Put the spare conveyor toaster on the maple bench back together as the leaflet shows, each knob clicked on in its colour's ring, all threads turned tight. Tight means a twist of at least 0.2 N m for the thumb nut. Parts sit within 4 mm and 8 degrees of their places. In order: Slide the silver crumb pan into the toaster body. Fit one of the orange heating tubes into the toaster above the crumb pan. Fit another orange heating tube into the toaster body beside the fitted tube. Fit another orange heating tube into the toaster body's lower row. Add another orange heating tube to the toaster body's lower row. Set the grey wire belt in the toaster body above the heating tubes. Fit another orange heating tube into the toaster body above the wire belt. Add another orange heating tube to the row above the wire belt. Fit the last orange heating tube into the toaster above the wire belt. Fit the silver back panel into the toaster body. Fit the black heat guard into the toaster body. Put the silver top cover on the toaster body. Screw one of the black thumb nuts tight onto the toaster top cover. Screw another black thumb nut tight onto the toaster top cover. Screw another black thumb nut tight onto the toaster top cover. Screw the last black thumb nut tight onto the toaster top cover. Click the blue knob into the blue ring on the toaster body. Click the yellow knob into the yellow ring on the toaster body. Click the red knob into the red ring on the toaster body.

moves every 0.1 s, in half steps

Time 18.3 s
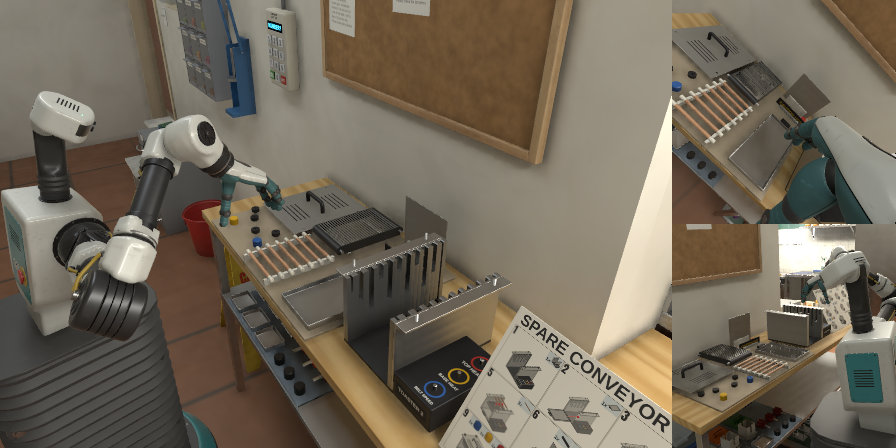C530 R452628488500600500574500567096t515488623i521606624m504606625r487607622l472604602e408626411

R497494503
R497490503e506504500
R497482503e503494499
R497472501e499480497
R496462500e495466496
R495452502501500498500e491452495
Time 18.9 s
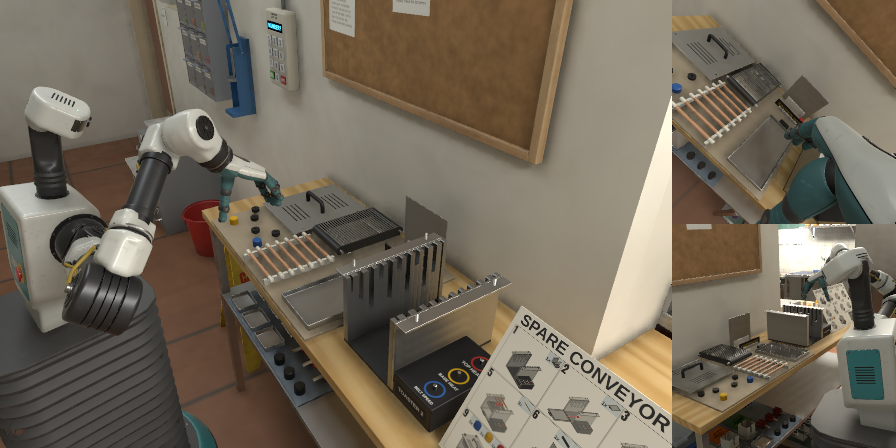C530 R452625488500600500574500568096t515488623i521606624m504606625r487607622l472604602e407621410

R495442502e473426492
R497436503e453400493
R499440504e465412495
R498444506e482430497
R498450506e497448497
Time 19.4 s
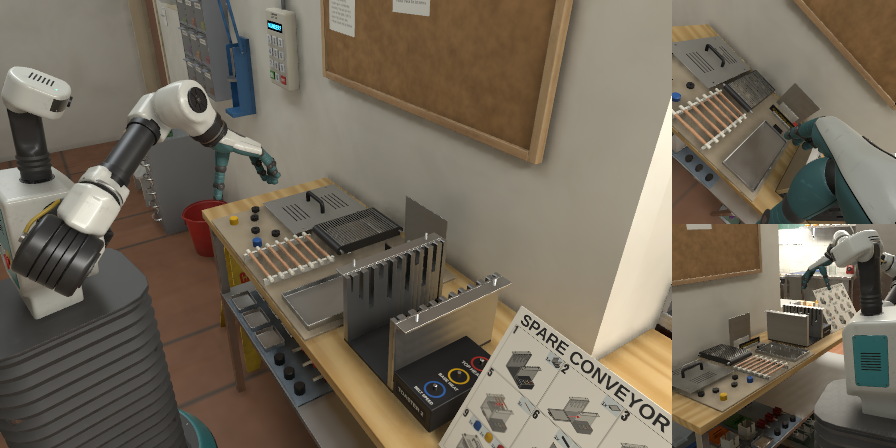C530 R451611488500600500574500568096t515488623i521606624m504606625r487607622l472604602e397599408

R500452504e501454496
R500452504e501454496
R499450504e497446497
R499450504e497448497
R498450506e496448499
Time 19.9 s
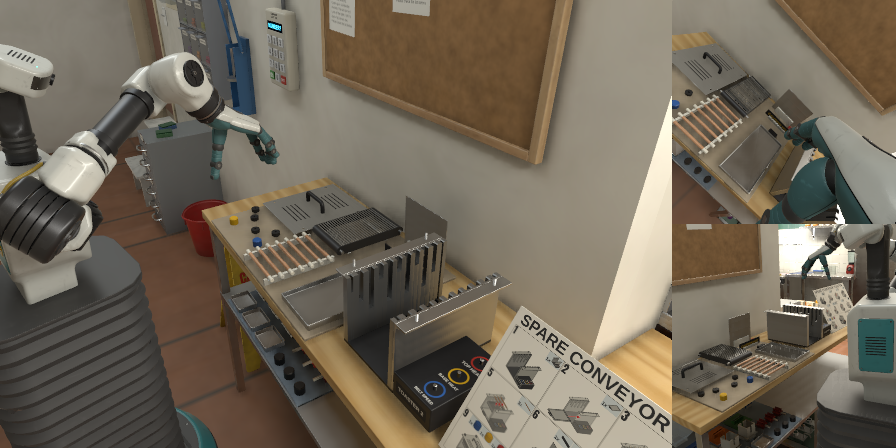C530 R451600487500600500574500568096t515488623i521606624m504606625r487607622l472604602e394584408

R500452506e501452498
R500454504e503456497
R500454504e506460496
R500452504e503454499
R500450504e498450499
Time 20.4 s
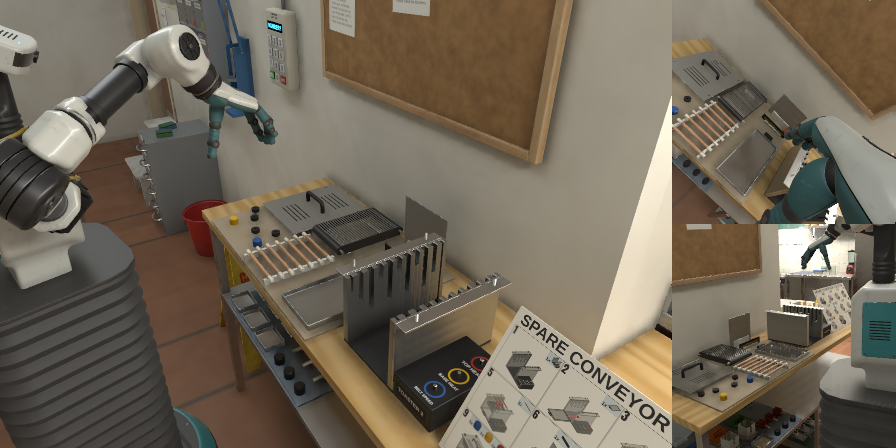C530 R451591488500600500574500568096t515488623i521606624m504606625r487607622l472604602e392570408

R500452506e501452498
R500454506e505458498
R500454506e507460498
R500454504e510462497
R500454504e508462497
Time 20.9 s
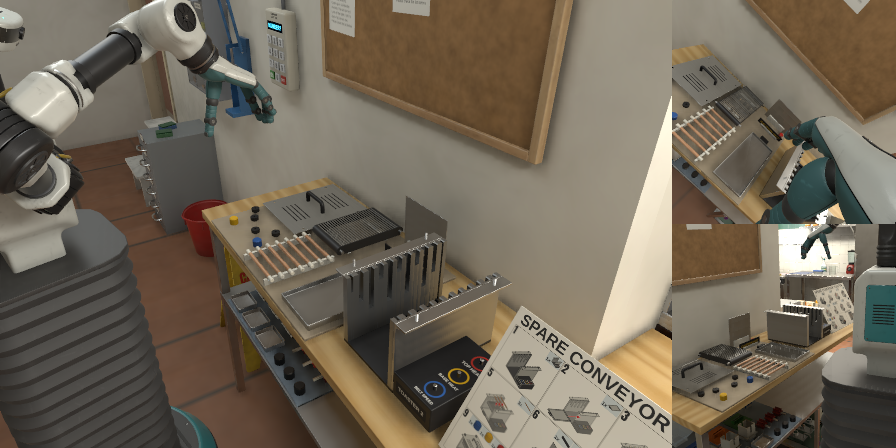C530 R451579488500600500574500568096t515488623i521606624m504606625r487607622l472604602e391557408

R500456504499500502500e507462498
R500456506e507460498
R500456506e510462497
R500458506e515472495
R500464504e525488490
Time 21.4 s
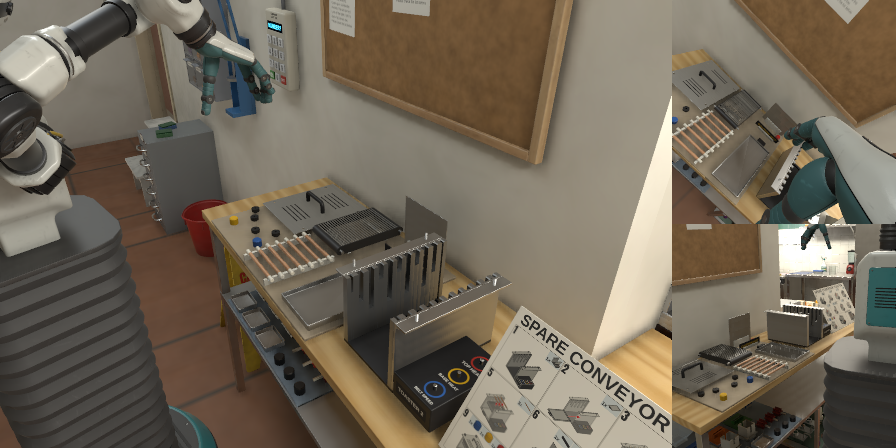C530 R452569488500600500574500567096t515488623i521606624m504606625r487607622l472604602e390545408

R500474504e527500491
Re520504493
R500494506
hold
hold
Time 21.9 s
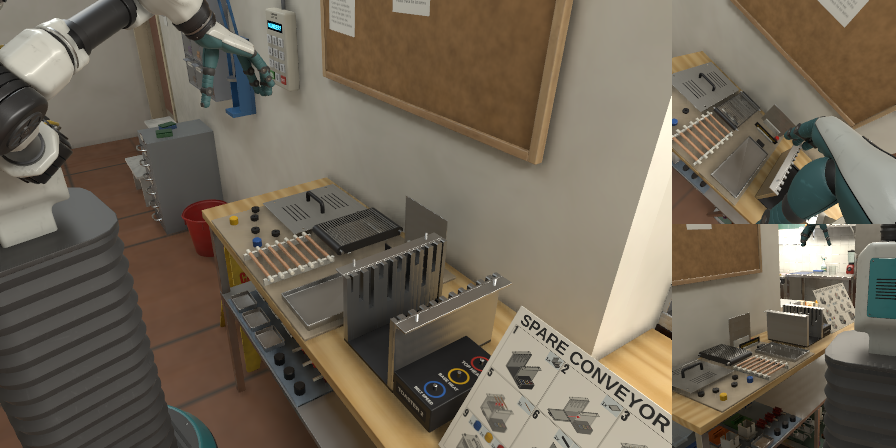C530 R452566488499600500574500568096t515488623i521606624m504606625r487607622l472604602e393544407

hold
hold
E500504
E498523
E496552
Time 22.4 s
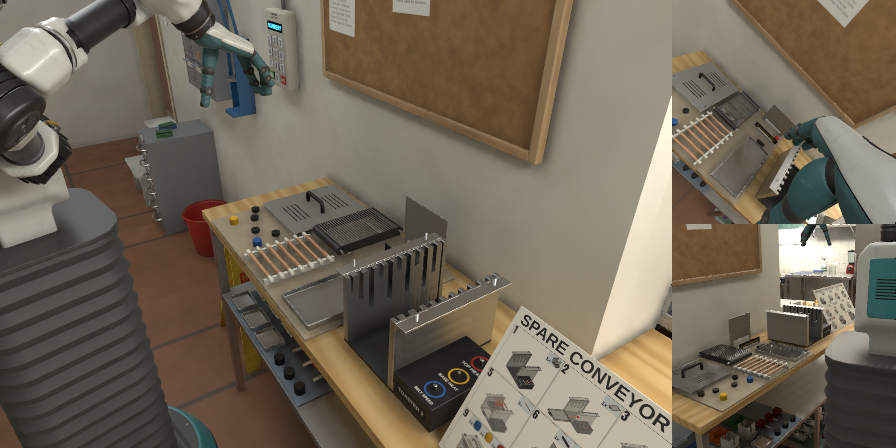C530 R452566488499600500574500568096t515488623i521606624m504606625r487607622l472604602e393544407

E493578
E493585
E494569
hold
hold
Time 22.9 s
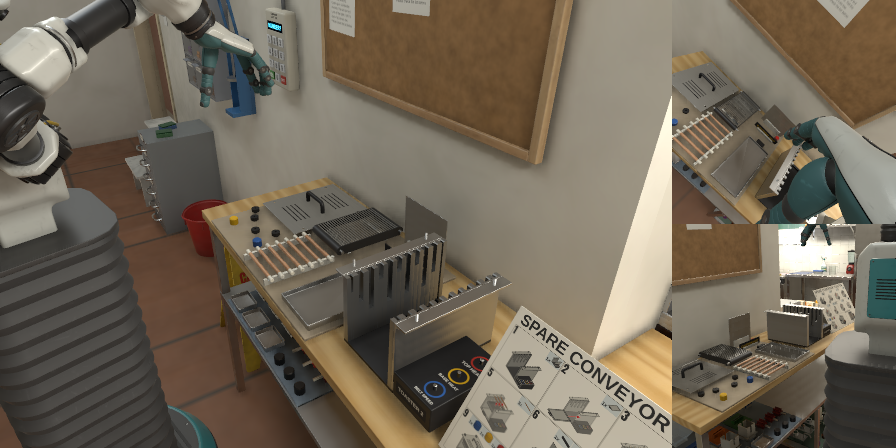C530 R452566488500600500574500568096t515488623i521606624m504606625r487607622l472604602e393544407

hold
hold
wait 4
Ri501500500r500492501l500499501
Ri502500500m501500500r500462496l502480507
Rm502500500r502438471l505448498
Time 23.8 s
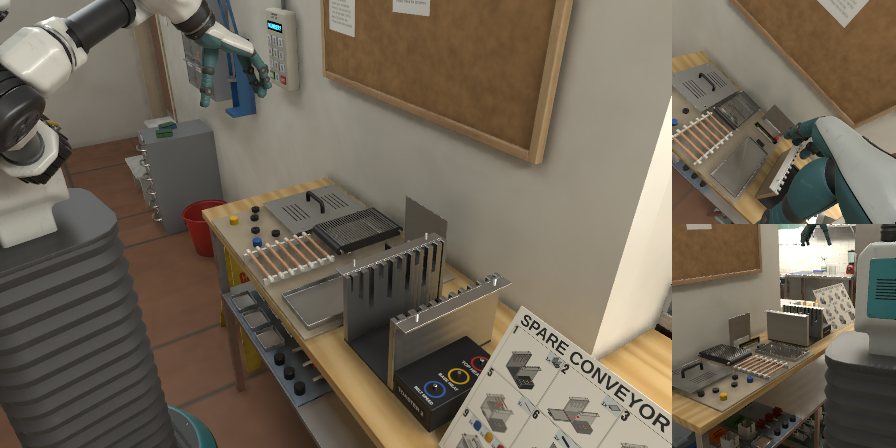C530 R452566488500600500574500568096t515488623i523605624m505606625r487578620l473590608e393544407

Ri502500500m502500500r503449450l507439471
Rr503477453l505462452
Rl502489465
Rr500500492l500501484
hold
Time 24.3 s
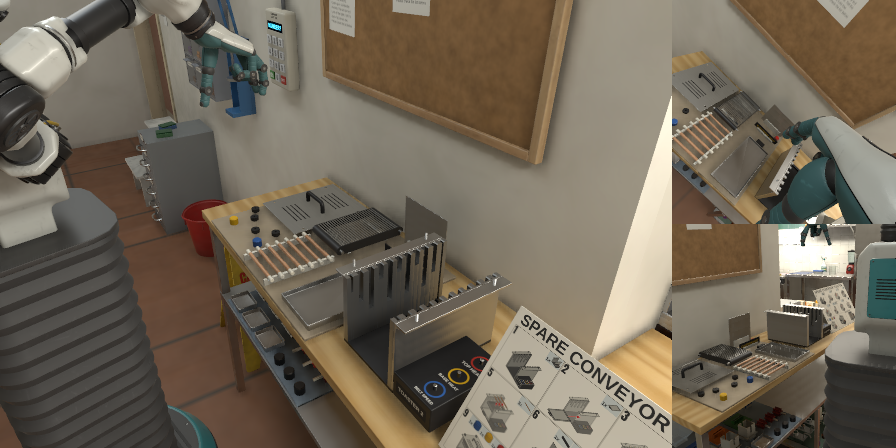C530 R452566488500600500574500567096t515488623i524605624m506606625r490540567l479539561e392544407

R520504511502496494500t500511501i500485501m500488500r500500499l500500497
R555518525504490487500t500512501
R584534539508486482500t500514501i500488500m500488500
R596544547510484478500t500512500i500489500m500488500
R591550550511486479500t500512500i500488500m500488500
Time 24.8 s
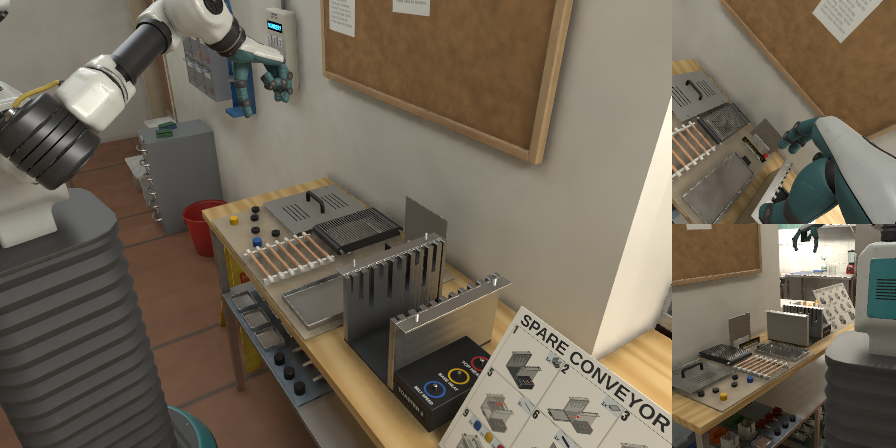C530 R468573494512599506566487574065t515506625i524584626m506588625r490540566l478539559e407557409

R582552551512488477500t500512500i500489500m500488500e599650538
R575554553513492479500t500511500i500490500m500488500e583648547
R568554555513494479500t500510500i500495500m500493500e564630549
R562556553513496481500t500502500i500496500m500495500e540606543
R553560550512500483500t500503500m500497500e518568523
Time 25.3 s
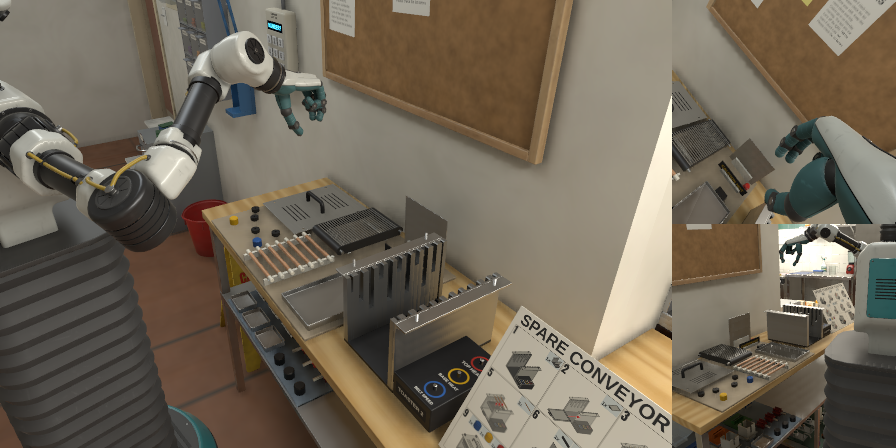C530 R486587506526595518558469575039t515519625i524573626m506574625r490540566l478539559e424588418

R548562544512502483500t500503499i499496499m500497499e510570527
R543566542510504482500t501514497i499493498m500493498r500500497l501501498
R539574547511504485500t500504499i500498499m500497499r500500499l501500500
R532580549511506487500t500497501i501503501m500502501r500500501l500500501
R524582548509510486500
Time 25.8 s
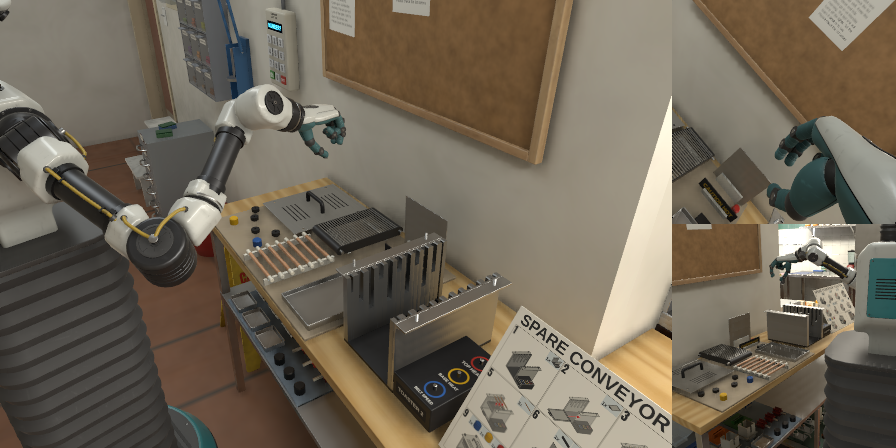C530 R495603516537589525556457570029t515526623i524569625m506570624r490540565l479539559e426615431

R515584543506512487500m500502501
R506584540506512489500i500501500
R497584539506514489500
R493584533503516492500
R497574516499516502500
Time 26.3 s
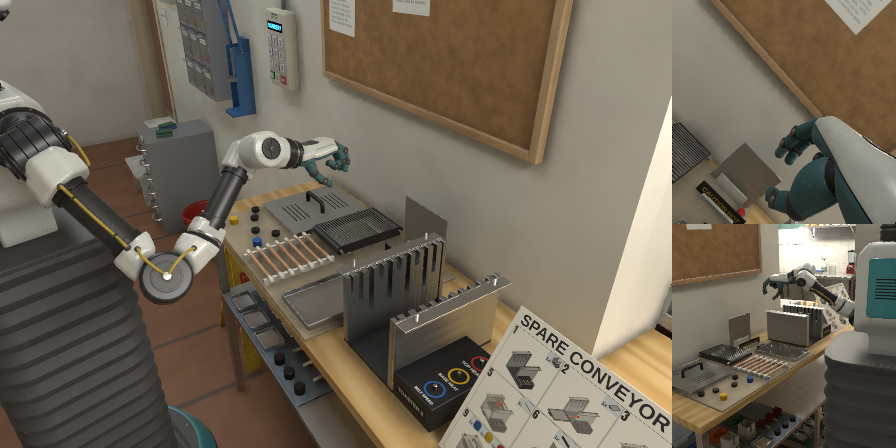C530 R497624525547584525560448561035t515522624i524572625m506572625r490540566l478539560e416642450

R507568498497518514500
R515570486495522521500
R519582481494526525500
R521588482495526528500
R521586482495526528500
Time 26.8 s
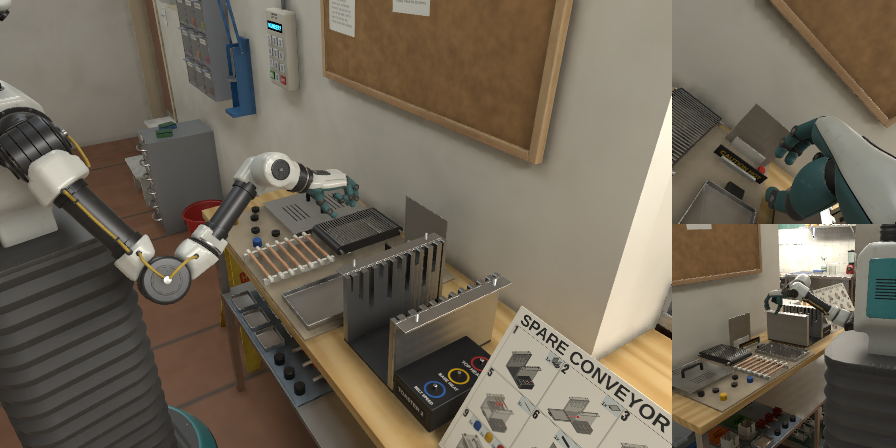C530 R501647521534593513580464549035t515522624i524572625m506572625r490540566l478539560e411649459

R516576484494522523500
R511560487494518519500
R504532493497512509500
R501508498499506504500
R498498499
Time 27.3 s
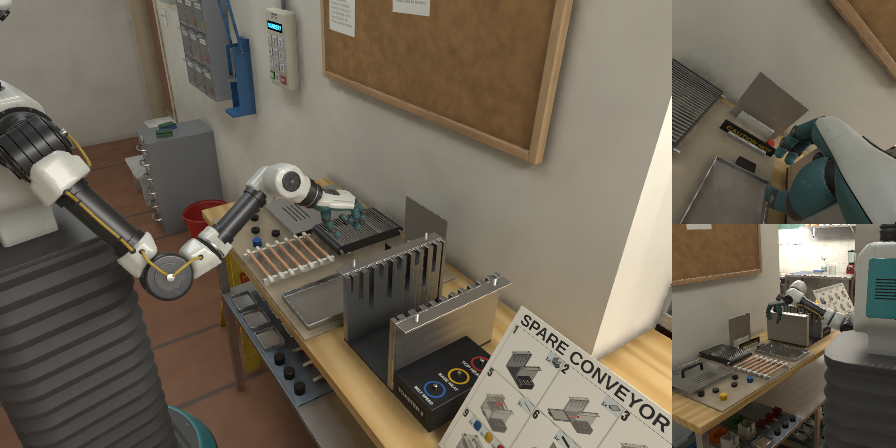C530 R504657519524597507588475540035t515522624i524572625m506572625r490540566l478539560e410651464

hold
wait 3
R495494503
R495492503
hold
hold
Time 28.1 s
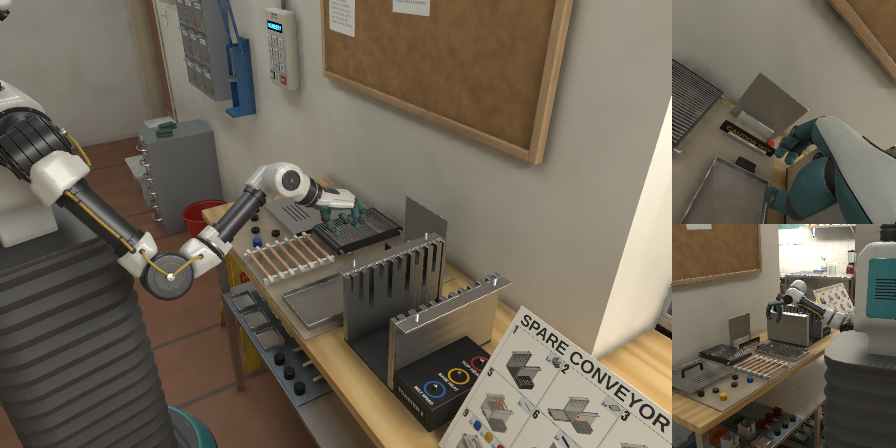C530 R503657519524597507588475540035t515522624i524572625m506572625r490540566l478539560e411651465

hold
B500499501
B498495504
B496490509
B494484514
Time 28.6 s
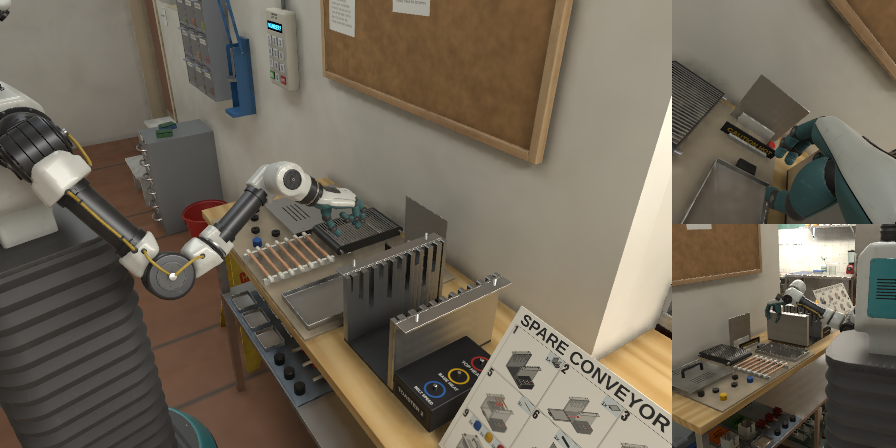C530 R504657520524597508587475542035t515522624i524572625m506572625r490540566l478539560e412651464

R498498495 B493478519
B491472524
B490467528
B489464532
B488461534
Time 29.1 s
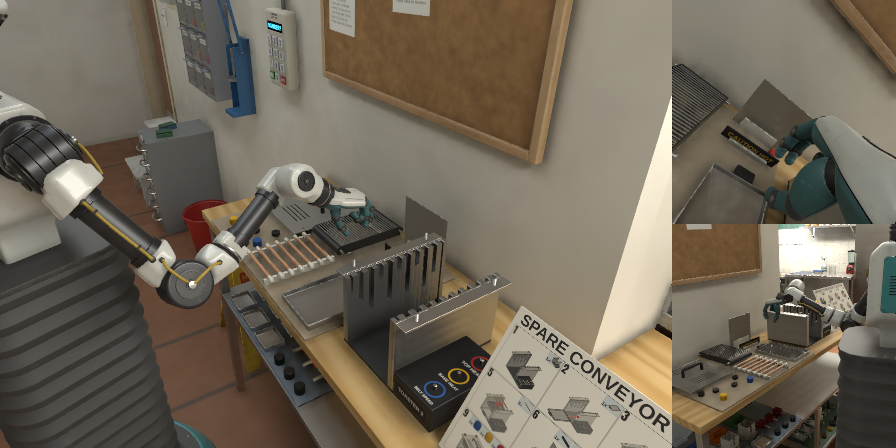C530 R509657521523597510583475550035t515522624i524572625m506572625r490540566l478539560e422650457

B487458537
B486456538
B486456538
B486456538
B487457537
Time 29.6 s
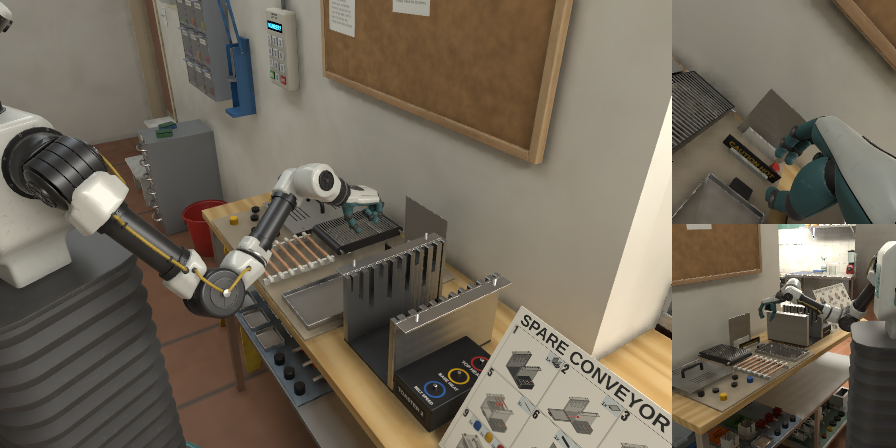C530 R516657525522597513575475561035t515522624i524572625m506572625r490540566l478539560e438651450

B488459536
B488462534
B489466531
B490469527
B492474523
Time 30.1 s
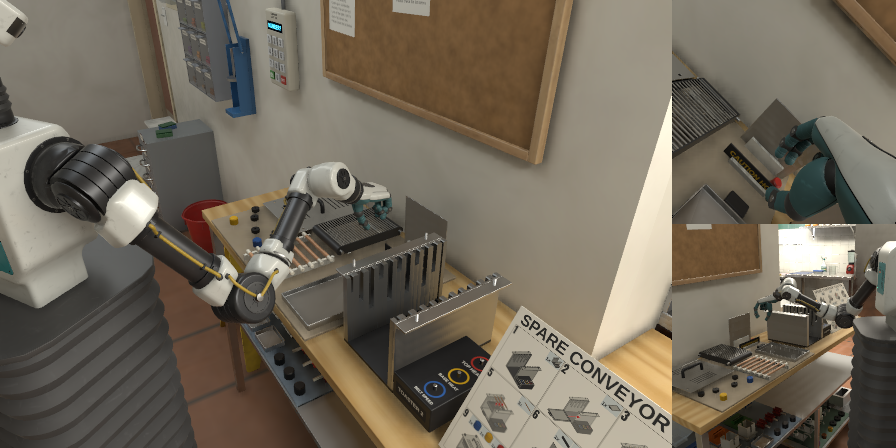C530 R521657529520597516568475569035t515522624i524572625m506572625r490540566l478539560e453651445

B493479518
B495485513
B497491508
hold
hold
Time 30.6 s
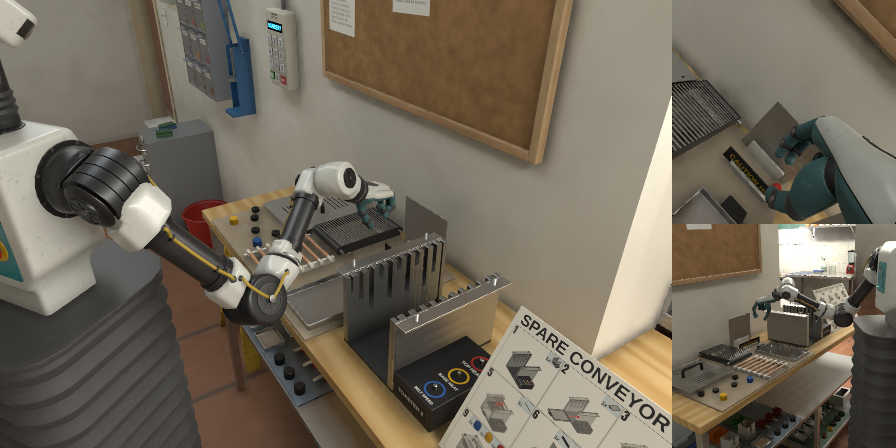C530 R523657530519597516565475571035t515522624i524572625m506572625r490540566l478539560e458651444

hold
hold
hold
hold
hold
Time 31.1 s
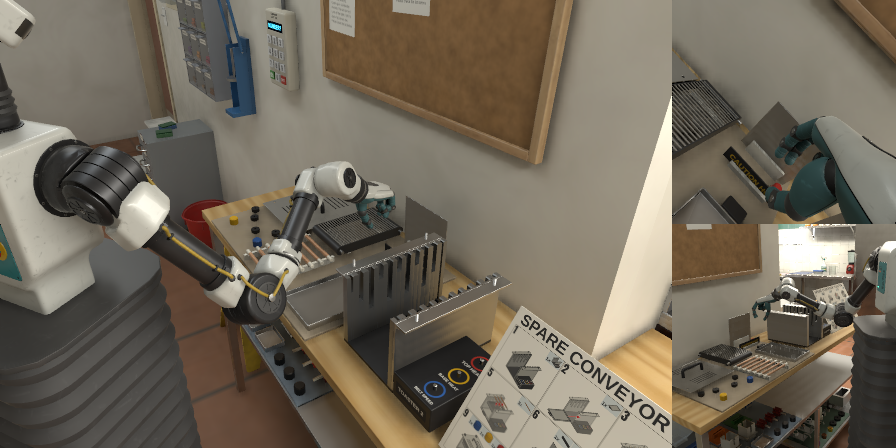C530 R523657530519597516565475571035t515522624i524572625m506572625r490540566l478539560e458651444

hold
hold
R503520500496506504500
R510546498492514512500
R517572496488520519500
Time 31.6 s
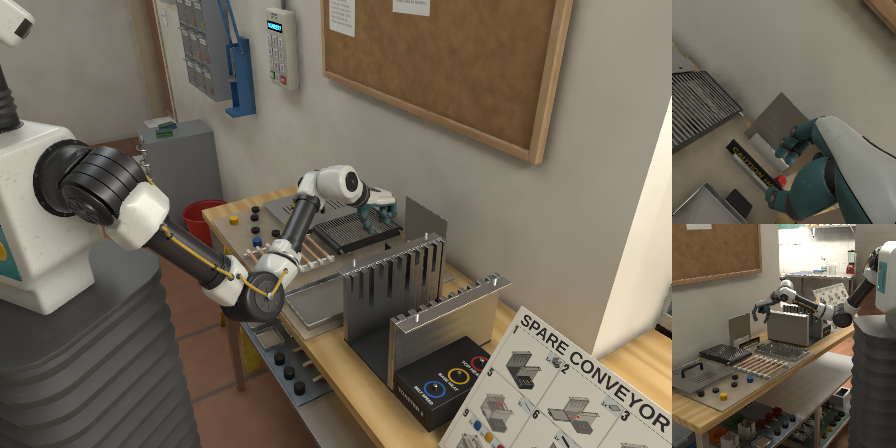C530 R524663530515598512571481568035t515522624i524572625m506572625r490540566l478539560e457651446

R521582497486524522500
R521592497484526524500
R521590497484526524500
R517580496486522519500
R514564496488518516500
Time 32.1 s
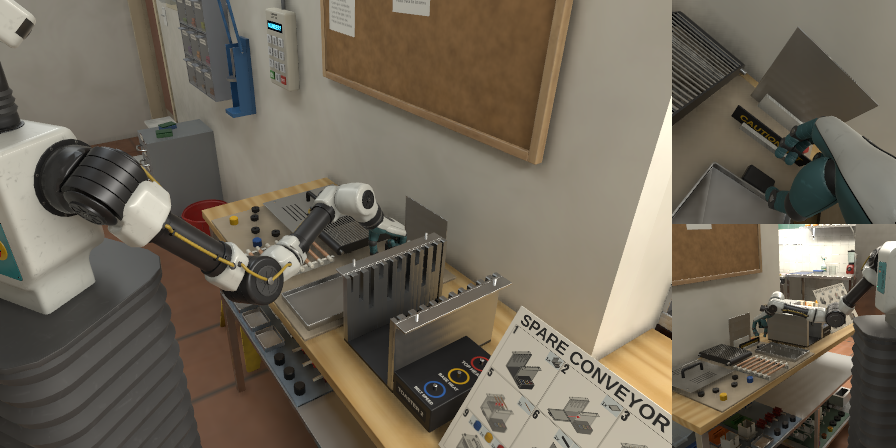C530 R529685529497600498584503554035t515522624i524572625m506572625r490540566l478539560e456649457

R505536497492512509500
hold
hold
hold
hold
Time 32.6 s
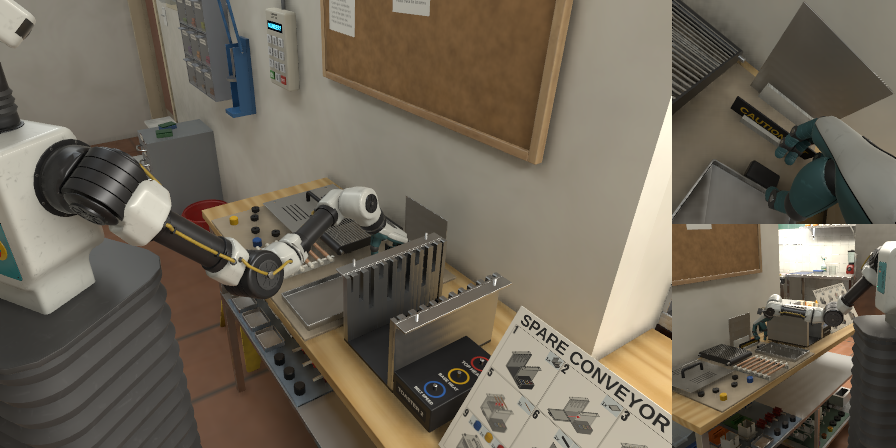C530 R529688528494600496586507550035t515522624i524572625m506572625r490540566l478539560e456647460

R497524500501498499500
R499550501503496500500
R497560500
R497544500
R496534499
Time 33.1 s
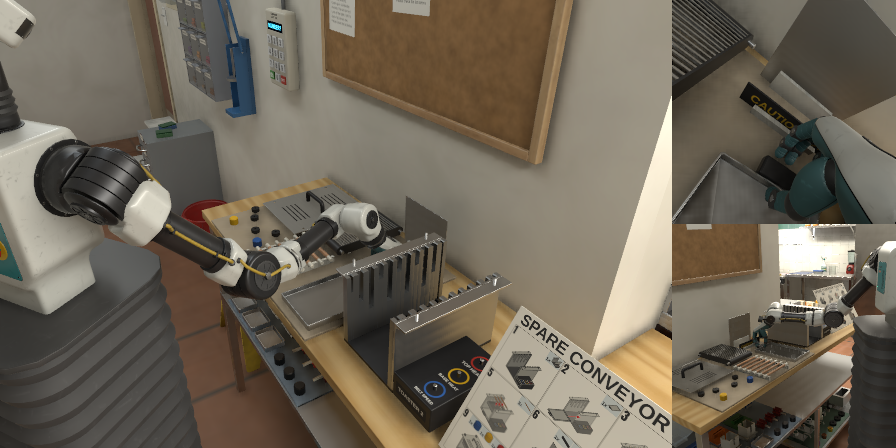C530 R529699529494600497585507552035t515522624i524572625m506572625r490540566l478539560e454648461

R497528497
R497520497
hold
R496520496t500502500
hold
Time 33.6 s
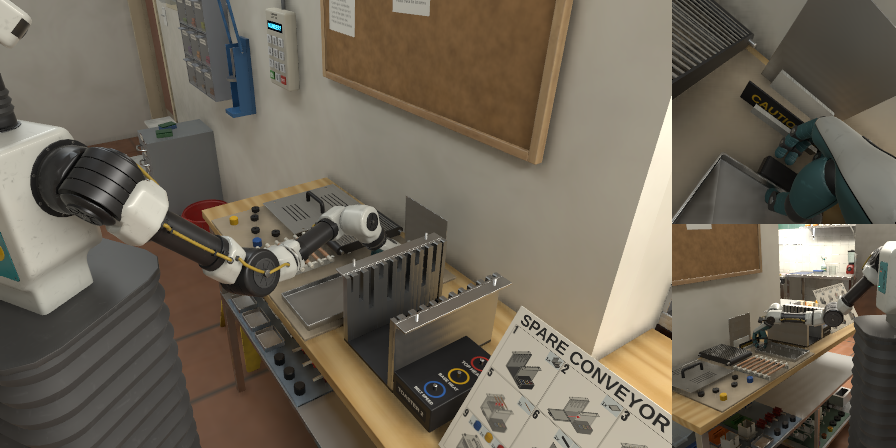C530 R530700529494600498585506552037t515520624i524572625m506572625r490540566l478539560e454647462

hold
R493510496t500505500i500495500m500495500
R491500495
R493498496i500495500m500495500
Rt500504500i500495500m500495500
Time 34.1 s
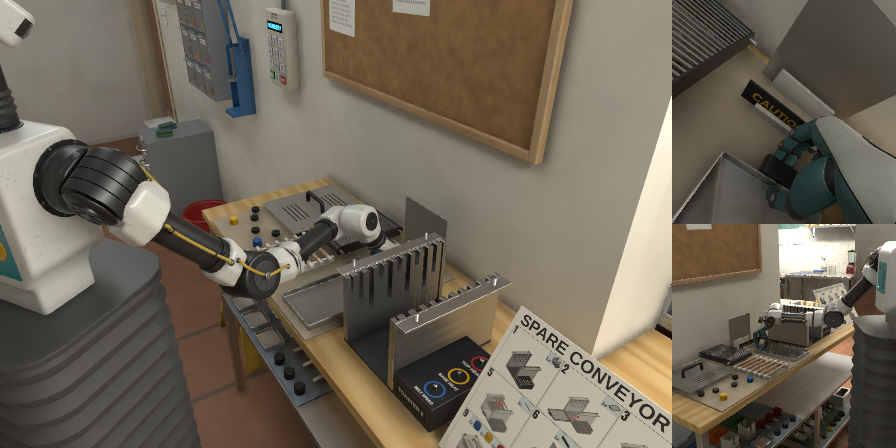C530 R529699529494600497585507552028t515523624i524566625m506566625r490540566l478539560e454648461

R496498499t500504500i500495500m500495500
Rt500505500i500497500m500497500
Rt500502500
Rt501515496i498492497m500492496r500500498l500500499
Rt503530490i497485495m499485493r500500497l501500497
Rt505539483i497480492m499480490r500500497
Rt505537484m499481491r500500497l501501497
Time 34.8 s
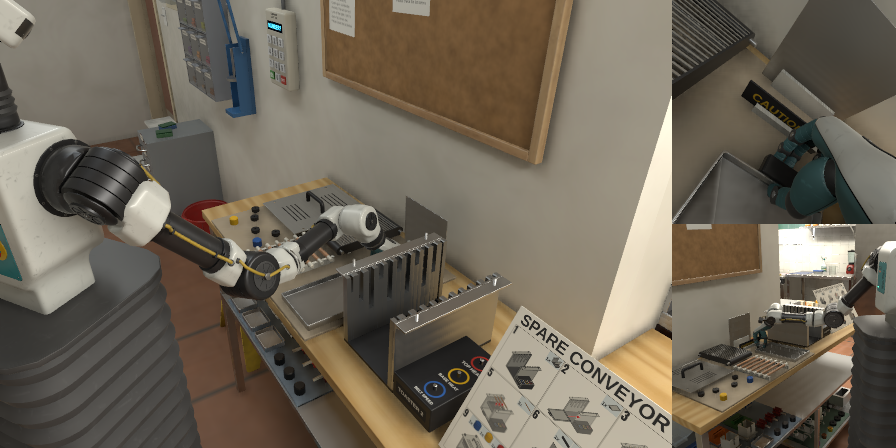C530 R529699529494600497585507552022t515527624i524564625m506564625r490540563l479539557e454648461

R497496497499500501500t505537484i497479492m499480491r500500497
R499486499495500506500r500500497l500500498
R500472500492500512500r500500497l500500498
R499448501492500512500
R500430500494500510500t505539483i497481493m501482491r500501497l500501498
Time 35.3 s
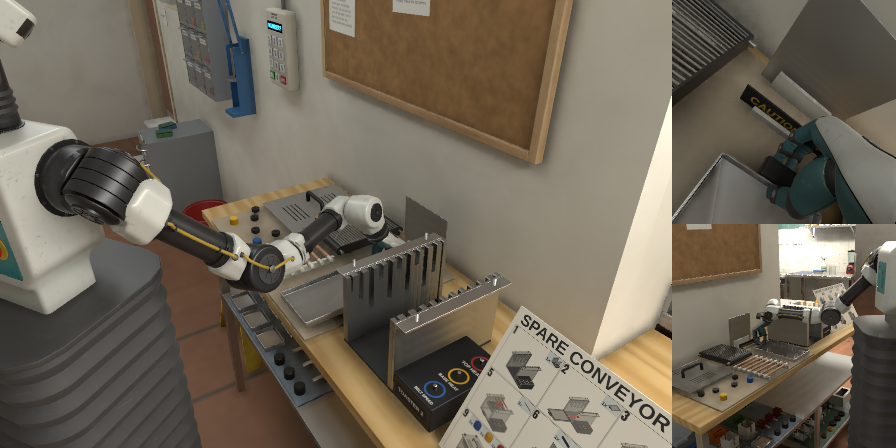C530 R529694529488599493585514551022t515524625i523562625m504561624r491540559l479540554e456646463

R499414499495500509500
R499404499495500509500t503540482m501485493l500501498
R497392500r499501499
R497382500
R499374499
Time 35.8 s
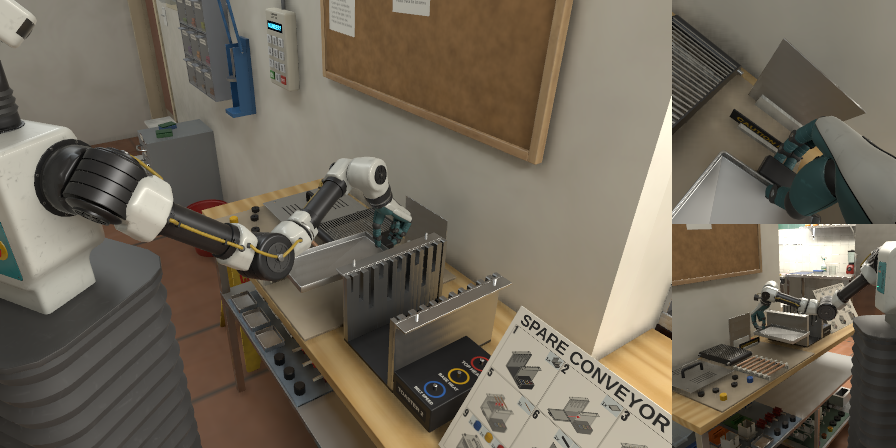C530 R529670529484598491584518551022t516524625i523562625m506561624r490541557l478541552e461640465

R497372497t502540482r500501499l500501499
R497372497
R496370499497498503500
R494376498497492503500
R493388496497482503500
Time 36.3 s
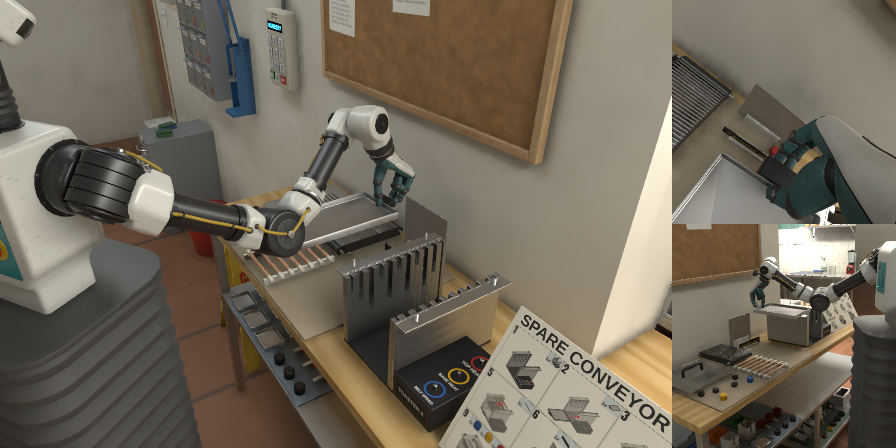C530 R529641529485598490582518554022t515524625i523562625m506561624r490542556l478542551e466630471

R490426494496470502500
R487466494496462502500
R485498492496458502500
R487508494496458502500
R487510494496458502500
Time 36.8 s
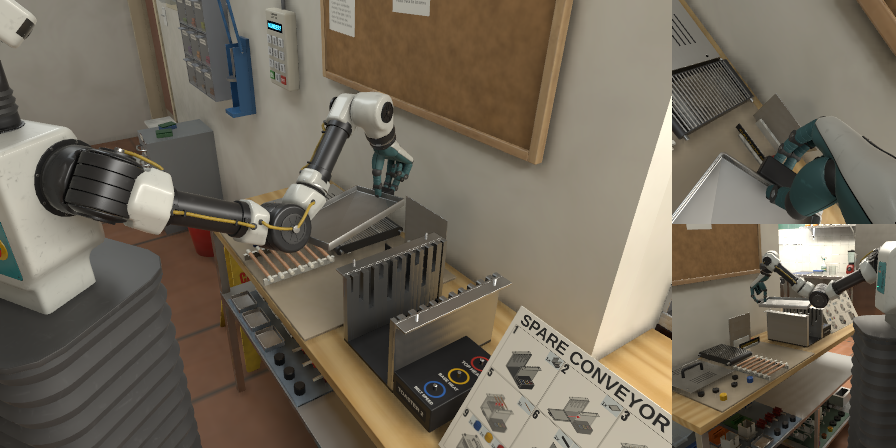C530 R527636527489598483561520577022t515524625i523562625m506561624r490542556l478542551e470627470

R484510494496458502500t502540482i498483493m499485494r500501500
R484510494494458500500
R485512492494458500500
R485510492497458500500
R485510492496458502500
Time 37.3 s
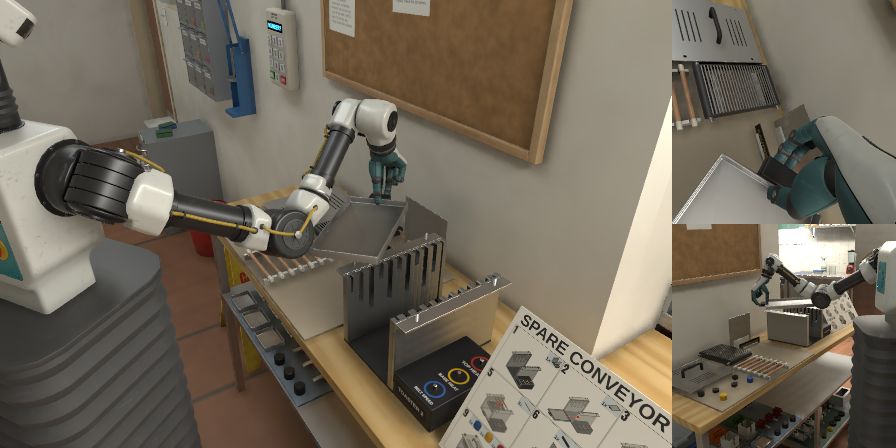C530 R524640526496598479534521592022t514525625i523562625m505562624r490543556l478542551e471628466

R485510492494458500500
R485510492494460500500
R484510494496460499500
R483510493494460500500
R485508492494462500500
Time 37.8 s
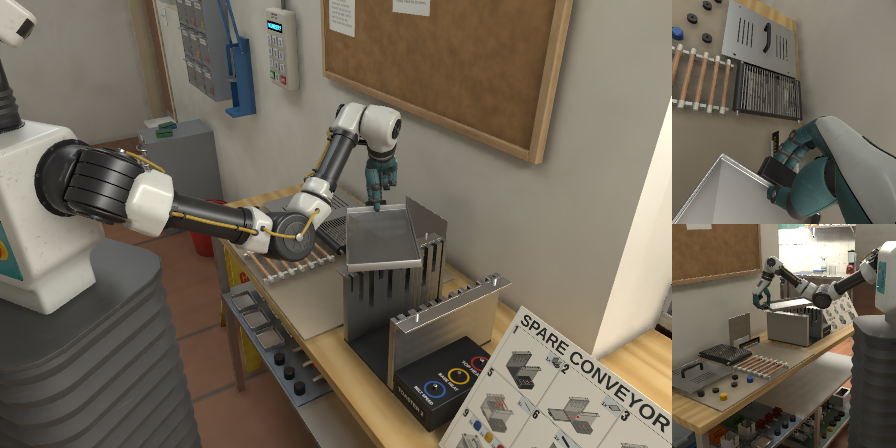C530 R521644524505597476497524597022t514524625i523562625m505562624r490543556l478542551e472628464

R488506492496470502500
R493500496497482500500
hold
hold
hold
R496494499496500499500
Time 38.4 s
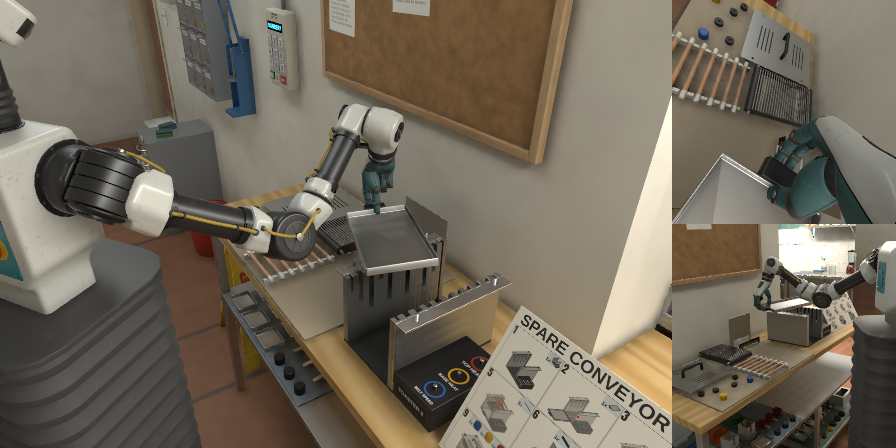C530 R521645524508597476486525596022t514524625i523562625m505562624r490543556l478542551e472628464

hold
B499499501
B495498505
B488496510
B482493515
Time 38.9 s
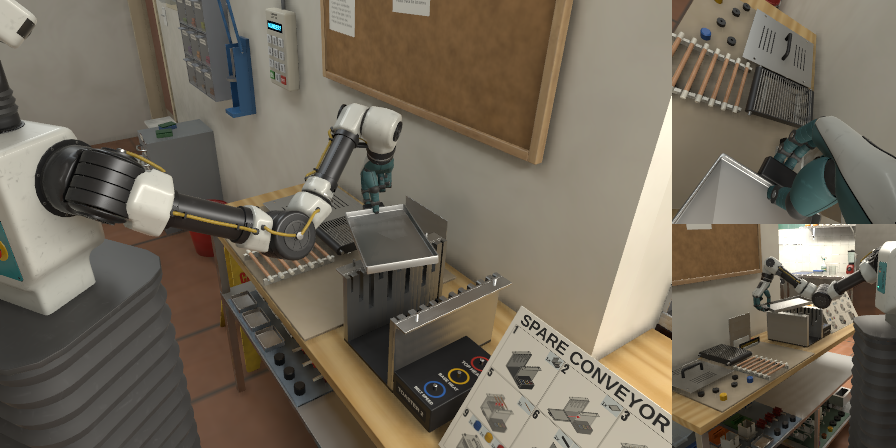C530 R520645524508597475485526595022t514524625i523562625m505562624r490543556l478542551e472628463

Rt503541482i498484494m500485494 B476490520
B470488525
B465486530
B461484534
B457482537
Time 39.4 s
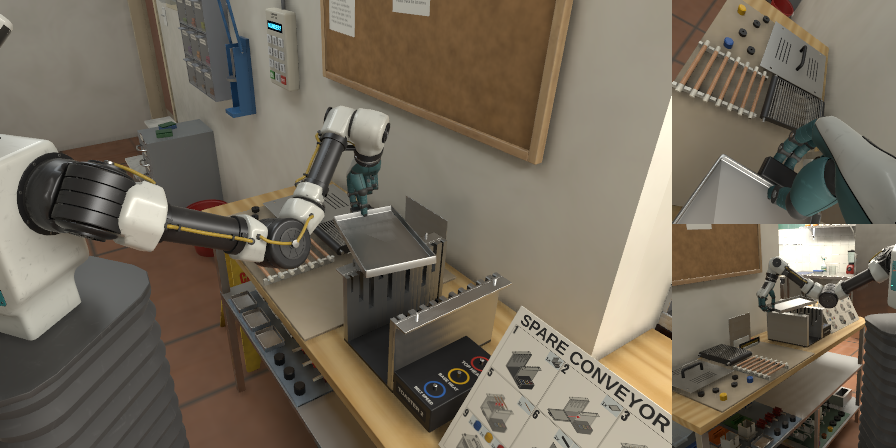C530 R511645520510597476476525594022t513525625i523562625m505562625r490543556l478542551e470628456

B453480540
B449479543
R498494494 B447478545
B446477547
B445476548
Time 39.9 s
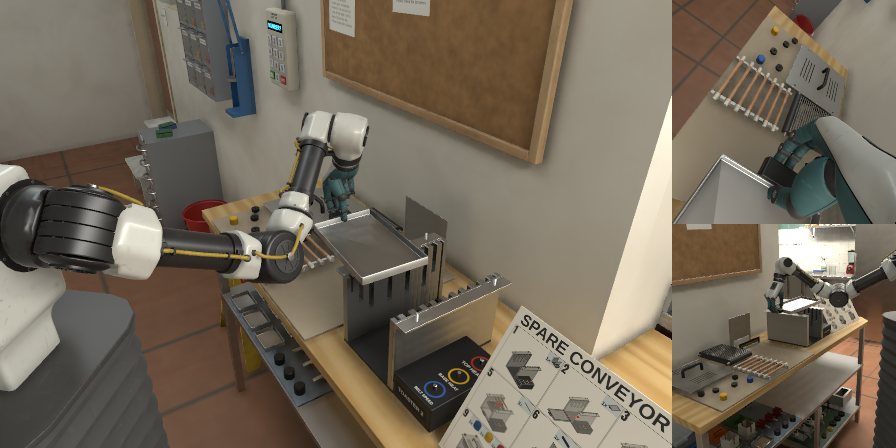C530 R498645513514597478462525589022t513525625i523562625m505562625r490543556l478542551e467628443

B445476548
B445476548
B446477547
B447477546
B450479543
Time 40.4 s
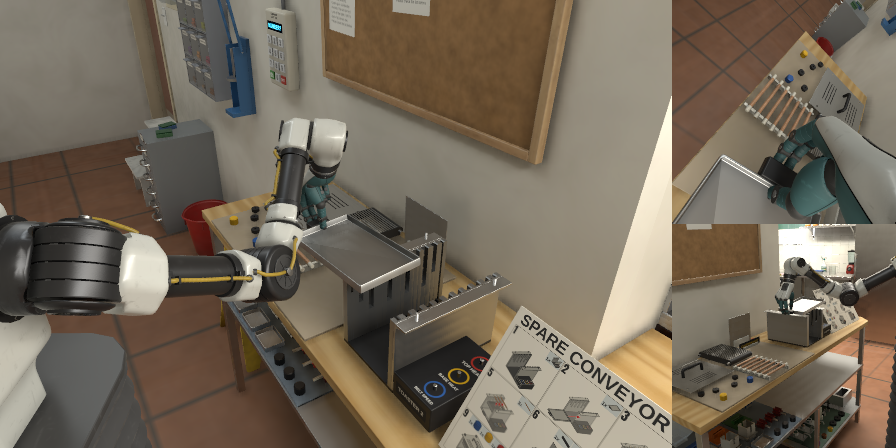C530 R486645504518597481447525581022t513525625i523562625m505562625r490543556l478542551e467628430

B452480541
B456482537
B460483534
B466486530
B471488526
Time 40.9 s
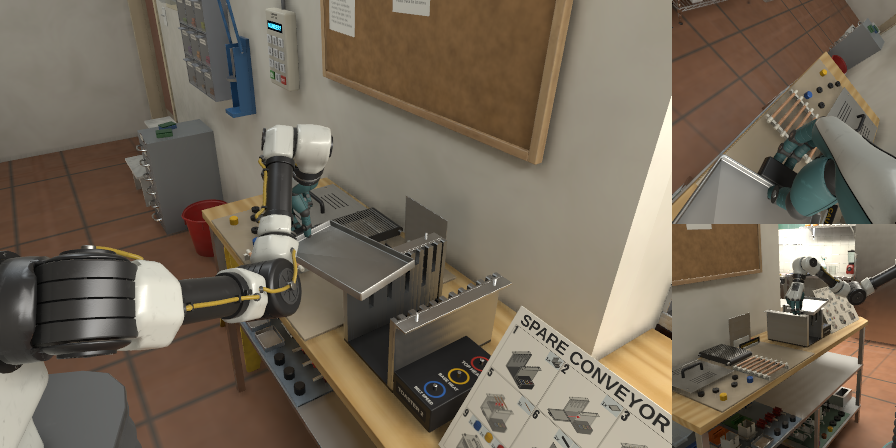C530 R478645495520597484437525573022t513525625i523562625m505562625r490543556l478542551e468628420

B476490520
B482493515
B488496510
hold
hold
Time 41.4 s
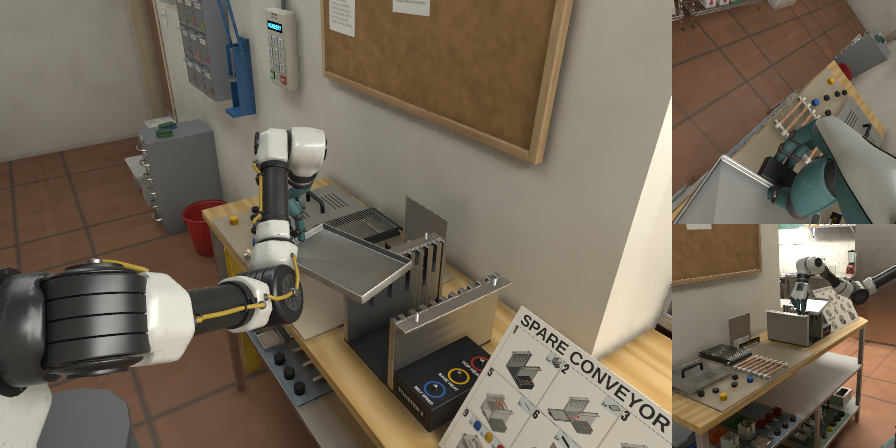C530 R475645491521597485433525570022t513525625i523562625m505562625r490543556l478542551e469628416

hold
Rt504541481m500486494
hold
hold
hold
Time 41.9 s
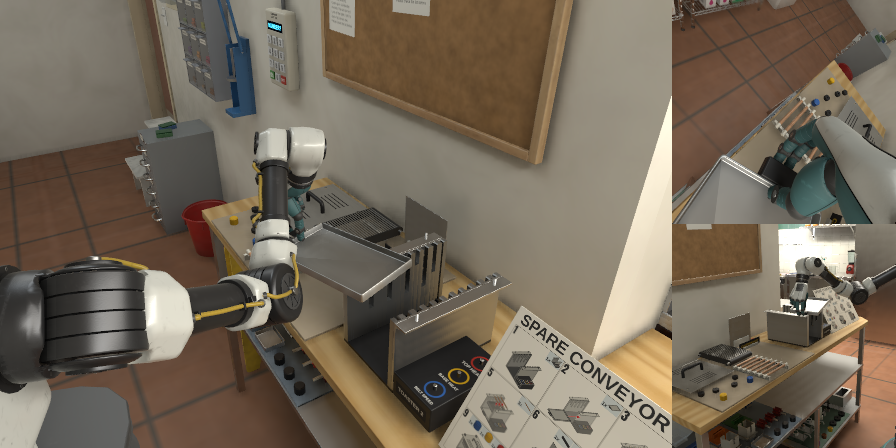C530 R475645492521597484433525570022t513525624i523562625m505562625r490543556l478542551e470628416

hold
hold
R488498476498490499500
R480502449497478497500
R472504424497466497500
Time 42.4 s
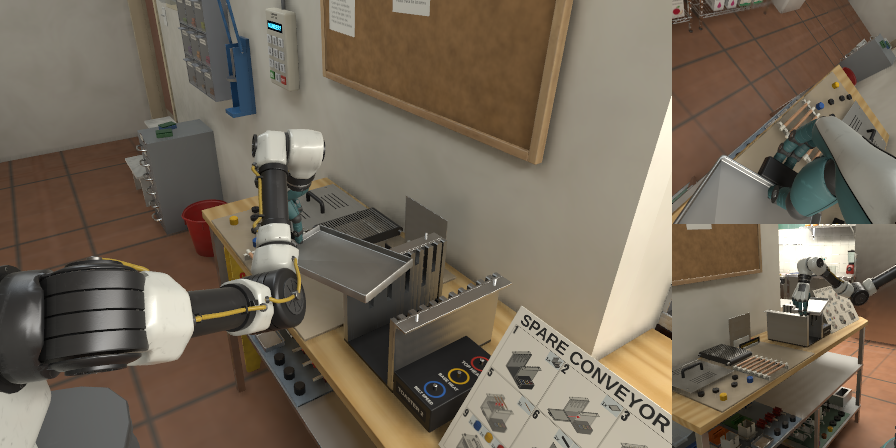C530 R473646488522596485429526566022t513525624i523562625m505562625r490543556l478542551e472630413

R468504413497460497500
R465506410495458497500
R464508408495458497500
R463508410495458497500
R464508408495458497500
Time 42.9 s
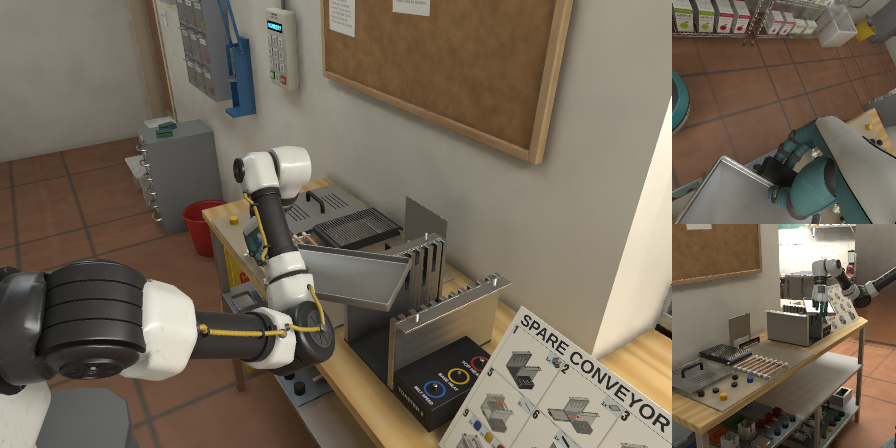C530 R465648468527596493412528538022t513525624i523562625m505562625r490543556l478542551e483636399

R464508408495458497500
R464508408495458497500
R462508408495458497500
R465508410495458497500
R465508410497458497500
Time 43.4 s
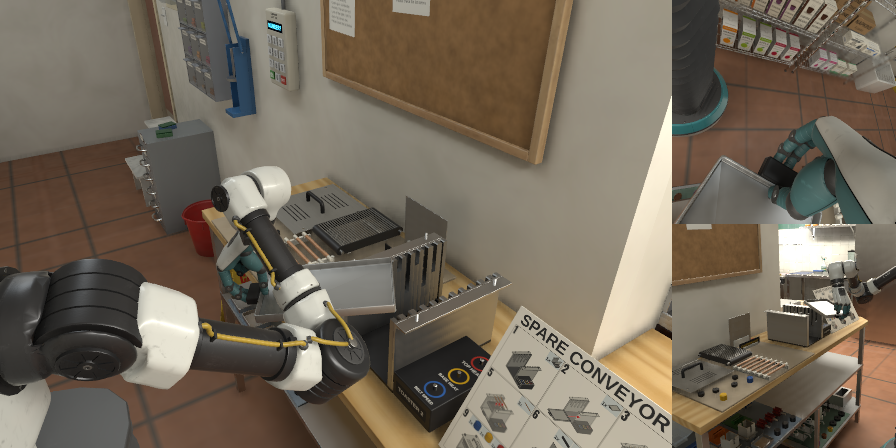C530 R458651449530595500405530508022t513525624i523562625m505563625r490543556l478542551e496634385

R465508410497458497500
R464514408497458497500t506541481i498484495m500485495
R465524412497460497500
R468552425497464497500
R474580442497472497500i497483494m499483493
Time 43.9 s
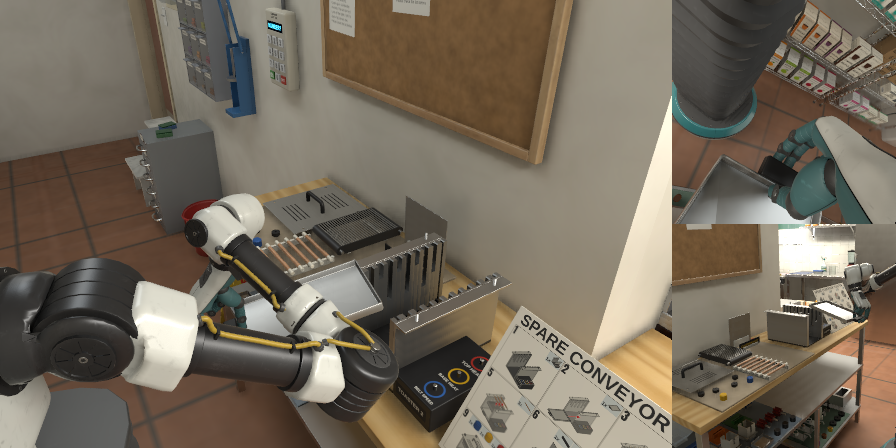C530 R450658426530595510409531472022t513526624i524563625m506564626r490543556l478542551e503631374

R484604467497484497500
R493614485500494498500
R495616497
R498614499
R498602499501500496500
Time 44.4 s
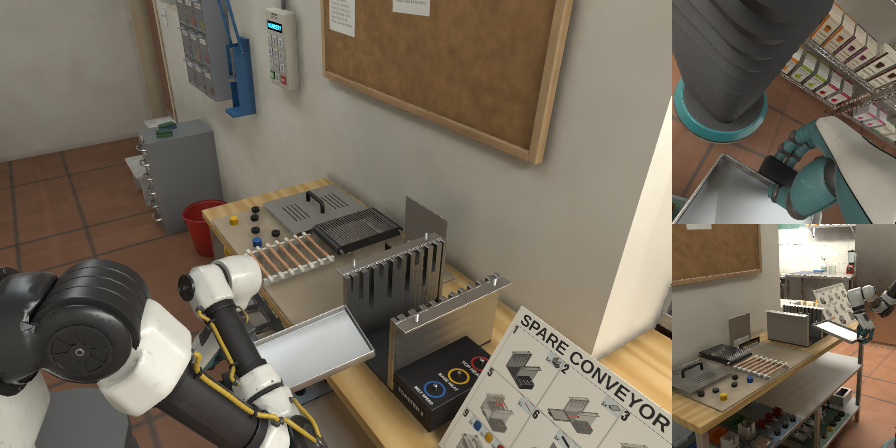C530 R448686422528595510411530465022t514526624i523563626m505563626r490543556l478542551e479656359

R500584498
R498548500
R499518502
hold
hold
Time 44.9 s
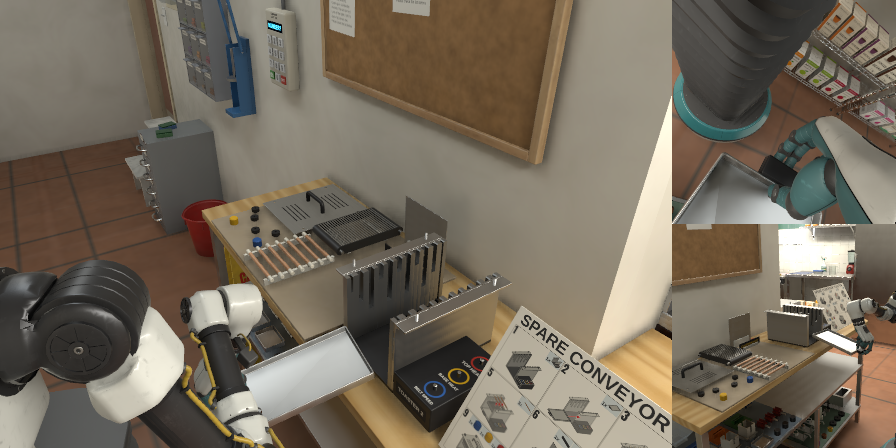C530 R448698422529595510412531465022t514526624i523563626m505563626r490543556l478542551e470661354

hold
R498494499503500497500
R498496500
R503496503502500500500
R506496507499500502500
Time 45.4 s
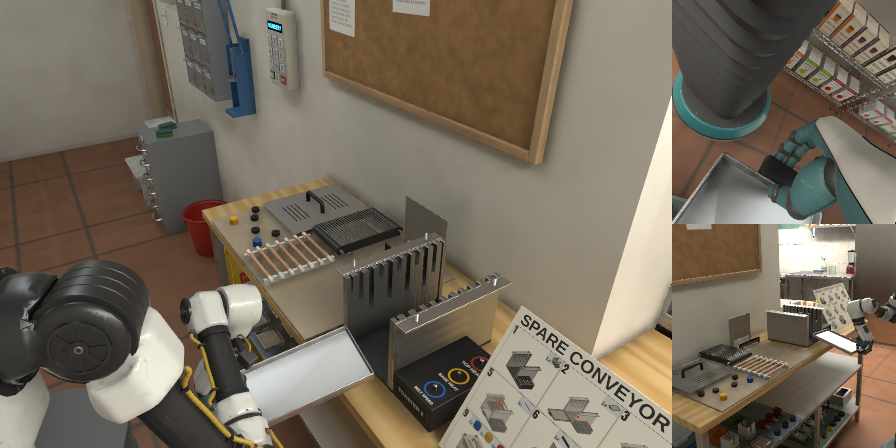C530 R448698422529595511411531465022t514526624i523563626m505563626r490543556l478542551e471661354

R510496508499500502500
R510496508499500502500
R510496508
R508496506
R505496505501498498500
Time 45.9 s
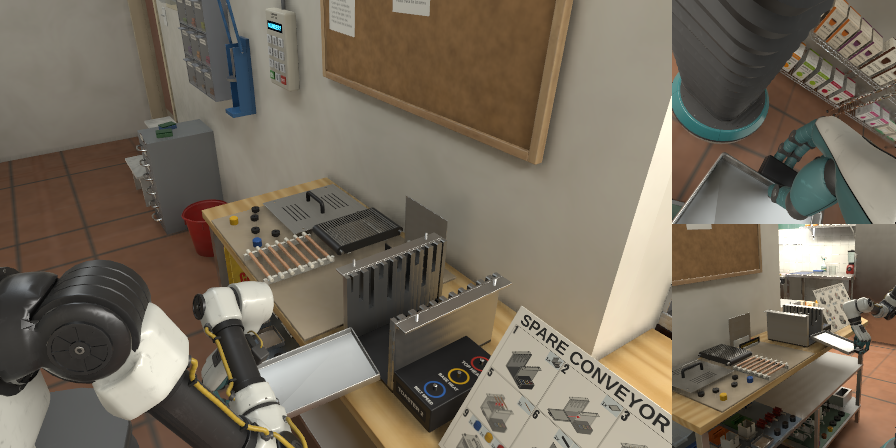C530 R451698424526596510411528465022t514526624i523563626m505563626r490543556l478542551e477658356

R505496503501496498500
R505496503501492498500
R504496501501490498500
R504496499501490498500
R504494499501492496500
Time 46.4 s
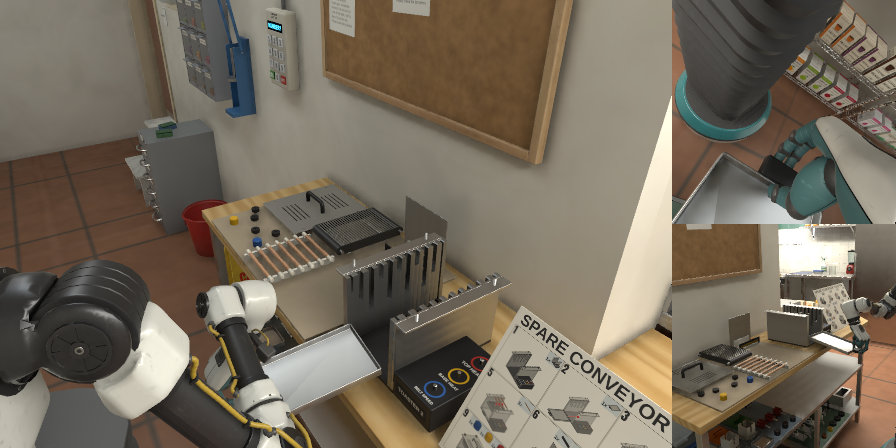C530 R452698425525596512413527460022t514526624i523563626m505563626r490543556l478542551e478657357

R505496497501494496500i498481493
R507496496501496498500
R511496493500496498500
R511494493500496498500
R509496494501496498500
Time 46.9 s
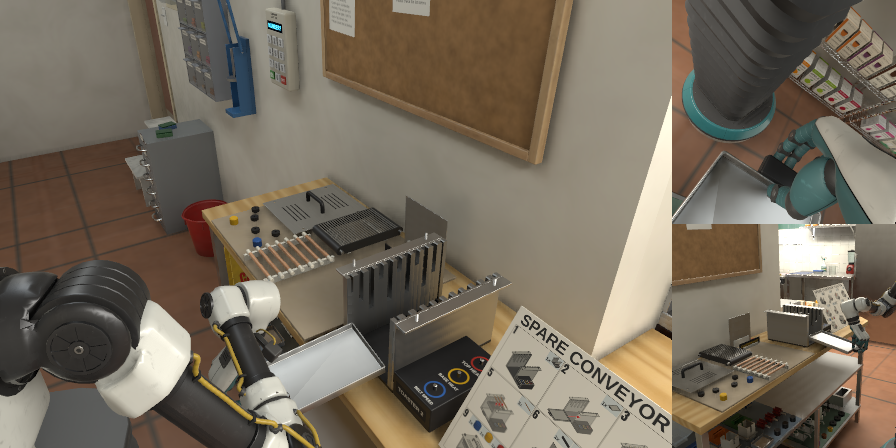C530 R454698424525596512415528456022t515526624i524563626m505563626r490543556l478542551e482655357

R507496494501496498500
R509496494501496498500
R509494496501496498500
R509496496501496498500
R509496494501496498500
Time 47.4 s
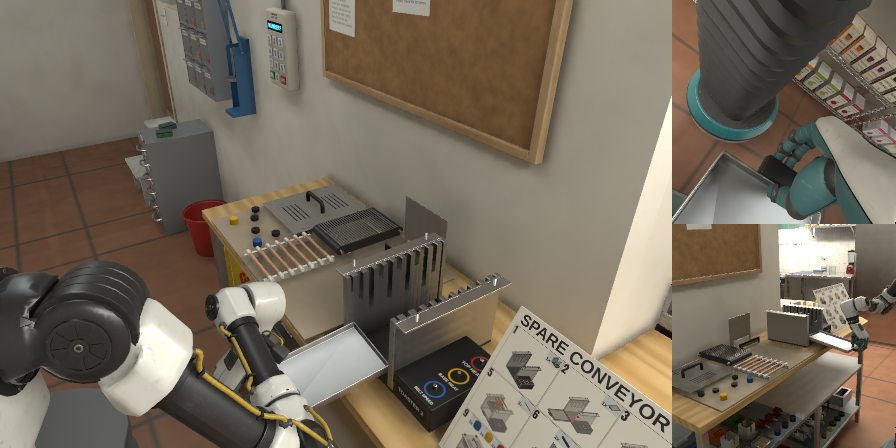C530 R457698422524596513416528453022t515526624i524563626m505563626r490543556l478542551e486652356

R509496494501496496500
R509494494501496496500
R509496494501496498500
R509496494501496498500
hold
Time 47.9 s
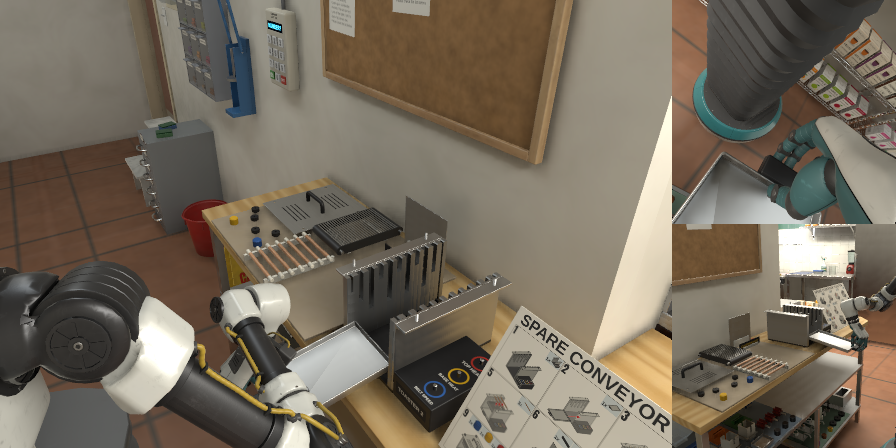C530 R460698421524596514418528451022t515526624i524563626m505563626r490543556l478542551e491648355

hold
R498496500
hold
hold
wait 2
R499496502
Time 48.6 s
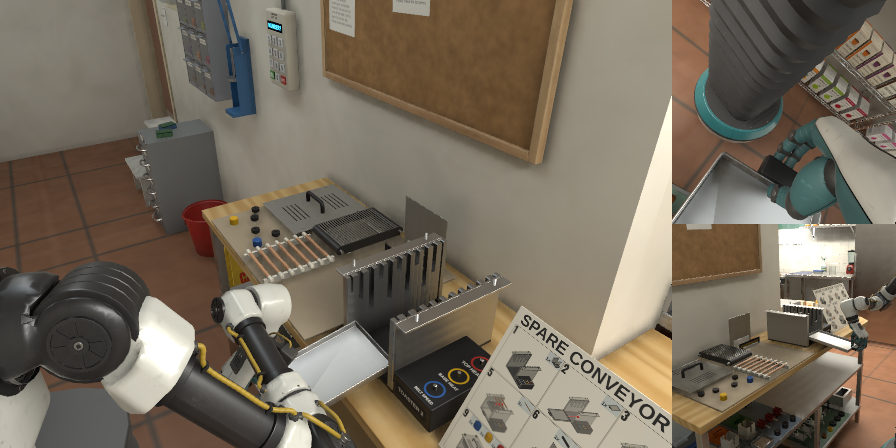C530 R460698421524596514418528450022t515526624i524563626m505563626r490543556l478542551e491648355

hold
hold
hold
R511496504
R525494509
R541494517500500498500
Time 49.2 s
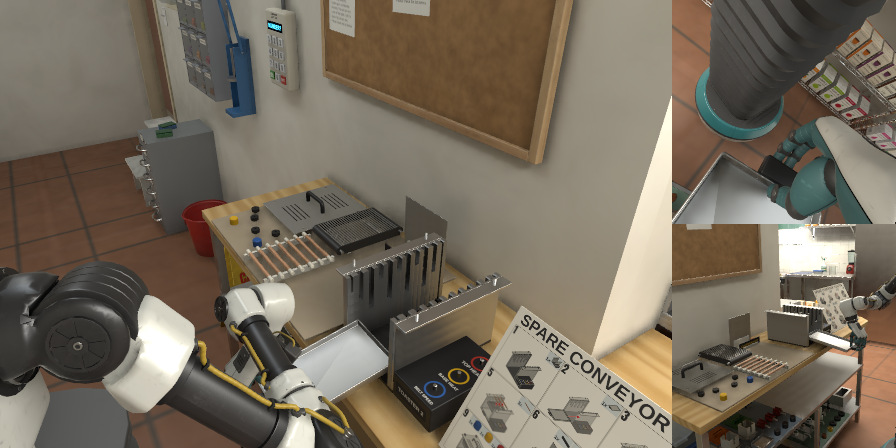C530 R462698422524596514418528450022t515526624i524563626m505563626r490543556l478542551e494646356

R547494524500500500500
R555494533500500502500
R560494537500500502500
R563494541
R565494540498500500500
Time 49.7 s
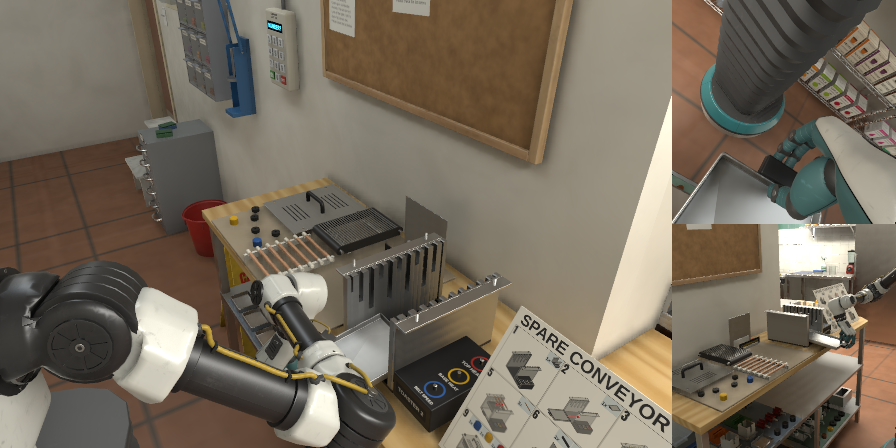C530 R476698429522597513417525450022t514526624i524563626m505563626r490543556l478542551e502636363

R565494540498500500500
R565494540
R562494539500500500500
R558494538500500502500
R546498530499500502500
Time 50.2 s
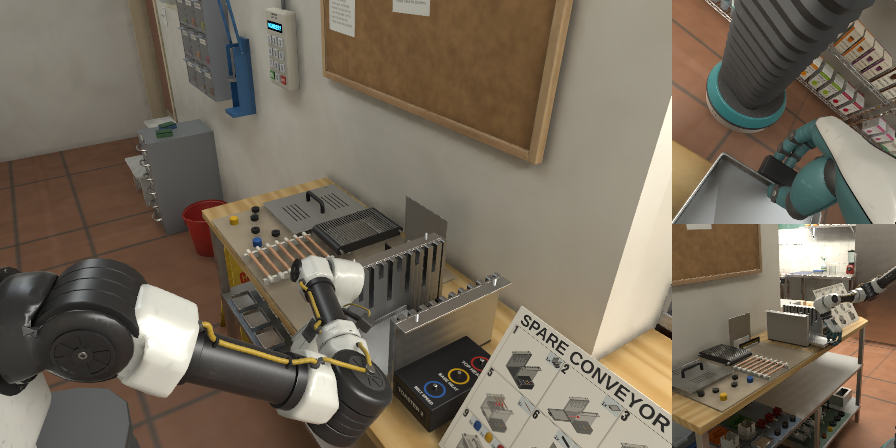C530 R492697439518598511416521450022t514526624i524563626m505563626r490543556l478542551e501635371

R531500519499498502500
R514500509
hold
hold
hold
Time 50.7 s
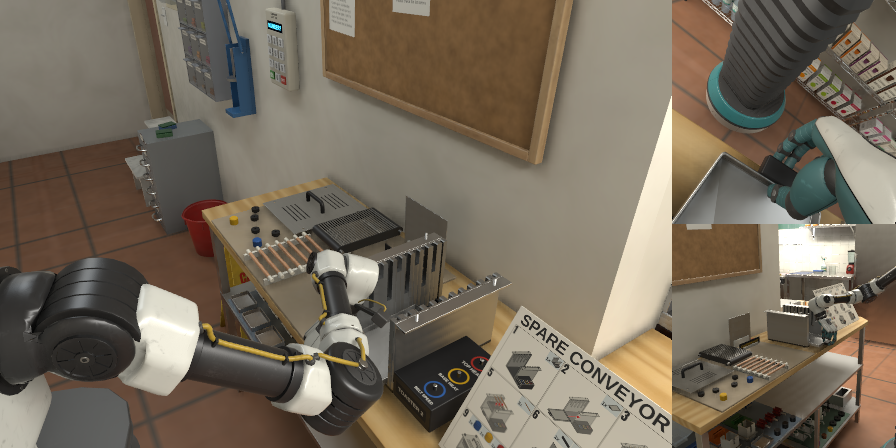C530 R496698442516598509416519449022t514526624i524563625m505563626r490543556l478542551e498636376

hold
hold
R498494499
hold
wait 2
R498496499500500500500t501522493i499490497m500491497
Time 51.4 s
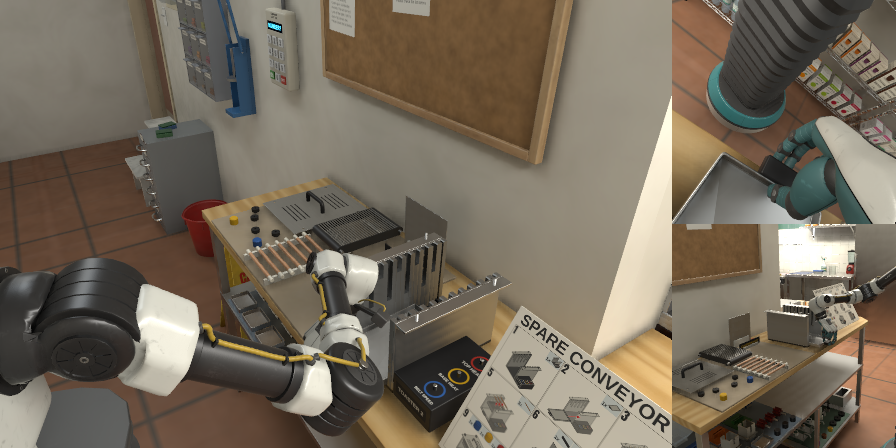C530 R496698442516598509416519449022t514526624i524563626m505563626r490543556l478542551e498636375

Rt501500500i500499500m500499500
Rt500498500i500502500m500502500
Rt500497499i500505500m500505500
Rt500495500i500509500m500509500r500499502l500499501
Rt500497500r500500504l501497503
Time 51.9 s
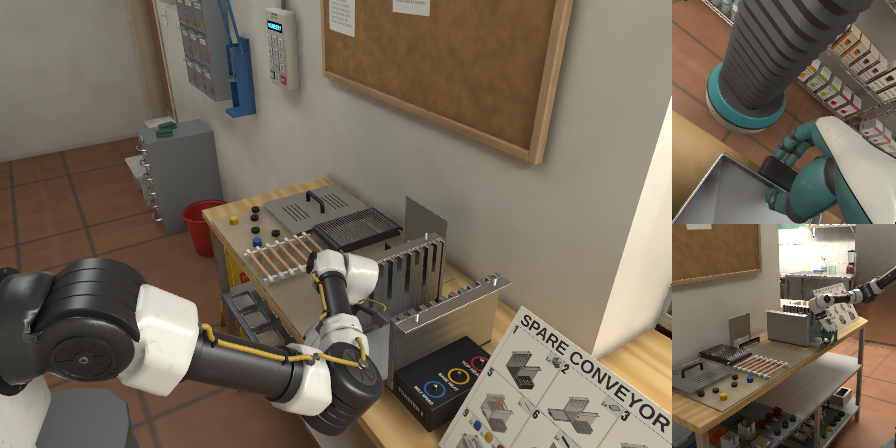C530 R496698442516598509416519449036t514520624i524570626m505570626r490542557l478541551e498636375

R498498499t500499500i499504500m501504500r500499503l500499504
Rt500502500r500497504l500499503
R498494499504500493500r500498504l501499505
R495486497512500481500i500499500r500498504
R495480495519500469500m500499500r500500502l501500504
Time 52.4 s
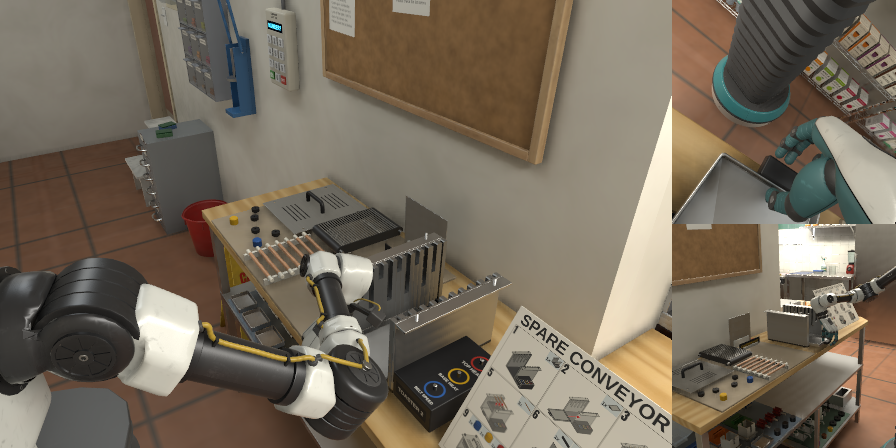C530 R496697442524596514418528450036t515521624i523572626m506572626r490540564l479539558e500635373

R492478494525500466500r500500502l500500502
R502482500520500473500
R519488512511500485500r500500502
R536494524505500495500
R546498530m500500499
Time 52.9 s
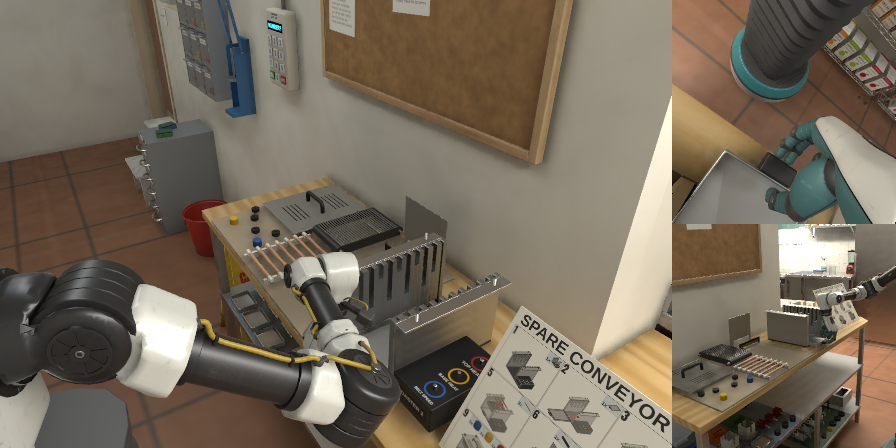C530 R501694444539589525424546454036t515521624i524572626m506572626r490540566l479539560e504632368

R544498531
R541496527
R534496521
R524496513
R512496507i500499499
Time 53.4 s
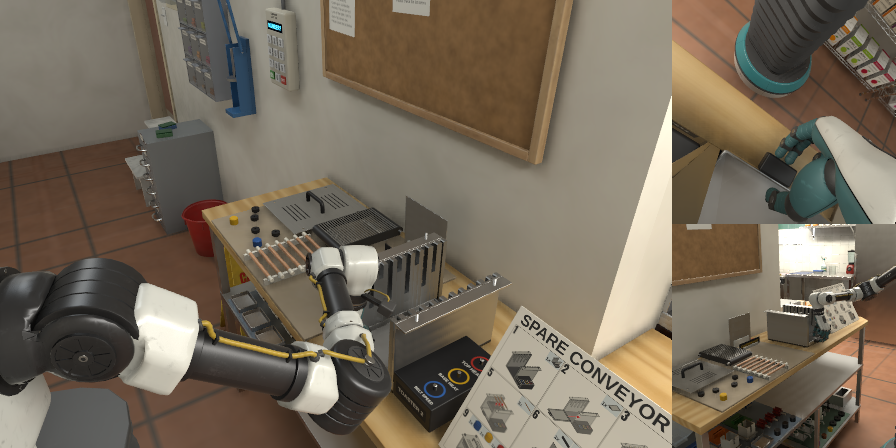C530 R510694450538589525424546454036t515521624i524572626m506572625r490540566l479539560e501633374

R503496503500500498500
hold
hold
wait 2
R489474496500504500500t500506500i500501500m500495500
R476454493499514502500t501504499i500499500m500499500
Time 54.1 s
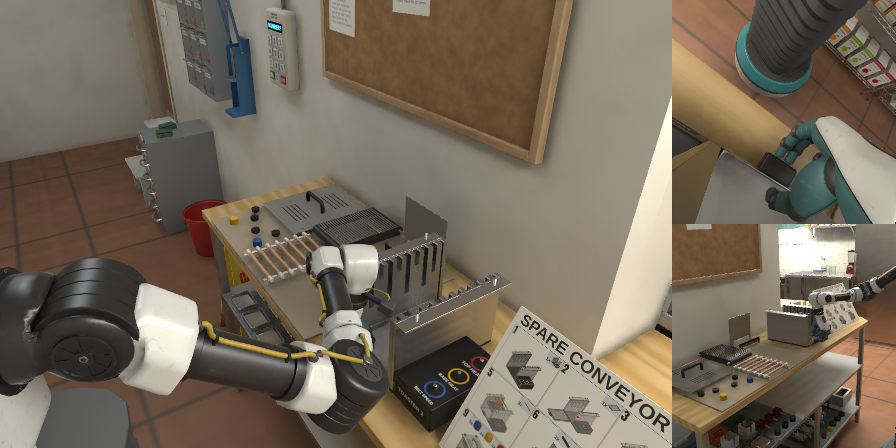C530 R510693450539589525424546455034t515523624i524572625m506571625r490540566l479539560e501633374

R460454497497534507500t501508498i500497500m500497499r500501498l500500499
R449470501494556512500t501508498i500495500m500497499l500500498
R445478511495570515500t500501501i500492501m500496501r500500501l501500500
R447480518497572515500t499499502i500497501m500497501r500500501l500500501
R455482527501572512500t499500502i500495500m500496501l500500501
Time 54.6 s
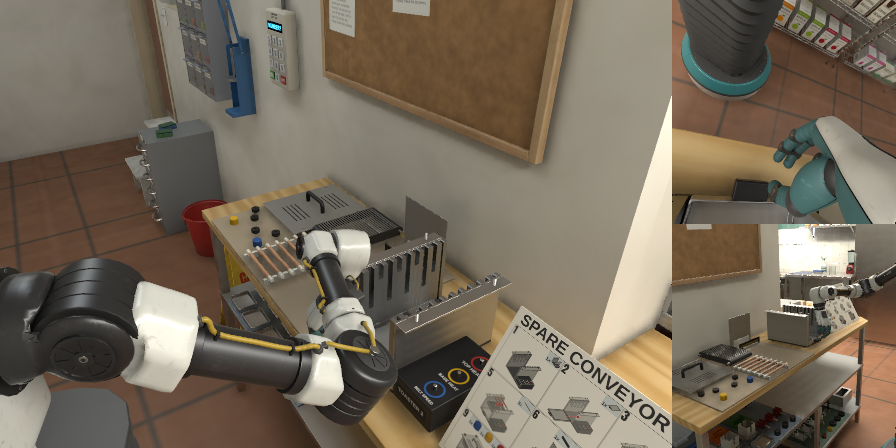C530 R500686450538592507409539486022t516529624i524566626m506567625r490540566l479539559e503630375

R459482534502574510500t500501499m500498499
R461482538504574507500t502517495i499489497m500491497r500500498l500500498
R462482540504574507500t500501500i500499500m500499500r499500500l501500500
R464482539504574507500t500508498i499497499m500497499r500500499l500500499
R465484537504574507500t499493502i500505501m500503501r500500501l500500501
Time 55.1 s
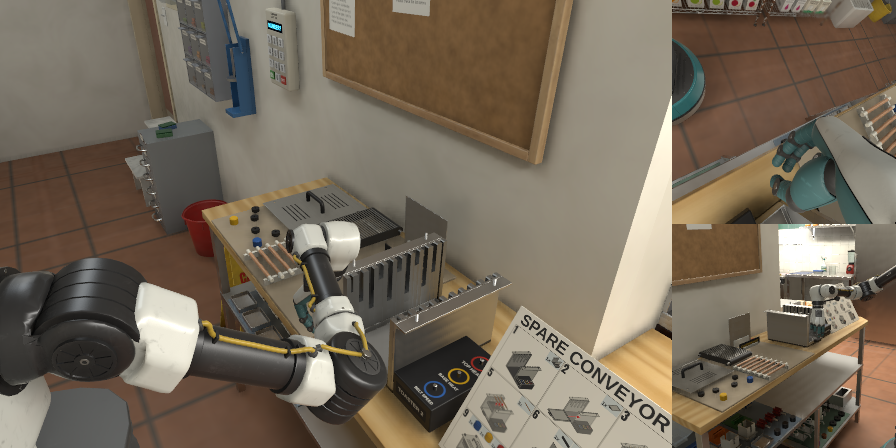C530 R489682459528595486418531548009t516536623i523559625m506561624r490540565l479539559e499634378

R465482537505572505500m500502501
R460484540505572505500i501503501
R448486549510572506500
R433490558512570506500
R419494568517562502500
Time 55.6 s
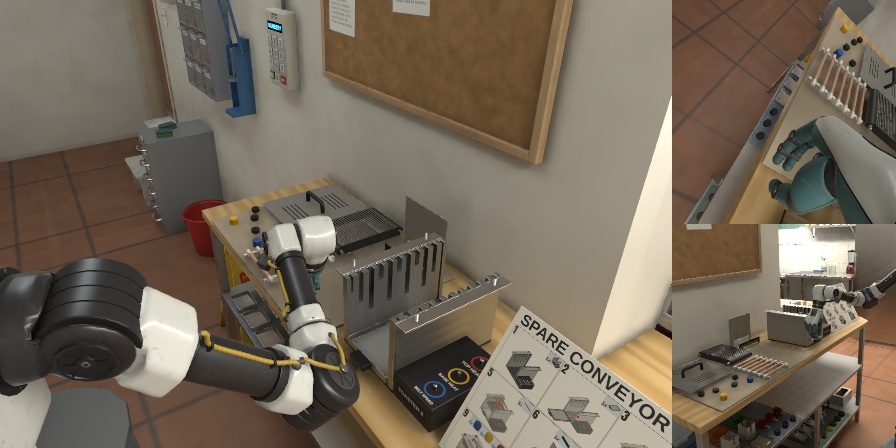C530 R478679470511597479459524588016t515531624i524562625m506562625r490540566l479539559e488643382

R412498572518554500500
R406500575520550497500
R406502575520550497500
R405502575520548497500
R406502573520548497500
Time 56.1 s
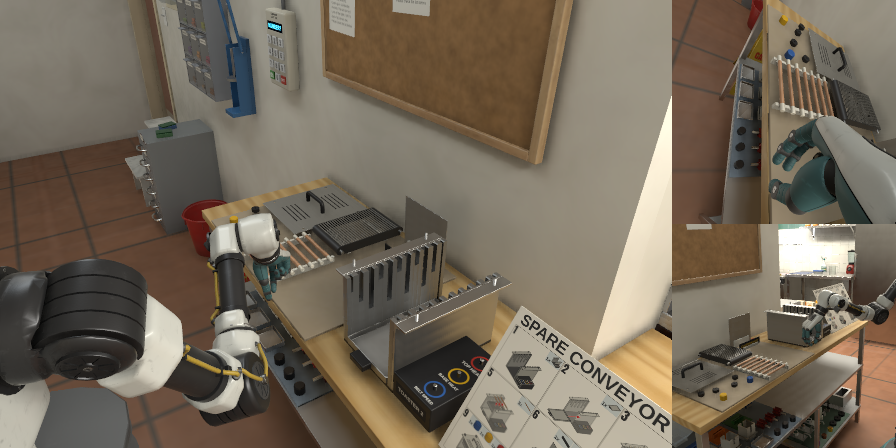C530 R457680489504600491502509600016t515531624i524562625m506562625r490540566l479539559e454655394

R406500573520548497500
R406500571519548496500
R406502571519548496500
R408502571520548497500
R416502564520542497500
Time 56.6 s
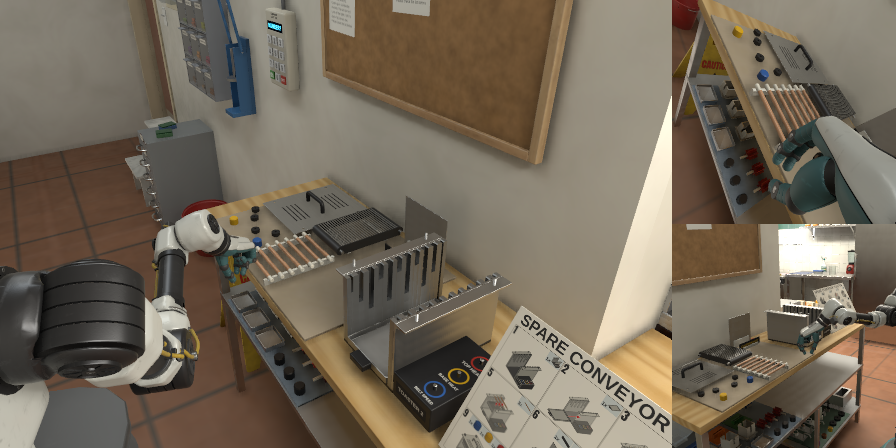C530 R434681508505600505541493591016t515531624i524562625m506562625r490540566l479539559e425649404

R430500553516534496500
R457500528510520498500
R482496510
hold
hold
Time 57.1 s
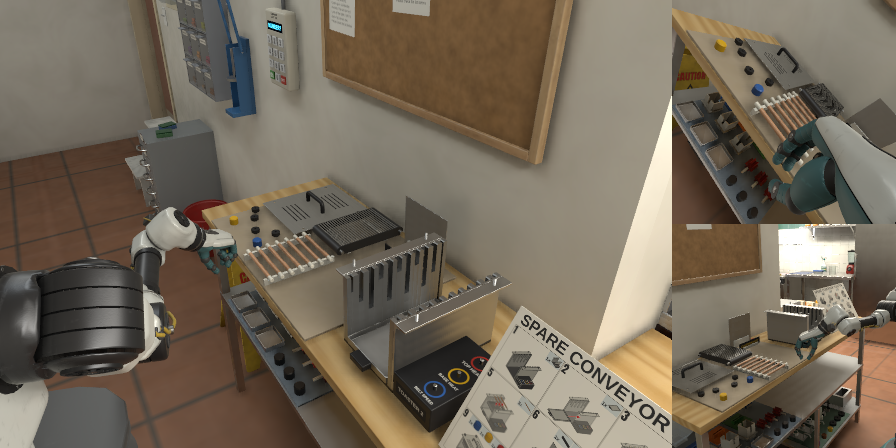C530 R425681515508599512555486582016t515531624i524562625m506562625r490540566l479539559e417642410

hold
hold
hold
B503502497
B509505491
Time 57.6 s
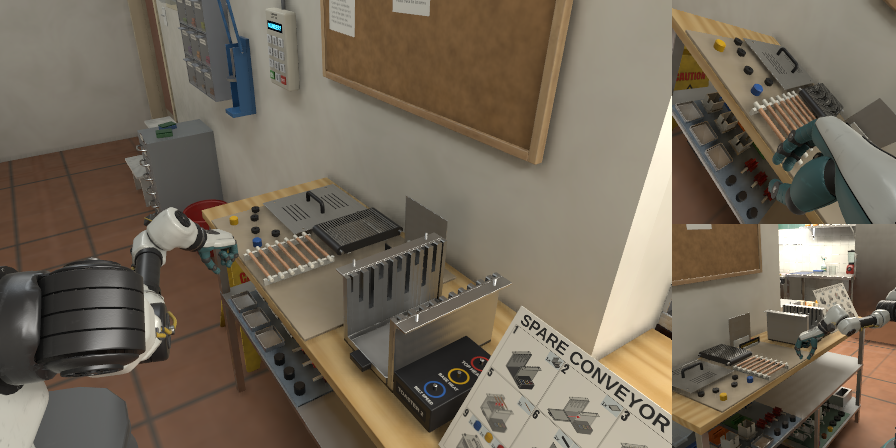C530 R426681516508599512556486582016t515531624i524562625m506562625r490540566l479539559e417642410

B517508484
B523511479
B529514473
B535517468
B540519463
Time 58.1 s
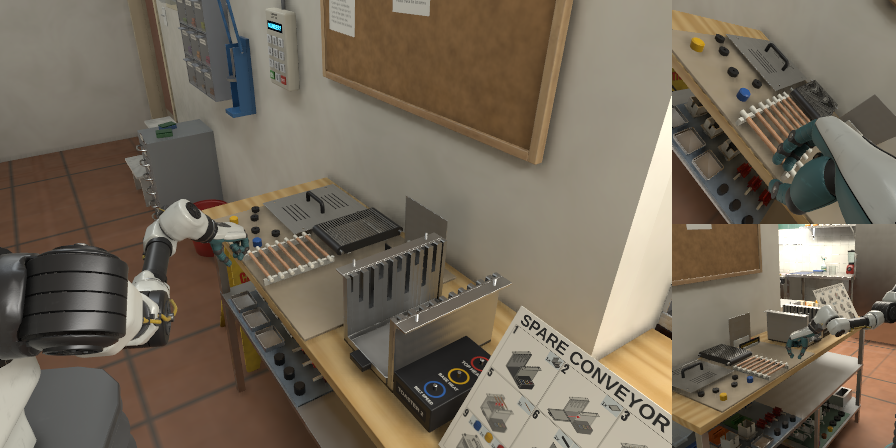C530 R432681525509599511563486576016t515531624i524562625m506562625r490540566l479539559e414641419

B543521460
B545522458
B548523456
B549523455
B549523455
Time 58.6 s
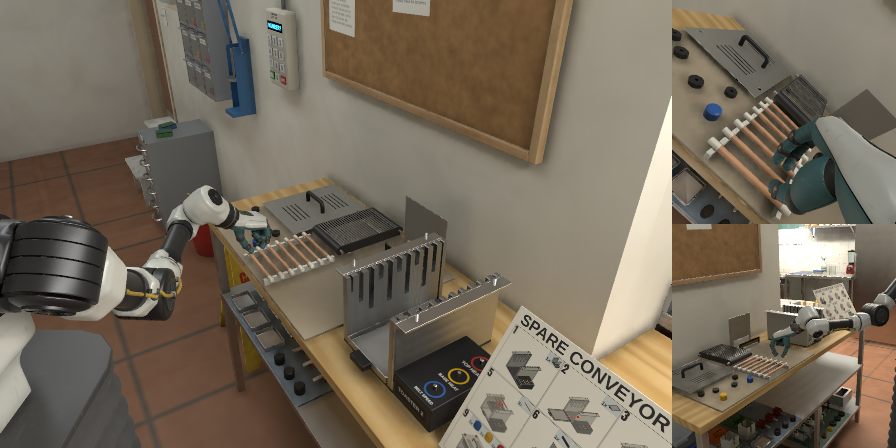C530 R445681539510599509574486566016t515531624i524562625m506562625r490540566l479539559e411641437

B547522456
B544521459
B541520462
B537518465
B531515471
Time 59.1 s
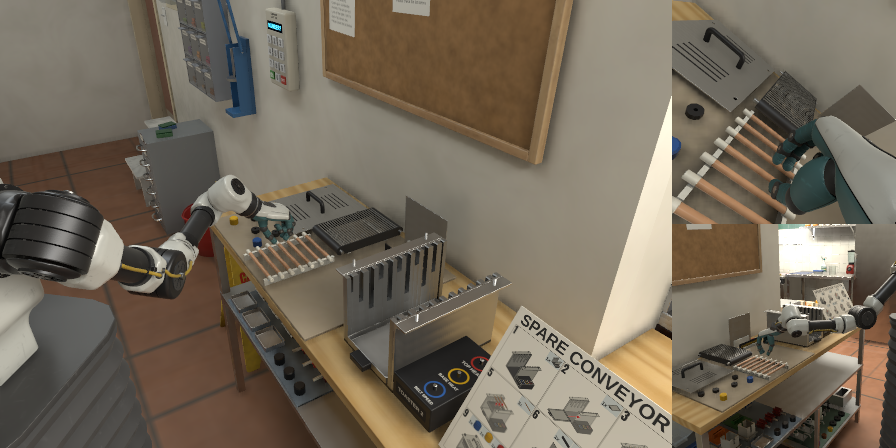C530 R459681550512599508583486555016t515531624i524562625m506562625r490540566l479539559e411642453

B525512477
B520510482
B512506488
B506503494
hold
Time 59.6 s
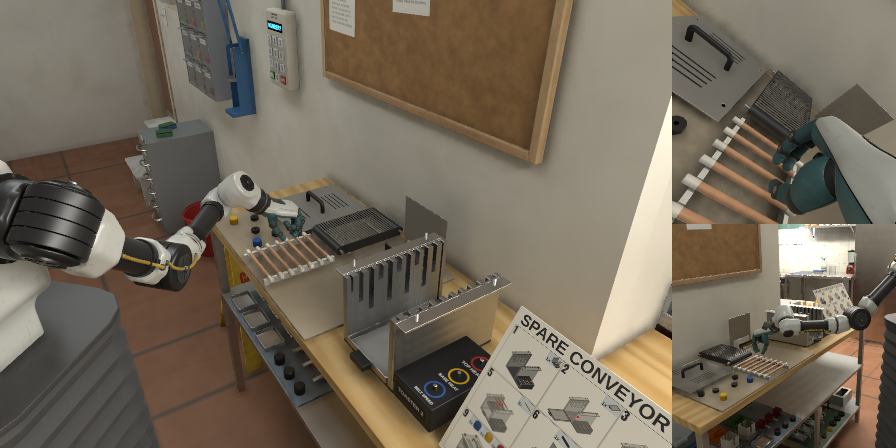C530 R464681553512599507585486551016t515531624i524562625m506562625r490540566l479539559e411642460

hold
hold
hold
hold
R497498500
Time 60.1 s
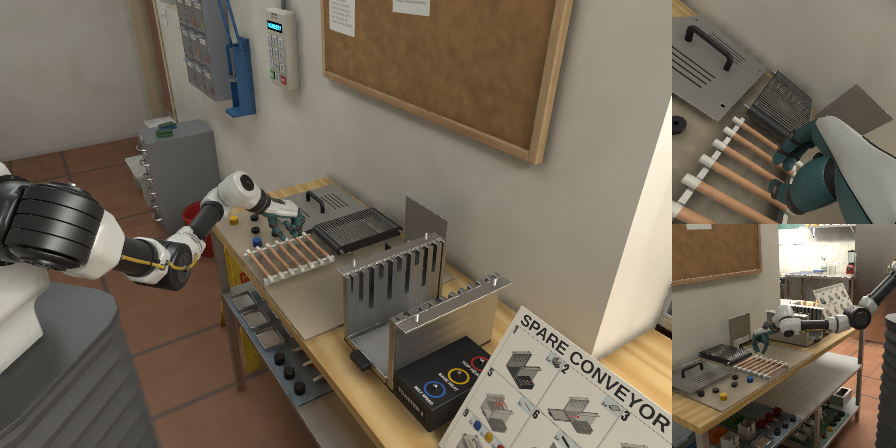C530 R464681553512599507585486551016t515531624i524562625m506562625r490540566l479539559e411642460

hold
hold
R496524501
R492550503
R492566503
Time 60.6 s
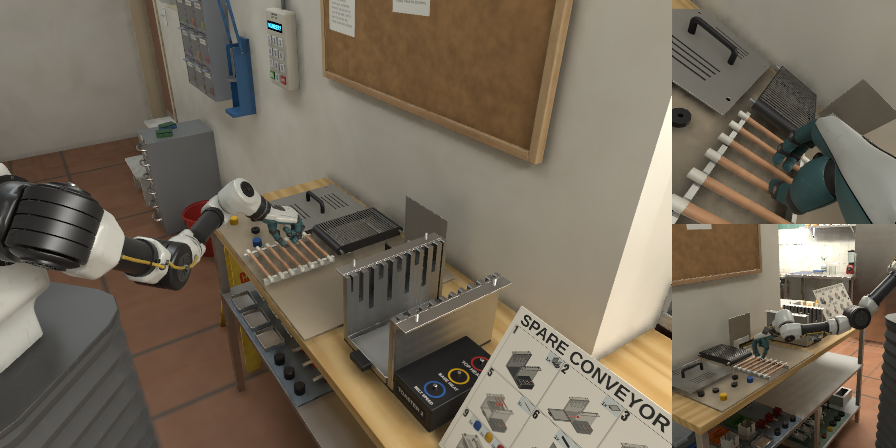C530 R463688553512599507585486551016t515531624i524562625m506562625r490540566l479539559e412641460

R496556501
R497546500
R499534498
R499518498
hold
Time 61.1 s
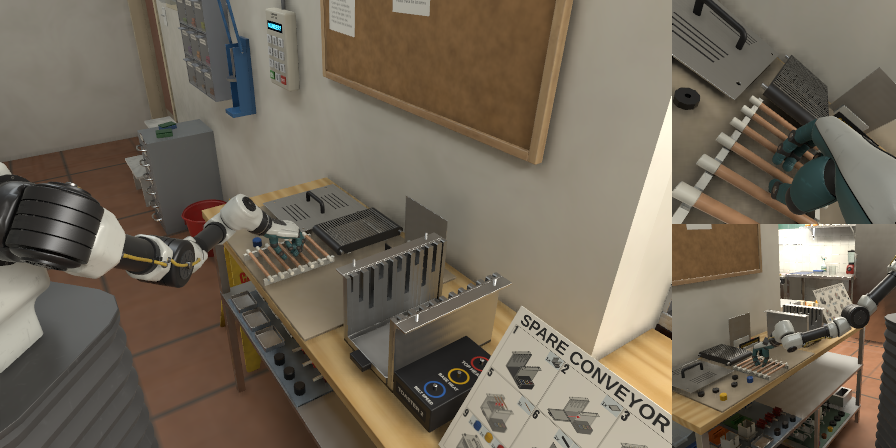C530 R463697553512599507585486551016t515531624i524562625m506562625r490540566l479539559e413640461

hold
hold
R497496500t500505500i500495500m500496500
R497496500500502500500
Rt500505500i500494500m500496500
R496496498500500500500t500499500i500494500m500496500
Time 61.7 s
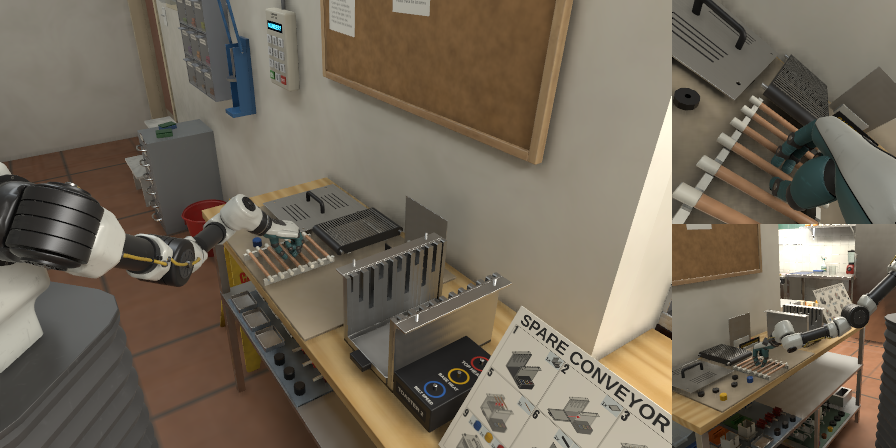C530 R463697553512599507586486550009t515534625i524558626m506558625r490540566l479539559e413640462

Rt500501499i499498499m500499500
Rt501509497i499497498m500498498r500500499l500500499
Rt502517495i498495498m500496498r500500497l501500497
R497492500t502519494i498492497m499494497
R499472498i498491497m499493497r500500497l501501497
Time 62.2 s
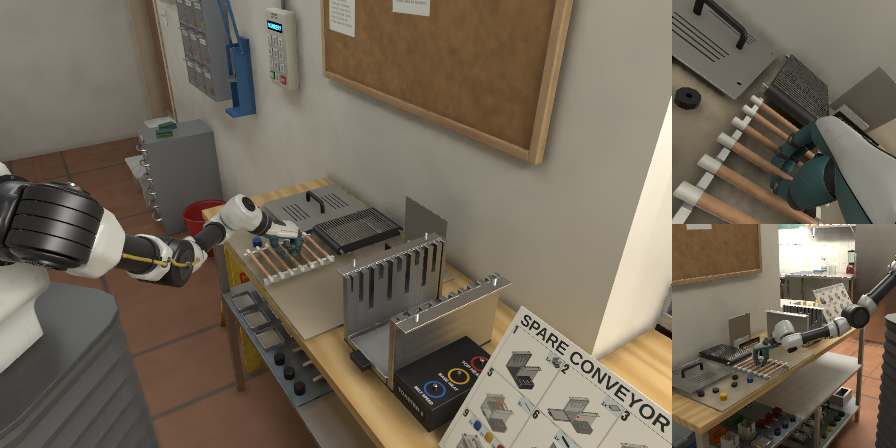C530 R463697553512599507585486550006t515536624i524558626m506558625r490540563l479539557e412640461

R500448497i498490496m499492496r500500497
R507418492l500500498
R518404484r500500497l500500498
R541406465498500501500
R565422446r500501497l500501498
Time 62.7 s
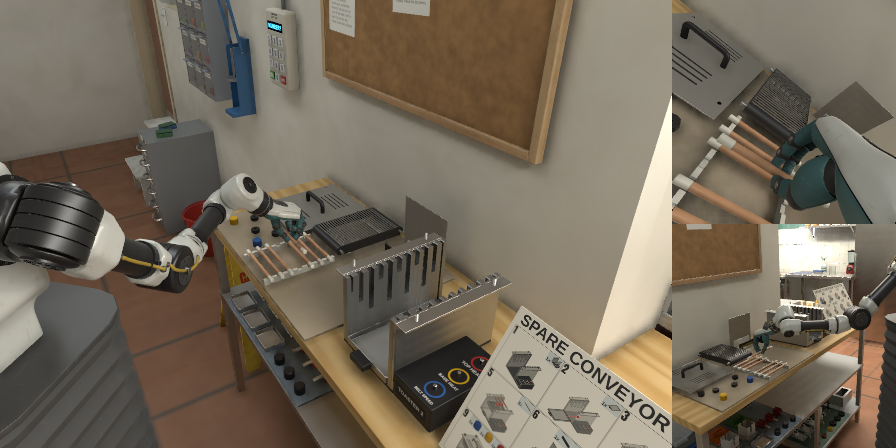C530 R467680550512599507585486550006t515536624i523557626m506558625r490540559l479540554e413643459

R582432435497500502500
R583436434498500504500
R582434435498500504500r499501499l500501499
R579436435497500502500
R579436435497500502500
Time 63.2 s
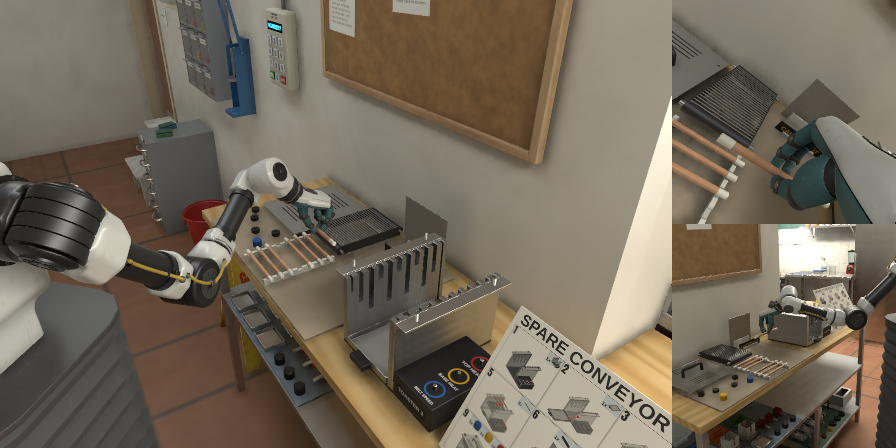C530 R487665535509599506586490551006t515536624i523557626m506558625r490542557l478541552e428646451

R579434435r500501499l500501499
R580434434497500502500
R582438433497500502500
R585446433498500504500
R589456429
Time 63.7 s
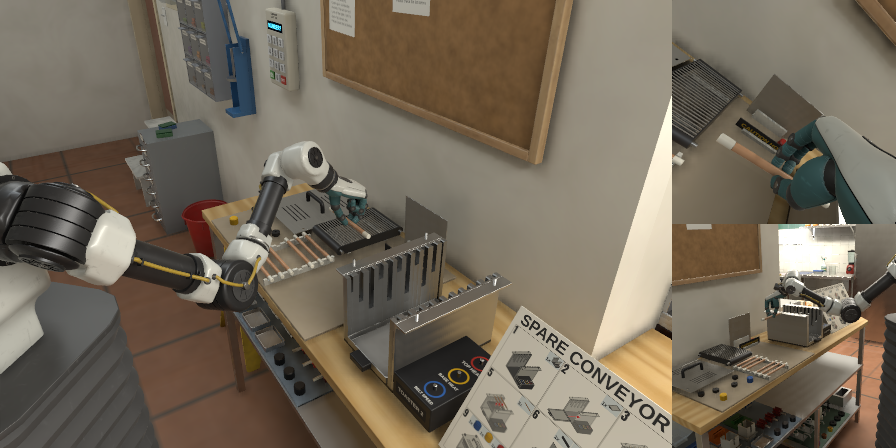C530 R505652520507600504586492551006t515536624i523557626m506558625r490542556l478542551e448642443

R590470426498500504500
R591482425
R593490424497500502500
R594494423497500502500
R593494424498500504500t501516495r500501500
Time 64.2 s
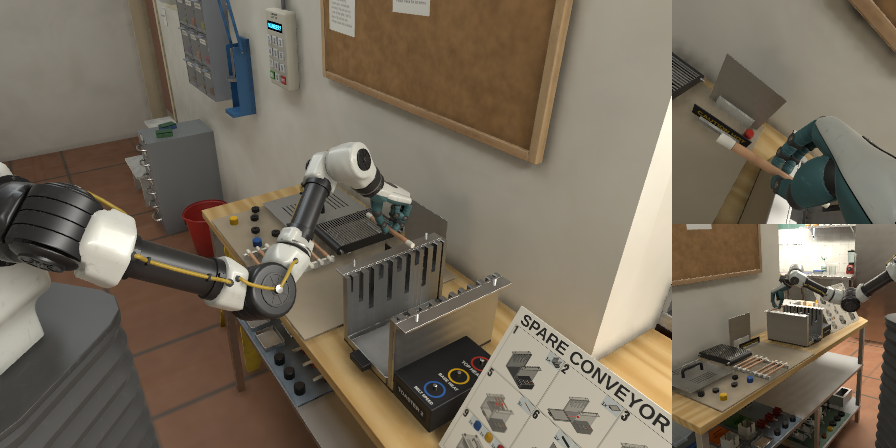C530 R530647501504600502586496551006t515536624i523557626m506558625r490542556l478542551e466634427

R594494423
R593494424500500503500
R590496426
R582494433498500501500
R566494445498500501500
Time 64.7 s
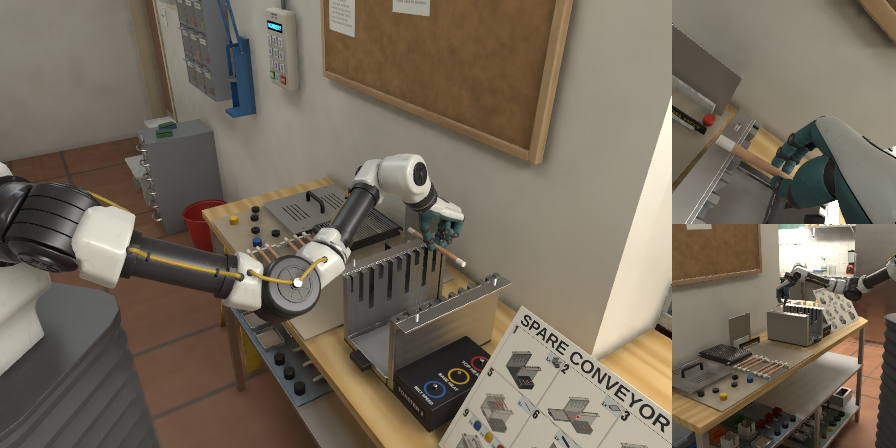C530 R553647483501600501586499552006t514536624i523557625m506558625r490543556l478542551e477623415

R538496467
hold
R499496498
hold
hold
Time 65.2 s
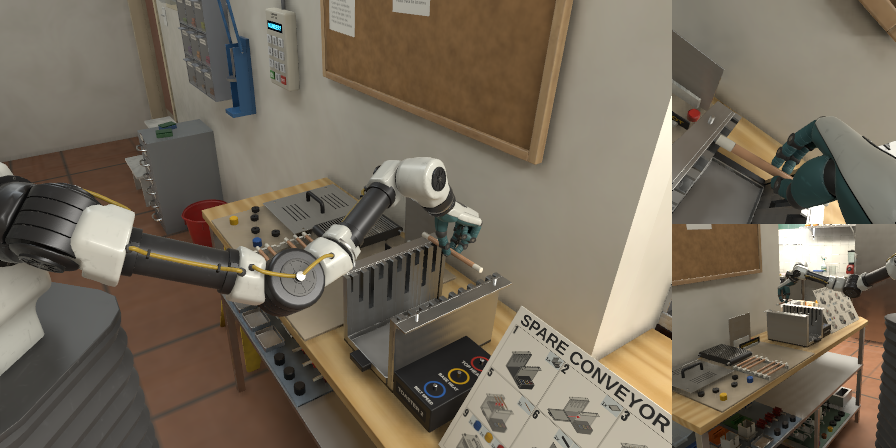C530 R559647479500600500586500552006t514536624i523557625m506558625r490543556l478542551e478620415

R496514501500502500500
R497532505500506500500
R495538504
R497530502
R498526497
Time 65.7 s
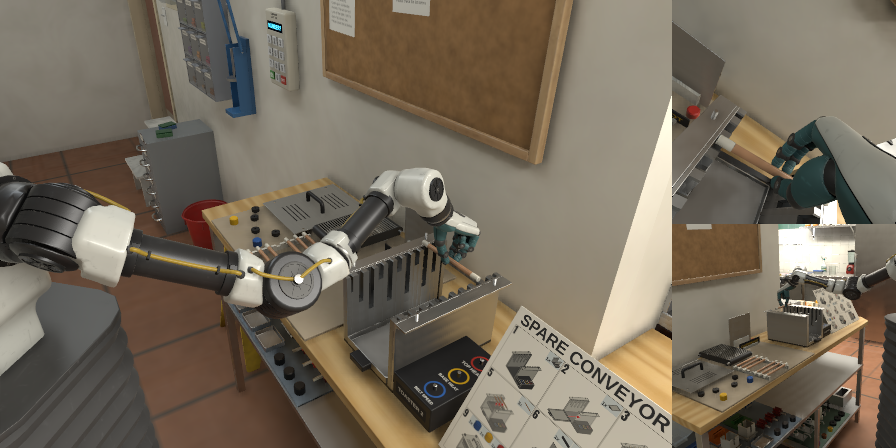C530 R559654480500600500587500549006t514536624i523557625m506558625r490543556l478542551e477623417

R496530498
R496546498
R496566498
R496580498
R496584498
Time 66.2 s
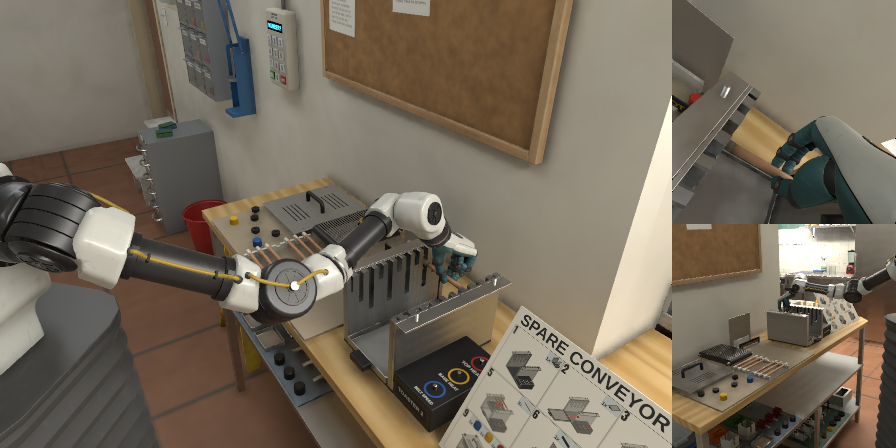C530 R559667480500600500587500549006t514536624i523557625m506558625r490543556l478542551e474627418

R496570498
R496548498
R497528500
R496518498
R496508498
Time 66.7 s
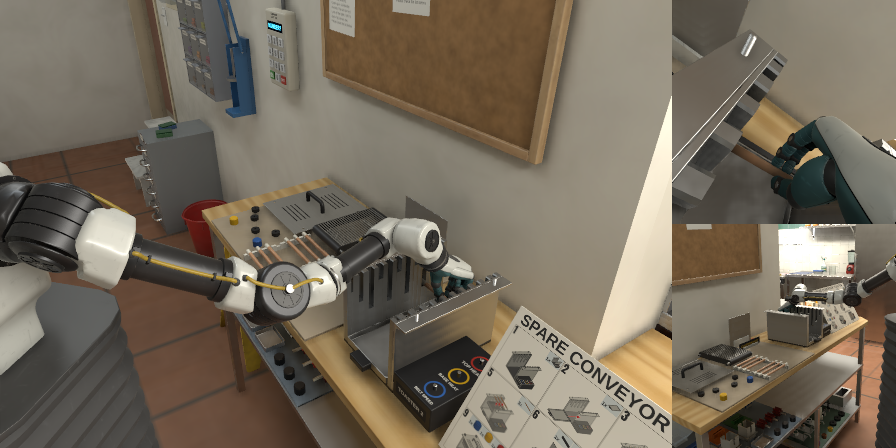C530 R559680480500600500587500549006t514536624i523557625m506558625r490543556l478542551e471630421

hold
hold
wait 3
R495494497
hold
hold
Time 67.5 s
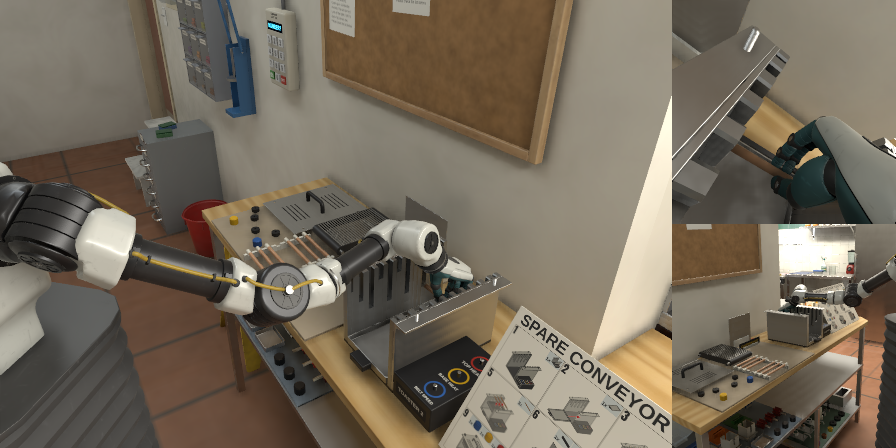C530 R559681480500600500587500549006t514536624i523557625m506558625r490543556l478542551e471630420

hold
Rt501508497i500495498m500496498
Rt500501500i500500501m500499500
Rt500498500i500502500m500502500
R496490498t500496500i500504500m500504500
R496466498i499503499
R496436498i500503500r500499501l500499501
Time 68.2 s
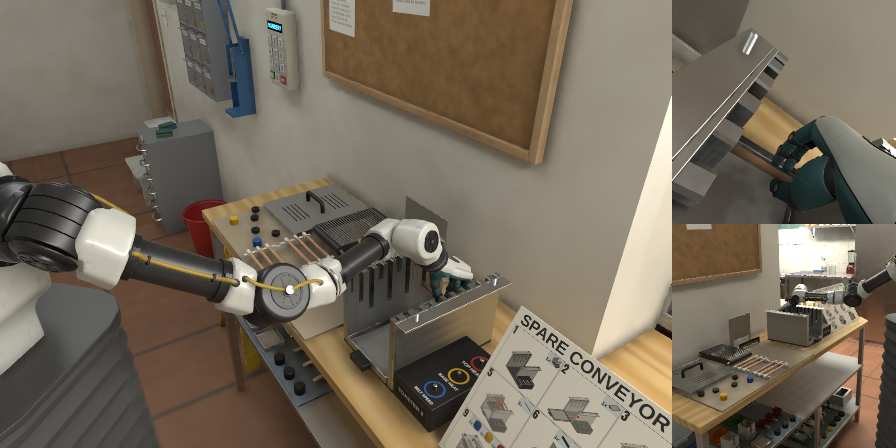C530 R559679480500600500587500549014t514532624i523561626m506561625r490543556l478542551e472630420

R498404497r500498503l501498503
R494388499t501500500r500497504l501498506
R483382508r500499506l500499503
R469388522502500499500l500500502
R445410541502500496500r500500504l500500502
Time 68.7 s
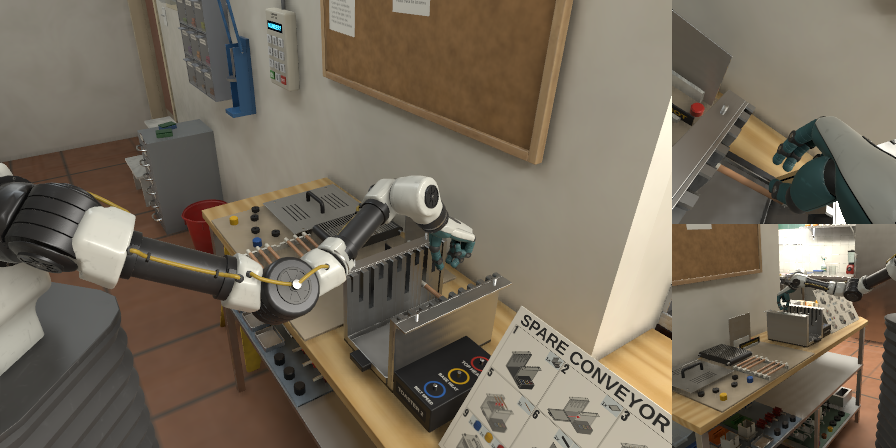C530 R556655482501600500587499549016t515531624i523562626m506562625r490541563l478540556e476624416

R428428557504498492500
R414448568504498492500r500500502
R411462571505500493500l500500502
R409480575505500493500r500500501
R409500575504500492500l501500501
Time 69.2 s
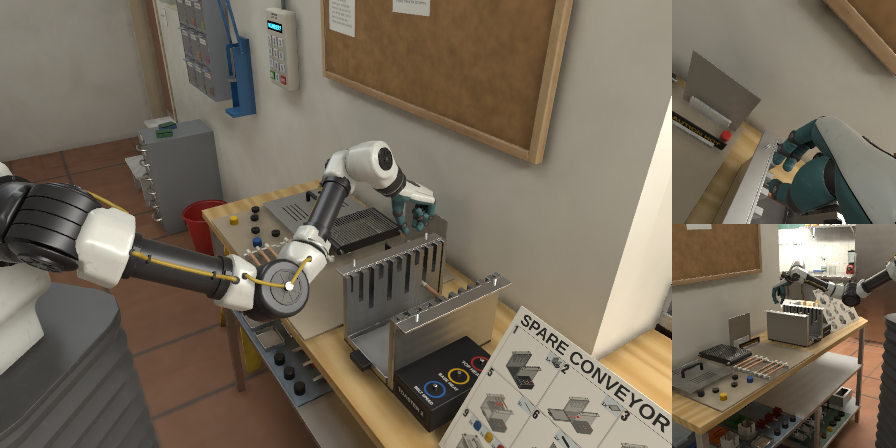C530 R537643498507600504587492549016t515531624i523562626m506562625r490541566l478540559e470631424

R409518575504498492500l501499501
R411534571504498492500
R412544570507498492500
R414548568507500492500
R415548567504500492500
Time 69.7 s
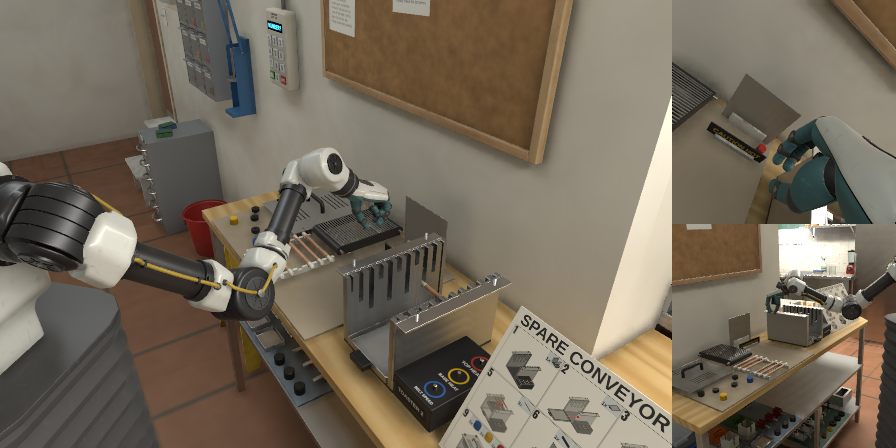C530 R517651516514599509585484550016t515531624i523562626m506562625r490540566l479539560e452642437

R414548568504500492500
R414548568504498492500
R415548567505498491500
R415548567507500492500
R415548567507500492500
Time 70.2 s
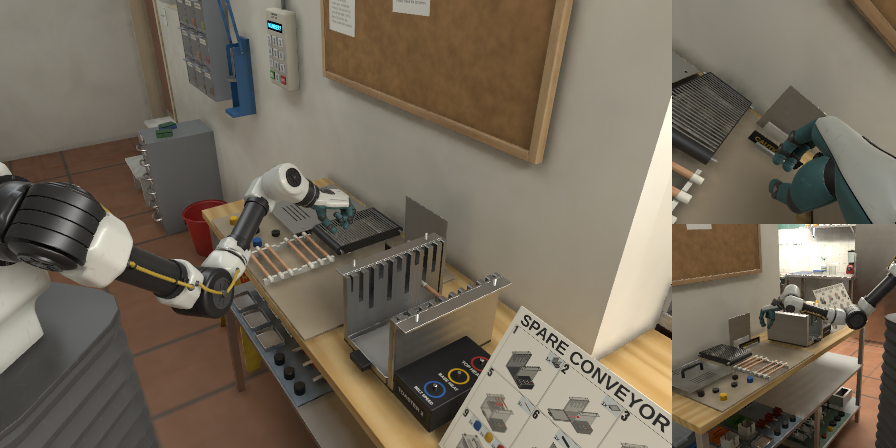C530 R497664533521597512584476549016t515531624i523562626m506562625r490540566l479539560e432648447

R414546568504500492500
R415546567504498492500
R415546567505498493500
R417548566507498492500
R424542558505500493500
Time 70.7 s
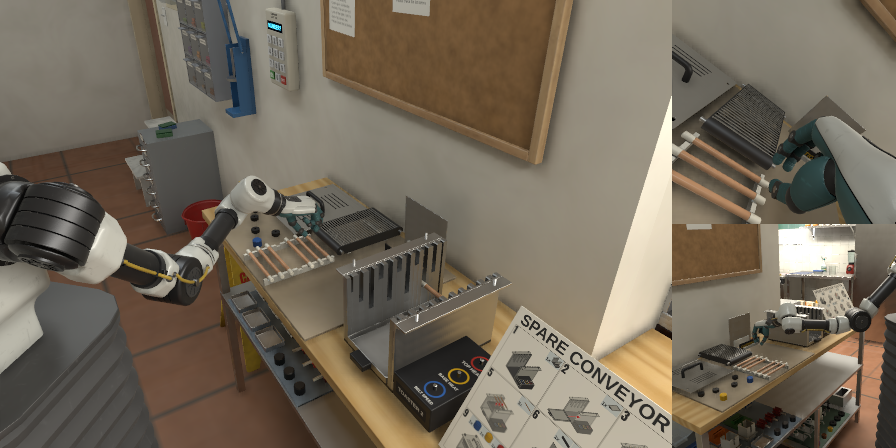C530 R477676550527595515582469549016t515531624i523562626m506562625r490540566l479539560e416646455

R436532548505500493500
R461518528
hold
hold
hold
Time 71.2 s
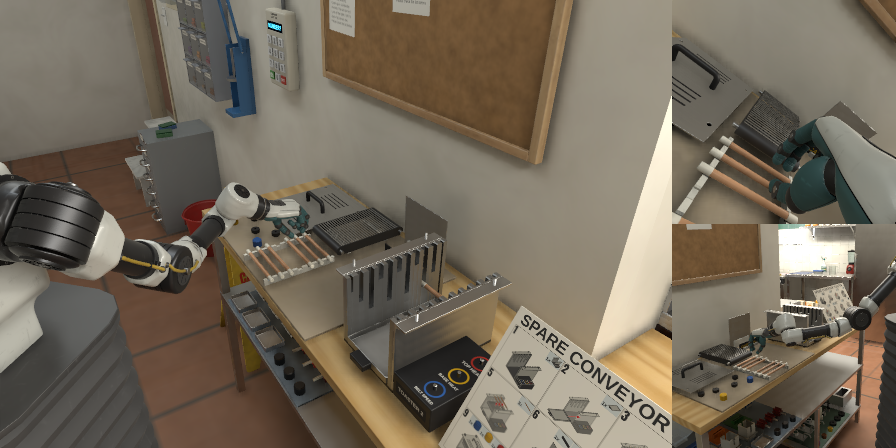C530 R469681557529594517581466548016t515531624i523562626m506562625r490540566l479539560e412643459

hold
hold
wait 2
R500496500
hold
R499496498
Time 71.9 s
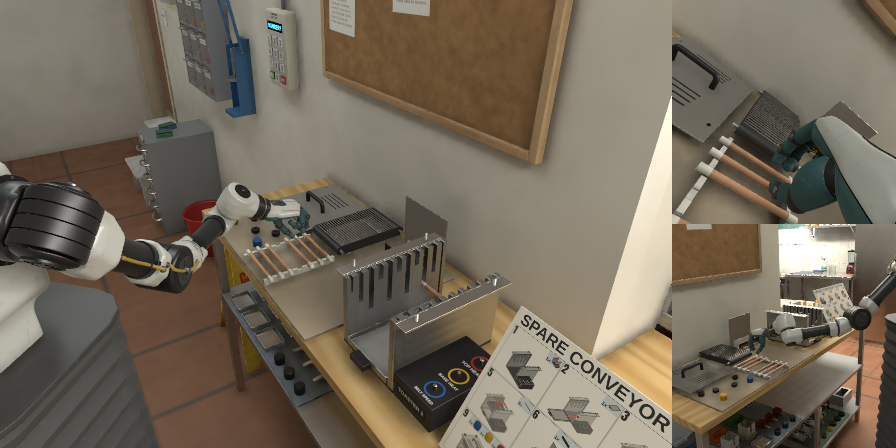C530 R469681557529594517581466548016t515531624i523562626m506562625r490540566l479539560e412642459

hold
hold
R497524500
R499552498
R499566498
R499558498
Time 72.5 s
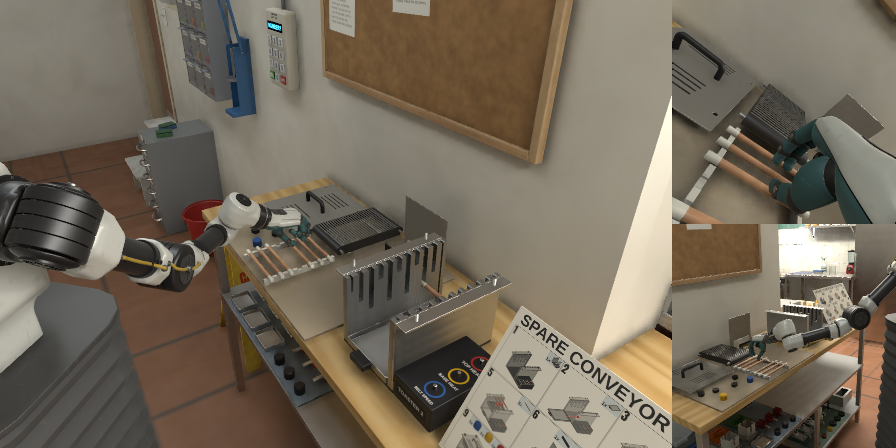C530 R469689557529594517581466548016t515531624i523562626m506562625r490540566l479539560e413642460

R499546498
R498534497
R499516498
hold
hold
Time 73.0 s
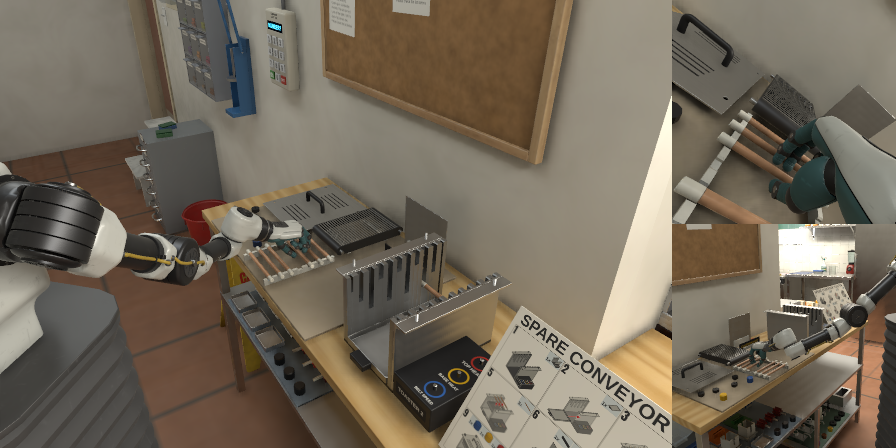C530 R470697557529594517581466548016t515531624i523562626m506562625r490540566l479539560e415639462

R496496498
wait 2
Rt500505500i500494500m500496500
hold
R499496498t500505500i500493499m500496500
Rt500500499i500498499m500495500
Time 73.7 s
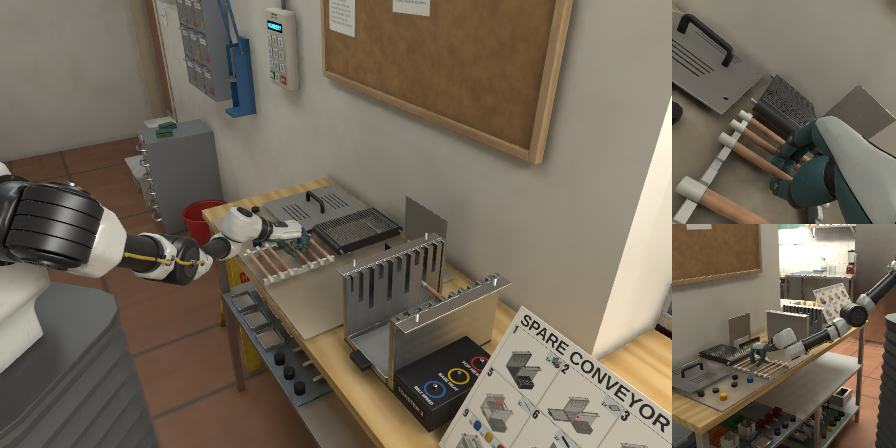C530 R469697557529594517581466548009t515534625i524558626m506558625r490540566l479539560e415639462

Rt500504499i500496499m500499500
Rt501511496i499494498m500497498r500500498l500500498
Rt502518494i498491497m500495497r500500497
R498492497t502519493i498490496m500493496r500500497l501500497
R499472498t502517494r500500497
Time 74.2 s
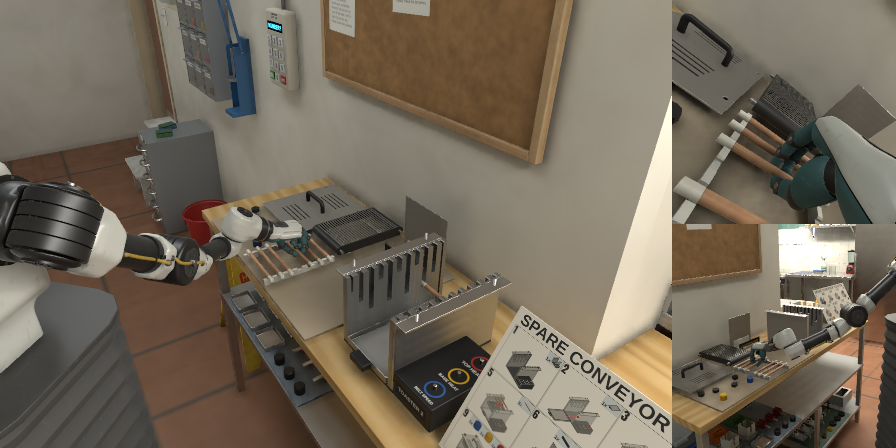C530 R470697557529594517581466548006t515536624i524557626m507557625r490540563l479539557e415640462

R499448498r500500497l501501497
R503422495r500500497
R513406487r500500497l500500498
R539408472497498502500r500501497l500500498
R563420458495496504500
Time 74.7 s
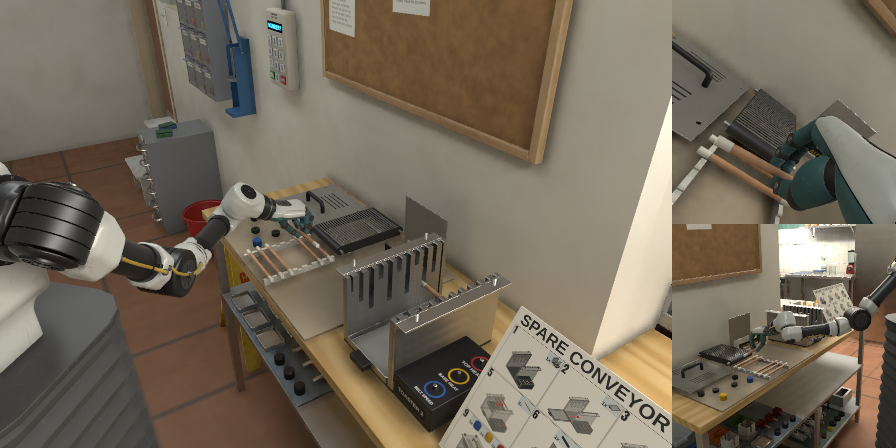C530 R473680555529594517581467549006t515536624i525556625m507558625r490540559l479540554e414644458

R580432447494494505500
R583434444494494505500t503517494r499501498l500501498
R582434443493494508500
R579434445495494507500
R579432445495494507500r500502499l500501499
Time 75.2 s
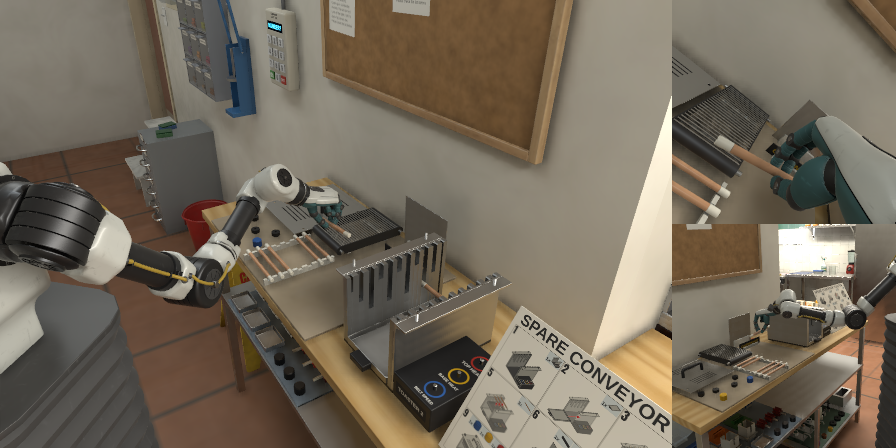C530 R494664540522597514579474555006t515536624i525556625m507558625r490542556l478541551e428646451

R580432447494494505500
R582432445494494505500
R582434445495494507500
R582434443495494507500
R582436443495494507500
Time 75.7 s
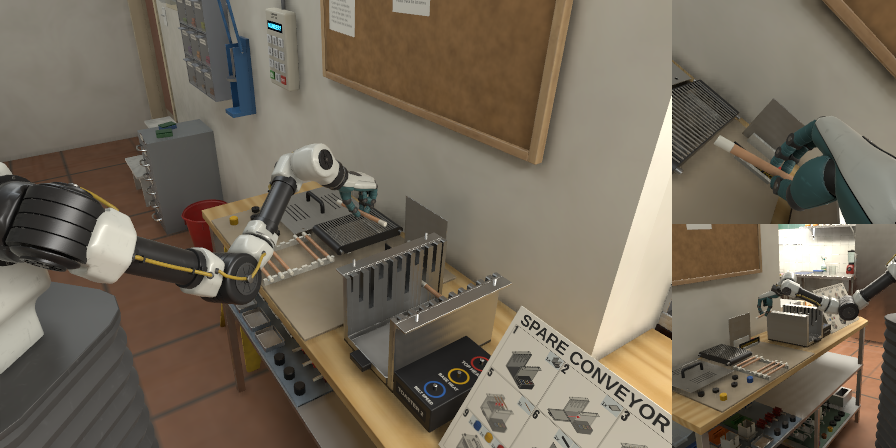C530 R515649527516598511578481560006t515536624i525556625m507558625r490543556l478542551e447640446

R584444441495494507500
R588454440493494508500
R591464438493492508500
R591476438495492507500
R582486443497494505500
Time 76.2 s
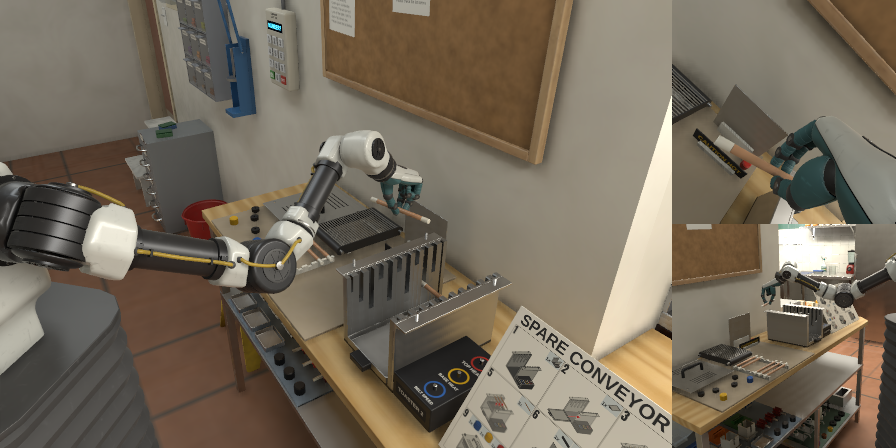C530 R537641512509599506575489566006t515536624i525556625m507558625r490543556l478542550e464628438

R565492453497496505500t504517494
R536494471
hold
R498496497
hold
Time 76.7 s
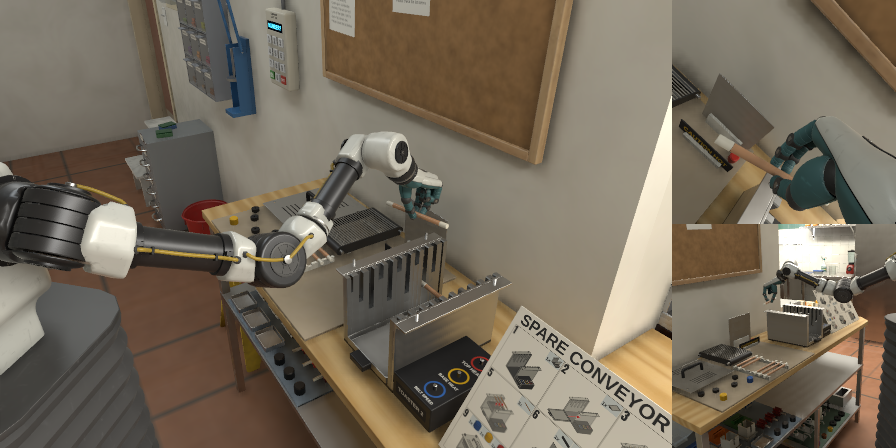C530 R544641508507600505574491567006t515536624i525556625m507557625r490543556l478542550e469623436

hold
B502503495
B509511482
B520522464
B529532449
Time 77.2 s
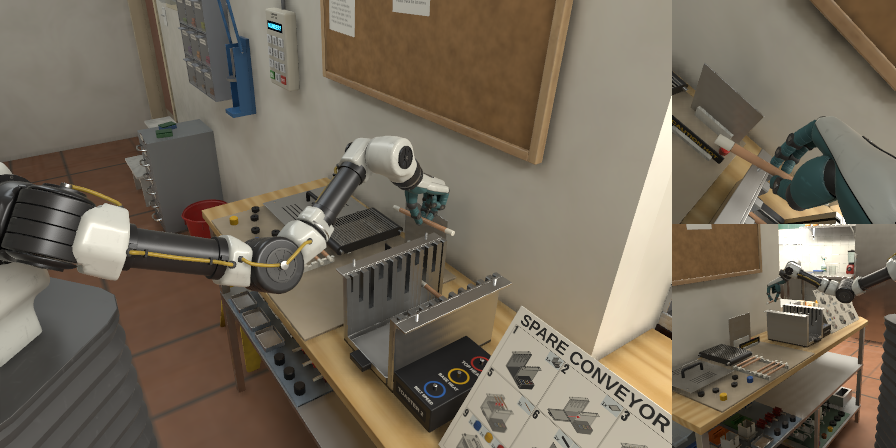C530 R547641499507600505579491561006t515536624i525556625m507557625r490543556l478542550e467623435

B533537440
B533537440
B530533446
B522524460
B512513477
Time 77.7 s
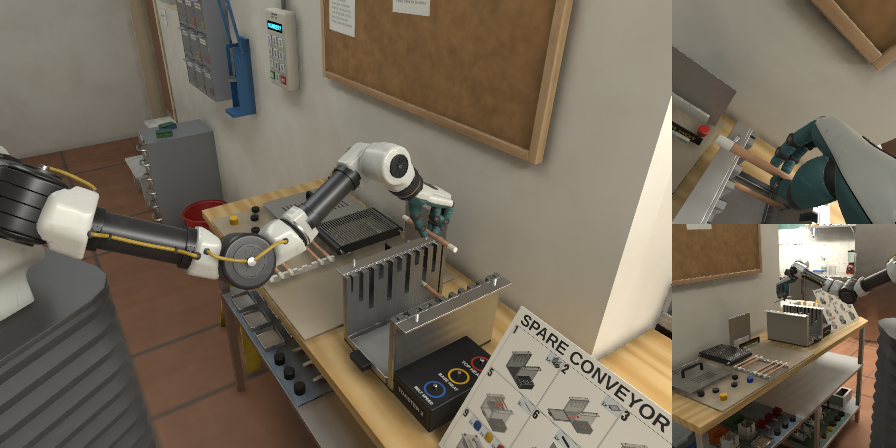C530 R548641486508600503588491546006t515536624i525556625m507557625r490543556l478542550e459623434

hold
hold
hold
hold
hold
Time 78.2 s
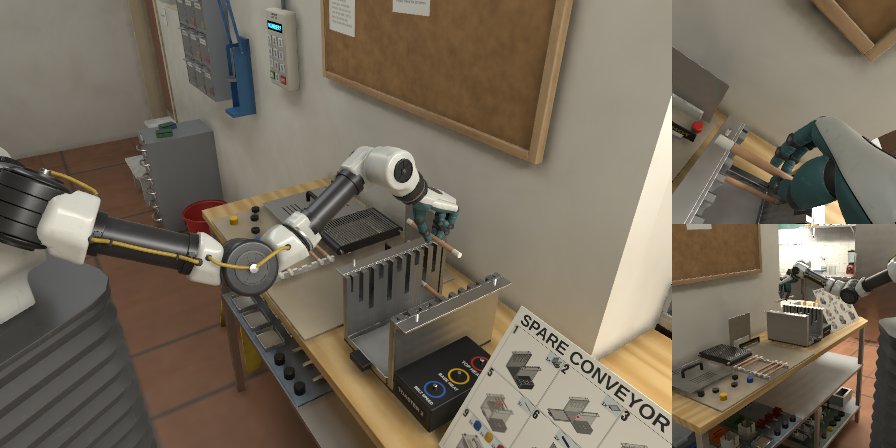C530 R549641483508600503589491546006t515536624i525556625m507557625r490543556l478542550e458623433

hold
hold
hold
hold
hold
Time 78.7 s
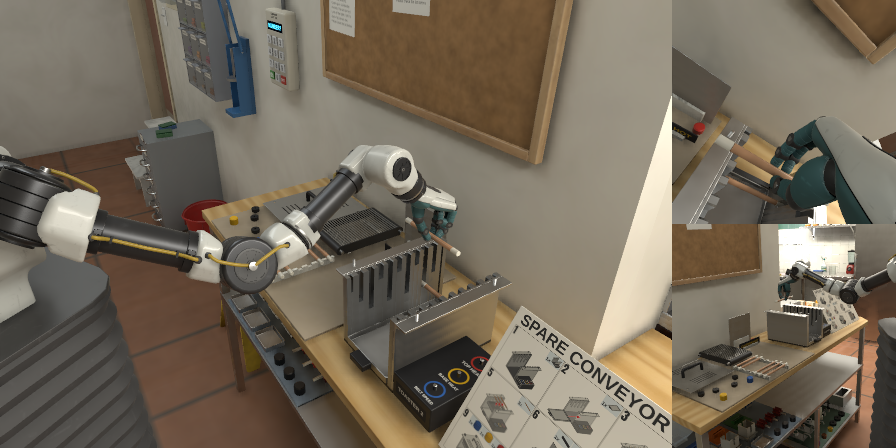C530 R549641484508600503588491546006t515536624i525556625m507557625r490543556l478542550e458623433

R494512475498498506500
R493530452496496509500
R496544439494496511500
R496548449497496510500
R496546469
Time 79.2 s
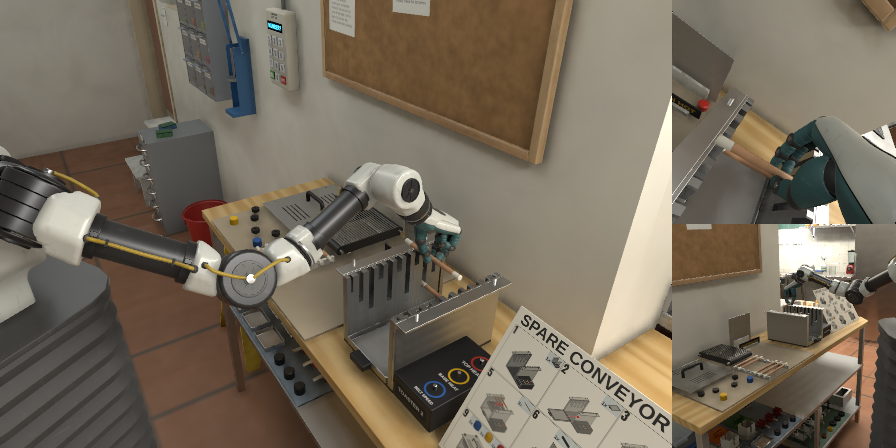C530 R548649474502600501588498548006t515536624i525556625m507557625r490543556l478542550e459624425

R497540488
R496530499499500502500
R494528501
R496542499
R497564498t505518494i497491497
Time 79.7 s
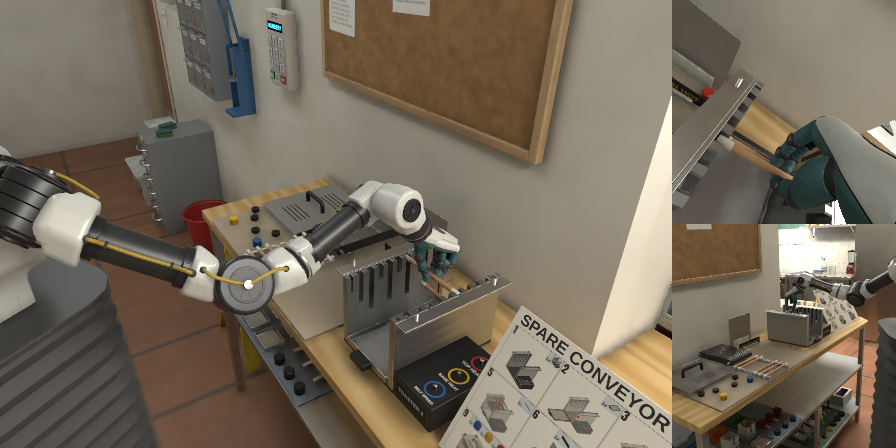C530 R548660473499600500587500549006t515536624i525557626m507558625r490543556l478542550e458627423

R497582498
R496586499
R496574499
R496554499
R496532499
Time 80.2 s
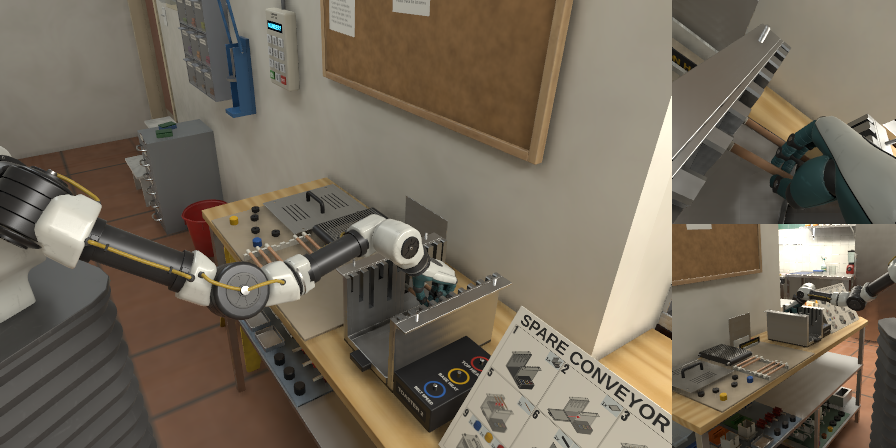C530 R548679473499600500587501549006t516537624i524557626m507558625r490543556l478542550e455631426

R496520499t504516494i498489496m499492496
R496510499
hold
hold
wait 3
R494494498
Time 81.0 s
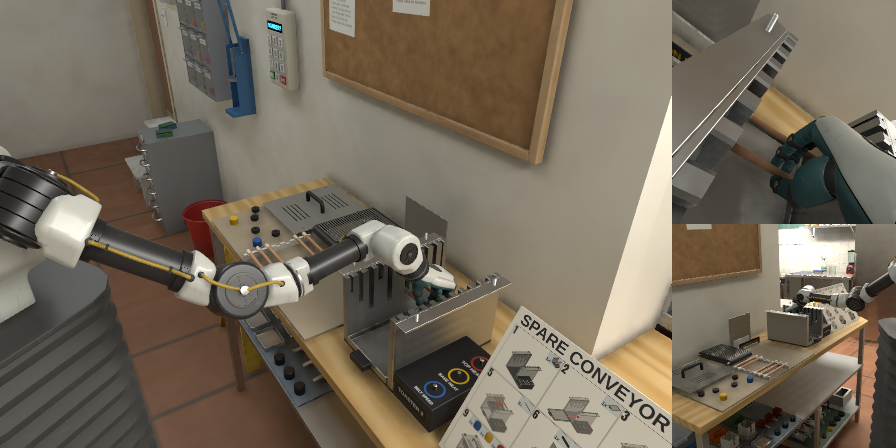C530 R548681473499600500587500549006t516536624i524557626m507558625r490543556l478542550e454632427

hold
hold
hold
Rt502508497i499495498m499496498
Rt500501500i500500501m500499500
Rt500498500i500502500m500502500
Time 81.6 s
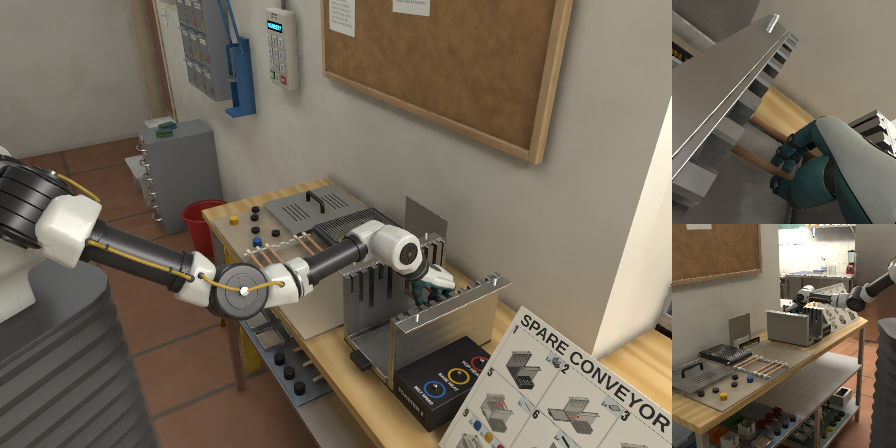C530 R548681473499600500587500549009t515535624i524559627m506559625r490543556l478542550e454632426

R497490498t500496500i500504500m500504500
R497464498i500503499
R496432499t500498500
R496398499i500502499m500499500r500498504l500499504
R493384502m500499500l500499503
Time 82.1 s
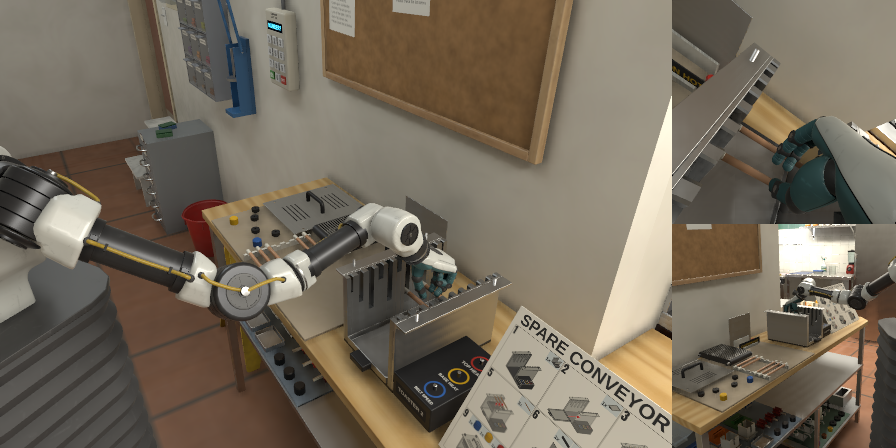C530 R548668473500600500587500548015t515532624i524562625m506562625r490542558l478541553e455631424

R484376515501500498500i500501500r500498506l501498505
R466386535502500497500m500501500l500500503
R447410558502500494500r500500504l500500503
R432432577503498492500i500499500r500500502l500500502
R422454587506498492500r500500502
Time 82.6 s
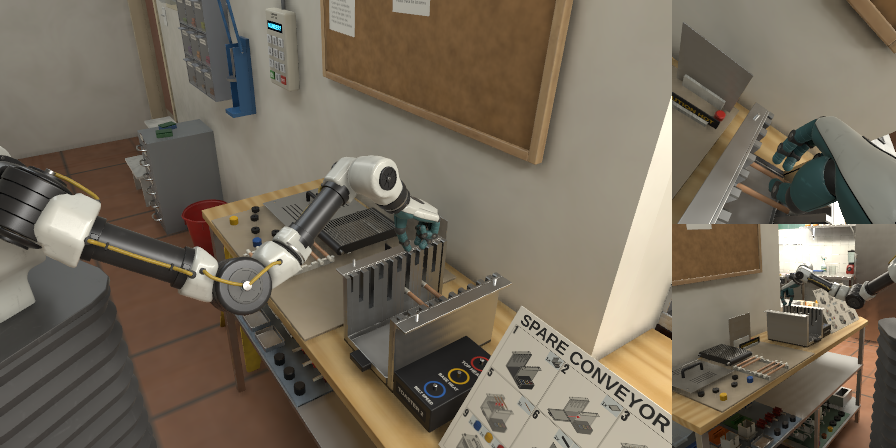C530 R539647483504600502587496549016t515532624i524563626m506563625r490541564l478540557e456629426

R419468592506498492500r500500502l501500501
R418492593504500491500l501500501
R419514594504500491500
R420534590504498491500l500499501
R422544587506498492500
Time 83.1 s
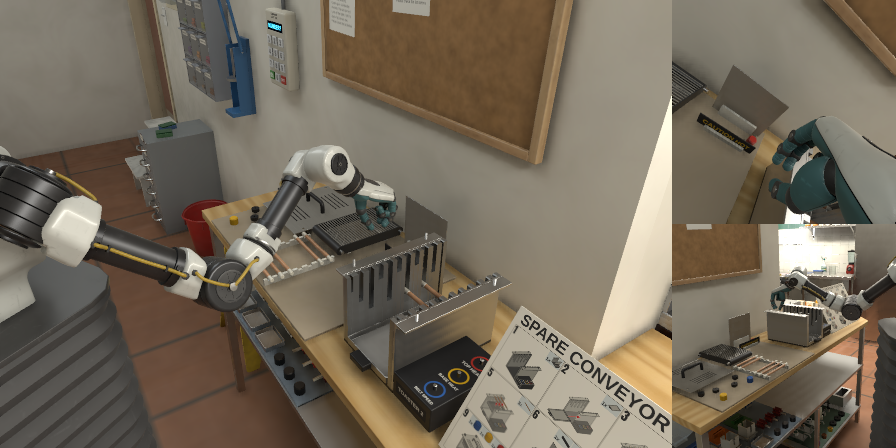C530 R519648508512599507586486549016t515532624i524562625m506563625r490541566l479539559e444639441

R424550585506498492500
R426552585506500492500
R424554585504500491500
R424552585504498491500
R424552585504498491500
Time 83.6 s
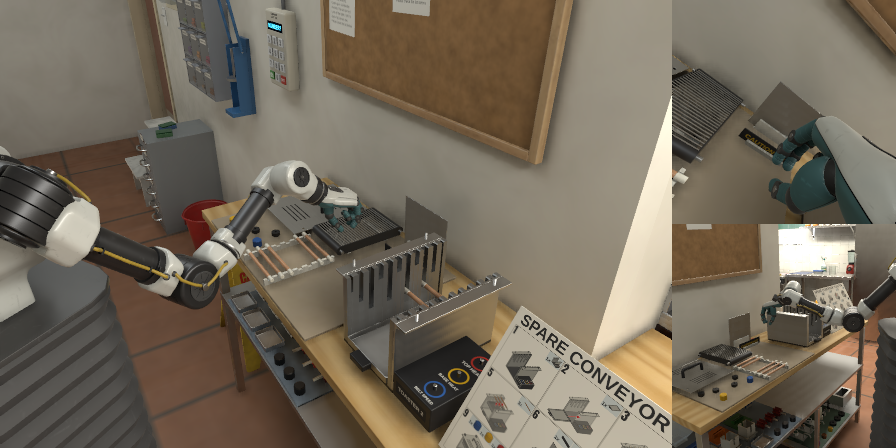C530 R503660527518598510585479549016t515532624i524562625m506563625r490541566l478539559e424647455

R426552585504498491500
R425552586507500490500
R425552586507500490500
R425552584506498492500
R426550582504498491500
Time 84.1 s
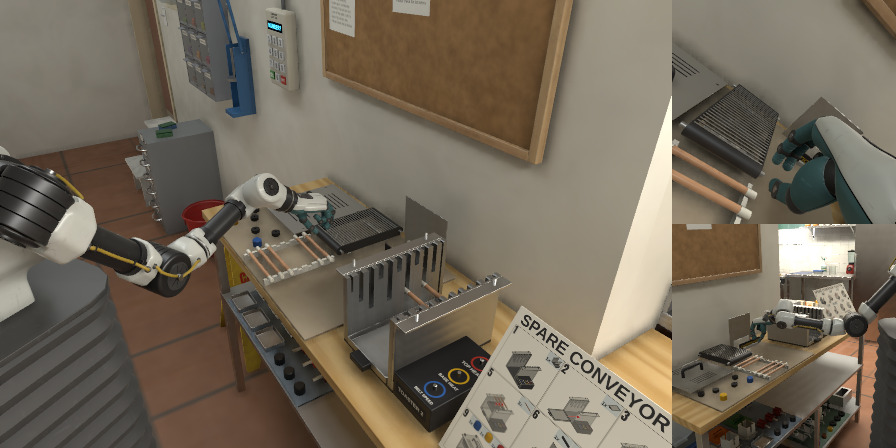C530 R484675550526595515582470549016t515532624i524562625m506563625r490541566l478539559e408648465

R432544577506498492500
R443536562505500494500
R465522536
R485506514501500498500
hold
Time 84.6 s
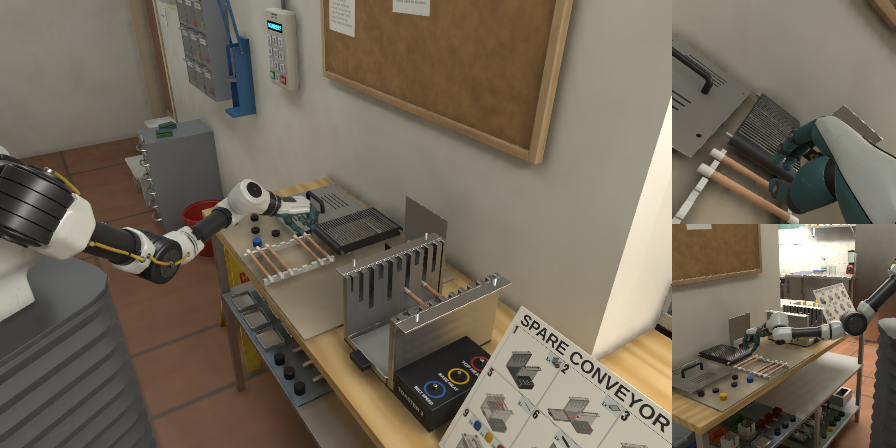C530 R475681561529594517581466548016t515532624i524562625m506563625r490541566l478539559e402644471

hold
hold
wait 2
R500498497
R501498498
hold
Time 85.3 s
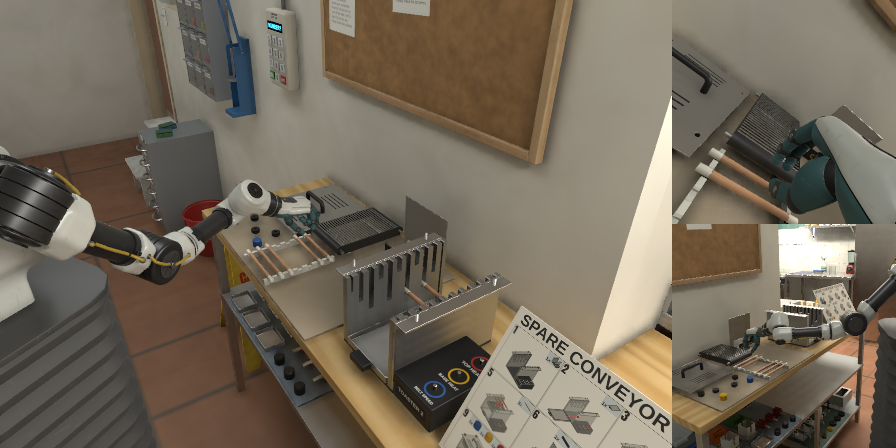C530 R476681561529594517581466548016t515532624i524562625m506563625r490541566l478539559e403644471

hold
hold
R496524499501500498500
R495550496
R495566496
R497556498
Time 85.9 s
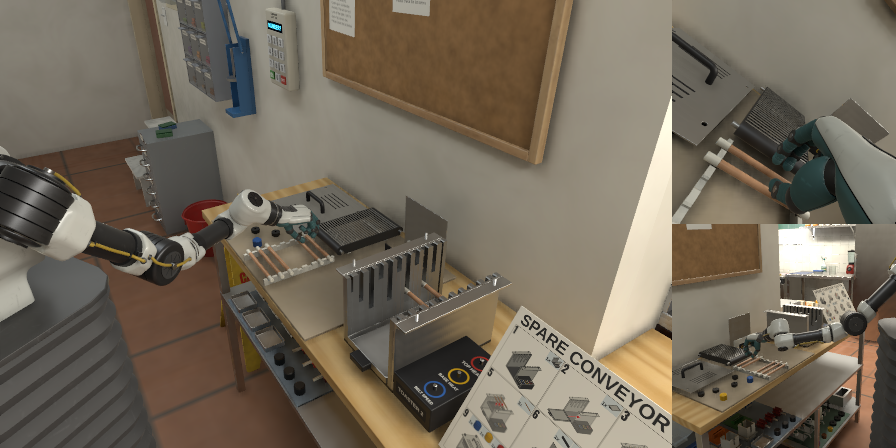C530 R476689561530594517581465548016t515532624i524562625m506563625r490541566l478539559e404644471

R498546499
R498534499
R497516500
hold
hold
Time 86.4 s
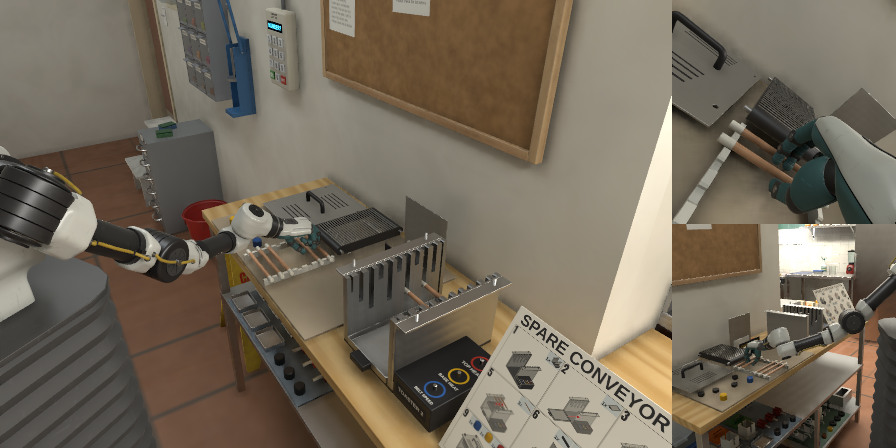C530 R476697561530594518581465548016t515532624i524562625m506563625r490541566l478539559e406643471

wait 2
Rt500504500i500495500m500495500
R497498498
Rt500504500i500494500m500495500
Rt500499500i500499500m500495500
Rt500505499i499496499m500498499
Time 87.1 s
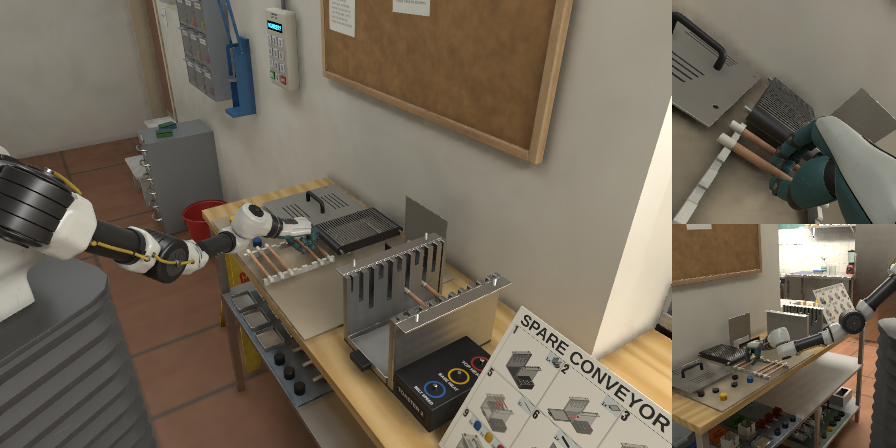C530 R476697561530594518581465548009t515534625i524558626m506558626r490541566l478539559e406643471

R498498499t501512496i498494497m500496497r500500497l501501498
Rt502518493i498492496m499494496
R498492499t502516494i498492497r500500497l501500497
R498474499t502516495i498491497m499493497r500500497l500500498
R498450499l500500498
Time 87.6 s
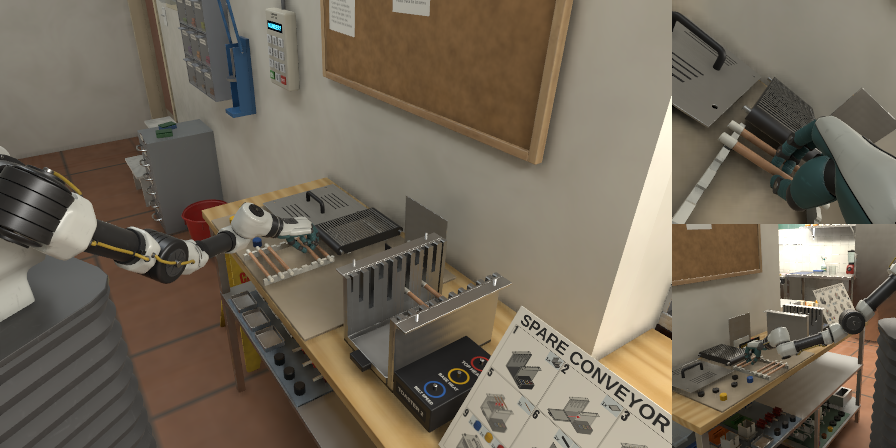C530 R476696561530594518581465548006t515536624i523557625m506557625r490541562l479540556e405644471

R502422494r500500497l500500498
R509404484499500502500
R528408463498498503500t501516494r500501497l500501498
R546420442498498503500
R560430427498498503500r500501498l500501498
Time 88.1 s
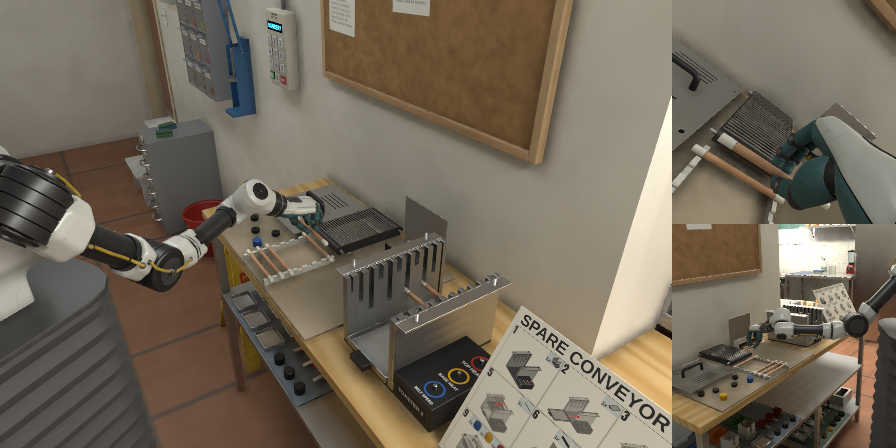C530 R479679556528594517581467549006t515536624i523557625m506557625r490541558l479540553e404647467

R560432423496500505500
R559434424496500505500r499501498l500501498
R558434426496498505500
R559432424495498504500
R561430426495498504500
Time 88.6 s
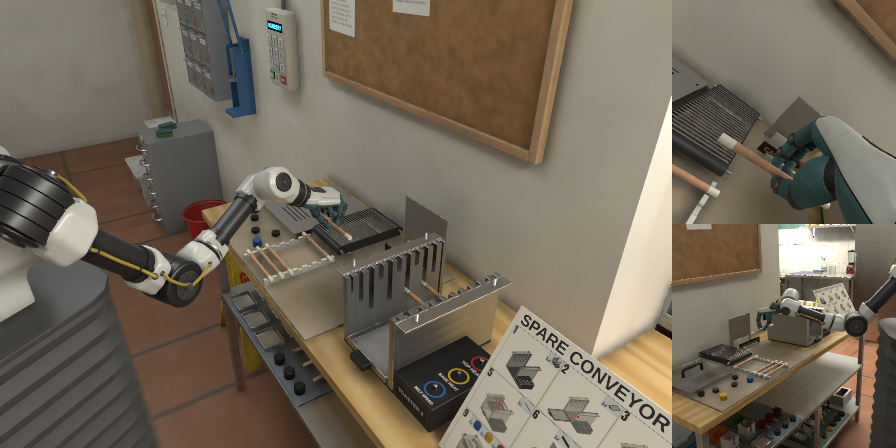C530 R494664538524596516581471550006t515536624i523557625m506557625r490542556l478542551e416649458

R561432426496500505500
R561434426496500505500
R560434423496498505500
R560436423496498505500
R563442420496498505500
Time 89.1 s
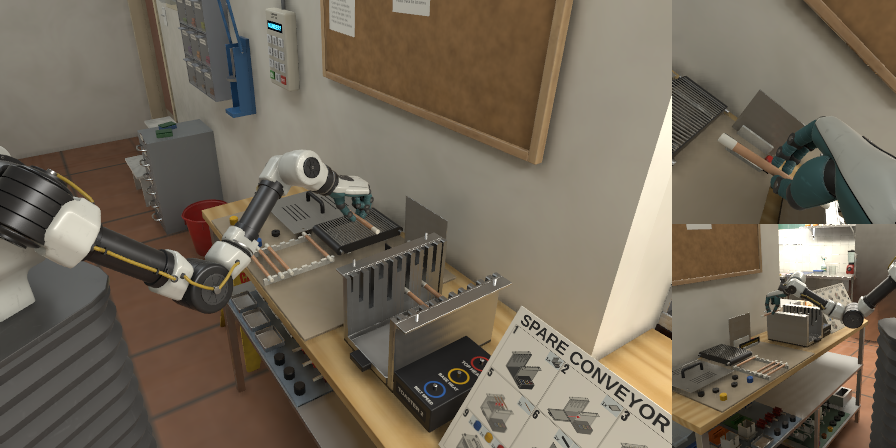C530 R511647518520597513582476553006t515536624i523557625m506557625r490542556l478542551e434645447

R565452416496498505500
R566466415496498505500
R569476414496498505500
R562486424
R550492437498500503500
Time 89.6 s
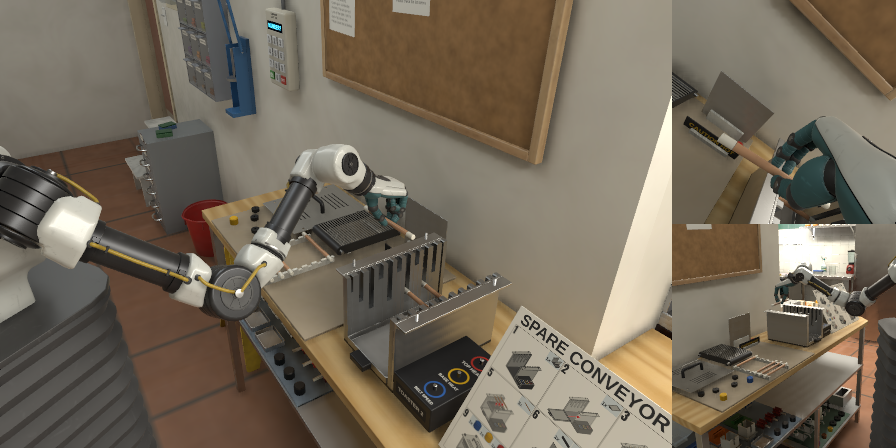C530 R528640497516598510582481555006t515536624i523557625m506557625r490542556l478542551e451636430

R526496462
hold
hold
hold
hold
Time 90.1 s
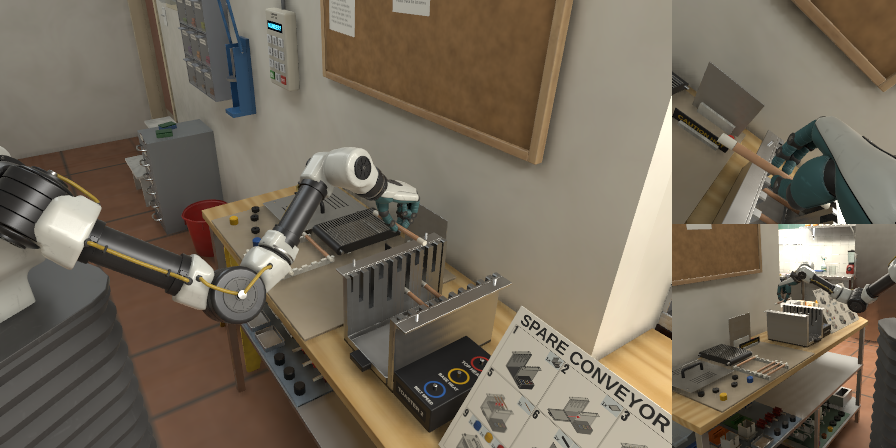C530 R532640493515598509582482555006t515536624i523557625m506557625r490542556l478542551e453634426

R498496499
B500500499
B500500490
B500501475
B500502465
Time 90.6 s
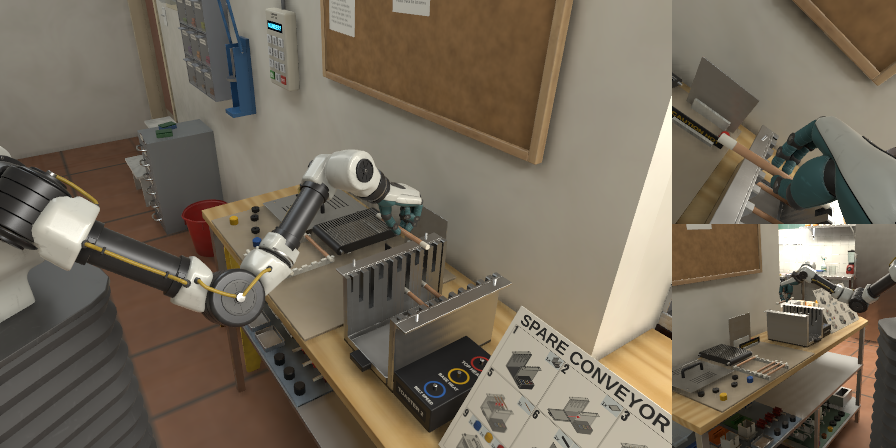C530 R533640489515598509583483553006t515536624i523557625m506557625r490542556l478542551e453634422

B500501469
B500500484
hold
hold
hold
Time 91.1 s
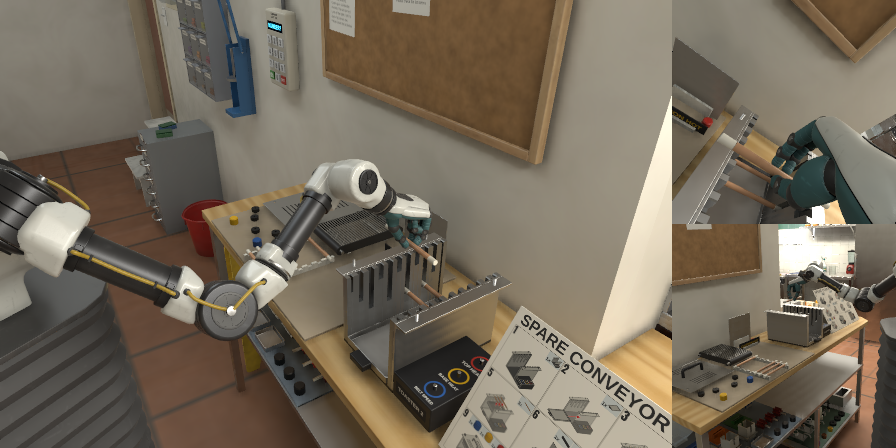C530 R536640476516598508586482547006t515536624i523557625m506557625r490542556l478542551e451634416

hold
hold
hold
hold
hold
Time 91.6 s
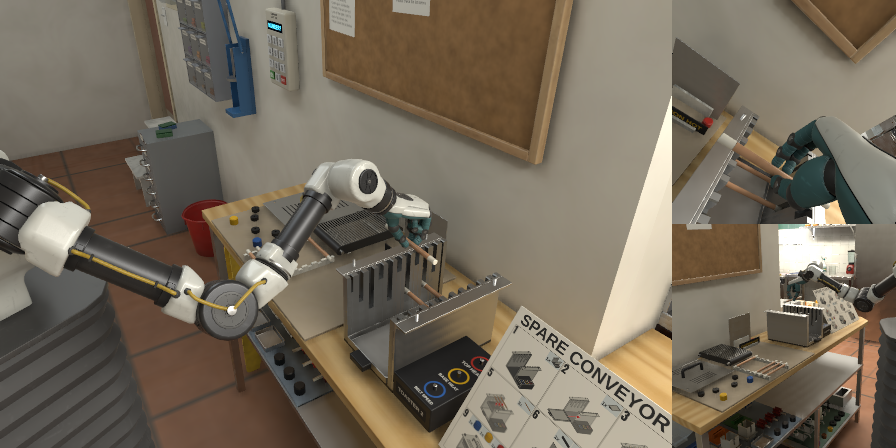C530 R536640476516598508586482547006t515536624i523557625m506557625r490542556l478542551e451634417

R501514479494496510500
R505534458488494519500
R508550449486494522500
R507554458488494519500
R503548476
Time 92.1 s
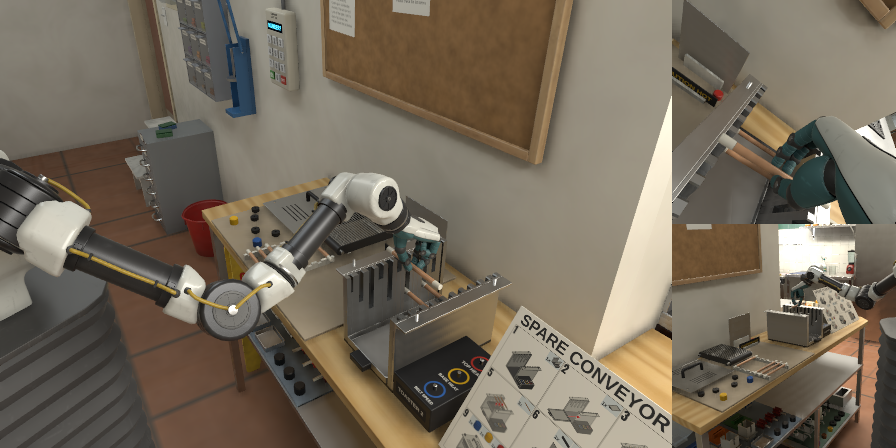C530 R537650467501600500586499552006t515536624i523557625m506557625r490542556l478542551e453631413

R498538492
R494530499500500500500
R494528501
R496544500
R498562499
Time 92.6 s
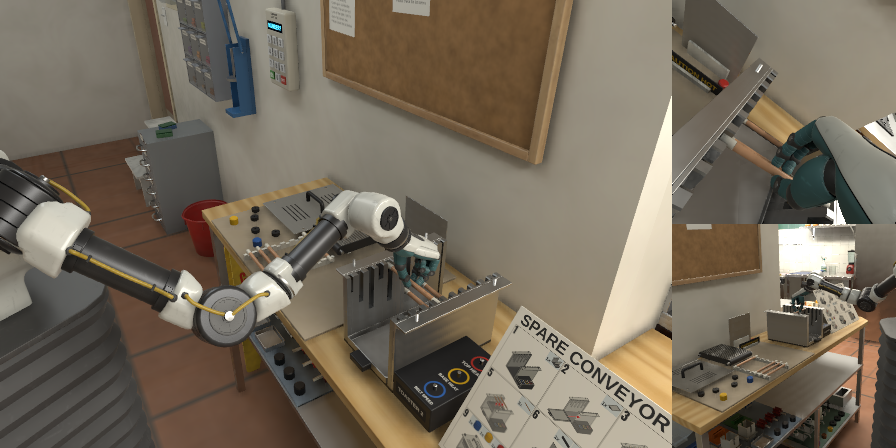C530 R537661467501600500585499552006t515536624i523557625m506557625r490542556l478542551e452634412

R498580499
R497586501
R496574500
R496552500
R497530498
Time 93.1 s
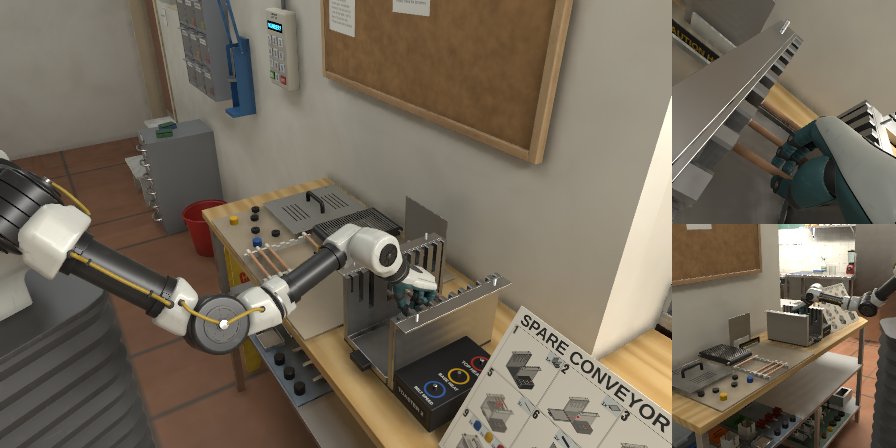C530 R537678467501600500585499552006t515536624i523557625m506557625r490542556l478542551e447639414

R496520500
R496512500
R497502501
hold
hold
Rt500512496i499494498m500495498r500501500
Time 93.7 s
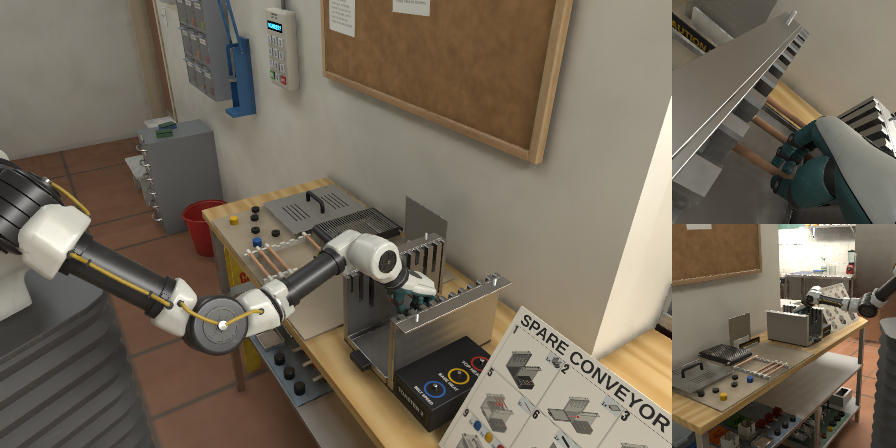C530 R537681467501600500585499552006t515536624i523557625m506557625r490542556l478542551e447640414

Rt500504499i500498500m500498500r500501500
Rt500499500i500501500m500501500r500499500
R496490500t500497500i500503500m500503500r500499500
R496466500t500497500i500503500m500503500
R498434499m500502500
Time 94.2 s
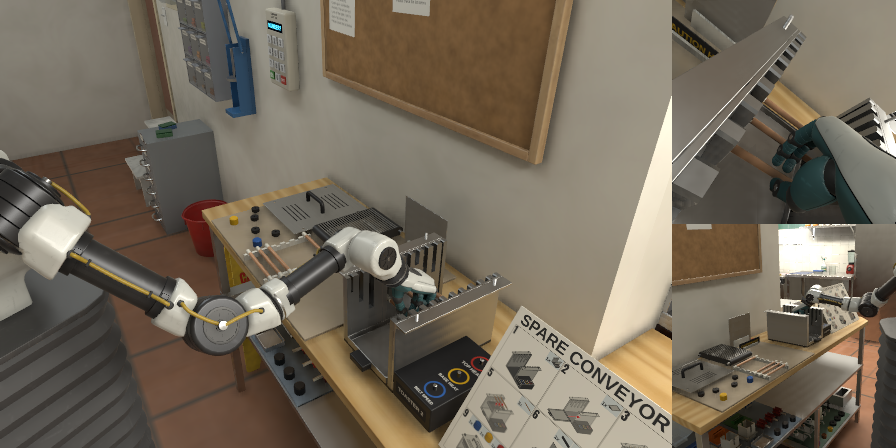C530 R537679467501600500586499552012t514533624i523560626m506560625r490542556l478542551e447640414

R498400499i500502500r500499504l500499501
R494380501m500501500l501498505
R484374514501500498500t501499500r500499507l500499504
R471380531503502495500l501499506
R454400556505504492500r500500504
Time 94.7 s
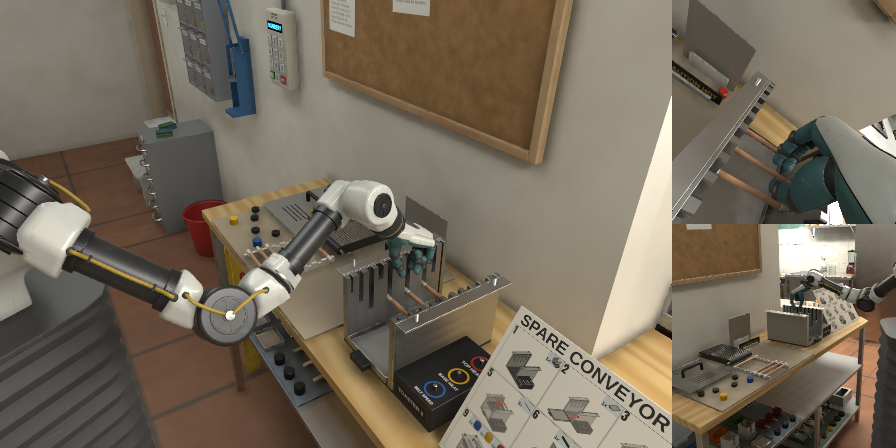C530 R535653470503600501586497551015t515532624i523562626m506562625r490540563l478540556e452634413

R437424574505504489500r500500502l501499503
R427460587506506487500r500500502l500500502
R424492592507506485500
R424528592508506486500
R427548587506504487500
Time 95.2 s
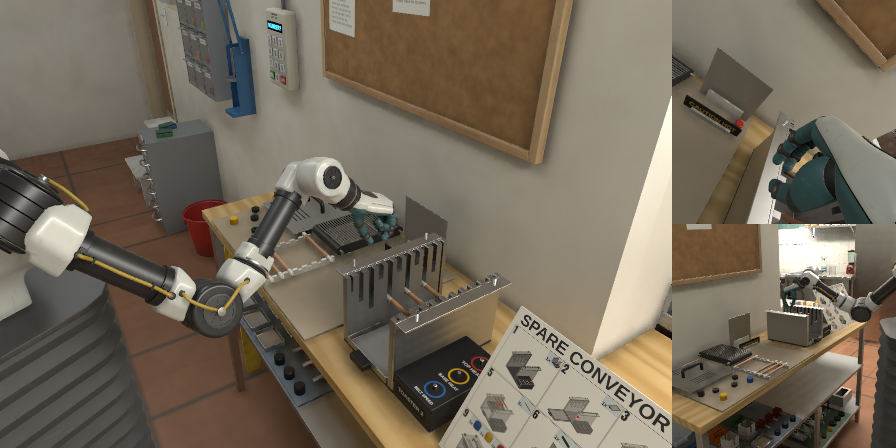C530 R520646490514599506587485547016t515531624i523562626m506562625r490540566l478539560e441643429

R429560583506506487500
R429562583507506485500
R429564583507506485500
R428564585507504485500
R428562585507504485500
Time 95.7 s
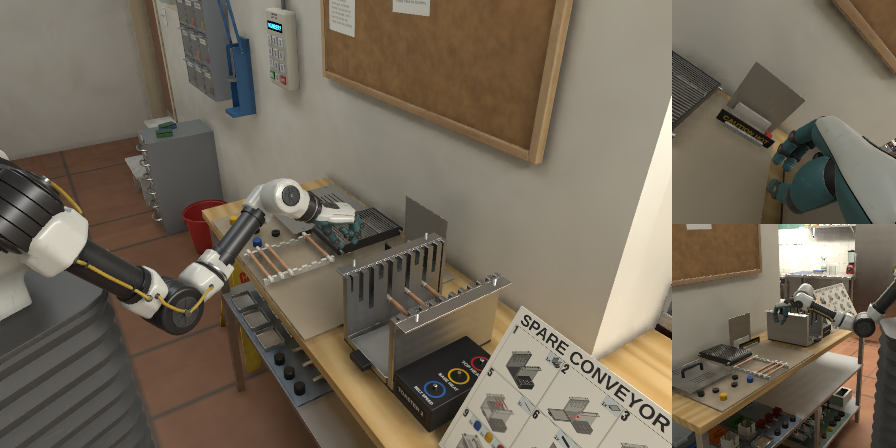C530 R502663513527596511587471541016t515531624i523562626m506562625r490540566l478539560e418654444

R432562583508506486500
R438556574507506488500
R448546562506504490500
R468526537
R486508515
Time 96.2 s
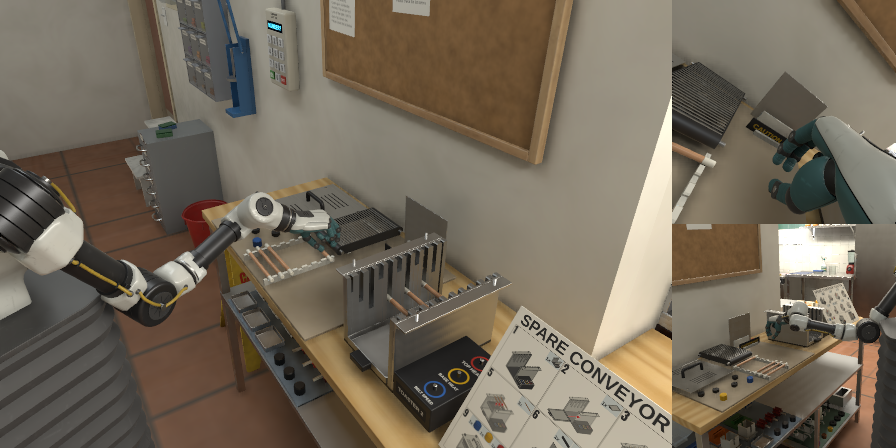C530 R491674527534593514585463537016t515531624i523562626m506562625r490540566l478539560e403655452

hold
hold
B500500501
B504498511
B510496528
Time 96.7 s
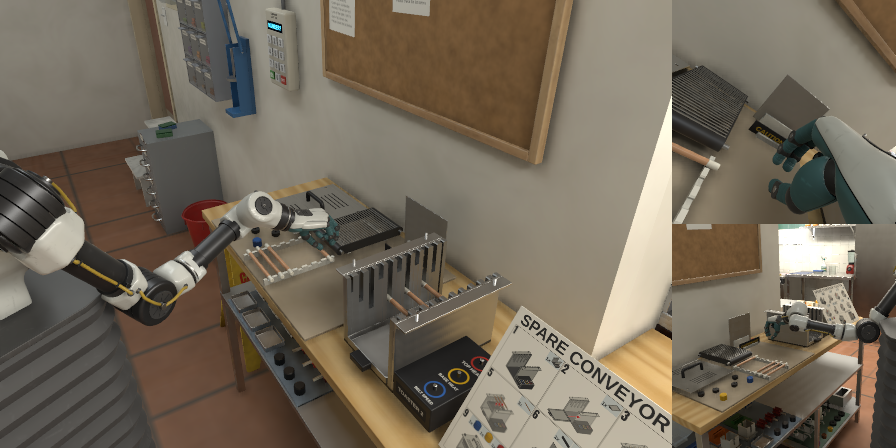C530 R490674529534593514585463538016t515531624i523562626m506562625r490540566l478539560e403655453

B515493545
B518492553
B517493550
B513495537
B506497517
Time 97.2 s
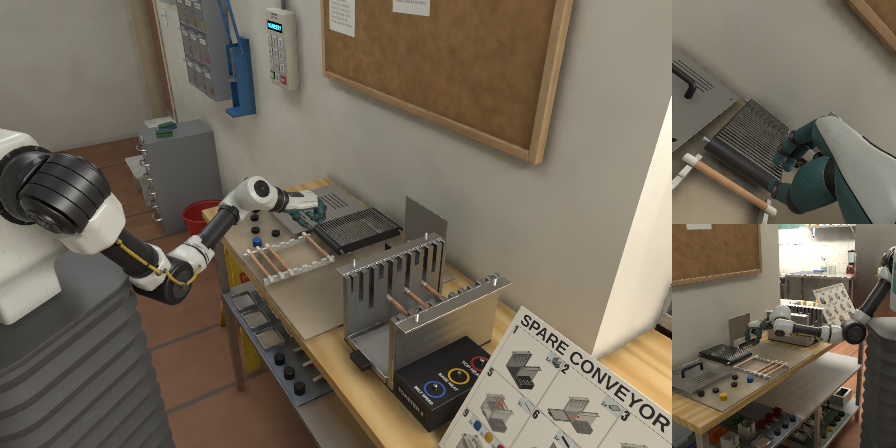C530 R481675558531593519578463551016t515531624i523562626m506562625r490540566l478539560e406655467

hold
hold
hold
hold
hold
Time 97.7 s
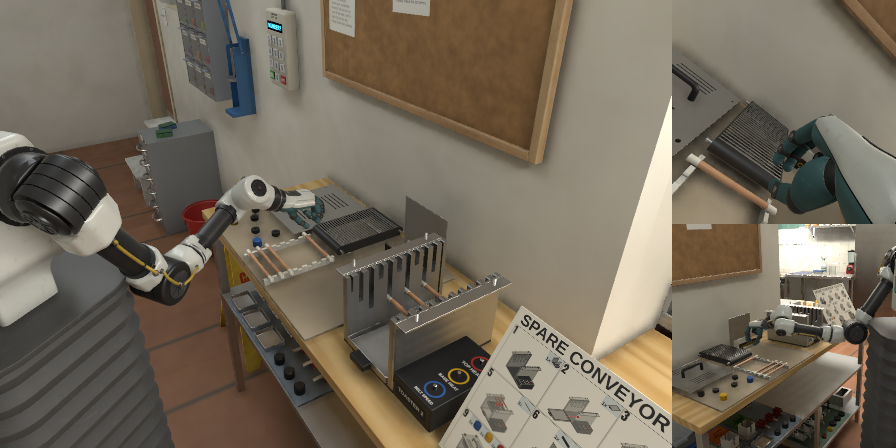C530 R479674557531593520577463551016t515531624i523562626m506562625r490540566l478539560e406655468

hold
hold
hold
hold
hold
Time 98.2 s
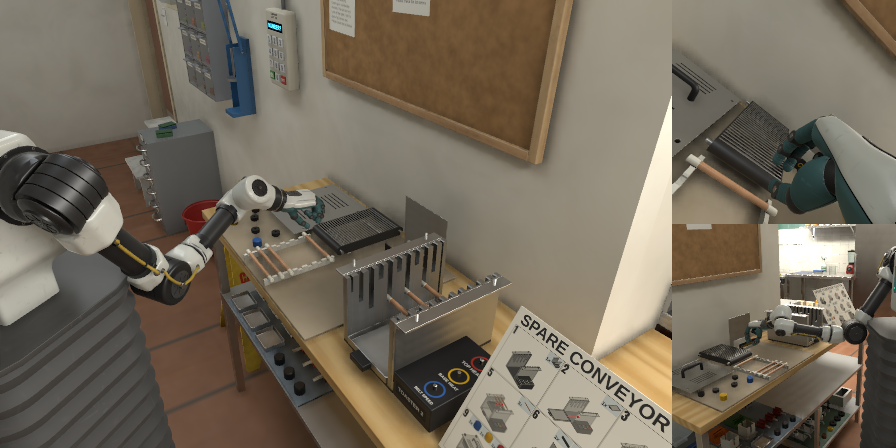C530 R480674557531593520577463551016t515531624i523562626m506562625r490540566l478539560e406655468

R502522513504504493500
R506548527508506488500
R506574535511506485500
R506578532511506485500
R501574520
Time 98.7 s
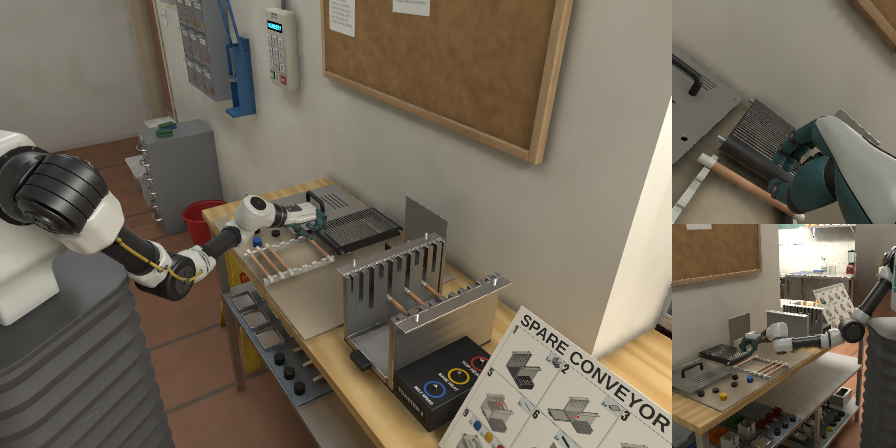C530 R482688564541588523576453545016t515531624i523562626m506562625r490540566l478539560e408654469

R499558507504500496500
R497542500
R497532497
R499516499
hold
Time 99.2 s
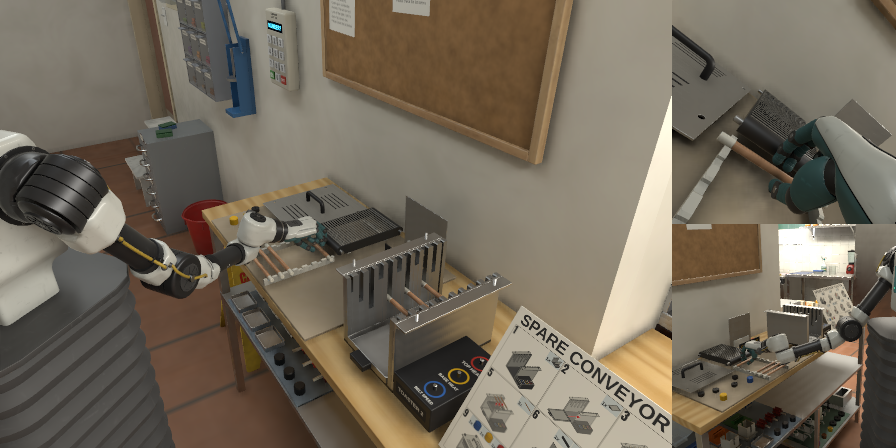C530 R482697564542587525575451545015t515531624i523562626m506561625r490540566l478539560e411653470

R497498500
Rm501501500
hold
Rt500505500i500494500m500496500
hold
Rt500505500i500493499m500496500
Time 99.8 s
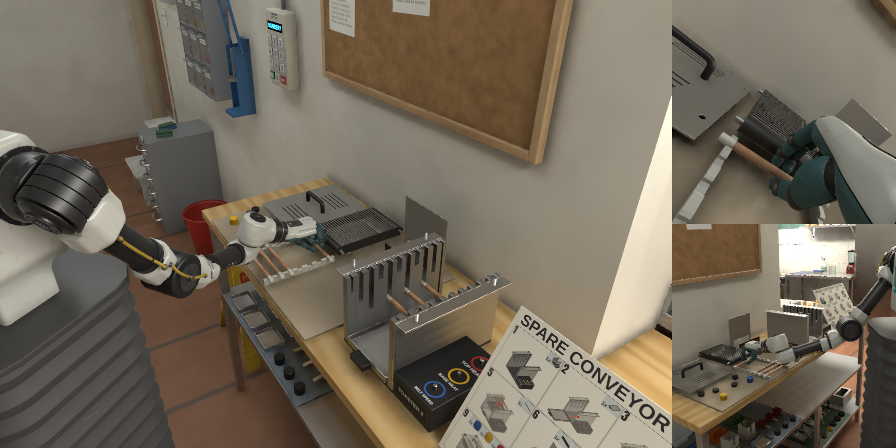C530 R482698564542587525575452545009t515534625i524558626m506559625r490540566l478539560e411653470

Rt500501500i500498499m500499500
R499496499t501508497i499496498m500498498r500500499l501500499
Rt501514494i498493497m500495497r500500497l501500497
Rt502518494i498491497m500493497
Rt502516494r500500497l501500497
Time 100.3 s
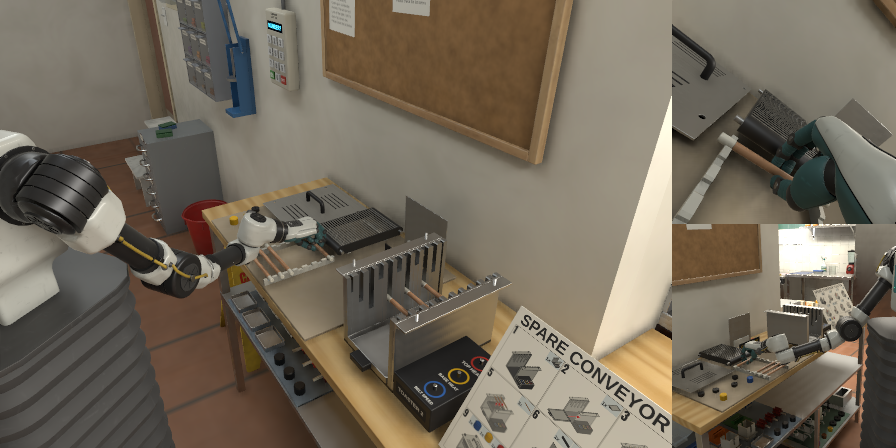C530 R482698564542588524575452545006t515536624i523557625m507558625r490540563l479539557e411653470

R499482499r500500497
R499460499l500500498
R500432497m499493497r500500497l500500498
R507406490499500501500
R523396475496500504500r500501497l500501498
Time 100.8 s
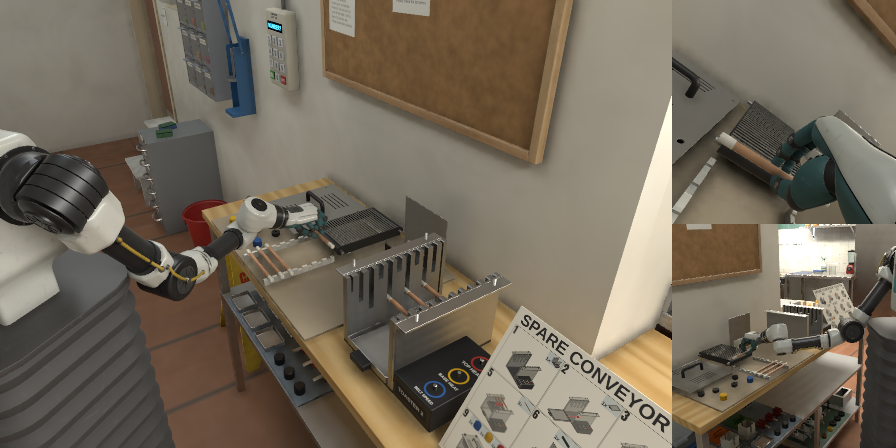C530 R483687564541588524575452545006t515536624i523557626m506558625r490540559l479539554e409654469

R543400455495498509500
R561408442493496510500
R565414437491494510500r500501498l500501499
R565414437491494510500
R563412436491494510500
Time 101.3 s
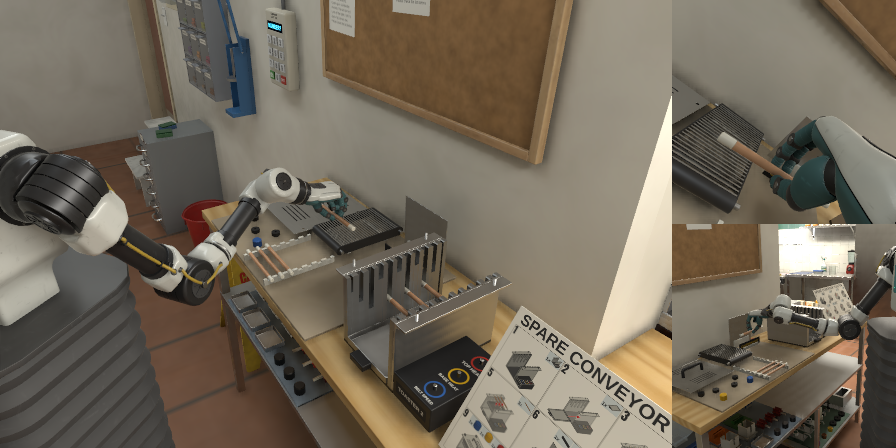C530 R498663549532593520577462551006t515536624i523557626m506558625r490542556l478541552e419654465

R566418433491494510500t502515495r499502499l500501499
R569426430489494512500
R574434427491494513500
R580442424489494515500
R582452421489494515500
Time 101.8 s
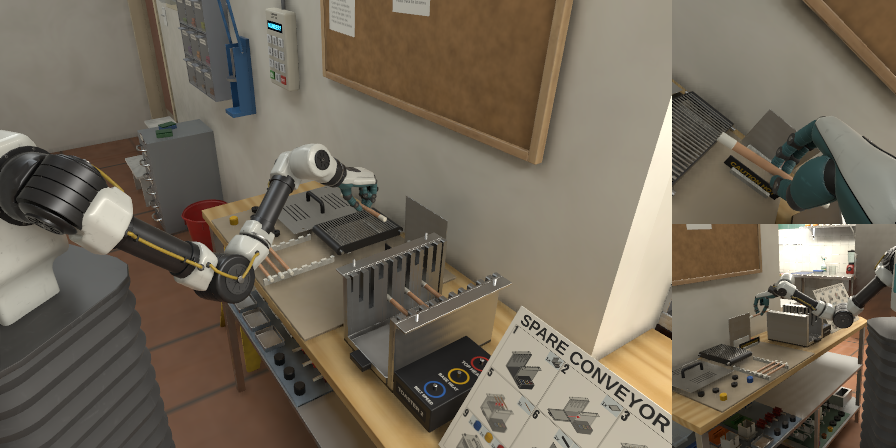C530 R514649533522596515578473557006t515536624i523557626m506557625r490543556l478542551e442647456

R584456419489494515500
R578462422489494515500
R567466431489494512500
R547476451493496507500
R523486475
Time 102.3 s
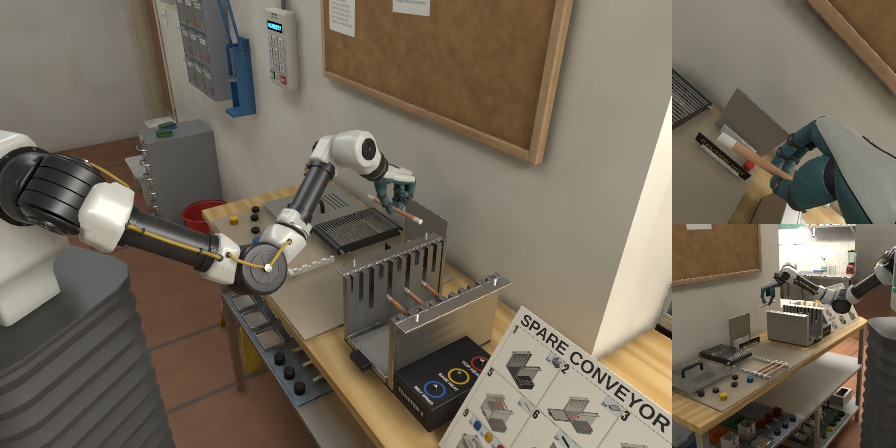C530 R532641515510599507577487562006t515536624i523557626m506557625r490543556l478542551e460634445

hold
hold
hold
R496496499
B496500495
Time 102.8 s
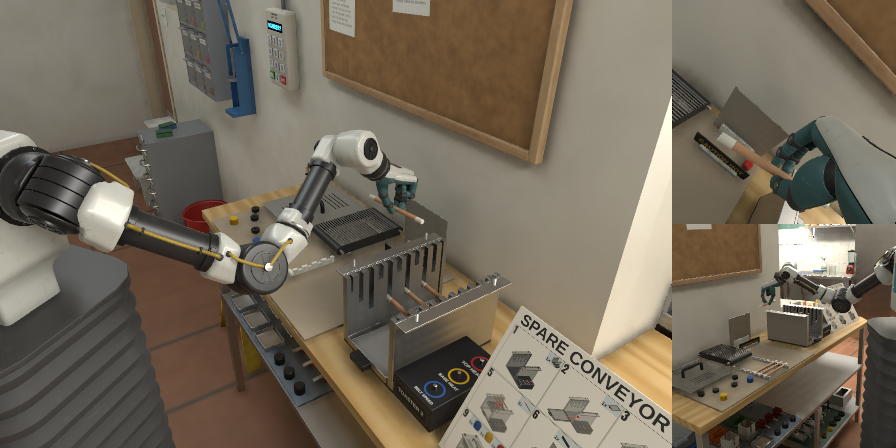C530 R532641515511599507577487562006t515536624i523557626m506557625r490543556l478542551e460633444

B486501481
B473503463
B464505450
B461505447
B466504454
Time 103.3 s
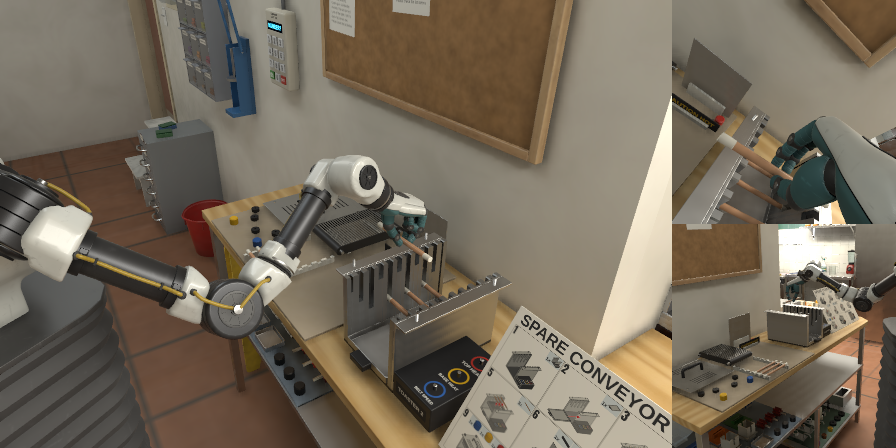C530 R532640473512599506585487550006t515536624i523557626m506557625r490543556l478542551e453633417

B478502470
hold
hold
hold
hold
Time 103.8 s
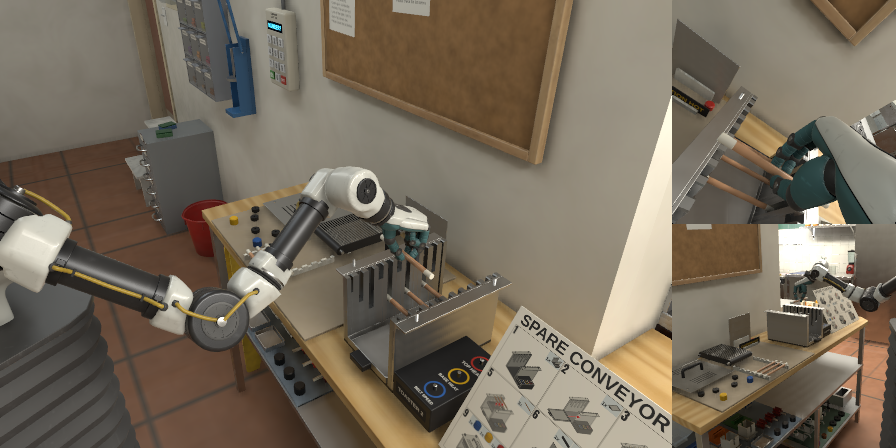C530 R533642467511599505587488547006t515536624i523557626m506557625r490543556l478542551e448633410

hold
hold
hold
hold
hold
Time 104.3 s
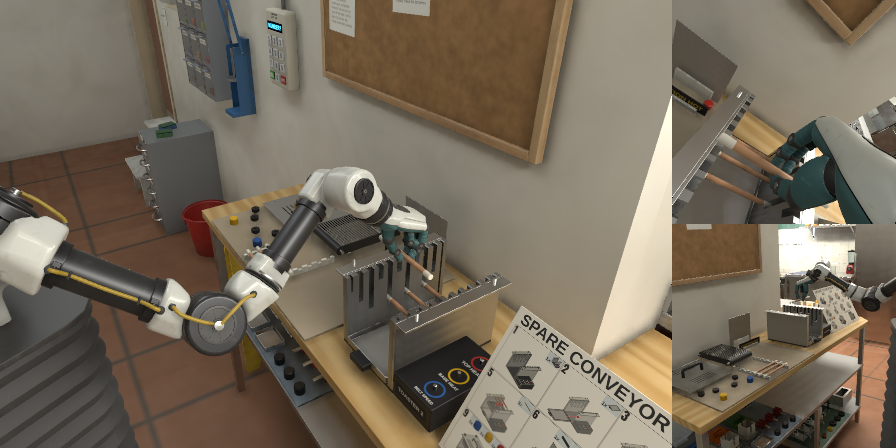C530 R532641465512599505587487547006t515536624i523557626m506557625r490543556l478542551e449633408

hold
hold
R483514485495496509500
R469534474492494516500
R467552470491492518500
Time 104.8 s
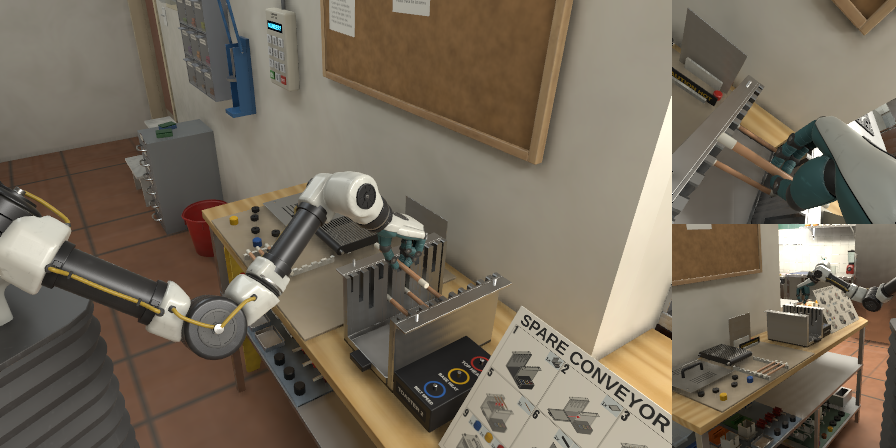C530 R529646463505600502587495550006t515536624i523557626m506557625r490543556l478542551e449634406

R475554480493494512500
R486546489496496507500
R492536498
R497528501
R497528501
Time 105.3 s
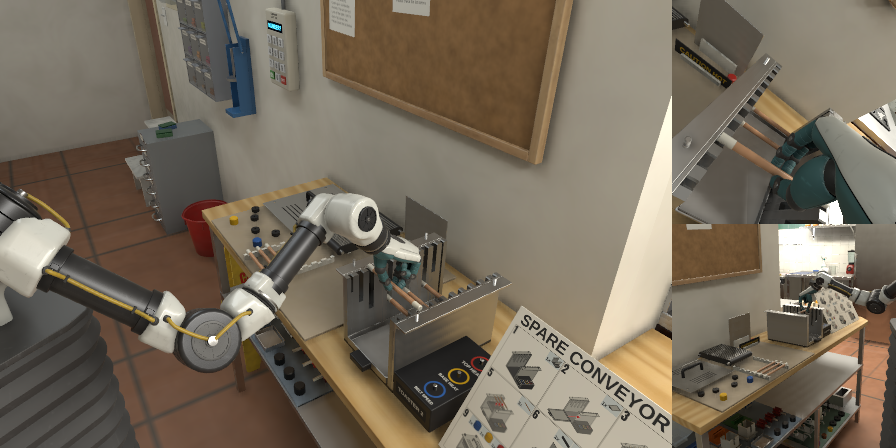C530 R527657461501600500585500552006t515536624i523557626m506557625r490543556l478542551e447636402

R498544499
R497564498
R496582500
R497584501
R497570501
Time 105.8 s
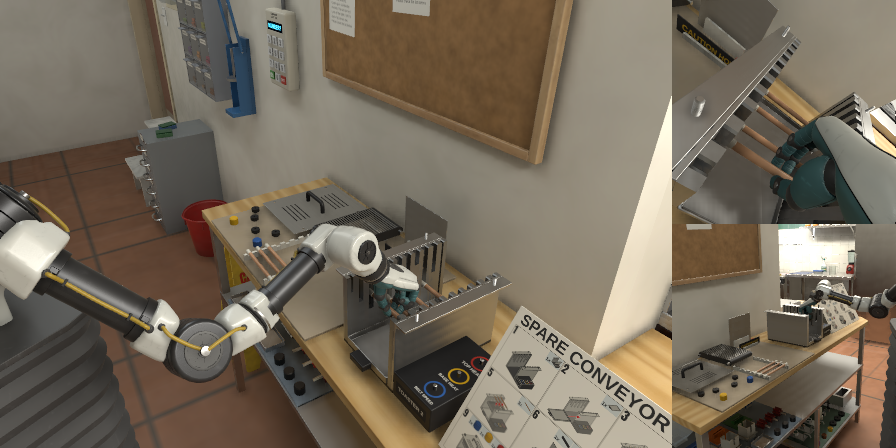C530 R527674461500600500585500552006t515536624i523557625m506557625r490543556l478542551e442641402

R497550501
R496530500
R496520500
R498508499
R498502499
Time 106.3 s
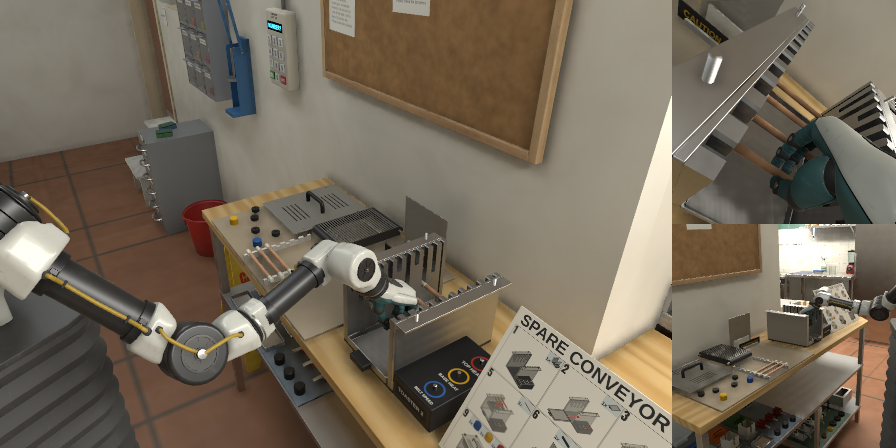C530 R527681461501600500585500552006t515536624i523557625m506557625r490543556l478542551e440644403

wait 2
Rt501508498i500496499m500497499
Rt500499500i500499500m500499500
Rt500498500i500502500m500502500
R497492501t500497500i499503500m500504500
R497466501
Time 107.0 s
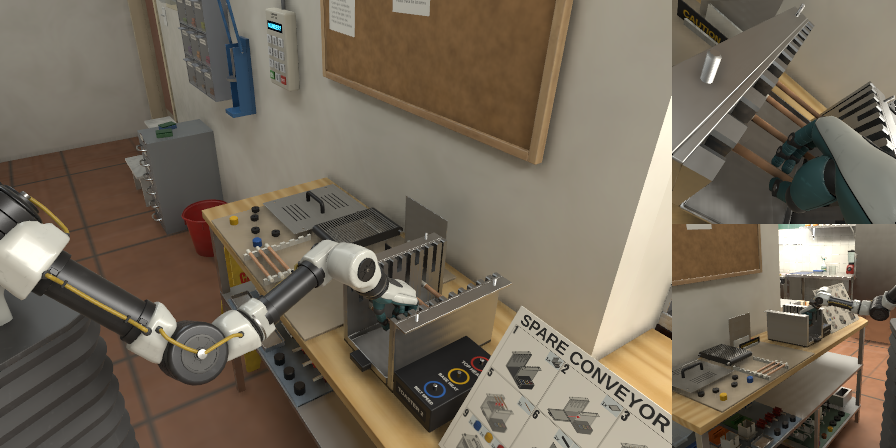C530 R527681461501600500585500552010t515533624i524558626m506559625r490543556l478542551e440644403

R497432501i500503500m500502500
R498398499r500499502l500500503
R497382498m500501500r500498506l500499504
R497370498r500499504l501497506
R496376502496496500500r500498506l501498503
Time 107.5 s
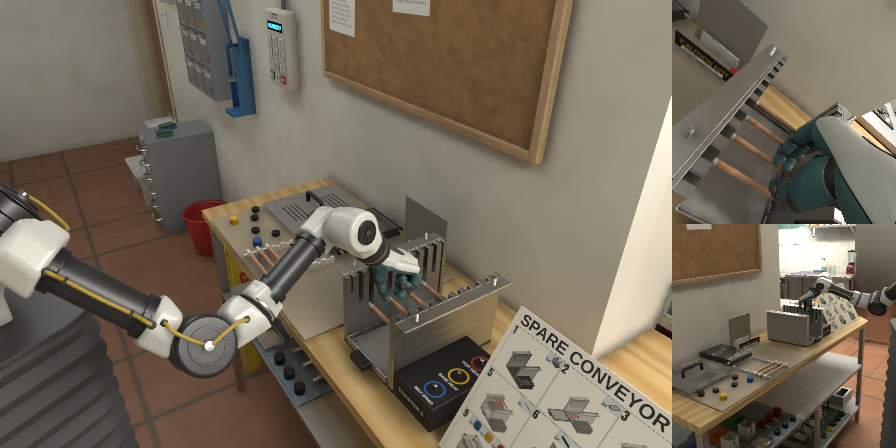C530 R527659460501600500585499552015t515532624i523562626m507562625r490542560l478541555e446638401

R492404516482474491500r500499505l500500502
R490438531467450482500r500499504l500500502
R487468541457432474500
R487478541452428471500r500500501
R486484538451426470500l501500501
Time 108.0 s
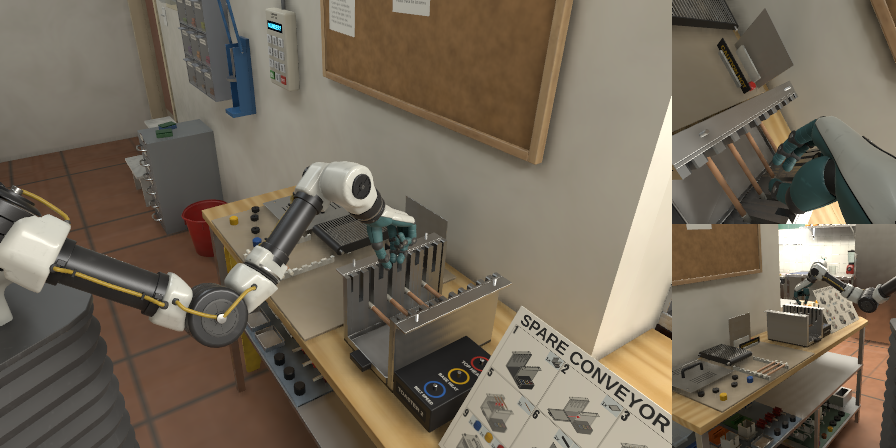C530 R526645465517597481564504577015t515532624i523562626m507562625r490540565l478540558e447634415

R484480537451426470500
R477462538453428473500
R466446540458434477500l500499501
R447454545466444484500
R430482549473454490500
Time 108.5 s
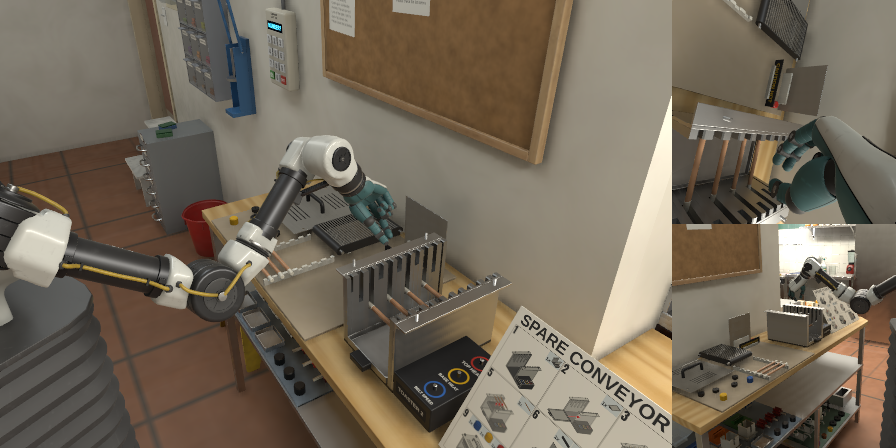C530 R522637474553578468515529595015t515532624i523562626m507562625r490540566l478539559e442633430

R422526551475462494500
R427562547477466495500
R434578542480468497500
R447566533485474498500
R465538519491484499500
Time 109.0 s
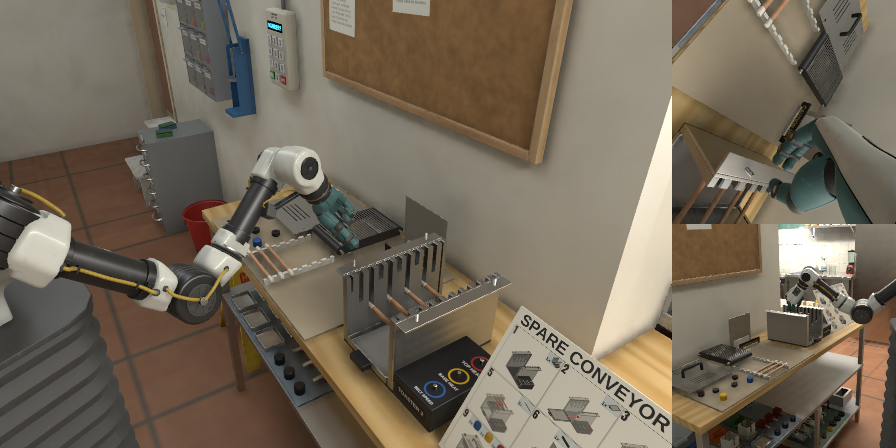C530 R505648487566570473486548587015t515532624i523562626m507562625r490540566l478539560e429642438

hold
hold
R498496499
hold
Rt500498500i500503500
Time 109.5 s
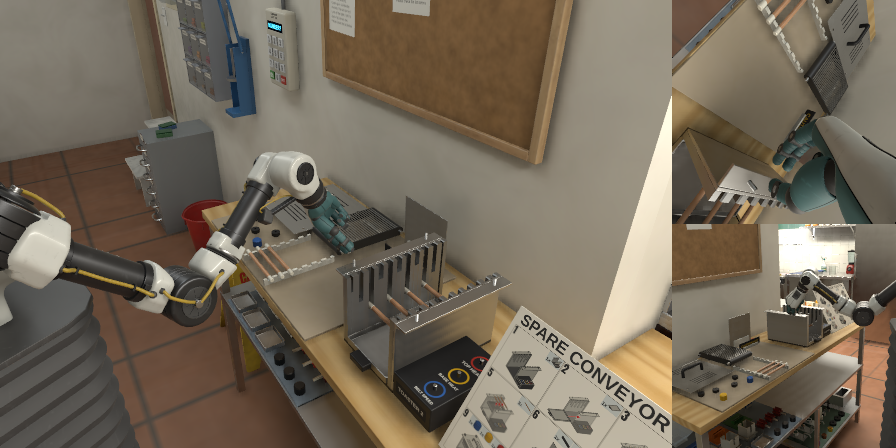C530 R504650488567569473483549586015t515532624i523562626m507562625r490540566l478539560e427643438

Rt499489502i501513502m500507502r500499505l501500501
Rt499474502i500526502m499521503r500501525l502497513
Rt500464500i498536499m498532502r498526550l499509537
Rt501468497i497526497m498531499r497554548l495542545
Ri498516496m498522497r498562525l491561528
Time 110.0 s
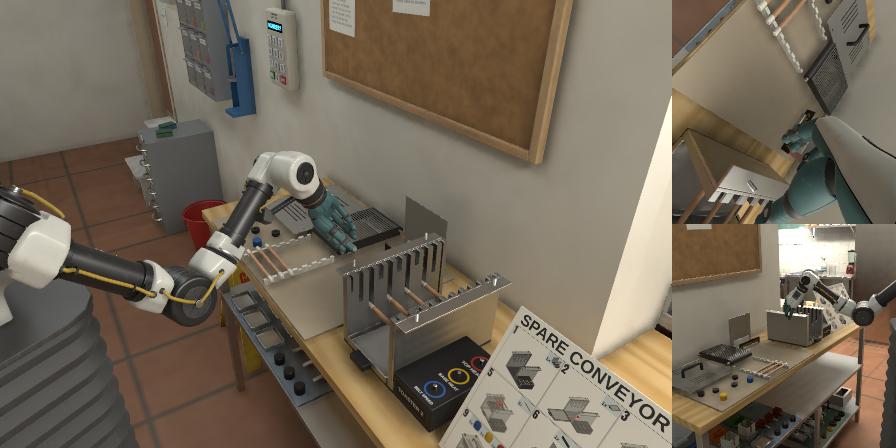C530 R504650488567569473483549586093t515492624i522601626m505598627r487578623l475564607e427643438

Rm499512498r500540504l495549505
Rr500518498l499526493
Rl500511495
hold
B503500504
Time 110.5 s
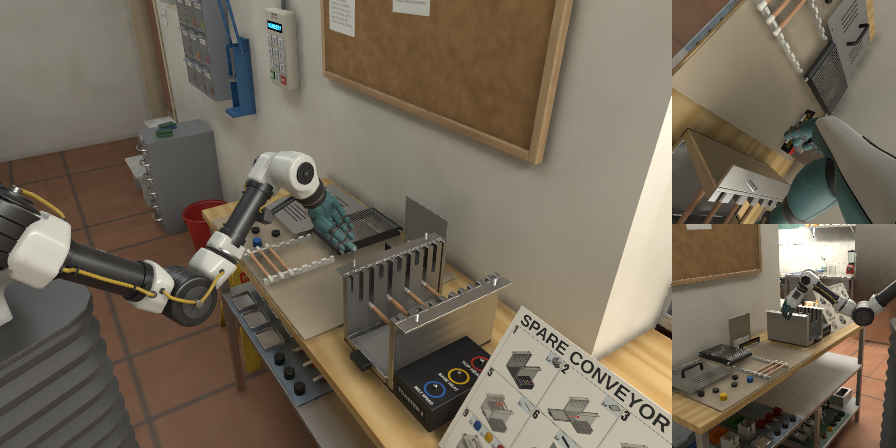C530 R504650488567569473483549586096t515488623i521606624m504606626r487607622l472604602e427643438

B511501511
B521502521
B530503529
R502504511498500499500 B536504536
R502502508 B541504541
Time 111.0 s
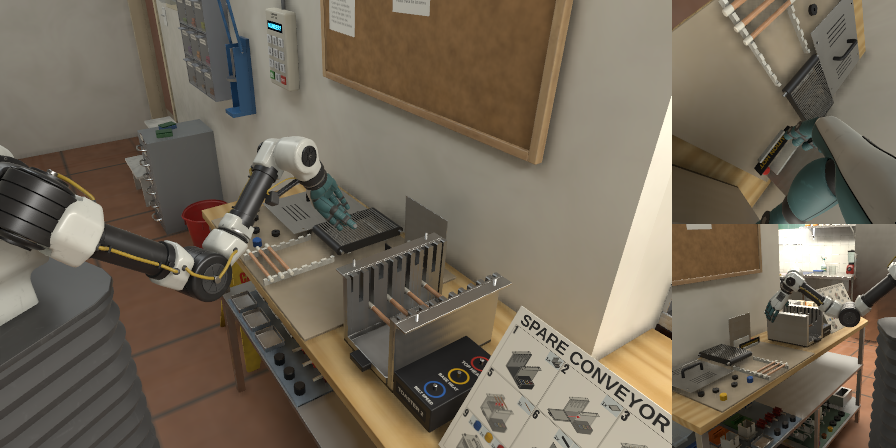C530 R503651515570569480476549584096t515488623i521606624m504606626r487607622l472604602e431643456

B543505543
B543505543
R495494496 B540505541
B535503536
B528503528
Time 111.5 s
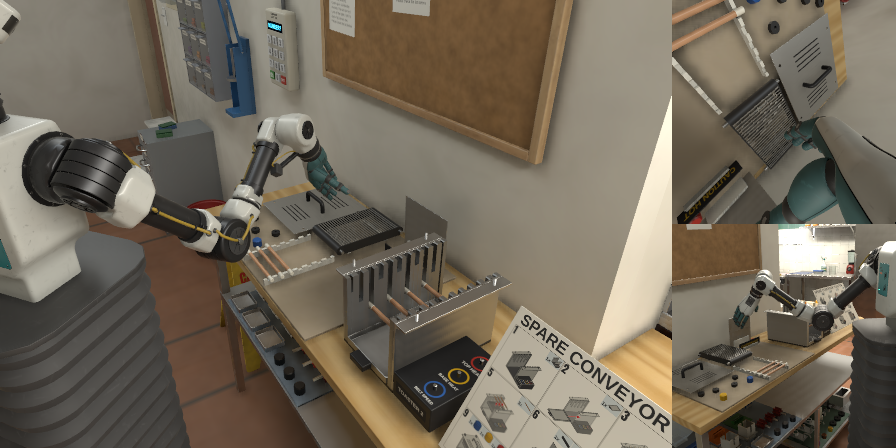C530 R498651556572569490464549579096t515488623i521606624m504606626r487607622l472604602e435644487

B520502520
B510501510
hold
hold
hold
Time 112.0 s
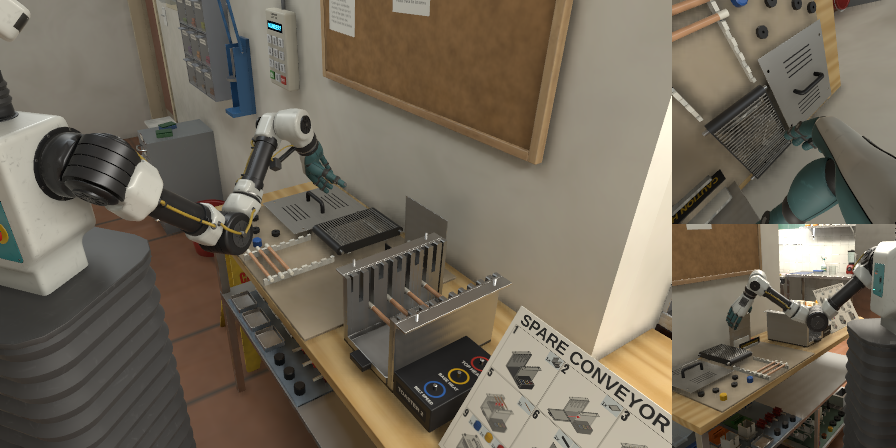C530 R496650562572569492462549578096t515488623i521606624m504606626r487607622l472604602e436644494

hold
hold
hold
hold
hold
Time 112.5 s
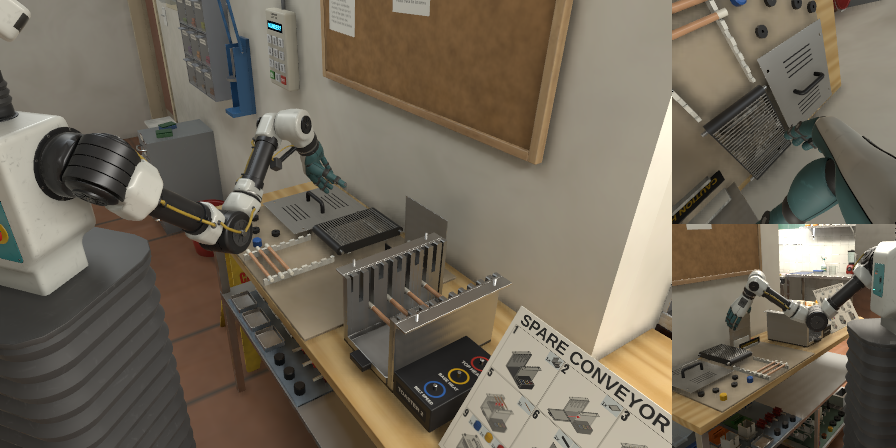C530 R496651563572569492462549578096t515488623i521606624m504606626r487607622l472604602e435644495

hold
hold
hold
R497500500499496499500t500503501i500499501m500499500r500499500l500499501
R492512500489480494500t500510501i500490501m500488499r500488500l501491505
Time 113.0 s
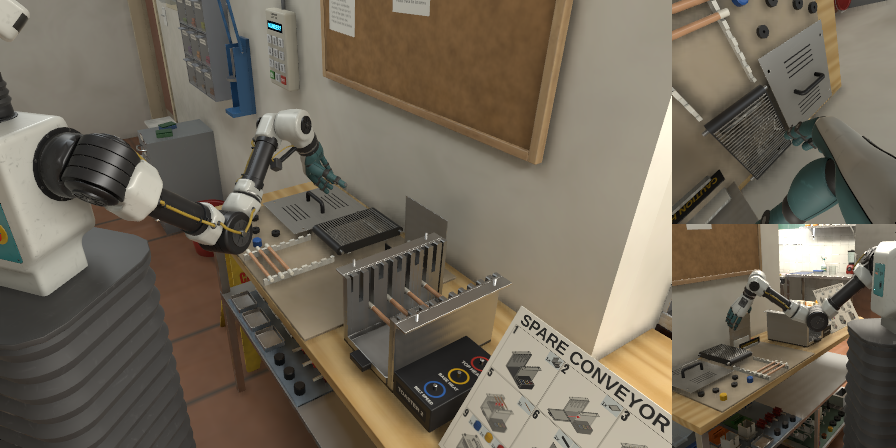C530 R496651563573568493461550577096t515489623i521605624m504605626r487606622l472604603e435644495

R486530500478460488500t500509501i500491501
R482548501468442483500t500506500i500494500m500496499r500496500l500496502
R480558502462430480500t500502500m500499500r500497500l500498501
R480560502458424479500t500507501i500495501m500497501
R479560501457422477500t500502500i500498500m500499500
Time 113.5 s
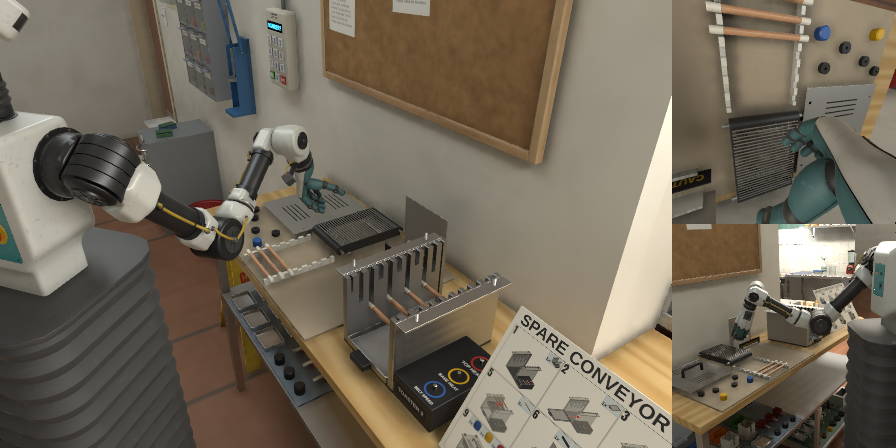C530 R493663564580558516441574531078t515501625i521594626m504594625r487594622l472595607e431647494

R479560501457424477500t500507500i500496500m500498500
R482558501458424479500t500499500i499500500
R484552501462432480500i500501500
R489540500469444482500i500501500
R492522500482466490500
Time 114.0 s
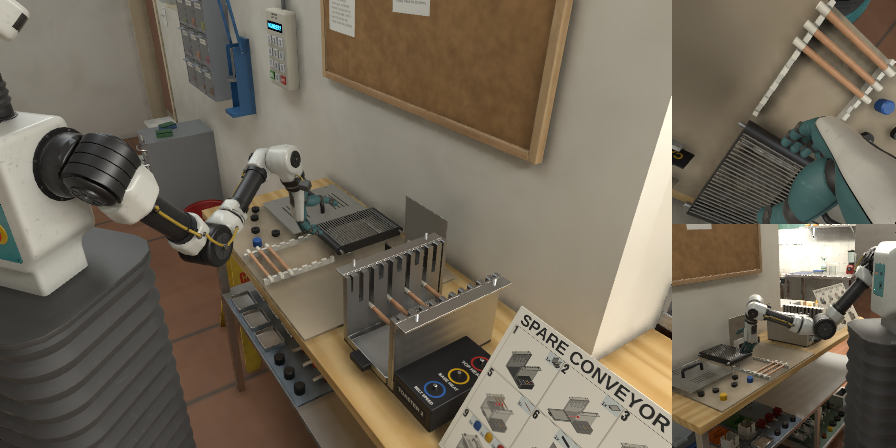C530 R489676566573554542452584475078t515500625i521593625m504593625r487594622l472595607e424650493

R494506500
hold
R497496500500500500500
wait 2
R501522501
R506546503
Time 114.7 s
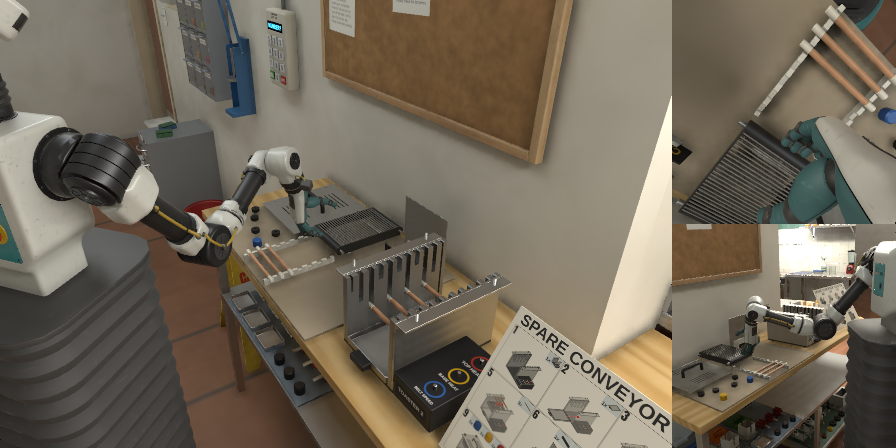C530 R489677566572554543453584472078t515500625i521593625m504593625r487594622l472595607e424650493

R508562503
R510554505
R511538506
R513522507
R515508510
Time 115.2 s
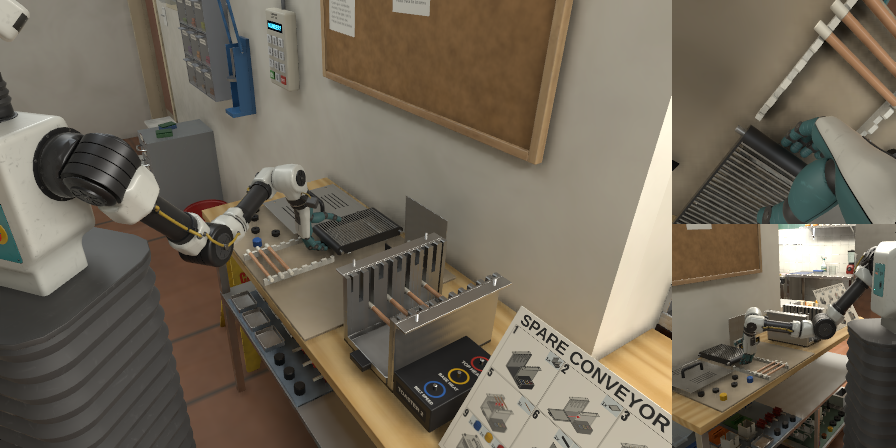C530 R493690568572554543453584472078t515500625i521593625m504593625r487594622l472595607e425650493

R515500510501500499500
R514492509504500493500
R507488504509500483500
R501484501515500475500
R493480496519500468500
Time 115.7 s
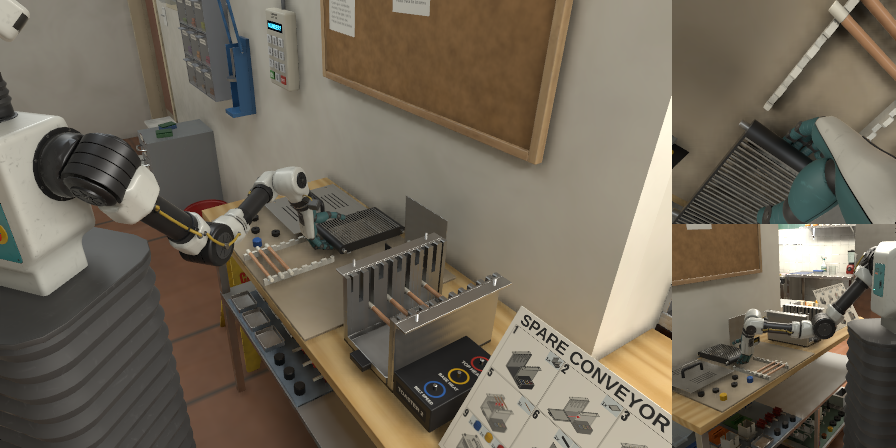C530 R496690570576546545461589476079t515500625i521594625m504594625r487594622l472595607e424651492

R489478494522500465500
R489478494521500464500
R497478500518500469500i500498500
R507476504515500475500
R518480510510500485500m500498501
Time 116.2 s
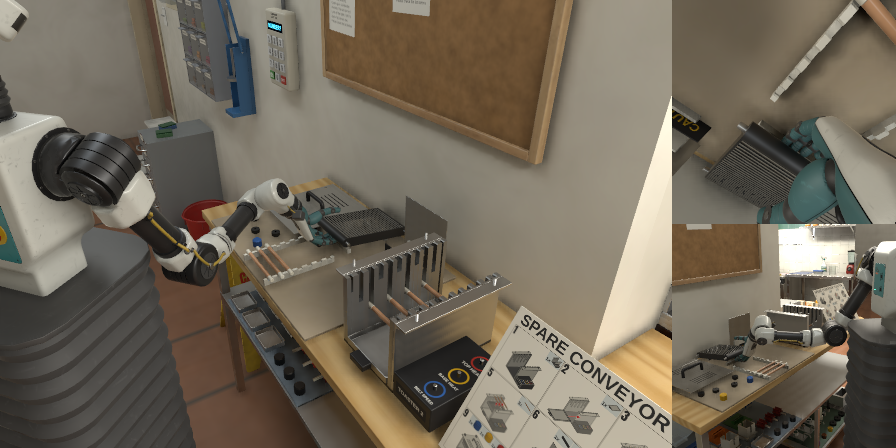C530 R496684570585517550486599491079t515500625i521594625m504594625r487594622l473595607e417657485

R522486515506500492500
R525490515
R524492513
R515492508
R506494503i500498501
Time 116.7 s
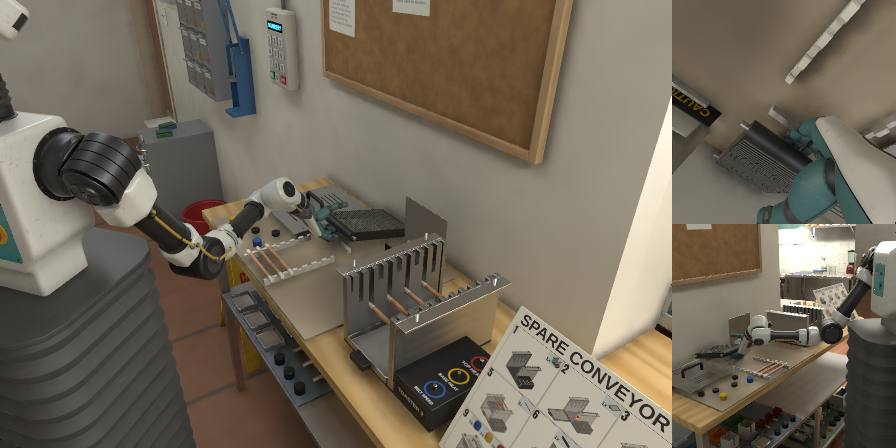C530 R501682573585512551489599494078t515500625i521593625m504594626r487594622l472595607e421655488

Rm500498500
Rm500498500
Rm500499499
R501496501t500504500i500501500m500500499r500496500l500496502
R510498507500500497500i500502500m500501500
R517500509r500496500l500496501
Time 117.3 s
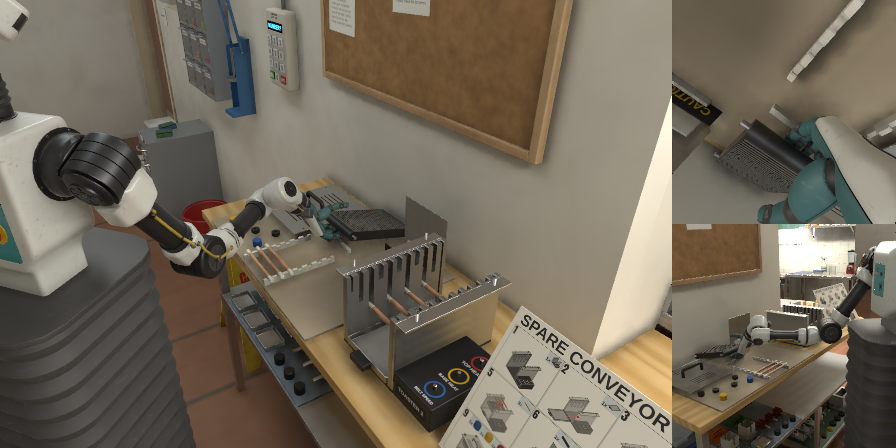C530 R502682574585512551489599494076t515503625i521594626m504594625r487592622l472591608e421654488

R519500512t500503500i500502500r500501500l500493501
R518498510501500499500t500504500l500499500
R518498510i500502500
R518498510t500503500l500501500
R518500510t500503500i500501500
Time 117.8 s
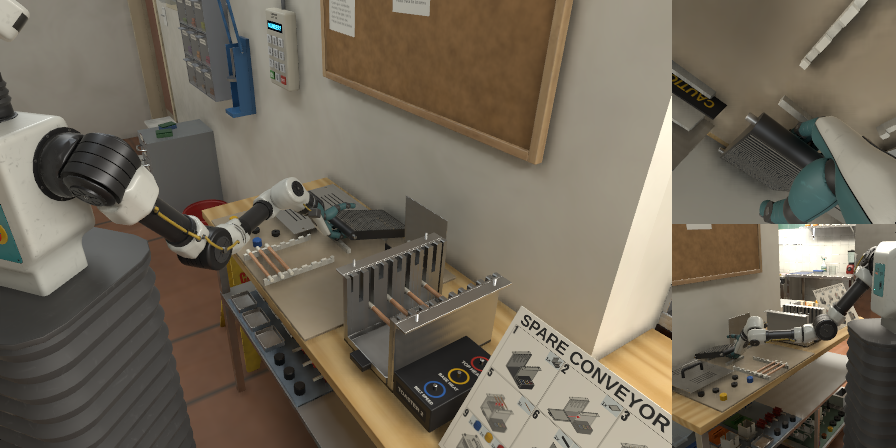C530 R507683577585511551491599494073t516508625i521597626m504594626r487593622l472591608e424651492

R519500512501500499500t499503500i500501500
R518500510t499503500
R514498509t500503500i500501500
Rt500503500
R501496501i500501500
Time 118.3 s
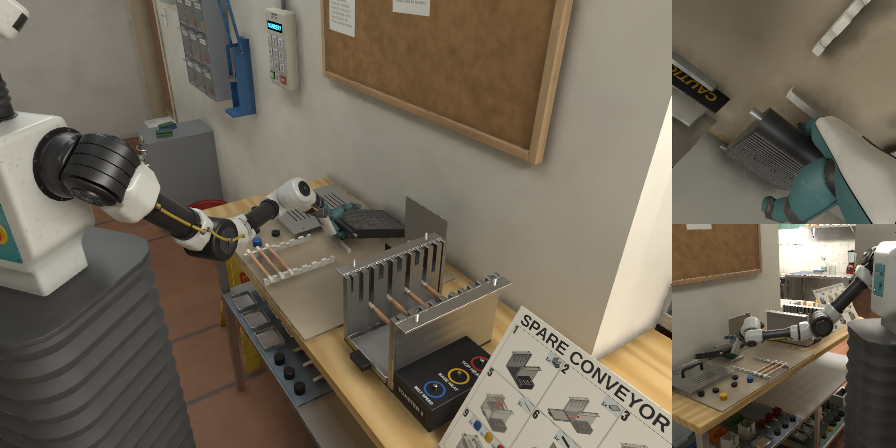C530 R511684579585510551491599494069t515512625i521599626m504594626r487593622l472590608e427648495

Rt500502500
Rt500502500i500501500
hold
Rt500498500l500503499
Rt500508499i500495501m500497500r500499500
Rt501522496i499487502m500493499r500497500
Rt503536490i499479502m500489499r501495500
R494494497503500494500t503532489i499480500m500488499r501494500l500498501
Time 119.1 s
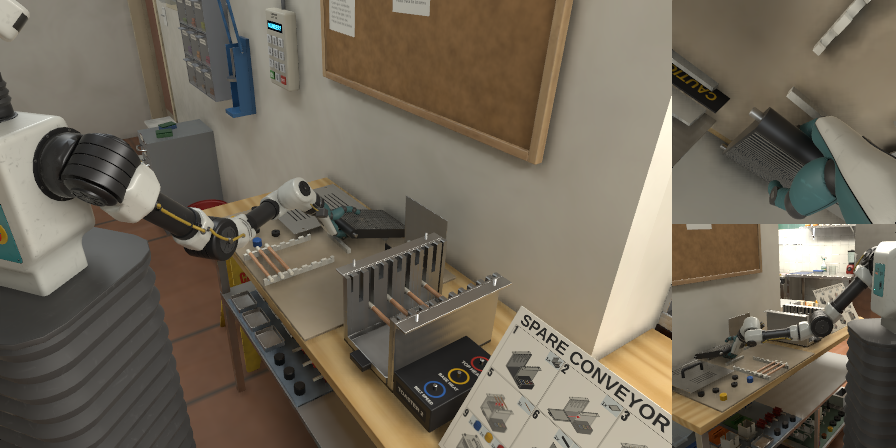C530 R511685579585511551491599494038t516536621i521589628m504589625r487590622l473593607e427648495

R487492493507500487500t502522490i500480497m500486498r500494500l500492502
R478490488512500481500t501514494i500480496m500486498r500495500l500493502
R474484484513500476500t502515493m500486498r500495500
R471478484516500474500t502519491i500479497m501485498r500495500l500498500
R471470484516500474500t503522488i500479497m501485498l500499500
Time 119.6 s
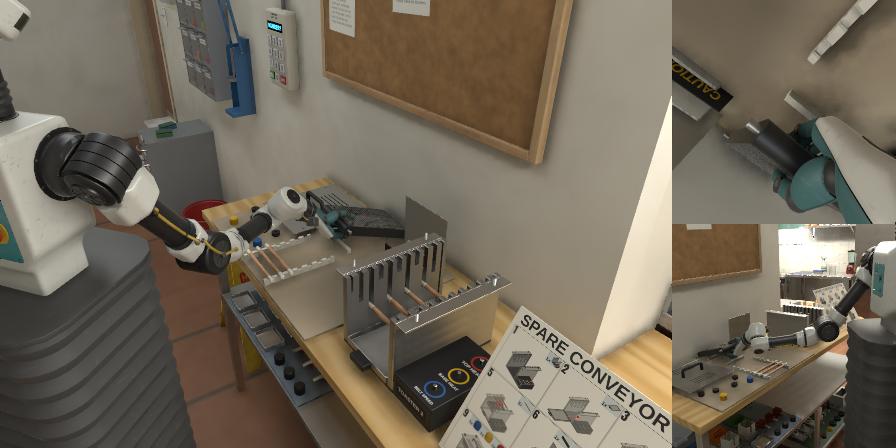C530 R508683577586496551503600501027t517542620i521584626m504583625r488583622l473586610e423654488

R471464484516500474500t503524487r500496500l500499500
R469460482515500475500m500486498l500499500
R469454482513500479500
R469442482510500485500
R477424478507496487500
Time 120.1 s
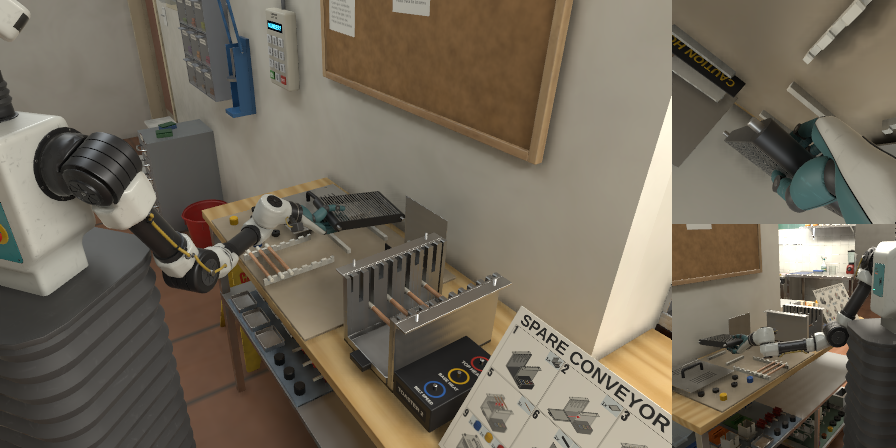C530 R501673573583475549522597513026t518541620i521583626m504582625r488581622l473584609e417659480

R488408476505492490500
R504394472503488494500t502525486r500497499l500499500
R515384469504484496500
R519382468503482497500
R522380468503482497500
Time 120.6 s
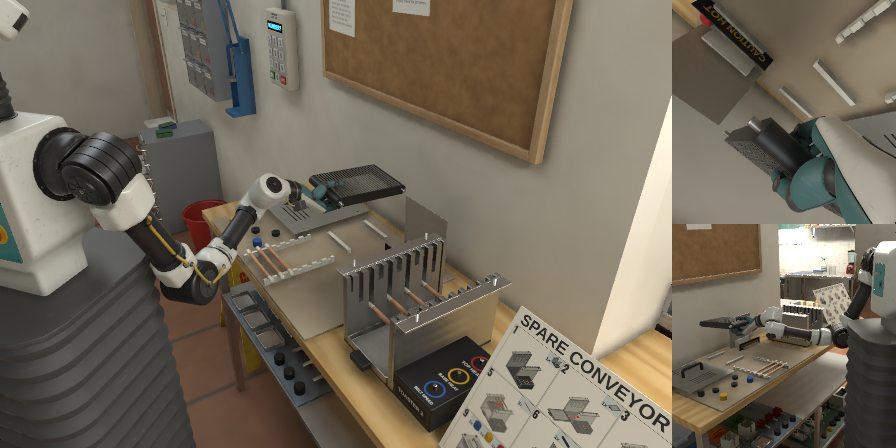C530 R501649567576471558523596517026t518541620i521583626m504582625r488580621l473583609e420662473

R518388472502482496500
R515400478503484494500
R509428483503488497500
R503460492t502526485l499499500
hold
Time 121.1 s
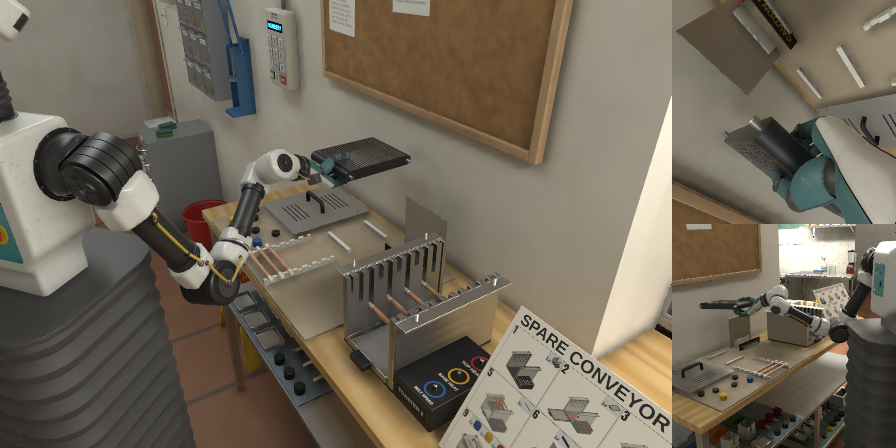C530 R505630562569471566521596520026t518542620i521583626m504582625r488580621l473583610e431659469

hold
hold
R496492498504500496500
hold
R497494497 B499500496
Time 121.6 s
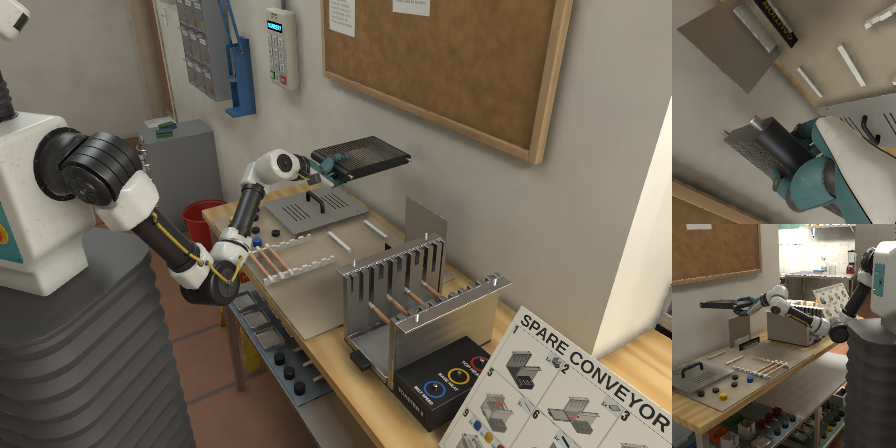C530 R505630562569470566522595521026t518542620i521584626m504582625r488580621l472582610e431659469

B495499485
B490497470
B485496454
Rt501526484i500479497l500499500 B481496441
B478495433
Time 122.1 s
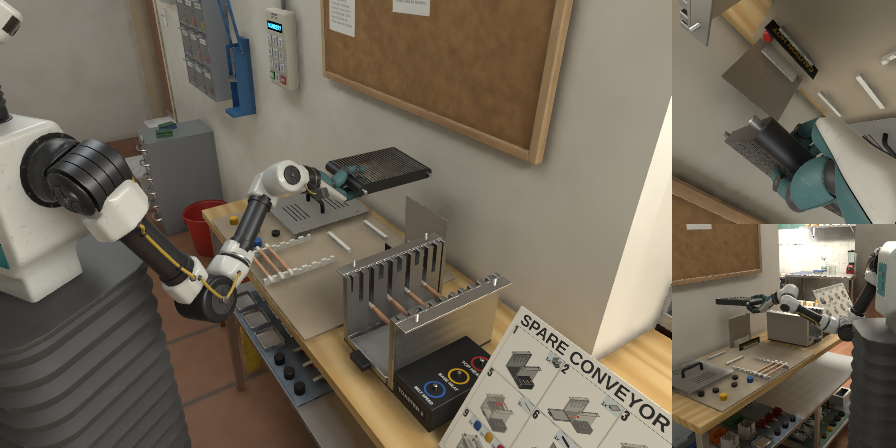C530 R514631542575470559524595519026t518542620i521584626m504582625r488580621l472582610e431659453

B476495429
B476495428
B477495431
B480496439
B484497451
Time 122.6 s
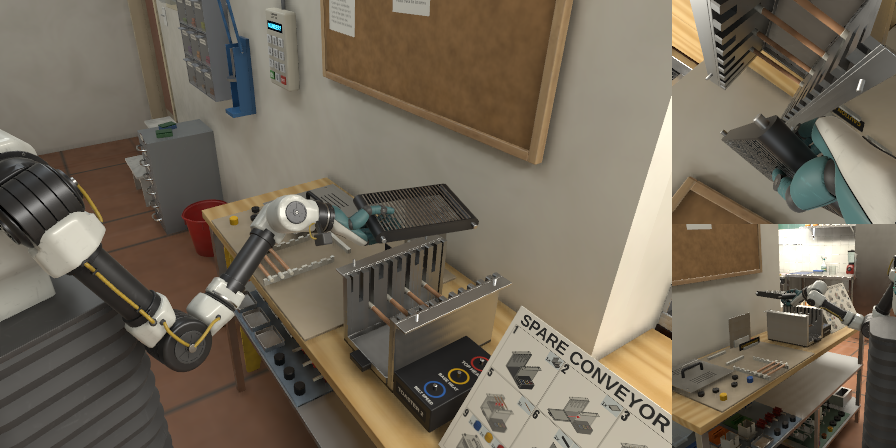C530 R527630484588469536528595512026t518543619i521584626m504583626r488580621l472581609e425659425

B489497466
B495498483
hold
hold
Rt501526485i500477497m501485497l500499500
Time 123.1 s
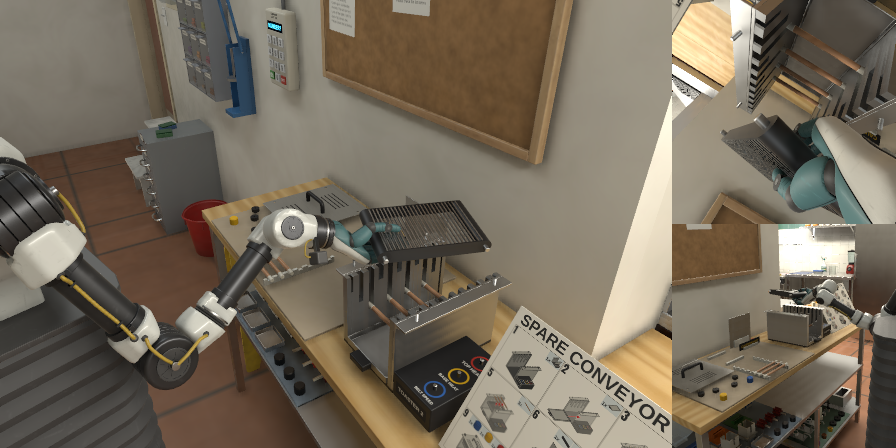C530 R528630470590469531529595510026t518543619i521584626m504583626r488580621l472581609e422659417

hold
hold
R499512480497492497500
R506530468493482495500
R511546457490476494500t501527483r501497500l500499500
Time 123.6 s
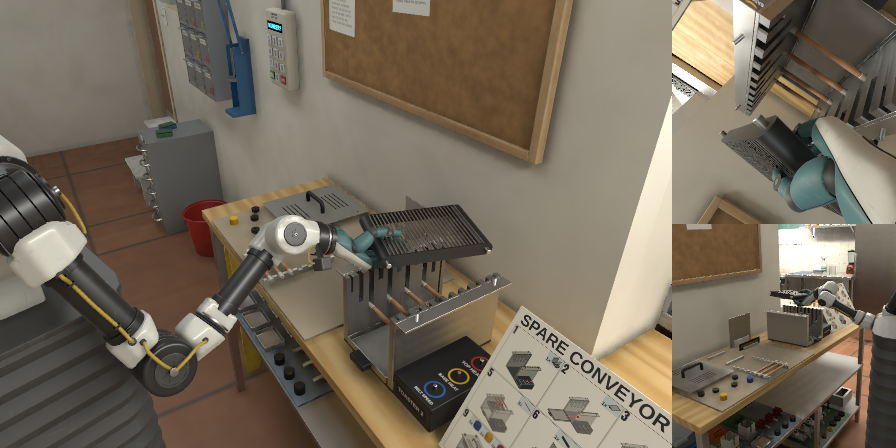C530 R529634468588470536529595509026t517543620i521584626m504583626r488580621l472580609e423659410

R510544454490476492500
R509546456490476492500
R507540460491478494500
R503522475493484495500
hold
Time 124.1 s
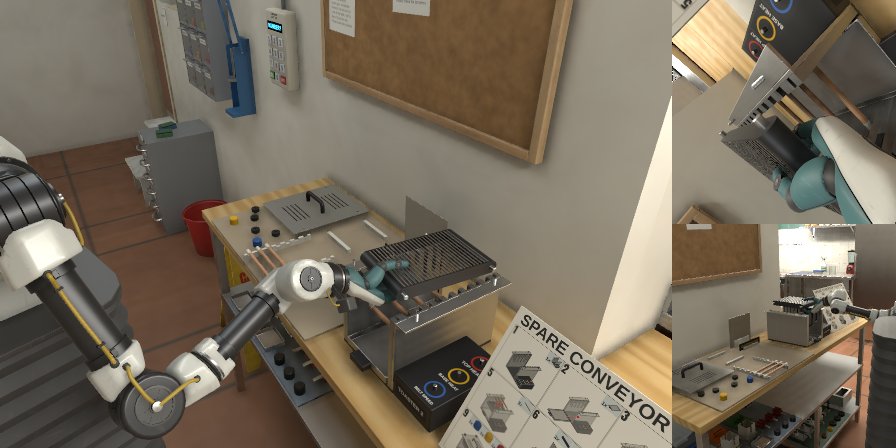C530 R532645459579470554531595507026t517543619i521584626m504583626r488581621l472579609e425654386

R497494501
hold
hold
R498496506504490501500
R496498509507482503500
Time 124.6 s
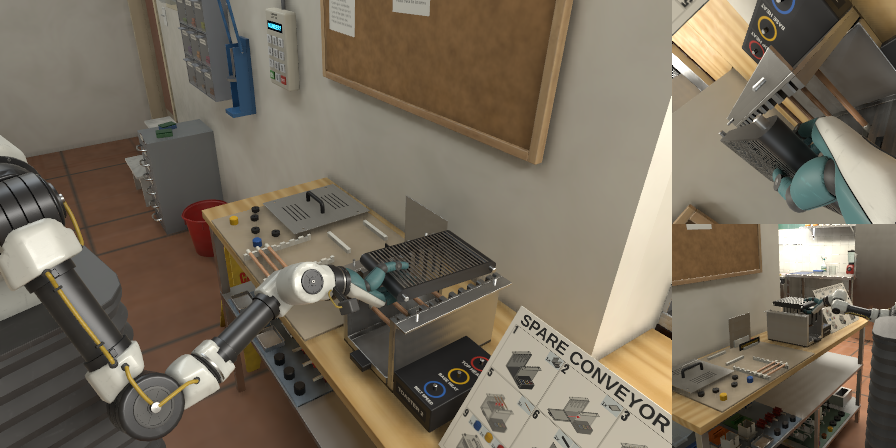C530 R532645460577471556530595508025t517543619i521584626m504583626r488581621l472579609e426654385

R497496507506484502500
hold
hold
hold
hold
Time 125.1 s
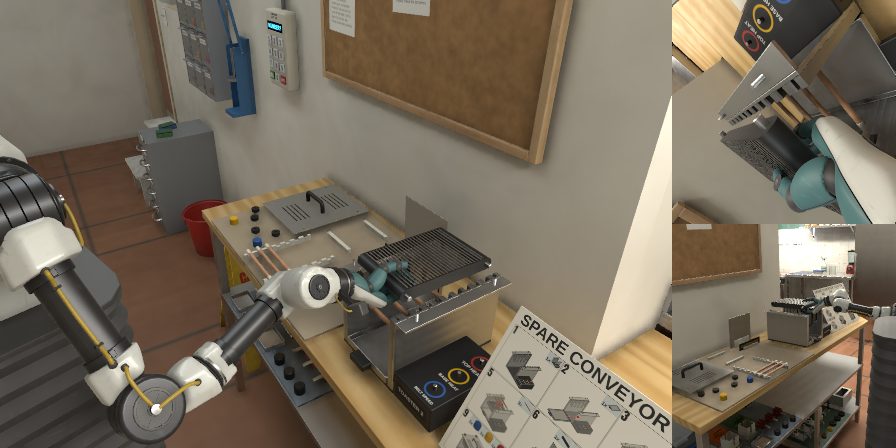C530 R531645461574471561528595512025t517543619i521584626m504583626r488581621l472579609e427652382

hold
R485506505501504496500
R475518507502508494500
R475526507501508496500
R486520503t502527483i499477497m500484496r500497500l500499500
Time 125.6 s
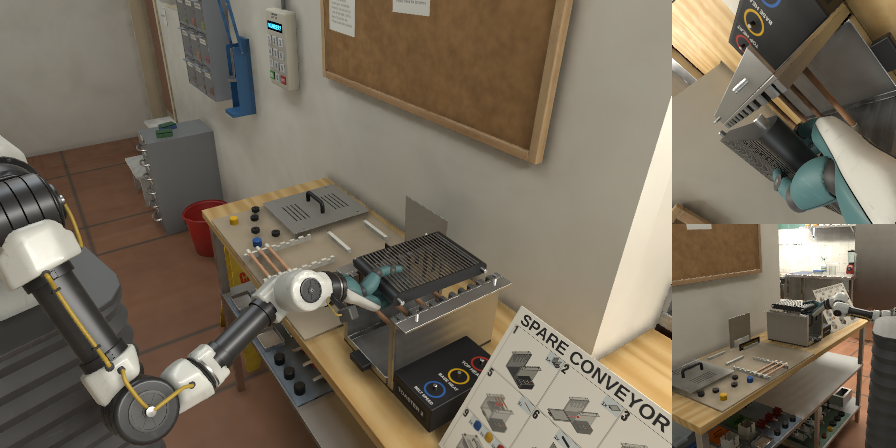C530 R529649461576470558530595511025t517543619i521584626m504583626r488581621l472579609e423655385

R496516500
R498516499
R497512501
R497510501
R497512501
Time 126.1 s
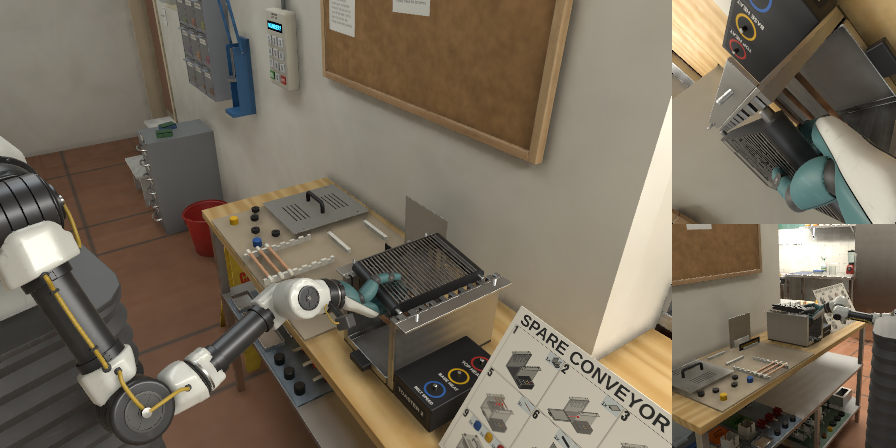C530 R528653461576469558530595511024t519544619i520584626m504581625r488579622l472579609e421657387

R497514501
R497518501r500495499l500499500
R499520502
Rm501489497r500495500l500499500
hold
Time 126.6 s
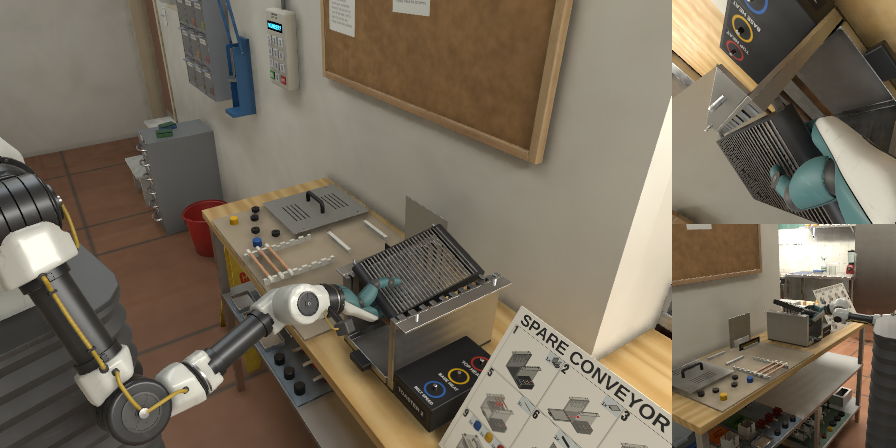C530 R528655461575468558531594512021t522545618i519583626m504578625r488574621l472578609e420657387

Rt496525485r499502501l500498500
Rt496524485i502478497r499504500l500499500
hold
R501506503t495524485r500499500l500501500
R500498504r501495499
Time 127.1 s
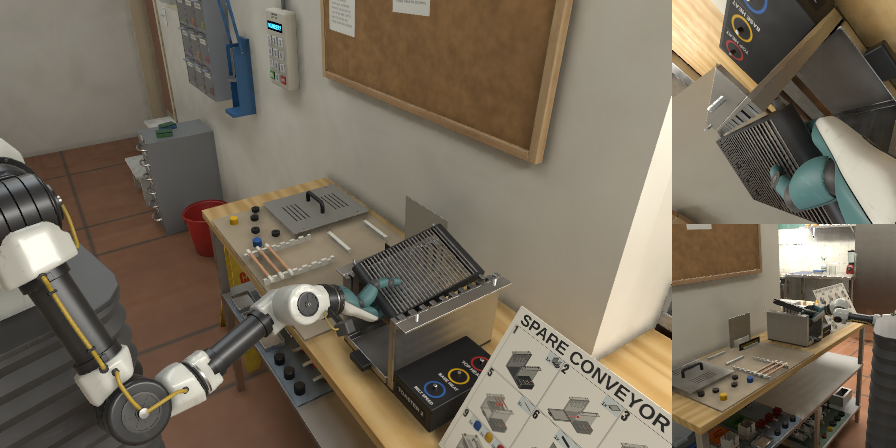C530 R528655461575468558531594512021t522544618i519583626m504578625r487576621l473577609e420657387

R499490504
R498484506t494524485r500502500
R498478506
R498472506t495524485r500498500l500499500
R498466506r500494499
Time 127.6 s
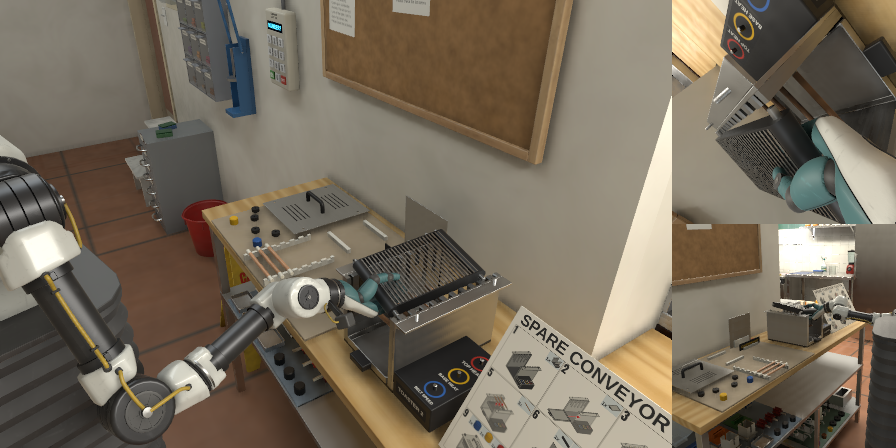C530 R528652462576470558529595511023t518544619i520584626m504581625r487577621l473577609e421656387

R499464504
R499464502
R501464503
R504466501
R509468499
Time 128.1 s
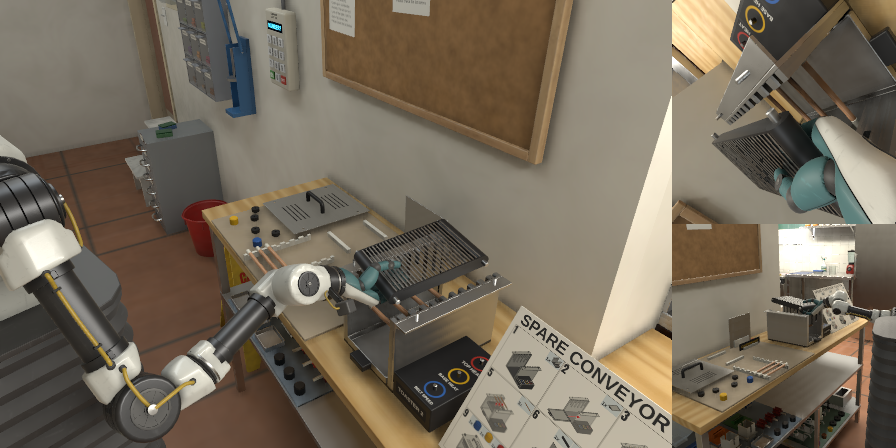C530 R529645462576470558529595511023t516544619i520584626m504581625r487578621l473577609e424655386

R508474497
hold
hold
R497494501
hold
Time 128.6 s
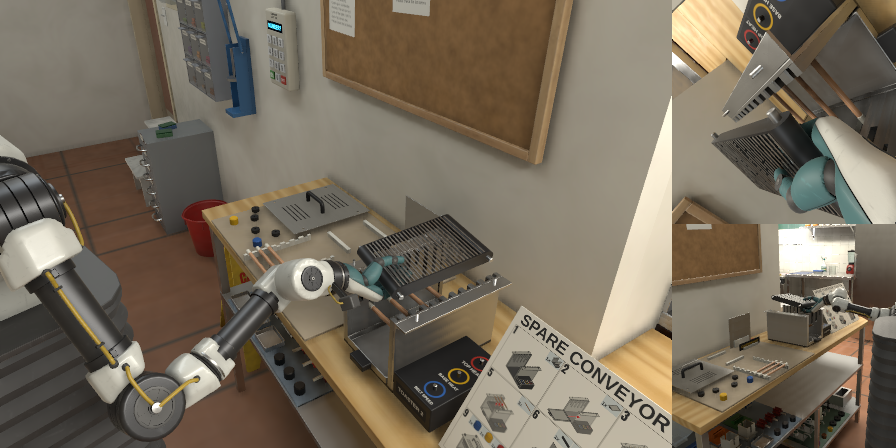C530 R530643462576470558529595511023t516544619i520584626m504581625r487578621l473577609e426653385

hold
R500500500496496500500
R501504496490492503500
R504508495488488504500
R502508494487488506500
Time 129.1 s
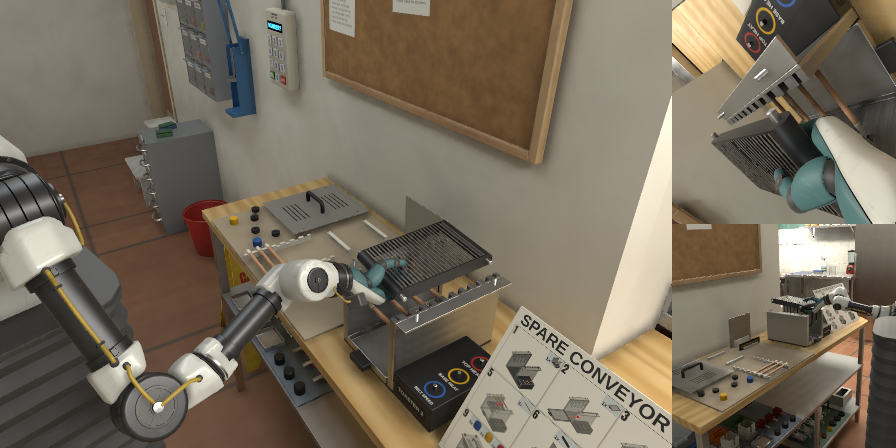C530 R531645461573476564526596506023t516544619i520584626m504581625r487578621l473577609e428651383

R502508494487488506500
R501506496490488504500t501525485i500479497m501486497r501493499l500501500
R501502498495492502500
hold
hold
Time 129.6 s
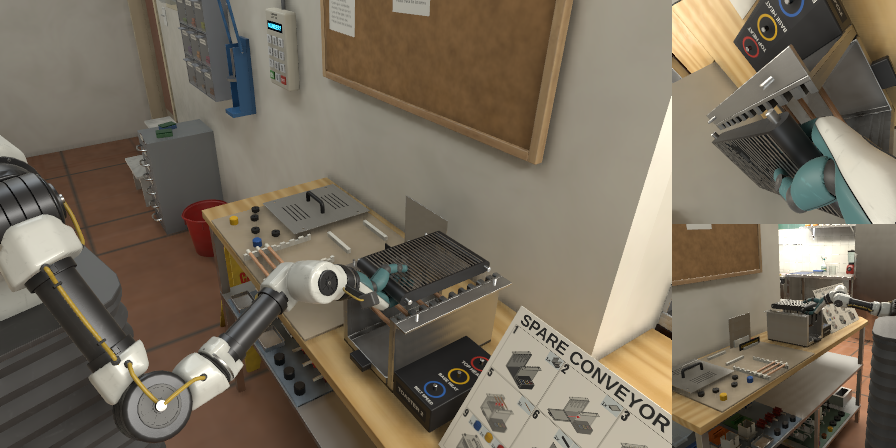C530 R531648460570484570522598501024t516544619i520583626m504581625r487578621l473577609e431648379

R497494501501500498500
hold
R497494501
R496498500
R495508502503502499500
R495516502
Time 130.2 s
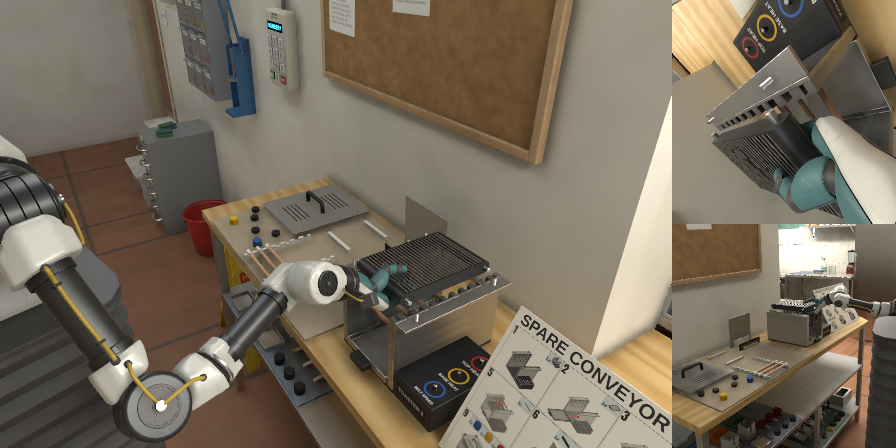C530 R531648460570484570522598501024t516544619i520583626m504581625r487578621l473577609e431648380

R497518503
R497514501
R498512499
R497510501
R497508501
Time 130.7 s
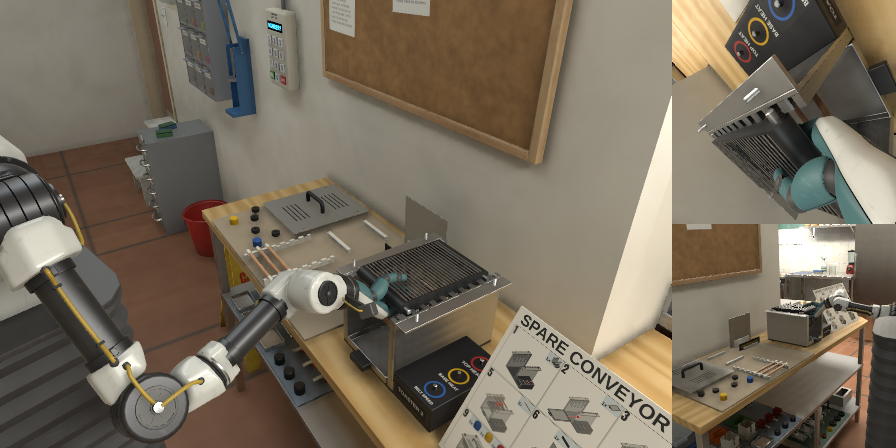C530 R531654461570484569522598501024t516544619i520583626m504581625r487578621l473577609e429650381

R496510500
R497510501
R497508501
Rt502526484m500487497l500499500
hold
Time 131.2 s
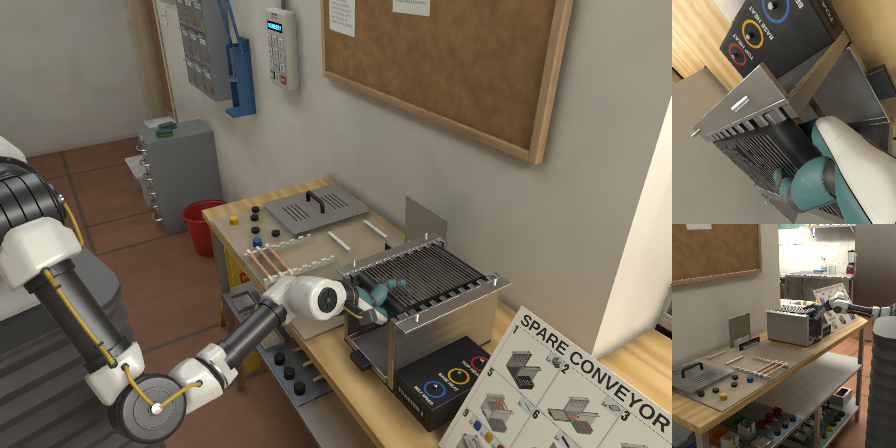C530 R531657460570484569522598501024t516543619i520583626m504581625r487578621l473577609e427651382

hold
hold
hold
R497492503
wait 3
R499502502
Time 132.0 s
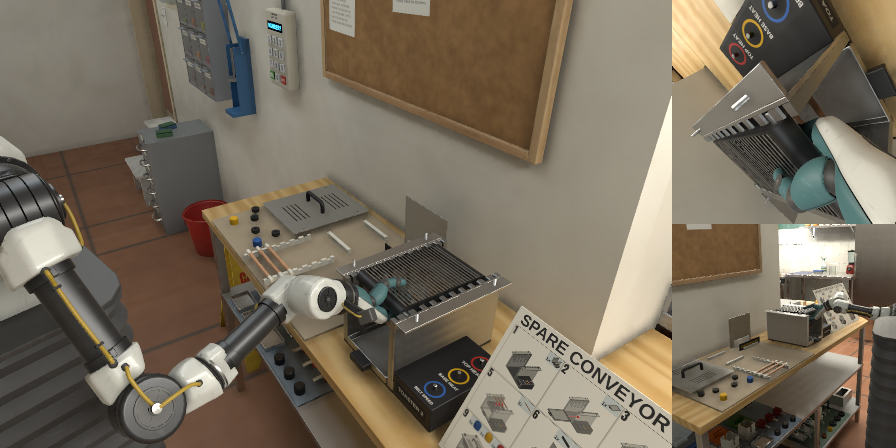C530 R531656461570484569522598501024t517543619i520583626m504581625r487578621l473577609e427651382

R499512502500502500500
R499520502499502502500
R499520504499502504500
R499516504497504507500
R500512504492506514500
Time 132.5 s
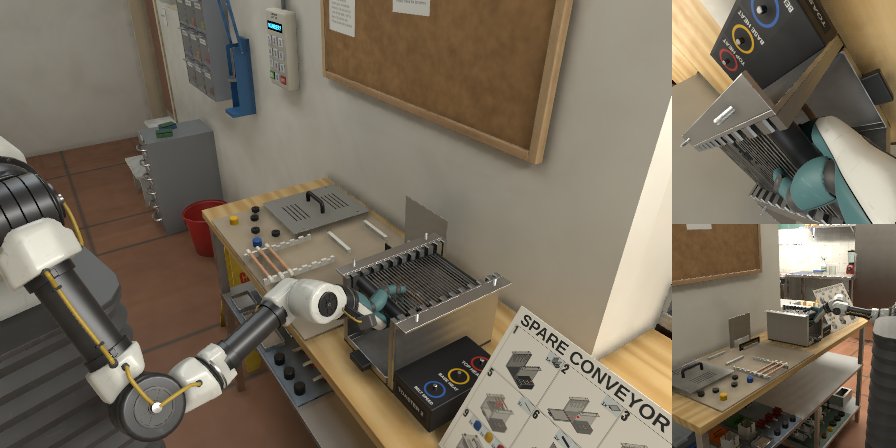C530 R531661461572488568518598499023t517543619i520583626m504581625r487577621l473577609e426653385

R500508504489508522500
R502506505486510525500
R501506507484510528500
R502506505484510528500
R502502505490506520500
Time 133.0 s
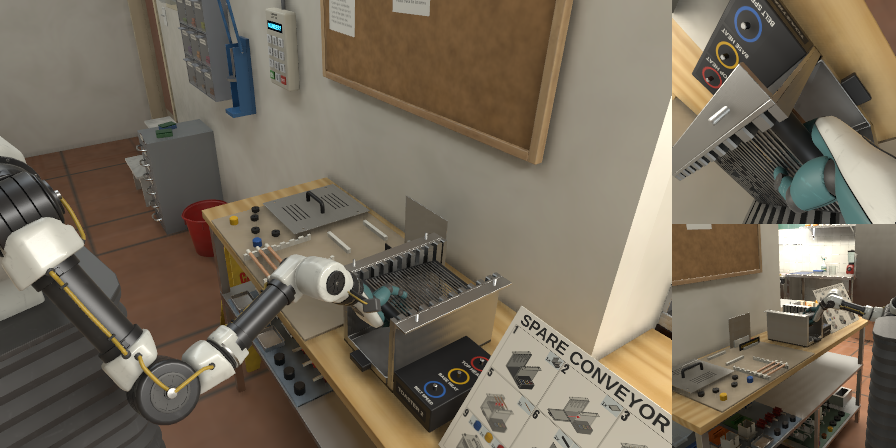C530 R532664461577508564500599488022t517545618i520583626m504581625r487578621l473577609e431653393

hold
hold
hold
Rt495490500i500502500m500507500r500510500l502501501
Rt494481500i500504500m500510500r500514500l504506499
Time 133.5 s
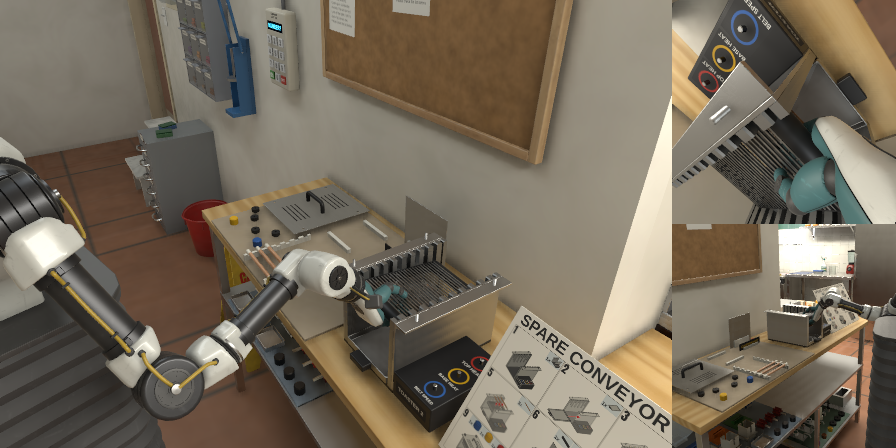C530 R532665461577513562494599486027t515541617i520583626m504583625r488583621l474578610e432652394

Rt494481500i500504500m500513499r500515499l503507499
R499502504496502505500t497487501i500503500m500502500r500502500l500507499
R497500501t500502501i500499500m500495500r500495500
Rt501508500i500495500r500493500l498503500
Rt501509500i500492500m500496500l499503500
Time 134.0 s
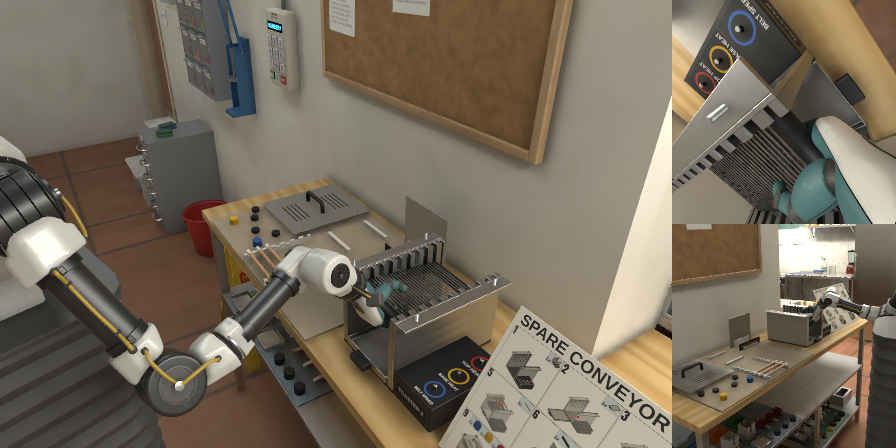C530 R532665462577516561492598485038t512531618i520584625m504585625r487586621l474587609e432652396

Ri500491500r500498500l499503500
Ri500493500l499503500
Ri500497500l499504499
Rt500501500i500500501l499506498
Ri500503500
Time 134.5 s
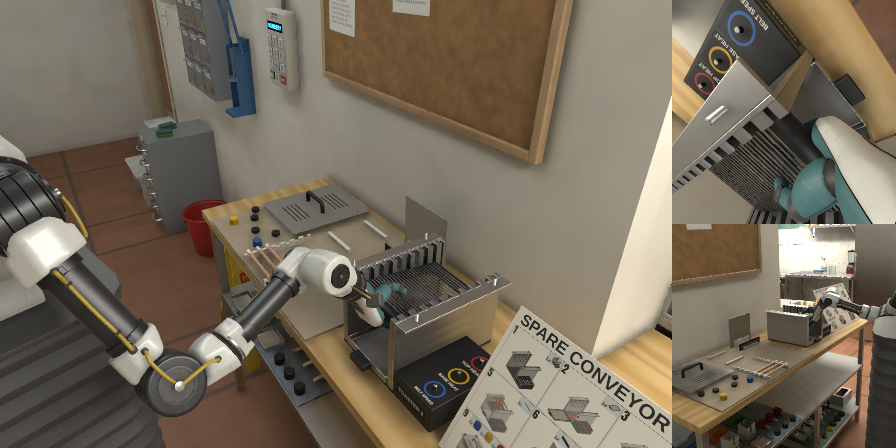C530 R532666461578516561492598485033t512535619i520582626m504584625r488584621l473593608e432653396

R497494501i500505500
R494496500499502504500i500505499
R489500496498510510500
R482506491499516514500i499499500
R480510490501516513500i500496500
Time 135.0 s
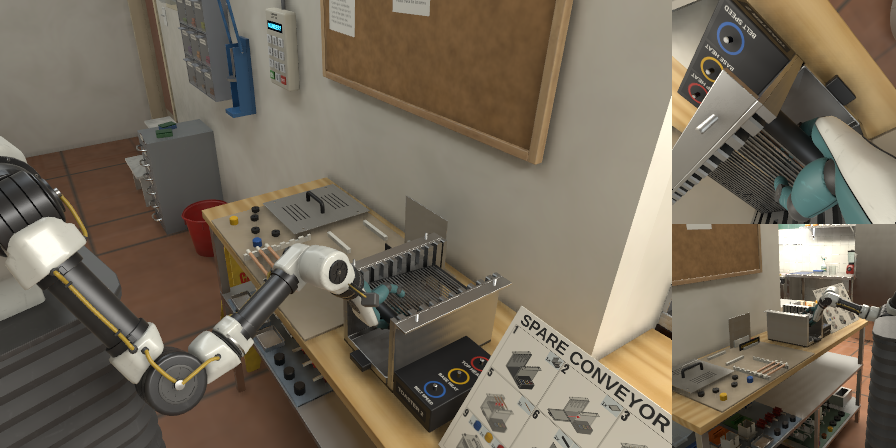C530 R531667460580521556485598485035t512535619i520586625m504584625r488584621l473596606e432653397

R480510490502512512500i500494501l499500500
R482508491501510509500i500494501
R480508492500508506500i500495501l499499501
R479510494i501496500l500499500
R477508493i501497499
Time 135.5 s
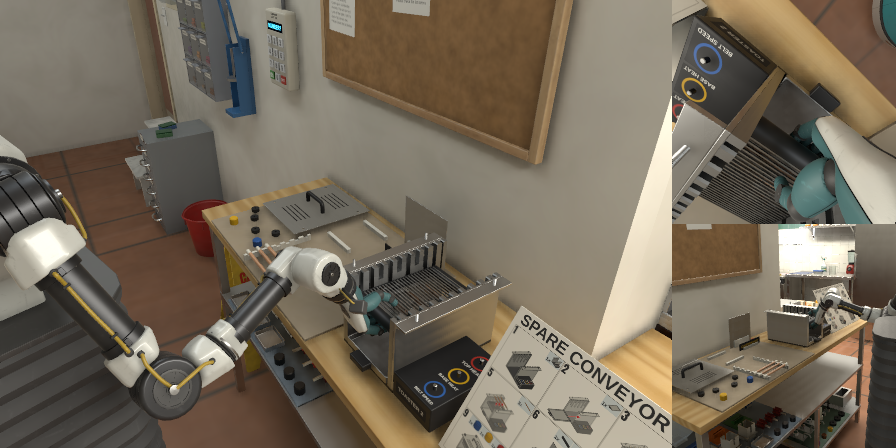C530 R527670458583525550479597487033t512535619i521582626m504584625r488584621l472595607e429654396

R476506490i501499498l500501500
R468504487i500501498l500499500
R460502482i499501499l501500500
R452498479i498500500
R451498476i497499501l500499501
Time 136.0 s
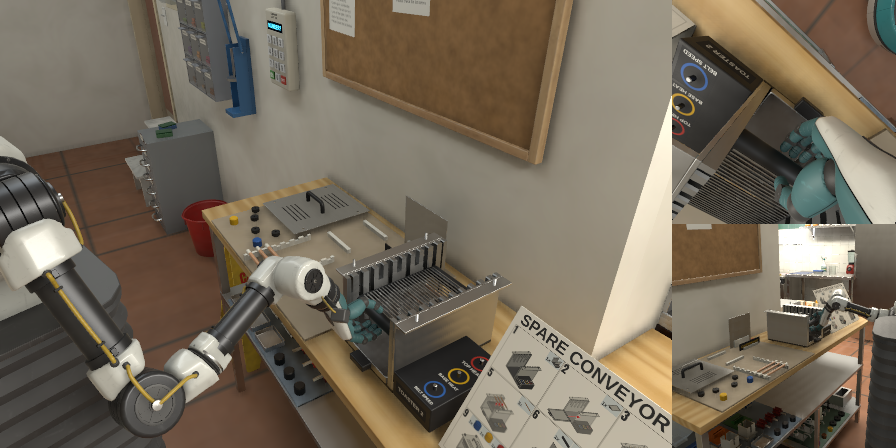C530 R519671454583525550479597487034t512535619i520584624m504584625r488585621l473595607e425655388

R462498483t499495502i500500501l499501500
R480498492t498491504
R494498500t498490504l500502499
Rt498493503i501500500
Rt499496501
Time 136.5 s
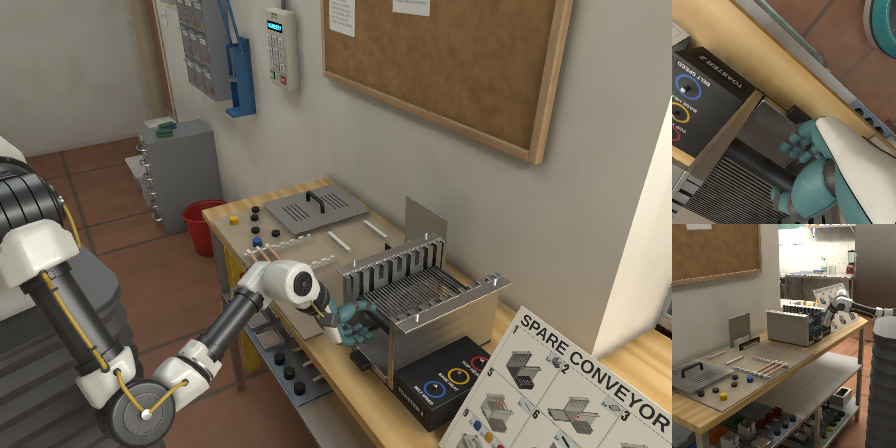C530 R515672452583525550479597487045t509524623i521584625m504584625r488585621l473595607e423654383

Rt500498501
Rt500498500
hold
R500500500t500499500
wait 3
Ri500501500
Rt500497501i501504501m500501501r500499500
Rt502486502i501507501m501507501r500485496l500494502
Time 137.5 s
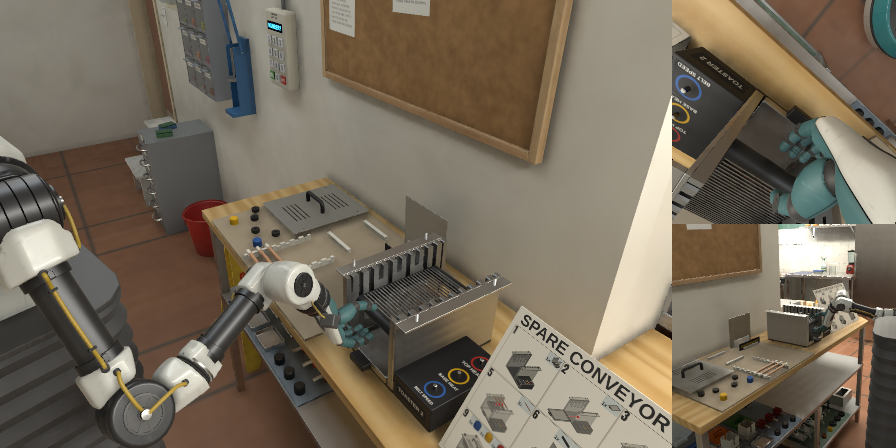C530 R515672452583525550479597487049t509521624i521586626m504584625r488584621l473595607e423654383

Rt504477502i502515500m502515501r501465481l503466500
Rt506477500i502515499m502518500r502460457l507446479
Rt504480497m502514499r502475453l505456455
Ri501506498l502483456
Rl500499478
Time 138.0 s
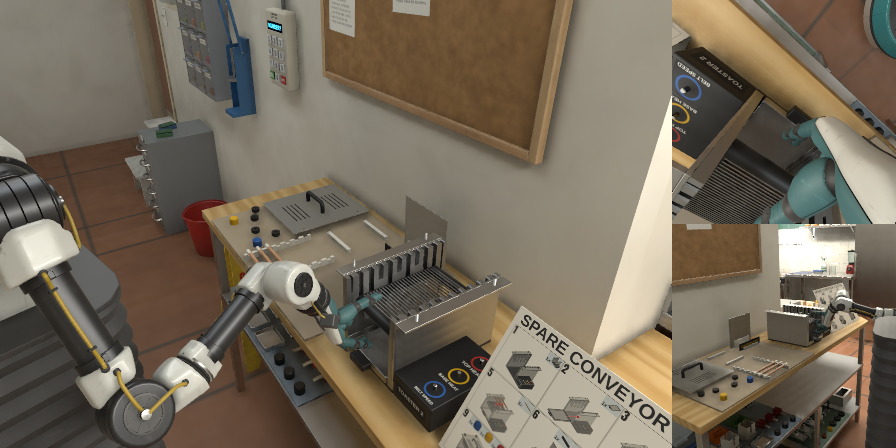C530 R515672452583525550479597487096t515490624i523604625m506605625r490540570l479537568e423654383

Ri500502499m500501500r500501497l500501492
R496494500t500505501i500496500m500494500r500500498l501501497
R483478493496500509500t500511501i500490500m500488500
R469458486494506519500t500515501m500488500
R462444491504524527500t500512500i500495498m500488500
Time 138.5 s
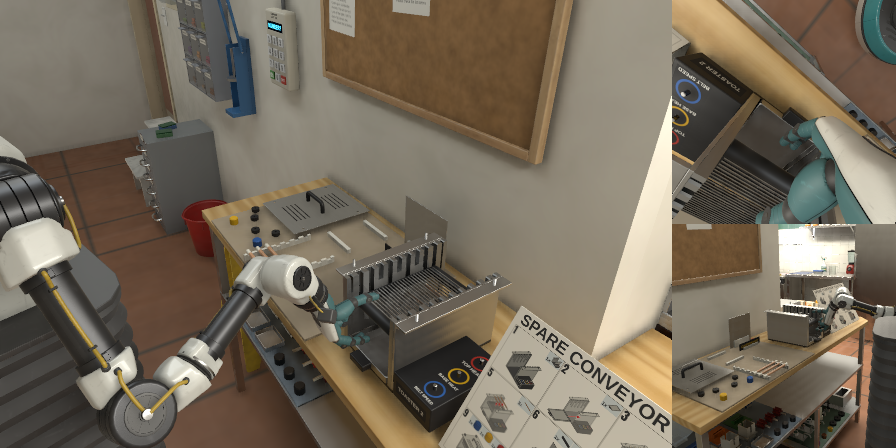C530 R512669450582530549473595485079t515499625i523592626m507595625r490540566l479539560e425652380

R464442503519546529500t500511500i500492499m500488500
R471444514529564529500t500512500i500489500m500488500
R477448521535572527500t500512500i500488500m500488500
R480452522537574526500t500510500i500488500m500488500
R483452521538574524500t500509500i500488500m500488500
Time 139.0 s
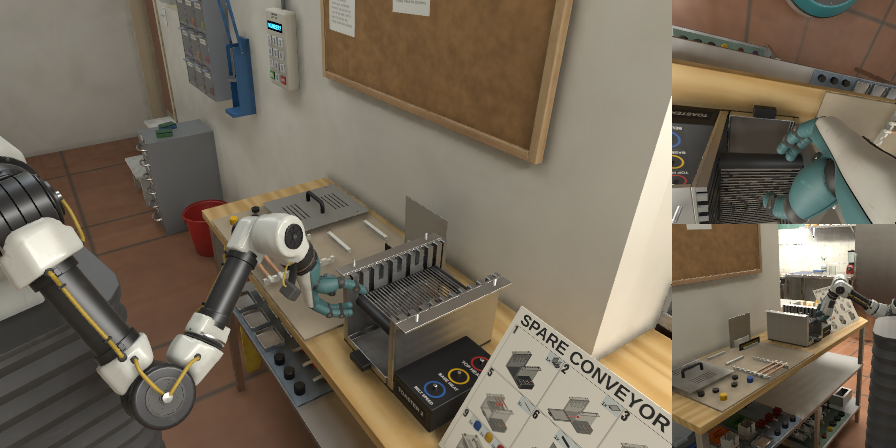C530 R506658451589542519455587520047t515516625i523579625m506578625r490540566l479539560e429653392

R482454519539574522500t500509500i500488500m500488500
R479460515541574521500t500510500i500489500m500495500
R473476509543572515500t500509500i500495500m500495500
R467494502546570510500t500504500i500497500
R457514494550570505500t500503499i500497499m500497499l500500499
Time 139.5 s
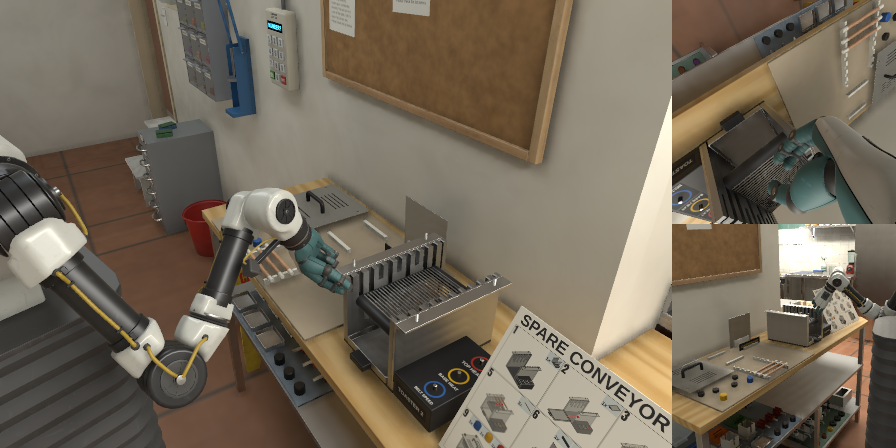C530 R500651452579558480475561576018t515530625i523563626m506564625r490540566l479539560e429655402

R453526488552568499500t501512496i499493498m499493497r500500498l500500498
R450532484553568497500t500501500i501500500m500499500r501500500l500500499
R448534484553568496500i501502501r500500501l500500501
R450534484552568495500l500500501
R452534485549566496500
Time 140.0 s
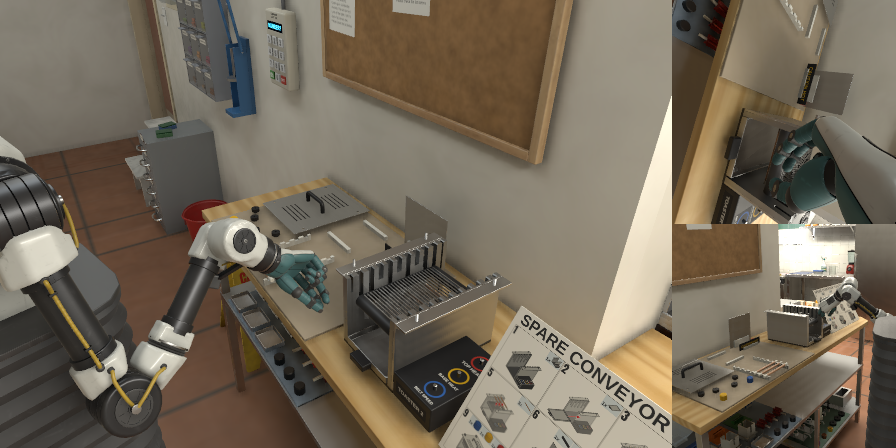C530 R488659448564569466527521594014t515532624i524562625m506562625r490540566l478539560e409663395

R458530487545560496500
R466524488538548498500
R479514494522530498500
hold
hold
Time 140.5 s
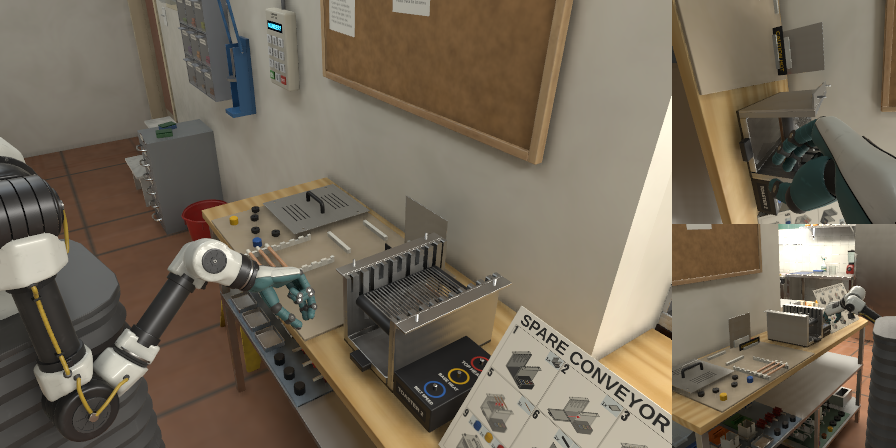C530 R481664445553577466558497582015t515532624i524562626m506562625r490540566l478539560e392667398

hold
hold
hold
hold
R499498504
hold
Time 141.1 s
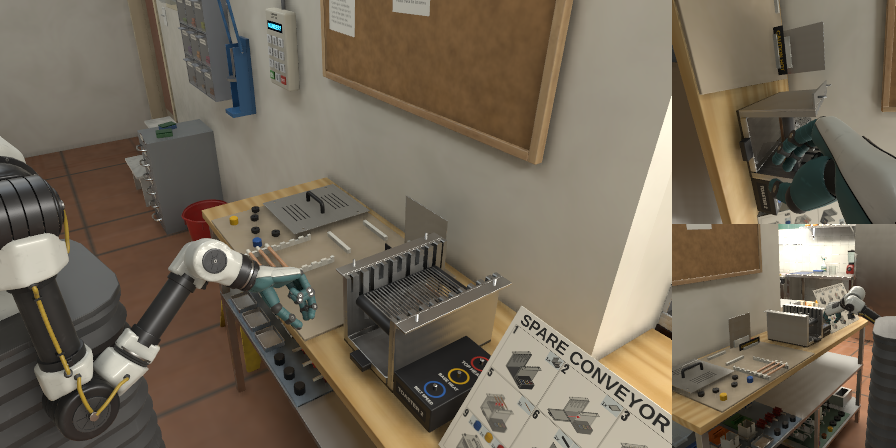C530 R481665445553577465557497582015t515532624i524562625m506562625r490540566l478539560e392667398

hold
hold
B499499502
B496497510
B491493522
B487489534
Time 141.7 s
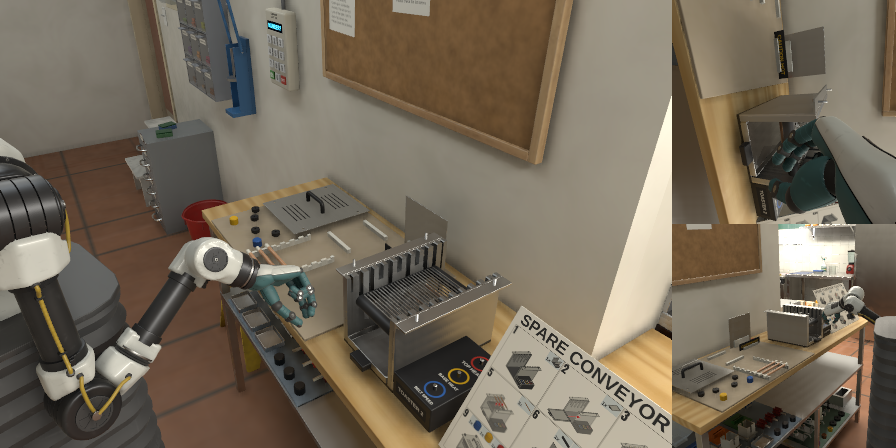C530 R481665447554577466556497583015t515532624i524562626m506562625r490540566l478539560e393667397

B483486545
B479482555
B475479564
B473477570
B472475575
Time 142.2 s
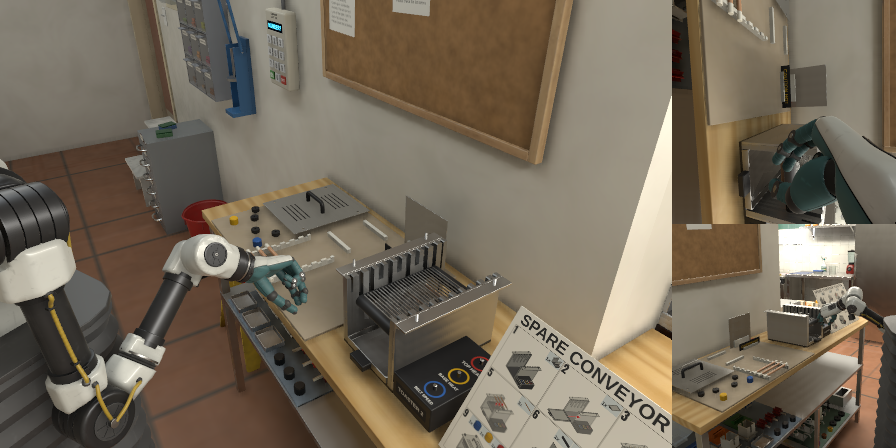C530 R476665458560577479537497593015t515532624i524562626m506562625r490540566l478539560e401667392

B470473580
B469473582
B470473582
B471474579
B472475575
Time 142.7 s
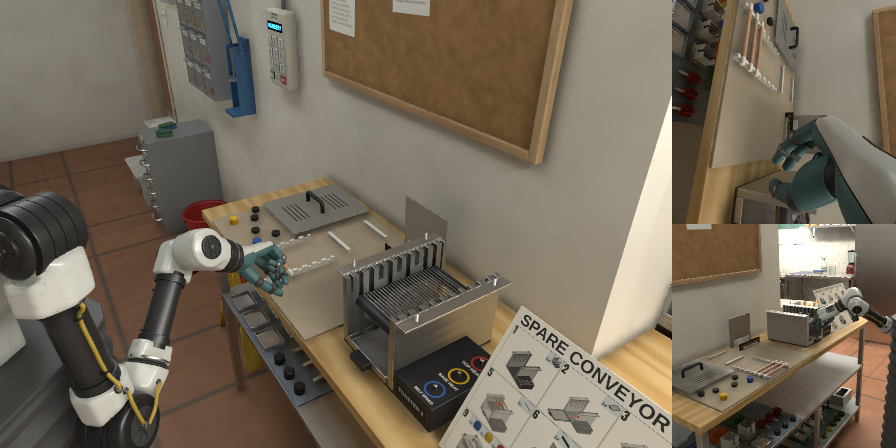C530 R466665472563577497508497600015t515532624i524562626m506562625r490540566l478539560e413667387

B473477569
B476479563
B479483555
B483486544
B487489533
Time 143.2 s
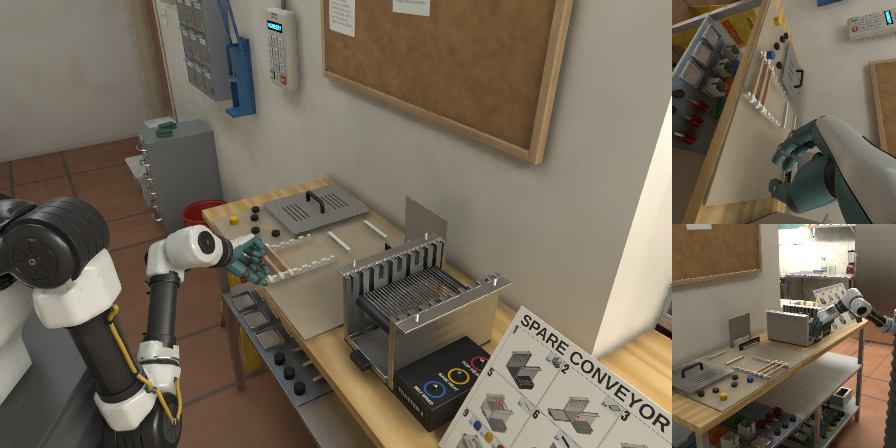C530 R456665481563577511487497599015t515532624i524562626m506562625r490540566l478539560e422667386

B492493521
B496497511
hold
hold
hold
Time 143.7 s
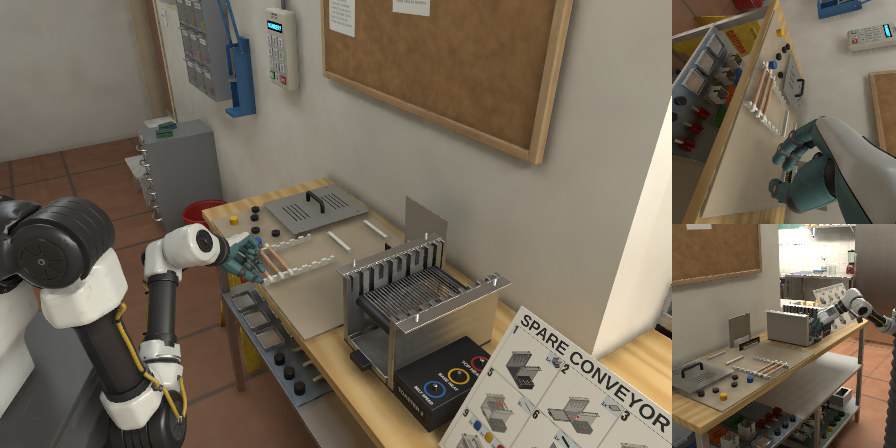C530 R454665482562577513483497598015t515532624i524562626m506562625r490540566l478539560e424667386

hold
hold
R496502517504508505500
R491506534510516509500
R486510554514526513500
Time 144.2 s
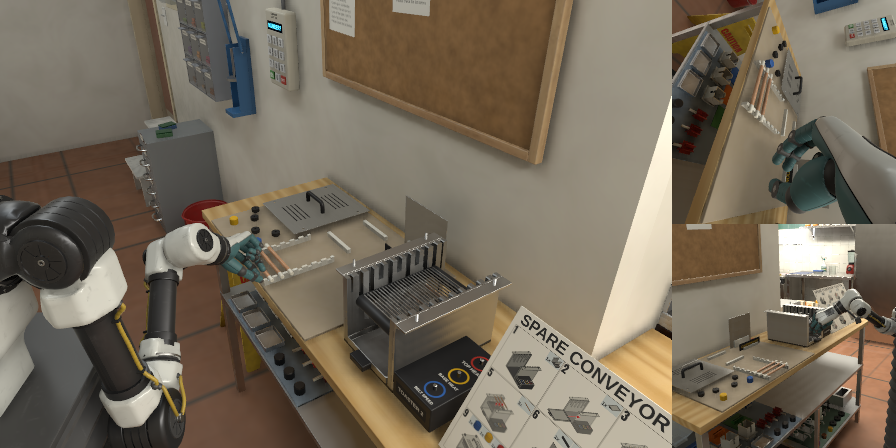C530 R454665485560579513488494599015t515532624i524562626m506562625r490540566l478539560e422667389

R486514563517530514500
R487514566517532514500
R489516566519532514500
R489514566520532515500
R487514566520532515500
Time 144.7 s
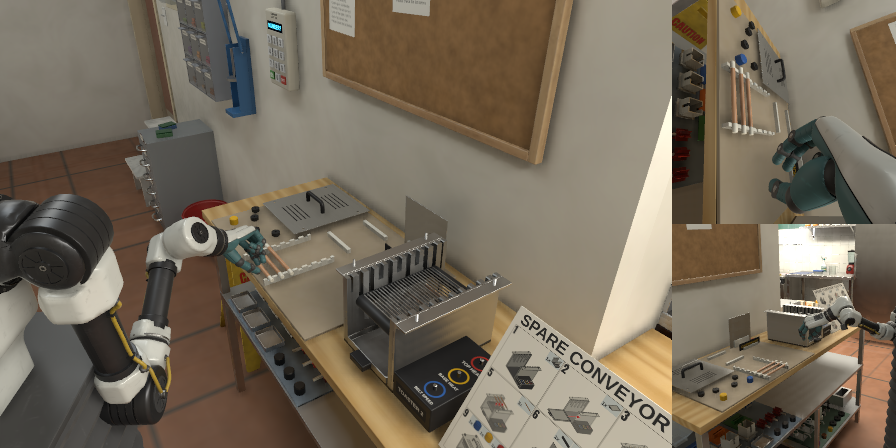C530 R451670501553584509516479597015t515532624i524562626m506562625r490540566l478539560e412667403

R486514565520532515500
R488514564520532515500
R488514564520532515500
R488514564520532515500
R487514562518530516500
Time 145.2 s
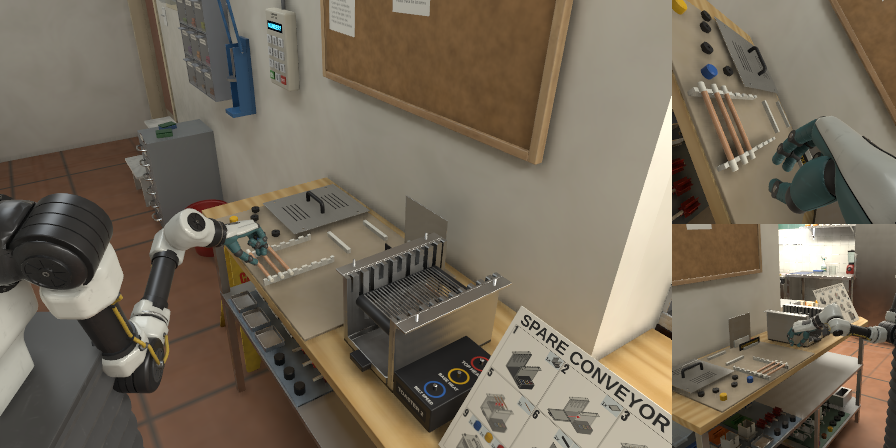C530 R448674517544589510544469584015t515532624i524562626m506562625r490540566l478539560e407663417

R487514562520530515500
R487514562520532515500
R487514562520532515500
R488514564520532517500
R489514561518530516500
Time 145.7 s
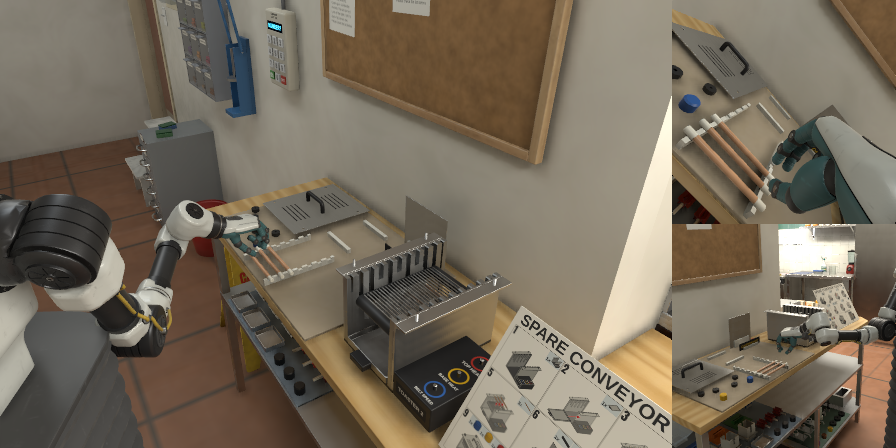C530 R445679533535593514569465563015t515532624i524562626m506562625r490540566l478539560e405657432

R490512552517528514500
R490506543514522512500
R493502525509514507500
hold
hold
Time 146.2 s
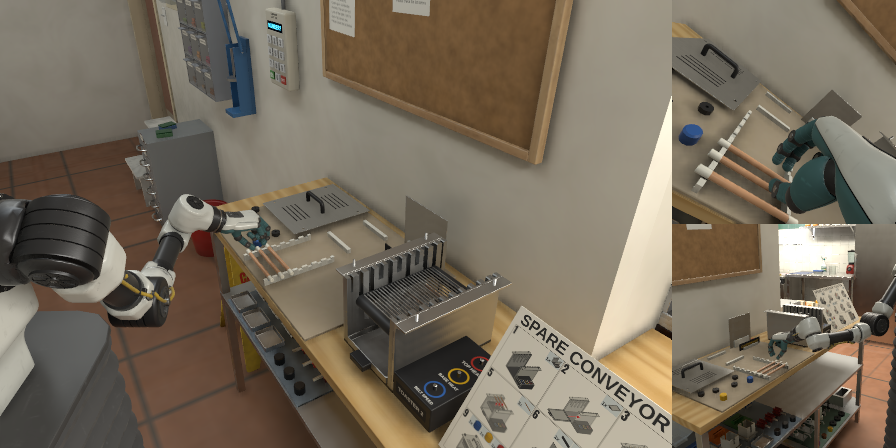C530 R444681542530594517581465548015t515532624i524562626m506562625r490540566l478539560e405650441

R498496496
hold
hold
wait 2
R498496496
hold
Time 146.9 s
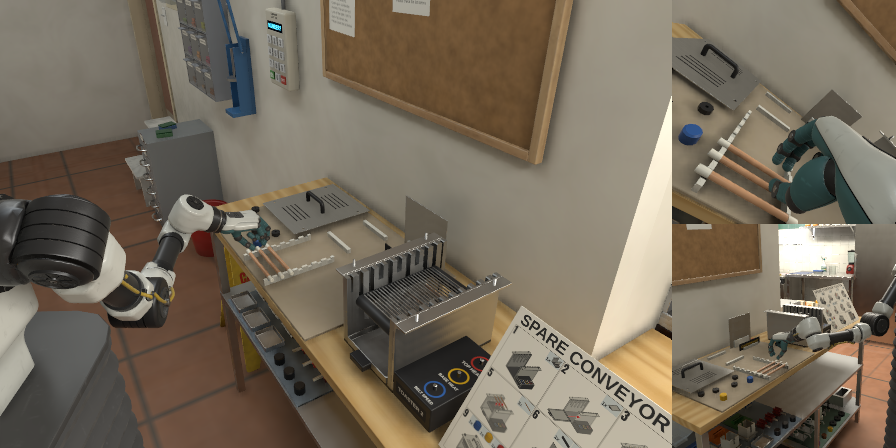C530 R444681542530594518581465548015t515532624i524562626m506562625r490540566l478539560e405650441

hold
hold
R497524497
R497552497
R497568497
R497558499501500502500
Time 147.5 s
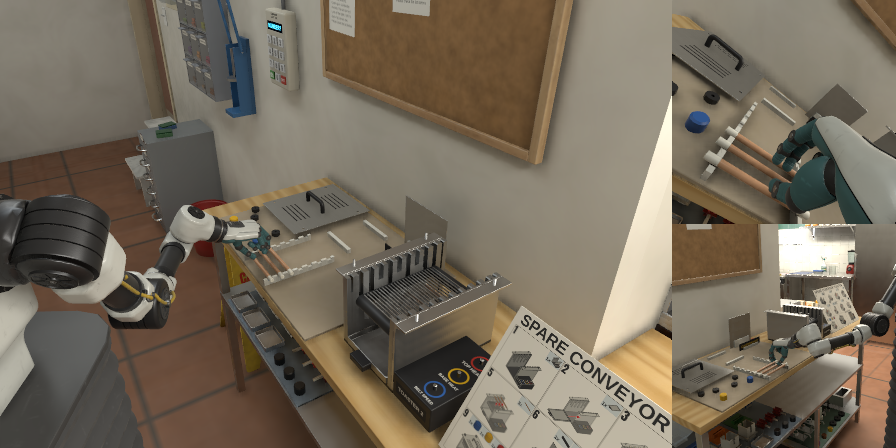C530 R444690542530594517581465548015t515532624i524562626m506562625r490540566l478539560e405650441

R497546497
R497532497
R497516497
R497504499
hold
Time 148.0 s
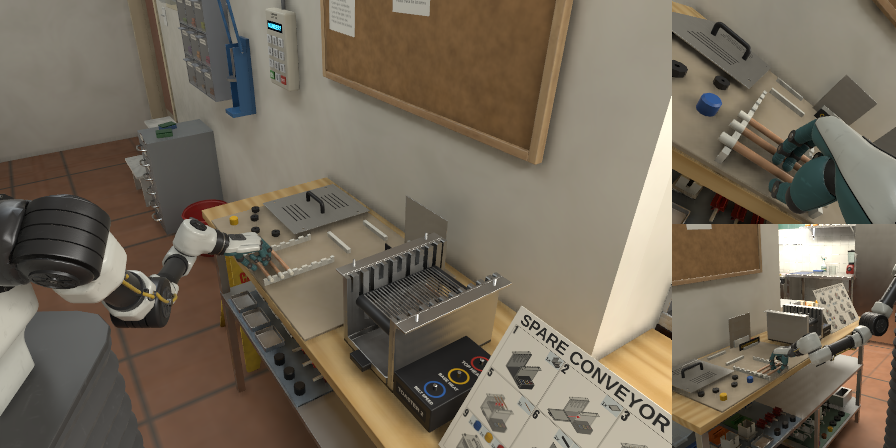C530 R443698541529594518581466548015t515532624i524562626m506562625r490540566l478539560e406650441

hold
R499496498
hold
hold
hold
R498494496
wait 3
R497498499t500505500i500495500m500495500
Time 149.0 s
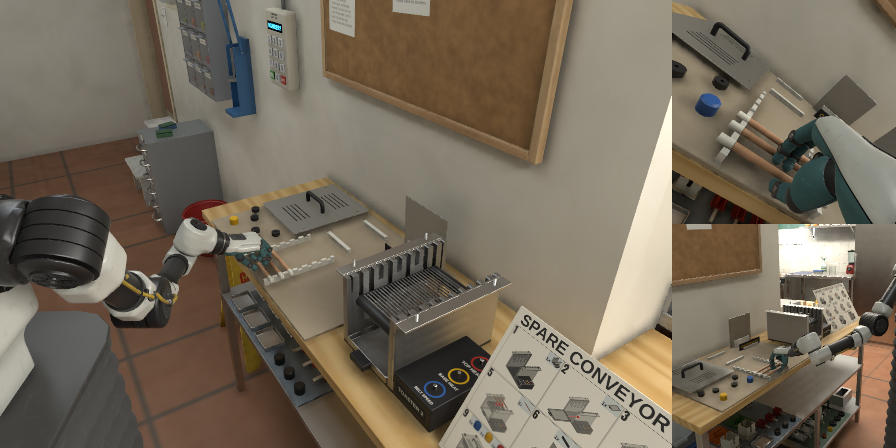C530 R444697541529594518581466548015t515532624i524562626m506562625r490540566l478539560e406650441

hold
Rt500505500i500494500m500495500
Rt500503499i499498499m500499499
Rt501509497i499495498m499496498r500500498l501500498
R499494498t502516494i498493497m499494497r500500497
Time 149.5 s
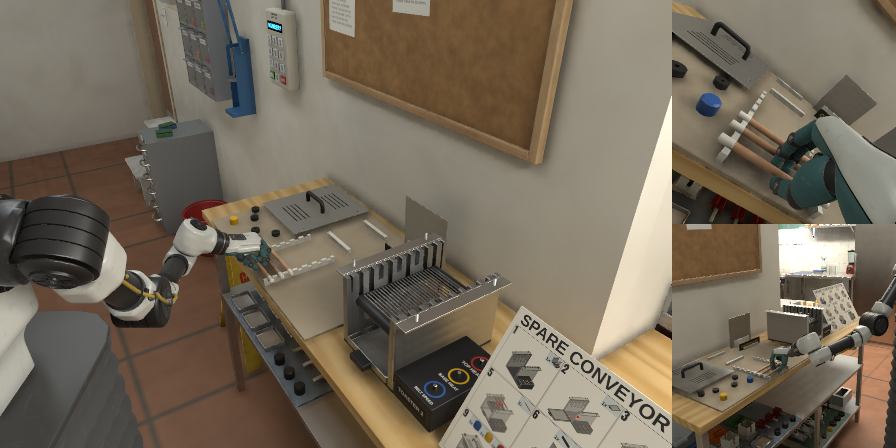C530 R444697541529594518581466548008t515535625i524558626m506558625r490540566l479539559e406650441

R499472498t502517494i498492497m499493497r500500497l501500497
R501446497499500498500t502517494i498491497m500492496r500500497
R509418496r500500497l501500497
R525406492498500501500r500500497
R556412483497498503500r500500497l500500498
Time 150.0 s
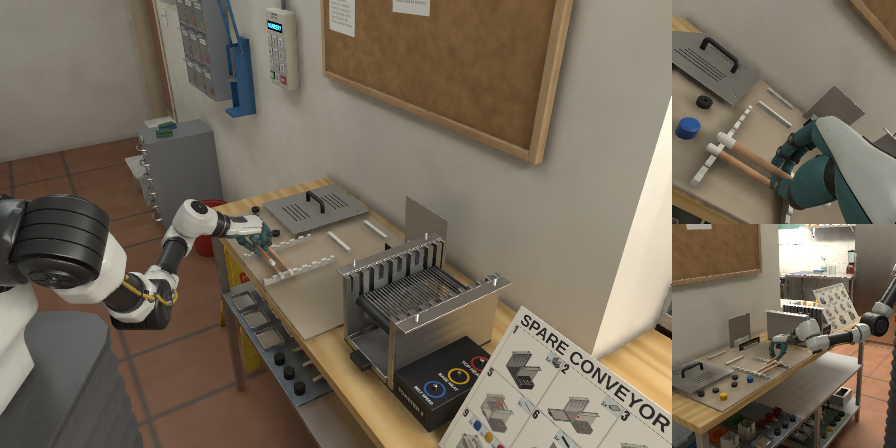C530 R447682541529594517581467548006t515536624i523558626m507558625r490540560l479539555e406651440

R585428474494496507500r500501497l500500498
R605440470494496507500
R607440471494496507500r500501498l500501498
R606442472494494507500
R605440470494494507500
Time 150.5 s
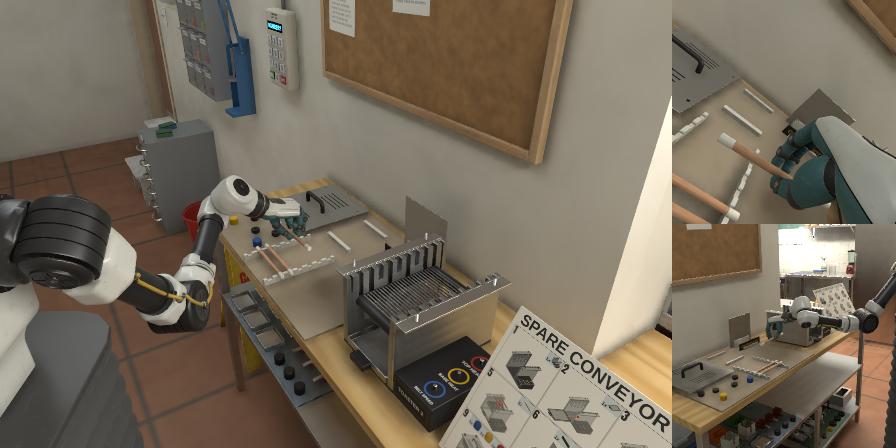C530 R469670535523596514581474553006t515536624i523557626m507558625r490541557l479540552e424651439

R605440470494496507500r500501499l500501499
R605440470494496507500
R603440471494496507500
R605440470495494509500t501516494r499502499l500501500
R605442470495494509500
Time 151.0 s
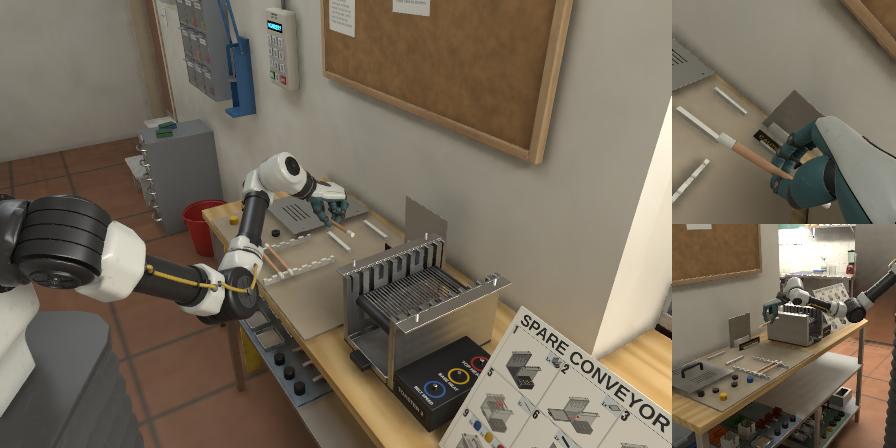C530 R495657528515598510580482557006t515536624i523557626m507558625r490542556l478541551e447644437

R607442469494496507500
R605442470494496507500
R602442469494496507500
R591446474496496506500
R575456477498496505500
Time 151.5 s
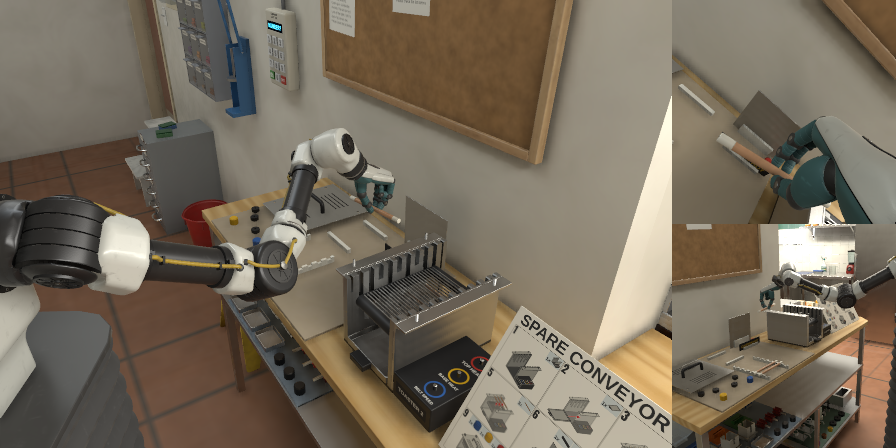C530 R522643521508600505578490562006t515536624i523557626m507558625r490543556l478542551e465629436

R542472486499498503500
R514486492
hold
hold
hold
hold
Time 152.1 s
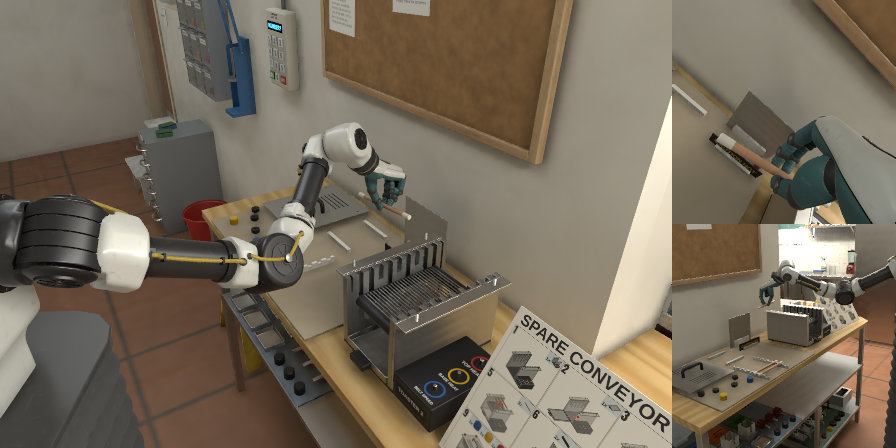C530 R526641520507600505578491562006t515536624i523557626m507558625r490543556l478542551e468626436

B500500499
B497498489
B493495472
R501494493 B490492455
B488491447
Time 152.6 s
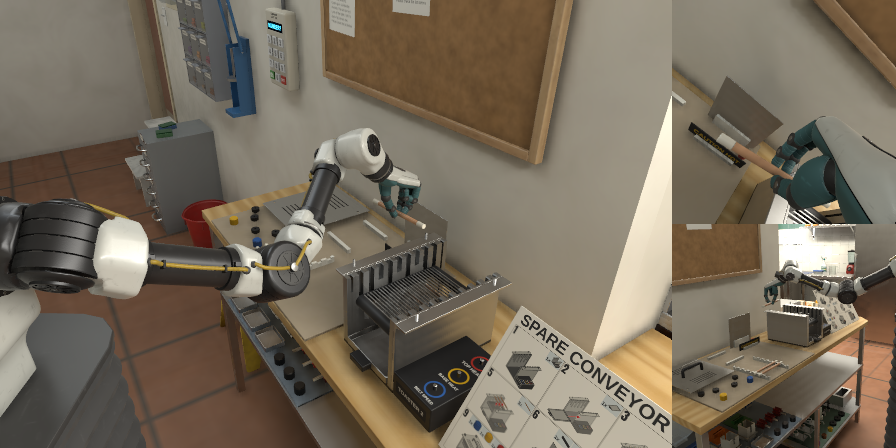C530 R537641506508600504582491556006t515536624i523557626m507558625r490543556l478542551e473626426

B489492452
B492494467
B496497485
hold
hold
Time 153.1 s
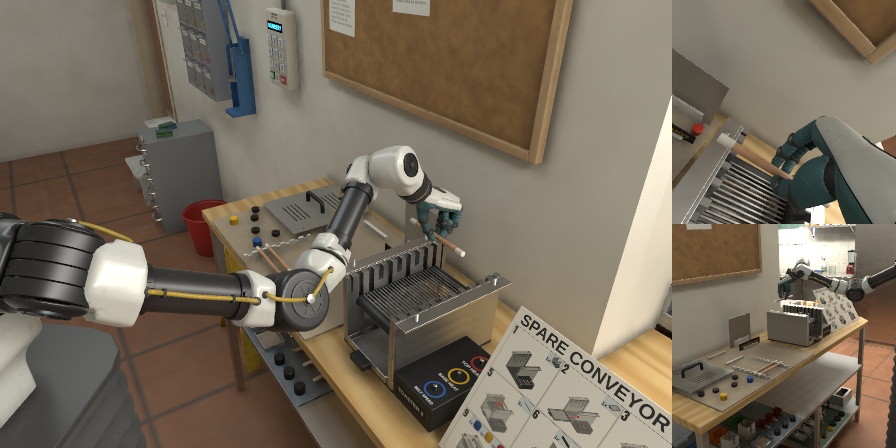C530 R551640484508600504587491548006t515536624i523557626m507558625r490543556l478542551e479626412

hold
hold
hold
hold
hold
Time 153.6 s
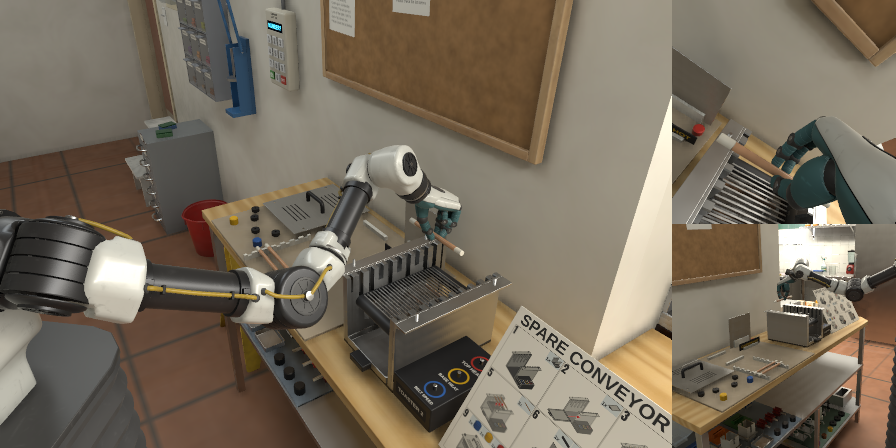C530 R551641484508600504587491548006t515536624i523557626m507558625r490543556l478542551e479625412

hold
hold
hold
R506514477497498507500
R513534458496494512500
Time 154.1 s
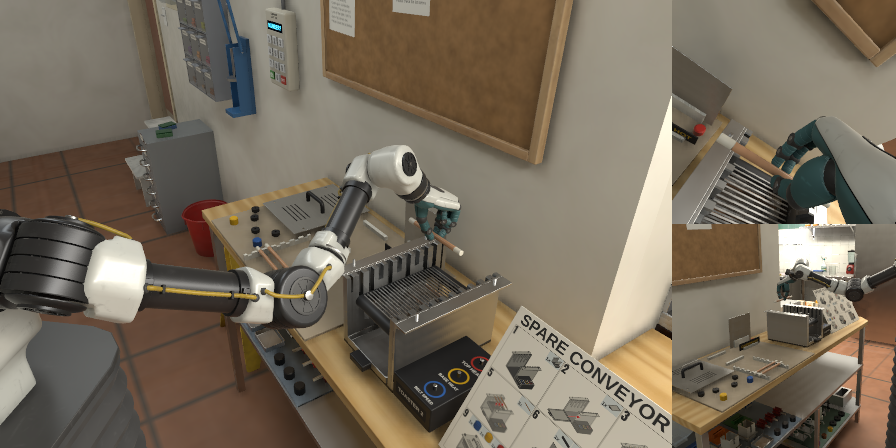C530 R551642484507600503587492548006t515536624i523557626m507558625r490543556l478542551e479625411

R516550451494494513500
R509552463498496511500
R503544479
R499534491
R496528498
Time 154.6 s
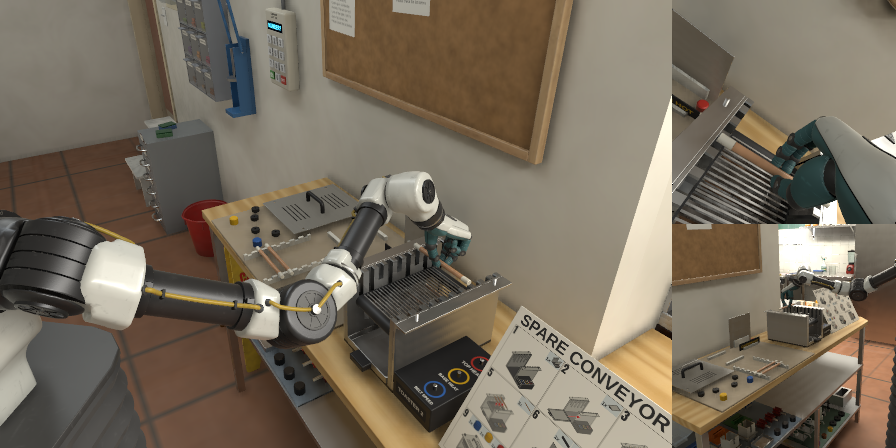C530 R553654476499600501586500551006t515536624i523557626m507558625r490543556l478542551e482627403

R496528501
R497528499
R498530497
R498526497
R496522498
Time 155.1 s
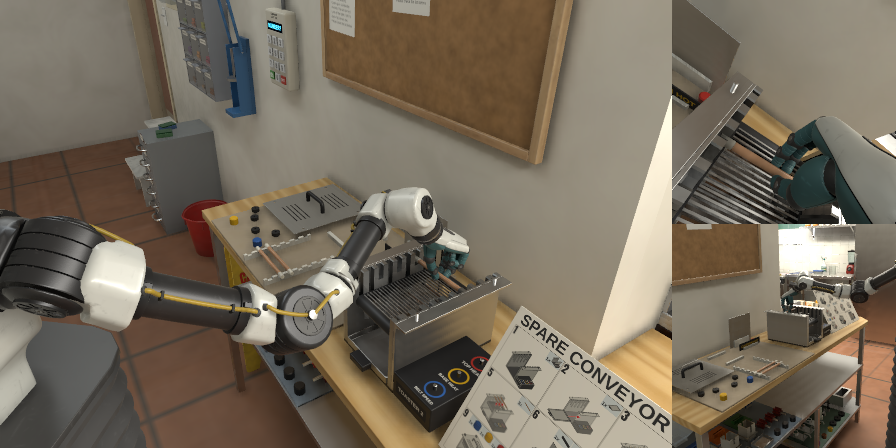C530 R553662476499600501586500551006t515536624i523557626m507558625r490543556l478542551e481629403

hold
hold
hold
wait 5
R496496498t501508498i499496499m499496499
Rt500501500i500499500m500499500
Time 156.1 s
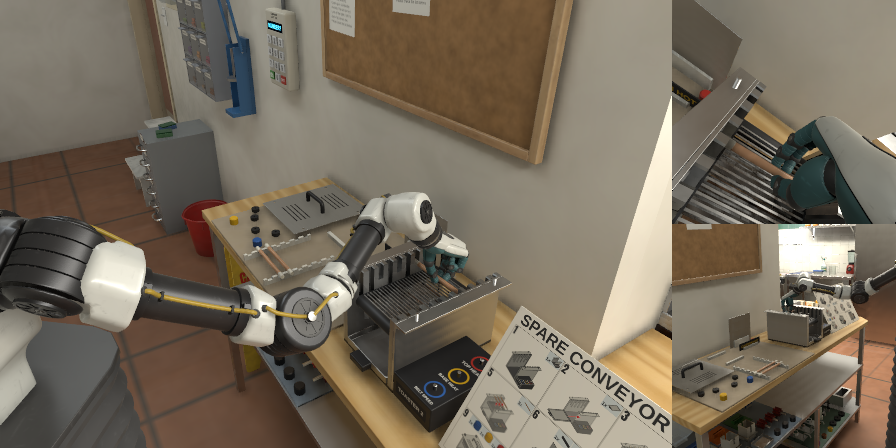C530 R553663477499600501586500551007t515536624i523558626m506558625r490543556l478542551e480630403

Rt500498500i500502500m500502500
R496492498t500496500i500504500m500504500
R496468498m500503499
R494442499t500498500r500499501l500500501
R477420508501500497500r500498504l501498503
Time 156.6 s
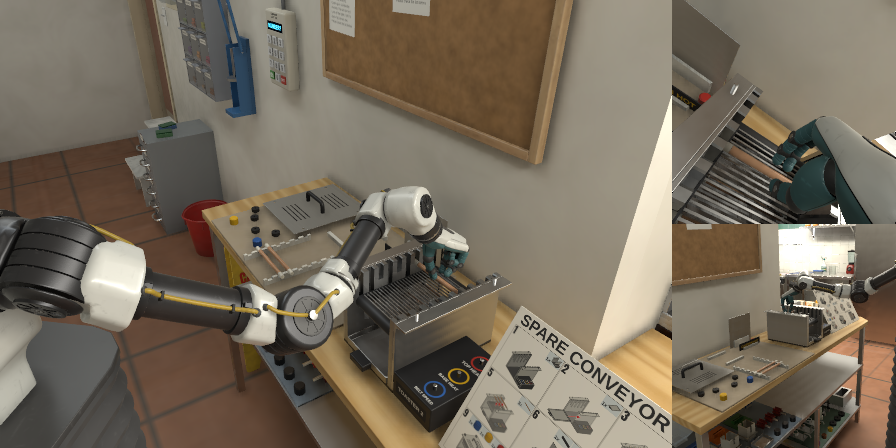C530 R553659477499600501586500551015t514532624i524562626m506562625r490543556l478542551e481628403

R453416519501502497500m500500501r500499503l501497504
R430424531501504494500r500499506l500499504
R415440541503504493500l500500503
R402466547503504491500r500500504l500500503
R398488549503504491500r500500502
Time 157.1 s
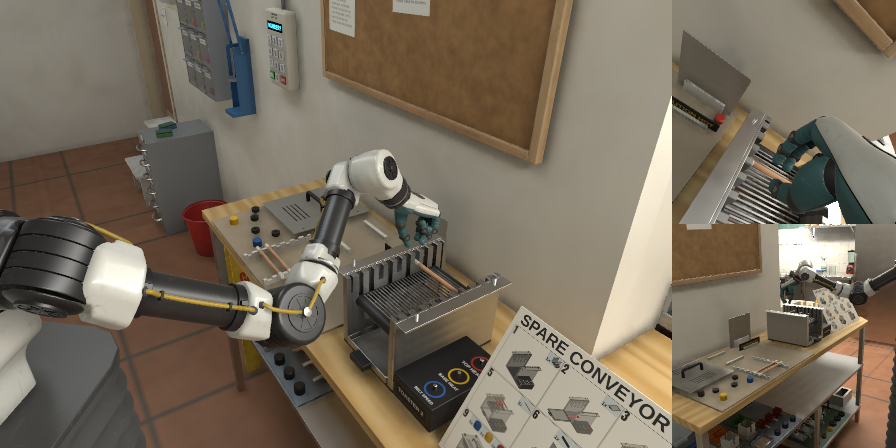C530 R537643485505600503587494548015t515532624i524562626m506562626r490541563l478540557e477631408

R400518548503504491500r500500502
R405536545505504492500i500500499l501500501
R407550544505504492500
R407552544505504492500r500499501
R409554543503504491500l500499501
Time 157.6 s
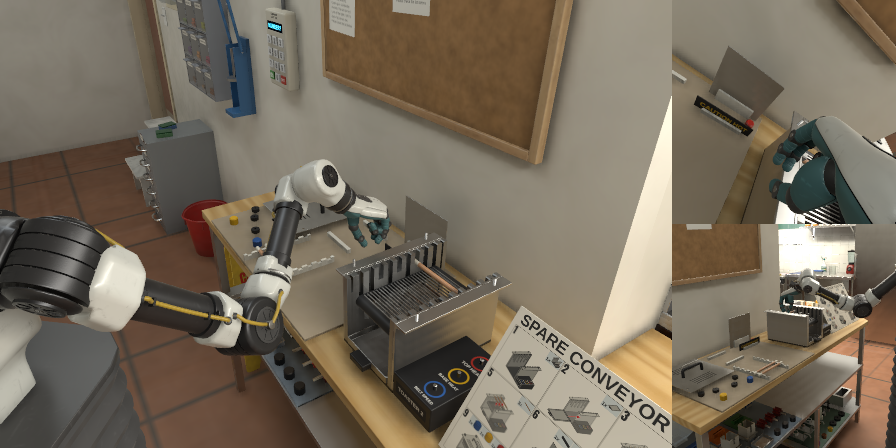C530 R514652496512599507588486545015t515532624i523562625m506562626r490541566l479540559e458644417

R409554543503504491500
R410552544503504491500
R410552544505504492500
R410552544505504492500
R410552542505504492500
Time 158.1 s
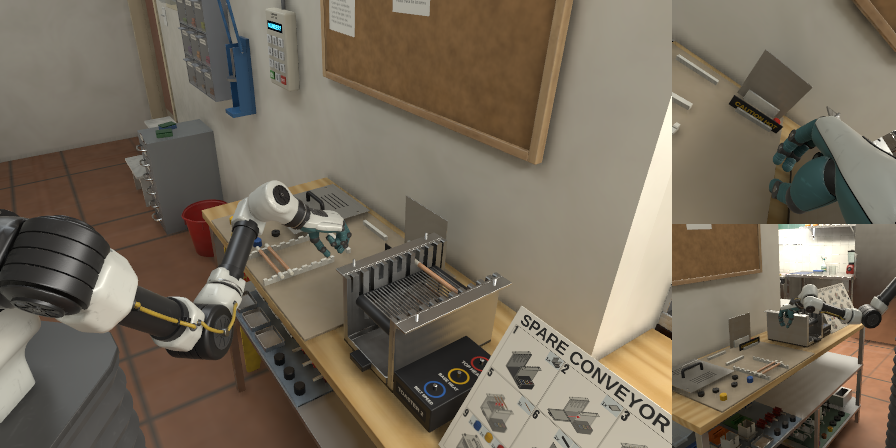C530 R493666508520598509589478541015t515532624i524562625m506562626r490540566l478539560e435651422

R420546538503504493500
R434536531503504493500
R460520519
hold
hold
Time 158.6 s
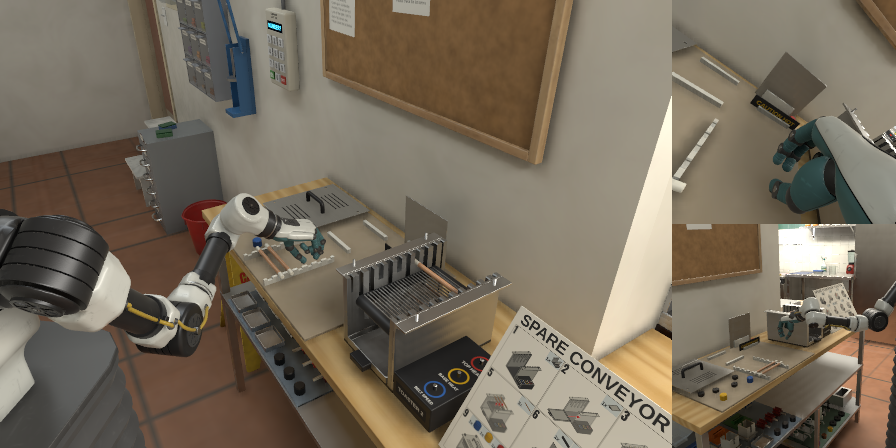C530 R480674514524597510589474538015t515532624i524562625m506562626r490540566l478539560e424652425

hold
R498496497
B500500501
B503502511
B507505528
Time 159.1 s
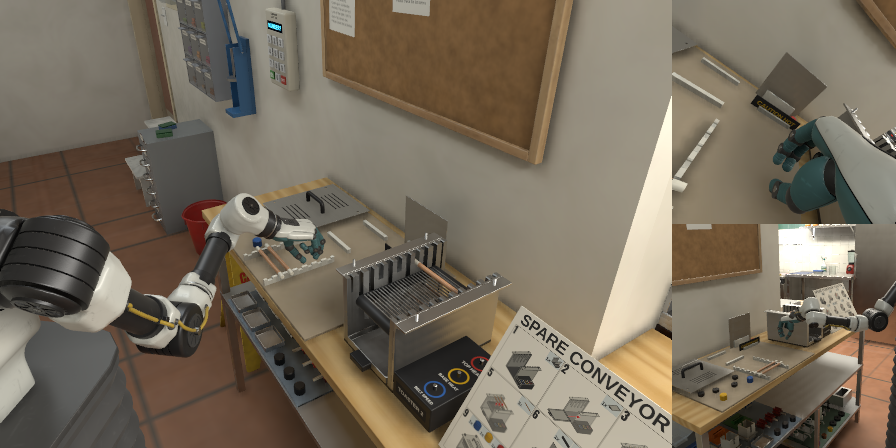C530 R480674514524597510589474539015t515532624i524562625m506562626r490540566l478539560e423652426

B510508545
B511510552
B511509547
B508506533
hold
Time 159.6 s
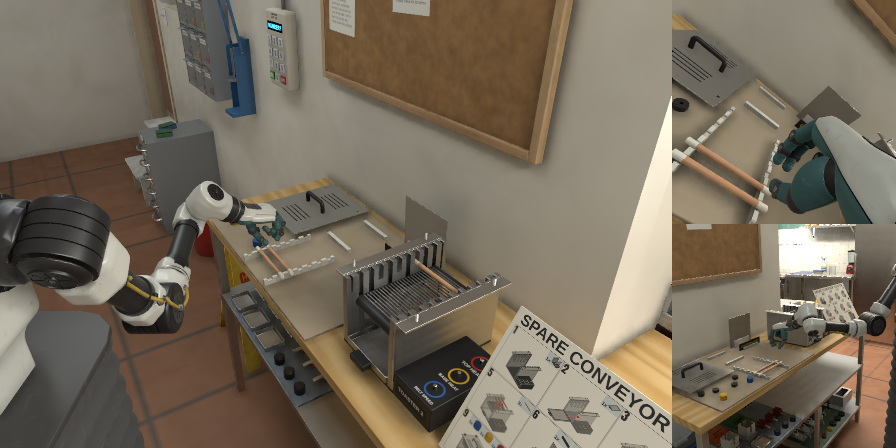C530 R453674537522597514581474553015t515532624i524562625m506562626r490540566l478539560e412652439

hold
hold
hold
hold
hold
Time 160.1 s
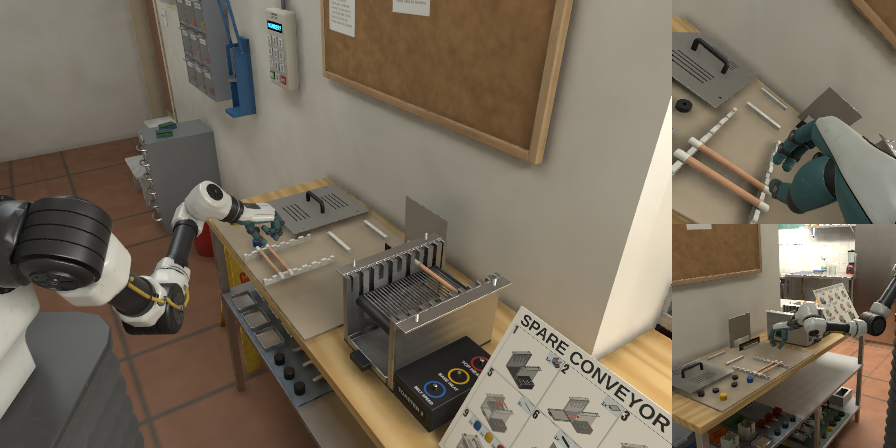C530 R453674536522597514581474553015t515532624i524562625m506562626r490540566l478539560e412652439

hold
hold
hold
hold
hold
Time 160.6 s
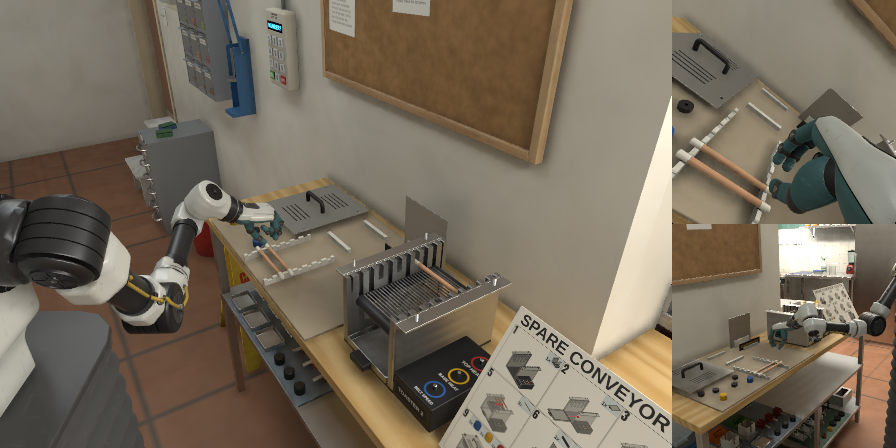C530 R453674537522597514581474553015t515532624i524562625m506562626r490540566l478539560e412652439

R491520515503502497500
R486546532505504491500
R481570541506506489500
R483578540509506490500
R489572524506504493500
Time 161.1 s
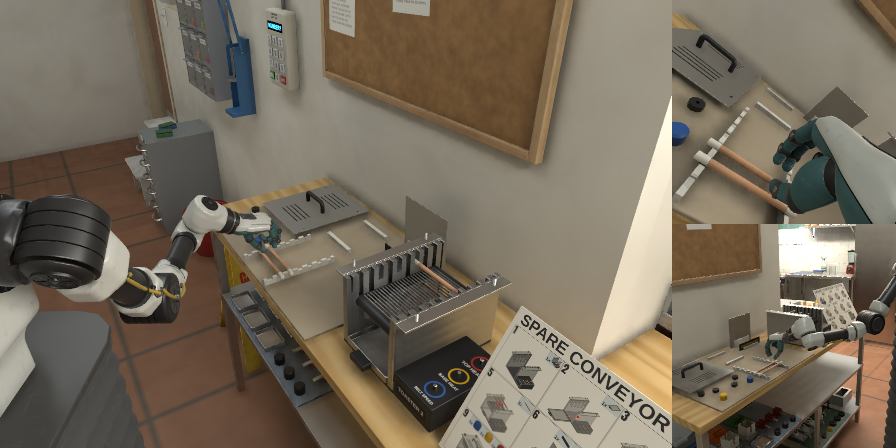C530 R450686544528594516581467549015t515532624i524562625m506562626r490540566l478539560e410648444

R495560509
R497544499
R498534496
R499516498
hold
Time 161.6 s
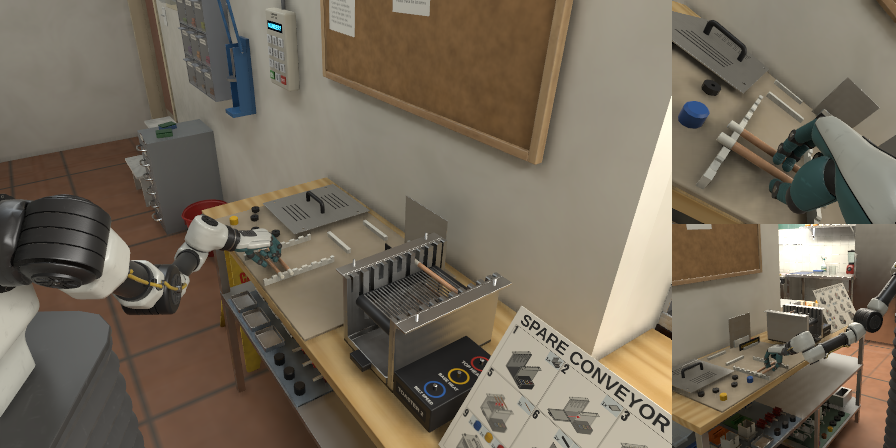C530 R450697545530594517581466548015t515532624i524562625m506562626r490540566l478539560e410646446

hold
hold
Rt500505500i500496500m500494499
hold
Rt500505500i500496500m500495500
Rt501500500i500496500m500501500
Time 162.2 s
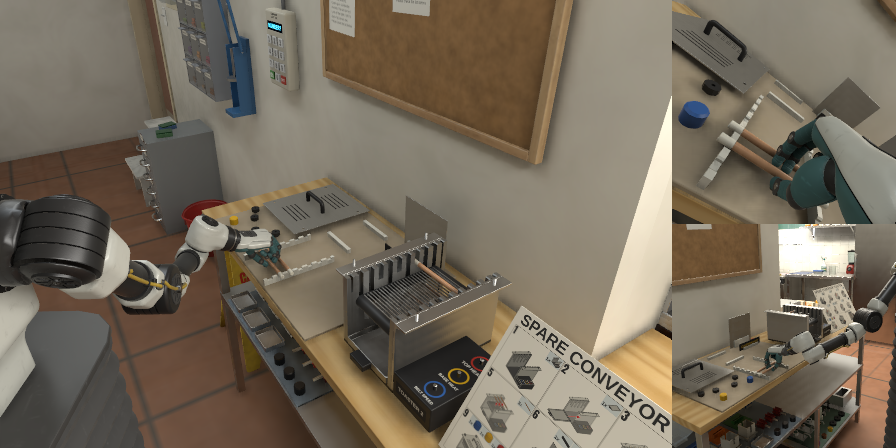C530 R450697545530594517581466548009t515534625i524559625m507558625r490540566l478539560e410646446

R497498497i500498500
Rt501508497m500496498r500500499l501501499
Rt501515495i499496498m499492497r500500497l501501498
R497494499t501519494i498492497m499490497l501500497
R499474498m499491496r500500497l501500497
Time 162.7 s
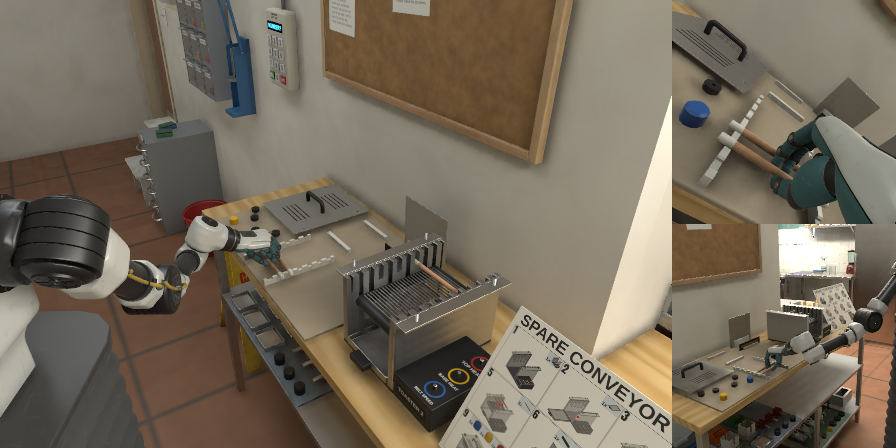C530 R450697545530594517581466548006t515536624i524558625m506558625r490540564l479539558e410646446

R499450498t502516494r500500497
R505424496i499492497r500500497l500500498
R514410492501498502500r500500497l500500498
R544412481497494503500
R572424471494492507500t501517494r500501497l500501498
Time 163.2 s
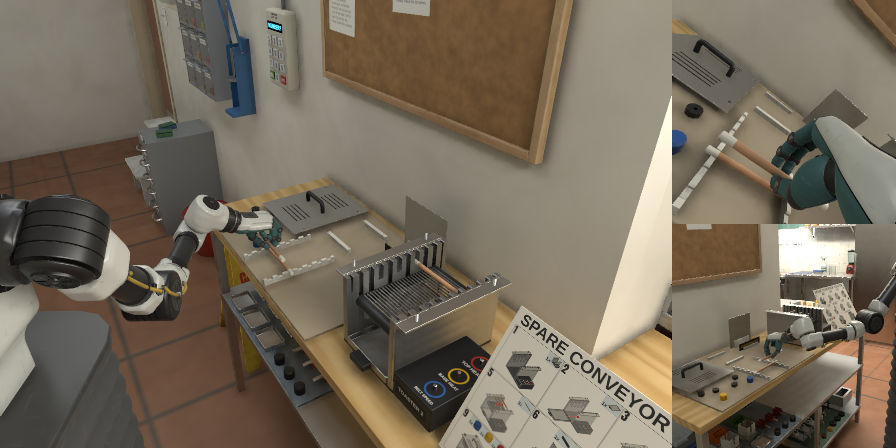C530 R453681544528594518580467549006t515536624i524558625m506557625r490540560l479539554e412649443

R590436466494490507500
R593440464494490507500
R592442465494490507500r500501499l500501498
R593440464492490506500
R592440465492490506500
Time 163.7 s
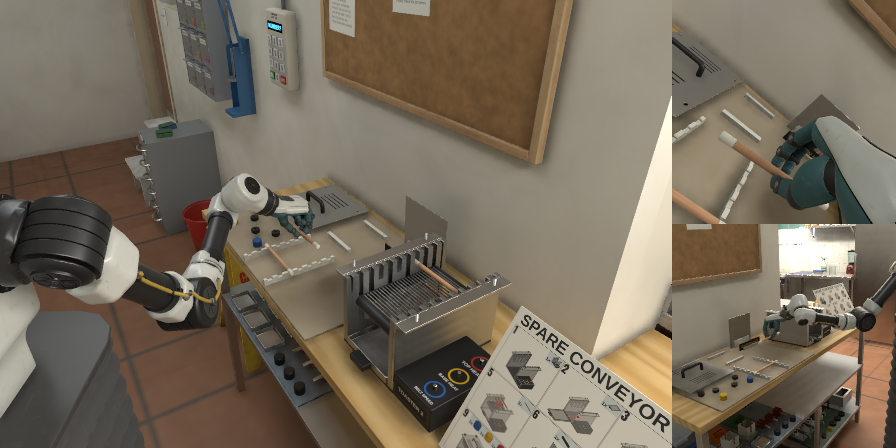C530 R476668536521597514578475558006t515536624i524557625m506557625r490541557l478541551e430650439

R592440465492492508500r500501499l500501500
R592440465494492507500
R592440465494490507500
R593440464494490507500r499501499
R593438464494490507500
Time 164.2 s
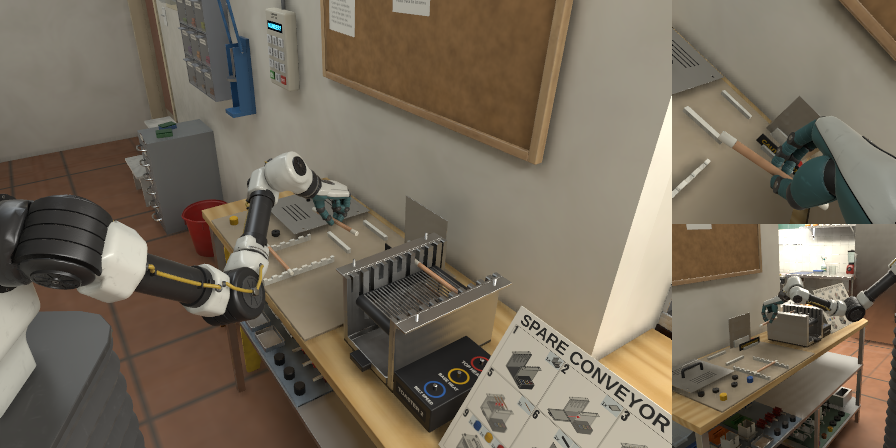C530 R499654528514599510574483565006t515536624i524557625m506557625r490542556l478542551e452642435

R593440464494490507500
R592442465494490507500
R580448468494492507500
R562456473496494506500
R534472483497496503500
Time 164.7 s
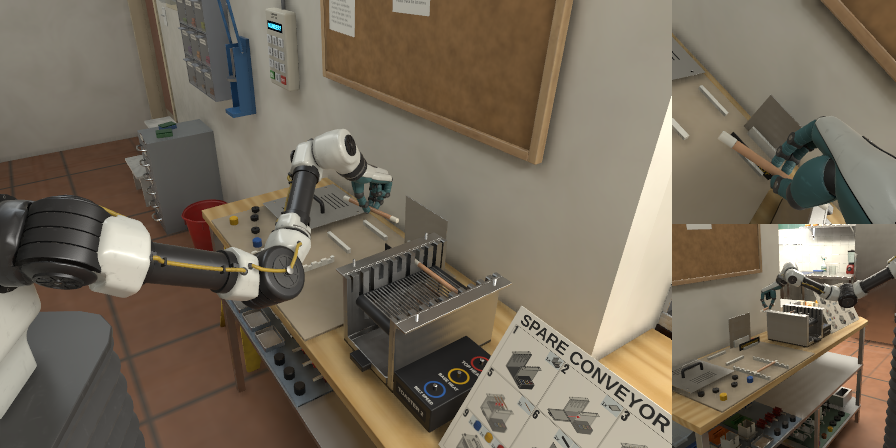C530 R518643520508600506570490571006t515536624i524557625m506557625r489543556l478542551e469629432

R512486493
hold
R497496499
hold
B502501496
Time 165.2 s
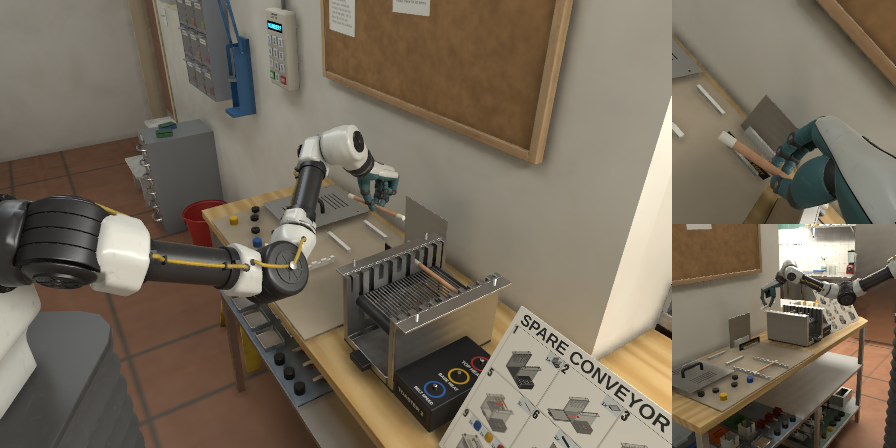C530 R521641519506600506569492572006t515536624i524557625m506557625r489543556l478542551e470627432

Rt500516494 B506505484
B512510466
B518514450
B522517439
B525519432
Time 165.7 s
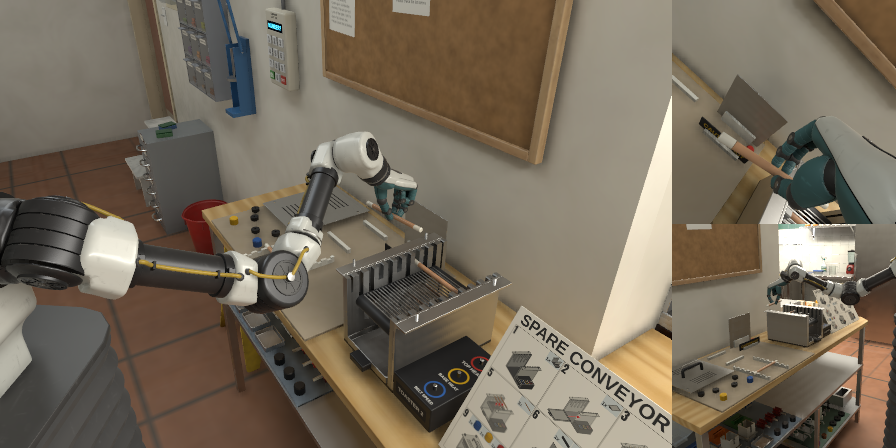C530 R532641504507600505578491562006t514536624i524557625m506557625r489543556l478542551e470627424

B525519431
B523517437
B519514448
B514511462
B507506480
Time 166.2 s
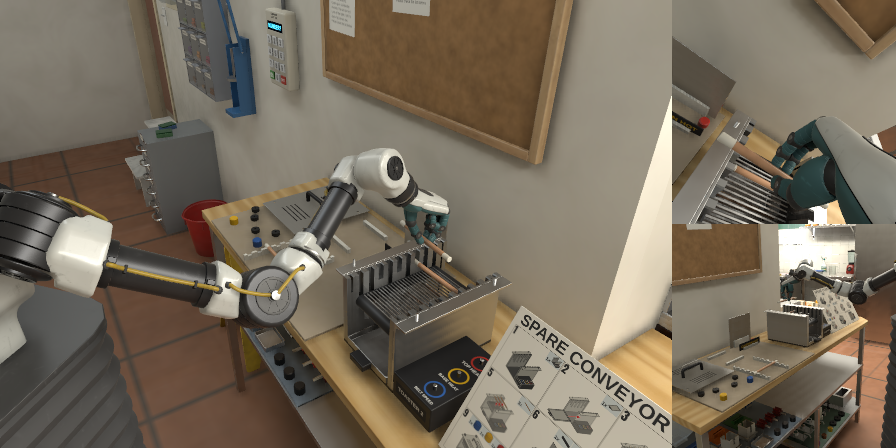C530 R545641480508600503589492545006t514536624i524557625m506557625r489543556l478542551e468627413

hold
hold
hold
hold
hold
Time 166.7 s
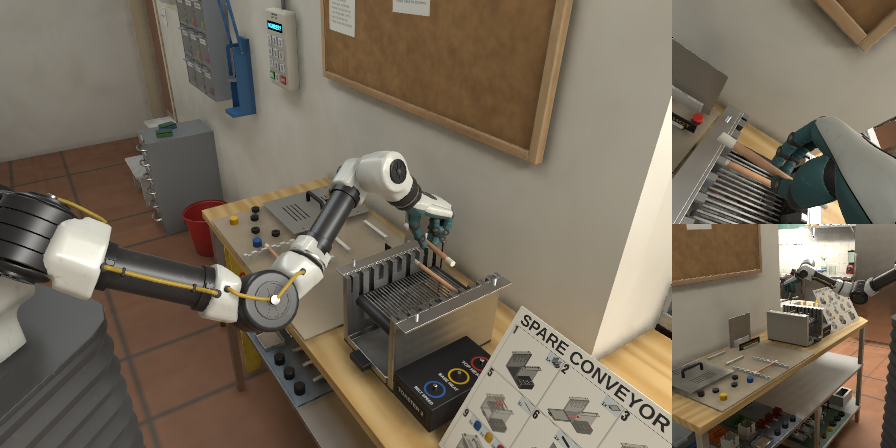C530 R546641478508600503589491544006t514536624i524557625m506557625r489543556l478542551e468627413

R488514481497492506500
R483534461494484511500
R483550453494484511500
R487550466497488508500
R492546483
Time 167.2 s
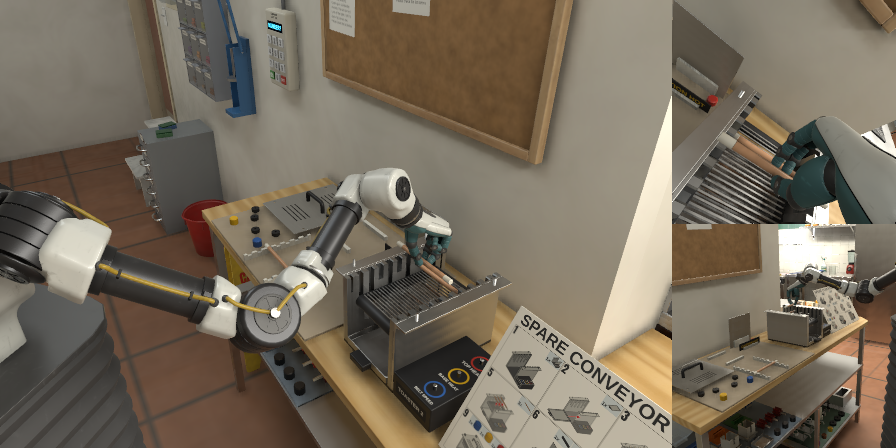C530 R543650471502600500585499552006t514536624i524557625m506557625r489543556l478542551e470628401

R493534496
R496528501499500501500
R496526501
R497528500
R497532497
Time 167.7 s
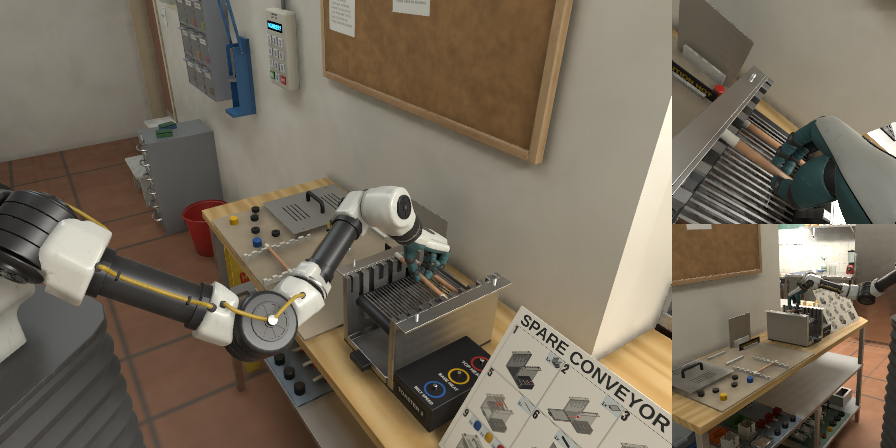C530 R542658471500600499585500553006t514536624i524557625m506557625r489543556l478542551e468630400

R499528499
R497524500
R497510500
hold
hold
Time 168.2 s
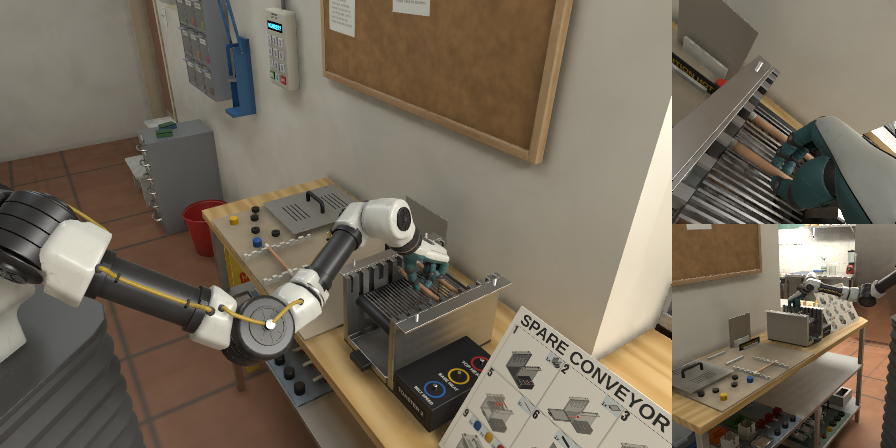C530 R543663471500600499585500553006t514536624i524557625m506557625r489543556l478542551e467632400

hold
hold
R497498500
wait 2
R497500500t501508498i499496499m500496499
Rt500499500i500499500m500499500
Rt500498500i500502500m500502500
R497494500t500497500i500504500m500504500
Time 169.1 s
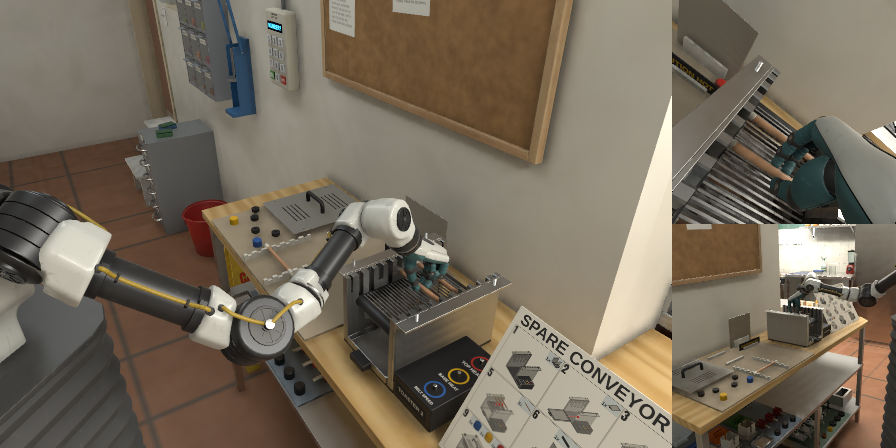C530 R543663471500600499585500553009t514533624i524558625m506557625r489543556l478542551e467632401

R496468498
R493436504501500499500i500502500
R472416523m500501500r500498504l501498503
R448420544501500499500t501499500i500501500m500501500r500499504l500499503
R426434564500500497500m500501500r500500505l500499504
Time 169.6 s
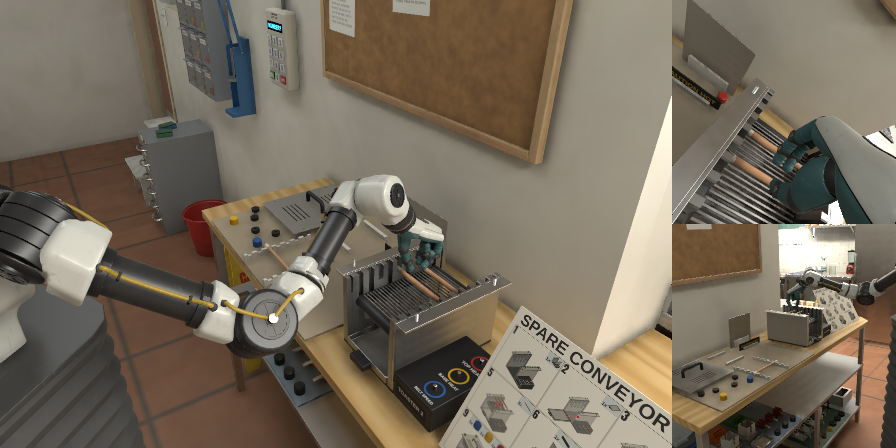C530 R540653473501600500585499553014t514532624i524561625m506561625r490541558l478541553e468630403

R416444574502500496500r500499505
R410462582r500500504
R408480581503500497500r500500502l501500502
R407504582503500497500r500500502
R410522579502502496500
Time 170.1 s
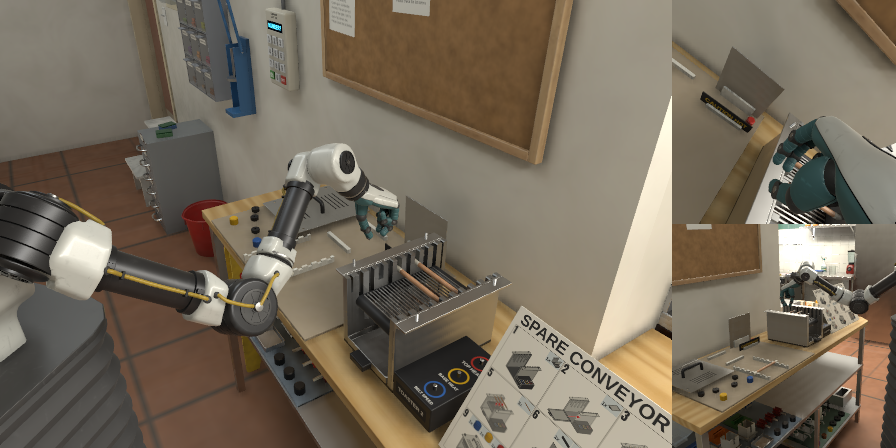C530 R517644494504600502585496553016t515531624i524562625m506562625r490541564l478540557e455638423

R411538578502502496500l500500501
R413544577r500499501
R414550572503500497500
R413550574503500497500l500499501
R414552572502500496500
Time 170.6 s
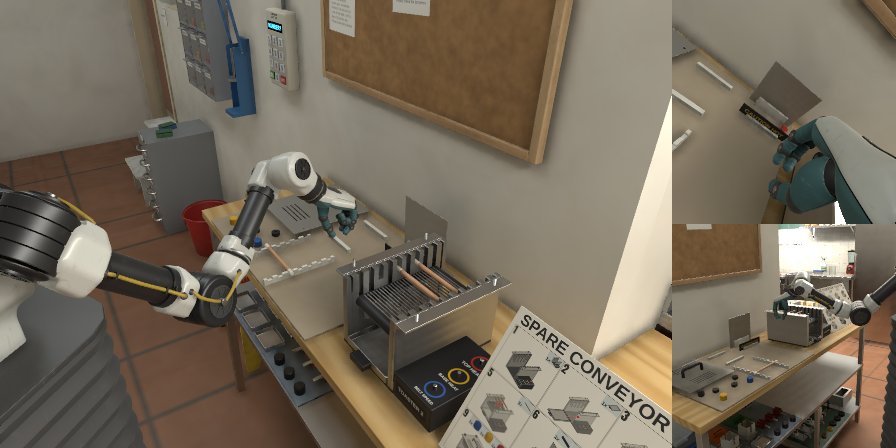C530 R497655513506600504585493552016t515531624i524562625m506562625r490540566l478540558e434645438

R416550574502500496500
R414550575502500496500l501500501
R414550575503500497500
R414550575503500497500
R414550575503500497500
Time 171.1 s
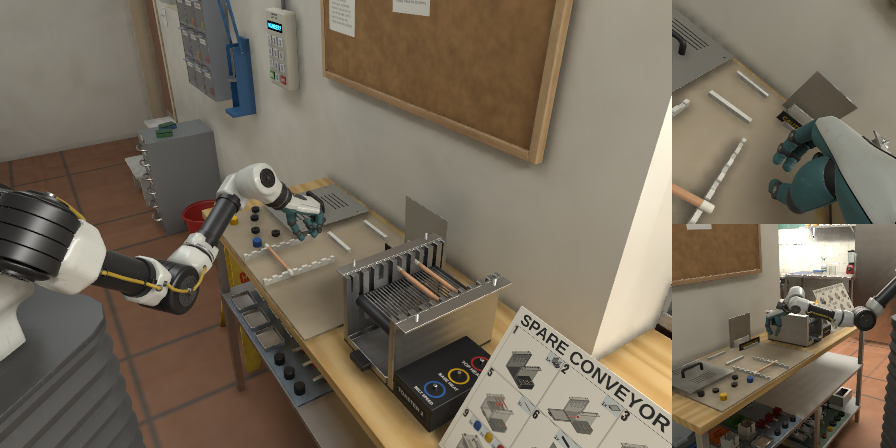C530 R477668531509599505585490551016t515531624i524562625m506562625r490540566l479540559e415645448

R414550575504500496500
R417548573
R423546564503500497500
R438534553
R461520531
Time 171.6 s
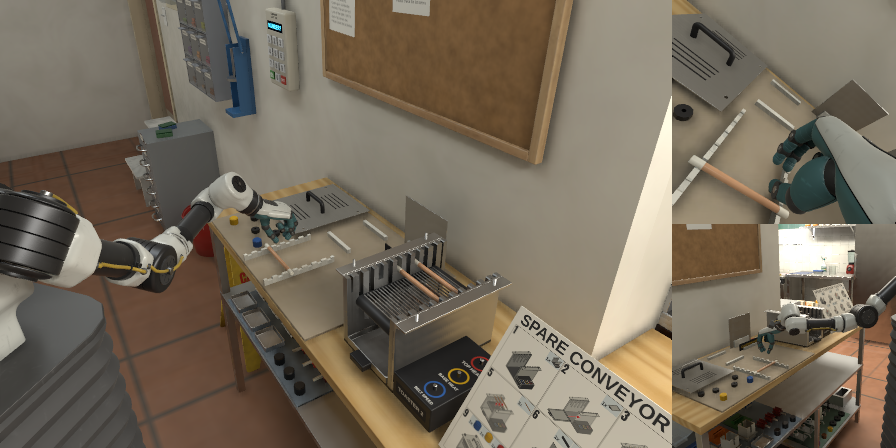C530 R458681549512599506585487551016t515531624i524562625m506562625r490540566l479540560e405638457

R483506511501500499500
hold
R499496496
hold
R499510496
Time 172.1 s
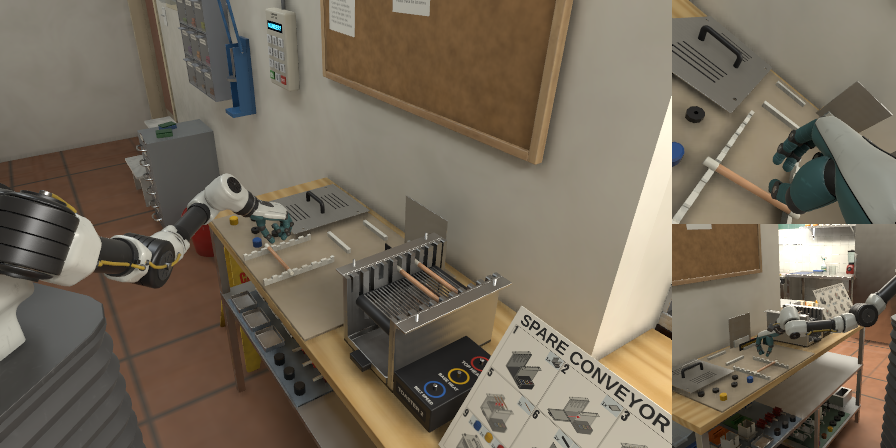C530 R457682550512599507585486551016t515531624i524562625m506562625r490540566l479540560e404638458

R499536493500502500500
R497556491
R497558494
R497550497
R499540499
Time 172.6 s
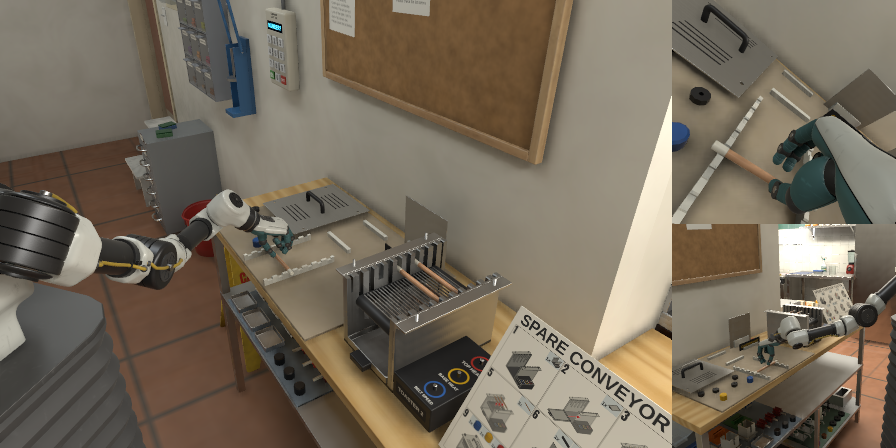C530 R457694549512599507585486550016t515531624i524562625m506562625r490540566l479540560e405638457

R499524499
R497510497
hold
hold
hold
R497496500t500505500i500496500m500496500
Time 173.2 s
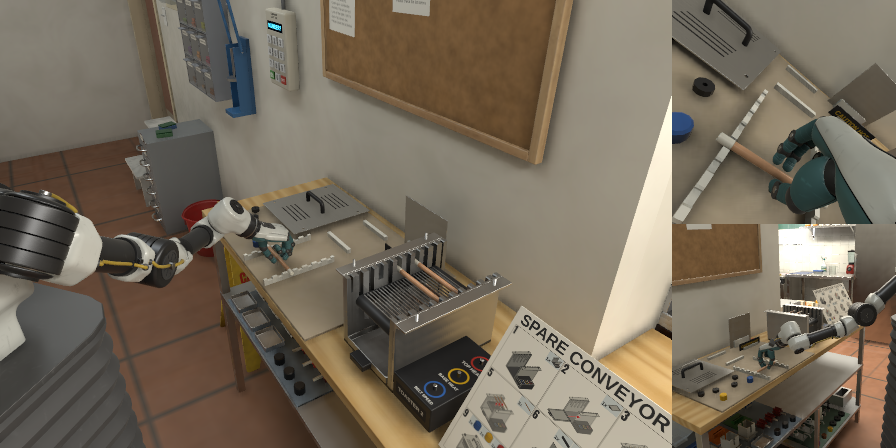C530 R457697549512599507585486550016t515531624i524562625m506562625r490540566l479540560e406637458

hold
Rt500505500i500495500m500496500
Rt500501500i500495500m500495500
Rt500503499i500499500m500499500
Rt501511496i499497498m500497498r500501498l500500499
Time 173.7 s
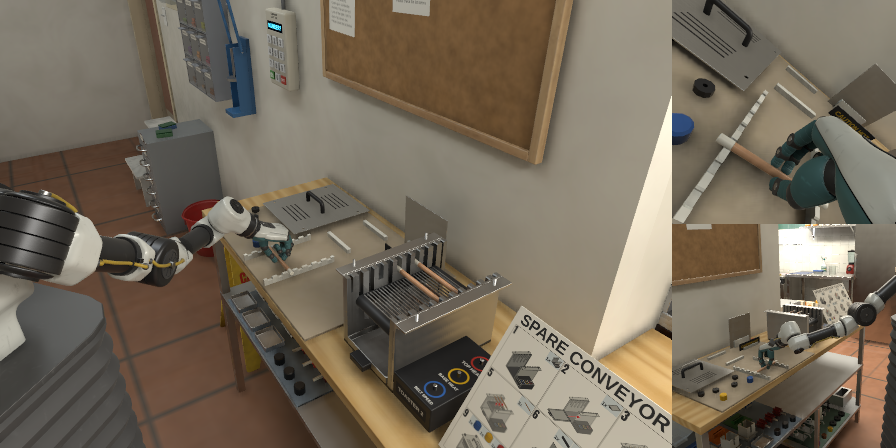C530 R457697549512599507585486550008t515534625i524557626m506557626r490540566l479540560e406637458

Rt502517494i499495497m500495497r500500497l500500497
R497492497t502518494i498492497m500493496l501500497
R497472497t502516494m499492496r500500497
R499446499r500500497l501501498
R506414492l500500498
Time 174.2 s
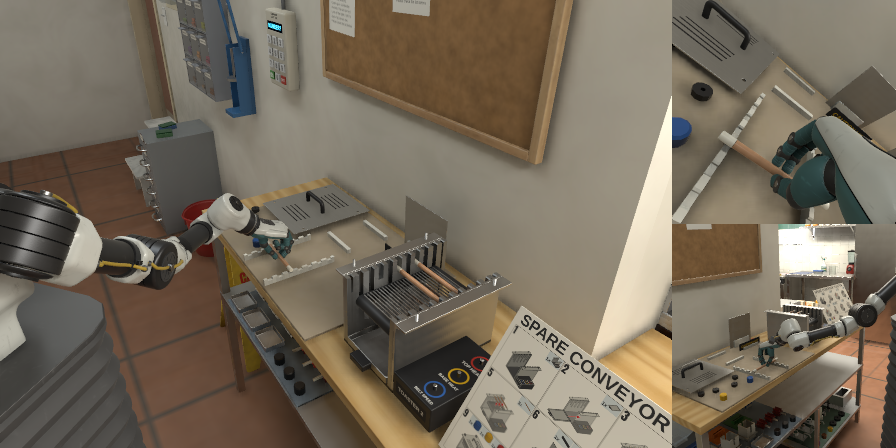C530 R457693549512599507585486550006t515537624i523558625m506558625r490540562l479540556e405638457

R518398481500498500500t501515495i499491497r500500497l500500498
R541402459
R564416442499498501500r500501497l500501498
R577426430
R577426430499498501500
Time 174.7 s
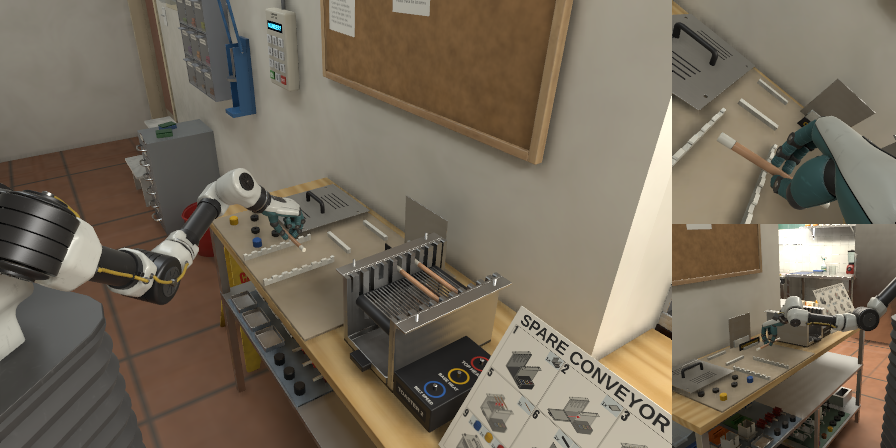C530 R468672539511599507585487551006t515537624i524558625m506558625r490541558l478541553e409644452

R574428430499498501500r500501499l500501498
R574426430497498503500
R574428430
R577426430r500501499
R576426431499498501500
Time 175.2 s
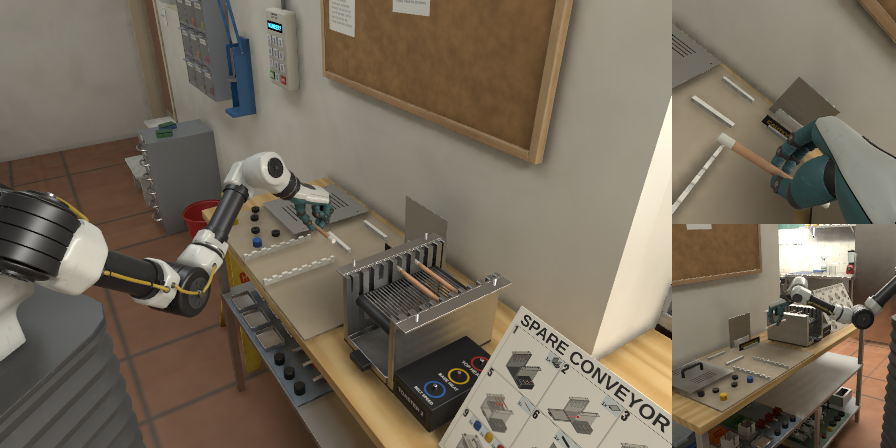C530 R487655522509599506584489553006t515537624i524558625m506558625r490542557l478542551e424645445

R577428430497498503500
R577434427
R580442425499498501500
R584456420499498501500
R587468421497498503500
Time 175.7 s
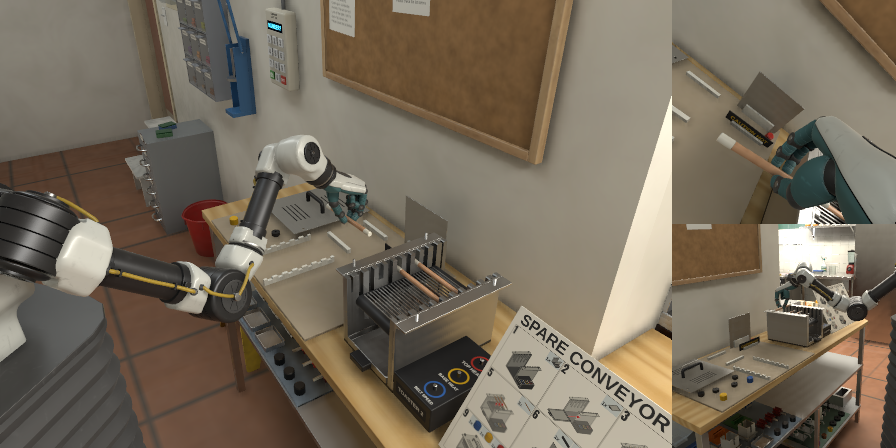C530 R507641504508600505583491554006t515537624i524558625m506558625r490542556l478542551e446640433

R577482427
R565490438
R536496463501500501500
R513496485
hold
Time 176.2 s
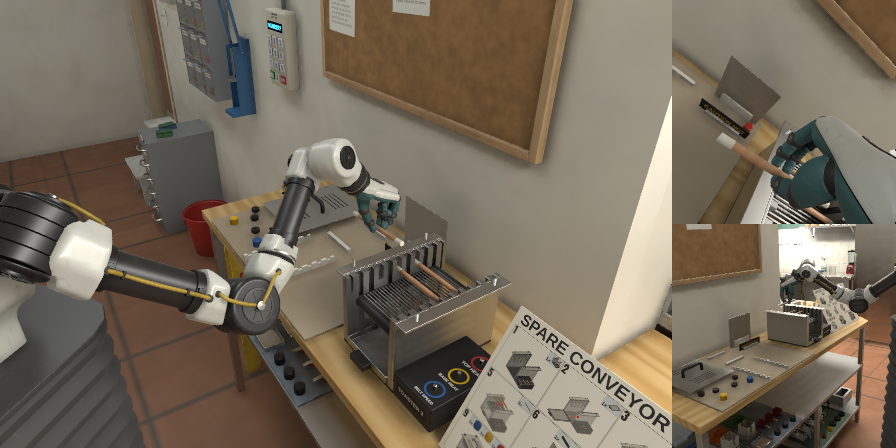C530 R520640492506600504583493555006t515537624i524558625m506558625r490542556l478542551e458636421

hold
hold
B498498495
B494492485
B489485473
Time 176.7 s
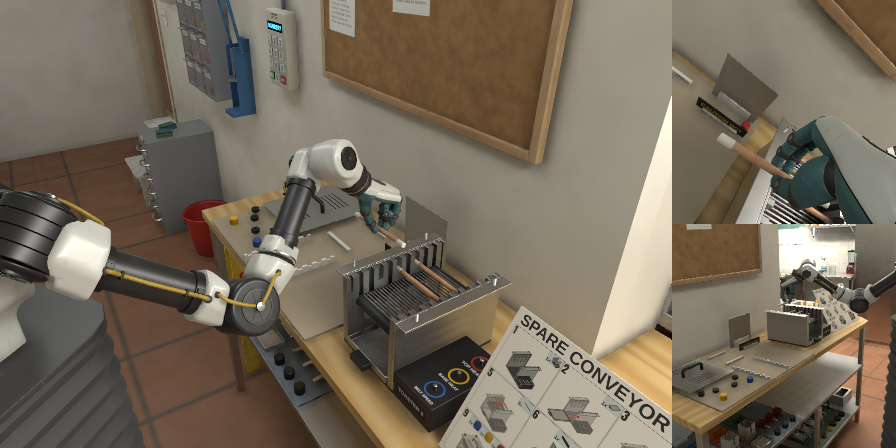C530 R521640491506600504584493554006t515537624i524558625m506558625r490542556l478542551e460636418

B487483468
B490487475
B495494488
hold
R487494518
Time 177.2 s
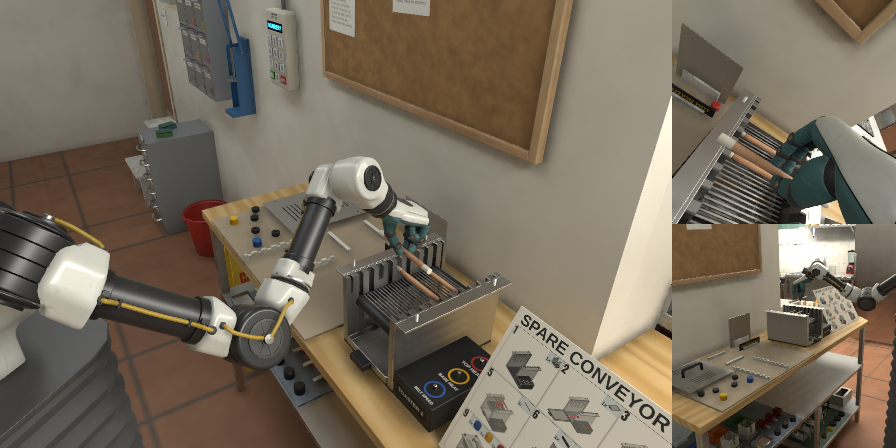C530 R532640469506600504588493547006t515537624i524557625m506558625r490542556l478542551e463636405

hold
hold
hold
hold
hold
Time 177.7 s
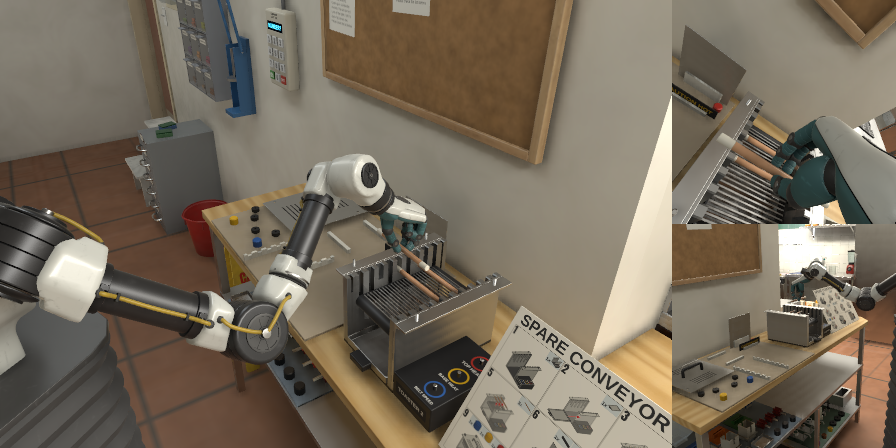C530 R532640471506600504588493547006t515537624i524557625m506558625r490542556l478542551e464636405

hold
hold
hold
R500518479497496503500
R503540460495494509500
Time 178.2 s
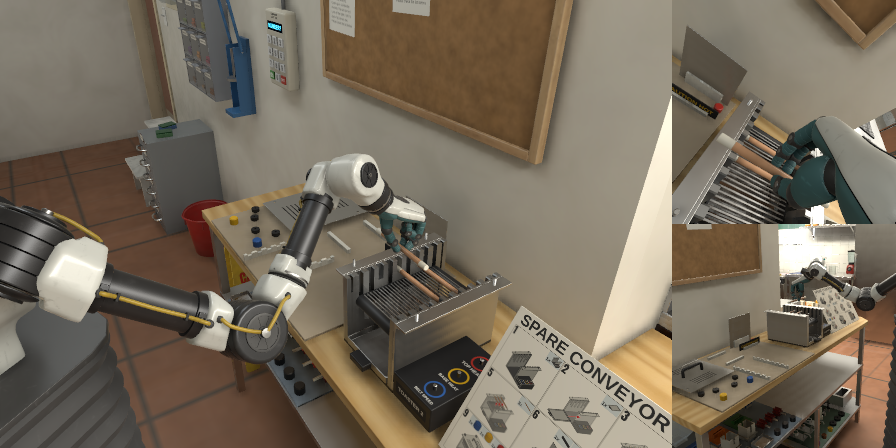C530 R531641471506600503587493548006t515537624i524557625m506558625r490542556l478542551e464636404

R503558454493494510500
R502556467496496507500
R499550483
R497538495499498501500
R494530500
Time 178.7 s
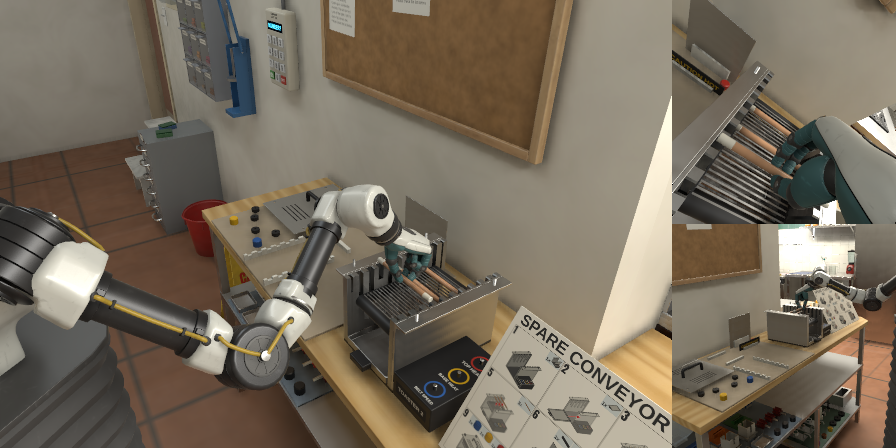C530 R532654464500600500586500551006t515537624i524557625m506558625r490542556l478542551e465638394

R496526502
R497528500
R499532499
R497530497
R497522497
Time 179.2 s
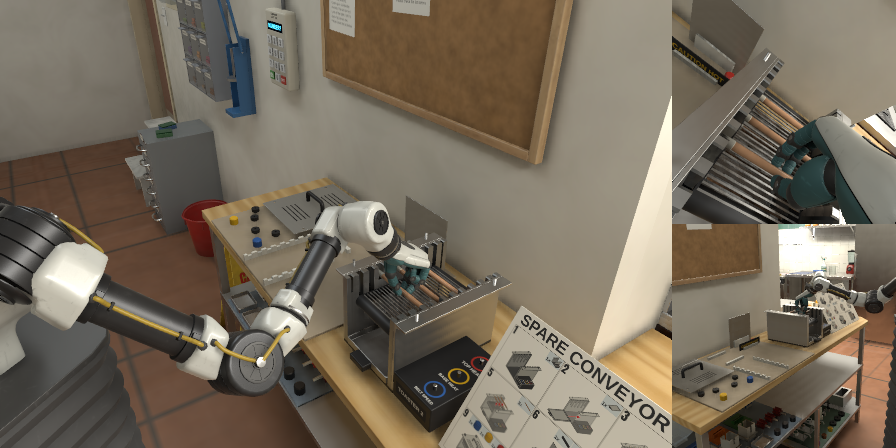C530 R532662464500600500586500552006t515537624i524557625m506558625r490542556l478542551e462641393

hold
R497502500
R497498500
hold
hold
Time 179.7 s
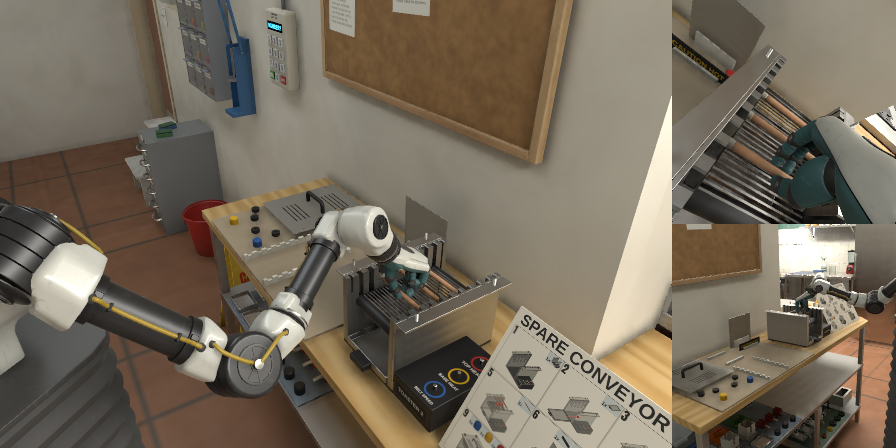C530 R532663464500600500586500552006t515537624i524557625m506558625r490542556l478542551e462641392

Rt501508497i499496498m500496498
Rt499500500i500499500m500499500
Rt500498500i500502500m500502500
R497494500t500497500i500504500m500504500
R497470500
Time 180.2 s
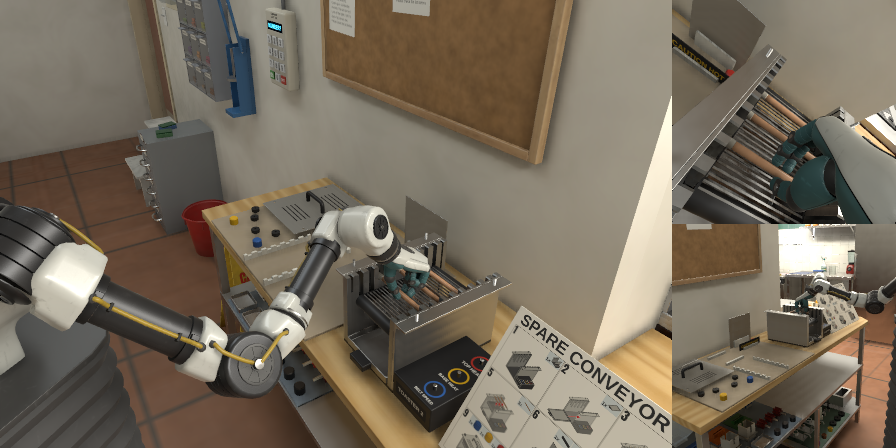C530 R532663464500600500586500552012t514533624i524560625m506561625r490542556l478542551e462641392

R495442506
R485432529t500499500r500498503l500499501
R471444560500498500500t501499500r500498506l501498505
R458466589500494500500r500500505l500499504
R452480605500494500500r500500503l501498504
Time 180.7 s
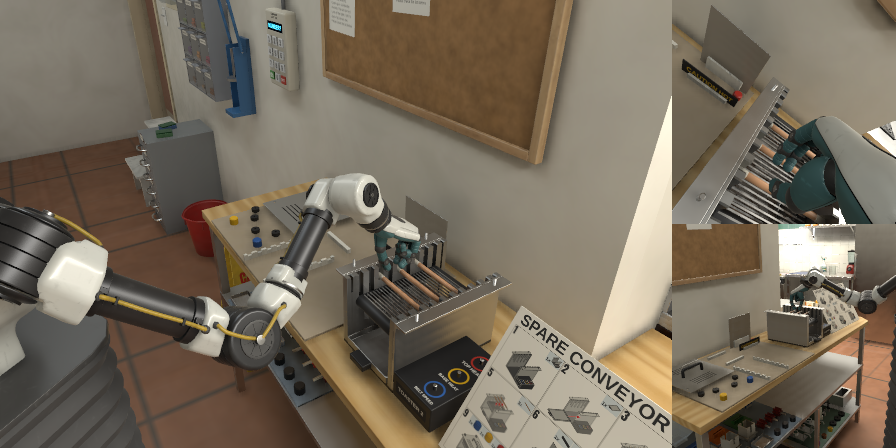C530 R527652476500600500585500553015t515532624i524562625m506562625r490541562l478540555e460639406

R450490610500494500500r500500502l501499504
R449490608500494500500r500500502l501499504
R451490606501494499500r500500502l500500502
R451490603500494497500r500500502l500500501
R456492595r500500502
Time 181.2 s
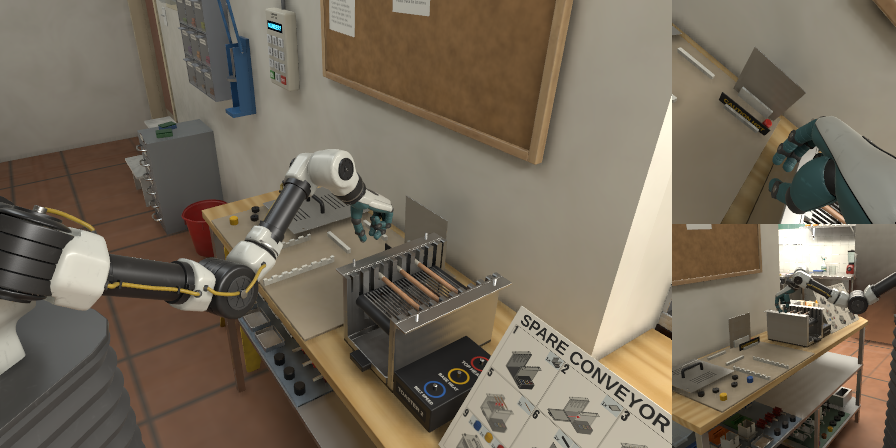C530 R515651503500600500582500557015t515532624i524562625m506562625r490540565l479539559e448634431

R463492577500496500500
R477494544
R490496515501498499500
R497496500
hold
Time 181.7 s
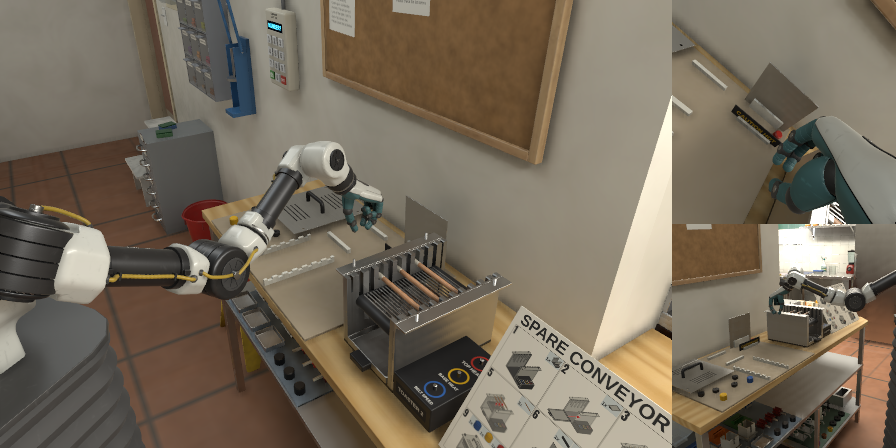C530 R512650511500600500581500559015t515532624i524562625m506562625r490541566l479539559e444630439

hold
B501500499
B506500497
B513501495
B520502492
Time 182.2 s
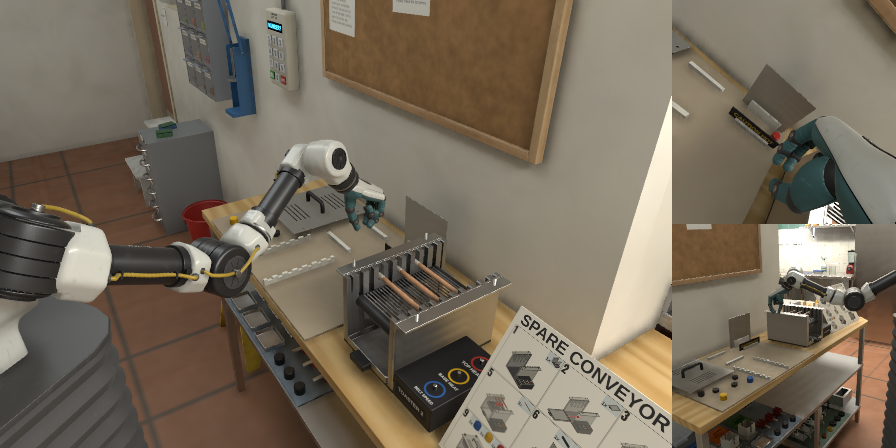C530 R514650512500600500582499558015t515532624i524562625m506562625r490541566l479539559e445630441

B526503490
B532503487
B537503485
B542504483
B544504482
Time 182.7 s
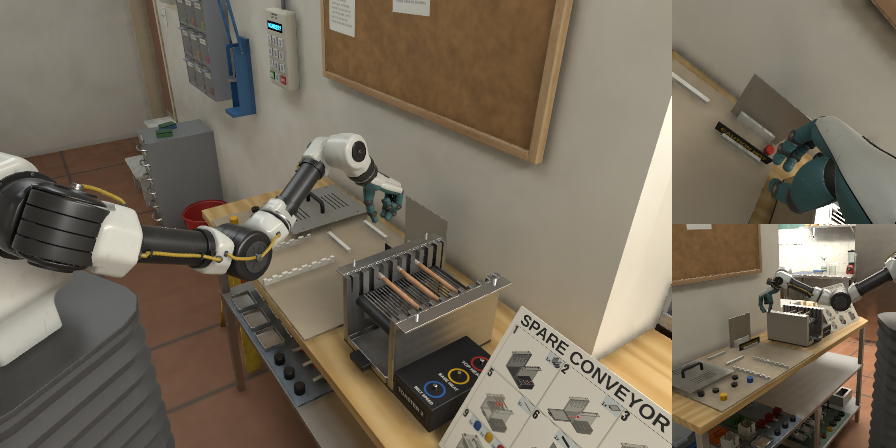C530 R526650522500600500584500554015t515532624i524562625m506562625r490541566l479539559e452630453

B546504481
B546504481
B547504481
B546504482
B543504483
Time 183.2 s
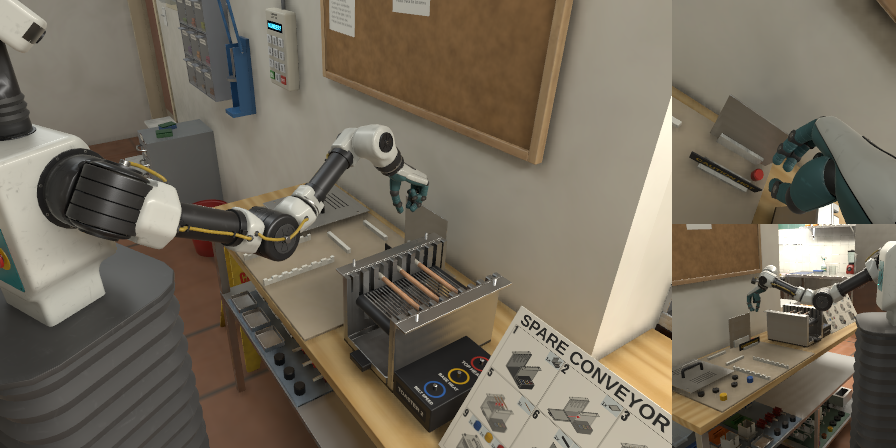C530 R542650533500600500588500548015t515532624i524562625m506562625r490541566l479539559e464630469

B540504484
B535503485
R495496497 B530503488
B524502490
B517502493
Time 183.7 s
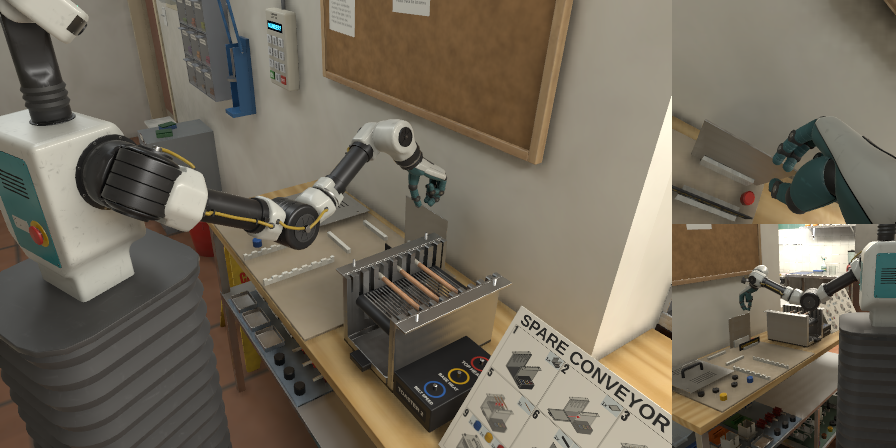C530 R554650539500600500590500544015t515532624i524562625m506562625r490541566l479539559e473630480

B510501496
hold
hold
hold
hold
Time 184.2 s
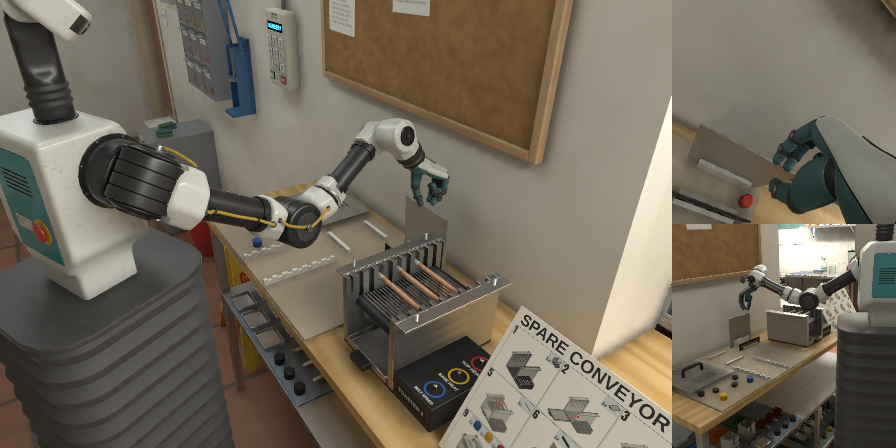C530 R554650539500600500590500543015t515532624i524562625m506562625r490541566l479539559e475630482

hold
R503500525500494500500
R506502544500488500500
R508514552500486500500
R506530544500488500500
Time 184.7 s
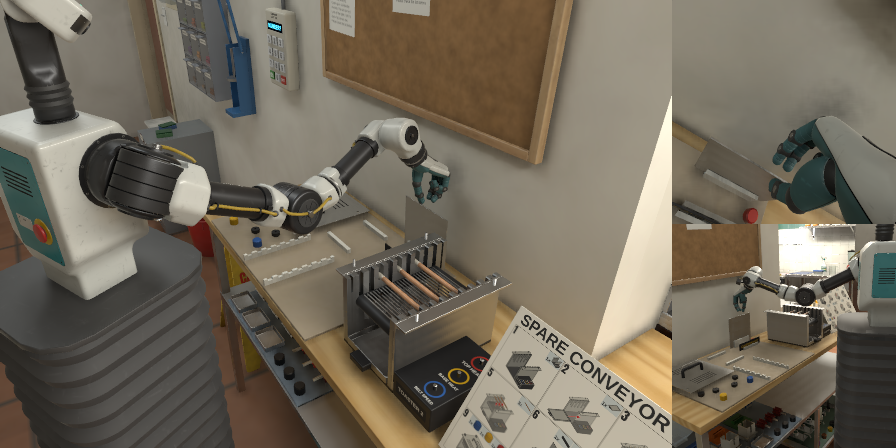C530 R556653548500600500587500550015t515532624i524562625m506562625r490541566l479539559e475625486

R503538525
R499536509
R498532499
R497528498
R496516500
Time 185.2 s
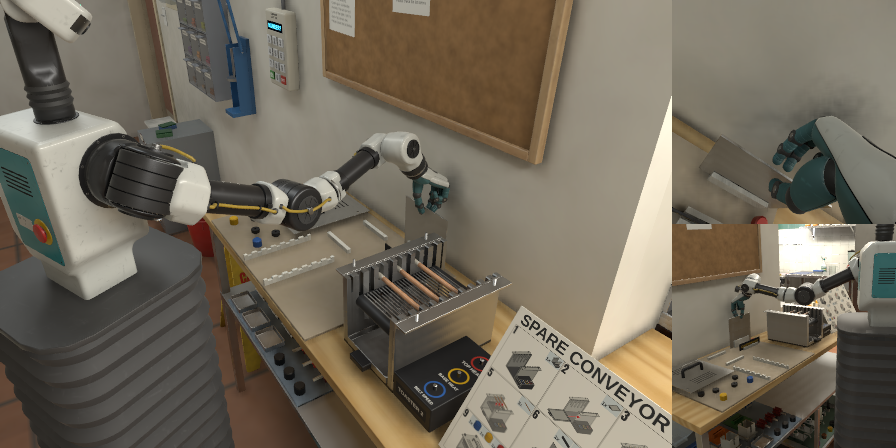C530 R557662550500600500586500551015t515532624i524562625m506562625r490541566l479539559e475623487

hold
hold
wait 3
R498496496t500504500i500496500m501496500
hold
Rt500504500i500496500m500496500
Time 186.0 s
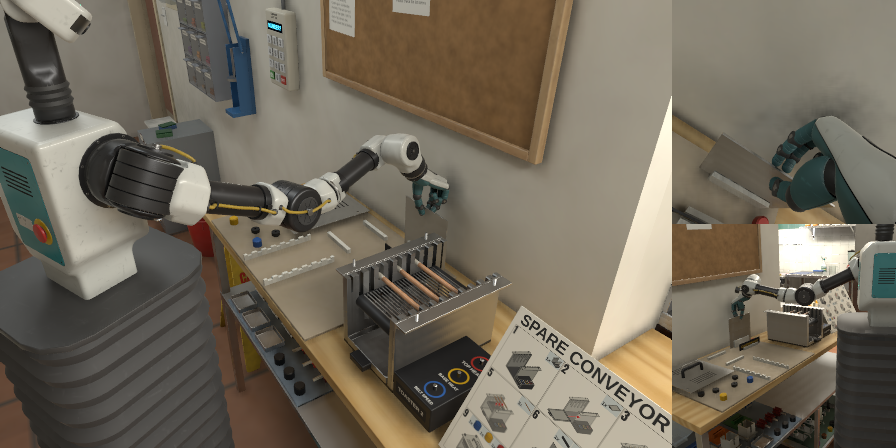C530 R557662550500600500586500551009t515535624i524559625m507559625r490541566l479539559e475624487

R497494498t500504500i500495500m500495500
Rt500504500
Rt500504500i500495500m500495500
Ri500495500m500495500
Rt500506498i499497499m499498499
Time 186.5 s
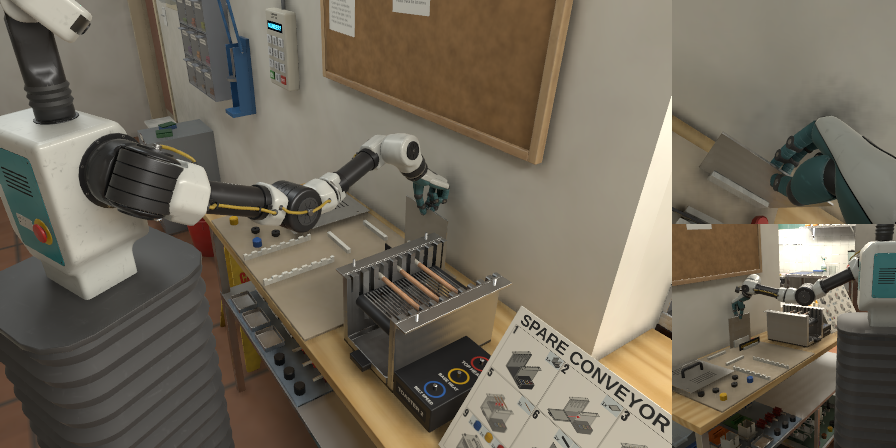C530 R557662550500600500586500551000t515538625i524553626m507553626r490541566l479539559e475624487

Rt501514495i498495497m499496497r500500497l500501498
R496494500t502519492i498494496m499494495l501500497
R496476500t502517493i498493497m500493496r500500497l501500497
R497456498t502517493i498491497m500491496r500500497l501501498
R497440498501498498500l500500498
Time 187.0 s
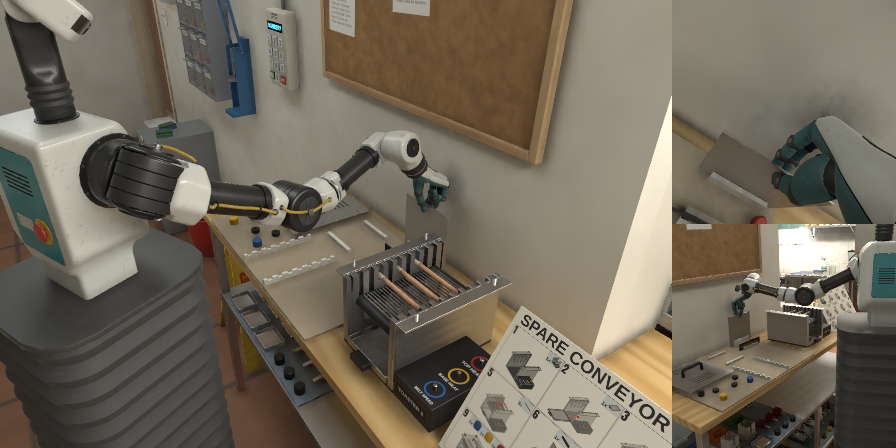C530 R557659550500600500586500551000t515541624i523554625m507554625r490540562l479539556e475624487

R495436497i498490496r500500497l500500498
R496434500
R498432496r499500497l500501498
R500424477
R505414454498500499500
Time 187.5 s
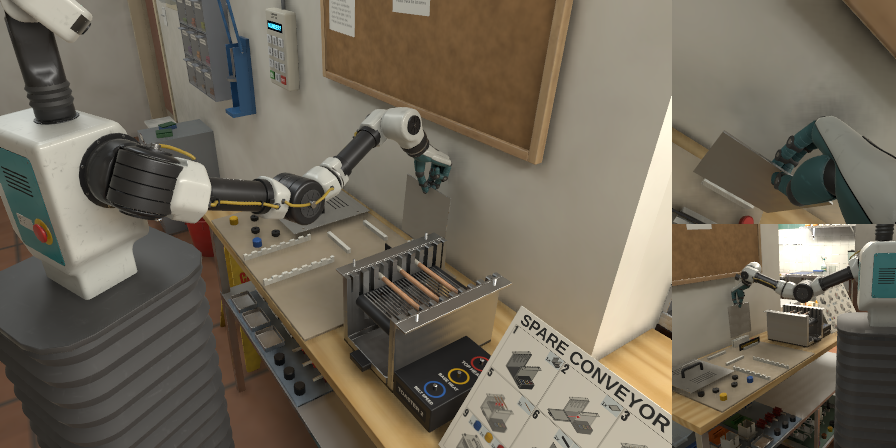C530 R557644548500600500585500552000t515540624i523553625m507553625r490540558l479540553e477620488

R511414429499500497500r500501498l500501498
R513422414499500497500
R515426403498500496500
R515426403r500502499l500501500
R514426405498498496500
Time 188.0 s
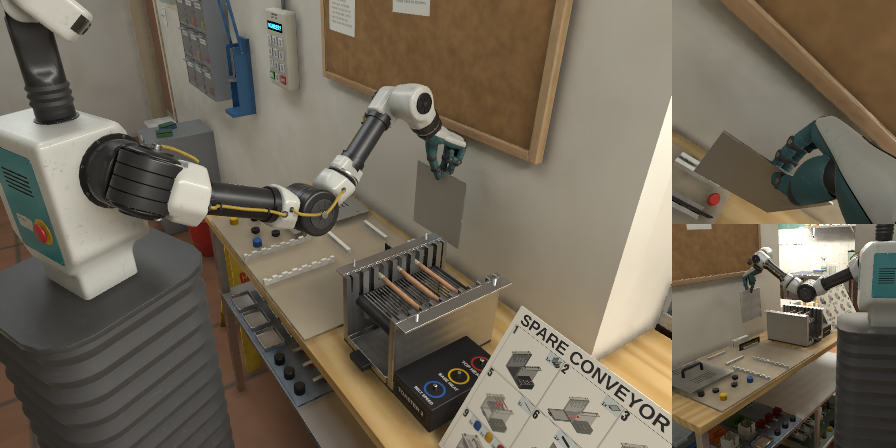C530 R561626528503600499585498552000t515540624i523553625m507553625r490542556l478541551e484621478

R514424405
R515428403
R515434399499500497500
R516446393498500496500
R516458393498500496500
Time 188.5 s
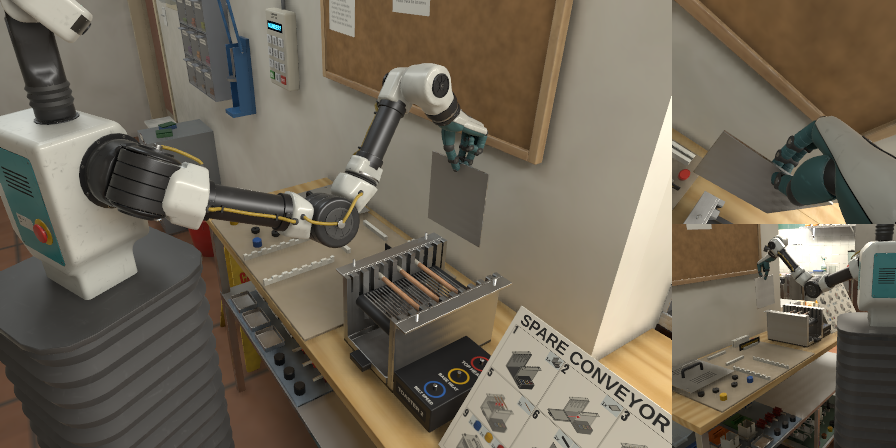C530 R565611504506600498585496553000t515540624i523553625m507553625r490543556l478542551e494619461

R516472402
R512482418499500497500
R504492451
hold
hold
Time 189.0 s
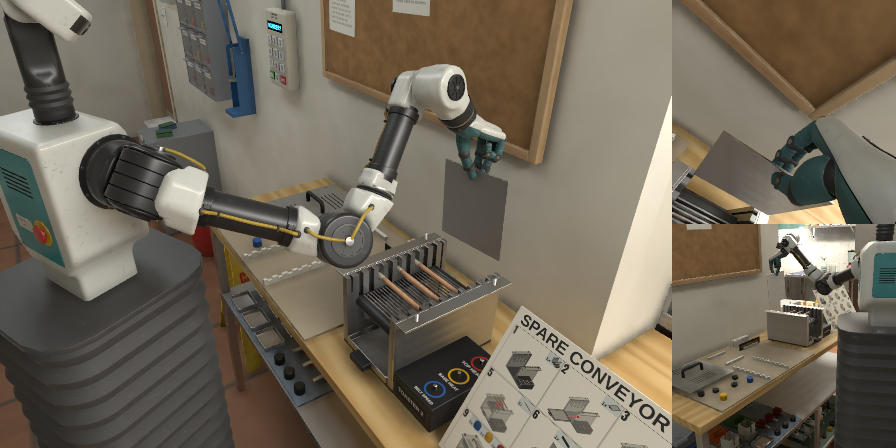C530 R569608488508600498585495553000t515540624i523553625m507553625r490543556l478542551e499617444

hold
Ri498492497m498491495
R497498498
R498504499498500499500
R497512501
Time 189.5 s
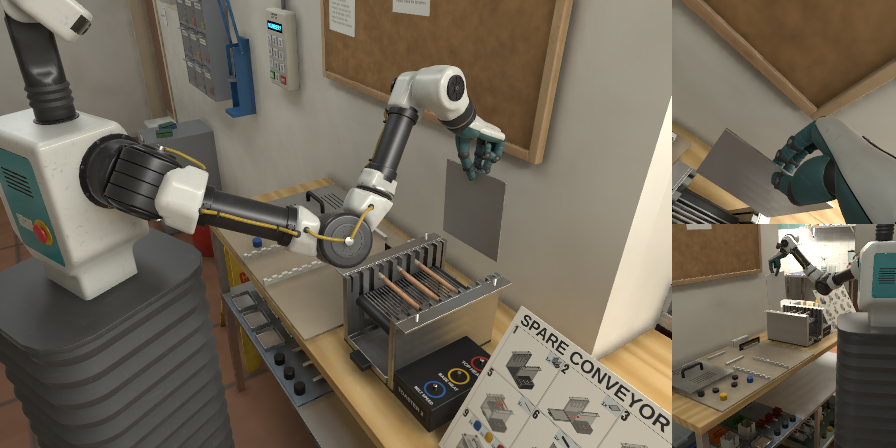C530 R569608488508600498585495553000t515540624i523554626m506553625r490543556l478542551e499618444

R498520503497500498500
R495520504
R496518502
R496508500
hold
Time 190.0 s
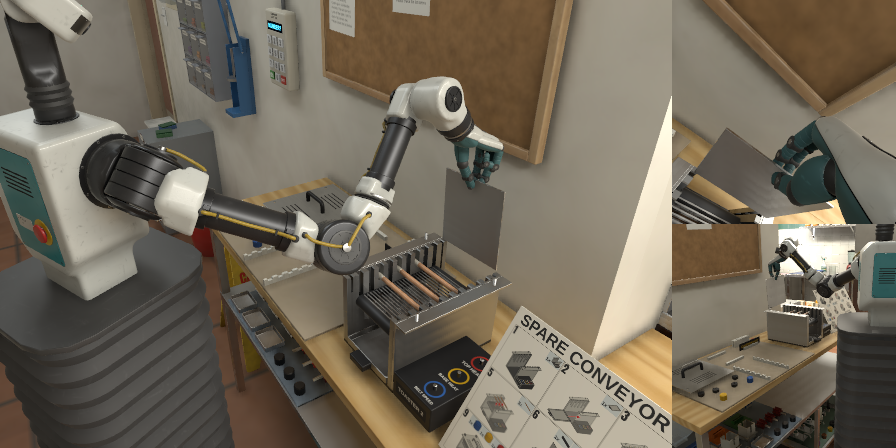C530 R569613489509600496585495553000t515540624i523554626m506553625r490543556l478542551e498621442

hold
hold
hold
Rt501516494i499491496
hold
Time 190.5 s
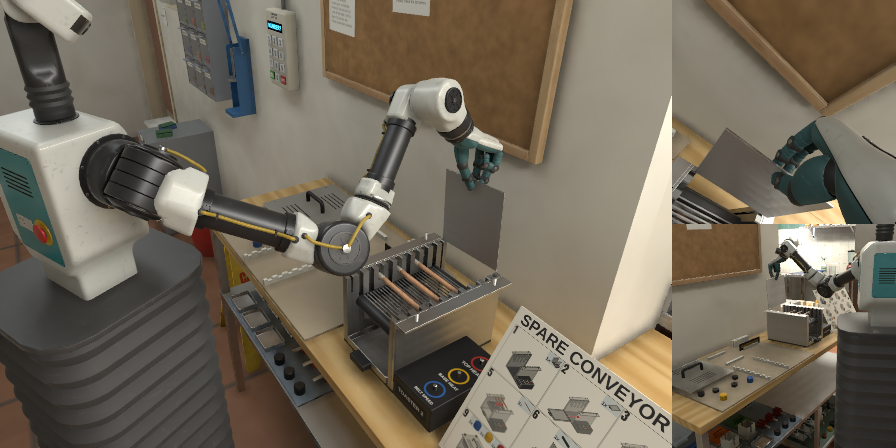C530 R569614489509600496585495553000t515540624i523553625m506553625r490543556l478542551e498621442

hold
R496496500502498501500
hold
R496496500503496499500
R497496501
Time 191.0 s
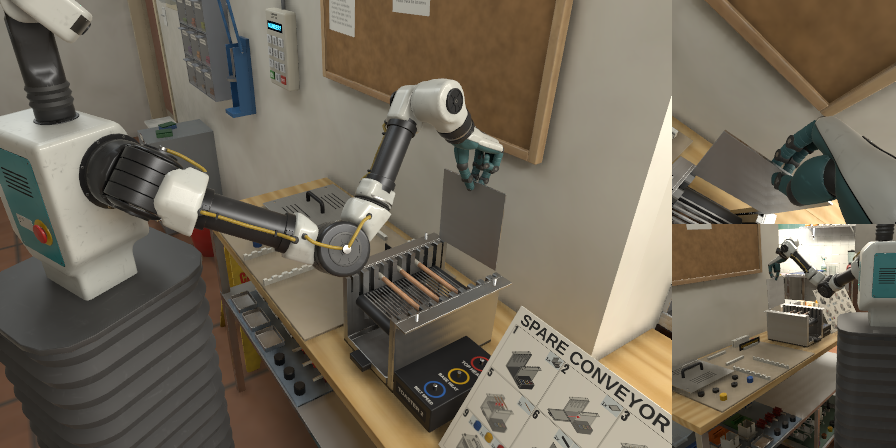C530 R569614489508600497584495554000t515540624i524553625m506553625r490543556l478542551e498621441

R498498499
R496502500500498500500
R496504500
R496506500
R495504501
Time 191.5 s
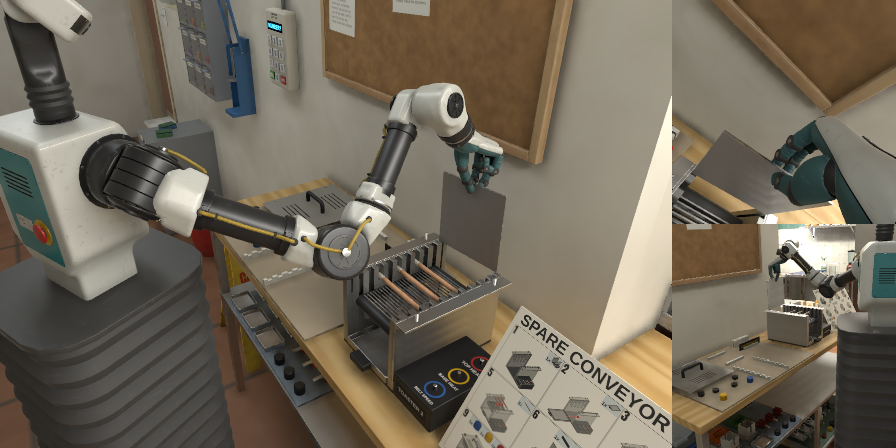C530 R569616489508600497583494555000t515540624i524553625m506553625r490543556l478542551e498621439

R491500506
R490498508
hold
R497500501
R500506496503500502500
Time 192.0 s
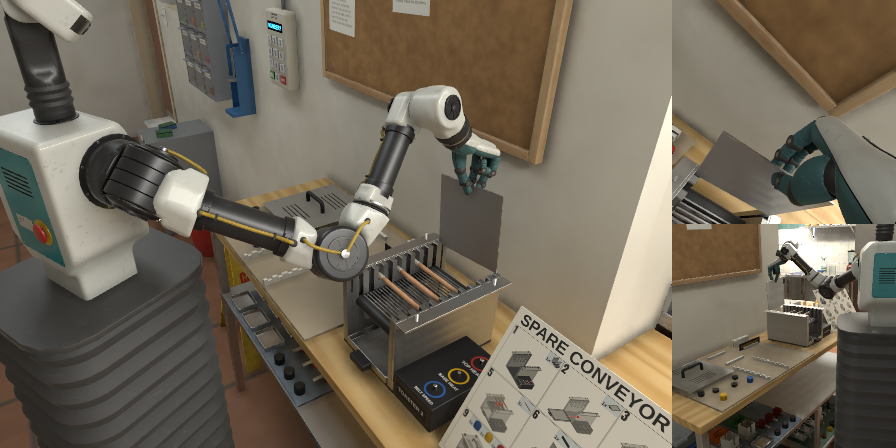C530 R568617490509600497583494555000t515540624i524553625m506553625r490543556l478542551e497622440

R501510491505500503500
R504508486505500503500
R504506486505500503500
hold
hold
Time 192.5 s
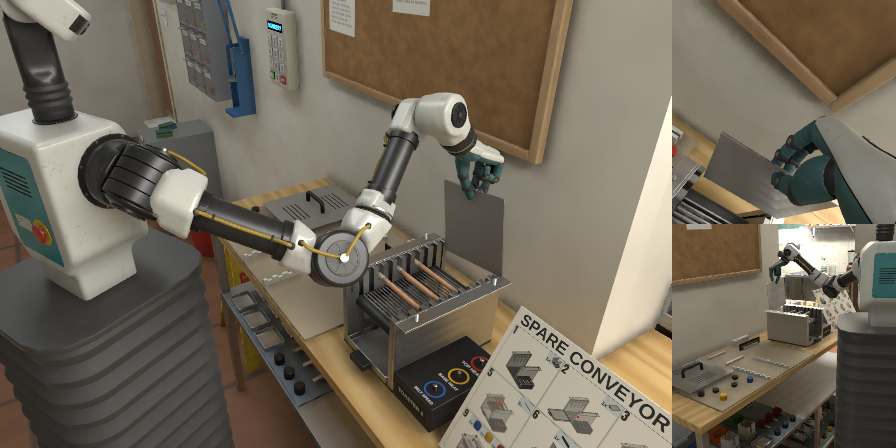C530 R569619488506600501583494555000t515540624i524553625m506552624r490543556l478542551e498622434

hold
hold
R498486499m500493497
R498470499
R497456501
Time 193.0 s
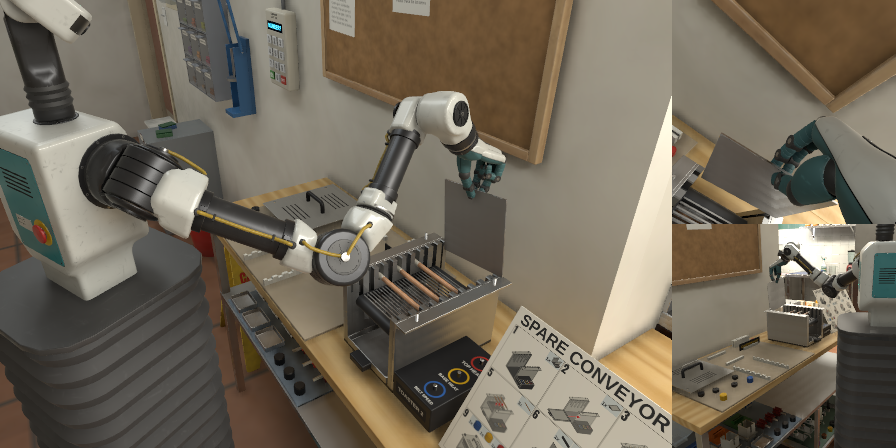C530 R570617488506600501583494555000t515540624i524553625m506553625r490543556l478542551e498621435

R495454501
R493466500
hold
hold
hold
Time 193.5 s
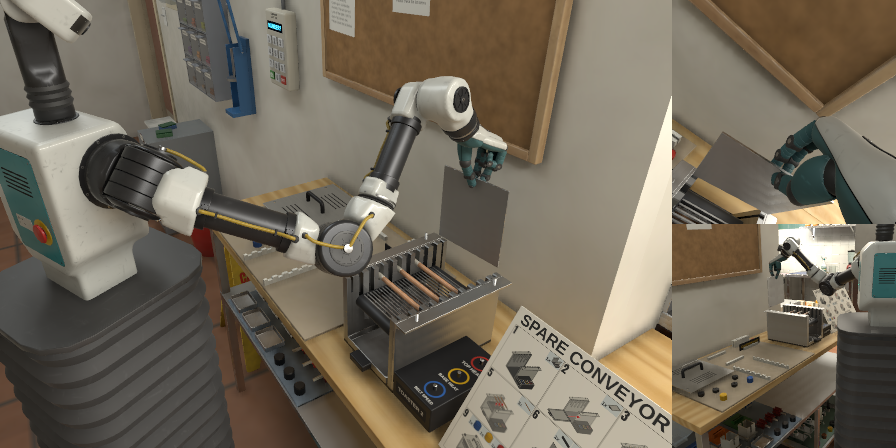C530 R569612488506600501583494555000t515540624i524553625m506553625r490543556l478542551e499619438

R496498500498504499500
R495500501497506498500
R492504505495508497500
R492504505495506497500
hold
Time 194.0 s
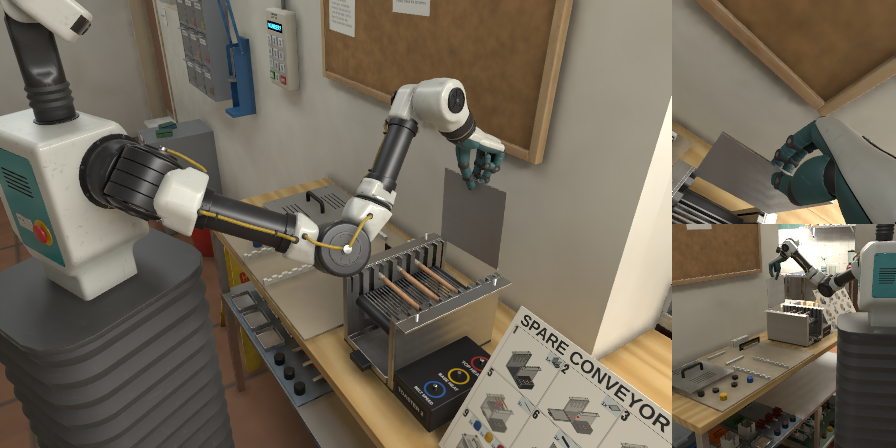C530 R569614488507600498586495551000t515540624i524553625m506553625r490543556l478542551e498620441

hold
hold
Rm499491495
hold
hold
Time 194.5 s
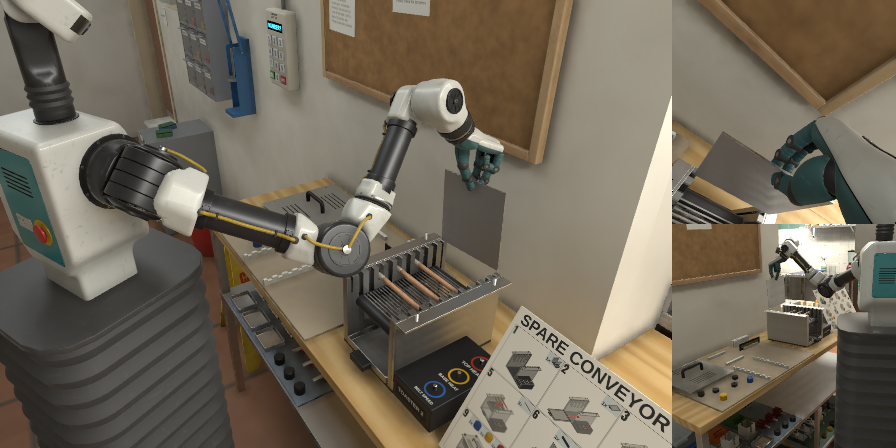C530 R569614488507600498586495551000t515540624i524553625m506553625r490543556l478542551e498621441

R496498500500502500500
R496500500
R496502500
R496504500
R496506500
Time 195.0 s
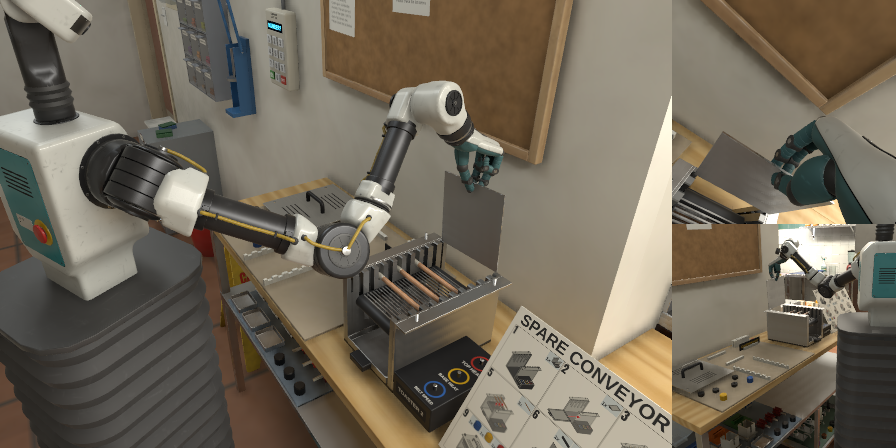C530 R569615488507600498586495550000t515540624i524553625m506553625r490543556l478542551e498621440

R495504501
R491500506
R490498508
R492498505
R496500500
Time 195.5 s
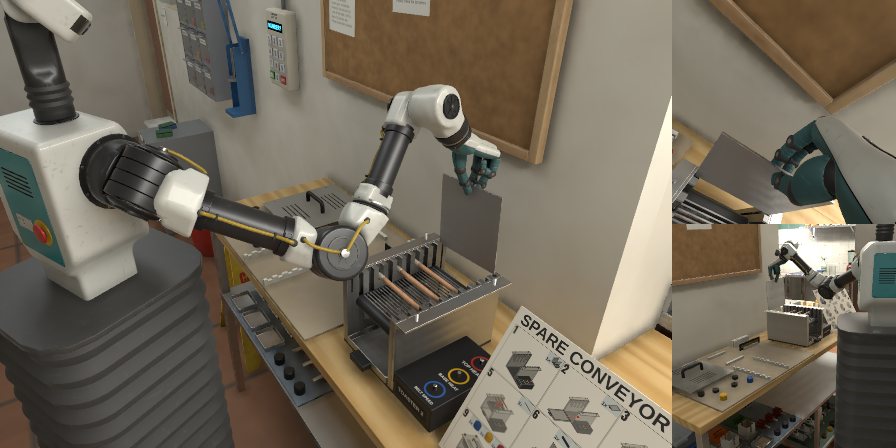C530 R568617490507600498586495550000t515540624i524553625m506553625r490543556l478542551e497623441

R498504496502500501500
R501508491505500503500
R504510486507500504500
R503506488
R500500493
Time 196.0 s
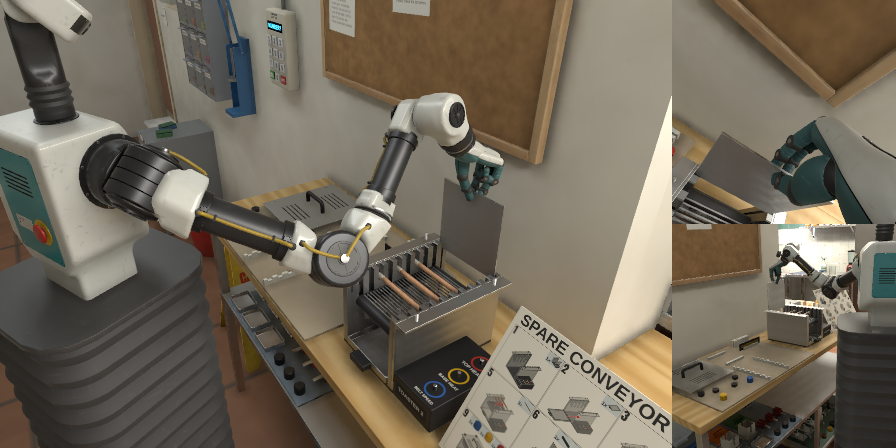C530 R569620488505600501586495550000t515540624i524553625m506553625r490543556l478542551e497623435

hold
hold
hold
hold
R499508495502500501500
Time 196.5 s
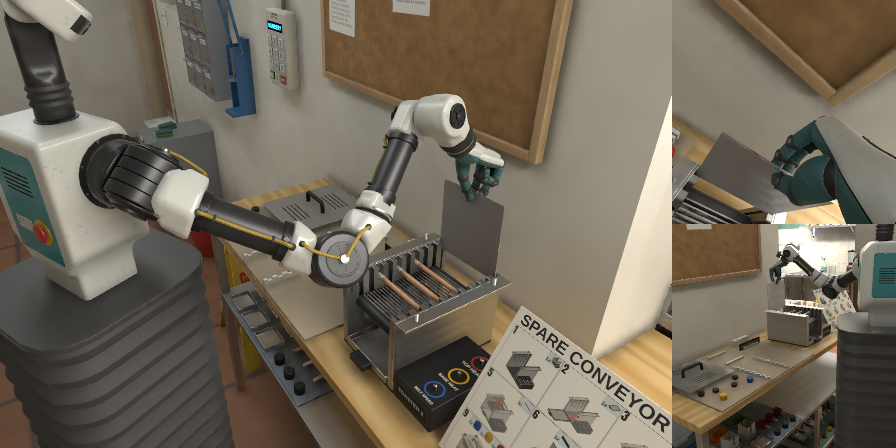C530 R569620488505600501586495550000t515540624i524553625m506553625r490543556l478542551e497623434

R498524492503500502500
R498544492
R496556495503500499500
R497568498
R496574500
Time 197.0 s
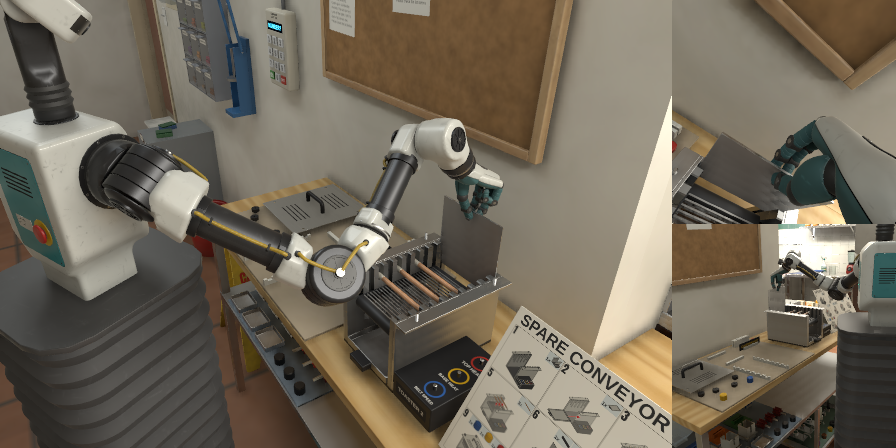C530 R569632486504600503586495550000t515540624i524553625m506553625r490543556l478542551e495626426

R496576500
R496576500t502517493i497491496
R497576501
R497572501
R497560498
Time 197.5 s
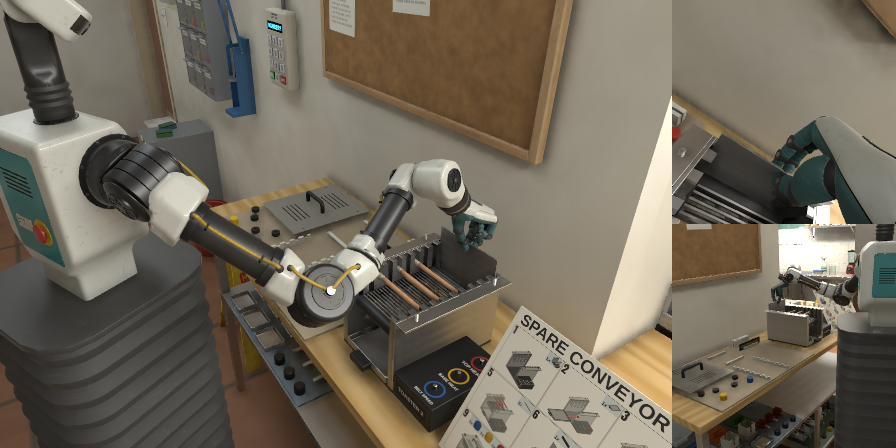C530 R569650486504600503586495550000t515540624i523553625m506553625r490543556l478542551e490633422

R496544500
R497530498
R497520501
R496508500
hold
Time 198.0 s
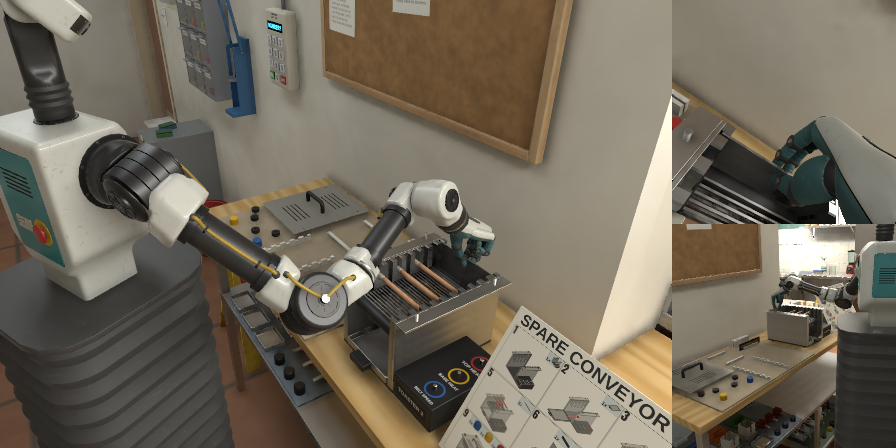C530 R569660486505600503586494550000t515540624i523553625m506553625r490543556l478542551e488636422

R496498500
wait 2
Rt501509497i499496498m500495497
Rt500499500i500499500m500499500
R497498501t500498500i500502500m500502500
R497494501t500496500i500504500m500504500
R497474501t500493500i500508500m500508500r500499502l500499501
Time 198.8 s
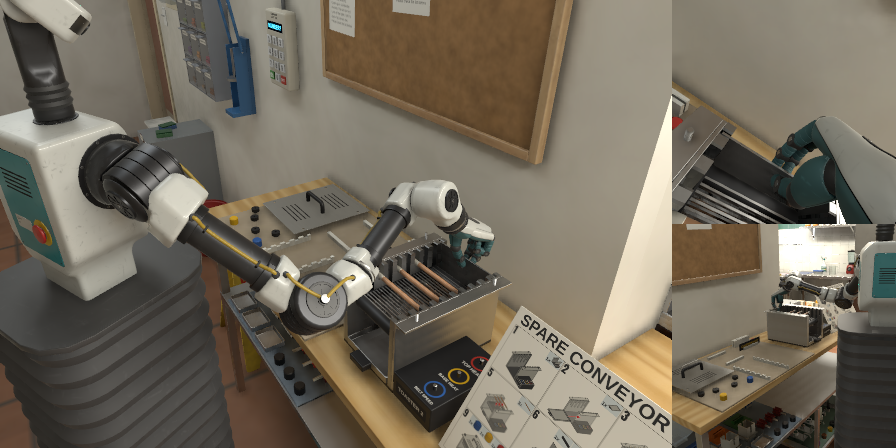C530 R569660486504600503586495550005t515536624i523556625m506556625r490543556l478542551e487636422

R496450502i500507500m500507500r500497503l501498505
R490432520r500498506l500499503
R480434540499500502500t500499500r500499504l501498503
R467454569l501498503
R458478592498498503500r500500502
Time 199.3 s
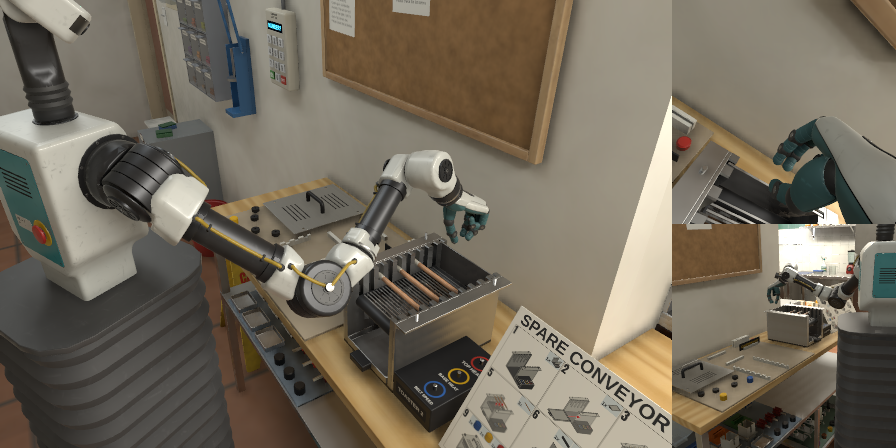C530 R565648495504600503586495550016t515531624i523562625m506562625r490540562l479539557e489635431

R452494605498498503500r500500502
R454498606495500504500r500500502l500500502
R453504603r500500502
R453512600496500502500r500500502
R454530591r500500502l500501501
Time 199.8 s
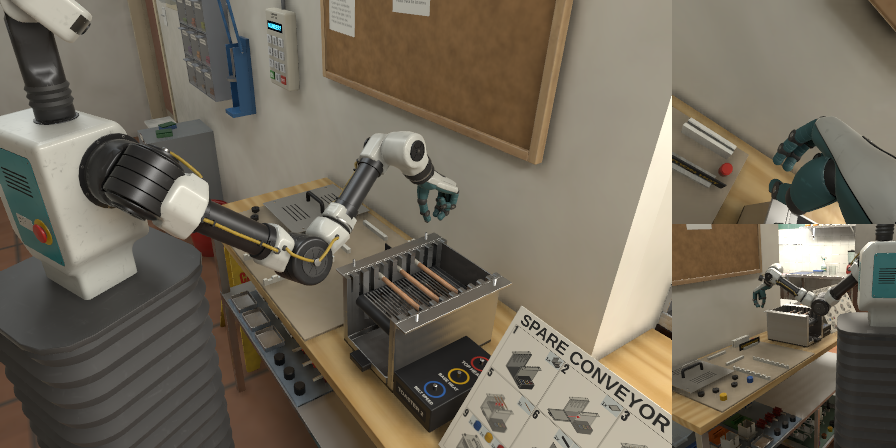C530 R555649518501600500586499550016t515531624i523562625m506562625r490540565l479538559e480639461

R457548582
R461572568500500500500
R466584556
R468592548
R470594545
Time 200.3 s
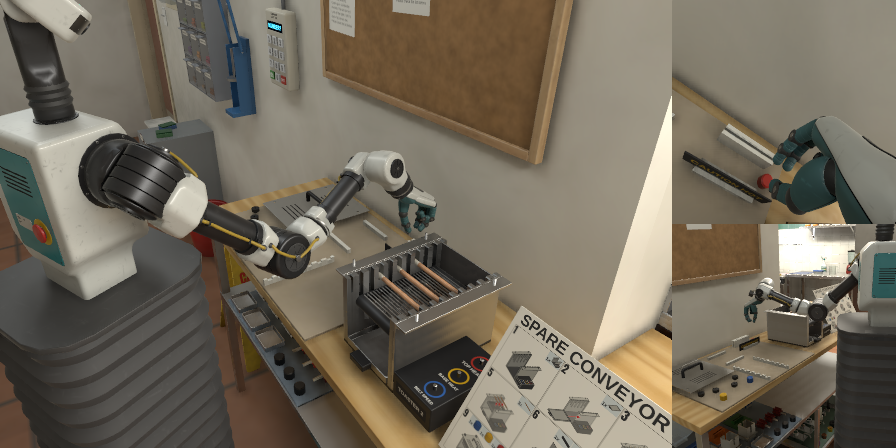C530 R546669536500600500586500551016t515531624i523562625m506562625r490540566l478539560e469643473

R474584538
R478568531
R485536517
R491512506
hold
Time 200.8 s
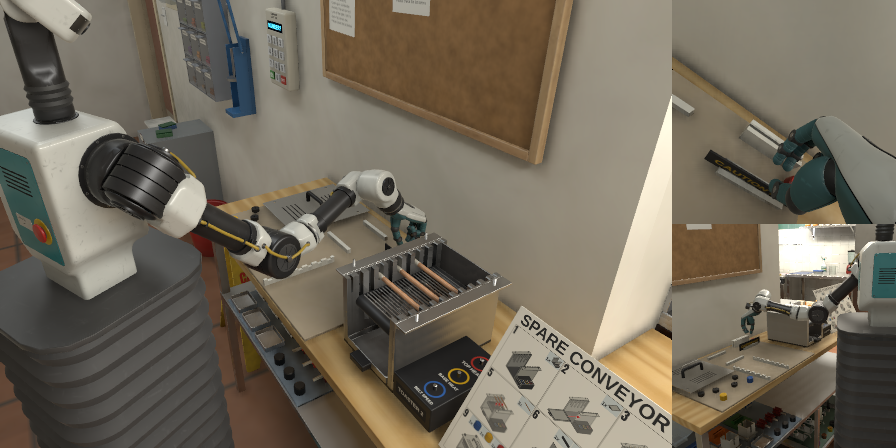C530 R543681541500600500586500551016t515531624i523562625m506562625r490540566l478539560e463645475

hold
hold
R497518498500498500500
R495540497
R495552497499498502500
R497544498
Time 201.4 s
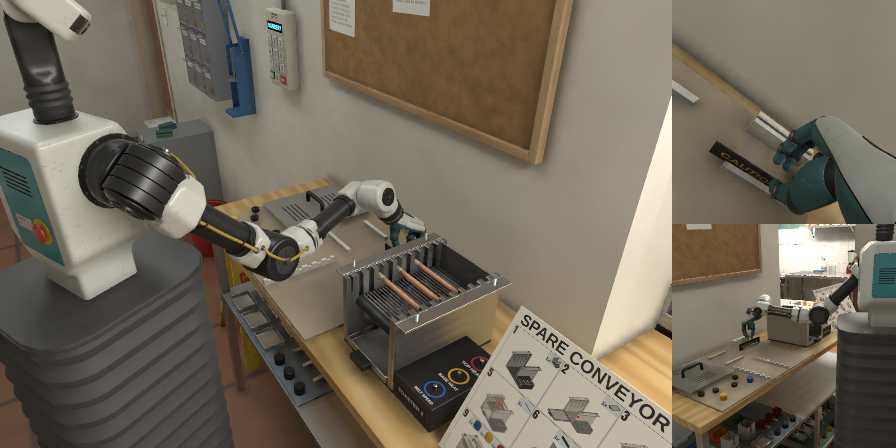C530 R543688541500600500586500551016t515531624i523562625m506562625r490540566l478539560e463646475

R498538499
R496532500
R497518501
hold
R498496499
hold
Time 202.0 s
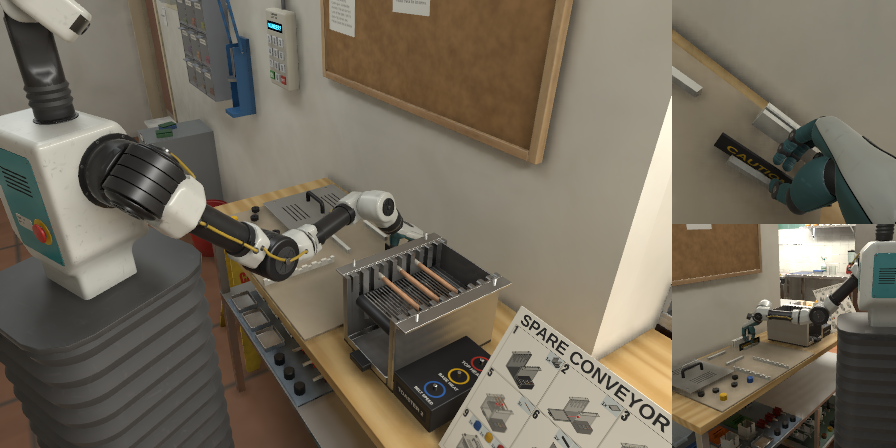C530 R543695541500600500586501552016t515531624i523562625m506562625r490540566l478539560e462646475

hold
Rt500504500i500497500m500495500
hold
Rt500504500i500497500m500495500
Rt500504500i500497500m500495500
Rt500504500i500497500m500495500
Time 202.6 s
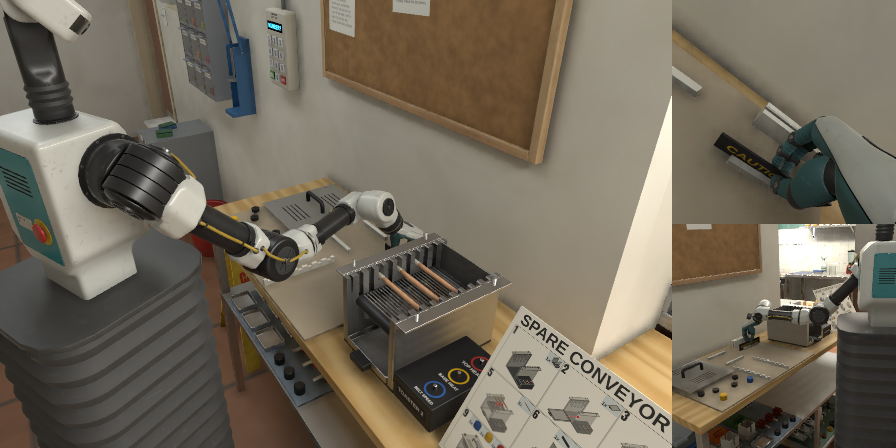C530 R543695541500600500586501552004t515537624i523558625m506555625r490540566l478539560e462646475

Rt500504500i500496500m500495500
Rt500504500i500496500m500498500
Rt500499500i500496501m500500499
Ri500496500m500500499
R497494498t501506498i500499499m500496498
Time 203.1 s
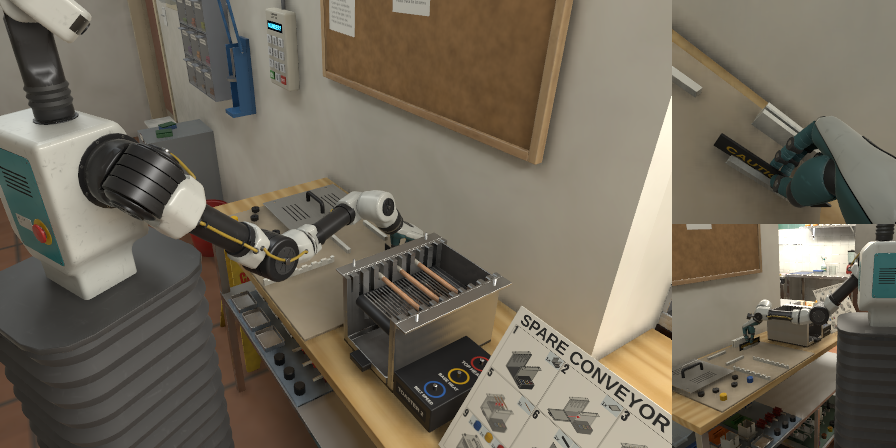C530 R543694541500600500586500552002t515537625i524553626m506554625r490540566l478539560e462646475

R497478498t501515495i499497497m499493497r500500497l501500498
R497458498t502521492i498494496m499491496
R496434500501500498500i498493497m499490496r500500497l501500497
R494420499t502518493i498492497m499490495r500500497
R484404492r500500497l500500497
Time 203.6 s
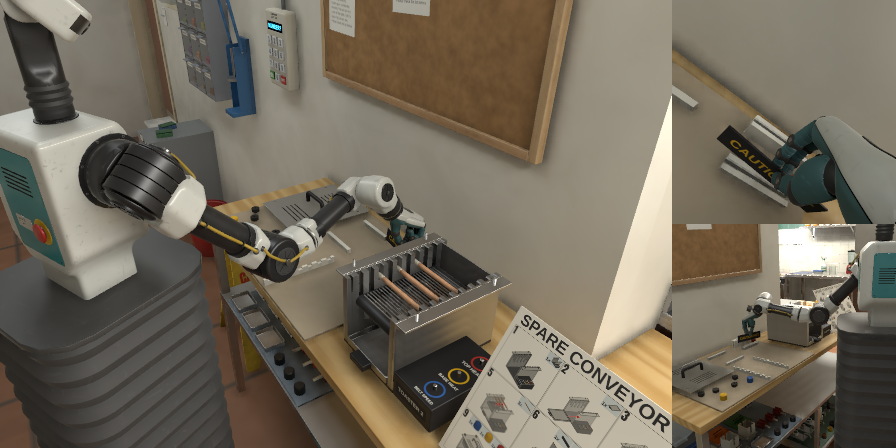C530 R542682541500600500586500552000t515540624i523554625m506552625r490540562l479539556e463646474

R474396484r500500497
R466392479r500500497l500500498
R463392480r500501497l500501498
R461392479
R463392480
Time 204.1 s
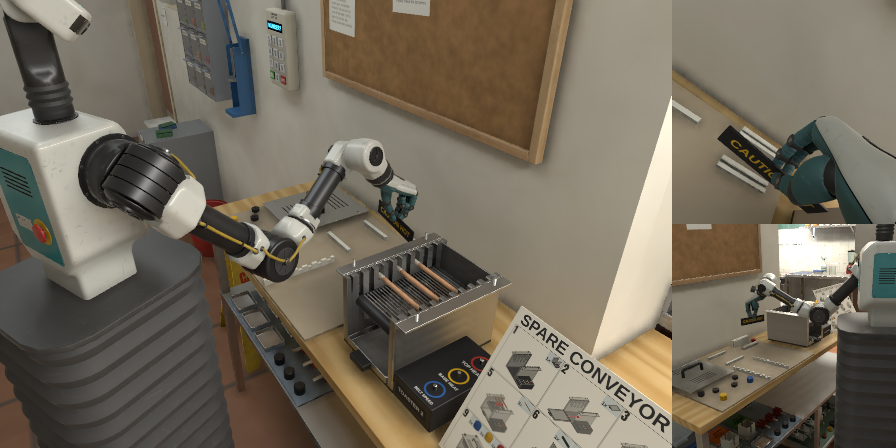C530 R534657536501600501586499551000t515540624i523554625m506552625r490541558l479540553e462646474

R467392473500498500500r499501499l500501498
R474396463498494499500
R492412441499484495500
R508434425500476493500t501517494r500501499l500501499
R523460420501474491500
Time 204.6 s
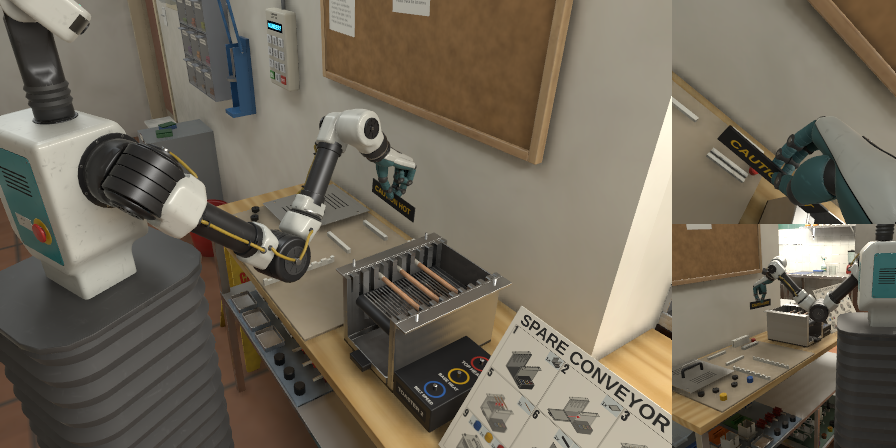C530 R532637524505600501579496561000t515540624i523554625m506552625r490542556l478542551e469644471

R526480431501476491500
R516492458500484496500
R505494484499492497500
hold
R495496504
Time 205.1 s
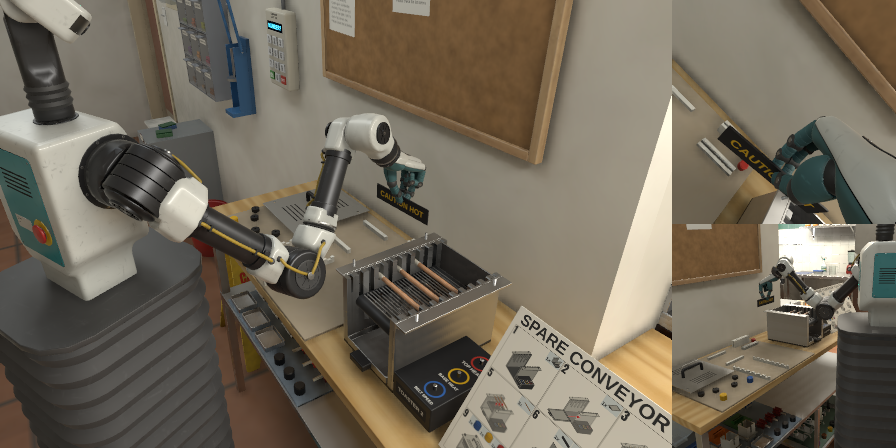C530 R536635516508600501573493568000t515540624i523554625m506552625r490542556l478542551e477644457

hold
hold
hold
R499496497
hold
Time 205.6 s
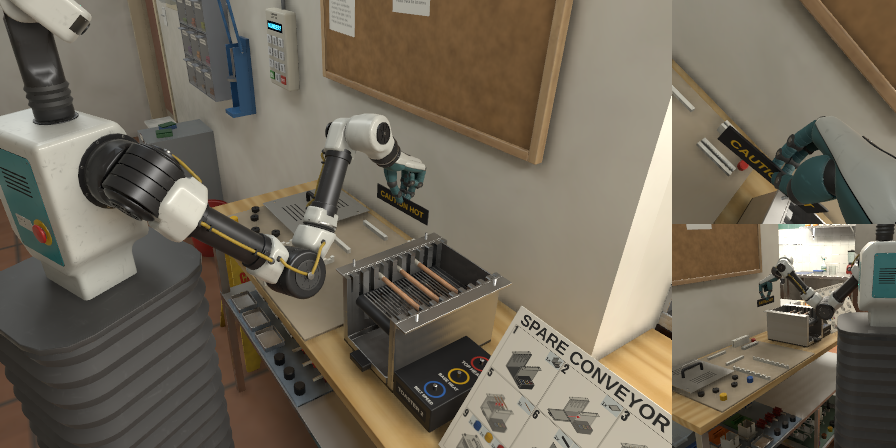C530 R536636516508600501573493568000t515540624i523554625m506552625r490542556l478542551e477644457

R497496498
hold
hold
hold
B497501495
R497496501 B487505482
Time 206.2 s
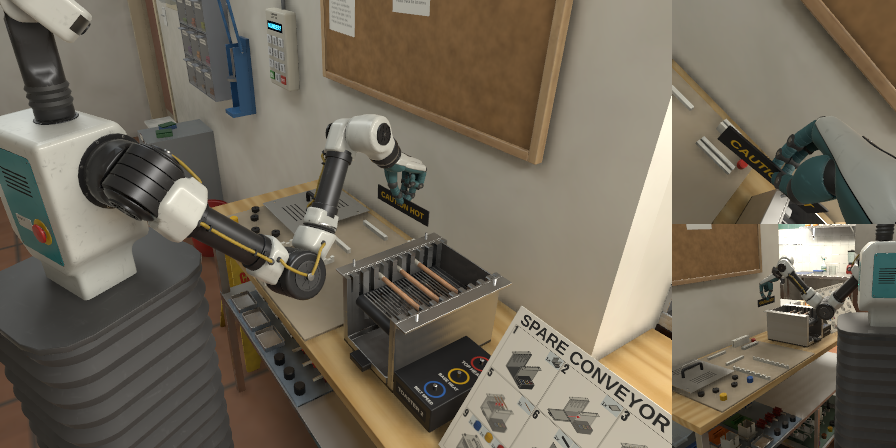C530 R536636515508600501574494567000t515540624i523554625m506552625r490542556l478542551e477644456

B473510464
B462515448
B456517439
B454518438
B459515445
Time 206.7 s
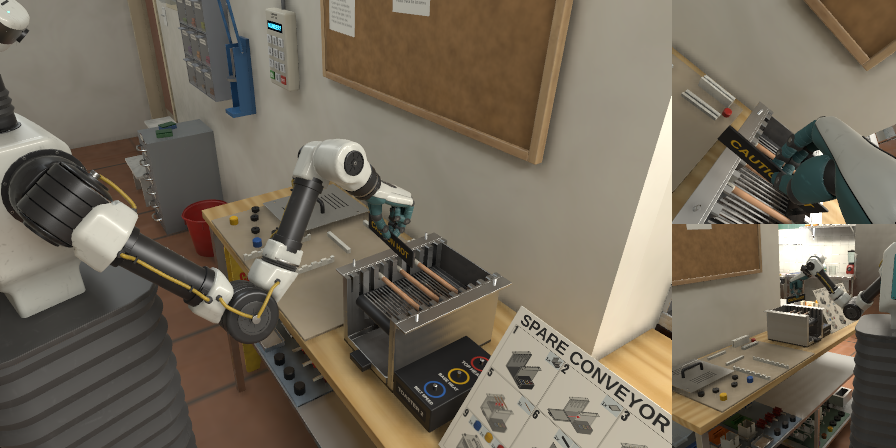C530 R524635471508600500585493552000t515540624i523554625m506552625r490542556l478542551e458645429

Rt500517493m500490494r500501500 B469512457
B484506477
hold
hold
hold
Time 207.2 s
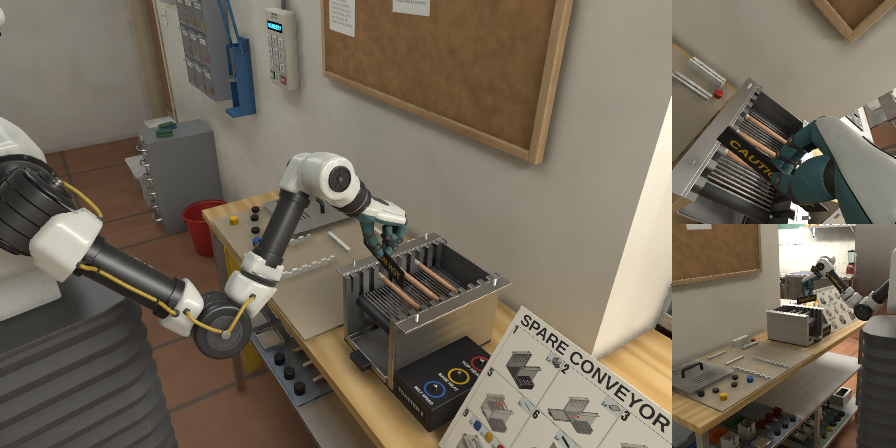C530 R522636461508600499588494547000t515540624i523554625m508552625r490543556l478542551e448644419

hold
hold
hold
hold
hold
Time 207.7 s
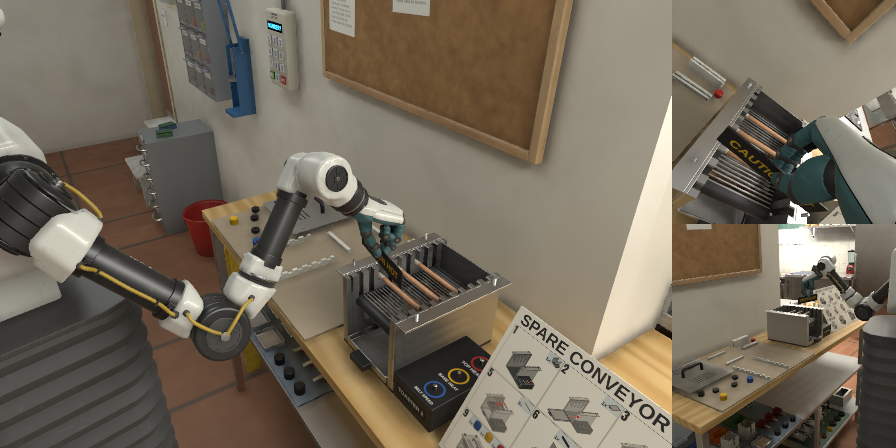C530 R520635460508600499588493547000t515540624i523554625m508552625r490543556l478542551e448644418

hold
hold
R494498498
R486508485497492497500
R475522472494482492500
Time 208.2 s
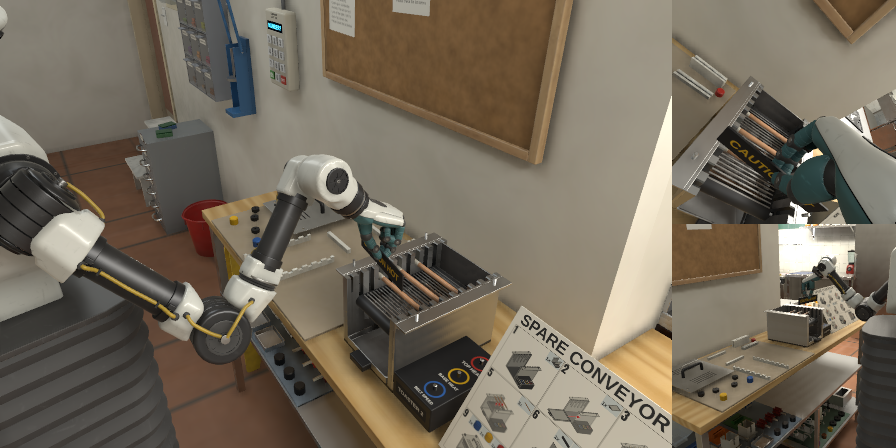C530 R520636460508600499588493548000t515540624i523554625m508552625r490543556l478542551e448645417

R471532464490478491500
R472534467492480491500
R483534480495486494500
R490532493
R495520503
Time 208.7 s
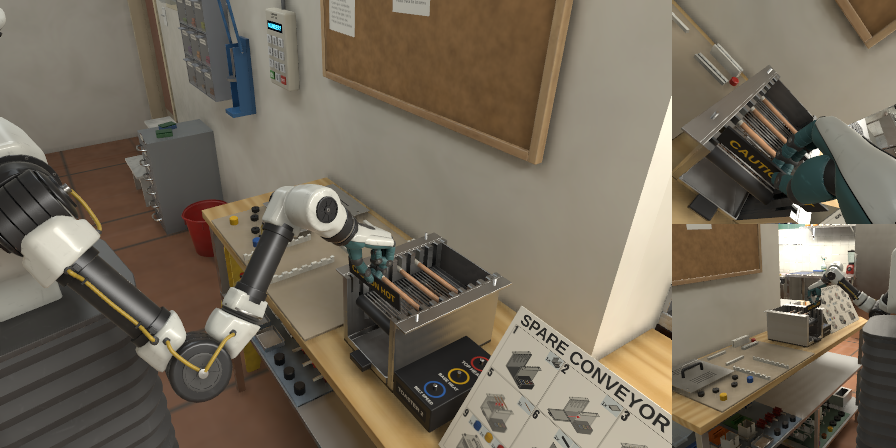C530 R516646453515599495580491560000t515540624i523554625m508552625r490543556l478542551e443649401

hold
hold
hold
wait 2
Rt501516494i499492497m498489494
R497494503
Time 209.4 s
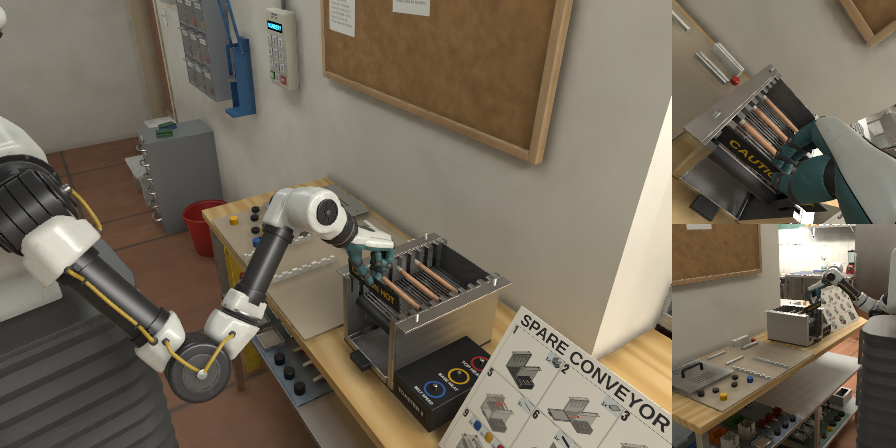C530 R516646453514599495580491560000t516540624i524554625m509552625r490543556l478542551e442649400

hold
hold
hold
R498500499
R498502499498500499500
R498504499
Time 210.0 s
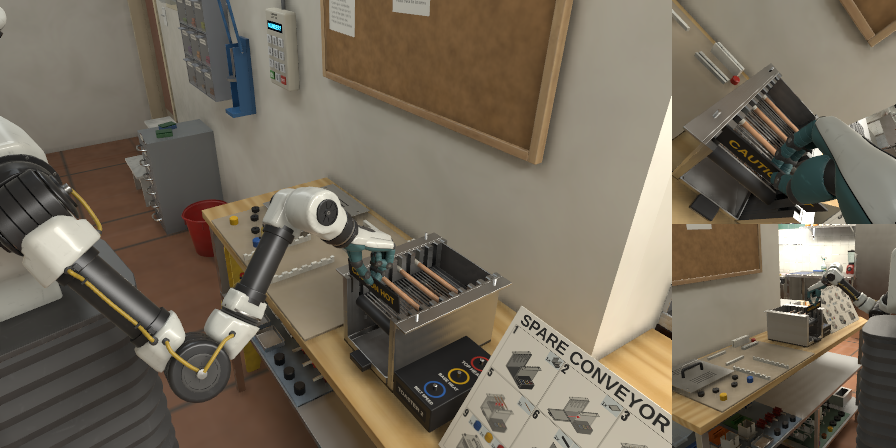C530 R516647453515599495580491560000t516540624i524554625m509552625r490543556l478542551e442649401

R498504501
R498506501
R498508501
R495506503
R492502506
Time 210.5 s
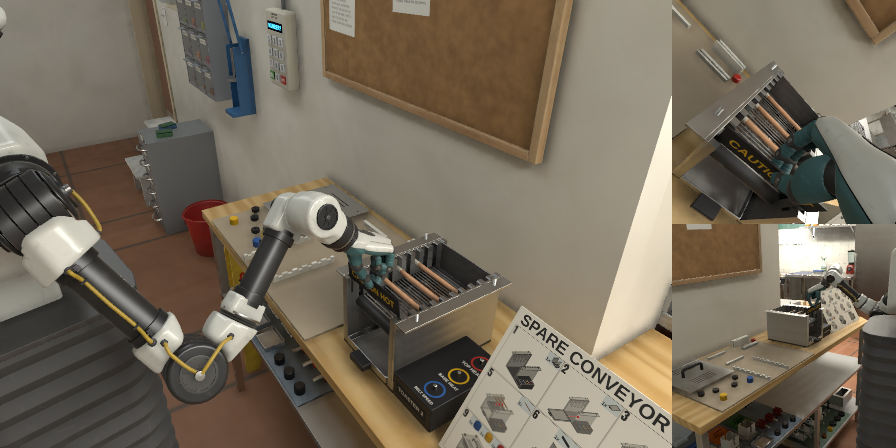C530 R516649454515599495580491560000t516540624i524554625m509552625r490543556l478542551e441650401

R494500507i498493497m496488493
R496500505
R498506501501500502500
R498510499503500503500m501490494
R499512498505500504500
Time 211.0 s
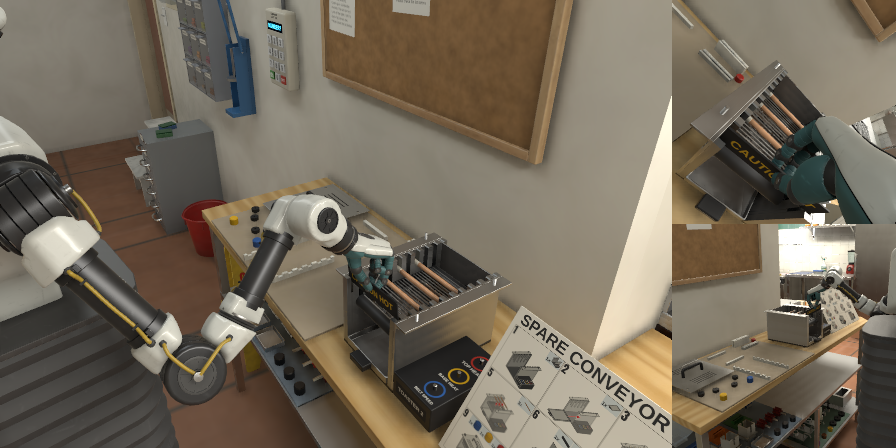C530 R515651454513599496580492560000t515540624i524554625m504552625r490543556l478542551e440651401

R501508496505500504500
R499504498
R498500499502500501500
hold
hold
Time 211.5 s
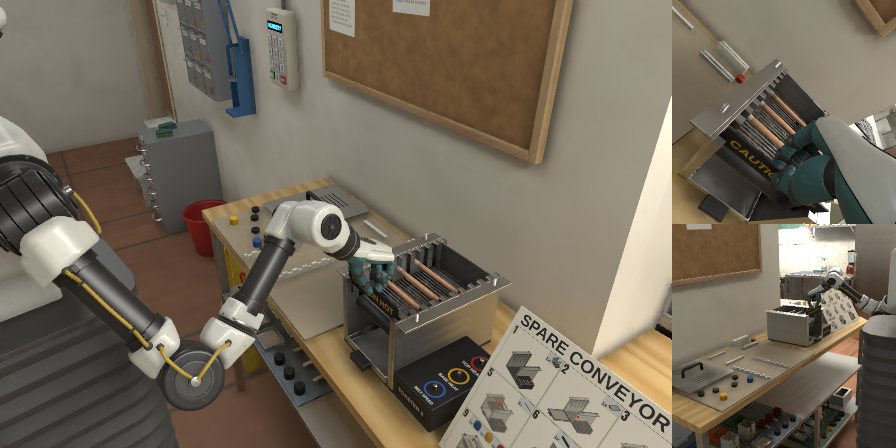C530 R515653454512599498580492560000t515540624i524554625m505552625r490543556l478542551e440650397

R498504501
R500512500
R500520500502500501500
R500520500
R500520500
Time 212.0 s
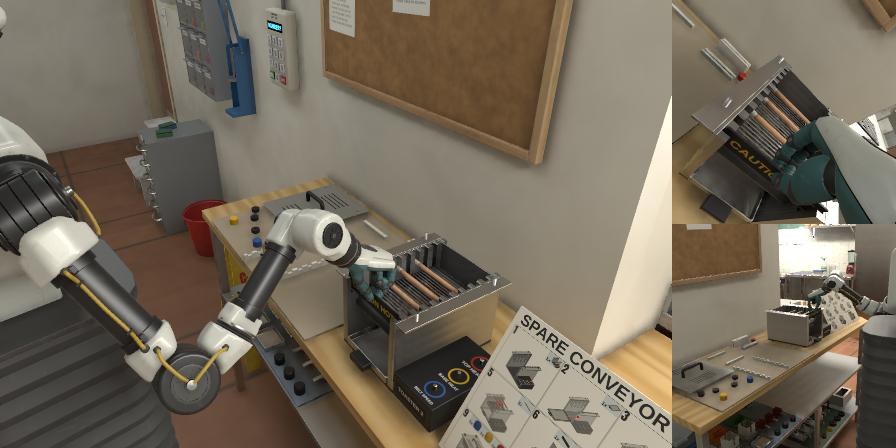C530 R516657454511599499580492560000t515540624i524554625m505552625r490543556l478542551e438651396

R500518500
R498510501
R498502501500500500500
hold
hold
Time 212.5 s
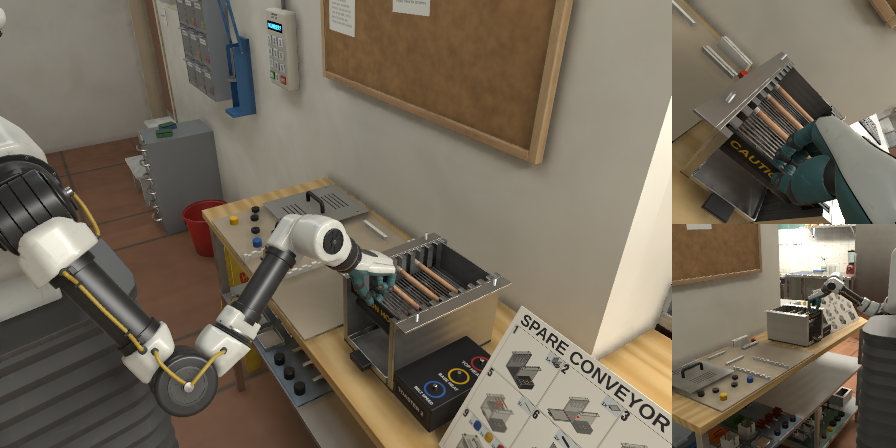C530 R516659453511599499580492560000t515540624i524554625m505552625r490543556l478542551e437652396

Rt500509497i499496498m500495497
Rt499500500i500499500m500499500
Rt500498500i500502500m500502500
R498494501t500496500i500504500m500504500
R498476501t500493500i500508500m500509500r500499502l500499501
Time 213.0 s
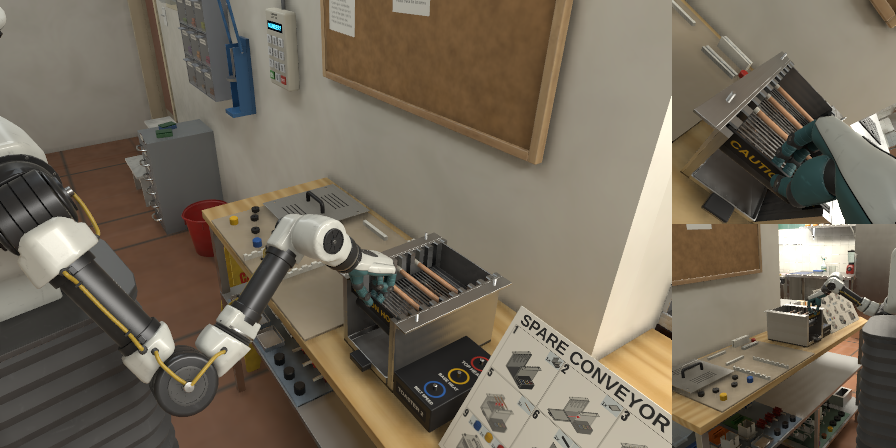C530 R516659453511599499580492560005t515536625i524557625m505555625r490543556l478542551e437652396

R498452501m501508500r500500504l501497503
R498432501r500499504l500499504
R498432501l500499503
R499452502r500497504l501499505
R498480501m501500500r500498504
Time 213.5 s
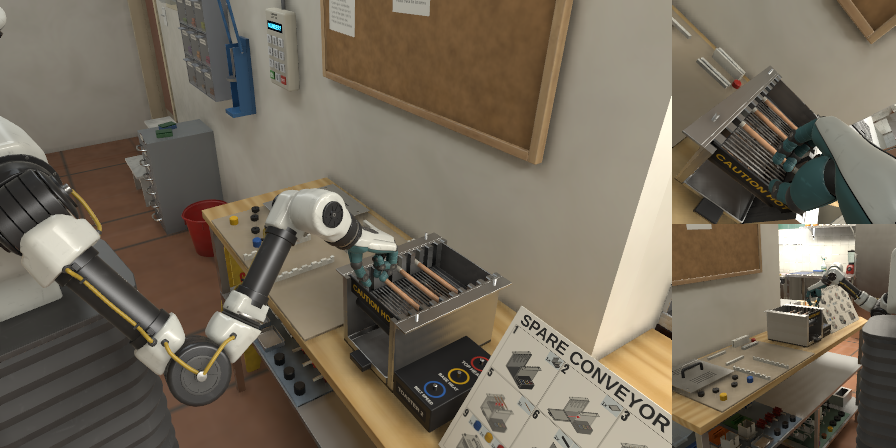C530 R516647454511599499580491560016t515531625i524562625m506562625r490541561l478539556e443648397

Rl501500504
Rr500500502
Rr500500502l500500501
Rt500499500i500502501m500501501
Rt500490502i500513503m500507502r500499505l500500501
Rt500475502i499526503m499521503r499501524l501498514
Rt500464499i498535498m498531501r497527550l499509538
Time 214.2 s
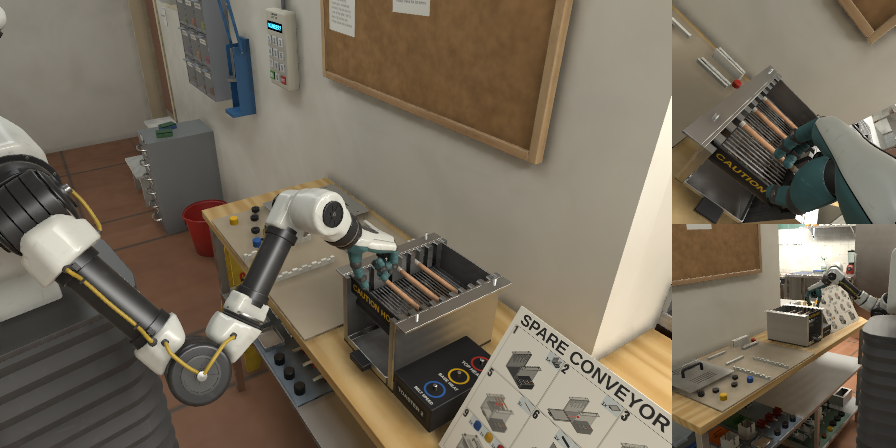C530 R516647454511599499580492560040t515520627i524577628m506571627r490538575l479538564e443648397

R498496501t501468496i497527496m498531499r497557548l493542546
Ri498516496m498522497r499556527l491562526
Rm499512498r500535504l495548504
Rr500516498l499525493
Rr500510498l501510495
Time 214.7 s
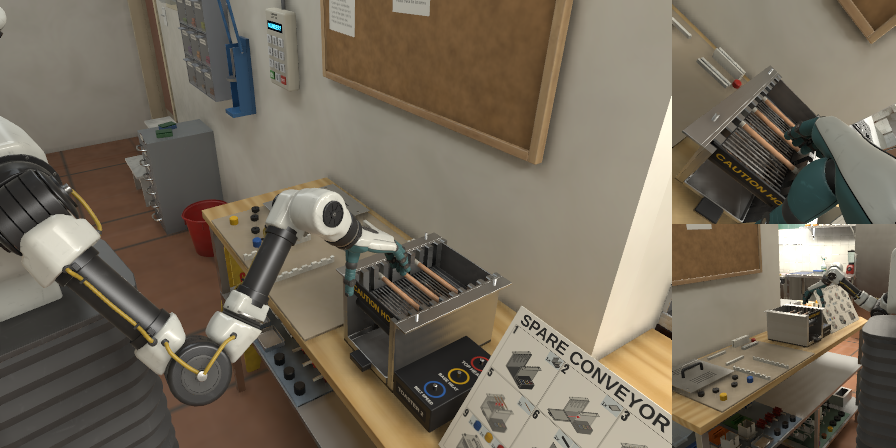C530 R516647454511599499580492560096t515488623i521605624m504605625r488601622l472599605e443648397

Rt500502501i500499501m500499500r500503499l500502499
R499490516500502500500t500518502i500484502m500488500r500488500l501491504
R500478542501506502500t500517501i500484501
R501468575501512502500i500489500m500489500r500488500l500492504
R502466599501514502500t499509500i500491500m500488500r500488500l500490502
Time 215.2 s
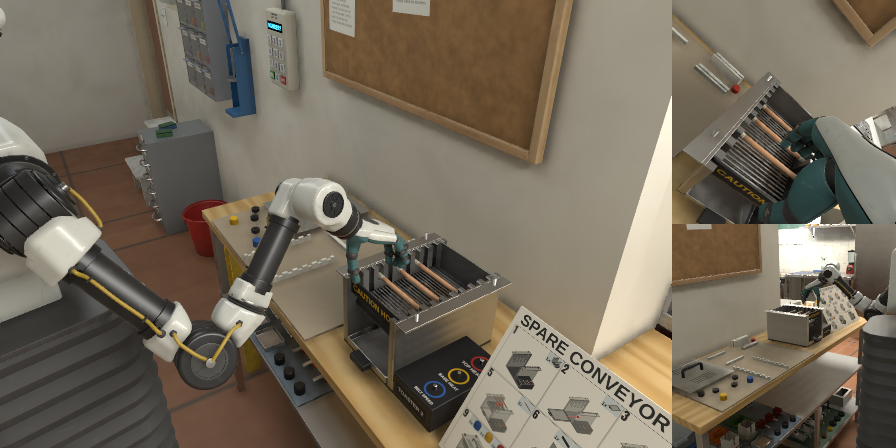C530 R516644458510599500581492558073t516504625i521590626m504595625r487593622l473594607e443649411

R500470613499516504500t499514500i500489500m500488500r500488500l500483502
R501474615499518504500t500514500i500489500m500488500r500488500
R500484615499518504500t500511500i500489500m500488500r500488500l500489500
R500492613501518502500t500509500i500489500m500488500r500489500l500496500
R501508611501516502500t500502500i500494500m500494500r500495500l500496500
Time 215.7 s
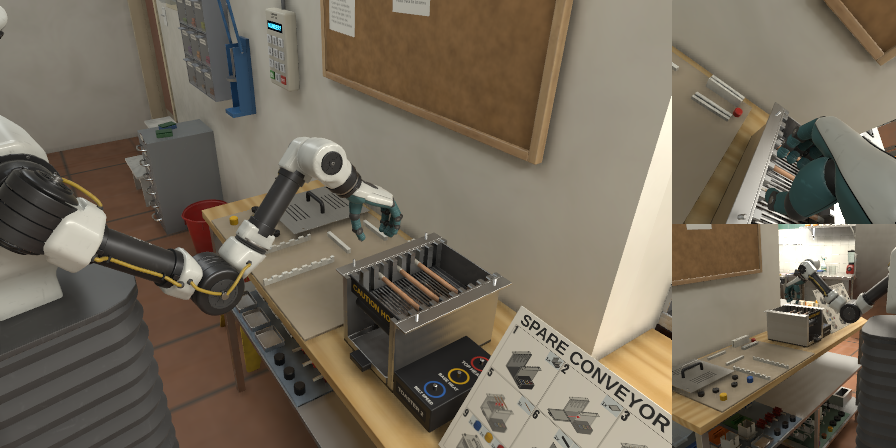C530 R517639485506600499589495545039t515521625i521574626m504575626r487574622l472574609e439641448

R502526607501516502500t500503500i500496500m500495500r500497500l500497500
R501550596501514502500t501503499i500496499m500498499
R500570584502514501500t501510498i500494499m500497499
R501584569502512501500t500501500i500501500m500499500
R499592560502510501500
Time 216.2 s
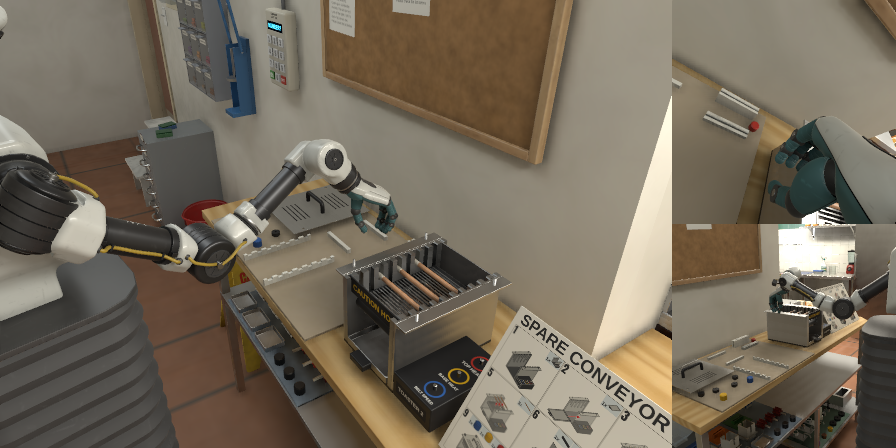C530 R518652510503600499594497533023t516529623i521566625m504568625r488569622l472571609e433635461

R498590549502508501500i500503500
R498580541502506501500
R498552527502504501500
R498524514
R497502503501502498500
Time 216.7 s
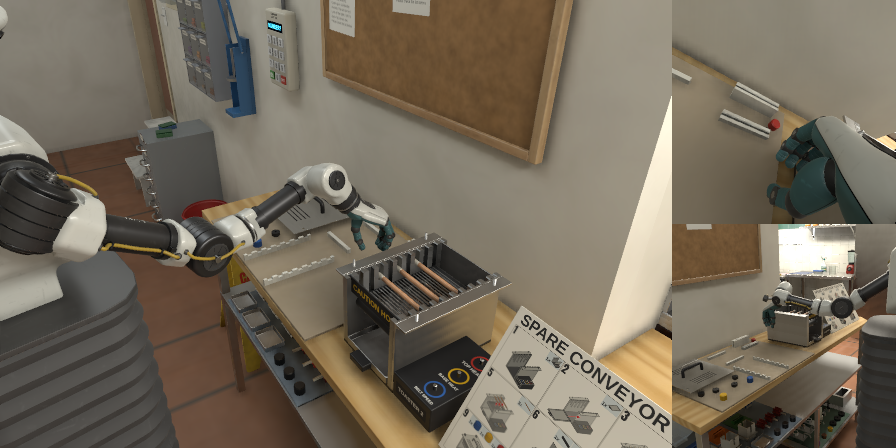C530 R519669519502600499596498529028t515526624i521568625m504568625r488569622l472571609e431634464

hold
hold
B500501501
B505504507
B512509517
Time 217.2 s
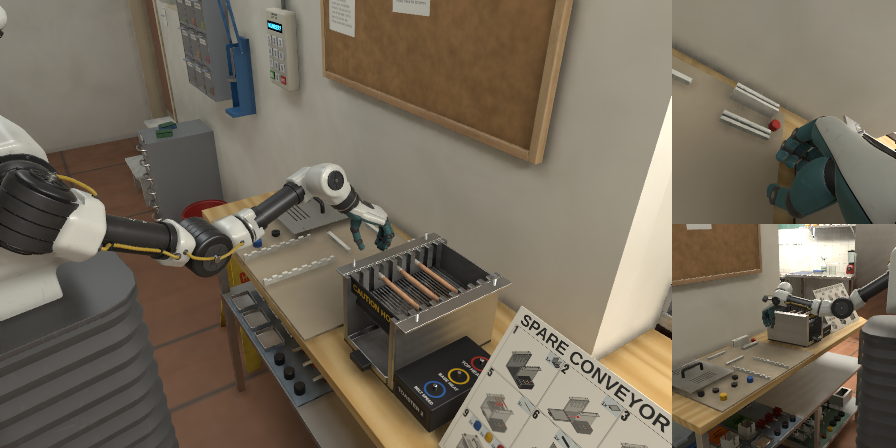C530 R518669520503600500596498529028t515526624i521568625m504568625r488569622l472571609e431634465

B521515529
B528522541
B534527550
B539531556
B542533560
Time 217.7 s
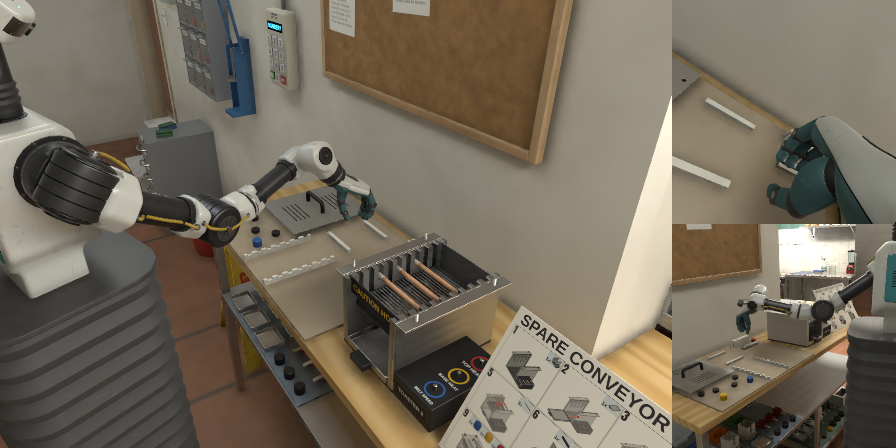C530 R508669563503600500590498543028t515526624i521568625m504568625r488569622l472571609e430634495

B543534562
B541533561
B539531558
B535528551
B530524543
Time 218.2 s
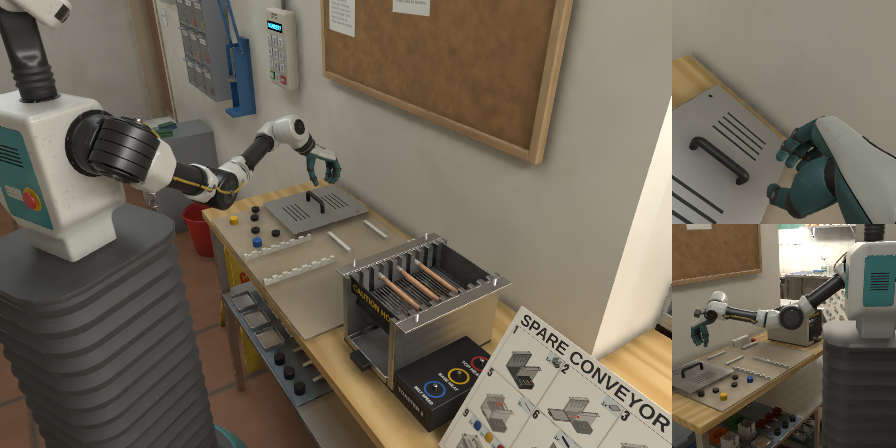C530 R483669618503600500579498561028t515526624i521568625m504568625r488569622l472571609e421634534

B523518533
B515511522
hold
hold
hold
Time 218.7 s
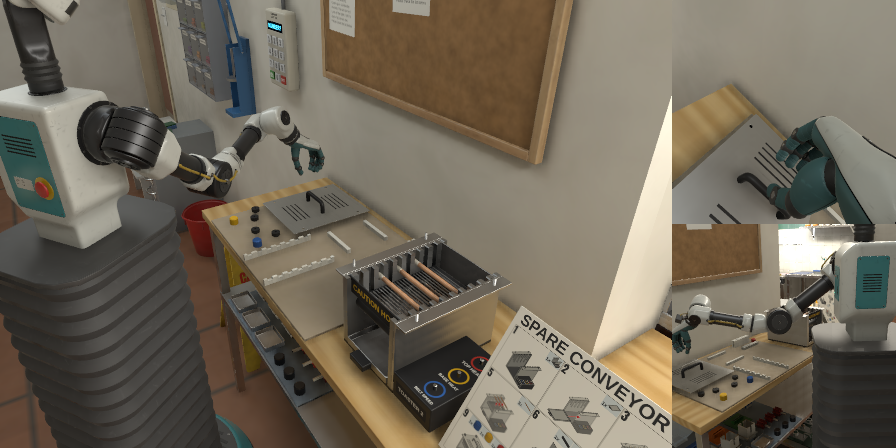C530 R472669634503600500575498566028t515526624i521568625m504568625r488569622l472571609e417635547

R513516482500506503500 B500500500
R524540476500514503500
R529566470499518504500
R527572470500516503500
R518568476
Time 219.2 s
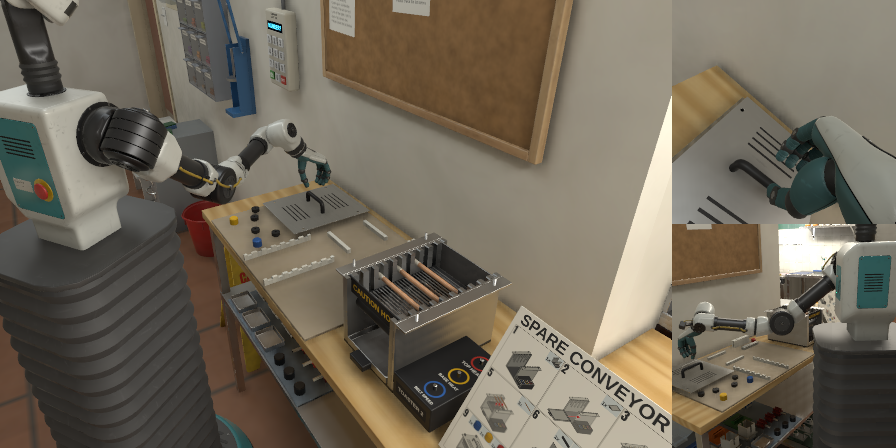C530 R477678629500600500580500559028t515526624i521568625m504568625r488569622l472571609e420638543

R506560487500504500500
R497550497
R496542499
R497524500
R497508500
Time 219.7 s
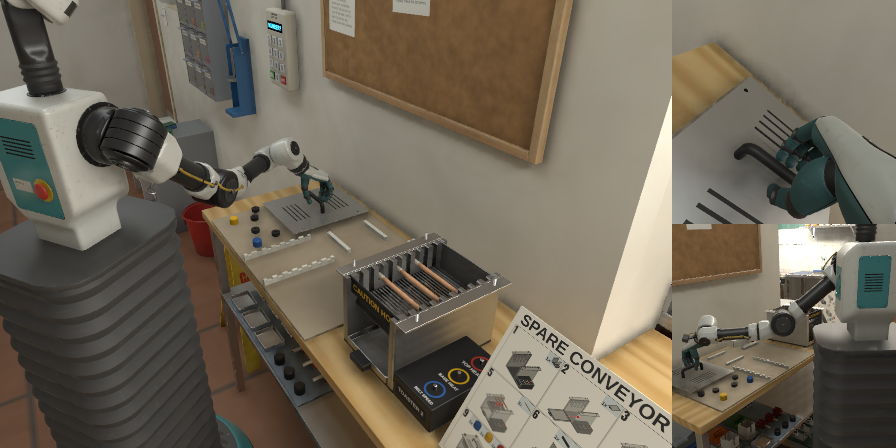C530 R479692627500600500582500557028t515526624i521568625m504568625r488569622l472571609e421639542

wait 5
R497496500
hold
hold
hold
Rt500505500i500496500m500495500r500495500l500495500
hold
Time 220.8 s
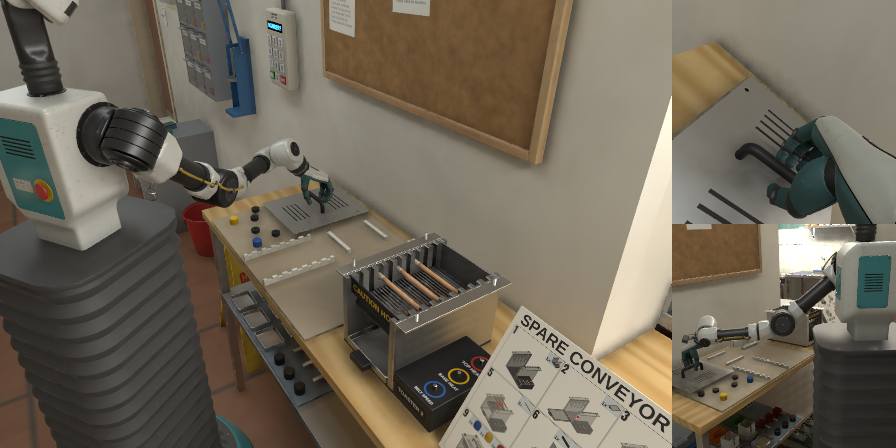C530 R479693627500600500582500557025t515527624i521568625m504567625r487568622l472570609e421639542

Rt500505500i500496500m500495500r500495500l500495500
Rt500504500i500496500m500495500r500495500l500494500
Rt500504500i500496500m500495500r500495500l500494500
Rt500504500i500496500m500495500r500494500l500494500
Rt500504500i500496500m500495500r500494500l500494500
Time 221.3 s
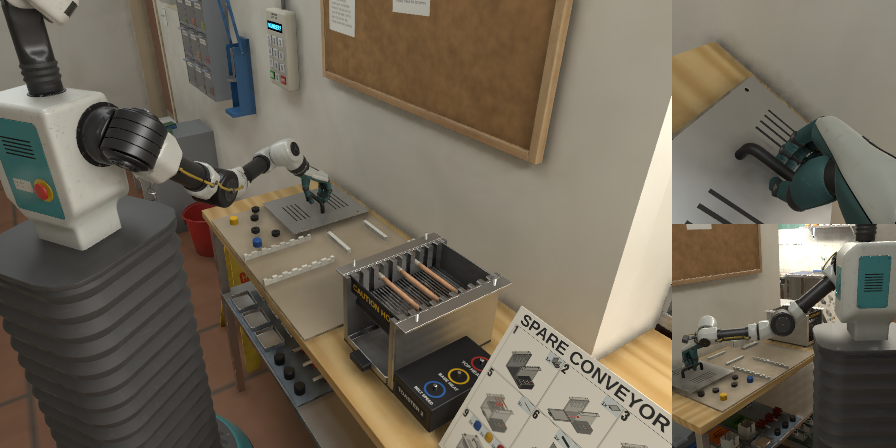C530 R479693627500600500582500557010t515534624i521561625m504559625r487559622l472560610e421639542

Rt500505500i500496500m500495500r500494500l500494500
Rt500505500i500496500m500494500r500494500l501495500
Rt500500499i500495500m500495500r500499499
Rt500499499i500495500l501499499
Rt500502499i500498500m500499499r500498499l500498499
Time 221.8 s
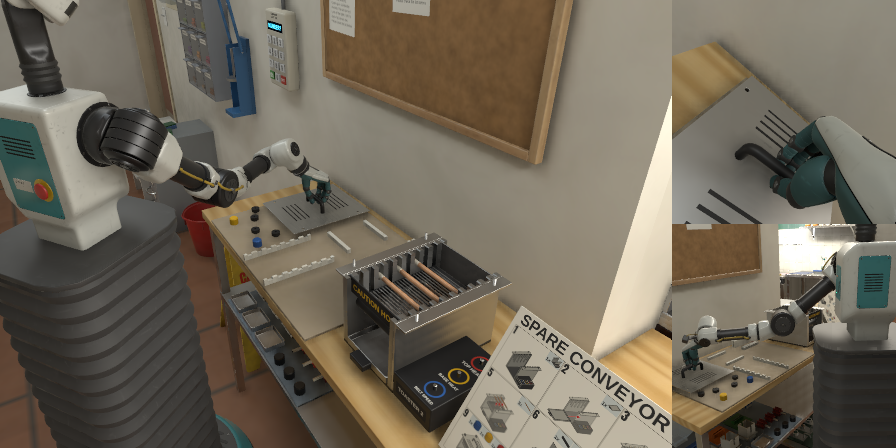C530 R479693627500600500582500557003t515535624i521555626m504552626r487555622l472554610e421639542

Rt501518494i499494497m500496497
Rt503532487i499487494m501493496r501497499l500499500
Rt505540478i499481490m501489494r501494497l501498499
Rt505537480l502497499
R499484501t504534481i499479490
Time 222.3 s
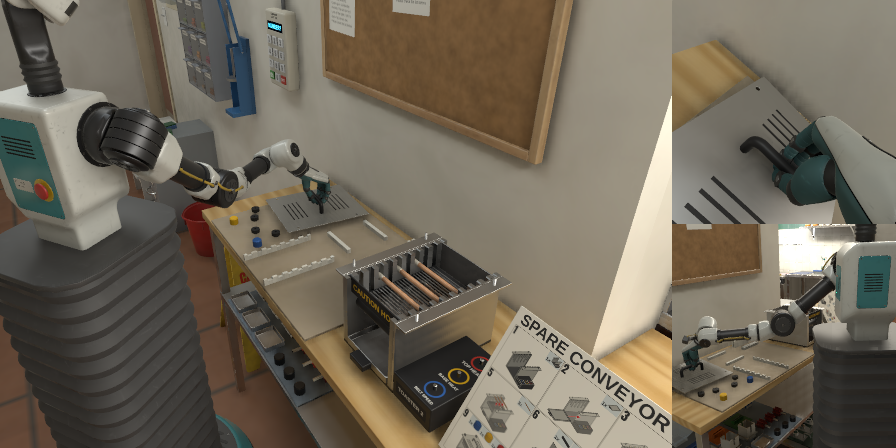C530 R479693627500600500582500557000t517544622i519555625m504549624r487552621l472553609e420639542

R495470503t503531483i500477489l501498500
R489452501r501497499l499499500
R477440493
R468434485501500499500
R462430480t501531482m501493496l501497499
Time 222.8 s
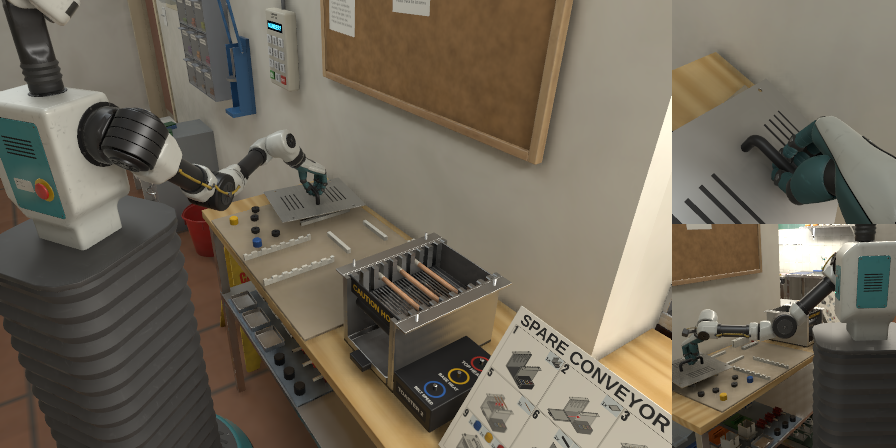C530 R476684626500600500582500557000t518544623i521555625m504548624r488551620l472552609e417641541

R468442482
R482466490
R493488496
hold
hold
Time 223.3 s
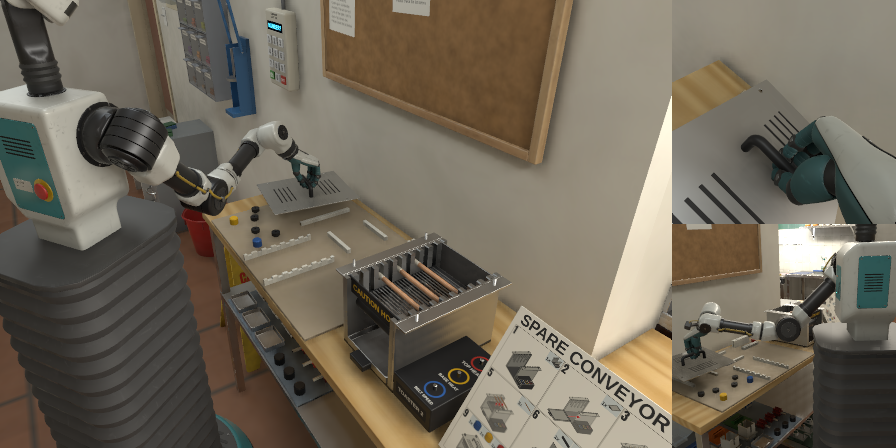C530 R472677624500600500582499557000t518544623i521555625m504548624r488550620l472551609e414643540

hold
Rt500530483i498477488r500498500 B498499492
B493497477
B487495461
B482493447
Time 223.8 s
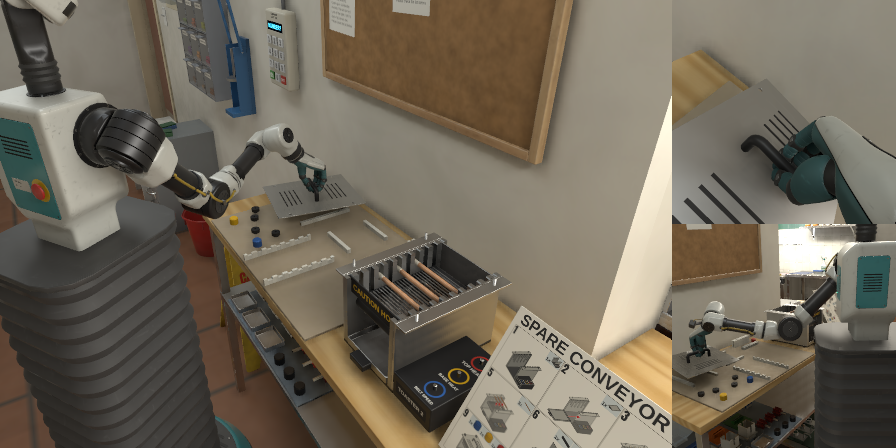C530 R477678618500600500585500553000t517544623i521555625m504548624r488550621l472551609e416643534

Rt499530483m501494497r500497499l502497499 B479491437
B477490429
B476490426
B477491429
B479492436
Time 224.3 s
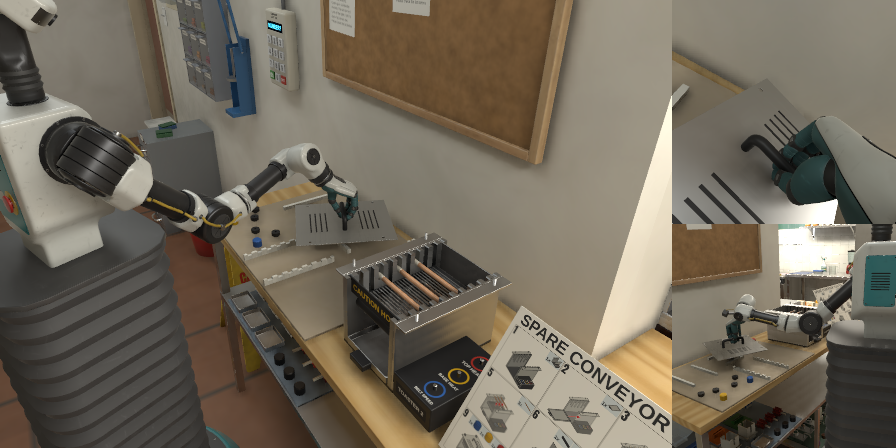C530 R503678568500600500596500529000t517544623i521555625m504548624r487549621l473551609e422643507

B482493446
B486494459
B492496475
hold
hold
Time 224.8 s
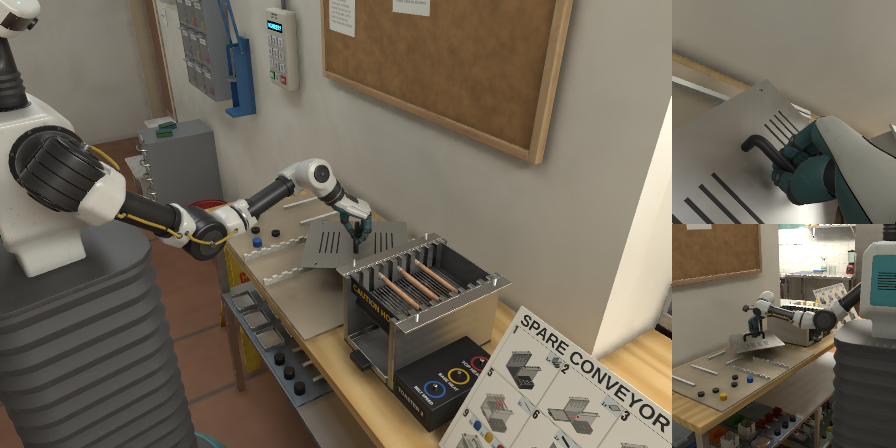C530 R510677543500600501599499517000t517544623i521555625m504548624r487549621l473551609e422643492

Rt498530484r501497499
hold
hold
hold
hold
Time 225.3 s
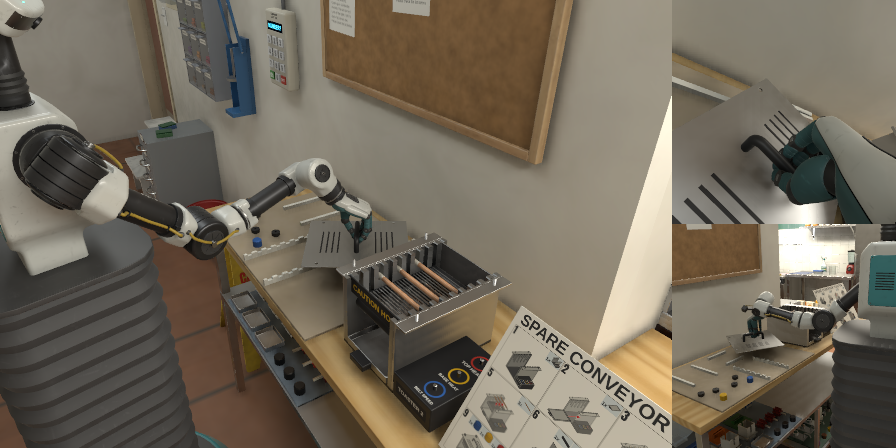C530 R510677544500600500599500517000t517543623i521554624m505548624r488549621l473551609e422643492

hold
hold
hold
Rt497530483m500495497
R496482499
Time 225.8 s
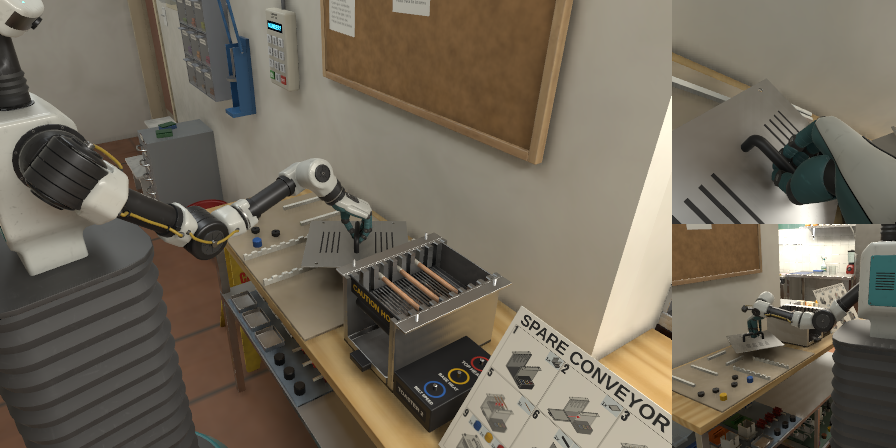C530 R510678544500600500599500517000t517543623i521554624m504548624r488549621l473551609e422643493

R496456499
R498424501
R498396501
R496384499
R497378497
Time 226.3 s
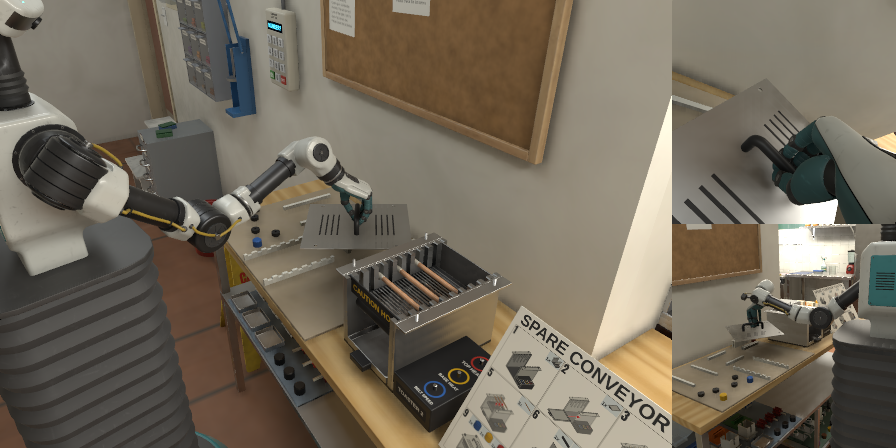C530 R510664544501600500599499517000t516543623i521554624m504548624r488549621l472551609e424639496

R501382490500498500500
R511390470500494500500
R524410442500490500500
R534440416500486500500
R540468401500484500500t497529484m501496498l503496498
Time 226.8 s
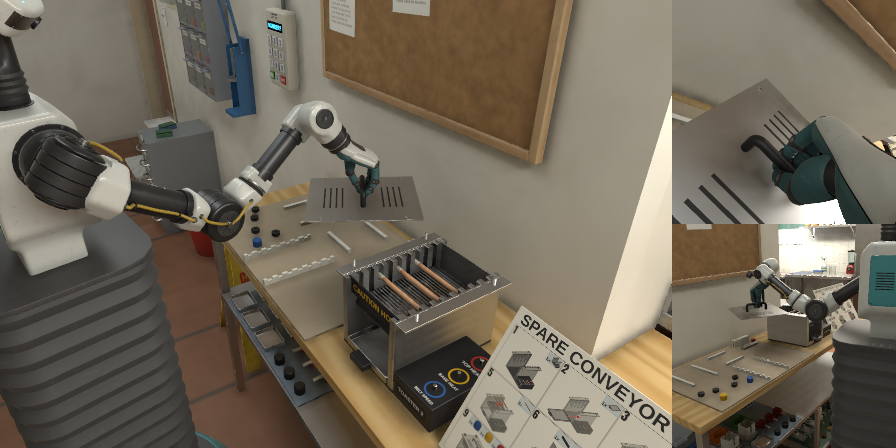C530 R515639535501600501597499523000t516543623i521554624m504547624r488549621l472551609e433634494

R542486396498482499500
R542490396498482499500
R542490396500482500500
R542492396500482500500
R542492396500482500500
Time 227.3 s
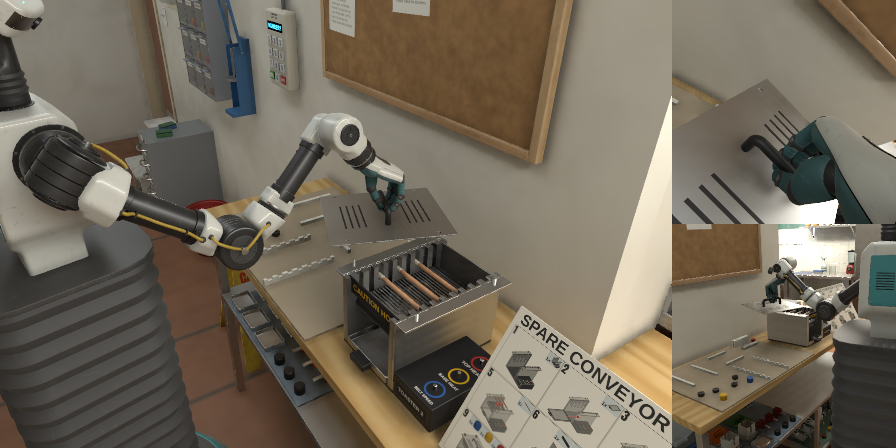C530 R526638509500600500593500538000t516543623i521554624m505548624r488549621l473551609e446637471

R541492398500482500500
R542490396500482500500
R540492395500482500500
R542492394500482500500
R538492401500484500500
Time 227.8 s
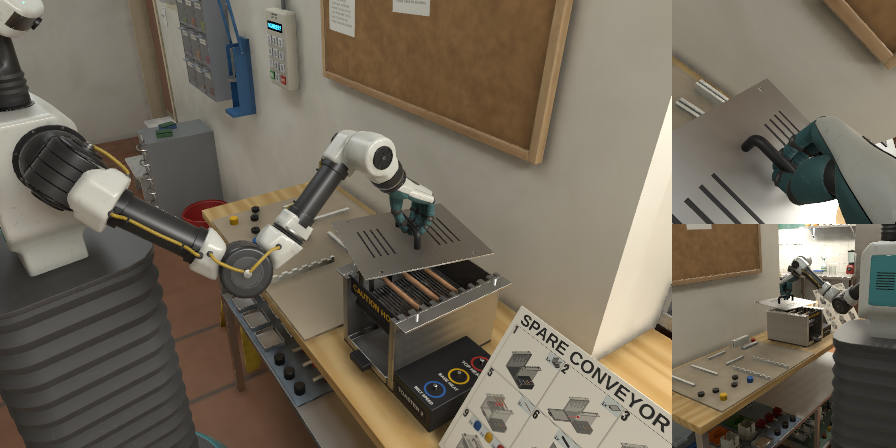C530 R537638483500600500586500552000t516543623i521554624m505548624r488549621l473551609e456633443

R534490414501486498500
R523490436501490498500
R510492466
R501492490500498500500
hold
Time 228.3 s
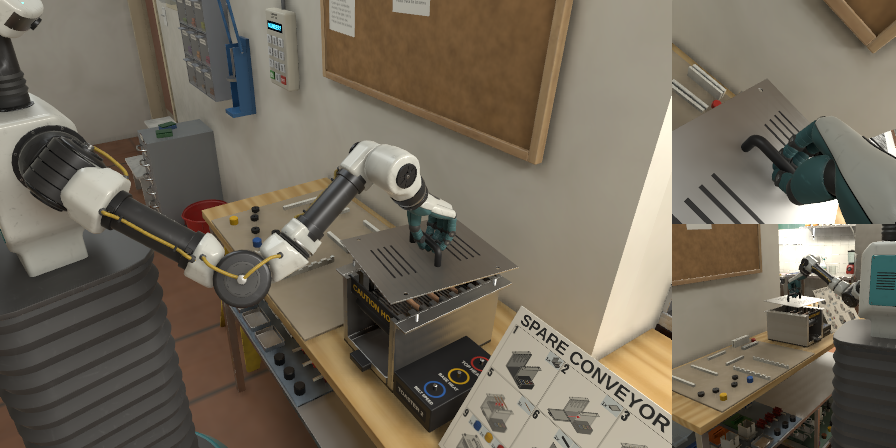C530 R543638470500600500581500558000t516543623i521554624m505548624r488549621l473551609e458627430

Rt496529484i498477488m500497498l502497499
hold
hold
hold
R495492496
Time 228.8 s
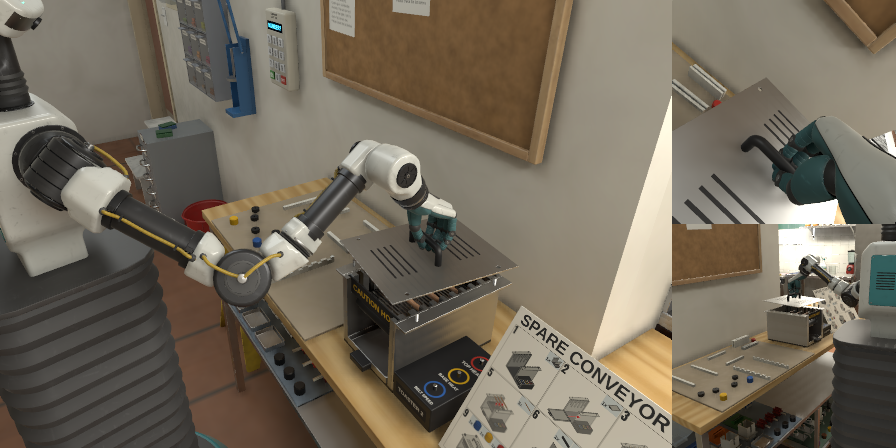C530 R543638470500600500581500558000t516543623i521554624m504548624r488549621l473551609e458627430

hold
hold
hold
R496500501502490501500
R496506501502480501500
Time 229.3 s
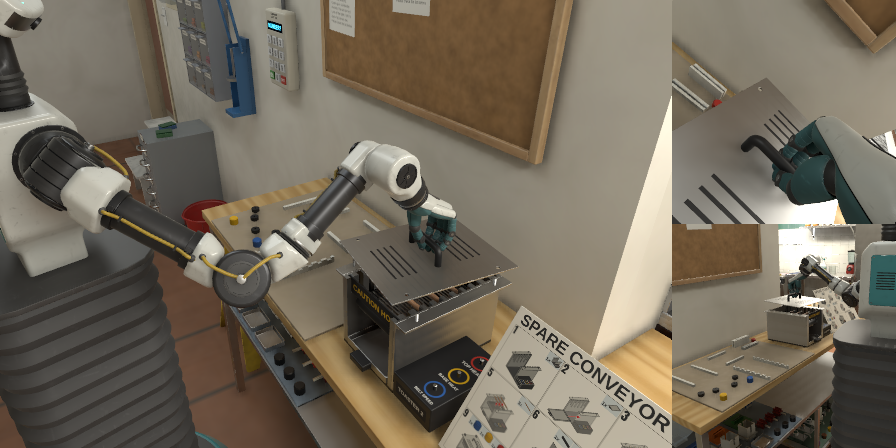C530 R542638470500600500580500560000t516543623i521554624m504548624r488549621l473551609e458627430

R494514498502478501500t495528485m500497499r500497498l503496498
R494518498502480501500
R496520499
R496520499
R496510501500498500500
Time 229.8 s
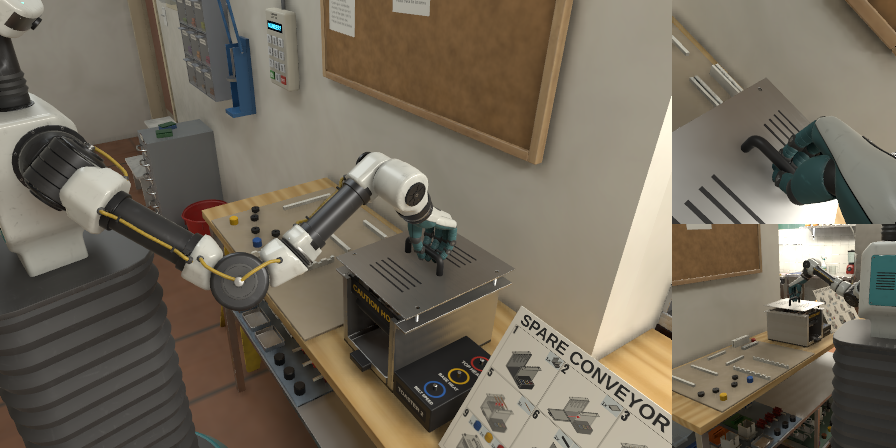C530 R542644469499600501572500570000t516543623i521554624m504548624r487549621l473551609e457627427

hold
R496492501500500500500
hold
hold
hold
R496496499
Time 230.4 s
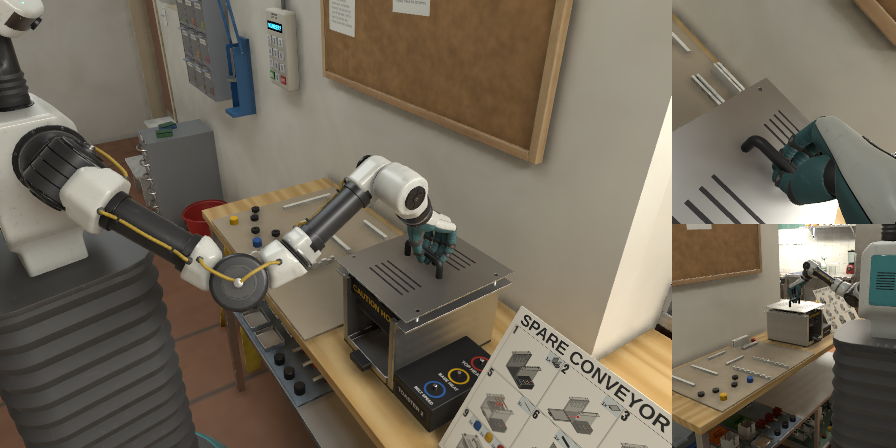C530 R542645469498600501571501570000t516543623i521554624m504548624r487549621l473551609e457628427

R496500501499500502500
R496504501
R496504501
R496504499
R496502499m501493495r501498499
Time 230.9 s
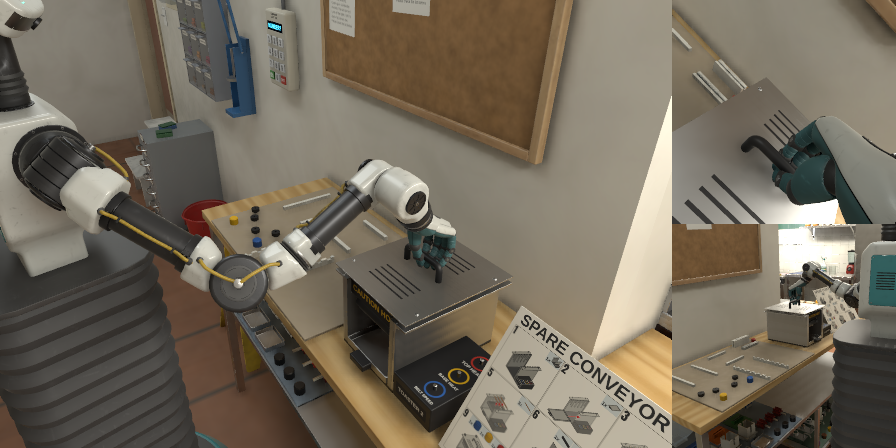C530 R542648469497600501571502570000t516543623i521554624m504548624r487549621l473551609e457628428

R496502499
R496502501
R496504501
R498502501
R498502501
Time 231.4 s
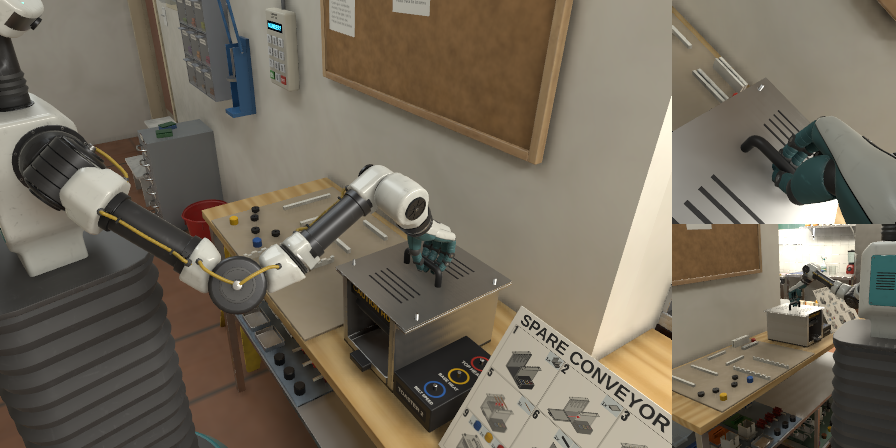C530 R542651469497600501572502570000t516543623i521553624m506547624r488549621l473551609e456629428

R496500501
hold
hold
R496492501
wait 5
R496496501t497515494i499489495m499497498r500499500l501498499
Rt500501500i500499500m500499500r500499500l500500501
Rt500498500i500502500m501502500r500502500l500502500
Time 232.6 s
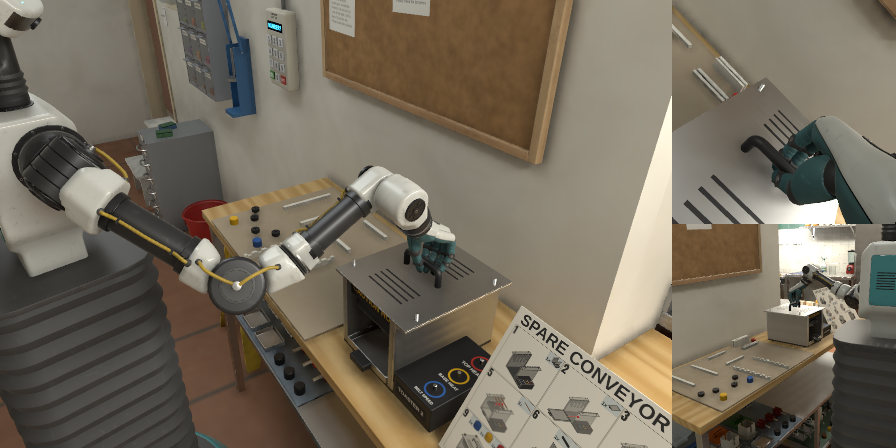C530 R542651469498600501571501570000t516542623i521554624m505547623r488549621l473551609e456629428

Rt500496500i500504500m501504500r500505500l500503500
Rt499489500i500511500m501512501r499517500l500515500
Rt498484500i500517500m500515501r500514500l500516500
Rt499488501i500510501r500510500l500511500
Rm498510501r500507501l500507500
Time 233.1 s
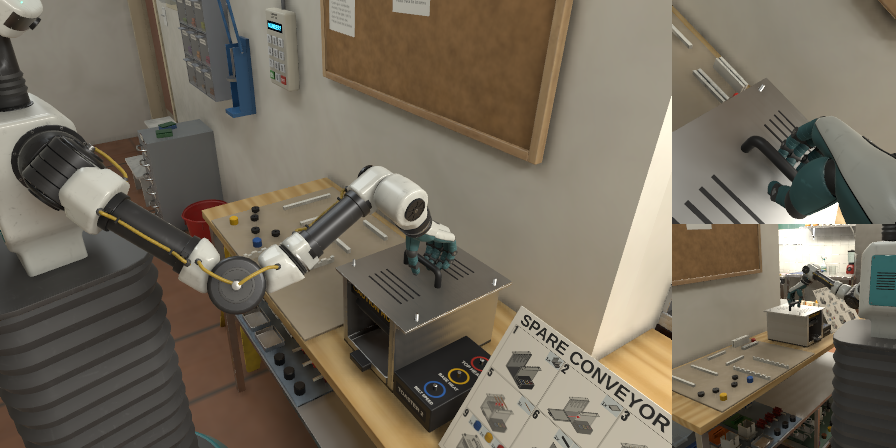C530 R542651469497600501571501570024t515527624i522570625m507562624r488564621l472567609e456629428

Rm498507501
Rt500499500l500503500
hold
hold
R496482499
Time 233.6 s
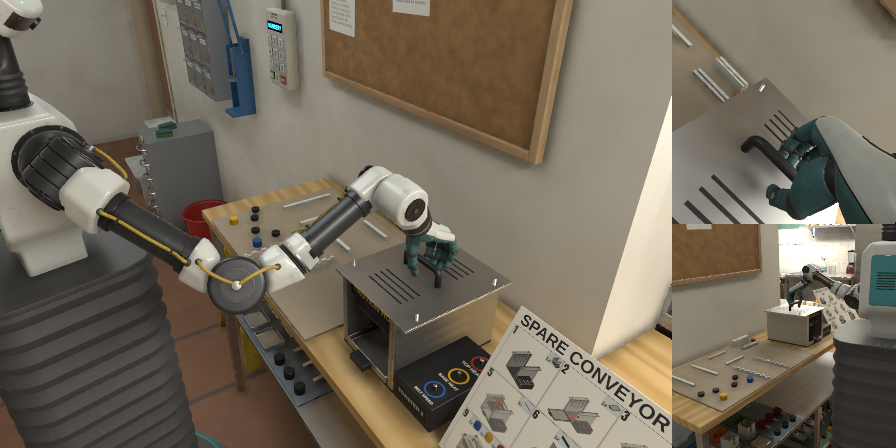C530 R542651469497600501571501570030t515525624i522569625m505569625r487569622l472572609e456629428

R496460499
R498440499
R496432501
R496442499
R496466499
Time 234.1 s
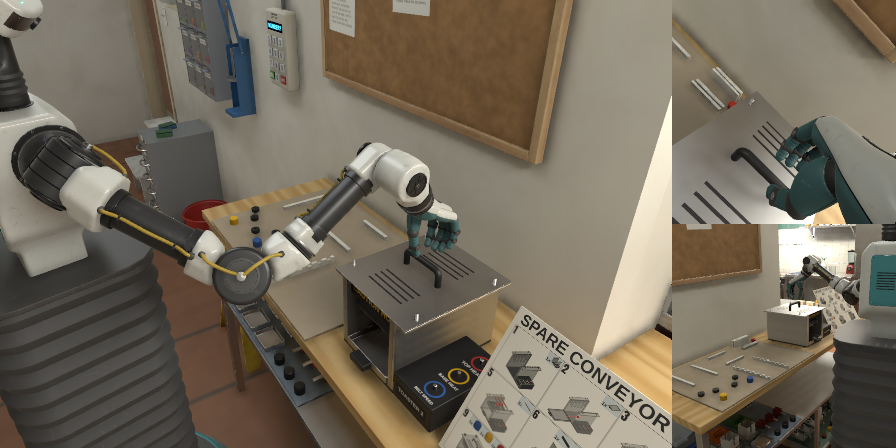C530 R542640469498600501572501570030t515525624i522569625m505569625r487569622l472572609e459625429

hold
hold
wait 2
R497496503
hold
hold
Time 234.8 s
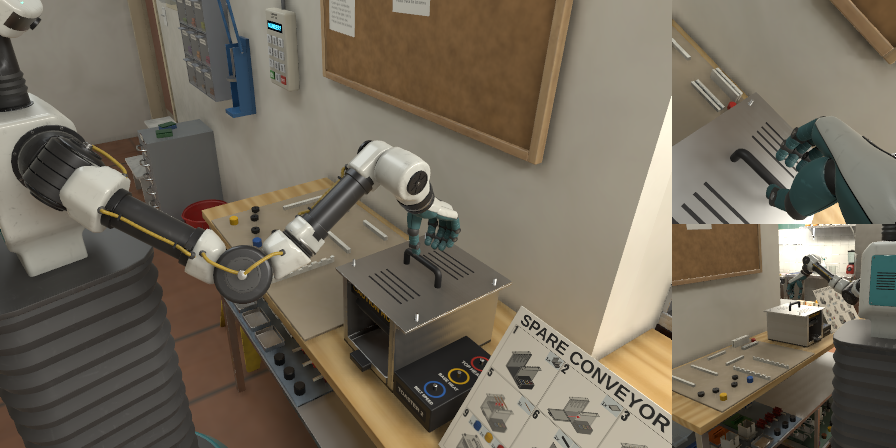C530 R542639469497600501571501570030t515525624i522569625m505569625r487569622l472572609e459625429

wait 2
Rt500496501i500505501m499502500r500500499
Rt499485502i500516502m500511501r501488493l502494499
Rt500473501i502528501m501524502r501476477l504480490
Rt500470498i502528498m502531500r502473458l507467469
Rt500479496i502518496m502524498r504486455l505477459
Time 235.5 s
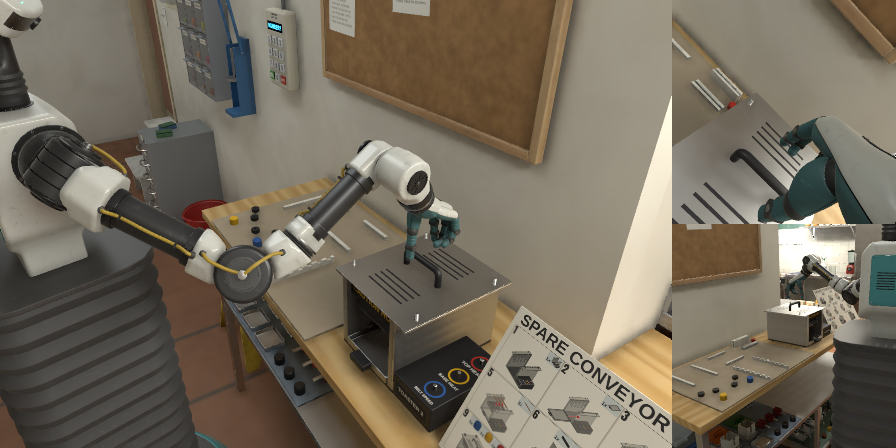C530 R542639469497600501571501570082t515498626i523598627m505593627r490544595l476547595e459625429

Rm501513498r501498474l503491468
Rt500496499i500503499r500500489l500500483
Rr499500498
Rr499499498l500501496
R494492507t500512502i500493501m500493500
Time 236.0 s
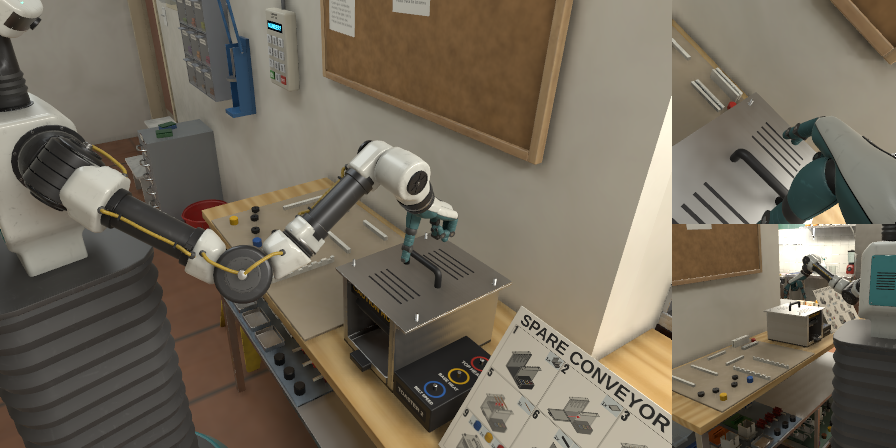C530 R542639469497600501571501570096t515488623i524605624m506606625r490540567l479539561e459625429

R483476528i500488501m500488500r500500499
R473462557501502498500t500514501i500490500m500489500
R460454584t500510500i500494499m500488500
R452460603t500508499i500492499m500488500
R448484610500502500500t500510500i500490500m500488500
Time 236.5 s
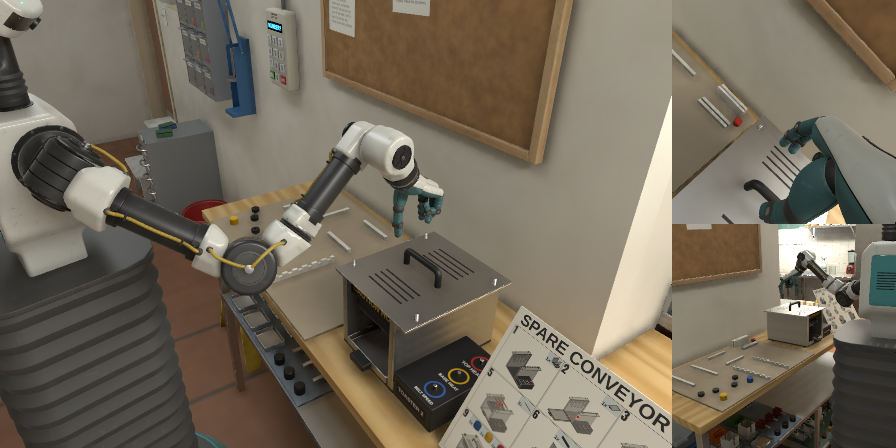C530 R537633481498600501572501569070t515505625i523591626m506590626r490540566l478539559e459627441

R450514610t500510500i500490500m500488500
R454546599t500511500i500489500m500490500
R455564593i500496500m500495500
R456574589499502498500t500502500i500495500m500497500
R458574590t500499500i500498500
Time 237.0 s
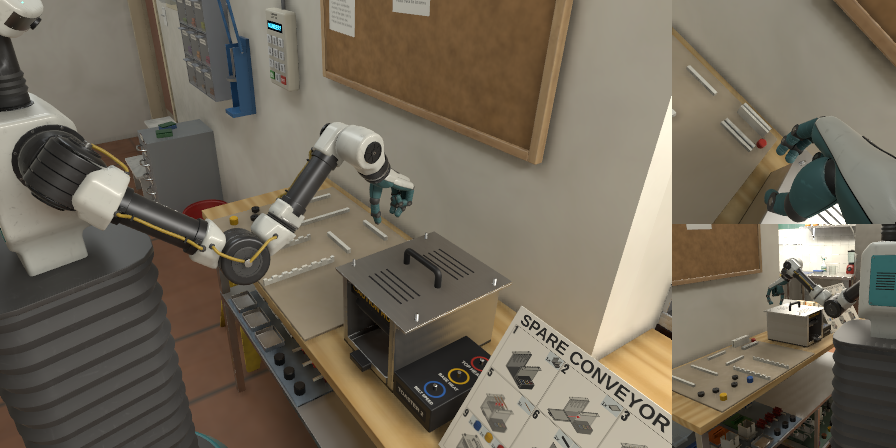C530 R526643508498600501573501568041t515519625i523576626m506575626r490540566l478539559e450637461

R458574590t501508499i500493499m500494499r500500498l500500499
R458574590500502500500t500502500i500498500m500499500r500500499l501500500
R456574589m500501500
R456574591r500500501l500500501
R458574590501502498500
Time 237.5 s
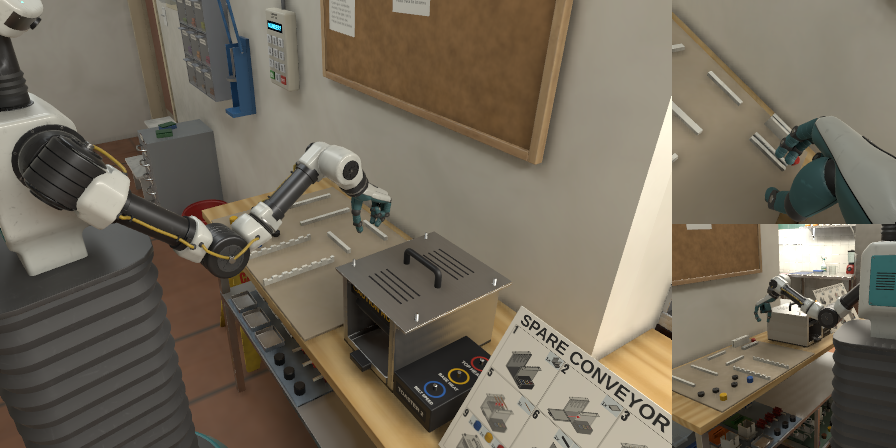C530 R516662530498600501574501567037t515521625i523573626m506573625r490540566l479539559e436644477

R459574588
R464564577
R469550562
R480528538
hold
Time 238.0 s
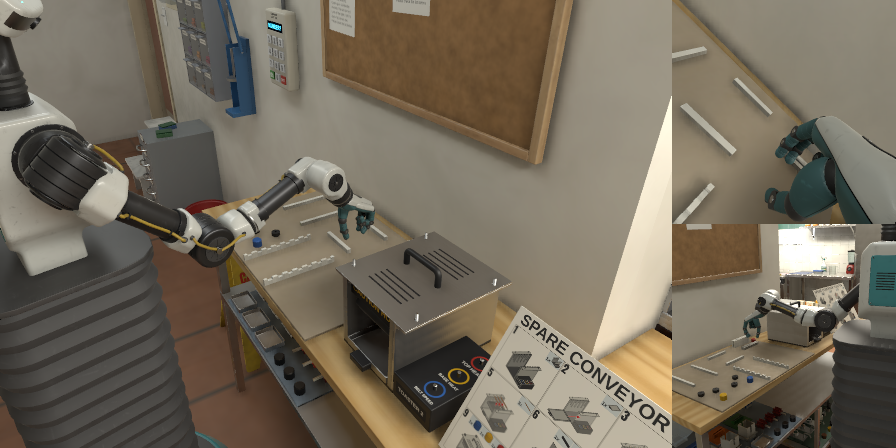C530 R509677547499600501575500567037t515521625i523573626m506573625r490540566l478539560e427644487

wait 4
R498496499
hold
hold
R498496499
hold
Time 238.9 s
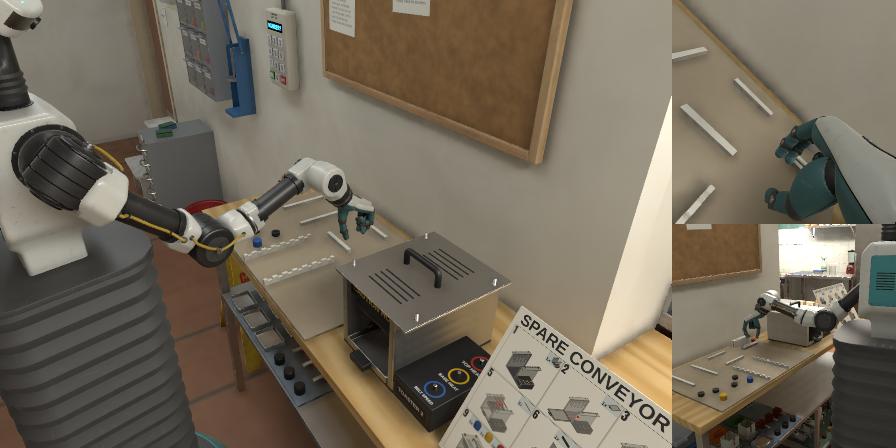C530 R509677547499600501575500566037t515521625i523573626m506573625r490540566l478539560e427644487

hold
B497501505
B490504518
B480507535
B470509551
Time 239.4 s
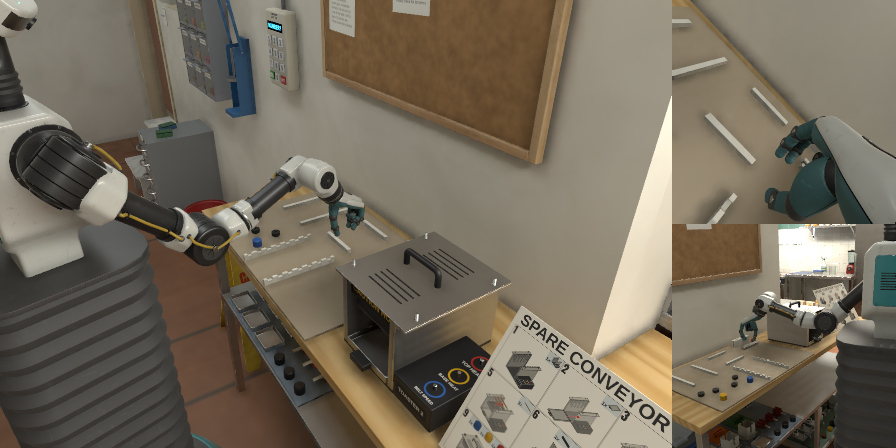C530 R499677555499600501570500571037t515521625i523573626m506573625r490540566l478539560e422644489

R488492498499500497500 B462511562
B460512567
B460512568
B463511563
B469509553
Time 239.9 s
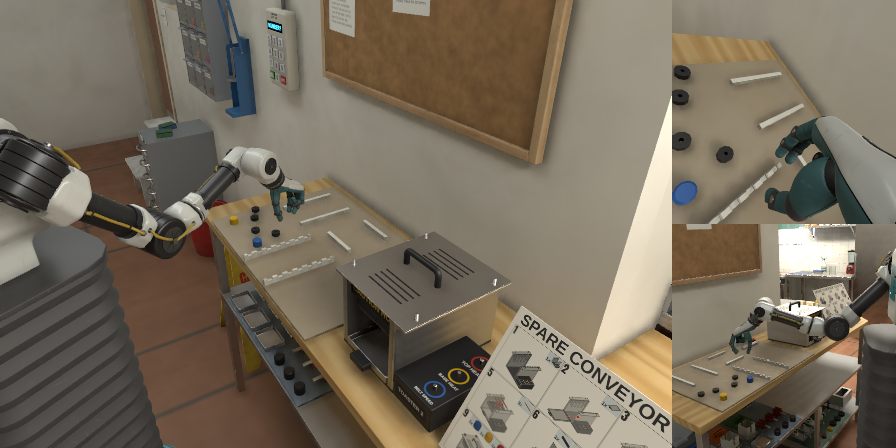C530 R457676576500600500552500586037t515521625i523573626m506573625r490540566l478539560e399644495

B479506537
B489504519
hold
hold
hold
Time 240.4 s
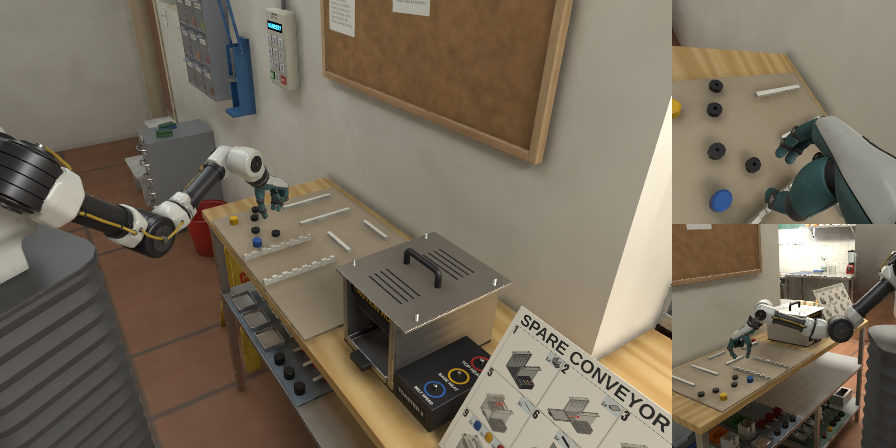C530 R449677579500600500547500588037t515521625i523573626m506573625r490540566l478539560e392644495

hold
hold
R496514509
R500540527500502500500
R501564538
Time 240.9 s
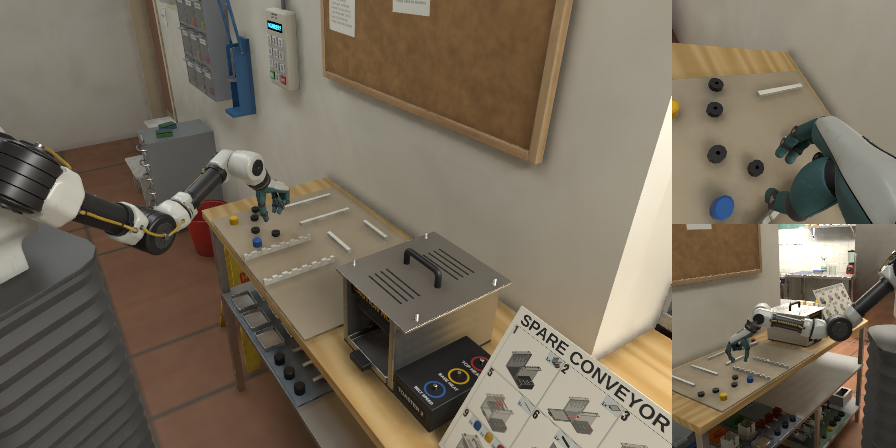C530 R449682582499600500548500588037t515521625i523573626m506573625r490540566l478539560e393643496

R501572538501504498500
R499568524
R497556510
R497546500
R497536498
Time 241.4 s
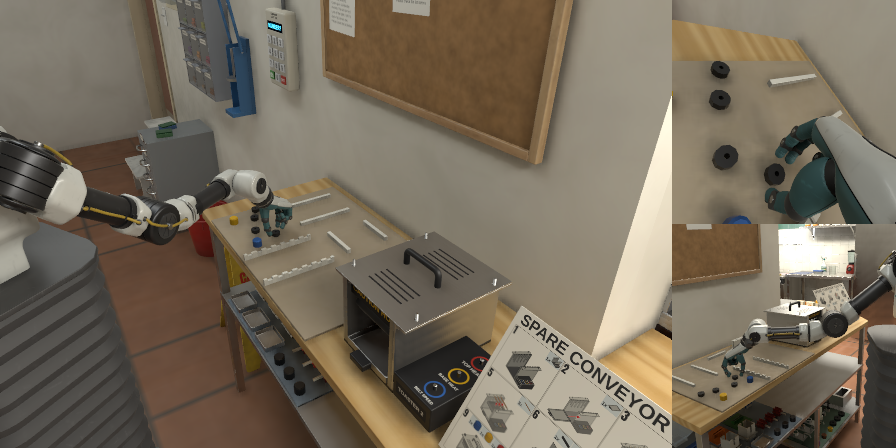C530 R450696587500600500549500587037t515521625i523573626m506573625r490540566l478539560e394639500

R498518499
hold
hold
hold
Rt500506500i500494500m500495500
hold
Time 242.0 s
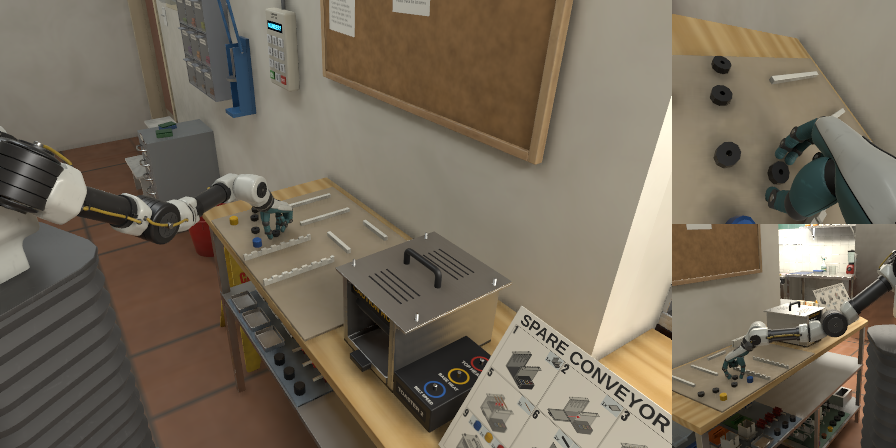C530 R450699587500600501549500587031t515524625i523569626m506571625r490540566l478539560e394638500

Rt500506500i500494500m500495500
Rt500505500i500494500m500495500
Rt500505500i500494500m500495500
Rt500502500i500498500m500495500
Ri500497499m500499500
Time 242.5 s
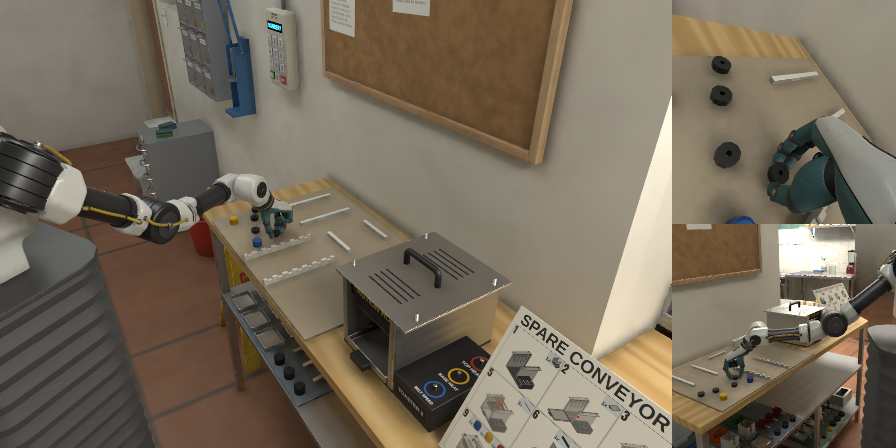C530 R450699587500600501549499587021t515528625i524564626m506564626r490540566l478539560e394638500

R497494498t500507498i500495498m500498499r500500499l501500499
R497472500t501512497i499493498m500496498r500500497l501500497
R498446499498500499500t501513496
R506422489498498499500i499493498r500500497l501500497
R514416471t501511497r500500497
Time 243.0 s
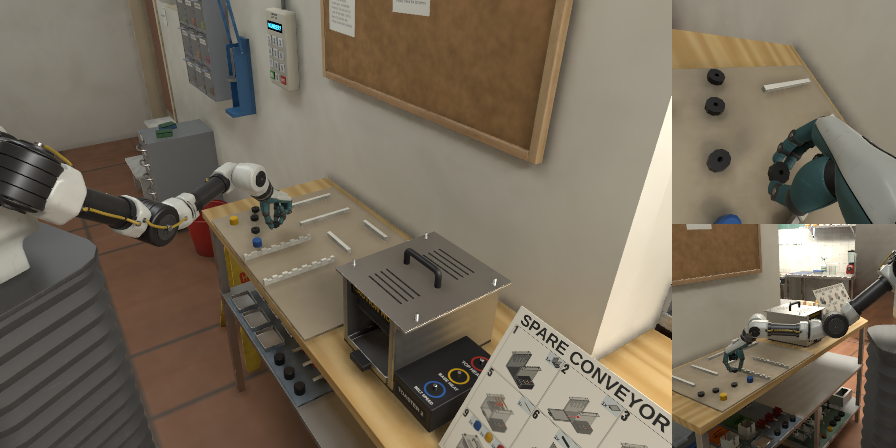C530 R451689586501600500549500587019t515530624i524563626m506564625r490540563l479539556e394639499

R531422448500496500500m500495498r500500497l501500498
R543436430500496500500t502512497i498492498r500500497l500500498
R550446417499494502500r500500497l500500498
R552448414499494502500l500500498
R552446414500494500500m500495498r500501498l500501498
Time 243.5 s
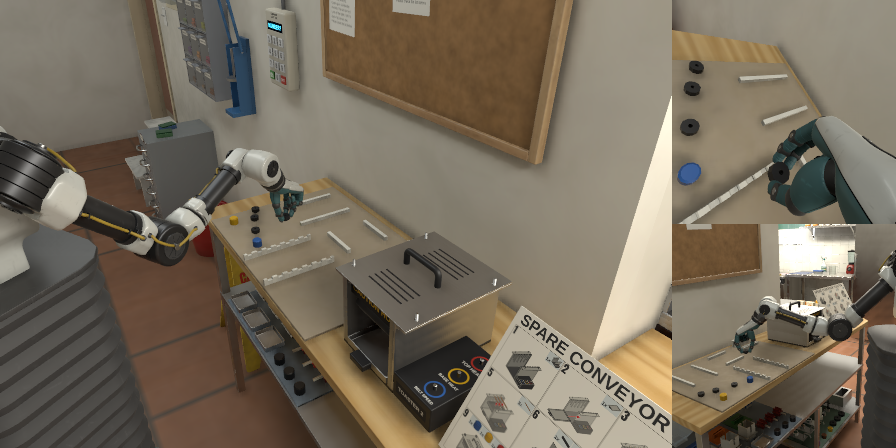C530 R460676570500600500545500589019t515529624i524563626m506564625r490540559l479539553e401646489

R550448417500494500500
R541454428500494500500
R534462441t501512497r500501499l500501499
R518476466499498502500
R506488485
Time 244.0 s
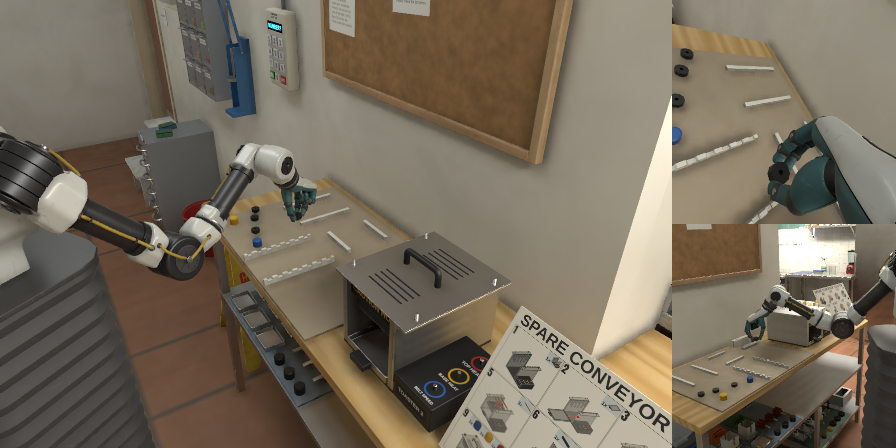C530 R470666554500600500542500591019t515529624i524563626m506564625r490541557l478541551e412647477

Rr499501499l500501499
R497496500
hold
hold
B500499499
B498494489
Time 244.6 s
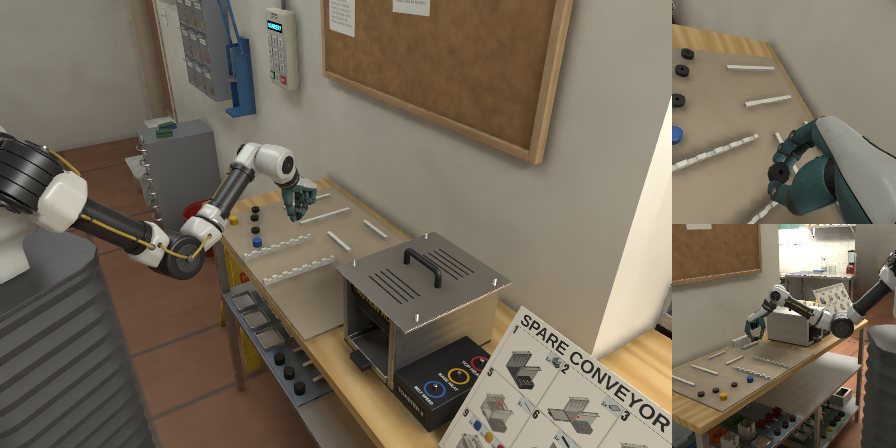C530 R471666554500600500542500591019t515529624i524563626m506564625r490542556l478542551e412647477

B493486472
B489478455
B487473447
B488474450
B491480462
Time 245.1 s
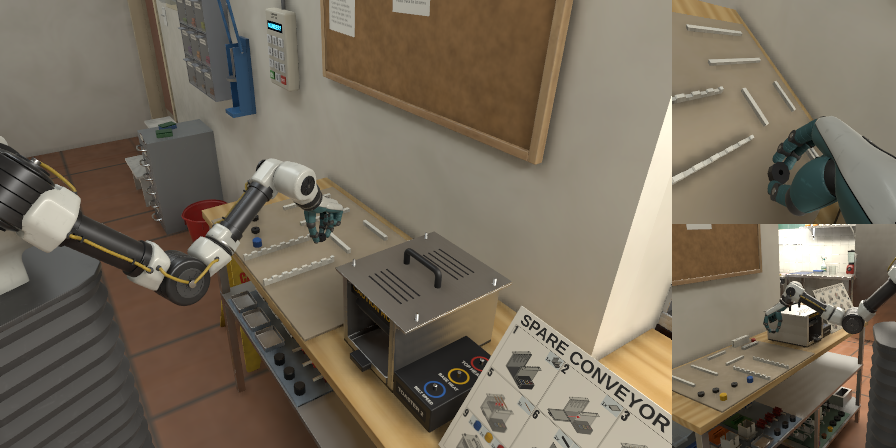C530 R490666522500600500555500584019t515529624i524563626m506564625r490542556l478542551e420647455

B495491481
hold
hold
hold
hold
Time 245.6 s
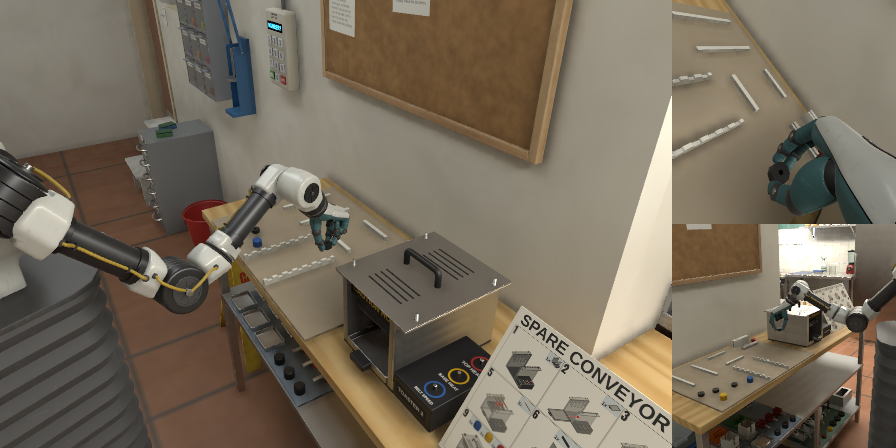C530 R492666517500600500558500582019t515529624i524563626m506564625r490542556l478542551e421647451

hold
hold
hold
hold
hold
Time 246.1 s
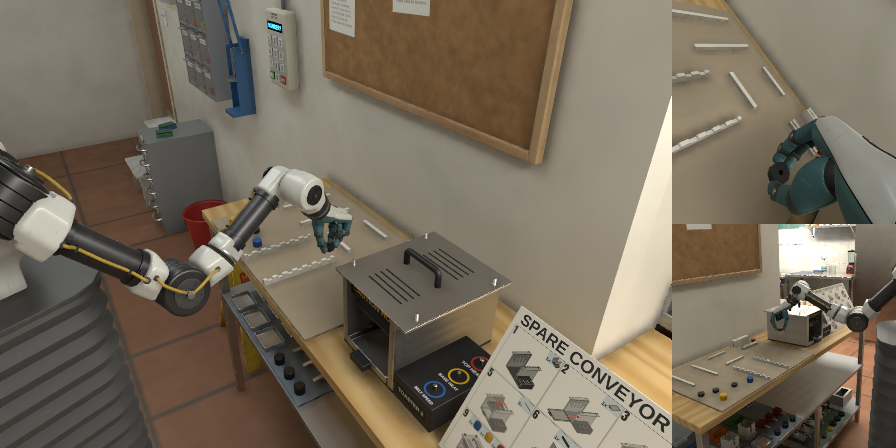C530 R493666515500600500558500582019t515529624i524563626m506564625r490542556l478542551e421647450

hold
R506482479500498500500
R515466456
R526450435500496500500
R528444425500496500500
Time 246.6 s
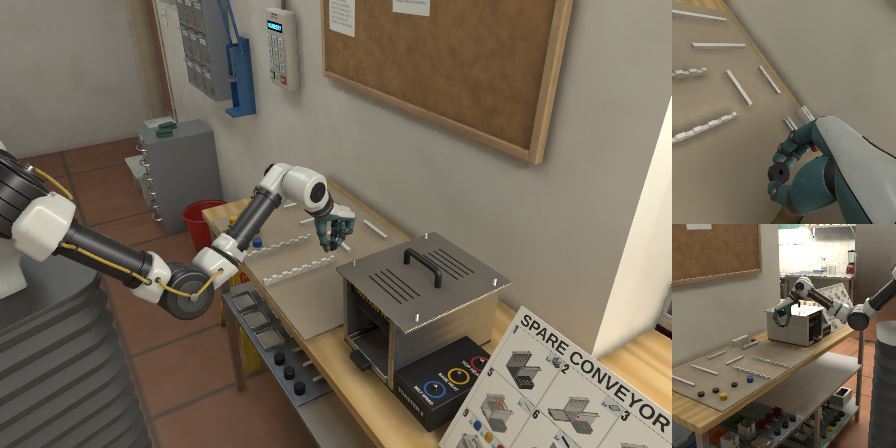C530 R495661509500600500557500583019t515529624i524563626m506564625r490542556l478542551e426646444

R531438419500494500500
R529438419500494500500
R530444417500494500500
R531454415500494500500
R530470421
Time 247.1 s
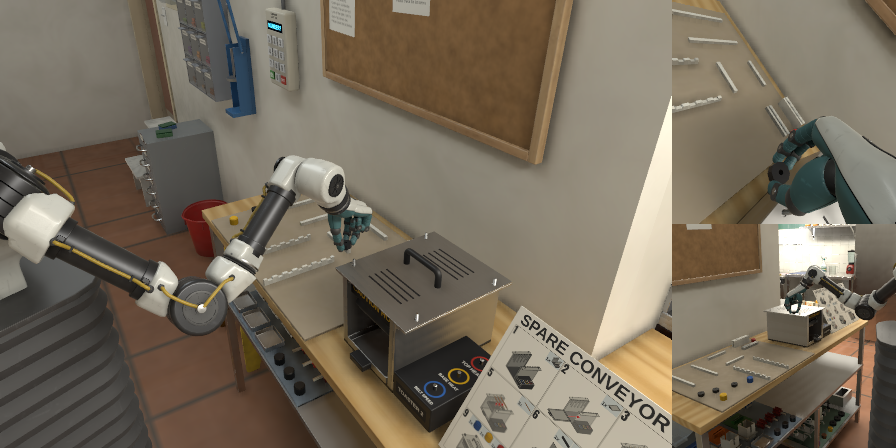C530 R504649488500600500552500585019t515529624i524563626m506564625r490542556l478542551e438638424

R524482434502496501500
R512492462
R504494484
hold
hold
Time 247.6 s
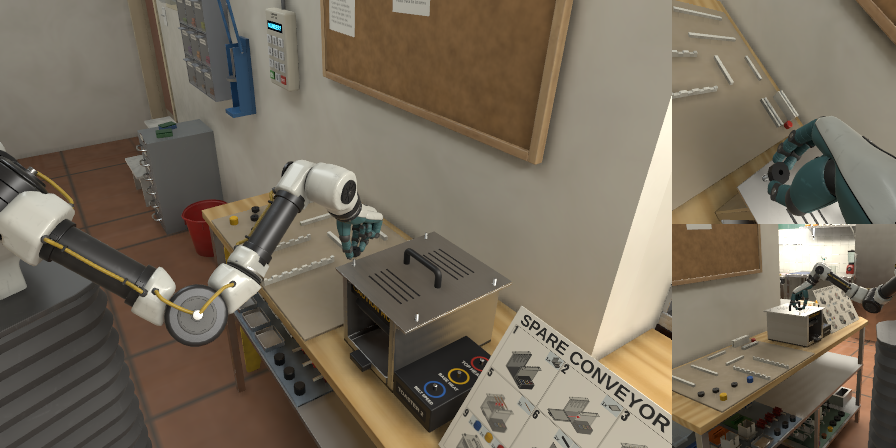C530 R507647479500600501551499586019t515529624i524563626m506564625r490542556l478542551e441633413

hold
R497502501
R497506501
R496510500
R496508500
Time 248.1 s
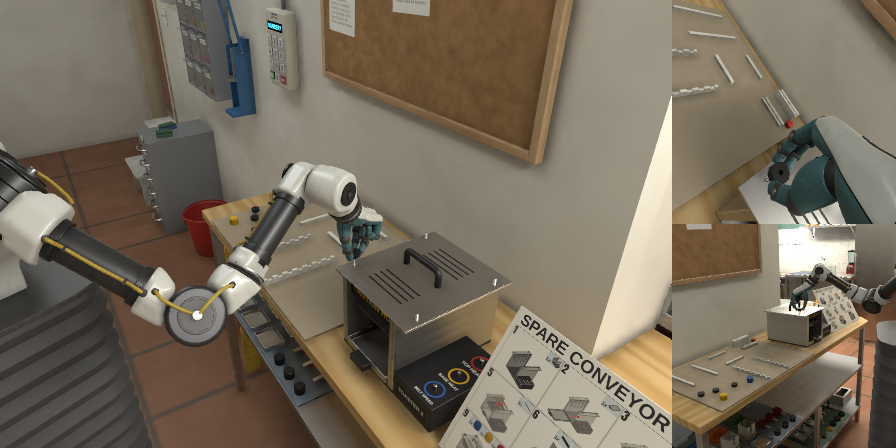C530 R507648480500600501551500586019t515529624i524563626m506564625r490542556l478542551e440634413

R497508501
R497506501
R497508501
R497506501
R497508501
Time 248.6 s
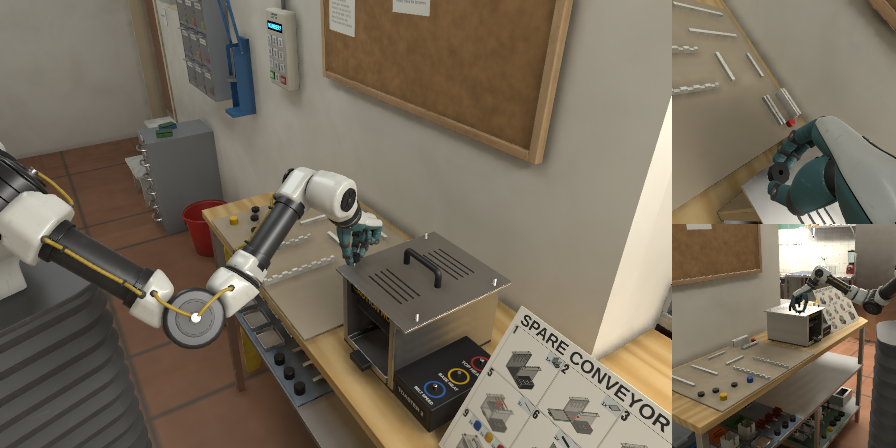C530 R507651480500600501551500586019t515529624i524563626m506564625r490542556l478542551e439635412

R497506501
R496508500
R497496501
hold
hold
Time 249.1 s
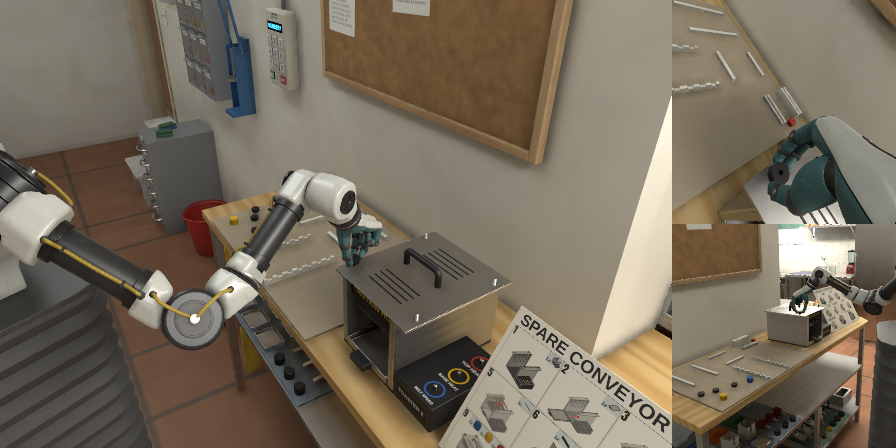C530 R507652480500600501551499586019t515529625i524563626m506564625r490542556l478542551e439635412

hold
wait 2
R496498504t501512497i499493498m500496499r500501500
R490502524498500499500t501506499i500497499m500498500
R488506546t500499500i500501500m500501500r500499500
R501506556t501499500i500504501m500503500r500499500
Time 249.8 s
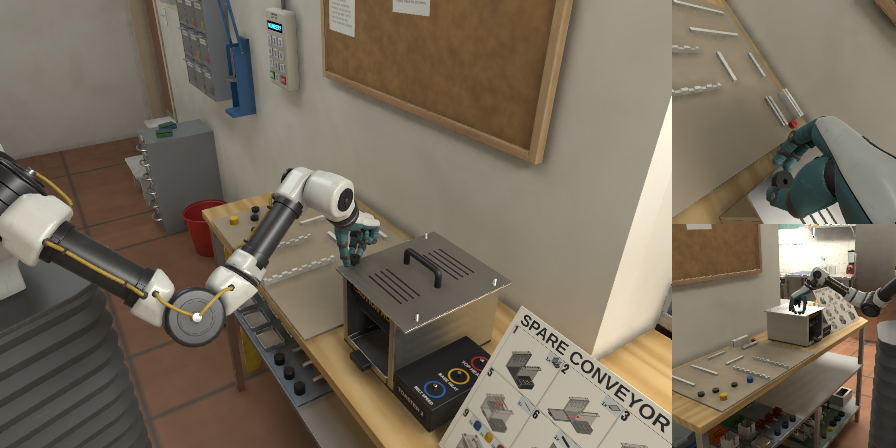C530 R506652482500600500551500586024t514523625i524561625m506563625r490542556l478542551e438637417

R525504553t501501499i500507501m500506500
R550502529t499496499i500513500m500512500r500499502l500499502
R560500501t496486498i500519499m500518500r500499506l500499503
R542498465t493483498l501498506
R510498445t491481498m500508500l501499503
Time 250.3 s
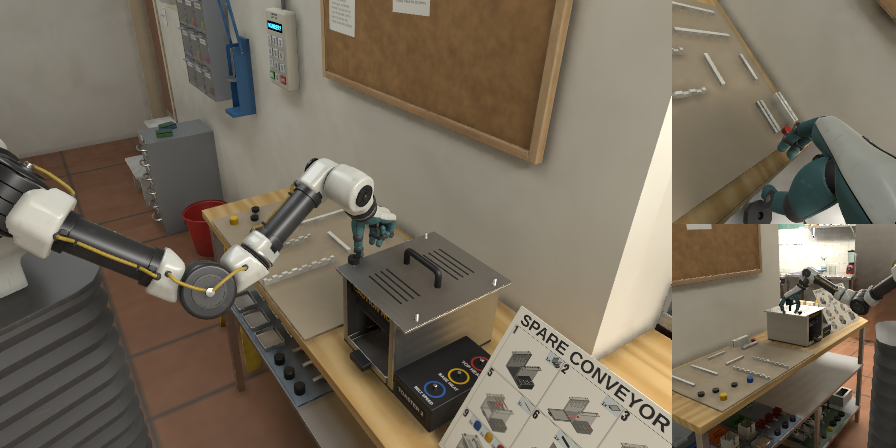C530 R516653488500600500551500586046t517522623i524583625m506583625r490540562l478540555e441633429

R472500453498498499500t491478499r500500502l501498503
R447500485t498479499r500500502l501499503
R450494524t501500501r500500502
R467496548t503508502r500500502l500500502
R500498554t503509502r500500502
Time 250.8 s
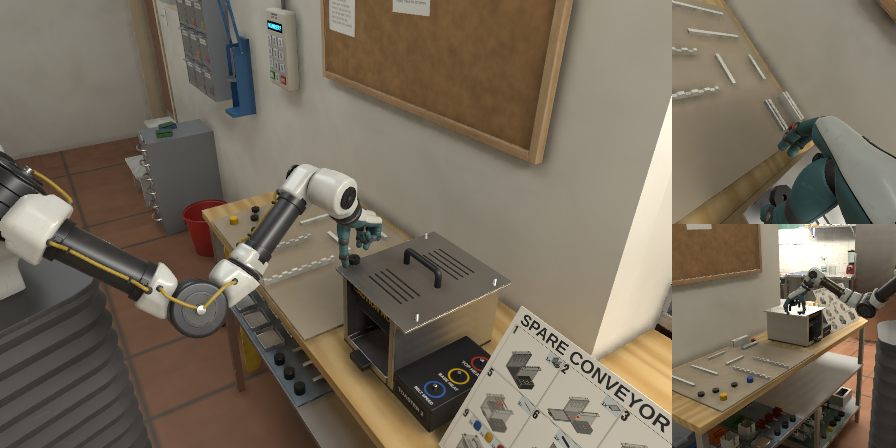C530 R508653486500600500550500586065t513504624i524584625m506584625r490540564l479539559e438638423

R528498543l500500501
R547498517t500505500
R552496490t497506500
R535496457t492506499
R505496440t492501499
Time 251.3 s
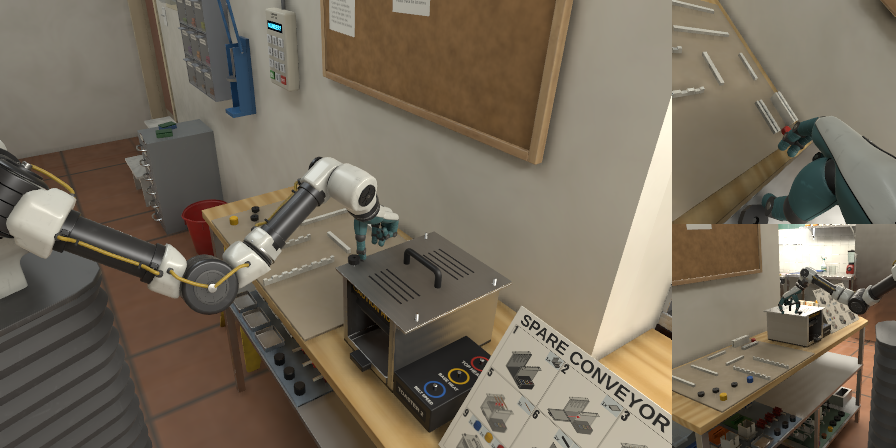C530 R517653490500600500550501586055t516514624i524584625m506584625r490540566l479539560e441633432

R469498455t495497500
R446496487t499496500
R447494521t502497500
R464496540t506498501
R492496547t509502501
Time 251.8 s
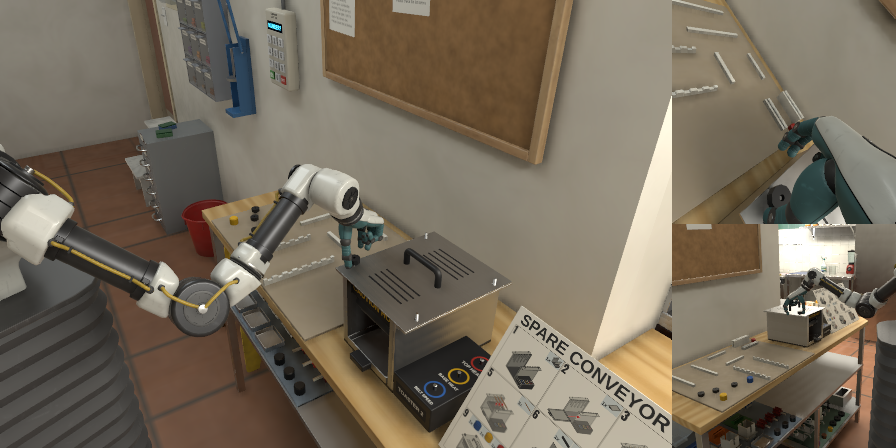C530 R508653488500600500550500586068t512502624i524584625m506584625r490540566l479539560e438637424

R521496544t508507501
R546496520t504510501
R555496494t499511500
R538498461t495508500
R507498441t493502500
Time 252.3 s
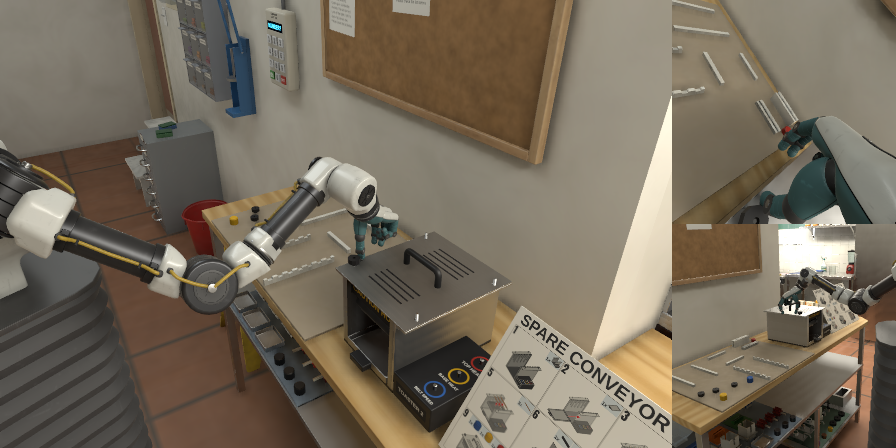C530 R517653489500600500550500586052t518518624i524584625m506584625r490540566l479539560e441633432

R470496454t495498500
R447496485t497492500
R445496520t500492500
R459496542t505492500
R489496550t510498501
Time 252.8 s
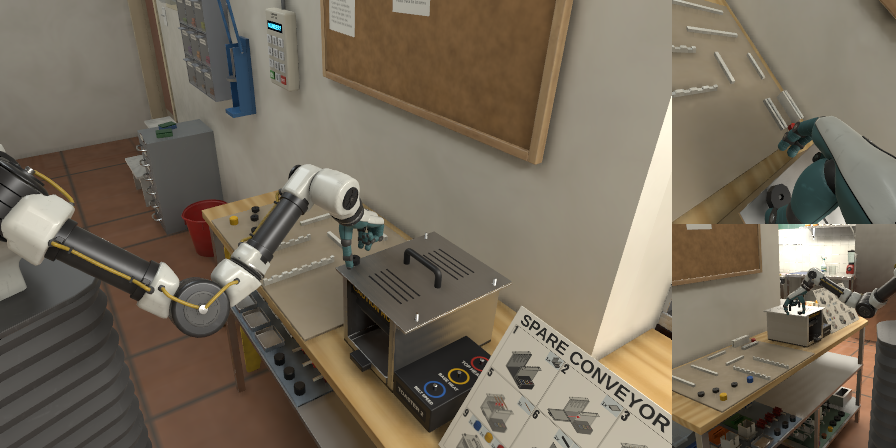C530 R508653487500600499550500587068t510502624i524584625m506584625r490540566l479539560e438637424

R520496546t510505501
R547496521t505509501
R555498494t500510500
R538498461t495509500
R509498442
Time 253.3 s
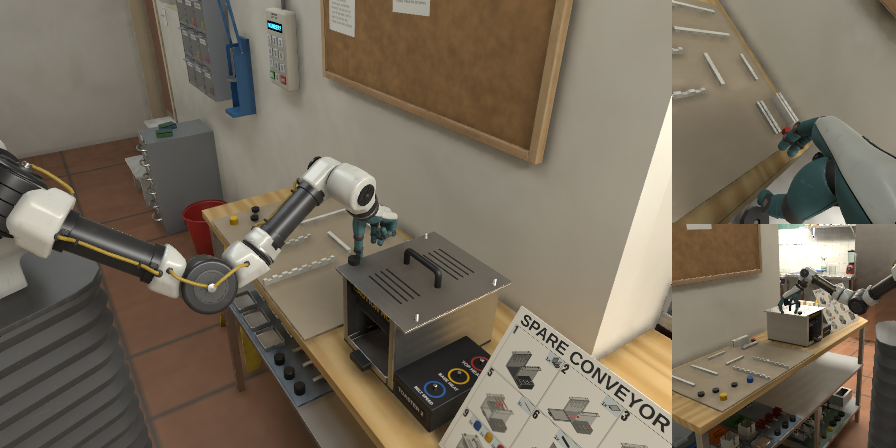C530 R517653489500600500550500586051t521518624i524584625m506584625r490540566l479539560e441633432

R472498453t492498500
R449498481t494491501
R445498517t499488501
R456498539t504490501
R487498549t509495500
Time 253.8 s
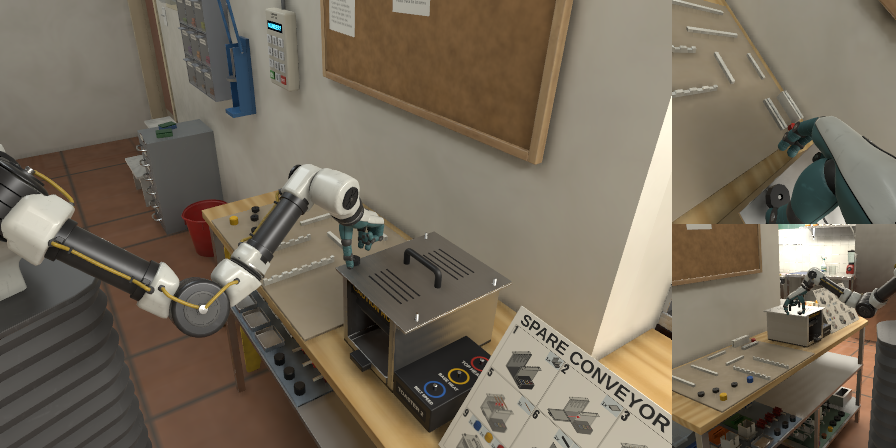C530 R508653487500600499550500587068t509501624i524584625m506584625r490540566l479539560e438637424

R519496547t510503501
R548496524t507508501
R559498494t501510500
R541498458t496510500
R511498438t493505500
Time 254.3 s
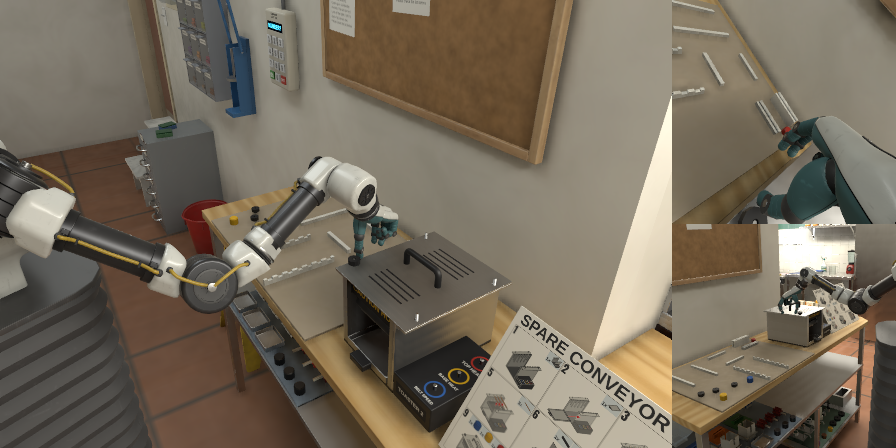C530 R517653490500600500551500586055t523514624i524584625m506584625r490540566l479539560e441633432

R470498452t492498500
R445498481t494492500
R442496518t497490500
R454496542t503491501
R487496554t508496501
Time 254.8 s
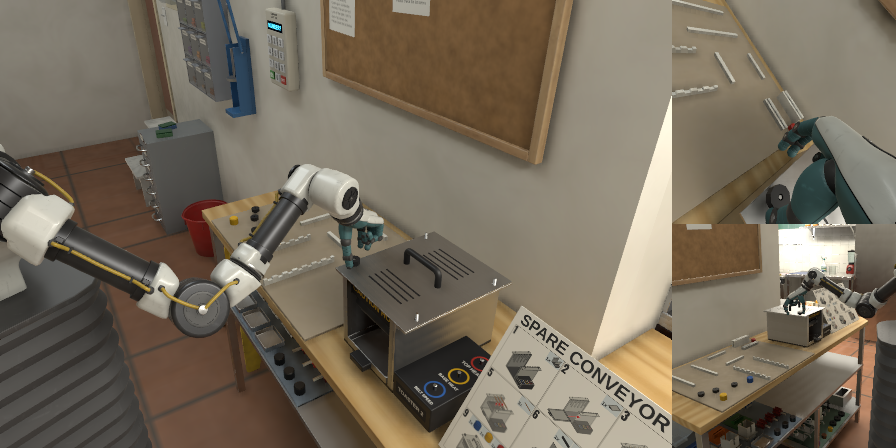C530 R509653486500600499550500586066t507503623i524584625m506584625r490540566l479539560e438637424

R521496548t509504501
R549498522t506508501
R560498492t501510500
R539498457t496509500
R509496437t492504500
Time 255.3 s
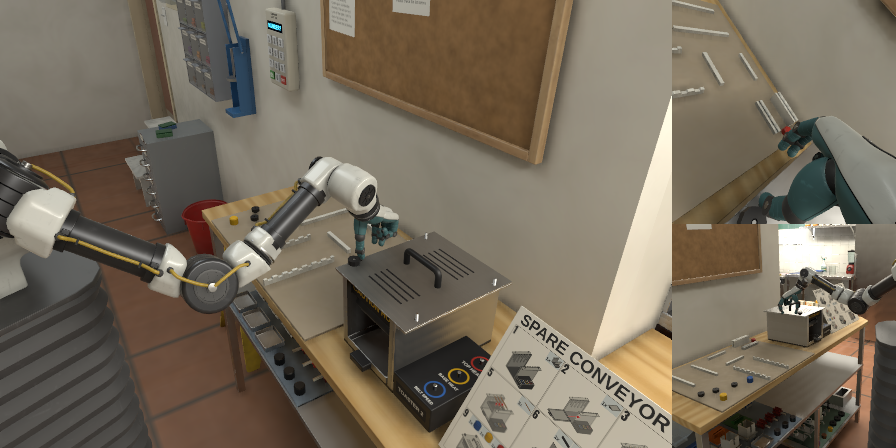C530 R517653489500600500550501586054t518515624i524584625m506584625r490540566l479539560e441633432

R469496451t494499500
R445496480t497495500
R453496504t499496500
R475496510t504495501
Rt506498501
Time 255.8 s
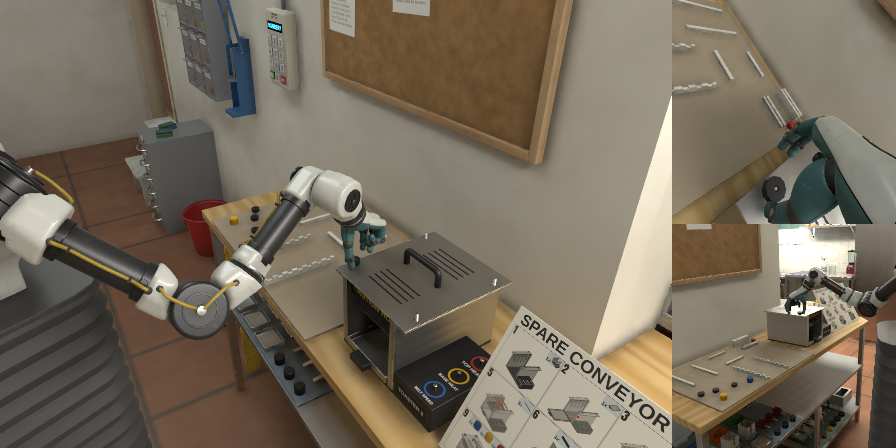C530 R510653484500600499550500586062t511507624i524584625m506584625r490540566l479539560e439636421

Rt506500500
Rt505502500
R499496497500488500500t502500500i500488500m500488500
R494496495500466500500
R493496492501448498500t500502500i500492500m500492500
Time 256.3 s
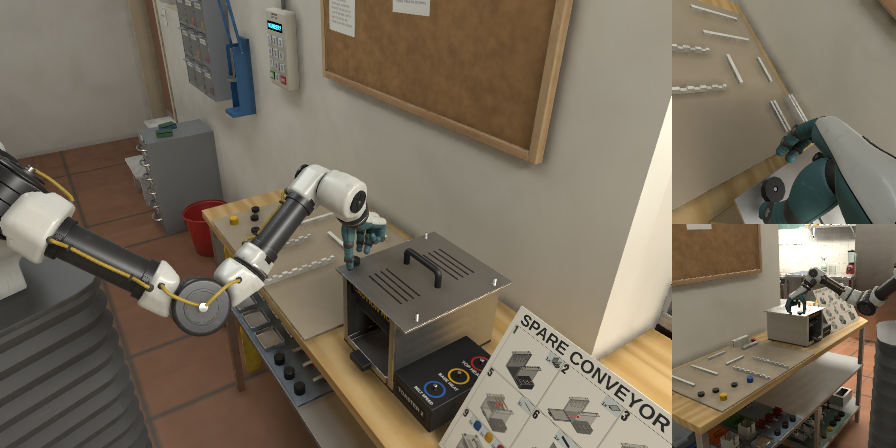C530 R509653484500600499538501593053t515506624i524574625m506574625r490540566l479539560e440635421

R494496490501440498500t500509500i500501500m500501500l500500499
R494496490500438500500t500515499i500500499m500500499r500500497l500500498
R492496489500438500500t500504500i500496500m500497500r500500501l501500500
R492496489500438500500t500501500i500499500m500499500r500500501l500500501
R492496489500438500500t500504500i500499500m500498500r500500501l500500501
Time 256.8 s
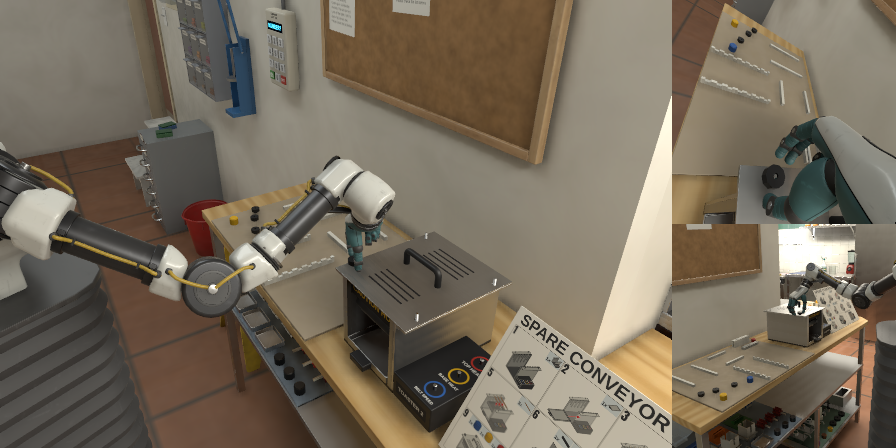C530 R509654481500600500486500599043t515515624i524572625m506572625r490540566l479539559e445628424

R491496491500438500500t500510499i500497499m500496499r500500497l500501498
R491496491498438499500t499504500i500498500m500498500r500500501l501500500
R493494492498450499500t499504501r500500501
R493494496500472500500t500502500m500500501l500500501
Rt500502500m500500501
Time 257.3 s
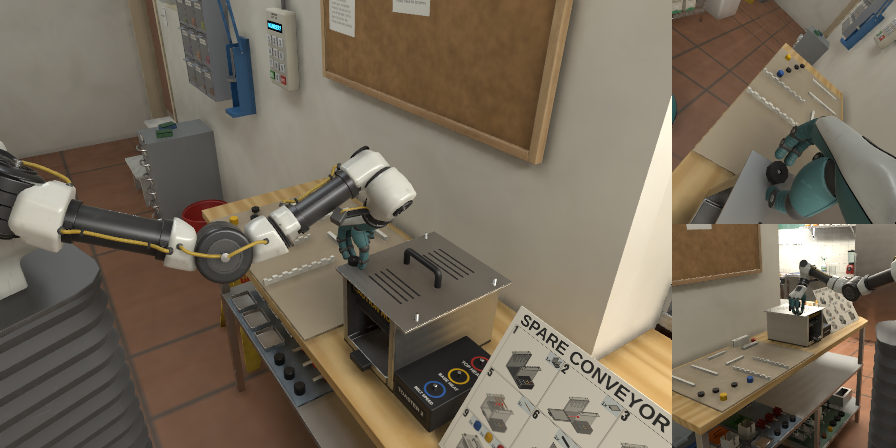C530 R508653480500600500450500587032t515523624i524570625m506570625r490540566l479539559e449618436

R495496497
hold
hold
hold
R495496502
hold
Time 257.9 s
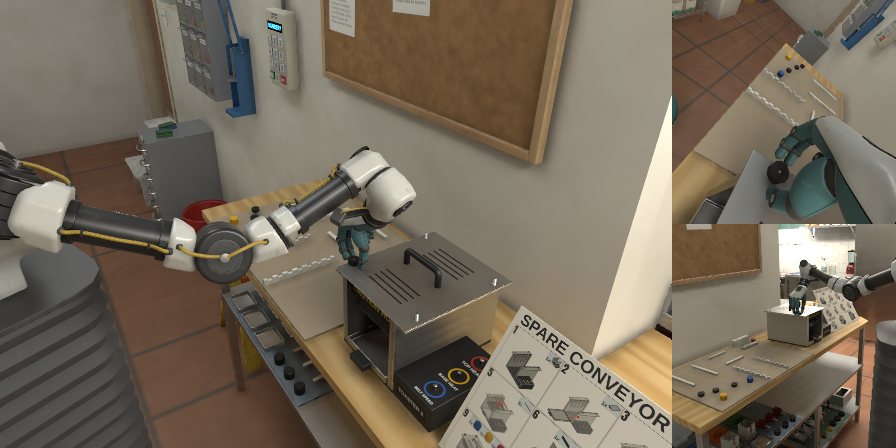C530 R508653480500600500450500587032t515523624i524570625m506570626r490540566l479539559e449618436

R494496499
hold
hold
hold
Rt500504500i500496500m500494499
hold
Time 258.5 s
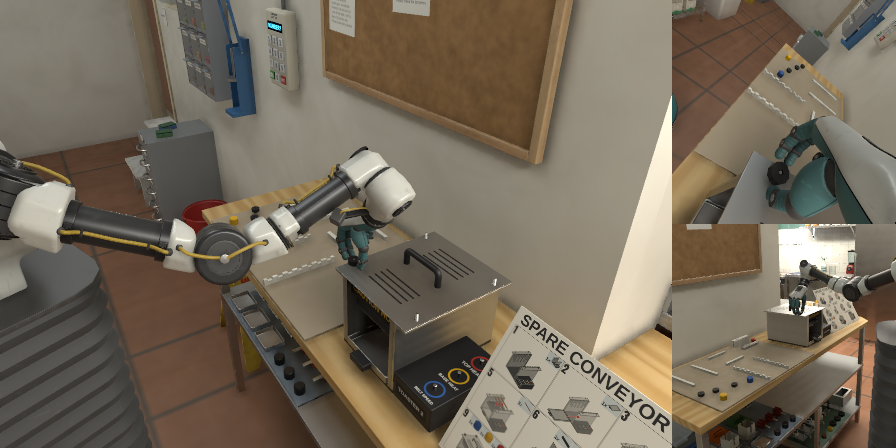C530 R508653480500600500450500587030t515524624i524569625m506568625r490540566l479539559e449618435

Rt500504500i500496500m500495500
Rt500504500i500496500m500496500
Rt500499500i500496500m500496500
R496496500498506499500i500496500m500499500
R496496498498528499500t500507499i500498500m500497499
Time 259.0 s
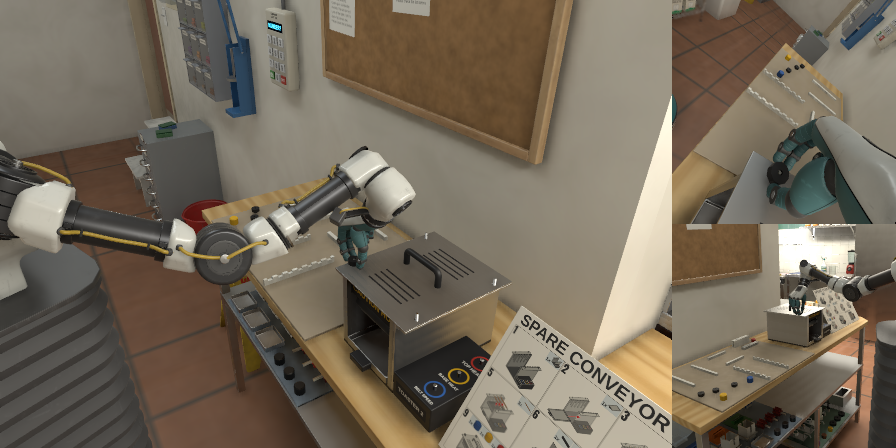C530 R507653480500600500451500587023t515525625i524564625m506563626r490540566l479539559e449619435

R497496496500554500500t502522494i499494498m499492496r500500498l500500498
R496496496502570501500t503527491i498491496m499489495r500500497l501500497
R494496499503574499500t504527490i498488495m499487494r500500497
R493496501501574498500t504522493i498489497m500488495r500500497l501501497
R495496502500576500500t505523492i498488497r500500497
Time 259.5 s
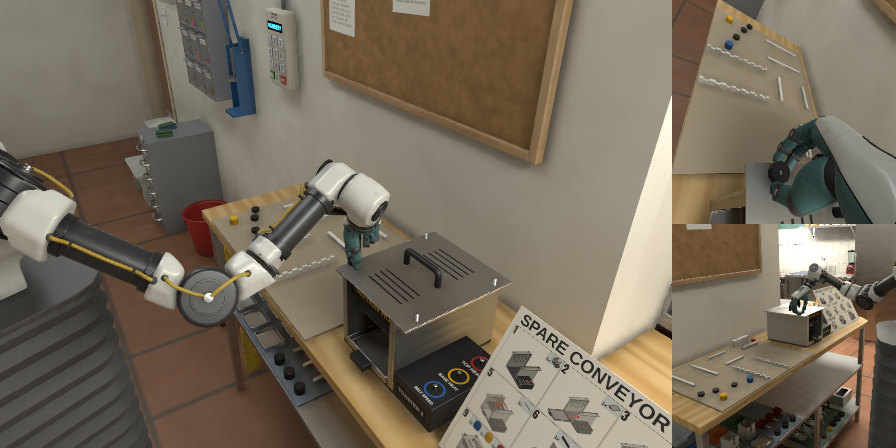C530 R507653479501600499503501600018t512530624i524563625m506562625r490540562l479540556e444630418

R495496502502576501500t507525491m500486494r500500497l500500498
R495496502502574501500t508529488i497487495m499484492r500500497l500500498
R496496500500574500500t510532486i497486494m499483491l500500498
R497496501500574500500r500501498l500501498
R497494501500558500500t512532487r500501498
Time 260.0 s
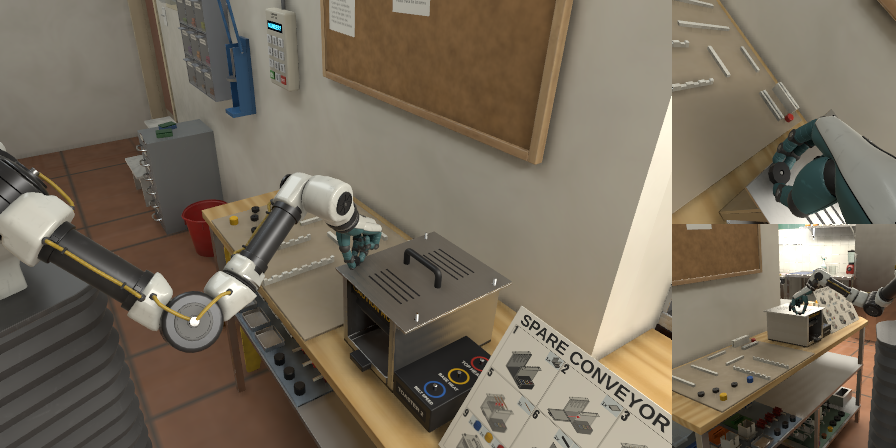C530 R507653480500600500561500579017t509531623i524562625m507563625r490540558l479540552e437638413

R495494502500540500500t514531487l500501499
R495494502498528499500
R495494502498526499500t517531487m497482492r499501499l500501499
R495494502500526500500t518531486
R495494502500526500500
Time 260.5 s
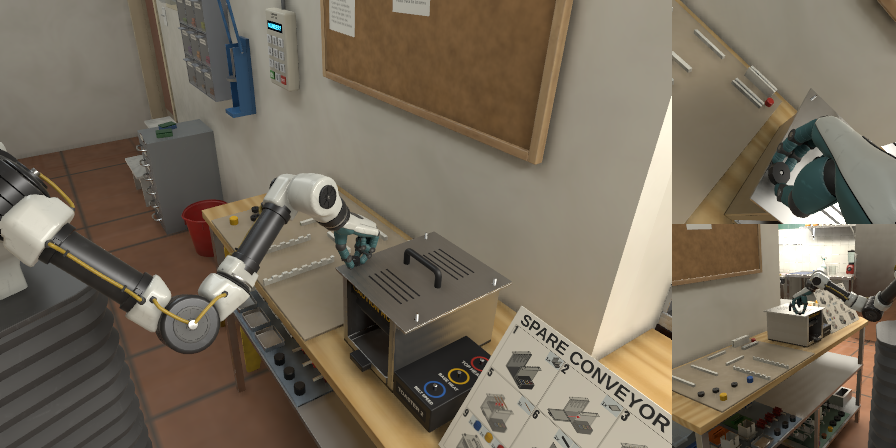C530 R507653480501600500580499560015t507531623i524561624m504561625r490542556l478542551e434642418

R495494502499526502500t519532486m501485492r500502499
R496496500500500500500
Rt520531486i497485494
hold
hold
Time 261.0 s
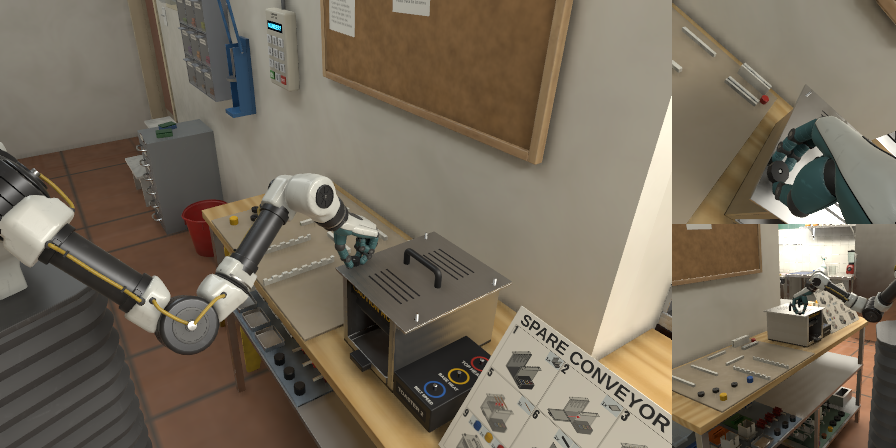C530 R508653479501600500582499557016t510531623i525563625m506561624r490543556l478542551e434642418

hold
R496496500500500500500t518531486i496483494
hold
hold
R496496503t519531485i495482493m499484492
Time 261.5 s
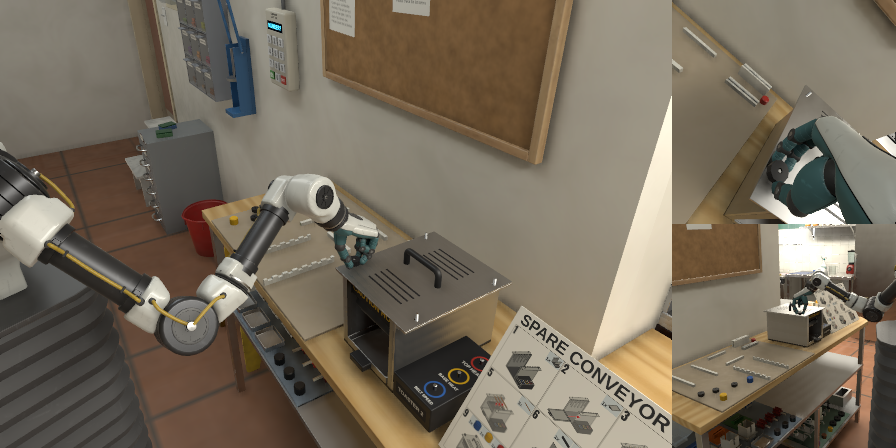C530 R508653479502600501582498558016t511531623i525563625m506561624r490543556l478542551e434642417

hold
Rt511518494i498490496m499491496
Rt500502500i501499500m500499500
Rt499499500i502501500m500503500
R495496502t500497500i501504500m501505500
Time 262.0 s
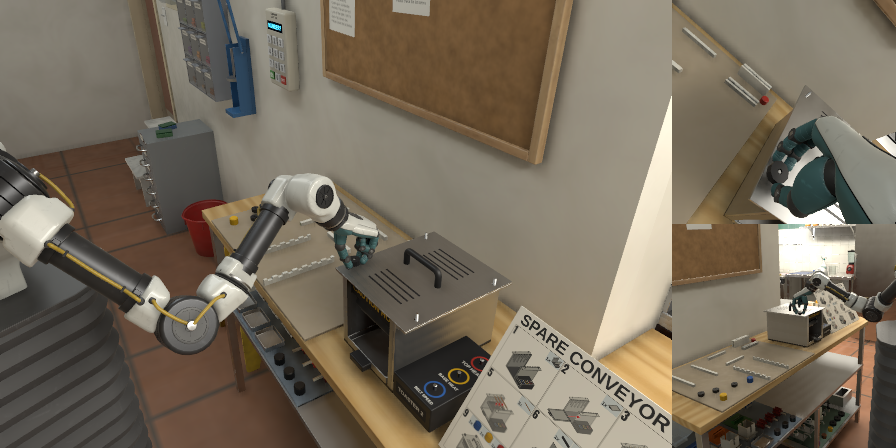C530 R508653479502600501582498557020t510529624i525565625m506563625r490543556l478542551e434642418

Rt502491500i500509500m500509500r500499502l500499501
Rt504491500m500510500r500498504l500498504
Rt503494500i499504500m500506500r500497505l501497504
Rt502499500i499500500r500499506l501499505
R497486501500498500500
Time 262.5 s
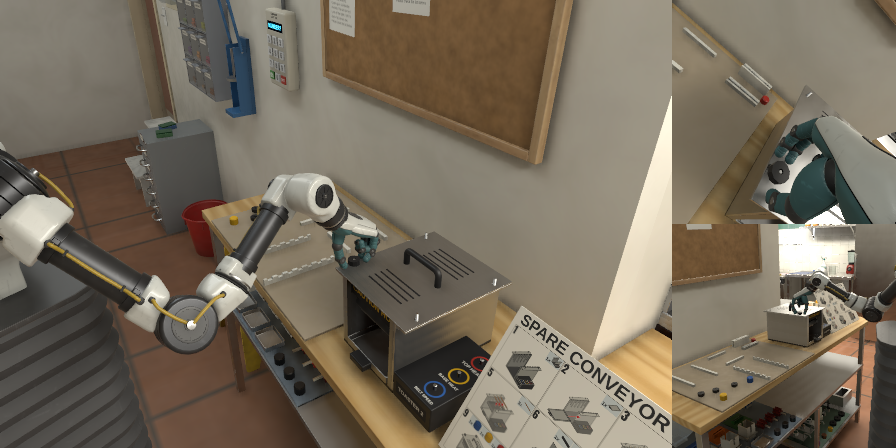C530 R507653479501600500582499557037t514520624i524572625m506573625r490541562l479539556e434642418

R496460503500494500500r500501503l500500503
R493440514500490500500r500500502
R484438537500490500500l500500502
R474460565500498500500r500499501
R466492590499512502500r500499501
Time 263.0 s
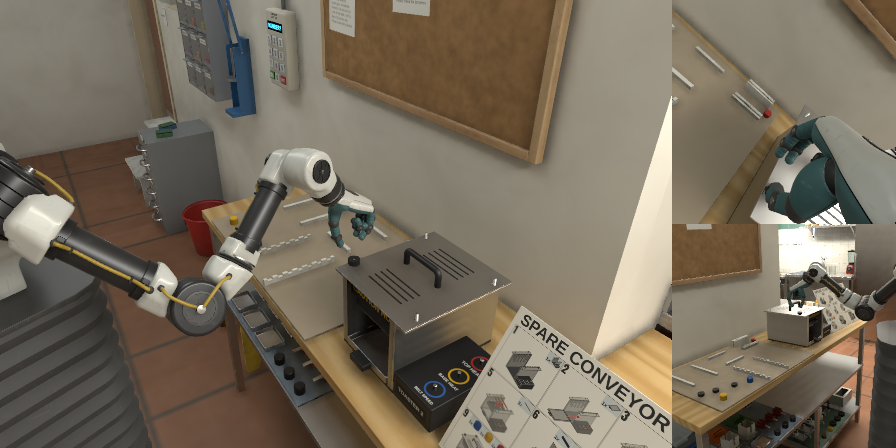C530 R505643488501600501580499561037t515521624i524572625m506573625r490540565l478539559e436640427

R463522602497522501500
R462548599497526501500
R464564591498526499500
R466572586500526500500
R467572584501526498500
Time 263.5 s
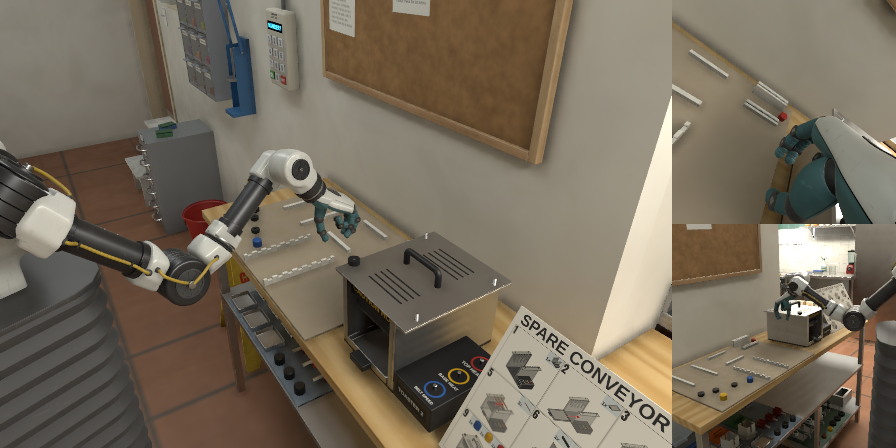C530 R497655509500600500590500544037t515521624i524572625m506573625r490540566l478539559e421645455

R466574586500526500500
R465574588500524500500
R464574590500524500500
R468568582501524498500
R471560573501522498500
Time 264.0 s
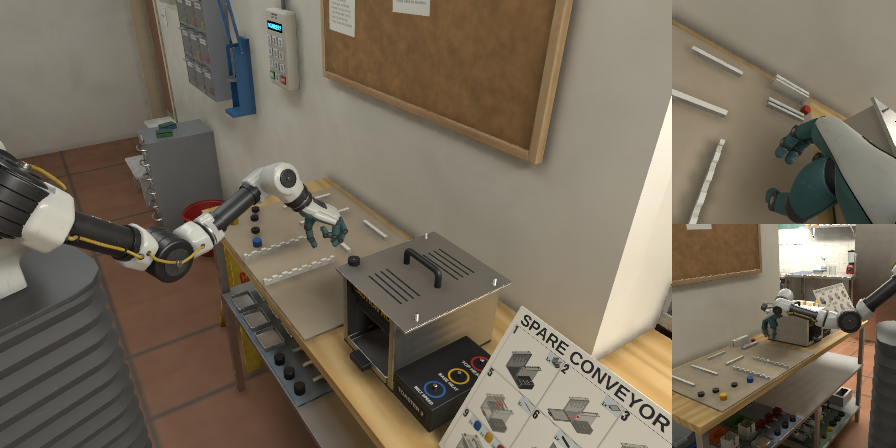C530 R490674530499600500597501524036t515521624i524572625m506573625r490540566l478539559e408642471

R479542552501516498500
R487522527
hold
hold
hold
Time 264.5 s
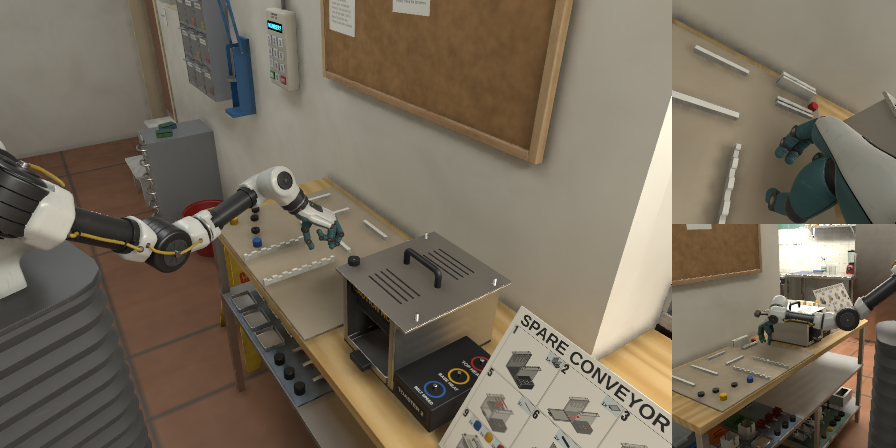C530 R487680536500600500598500517036t515521624i524572625m506573625r490540566l478539559e407639475

hold
hold
R498496499
hold
hold
R498496499
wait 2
B500503508
B500507523
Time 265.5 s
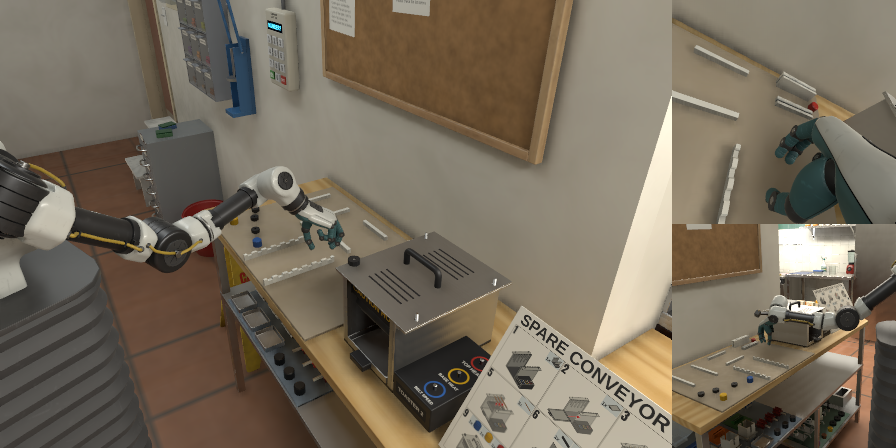C530 R487680537500600500598500518036t515521624i524572625m506573625r490540566l478539559e406639476

B501513540
B501518554
B501521565
B500522568
B500522568
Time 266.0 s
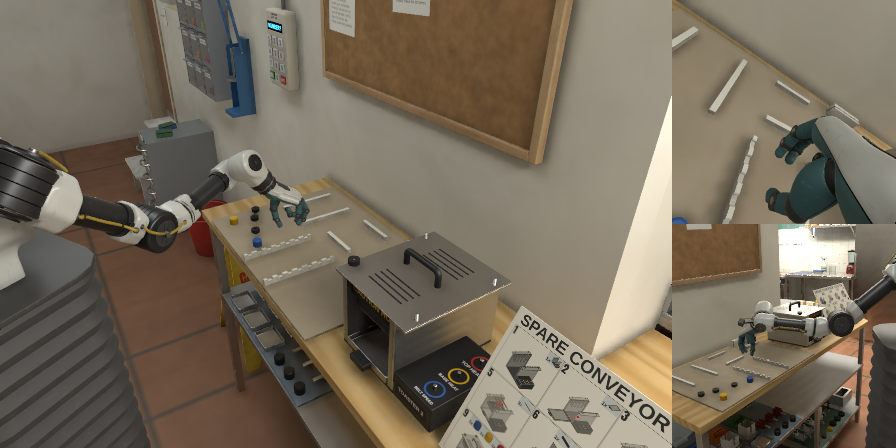C530 R463680567500600500594500535036t515521624i524572625m506573625r490540566l478539559e393639495

B501520561
B501516550
B500511533
B500505516
hold
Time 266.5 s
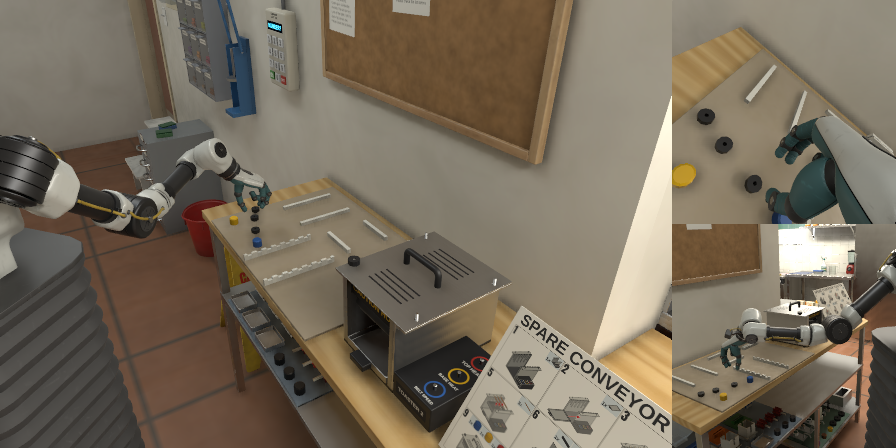C530 R433679593500600500586500551036t515521624i524572625m506573625r490540566l478539559e380639507

hold
hold
hold
hold
hold
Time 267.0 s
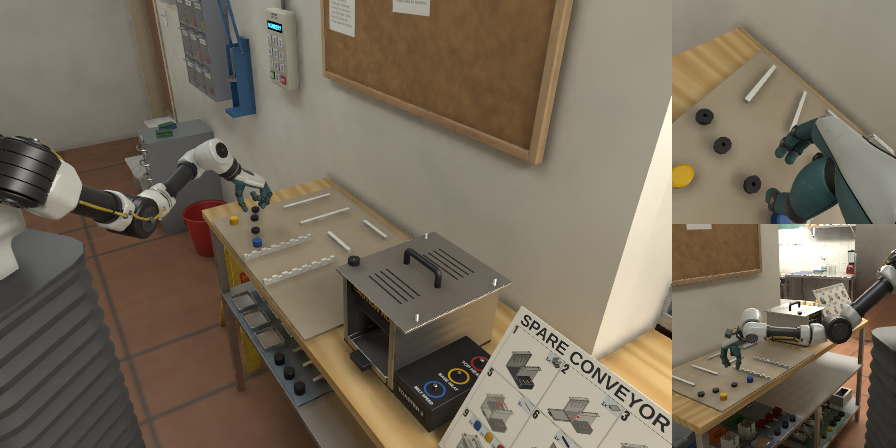C530 R434680592500600500586500551036t515521624i524572625m506573625r490540566l478539559e380639507

hold
hold
R499528496i500501500m500501500
R497560497
R496582496
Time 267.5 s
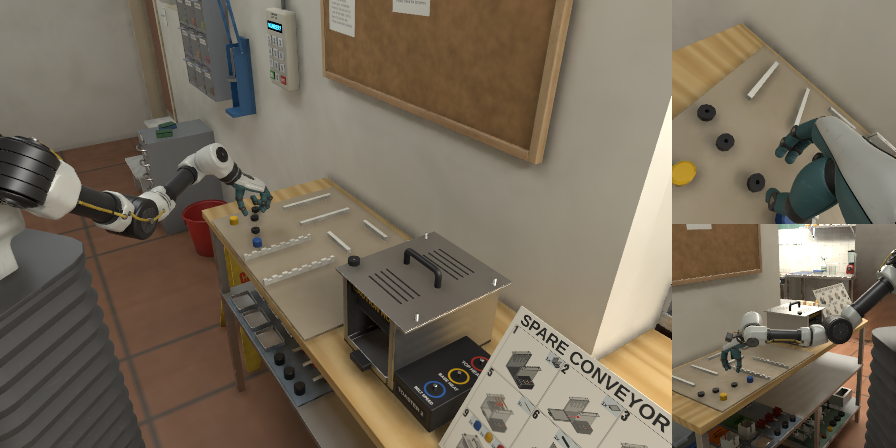C530 R434685592500600500586500551037t515521624i524573625m506573625r490540566l478539559e380640506

R497572497
R497560497
R497544497
R497522500
hold
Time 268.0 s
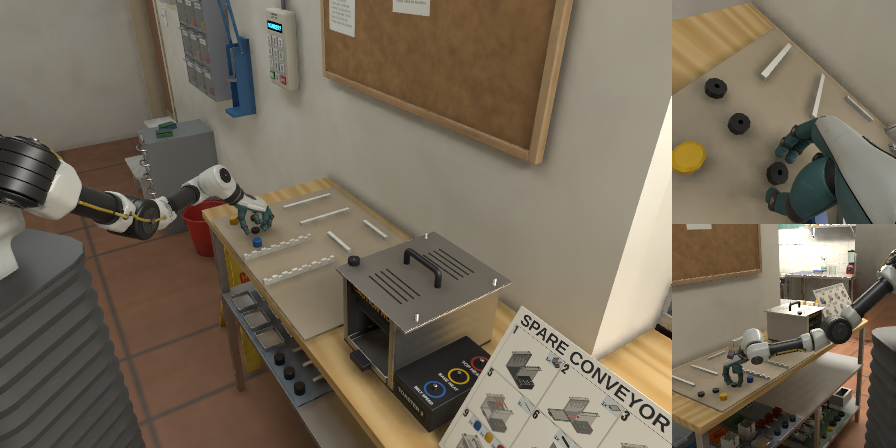C530 R434699592500600500586500551037t515521624i524573625m506573625r490540566l478539559e381640506

R497498500
hold
hold
Rt500504500i500496500m500496500
hold
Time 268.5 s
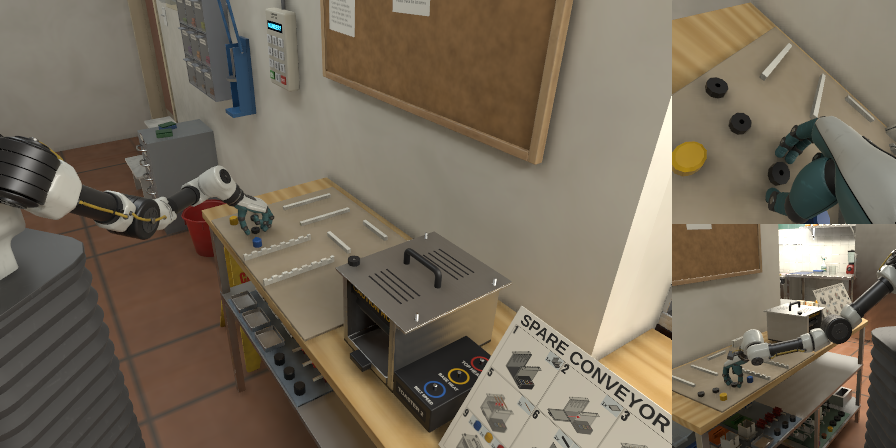C530 R434700592500600500586500551036t515522624i524572625m506572625r490540566l478539559e381640506

Ri500496500m500496500
Rt500503500i500496500m500496500
Ri500496500m500496500
Rt500503500i500496500m500496500
Rt500503500i500496500m500496500
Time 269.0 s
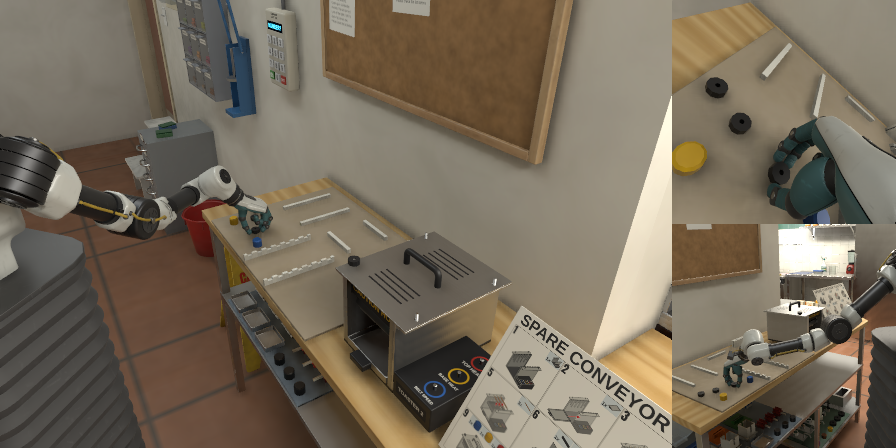C530 R434700592500600500586500551024t515526624i524565625m506566625r490540566l478539559e381640506

Rt500503500i500496500m500496500
Rt500499500i499500500m500496500
R499492499t500503500i499499500m500500499
R497472497t501508498i499497499m500499499r500501498l501500498
R499446496501498499500t501511498i500495499m500498499r500500497
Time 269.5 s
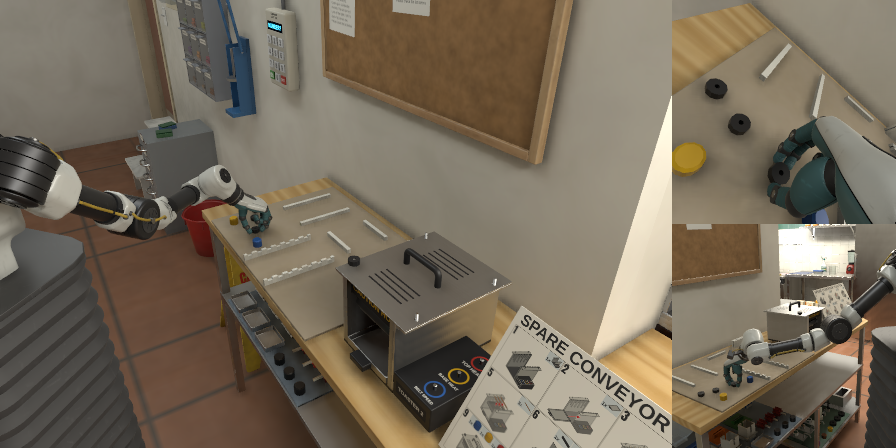C530 R434698592500600500586500551021t515528624i523564626m506564625r490540565l478539559e381640506

R506422492t501509498r500500497l501500497
R518412481500496500500t501509498i499494498m500495498r500500497
R539420463t501509498i499493498m500494498r500500497l501500498
R558436448500494500500t501510497r500500497l500500498
R571444439499492499500t501511497r500500497l500500498
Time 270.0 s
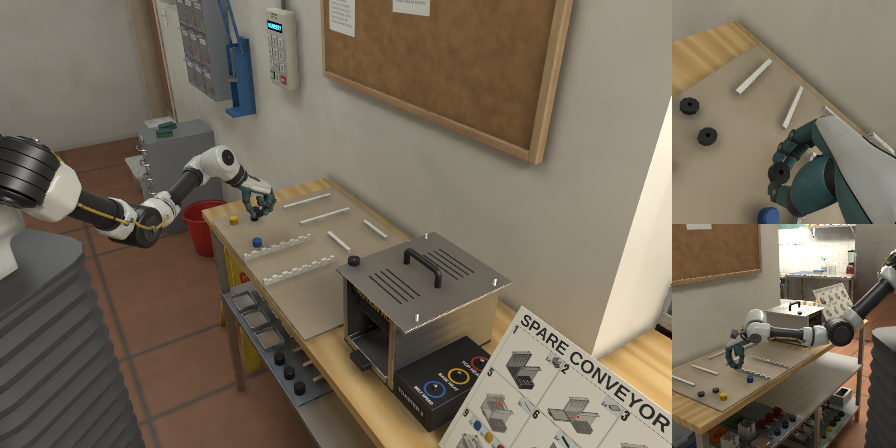C530 R441681586500600501585500553019t515528624i524563625m507563625r490540560l479539555e384644502

R573446434499492499500l500500498
R571444436500492500500r500501498l500501498
R567448437499494501500
R560452447500494500500
R548460455500496500500r500501499l500501499
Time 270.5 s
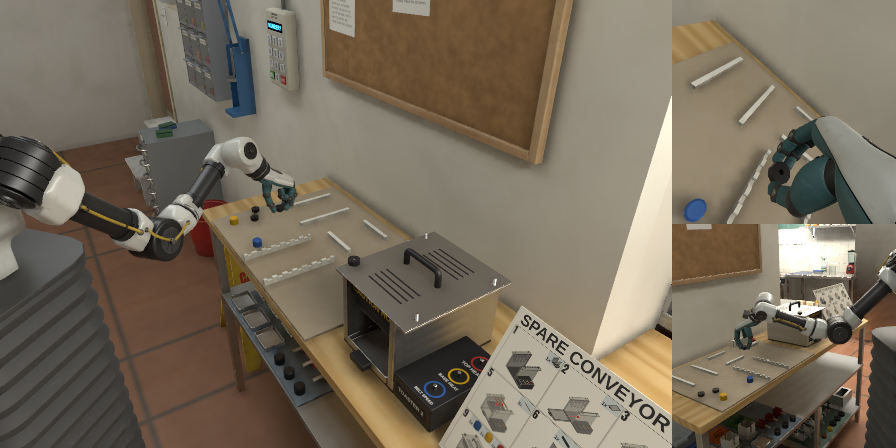C530 R459669571500600500581500558019t515529624i524563625m507563625r490541558l479540552e398646492

R526476473
hold
Rr499501499l500501499
hold
R497496500
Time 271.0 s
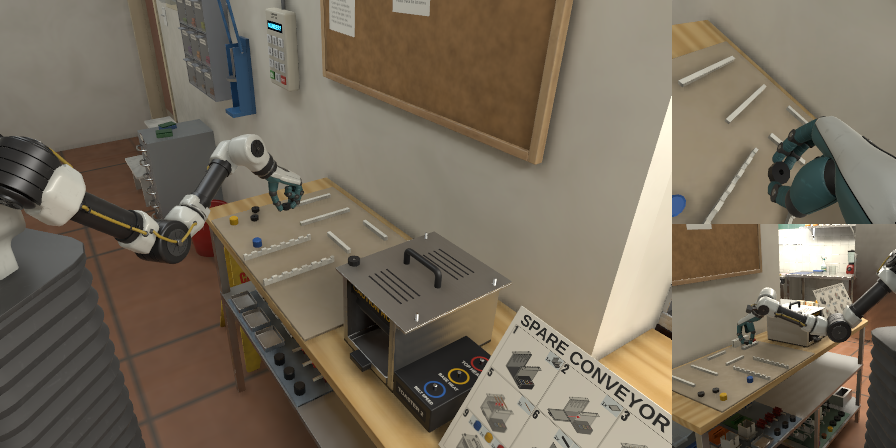C530 R462666568500600500581500559019t515529624i524563625m507563625r490542556l478542551e401646490

B501497498
B503488493
B506475486
B510462480
B512452474
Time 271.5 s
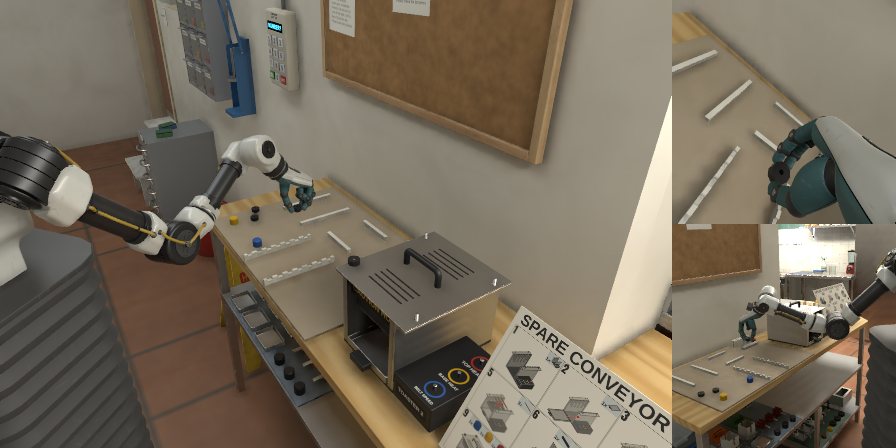C530 R474666562501600500583499556019t515529624i524563625m507563625r490542556l478542551e412646487

B514445470
B514443469
R494494500500498500500 B514444469
B512449472
B510457476
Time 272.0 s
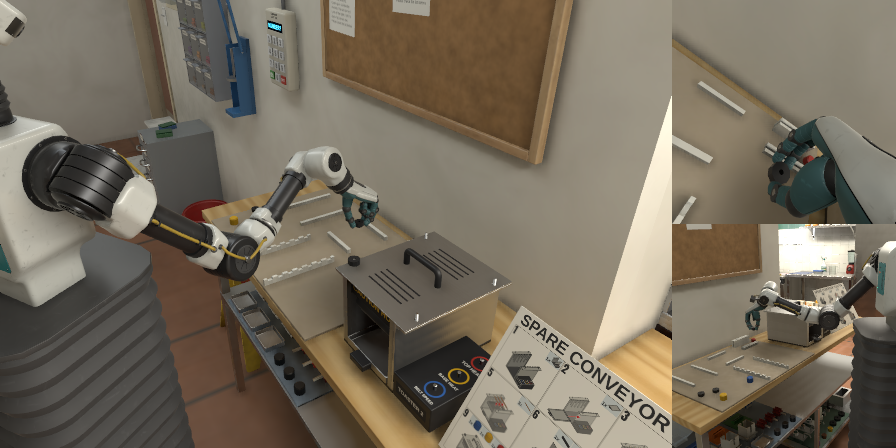C530 R516667542500600500588500548019t515529624i524563625m507563625r490542556l478542551e443646474

B508467482
B505481489
hold
hold
hold
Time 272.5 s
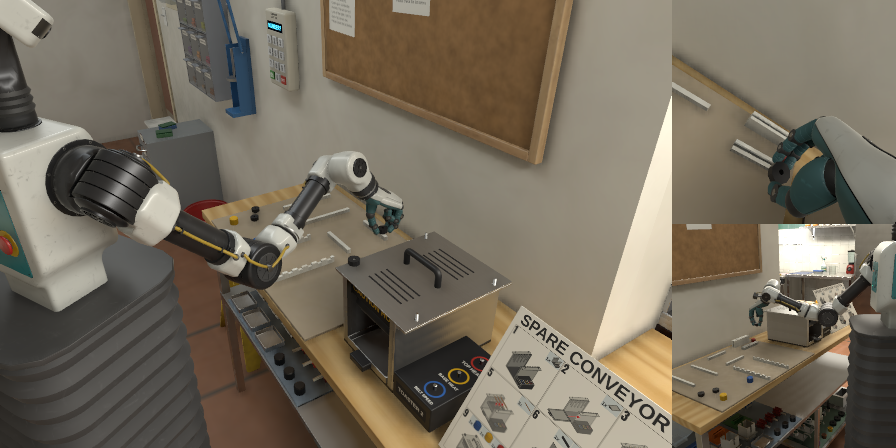C530 R527666534500600500590500544019t515529624i524563625m507563625r490542556l478542551e452646469

hold
hold
R506500495
hold
hold
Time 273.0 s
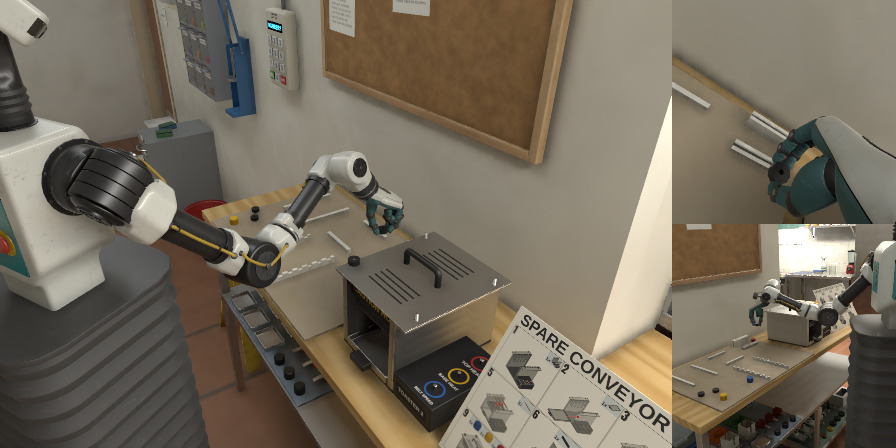C530 R527667534500600500590500544019t515529624i524563625m507563625r490542556l478542551e453646468

hold
R508480483
R525466466500498500500
R541450448500496500500t502511497i498493498r500501500
R547442440500494500500
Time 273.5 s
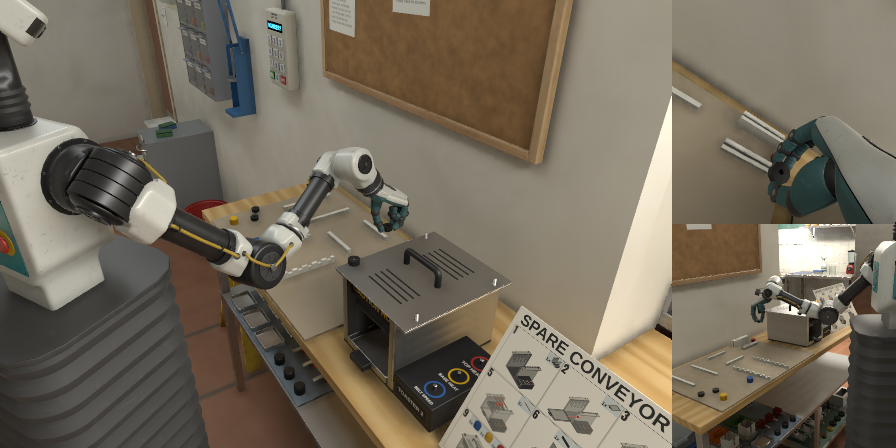C530 R530663530500600500589500545019t515529624i524563625m507563625r490542556l478542551e458645465

R548438436500494500500
R549436434500494500500
R550442433500494500500
R551450431500494500500
R546468437500494500500
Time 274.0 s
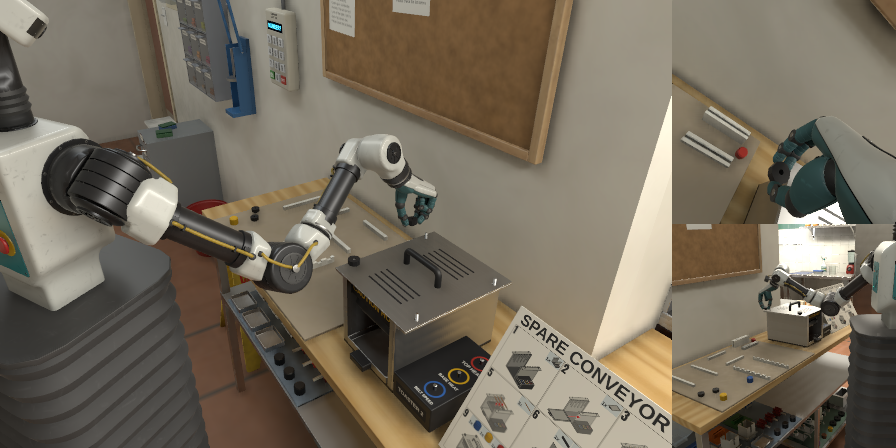C530 R544648513500600500587500550019t516528624i524563625m507563625r490543556l478542551e472638451

R539482447500494500500
R521492468
hold
hold
R497496500
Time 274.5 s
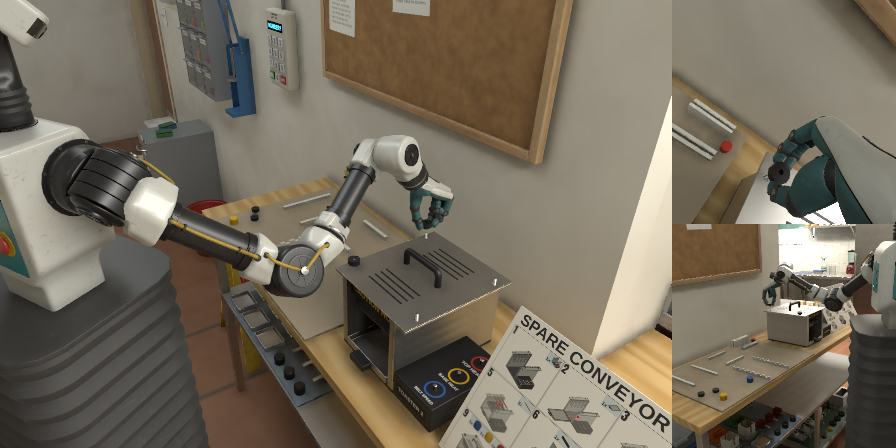C530 R550646506500600500585500552019t516528624i524563625m507563625r490543556l478542551e477635444

hold
R500498497
R498502496
R498508496
R498510499
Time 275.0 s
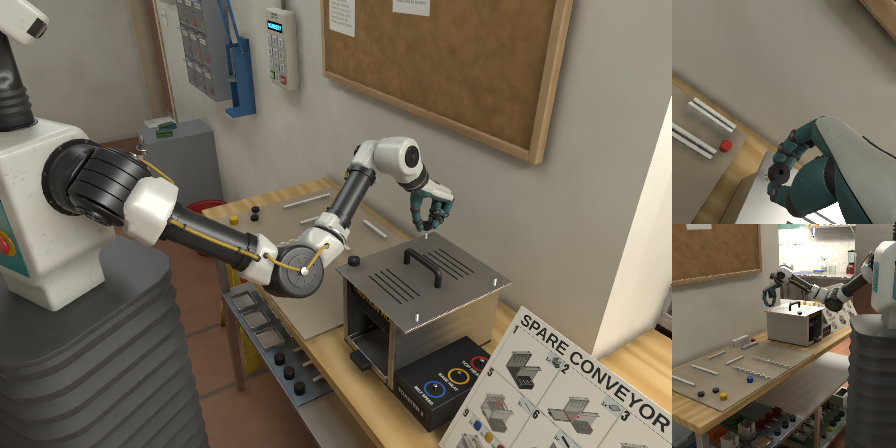C530 R550648505500600500585500552019t516528624i524563625m507563625r490543556l478542551e477635444

R498508499
R497508500
R496506499
R496506499
R497508498t500511497
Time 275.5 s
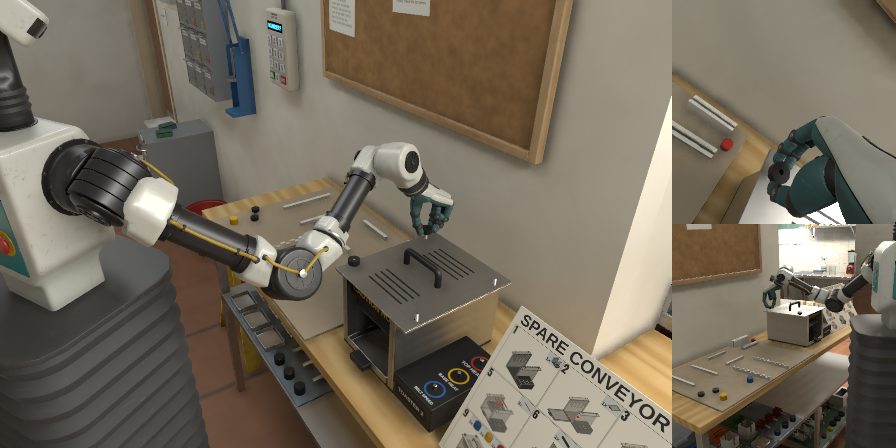C530 R550650506500600500585500552019t516529624i524563625m507563625r490543556l478542551e476636443

R498508499
R498508499
R496506499
R497504498
R497494498
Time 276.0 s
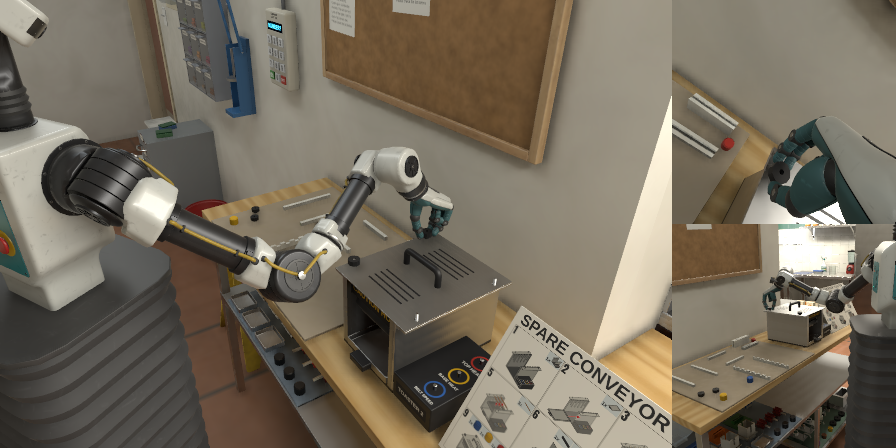C530 R550652506500600500585500552019t515529624i524563625m507563625r490543556l478542551e475637443

hold
hold
hold
hold
hold
R502500521t500507498i499496499m500497499
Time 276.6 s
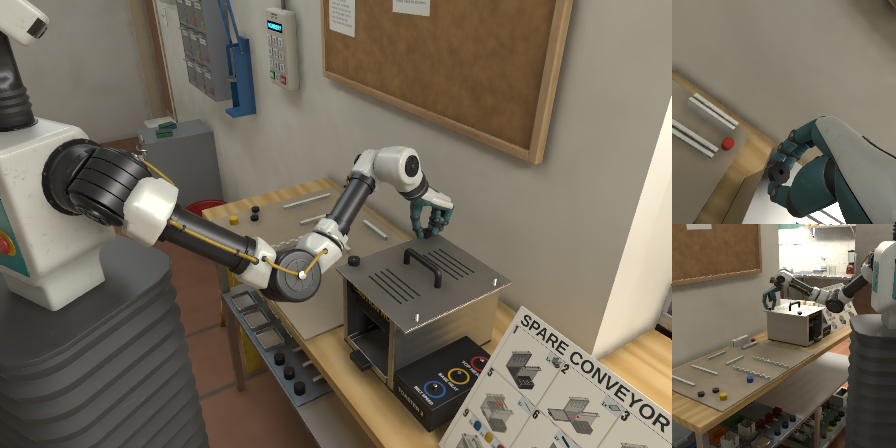C530 R550652506500600500585500552019t515529624i524563625m507563625r490543556l478542551e475637443

R507502540t500502500i500499500m500499500
R524502548t501500500i500503500m500503500
R544502535t503502499i501507500m500506500
R556502504t500503498i500510500m500509500r500500501l500500501
R555500473500500497500t495491499i500519501m500519501r500498503l501498503
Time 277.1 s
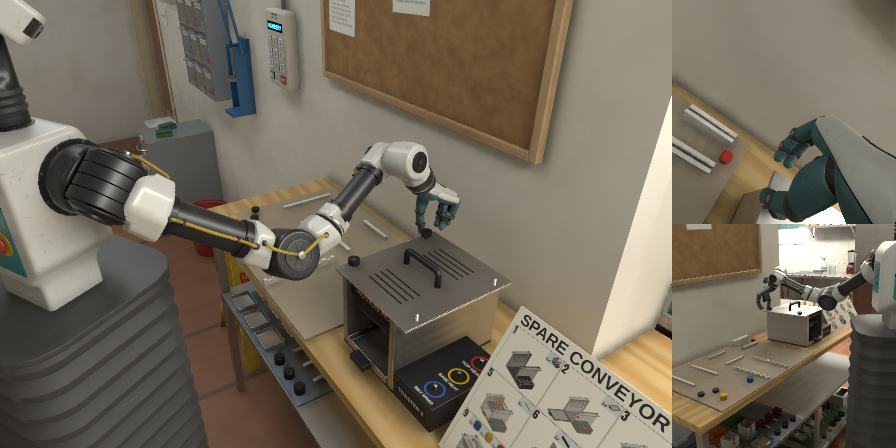C530 R556653513499600500585501552033t522520624i524568625m507568624r490543556l478542551e476632455

R524498448t491486500r500499503l501497504
R485496444t488481500i500510500m500511500r500498506l500499503
R454498471t488478499r500499505l500500502
R449494515t497488499r500500504l500500502
R467494548t502502500r500500502
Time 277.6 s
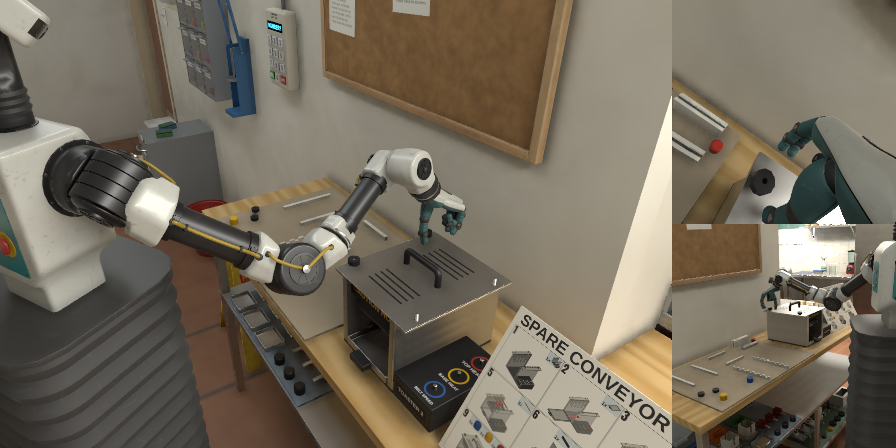C530 R555653505500600500585500552066t511503623i524584626m507584625r490541564l478540556e476635446

R490498557t504506501r500500502l500500502
R522498544
R543498522t502504501l501500502
R551496488
R543496462t497507500
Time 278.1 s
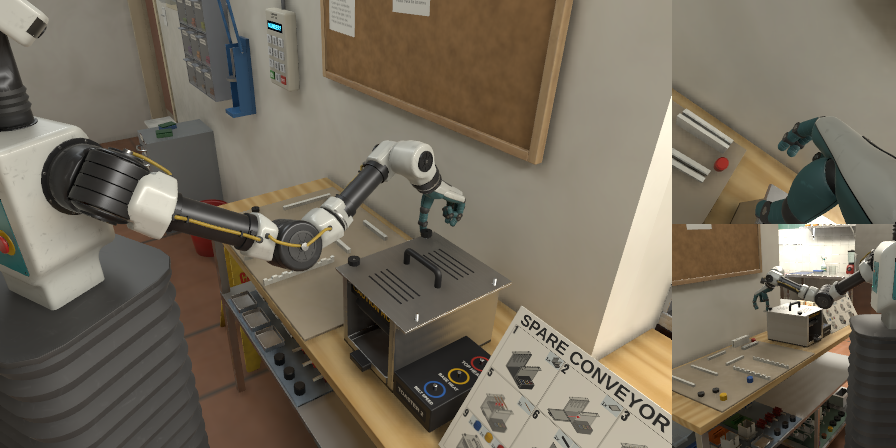C530 R560653515499600500585500552064t522506625i524584626m507584625r490541566l479540559e476629458

R513496442t492507500l500499501
R480496443t489500500
R453498473t493496500
R447494511t499496500
R462494541t501497500
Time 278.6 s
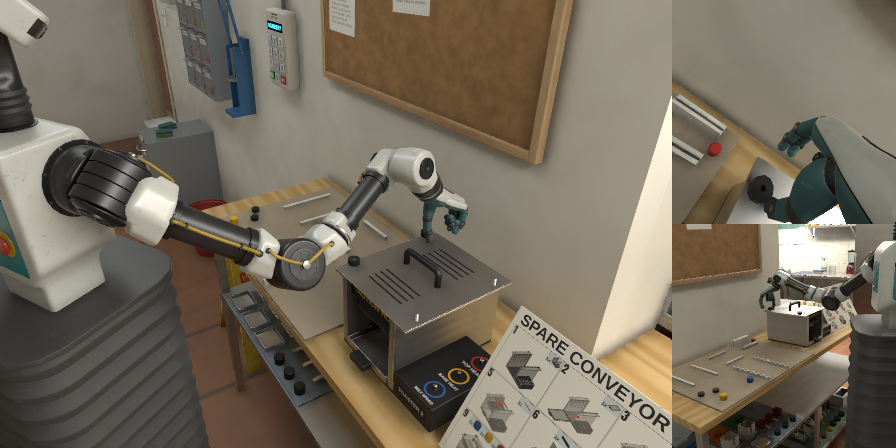C530 R557653507501600500585499552057t511512624i524584626m507584625r490541566l478539560e476634448

R482496551t504497500
R512496544t508501500
R535496526t509508501
R549496494t505511500
R545496463t499512500
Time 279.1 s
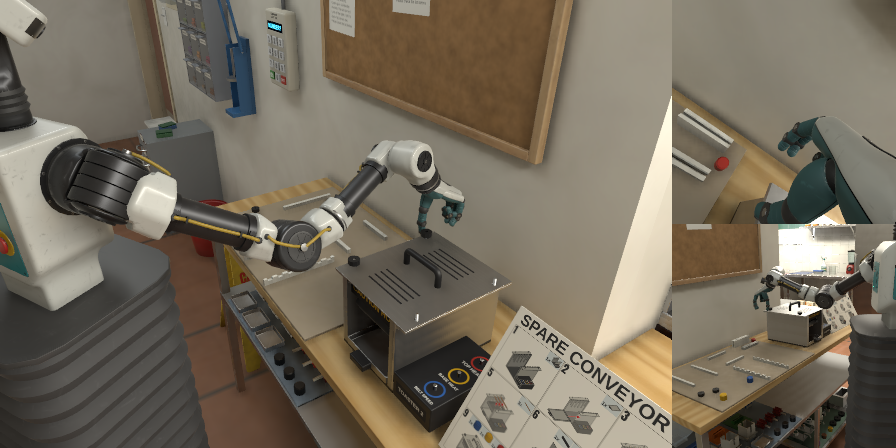C530 R559653515500600500585500553063t522506624i524584626m507584625r490541566l478539560e476629458

R516496442t495509500
R481496441t492502500
R453498473t493496500
R447496511t496492500
R462496541t498493500
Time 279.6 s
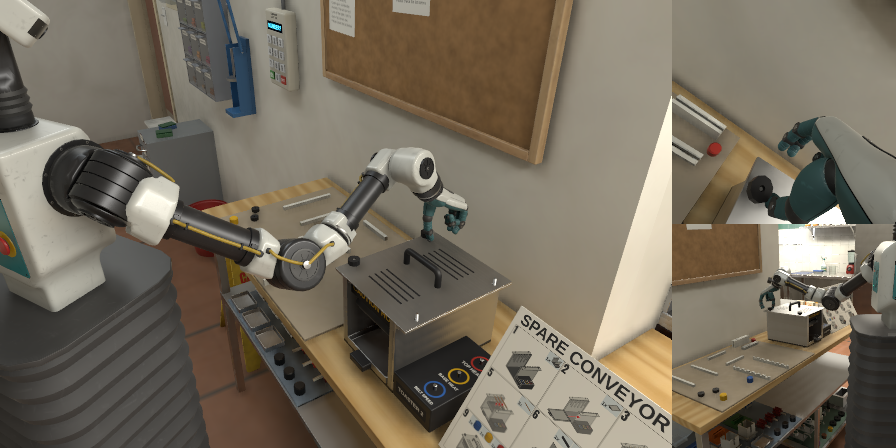C530 R557653506501600500585499552054t511515624i524584626m507584625r490541566l478539560e477634448

R481498553t503493501
R509496544t508498501
R535496526t510506501
R551496495t507510501
R548498466t500512501
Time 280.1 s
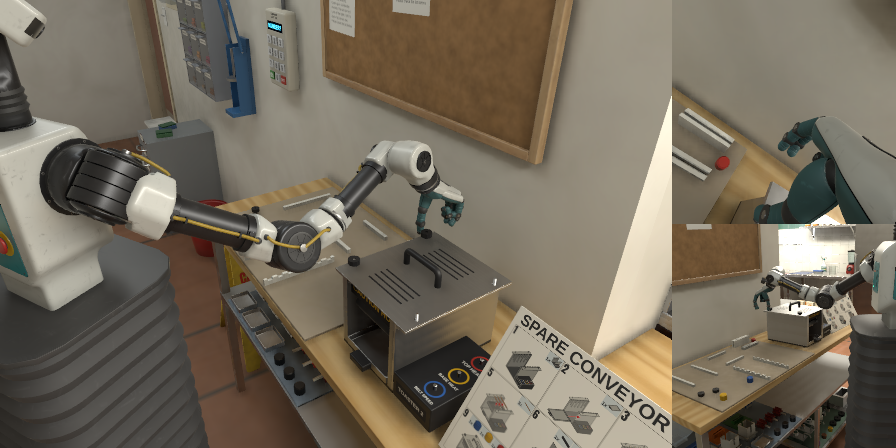C530 R558653515500600500585500553068t520501624i524584626m507584625r490541566l478539560e476629458

R519496444t495510500
R485498439t492507500
R457498468t489498500
R446498505t492490500
R457496541t495489500
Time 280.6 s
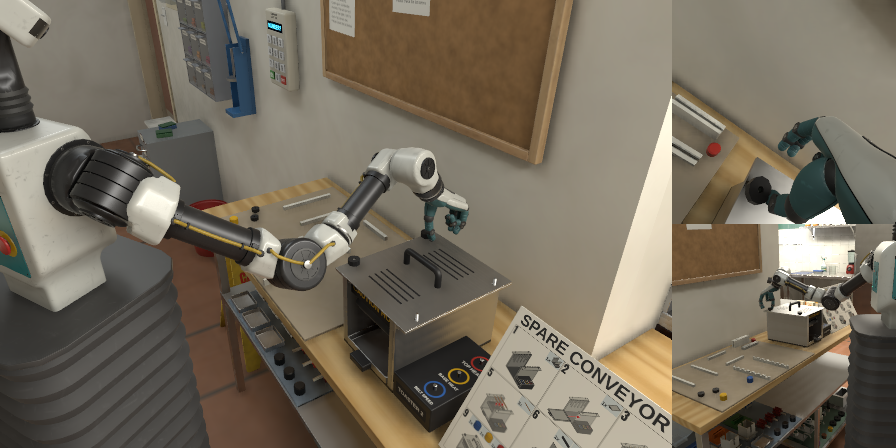C530 R557653506501600500585500552051t511518624i524584626m507584625r490541566l478539560e477634448

R477496555t501489500
R509496549t507494501
R536496529t512503502
R554496498t510509501
R552498467t502512501
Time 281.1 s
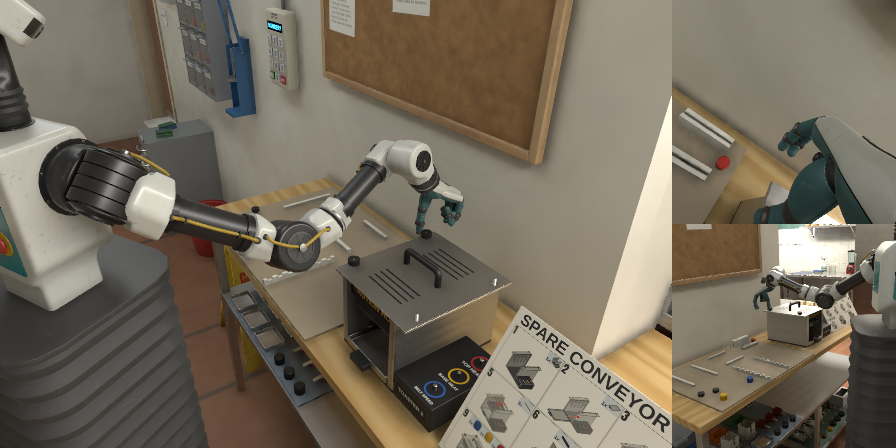C530 R559653515500600500585500553070t522499624i524584626m507584625r490541566l478539560e476629458

R520498443t495513500
R485496436t489510500
R455498464t486500500
R445500504t490490501
R457496541t495490500
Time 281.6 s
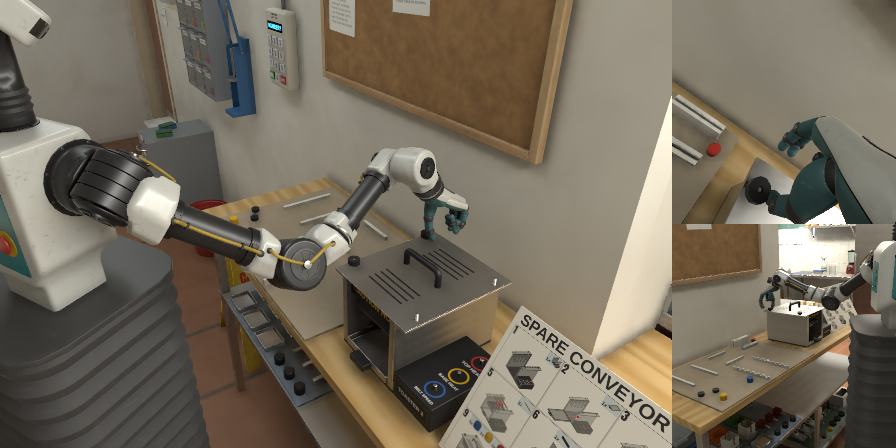C530 R557653506501600500585500552052t511518624i524584626m507584625r490541566l478539560e477634448

R478498556t500490500
R510496550t507494501
R536496532t511503502
R554496498t510509501
R553498465t503514500
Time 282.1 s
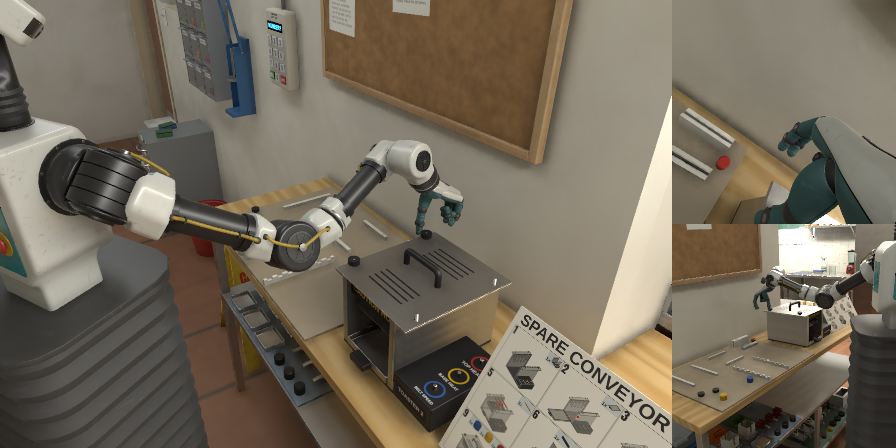C530 R558653515500600500585500553071t520498624i524584626m507584625r490541566l478539560e476629458

R524498441t497515500
R488496436t489515500
R463496460t483513501
R458498486t475505501
R470498497t473495502
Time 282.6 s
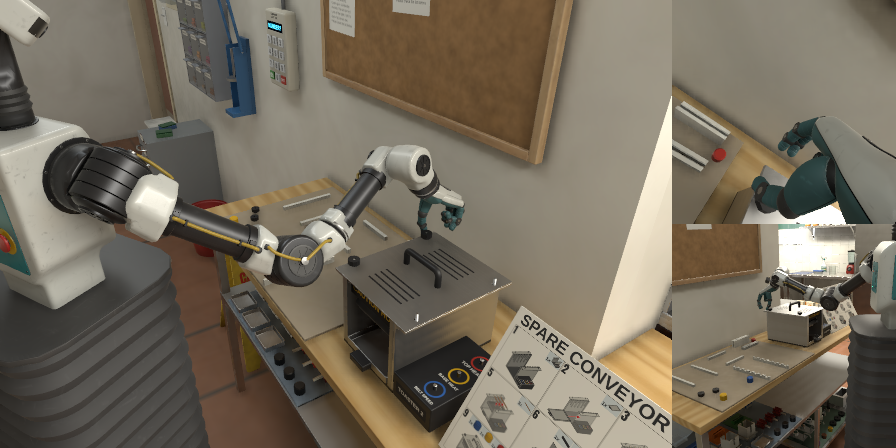C530 R556653510500600501586499551043t532526622i524584626m507584625r490541566l478539560e476634449

Rt474487502
Rt475481501
Rt474476500
Rt473473499
Rt472470497
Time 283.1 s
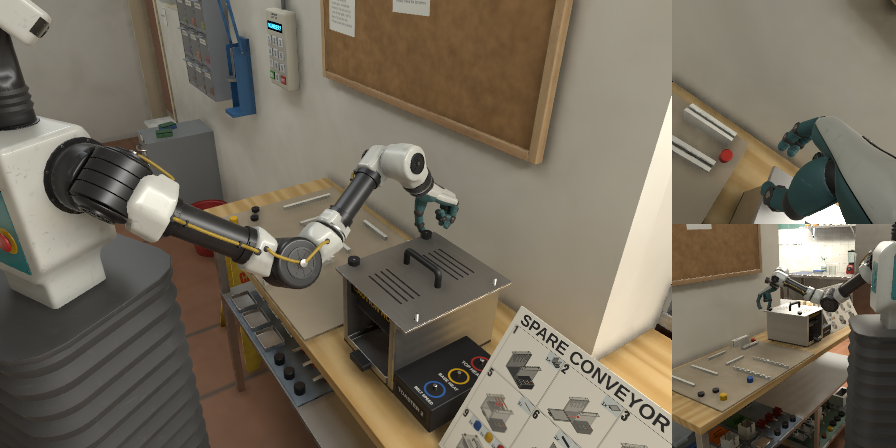C530 R554653511500600501586500552052t521517624i524584626m507584625r490541566l478539560e475635449

R504488485t472478495
R501470506t499498499
R494468508t515508503
R486480495t517511504
R486504485t511507502
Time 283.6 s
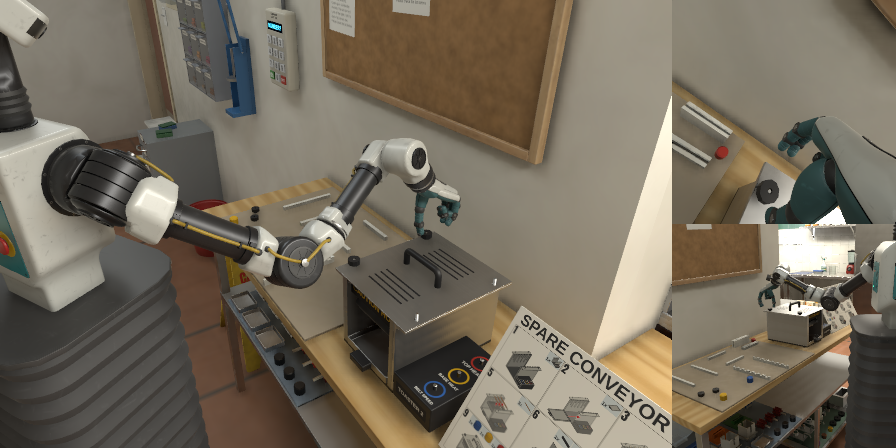C530 R554649508500600500585500552064t510505624i524584626m507584625r490541566l478539560e476634449

R492524487t505504501
R496526492
hold
hold
hold
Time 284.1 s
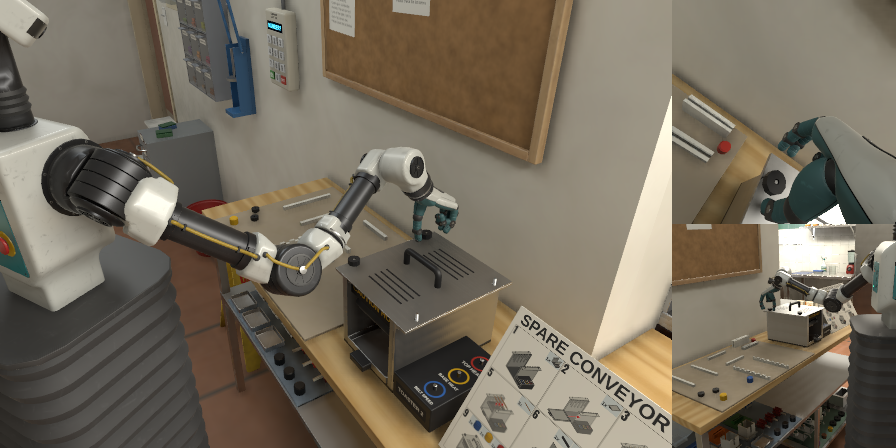C530 R553653507500600500585500552060t515509625i524584626m507584625r490541566l478539560e475636446

hold
hold
hold
hold
hold
R494494498500478500500t500508500i500491500m500491501
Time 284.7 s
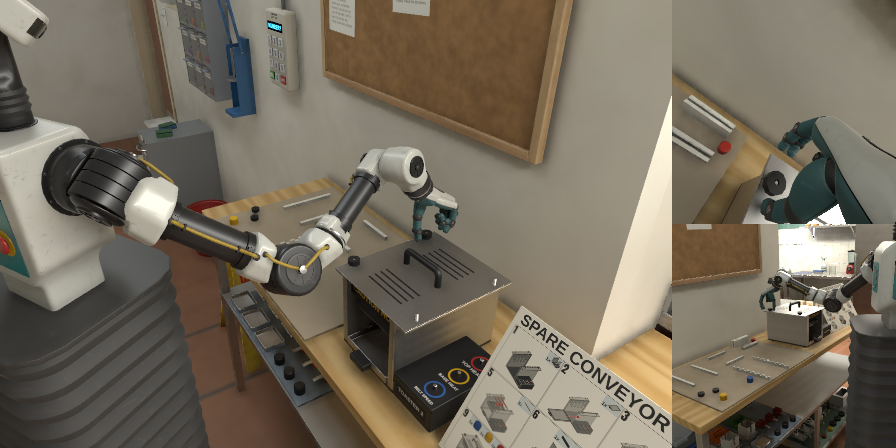C530 R553653507500600500585500553059t515510625i524584626m507584625r490541566l478539560e476635446

R492494497500454500500t500511500i500489500m500488501
R492494494500440500500t500510500i500489500m500488500
R492496494500438500500t500498500
R491496496500438500500t500501499i500499499m499499499
R491496498503438500500t500508499i500496499m499496499r500500498l501501498
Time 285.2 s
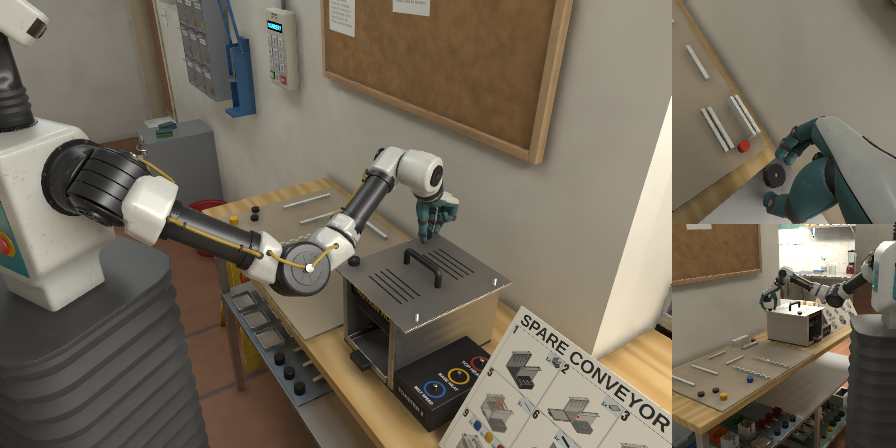C530 R551653506500600499549501587038t515518624i524571625m506571625r490541566l478539559e480631440

R491496498502438501500t501514498i500494499m500494499r500500497
R491496496500438500500t500501500i500501500m500501500r500500501l500500501
R491496496500438500500t499499501i500502501m500503501
R492496497500442500500
R494496498500462500500
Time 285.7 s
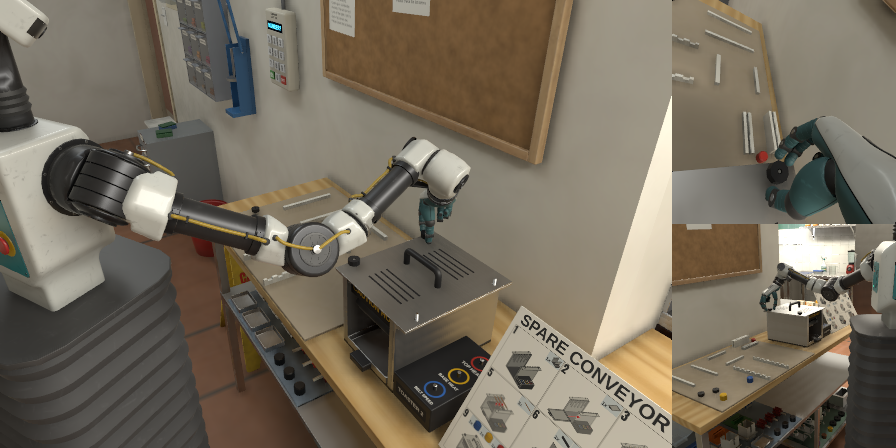C530 R550653506500600500501500600033t515523625i524570626m506571626r490541566l478539560e484623444

Rt500501500
R494496498500498500500
hold
hold
R497496498t500507500i500494500m500494500
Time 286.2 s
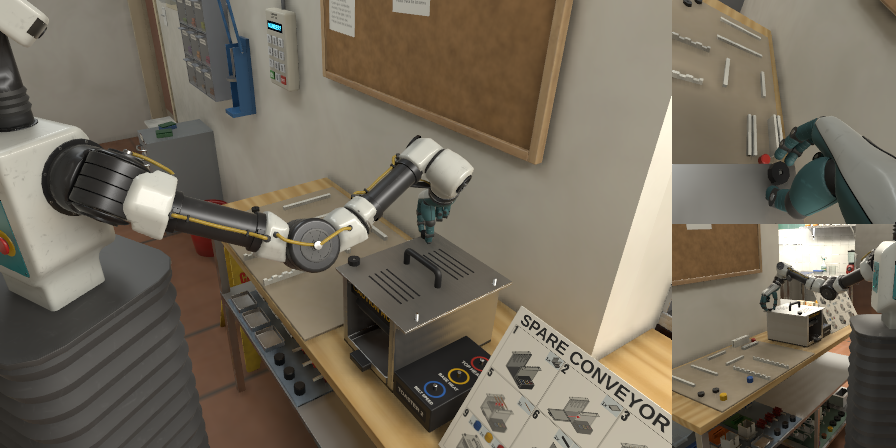C530 R550653506500600500498500600031t515524625i524570626m506570626r490541566l478539560e485621445

hold
Rt500506500i500494500m500494500
Rt500501500i500496500m500494500
Rt500500499i500499499m500494499
R497496498500504500500t500509497i499495498m500497498l501500499
R497496498500528500500t502523493i498489497m500492496r500500497l501500498
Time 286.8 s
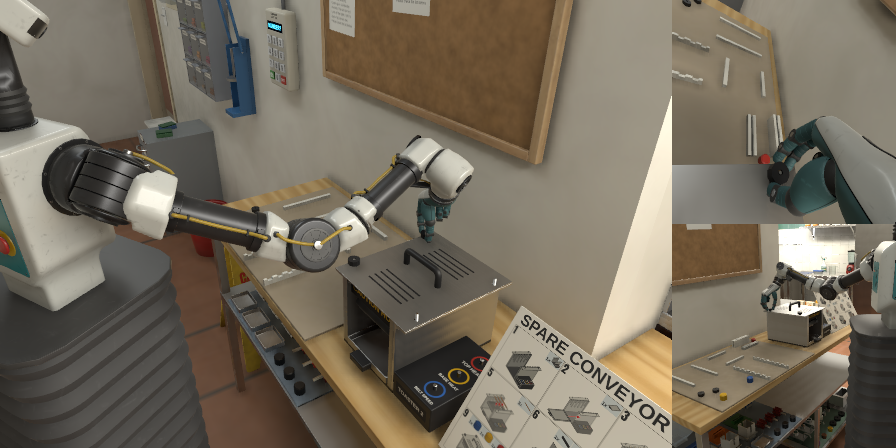C530 R550653506500600500499500600021t515527625i524564625m506562626r490541566l479539560e485622445

R495496496500554500500t503529490i498487496m500490495l501500497
R494494498501570498500t503527491i498487496r500500497
R496496499501574498500i498486496m499489495r500500497l501500497
R497496500500576500500t504528490i498485495m499487494r500500497
R496496502500576500500t505529488i497484494m499486493r500500497l500500498
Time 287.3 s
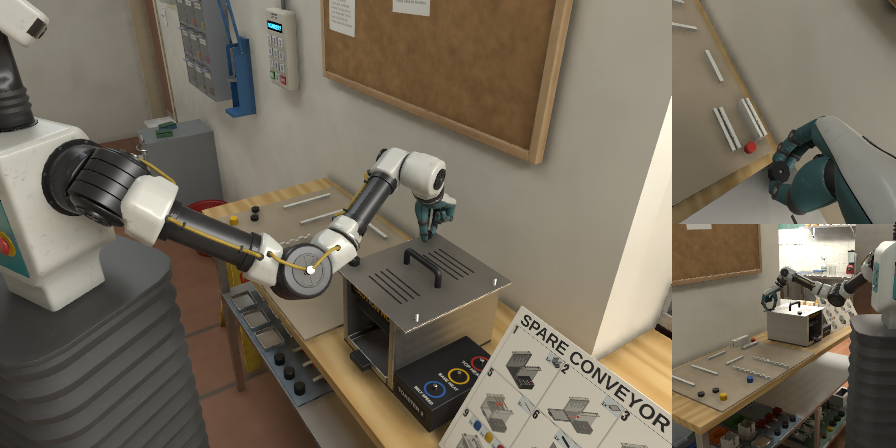C530 R550653505500600500550500587018t514530624i525563626m506563625r490540561l479539555e480631437

R496496502500576500500t505530488i497484494r500500497l500500498
R497496500500574500500t505533486i497483494m499485493l500500498
R497494500500576500500t506535485i497482493m499484493r500501497l500501498
R497494500500574500500
R499496502498574499500l500501499
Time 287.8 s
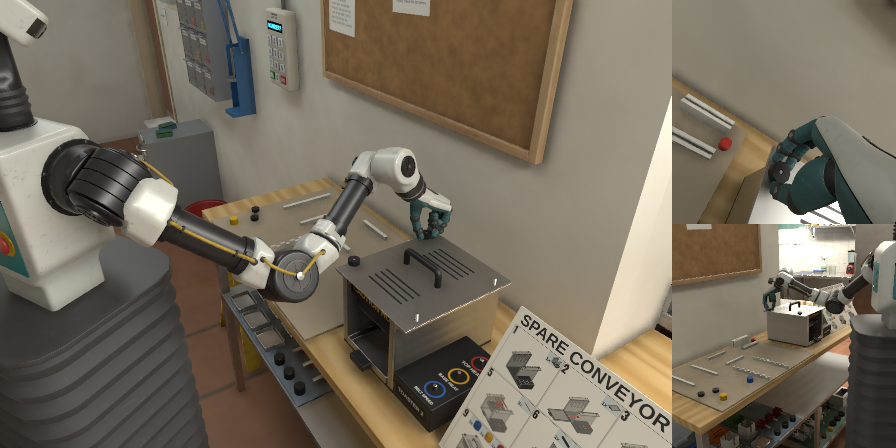C530 R550653506500600501592500540017t513530624i525562625m505563625r490541557l479540552e474638446

R499496502497576500500
R499496502497576500500t509535484r499501499l500501499
R498496499500576500500
R498494499500576500500
R498494499500574500500t514535485m500484492r500501499
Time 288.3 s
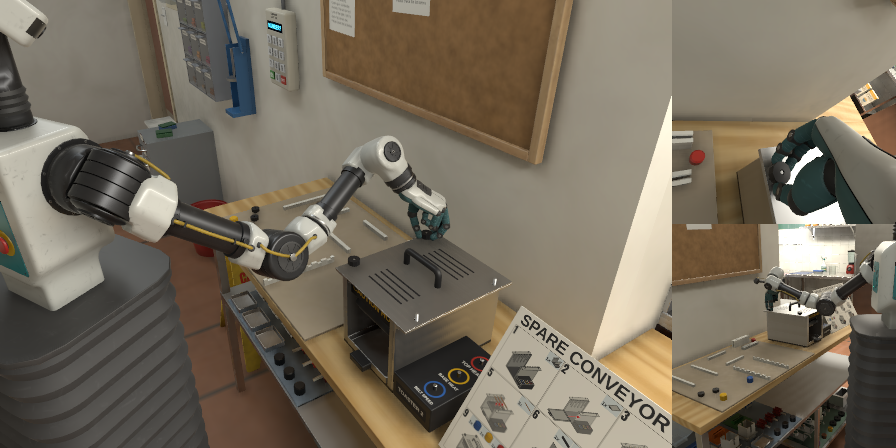C530 R550653506500600501598500479016t508531624i525561625m505562625r490542556l478541551e468636463

R498494499497558500500
R497496498500500500500t517534484
hold
Rt519535484r500501500
Ri495482493m500485493
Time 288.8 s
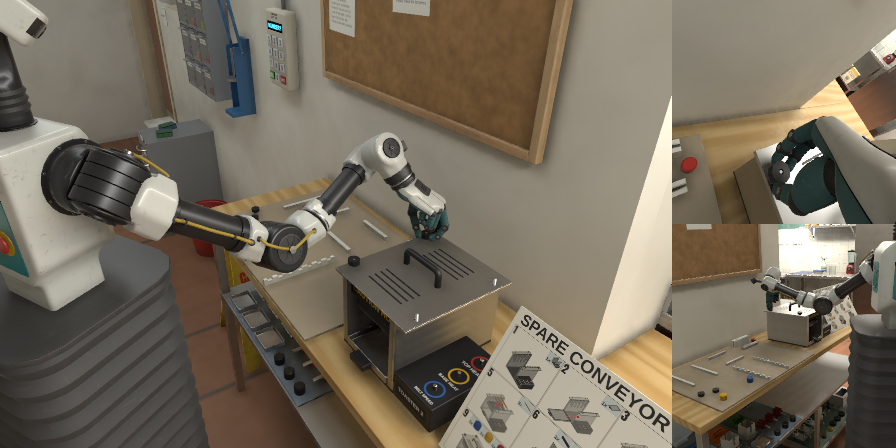C530 R550653506500600501595500467016t510531624i525562625m505562624r490543556l478541551e468635466

R499496502
Rt516533486m500486494
Rt509517495i498491497m500493497
Rt501500500i501500500m500500499
Rt500498500i501502500m500502500
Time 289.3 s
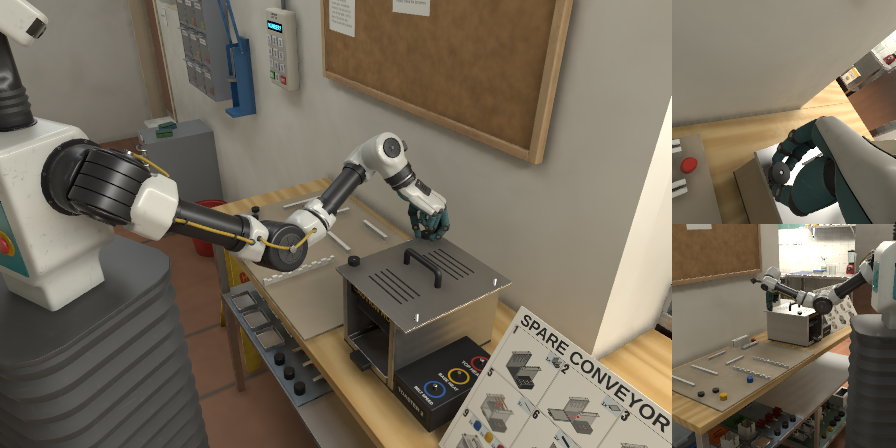C530 R550653506500600501595500467019t509529624i525563625m505563625r490543556l478541551e468635466

Rt501497500i501504500m500504500
Rt503490500i500511500m500511501r500498502l500499501
Rt506491500i499508500m501509500r500497504l500499503
Rt505495500m501504500r500498507l501497504
Rt503500500m501500500l501499505
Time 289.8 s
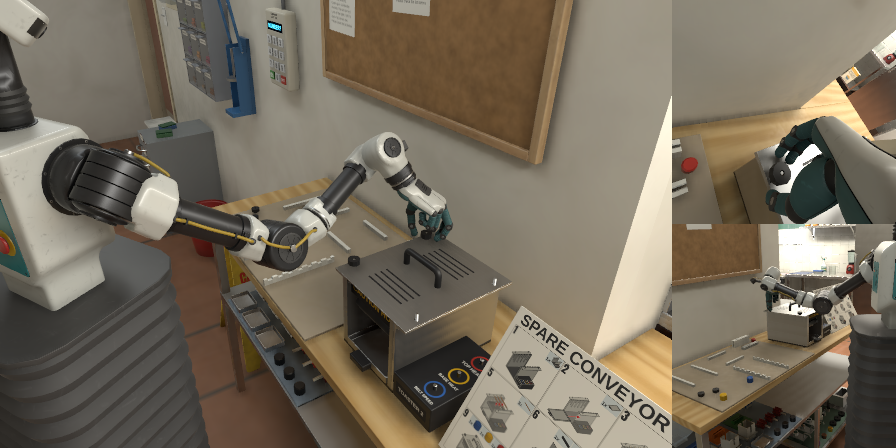C530 R550653506500600501594500467038t514519624i524572625m506573625r490540560l478540554e468634466

R496478499500496500500
R496452499500492500500r500500502l500500502
R488436509501484498500t500501500r500500502l500500502
R474442525500474500500r500500502
R450468550500470500500r500500502l501500502
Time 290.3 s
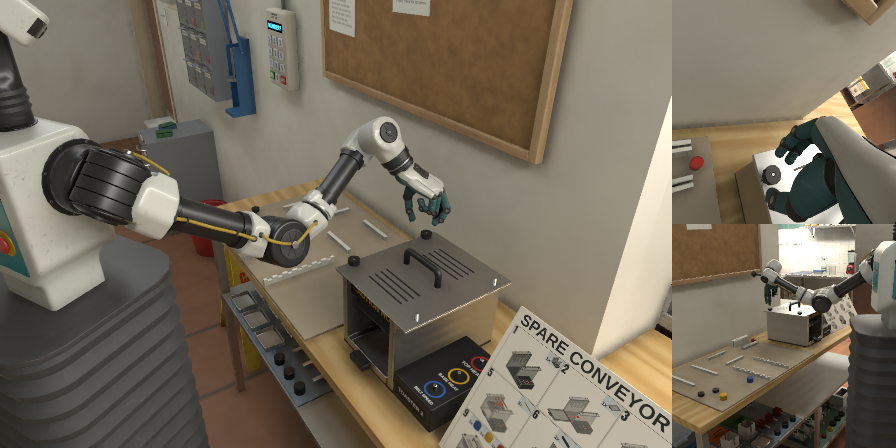C530 R547643509500600501598500480036t515521624i524573625m506572625r490540565l478539559e469633467

R432494572500474500500
R425526581498482499500
R428552576498486499500
R433568570499486502500
R437574565500486500500
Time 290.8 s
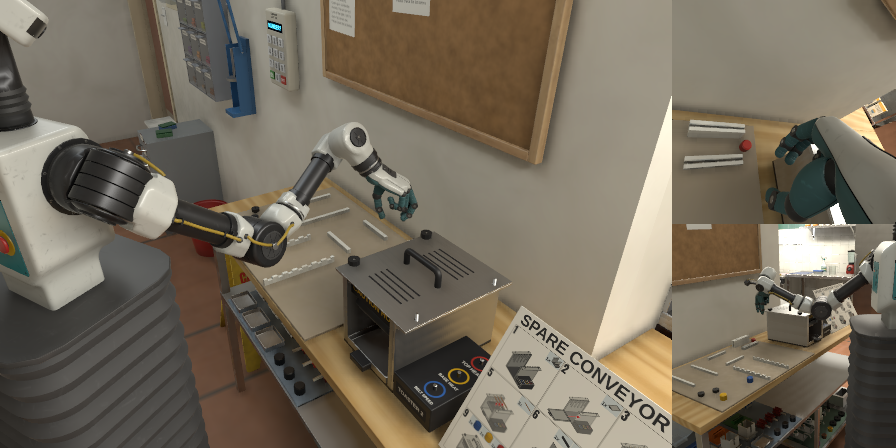C530 R532652526500600500600500493036t515521624i524573625m506572625r490540566l479539560e457638476

R436574567500488500500
R434576568500488500500
R434572568500488500500
R436574567500486500500
R440568560500488500500
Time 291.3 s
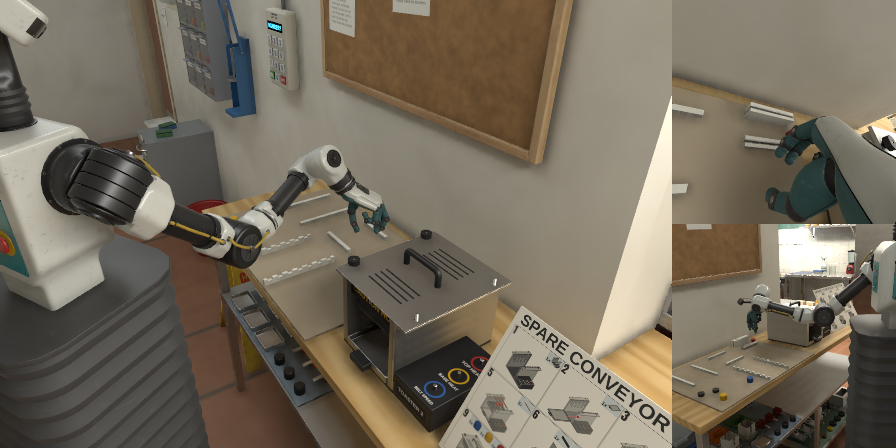C530 R516673544500600499600500505036t515521624i524573625m506572625r490540566l479539560e443643482

R448558553500490500500
R463538537
R481516518501496498500
hold
hold
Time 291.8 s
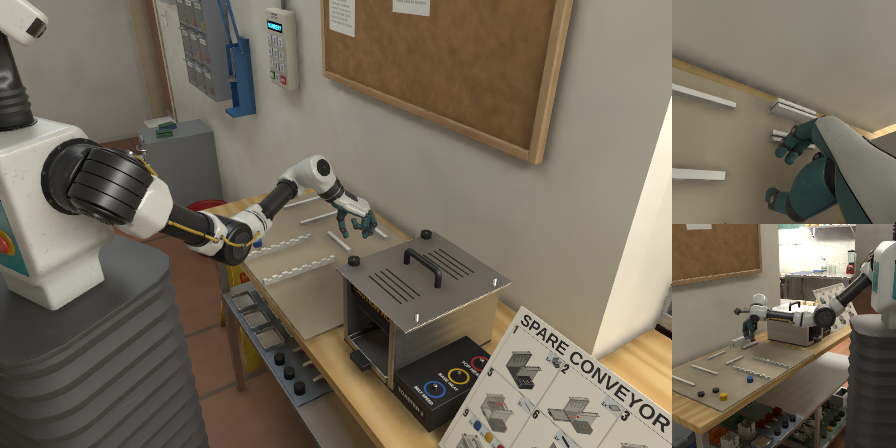C530 R510680550500600499600500510036t515521624i524573625m506572625r490540566l479539560e437643484

hold
B500501501
B501504510
B502510524
R493496502500500500500 B502517540
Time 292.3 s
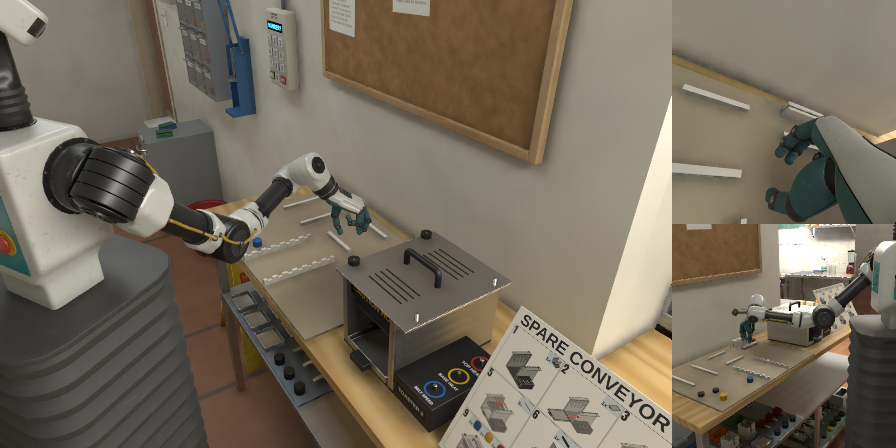C530 R504680558500600500599500514036t515521624i524573625m506572625r490540566l479539560e435643488

R492496504 B503523554
B504528565
B504531572
B503531573
B503530571
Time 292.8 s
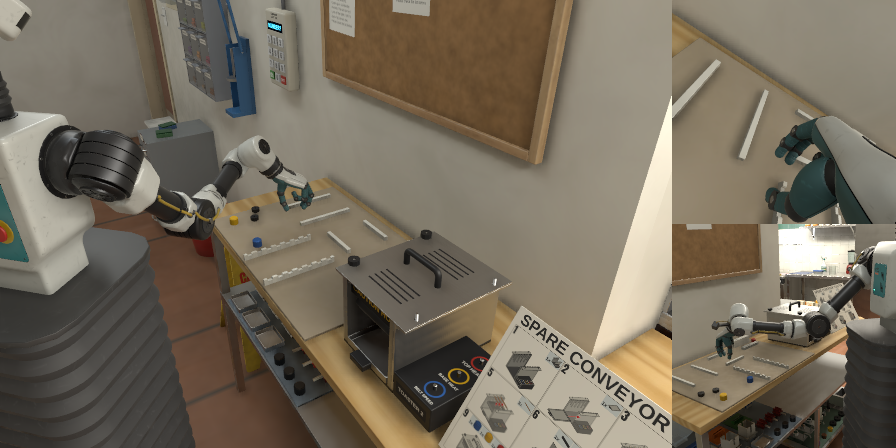C530 R461680595500600499593500537036t515521624i524573625m506572625r490540566l479539560e413643509

B503527565
B503523554
B502517540
B502510524
hold
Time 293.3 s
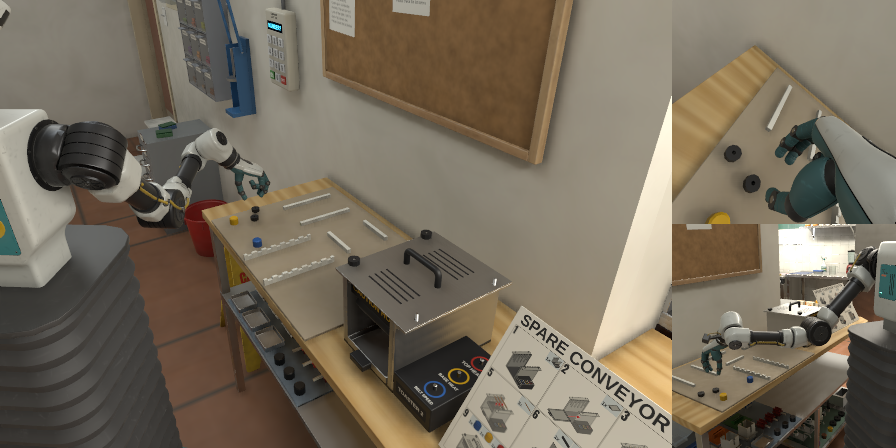C530 R431680612501600499586500551036t515521624i524573625m506572625r490540566l479539560e393643521

hold
hold
hold
hold
hold
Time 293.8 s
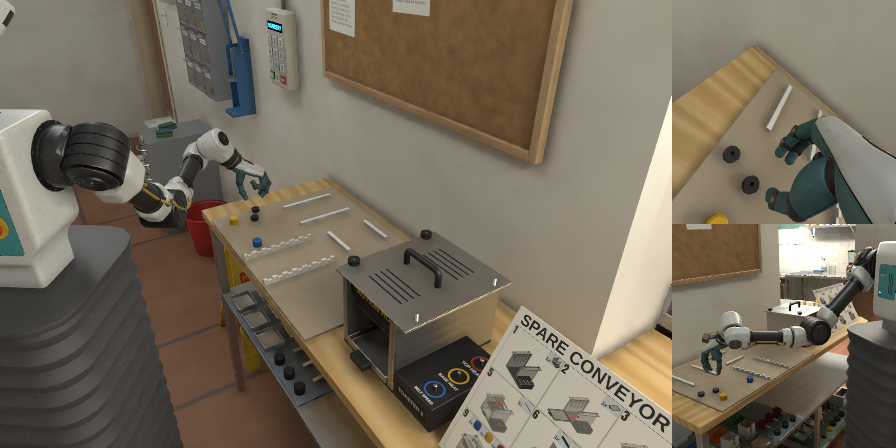C530 R431680612500600500586500551036t515521624i524573625m506572625r490540566l479539560e393643521

R493528499t500499500i500501500m500501500
R492558498
R493580495m500501500
R495574498
R496562497
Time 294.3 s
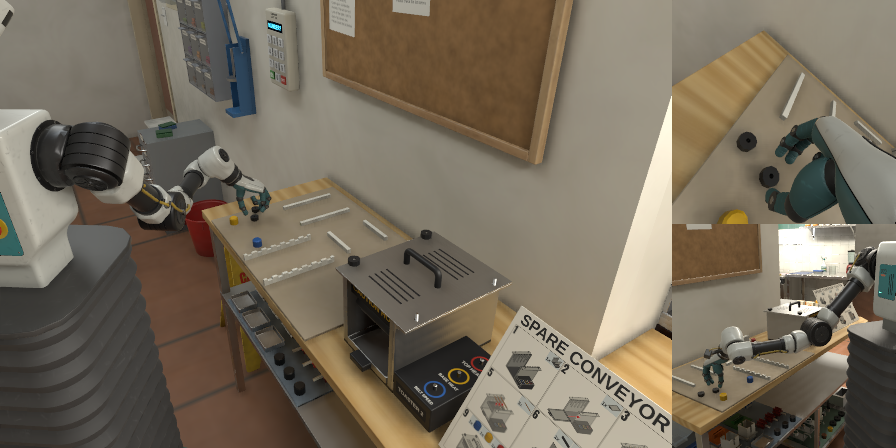C530 R430695612500600499586500551038t515520624i524573625m506573625r490540566l479539560e393644520

R497544499
R496522497
hold
R498498496
hold
hold
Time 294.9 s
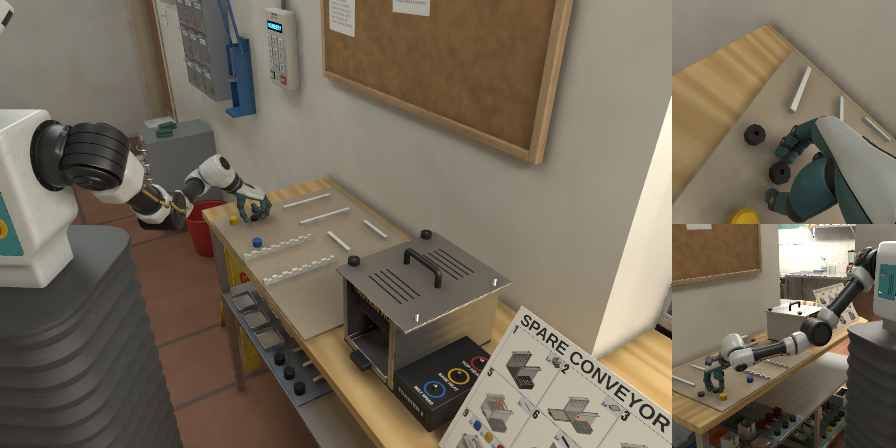C530 R430700612500600500586500551038t515520624i524573625m506573625r490540566l479539560e393644520

hold
Rt500505500i500495500m500495500
hold
Rt500505500i500495500m500495500
Rt500504500i500495500m500495500
Rt500504500i500495500m500495500
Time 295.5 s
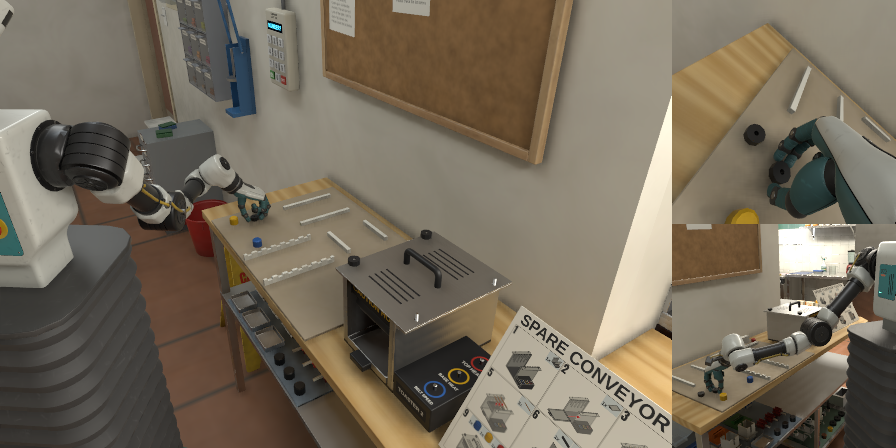C530 R430700612500600500586500551025t515526624i524567625m506567625r490540566l479539560e393644520

Rt500504500i500495500m500495500
Rt500499500i500494500m500499500
R497496499t500502499i499499499m500499499
Rt501507499i499498499m500497499r500500498l500500499
R497490499t501511498i499498499m500496499r500500497l500500497
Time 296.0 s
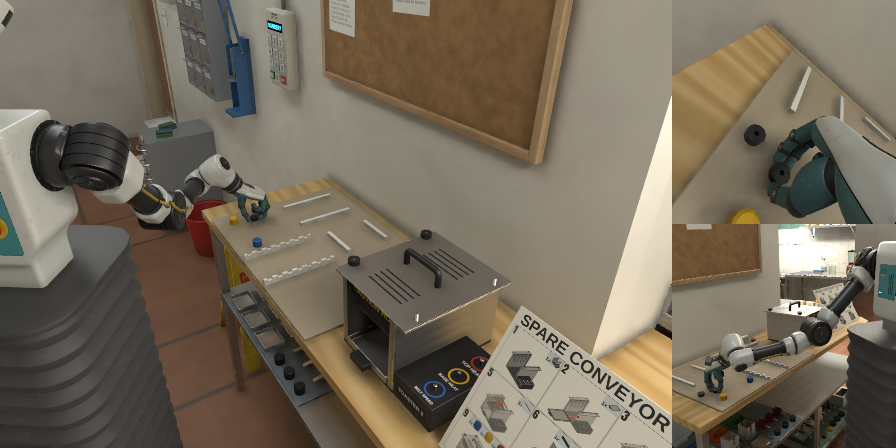C530 R430700612500600500586500551021t515528624i524564625m506564625r490540565l479539559e393644520

R499466498t501509498r500500497l501500497
R503436496502498499500i499495499m500495498r500500497l501500497
R516408491502494499500r500500497l501501497
R532398483500490500500t500508498r500500497
R553398471500484500500t500509498r500500497l500500498
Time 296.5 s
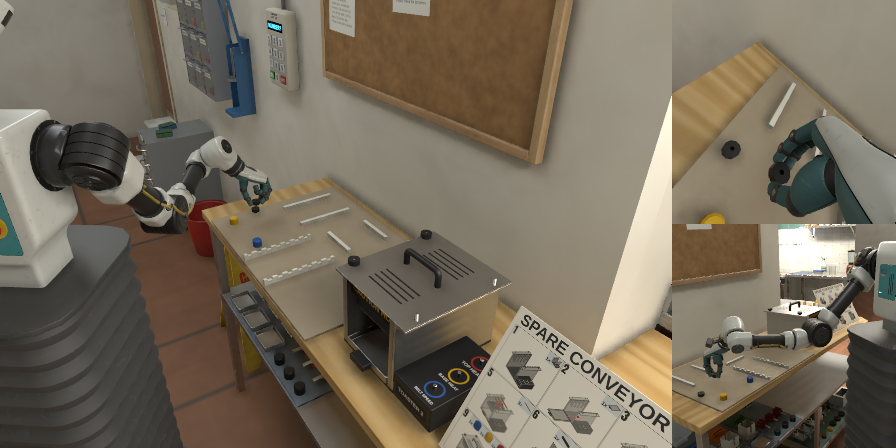C530 R434682610500600500584499555020t515528624i524563626m506563625r490540560l479540554e395645519

R567406464500480500500t500511497i499495498m500495498r500501497l500500498
R578408460500478500500i499494498
R581408461500478500500t501512497m500494498r500501498l500501498
R578408460498476501500
R577408458497476499500r499501498l500501499
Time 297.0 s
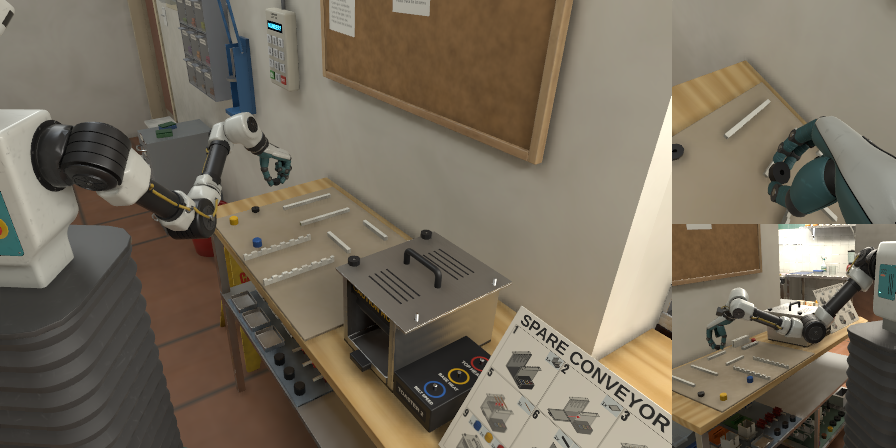C530 R454661601500600500572500570019t515529624i524563625m507563625r490541557l479540551e411646514

R577406461499476498500l500501499
R577410461500478500500
R570418465500480500500
R556432470500484500500
R531458481
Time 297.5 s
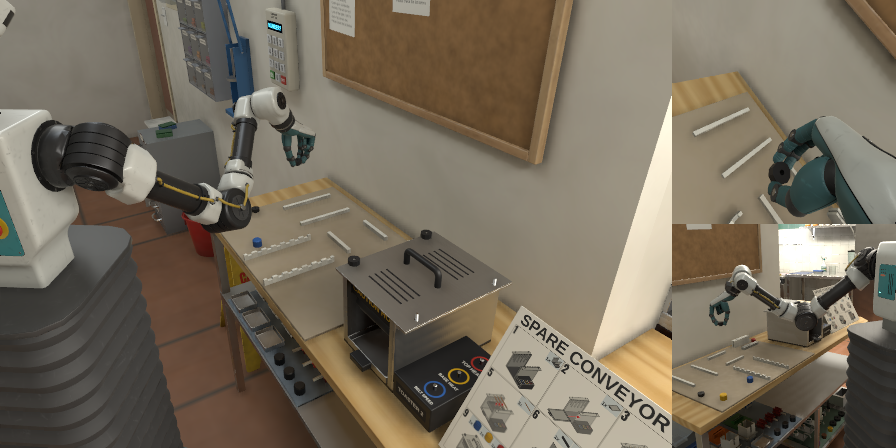C530 R471642593501600500559500581019t515529624i524563625m507563625r490542556l478541551e433639511

hold
hold
R496496500500500500500
hold
B500498499
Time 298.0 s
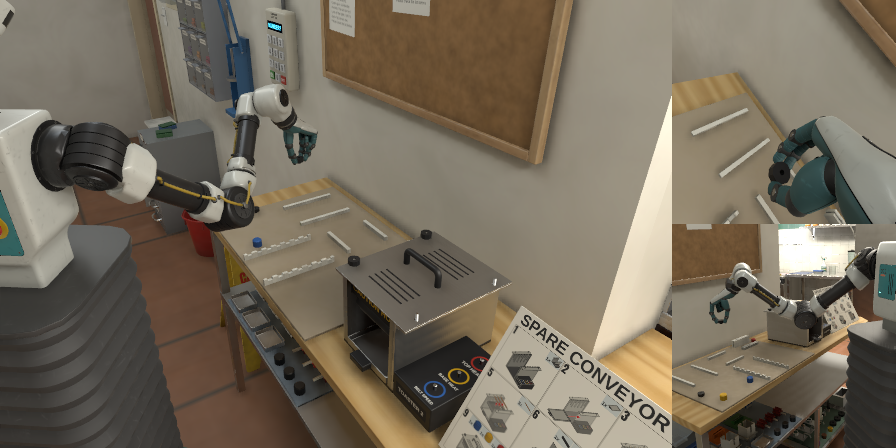C530 R471642593500600500559500581019t515529624i524563625m507563625r490542556l478541551e435638510

B498494494
B496489486
B493483478
B491477471
R501496495 B488471465
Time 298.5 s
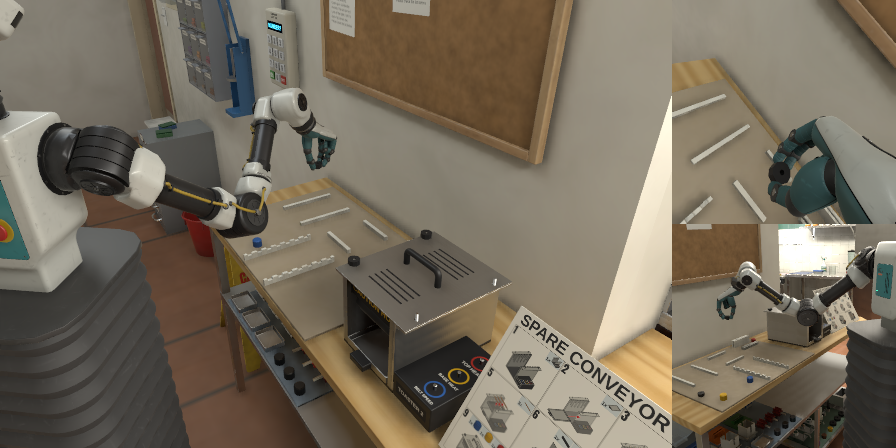C530 R488642580501600500565500576019t515529624i524563625m507563625r490542556l478541551e444638501

B487467459
B485463455
B484461451
B483459449
B483458447
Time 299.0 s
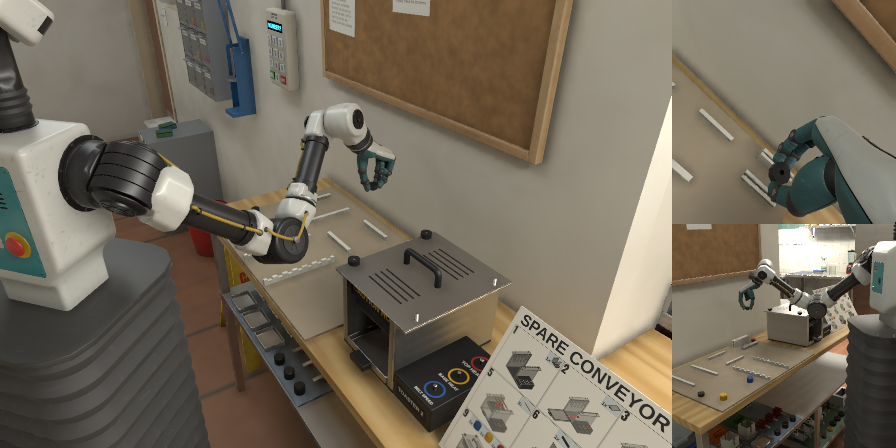C530 R525642543500600500577500564019t515529624i524563625m507563625r490542556l478541551e467638475

B483457447
B483458447
B483460450
B484463453
B486466458
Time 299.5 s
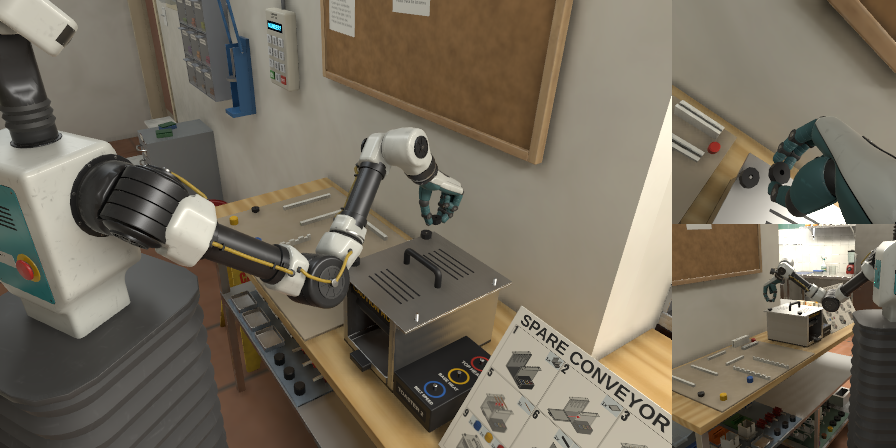C530 R556642498500600500587500549019t515529624i524563625m507563625r490542556l478541551e487638442

B488470463
Rt500511497i500495499m499494498r500501500 B490475469
B493481476
B495486483
B497493491
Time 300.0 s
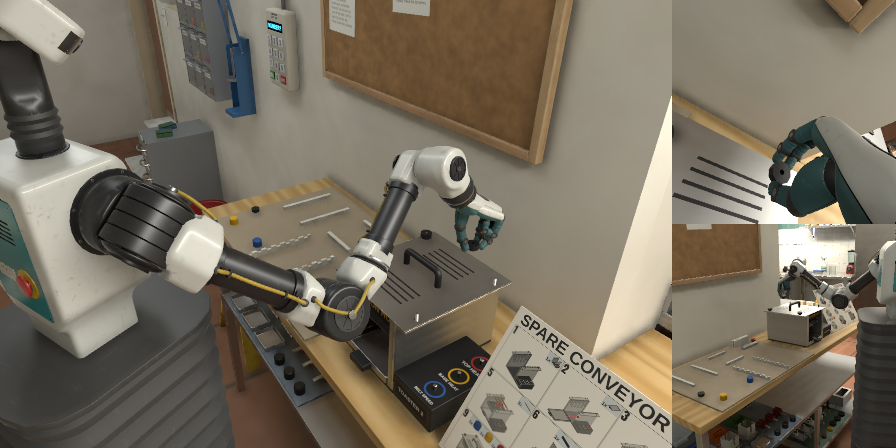C530 R569642474500600500591500541019t515529624i524563625m506563625r490543556l478541551e496638422

hold
hold
hold
hold
hold
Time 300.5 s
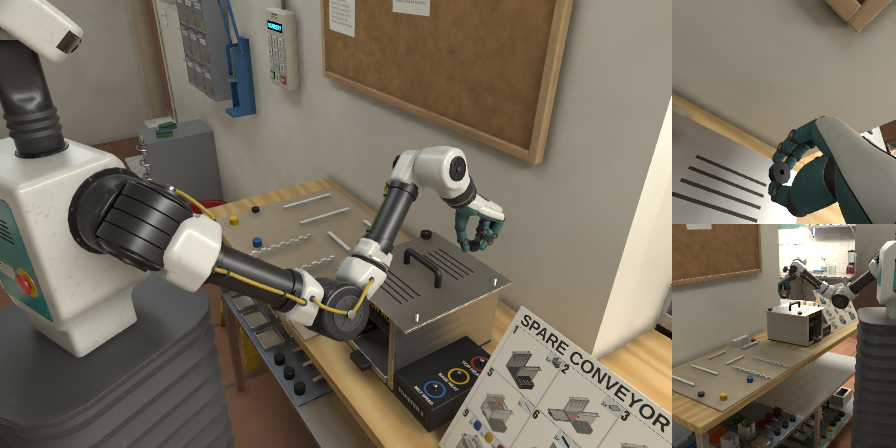C530 R569641474500600500591500541019t515529624i524563625m506563625r490543556l478541551e496638420

hold
hold
hold
hold
R513506475500492500500
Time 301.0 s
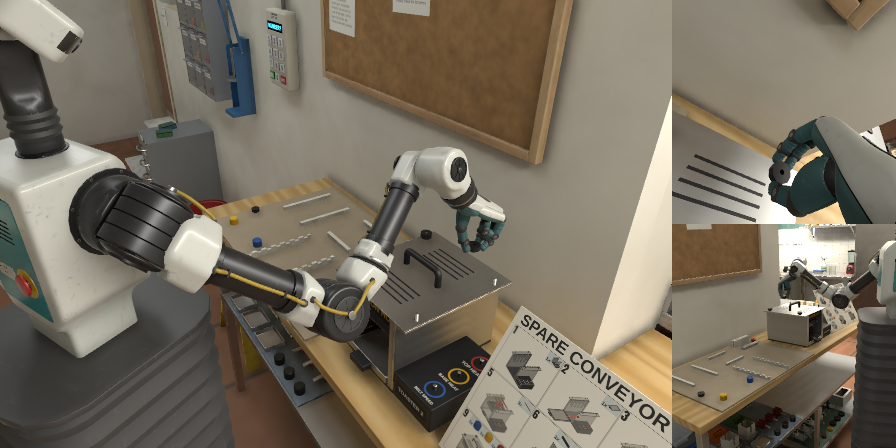C530 R569642474500600500591500541019t515529624i524563625m506563625r490543556l478541551e496638420

R532516449500486500500
R544524429500482500500
R541520434500482500500
R525512456
R508502484501494498500
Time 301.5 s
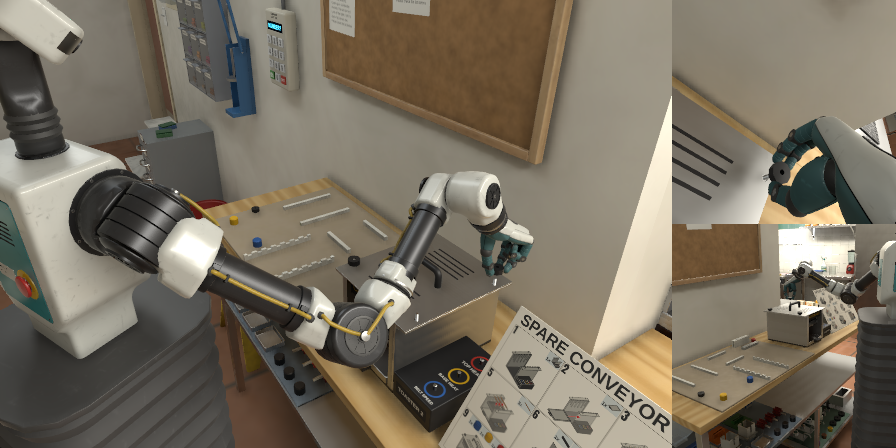C530 R578647460500600499585500552019t515529624i524563625m506563625r490543556l478541551e502635402

hold
R496494502
hold
R499498497
R499504497
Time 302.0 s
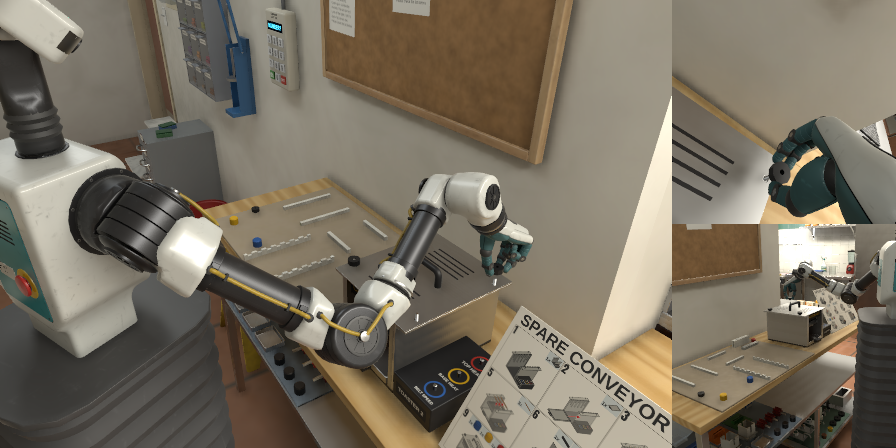C530 R578647461501600500585500553019t515529624i524563625m506563625r490543556l478541551e502635401

R498508499
R496510500
R496508500
R496508500
R497506501
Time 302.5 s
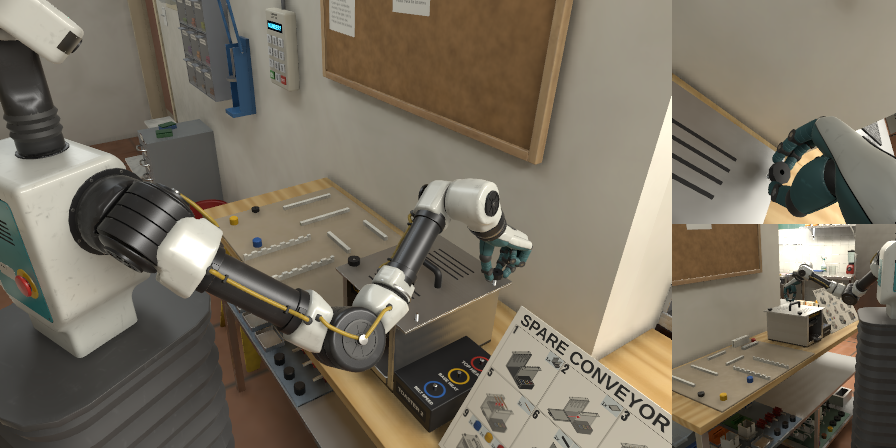C530 R578650461501600500585500553019t515529624i524563625m506563625r490543556l478541551e501636401

R497508501
R497506501
R496508500
R497506501
R497506501
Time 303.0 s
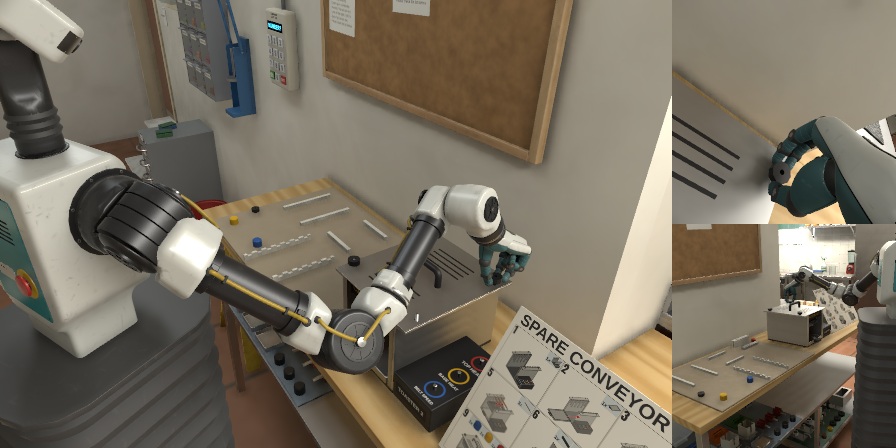C530 R578652461501600500585500553019t514529624i524563625m506563625r490543556l478541551e501637400

R498502499
R498496499
hold
hold
hold
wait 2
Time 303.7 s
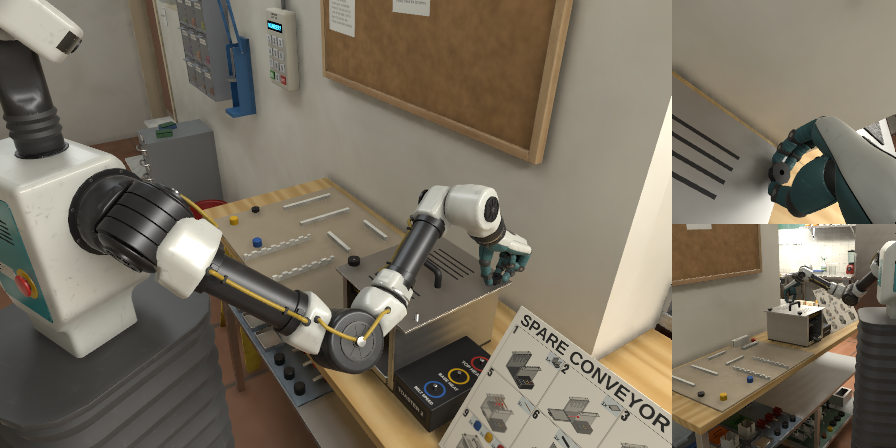C530 R578652461501600500585500553019t515528624i524563625m506563625r490543556l478541551e501637401

R502500523500502500500t501508498i499497499m500496498
R510502541t500502500i500499500m500499500
R527502547t501500500i500503501m500502501
R544502535t502502499i501506500m500506501
R557502503500500500500t499504499i500508500m500508500
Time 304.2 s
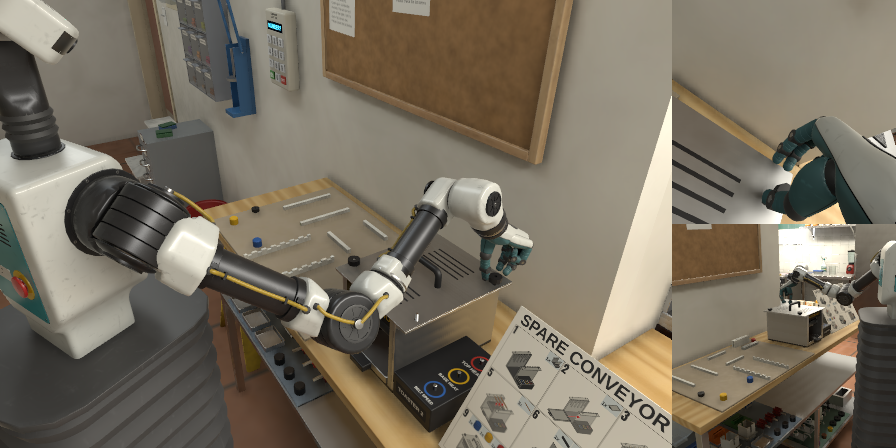C530 R580653467500600500585500552030t517518625i524563626m506563625r490543556l478541551e501635412

R555502473t495492499i500518500m500518500r500498504l501498502
R523498448t492484499i500518500m500518500r500499504l500498505
R484498446t490480499r500500505l500499504
R453498473t492477499i499504500r500499505l500500503
R448494515t499491499r500499505l500501503
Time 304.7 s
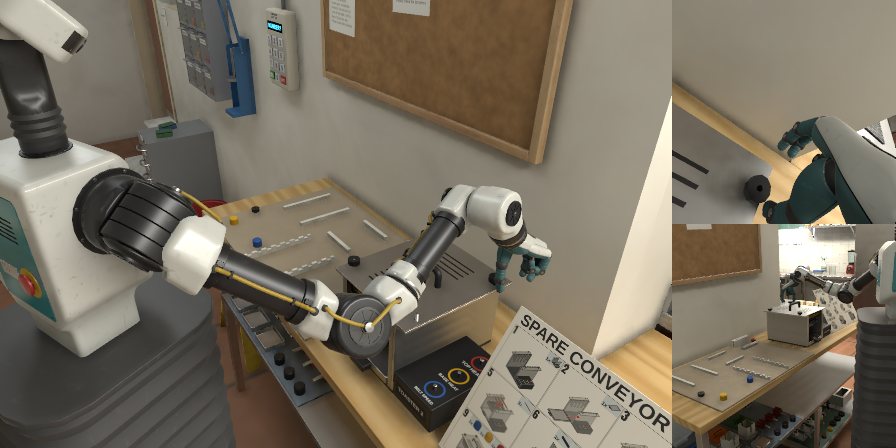C530 R586654460500600500586500552064t512505624i524584625m506584625r490541562l478540555e503634404

R468494548t502503501r500499503
R493496557t503506501r500500502l500500502
R522498544t503505501
R543498522
R550496488t500505500l501500501
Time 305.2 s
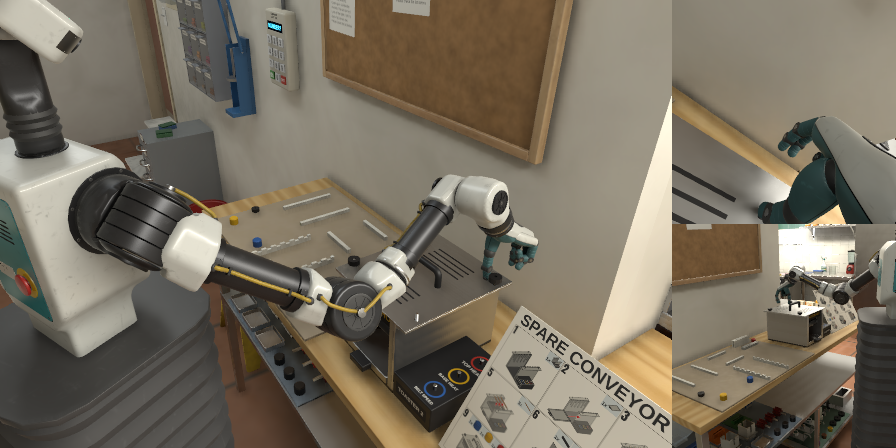C530 R585653470499600500585501552064t518505624i523584626m506585625r490540566l478540558e502632417

R540494462t497506500
R512496444t493505500
R477498443t491499500l500499501
R452498475t495495500
R448494512t498495500
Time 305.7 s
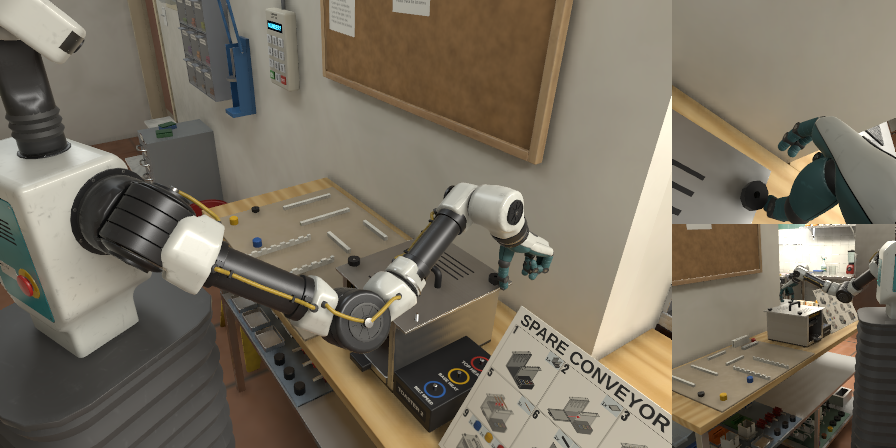C530 R588654461500600500586500552056t513513625i523584626m506585625r490540566l478539560e503633407

R462494542t501497500
R482498552t504498500
R512496545t508502500
R538496526t509507501
R548496495t505511501
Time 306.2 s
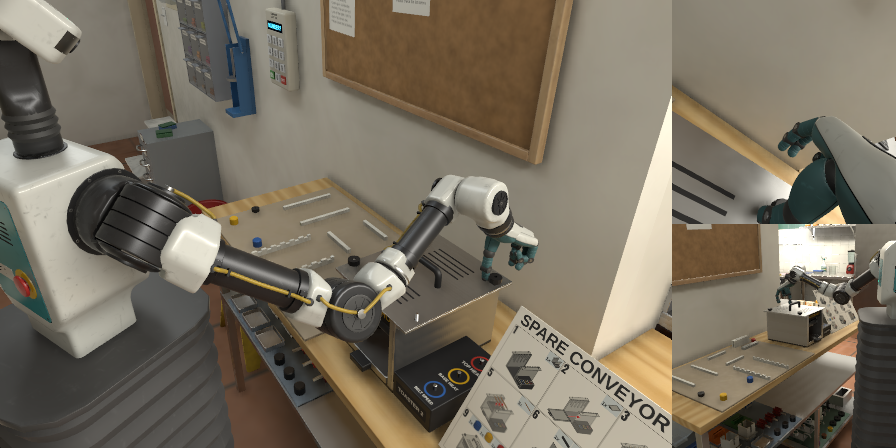C530 R585653470499600500585501552067t518502624i523584626m506585625r490540566l478539560e502633416

R545498465t500511500
R513496445t495508500
R479496442t492502500
R451496472t493496500
R445498508t496491500
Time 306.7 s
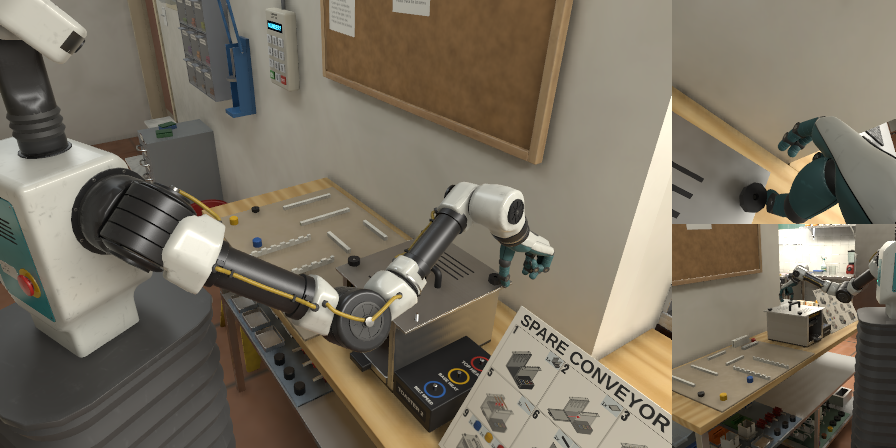C530 R587653461500600500586500552052t514517624i523584626m506585625r490540566l478539560e503633407

R459494543t499492500
R480496556t503493500
R512496550t508498501
R539496529t509505501
R554496493t505507501
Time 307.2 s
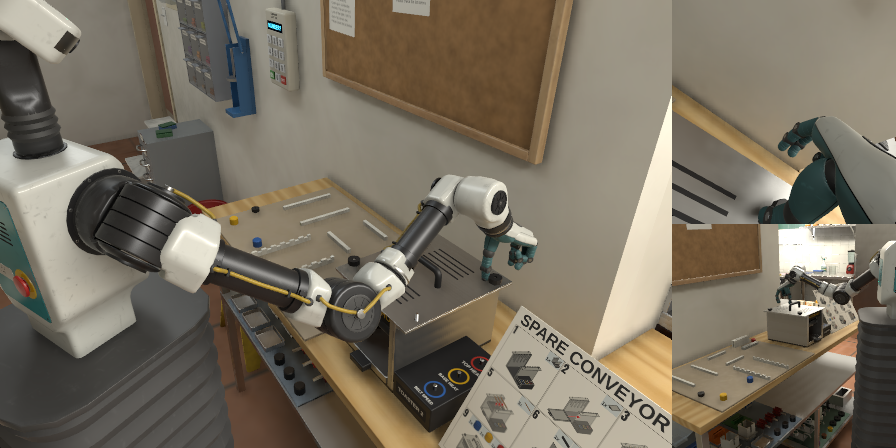C530 R585653470500600500585500552068t517502624i523584626m506585625r490540566l478539560e501633417

R547498463t501509500
R515498441t496509500
R480498438
R451498469t491497500
R443498509t494491500
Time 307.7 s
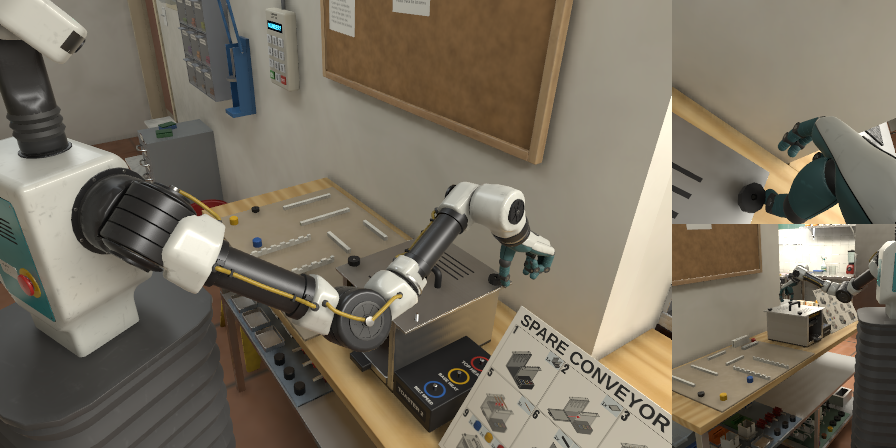C530 R587653461500600500586500552053t516516624i523584626m506585625r490540566l478539560e503633407

R458496545t497492500
R479496557t502493500
R512496550t507497501
R539496529t508504501
R555496494t505507501
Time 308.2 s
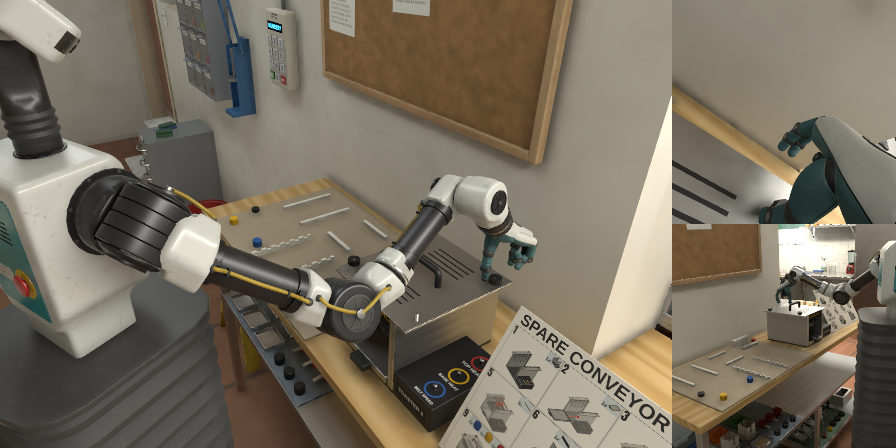C530 R585653470500600500585500552068t516501624i523584626m506585625r490540566l478539560e501633417

R549498462t501510501
R516496440t496509500
R479498435t491505500
R449498468t492497500
R442496511t495493500
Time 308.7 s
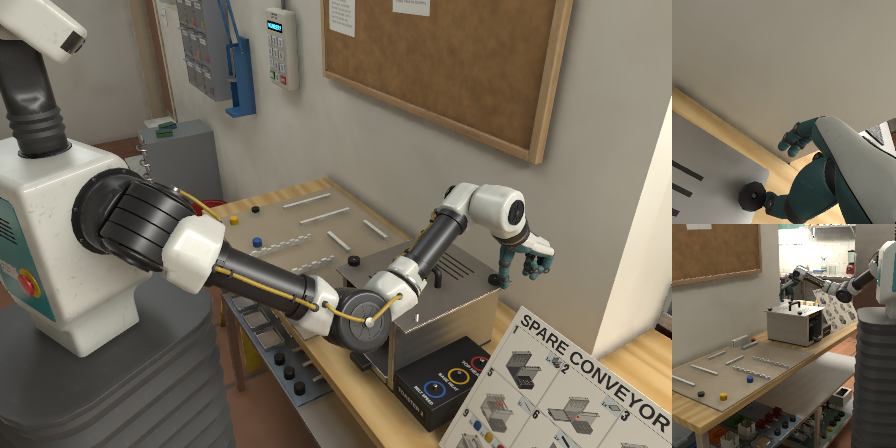C530 R587654460500600500586500552055t515515624i523584626m506585625r490540566l478539560e503633406

R460494546t498495500
R483496558t502495500
R514496549t507499500
R541496528t508505501
R555496492t505508501
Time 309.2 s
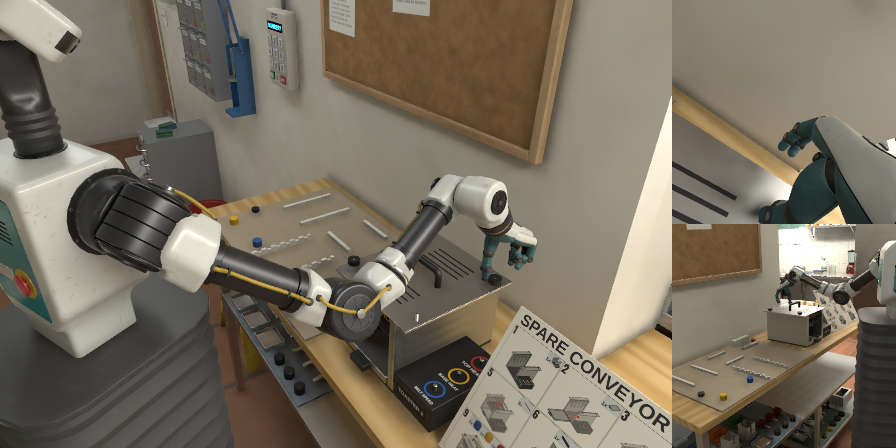C530 R585653470500600500585500552067t517502624i523584626m506585625r490540566l478539560e501633417

R548496461t500510500
R514496440t496508500
R477498439t494502500
R449496473t496498500
R444494510t498496500
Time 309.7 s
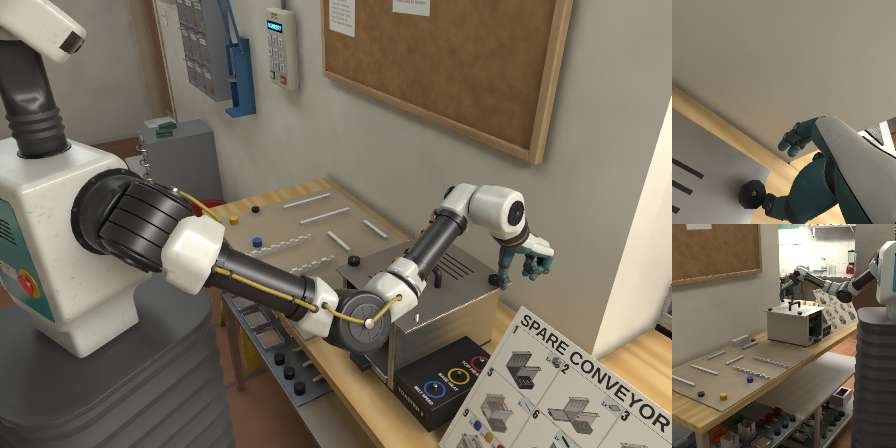C530 R587654460500600500586500552056t515514624i523584626m506585625r490540566l478539560e503633406

R461494525t499496500
Rt504496500
Rt505498500
Rt504500500
Rt503501500
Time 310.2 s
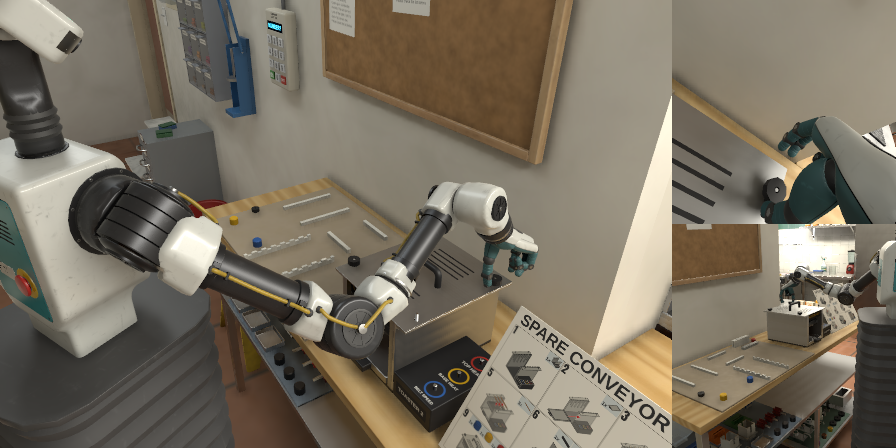C530 R582653464500600500585500552063t514507624i523584626m506585625r490540566l478539560e501635407

Rt503503501
R496496500500496500500t501502501i500495500m501494500
R493496500500476500500t499501500i500489500m501488500
R490496496500456500500t499500500i500489500m500488500
R490496494501442498500t499502500i500501500m500501500
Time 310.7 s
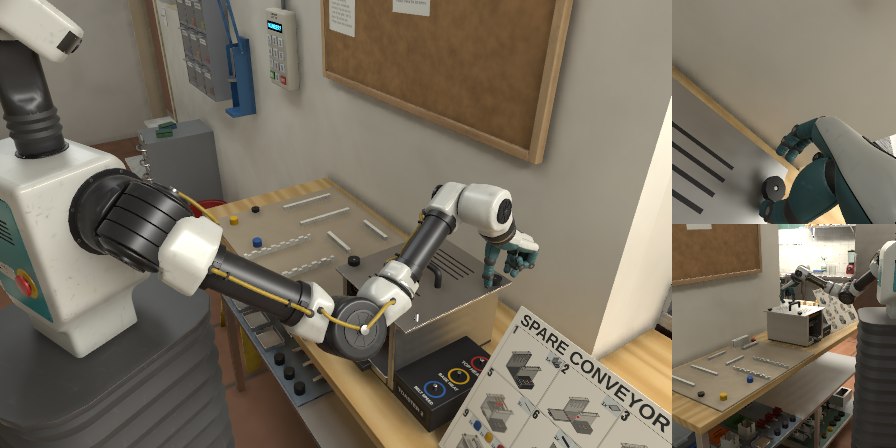C530 R582653463500600500577501564052t515507625i523574626m507574625r490540566l478539560e503634404

R489496491501438498500t500510499i500499499m500500499r500500498l501501498
R488496493500436500500t500515499i500497499m500497499r500500497l501500497
R488494493500438500500t500507500i500495500m500495500r500500501l501500500
R487494494502438501500t500504500i500496500m500496500l500500502
R488494493502438501500i500499500m500500501r500500502
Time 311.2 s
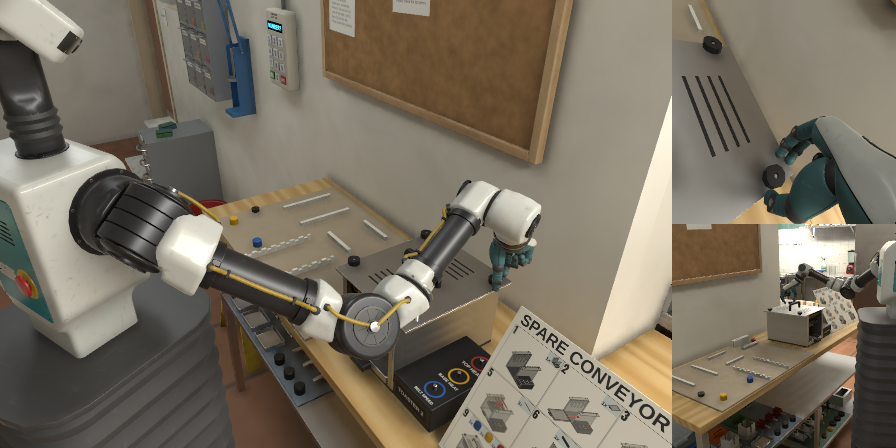C530 R580653462500600499540500592038t515518624i523572625m506572625r490540565l479539559e507628400

R487496494500438500500t500507499i500498499m500498499r500500498l500500499
R490496494500442500500t500503500i500499500m500499500r500499500l501500500
R490496496500460500500r500499500l501500500
Rt500504500i500497500m500497500r500500499l500500499
Rt500501500i500501500m500499500r500501500l499500500
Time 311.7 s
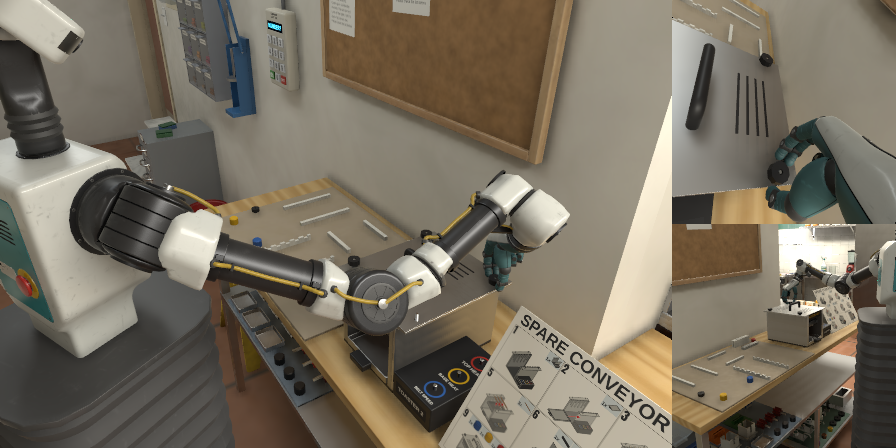C530 R578653461500600500498500600032t515523624i523570625m506570625r490540566l479539559e510621406

Rt500506499i500498500m500498499r500501499l500500499
Rt500498501i500502501m500502501r500500501l500500501
Rt500503501i500497501m500496501
Ri500496500
R496496500t500505500i500494500m500495500
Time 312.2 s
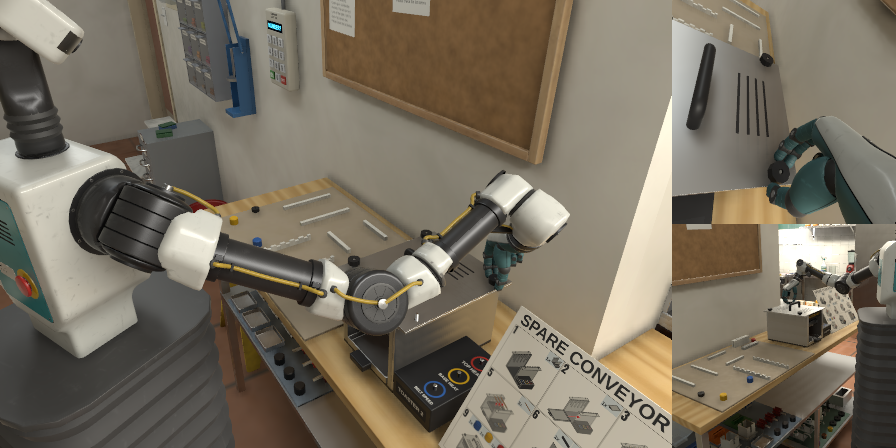C530 R578653461500600500497500600024t516527625i523567626m506566626r490540566l478539559e510621406

Rt499506500i500494500m500494500
Rt499501500i500499500m500494500
Rt500508497i500496498m500497498
R497496498500516500500t502521493i499490496m499492495r500501498l501500498
R495496497500542500500t503527490i498487496m499489494r500500497
R495494497501564498500r500500497l501500497
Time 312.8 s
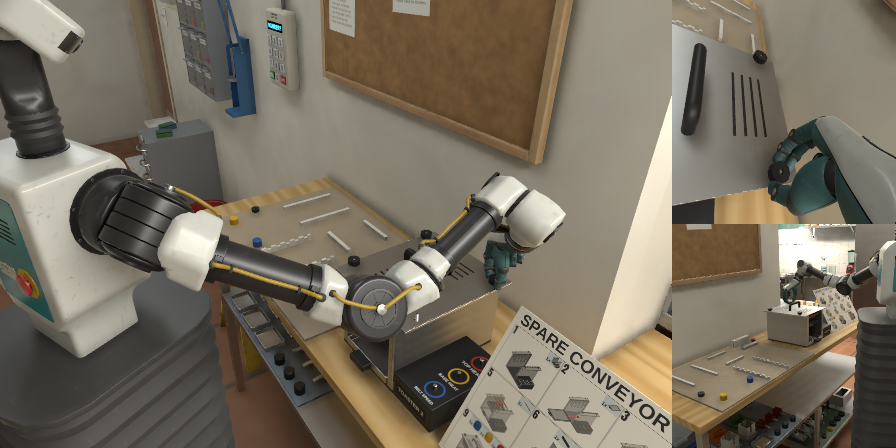C530 R578653461499600500509501600018t515530624i524563625m506563625r490540564l479539558e509624402

R496494500501572498500i498487496m500488495r500500497
R496496500500574500500t504526490i498486495m500487494r500500497l501500498
R497496501500576500500t505528489i497485494m499486493r500500497l501500498
R497496501500576500500t506529489m499485493r500500497l500500498
R497494501500576500500t508531487i497485495m499484493l500500498
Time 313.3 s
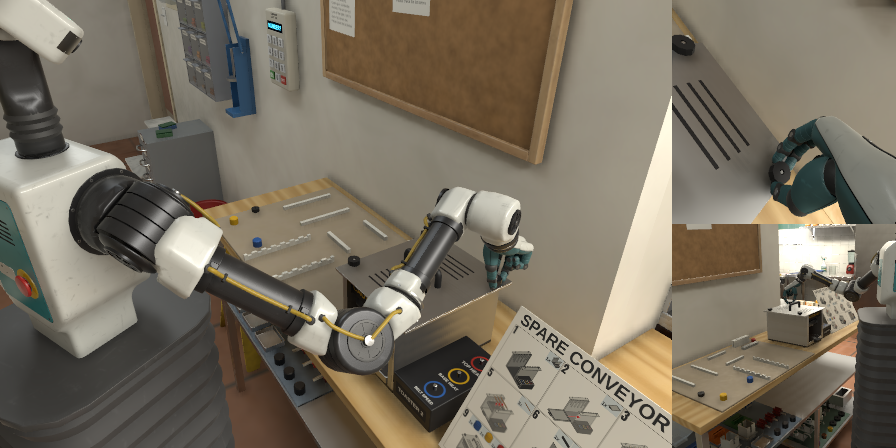C530 R578653461500600500565500576017t512530624i524562625m506563625r490540560l479539554e504633395

R498494499500576500500t509533485i497484494m499483492r500501497l500500498
R498494499498576499500t510533485m499483492l500501498
R498494499498576499500t511533486
R498494499498576499500t513533486r499501499l500501499
R497494501500566500500
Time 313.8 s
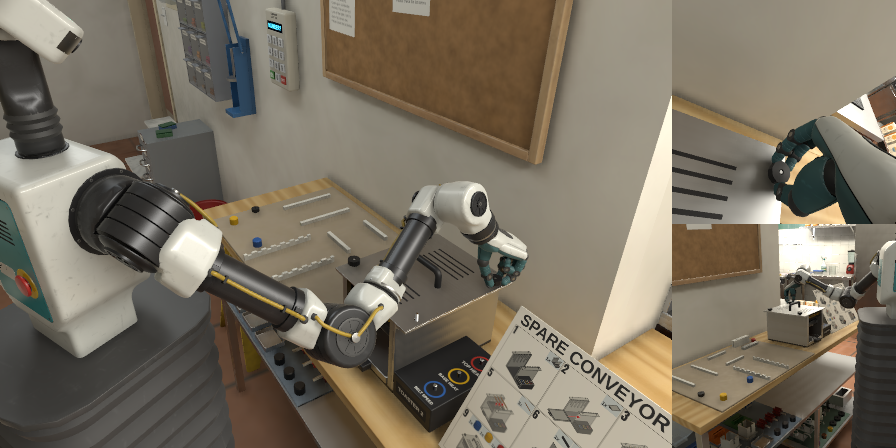C530 R578653461500600500596500529015t508531623i525562625m505562625r491541557l479540552e498640408

R497494501498548499500t516533486i496484494r499501499l500501499
R497494501498534499500
R497494501499526502500t519533485r500502499
R497496498500498500500
Rt520533485i495484494r500501500
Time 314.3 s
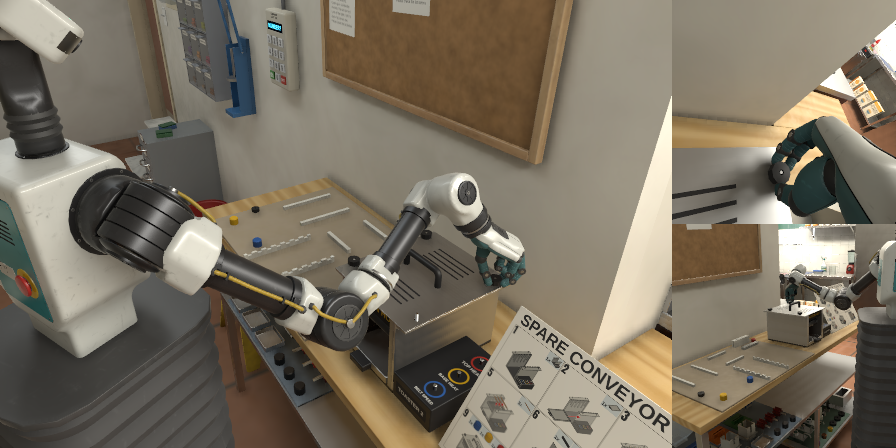C530 R578654461500600500600500497015t507531623i525561625m506562625r490543556l478541551e496640416

hold
R497496501t520533485i496482493
hold
Rt515530488i497484494m500487494
Rt508513497i498494498m500495498
Rt500499500i499501500m500501500
Rt500497500i499503500m499503500
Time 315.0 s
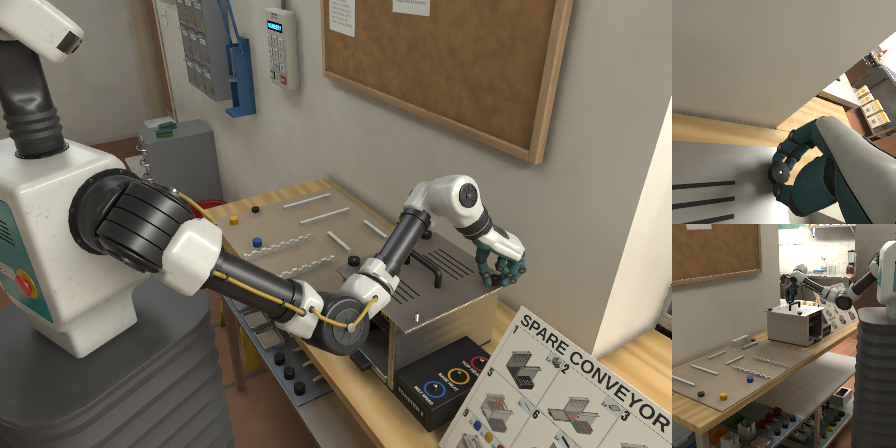C530 R578653461500600500600500502018t508530624i524563625m506563625r490543556l478541551e496640415

Rt501496500i499505500m500504500
Rt504490500i500510500m500510500r500498503l500500502
Rt506491500i500508500m500508500r500497504l500499503
Rt505495500i500504500m500504500r500498507l501498506
R497494498t503500500l500499504
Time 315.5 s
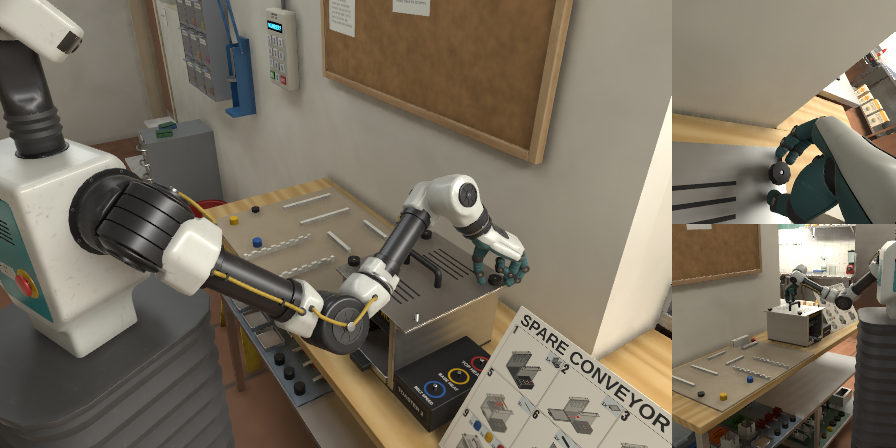C530 R578653461500600500600500501038t513520624i523573625m506572625r490540561l478540554e496640415

R497474498500496500500t502502501i500499500r500499503l500500502
R497448501500490500500r500500502l500500502
R497436501501482498500r500500502
R496444500500478500500r500500502
R497464498500482500500l501500501
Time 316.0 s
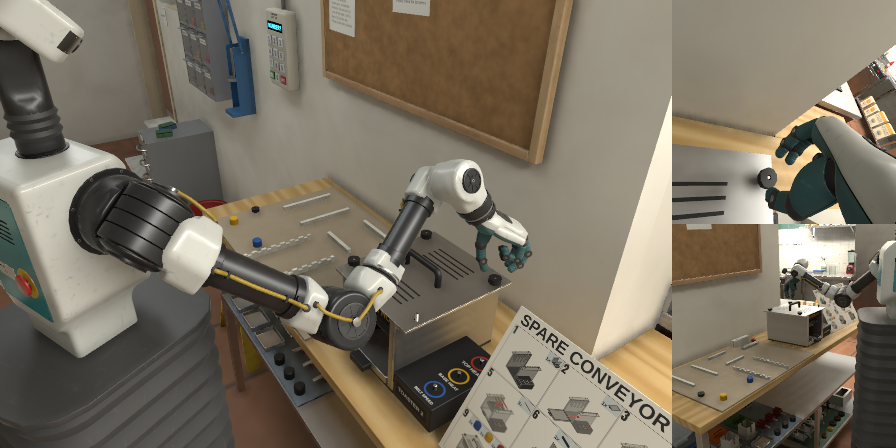C530 R578645461501600500600499509036t515521625i523572625m506572625r490540565l478540558e499637414

Rr500500501l501500501
hold
hold
B501502502
R496494500 B504508510
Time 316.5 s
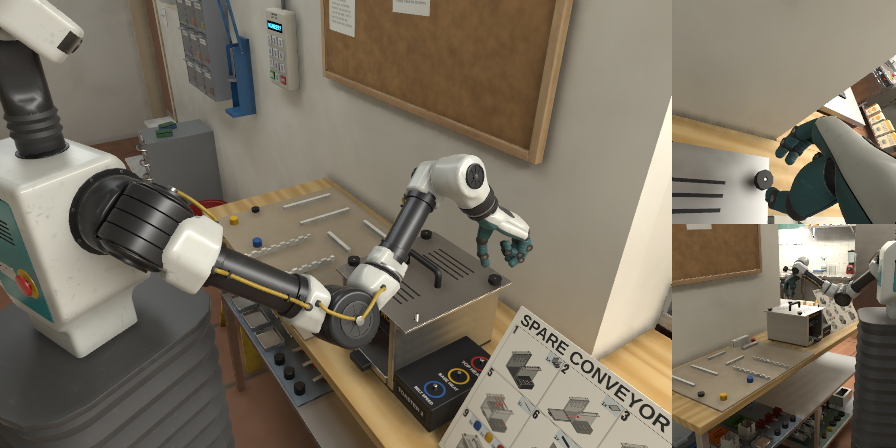C530 R578642461500600500599500515036t515521625i523572625m506572625r490540566l479539559e500636414

B509519523
B515531537
B519541549
B522550559
B525557566
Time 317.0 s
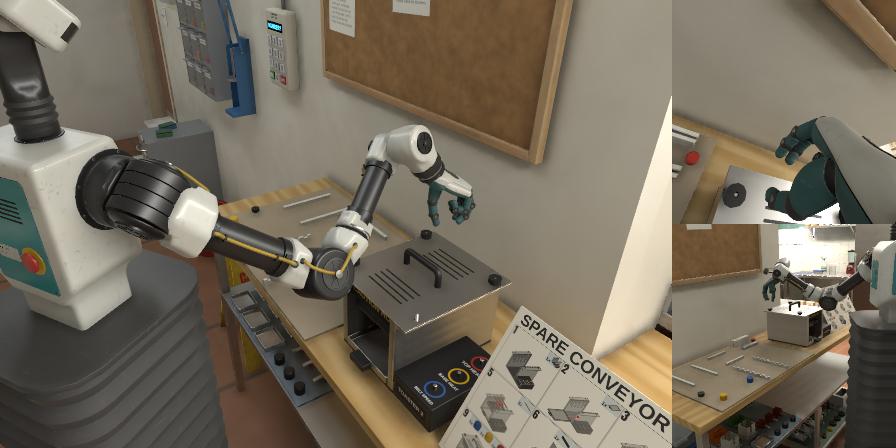C530 R556642509500600500595500531036t515522625i523572625m506572625r490540566l479539559e489636445

R498498499 B527561571
B527562573
B525560571
B524557567
B522551560
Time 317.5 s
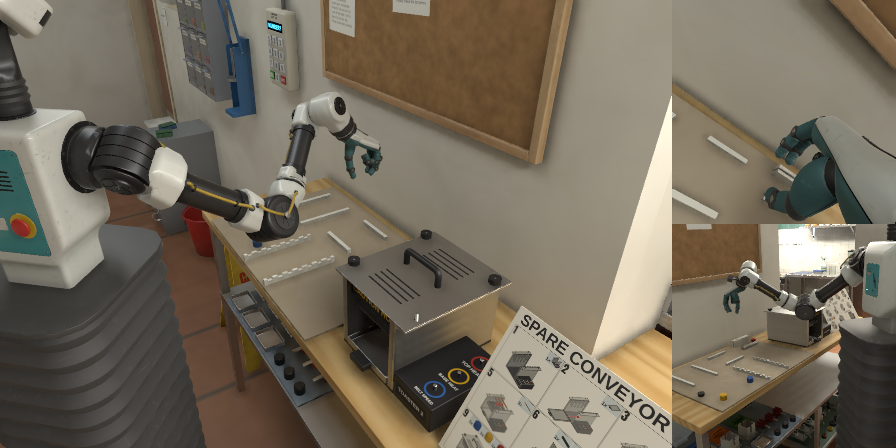C530 R510642573500600500584500554036t515522625i523572625m506572625r490540566l479539559e462636494

B519543552
B515532540
B510522526
B505510512
hold
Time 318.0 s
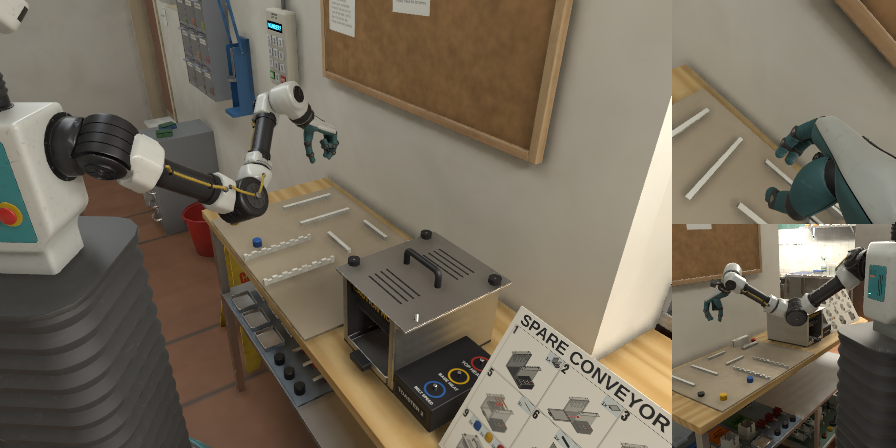C530 R486642596501600500578499562036t515522625i523572625m506572625r490540566l479539559e444636515

hold
hold
hold
hold
hold
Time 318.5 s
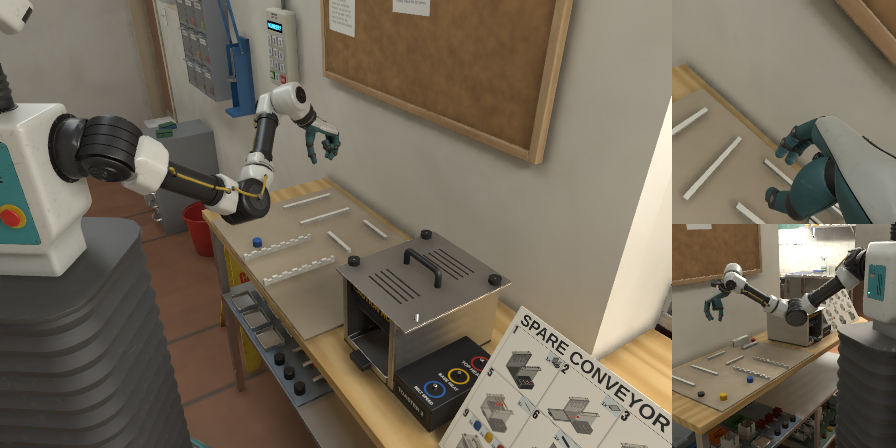C530 R487642596500600500578500562036t515522625i523572625m506572625r490540566l479539559e443636516

hold
hold
hold
hold
R475512509500502500500t500499500i500501500m501501500
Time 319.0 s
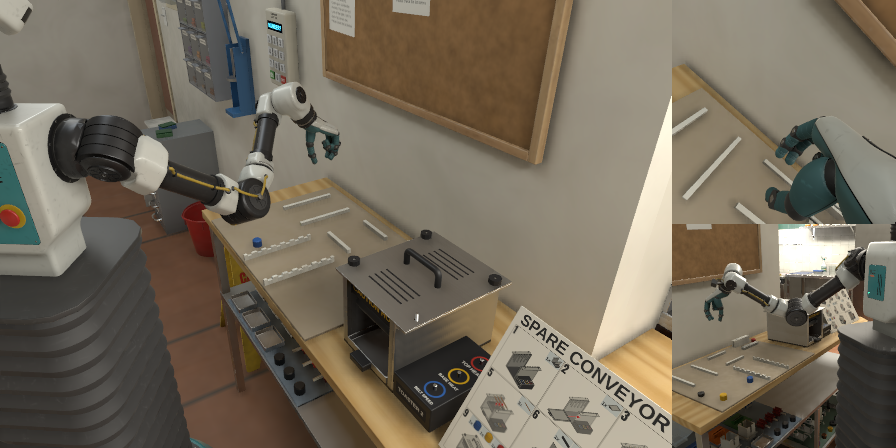C530 R487642595500600500578500562036t515521625i523572625m506572625r490540566l479539559e443636516

R452530521
R430550535500504500500
R423556539500504500500m500501500
R418562542500506500500
R417562540500506500500
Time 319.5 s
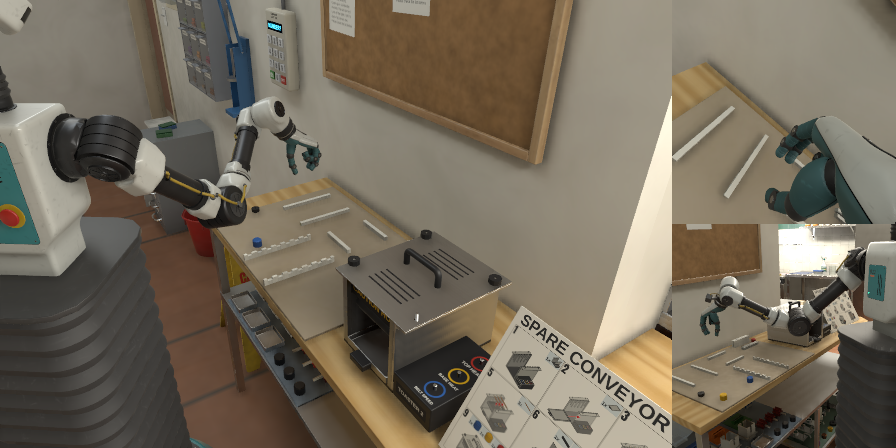C530 R470656604500600500581500559038t515521625i523573625m507574625r490540566l479539559e428642521

R417564540500506500500
R417562540500506500500
R418562542
R416562543502504499500
R416564543500506500500
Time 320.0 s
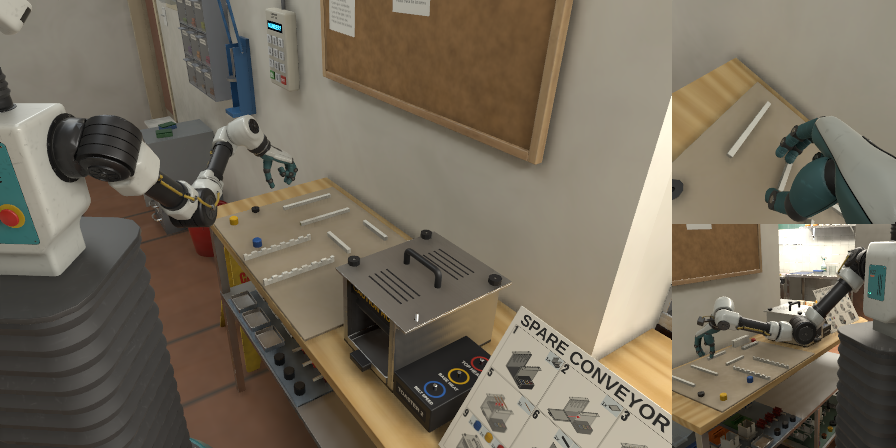C530 R453670614500600500583500556038t515521625i523573625m507574625r490540566l479539559e410645526

R417564540500506500500
R417562540500506500500
R419560539502504499500
R429552536502504499500
R441542529500504500500
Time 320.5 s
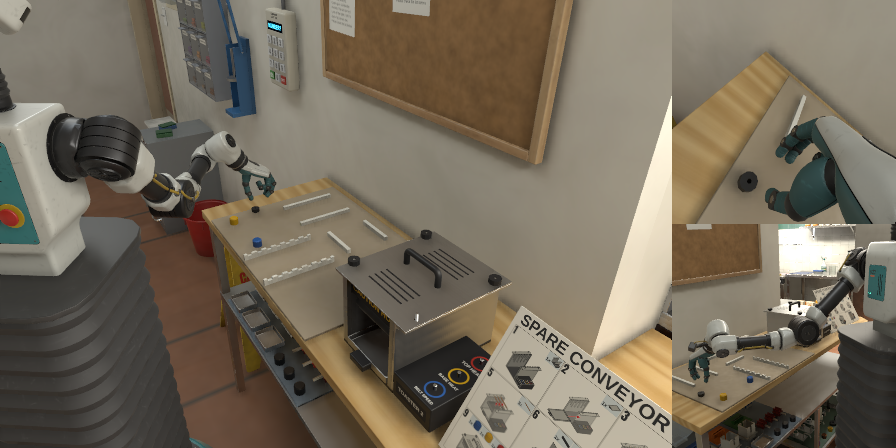C530 R432687625500600500585500552038t515521625i523573625m507574625r490540566l479539559e396642532

R465524514
R484508504
hold
hold
R499518498502500499500
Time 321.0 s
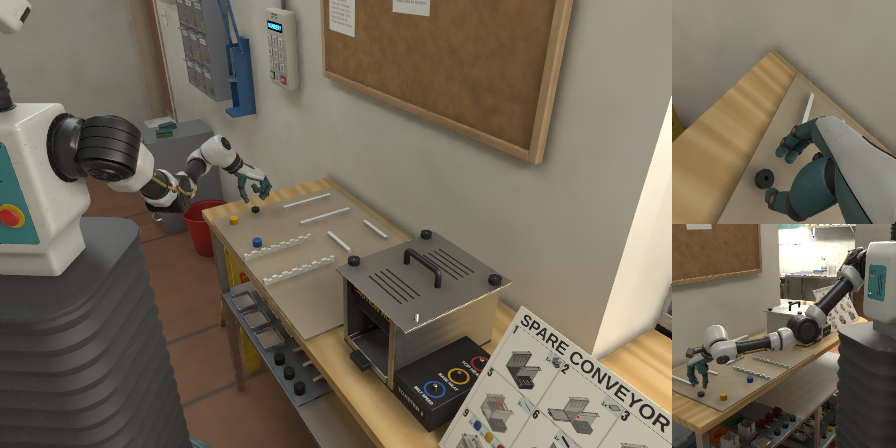C530 R429690626500600500586500551038t515521625i523573625m507574625r490540566l479539559e394639534

R501540497
R500550496
R499538498
R497522499
hold
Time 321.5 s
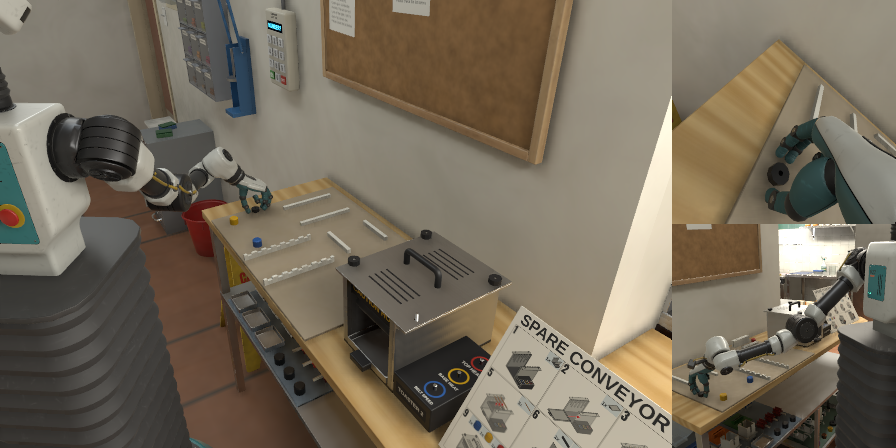C530 R429700626500600500586500551038t515521625i523573625m507574625r490540566l479539559e394639535

hold
hold
Rt500506500i500495500m500496500
hold
Rt500506500i500495500m500496500
Rt500505500i500495500m500496500
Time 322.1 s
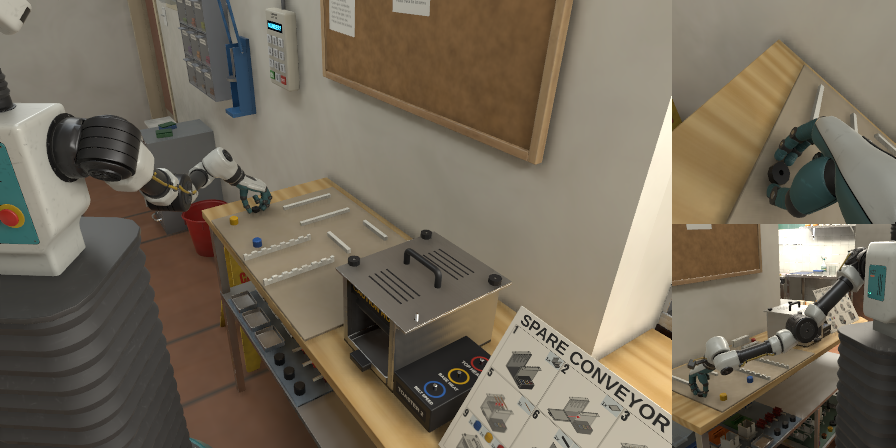C530 R429699626500600500586500551028t515526625i523568625m507570625r490540566l479539559e394638535

Rt500505500i500495500m500496500
Rt500505500i500495500m500496500
Rt500500499i500500499m500495501
Rt500503499i500498499m499500500
Rt501508498i500496499m500499499r500500499
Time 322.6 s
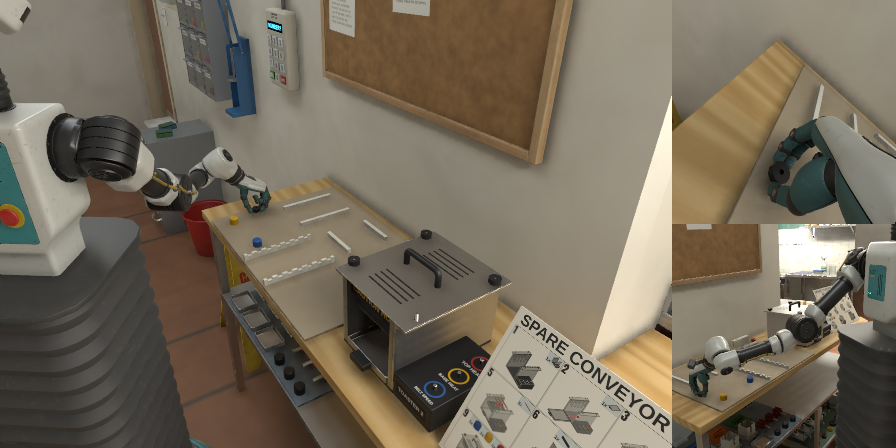C530 R429699626500600500586500551022t515528625i524565625m506565626r490540566l479539559e394638535

R499492498t501512497i499495499m500498498r500500497l500500497
R498470496t501510498
R500442496i499494499m500496499r500500497
R508416489500496500500r500500497l501501498
R520404482500490500500r500500497l501501498
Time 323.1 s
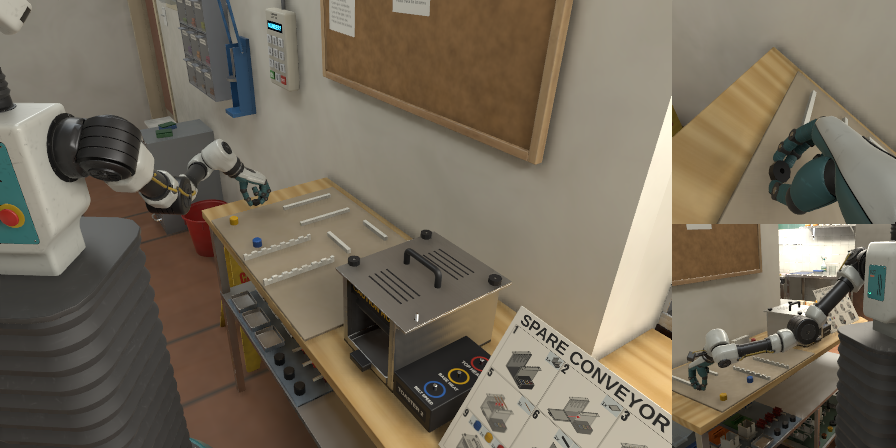C530 R430691626500600500586500552020t514530625i524565626m506566625r490540562l479540556e394640533

R541408467500480500500t502510497m500496498r500500497l500501498
R558416455500474500500t502511497i499493498m500495498r500500497l500500498
R570422449500470500500t502512497l500500498
R570422449500468500500r500501498l500501498
R568422450499468498500l500501498
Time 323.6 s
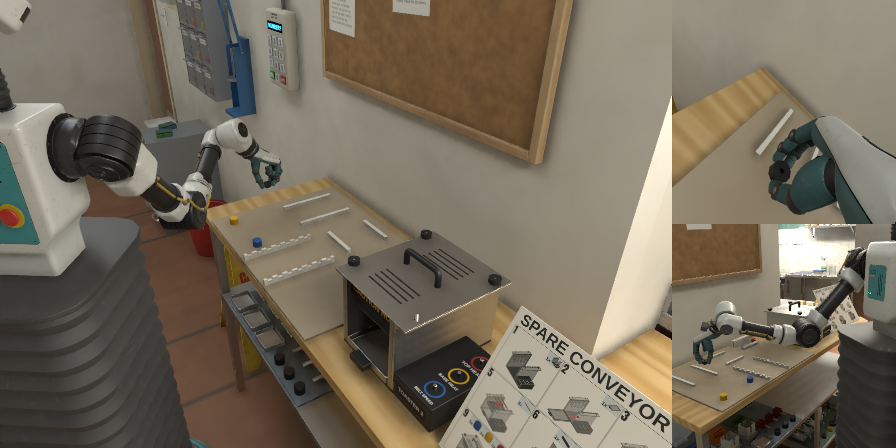C530 R444671616500600501573499569019t515530624i524564626m507565625r490540558l479541552e405647525

R567422448499468498500r500501499
R567420451500468500500
R567420448500468500500r500501499
R567420448500468500500
R567422448500470500500
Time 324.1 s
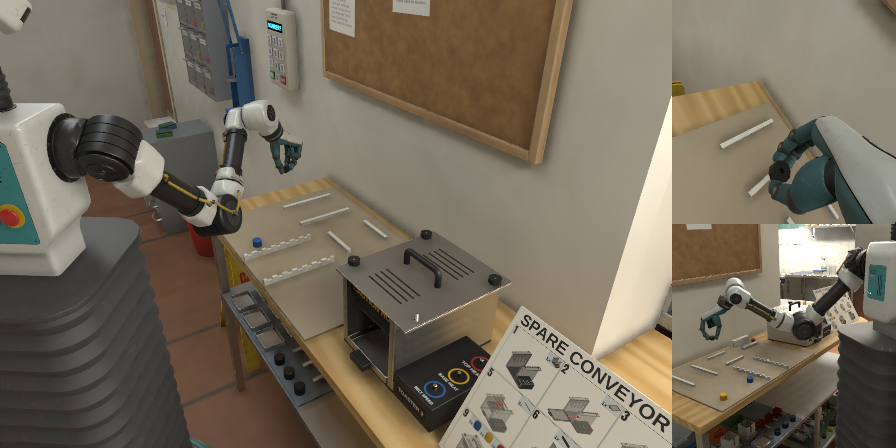C530 R461653604501600501552499586019t515530625i524564626m507565625r490542557l478542551e428646517

R560432455498472501500r499501499
R546444464498478501500
R527464479500486500500
hold
R497496499501500502500
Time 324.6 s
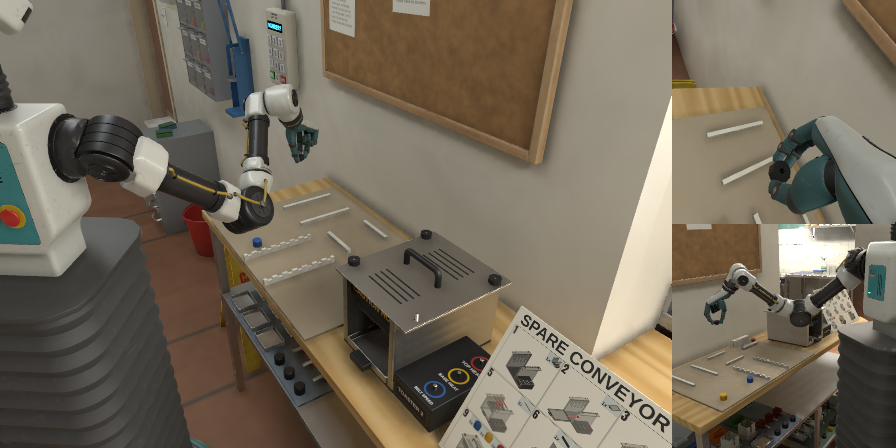C530 R471642597501600501537499593019t515530625i524564626m507565625r490542556l478542551e446638510

hold
hold
B499500497
R498496496 B496498489
B491496477
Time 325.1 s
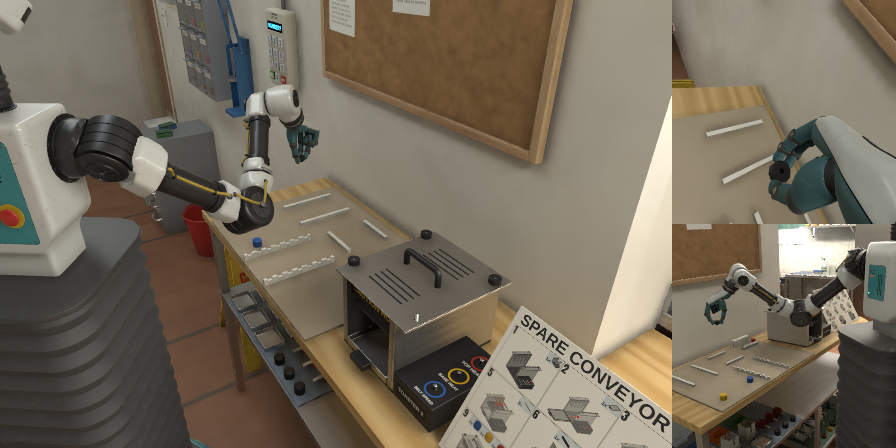C530 R472642595500600501539500592019t515530625i524564626m507565625r490542556l478542551e446638508

B485494464
B480492452
B476491442
B473490434
B470489426
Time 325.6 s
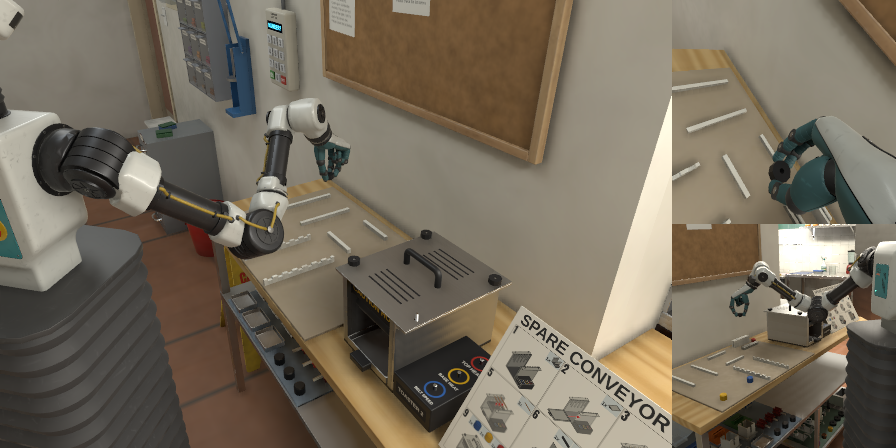C530 R496642559500600501555500584019t515530625i524564626m507565625r490542556l478542551e455638478

B469488423
B468488421
B468489420
B468489421
R496494499 B470489427
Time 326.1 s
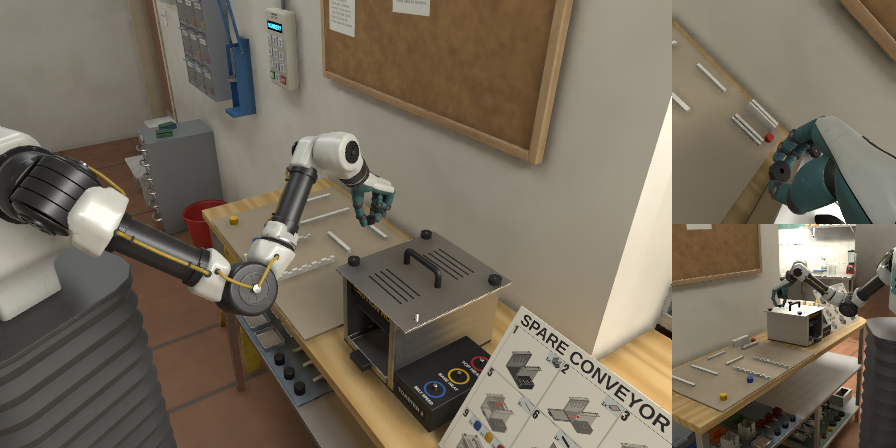C530 R518642498500600501576499565019t515530625i524564626m507565625r490542556l478542551e455638432

Rt503512497i498493498r500501500 B473490433
B476491440
R498498504498500499500 B480492450
B485494462
B490496474
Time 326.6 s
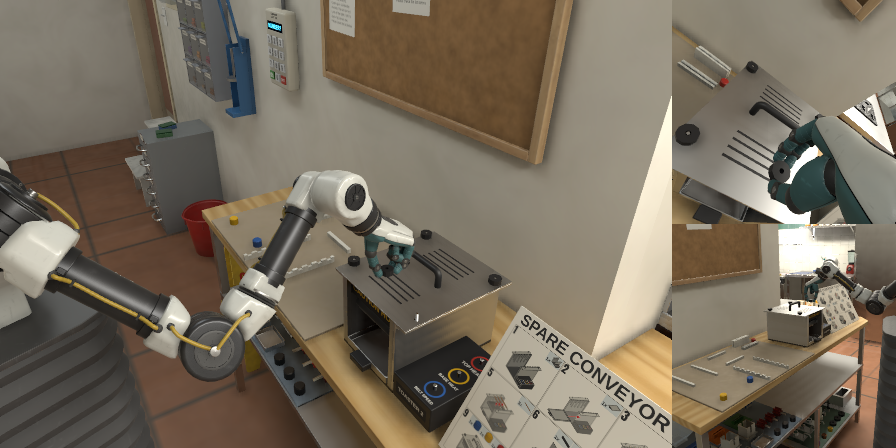C530 R522642451500600501588499548020t516530625i523565626m507565625r490543556l478542551e448638400

B495498487
hold
hold
hold
hold
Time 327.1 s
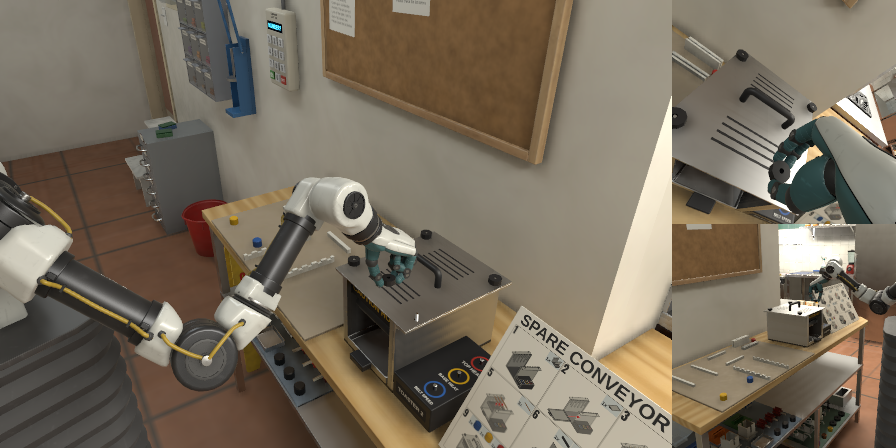C530 R523642446500600500589500546020t516530625i523565626m507565625r490543556l478542551e447638396

hold
hold
hold
Rt501512497
hold
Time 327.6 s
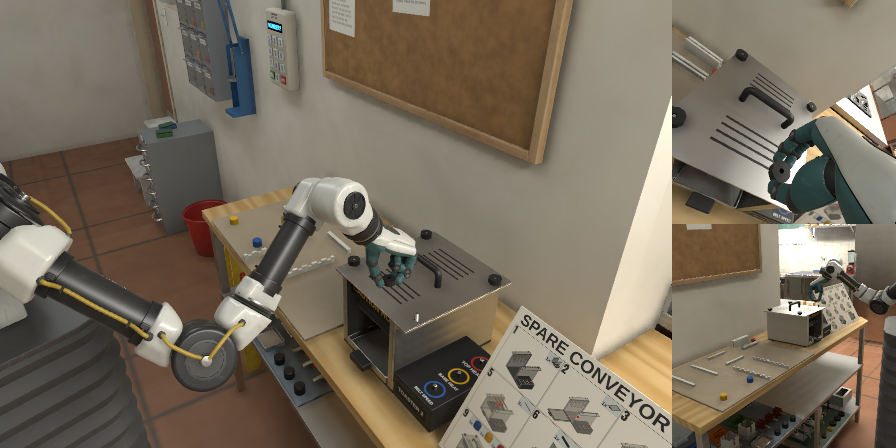C530 R523642446500600500589500546020t516530625i523565626m507565625r490543556l478542551e447638396

hold
R510502487
R526506474
R543514457
R549516453
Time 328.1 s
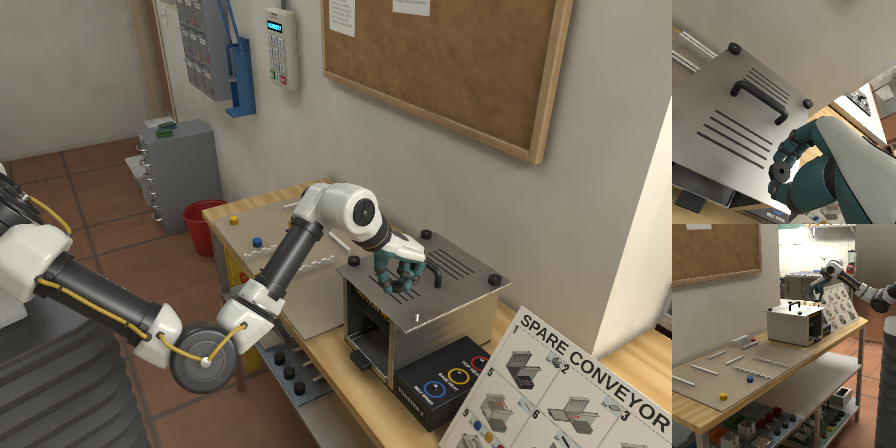C530 R527644442500600500589500546020t515530625i523565626m507565625r490543556l478542551e448636392

R546514456
R536510465
R519504479
R506500491
hold
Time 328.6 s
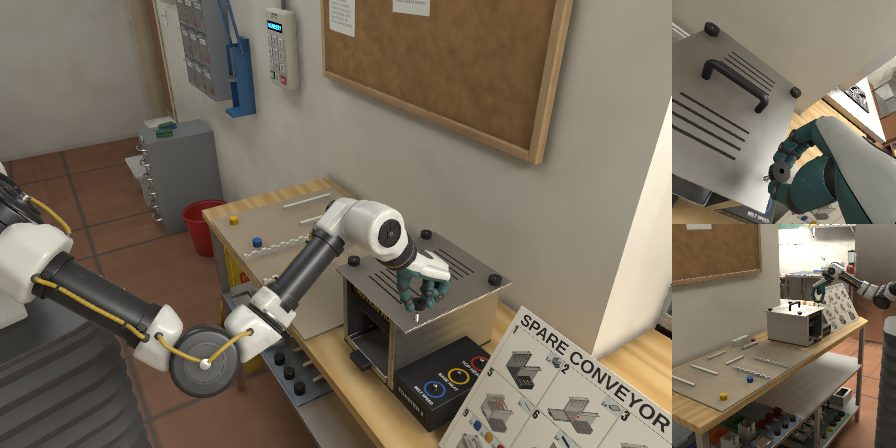C530 R535647434500600500589500546020t515530625i523565626m507565625r490543556l478542551e450633388

hold
hold
R496498500
R494502500
R494506500t500512497
R494508500
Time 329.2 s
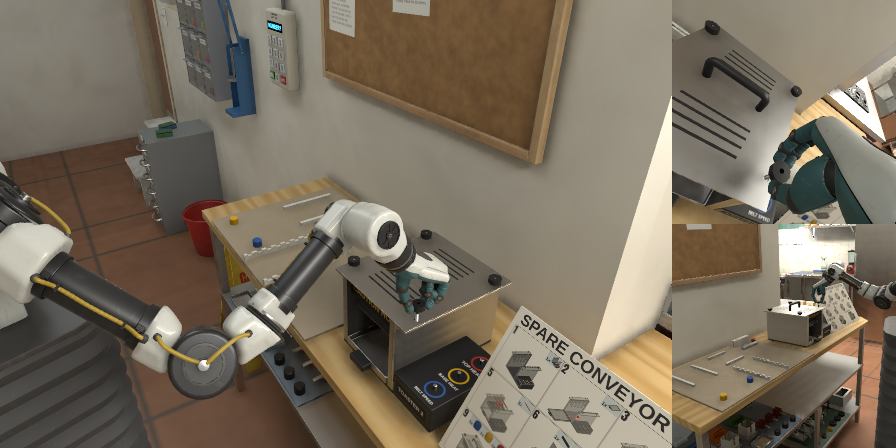C530 R535648434500600500589500546020t515530625i523565626m507565625r490543556l478542551e450633387

R496508500
R496508500
R496506500
R496506500
R497506501
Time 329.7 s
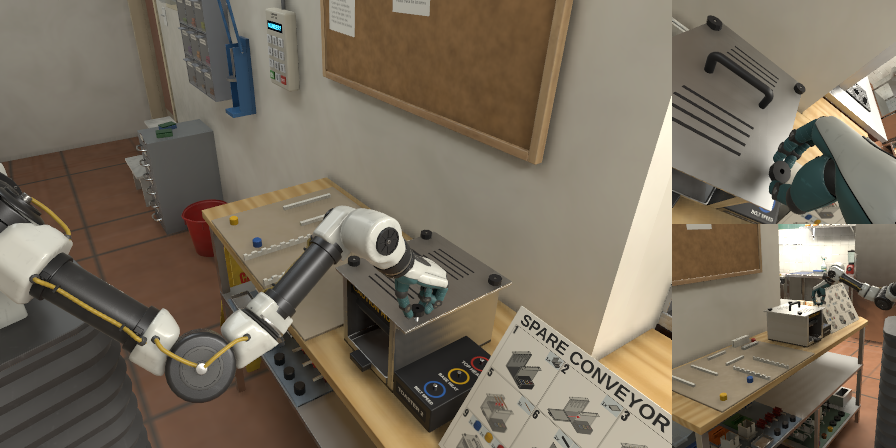C530 R535651434500600500589500546019t514530625i523564626m507565625r490543556l478542551e449634387

R497508501
R497508501
R496506499t503512497
hold
R496496500
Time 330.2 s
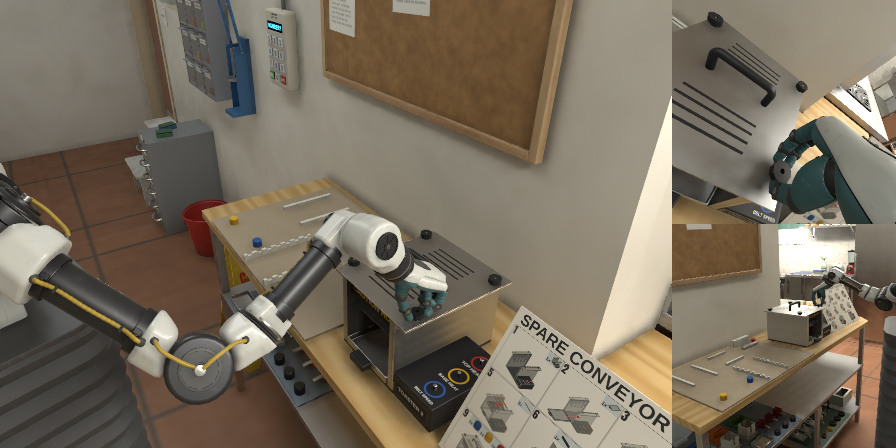C530 R535652434501600500589499546019t514530625i523564626m507565625r490543556l478542551e448635386

hold
R497496501
hold
hold
hold
R504500523t501507498i500496499m500497499
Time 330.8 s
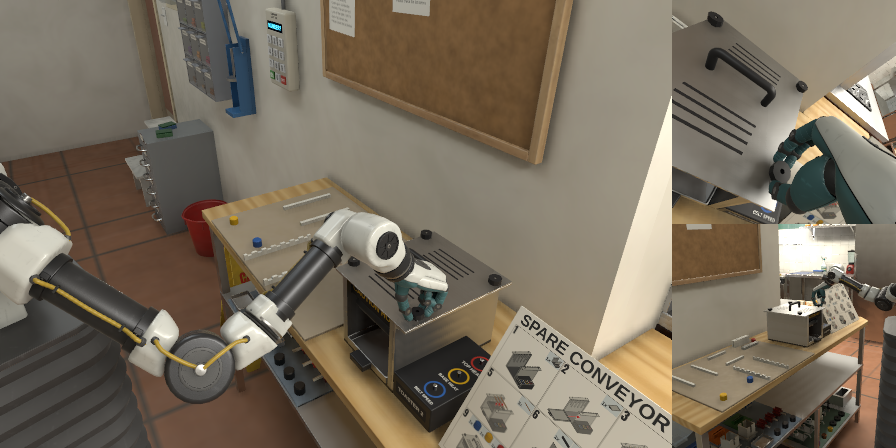C530 R535652434500600500589500546020t514530625i523564626m507565625r490543556l478542551e448635387

R514504542499500502500t500501500i500499500m500499500
R531504547t501499500i500503500m500503500
R548502532t502502499i500507500m500506500
R558502499t500499498i500511500m500510500r500499502l500499501
R551500469t496488498i500519500m500519501r500497503l500499504
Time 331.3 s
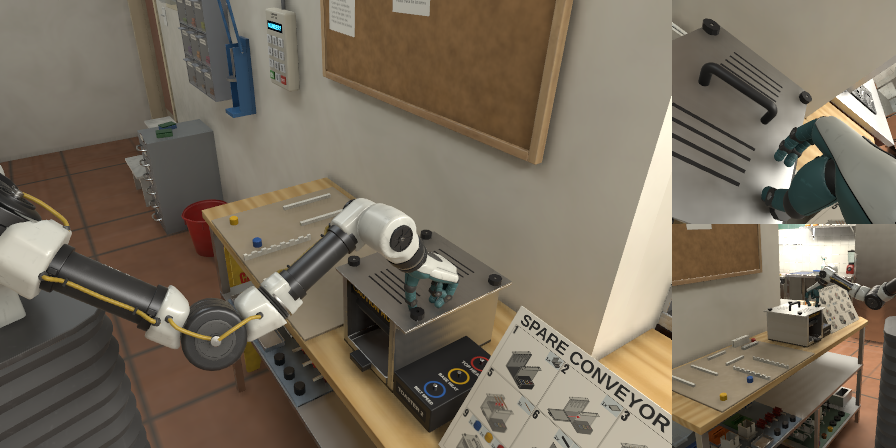C530 R542653441499600500589501546033t520521625i523569625m507570625r490543557l478541551e452632401

R519496447t493484498i500515500m500514500r500497504l500499503
R481496445t490481499m500508500r500499506l501499505
R454498471t489477499l500500503
R447500514t496477499l500500503
R469494546t501498500r500500502
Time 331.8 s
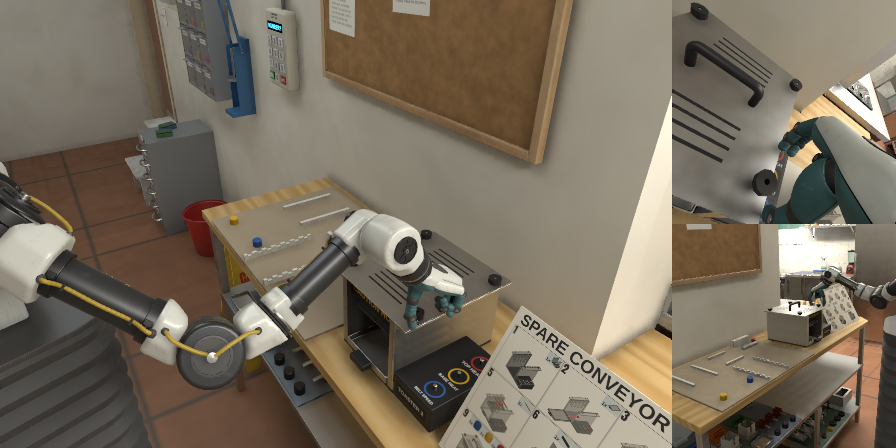C530 R540653434500600500589500546067t511502623i523584625m507584625r490540564l478540557e451633392

R494496558t503506501r500500502
R525498544t504508502l501500501
R545498522r500500501
R550498488
R539496462t497506500l500499501
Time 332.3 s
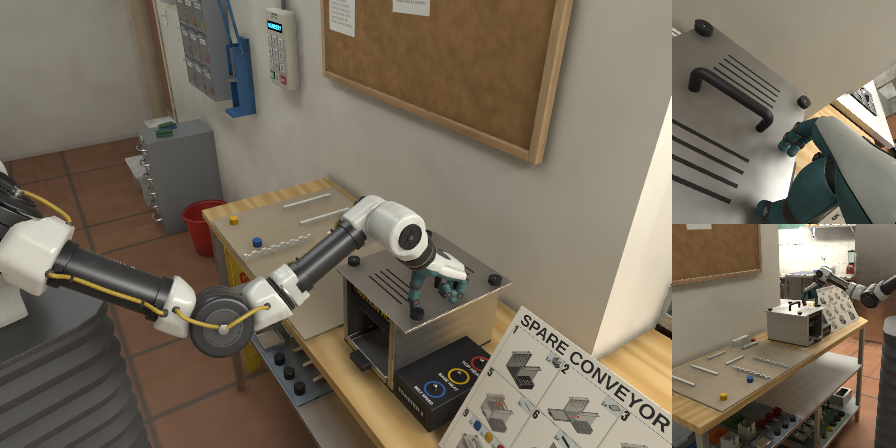C530 R545654443499600500589501546063t521506624i523584625m507584625r490540566l479540559e453629405

R508494443t493505500
R475496445499498497500t490500500
R450498474t491495500
R445498513t496493500
R463494544t501496500
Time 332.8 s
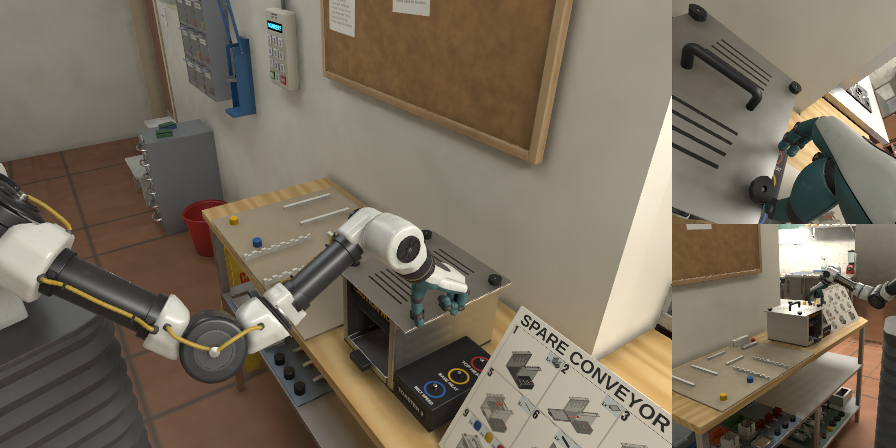C530 R542653435500600500589500546058t510511624i523584625m507584625r490540566l478539560e451633395

R488496553
R517496545t508501500
R538496524t508507500
R549498491t505510500
R543498463t499510500
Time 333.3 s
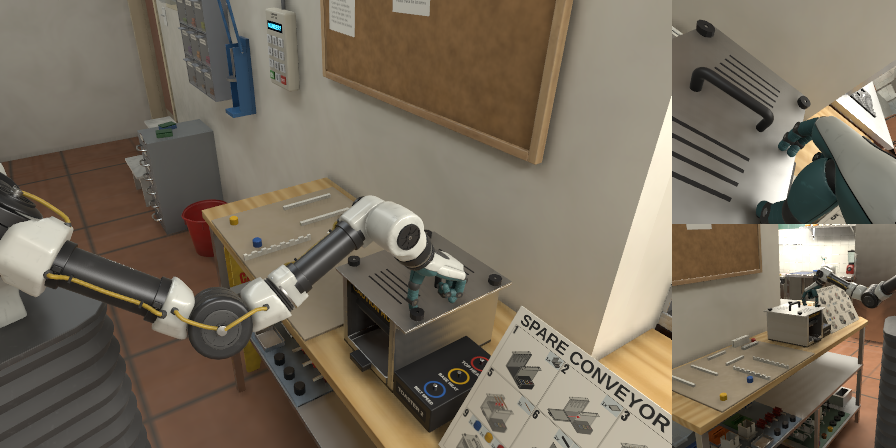C530 R545653443499600500588501547063t522506624i523584625m507584625r490540566l478539560e453630405

R511496444t495508500
R475496443t492503500
R450496474t492496500
R446498511t495491501
R463494545t499491501
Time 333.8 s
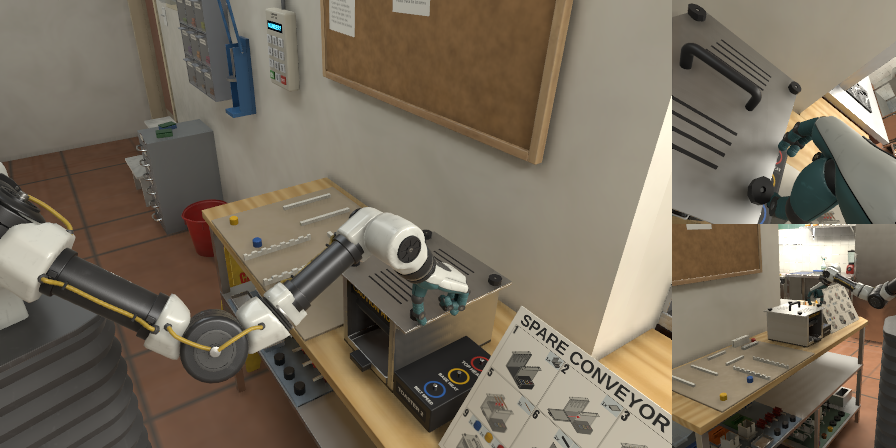C530 R542653435500600500589500546053t509516623i523584625m507584625r490540566l478539560e451632395

R482496555t504492501
R513496548t509497501
R539498526t510505501
R550498492t506508501
R545498462t501511500
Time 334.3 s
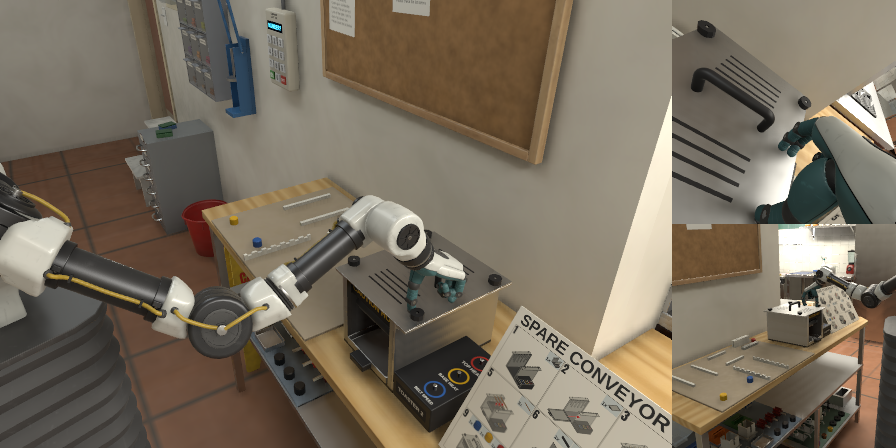C530 R545653443499600500588501547066t521503624i523584625m507584625r490540566l478539560e453630405

R513496441t496510500
R477498439t493506500
R449498471t491497500
R442498511t494490501
R458496546t497490500
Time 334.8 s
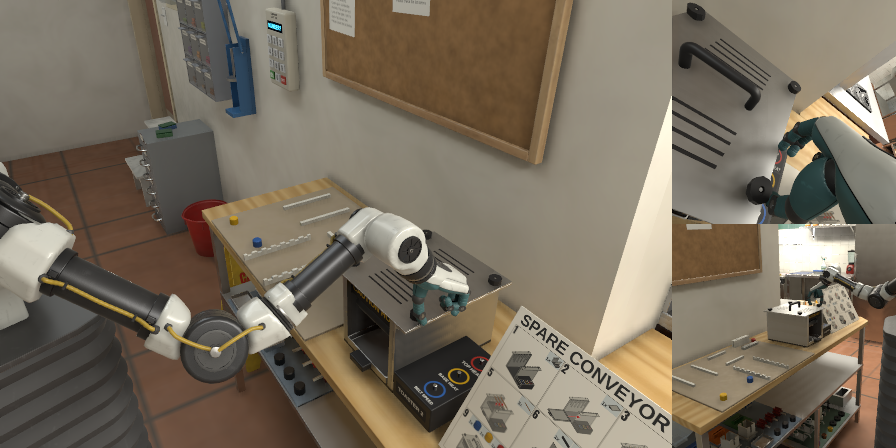C530 R542653434500600500589500546053t510516624i523584625m507584625r490540566l478539560e451632394

R481496559t502491500
R516496552t507496500
R541496527t508503501
R554498489t505506501
R546498460t501508501
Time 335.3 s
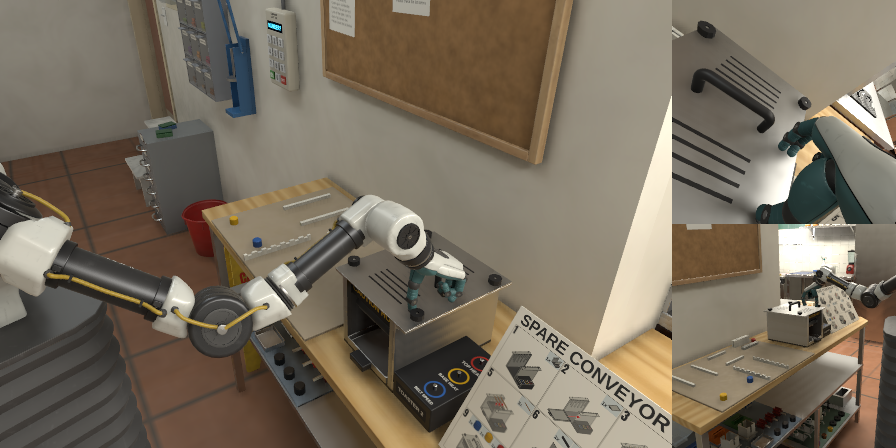C530 R545653444499600500588500547066t521503624i523584625m507584625r490540566l478539560e453629406

R512496438t496508500
R475498438t492505500
R446498472t492498500
R440498515t495493500
R459494548t497494500
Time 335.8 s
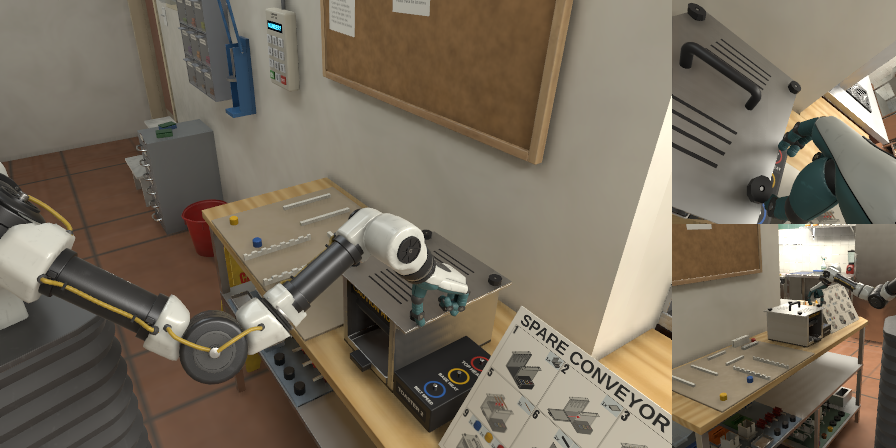C530 R542653435500600500589500546056t511514624i523584625m507584625r490540566l478539560e451633394

R485496559t502494500
R518496548t506498500
R542498525t507505501
R554498489t504508501
R546496460t500510500
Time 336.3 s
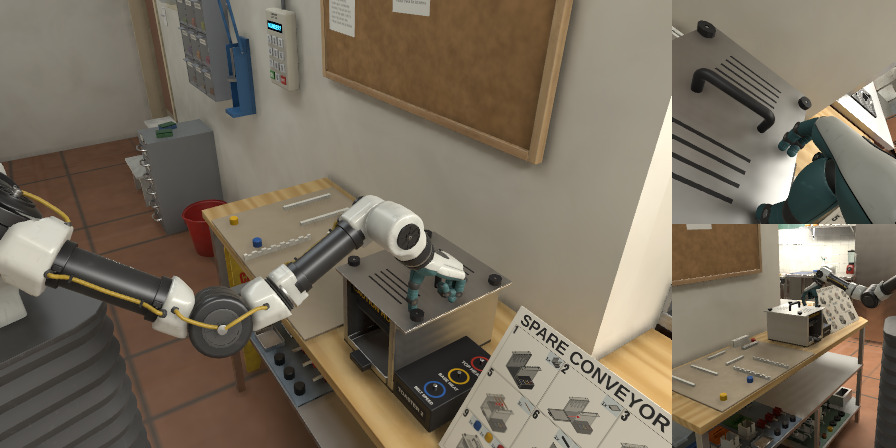C530 R545653444499600500588501547066t520504624i523584625m507584625r490540566l478539560e453630406

R512496438t495509500
R473498438t491504500
R446498474t494499500
R445492515t498496500
R463492528t500496500
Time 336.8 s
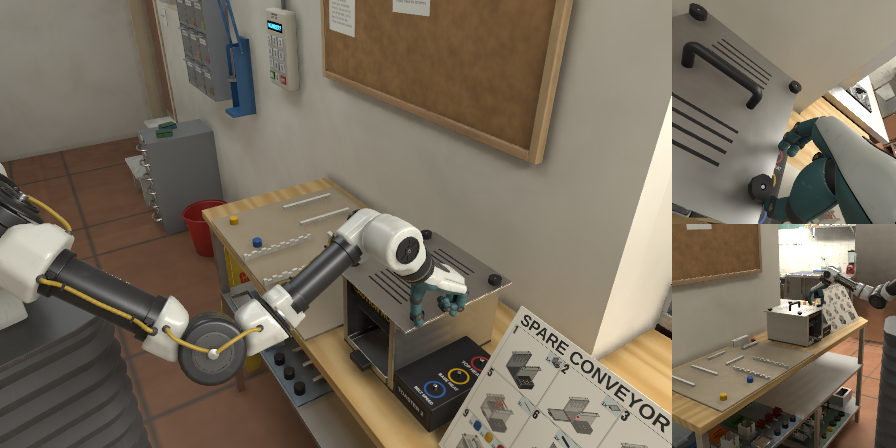C530 R541653434500600500589500547056t511513624i523584625m507584625r490540566l478539560e451633394

R484496519t504496500
Rt505499500
Rt504500500
Rt503502500
R494496498500488500500t501502500i500488500m500488500
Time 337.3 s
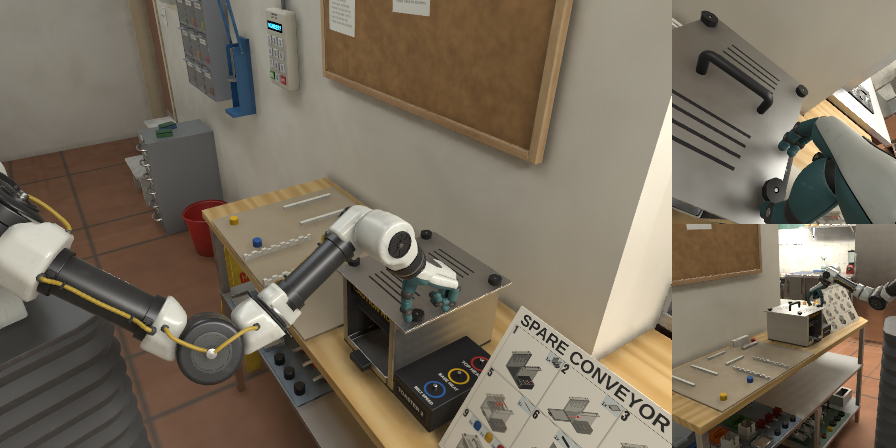C530 R540653437500600500588500547063t515507624i523584625m507584625r490540566l478539560e450634395

R490496498500466500500
R489496496500448500500t500502500i500492500m500492500
R490496494500438500500t500509500i500501500m500501500r500500499l501500499
R490494494500438500500t500514499i500500499m499500499r500500497l501500497
R487494495502438501500t500504500i500497500m500497500r500500501l501500500
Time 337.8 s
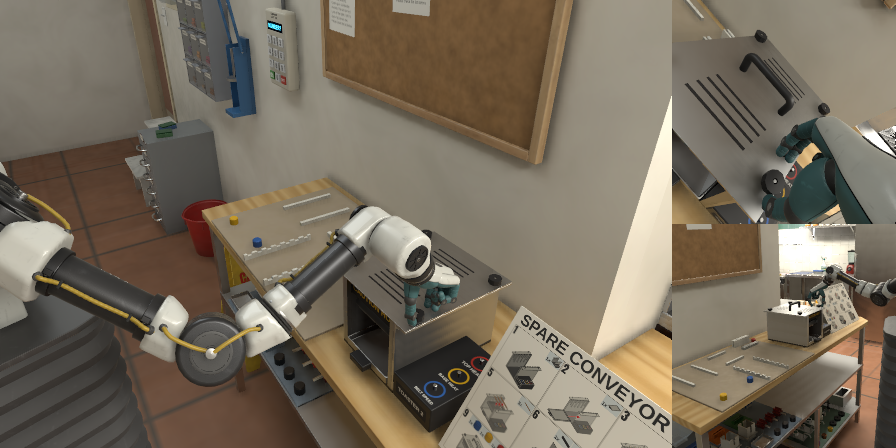C530 R538653436500600499563501578044t516515624i523574625m506574625r490540565l479539558e453629390

R487496495502438501500t499500500i500501500m500500501r500500501l500500501
R488496493501438498500t499504500i500499500m500498500l500500501
R488496493500438500500t500510499i500496500m500496499r500500497l500501498
R488496493500440500500t500504501i500497501m500497500r500500501l500500501
R488494497500450500500t500499500i500501500m500500501r500500501l500500501
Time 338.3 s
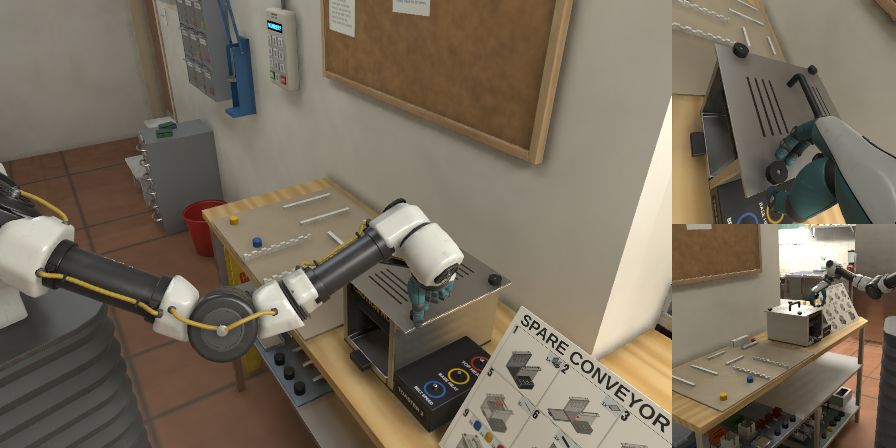C530 R536653434500600500516500599032t515523624i523570625m506570625r490540564l479539558e459620395

R492494499500472500500t500503500i500499500m500498500r500500501l500500501
Rt500502500i500499500m500501500
Rm500501500
Rm500501500
hold
hold
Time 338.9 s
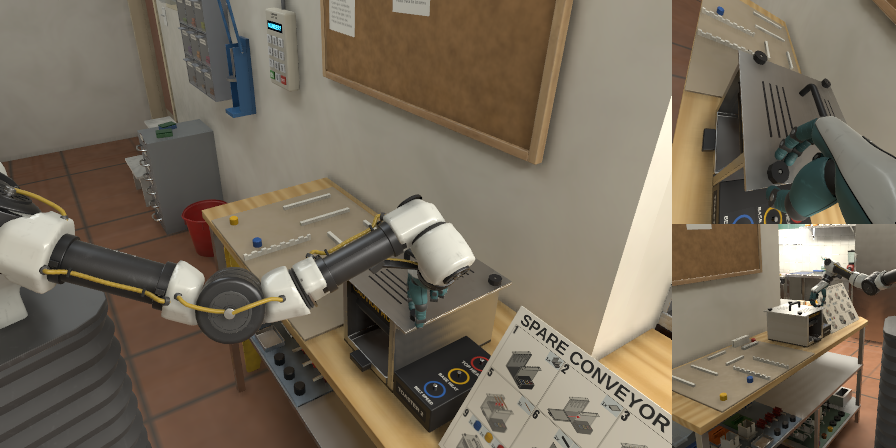C530 R536653434499600500504500600032t515523624i523570625m506571625r490540566l478539559e460616398

R493498502t500505500i500495500m500495500
hold
Rt500505500i500494500m500495500
Rt500499500i500494500m500495500
Ri500497500m500495500
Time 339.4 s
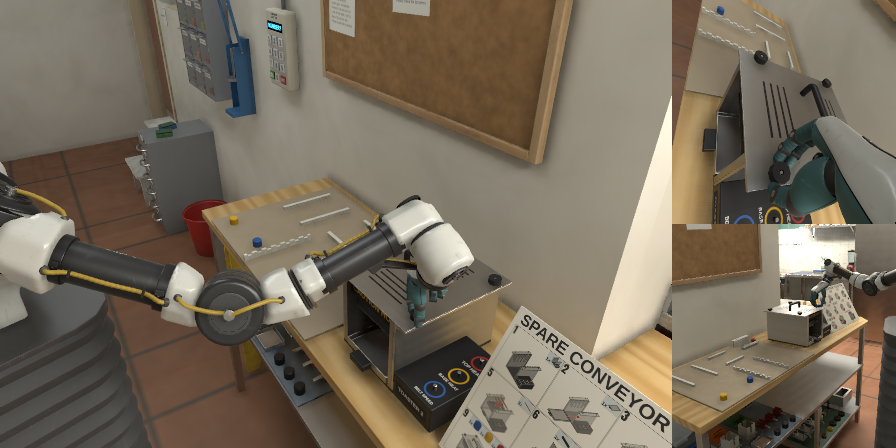C530 R535653434499600500504500600022t515527625i524564626m506564625r490540566l478539559e460617398

R496496499501506498500t500501500m500499500
R497496497500530500500t501514497i499493498m500495498r500500499
R497496497500554500500t502525493i498488496m499490495r500500497l501500497
R494496498500568500500t503528490i498485494m499487494
R494496500501574498500t504529488i497483493m499486493r500500497
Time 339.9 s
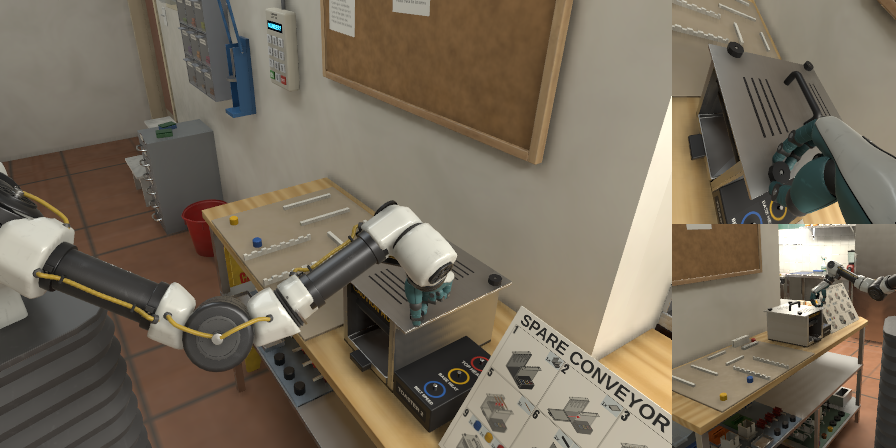C530 R535654434499600500533501594018t513530624i524563626m506563625r490540563l479539557e456624389

R496496500501576498500t506531487i497482493m499484492r500500497l501500498
R497494501500576500500l500500498
R497494501500574500500t509531487r500500497l500500498
R497494501500576500500l500500498
R497494501500576500500t512531487r500501497l500501498
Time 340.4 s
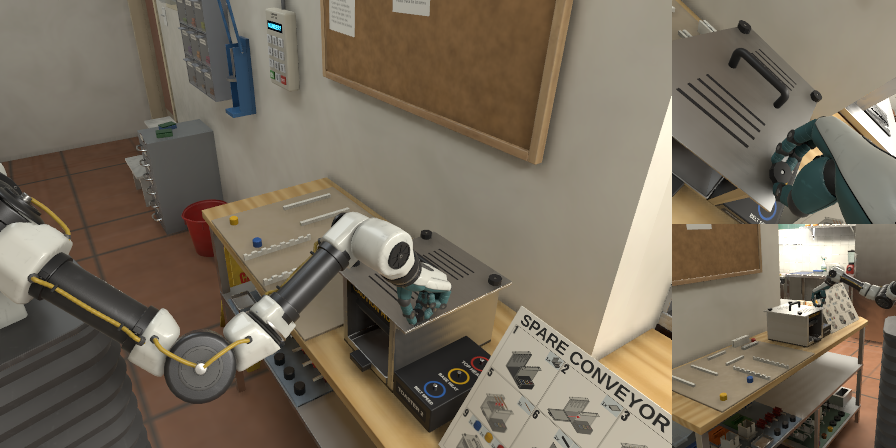C530 R535654434500600500582500557016t509531623i526561625m505562625r490540559l479540554e449633385

R497494501500574500500
R497494501498558499500
R497494501498540499500t516530487i495483493r500501499l500501499
R496494499498528499500t518531487
R496494499500526500500
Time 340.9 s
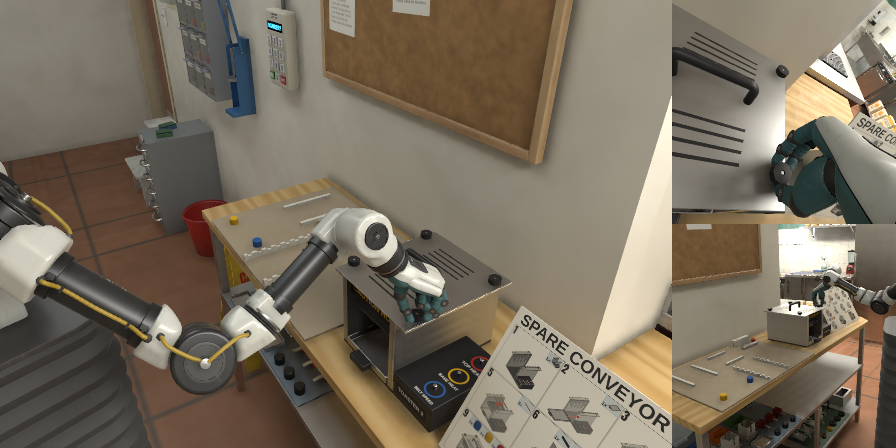C530 R535654435500600500599500517015t506531623i524560625m505562625r490541557l478541552e447638395

R496496499500494500500t520531487r499501499l500501499
R496496499500486500500
hold
hold
hold
Rt510522493i498488496m501490496r500501500
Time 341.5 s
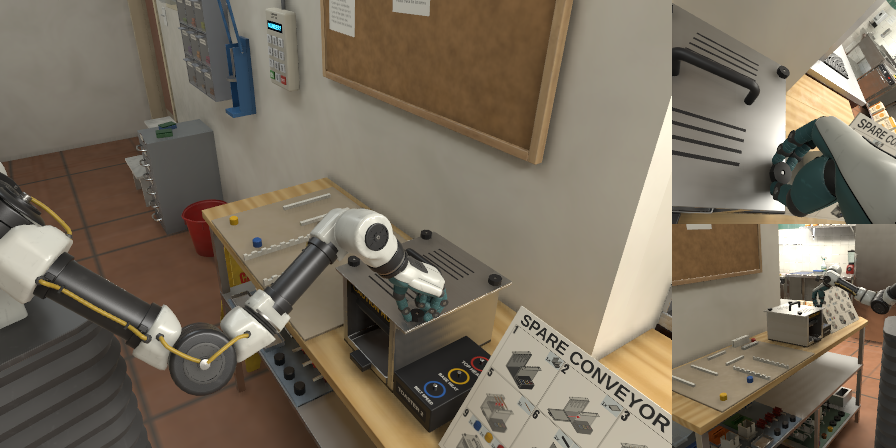C530 R535654435500600500598500520017t512530624i524561625m505563625r490542556l478542551e447638394

Rt502505499i499497499m500497499r500501500
Rt500498500i500502500m500501500r500499500
Rt500497500i499504500m499503500r500499500
Rt501494500i500507500m500506500r500499501l500500501
Rt503491500i500510500m500510500r500499504l500498503
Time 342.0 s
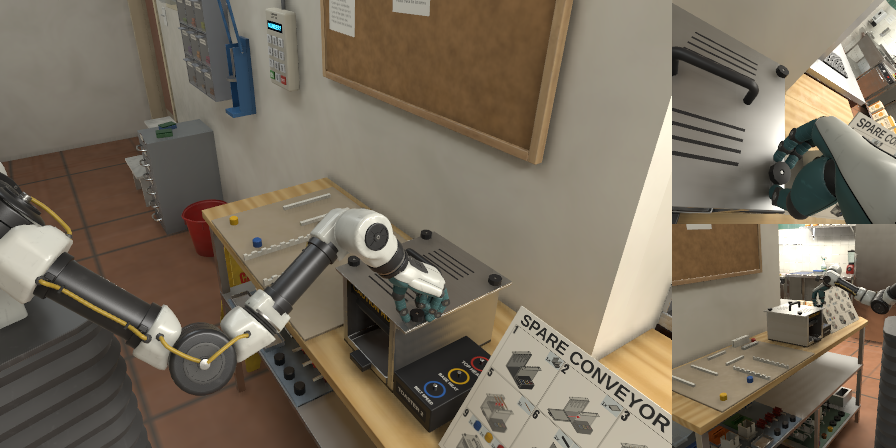C530 R535654434500600500598500520025t512526624i524566625m505567625r490541556l478542551e447638394

Rt503494500m501506500l501498505
Rt502498500i499503500m501502500r500499506l501499503
R497490501t501501500l501498503
R497470501500498500500r500500504l501498503
R495450502500494500500r500500502l500499504
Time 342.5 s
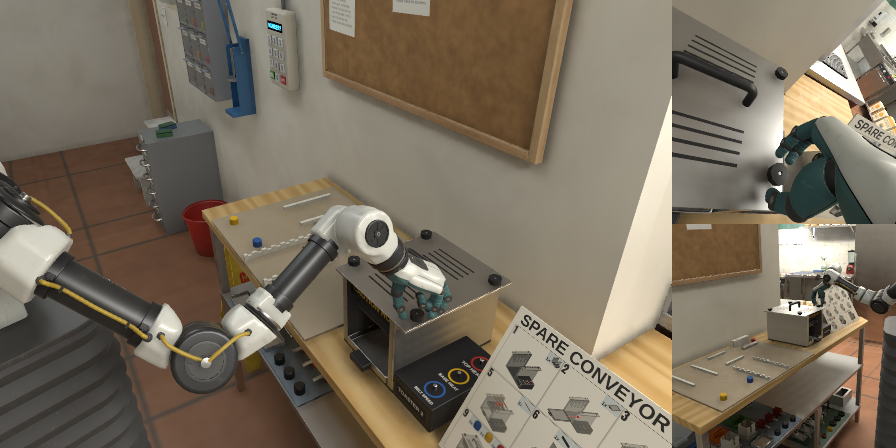C530 R535651435500600500598500520036t515521624i523572625m506572625r490540564l479538558e447638394

R490438509500484500500r500500502l500500502
R481442521500484500500
R464458542500496500500
R449474559500512500500
R448486561500518500500
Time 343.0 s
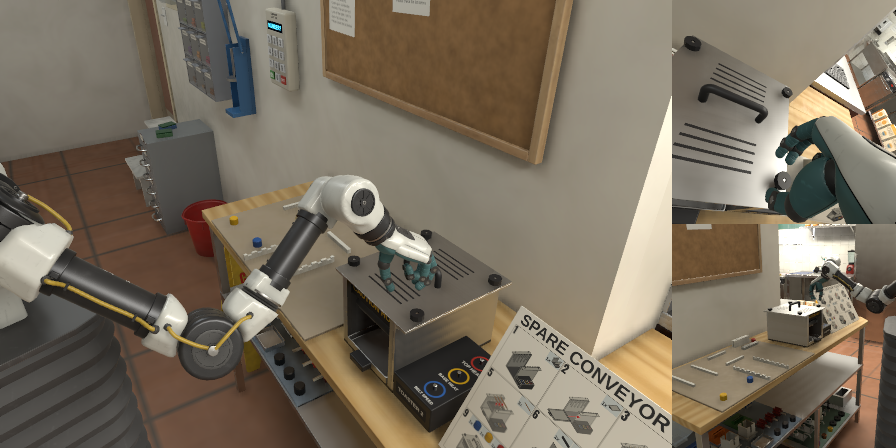C530 R528641443500600500597500522036t515521624i523572625m506572625r490540566l478539559e448637401

R459490548498516499500
R477494525
hold
hold
hold
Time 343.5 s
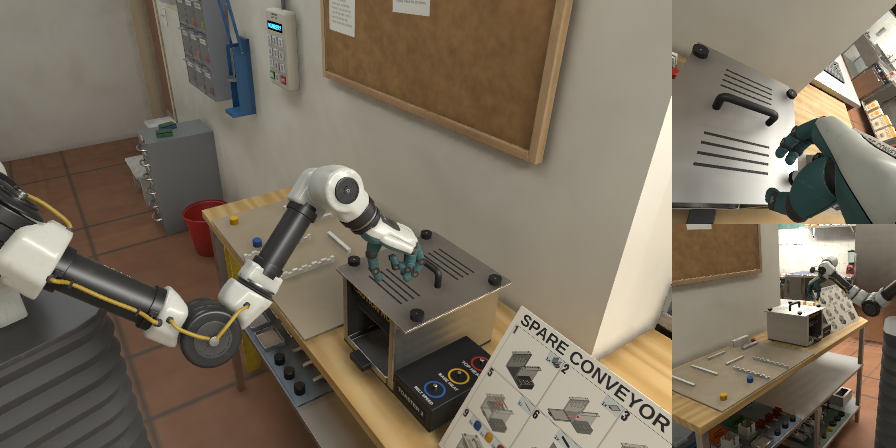C530 R525641448500600500599500517036t515521624i523572625m506572625r490540566l478539559e446639409

hold
hold
R497496503
R497496503
R497496503
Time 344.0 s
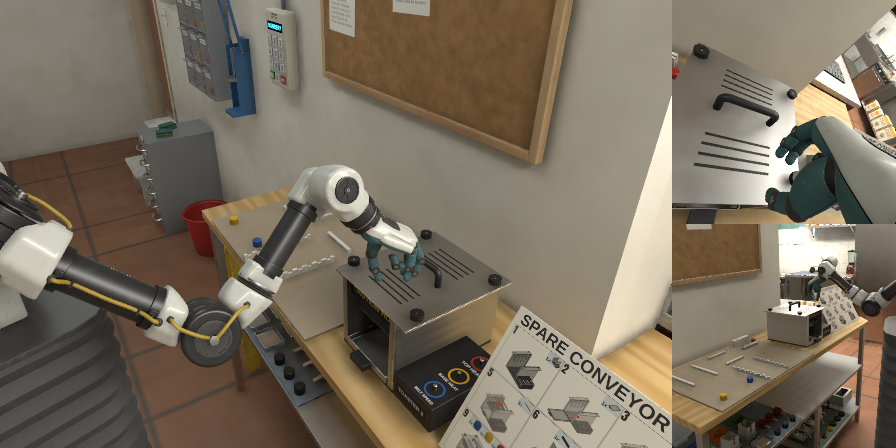C530 R525641448500600500599500517036t515521624i523572625m506572625r490540566l478539559e446639409

hold
hold
hold
B500501505
B499502516
B499504531
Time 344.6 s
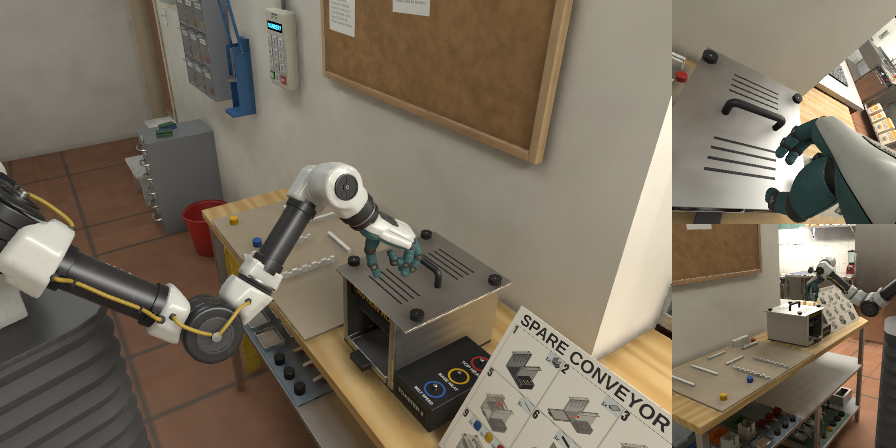C530 R524641451500600500598500519036t515521624i523572625m506572625r490540566l478539559e445639412

B498506546
B497508558
B497510568
R496496500 B497511574
B497511575
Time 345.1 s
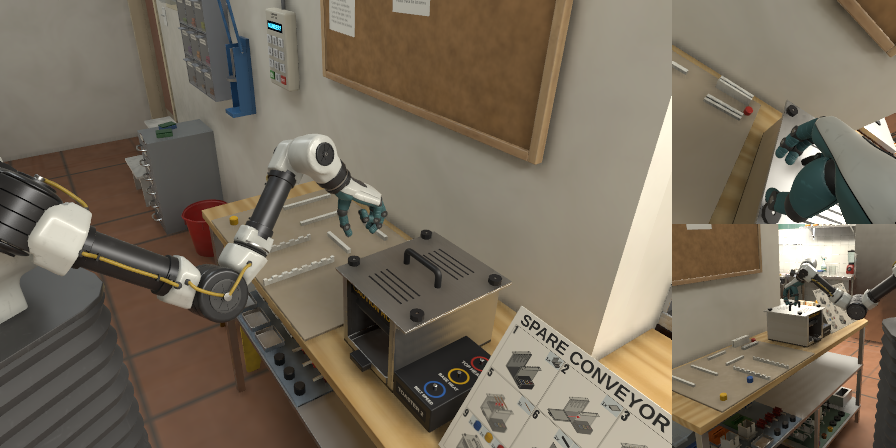C530 R509641495500600500591500542036t515521624i523572625m506572625r490540566l478539559e443639435

B496510575
B496510572
B497509564
B498508554
B498506541
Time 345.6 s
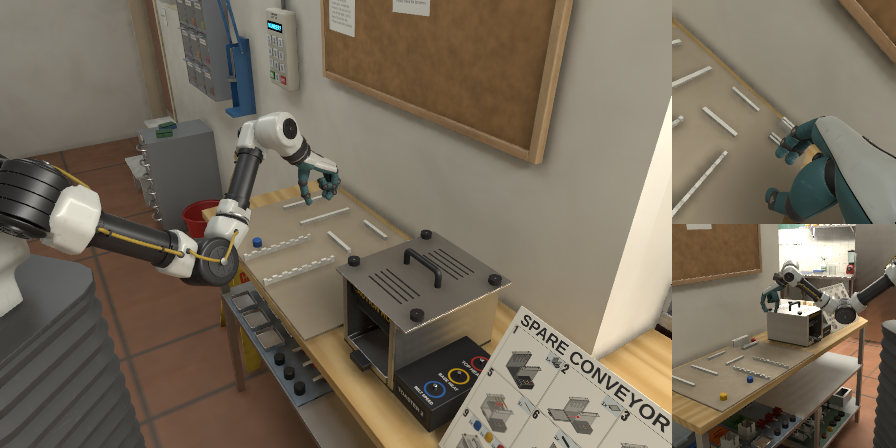C530 R485641531500600500579500562036t515521624i523572625m506572625r490540566l478539559e434639459

B499504527
B499501512
hold
hold
hold
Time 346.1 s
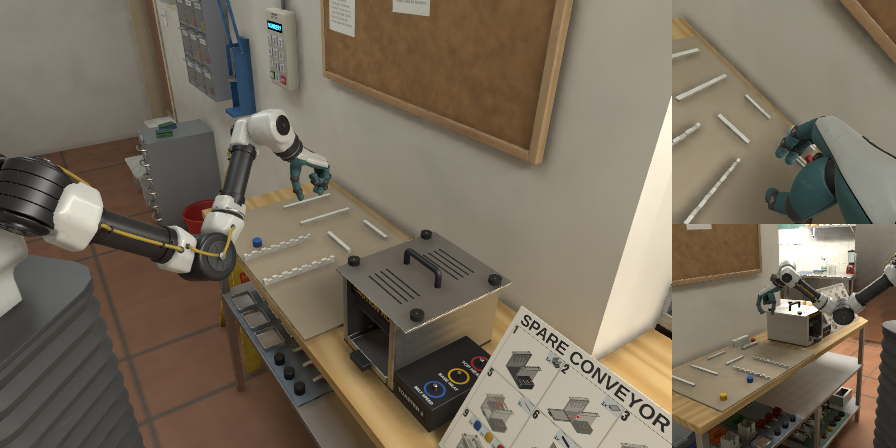C530 R481641536500600500577500564036t515521624i523572625m506572625r490540566l478539559e432639463

hold
hold
R478516515500502500500t500499500i500501500m501501500
R461538531500504500500
R440560547500506500500
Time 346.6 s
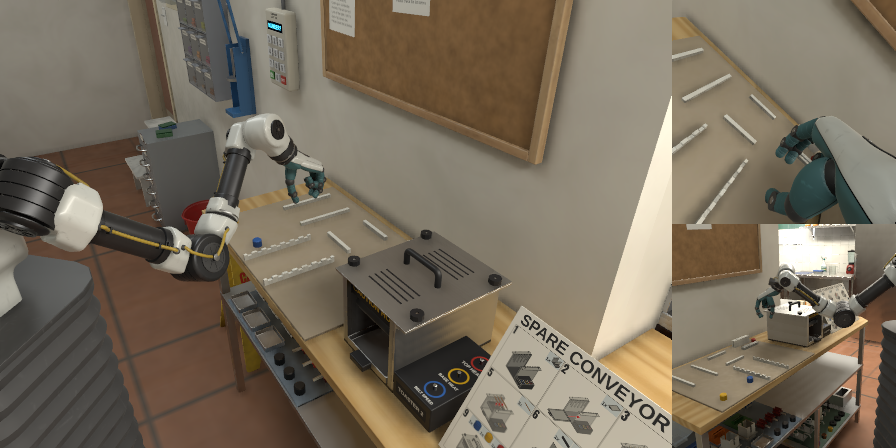C530 R477646540500600500578500563038t515520624i523573625m507573625r490540566l478539559e428641465

R432568556500508500500
R426574561500508500500
R426574561502506499500
R426572558502506499500
R428574557502508499500
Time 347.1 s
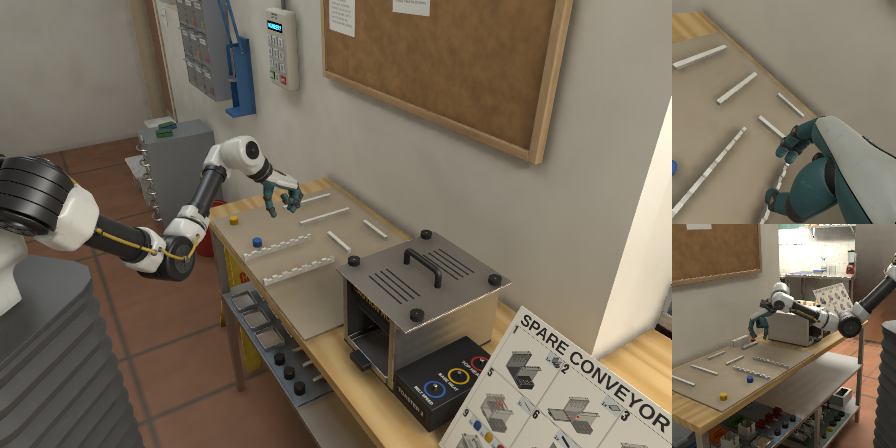C530 R460664555500600500581500558038t515520624i523573625m507573625r490540566l478539559e408646473

R428572560500508500500
R426574561500508500500
R426572561502508499500
R429572559502506499500
R435564554502506499500
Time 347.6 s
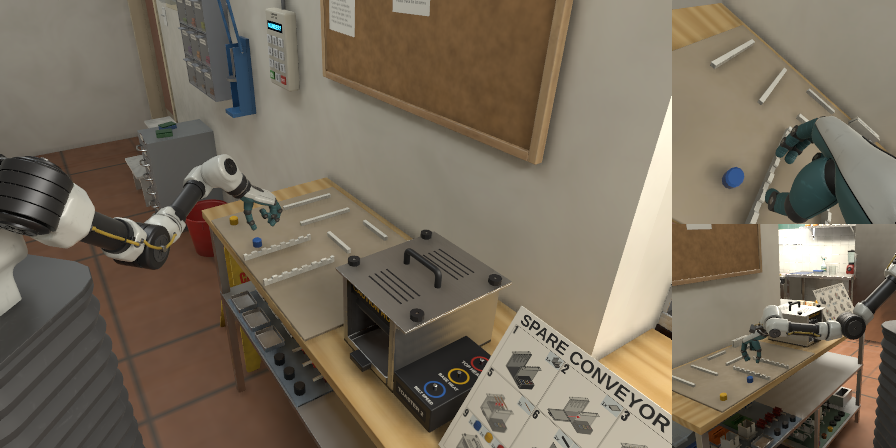C530 R443683570500600500585500553038t515520624i523573625m507573625r490540566l478539559e394643481

R445552543
R466530525
hold
hold
R499496496500502500500
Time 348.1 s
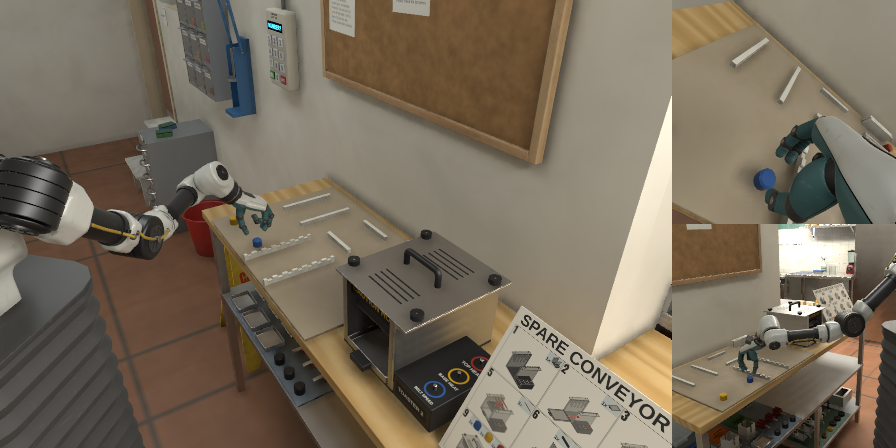C530 R437689574500600500586500552038t515520624i523573625m507573625r490540566l478539559e390640485

hold
hold
R497496500
R500508500
R502530499
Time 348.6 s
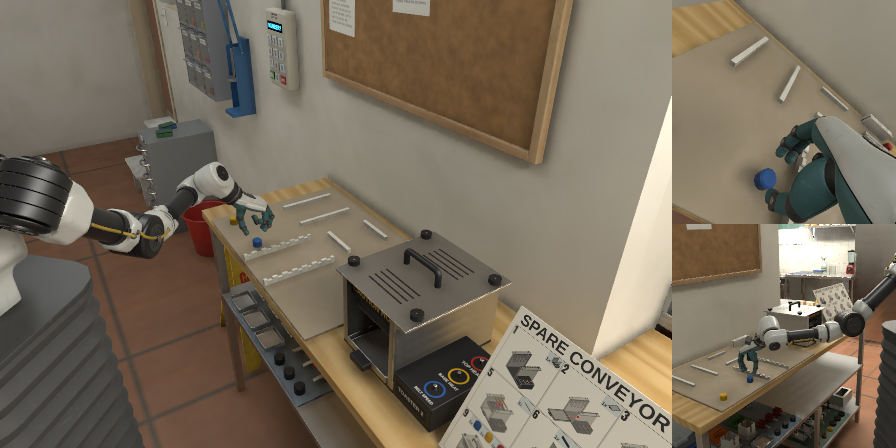C530 R437690575500600500586500551038t515520624i523573625m507573625r490540566l478539559e390639486

R503546498501500502500
R500546497
R499532498
hold
R497500500
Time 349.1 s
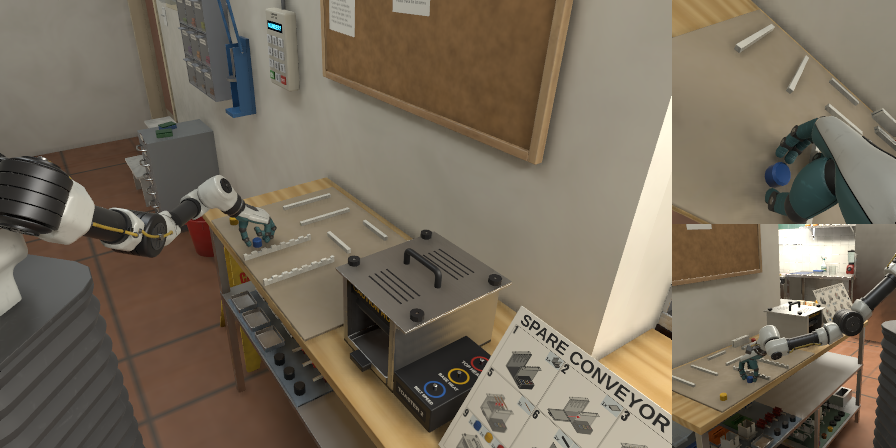C530 R438699574500600500586500551038t515520624i523573625m507573625r490540566l478539559e391639486

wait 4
R499496498
R500496497
hold
hold
hold
Rt500505500i500495500m500495500
hold
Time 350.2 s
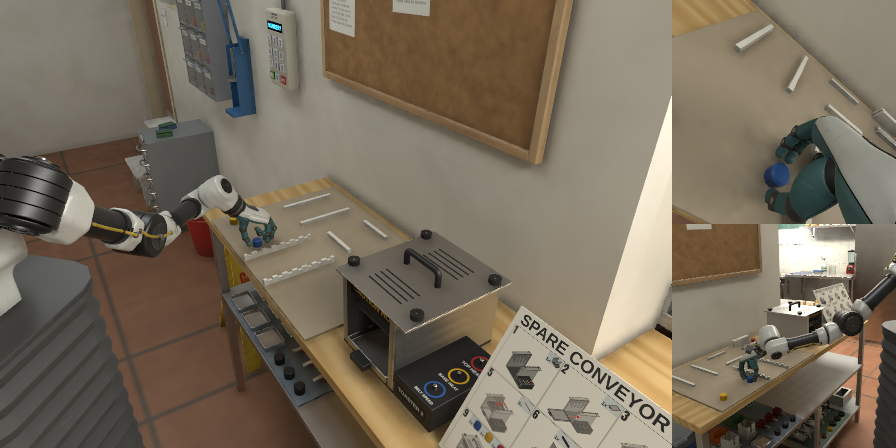C530 R438699574500600500586500551038t515520624i523573625m507573625r490540566l478539559e391639486

Rt500505500i500495500m500495500
Rt500504500i500495500m500495500
Rt500504500i500495500m500495500
Rt500504500i500495500m500495500
Rt500501500i500499500m499500500
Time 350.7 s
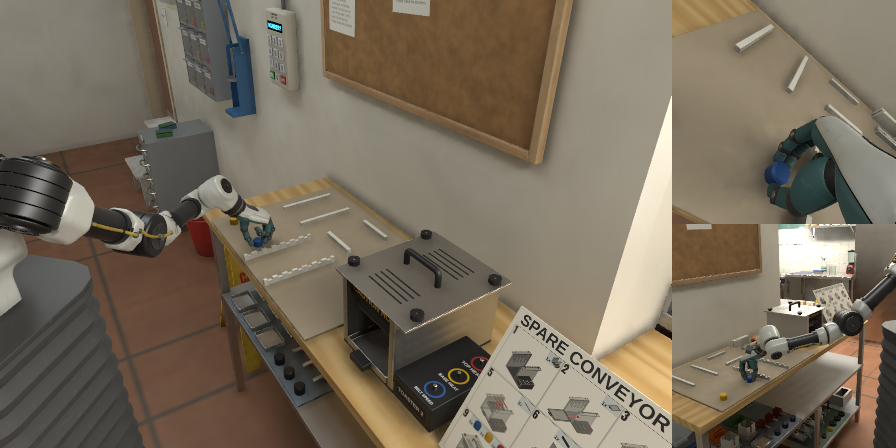C530 R438699574500600500586500551023t515526625i524565626m507564626r490540566l478539559e391639486

Rt501507499i500497499m499498499
Rt501514496i499494498m499495497r500500497l501501498
R498492497t502517495i499492497m500492497
R496468498499500498500r500500497l501501497
R498438497t501516495i499490497m500492497r500500497
R507410489499498498500l500500498
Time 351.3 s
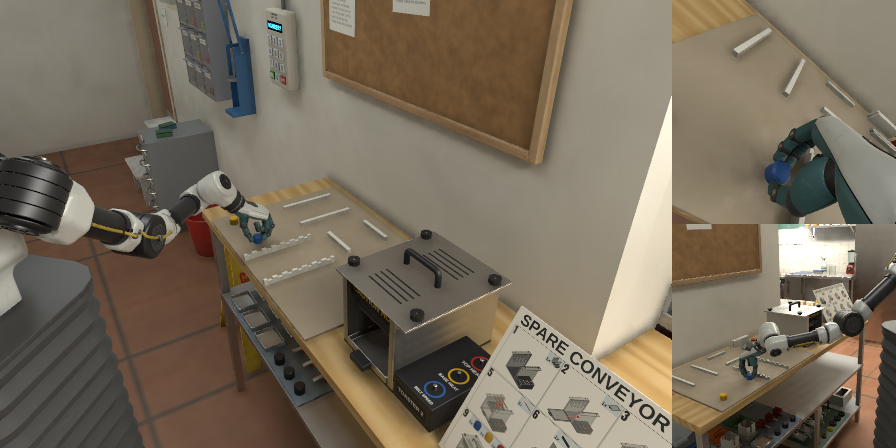C530 R438694574500600500586500551020t515529624i524565625m506564625r490540562l479540556e391639485

R519400475500496500500r500500497l500500498
R537402460500492500500
R551406449500490500500t502516495r500501497l500501498
R561412442500490500500
R560410440500490500500
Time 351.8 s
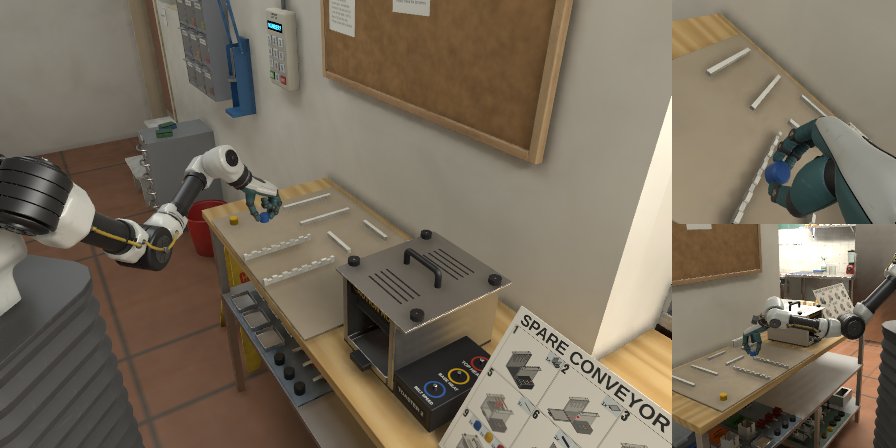C530 R448671565500600501583499556020t514529624i524564625m506564625r490541558l478541553e396644480

R558412441498490501500r500501499l500501498
R556410442497490500500
R558410441499490498500
R556412442500490500500r499501499
R551422449500492500500
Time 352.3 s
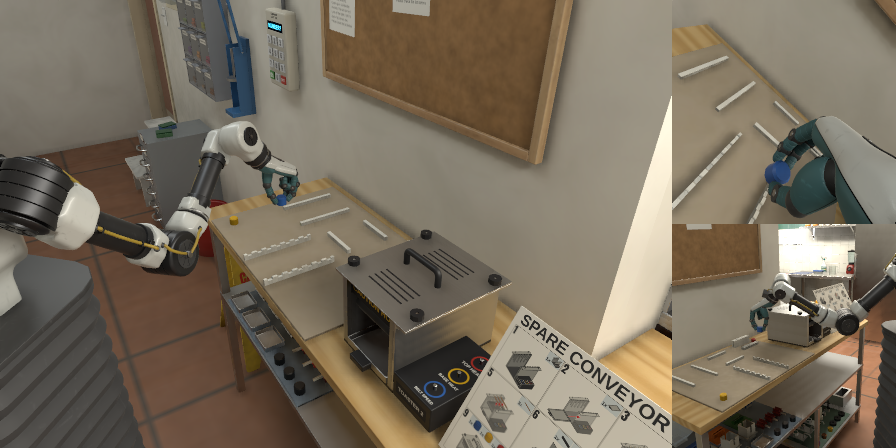C530 R463651551500600500578500563020t514529624i524564625m506564625r490542557l478542551e412644474

R542434456500492500500
R523458474
hold
hold
hold
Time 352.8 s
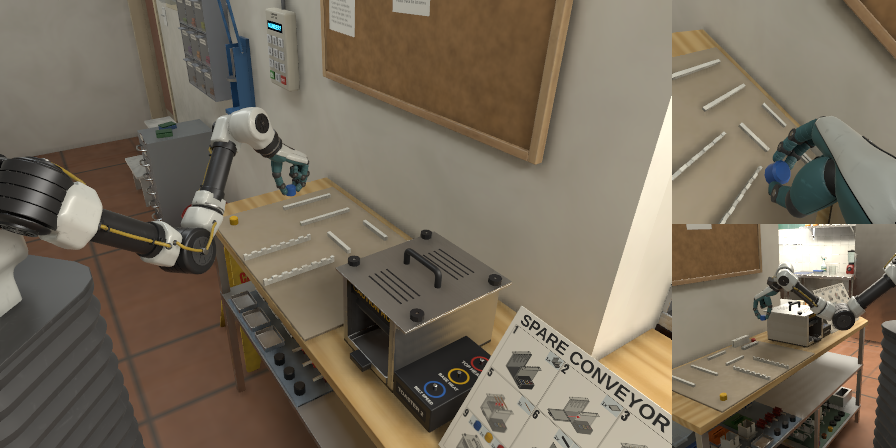C530 R468642545500600500575500566020t514529624i524564625m506564625r490542556l478542551e420641472

hold
B499498496
B496494485
B492487470
B487481454
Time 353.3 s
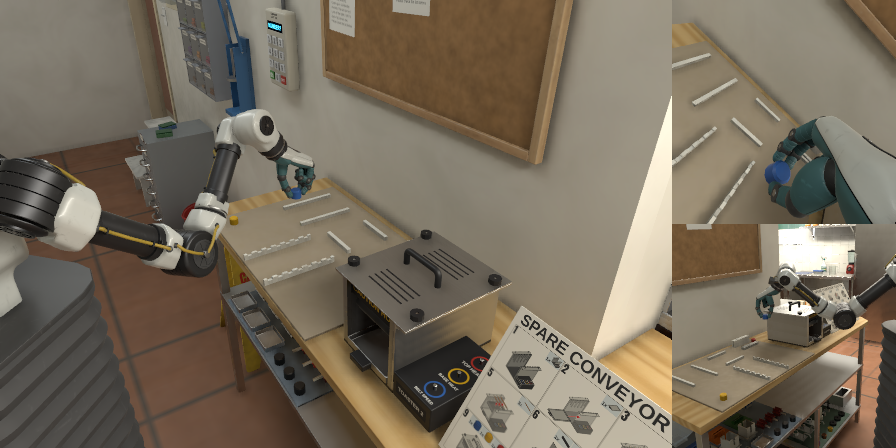C530 R475642538501600500578500562020t514529624i524564625m506564625r490542556l478542551e424641466

Rt503516495i498490497r500501499 B483476441
B480473432
B479471428
B479471428
B481473431
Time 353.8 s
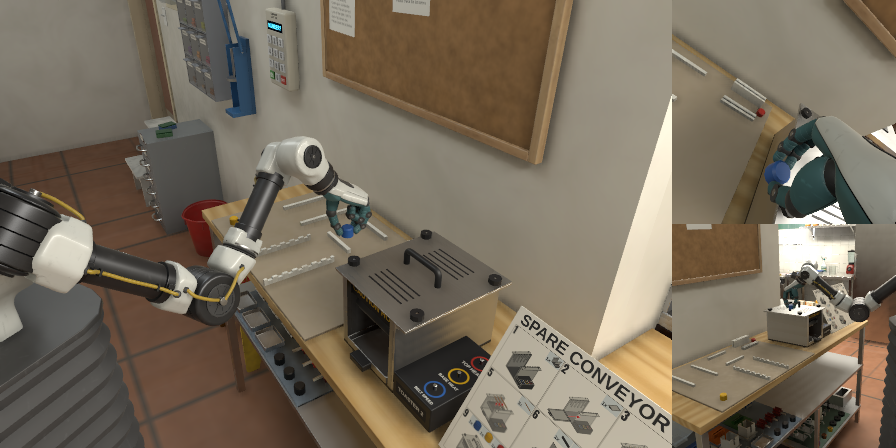C530 R507642488500600500591500542020t515529624i524564625m506564625r490543556l478542551e439641432

R493496503 B484477441
B487481454
B491487469
B496494486
hold
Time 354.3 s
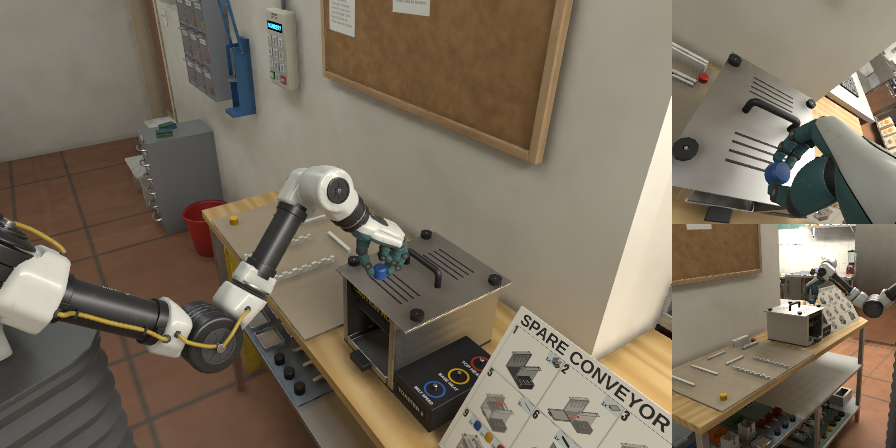C530 R519642454500600501596500528020t515528624i524564625m506563625r490543556l478542551e444641409

hold
hold
hold
hold
hold
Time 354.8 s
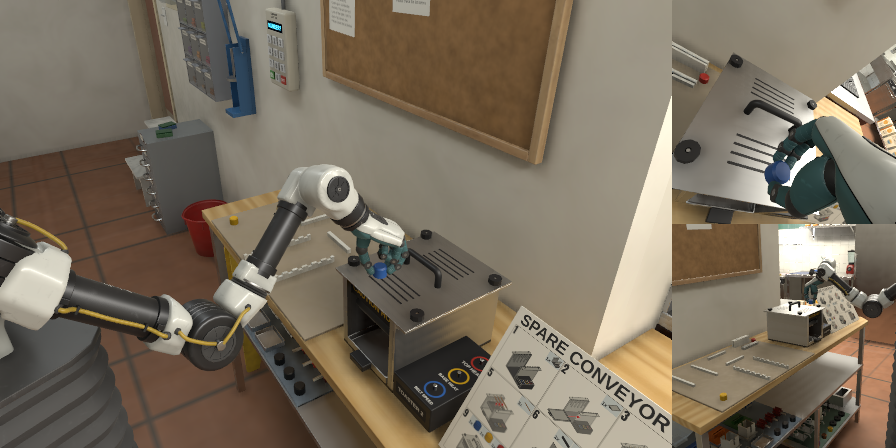C530 R520642455500600500596500528020t515528624i524564625m506563625r490543556l478542551e445641409

hold
hold
hold
hold
R512496477500494500500
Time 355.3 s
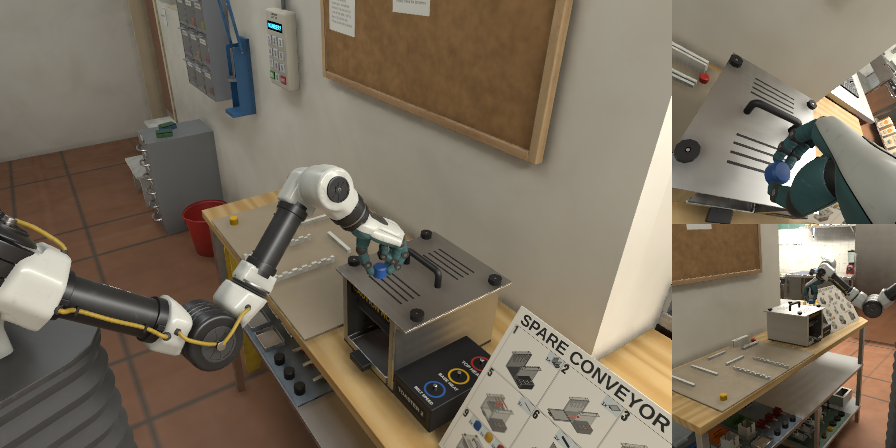C530 R519642456500600500596500529020t515528624i524564625m506563625r490543556l478542551e445641409

R526496453500490500500
R544496426500484500500
R552496416500482500500
R555496409500478500500
R554500411502478501500
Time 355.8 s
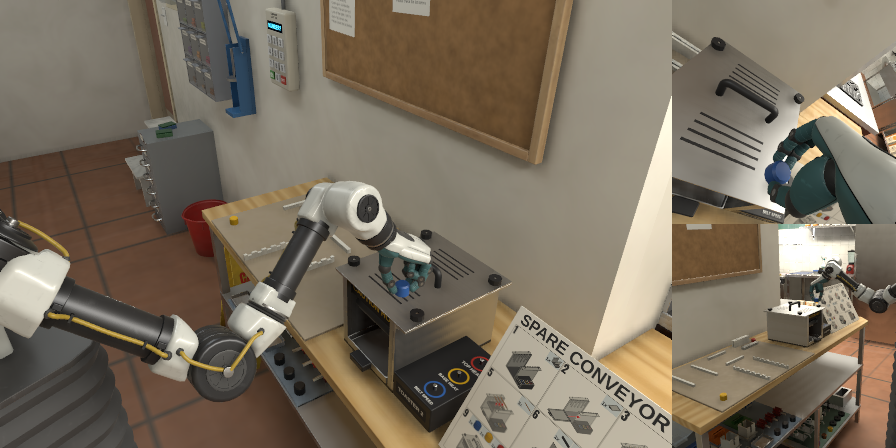C530 R530643439500600499591500541020t515528624i524564625m506563625r490543556l478542551e455638389

R552516416503476499500
R548536423501474498500
R537562440500472500500
R527582460500472500500
R517598480502474501500
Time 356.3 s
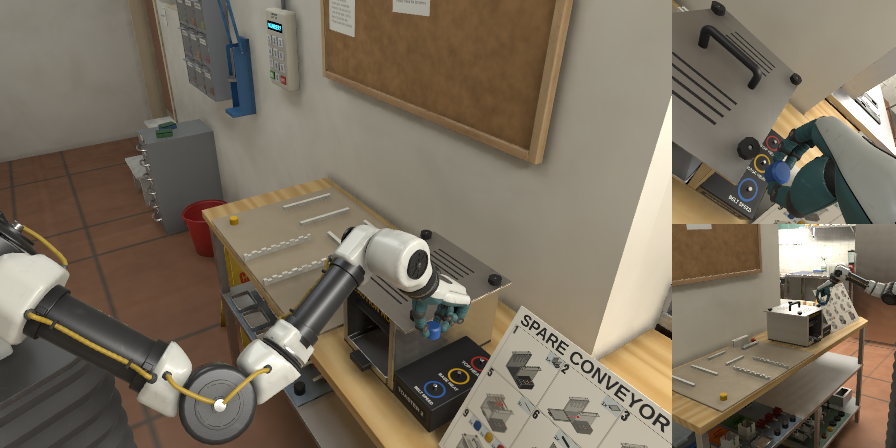C530 R541654423499600500580501560020t515528624i524564625m506563625r490543556l478542551e459632367

R510600489501476498500t501516496i498489497m500493498
R505590494501478498500
R503572495501482498500
R502538496
R498514499500496500500
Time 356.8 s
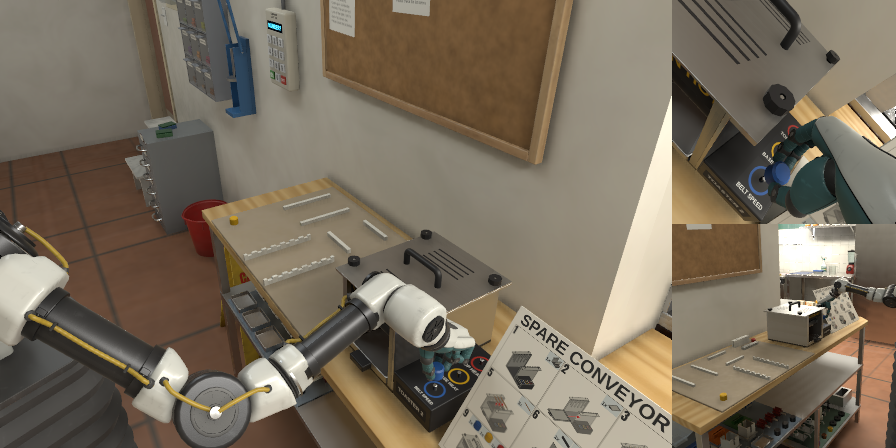C530 R544674421499600501569500573020t514528624i524563625m506563625r490543556l478542551e456635367

hold
hold
hold
R498512499
R498528499t502518495i498490497
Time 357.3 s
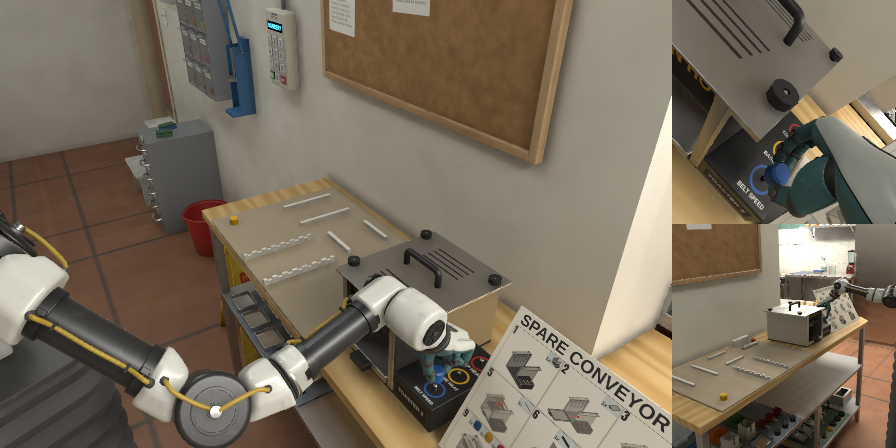C530 R544677421499600500568500573020t514528624i524563625m506563625r490543556l478542551e456635368

R497530501
R497520501
R497514501
R497512501
hold
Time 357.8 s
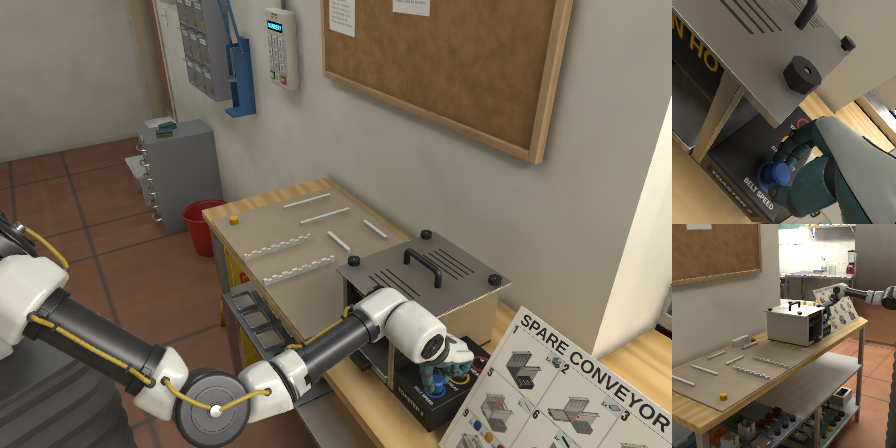C530 R544682421499600500568500573020t514528624i523564625m506563625r490543556l478542551e455637370

R496498498
hold
hold
hold
R497502501t504527490i498485495m500488495r500500501
R497508501t505538483i497479492m499483492
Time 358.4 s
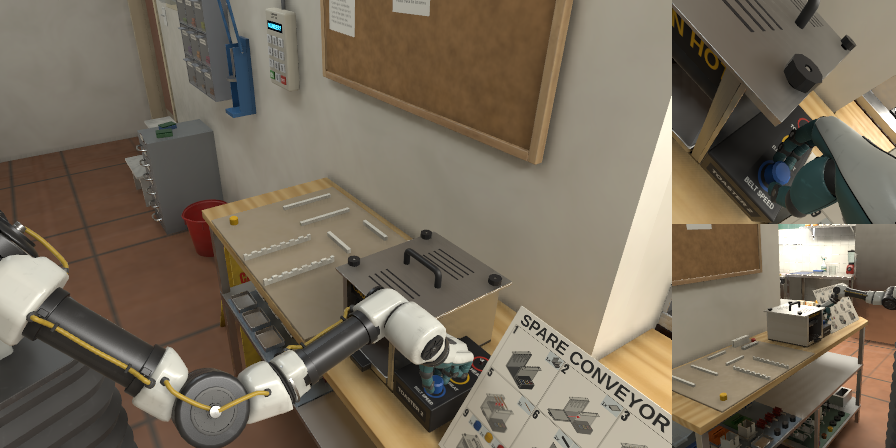C530 R544682421499600500569500573020t515528624i524564625m507563625r490543556l478542551e455637370

R497512501t505539482
R496514500i496478491m499482492
R496520498t506539481r500500499
R498524499
Ri499479492m498483492
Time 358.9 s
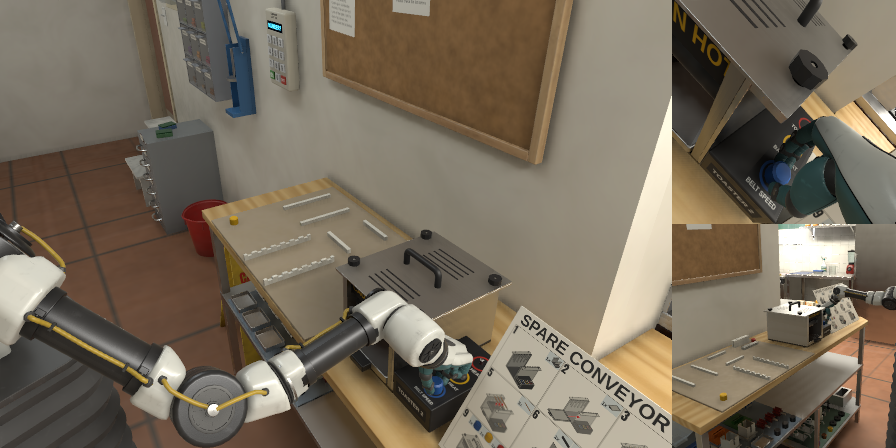C530 R544683421500600501568499573019t514528624i521563625m507562625r490543556l478542551e455637371

Rm498482491
R498522499
hold
hold
R496512500
R496502500
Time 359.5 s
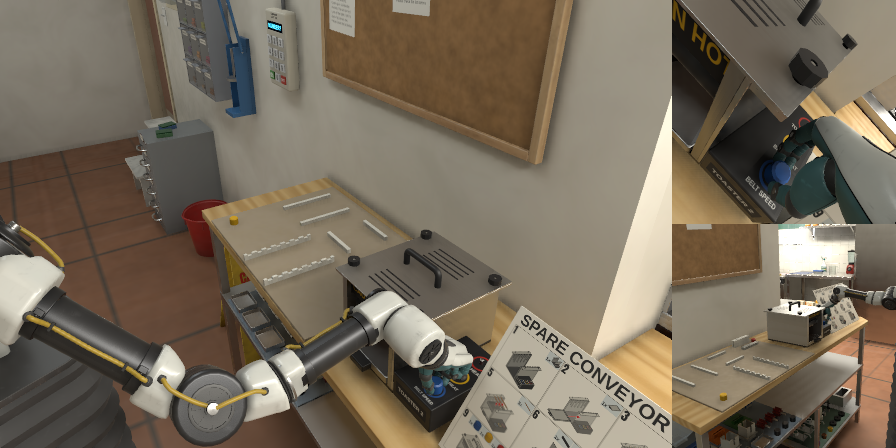C530 R544683421500600501568499573019t515529624i523563625m507562624r490543556l478542551e455637371

R497492501
R497484501
R496482500
hold
hold
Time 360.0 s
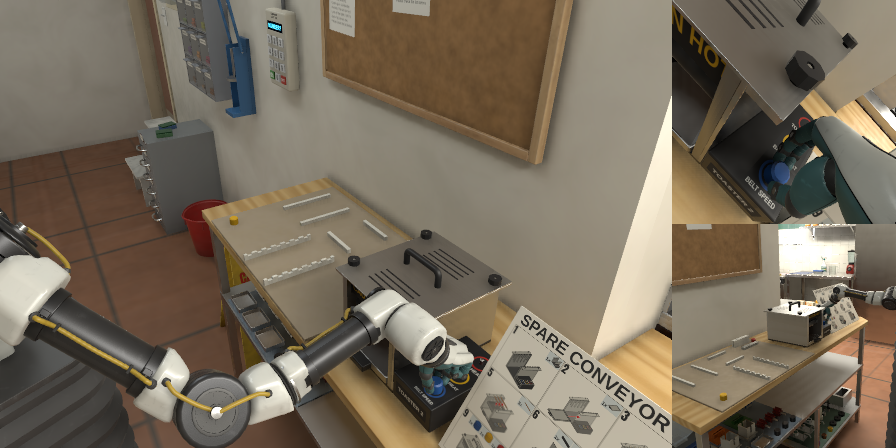C530 R544683421499600500569501573019t516529624i523563625m507562625r490543556l478542551e455637370

R494494499
hold
hold
Rt504539482m498481491
R496496500500500500500
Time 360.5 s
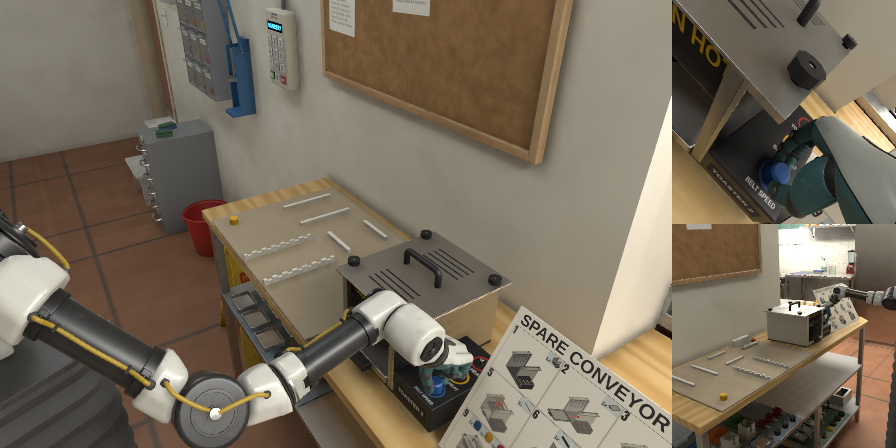C530 R544683421500600500569500573019t515529624i523564625m506562625r490543556l478542551e455637369

hold
hold
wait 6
Rt502523492i499488496m501489495
Rt500502500i500499500m500499500
Rt500498500i500502500m500502500
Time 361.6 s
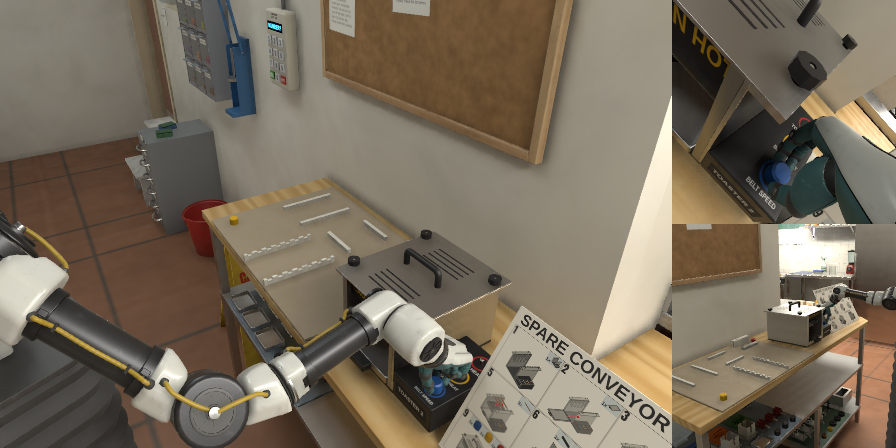C530 R544683421500600501569500573020t515528624i524564626m505563625r490543556l478542551e455637370

Rt500497500i499504500m499504500
Rt500492500i499509500m500509500r500499502l500499501
Rt500492500i500509500m501510500r500499504l500499504
Rt500495500i500505500m501506500l500499503
Rt500499500i501501500m501502500r500499506l501499505
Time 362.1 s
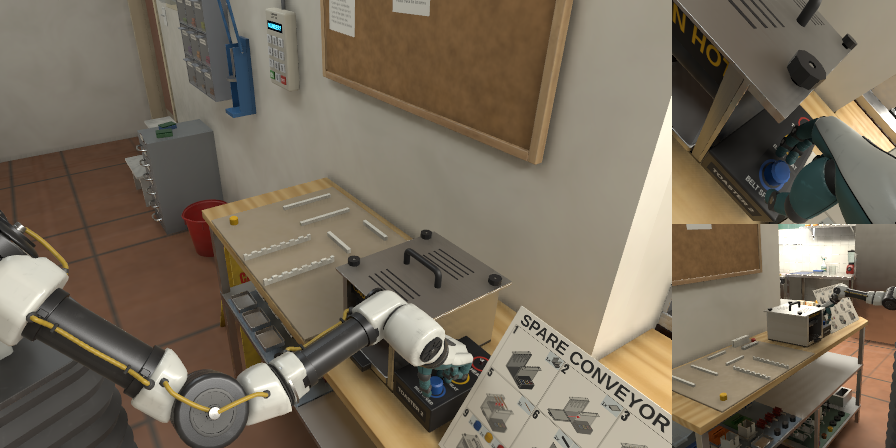C530 R544683420500600500569500573040t515519624i523574626m505574625r490542559l478540554e455637370

R497480501
R497446501t500501500i500499500r500499505l500501503
R498410499r500500502l500500502
R497388501r500500502l501499502
R497380501
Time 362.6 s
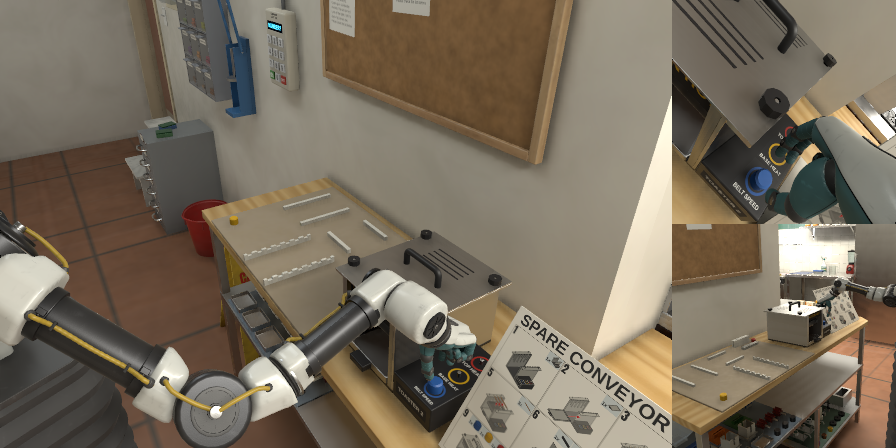C530 R544669421500600500569500573038t515520624i523573626m506574625r490540565l478540559e457633367

R497378501
R492380512
R482390531499502502500m501500500
R468414558499504502500
R456448585500506500500
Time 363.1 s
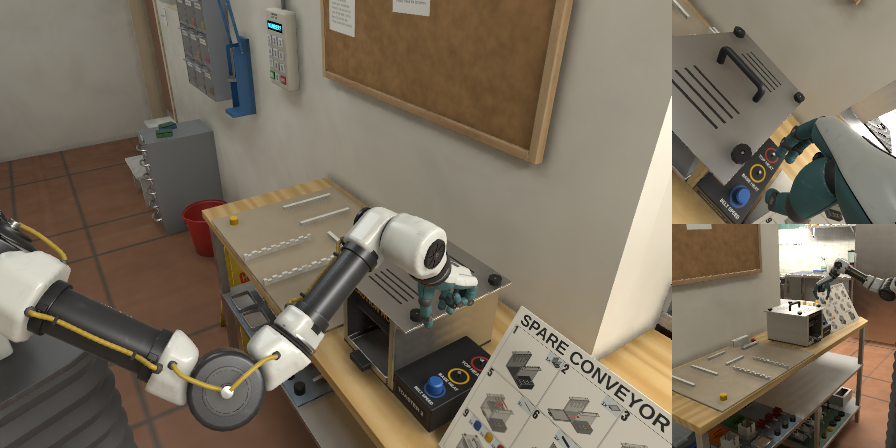C530 R542645424500600500569500572038t515520624i523573626m506574625r490540566l479539559e462627371

R449476604500506500500
R447492612500508500500
R448496610500508500500
R446496610500508500500
R445496607498506499500
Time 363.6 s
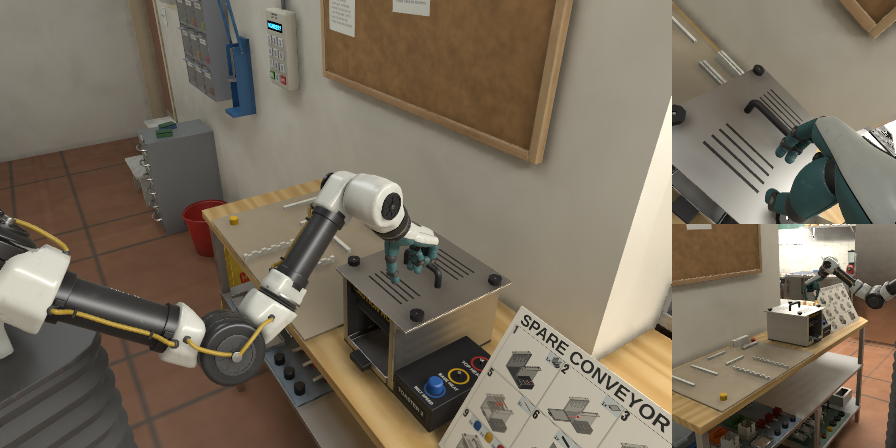C530 R530641452499600501574500567038t515520624i523573626m507574625r490540566l479539559e456634397

R445496607498506499500
R445498607498508499500
R446496610500508500500
R447496608501508498500
R447496608501506498500
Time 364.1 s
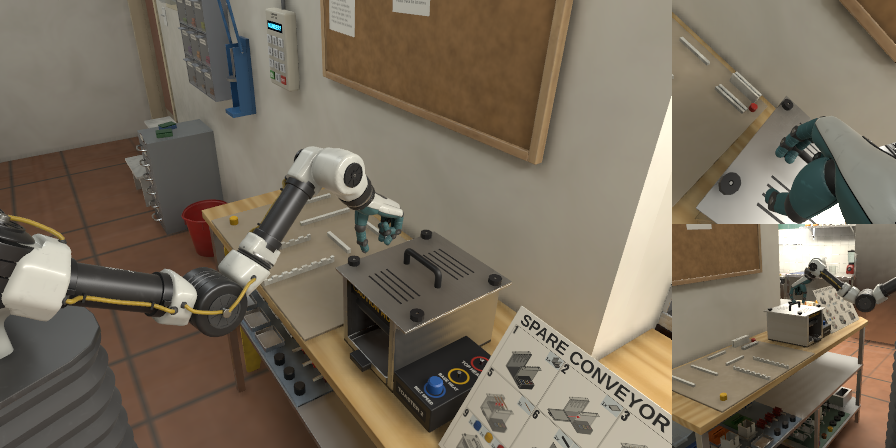C530 R517640478500600500578500562038t515520624i523573626m507574625r490540566l479539559e444633423

R445500607500506500500
R445506607500508500500
R450526598
R459556580501506498500
R473586553
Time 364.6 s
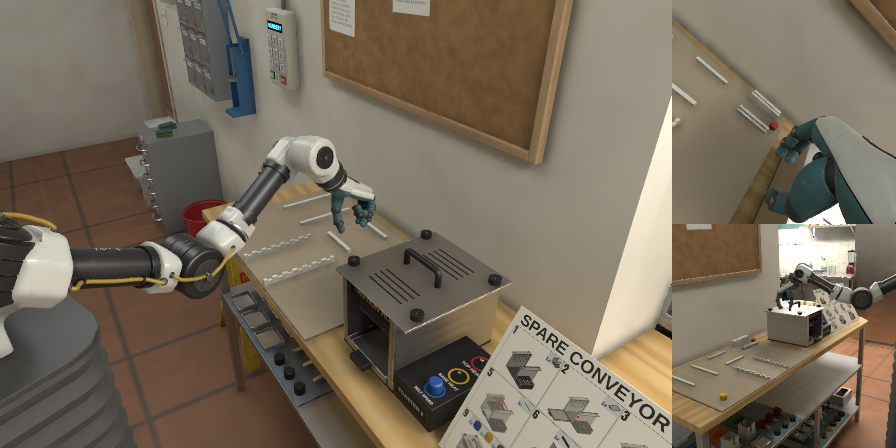C530 R506646503500600500581500558038t515520624i523573626m507574625r490540566l479539559e432627438

R485606526
R494614508
R496616498
R496610498
R496594498
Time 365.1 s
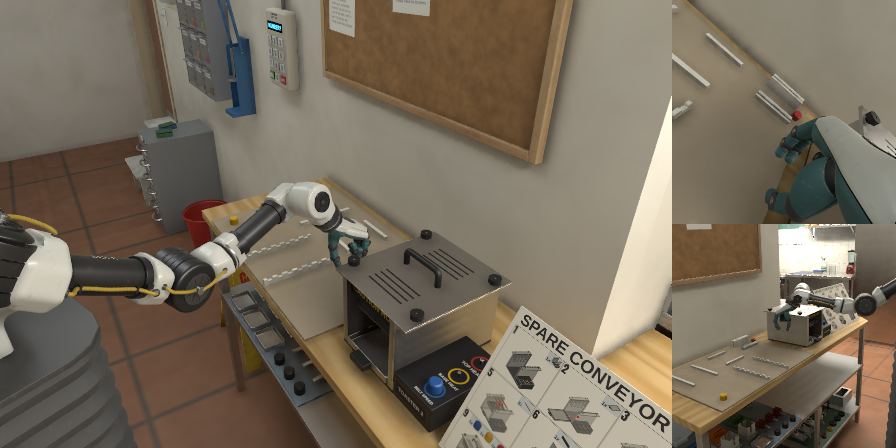C530 R504674506500600500582500557038t515520624i523573626m507574625r490540566l479539559e428634436

R498570499
R496536498
R498506499
hold
hold
hold
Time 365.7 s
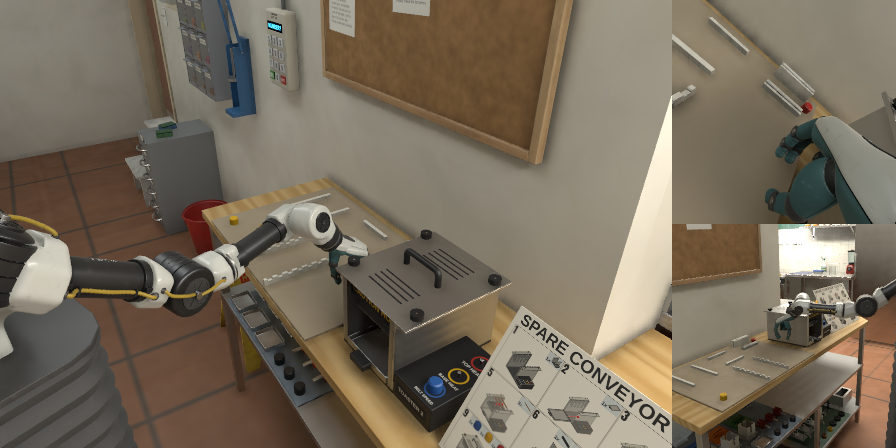C530 R504683506500600500582500557038t515520624i523573626m507574625r490540566l479539559e428635435

B503503507
B508508519
B515515535
B521522548
B525528560
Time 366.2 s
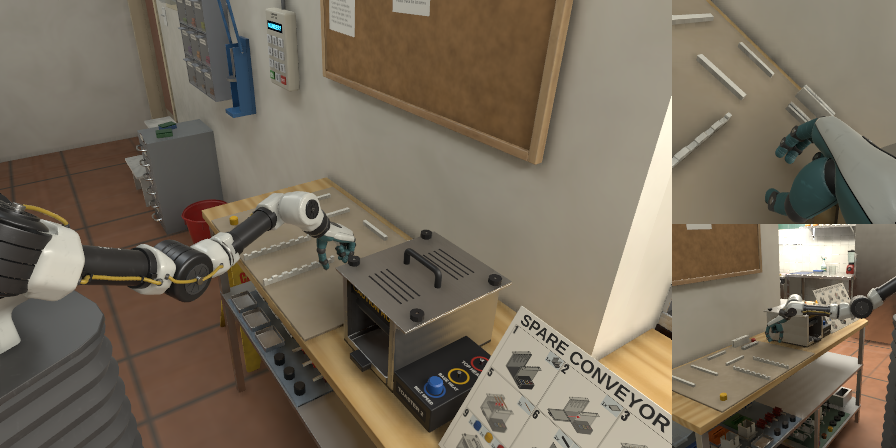C530 R494683526500600501576500565038t515520624i523573626m507574625r490540566l479539559e424635450

B528531568
B530533574
B531535576
B530534575
B528531569
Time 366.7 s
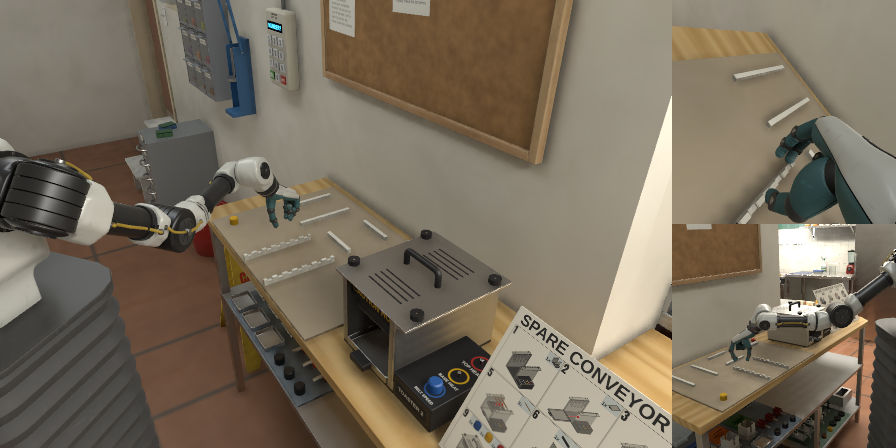C530 R453683582500600500557500582038t515520624i523573626m507574625r490540566l479539559e405635488

B525527561
B520522549
B514516535
B509509521
hold
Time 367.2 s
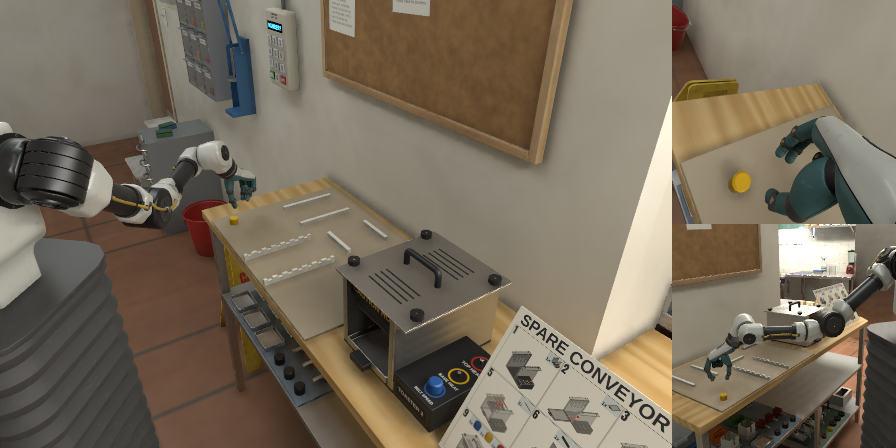C530 R420683609500600500543500590038t515520624i523573626m507574625r490540566l479539559e389635509

hold
hold
hold
hold
hold
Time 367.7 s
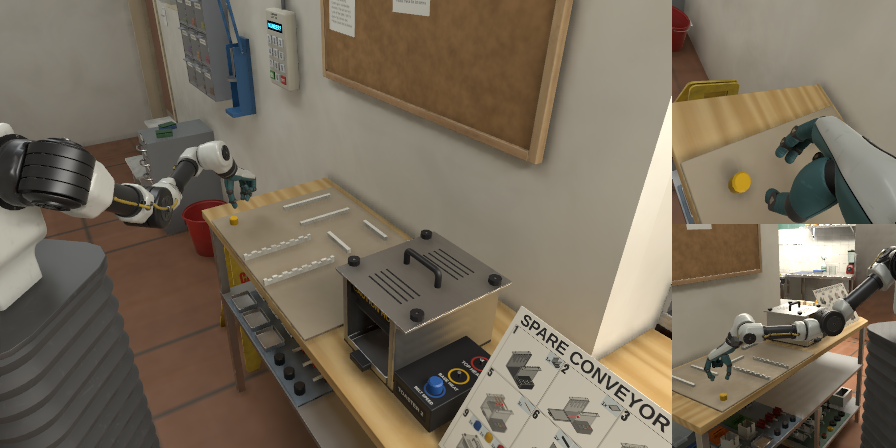C530 R421683608500600500543500590038t515520624i523573626m507574625r490540566l479539559e389635509

hold
hold
hold
hold
hold
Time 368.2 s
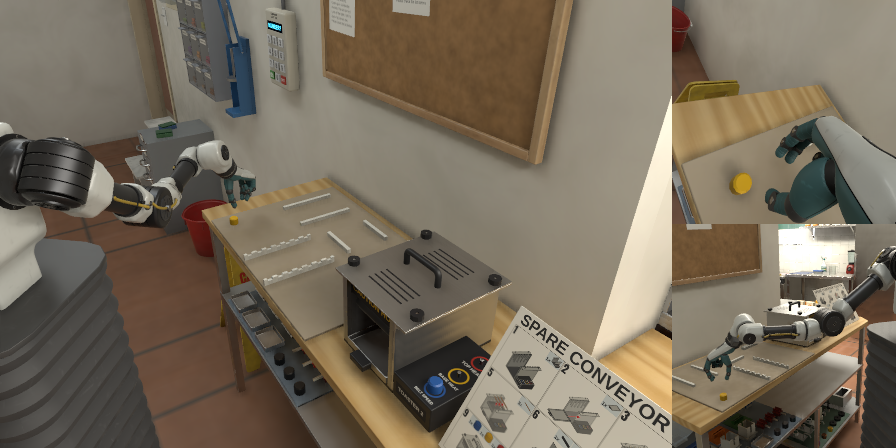C530 R421683609500600500543500590038t515520624i523573626m507574625r490540566l479539559e389635509

R476516497500506500500
R456534495500512500500
R457556493499512498500
R475560495
R493556497
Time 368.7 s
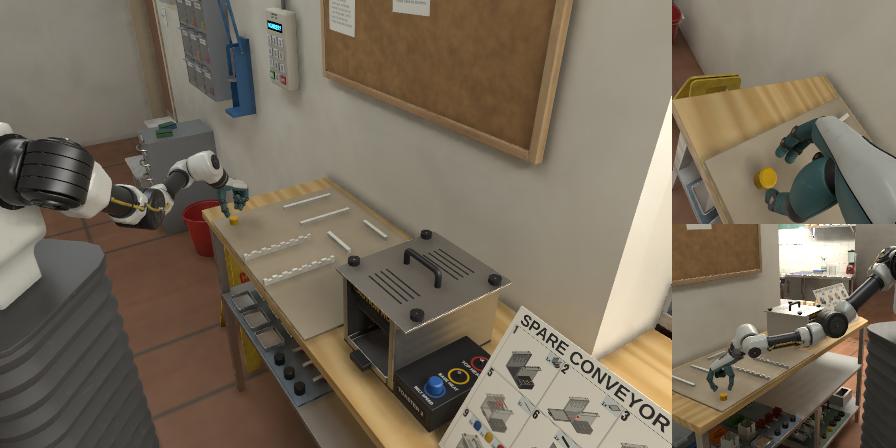C530 R414693608501600500549500587038t515520624i523573626m507574625r490540566l479539559e385635509

R499542498
R501522497
hold
hold
hold
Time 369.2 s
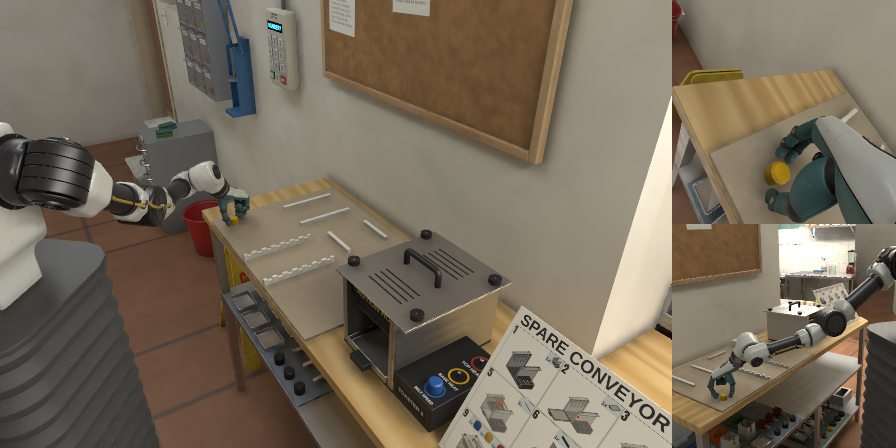C530 R415699608500600500549500587038t515520624i523573626m507574625r490540566l479539559e386634510

Rt500505500i500494500m500495500
hold
Rt500504500i500493499m500495500
Rt500504500i500494499m500495500
Rt500504500i500495500m500495500
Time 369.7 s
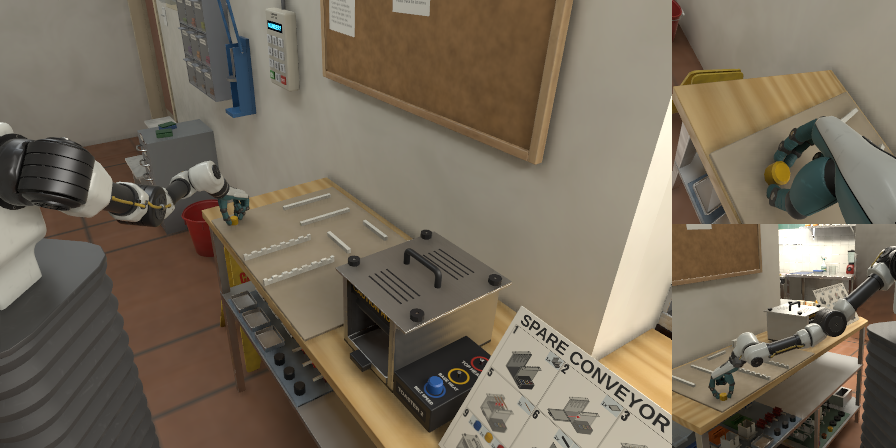C530 R415699608500600500549500587026t515525624i524565625m507567625r490540566l479539559e386634510

Rt500504500i500496500m500495500
Rt500499500i500501500m500495500
Rt501504499i500498499m500499499
Rt501511497i499495498m499497498r500500498l500500499
R497492499t501515497i499493499m499496498r500500497l500500497
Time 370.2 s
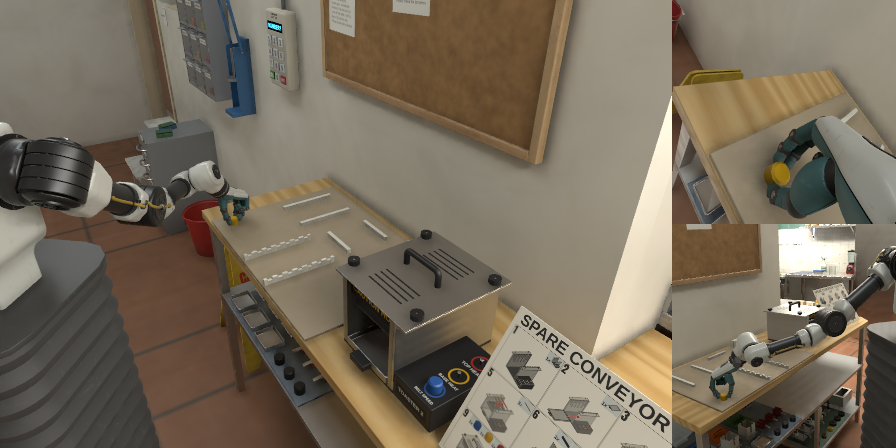C530 R415699608500600500549500587022t515527624i524564625m506564625r490540566l479539559e386634510

R497470499t501513497r500500497l501500497
R497440499501500502500i499493498m500495498r500500497
R499412506t501511497r500500497l501501498
R501396516r500500497l500500498
R503392537
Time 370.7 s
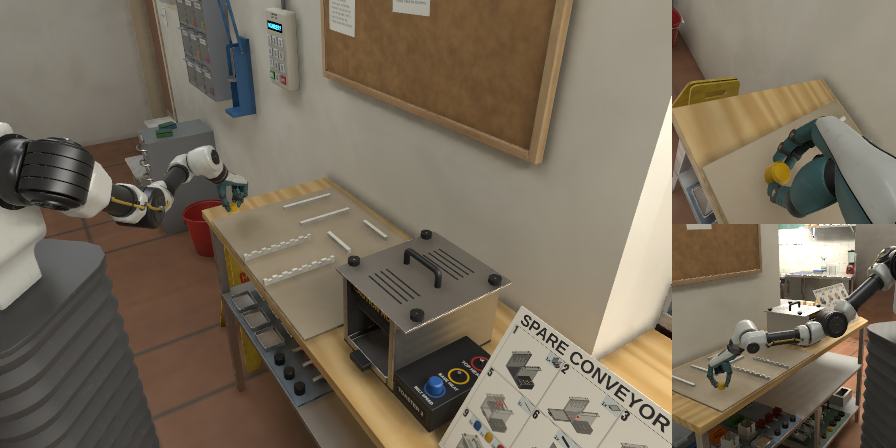C530 R415685609500600501549500587021t515528624i524563625m506564625r490540561l479540555e385634510

R506396549r500500497l500500498
R507410550
R506424542t500513497i499493498r500501497l500501498
R503452522
R499476506i499492498m500494498l500501499
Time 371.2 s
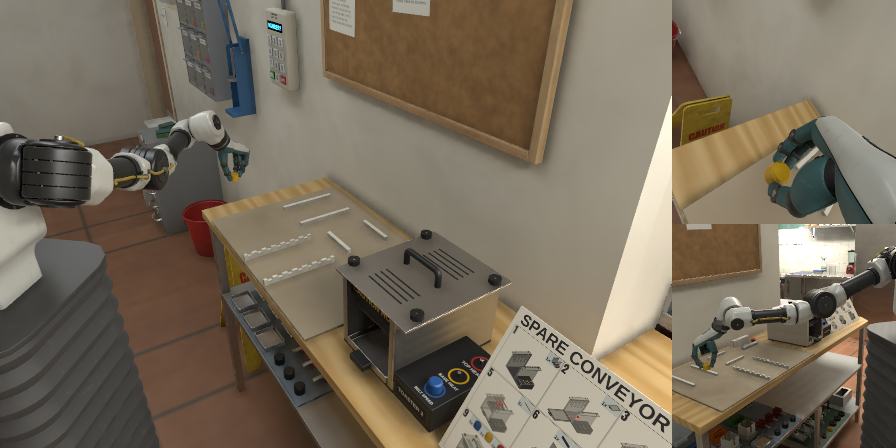C530 R416666620500600500549500587021t514528624i524563625m506564625r490541558l479540552e387615520

R498494497t501513497r499501499l500501499
Rl500501499
hold
Rt502514496r500502499 B500499497
B499494488
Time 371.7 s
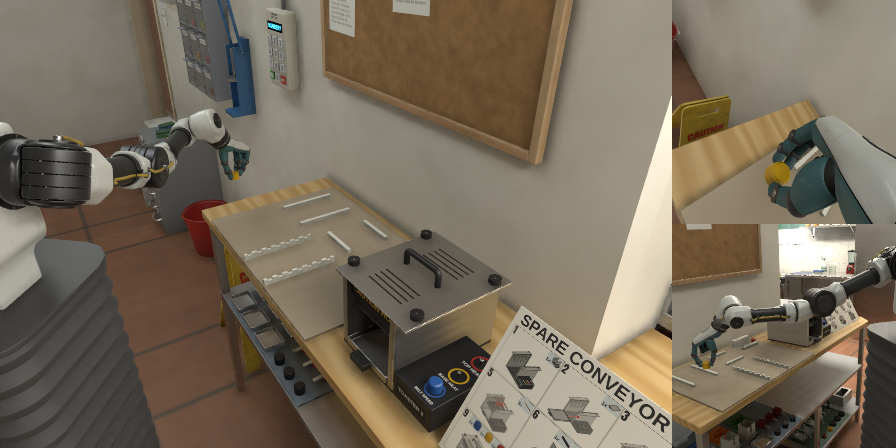C530 R418665620500600500549500587021t514528624i524563625m506564625r490543556l478541551e388615520

B498488474
B496482460
B494476448
B493471437
B492468430
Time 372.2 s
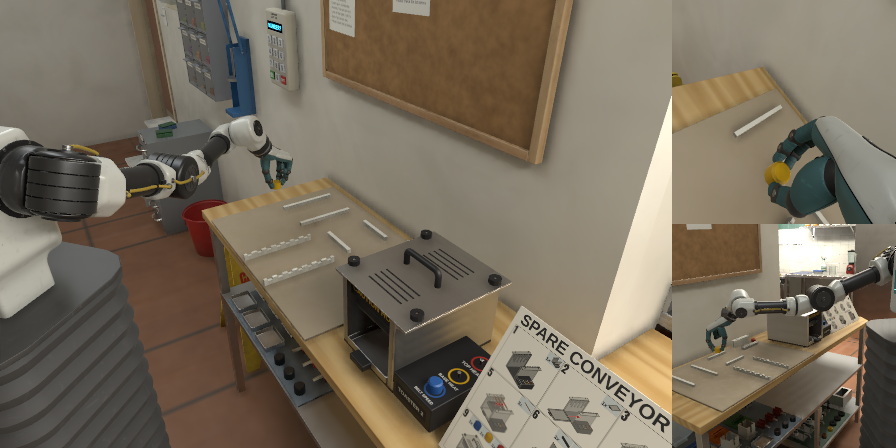C530 R452665602500600500562500579021t514528624i524563626m506564625r490543556l478541551e408615507

B491466425
B491465422
B491465422
B491467425
B492469431
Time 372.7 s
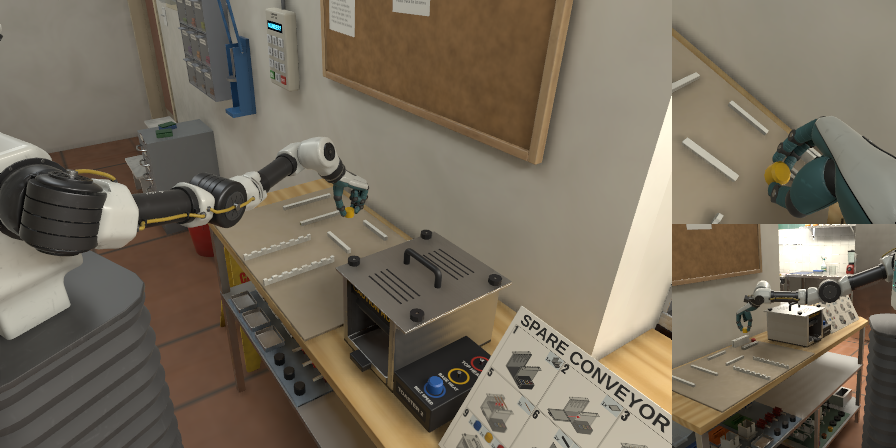C530 R511665552499600500582500557021t514528624i524563626m506564625r490543556l478541551e437615478

B493472439
B495477450
B496483462
B497489475
hold
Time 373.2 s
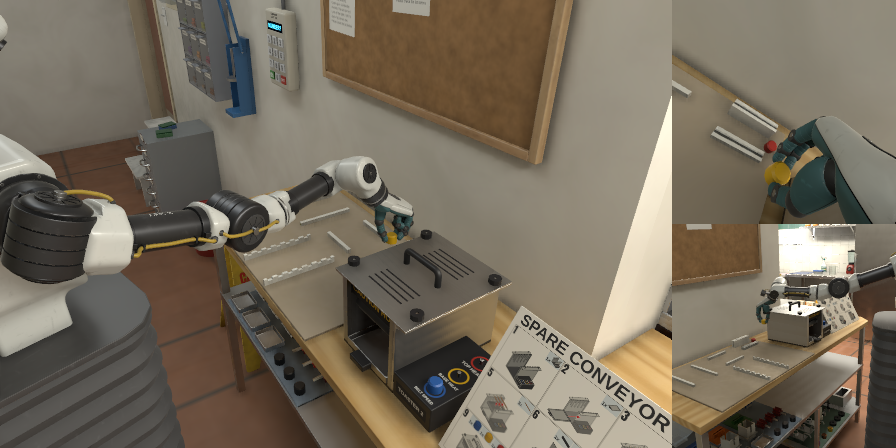C530 R532665522499600501590500544021t514528624i524563626m506564625r490543556l478541551e451615457

hold
hold
hold
hold
hold
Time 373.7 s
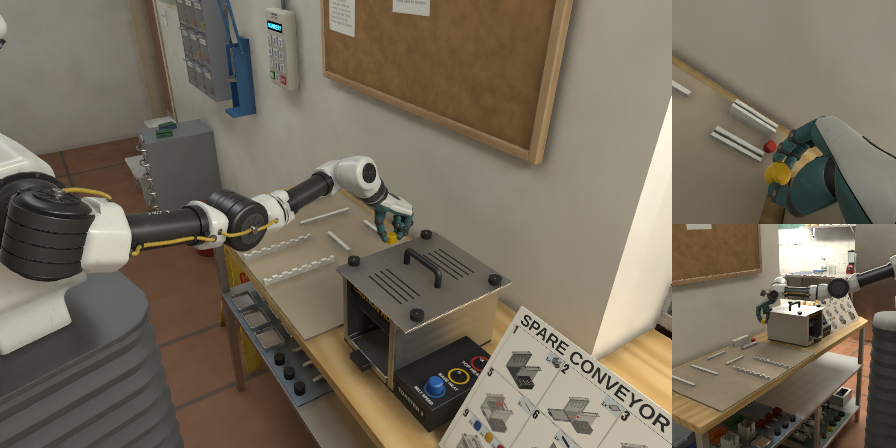C530 R532665522500600500590500544021t514528624i524563626m506564625r490543556l478541551e451615456

Rt503513497i498492497
hold
hold
R496466500
R496434499
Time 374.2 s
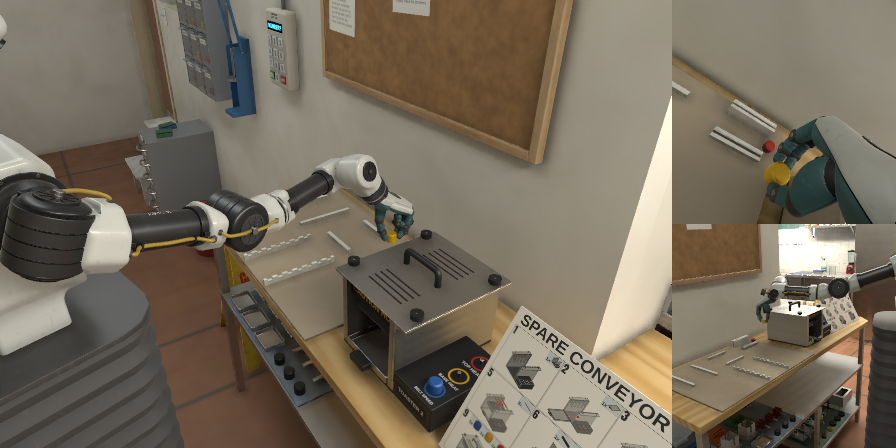C530 R532662522500600500590500544021t516527624i523563625m506563625r490543556l478541551e451615456

R498400499t501515496m500495498
R497388497i499491498
R498380488500498500500t500516495i499491497
R502384475500496500500
R511408446500492500500i498490497m500494498
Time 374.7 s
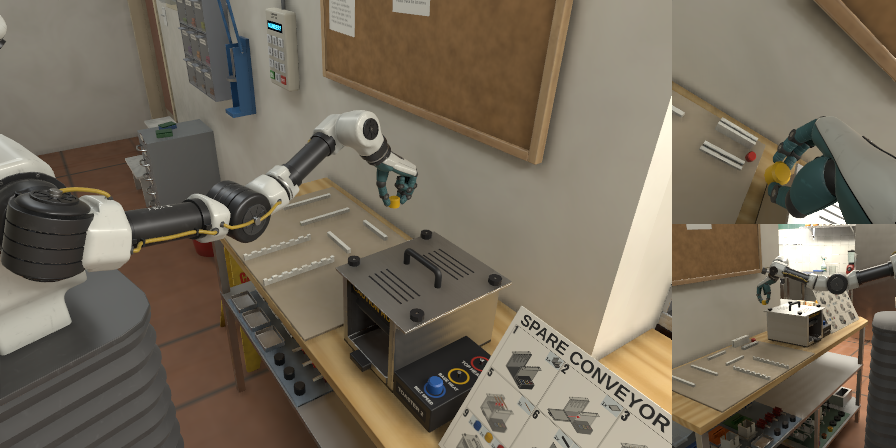C530 R533636519500600501589500546020t514528624i524563625m507564625r490543556l478541551e453611457

R520432418498486499500t502516495
R523466395497482501500
R526484388500482500500
R527496386500482500500
R527498386500482500500
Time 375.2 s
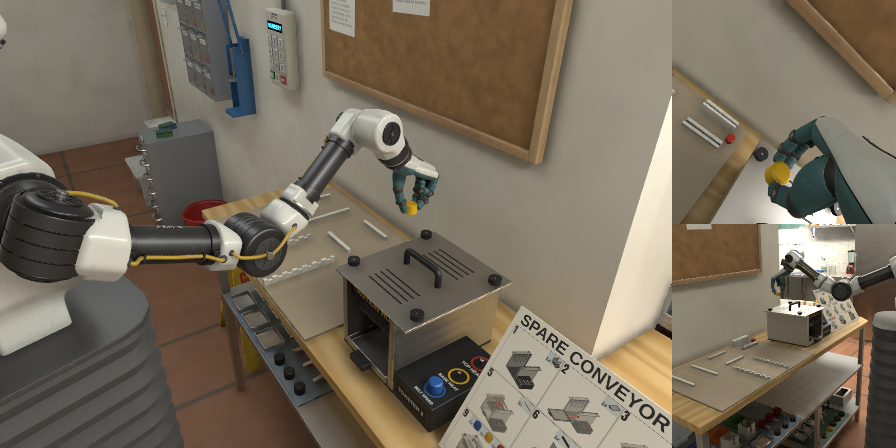C530 R539630494501600501582499558020t515528624i523563625m507564625r490543556l478541551e461621445

R527496386497480501500
R527496386497480501500
R527496386500482500500
R527496386500482500500
R527496386500482500500
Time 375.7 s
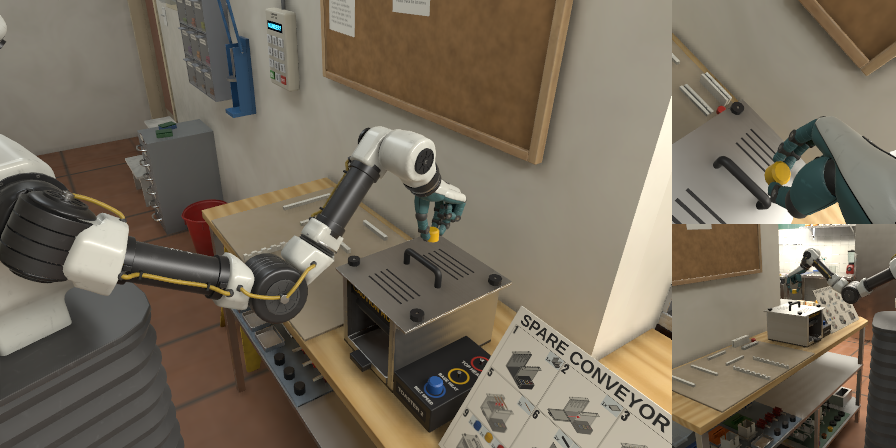C530 R546630469500600500572500569020t515528624i523563625m507564625r490543556l478541551e471627421

R527496386500482500500
R527496386500482500500
R526498388500482500500
R525508389500482500500
R522528397500482500500
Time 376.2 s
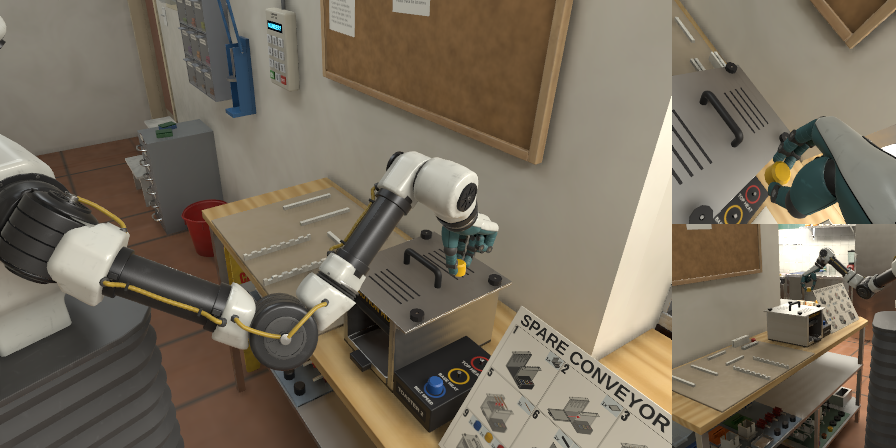C530 R554631438501600500559500580020t515528624i523563625m507564625r490543556l478541551e478624393

R518558419500486500500
R511584446500492500500
R503604475
R501612492
R497614501
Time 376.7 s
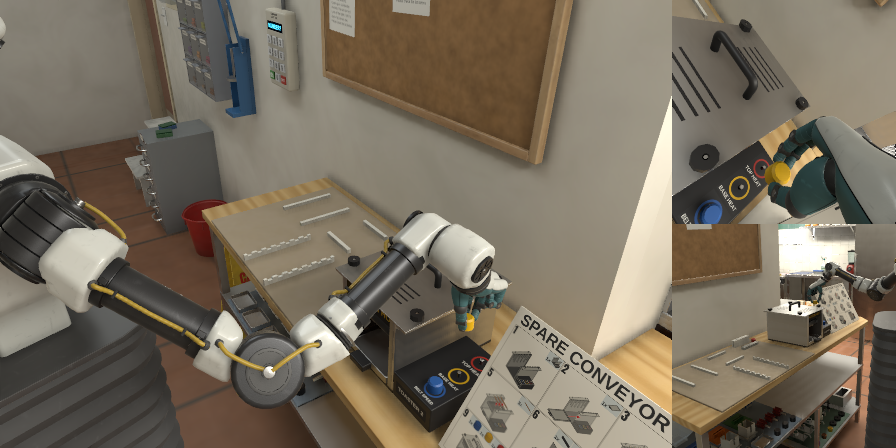C530 R556655429500600499555500583020t515528624i523563625m507564625r490543556l478541551e474628378

R497612501
R496600500
R496582499
R496546499
hold
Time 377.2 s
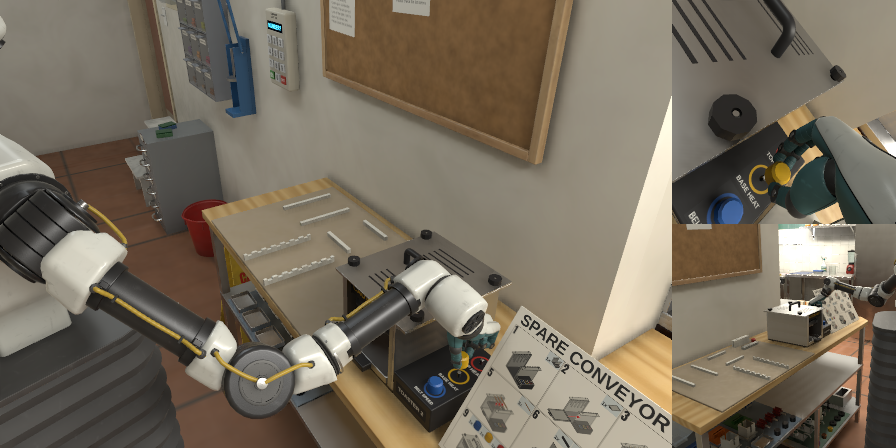C530 R556675428500600499555500583020t515528624i523563625m507564625r490543556l478541551e470635380

hold
hold
hold
R497512503
R497528503
R496532505
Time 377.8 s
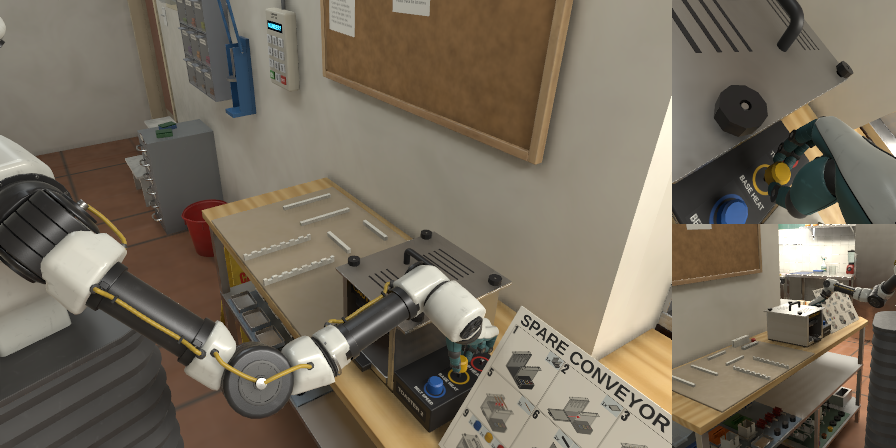C530 R556678429500600499555500583020t515528624i523563625m507564625r490543556l478541551e469636381

R497522501
R497514501
R496510499
R496506500
Rt501515496m499493497
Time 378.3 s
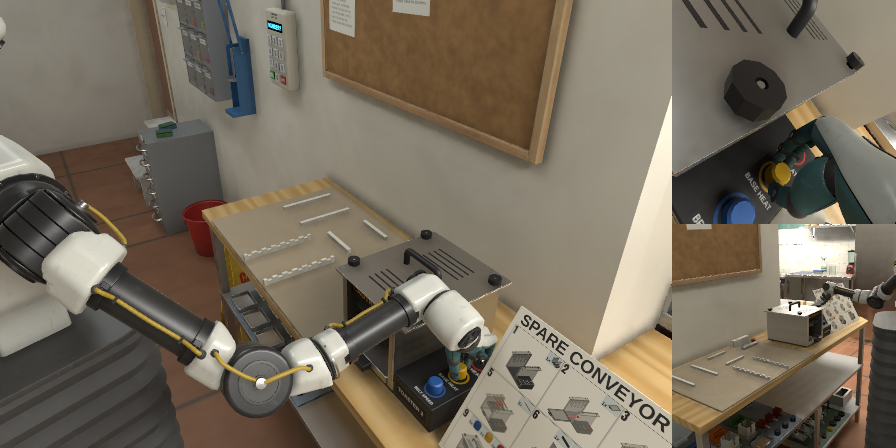C530 R556682429501600499555500583020t515528624i523563625m507564625r490543556l478541551e469637382

hold
hold
hold
R497500501t502520494i499488496m500491497
R498506499t504532488i498482493m500486494r500500501l500500501
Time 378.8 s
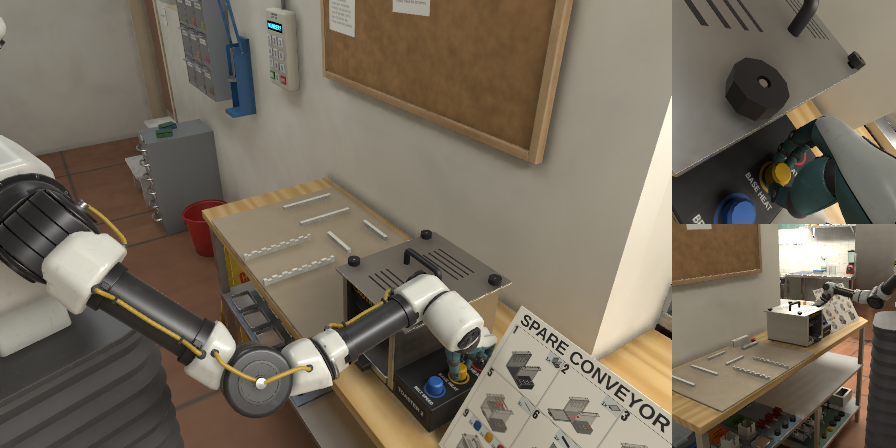C530 R556683429501600499555500583020t514528624i524562625m506563625r490543556l478541551e469637382

R497510501t505537484i497479492m499483492
R496514500t506539483i496479492m499482492
R496520500r500500499l501500499
R496524499i497480491
hold
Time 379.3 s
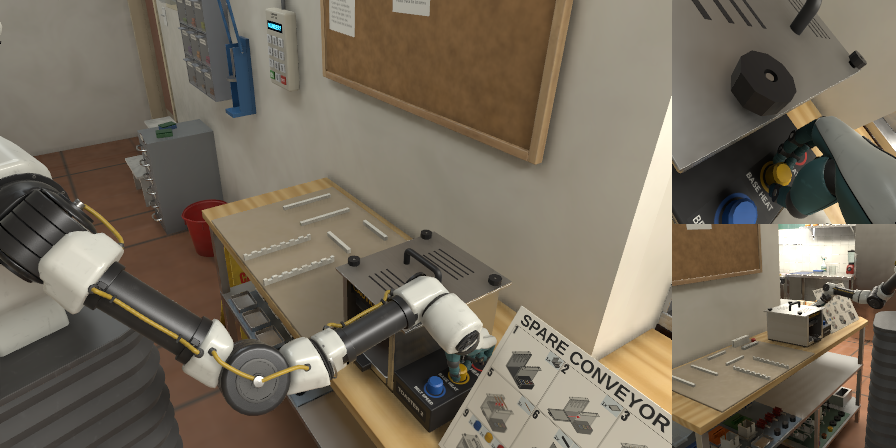C530 R556683429502600500555499583019t513528624i523561625m506562624r490543556l478541551e469637383

Rt507540481i498481492
hold
hold
hold
R495512502
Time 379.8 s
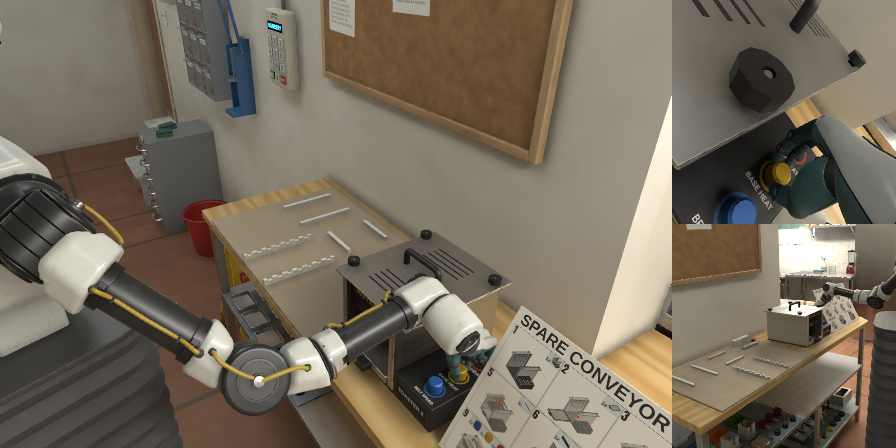C530 R557683429502600500555499583018t514528624i526561625m507562624r490543556l478541551e469637383

R495502502
R495492502
R495484502
R495484502
R495484502
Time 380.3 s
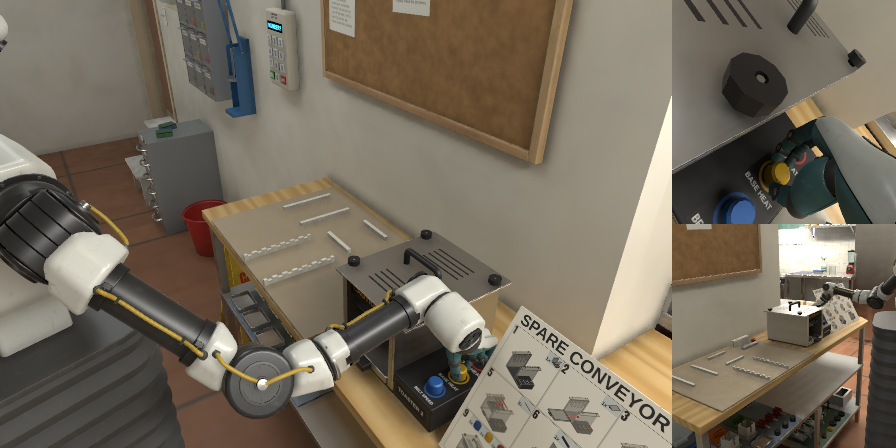C530 R557683429500600499555500583018t514528624i526561625m507562625r490543556l478541551e469637382

hold
hold
R494494500
Rt506539482m498482491
hold
hold
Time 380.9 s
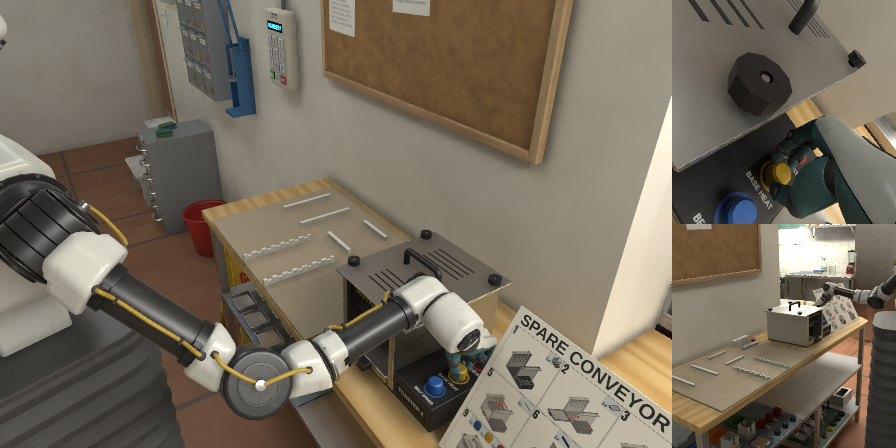C530 R556683429501600500555500583017t513529624i526561625m503561625r490543556l478541551e468637382

hold
R496496500
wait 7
Rt505535486i495482493m502484492
Rt502517495i497492497m501493497
Rt500499500i501500500m499500500
Rt500498500i501502500m499502500
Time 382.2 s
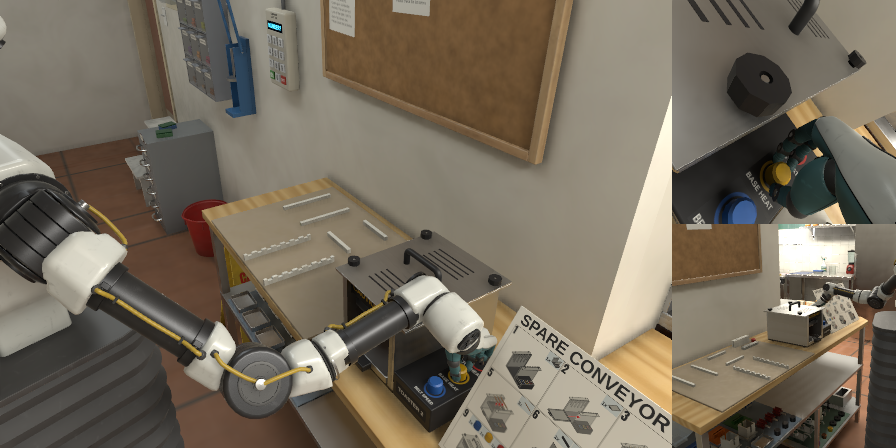C530 R556683429501600500555500583020t513527624i525562625m503562625r490543556l478541551e468637382

Rt500496500i501504500m499504500
Rt501491500i500511500m501511500r500499502l500499503
R498496499t502493500i499510500m502512500r500498506
Rt502497500i498506500m503506500r500499505l500498506
Rl500499503
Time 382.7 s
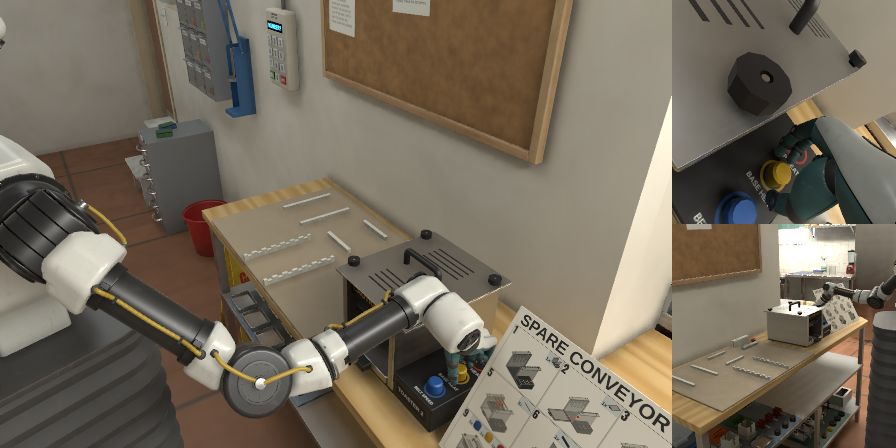C530 R556683429501600499555500583039t514519624i525573625m504574625r490541560l478540553e469637382

R497472501r500500502
R497440501r500500502l501500502
R497408501500502500500r500500502
R496398500500506500500r500500502
R494408498500518500500r500500502l500500502
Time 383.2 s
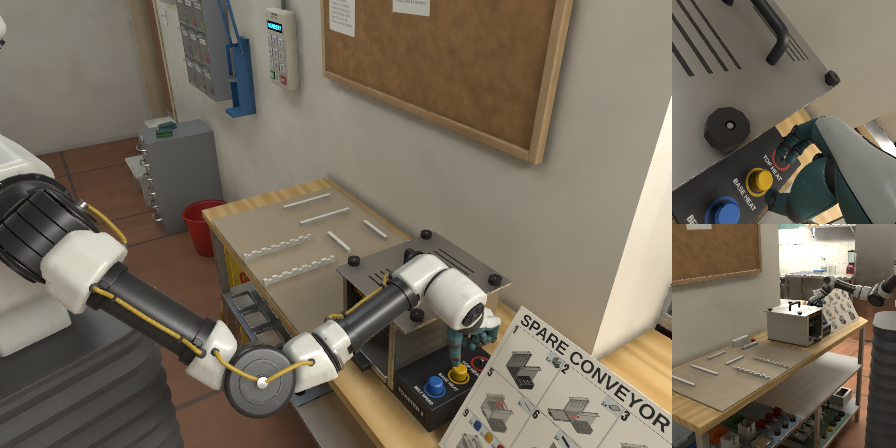C530 R556672429501600499556500583039t515520624i524574625m506573625r490541563l479539558e470634379

R493432495500528500500
R491452494502536501500r500499501
R491456494502538501500r500499501
R491456494500540500500
R491456494500540500500
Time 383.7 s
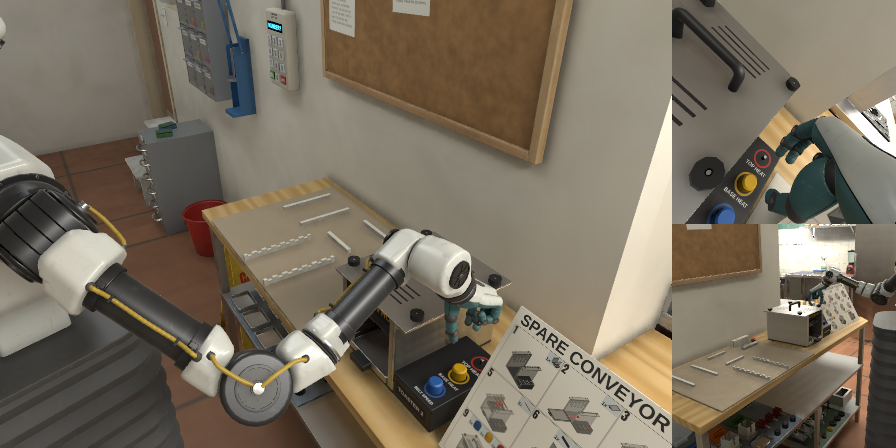C530 R555657428501600500575500566039t515520624i524574625m506573625r490540566l478539559e470633375

R493458497500538500500
R493458497500538500500
R493456497499538502500
R491456494500540500500
R491456494500540500500
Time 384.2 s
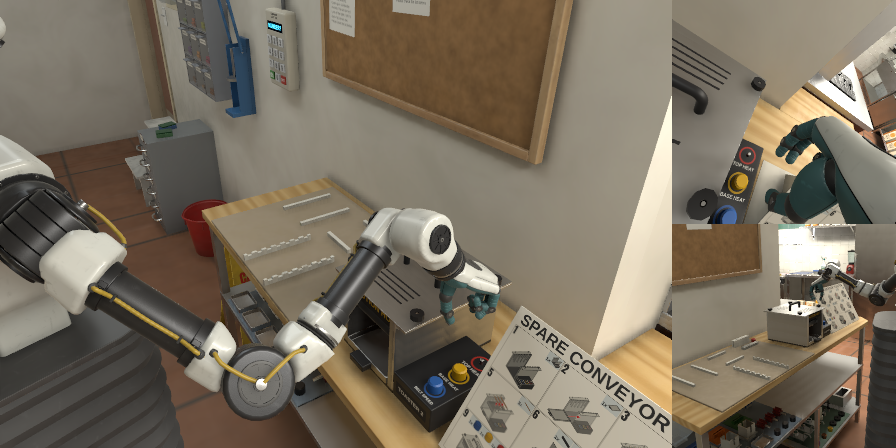C530 R554647427500600500593500537039t515520624i524574625m506573625r490540566l479539559e470634379

R491456496498538499500
R493456497497538501500
R493458497499538502500
R493460497500536500500
R493466495500530500500
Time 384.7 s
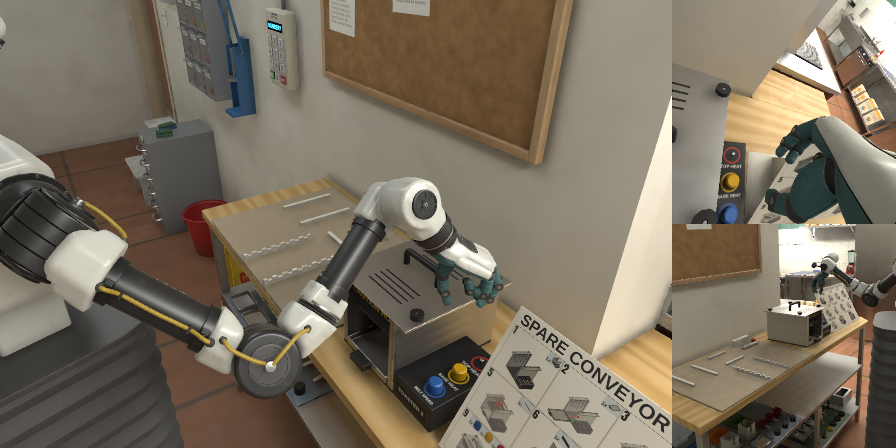C530 R553637425500600500600500502039t515520624i524574625m506573625r490540566l479539559e472634389

R494476498500520500500
hold
hold
R496496499
hold
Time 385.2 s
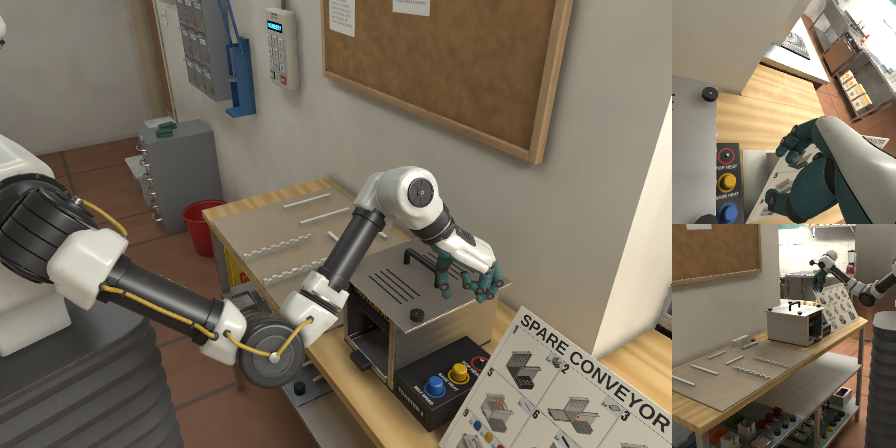C530 R552634425500600500600500493039t515520624i524574625m506573625r490540566l479539559e472633393

B501500501
B506500509
B514501521
B524502534
R504502511497500501500 B532503544
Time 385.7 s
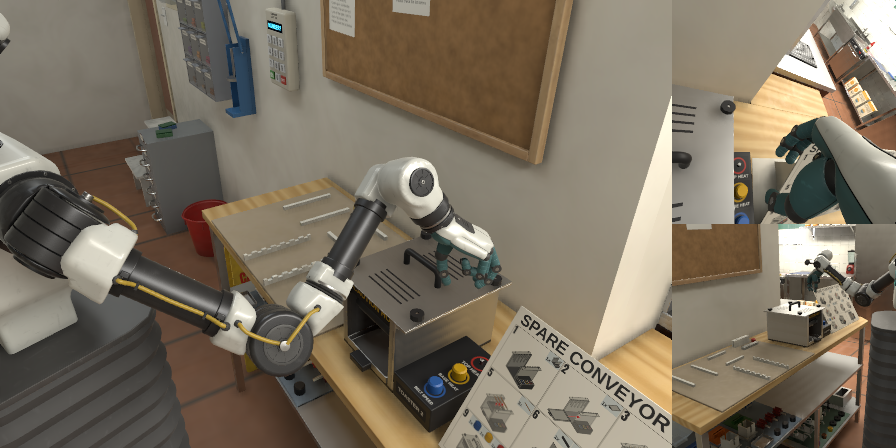C530 R554634434500600501600500498039t515520624i524574625m506573625r490540566l479539559e477633402

R505502513 B538504554
B543505561
B544505564
B545505565
B543505563
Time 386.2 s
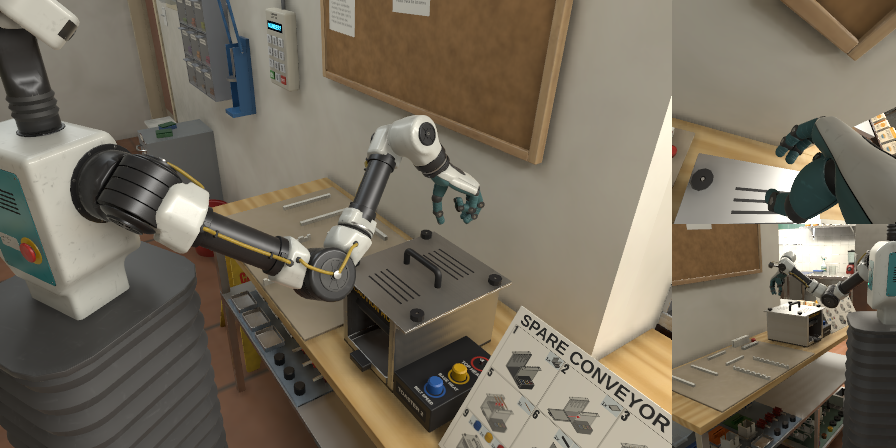C530 R561634496500600500598500521039t515520624i524574625m506573625r490540566l479539559e492633444

B539504556
B534503549
B527502539
B518502526
B508501512
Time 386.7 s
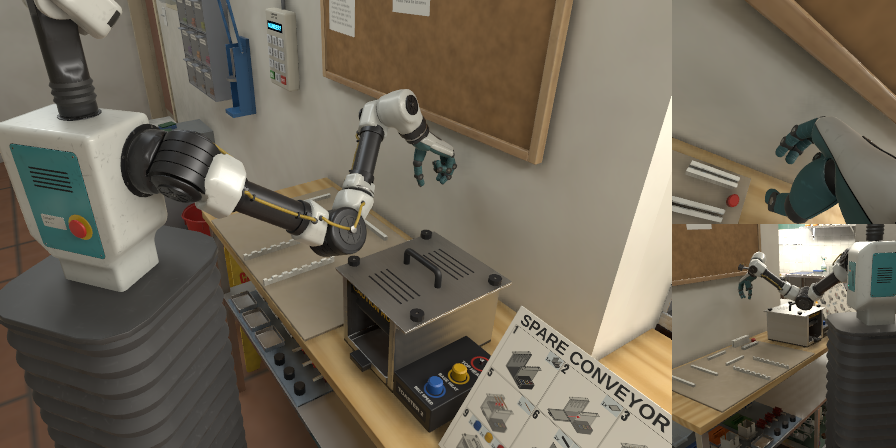C530 R556635540500600499593500536039t515520624i524574625m506573625r490540566l479539559e497633476

hold
hold
hold
hold
hold
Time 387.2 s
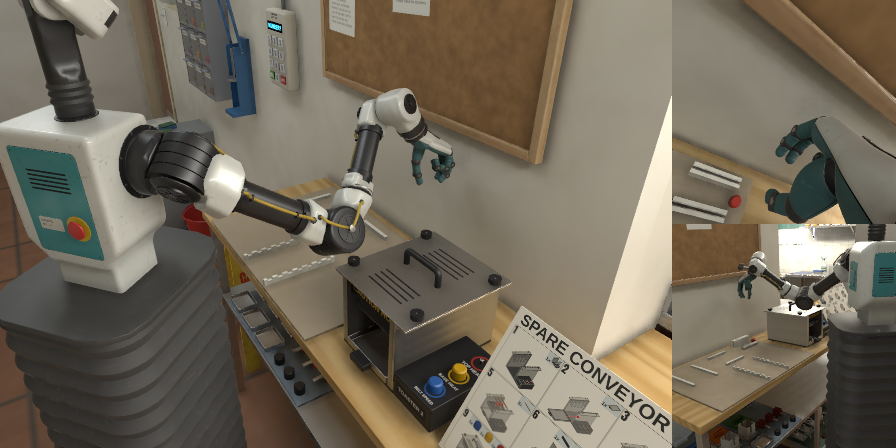C530 R556634539500600500593500536039t515520624i524574625m506573625r490540566l479539559e497633477

hold
hold
hold
hold
hold
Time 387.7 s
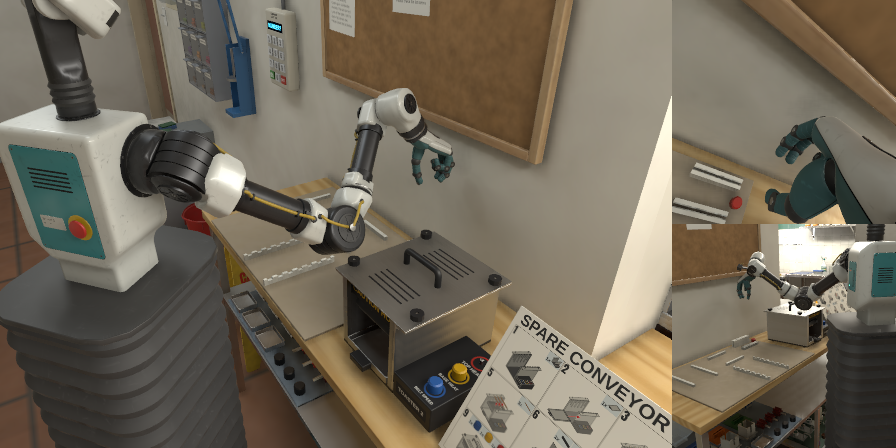C530 R556634540500600500593500537039t515520624i524574625m506573625r490540566l479539559e497633477

R497514497500510500500
R496534496500522500500
R495552494500534500500
R495560491500540500500
R495564491500542500500
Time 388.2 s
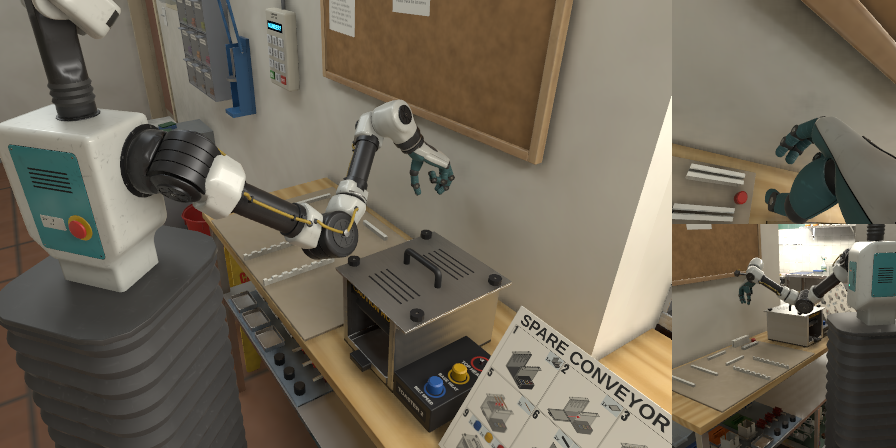C530 R555643539500600500598500518039t515520624i524574625m506573625r490540566l479539559e492638478

R496564490499542499500
R495564491499542499500
R495564491500542500500
R495566491500542500500
R496564490501542499500
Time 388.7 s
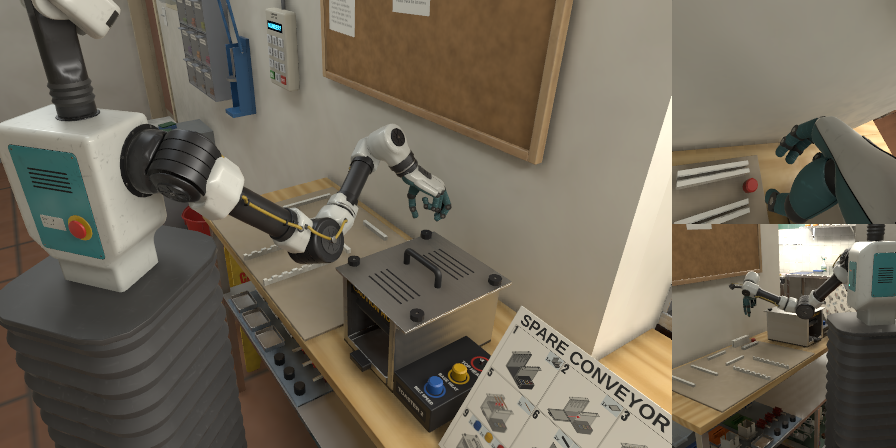C530 R555660537499600500598500482039t515520624i524574625m506573625r490540566l479539559e485643482

R495564491500542497500
R495564491499544499500
R495564491500542500500
R495562491500542500500
R495554491500536500500
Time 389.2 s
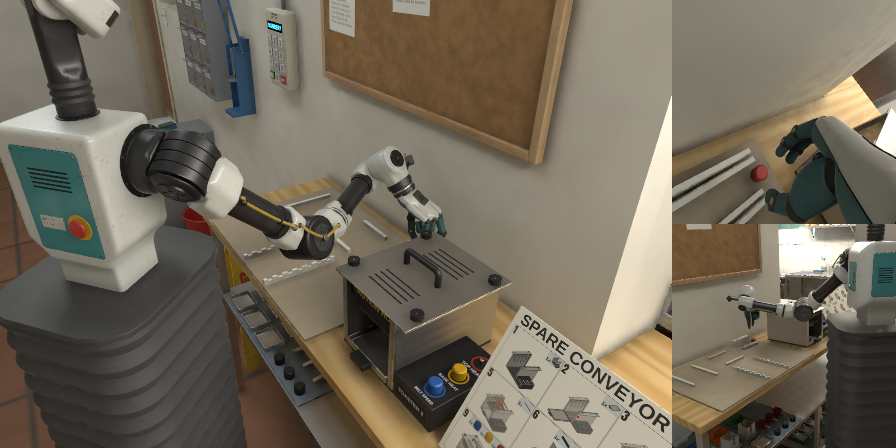C530 R554677535500600500586500449039t515520624i524574625m506573625r490540566l479539559e481643487

R496544493500530500500
R497526494500518500500
R497508497
hold
hold
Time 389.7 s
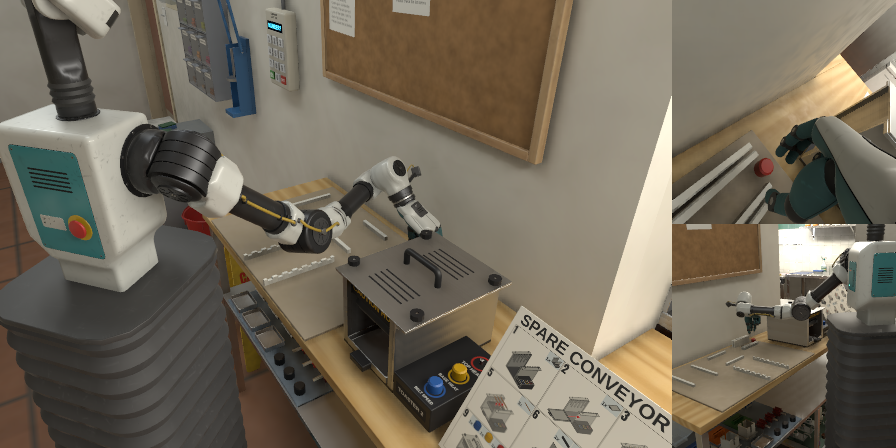C530 R554683534500600500578500437039t515520624i524574625m506573625r490540566l479539559e480642491

R509512489
R520528481
R524542475
R516542479501502499500
R506540486
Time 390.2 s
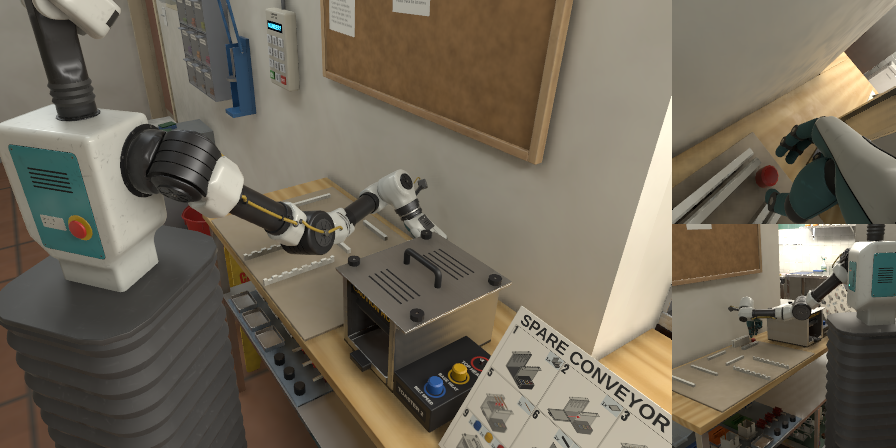C530 R559692530500600500577500436039t515520624i524574625m506573625r490540566l479539559e481642489

R502532493
R497528497
R496524498
R496516498
hold
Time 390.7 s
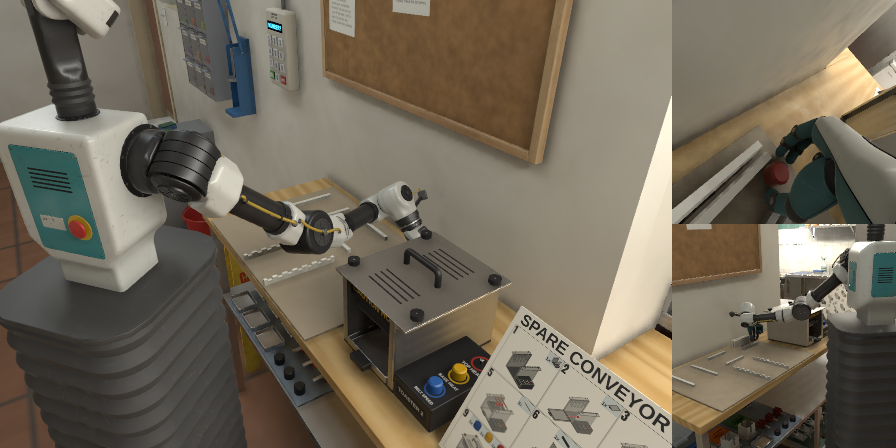C530 R559699530500600500577500436039t515520624i524574625m506573625r490540566l479539559e481642490

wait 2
Rt500504500i500496500m501496500
hold
Rt500504500i500495500m500496500
Rt500504500i500496500m500496500
Ri500496500m500496500
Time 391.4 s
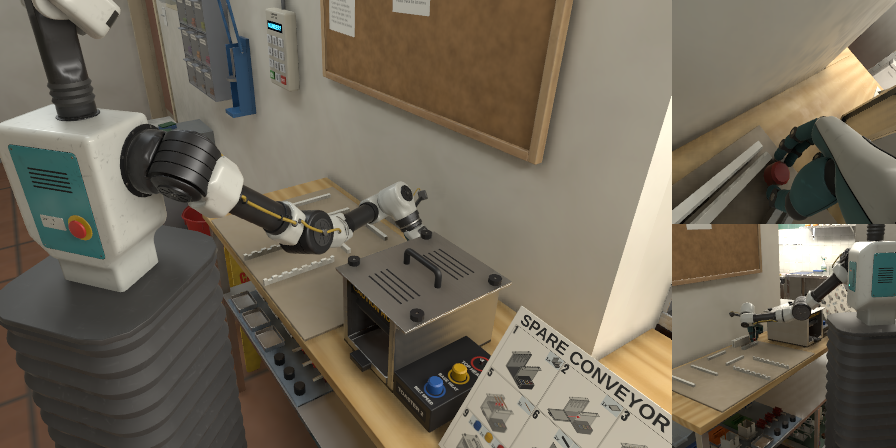C530 R559699530500600500577500436028t515525624i524568625m506568625r490540566l479539559e480642490

Rt500504500i500495500m500496500
Rt500504500i500495500m500496500
Rt500499500i499500500m500496500
Rt500501500i500499500m500501500
R497492500t501508498i499496499m500498499r500500499l500500499
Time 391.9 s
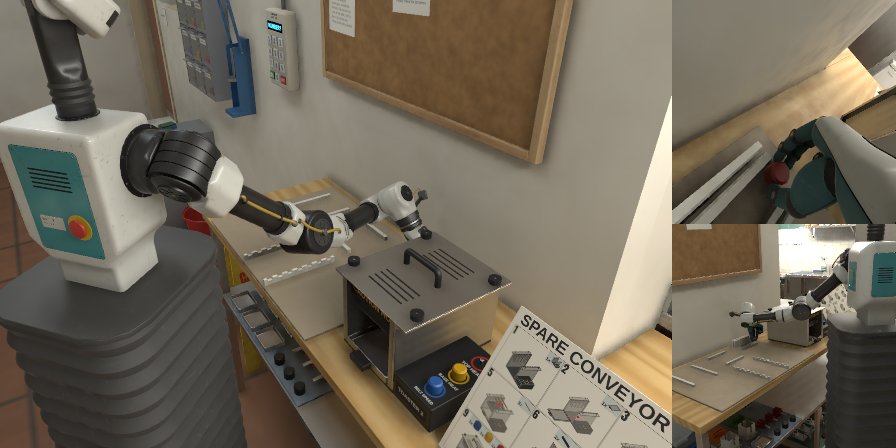C530 R559699530500600500577500436024t515525625i524565626m506564625r490540566l479539559e481642490

R497470500t502515496i499493498m500496498r500500497l501500497
R493444504500498500500t502518495i499491497m499492497
R478424515r500500497l501501497
R464418526500496500500i499490497r500500497
R462414530500488500500r500500497l500500498
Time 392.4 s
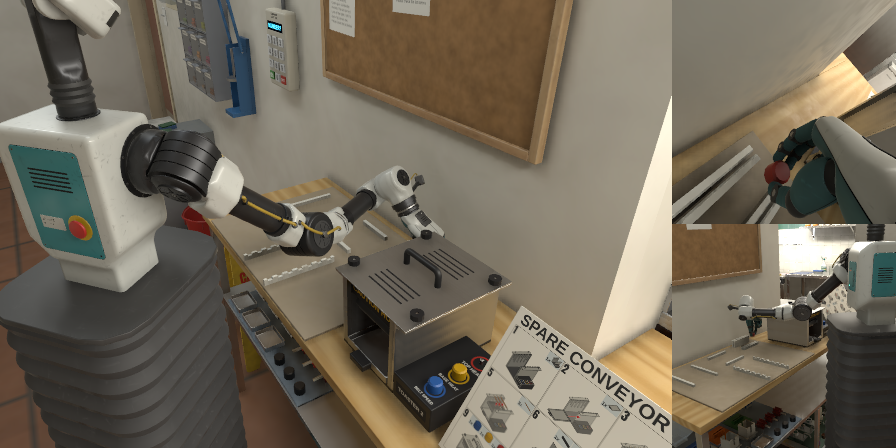C530 R556687533500600500578500437020t515528624i524564625m506563625r490540562l479540555e480642489

R472414523500476500500r500500497l500500498
R490418512500466500500
R503424506500460500500r500501497l500501498
R508426503500458500500
R508428503500458500500
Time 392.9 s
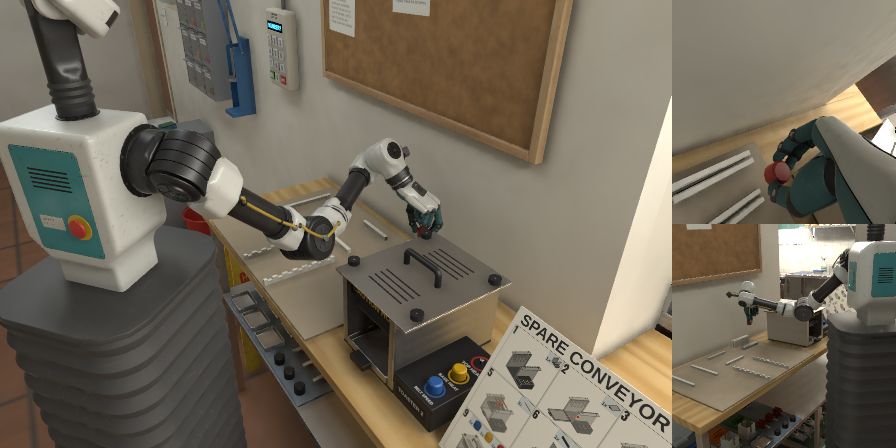C530 R554668537500600500592500461020t515528624i524564625m506563625r490541557l479541552e482643486

R508428503500458500500r499501499l500501499
R508426503500458500500
R508426503500458500500
R508426503500458500500r500501499l500500499
R508428503500458500500
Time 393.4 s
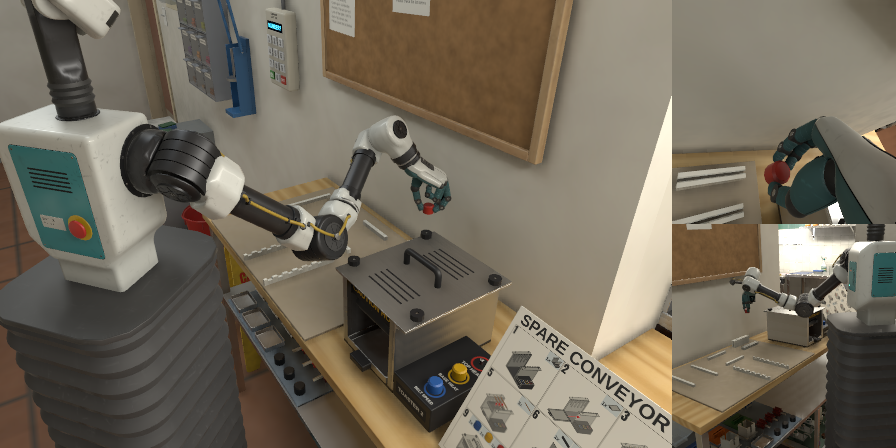C530 R556651538500600500600500496020t515528624i524564625m506563625r490542556l478542551e489640481

R508430503500458500500
R508436503501462499500
R507444502501470499500
R503464500500482500500
R497484500500492500500
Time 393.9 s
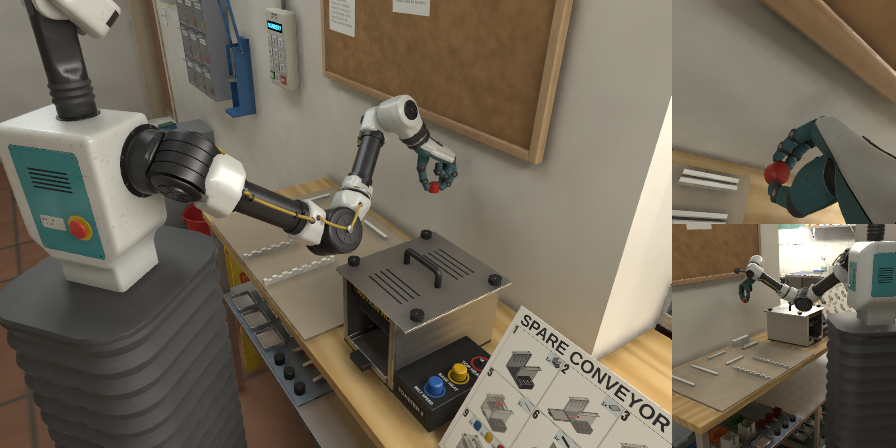C530 R559638538500600500597500523020t515528624i524564625m506563625r490543556l478542551e495634478

hold
hold
hold
B500500497
B498501487
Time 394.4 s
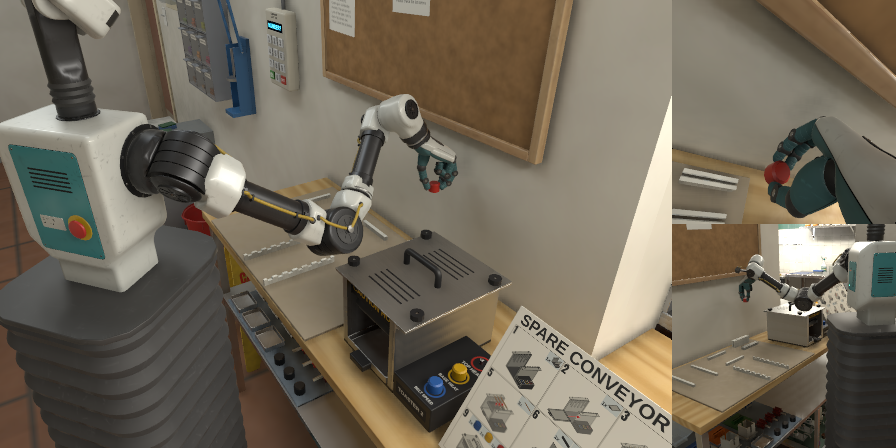C530 R559638538500600500597500524020t515528624i524564625m506563625r490543556l478542551e496634478

B495503472
R496494496 B493505457
B491506446
B490508435
B489509428
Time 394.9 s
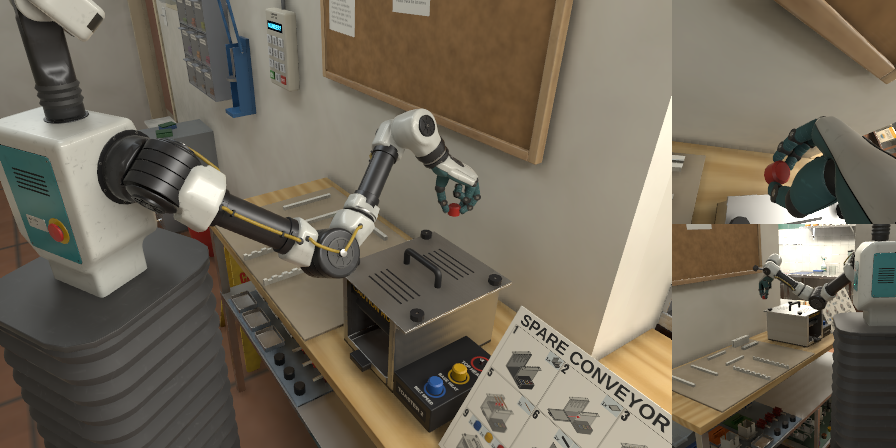C530 R566638502500600500600500505020t515528624i524564625m506563625r490543556l478542551e493634458

B488509425
B488508425
B489508427
B490508432
B491507443
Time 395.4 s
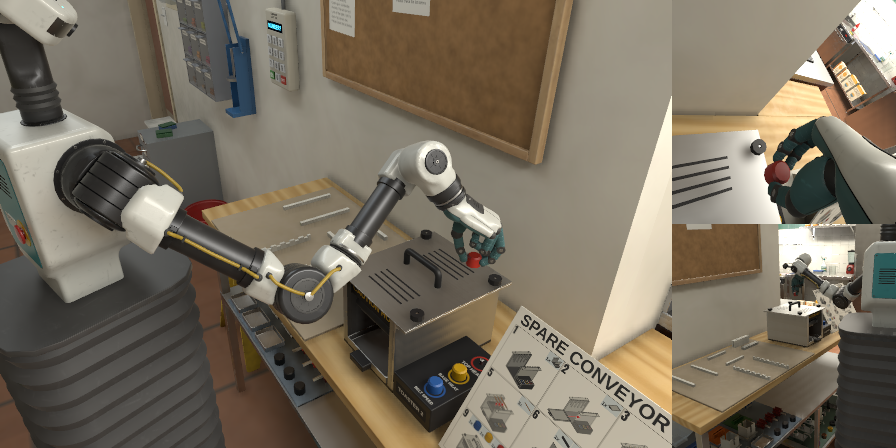C530 R564638453500600500598500480020t515528624i524564625m506563625r490543556l478542551e482634428

B492505454
B495503468
B497502483
hold
hold
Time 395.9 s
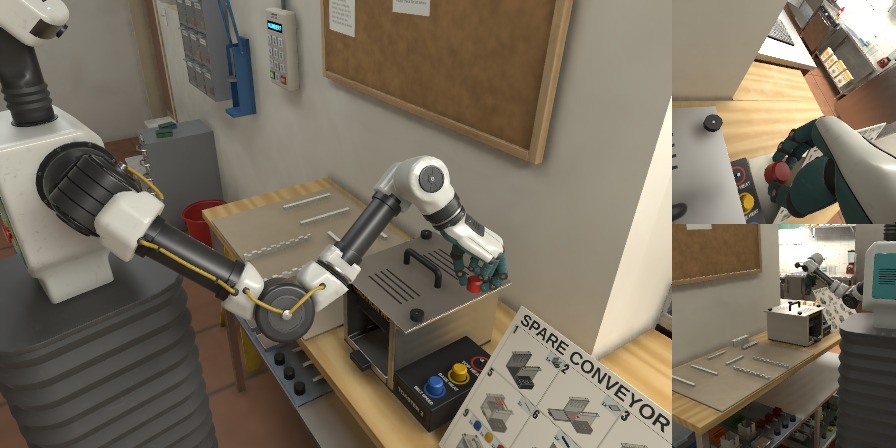C530 R561638438500600500596500472020t515528624i524564625m506563625r490543556l478542551e476634417

hold
hold
hold
R496496499500498500500
R500498500500490500500
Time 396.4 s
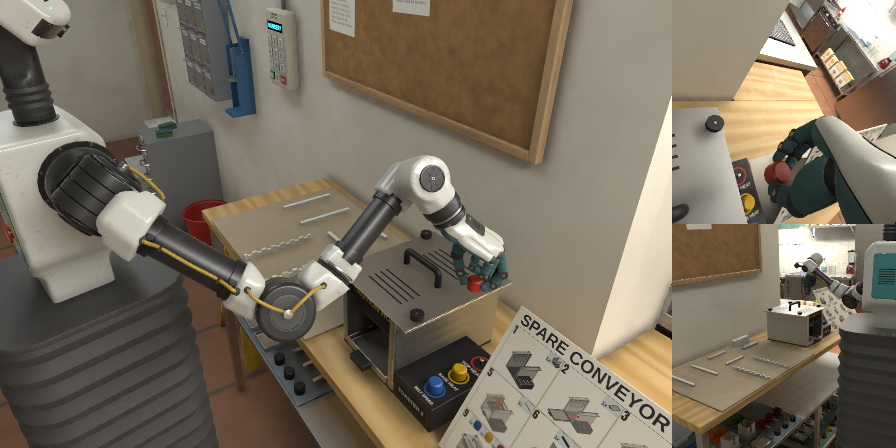C530 R561638438500600500596500473020t515528624i524564625m506563625r490543556l478542551e476634417

R504500499500478500500
R507502498500468500500
R509504497501460498500
R509504497501458498500i498490497m501494498r500501500
R509504497500456500500
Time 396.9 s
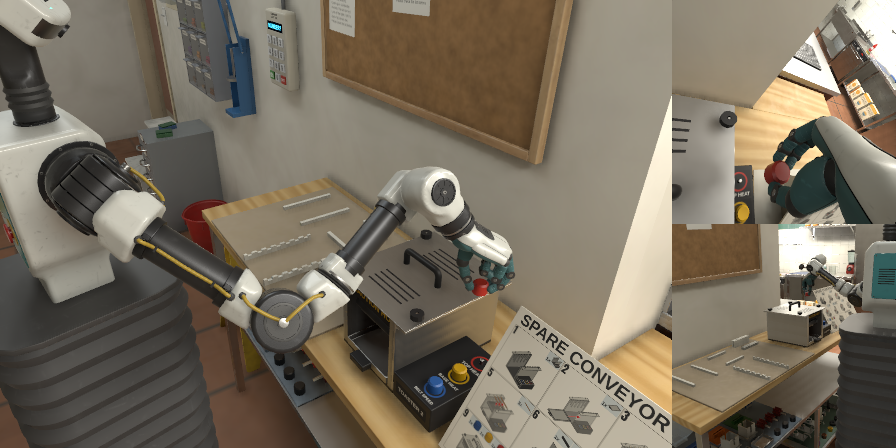C530 R564640437500600500600500502020t515528624i524564625m507563625r490543556l478542551e476632409

R509504498500458500500
R511504499502458501500
R511504499502458499500
R511504499501458498500
R509508497501458498500
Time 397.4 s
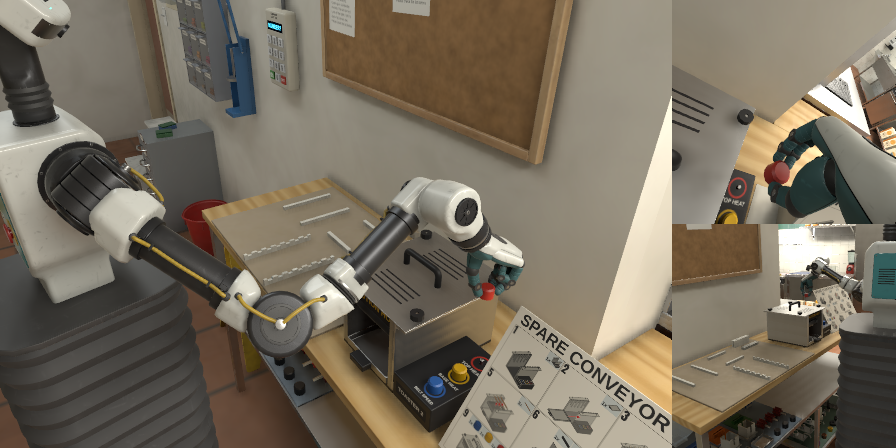C530 R567642437500600500593500538020t515528624i524564625m507563625r490543556l478542551e477628401

R509516497500458500500
R509548498500462500500
R506582500500470500500
R502608501500482500500
R500614500
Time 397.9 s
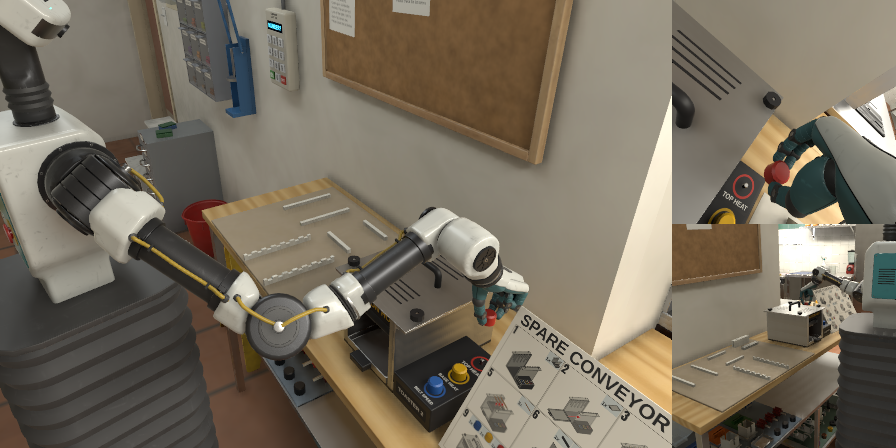C530 R569659437500600500580500560020t515528624i524564625m507563625r490543556l478542551e476629400

R498606501
R496588501501500498500
R496548501
R496518501
hold
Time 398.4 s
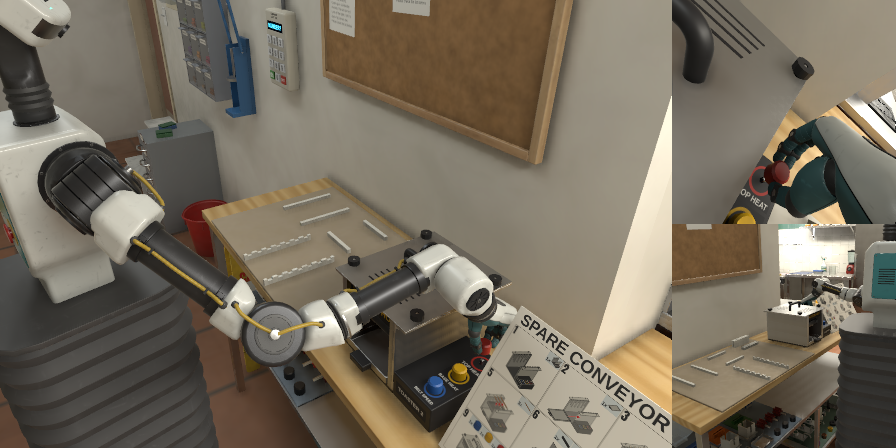C530 R569675437500600500580500560020t515528624i524564625m507563625r490543556l478542551e473634403

hold
hold
R499512498
R499526498
R499530498
R496520499
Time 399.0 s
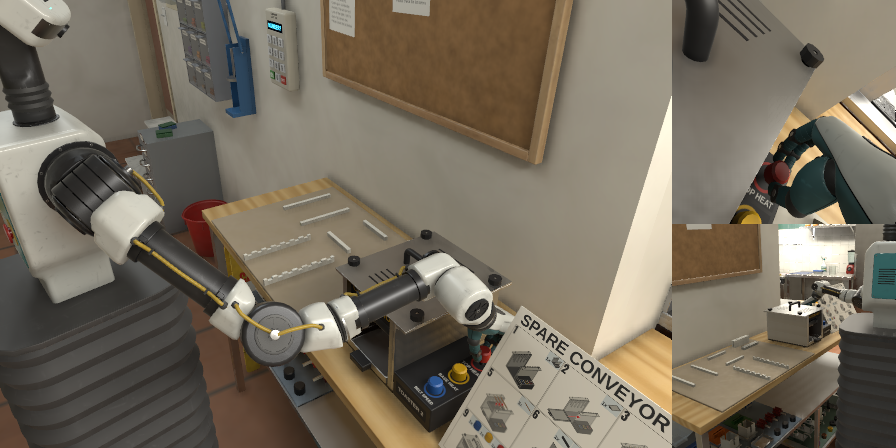C530 R569680436500600500580500560020t515528624i524564625m507563625r490543556l478542551e472635404

R496512501
R496510501
hold
hold
hold
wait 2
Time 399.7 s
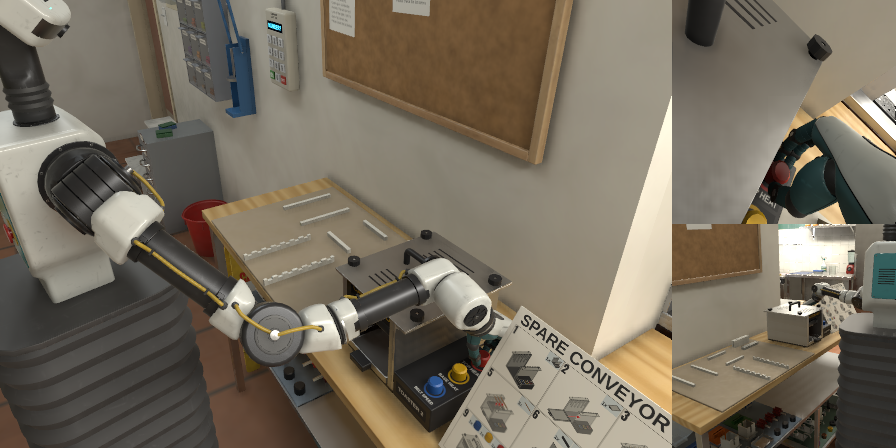C530 R569682436500600500580500560020t515528624i524564625m507563625r490543556l478542551e472636405

hold
R496496499
hold
hold
R496502499t504526491i497485495m499489495l501500501
R496506499t505537483i497479492m498483492
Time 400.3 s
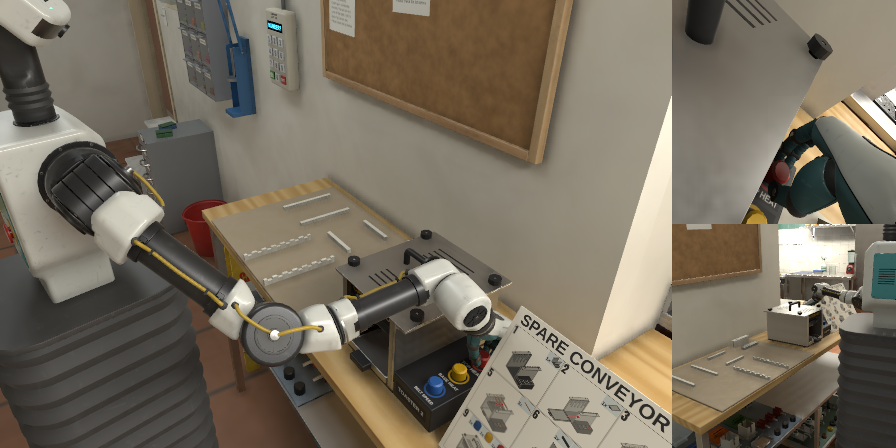C530 R569683436500600500580500560020t515529624i524564625m507563625r490543556l478542551e472636405

R496510501t505537483
R496512499t505537483i496477491m499483492
R496516501t505537483m500483492
R496520501
R498522501
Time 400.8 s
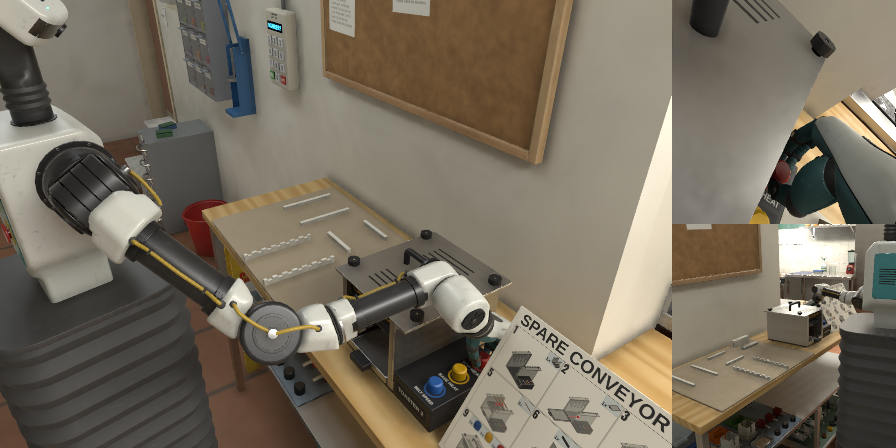C530 R569683436502600500580499560019t515530624i522564625m506562624r490543556l479542551e472636405

hold
Rt504538482i498479492l500500499
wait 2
R496510499
R496500499
R496492499
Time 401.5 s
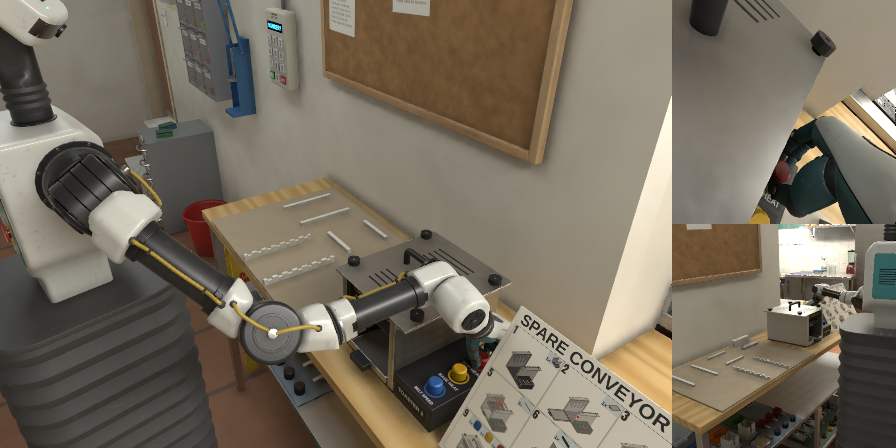C530 R569683436501600500580499560019t516530624i523565625m506562624r490543556l478542550e472636405

R496484501
R496482501
hold
hold
R494494500
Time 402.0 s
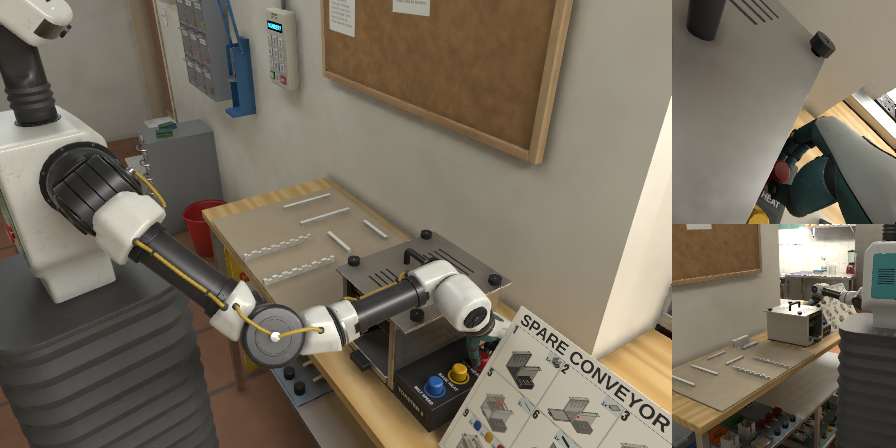C530 R569683436500600500580500560019t516530624i523565625m506563625r490543556l478542550e472636404

hold
hold
Ri498478492m499481491
R496496501500500500500
hold
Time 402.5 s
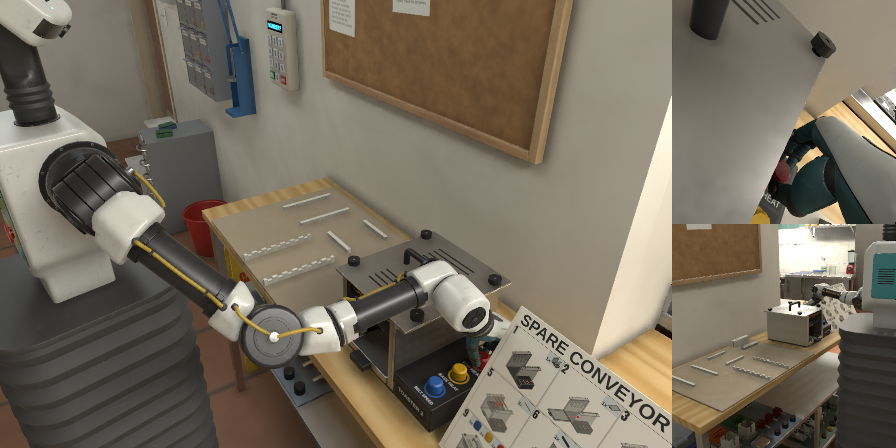C530 R569683436501600500580499560018t515530624i524565626m504562625r490543556l478542550e471636404

hold
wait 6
Rt502522492i498487496m501490495
Rt500502500i500499500m500499500
Rt500498500i500502500m500502500
Rt500497500i500504500m499503500
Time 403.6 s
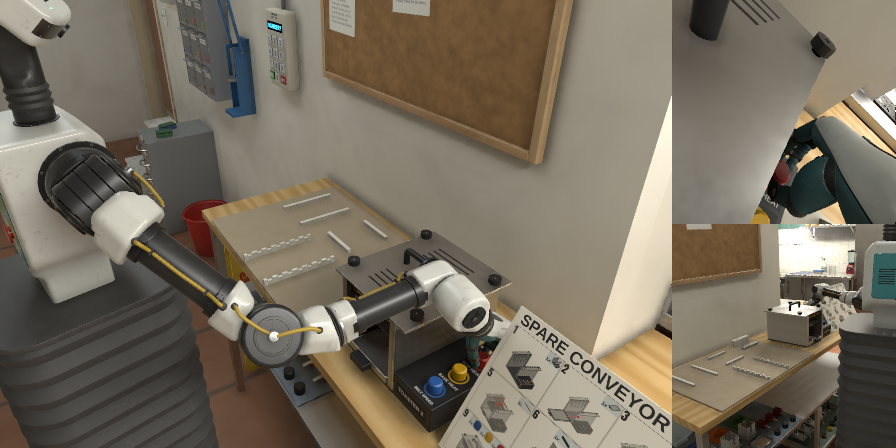C530 R569683436501600500580499560022t515528624i524566626m504564625r490543556l478542550e472636404

Rt500492500i500508500m500509500r500499502l500499501
Rt500491500i500508500m501511500r500498503l500499503
Rt500495500i500504499m502507500r500498506l501498506
Rm502502500r500500504
R498480499i500499500r500499503l500500502
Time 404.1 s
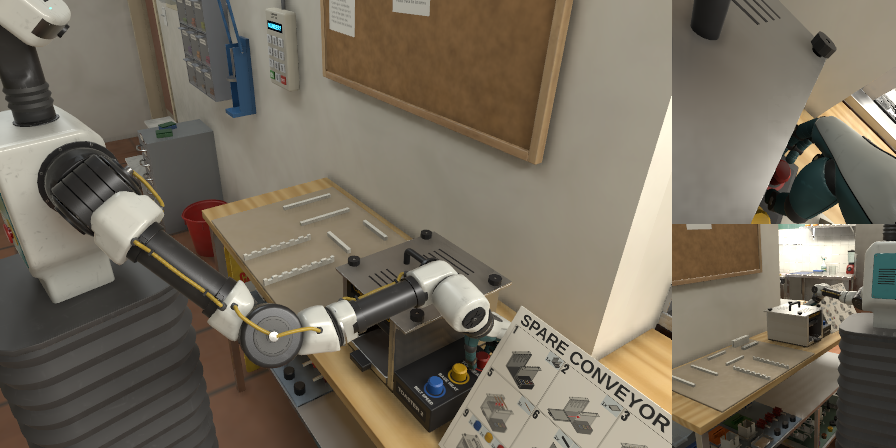C530 R569683436501600500580499560039t515520624i524574625m506574625r490542562l479539556e472636404

R498446499r500500502l500500502
R498410499500500500500r500500502l501499502
R492388500r500500502l501499503
R482382505r500500502
R470380510
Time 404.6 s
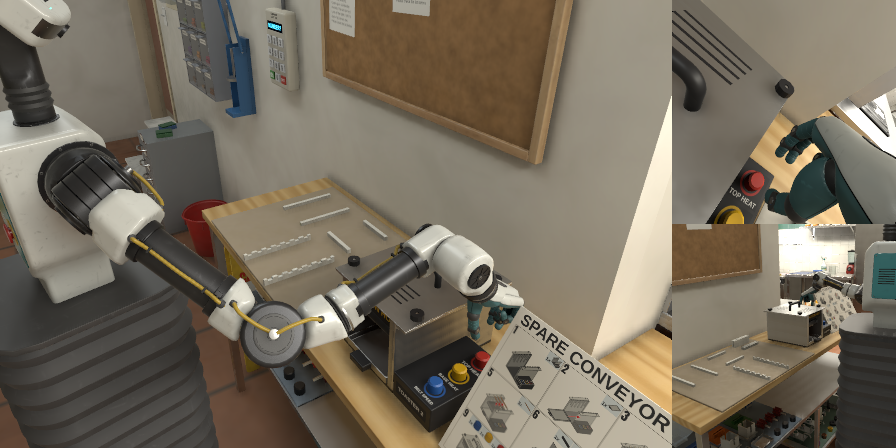C530 R567661437501600500580499560038t515520624i524573626m506574625r490541565l479539559e474631399

R462380516r500499501
R457382516
R457388516
R462402514
R474426511
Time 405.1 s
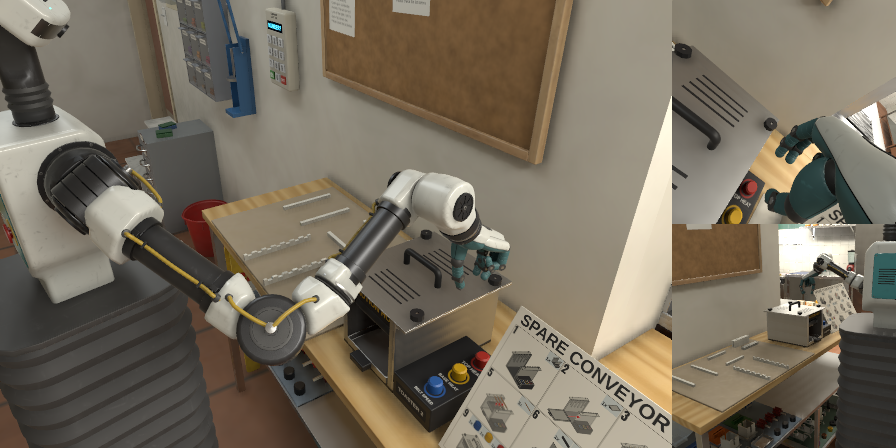C530 R559637440501600500580499560038t515520624i524573626m506574625r490540566l479539559e476623391

R486460506
hold
hold
hold
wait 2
R497496503
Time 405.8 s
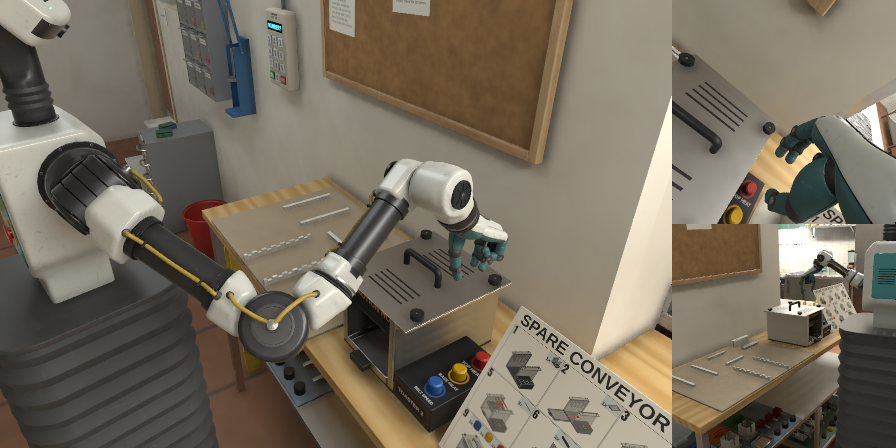C530 R558633440500600500580500560038t515520624i524573626m506574625r490540566l479539559e476622391

hold
hold
R498498501
hold
hold
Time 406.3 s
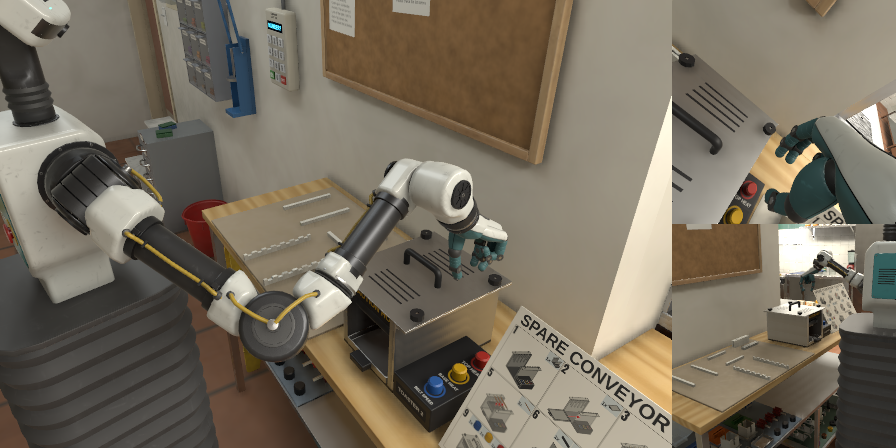C530 R558633441500600500580500560038t515520624i524573626m506574625r490540566l479539559e476622392

hold
hold
hold
hold
hold
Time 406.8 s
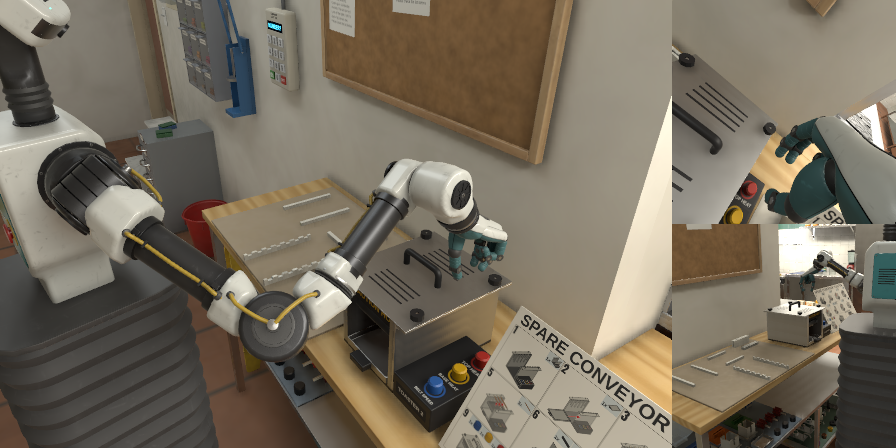C530 R558633441500600500580500560038t515520624i524573626m506574625r490540566l479539559e476622392

done
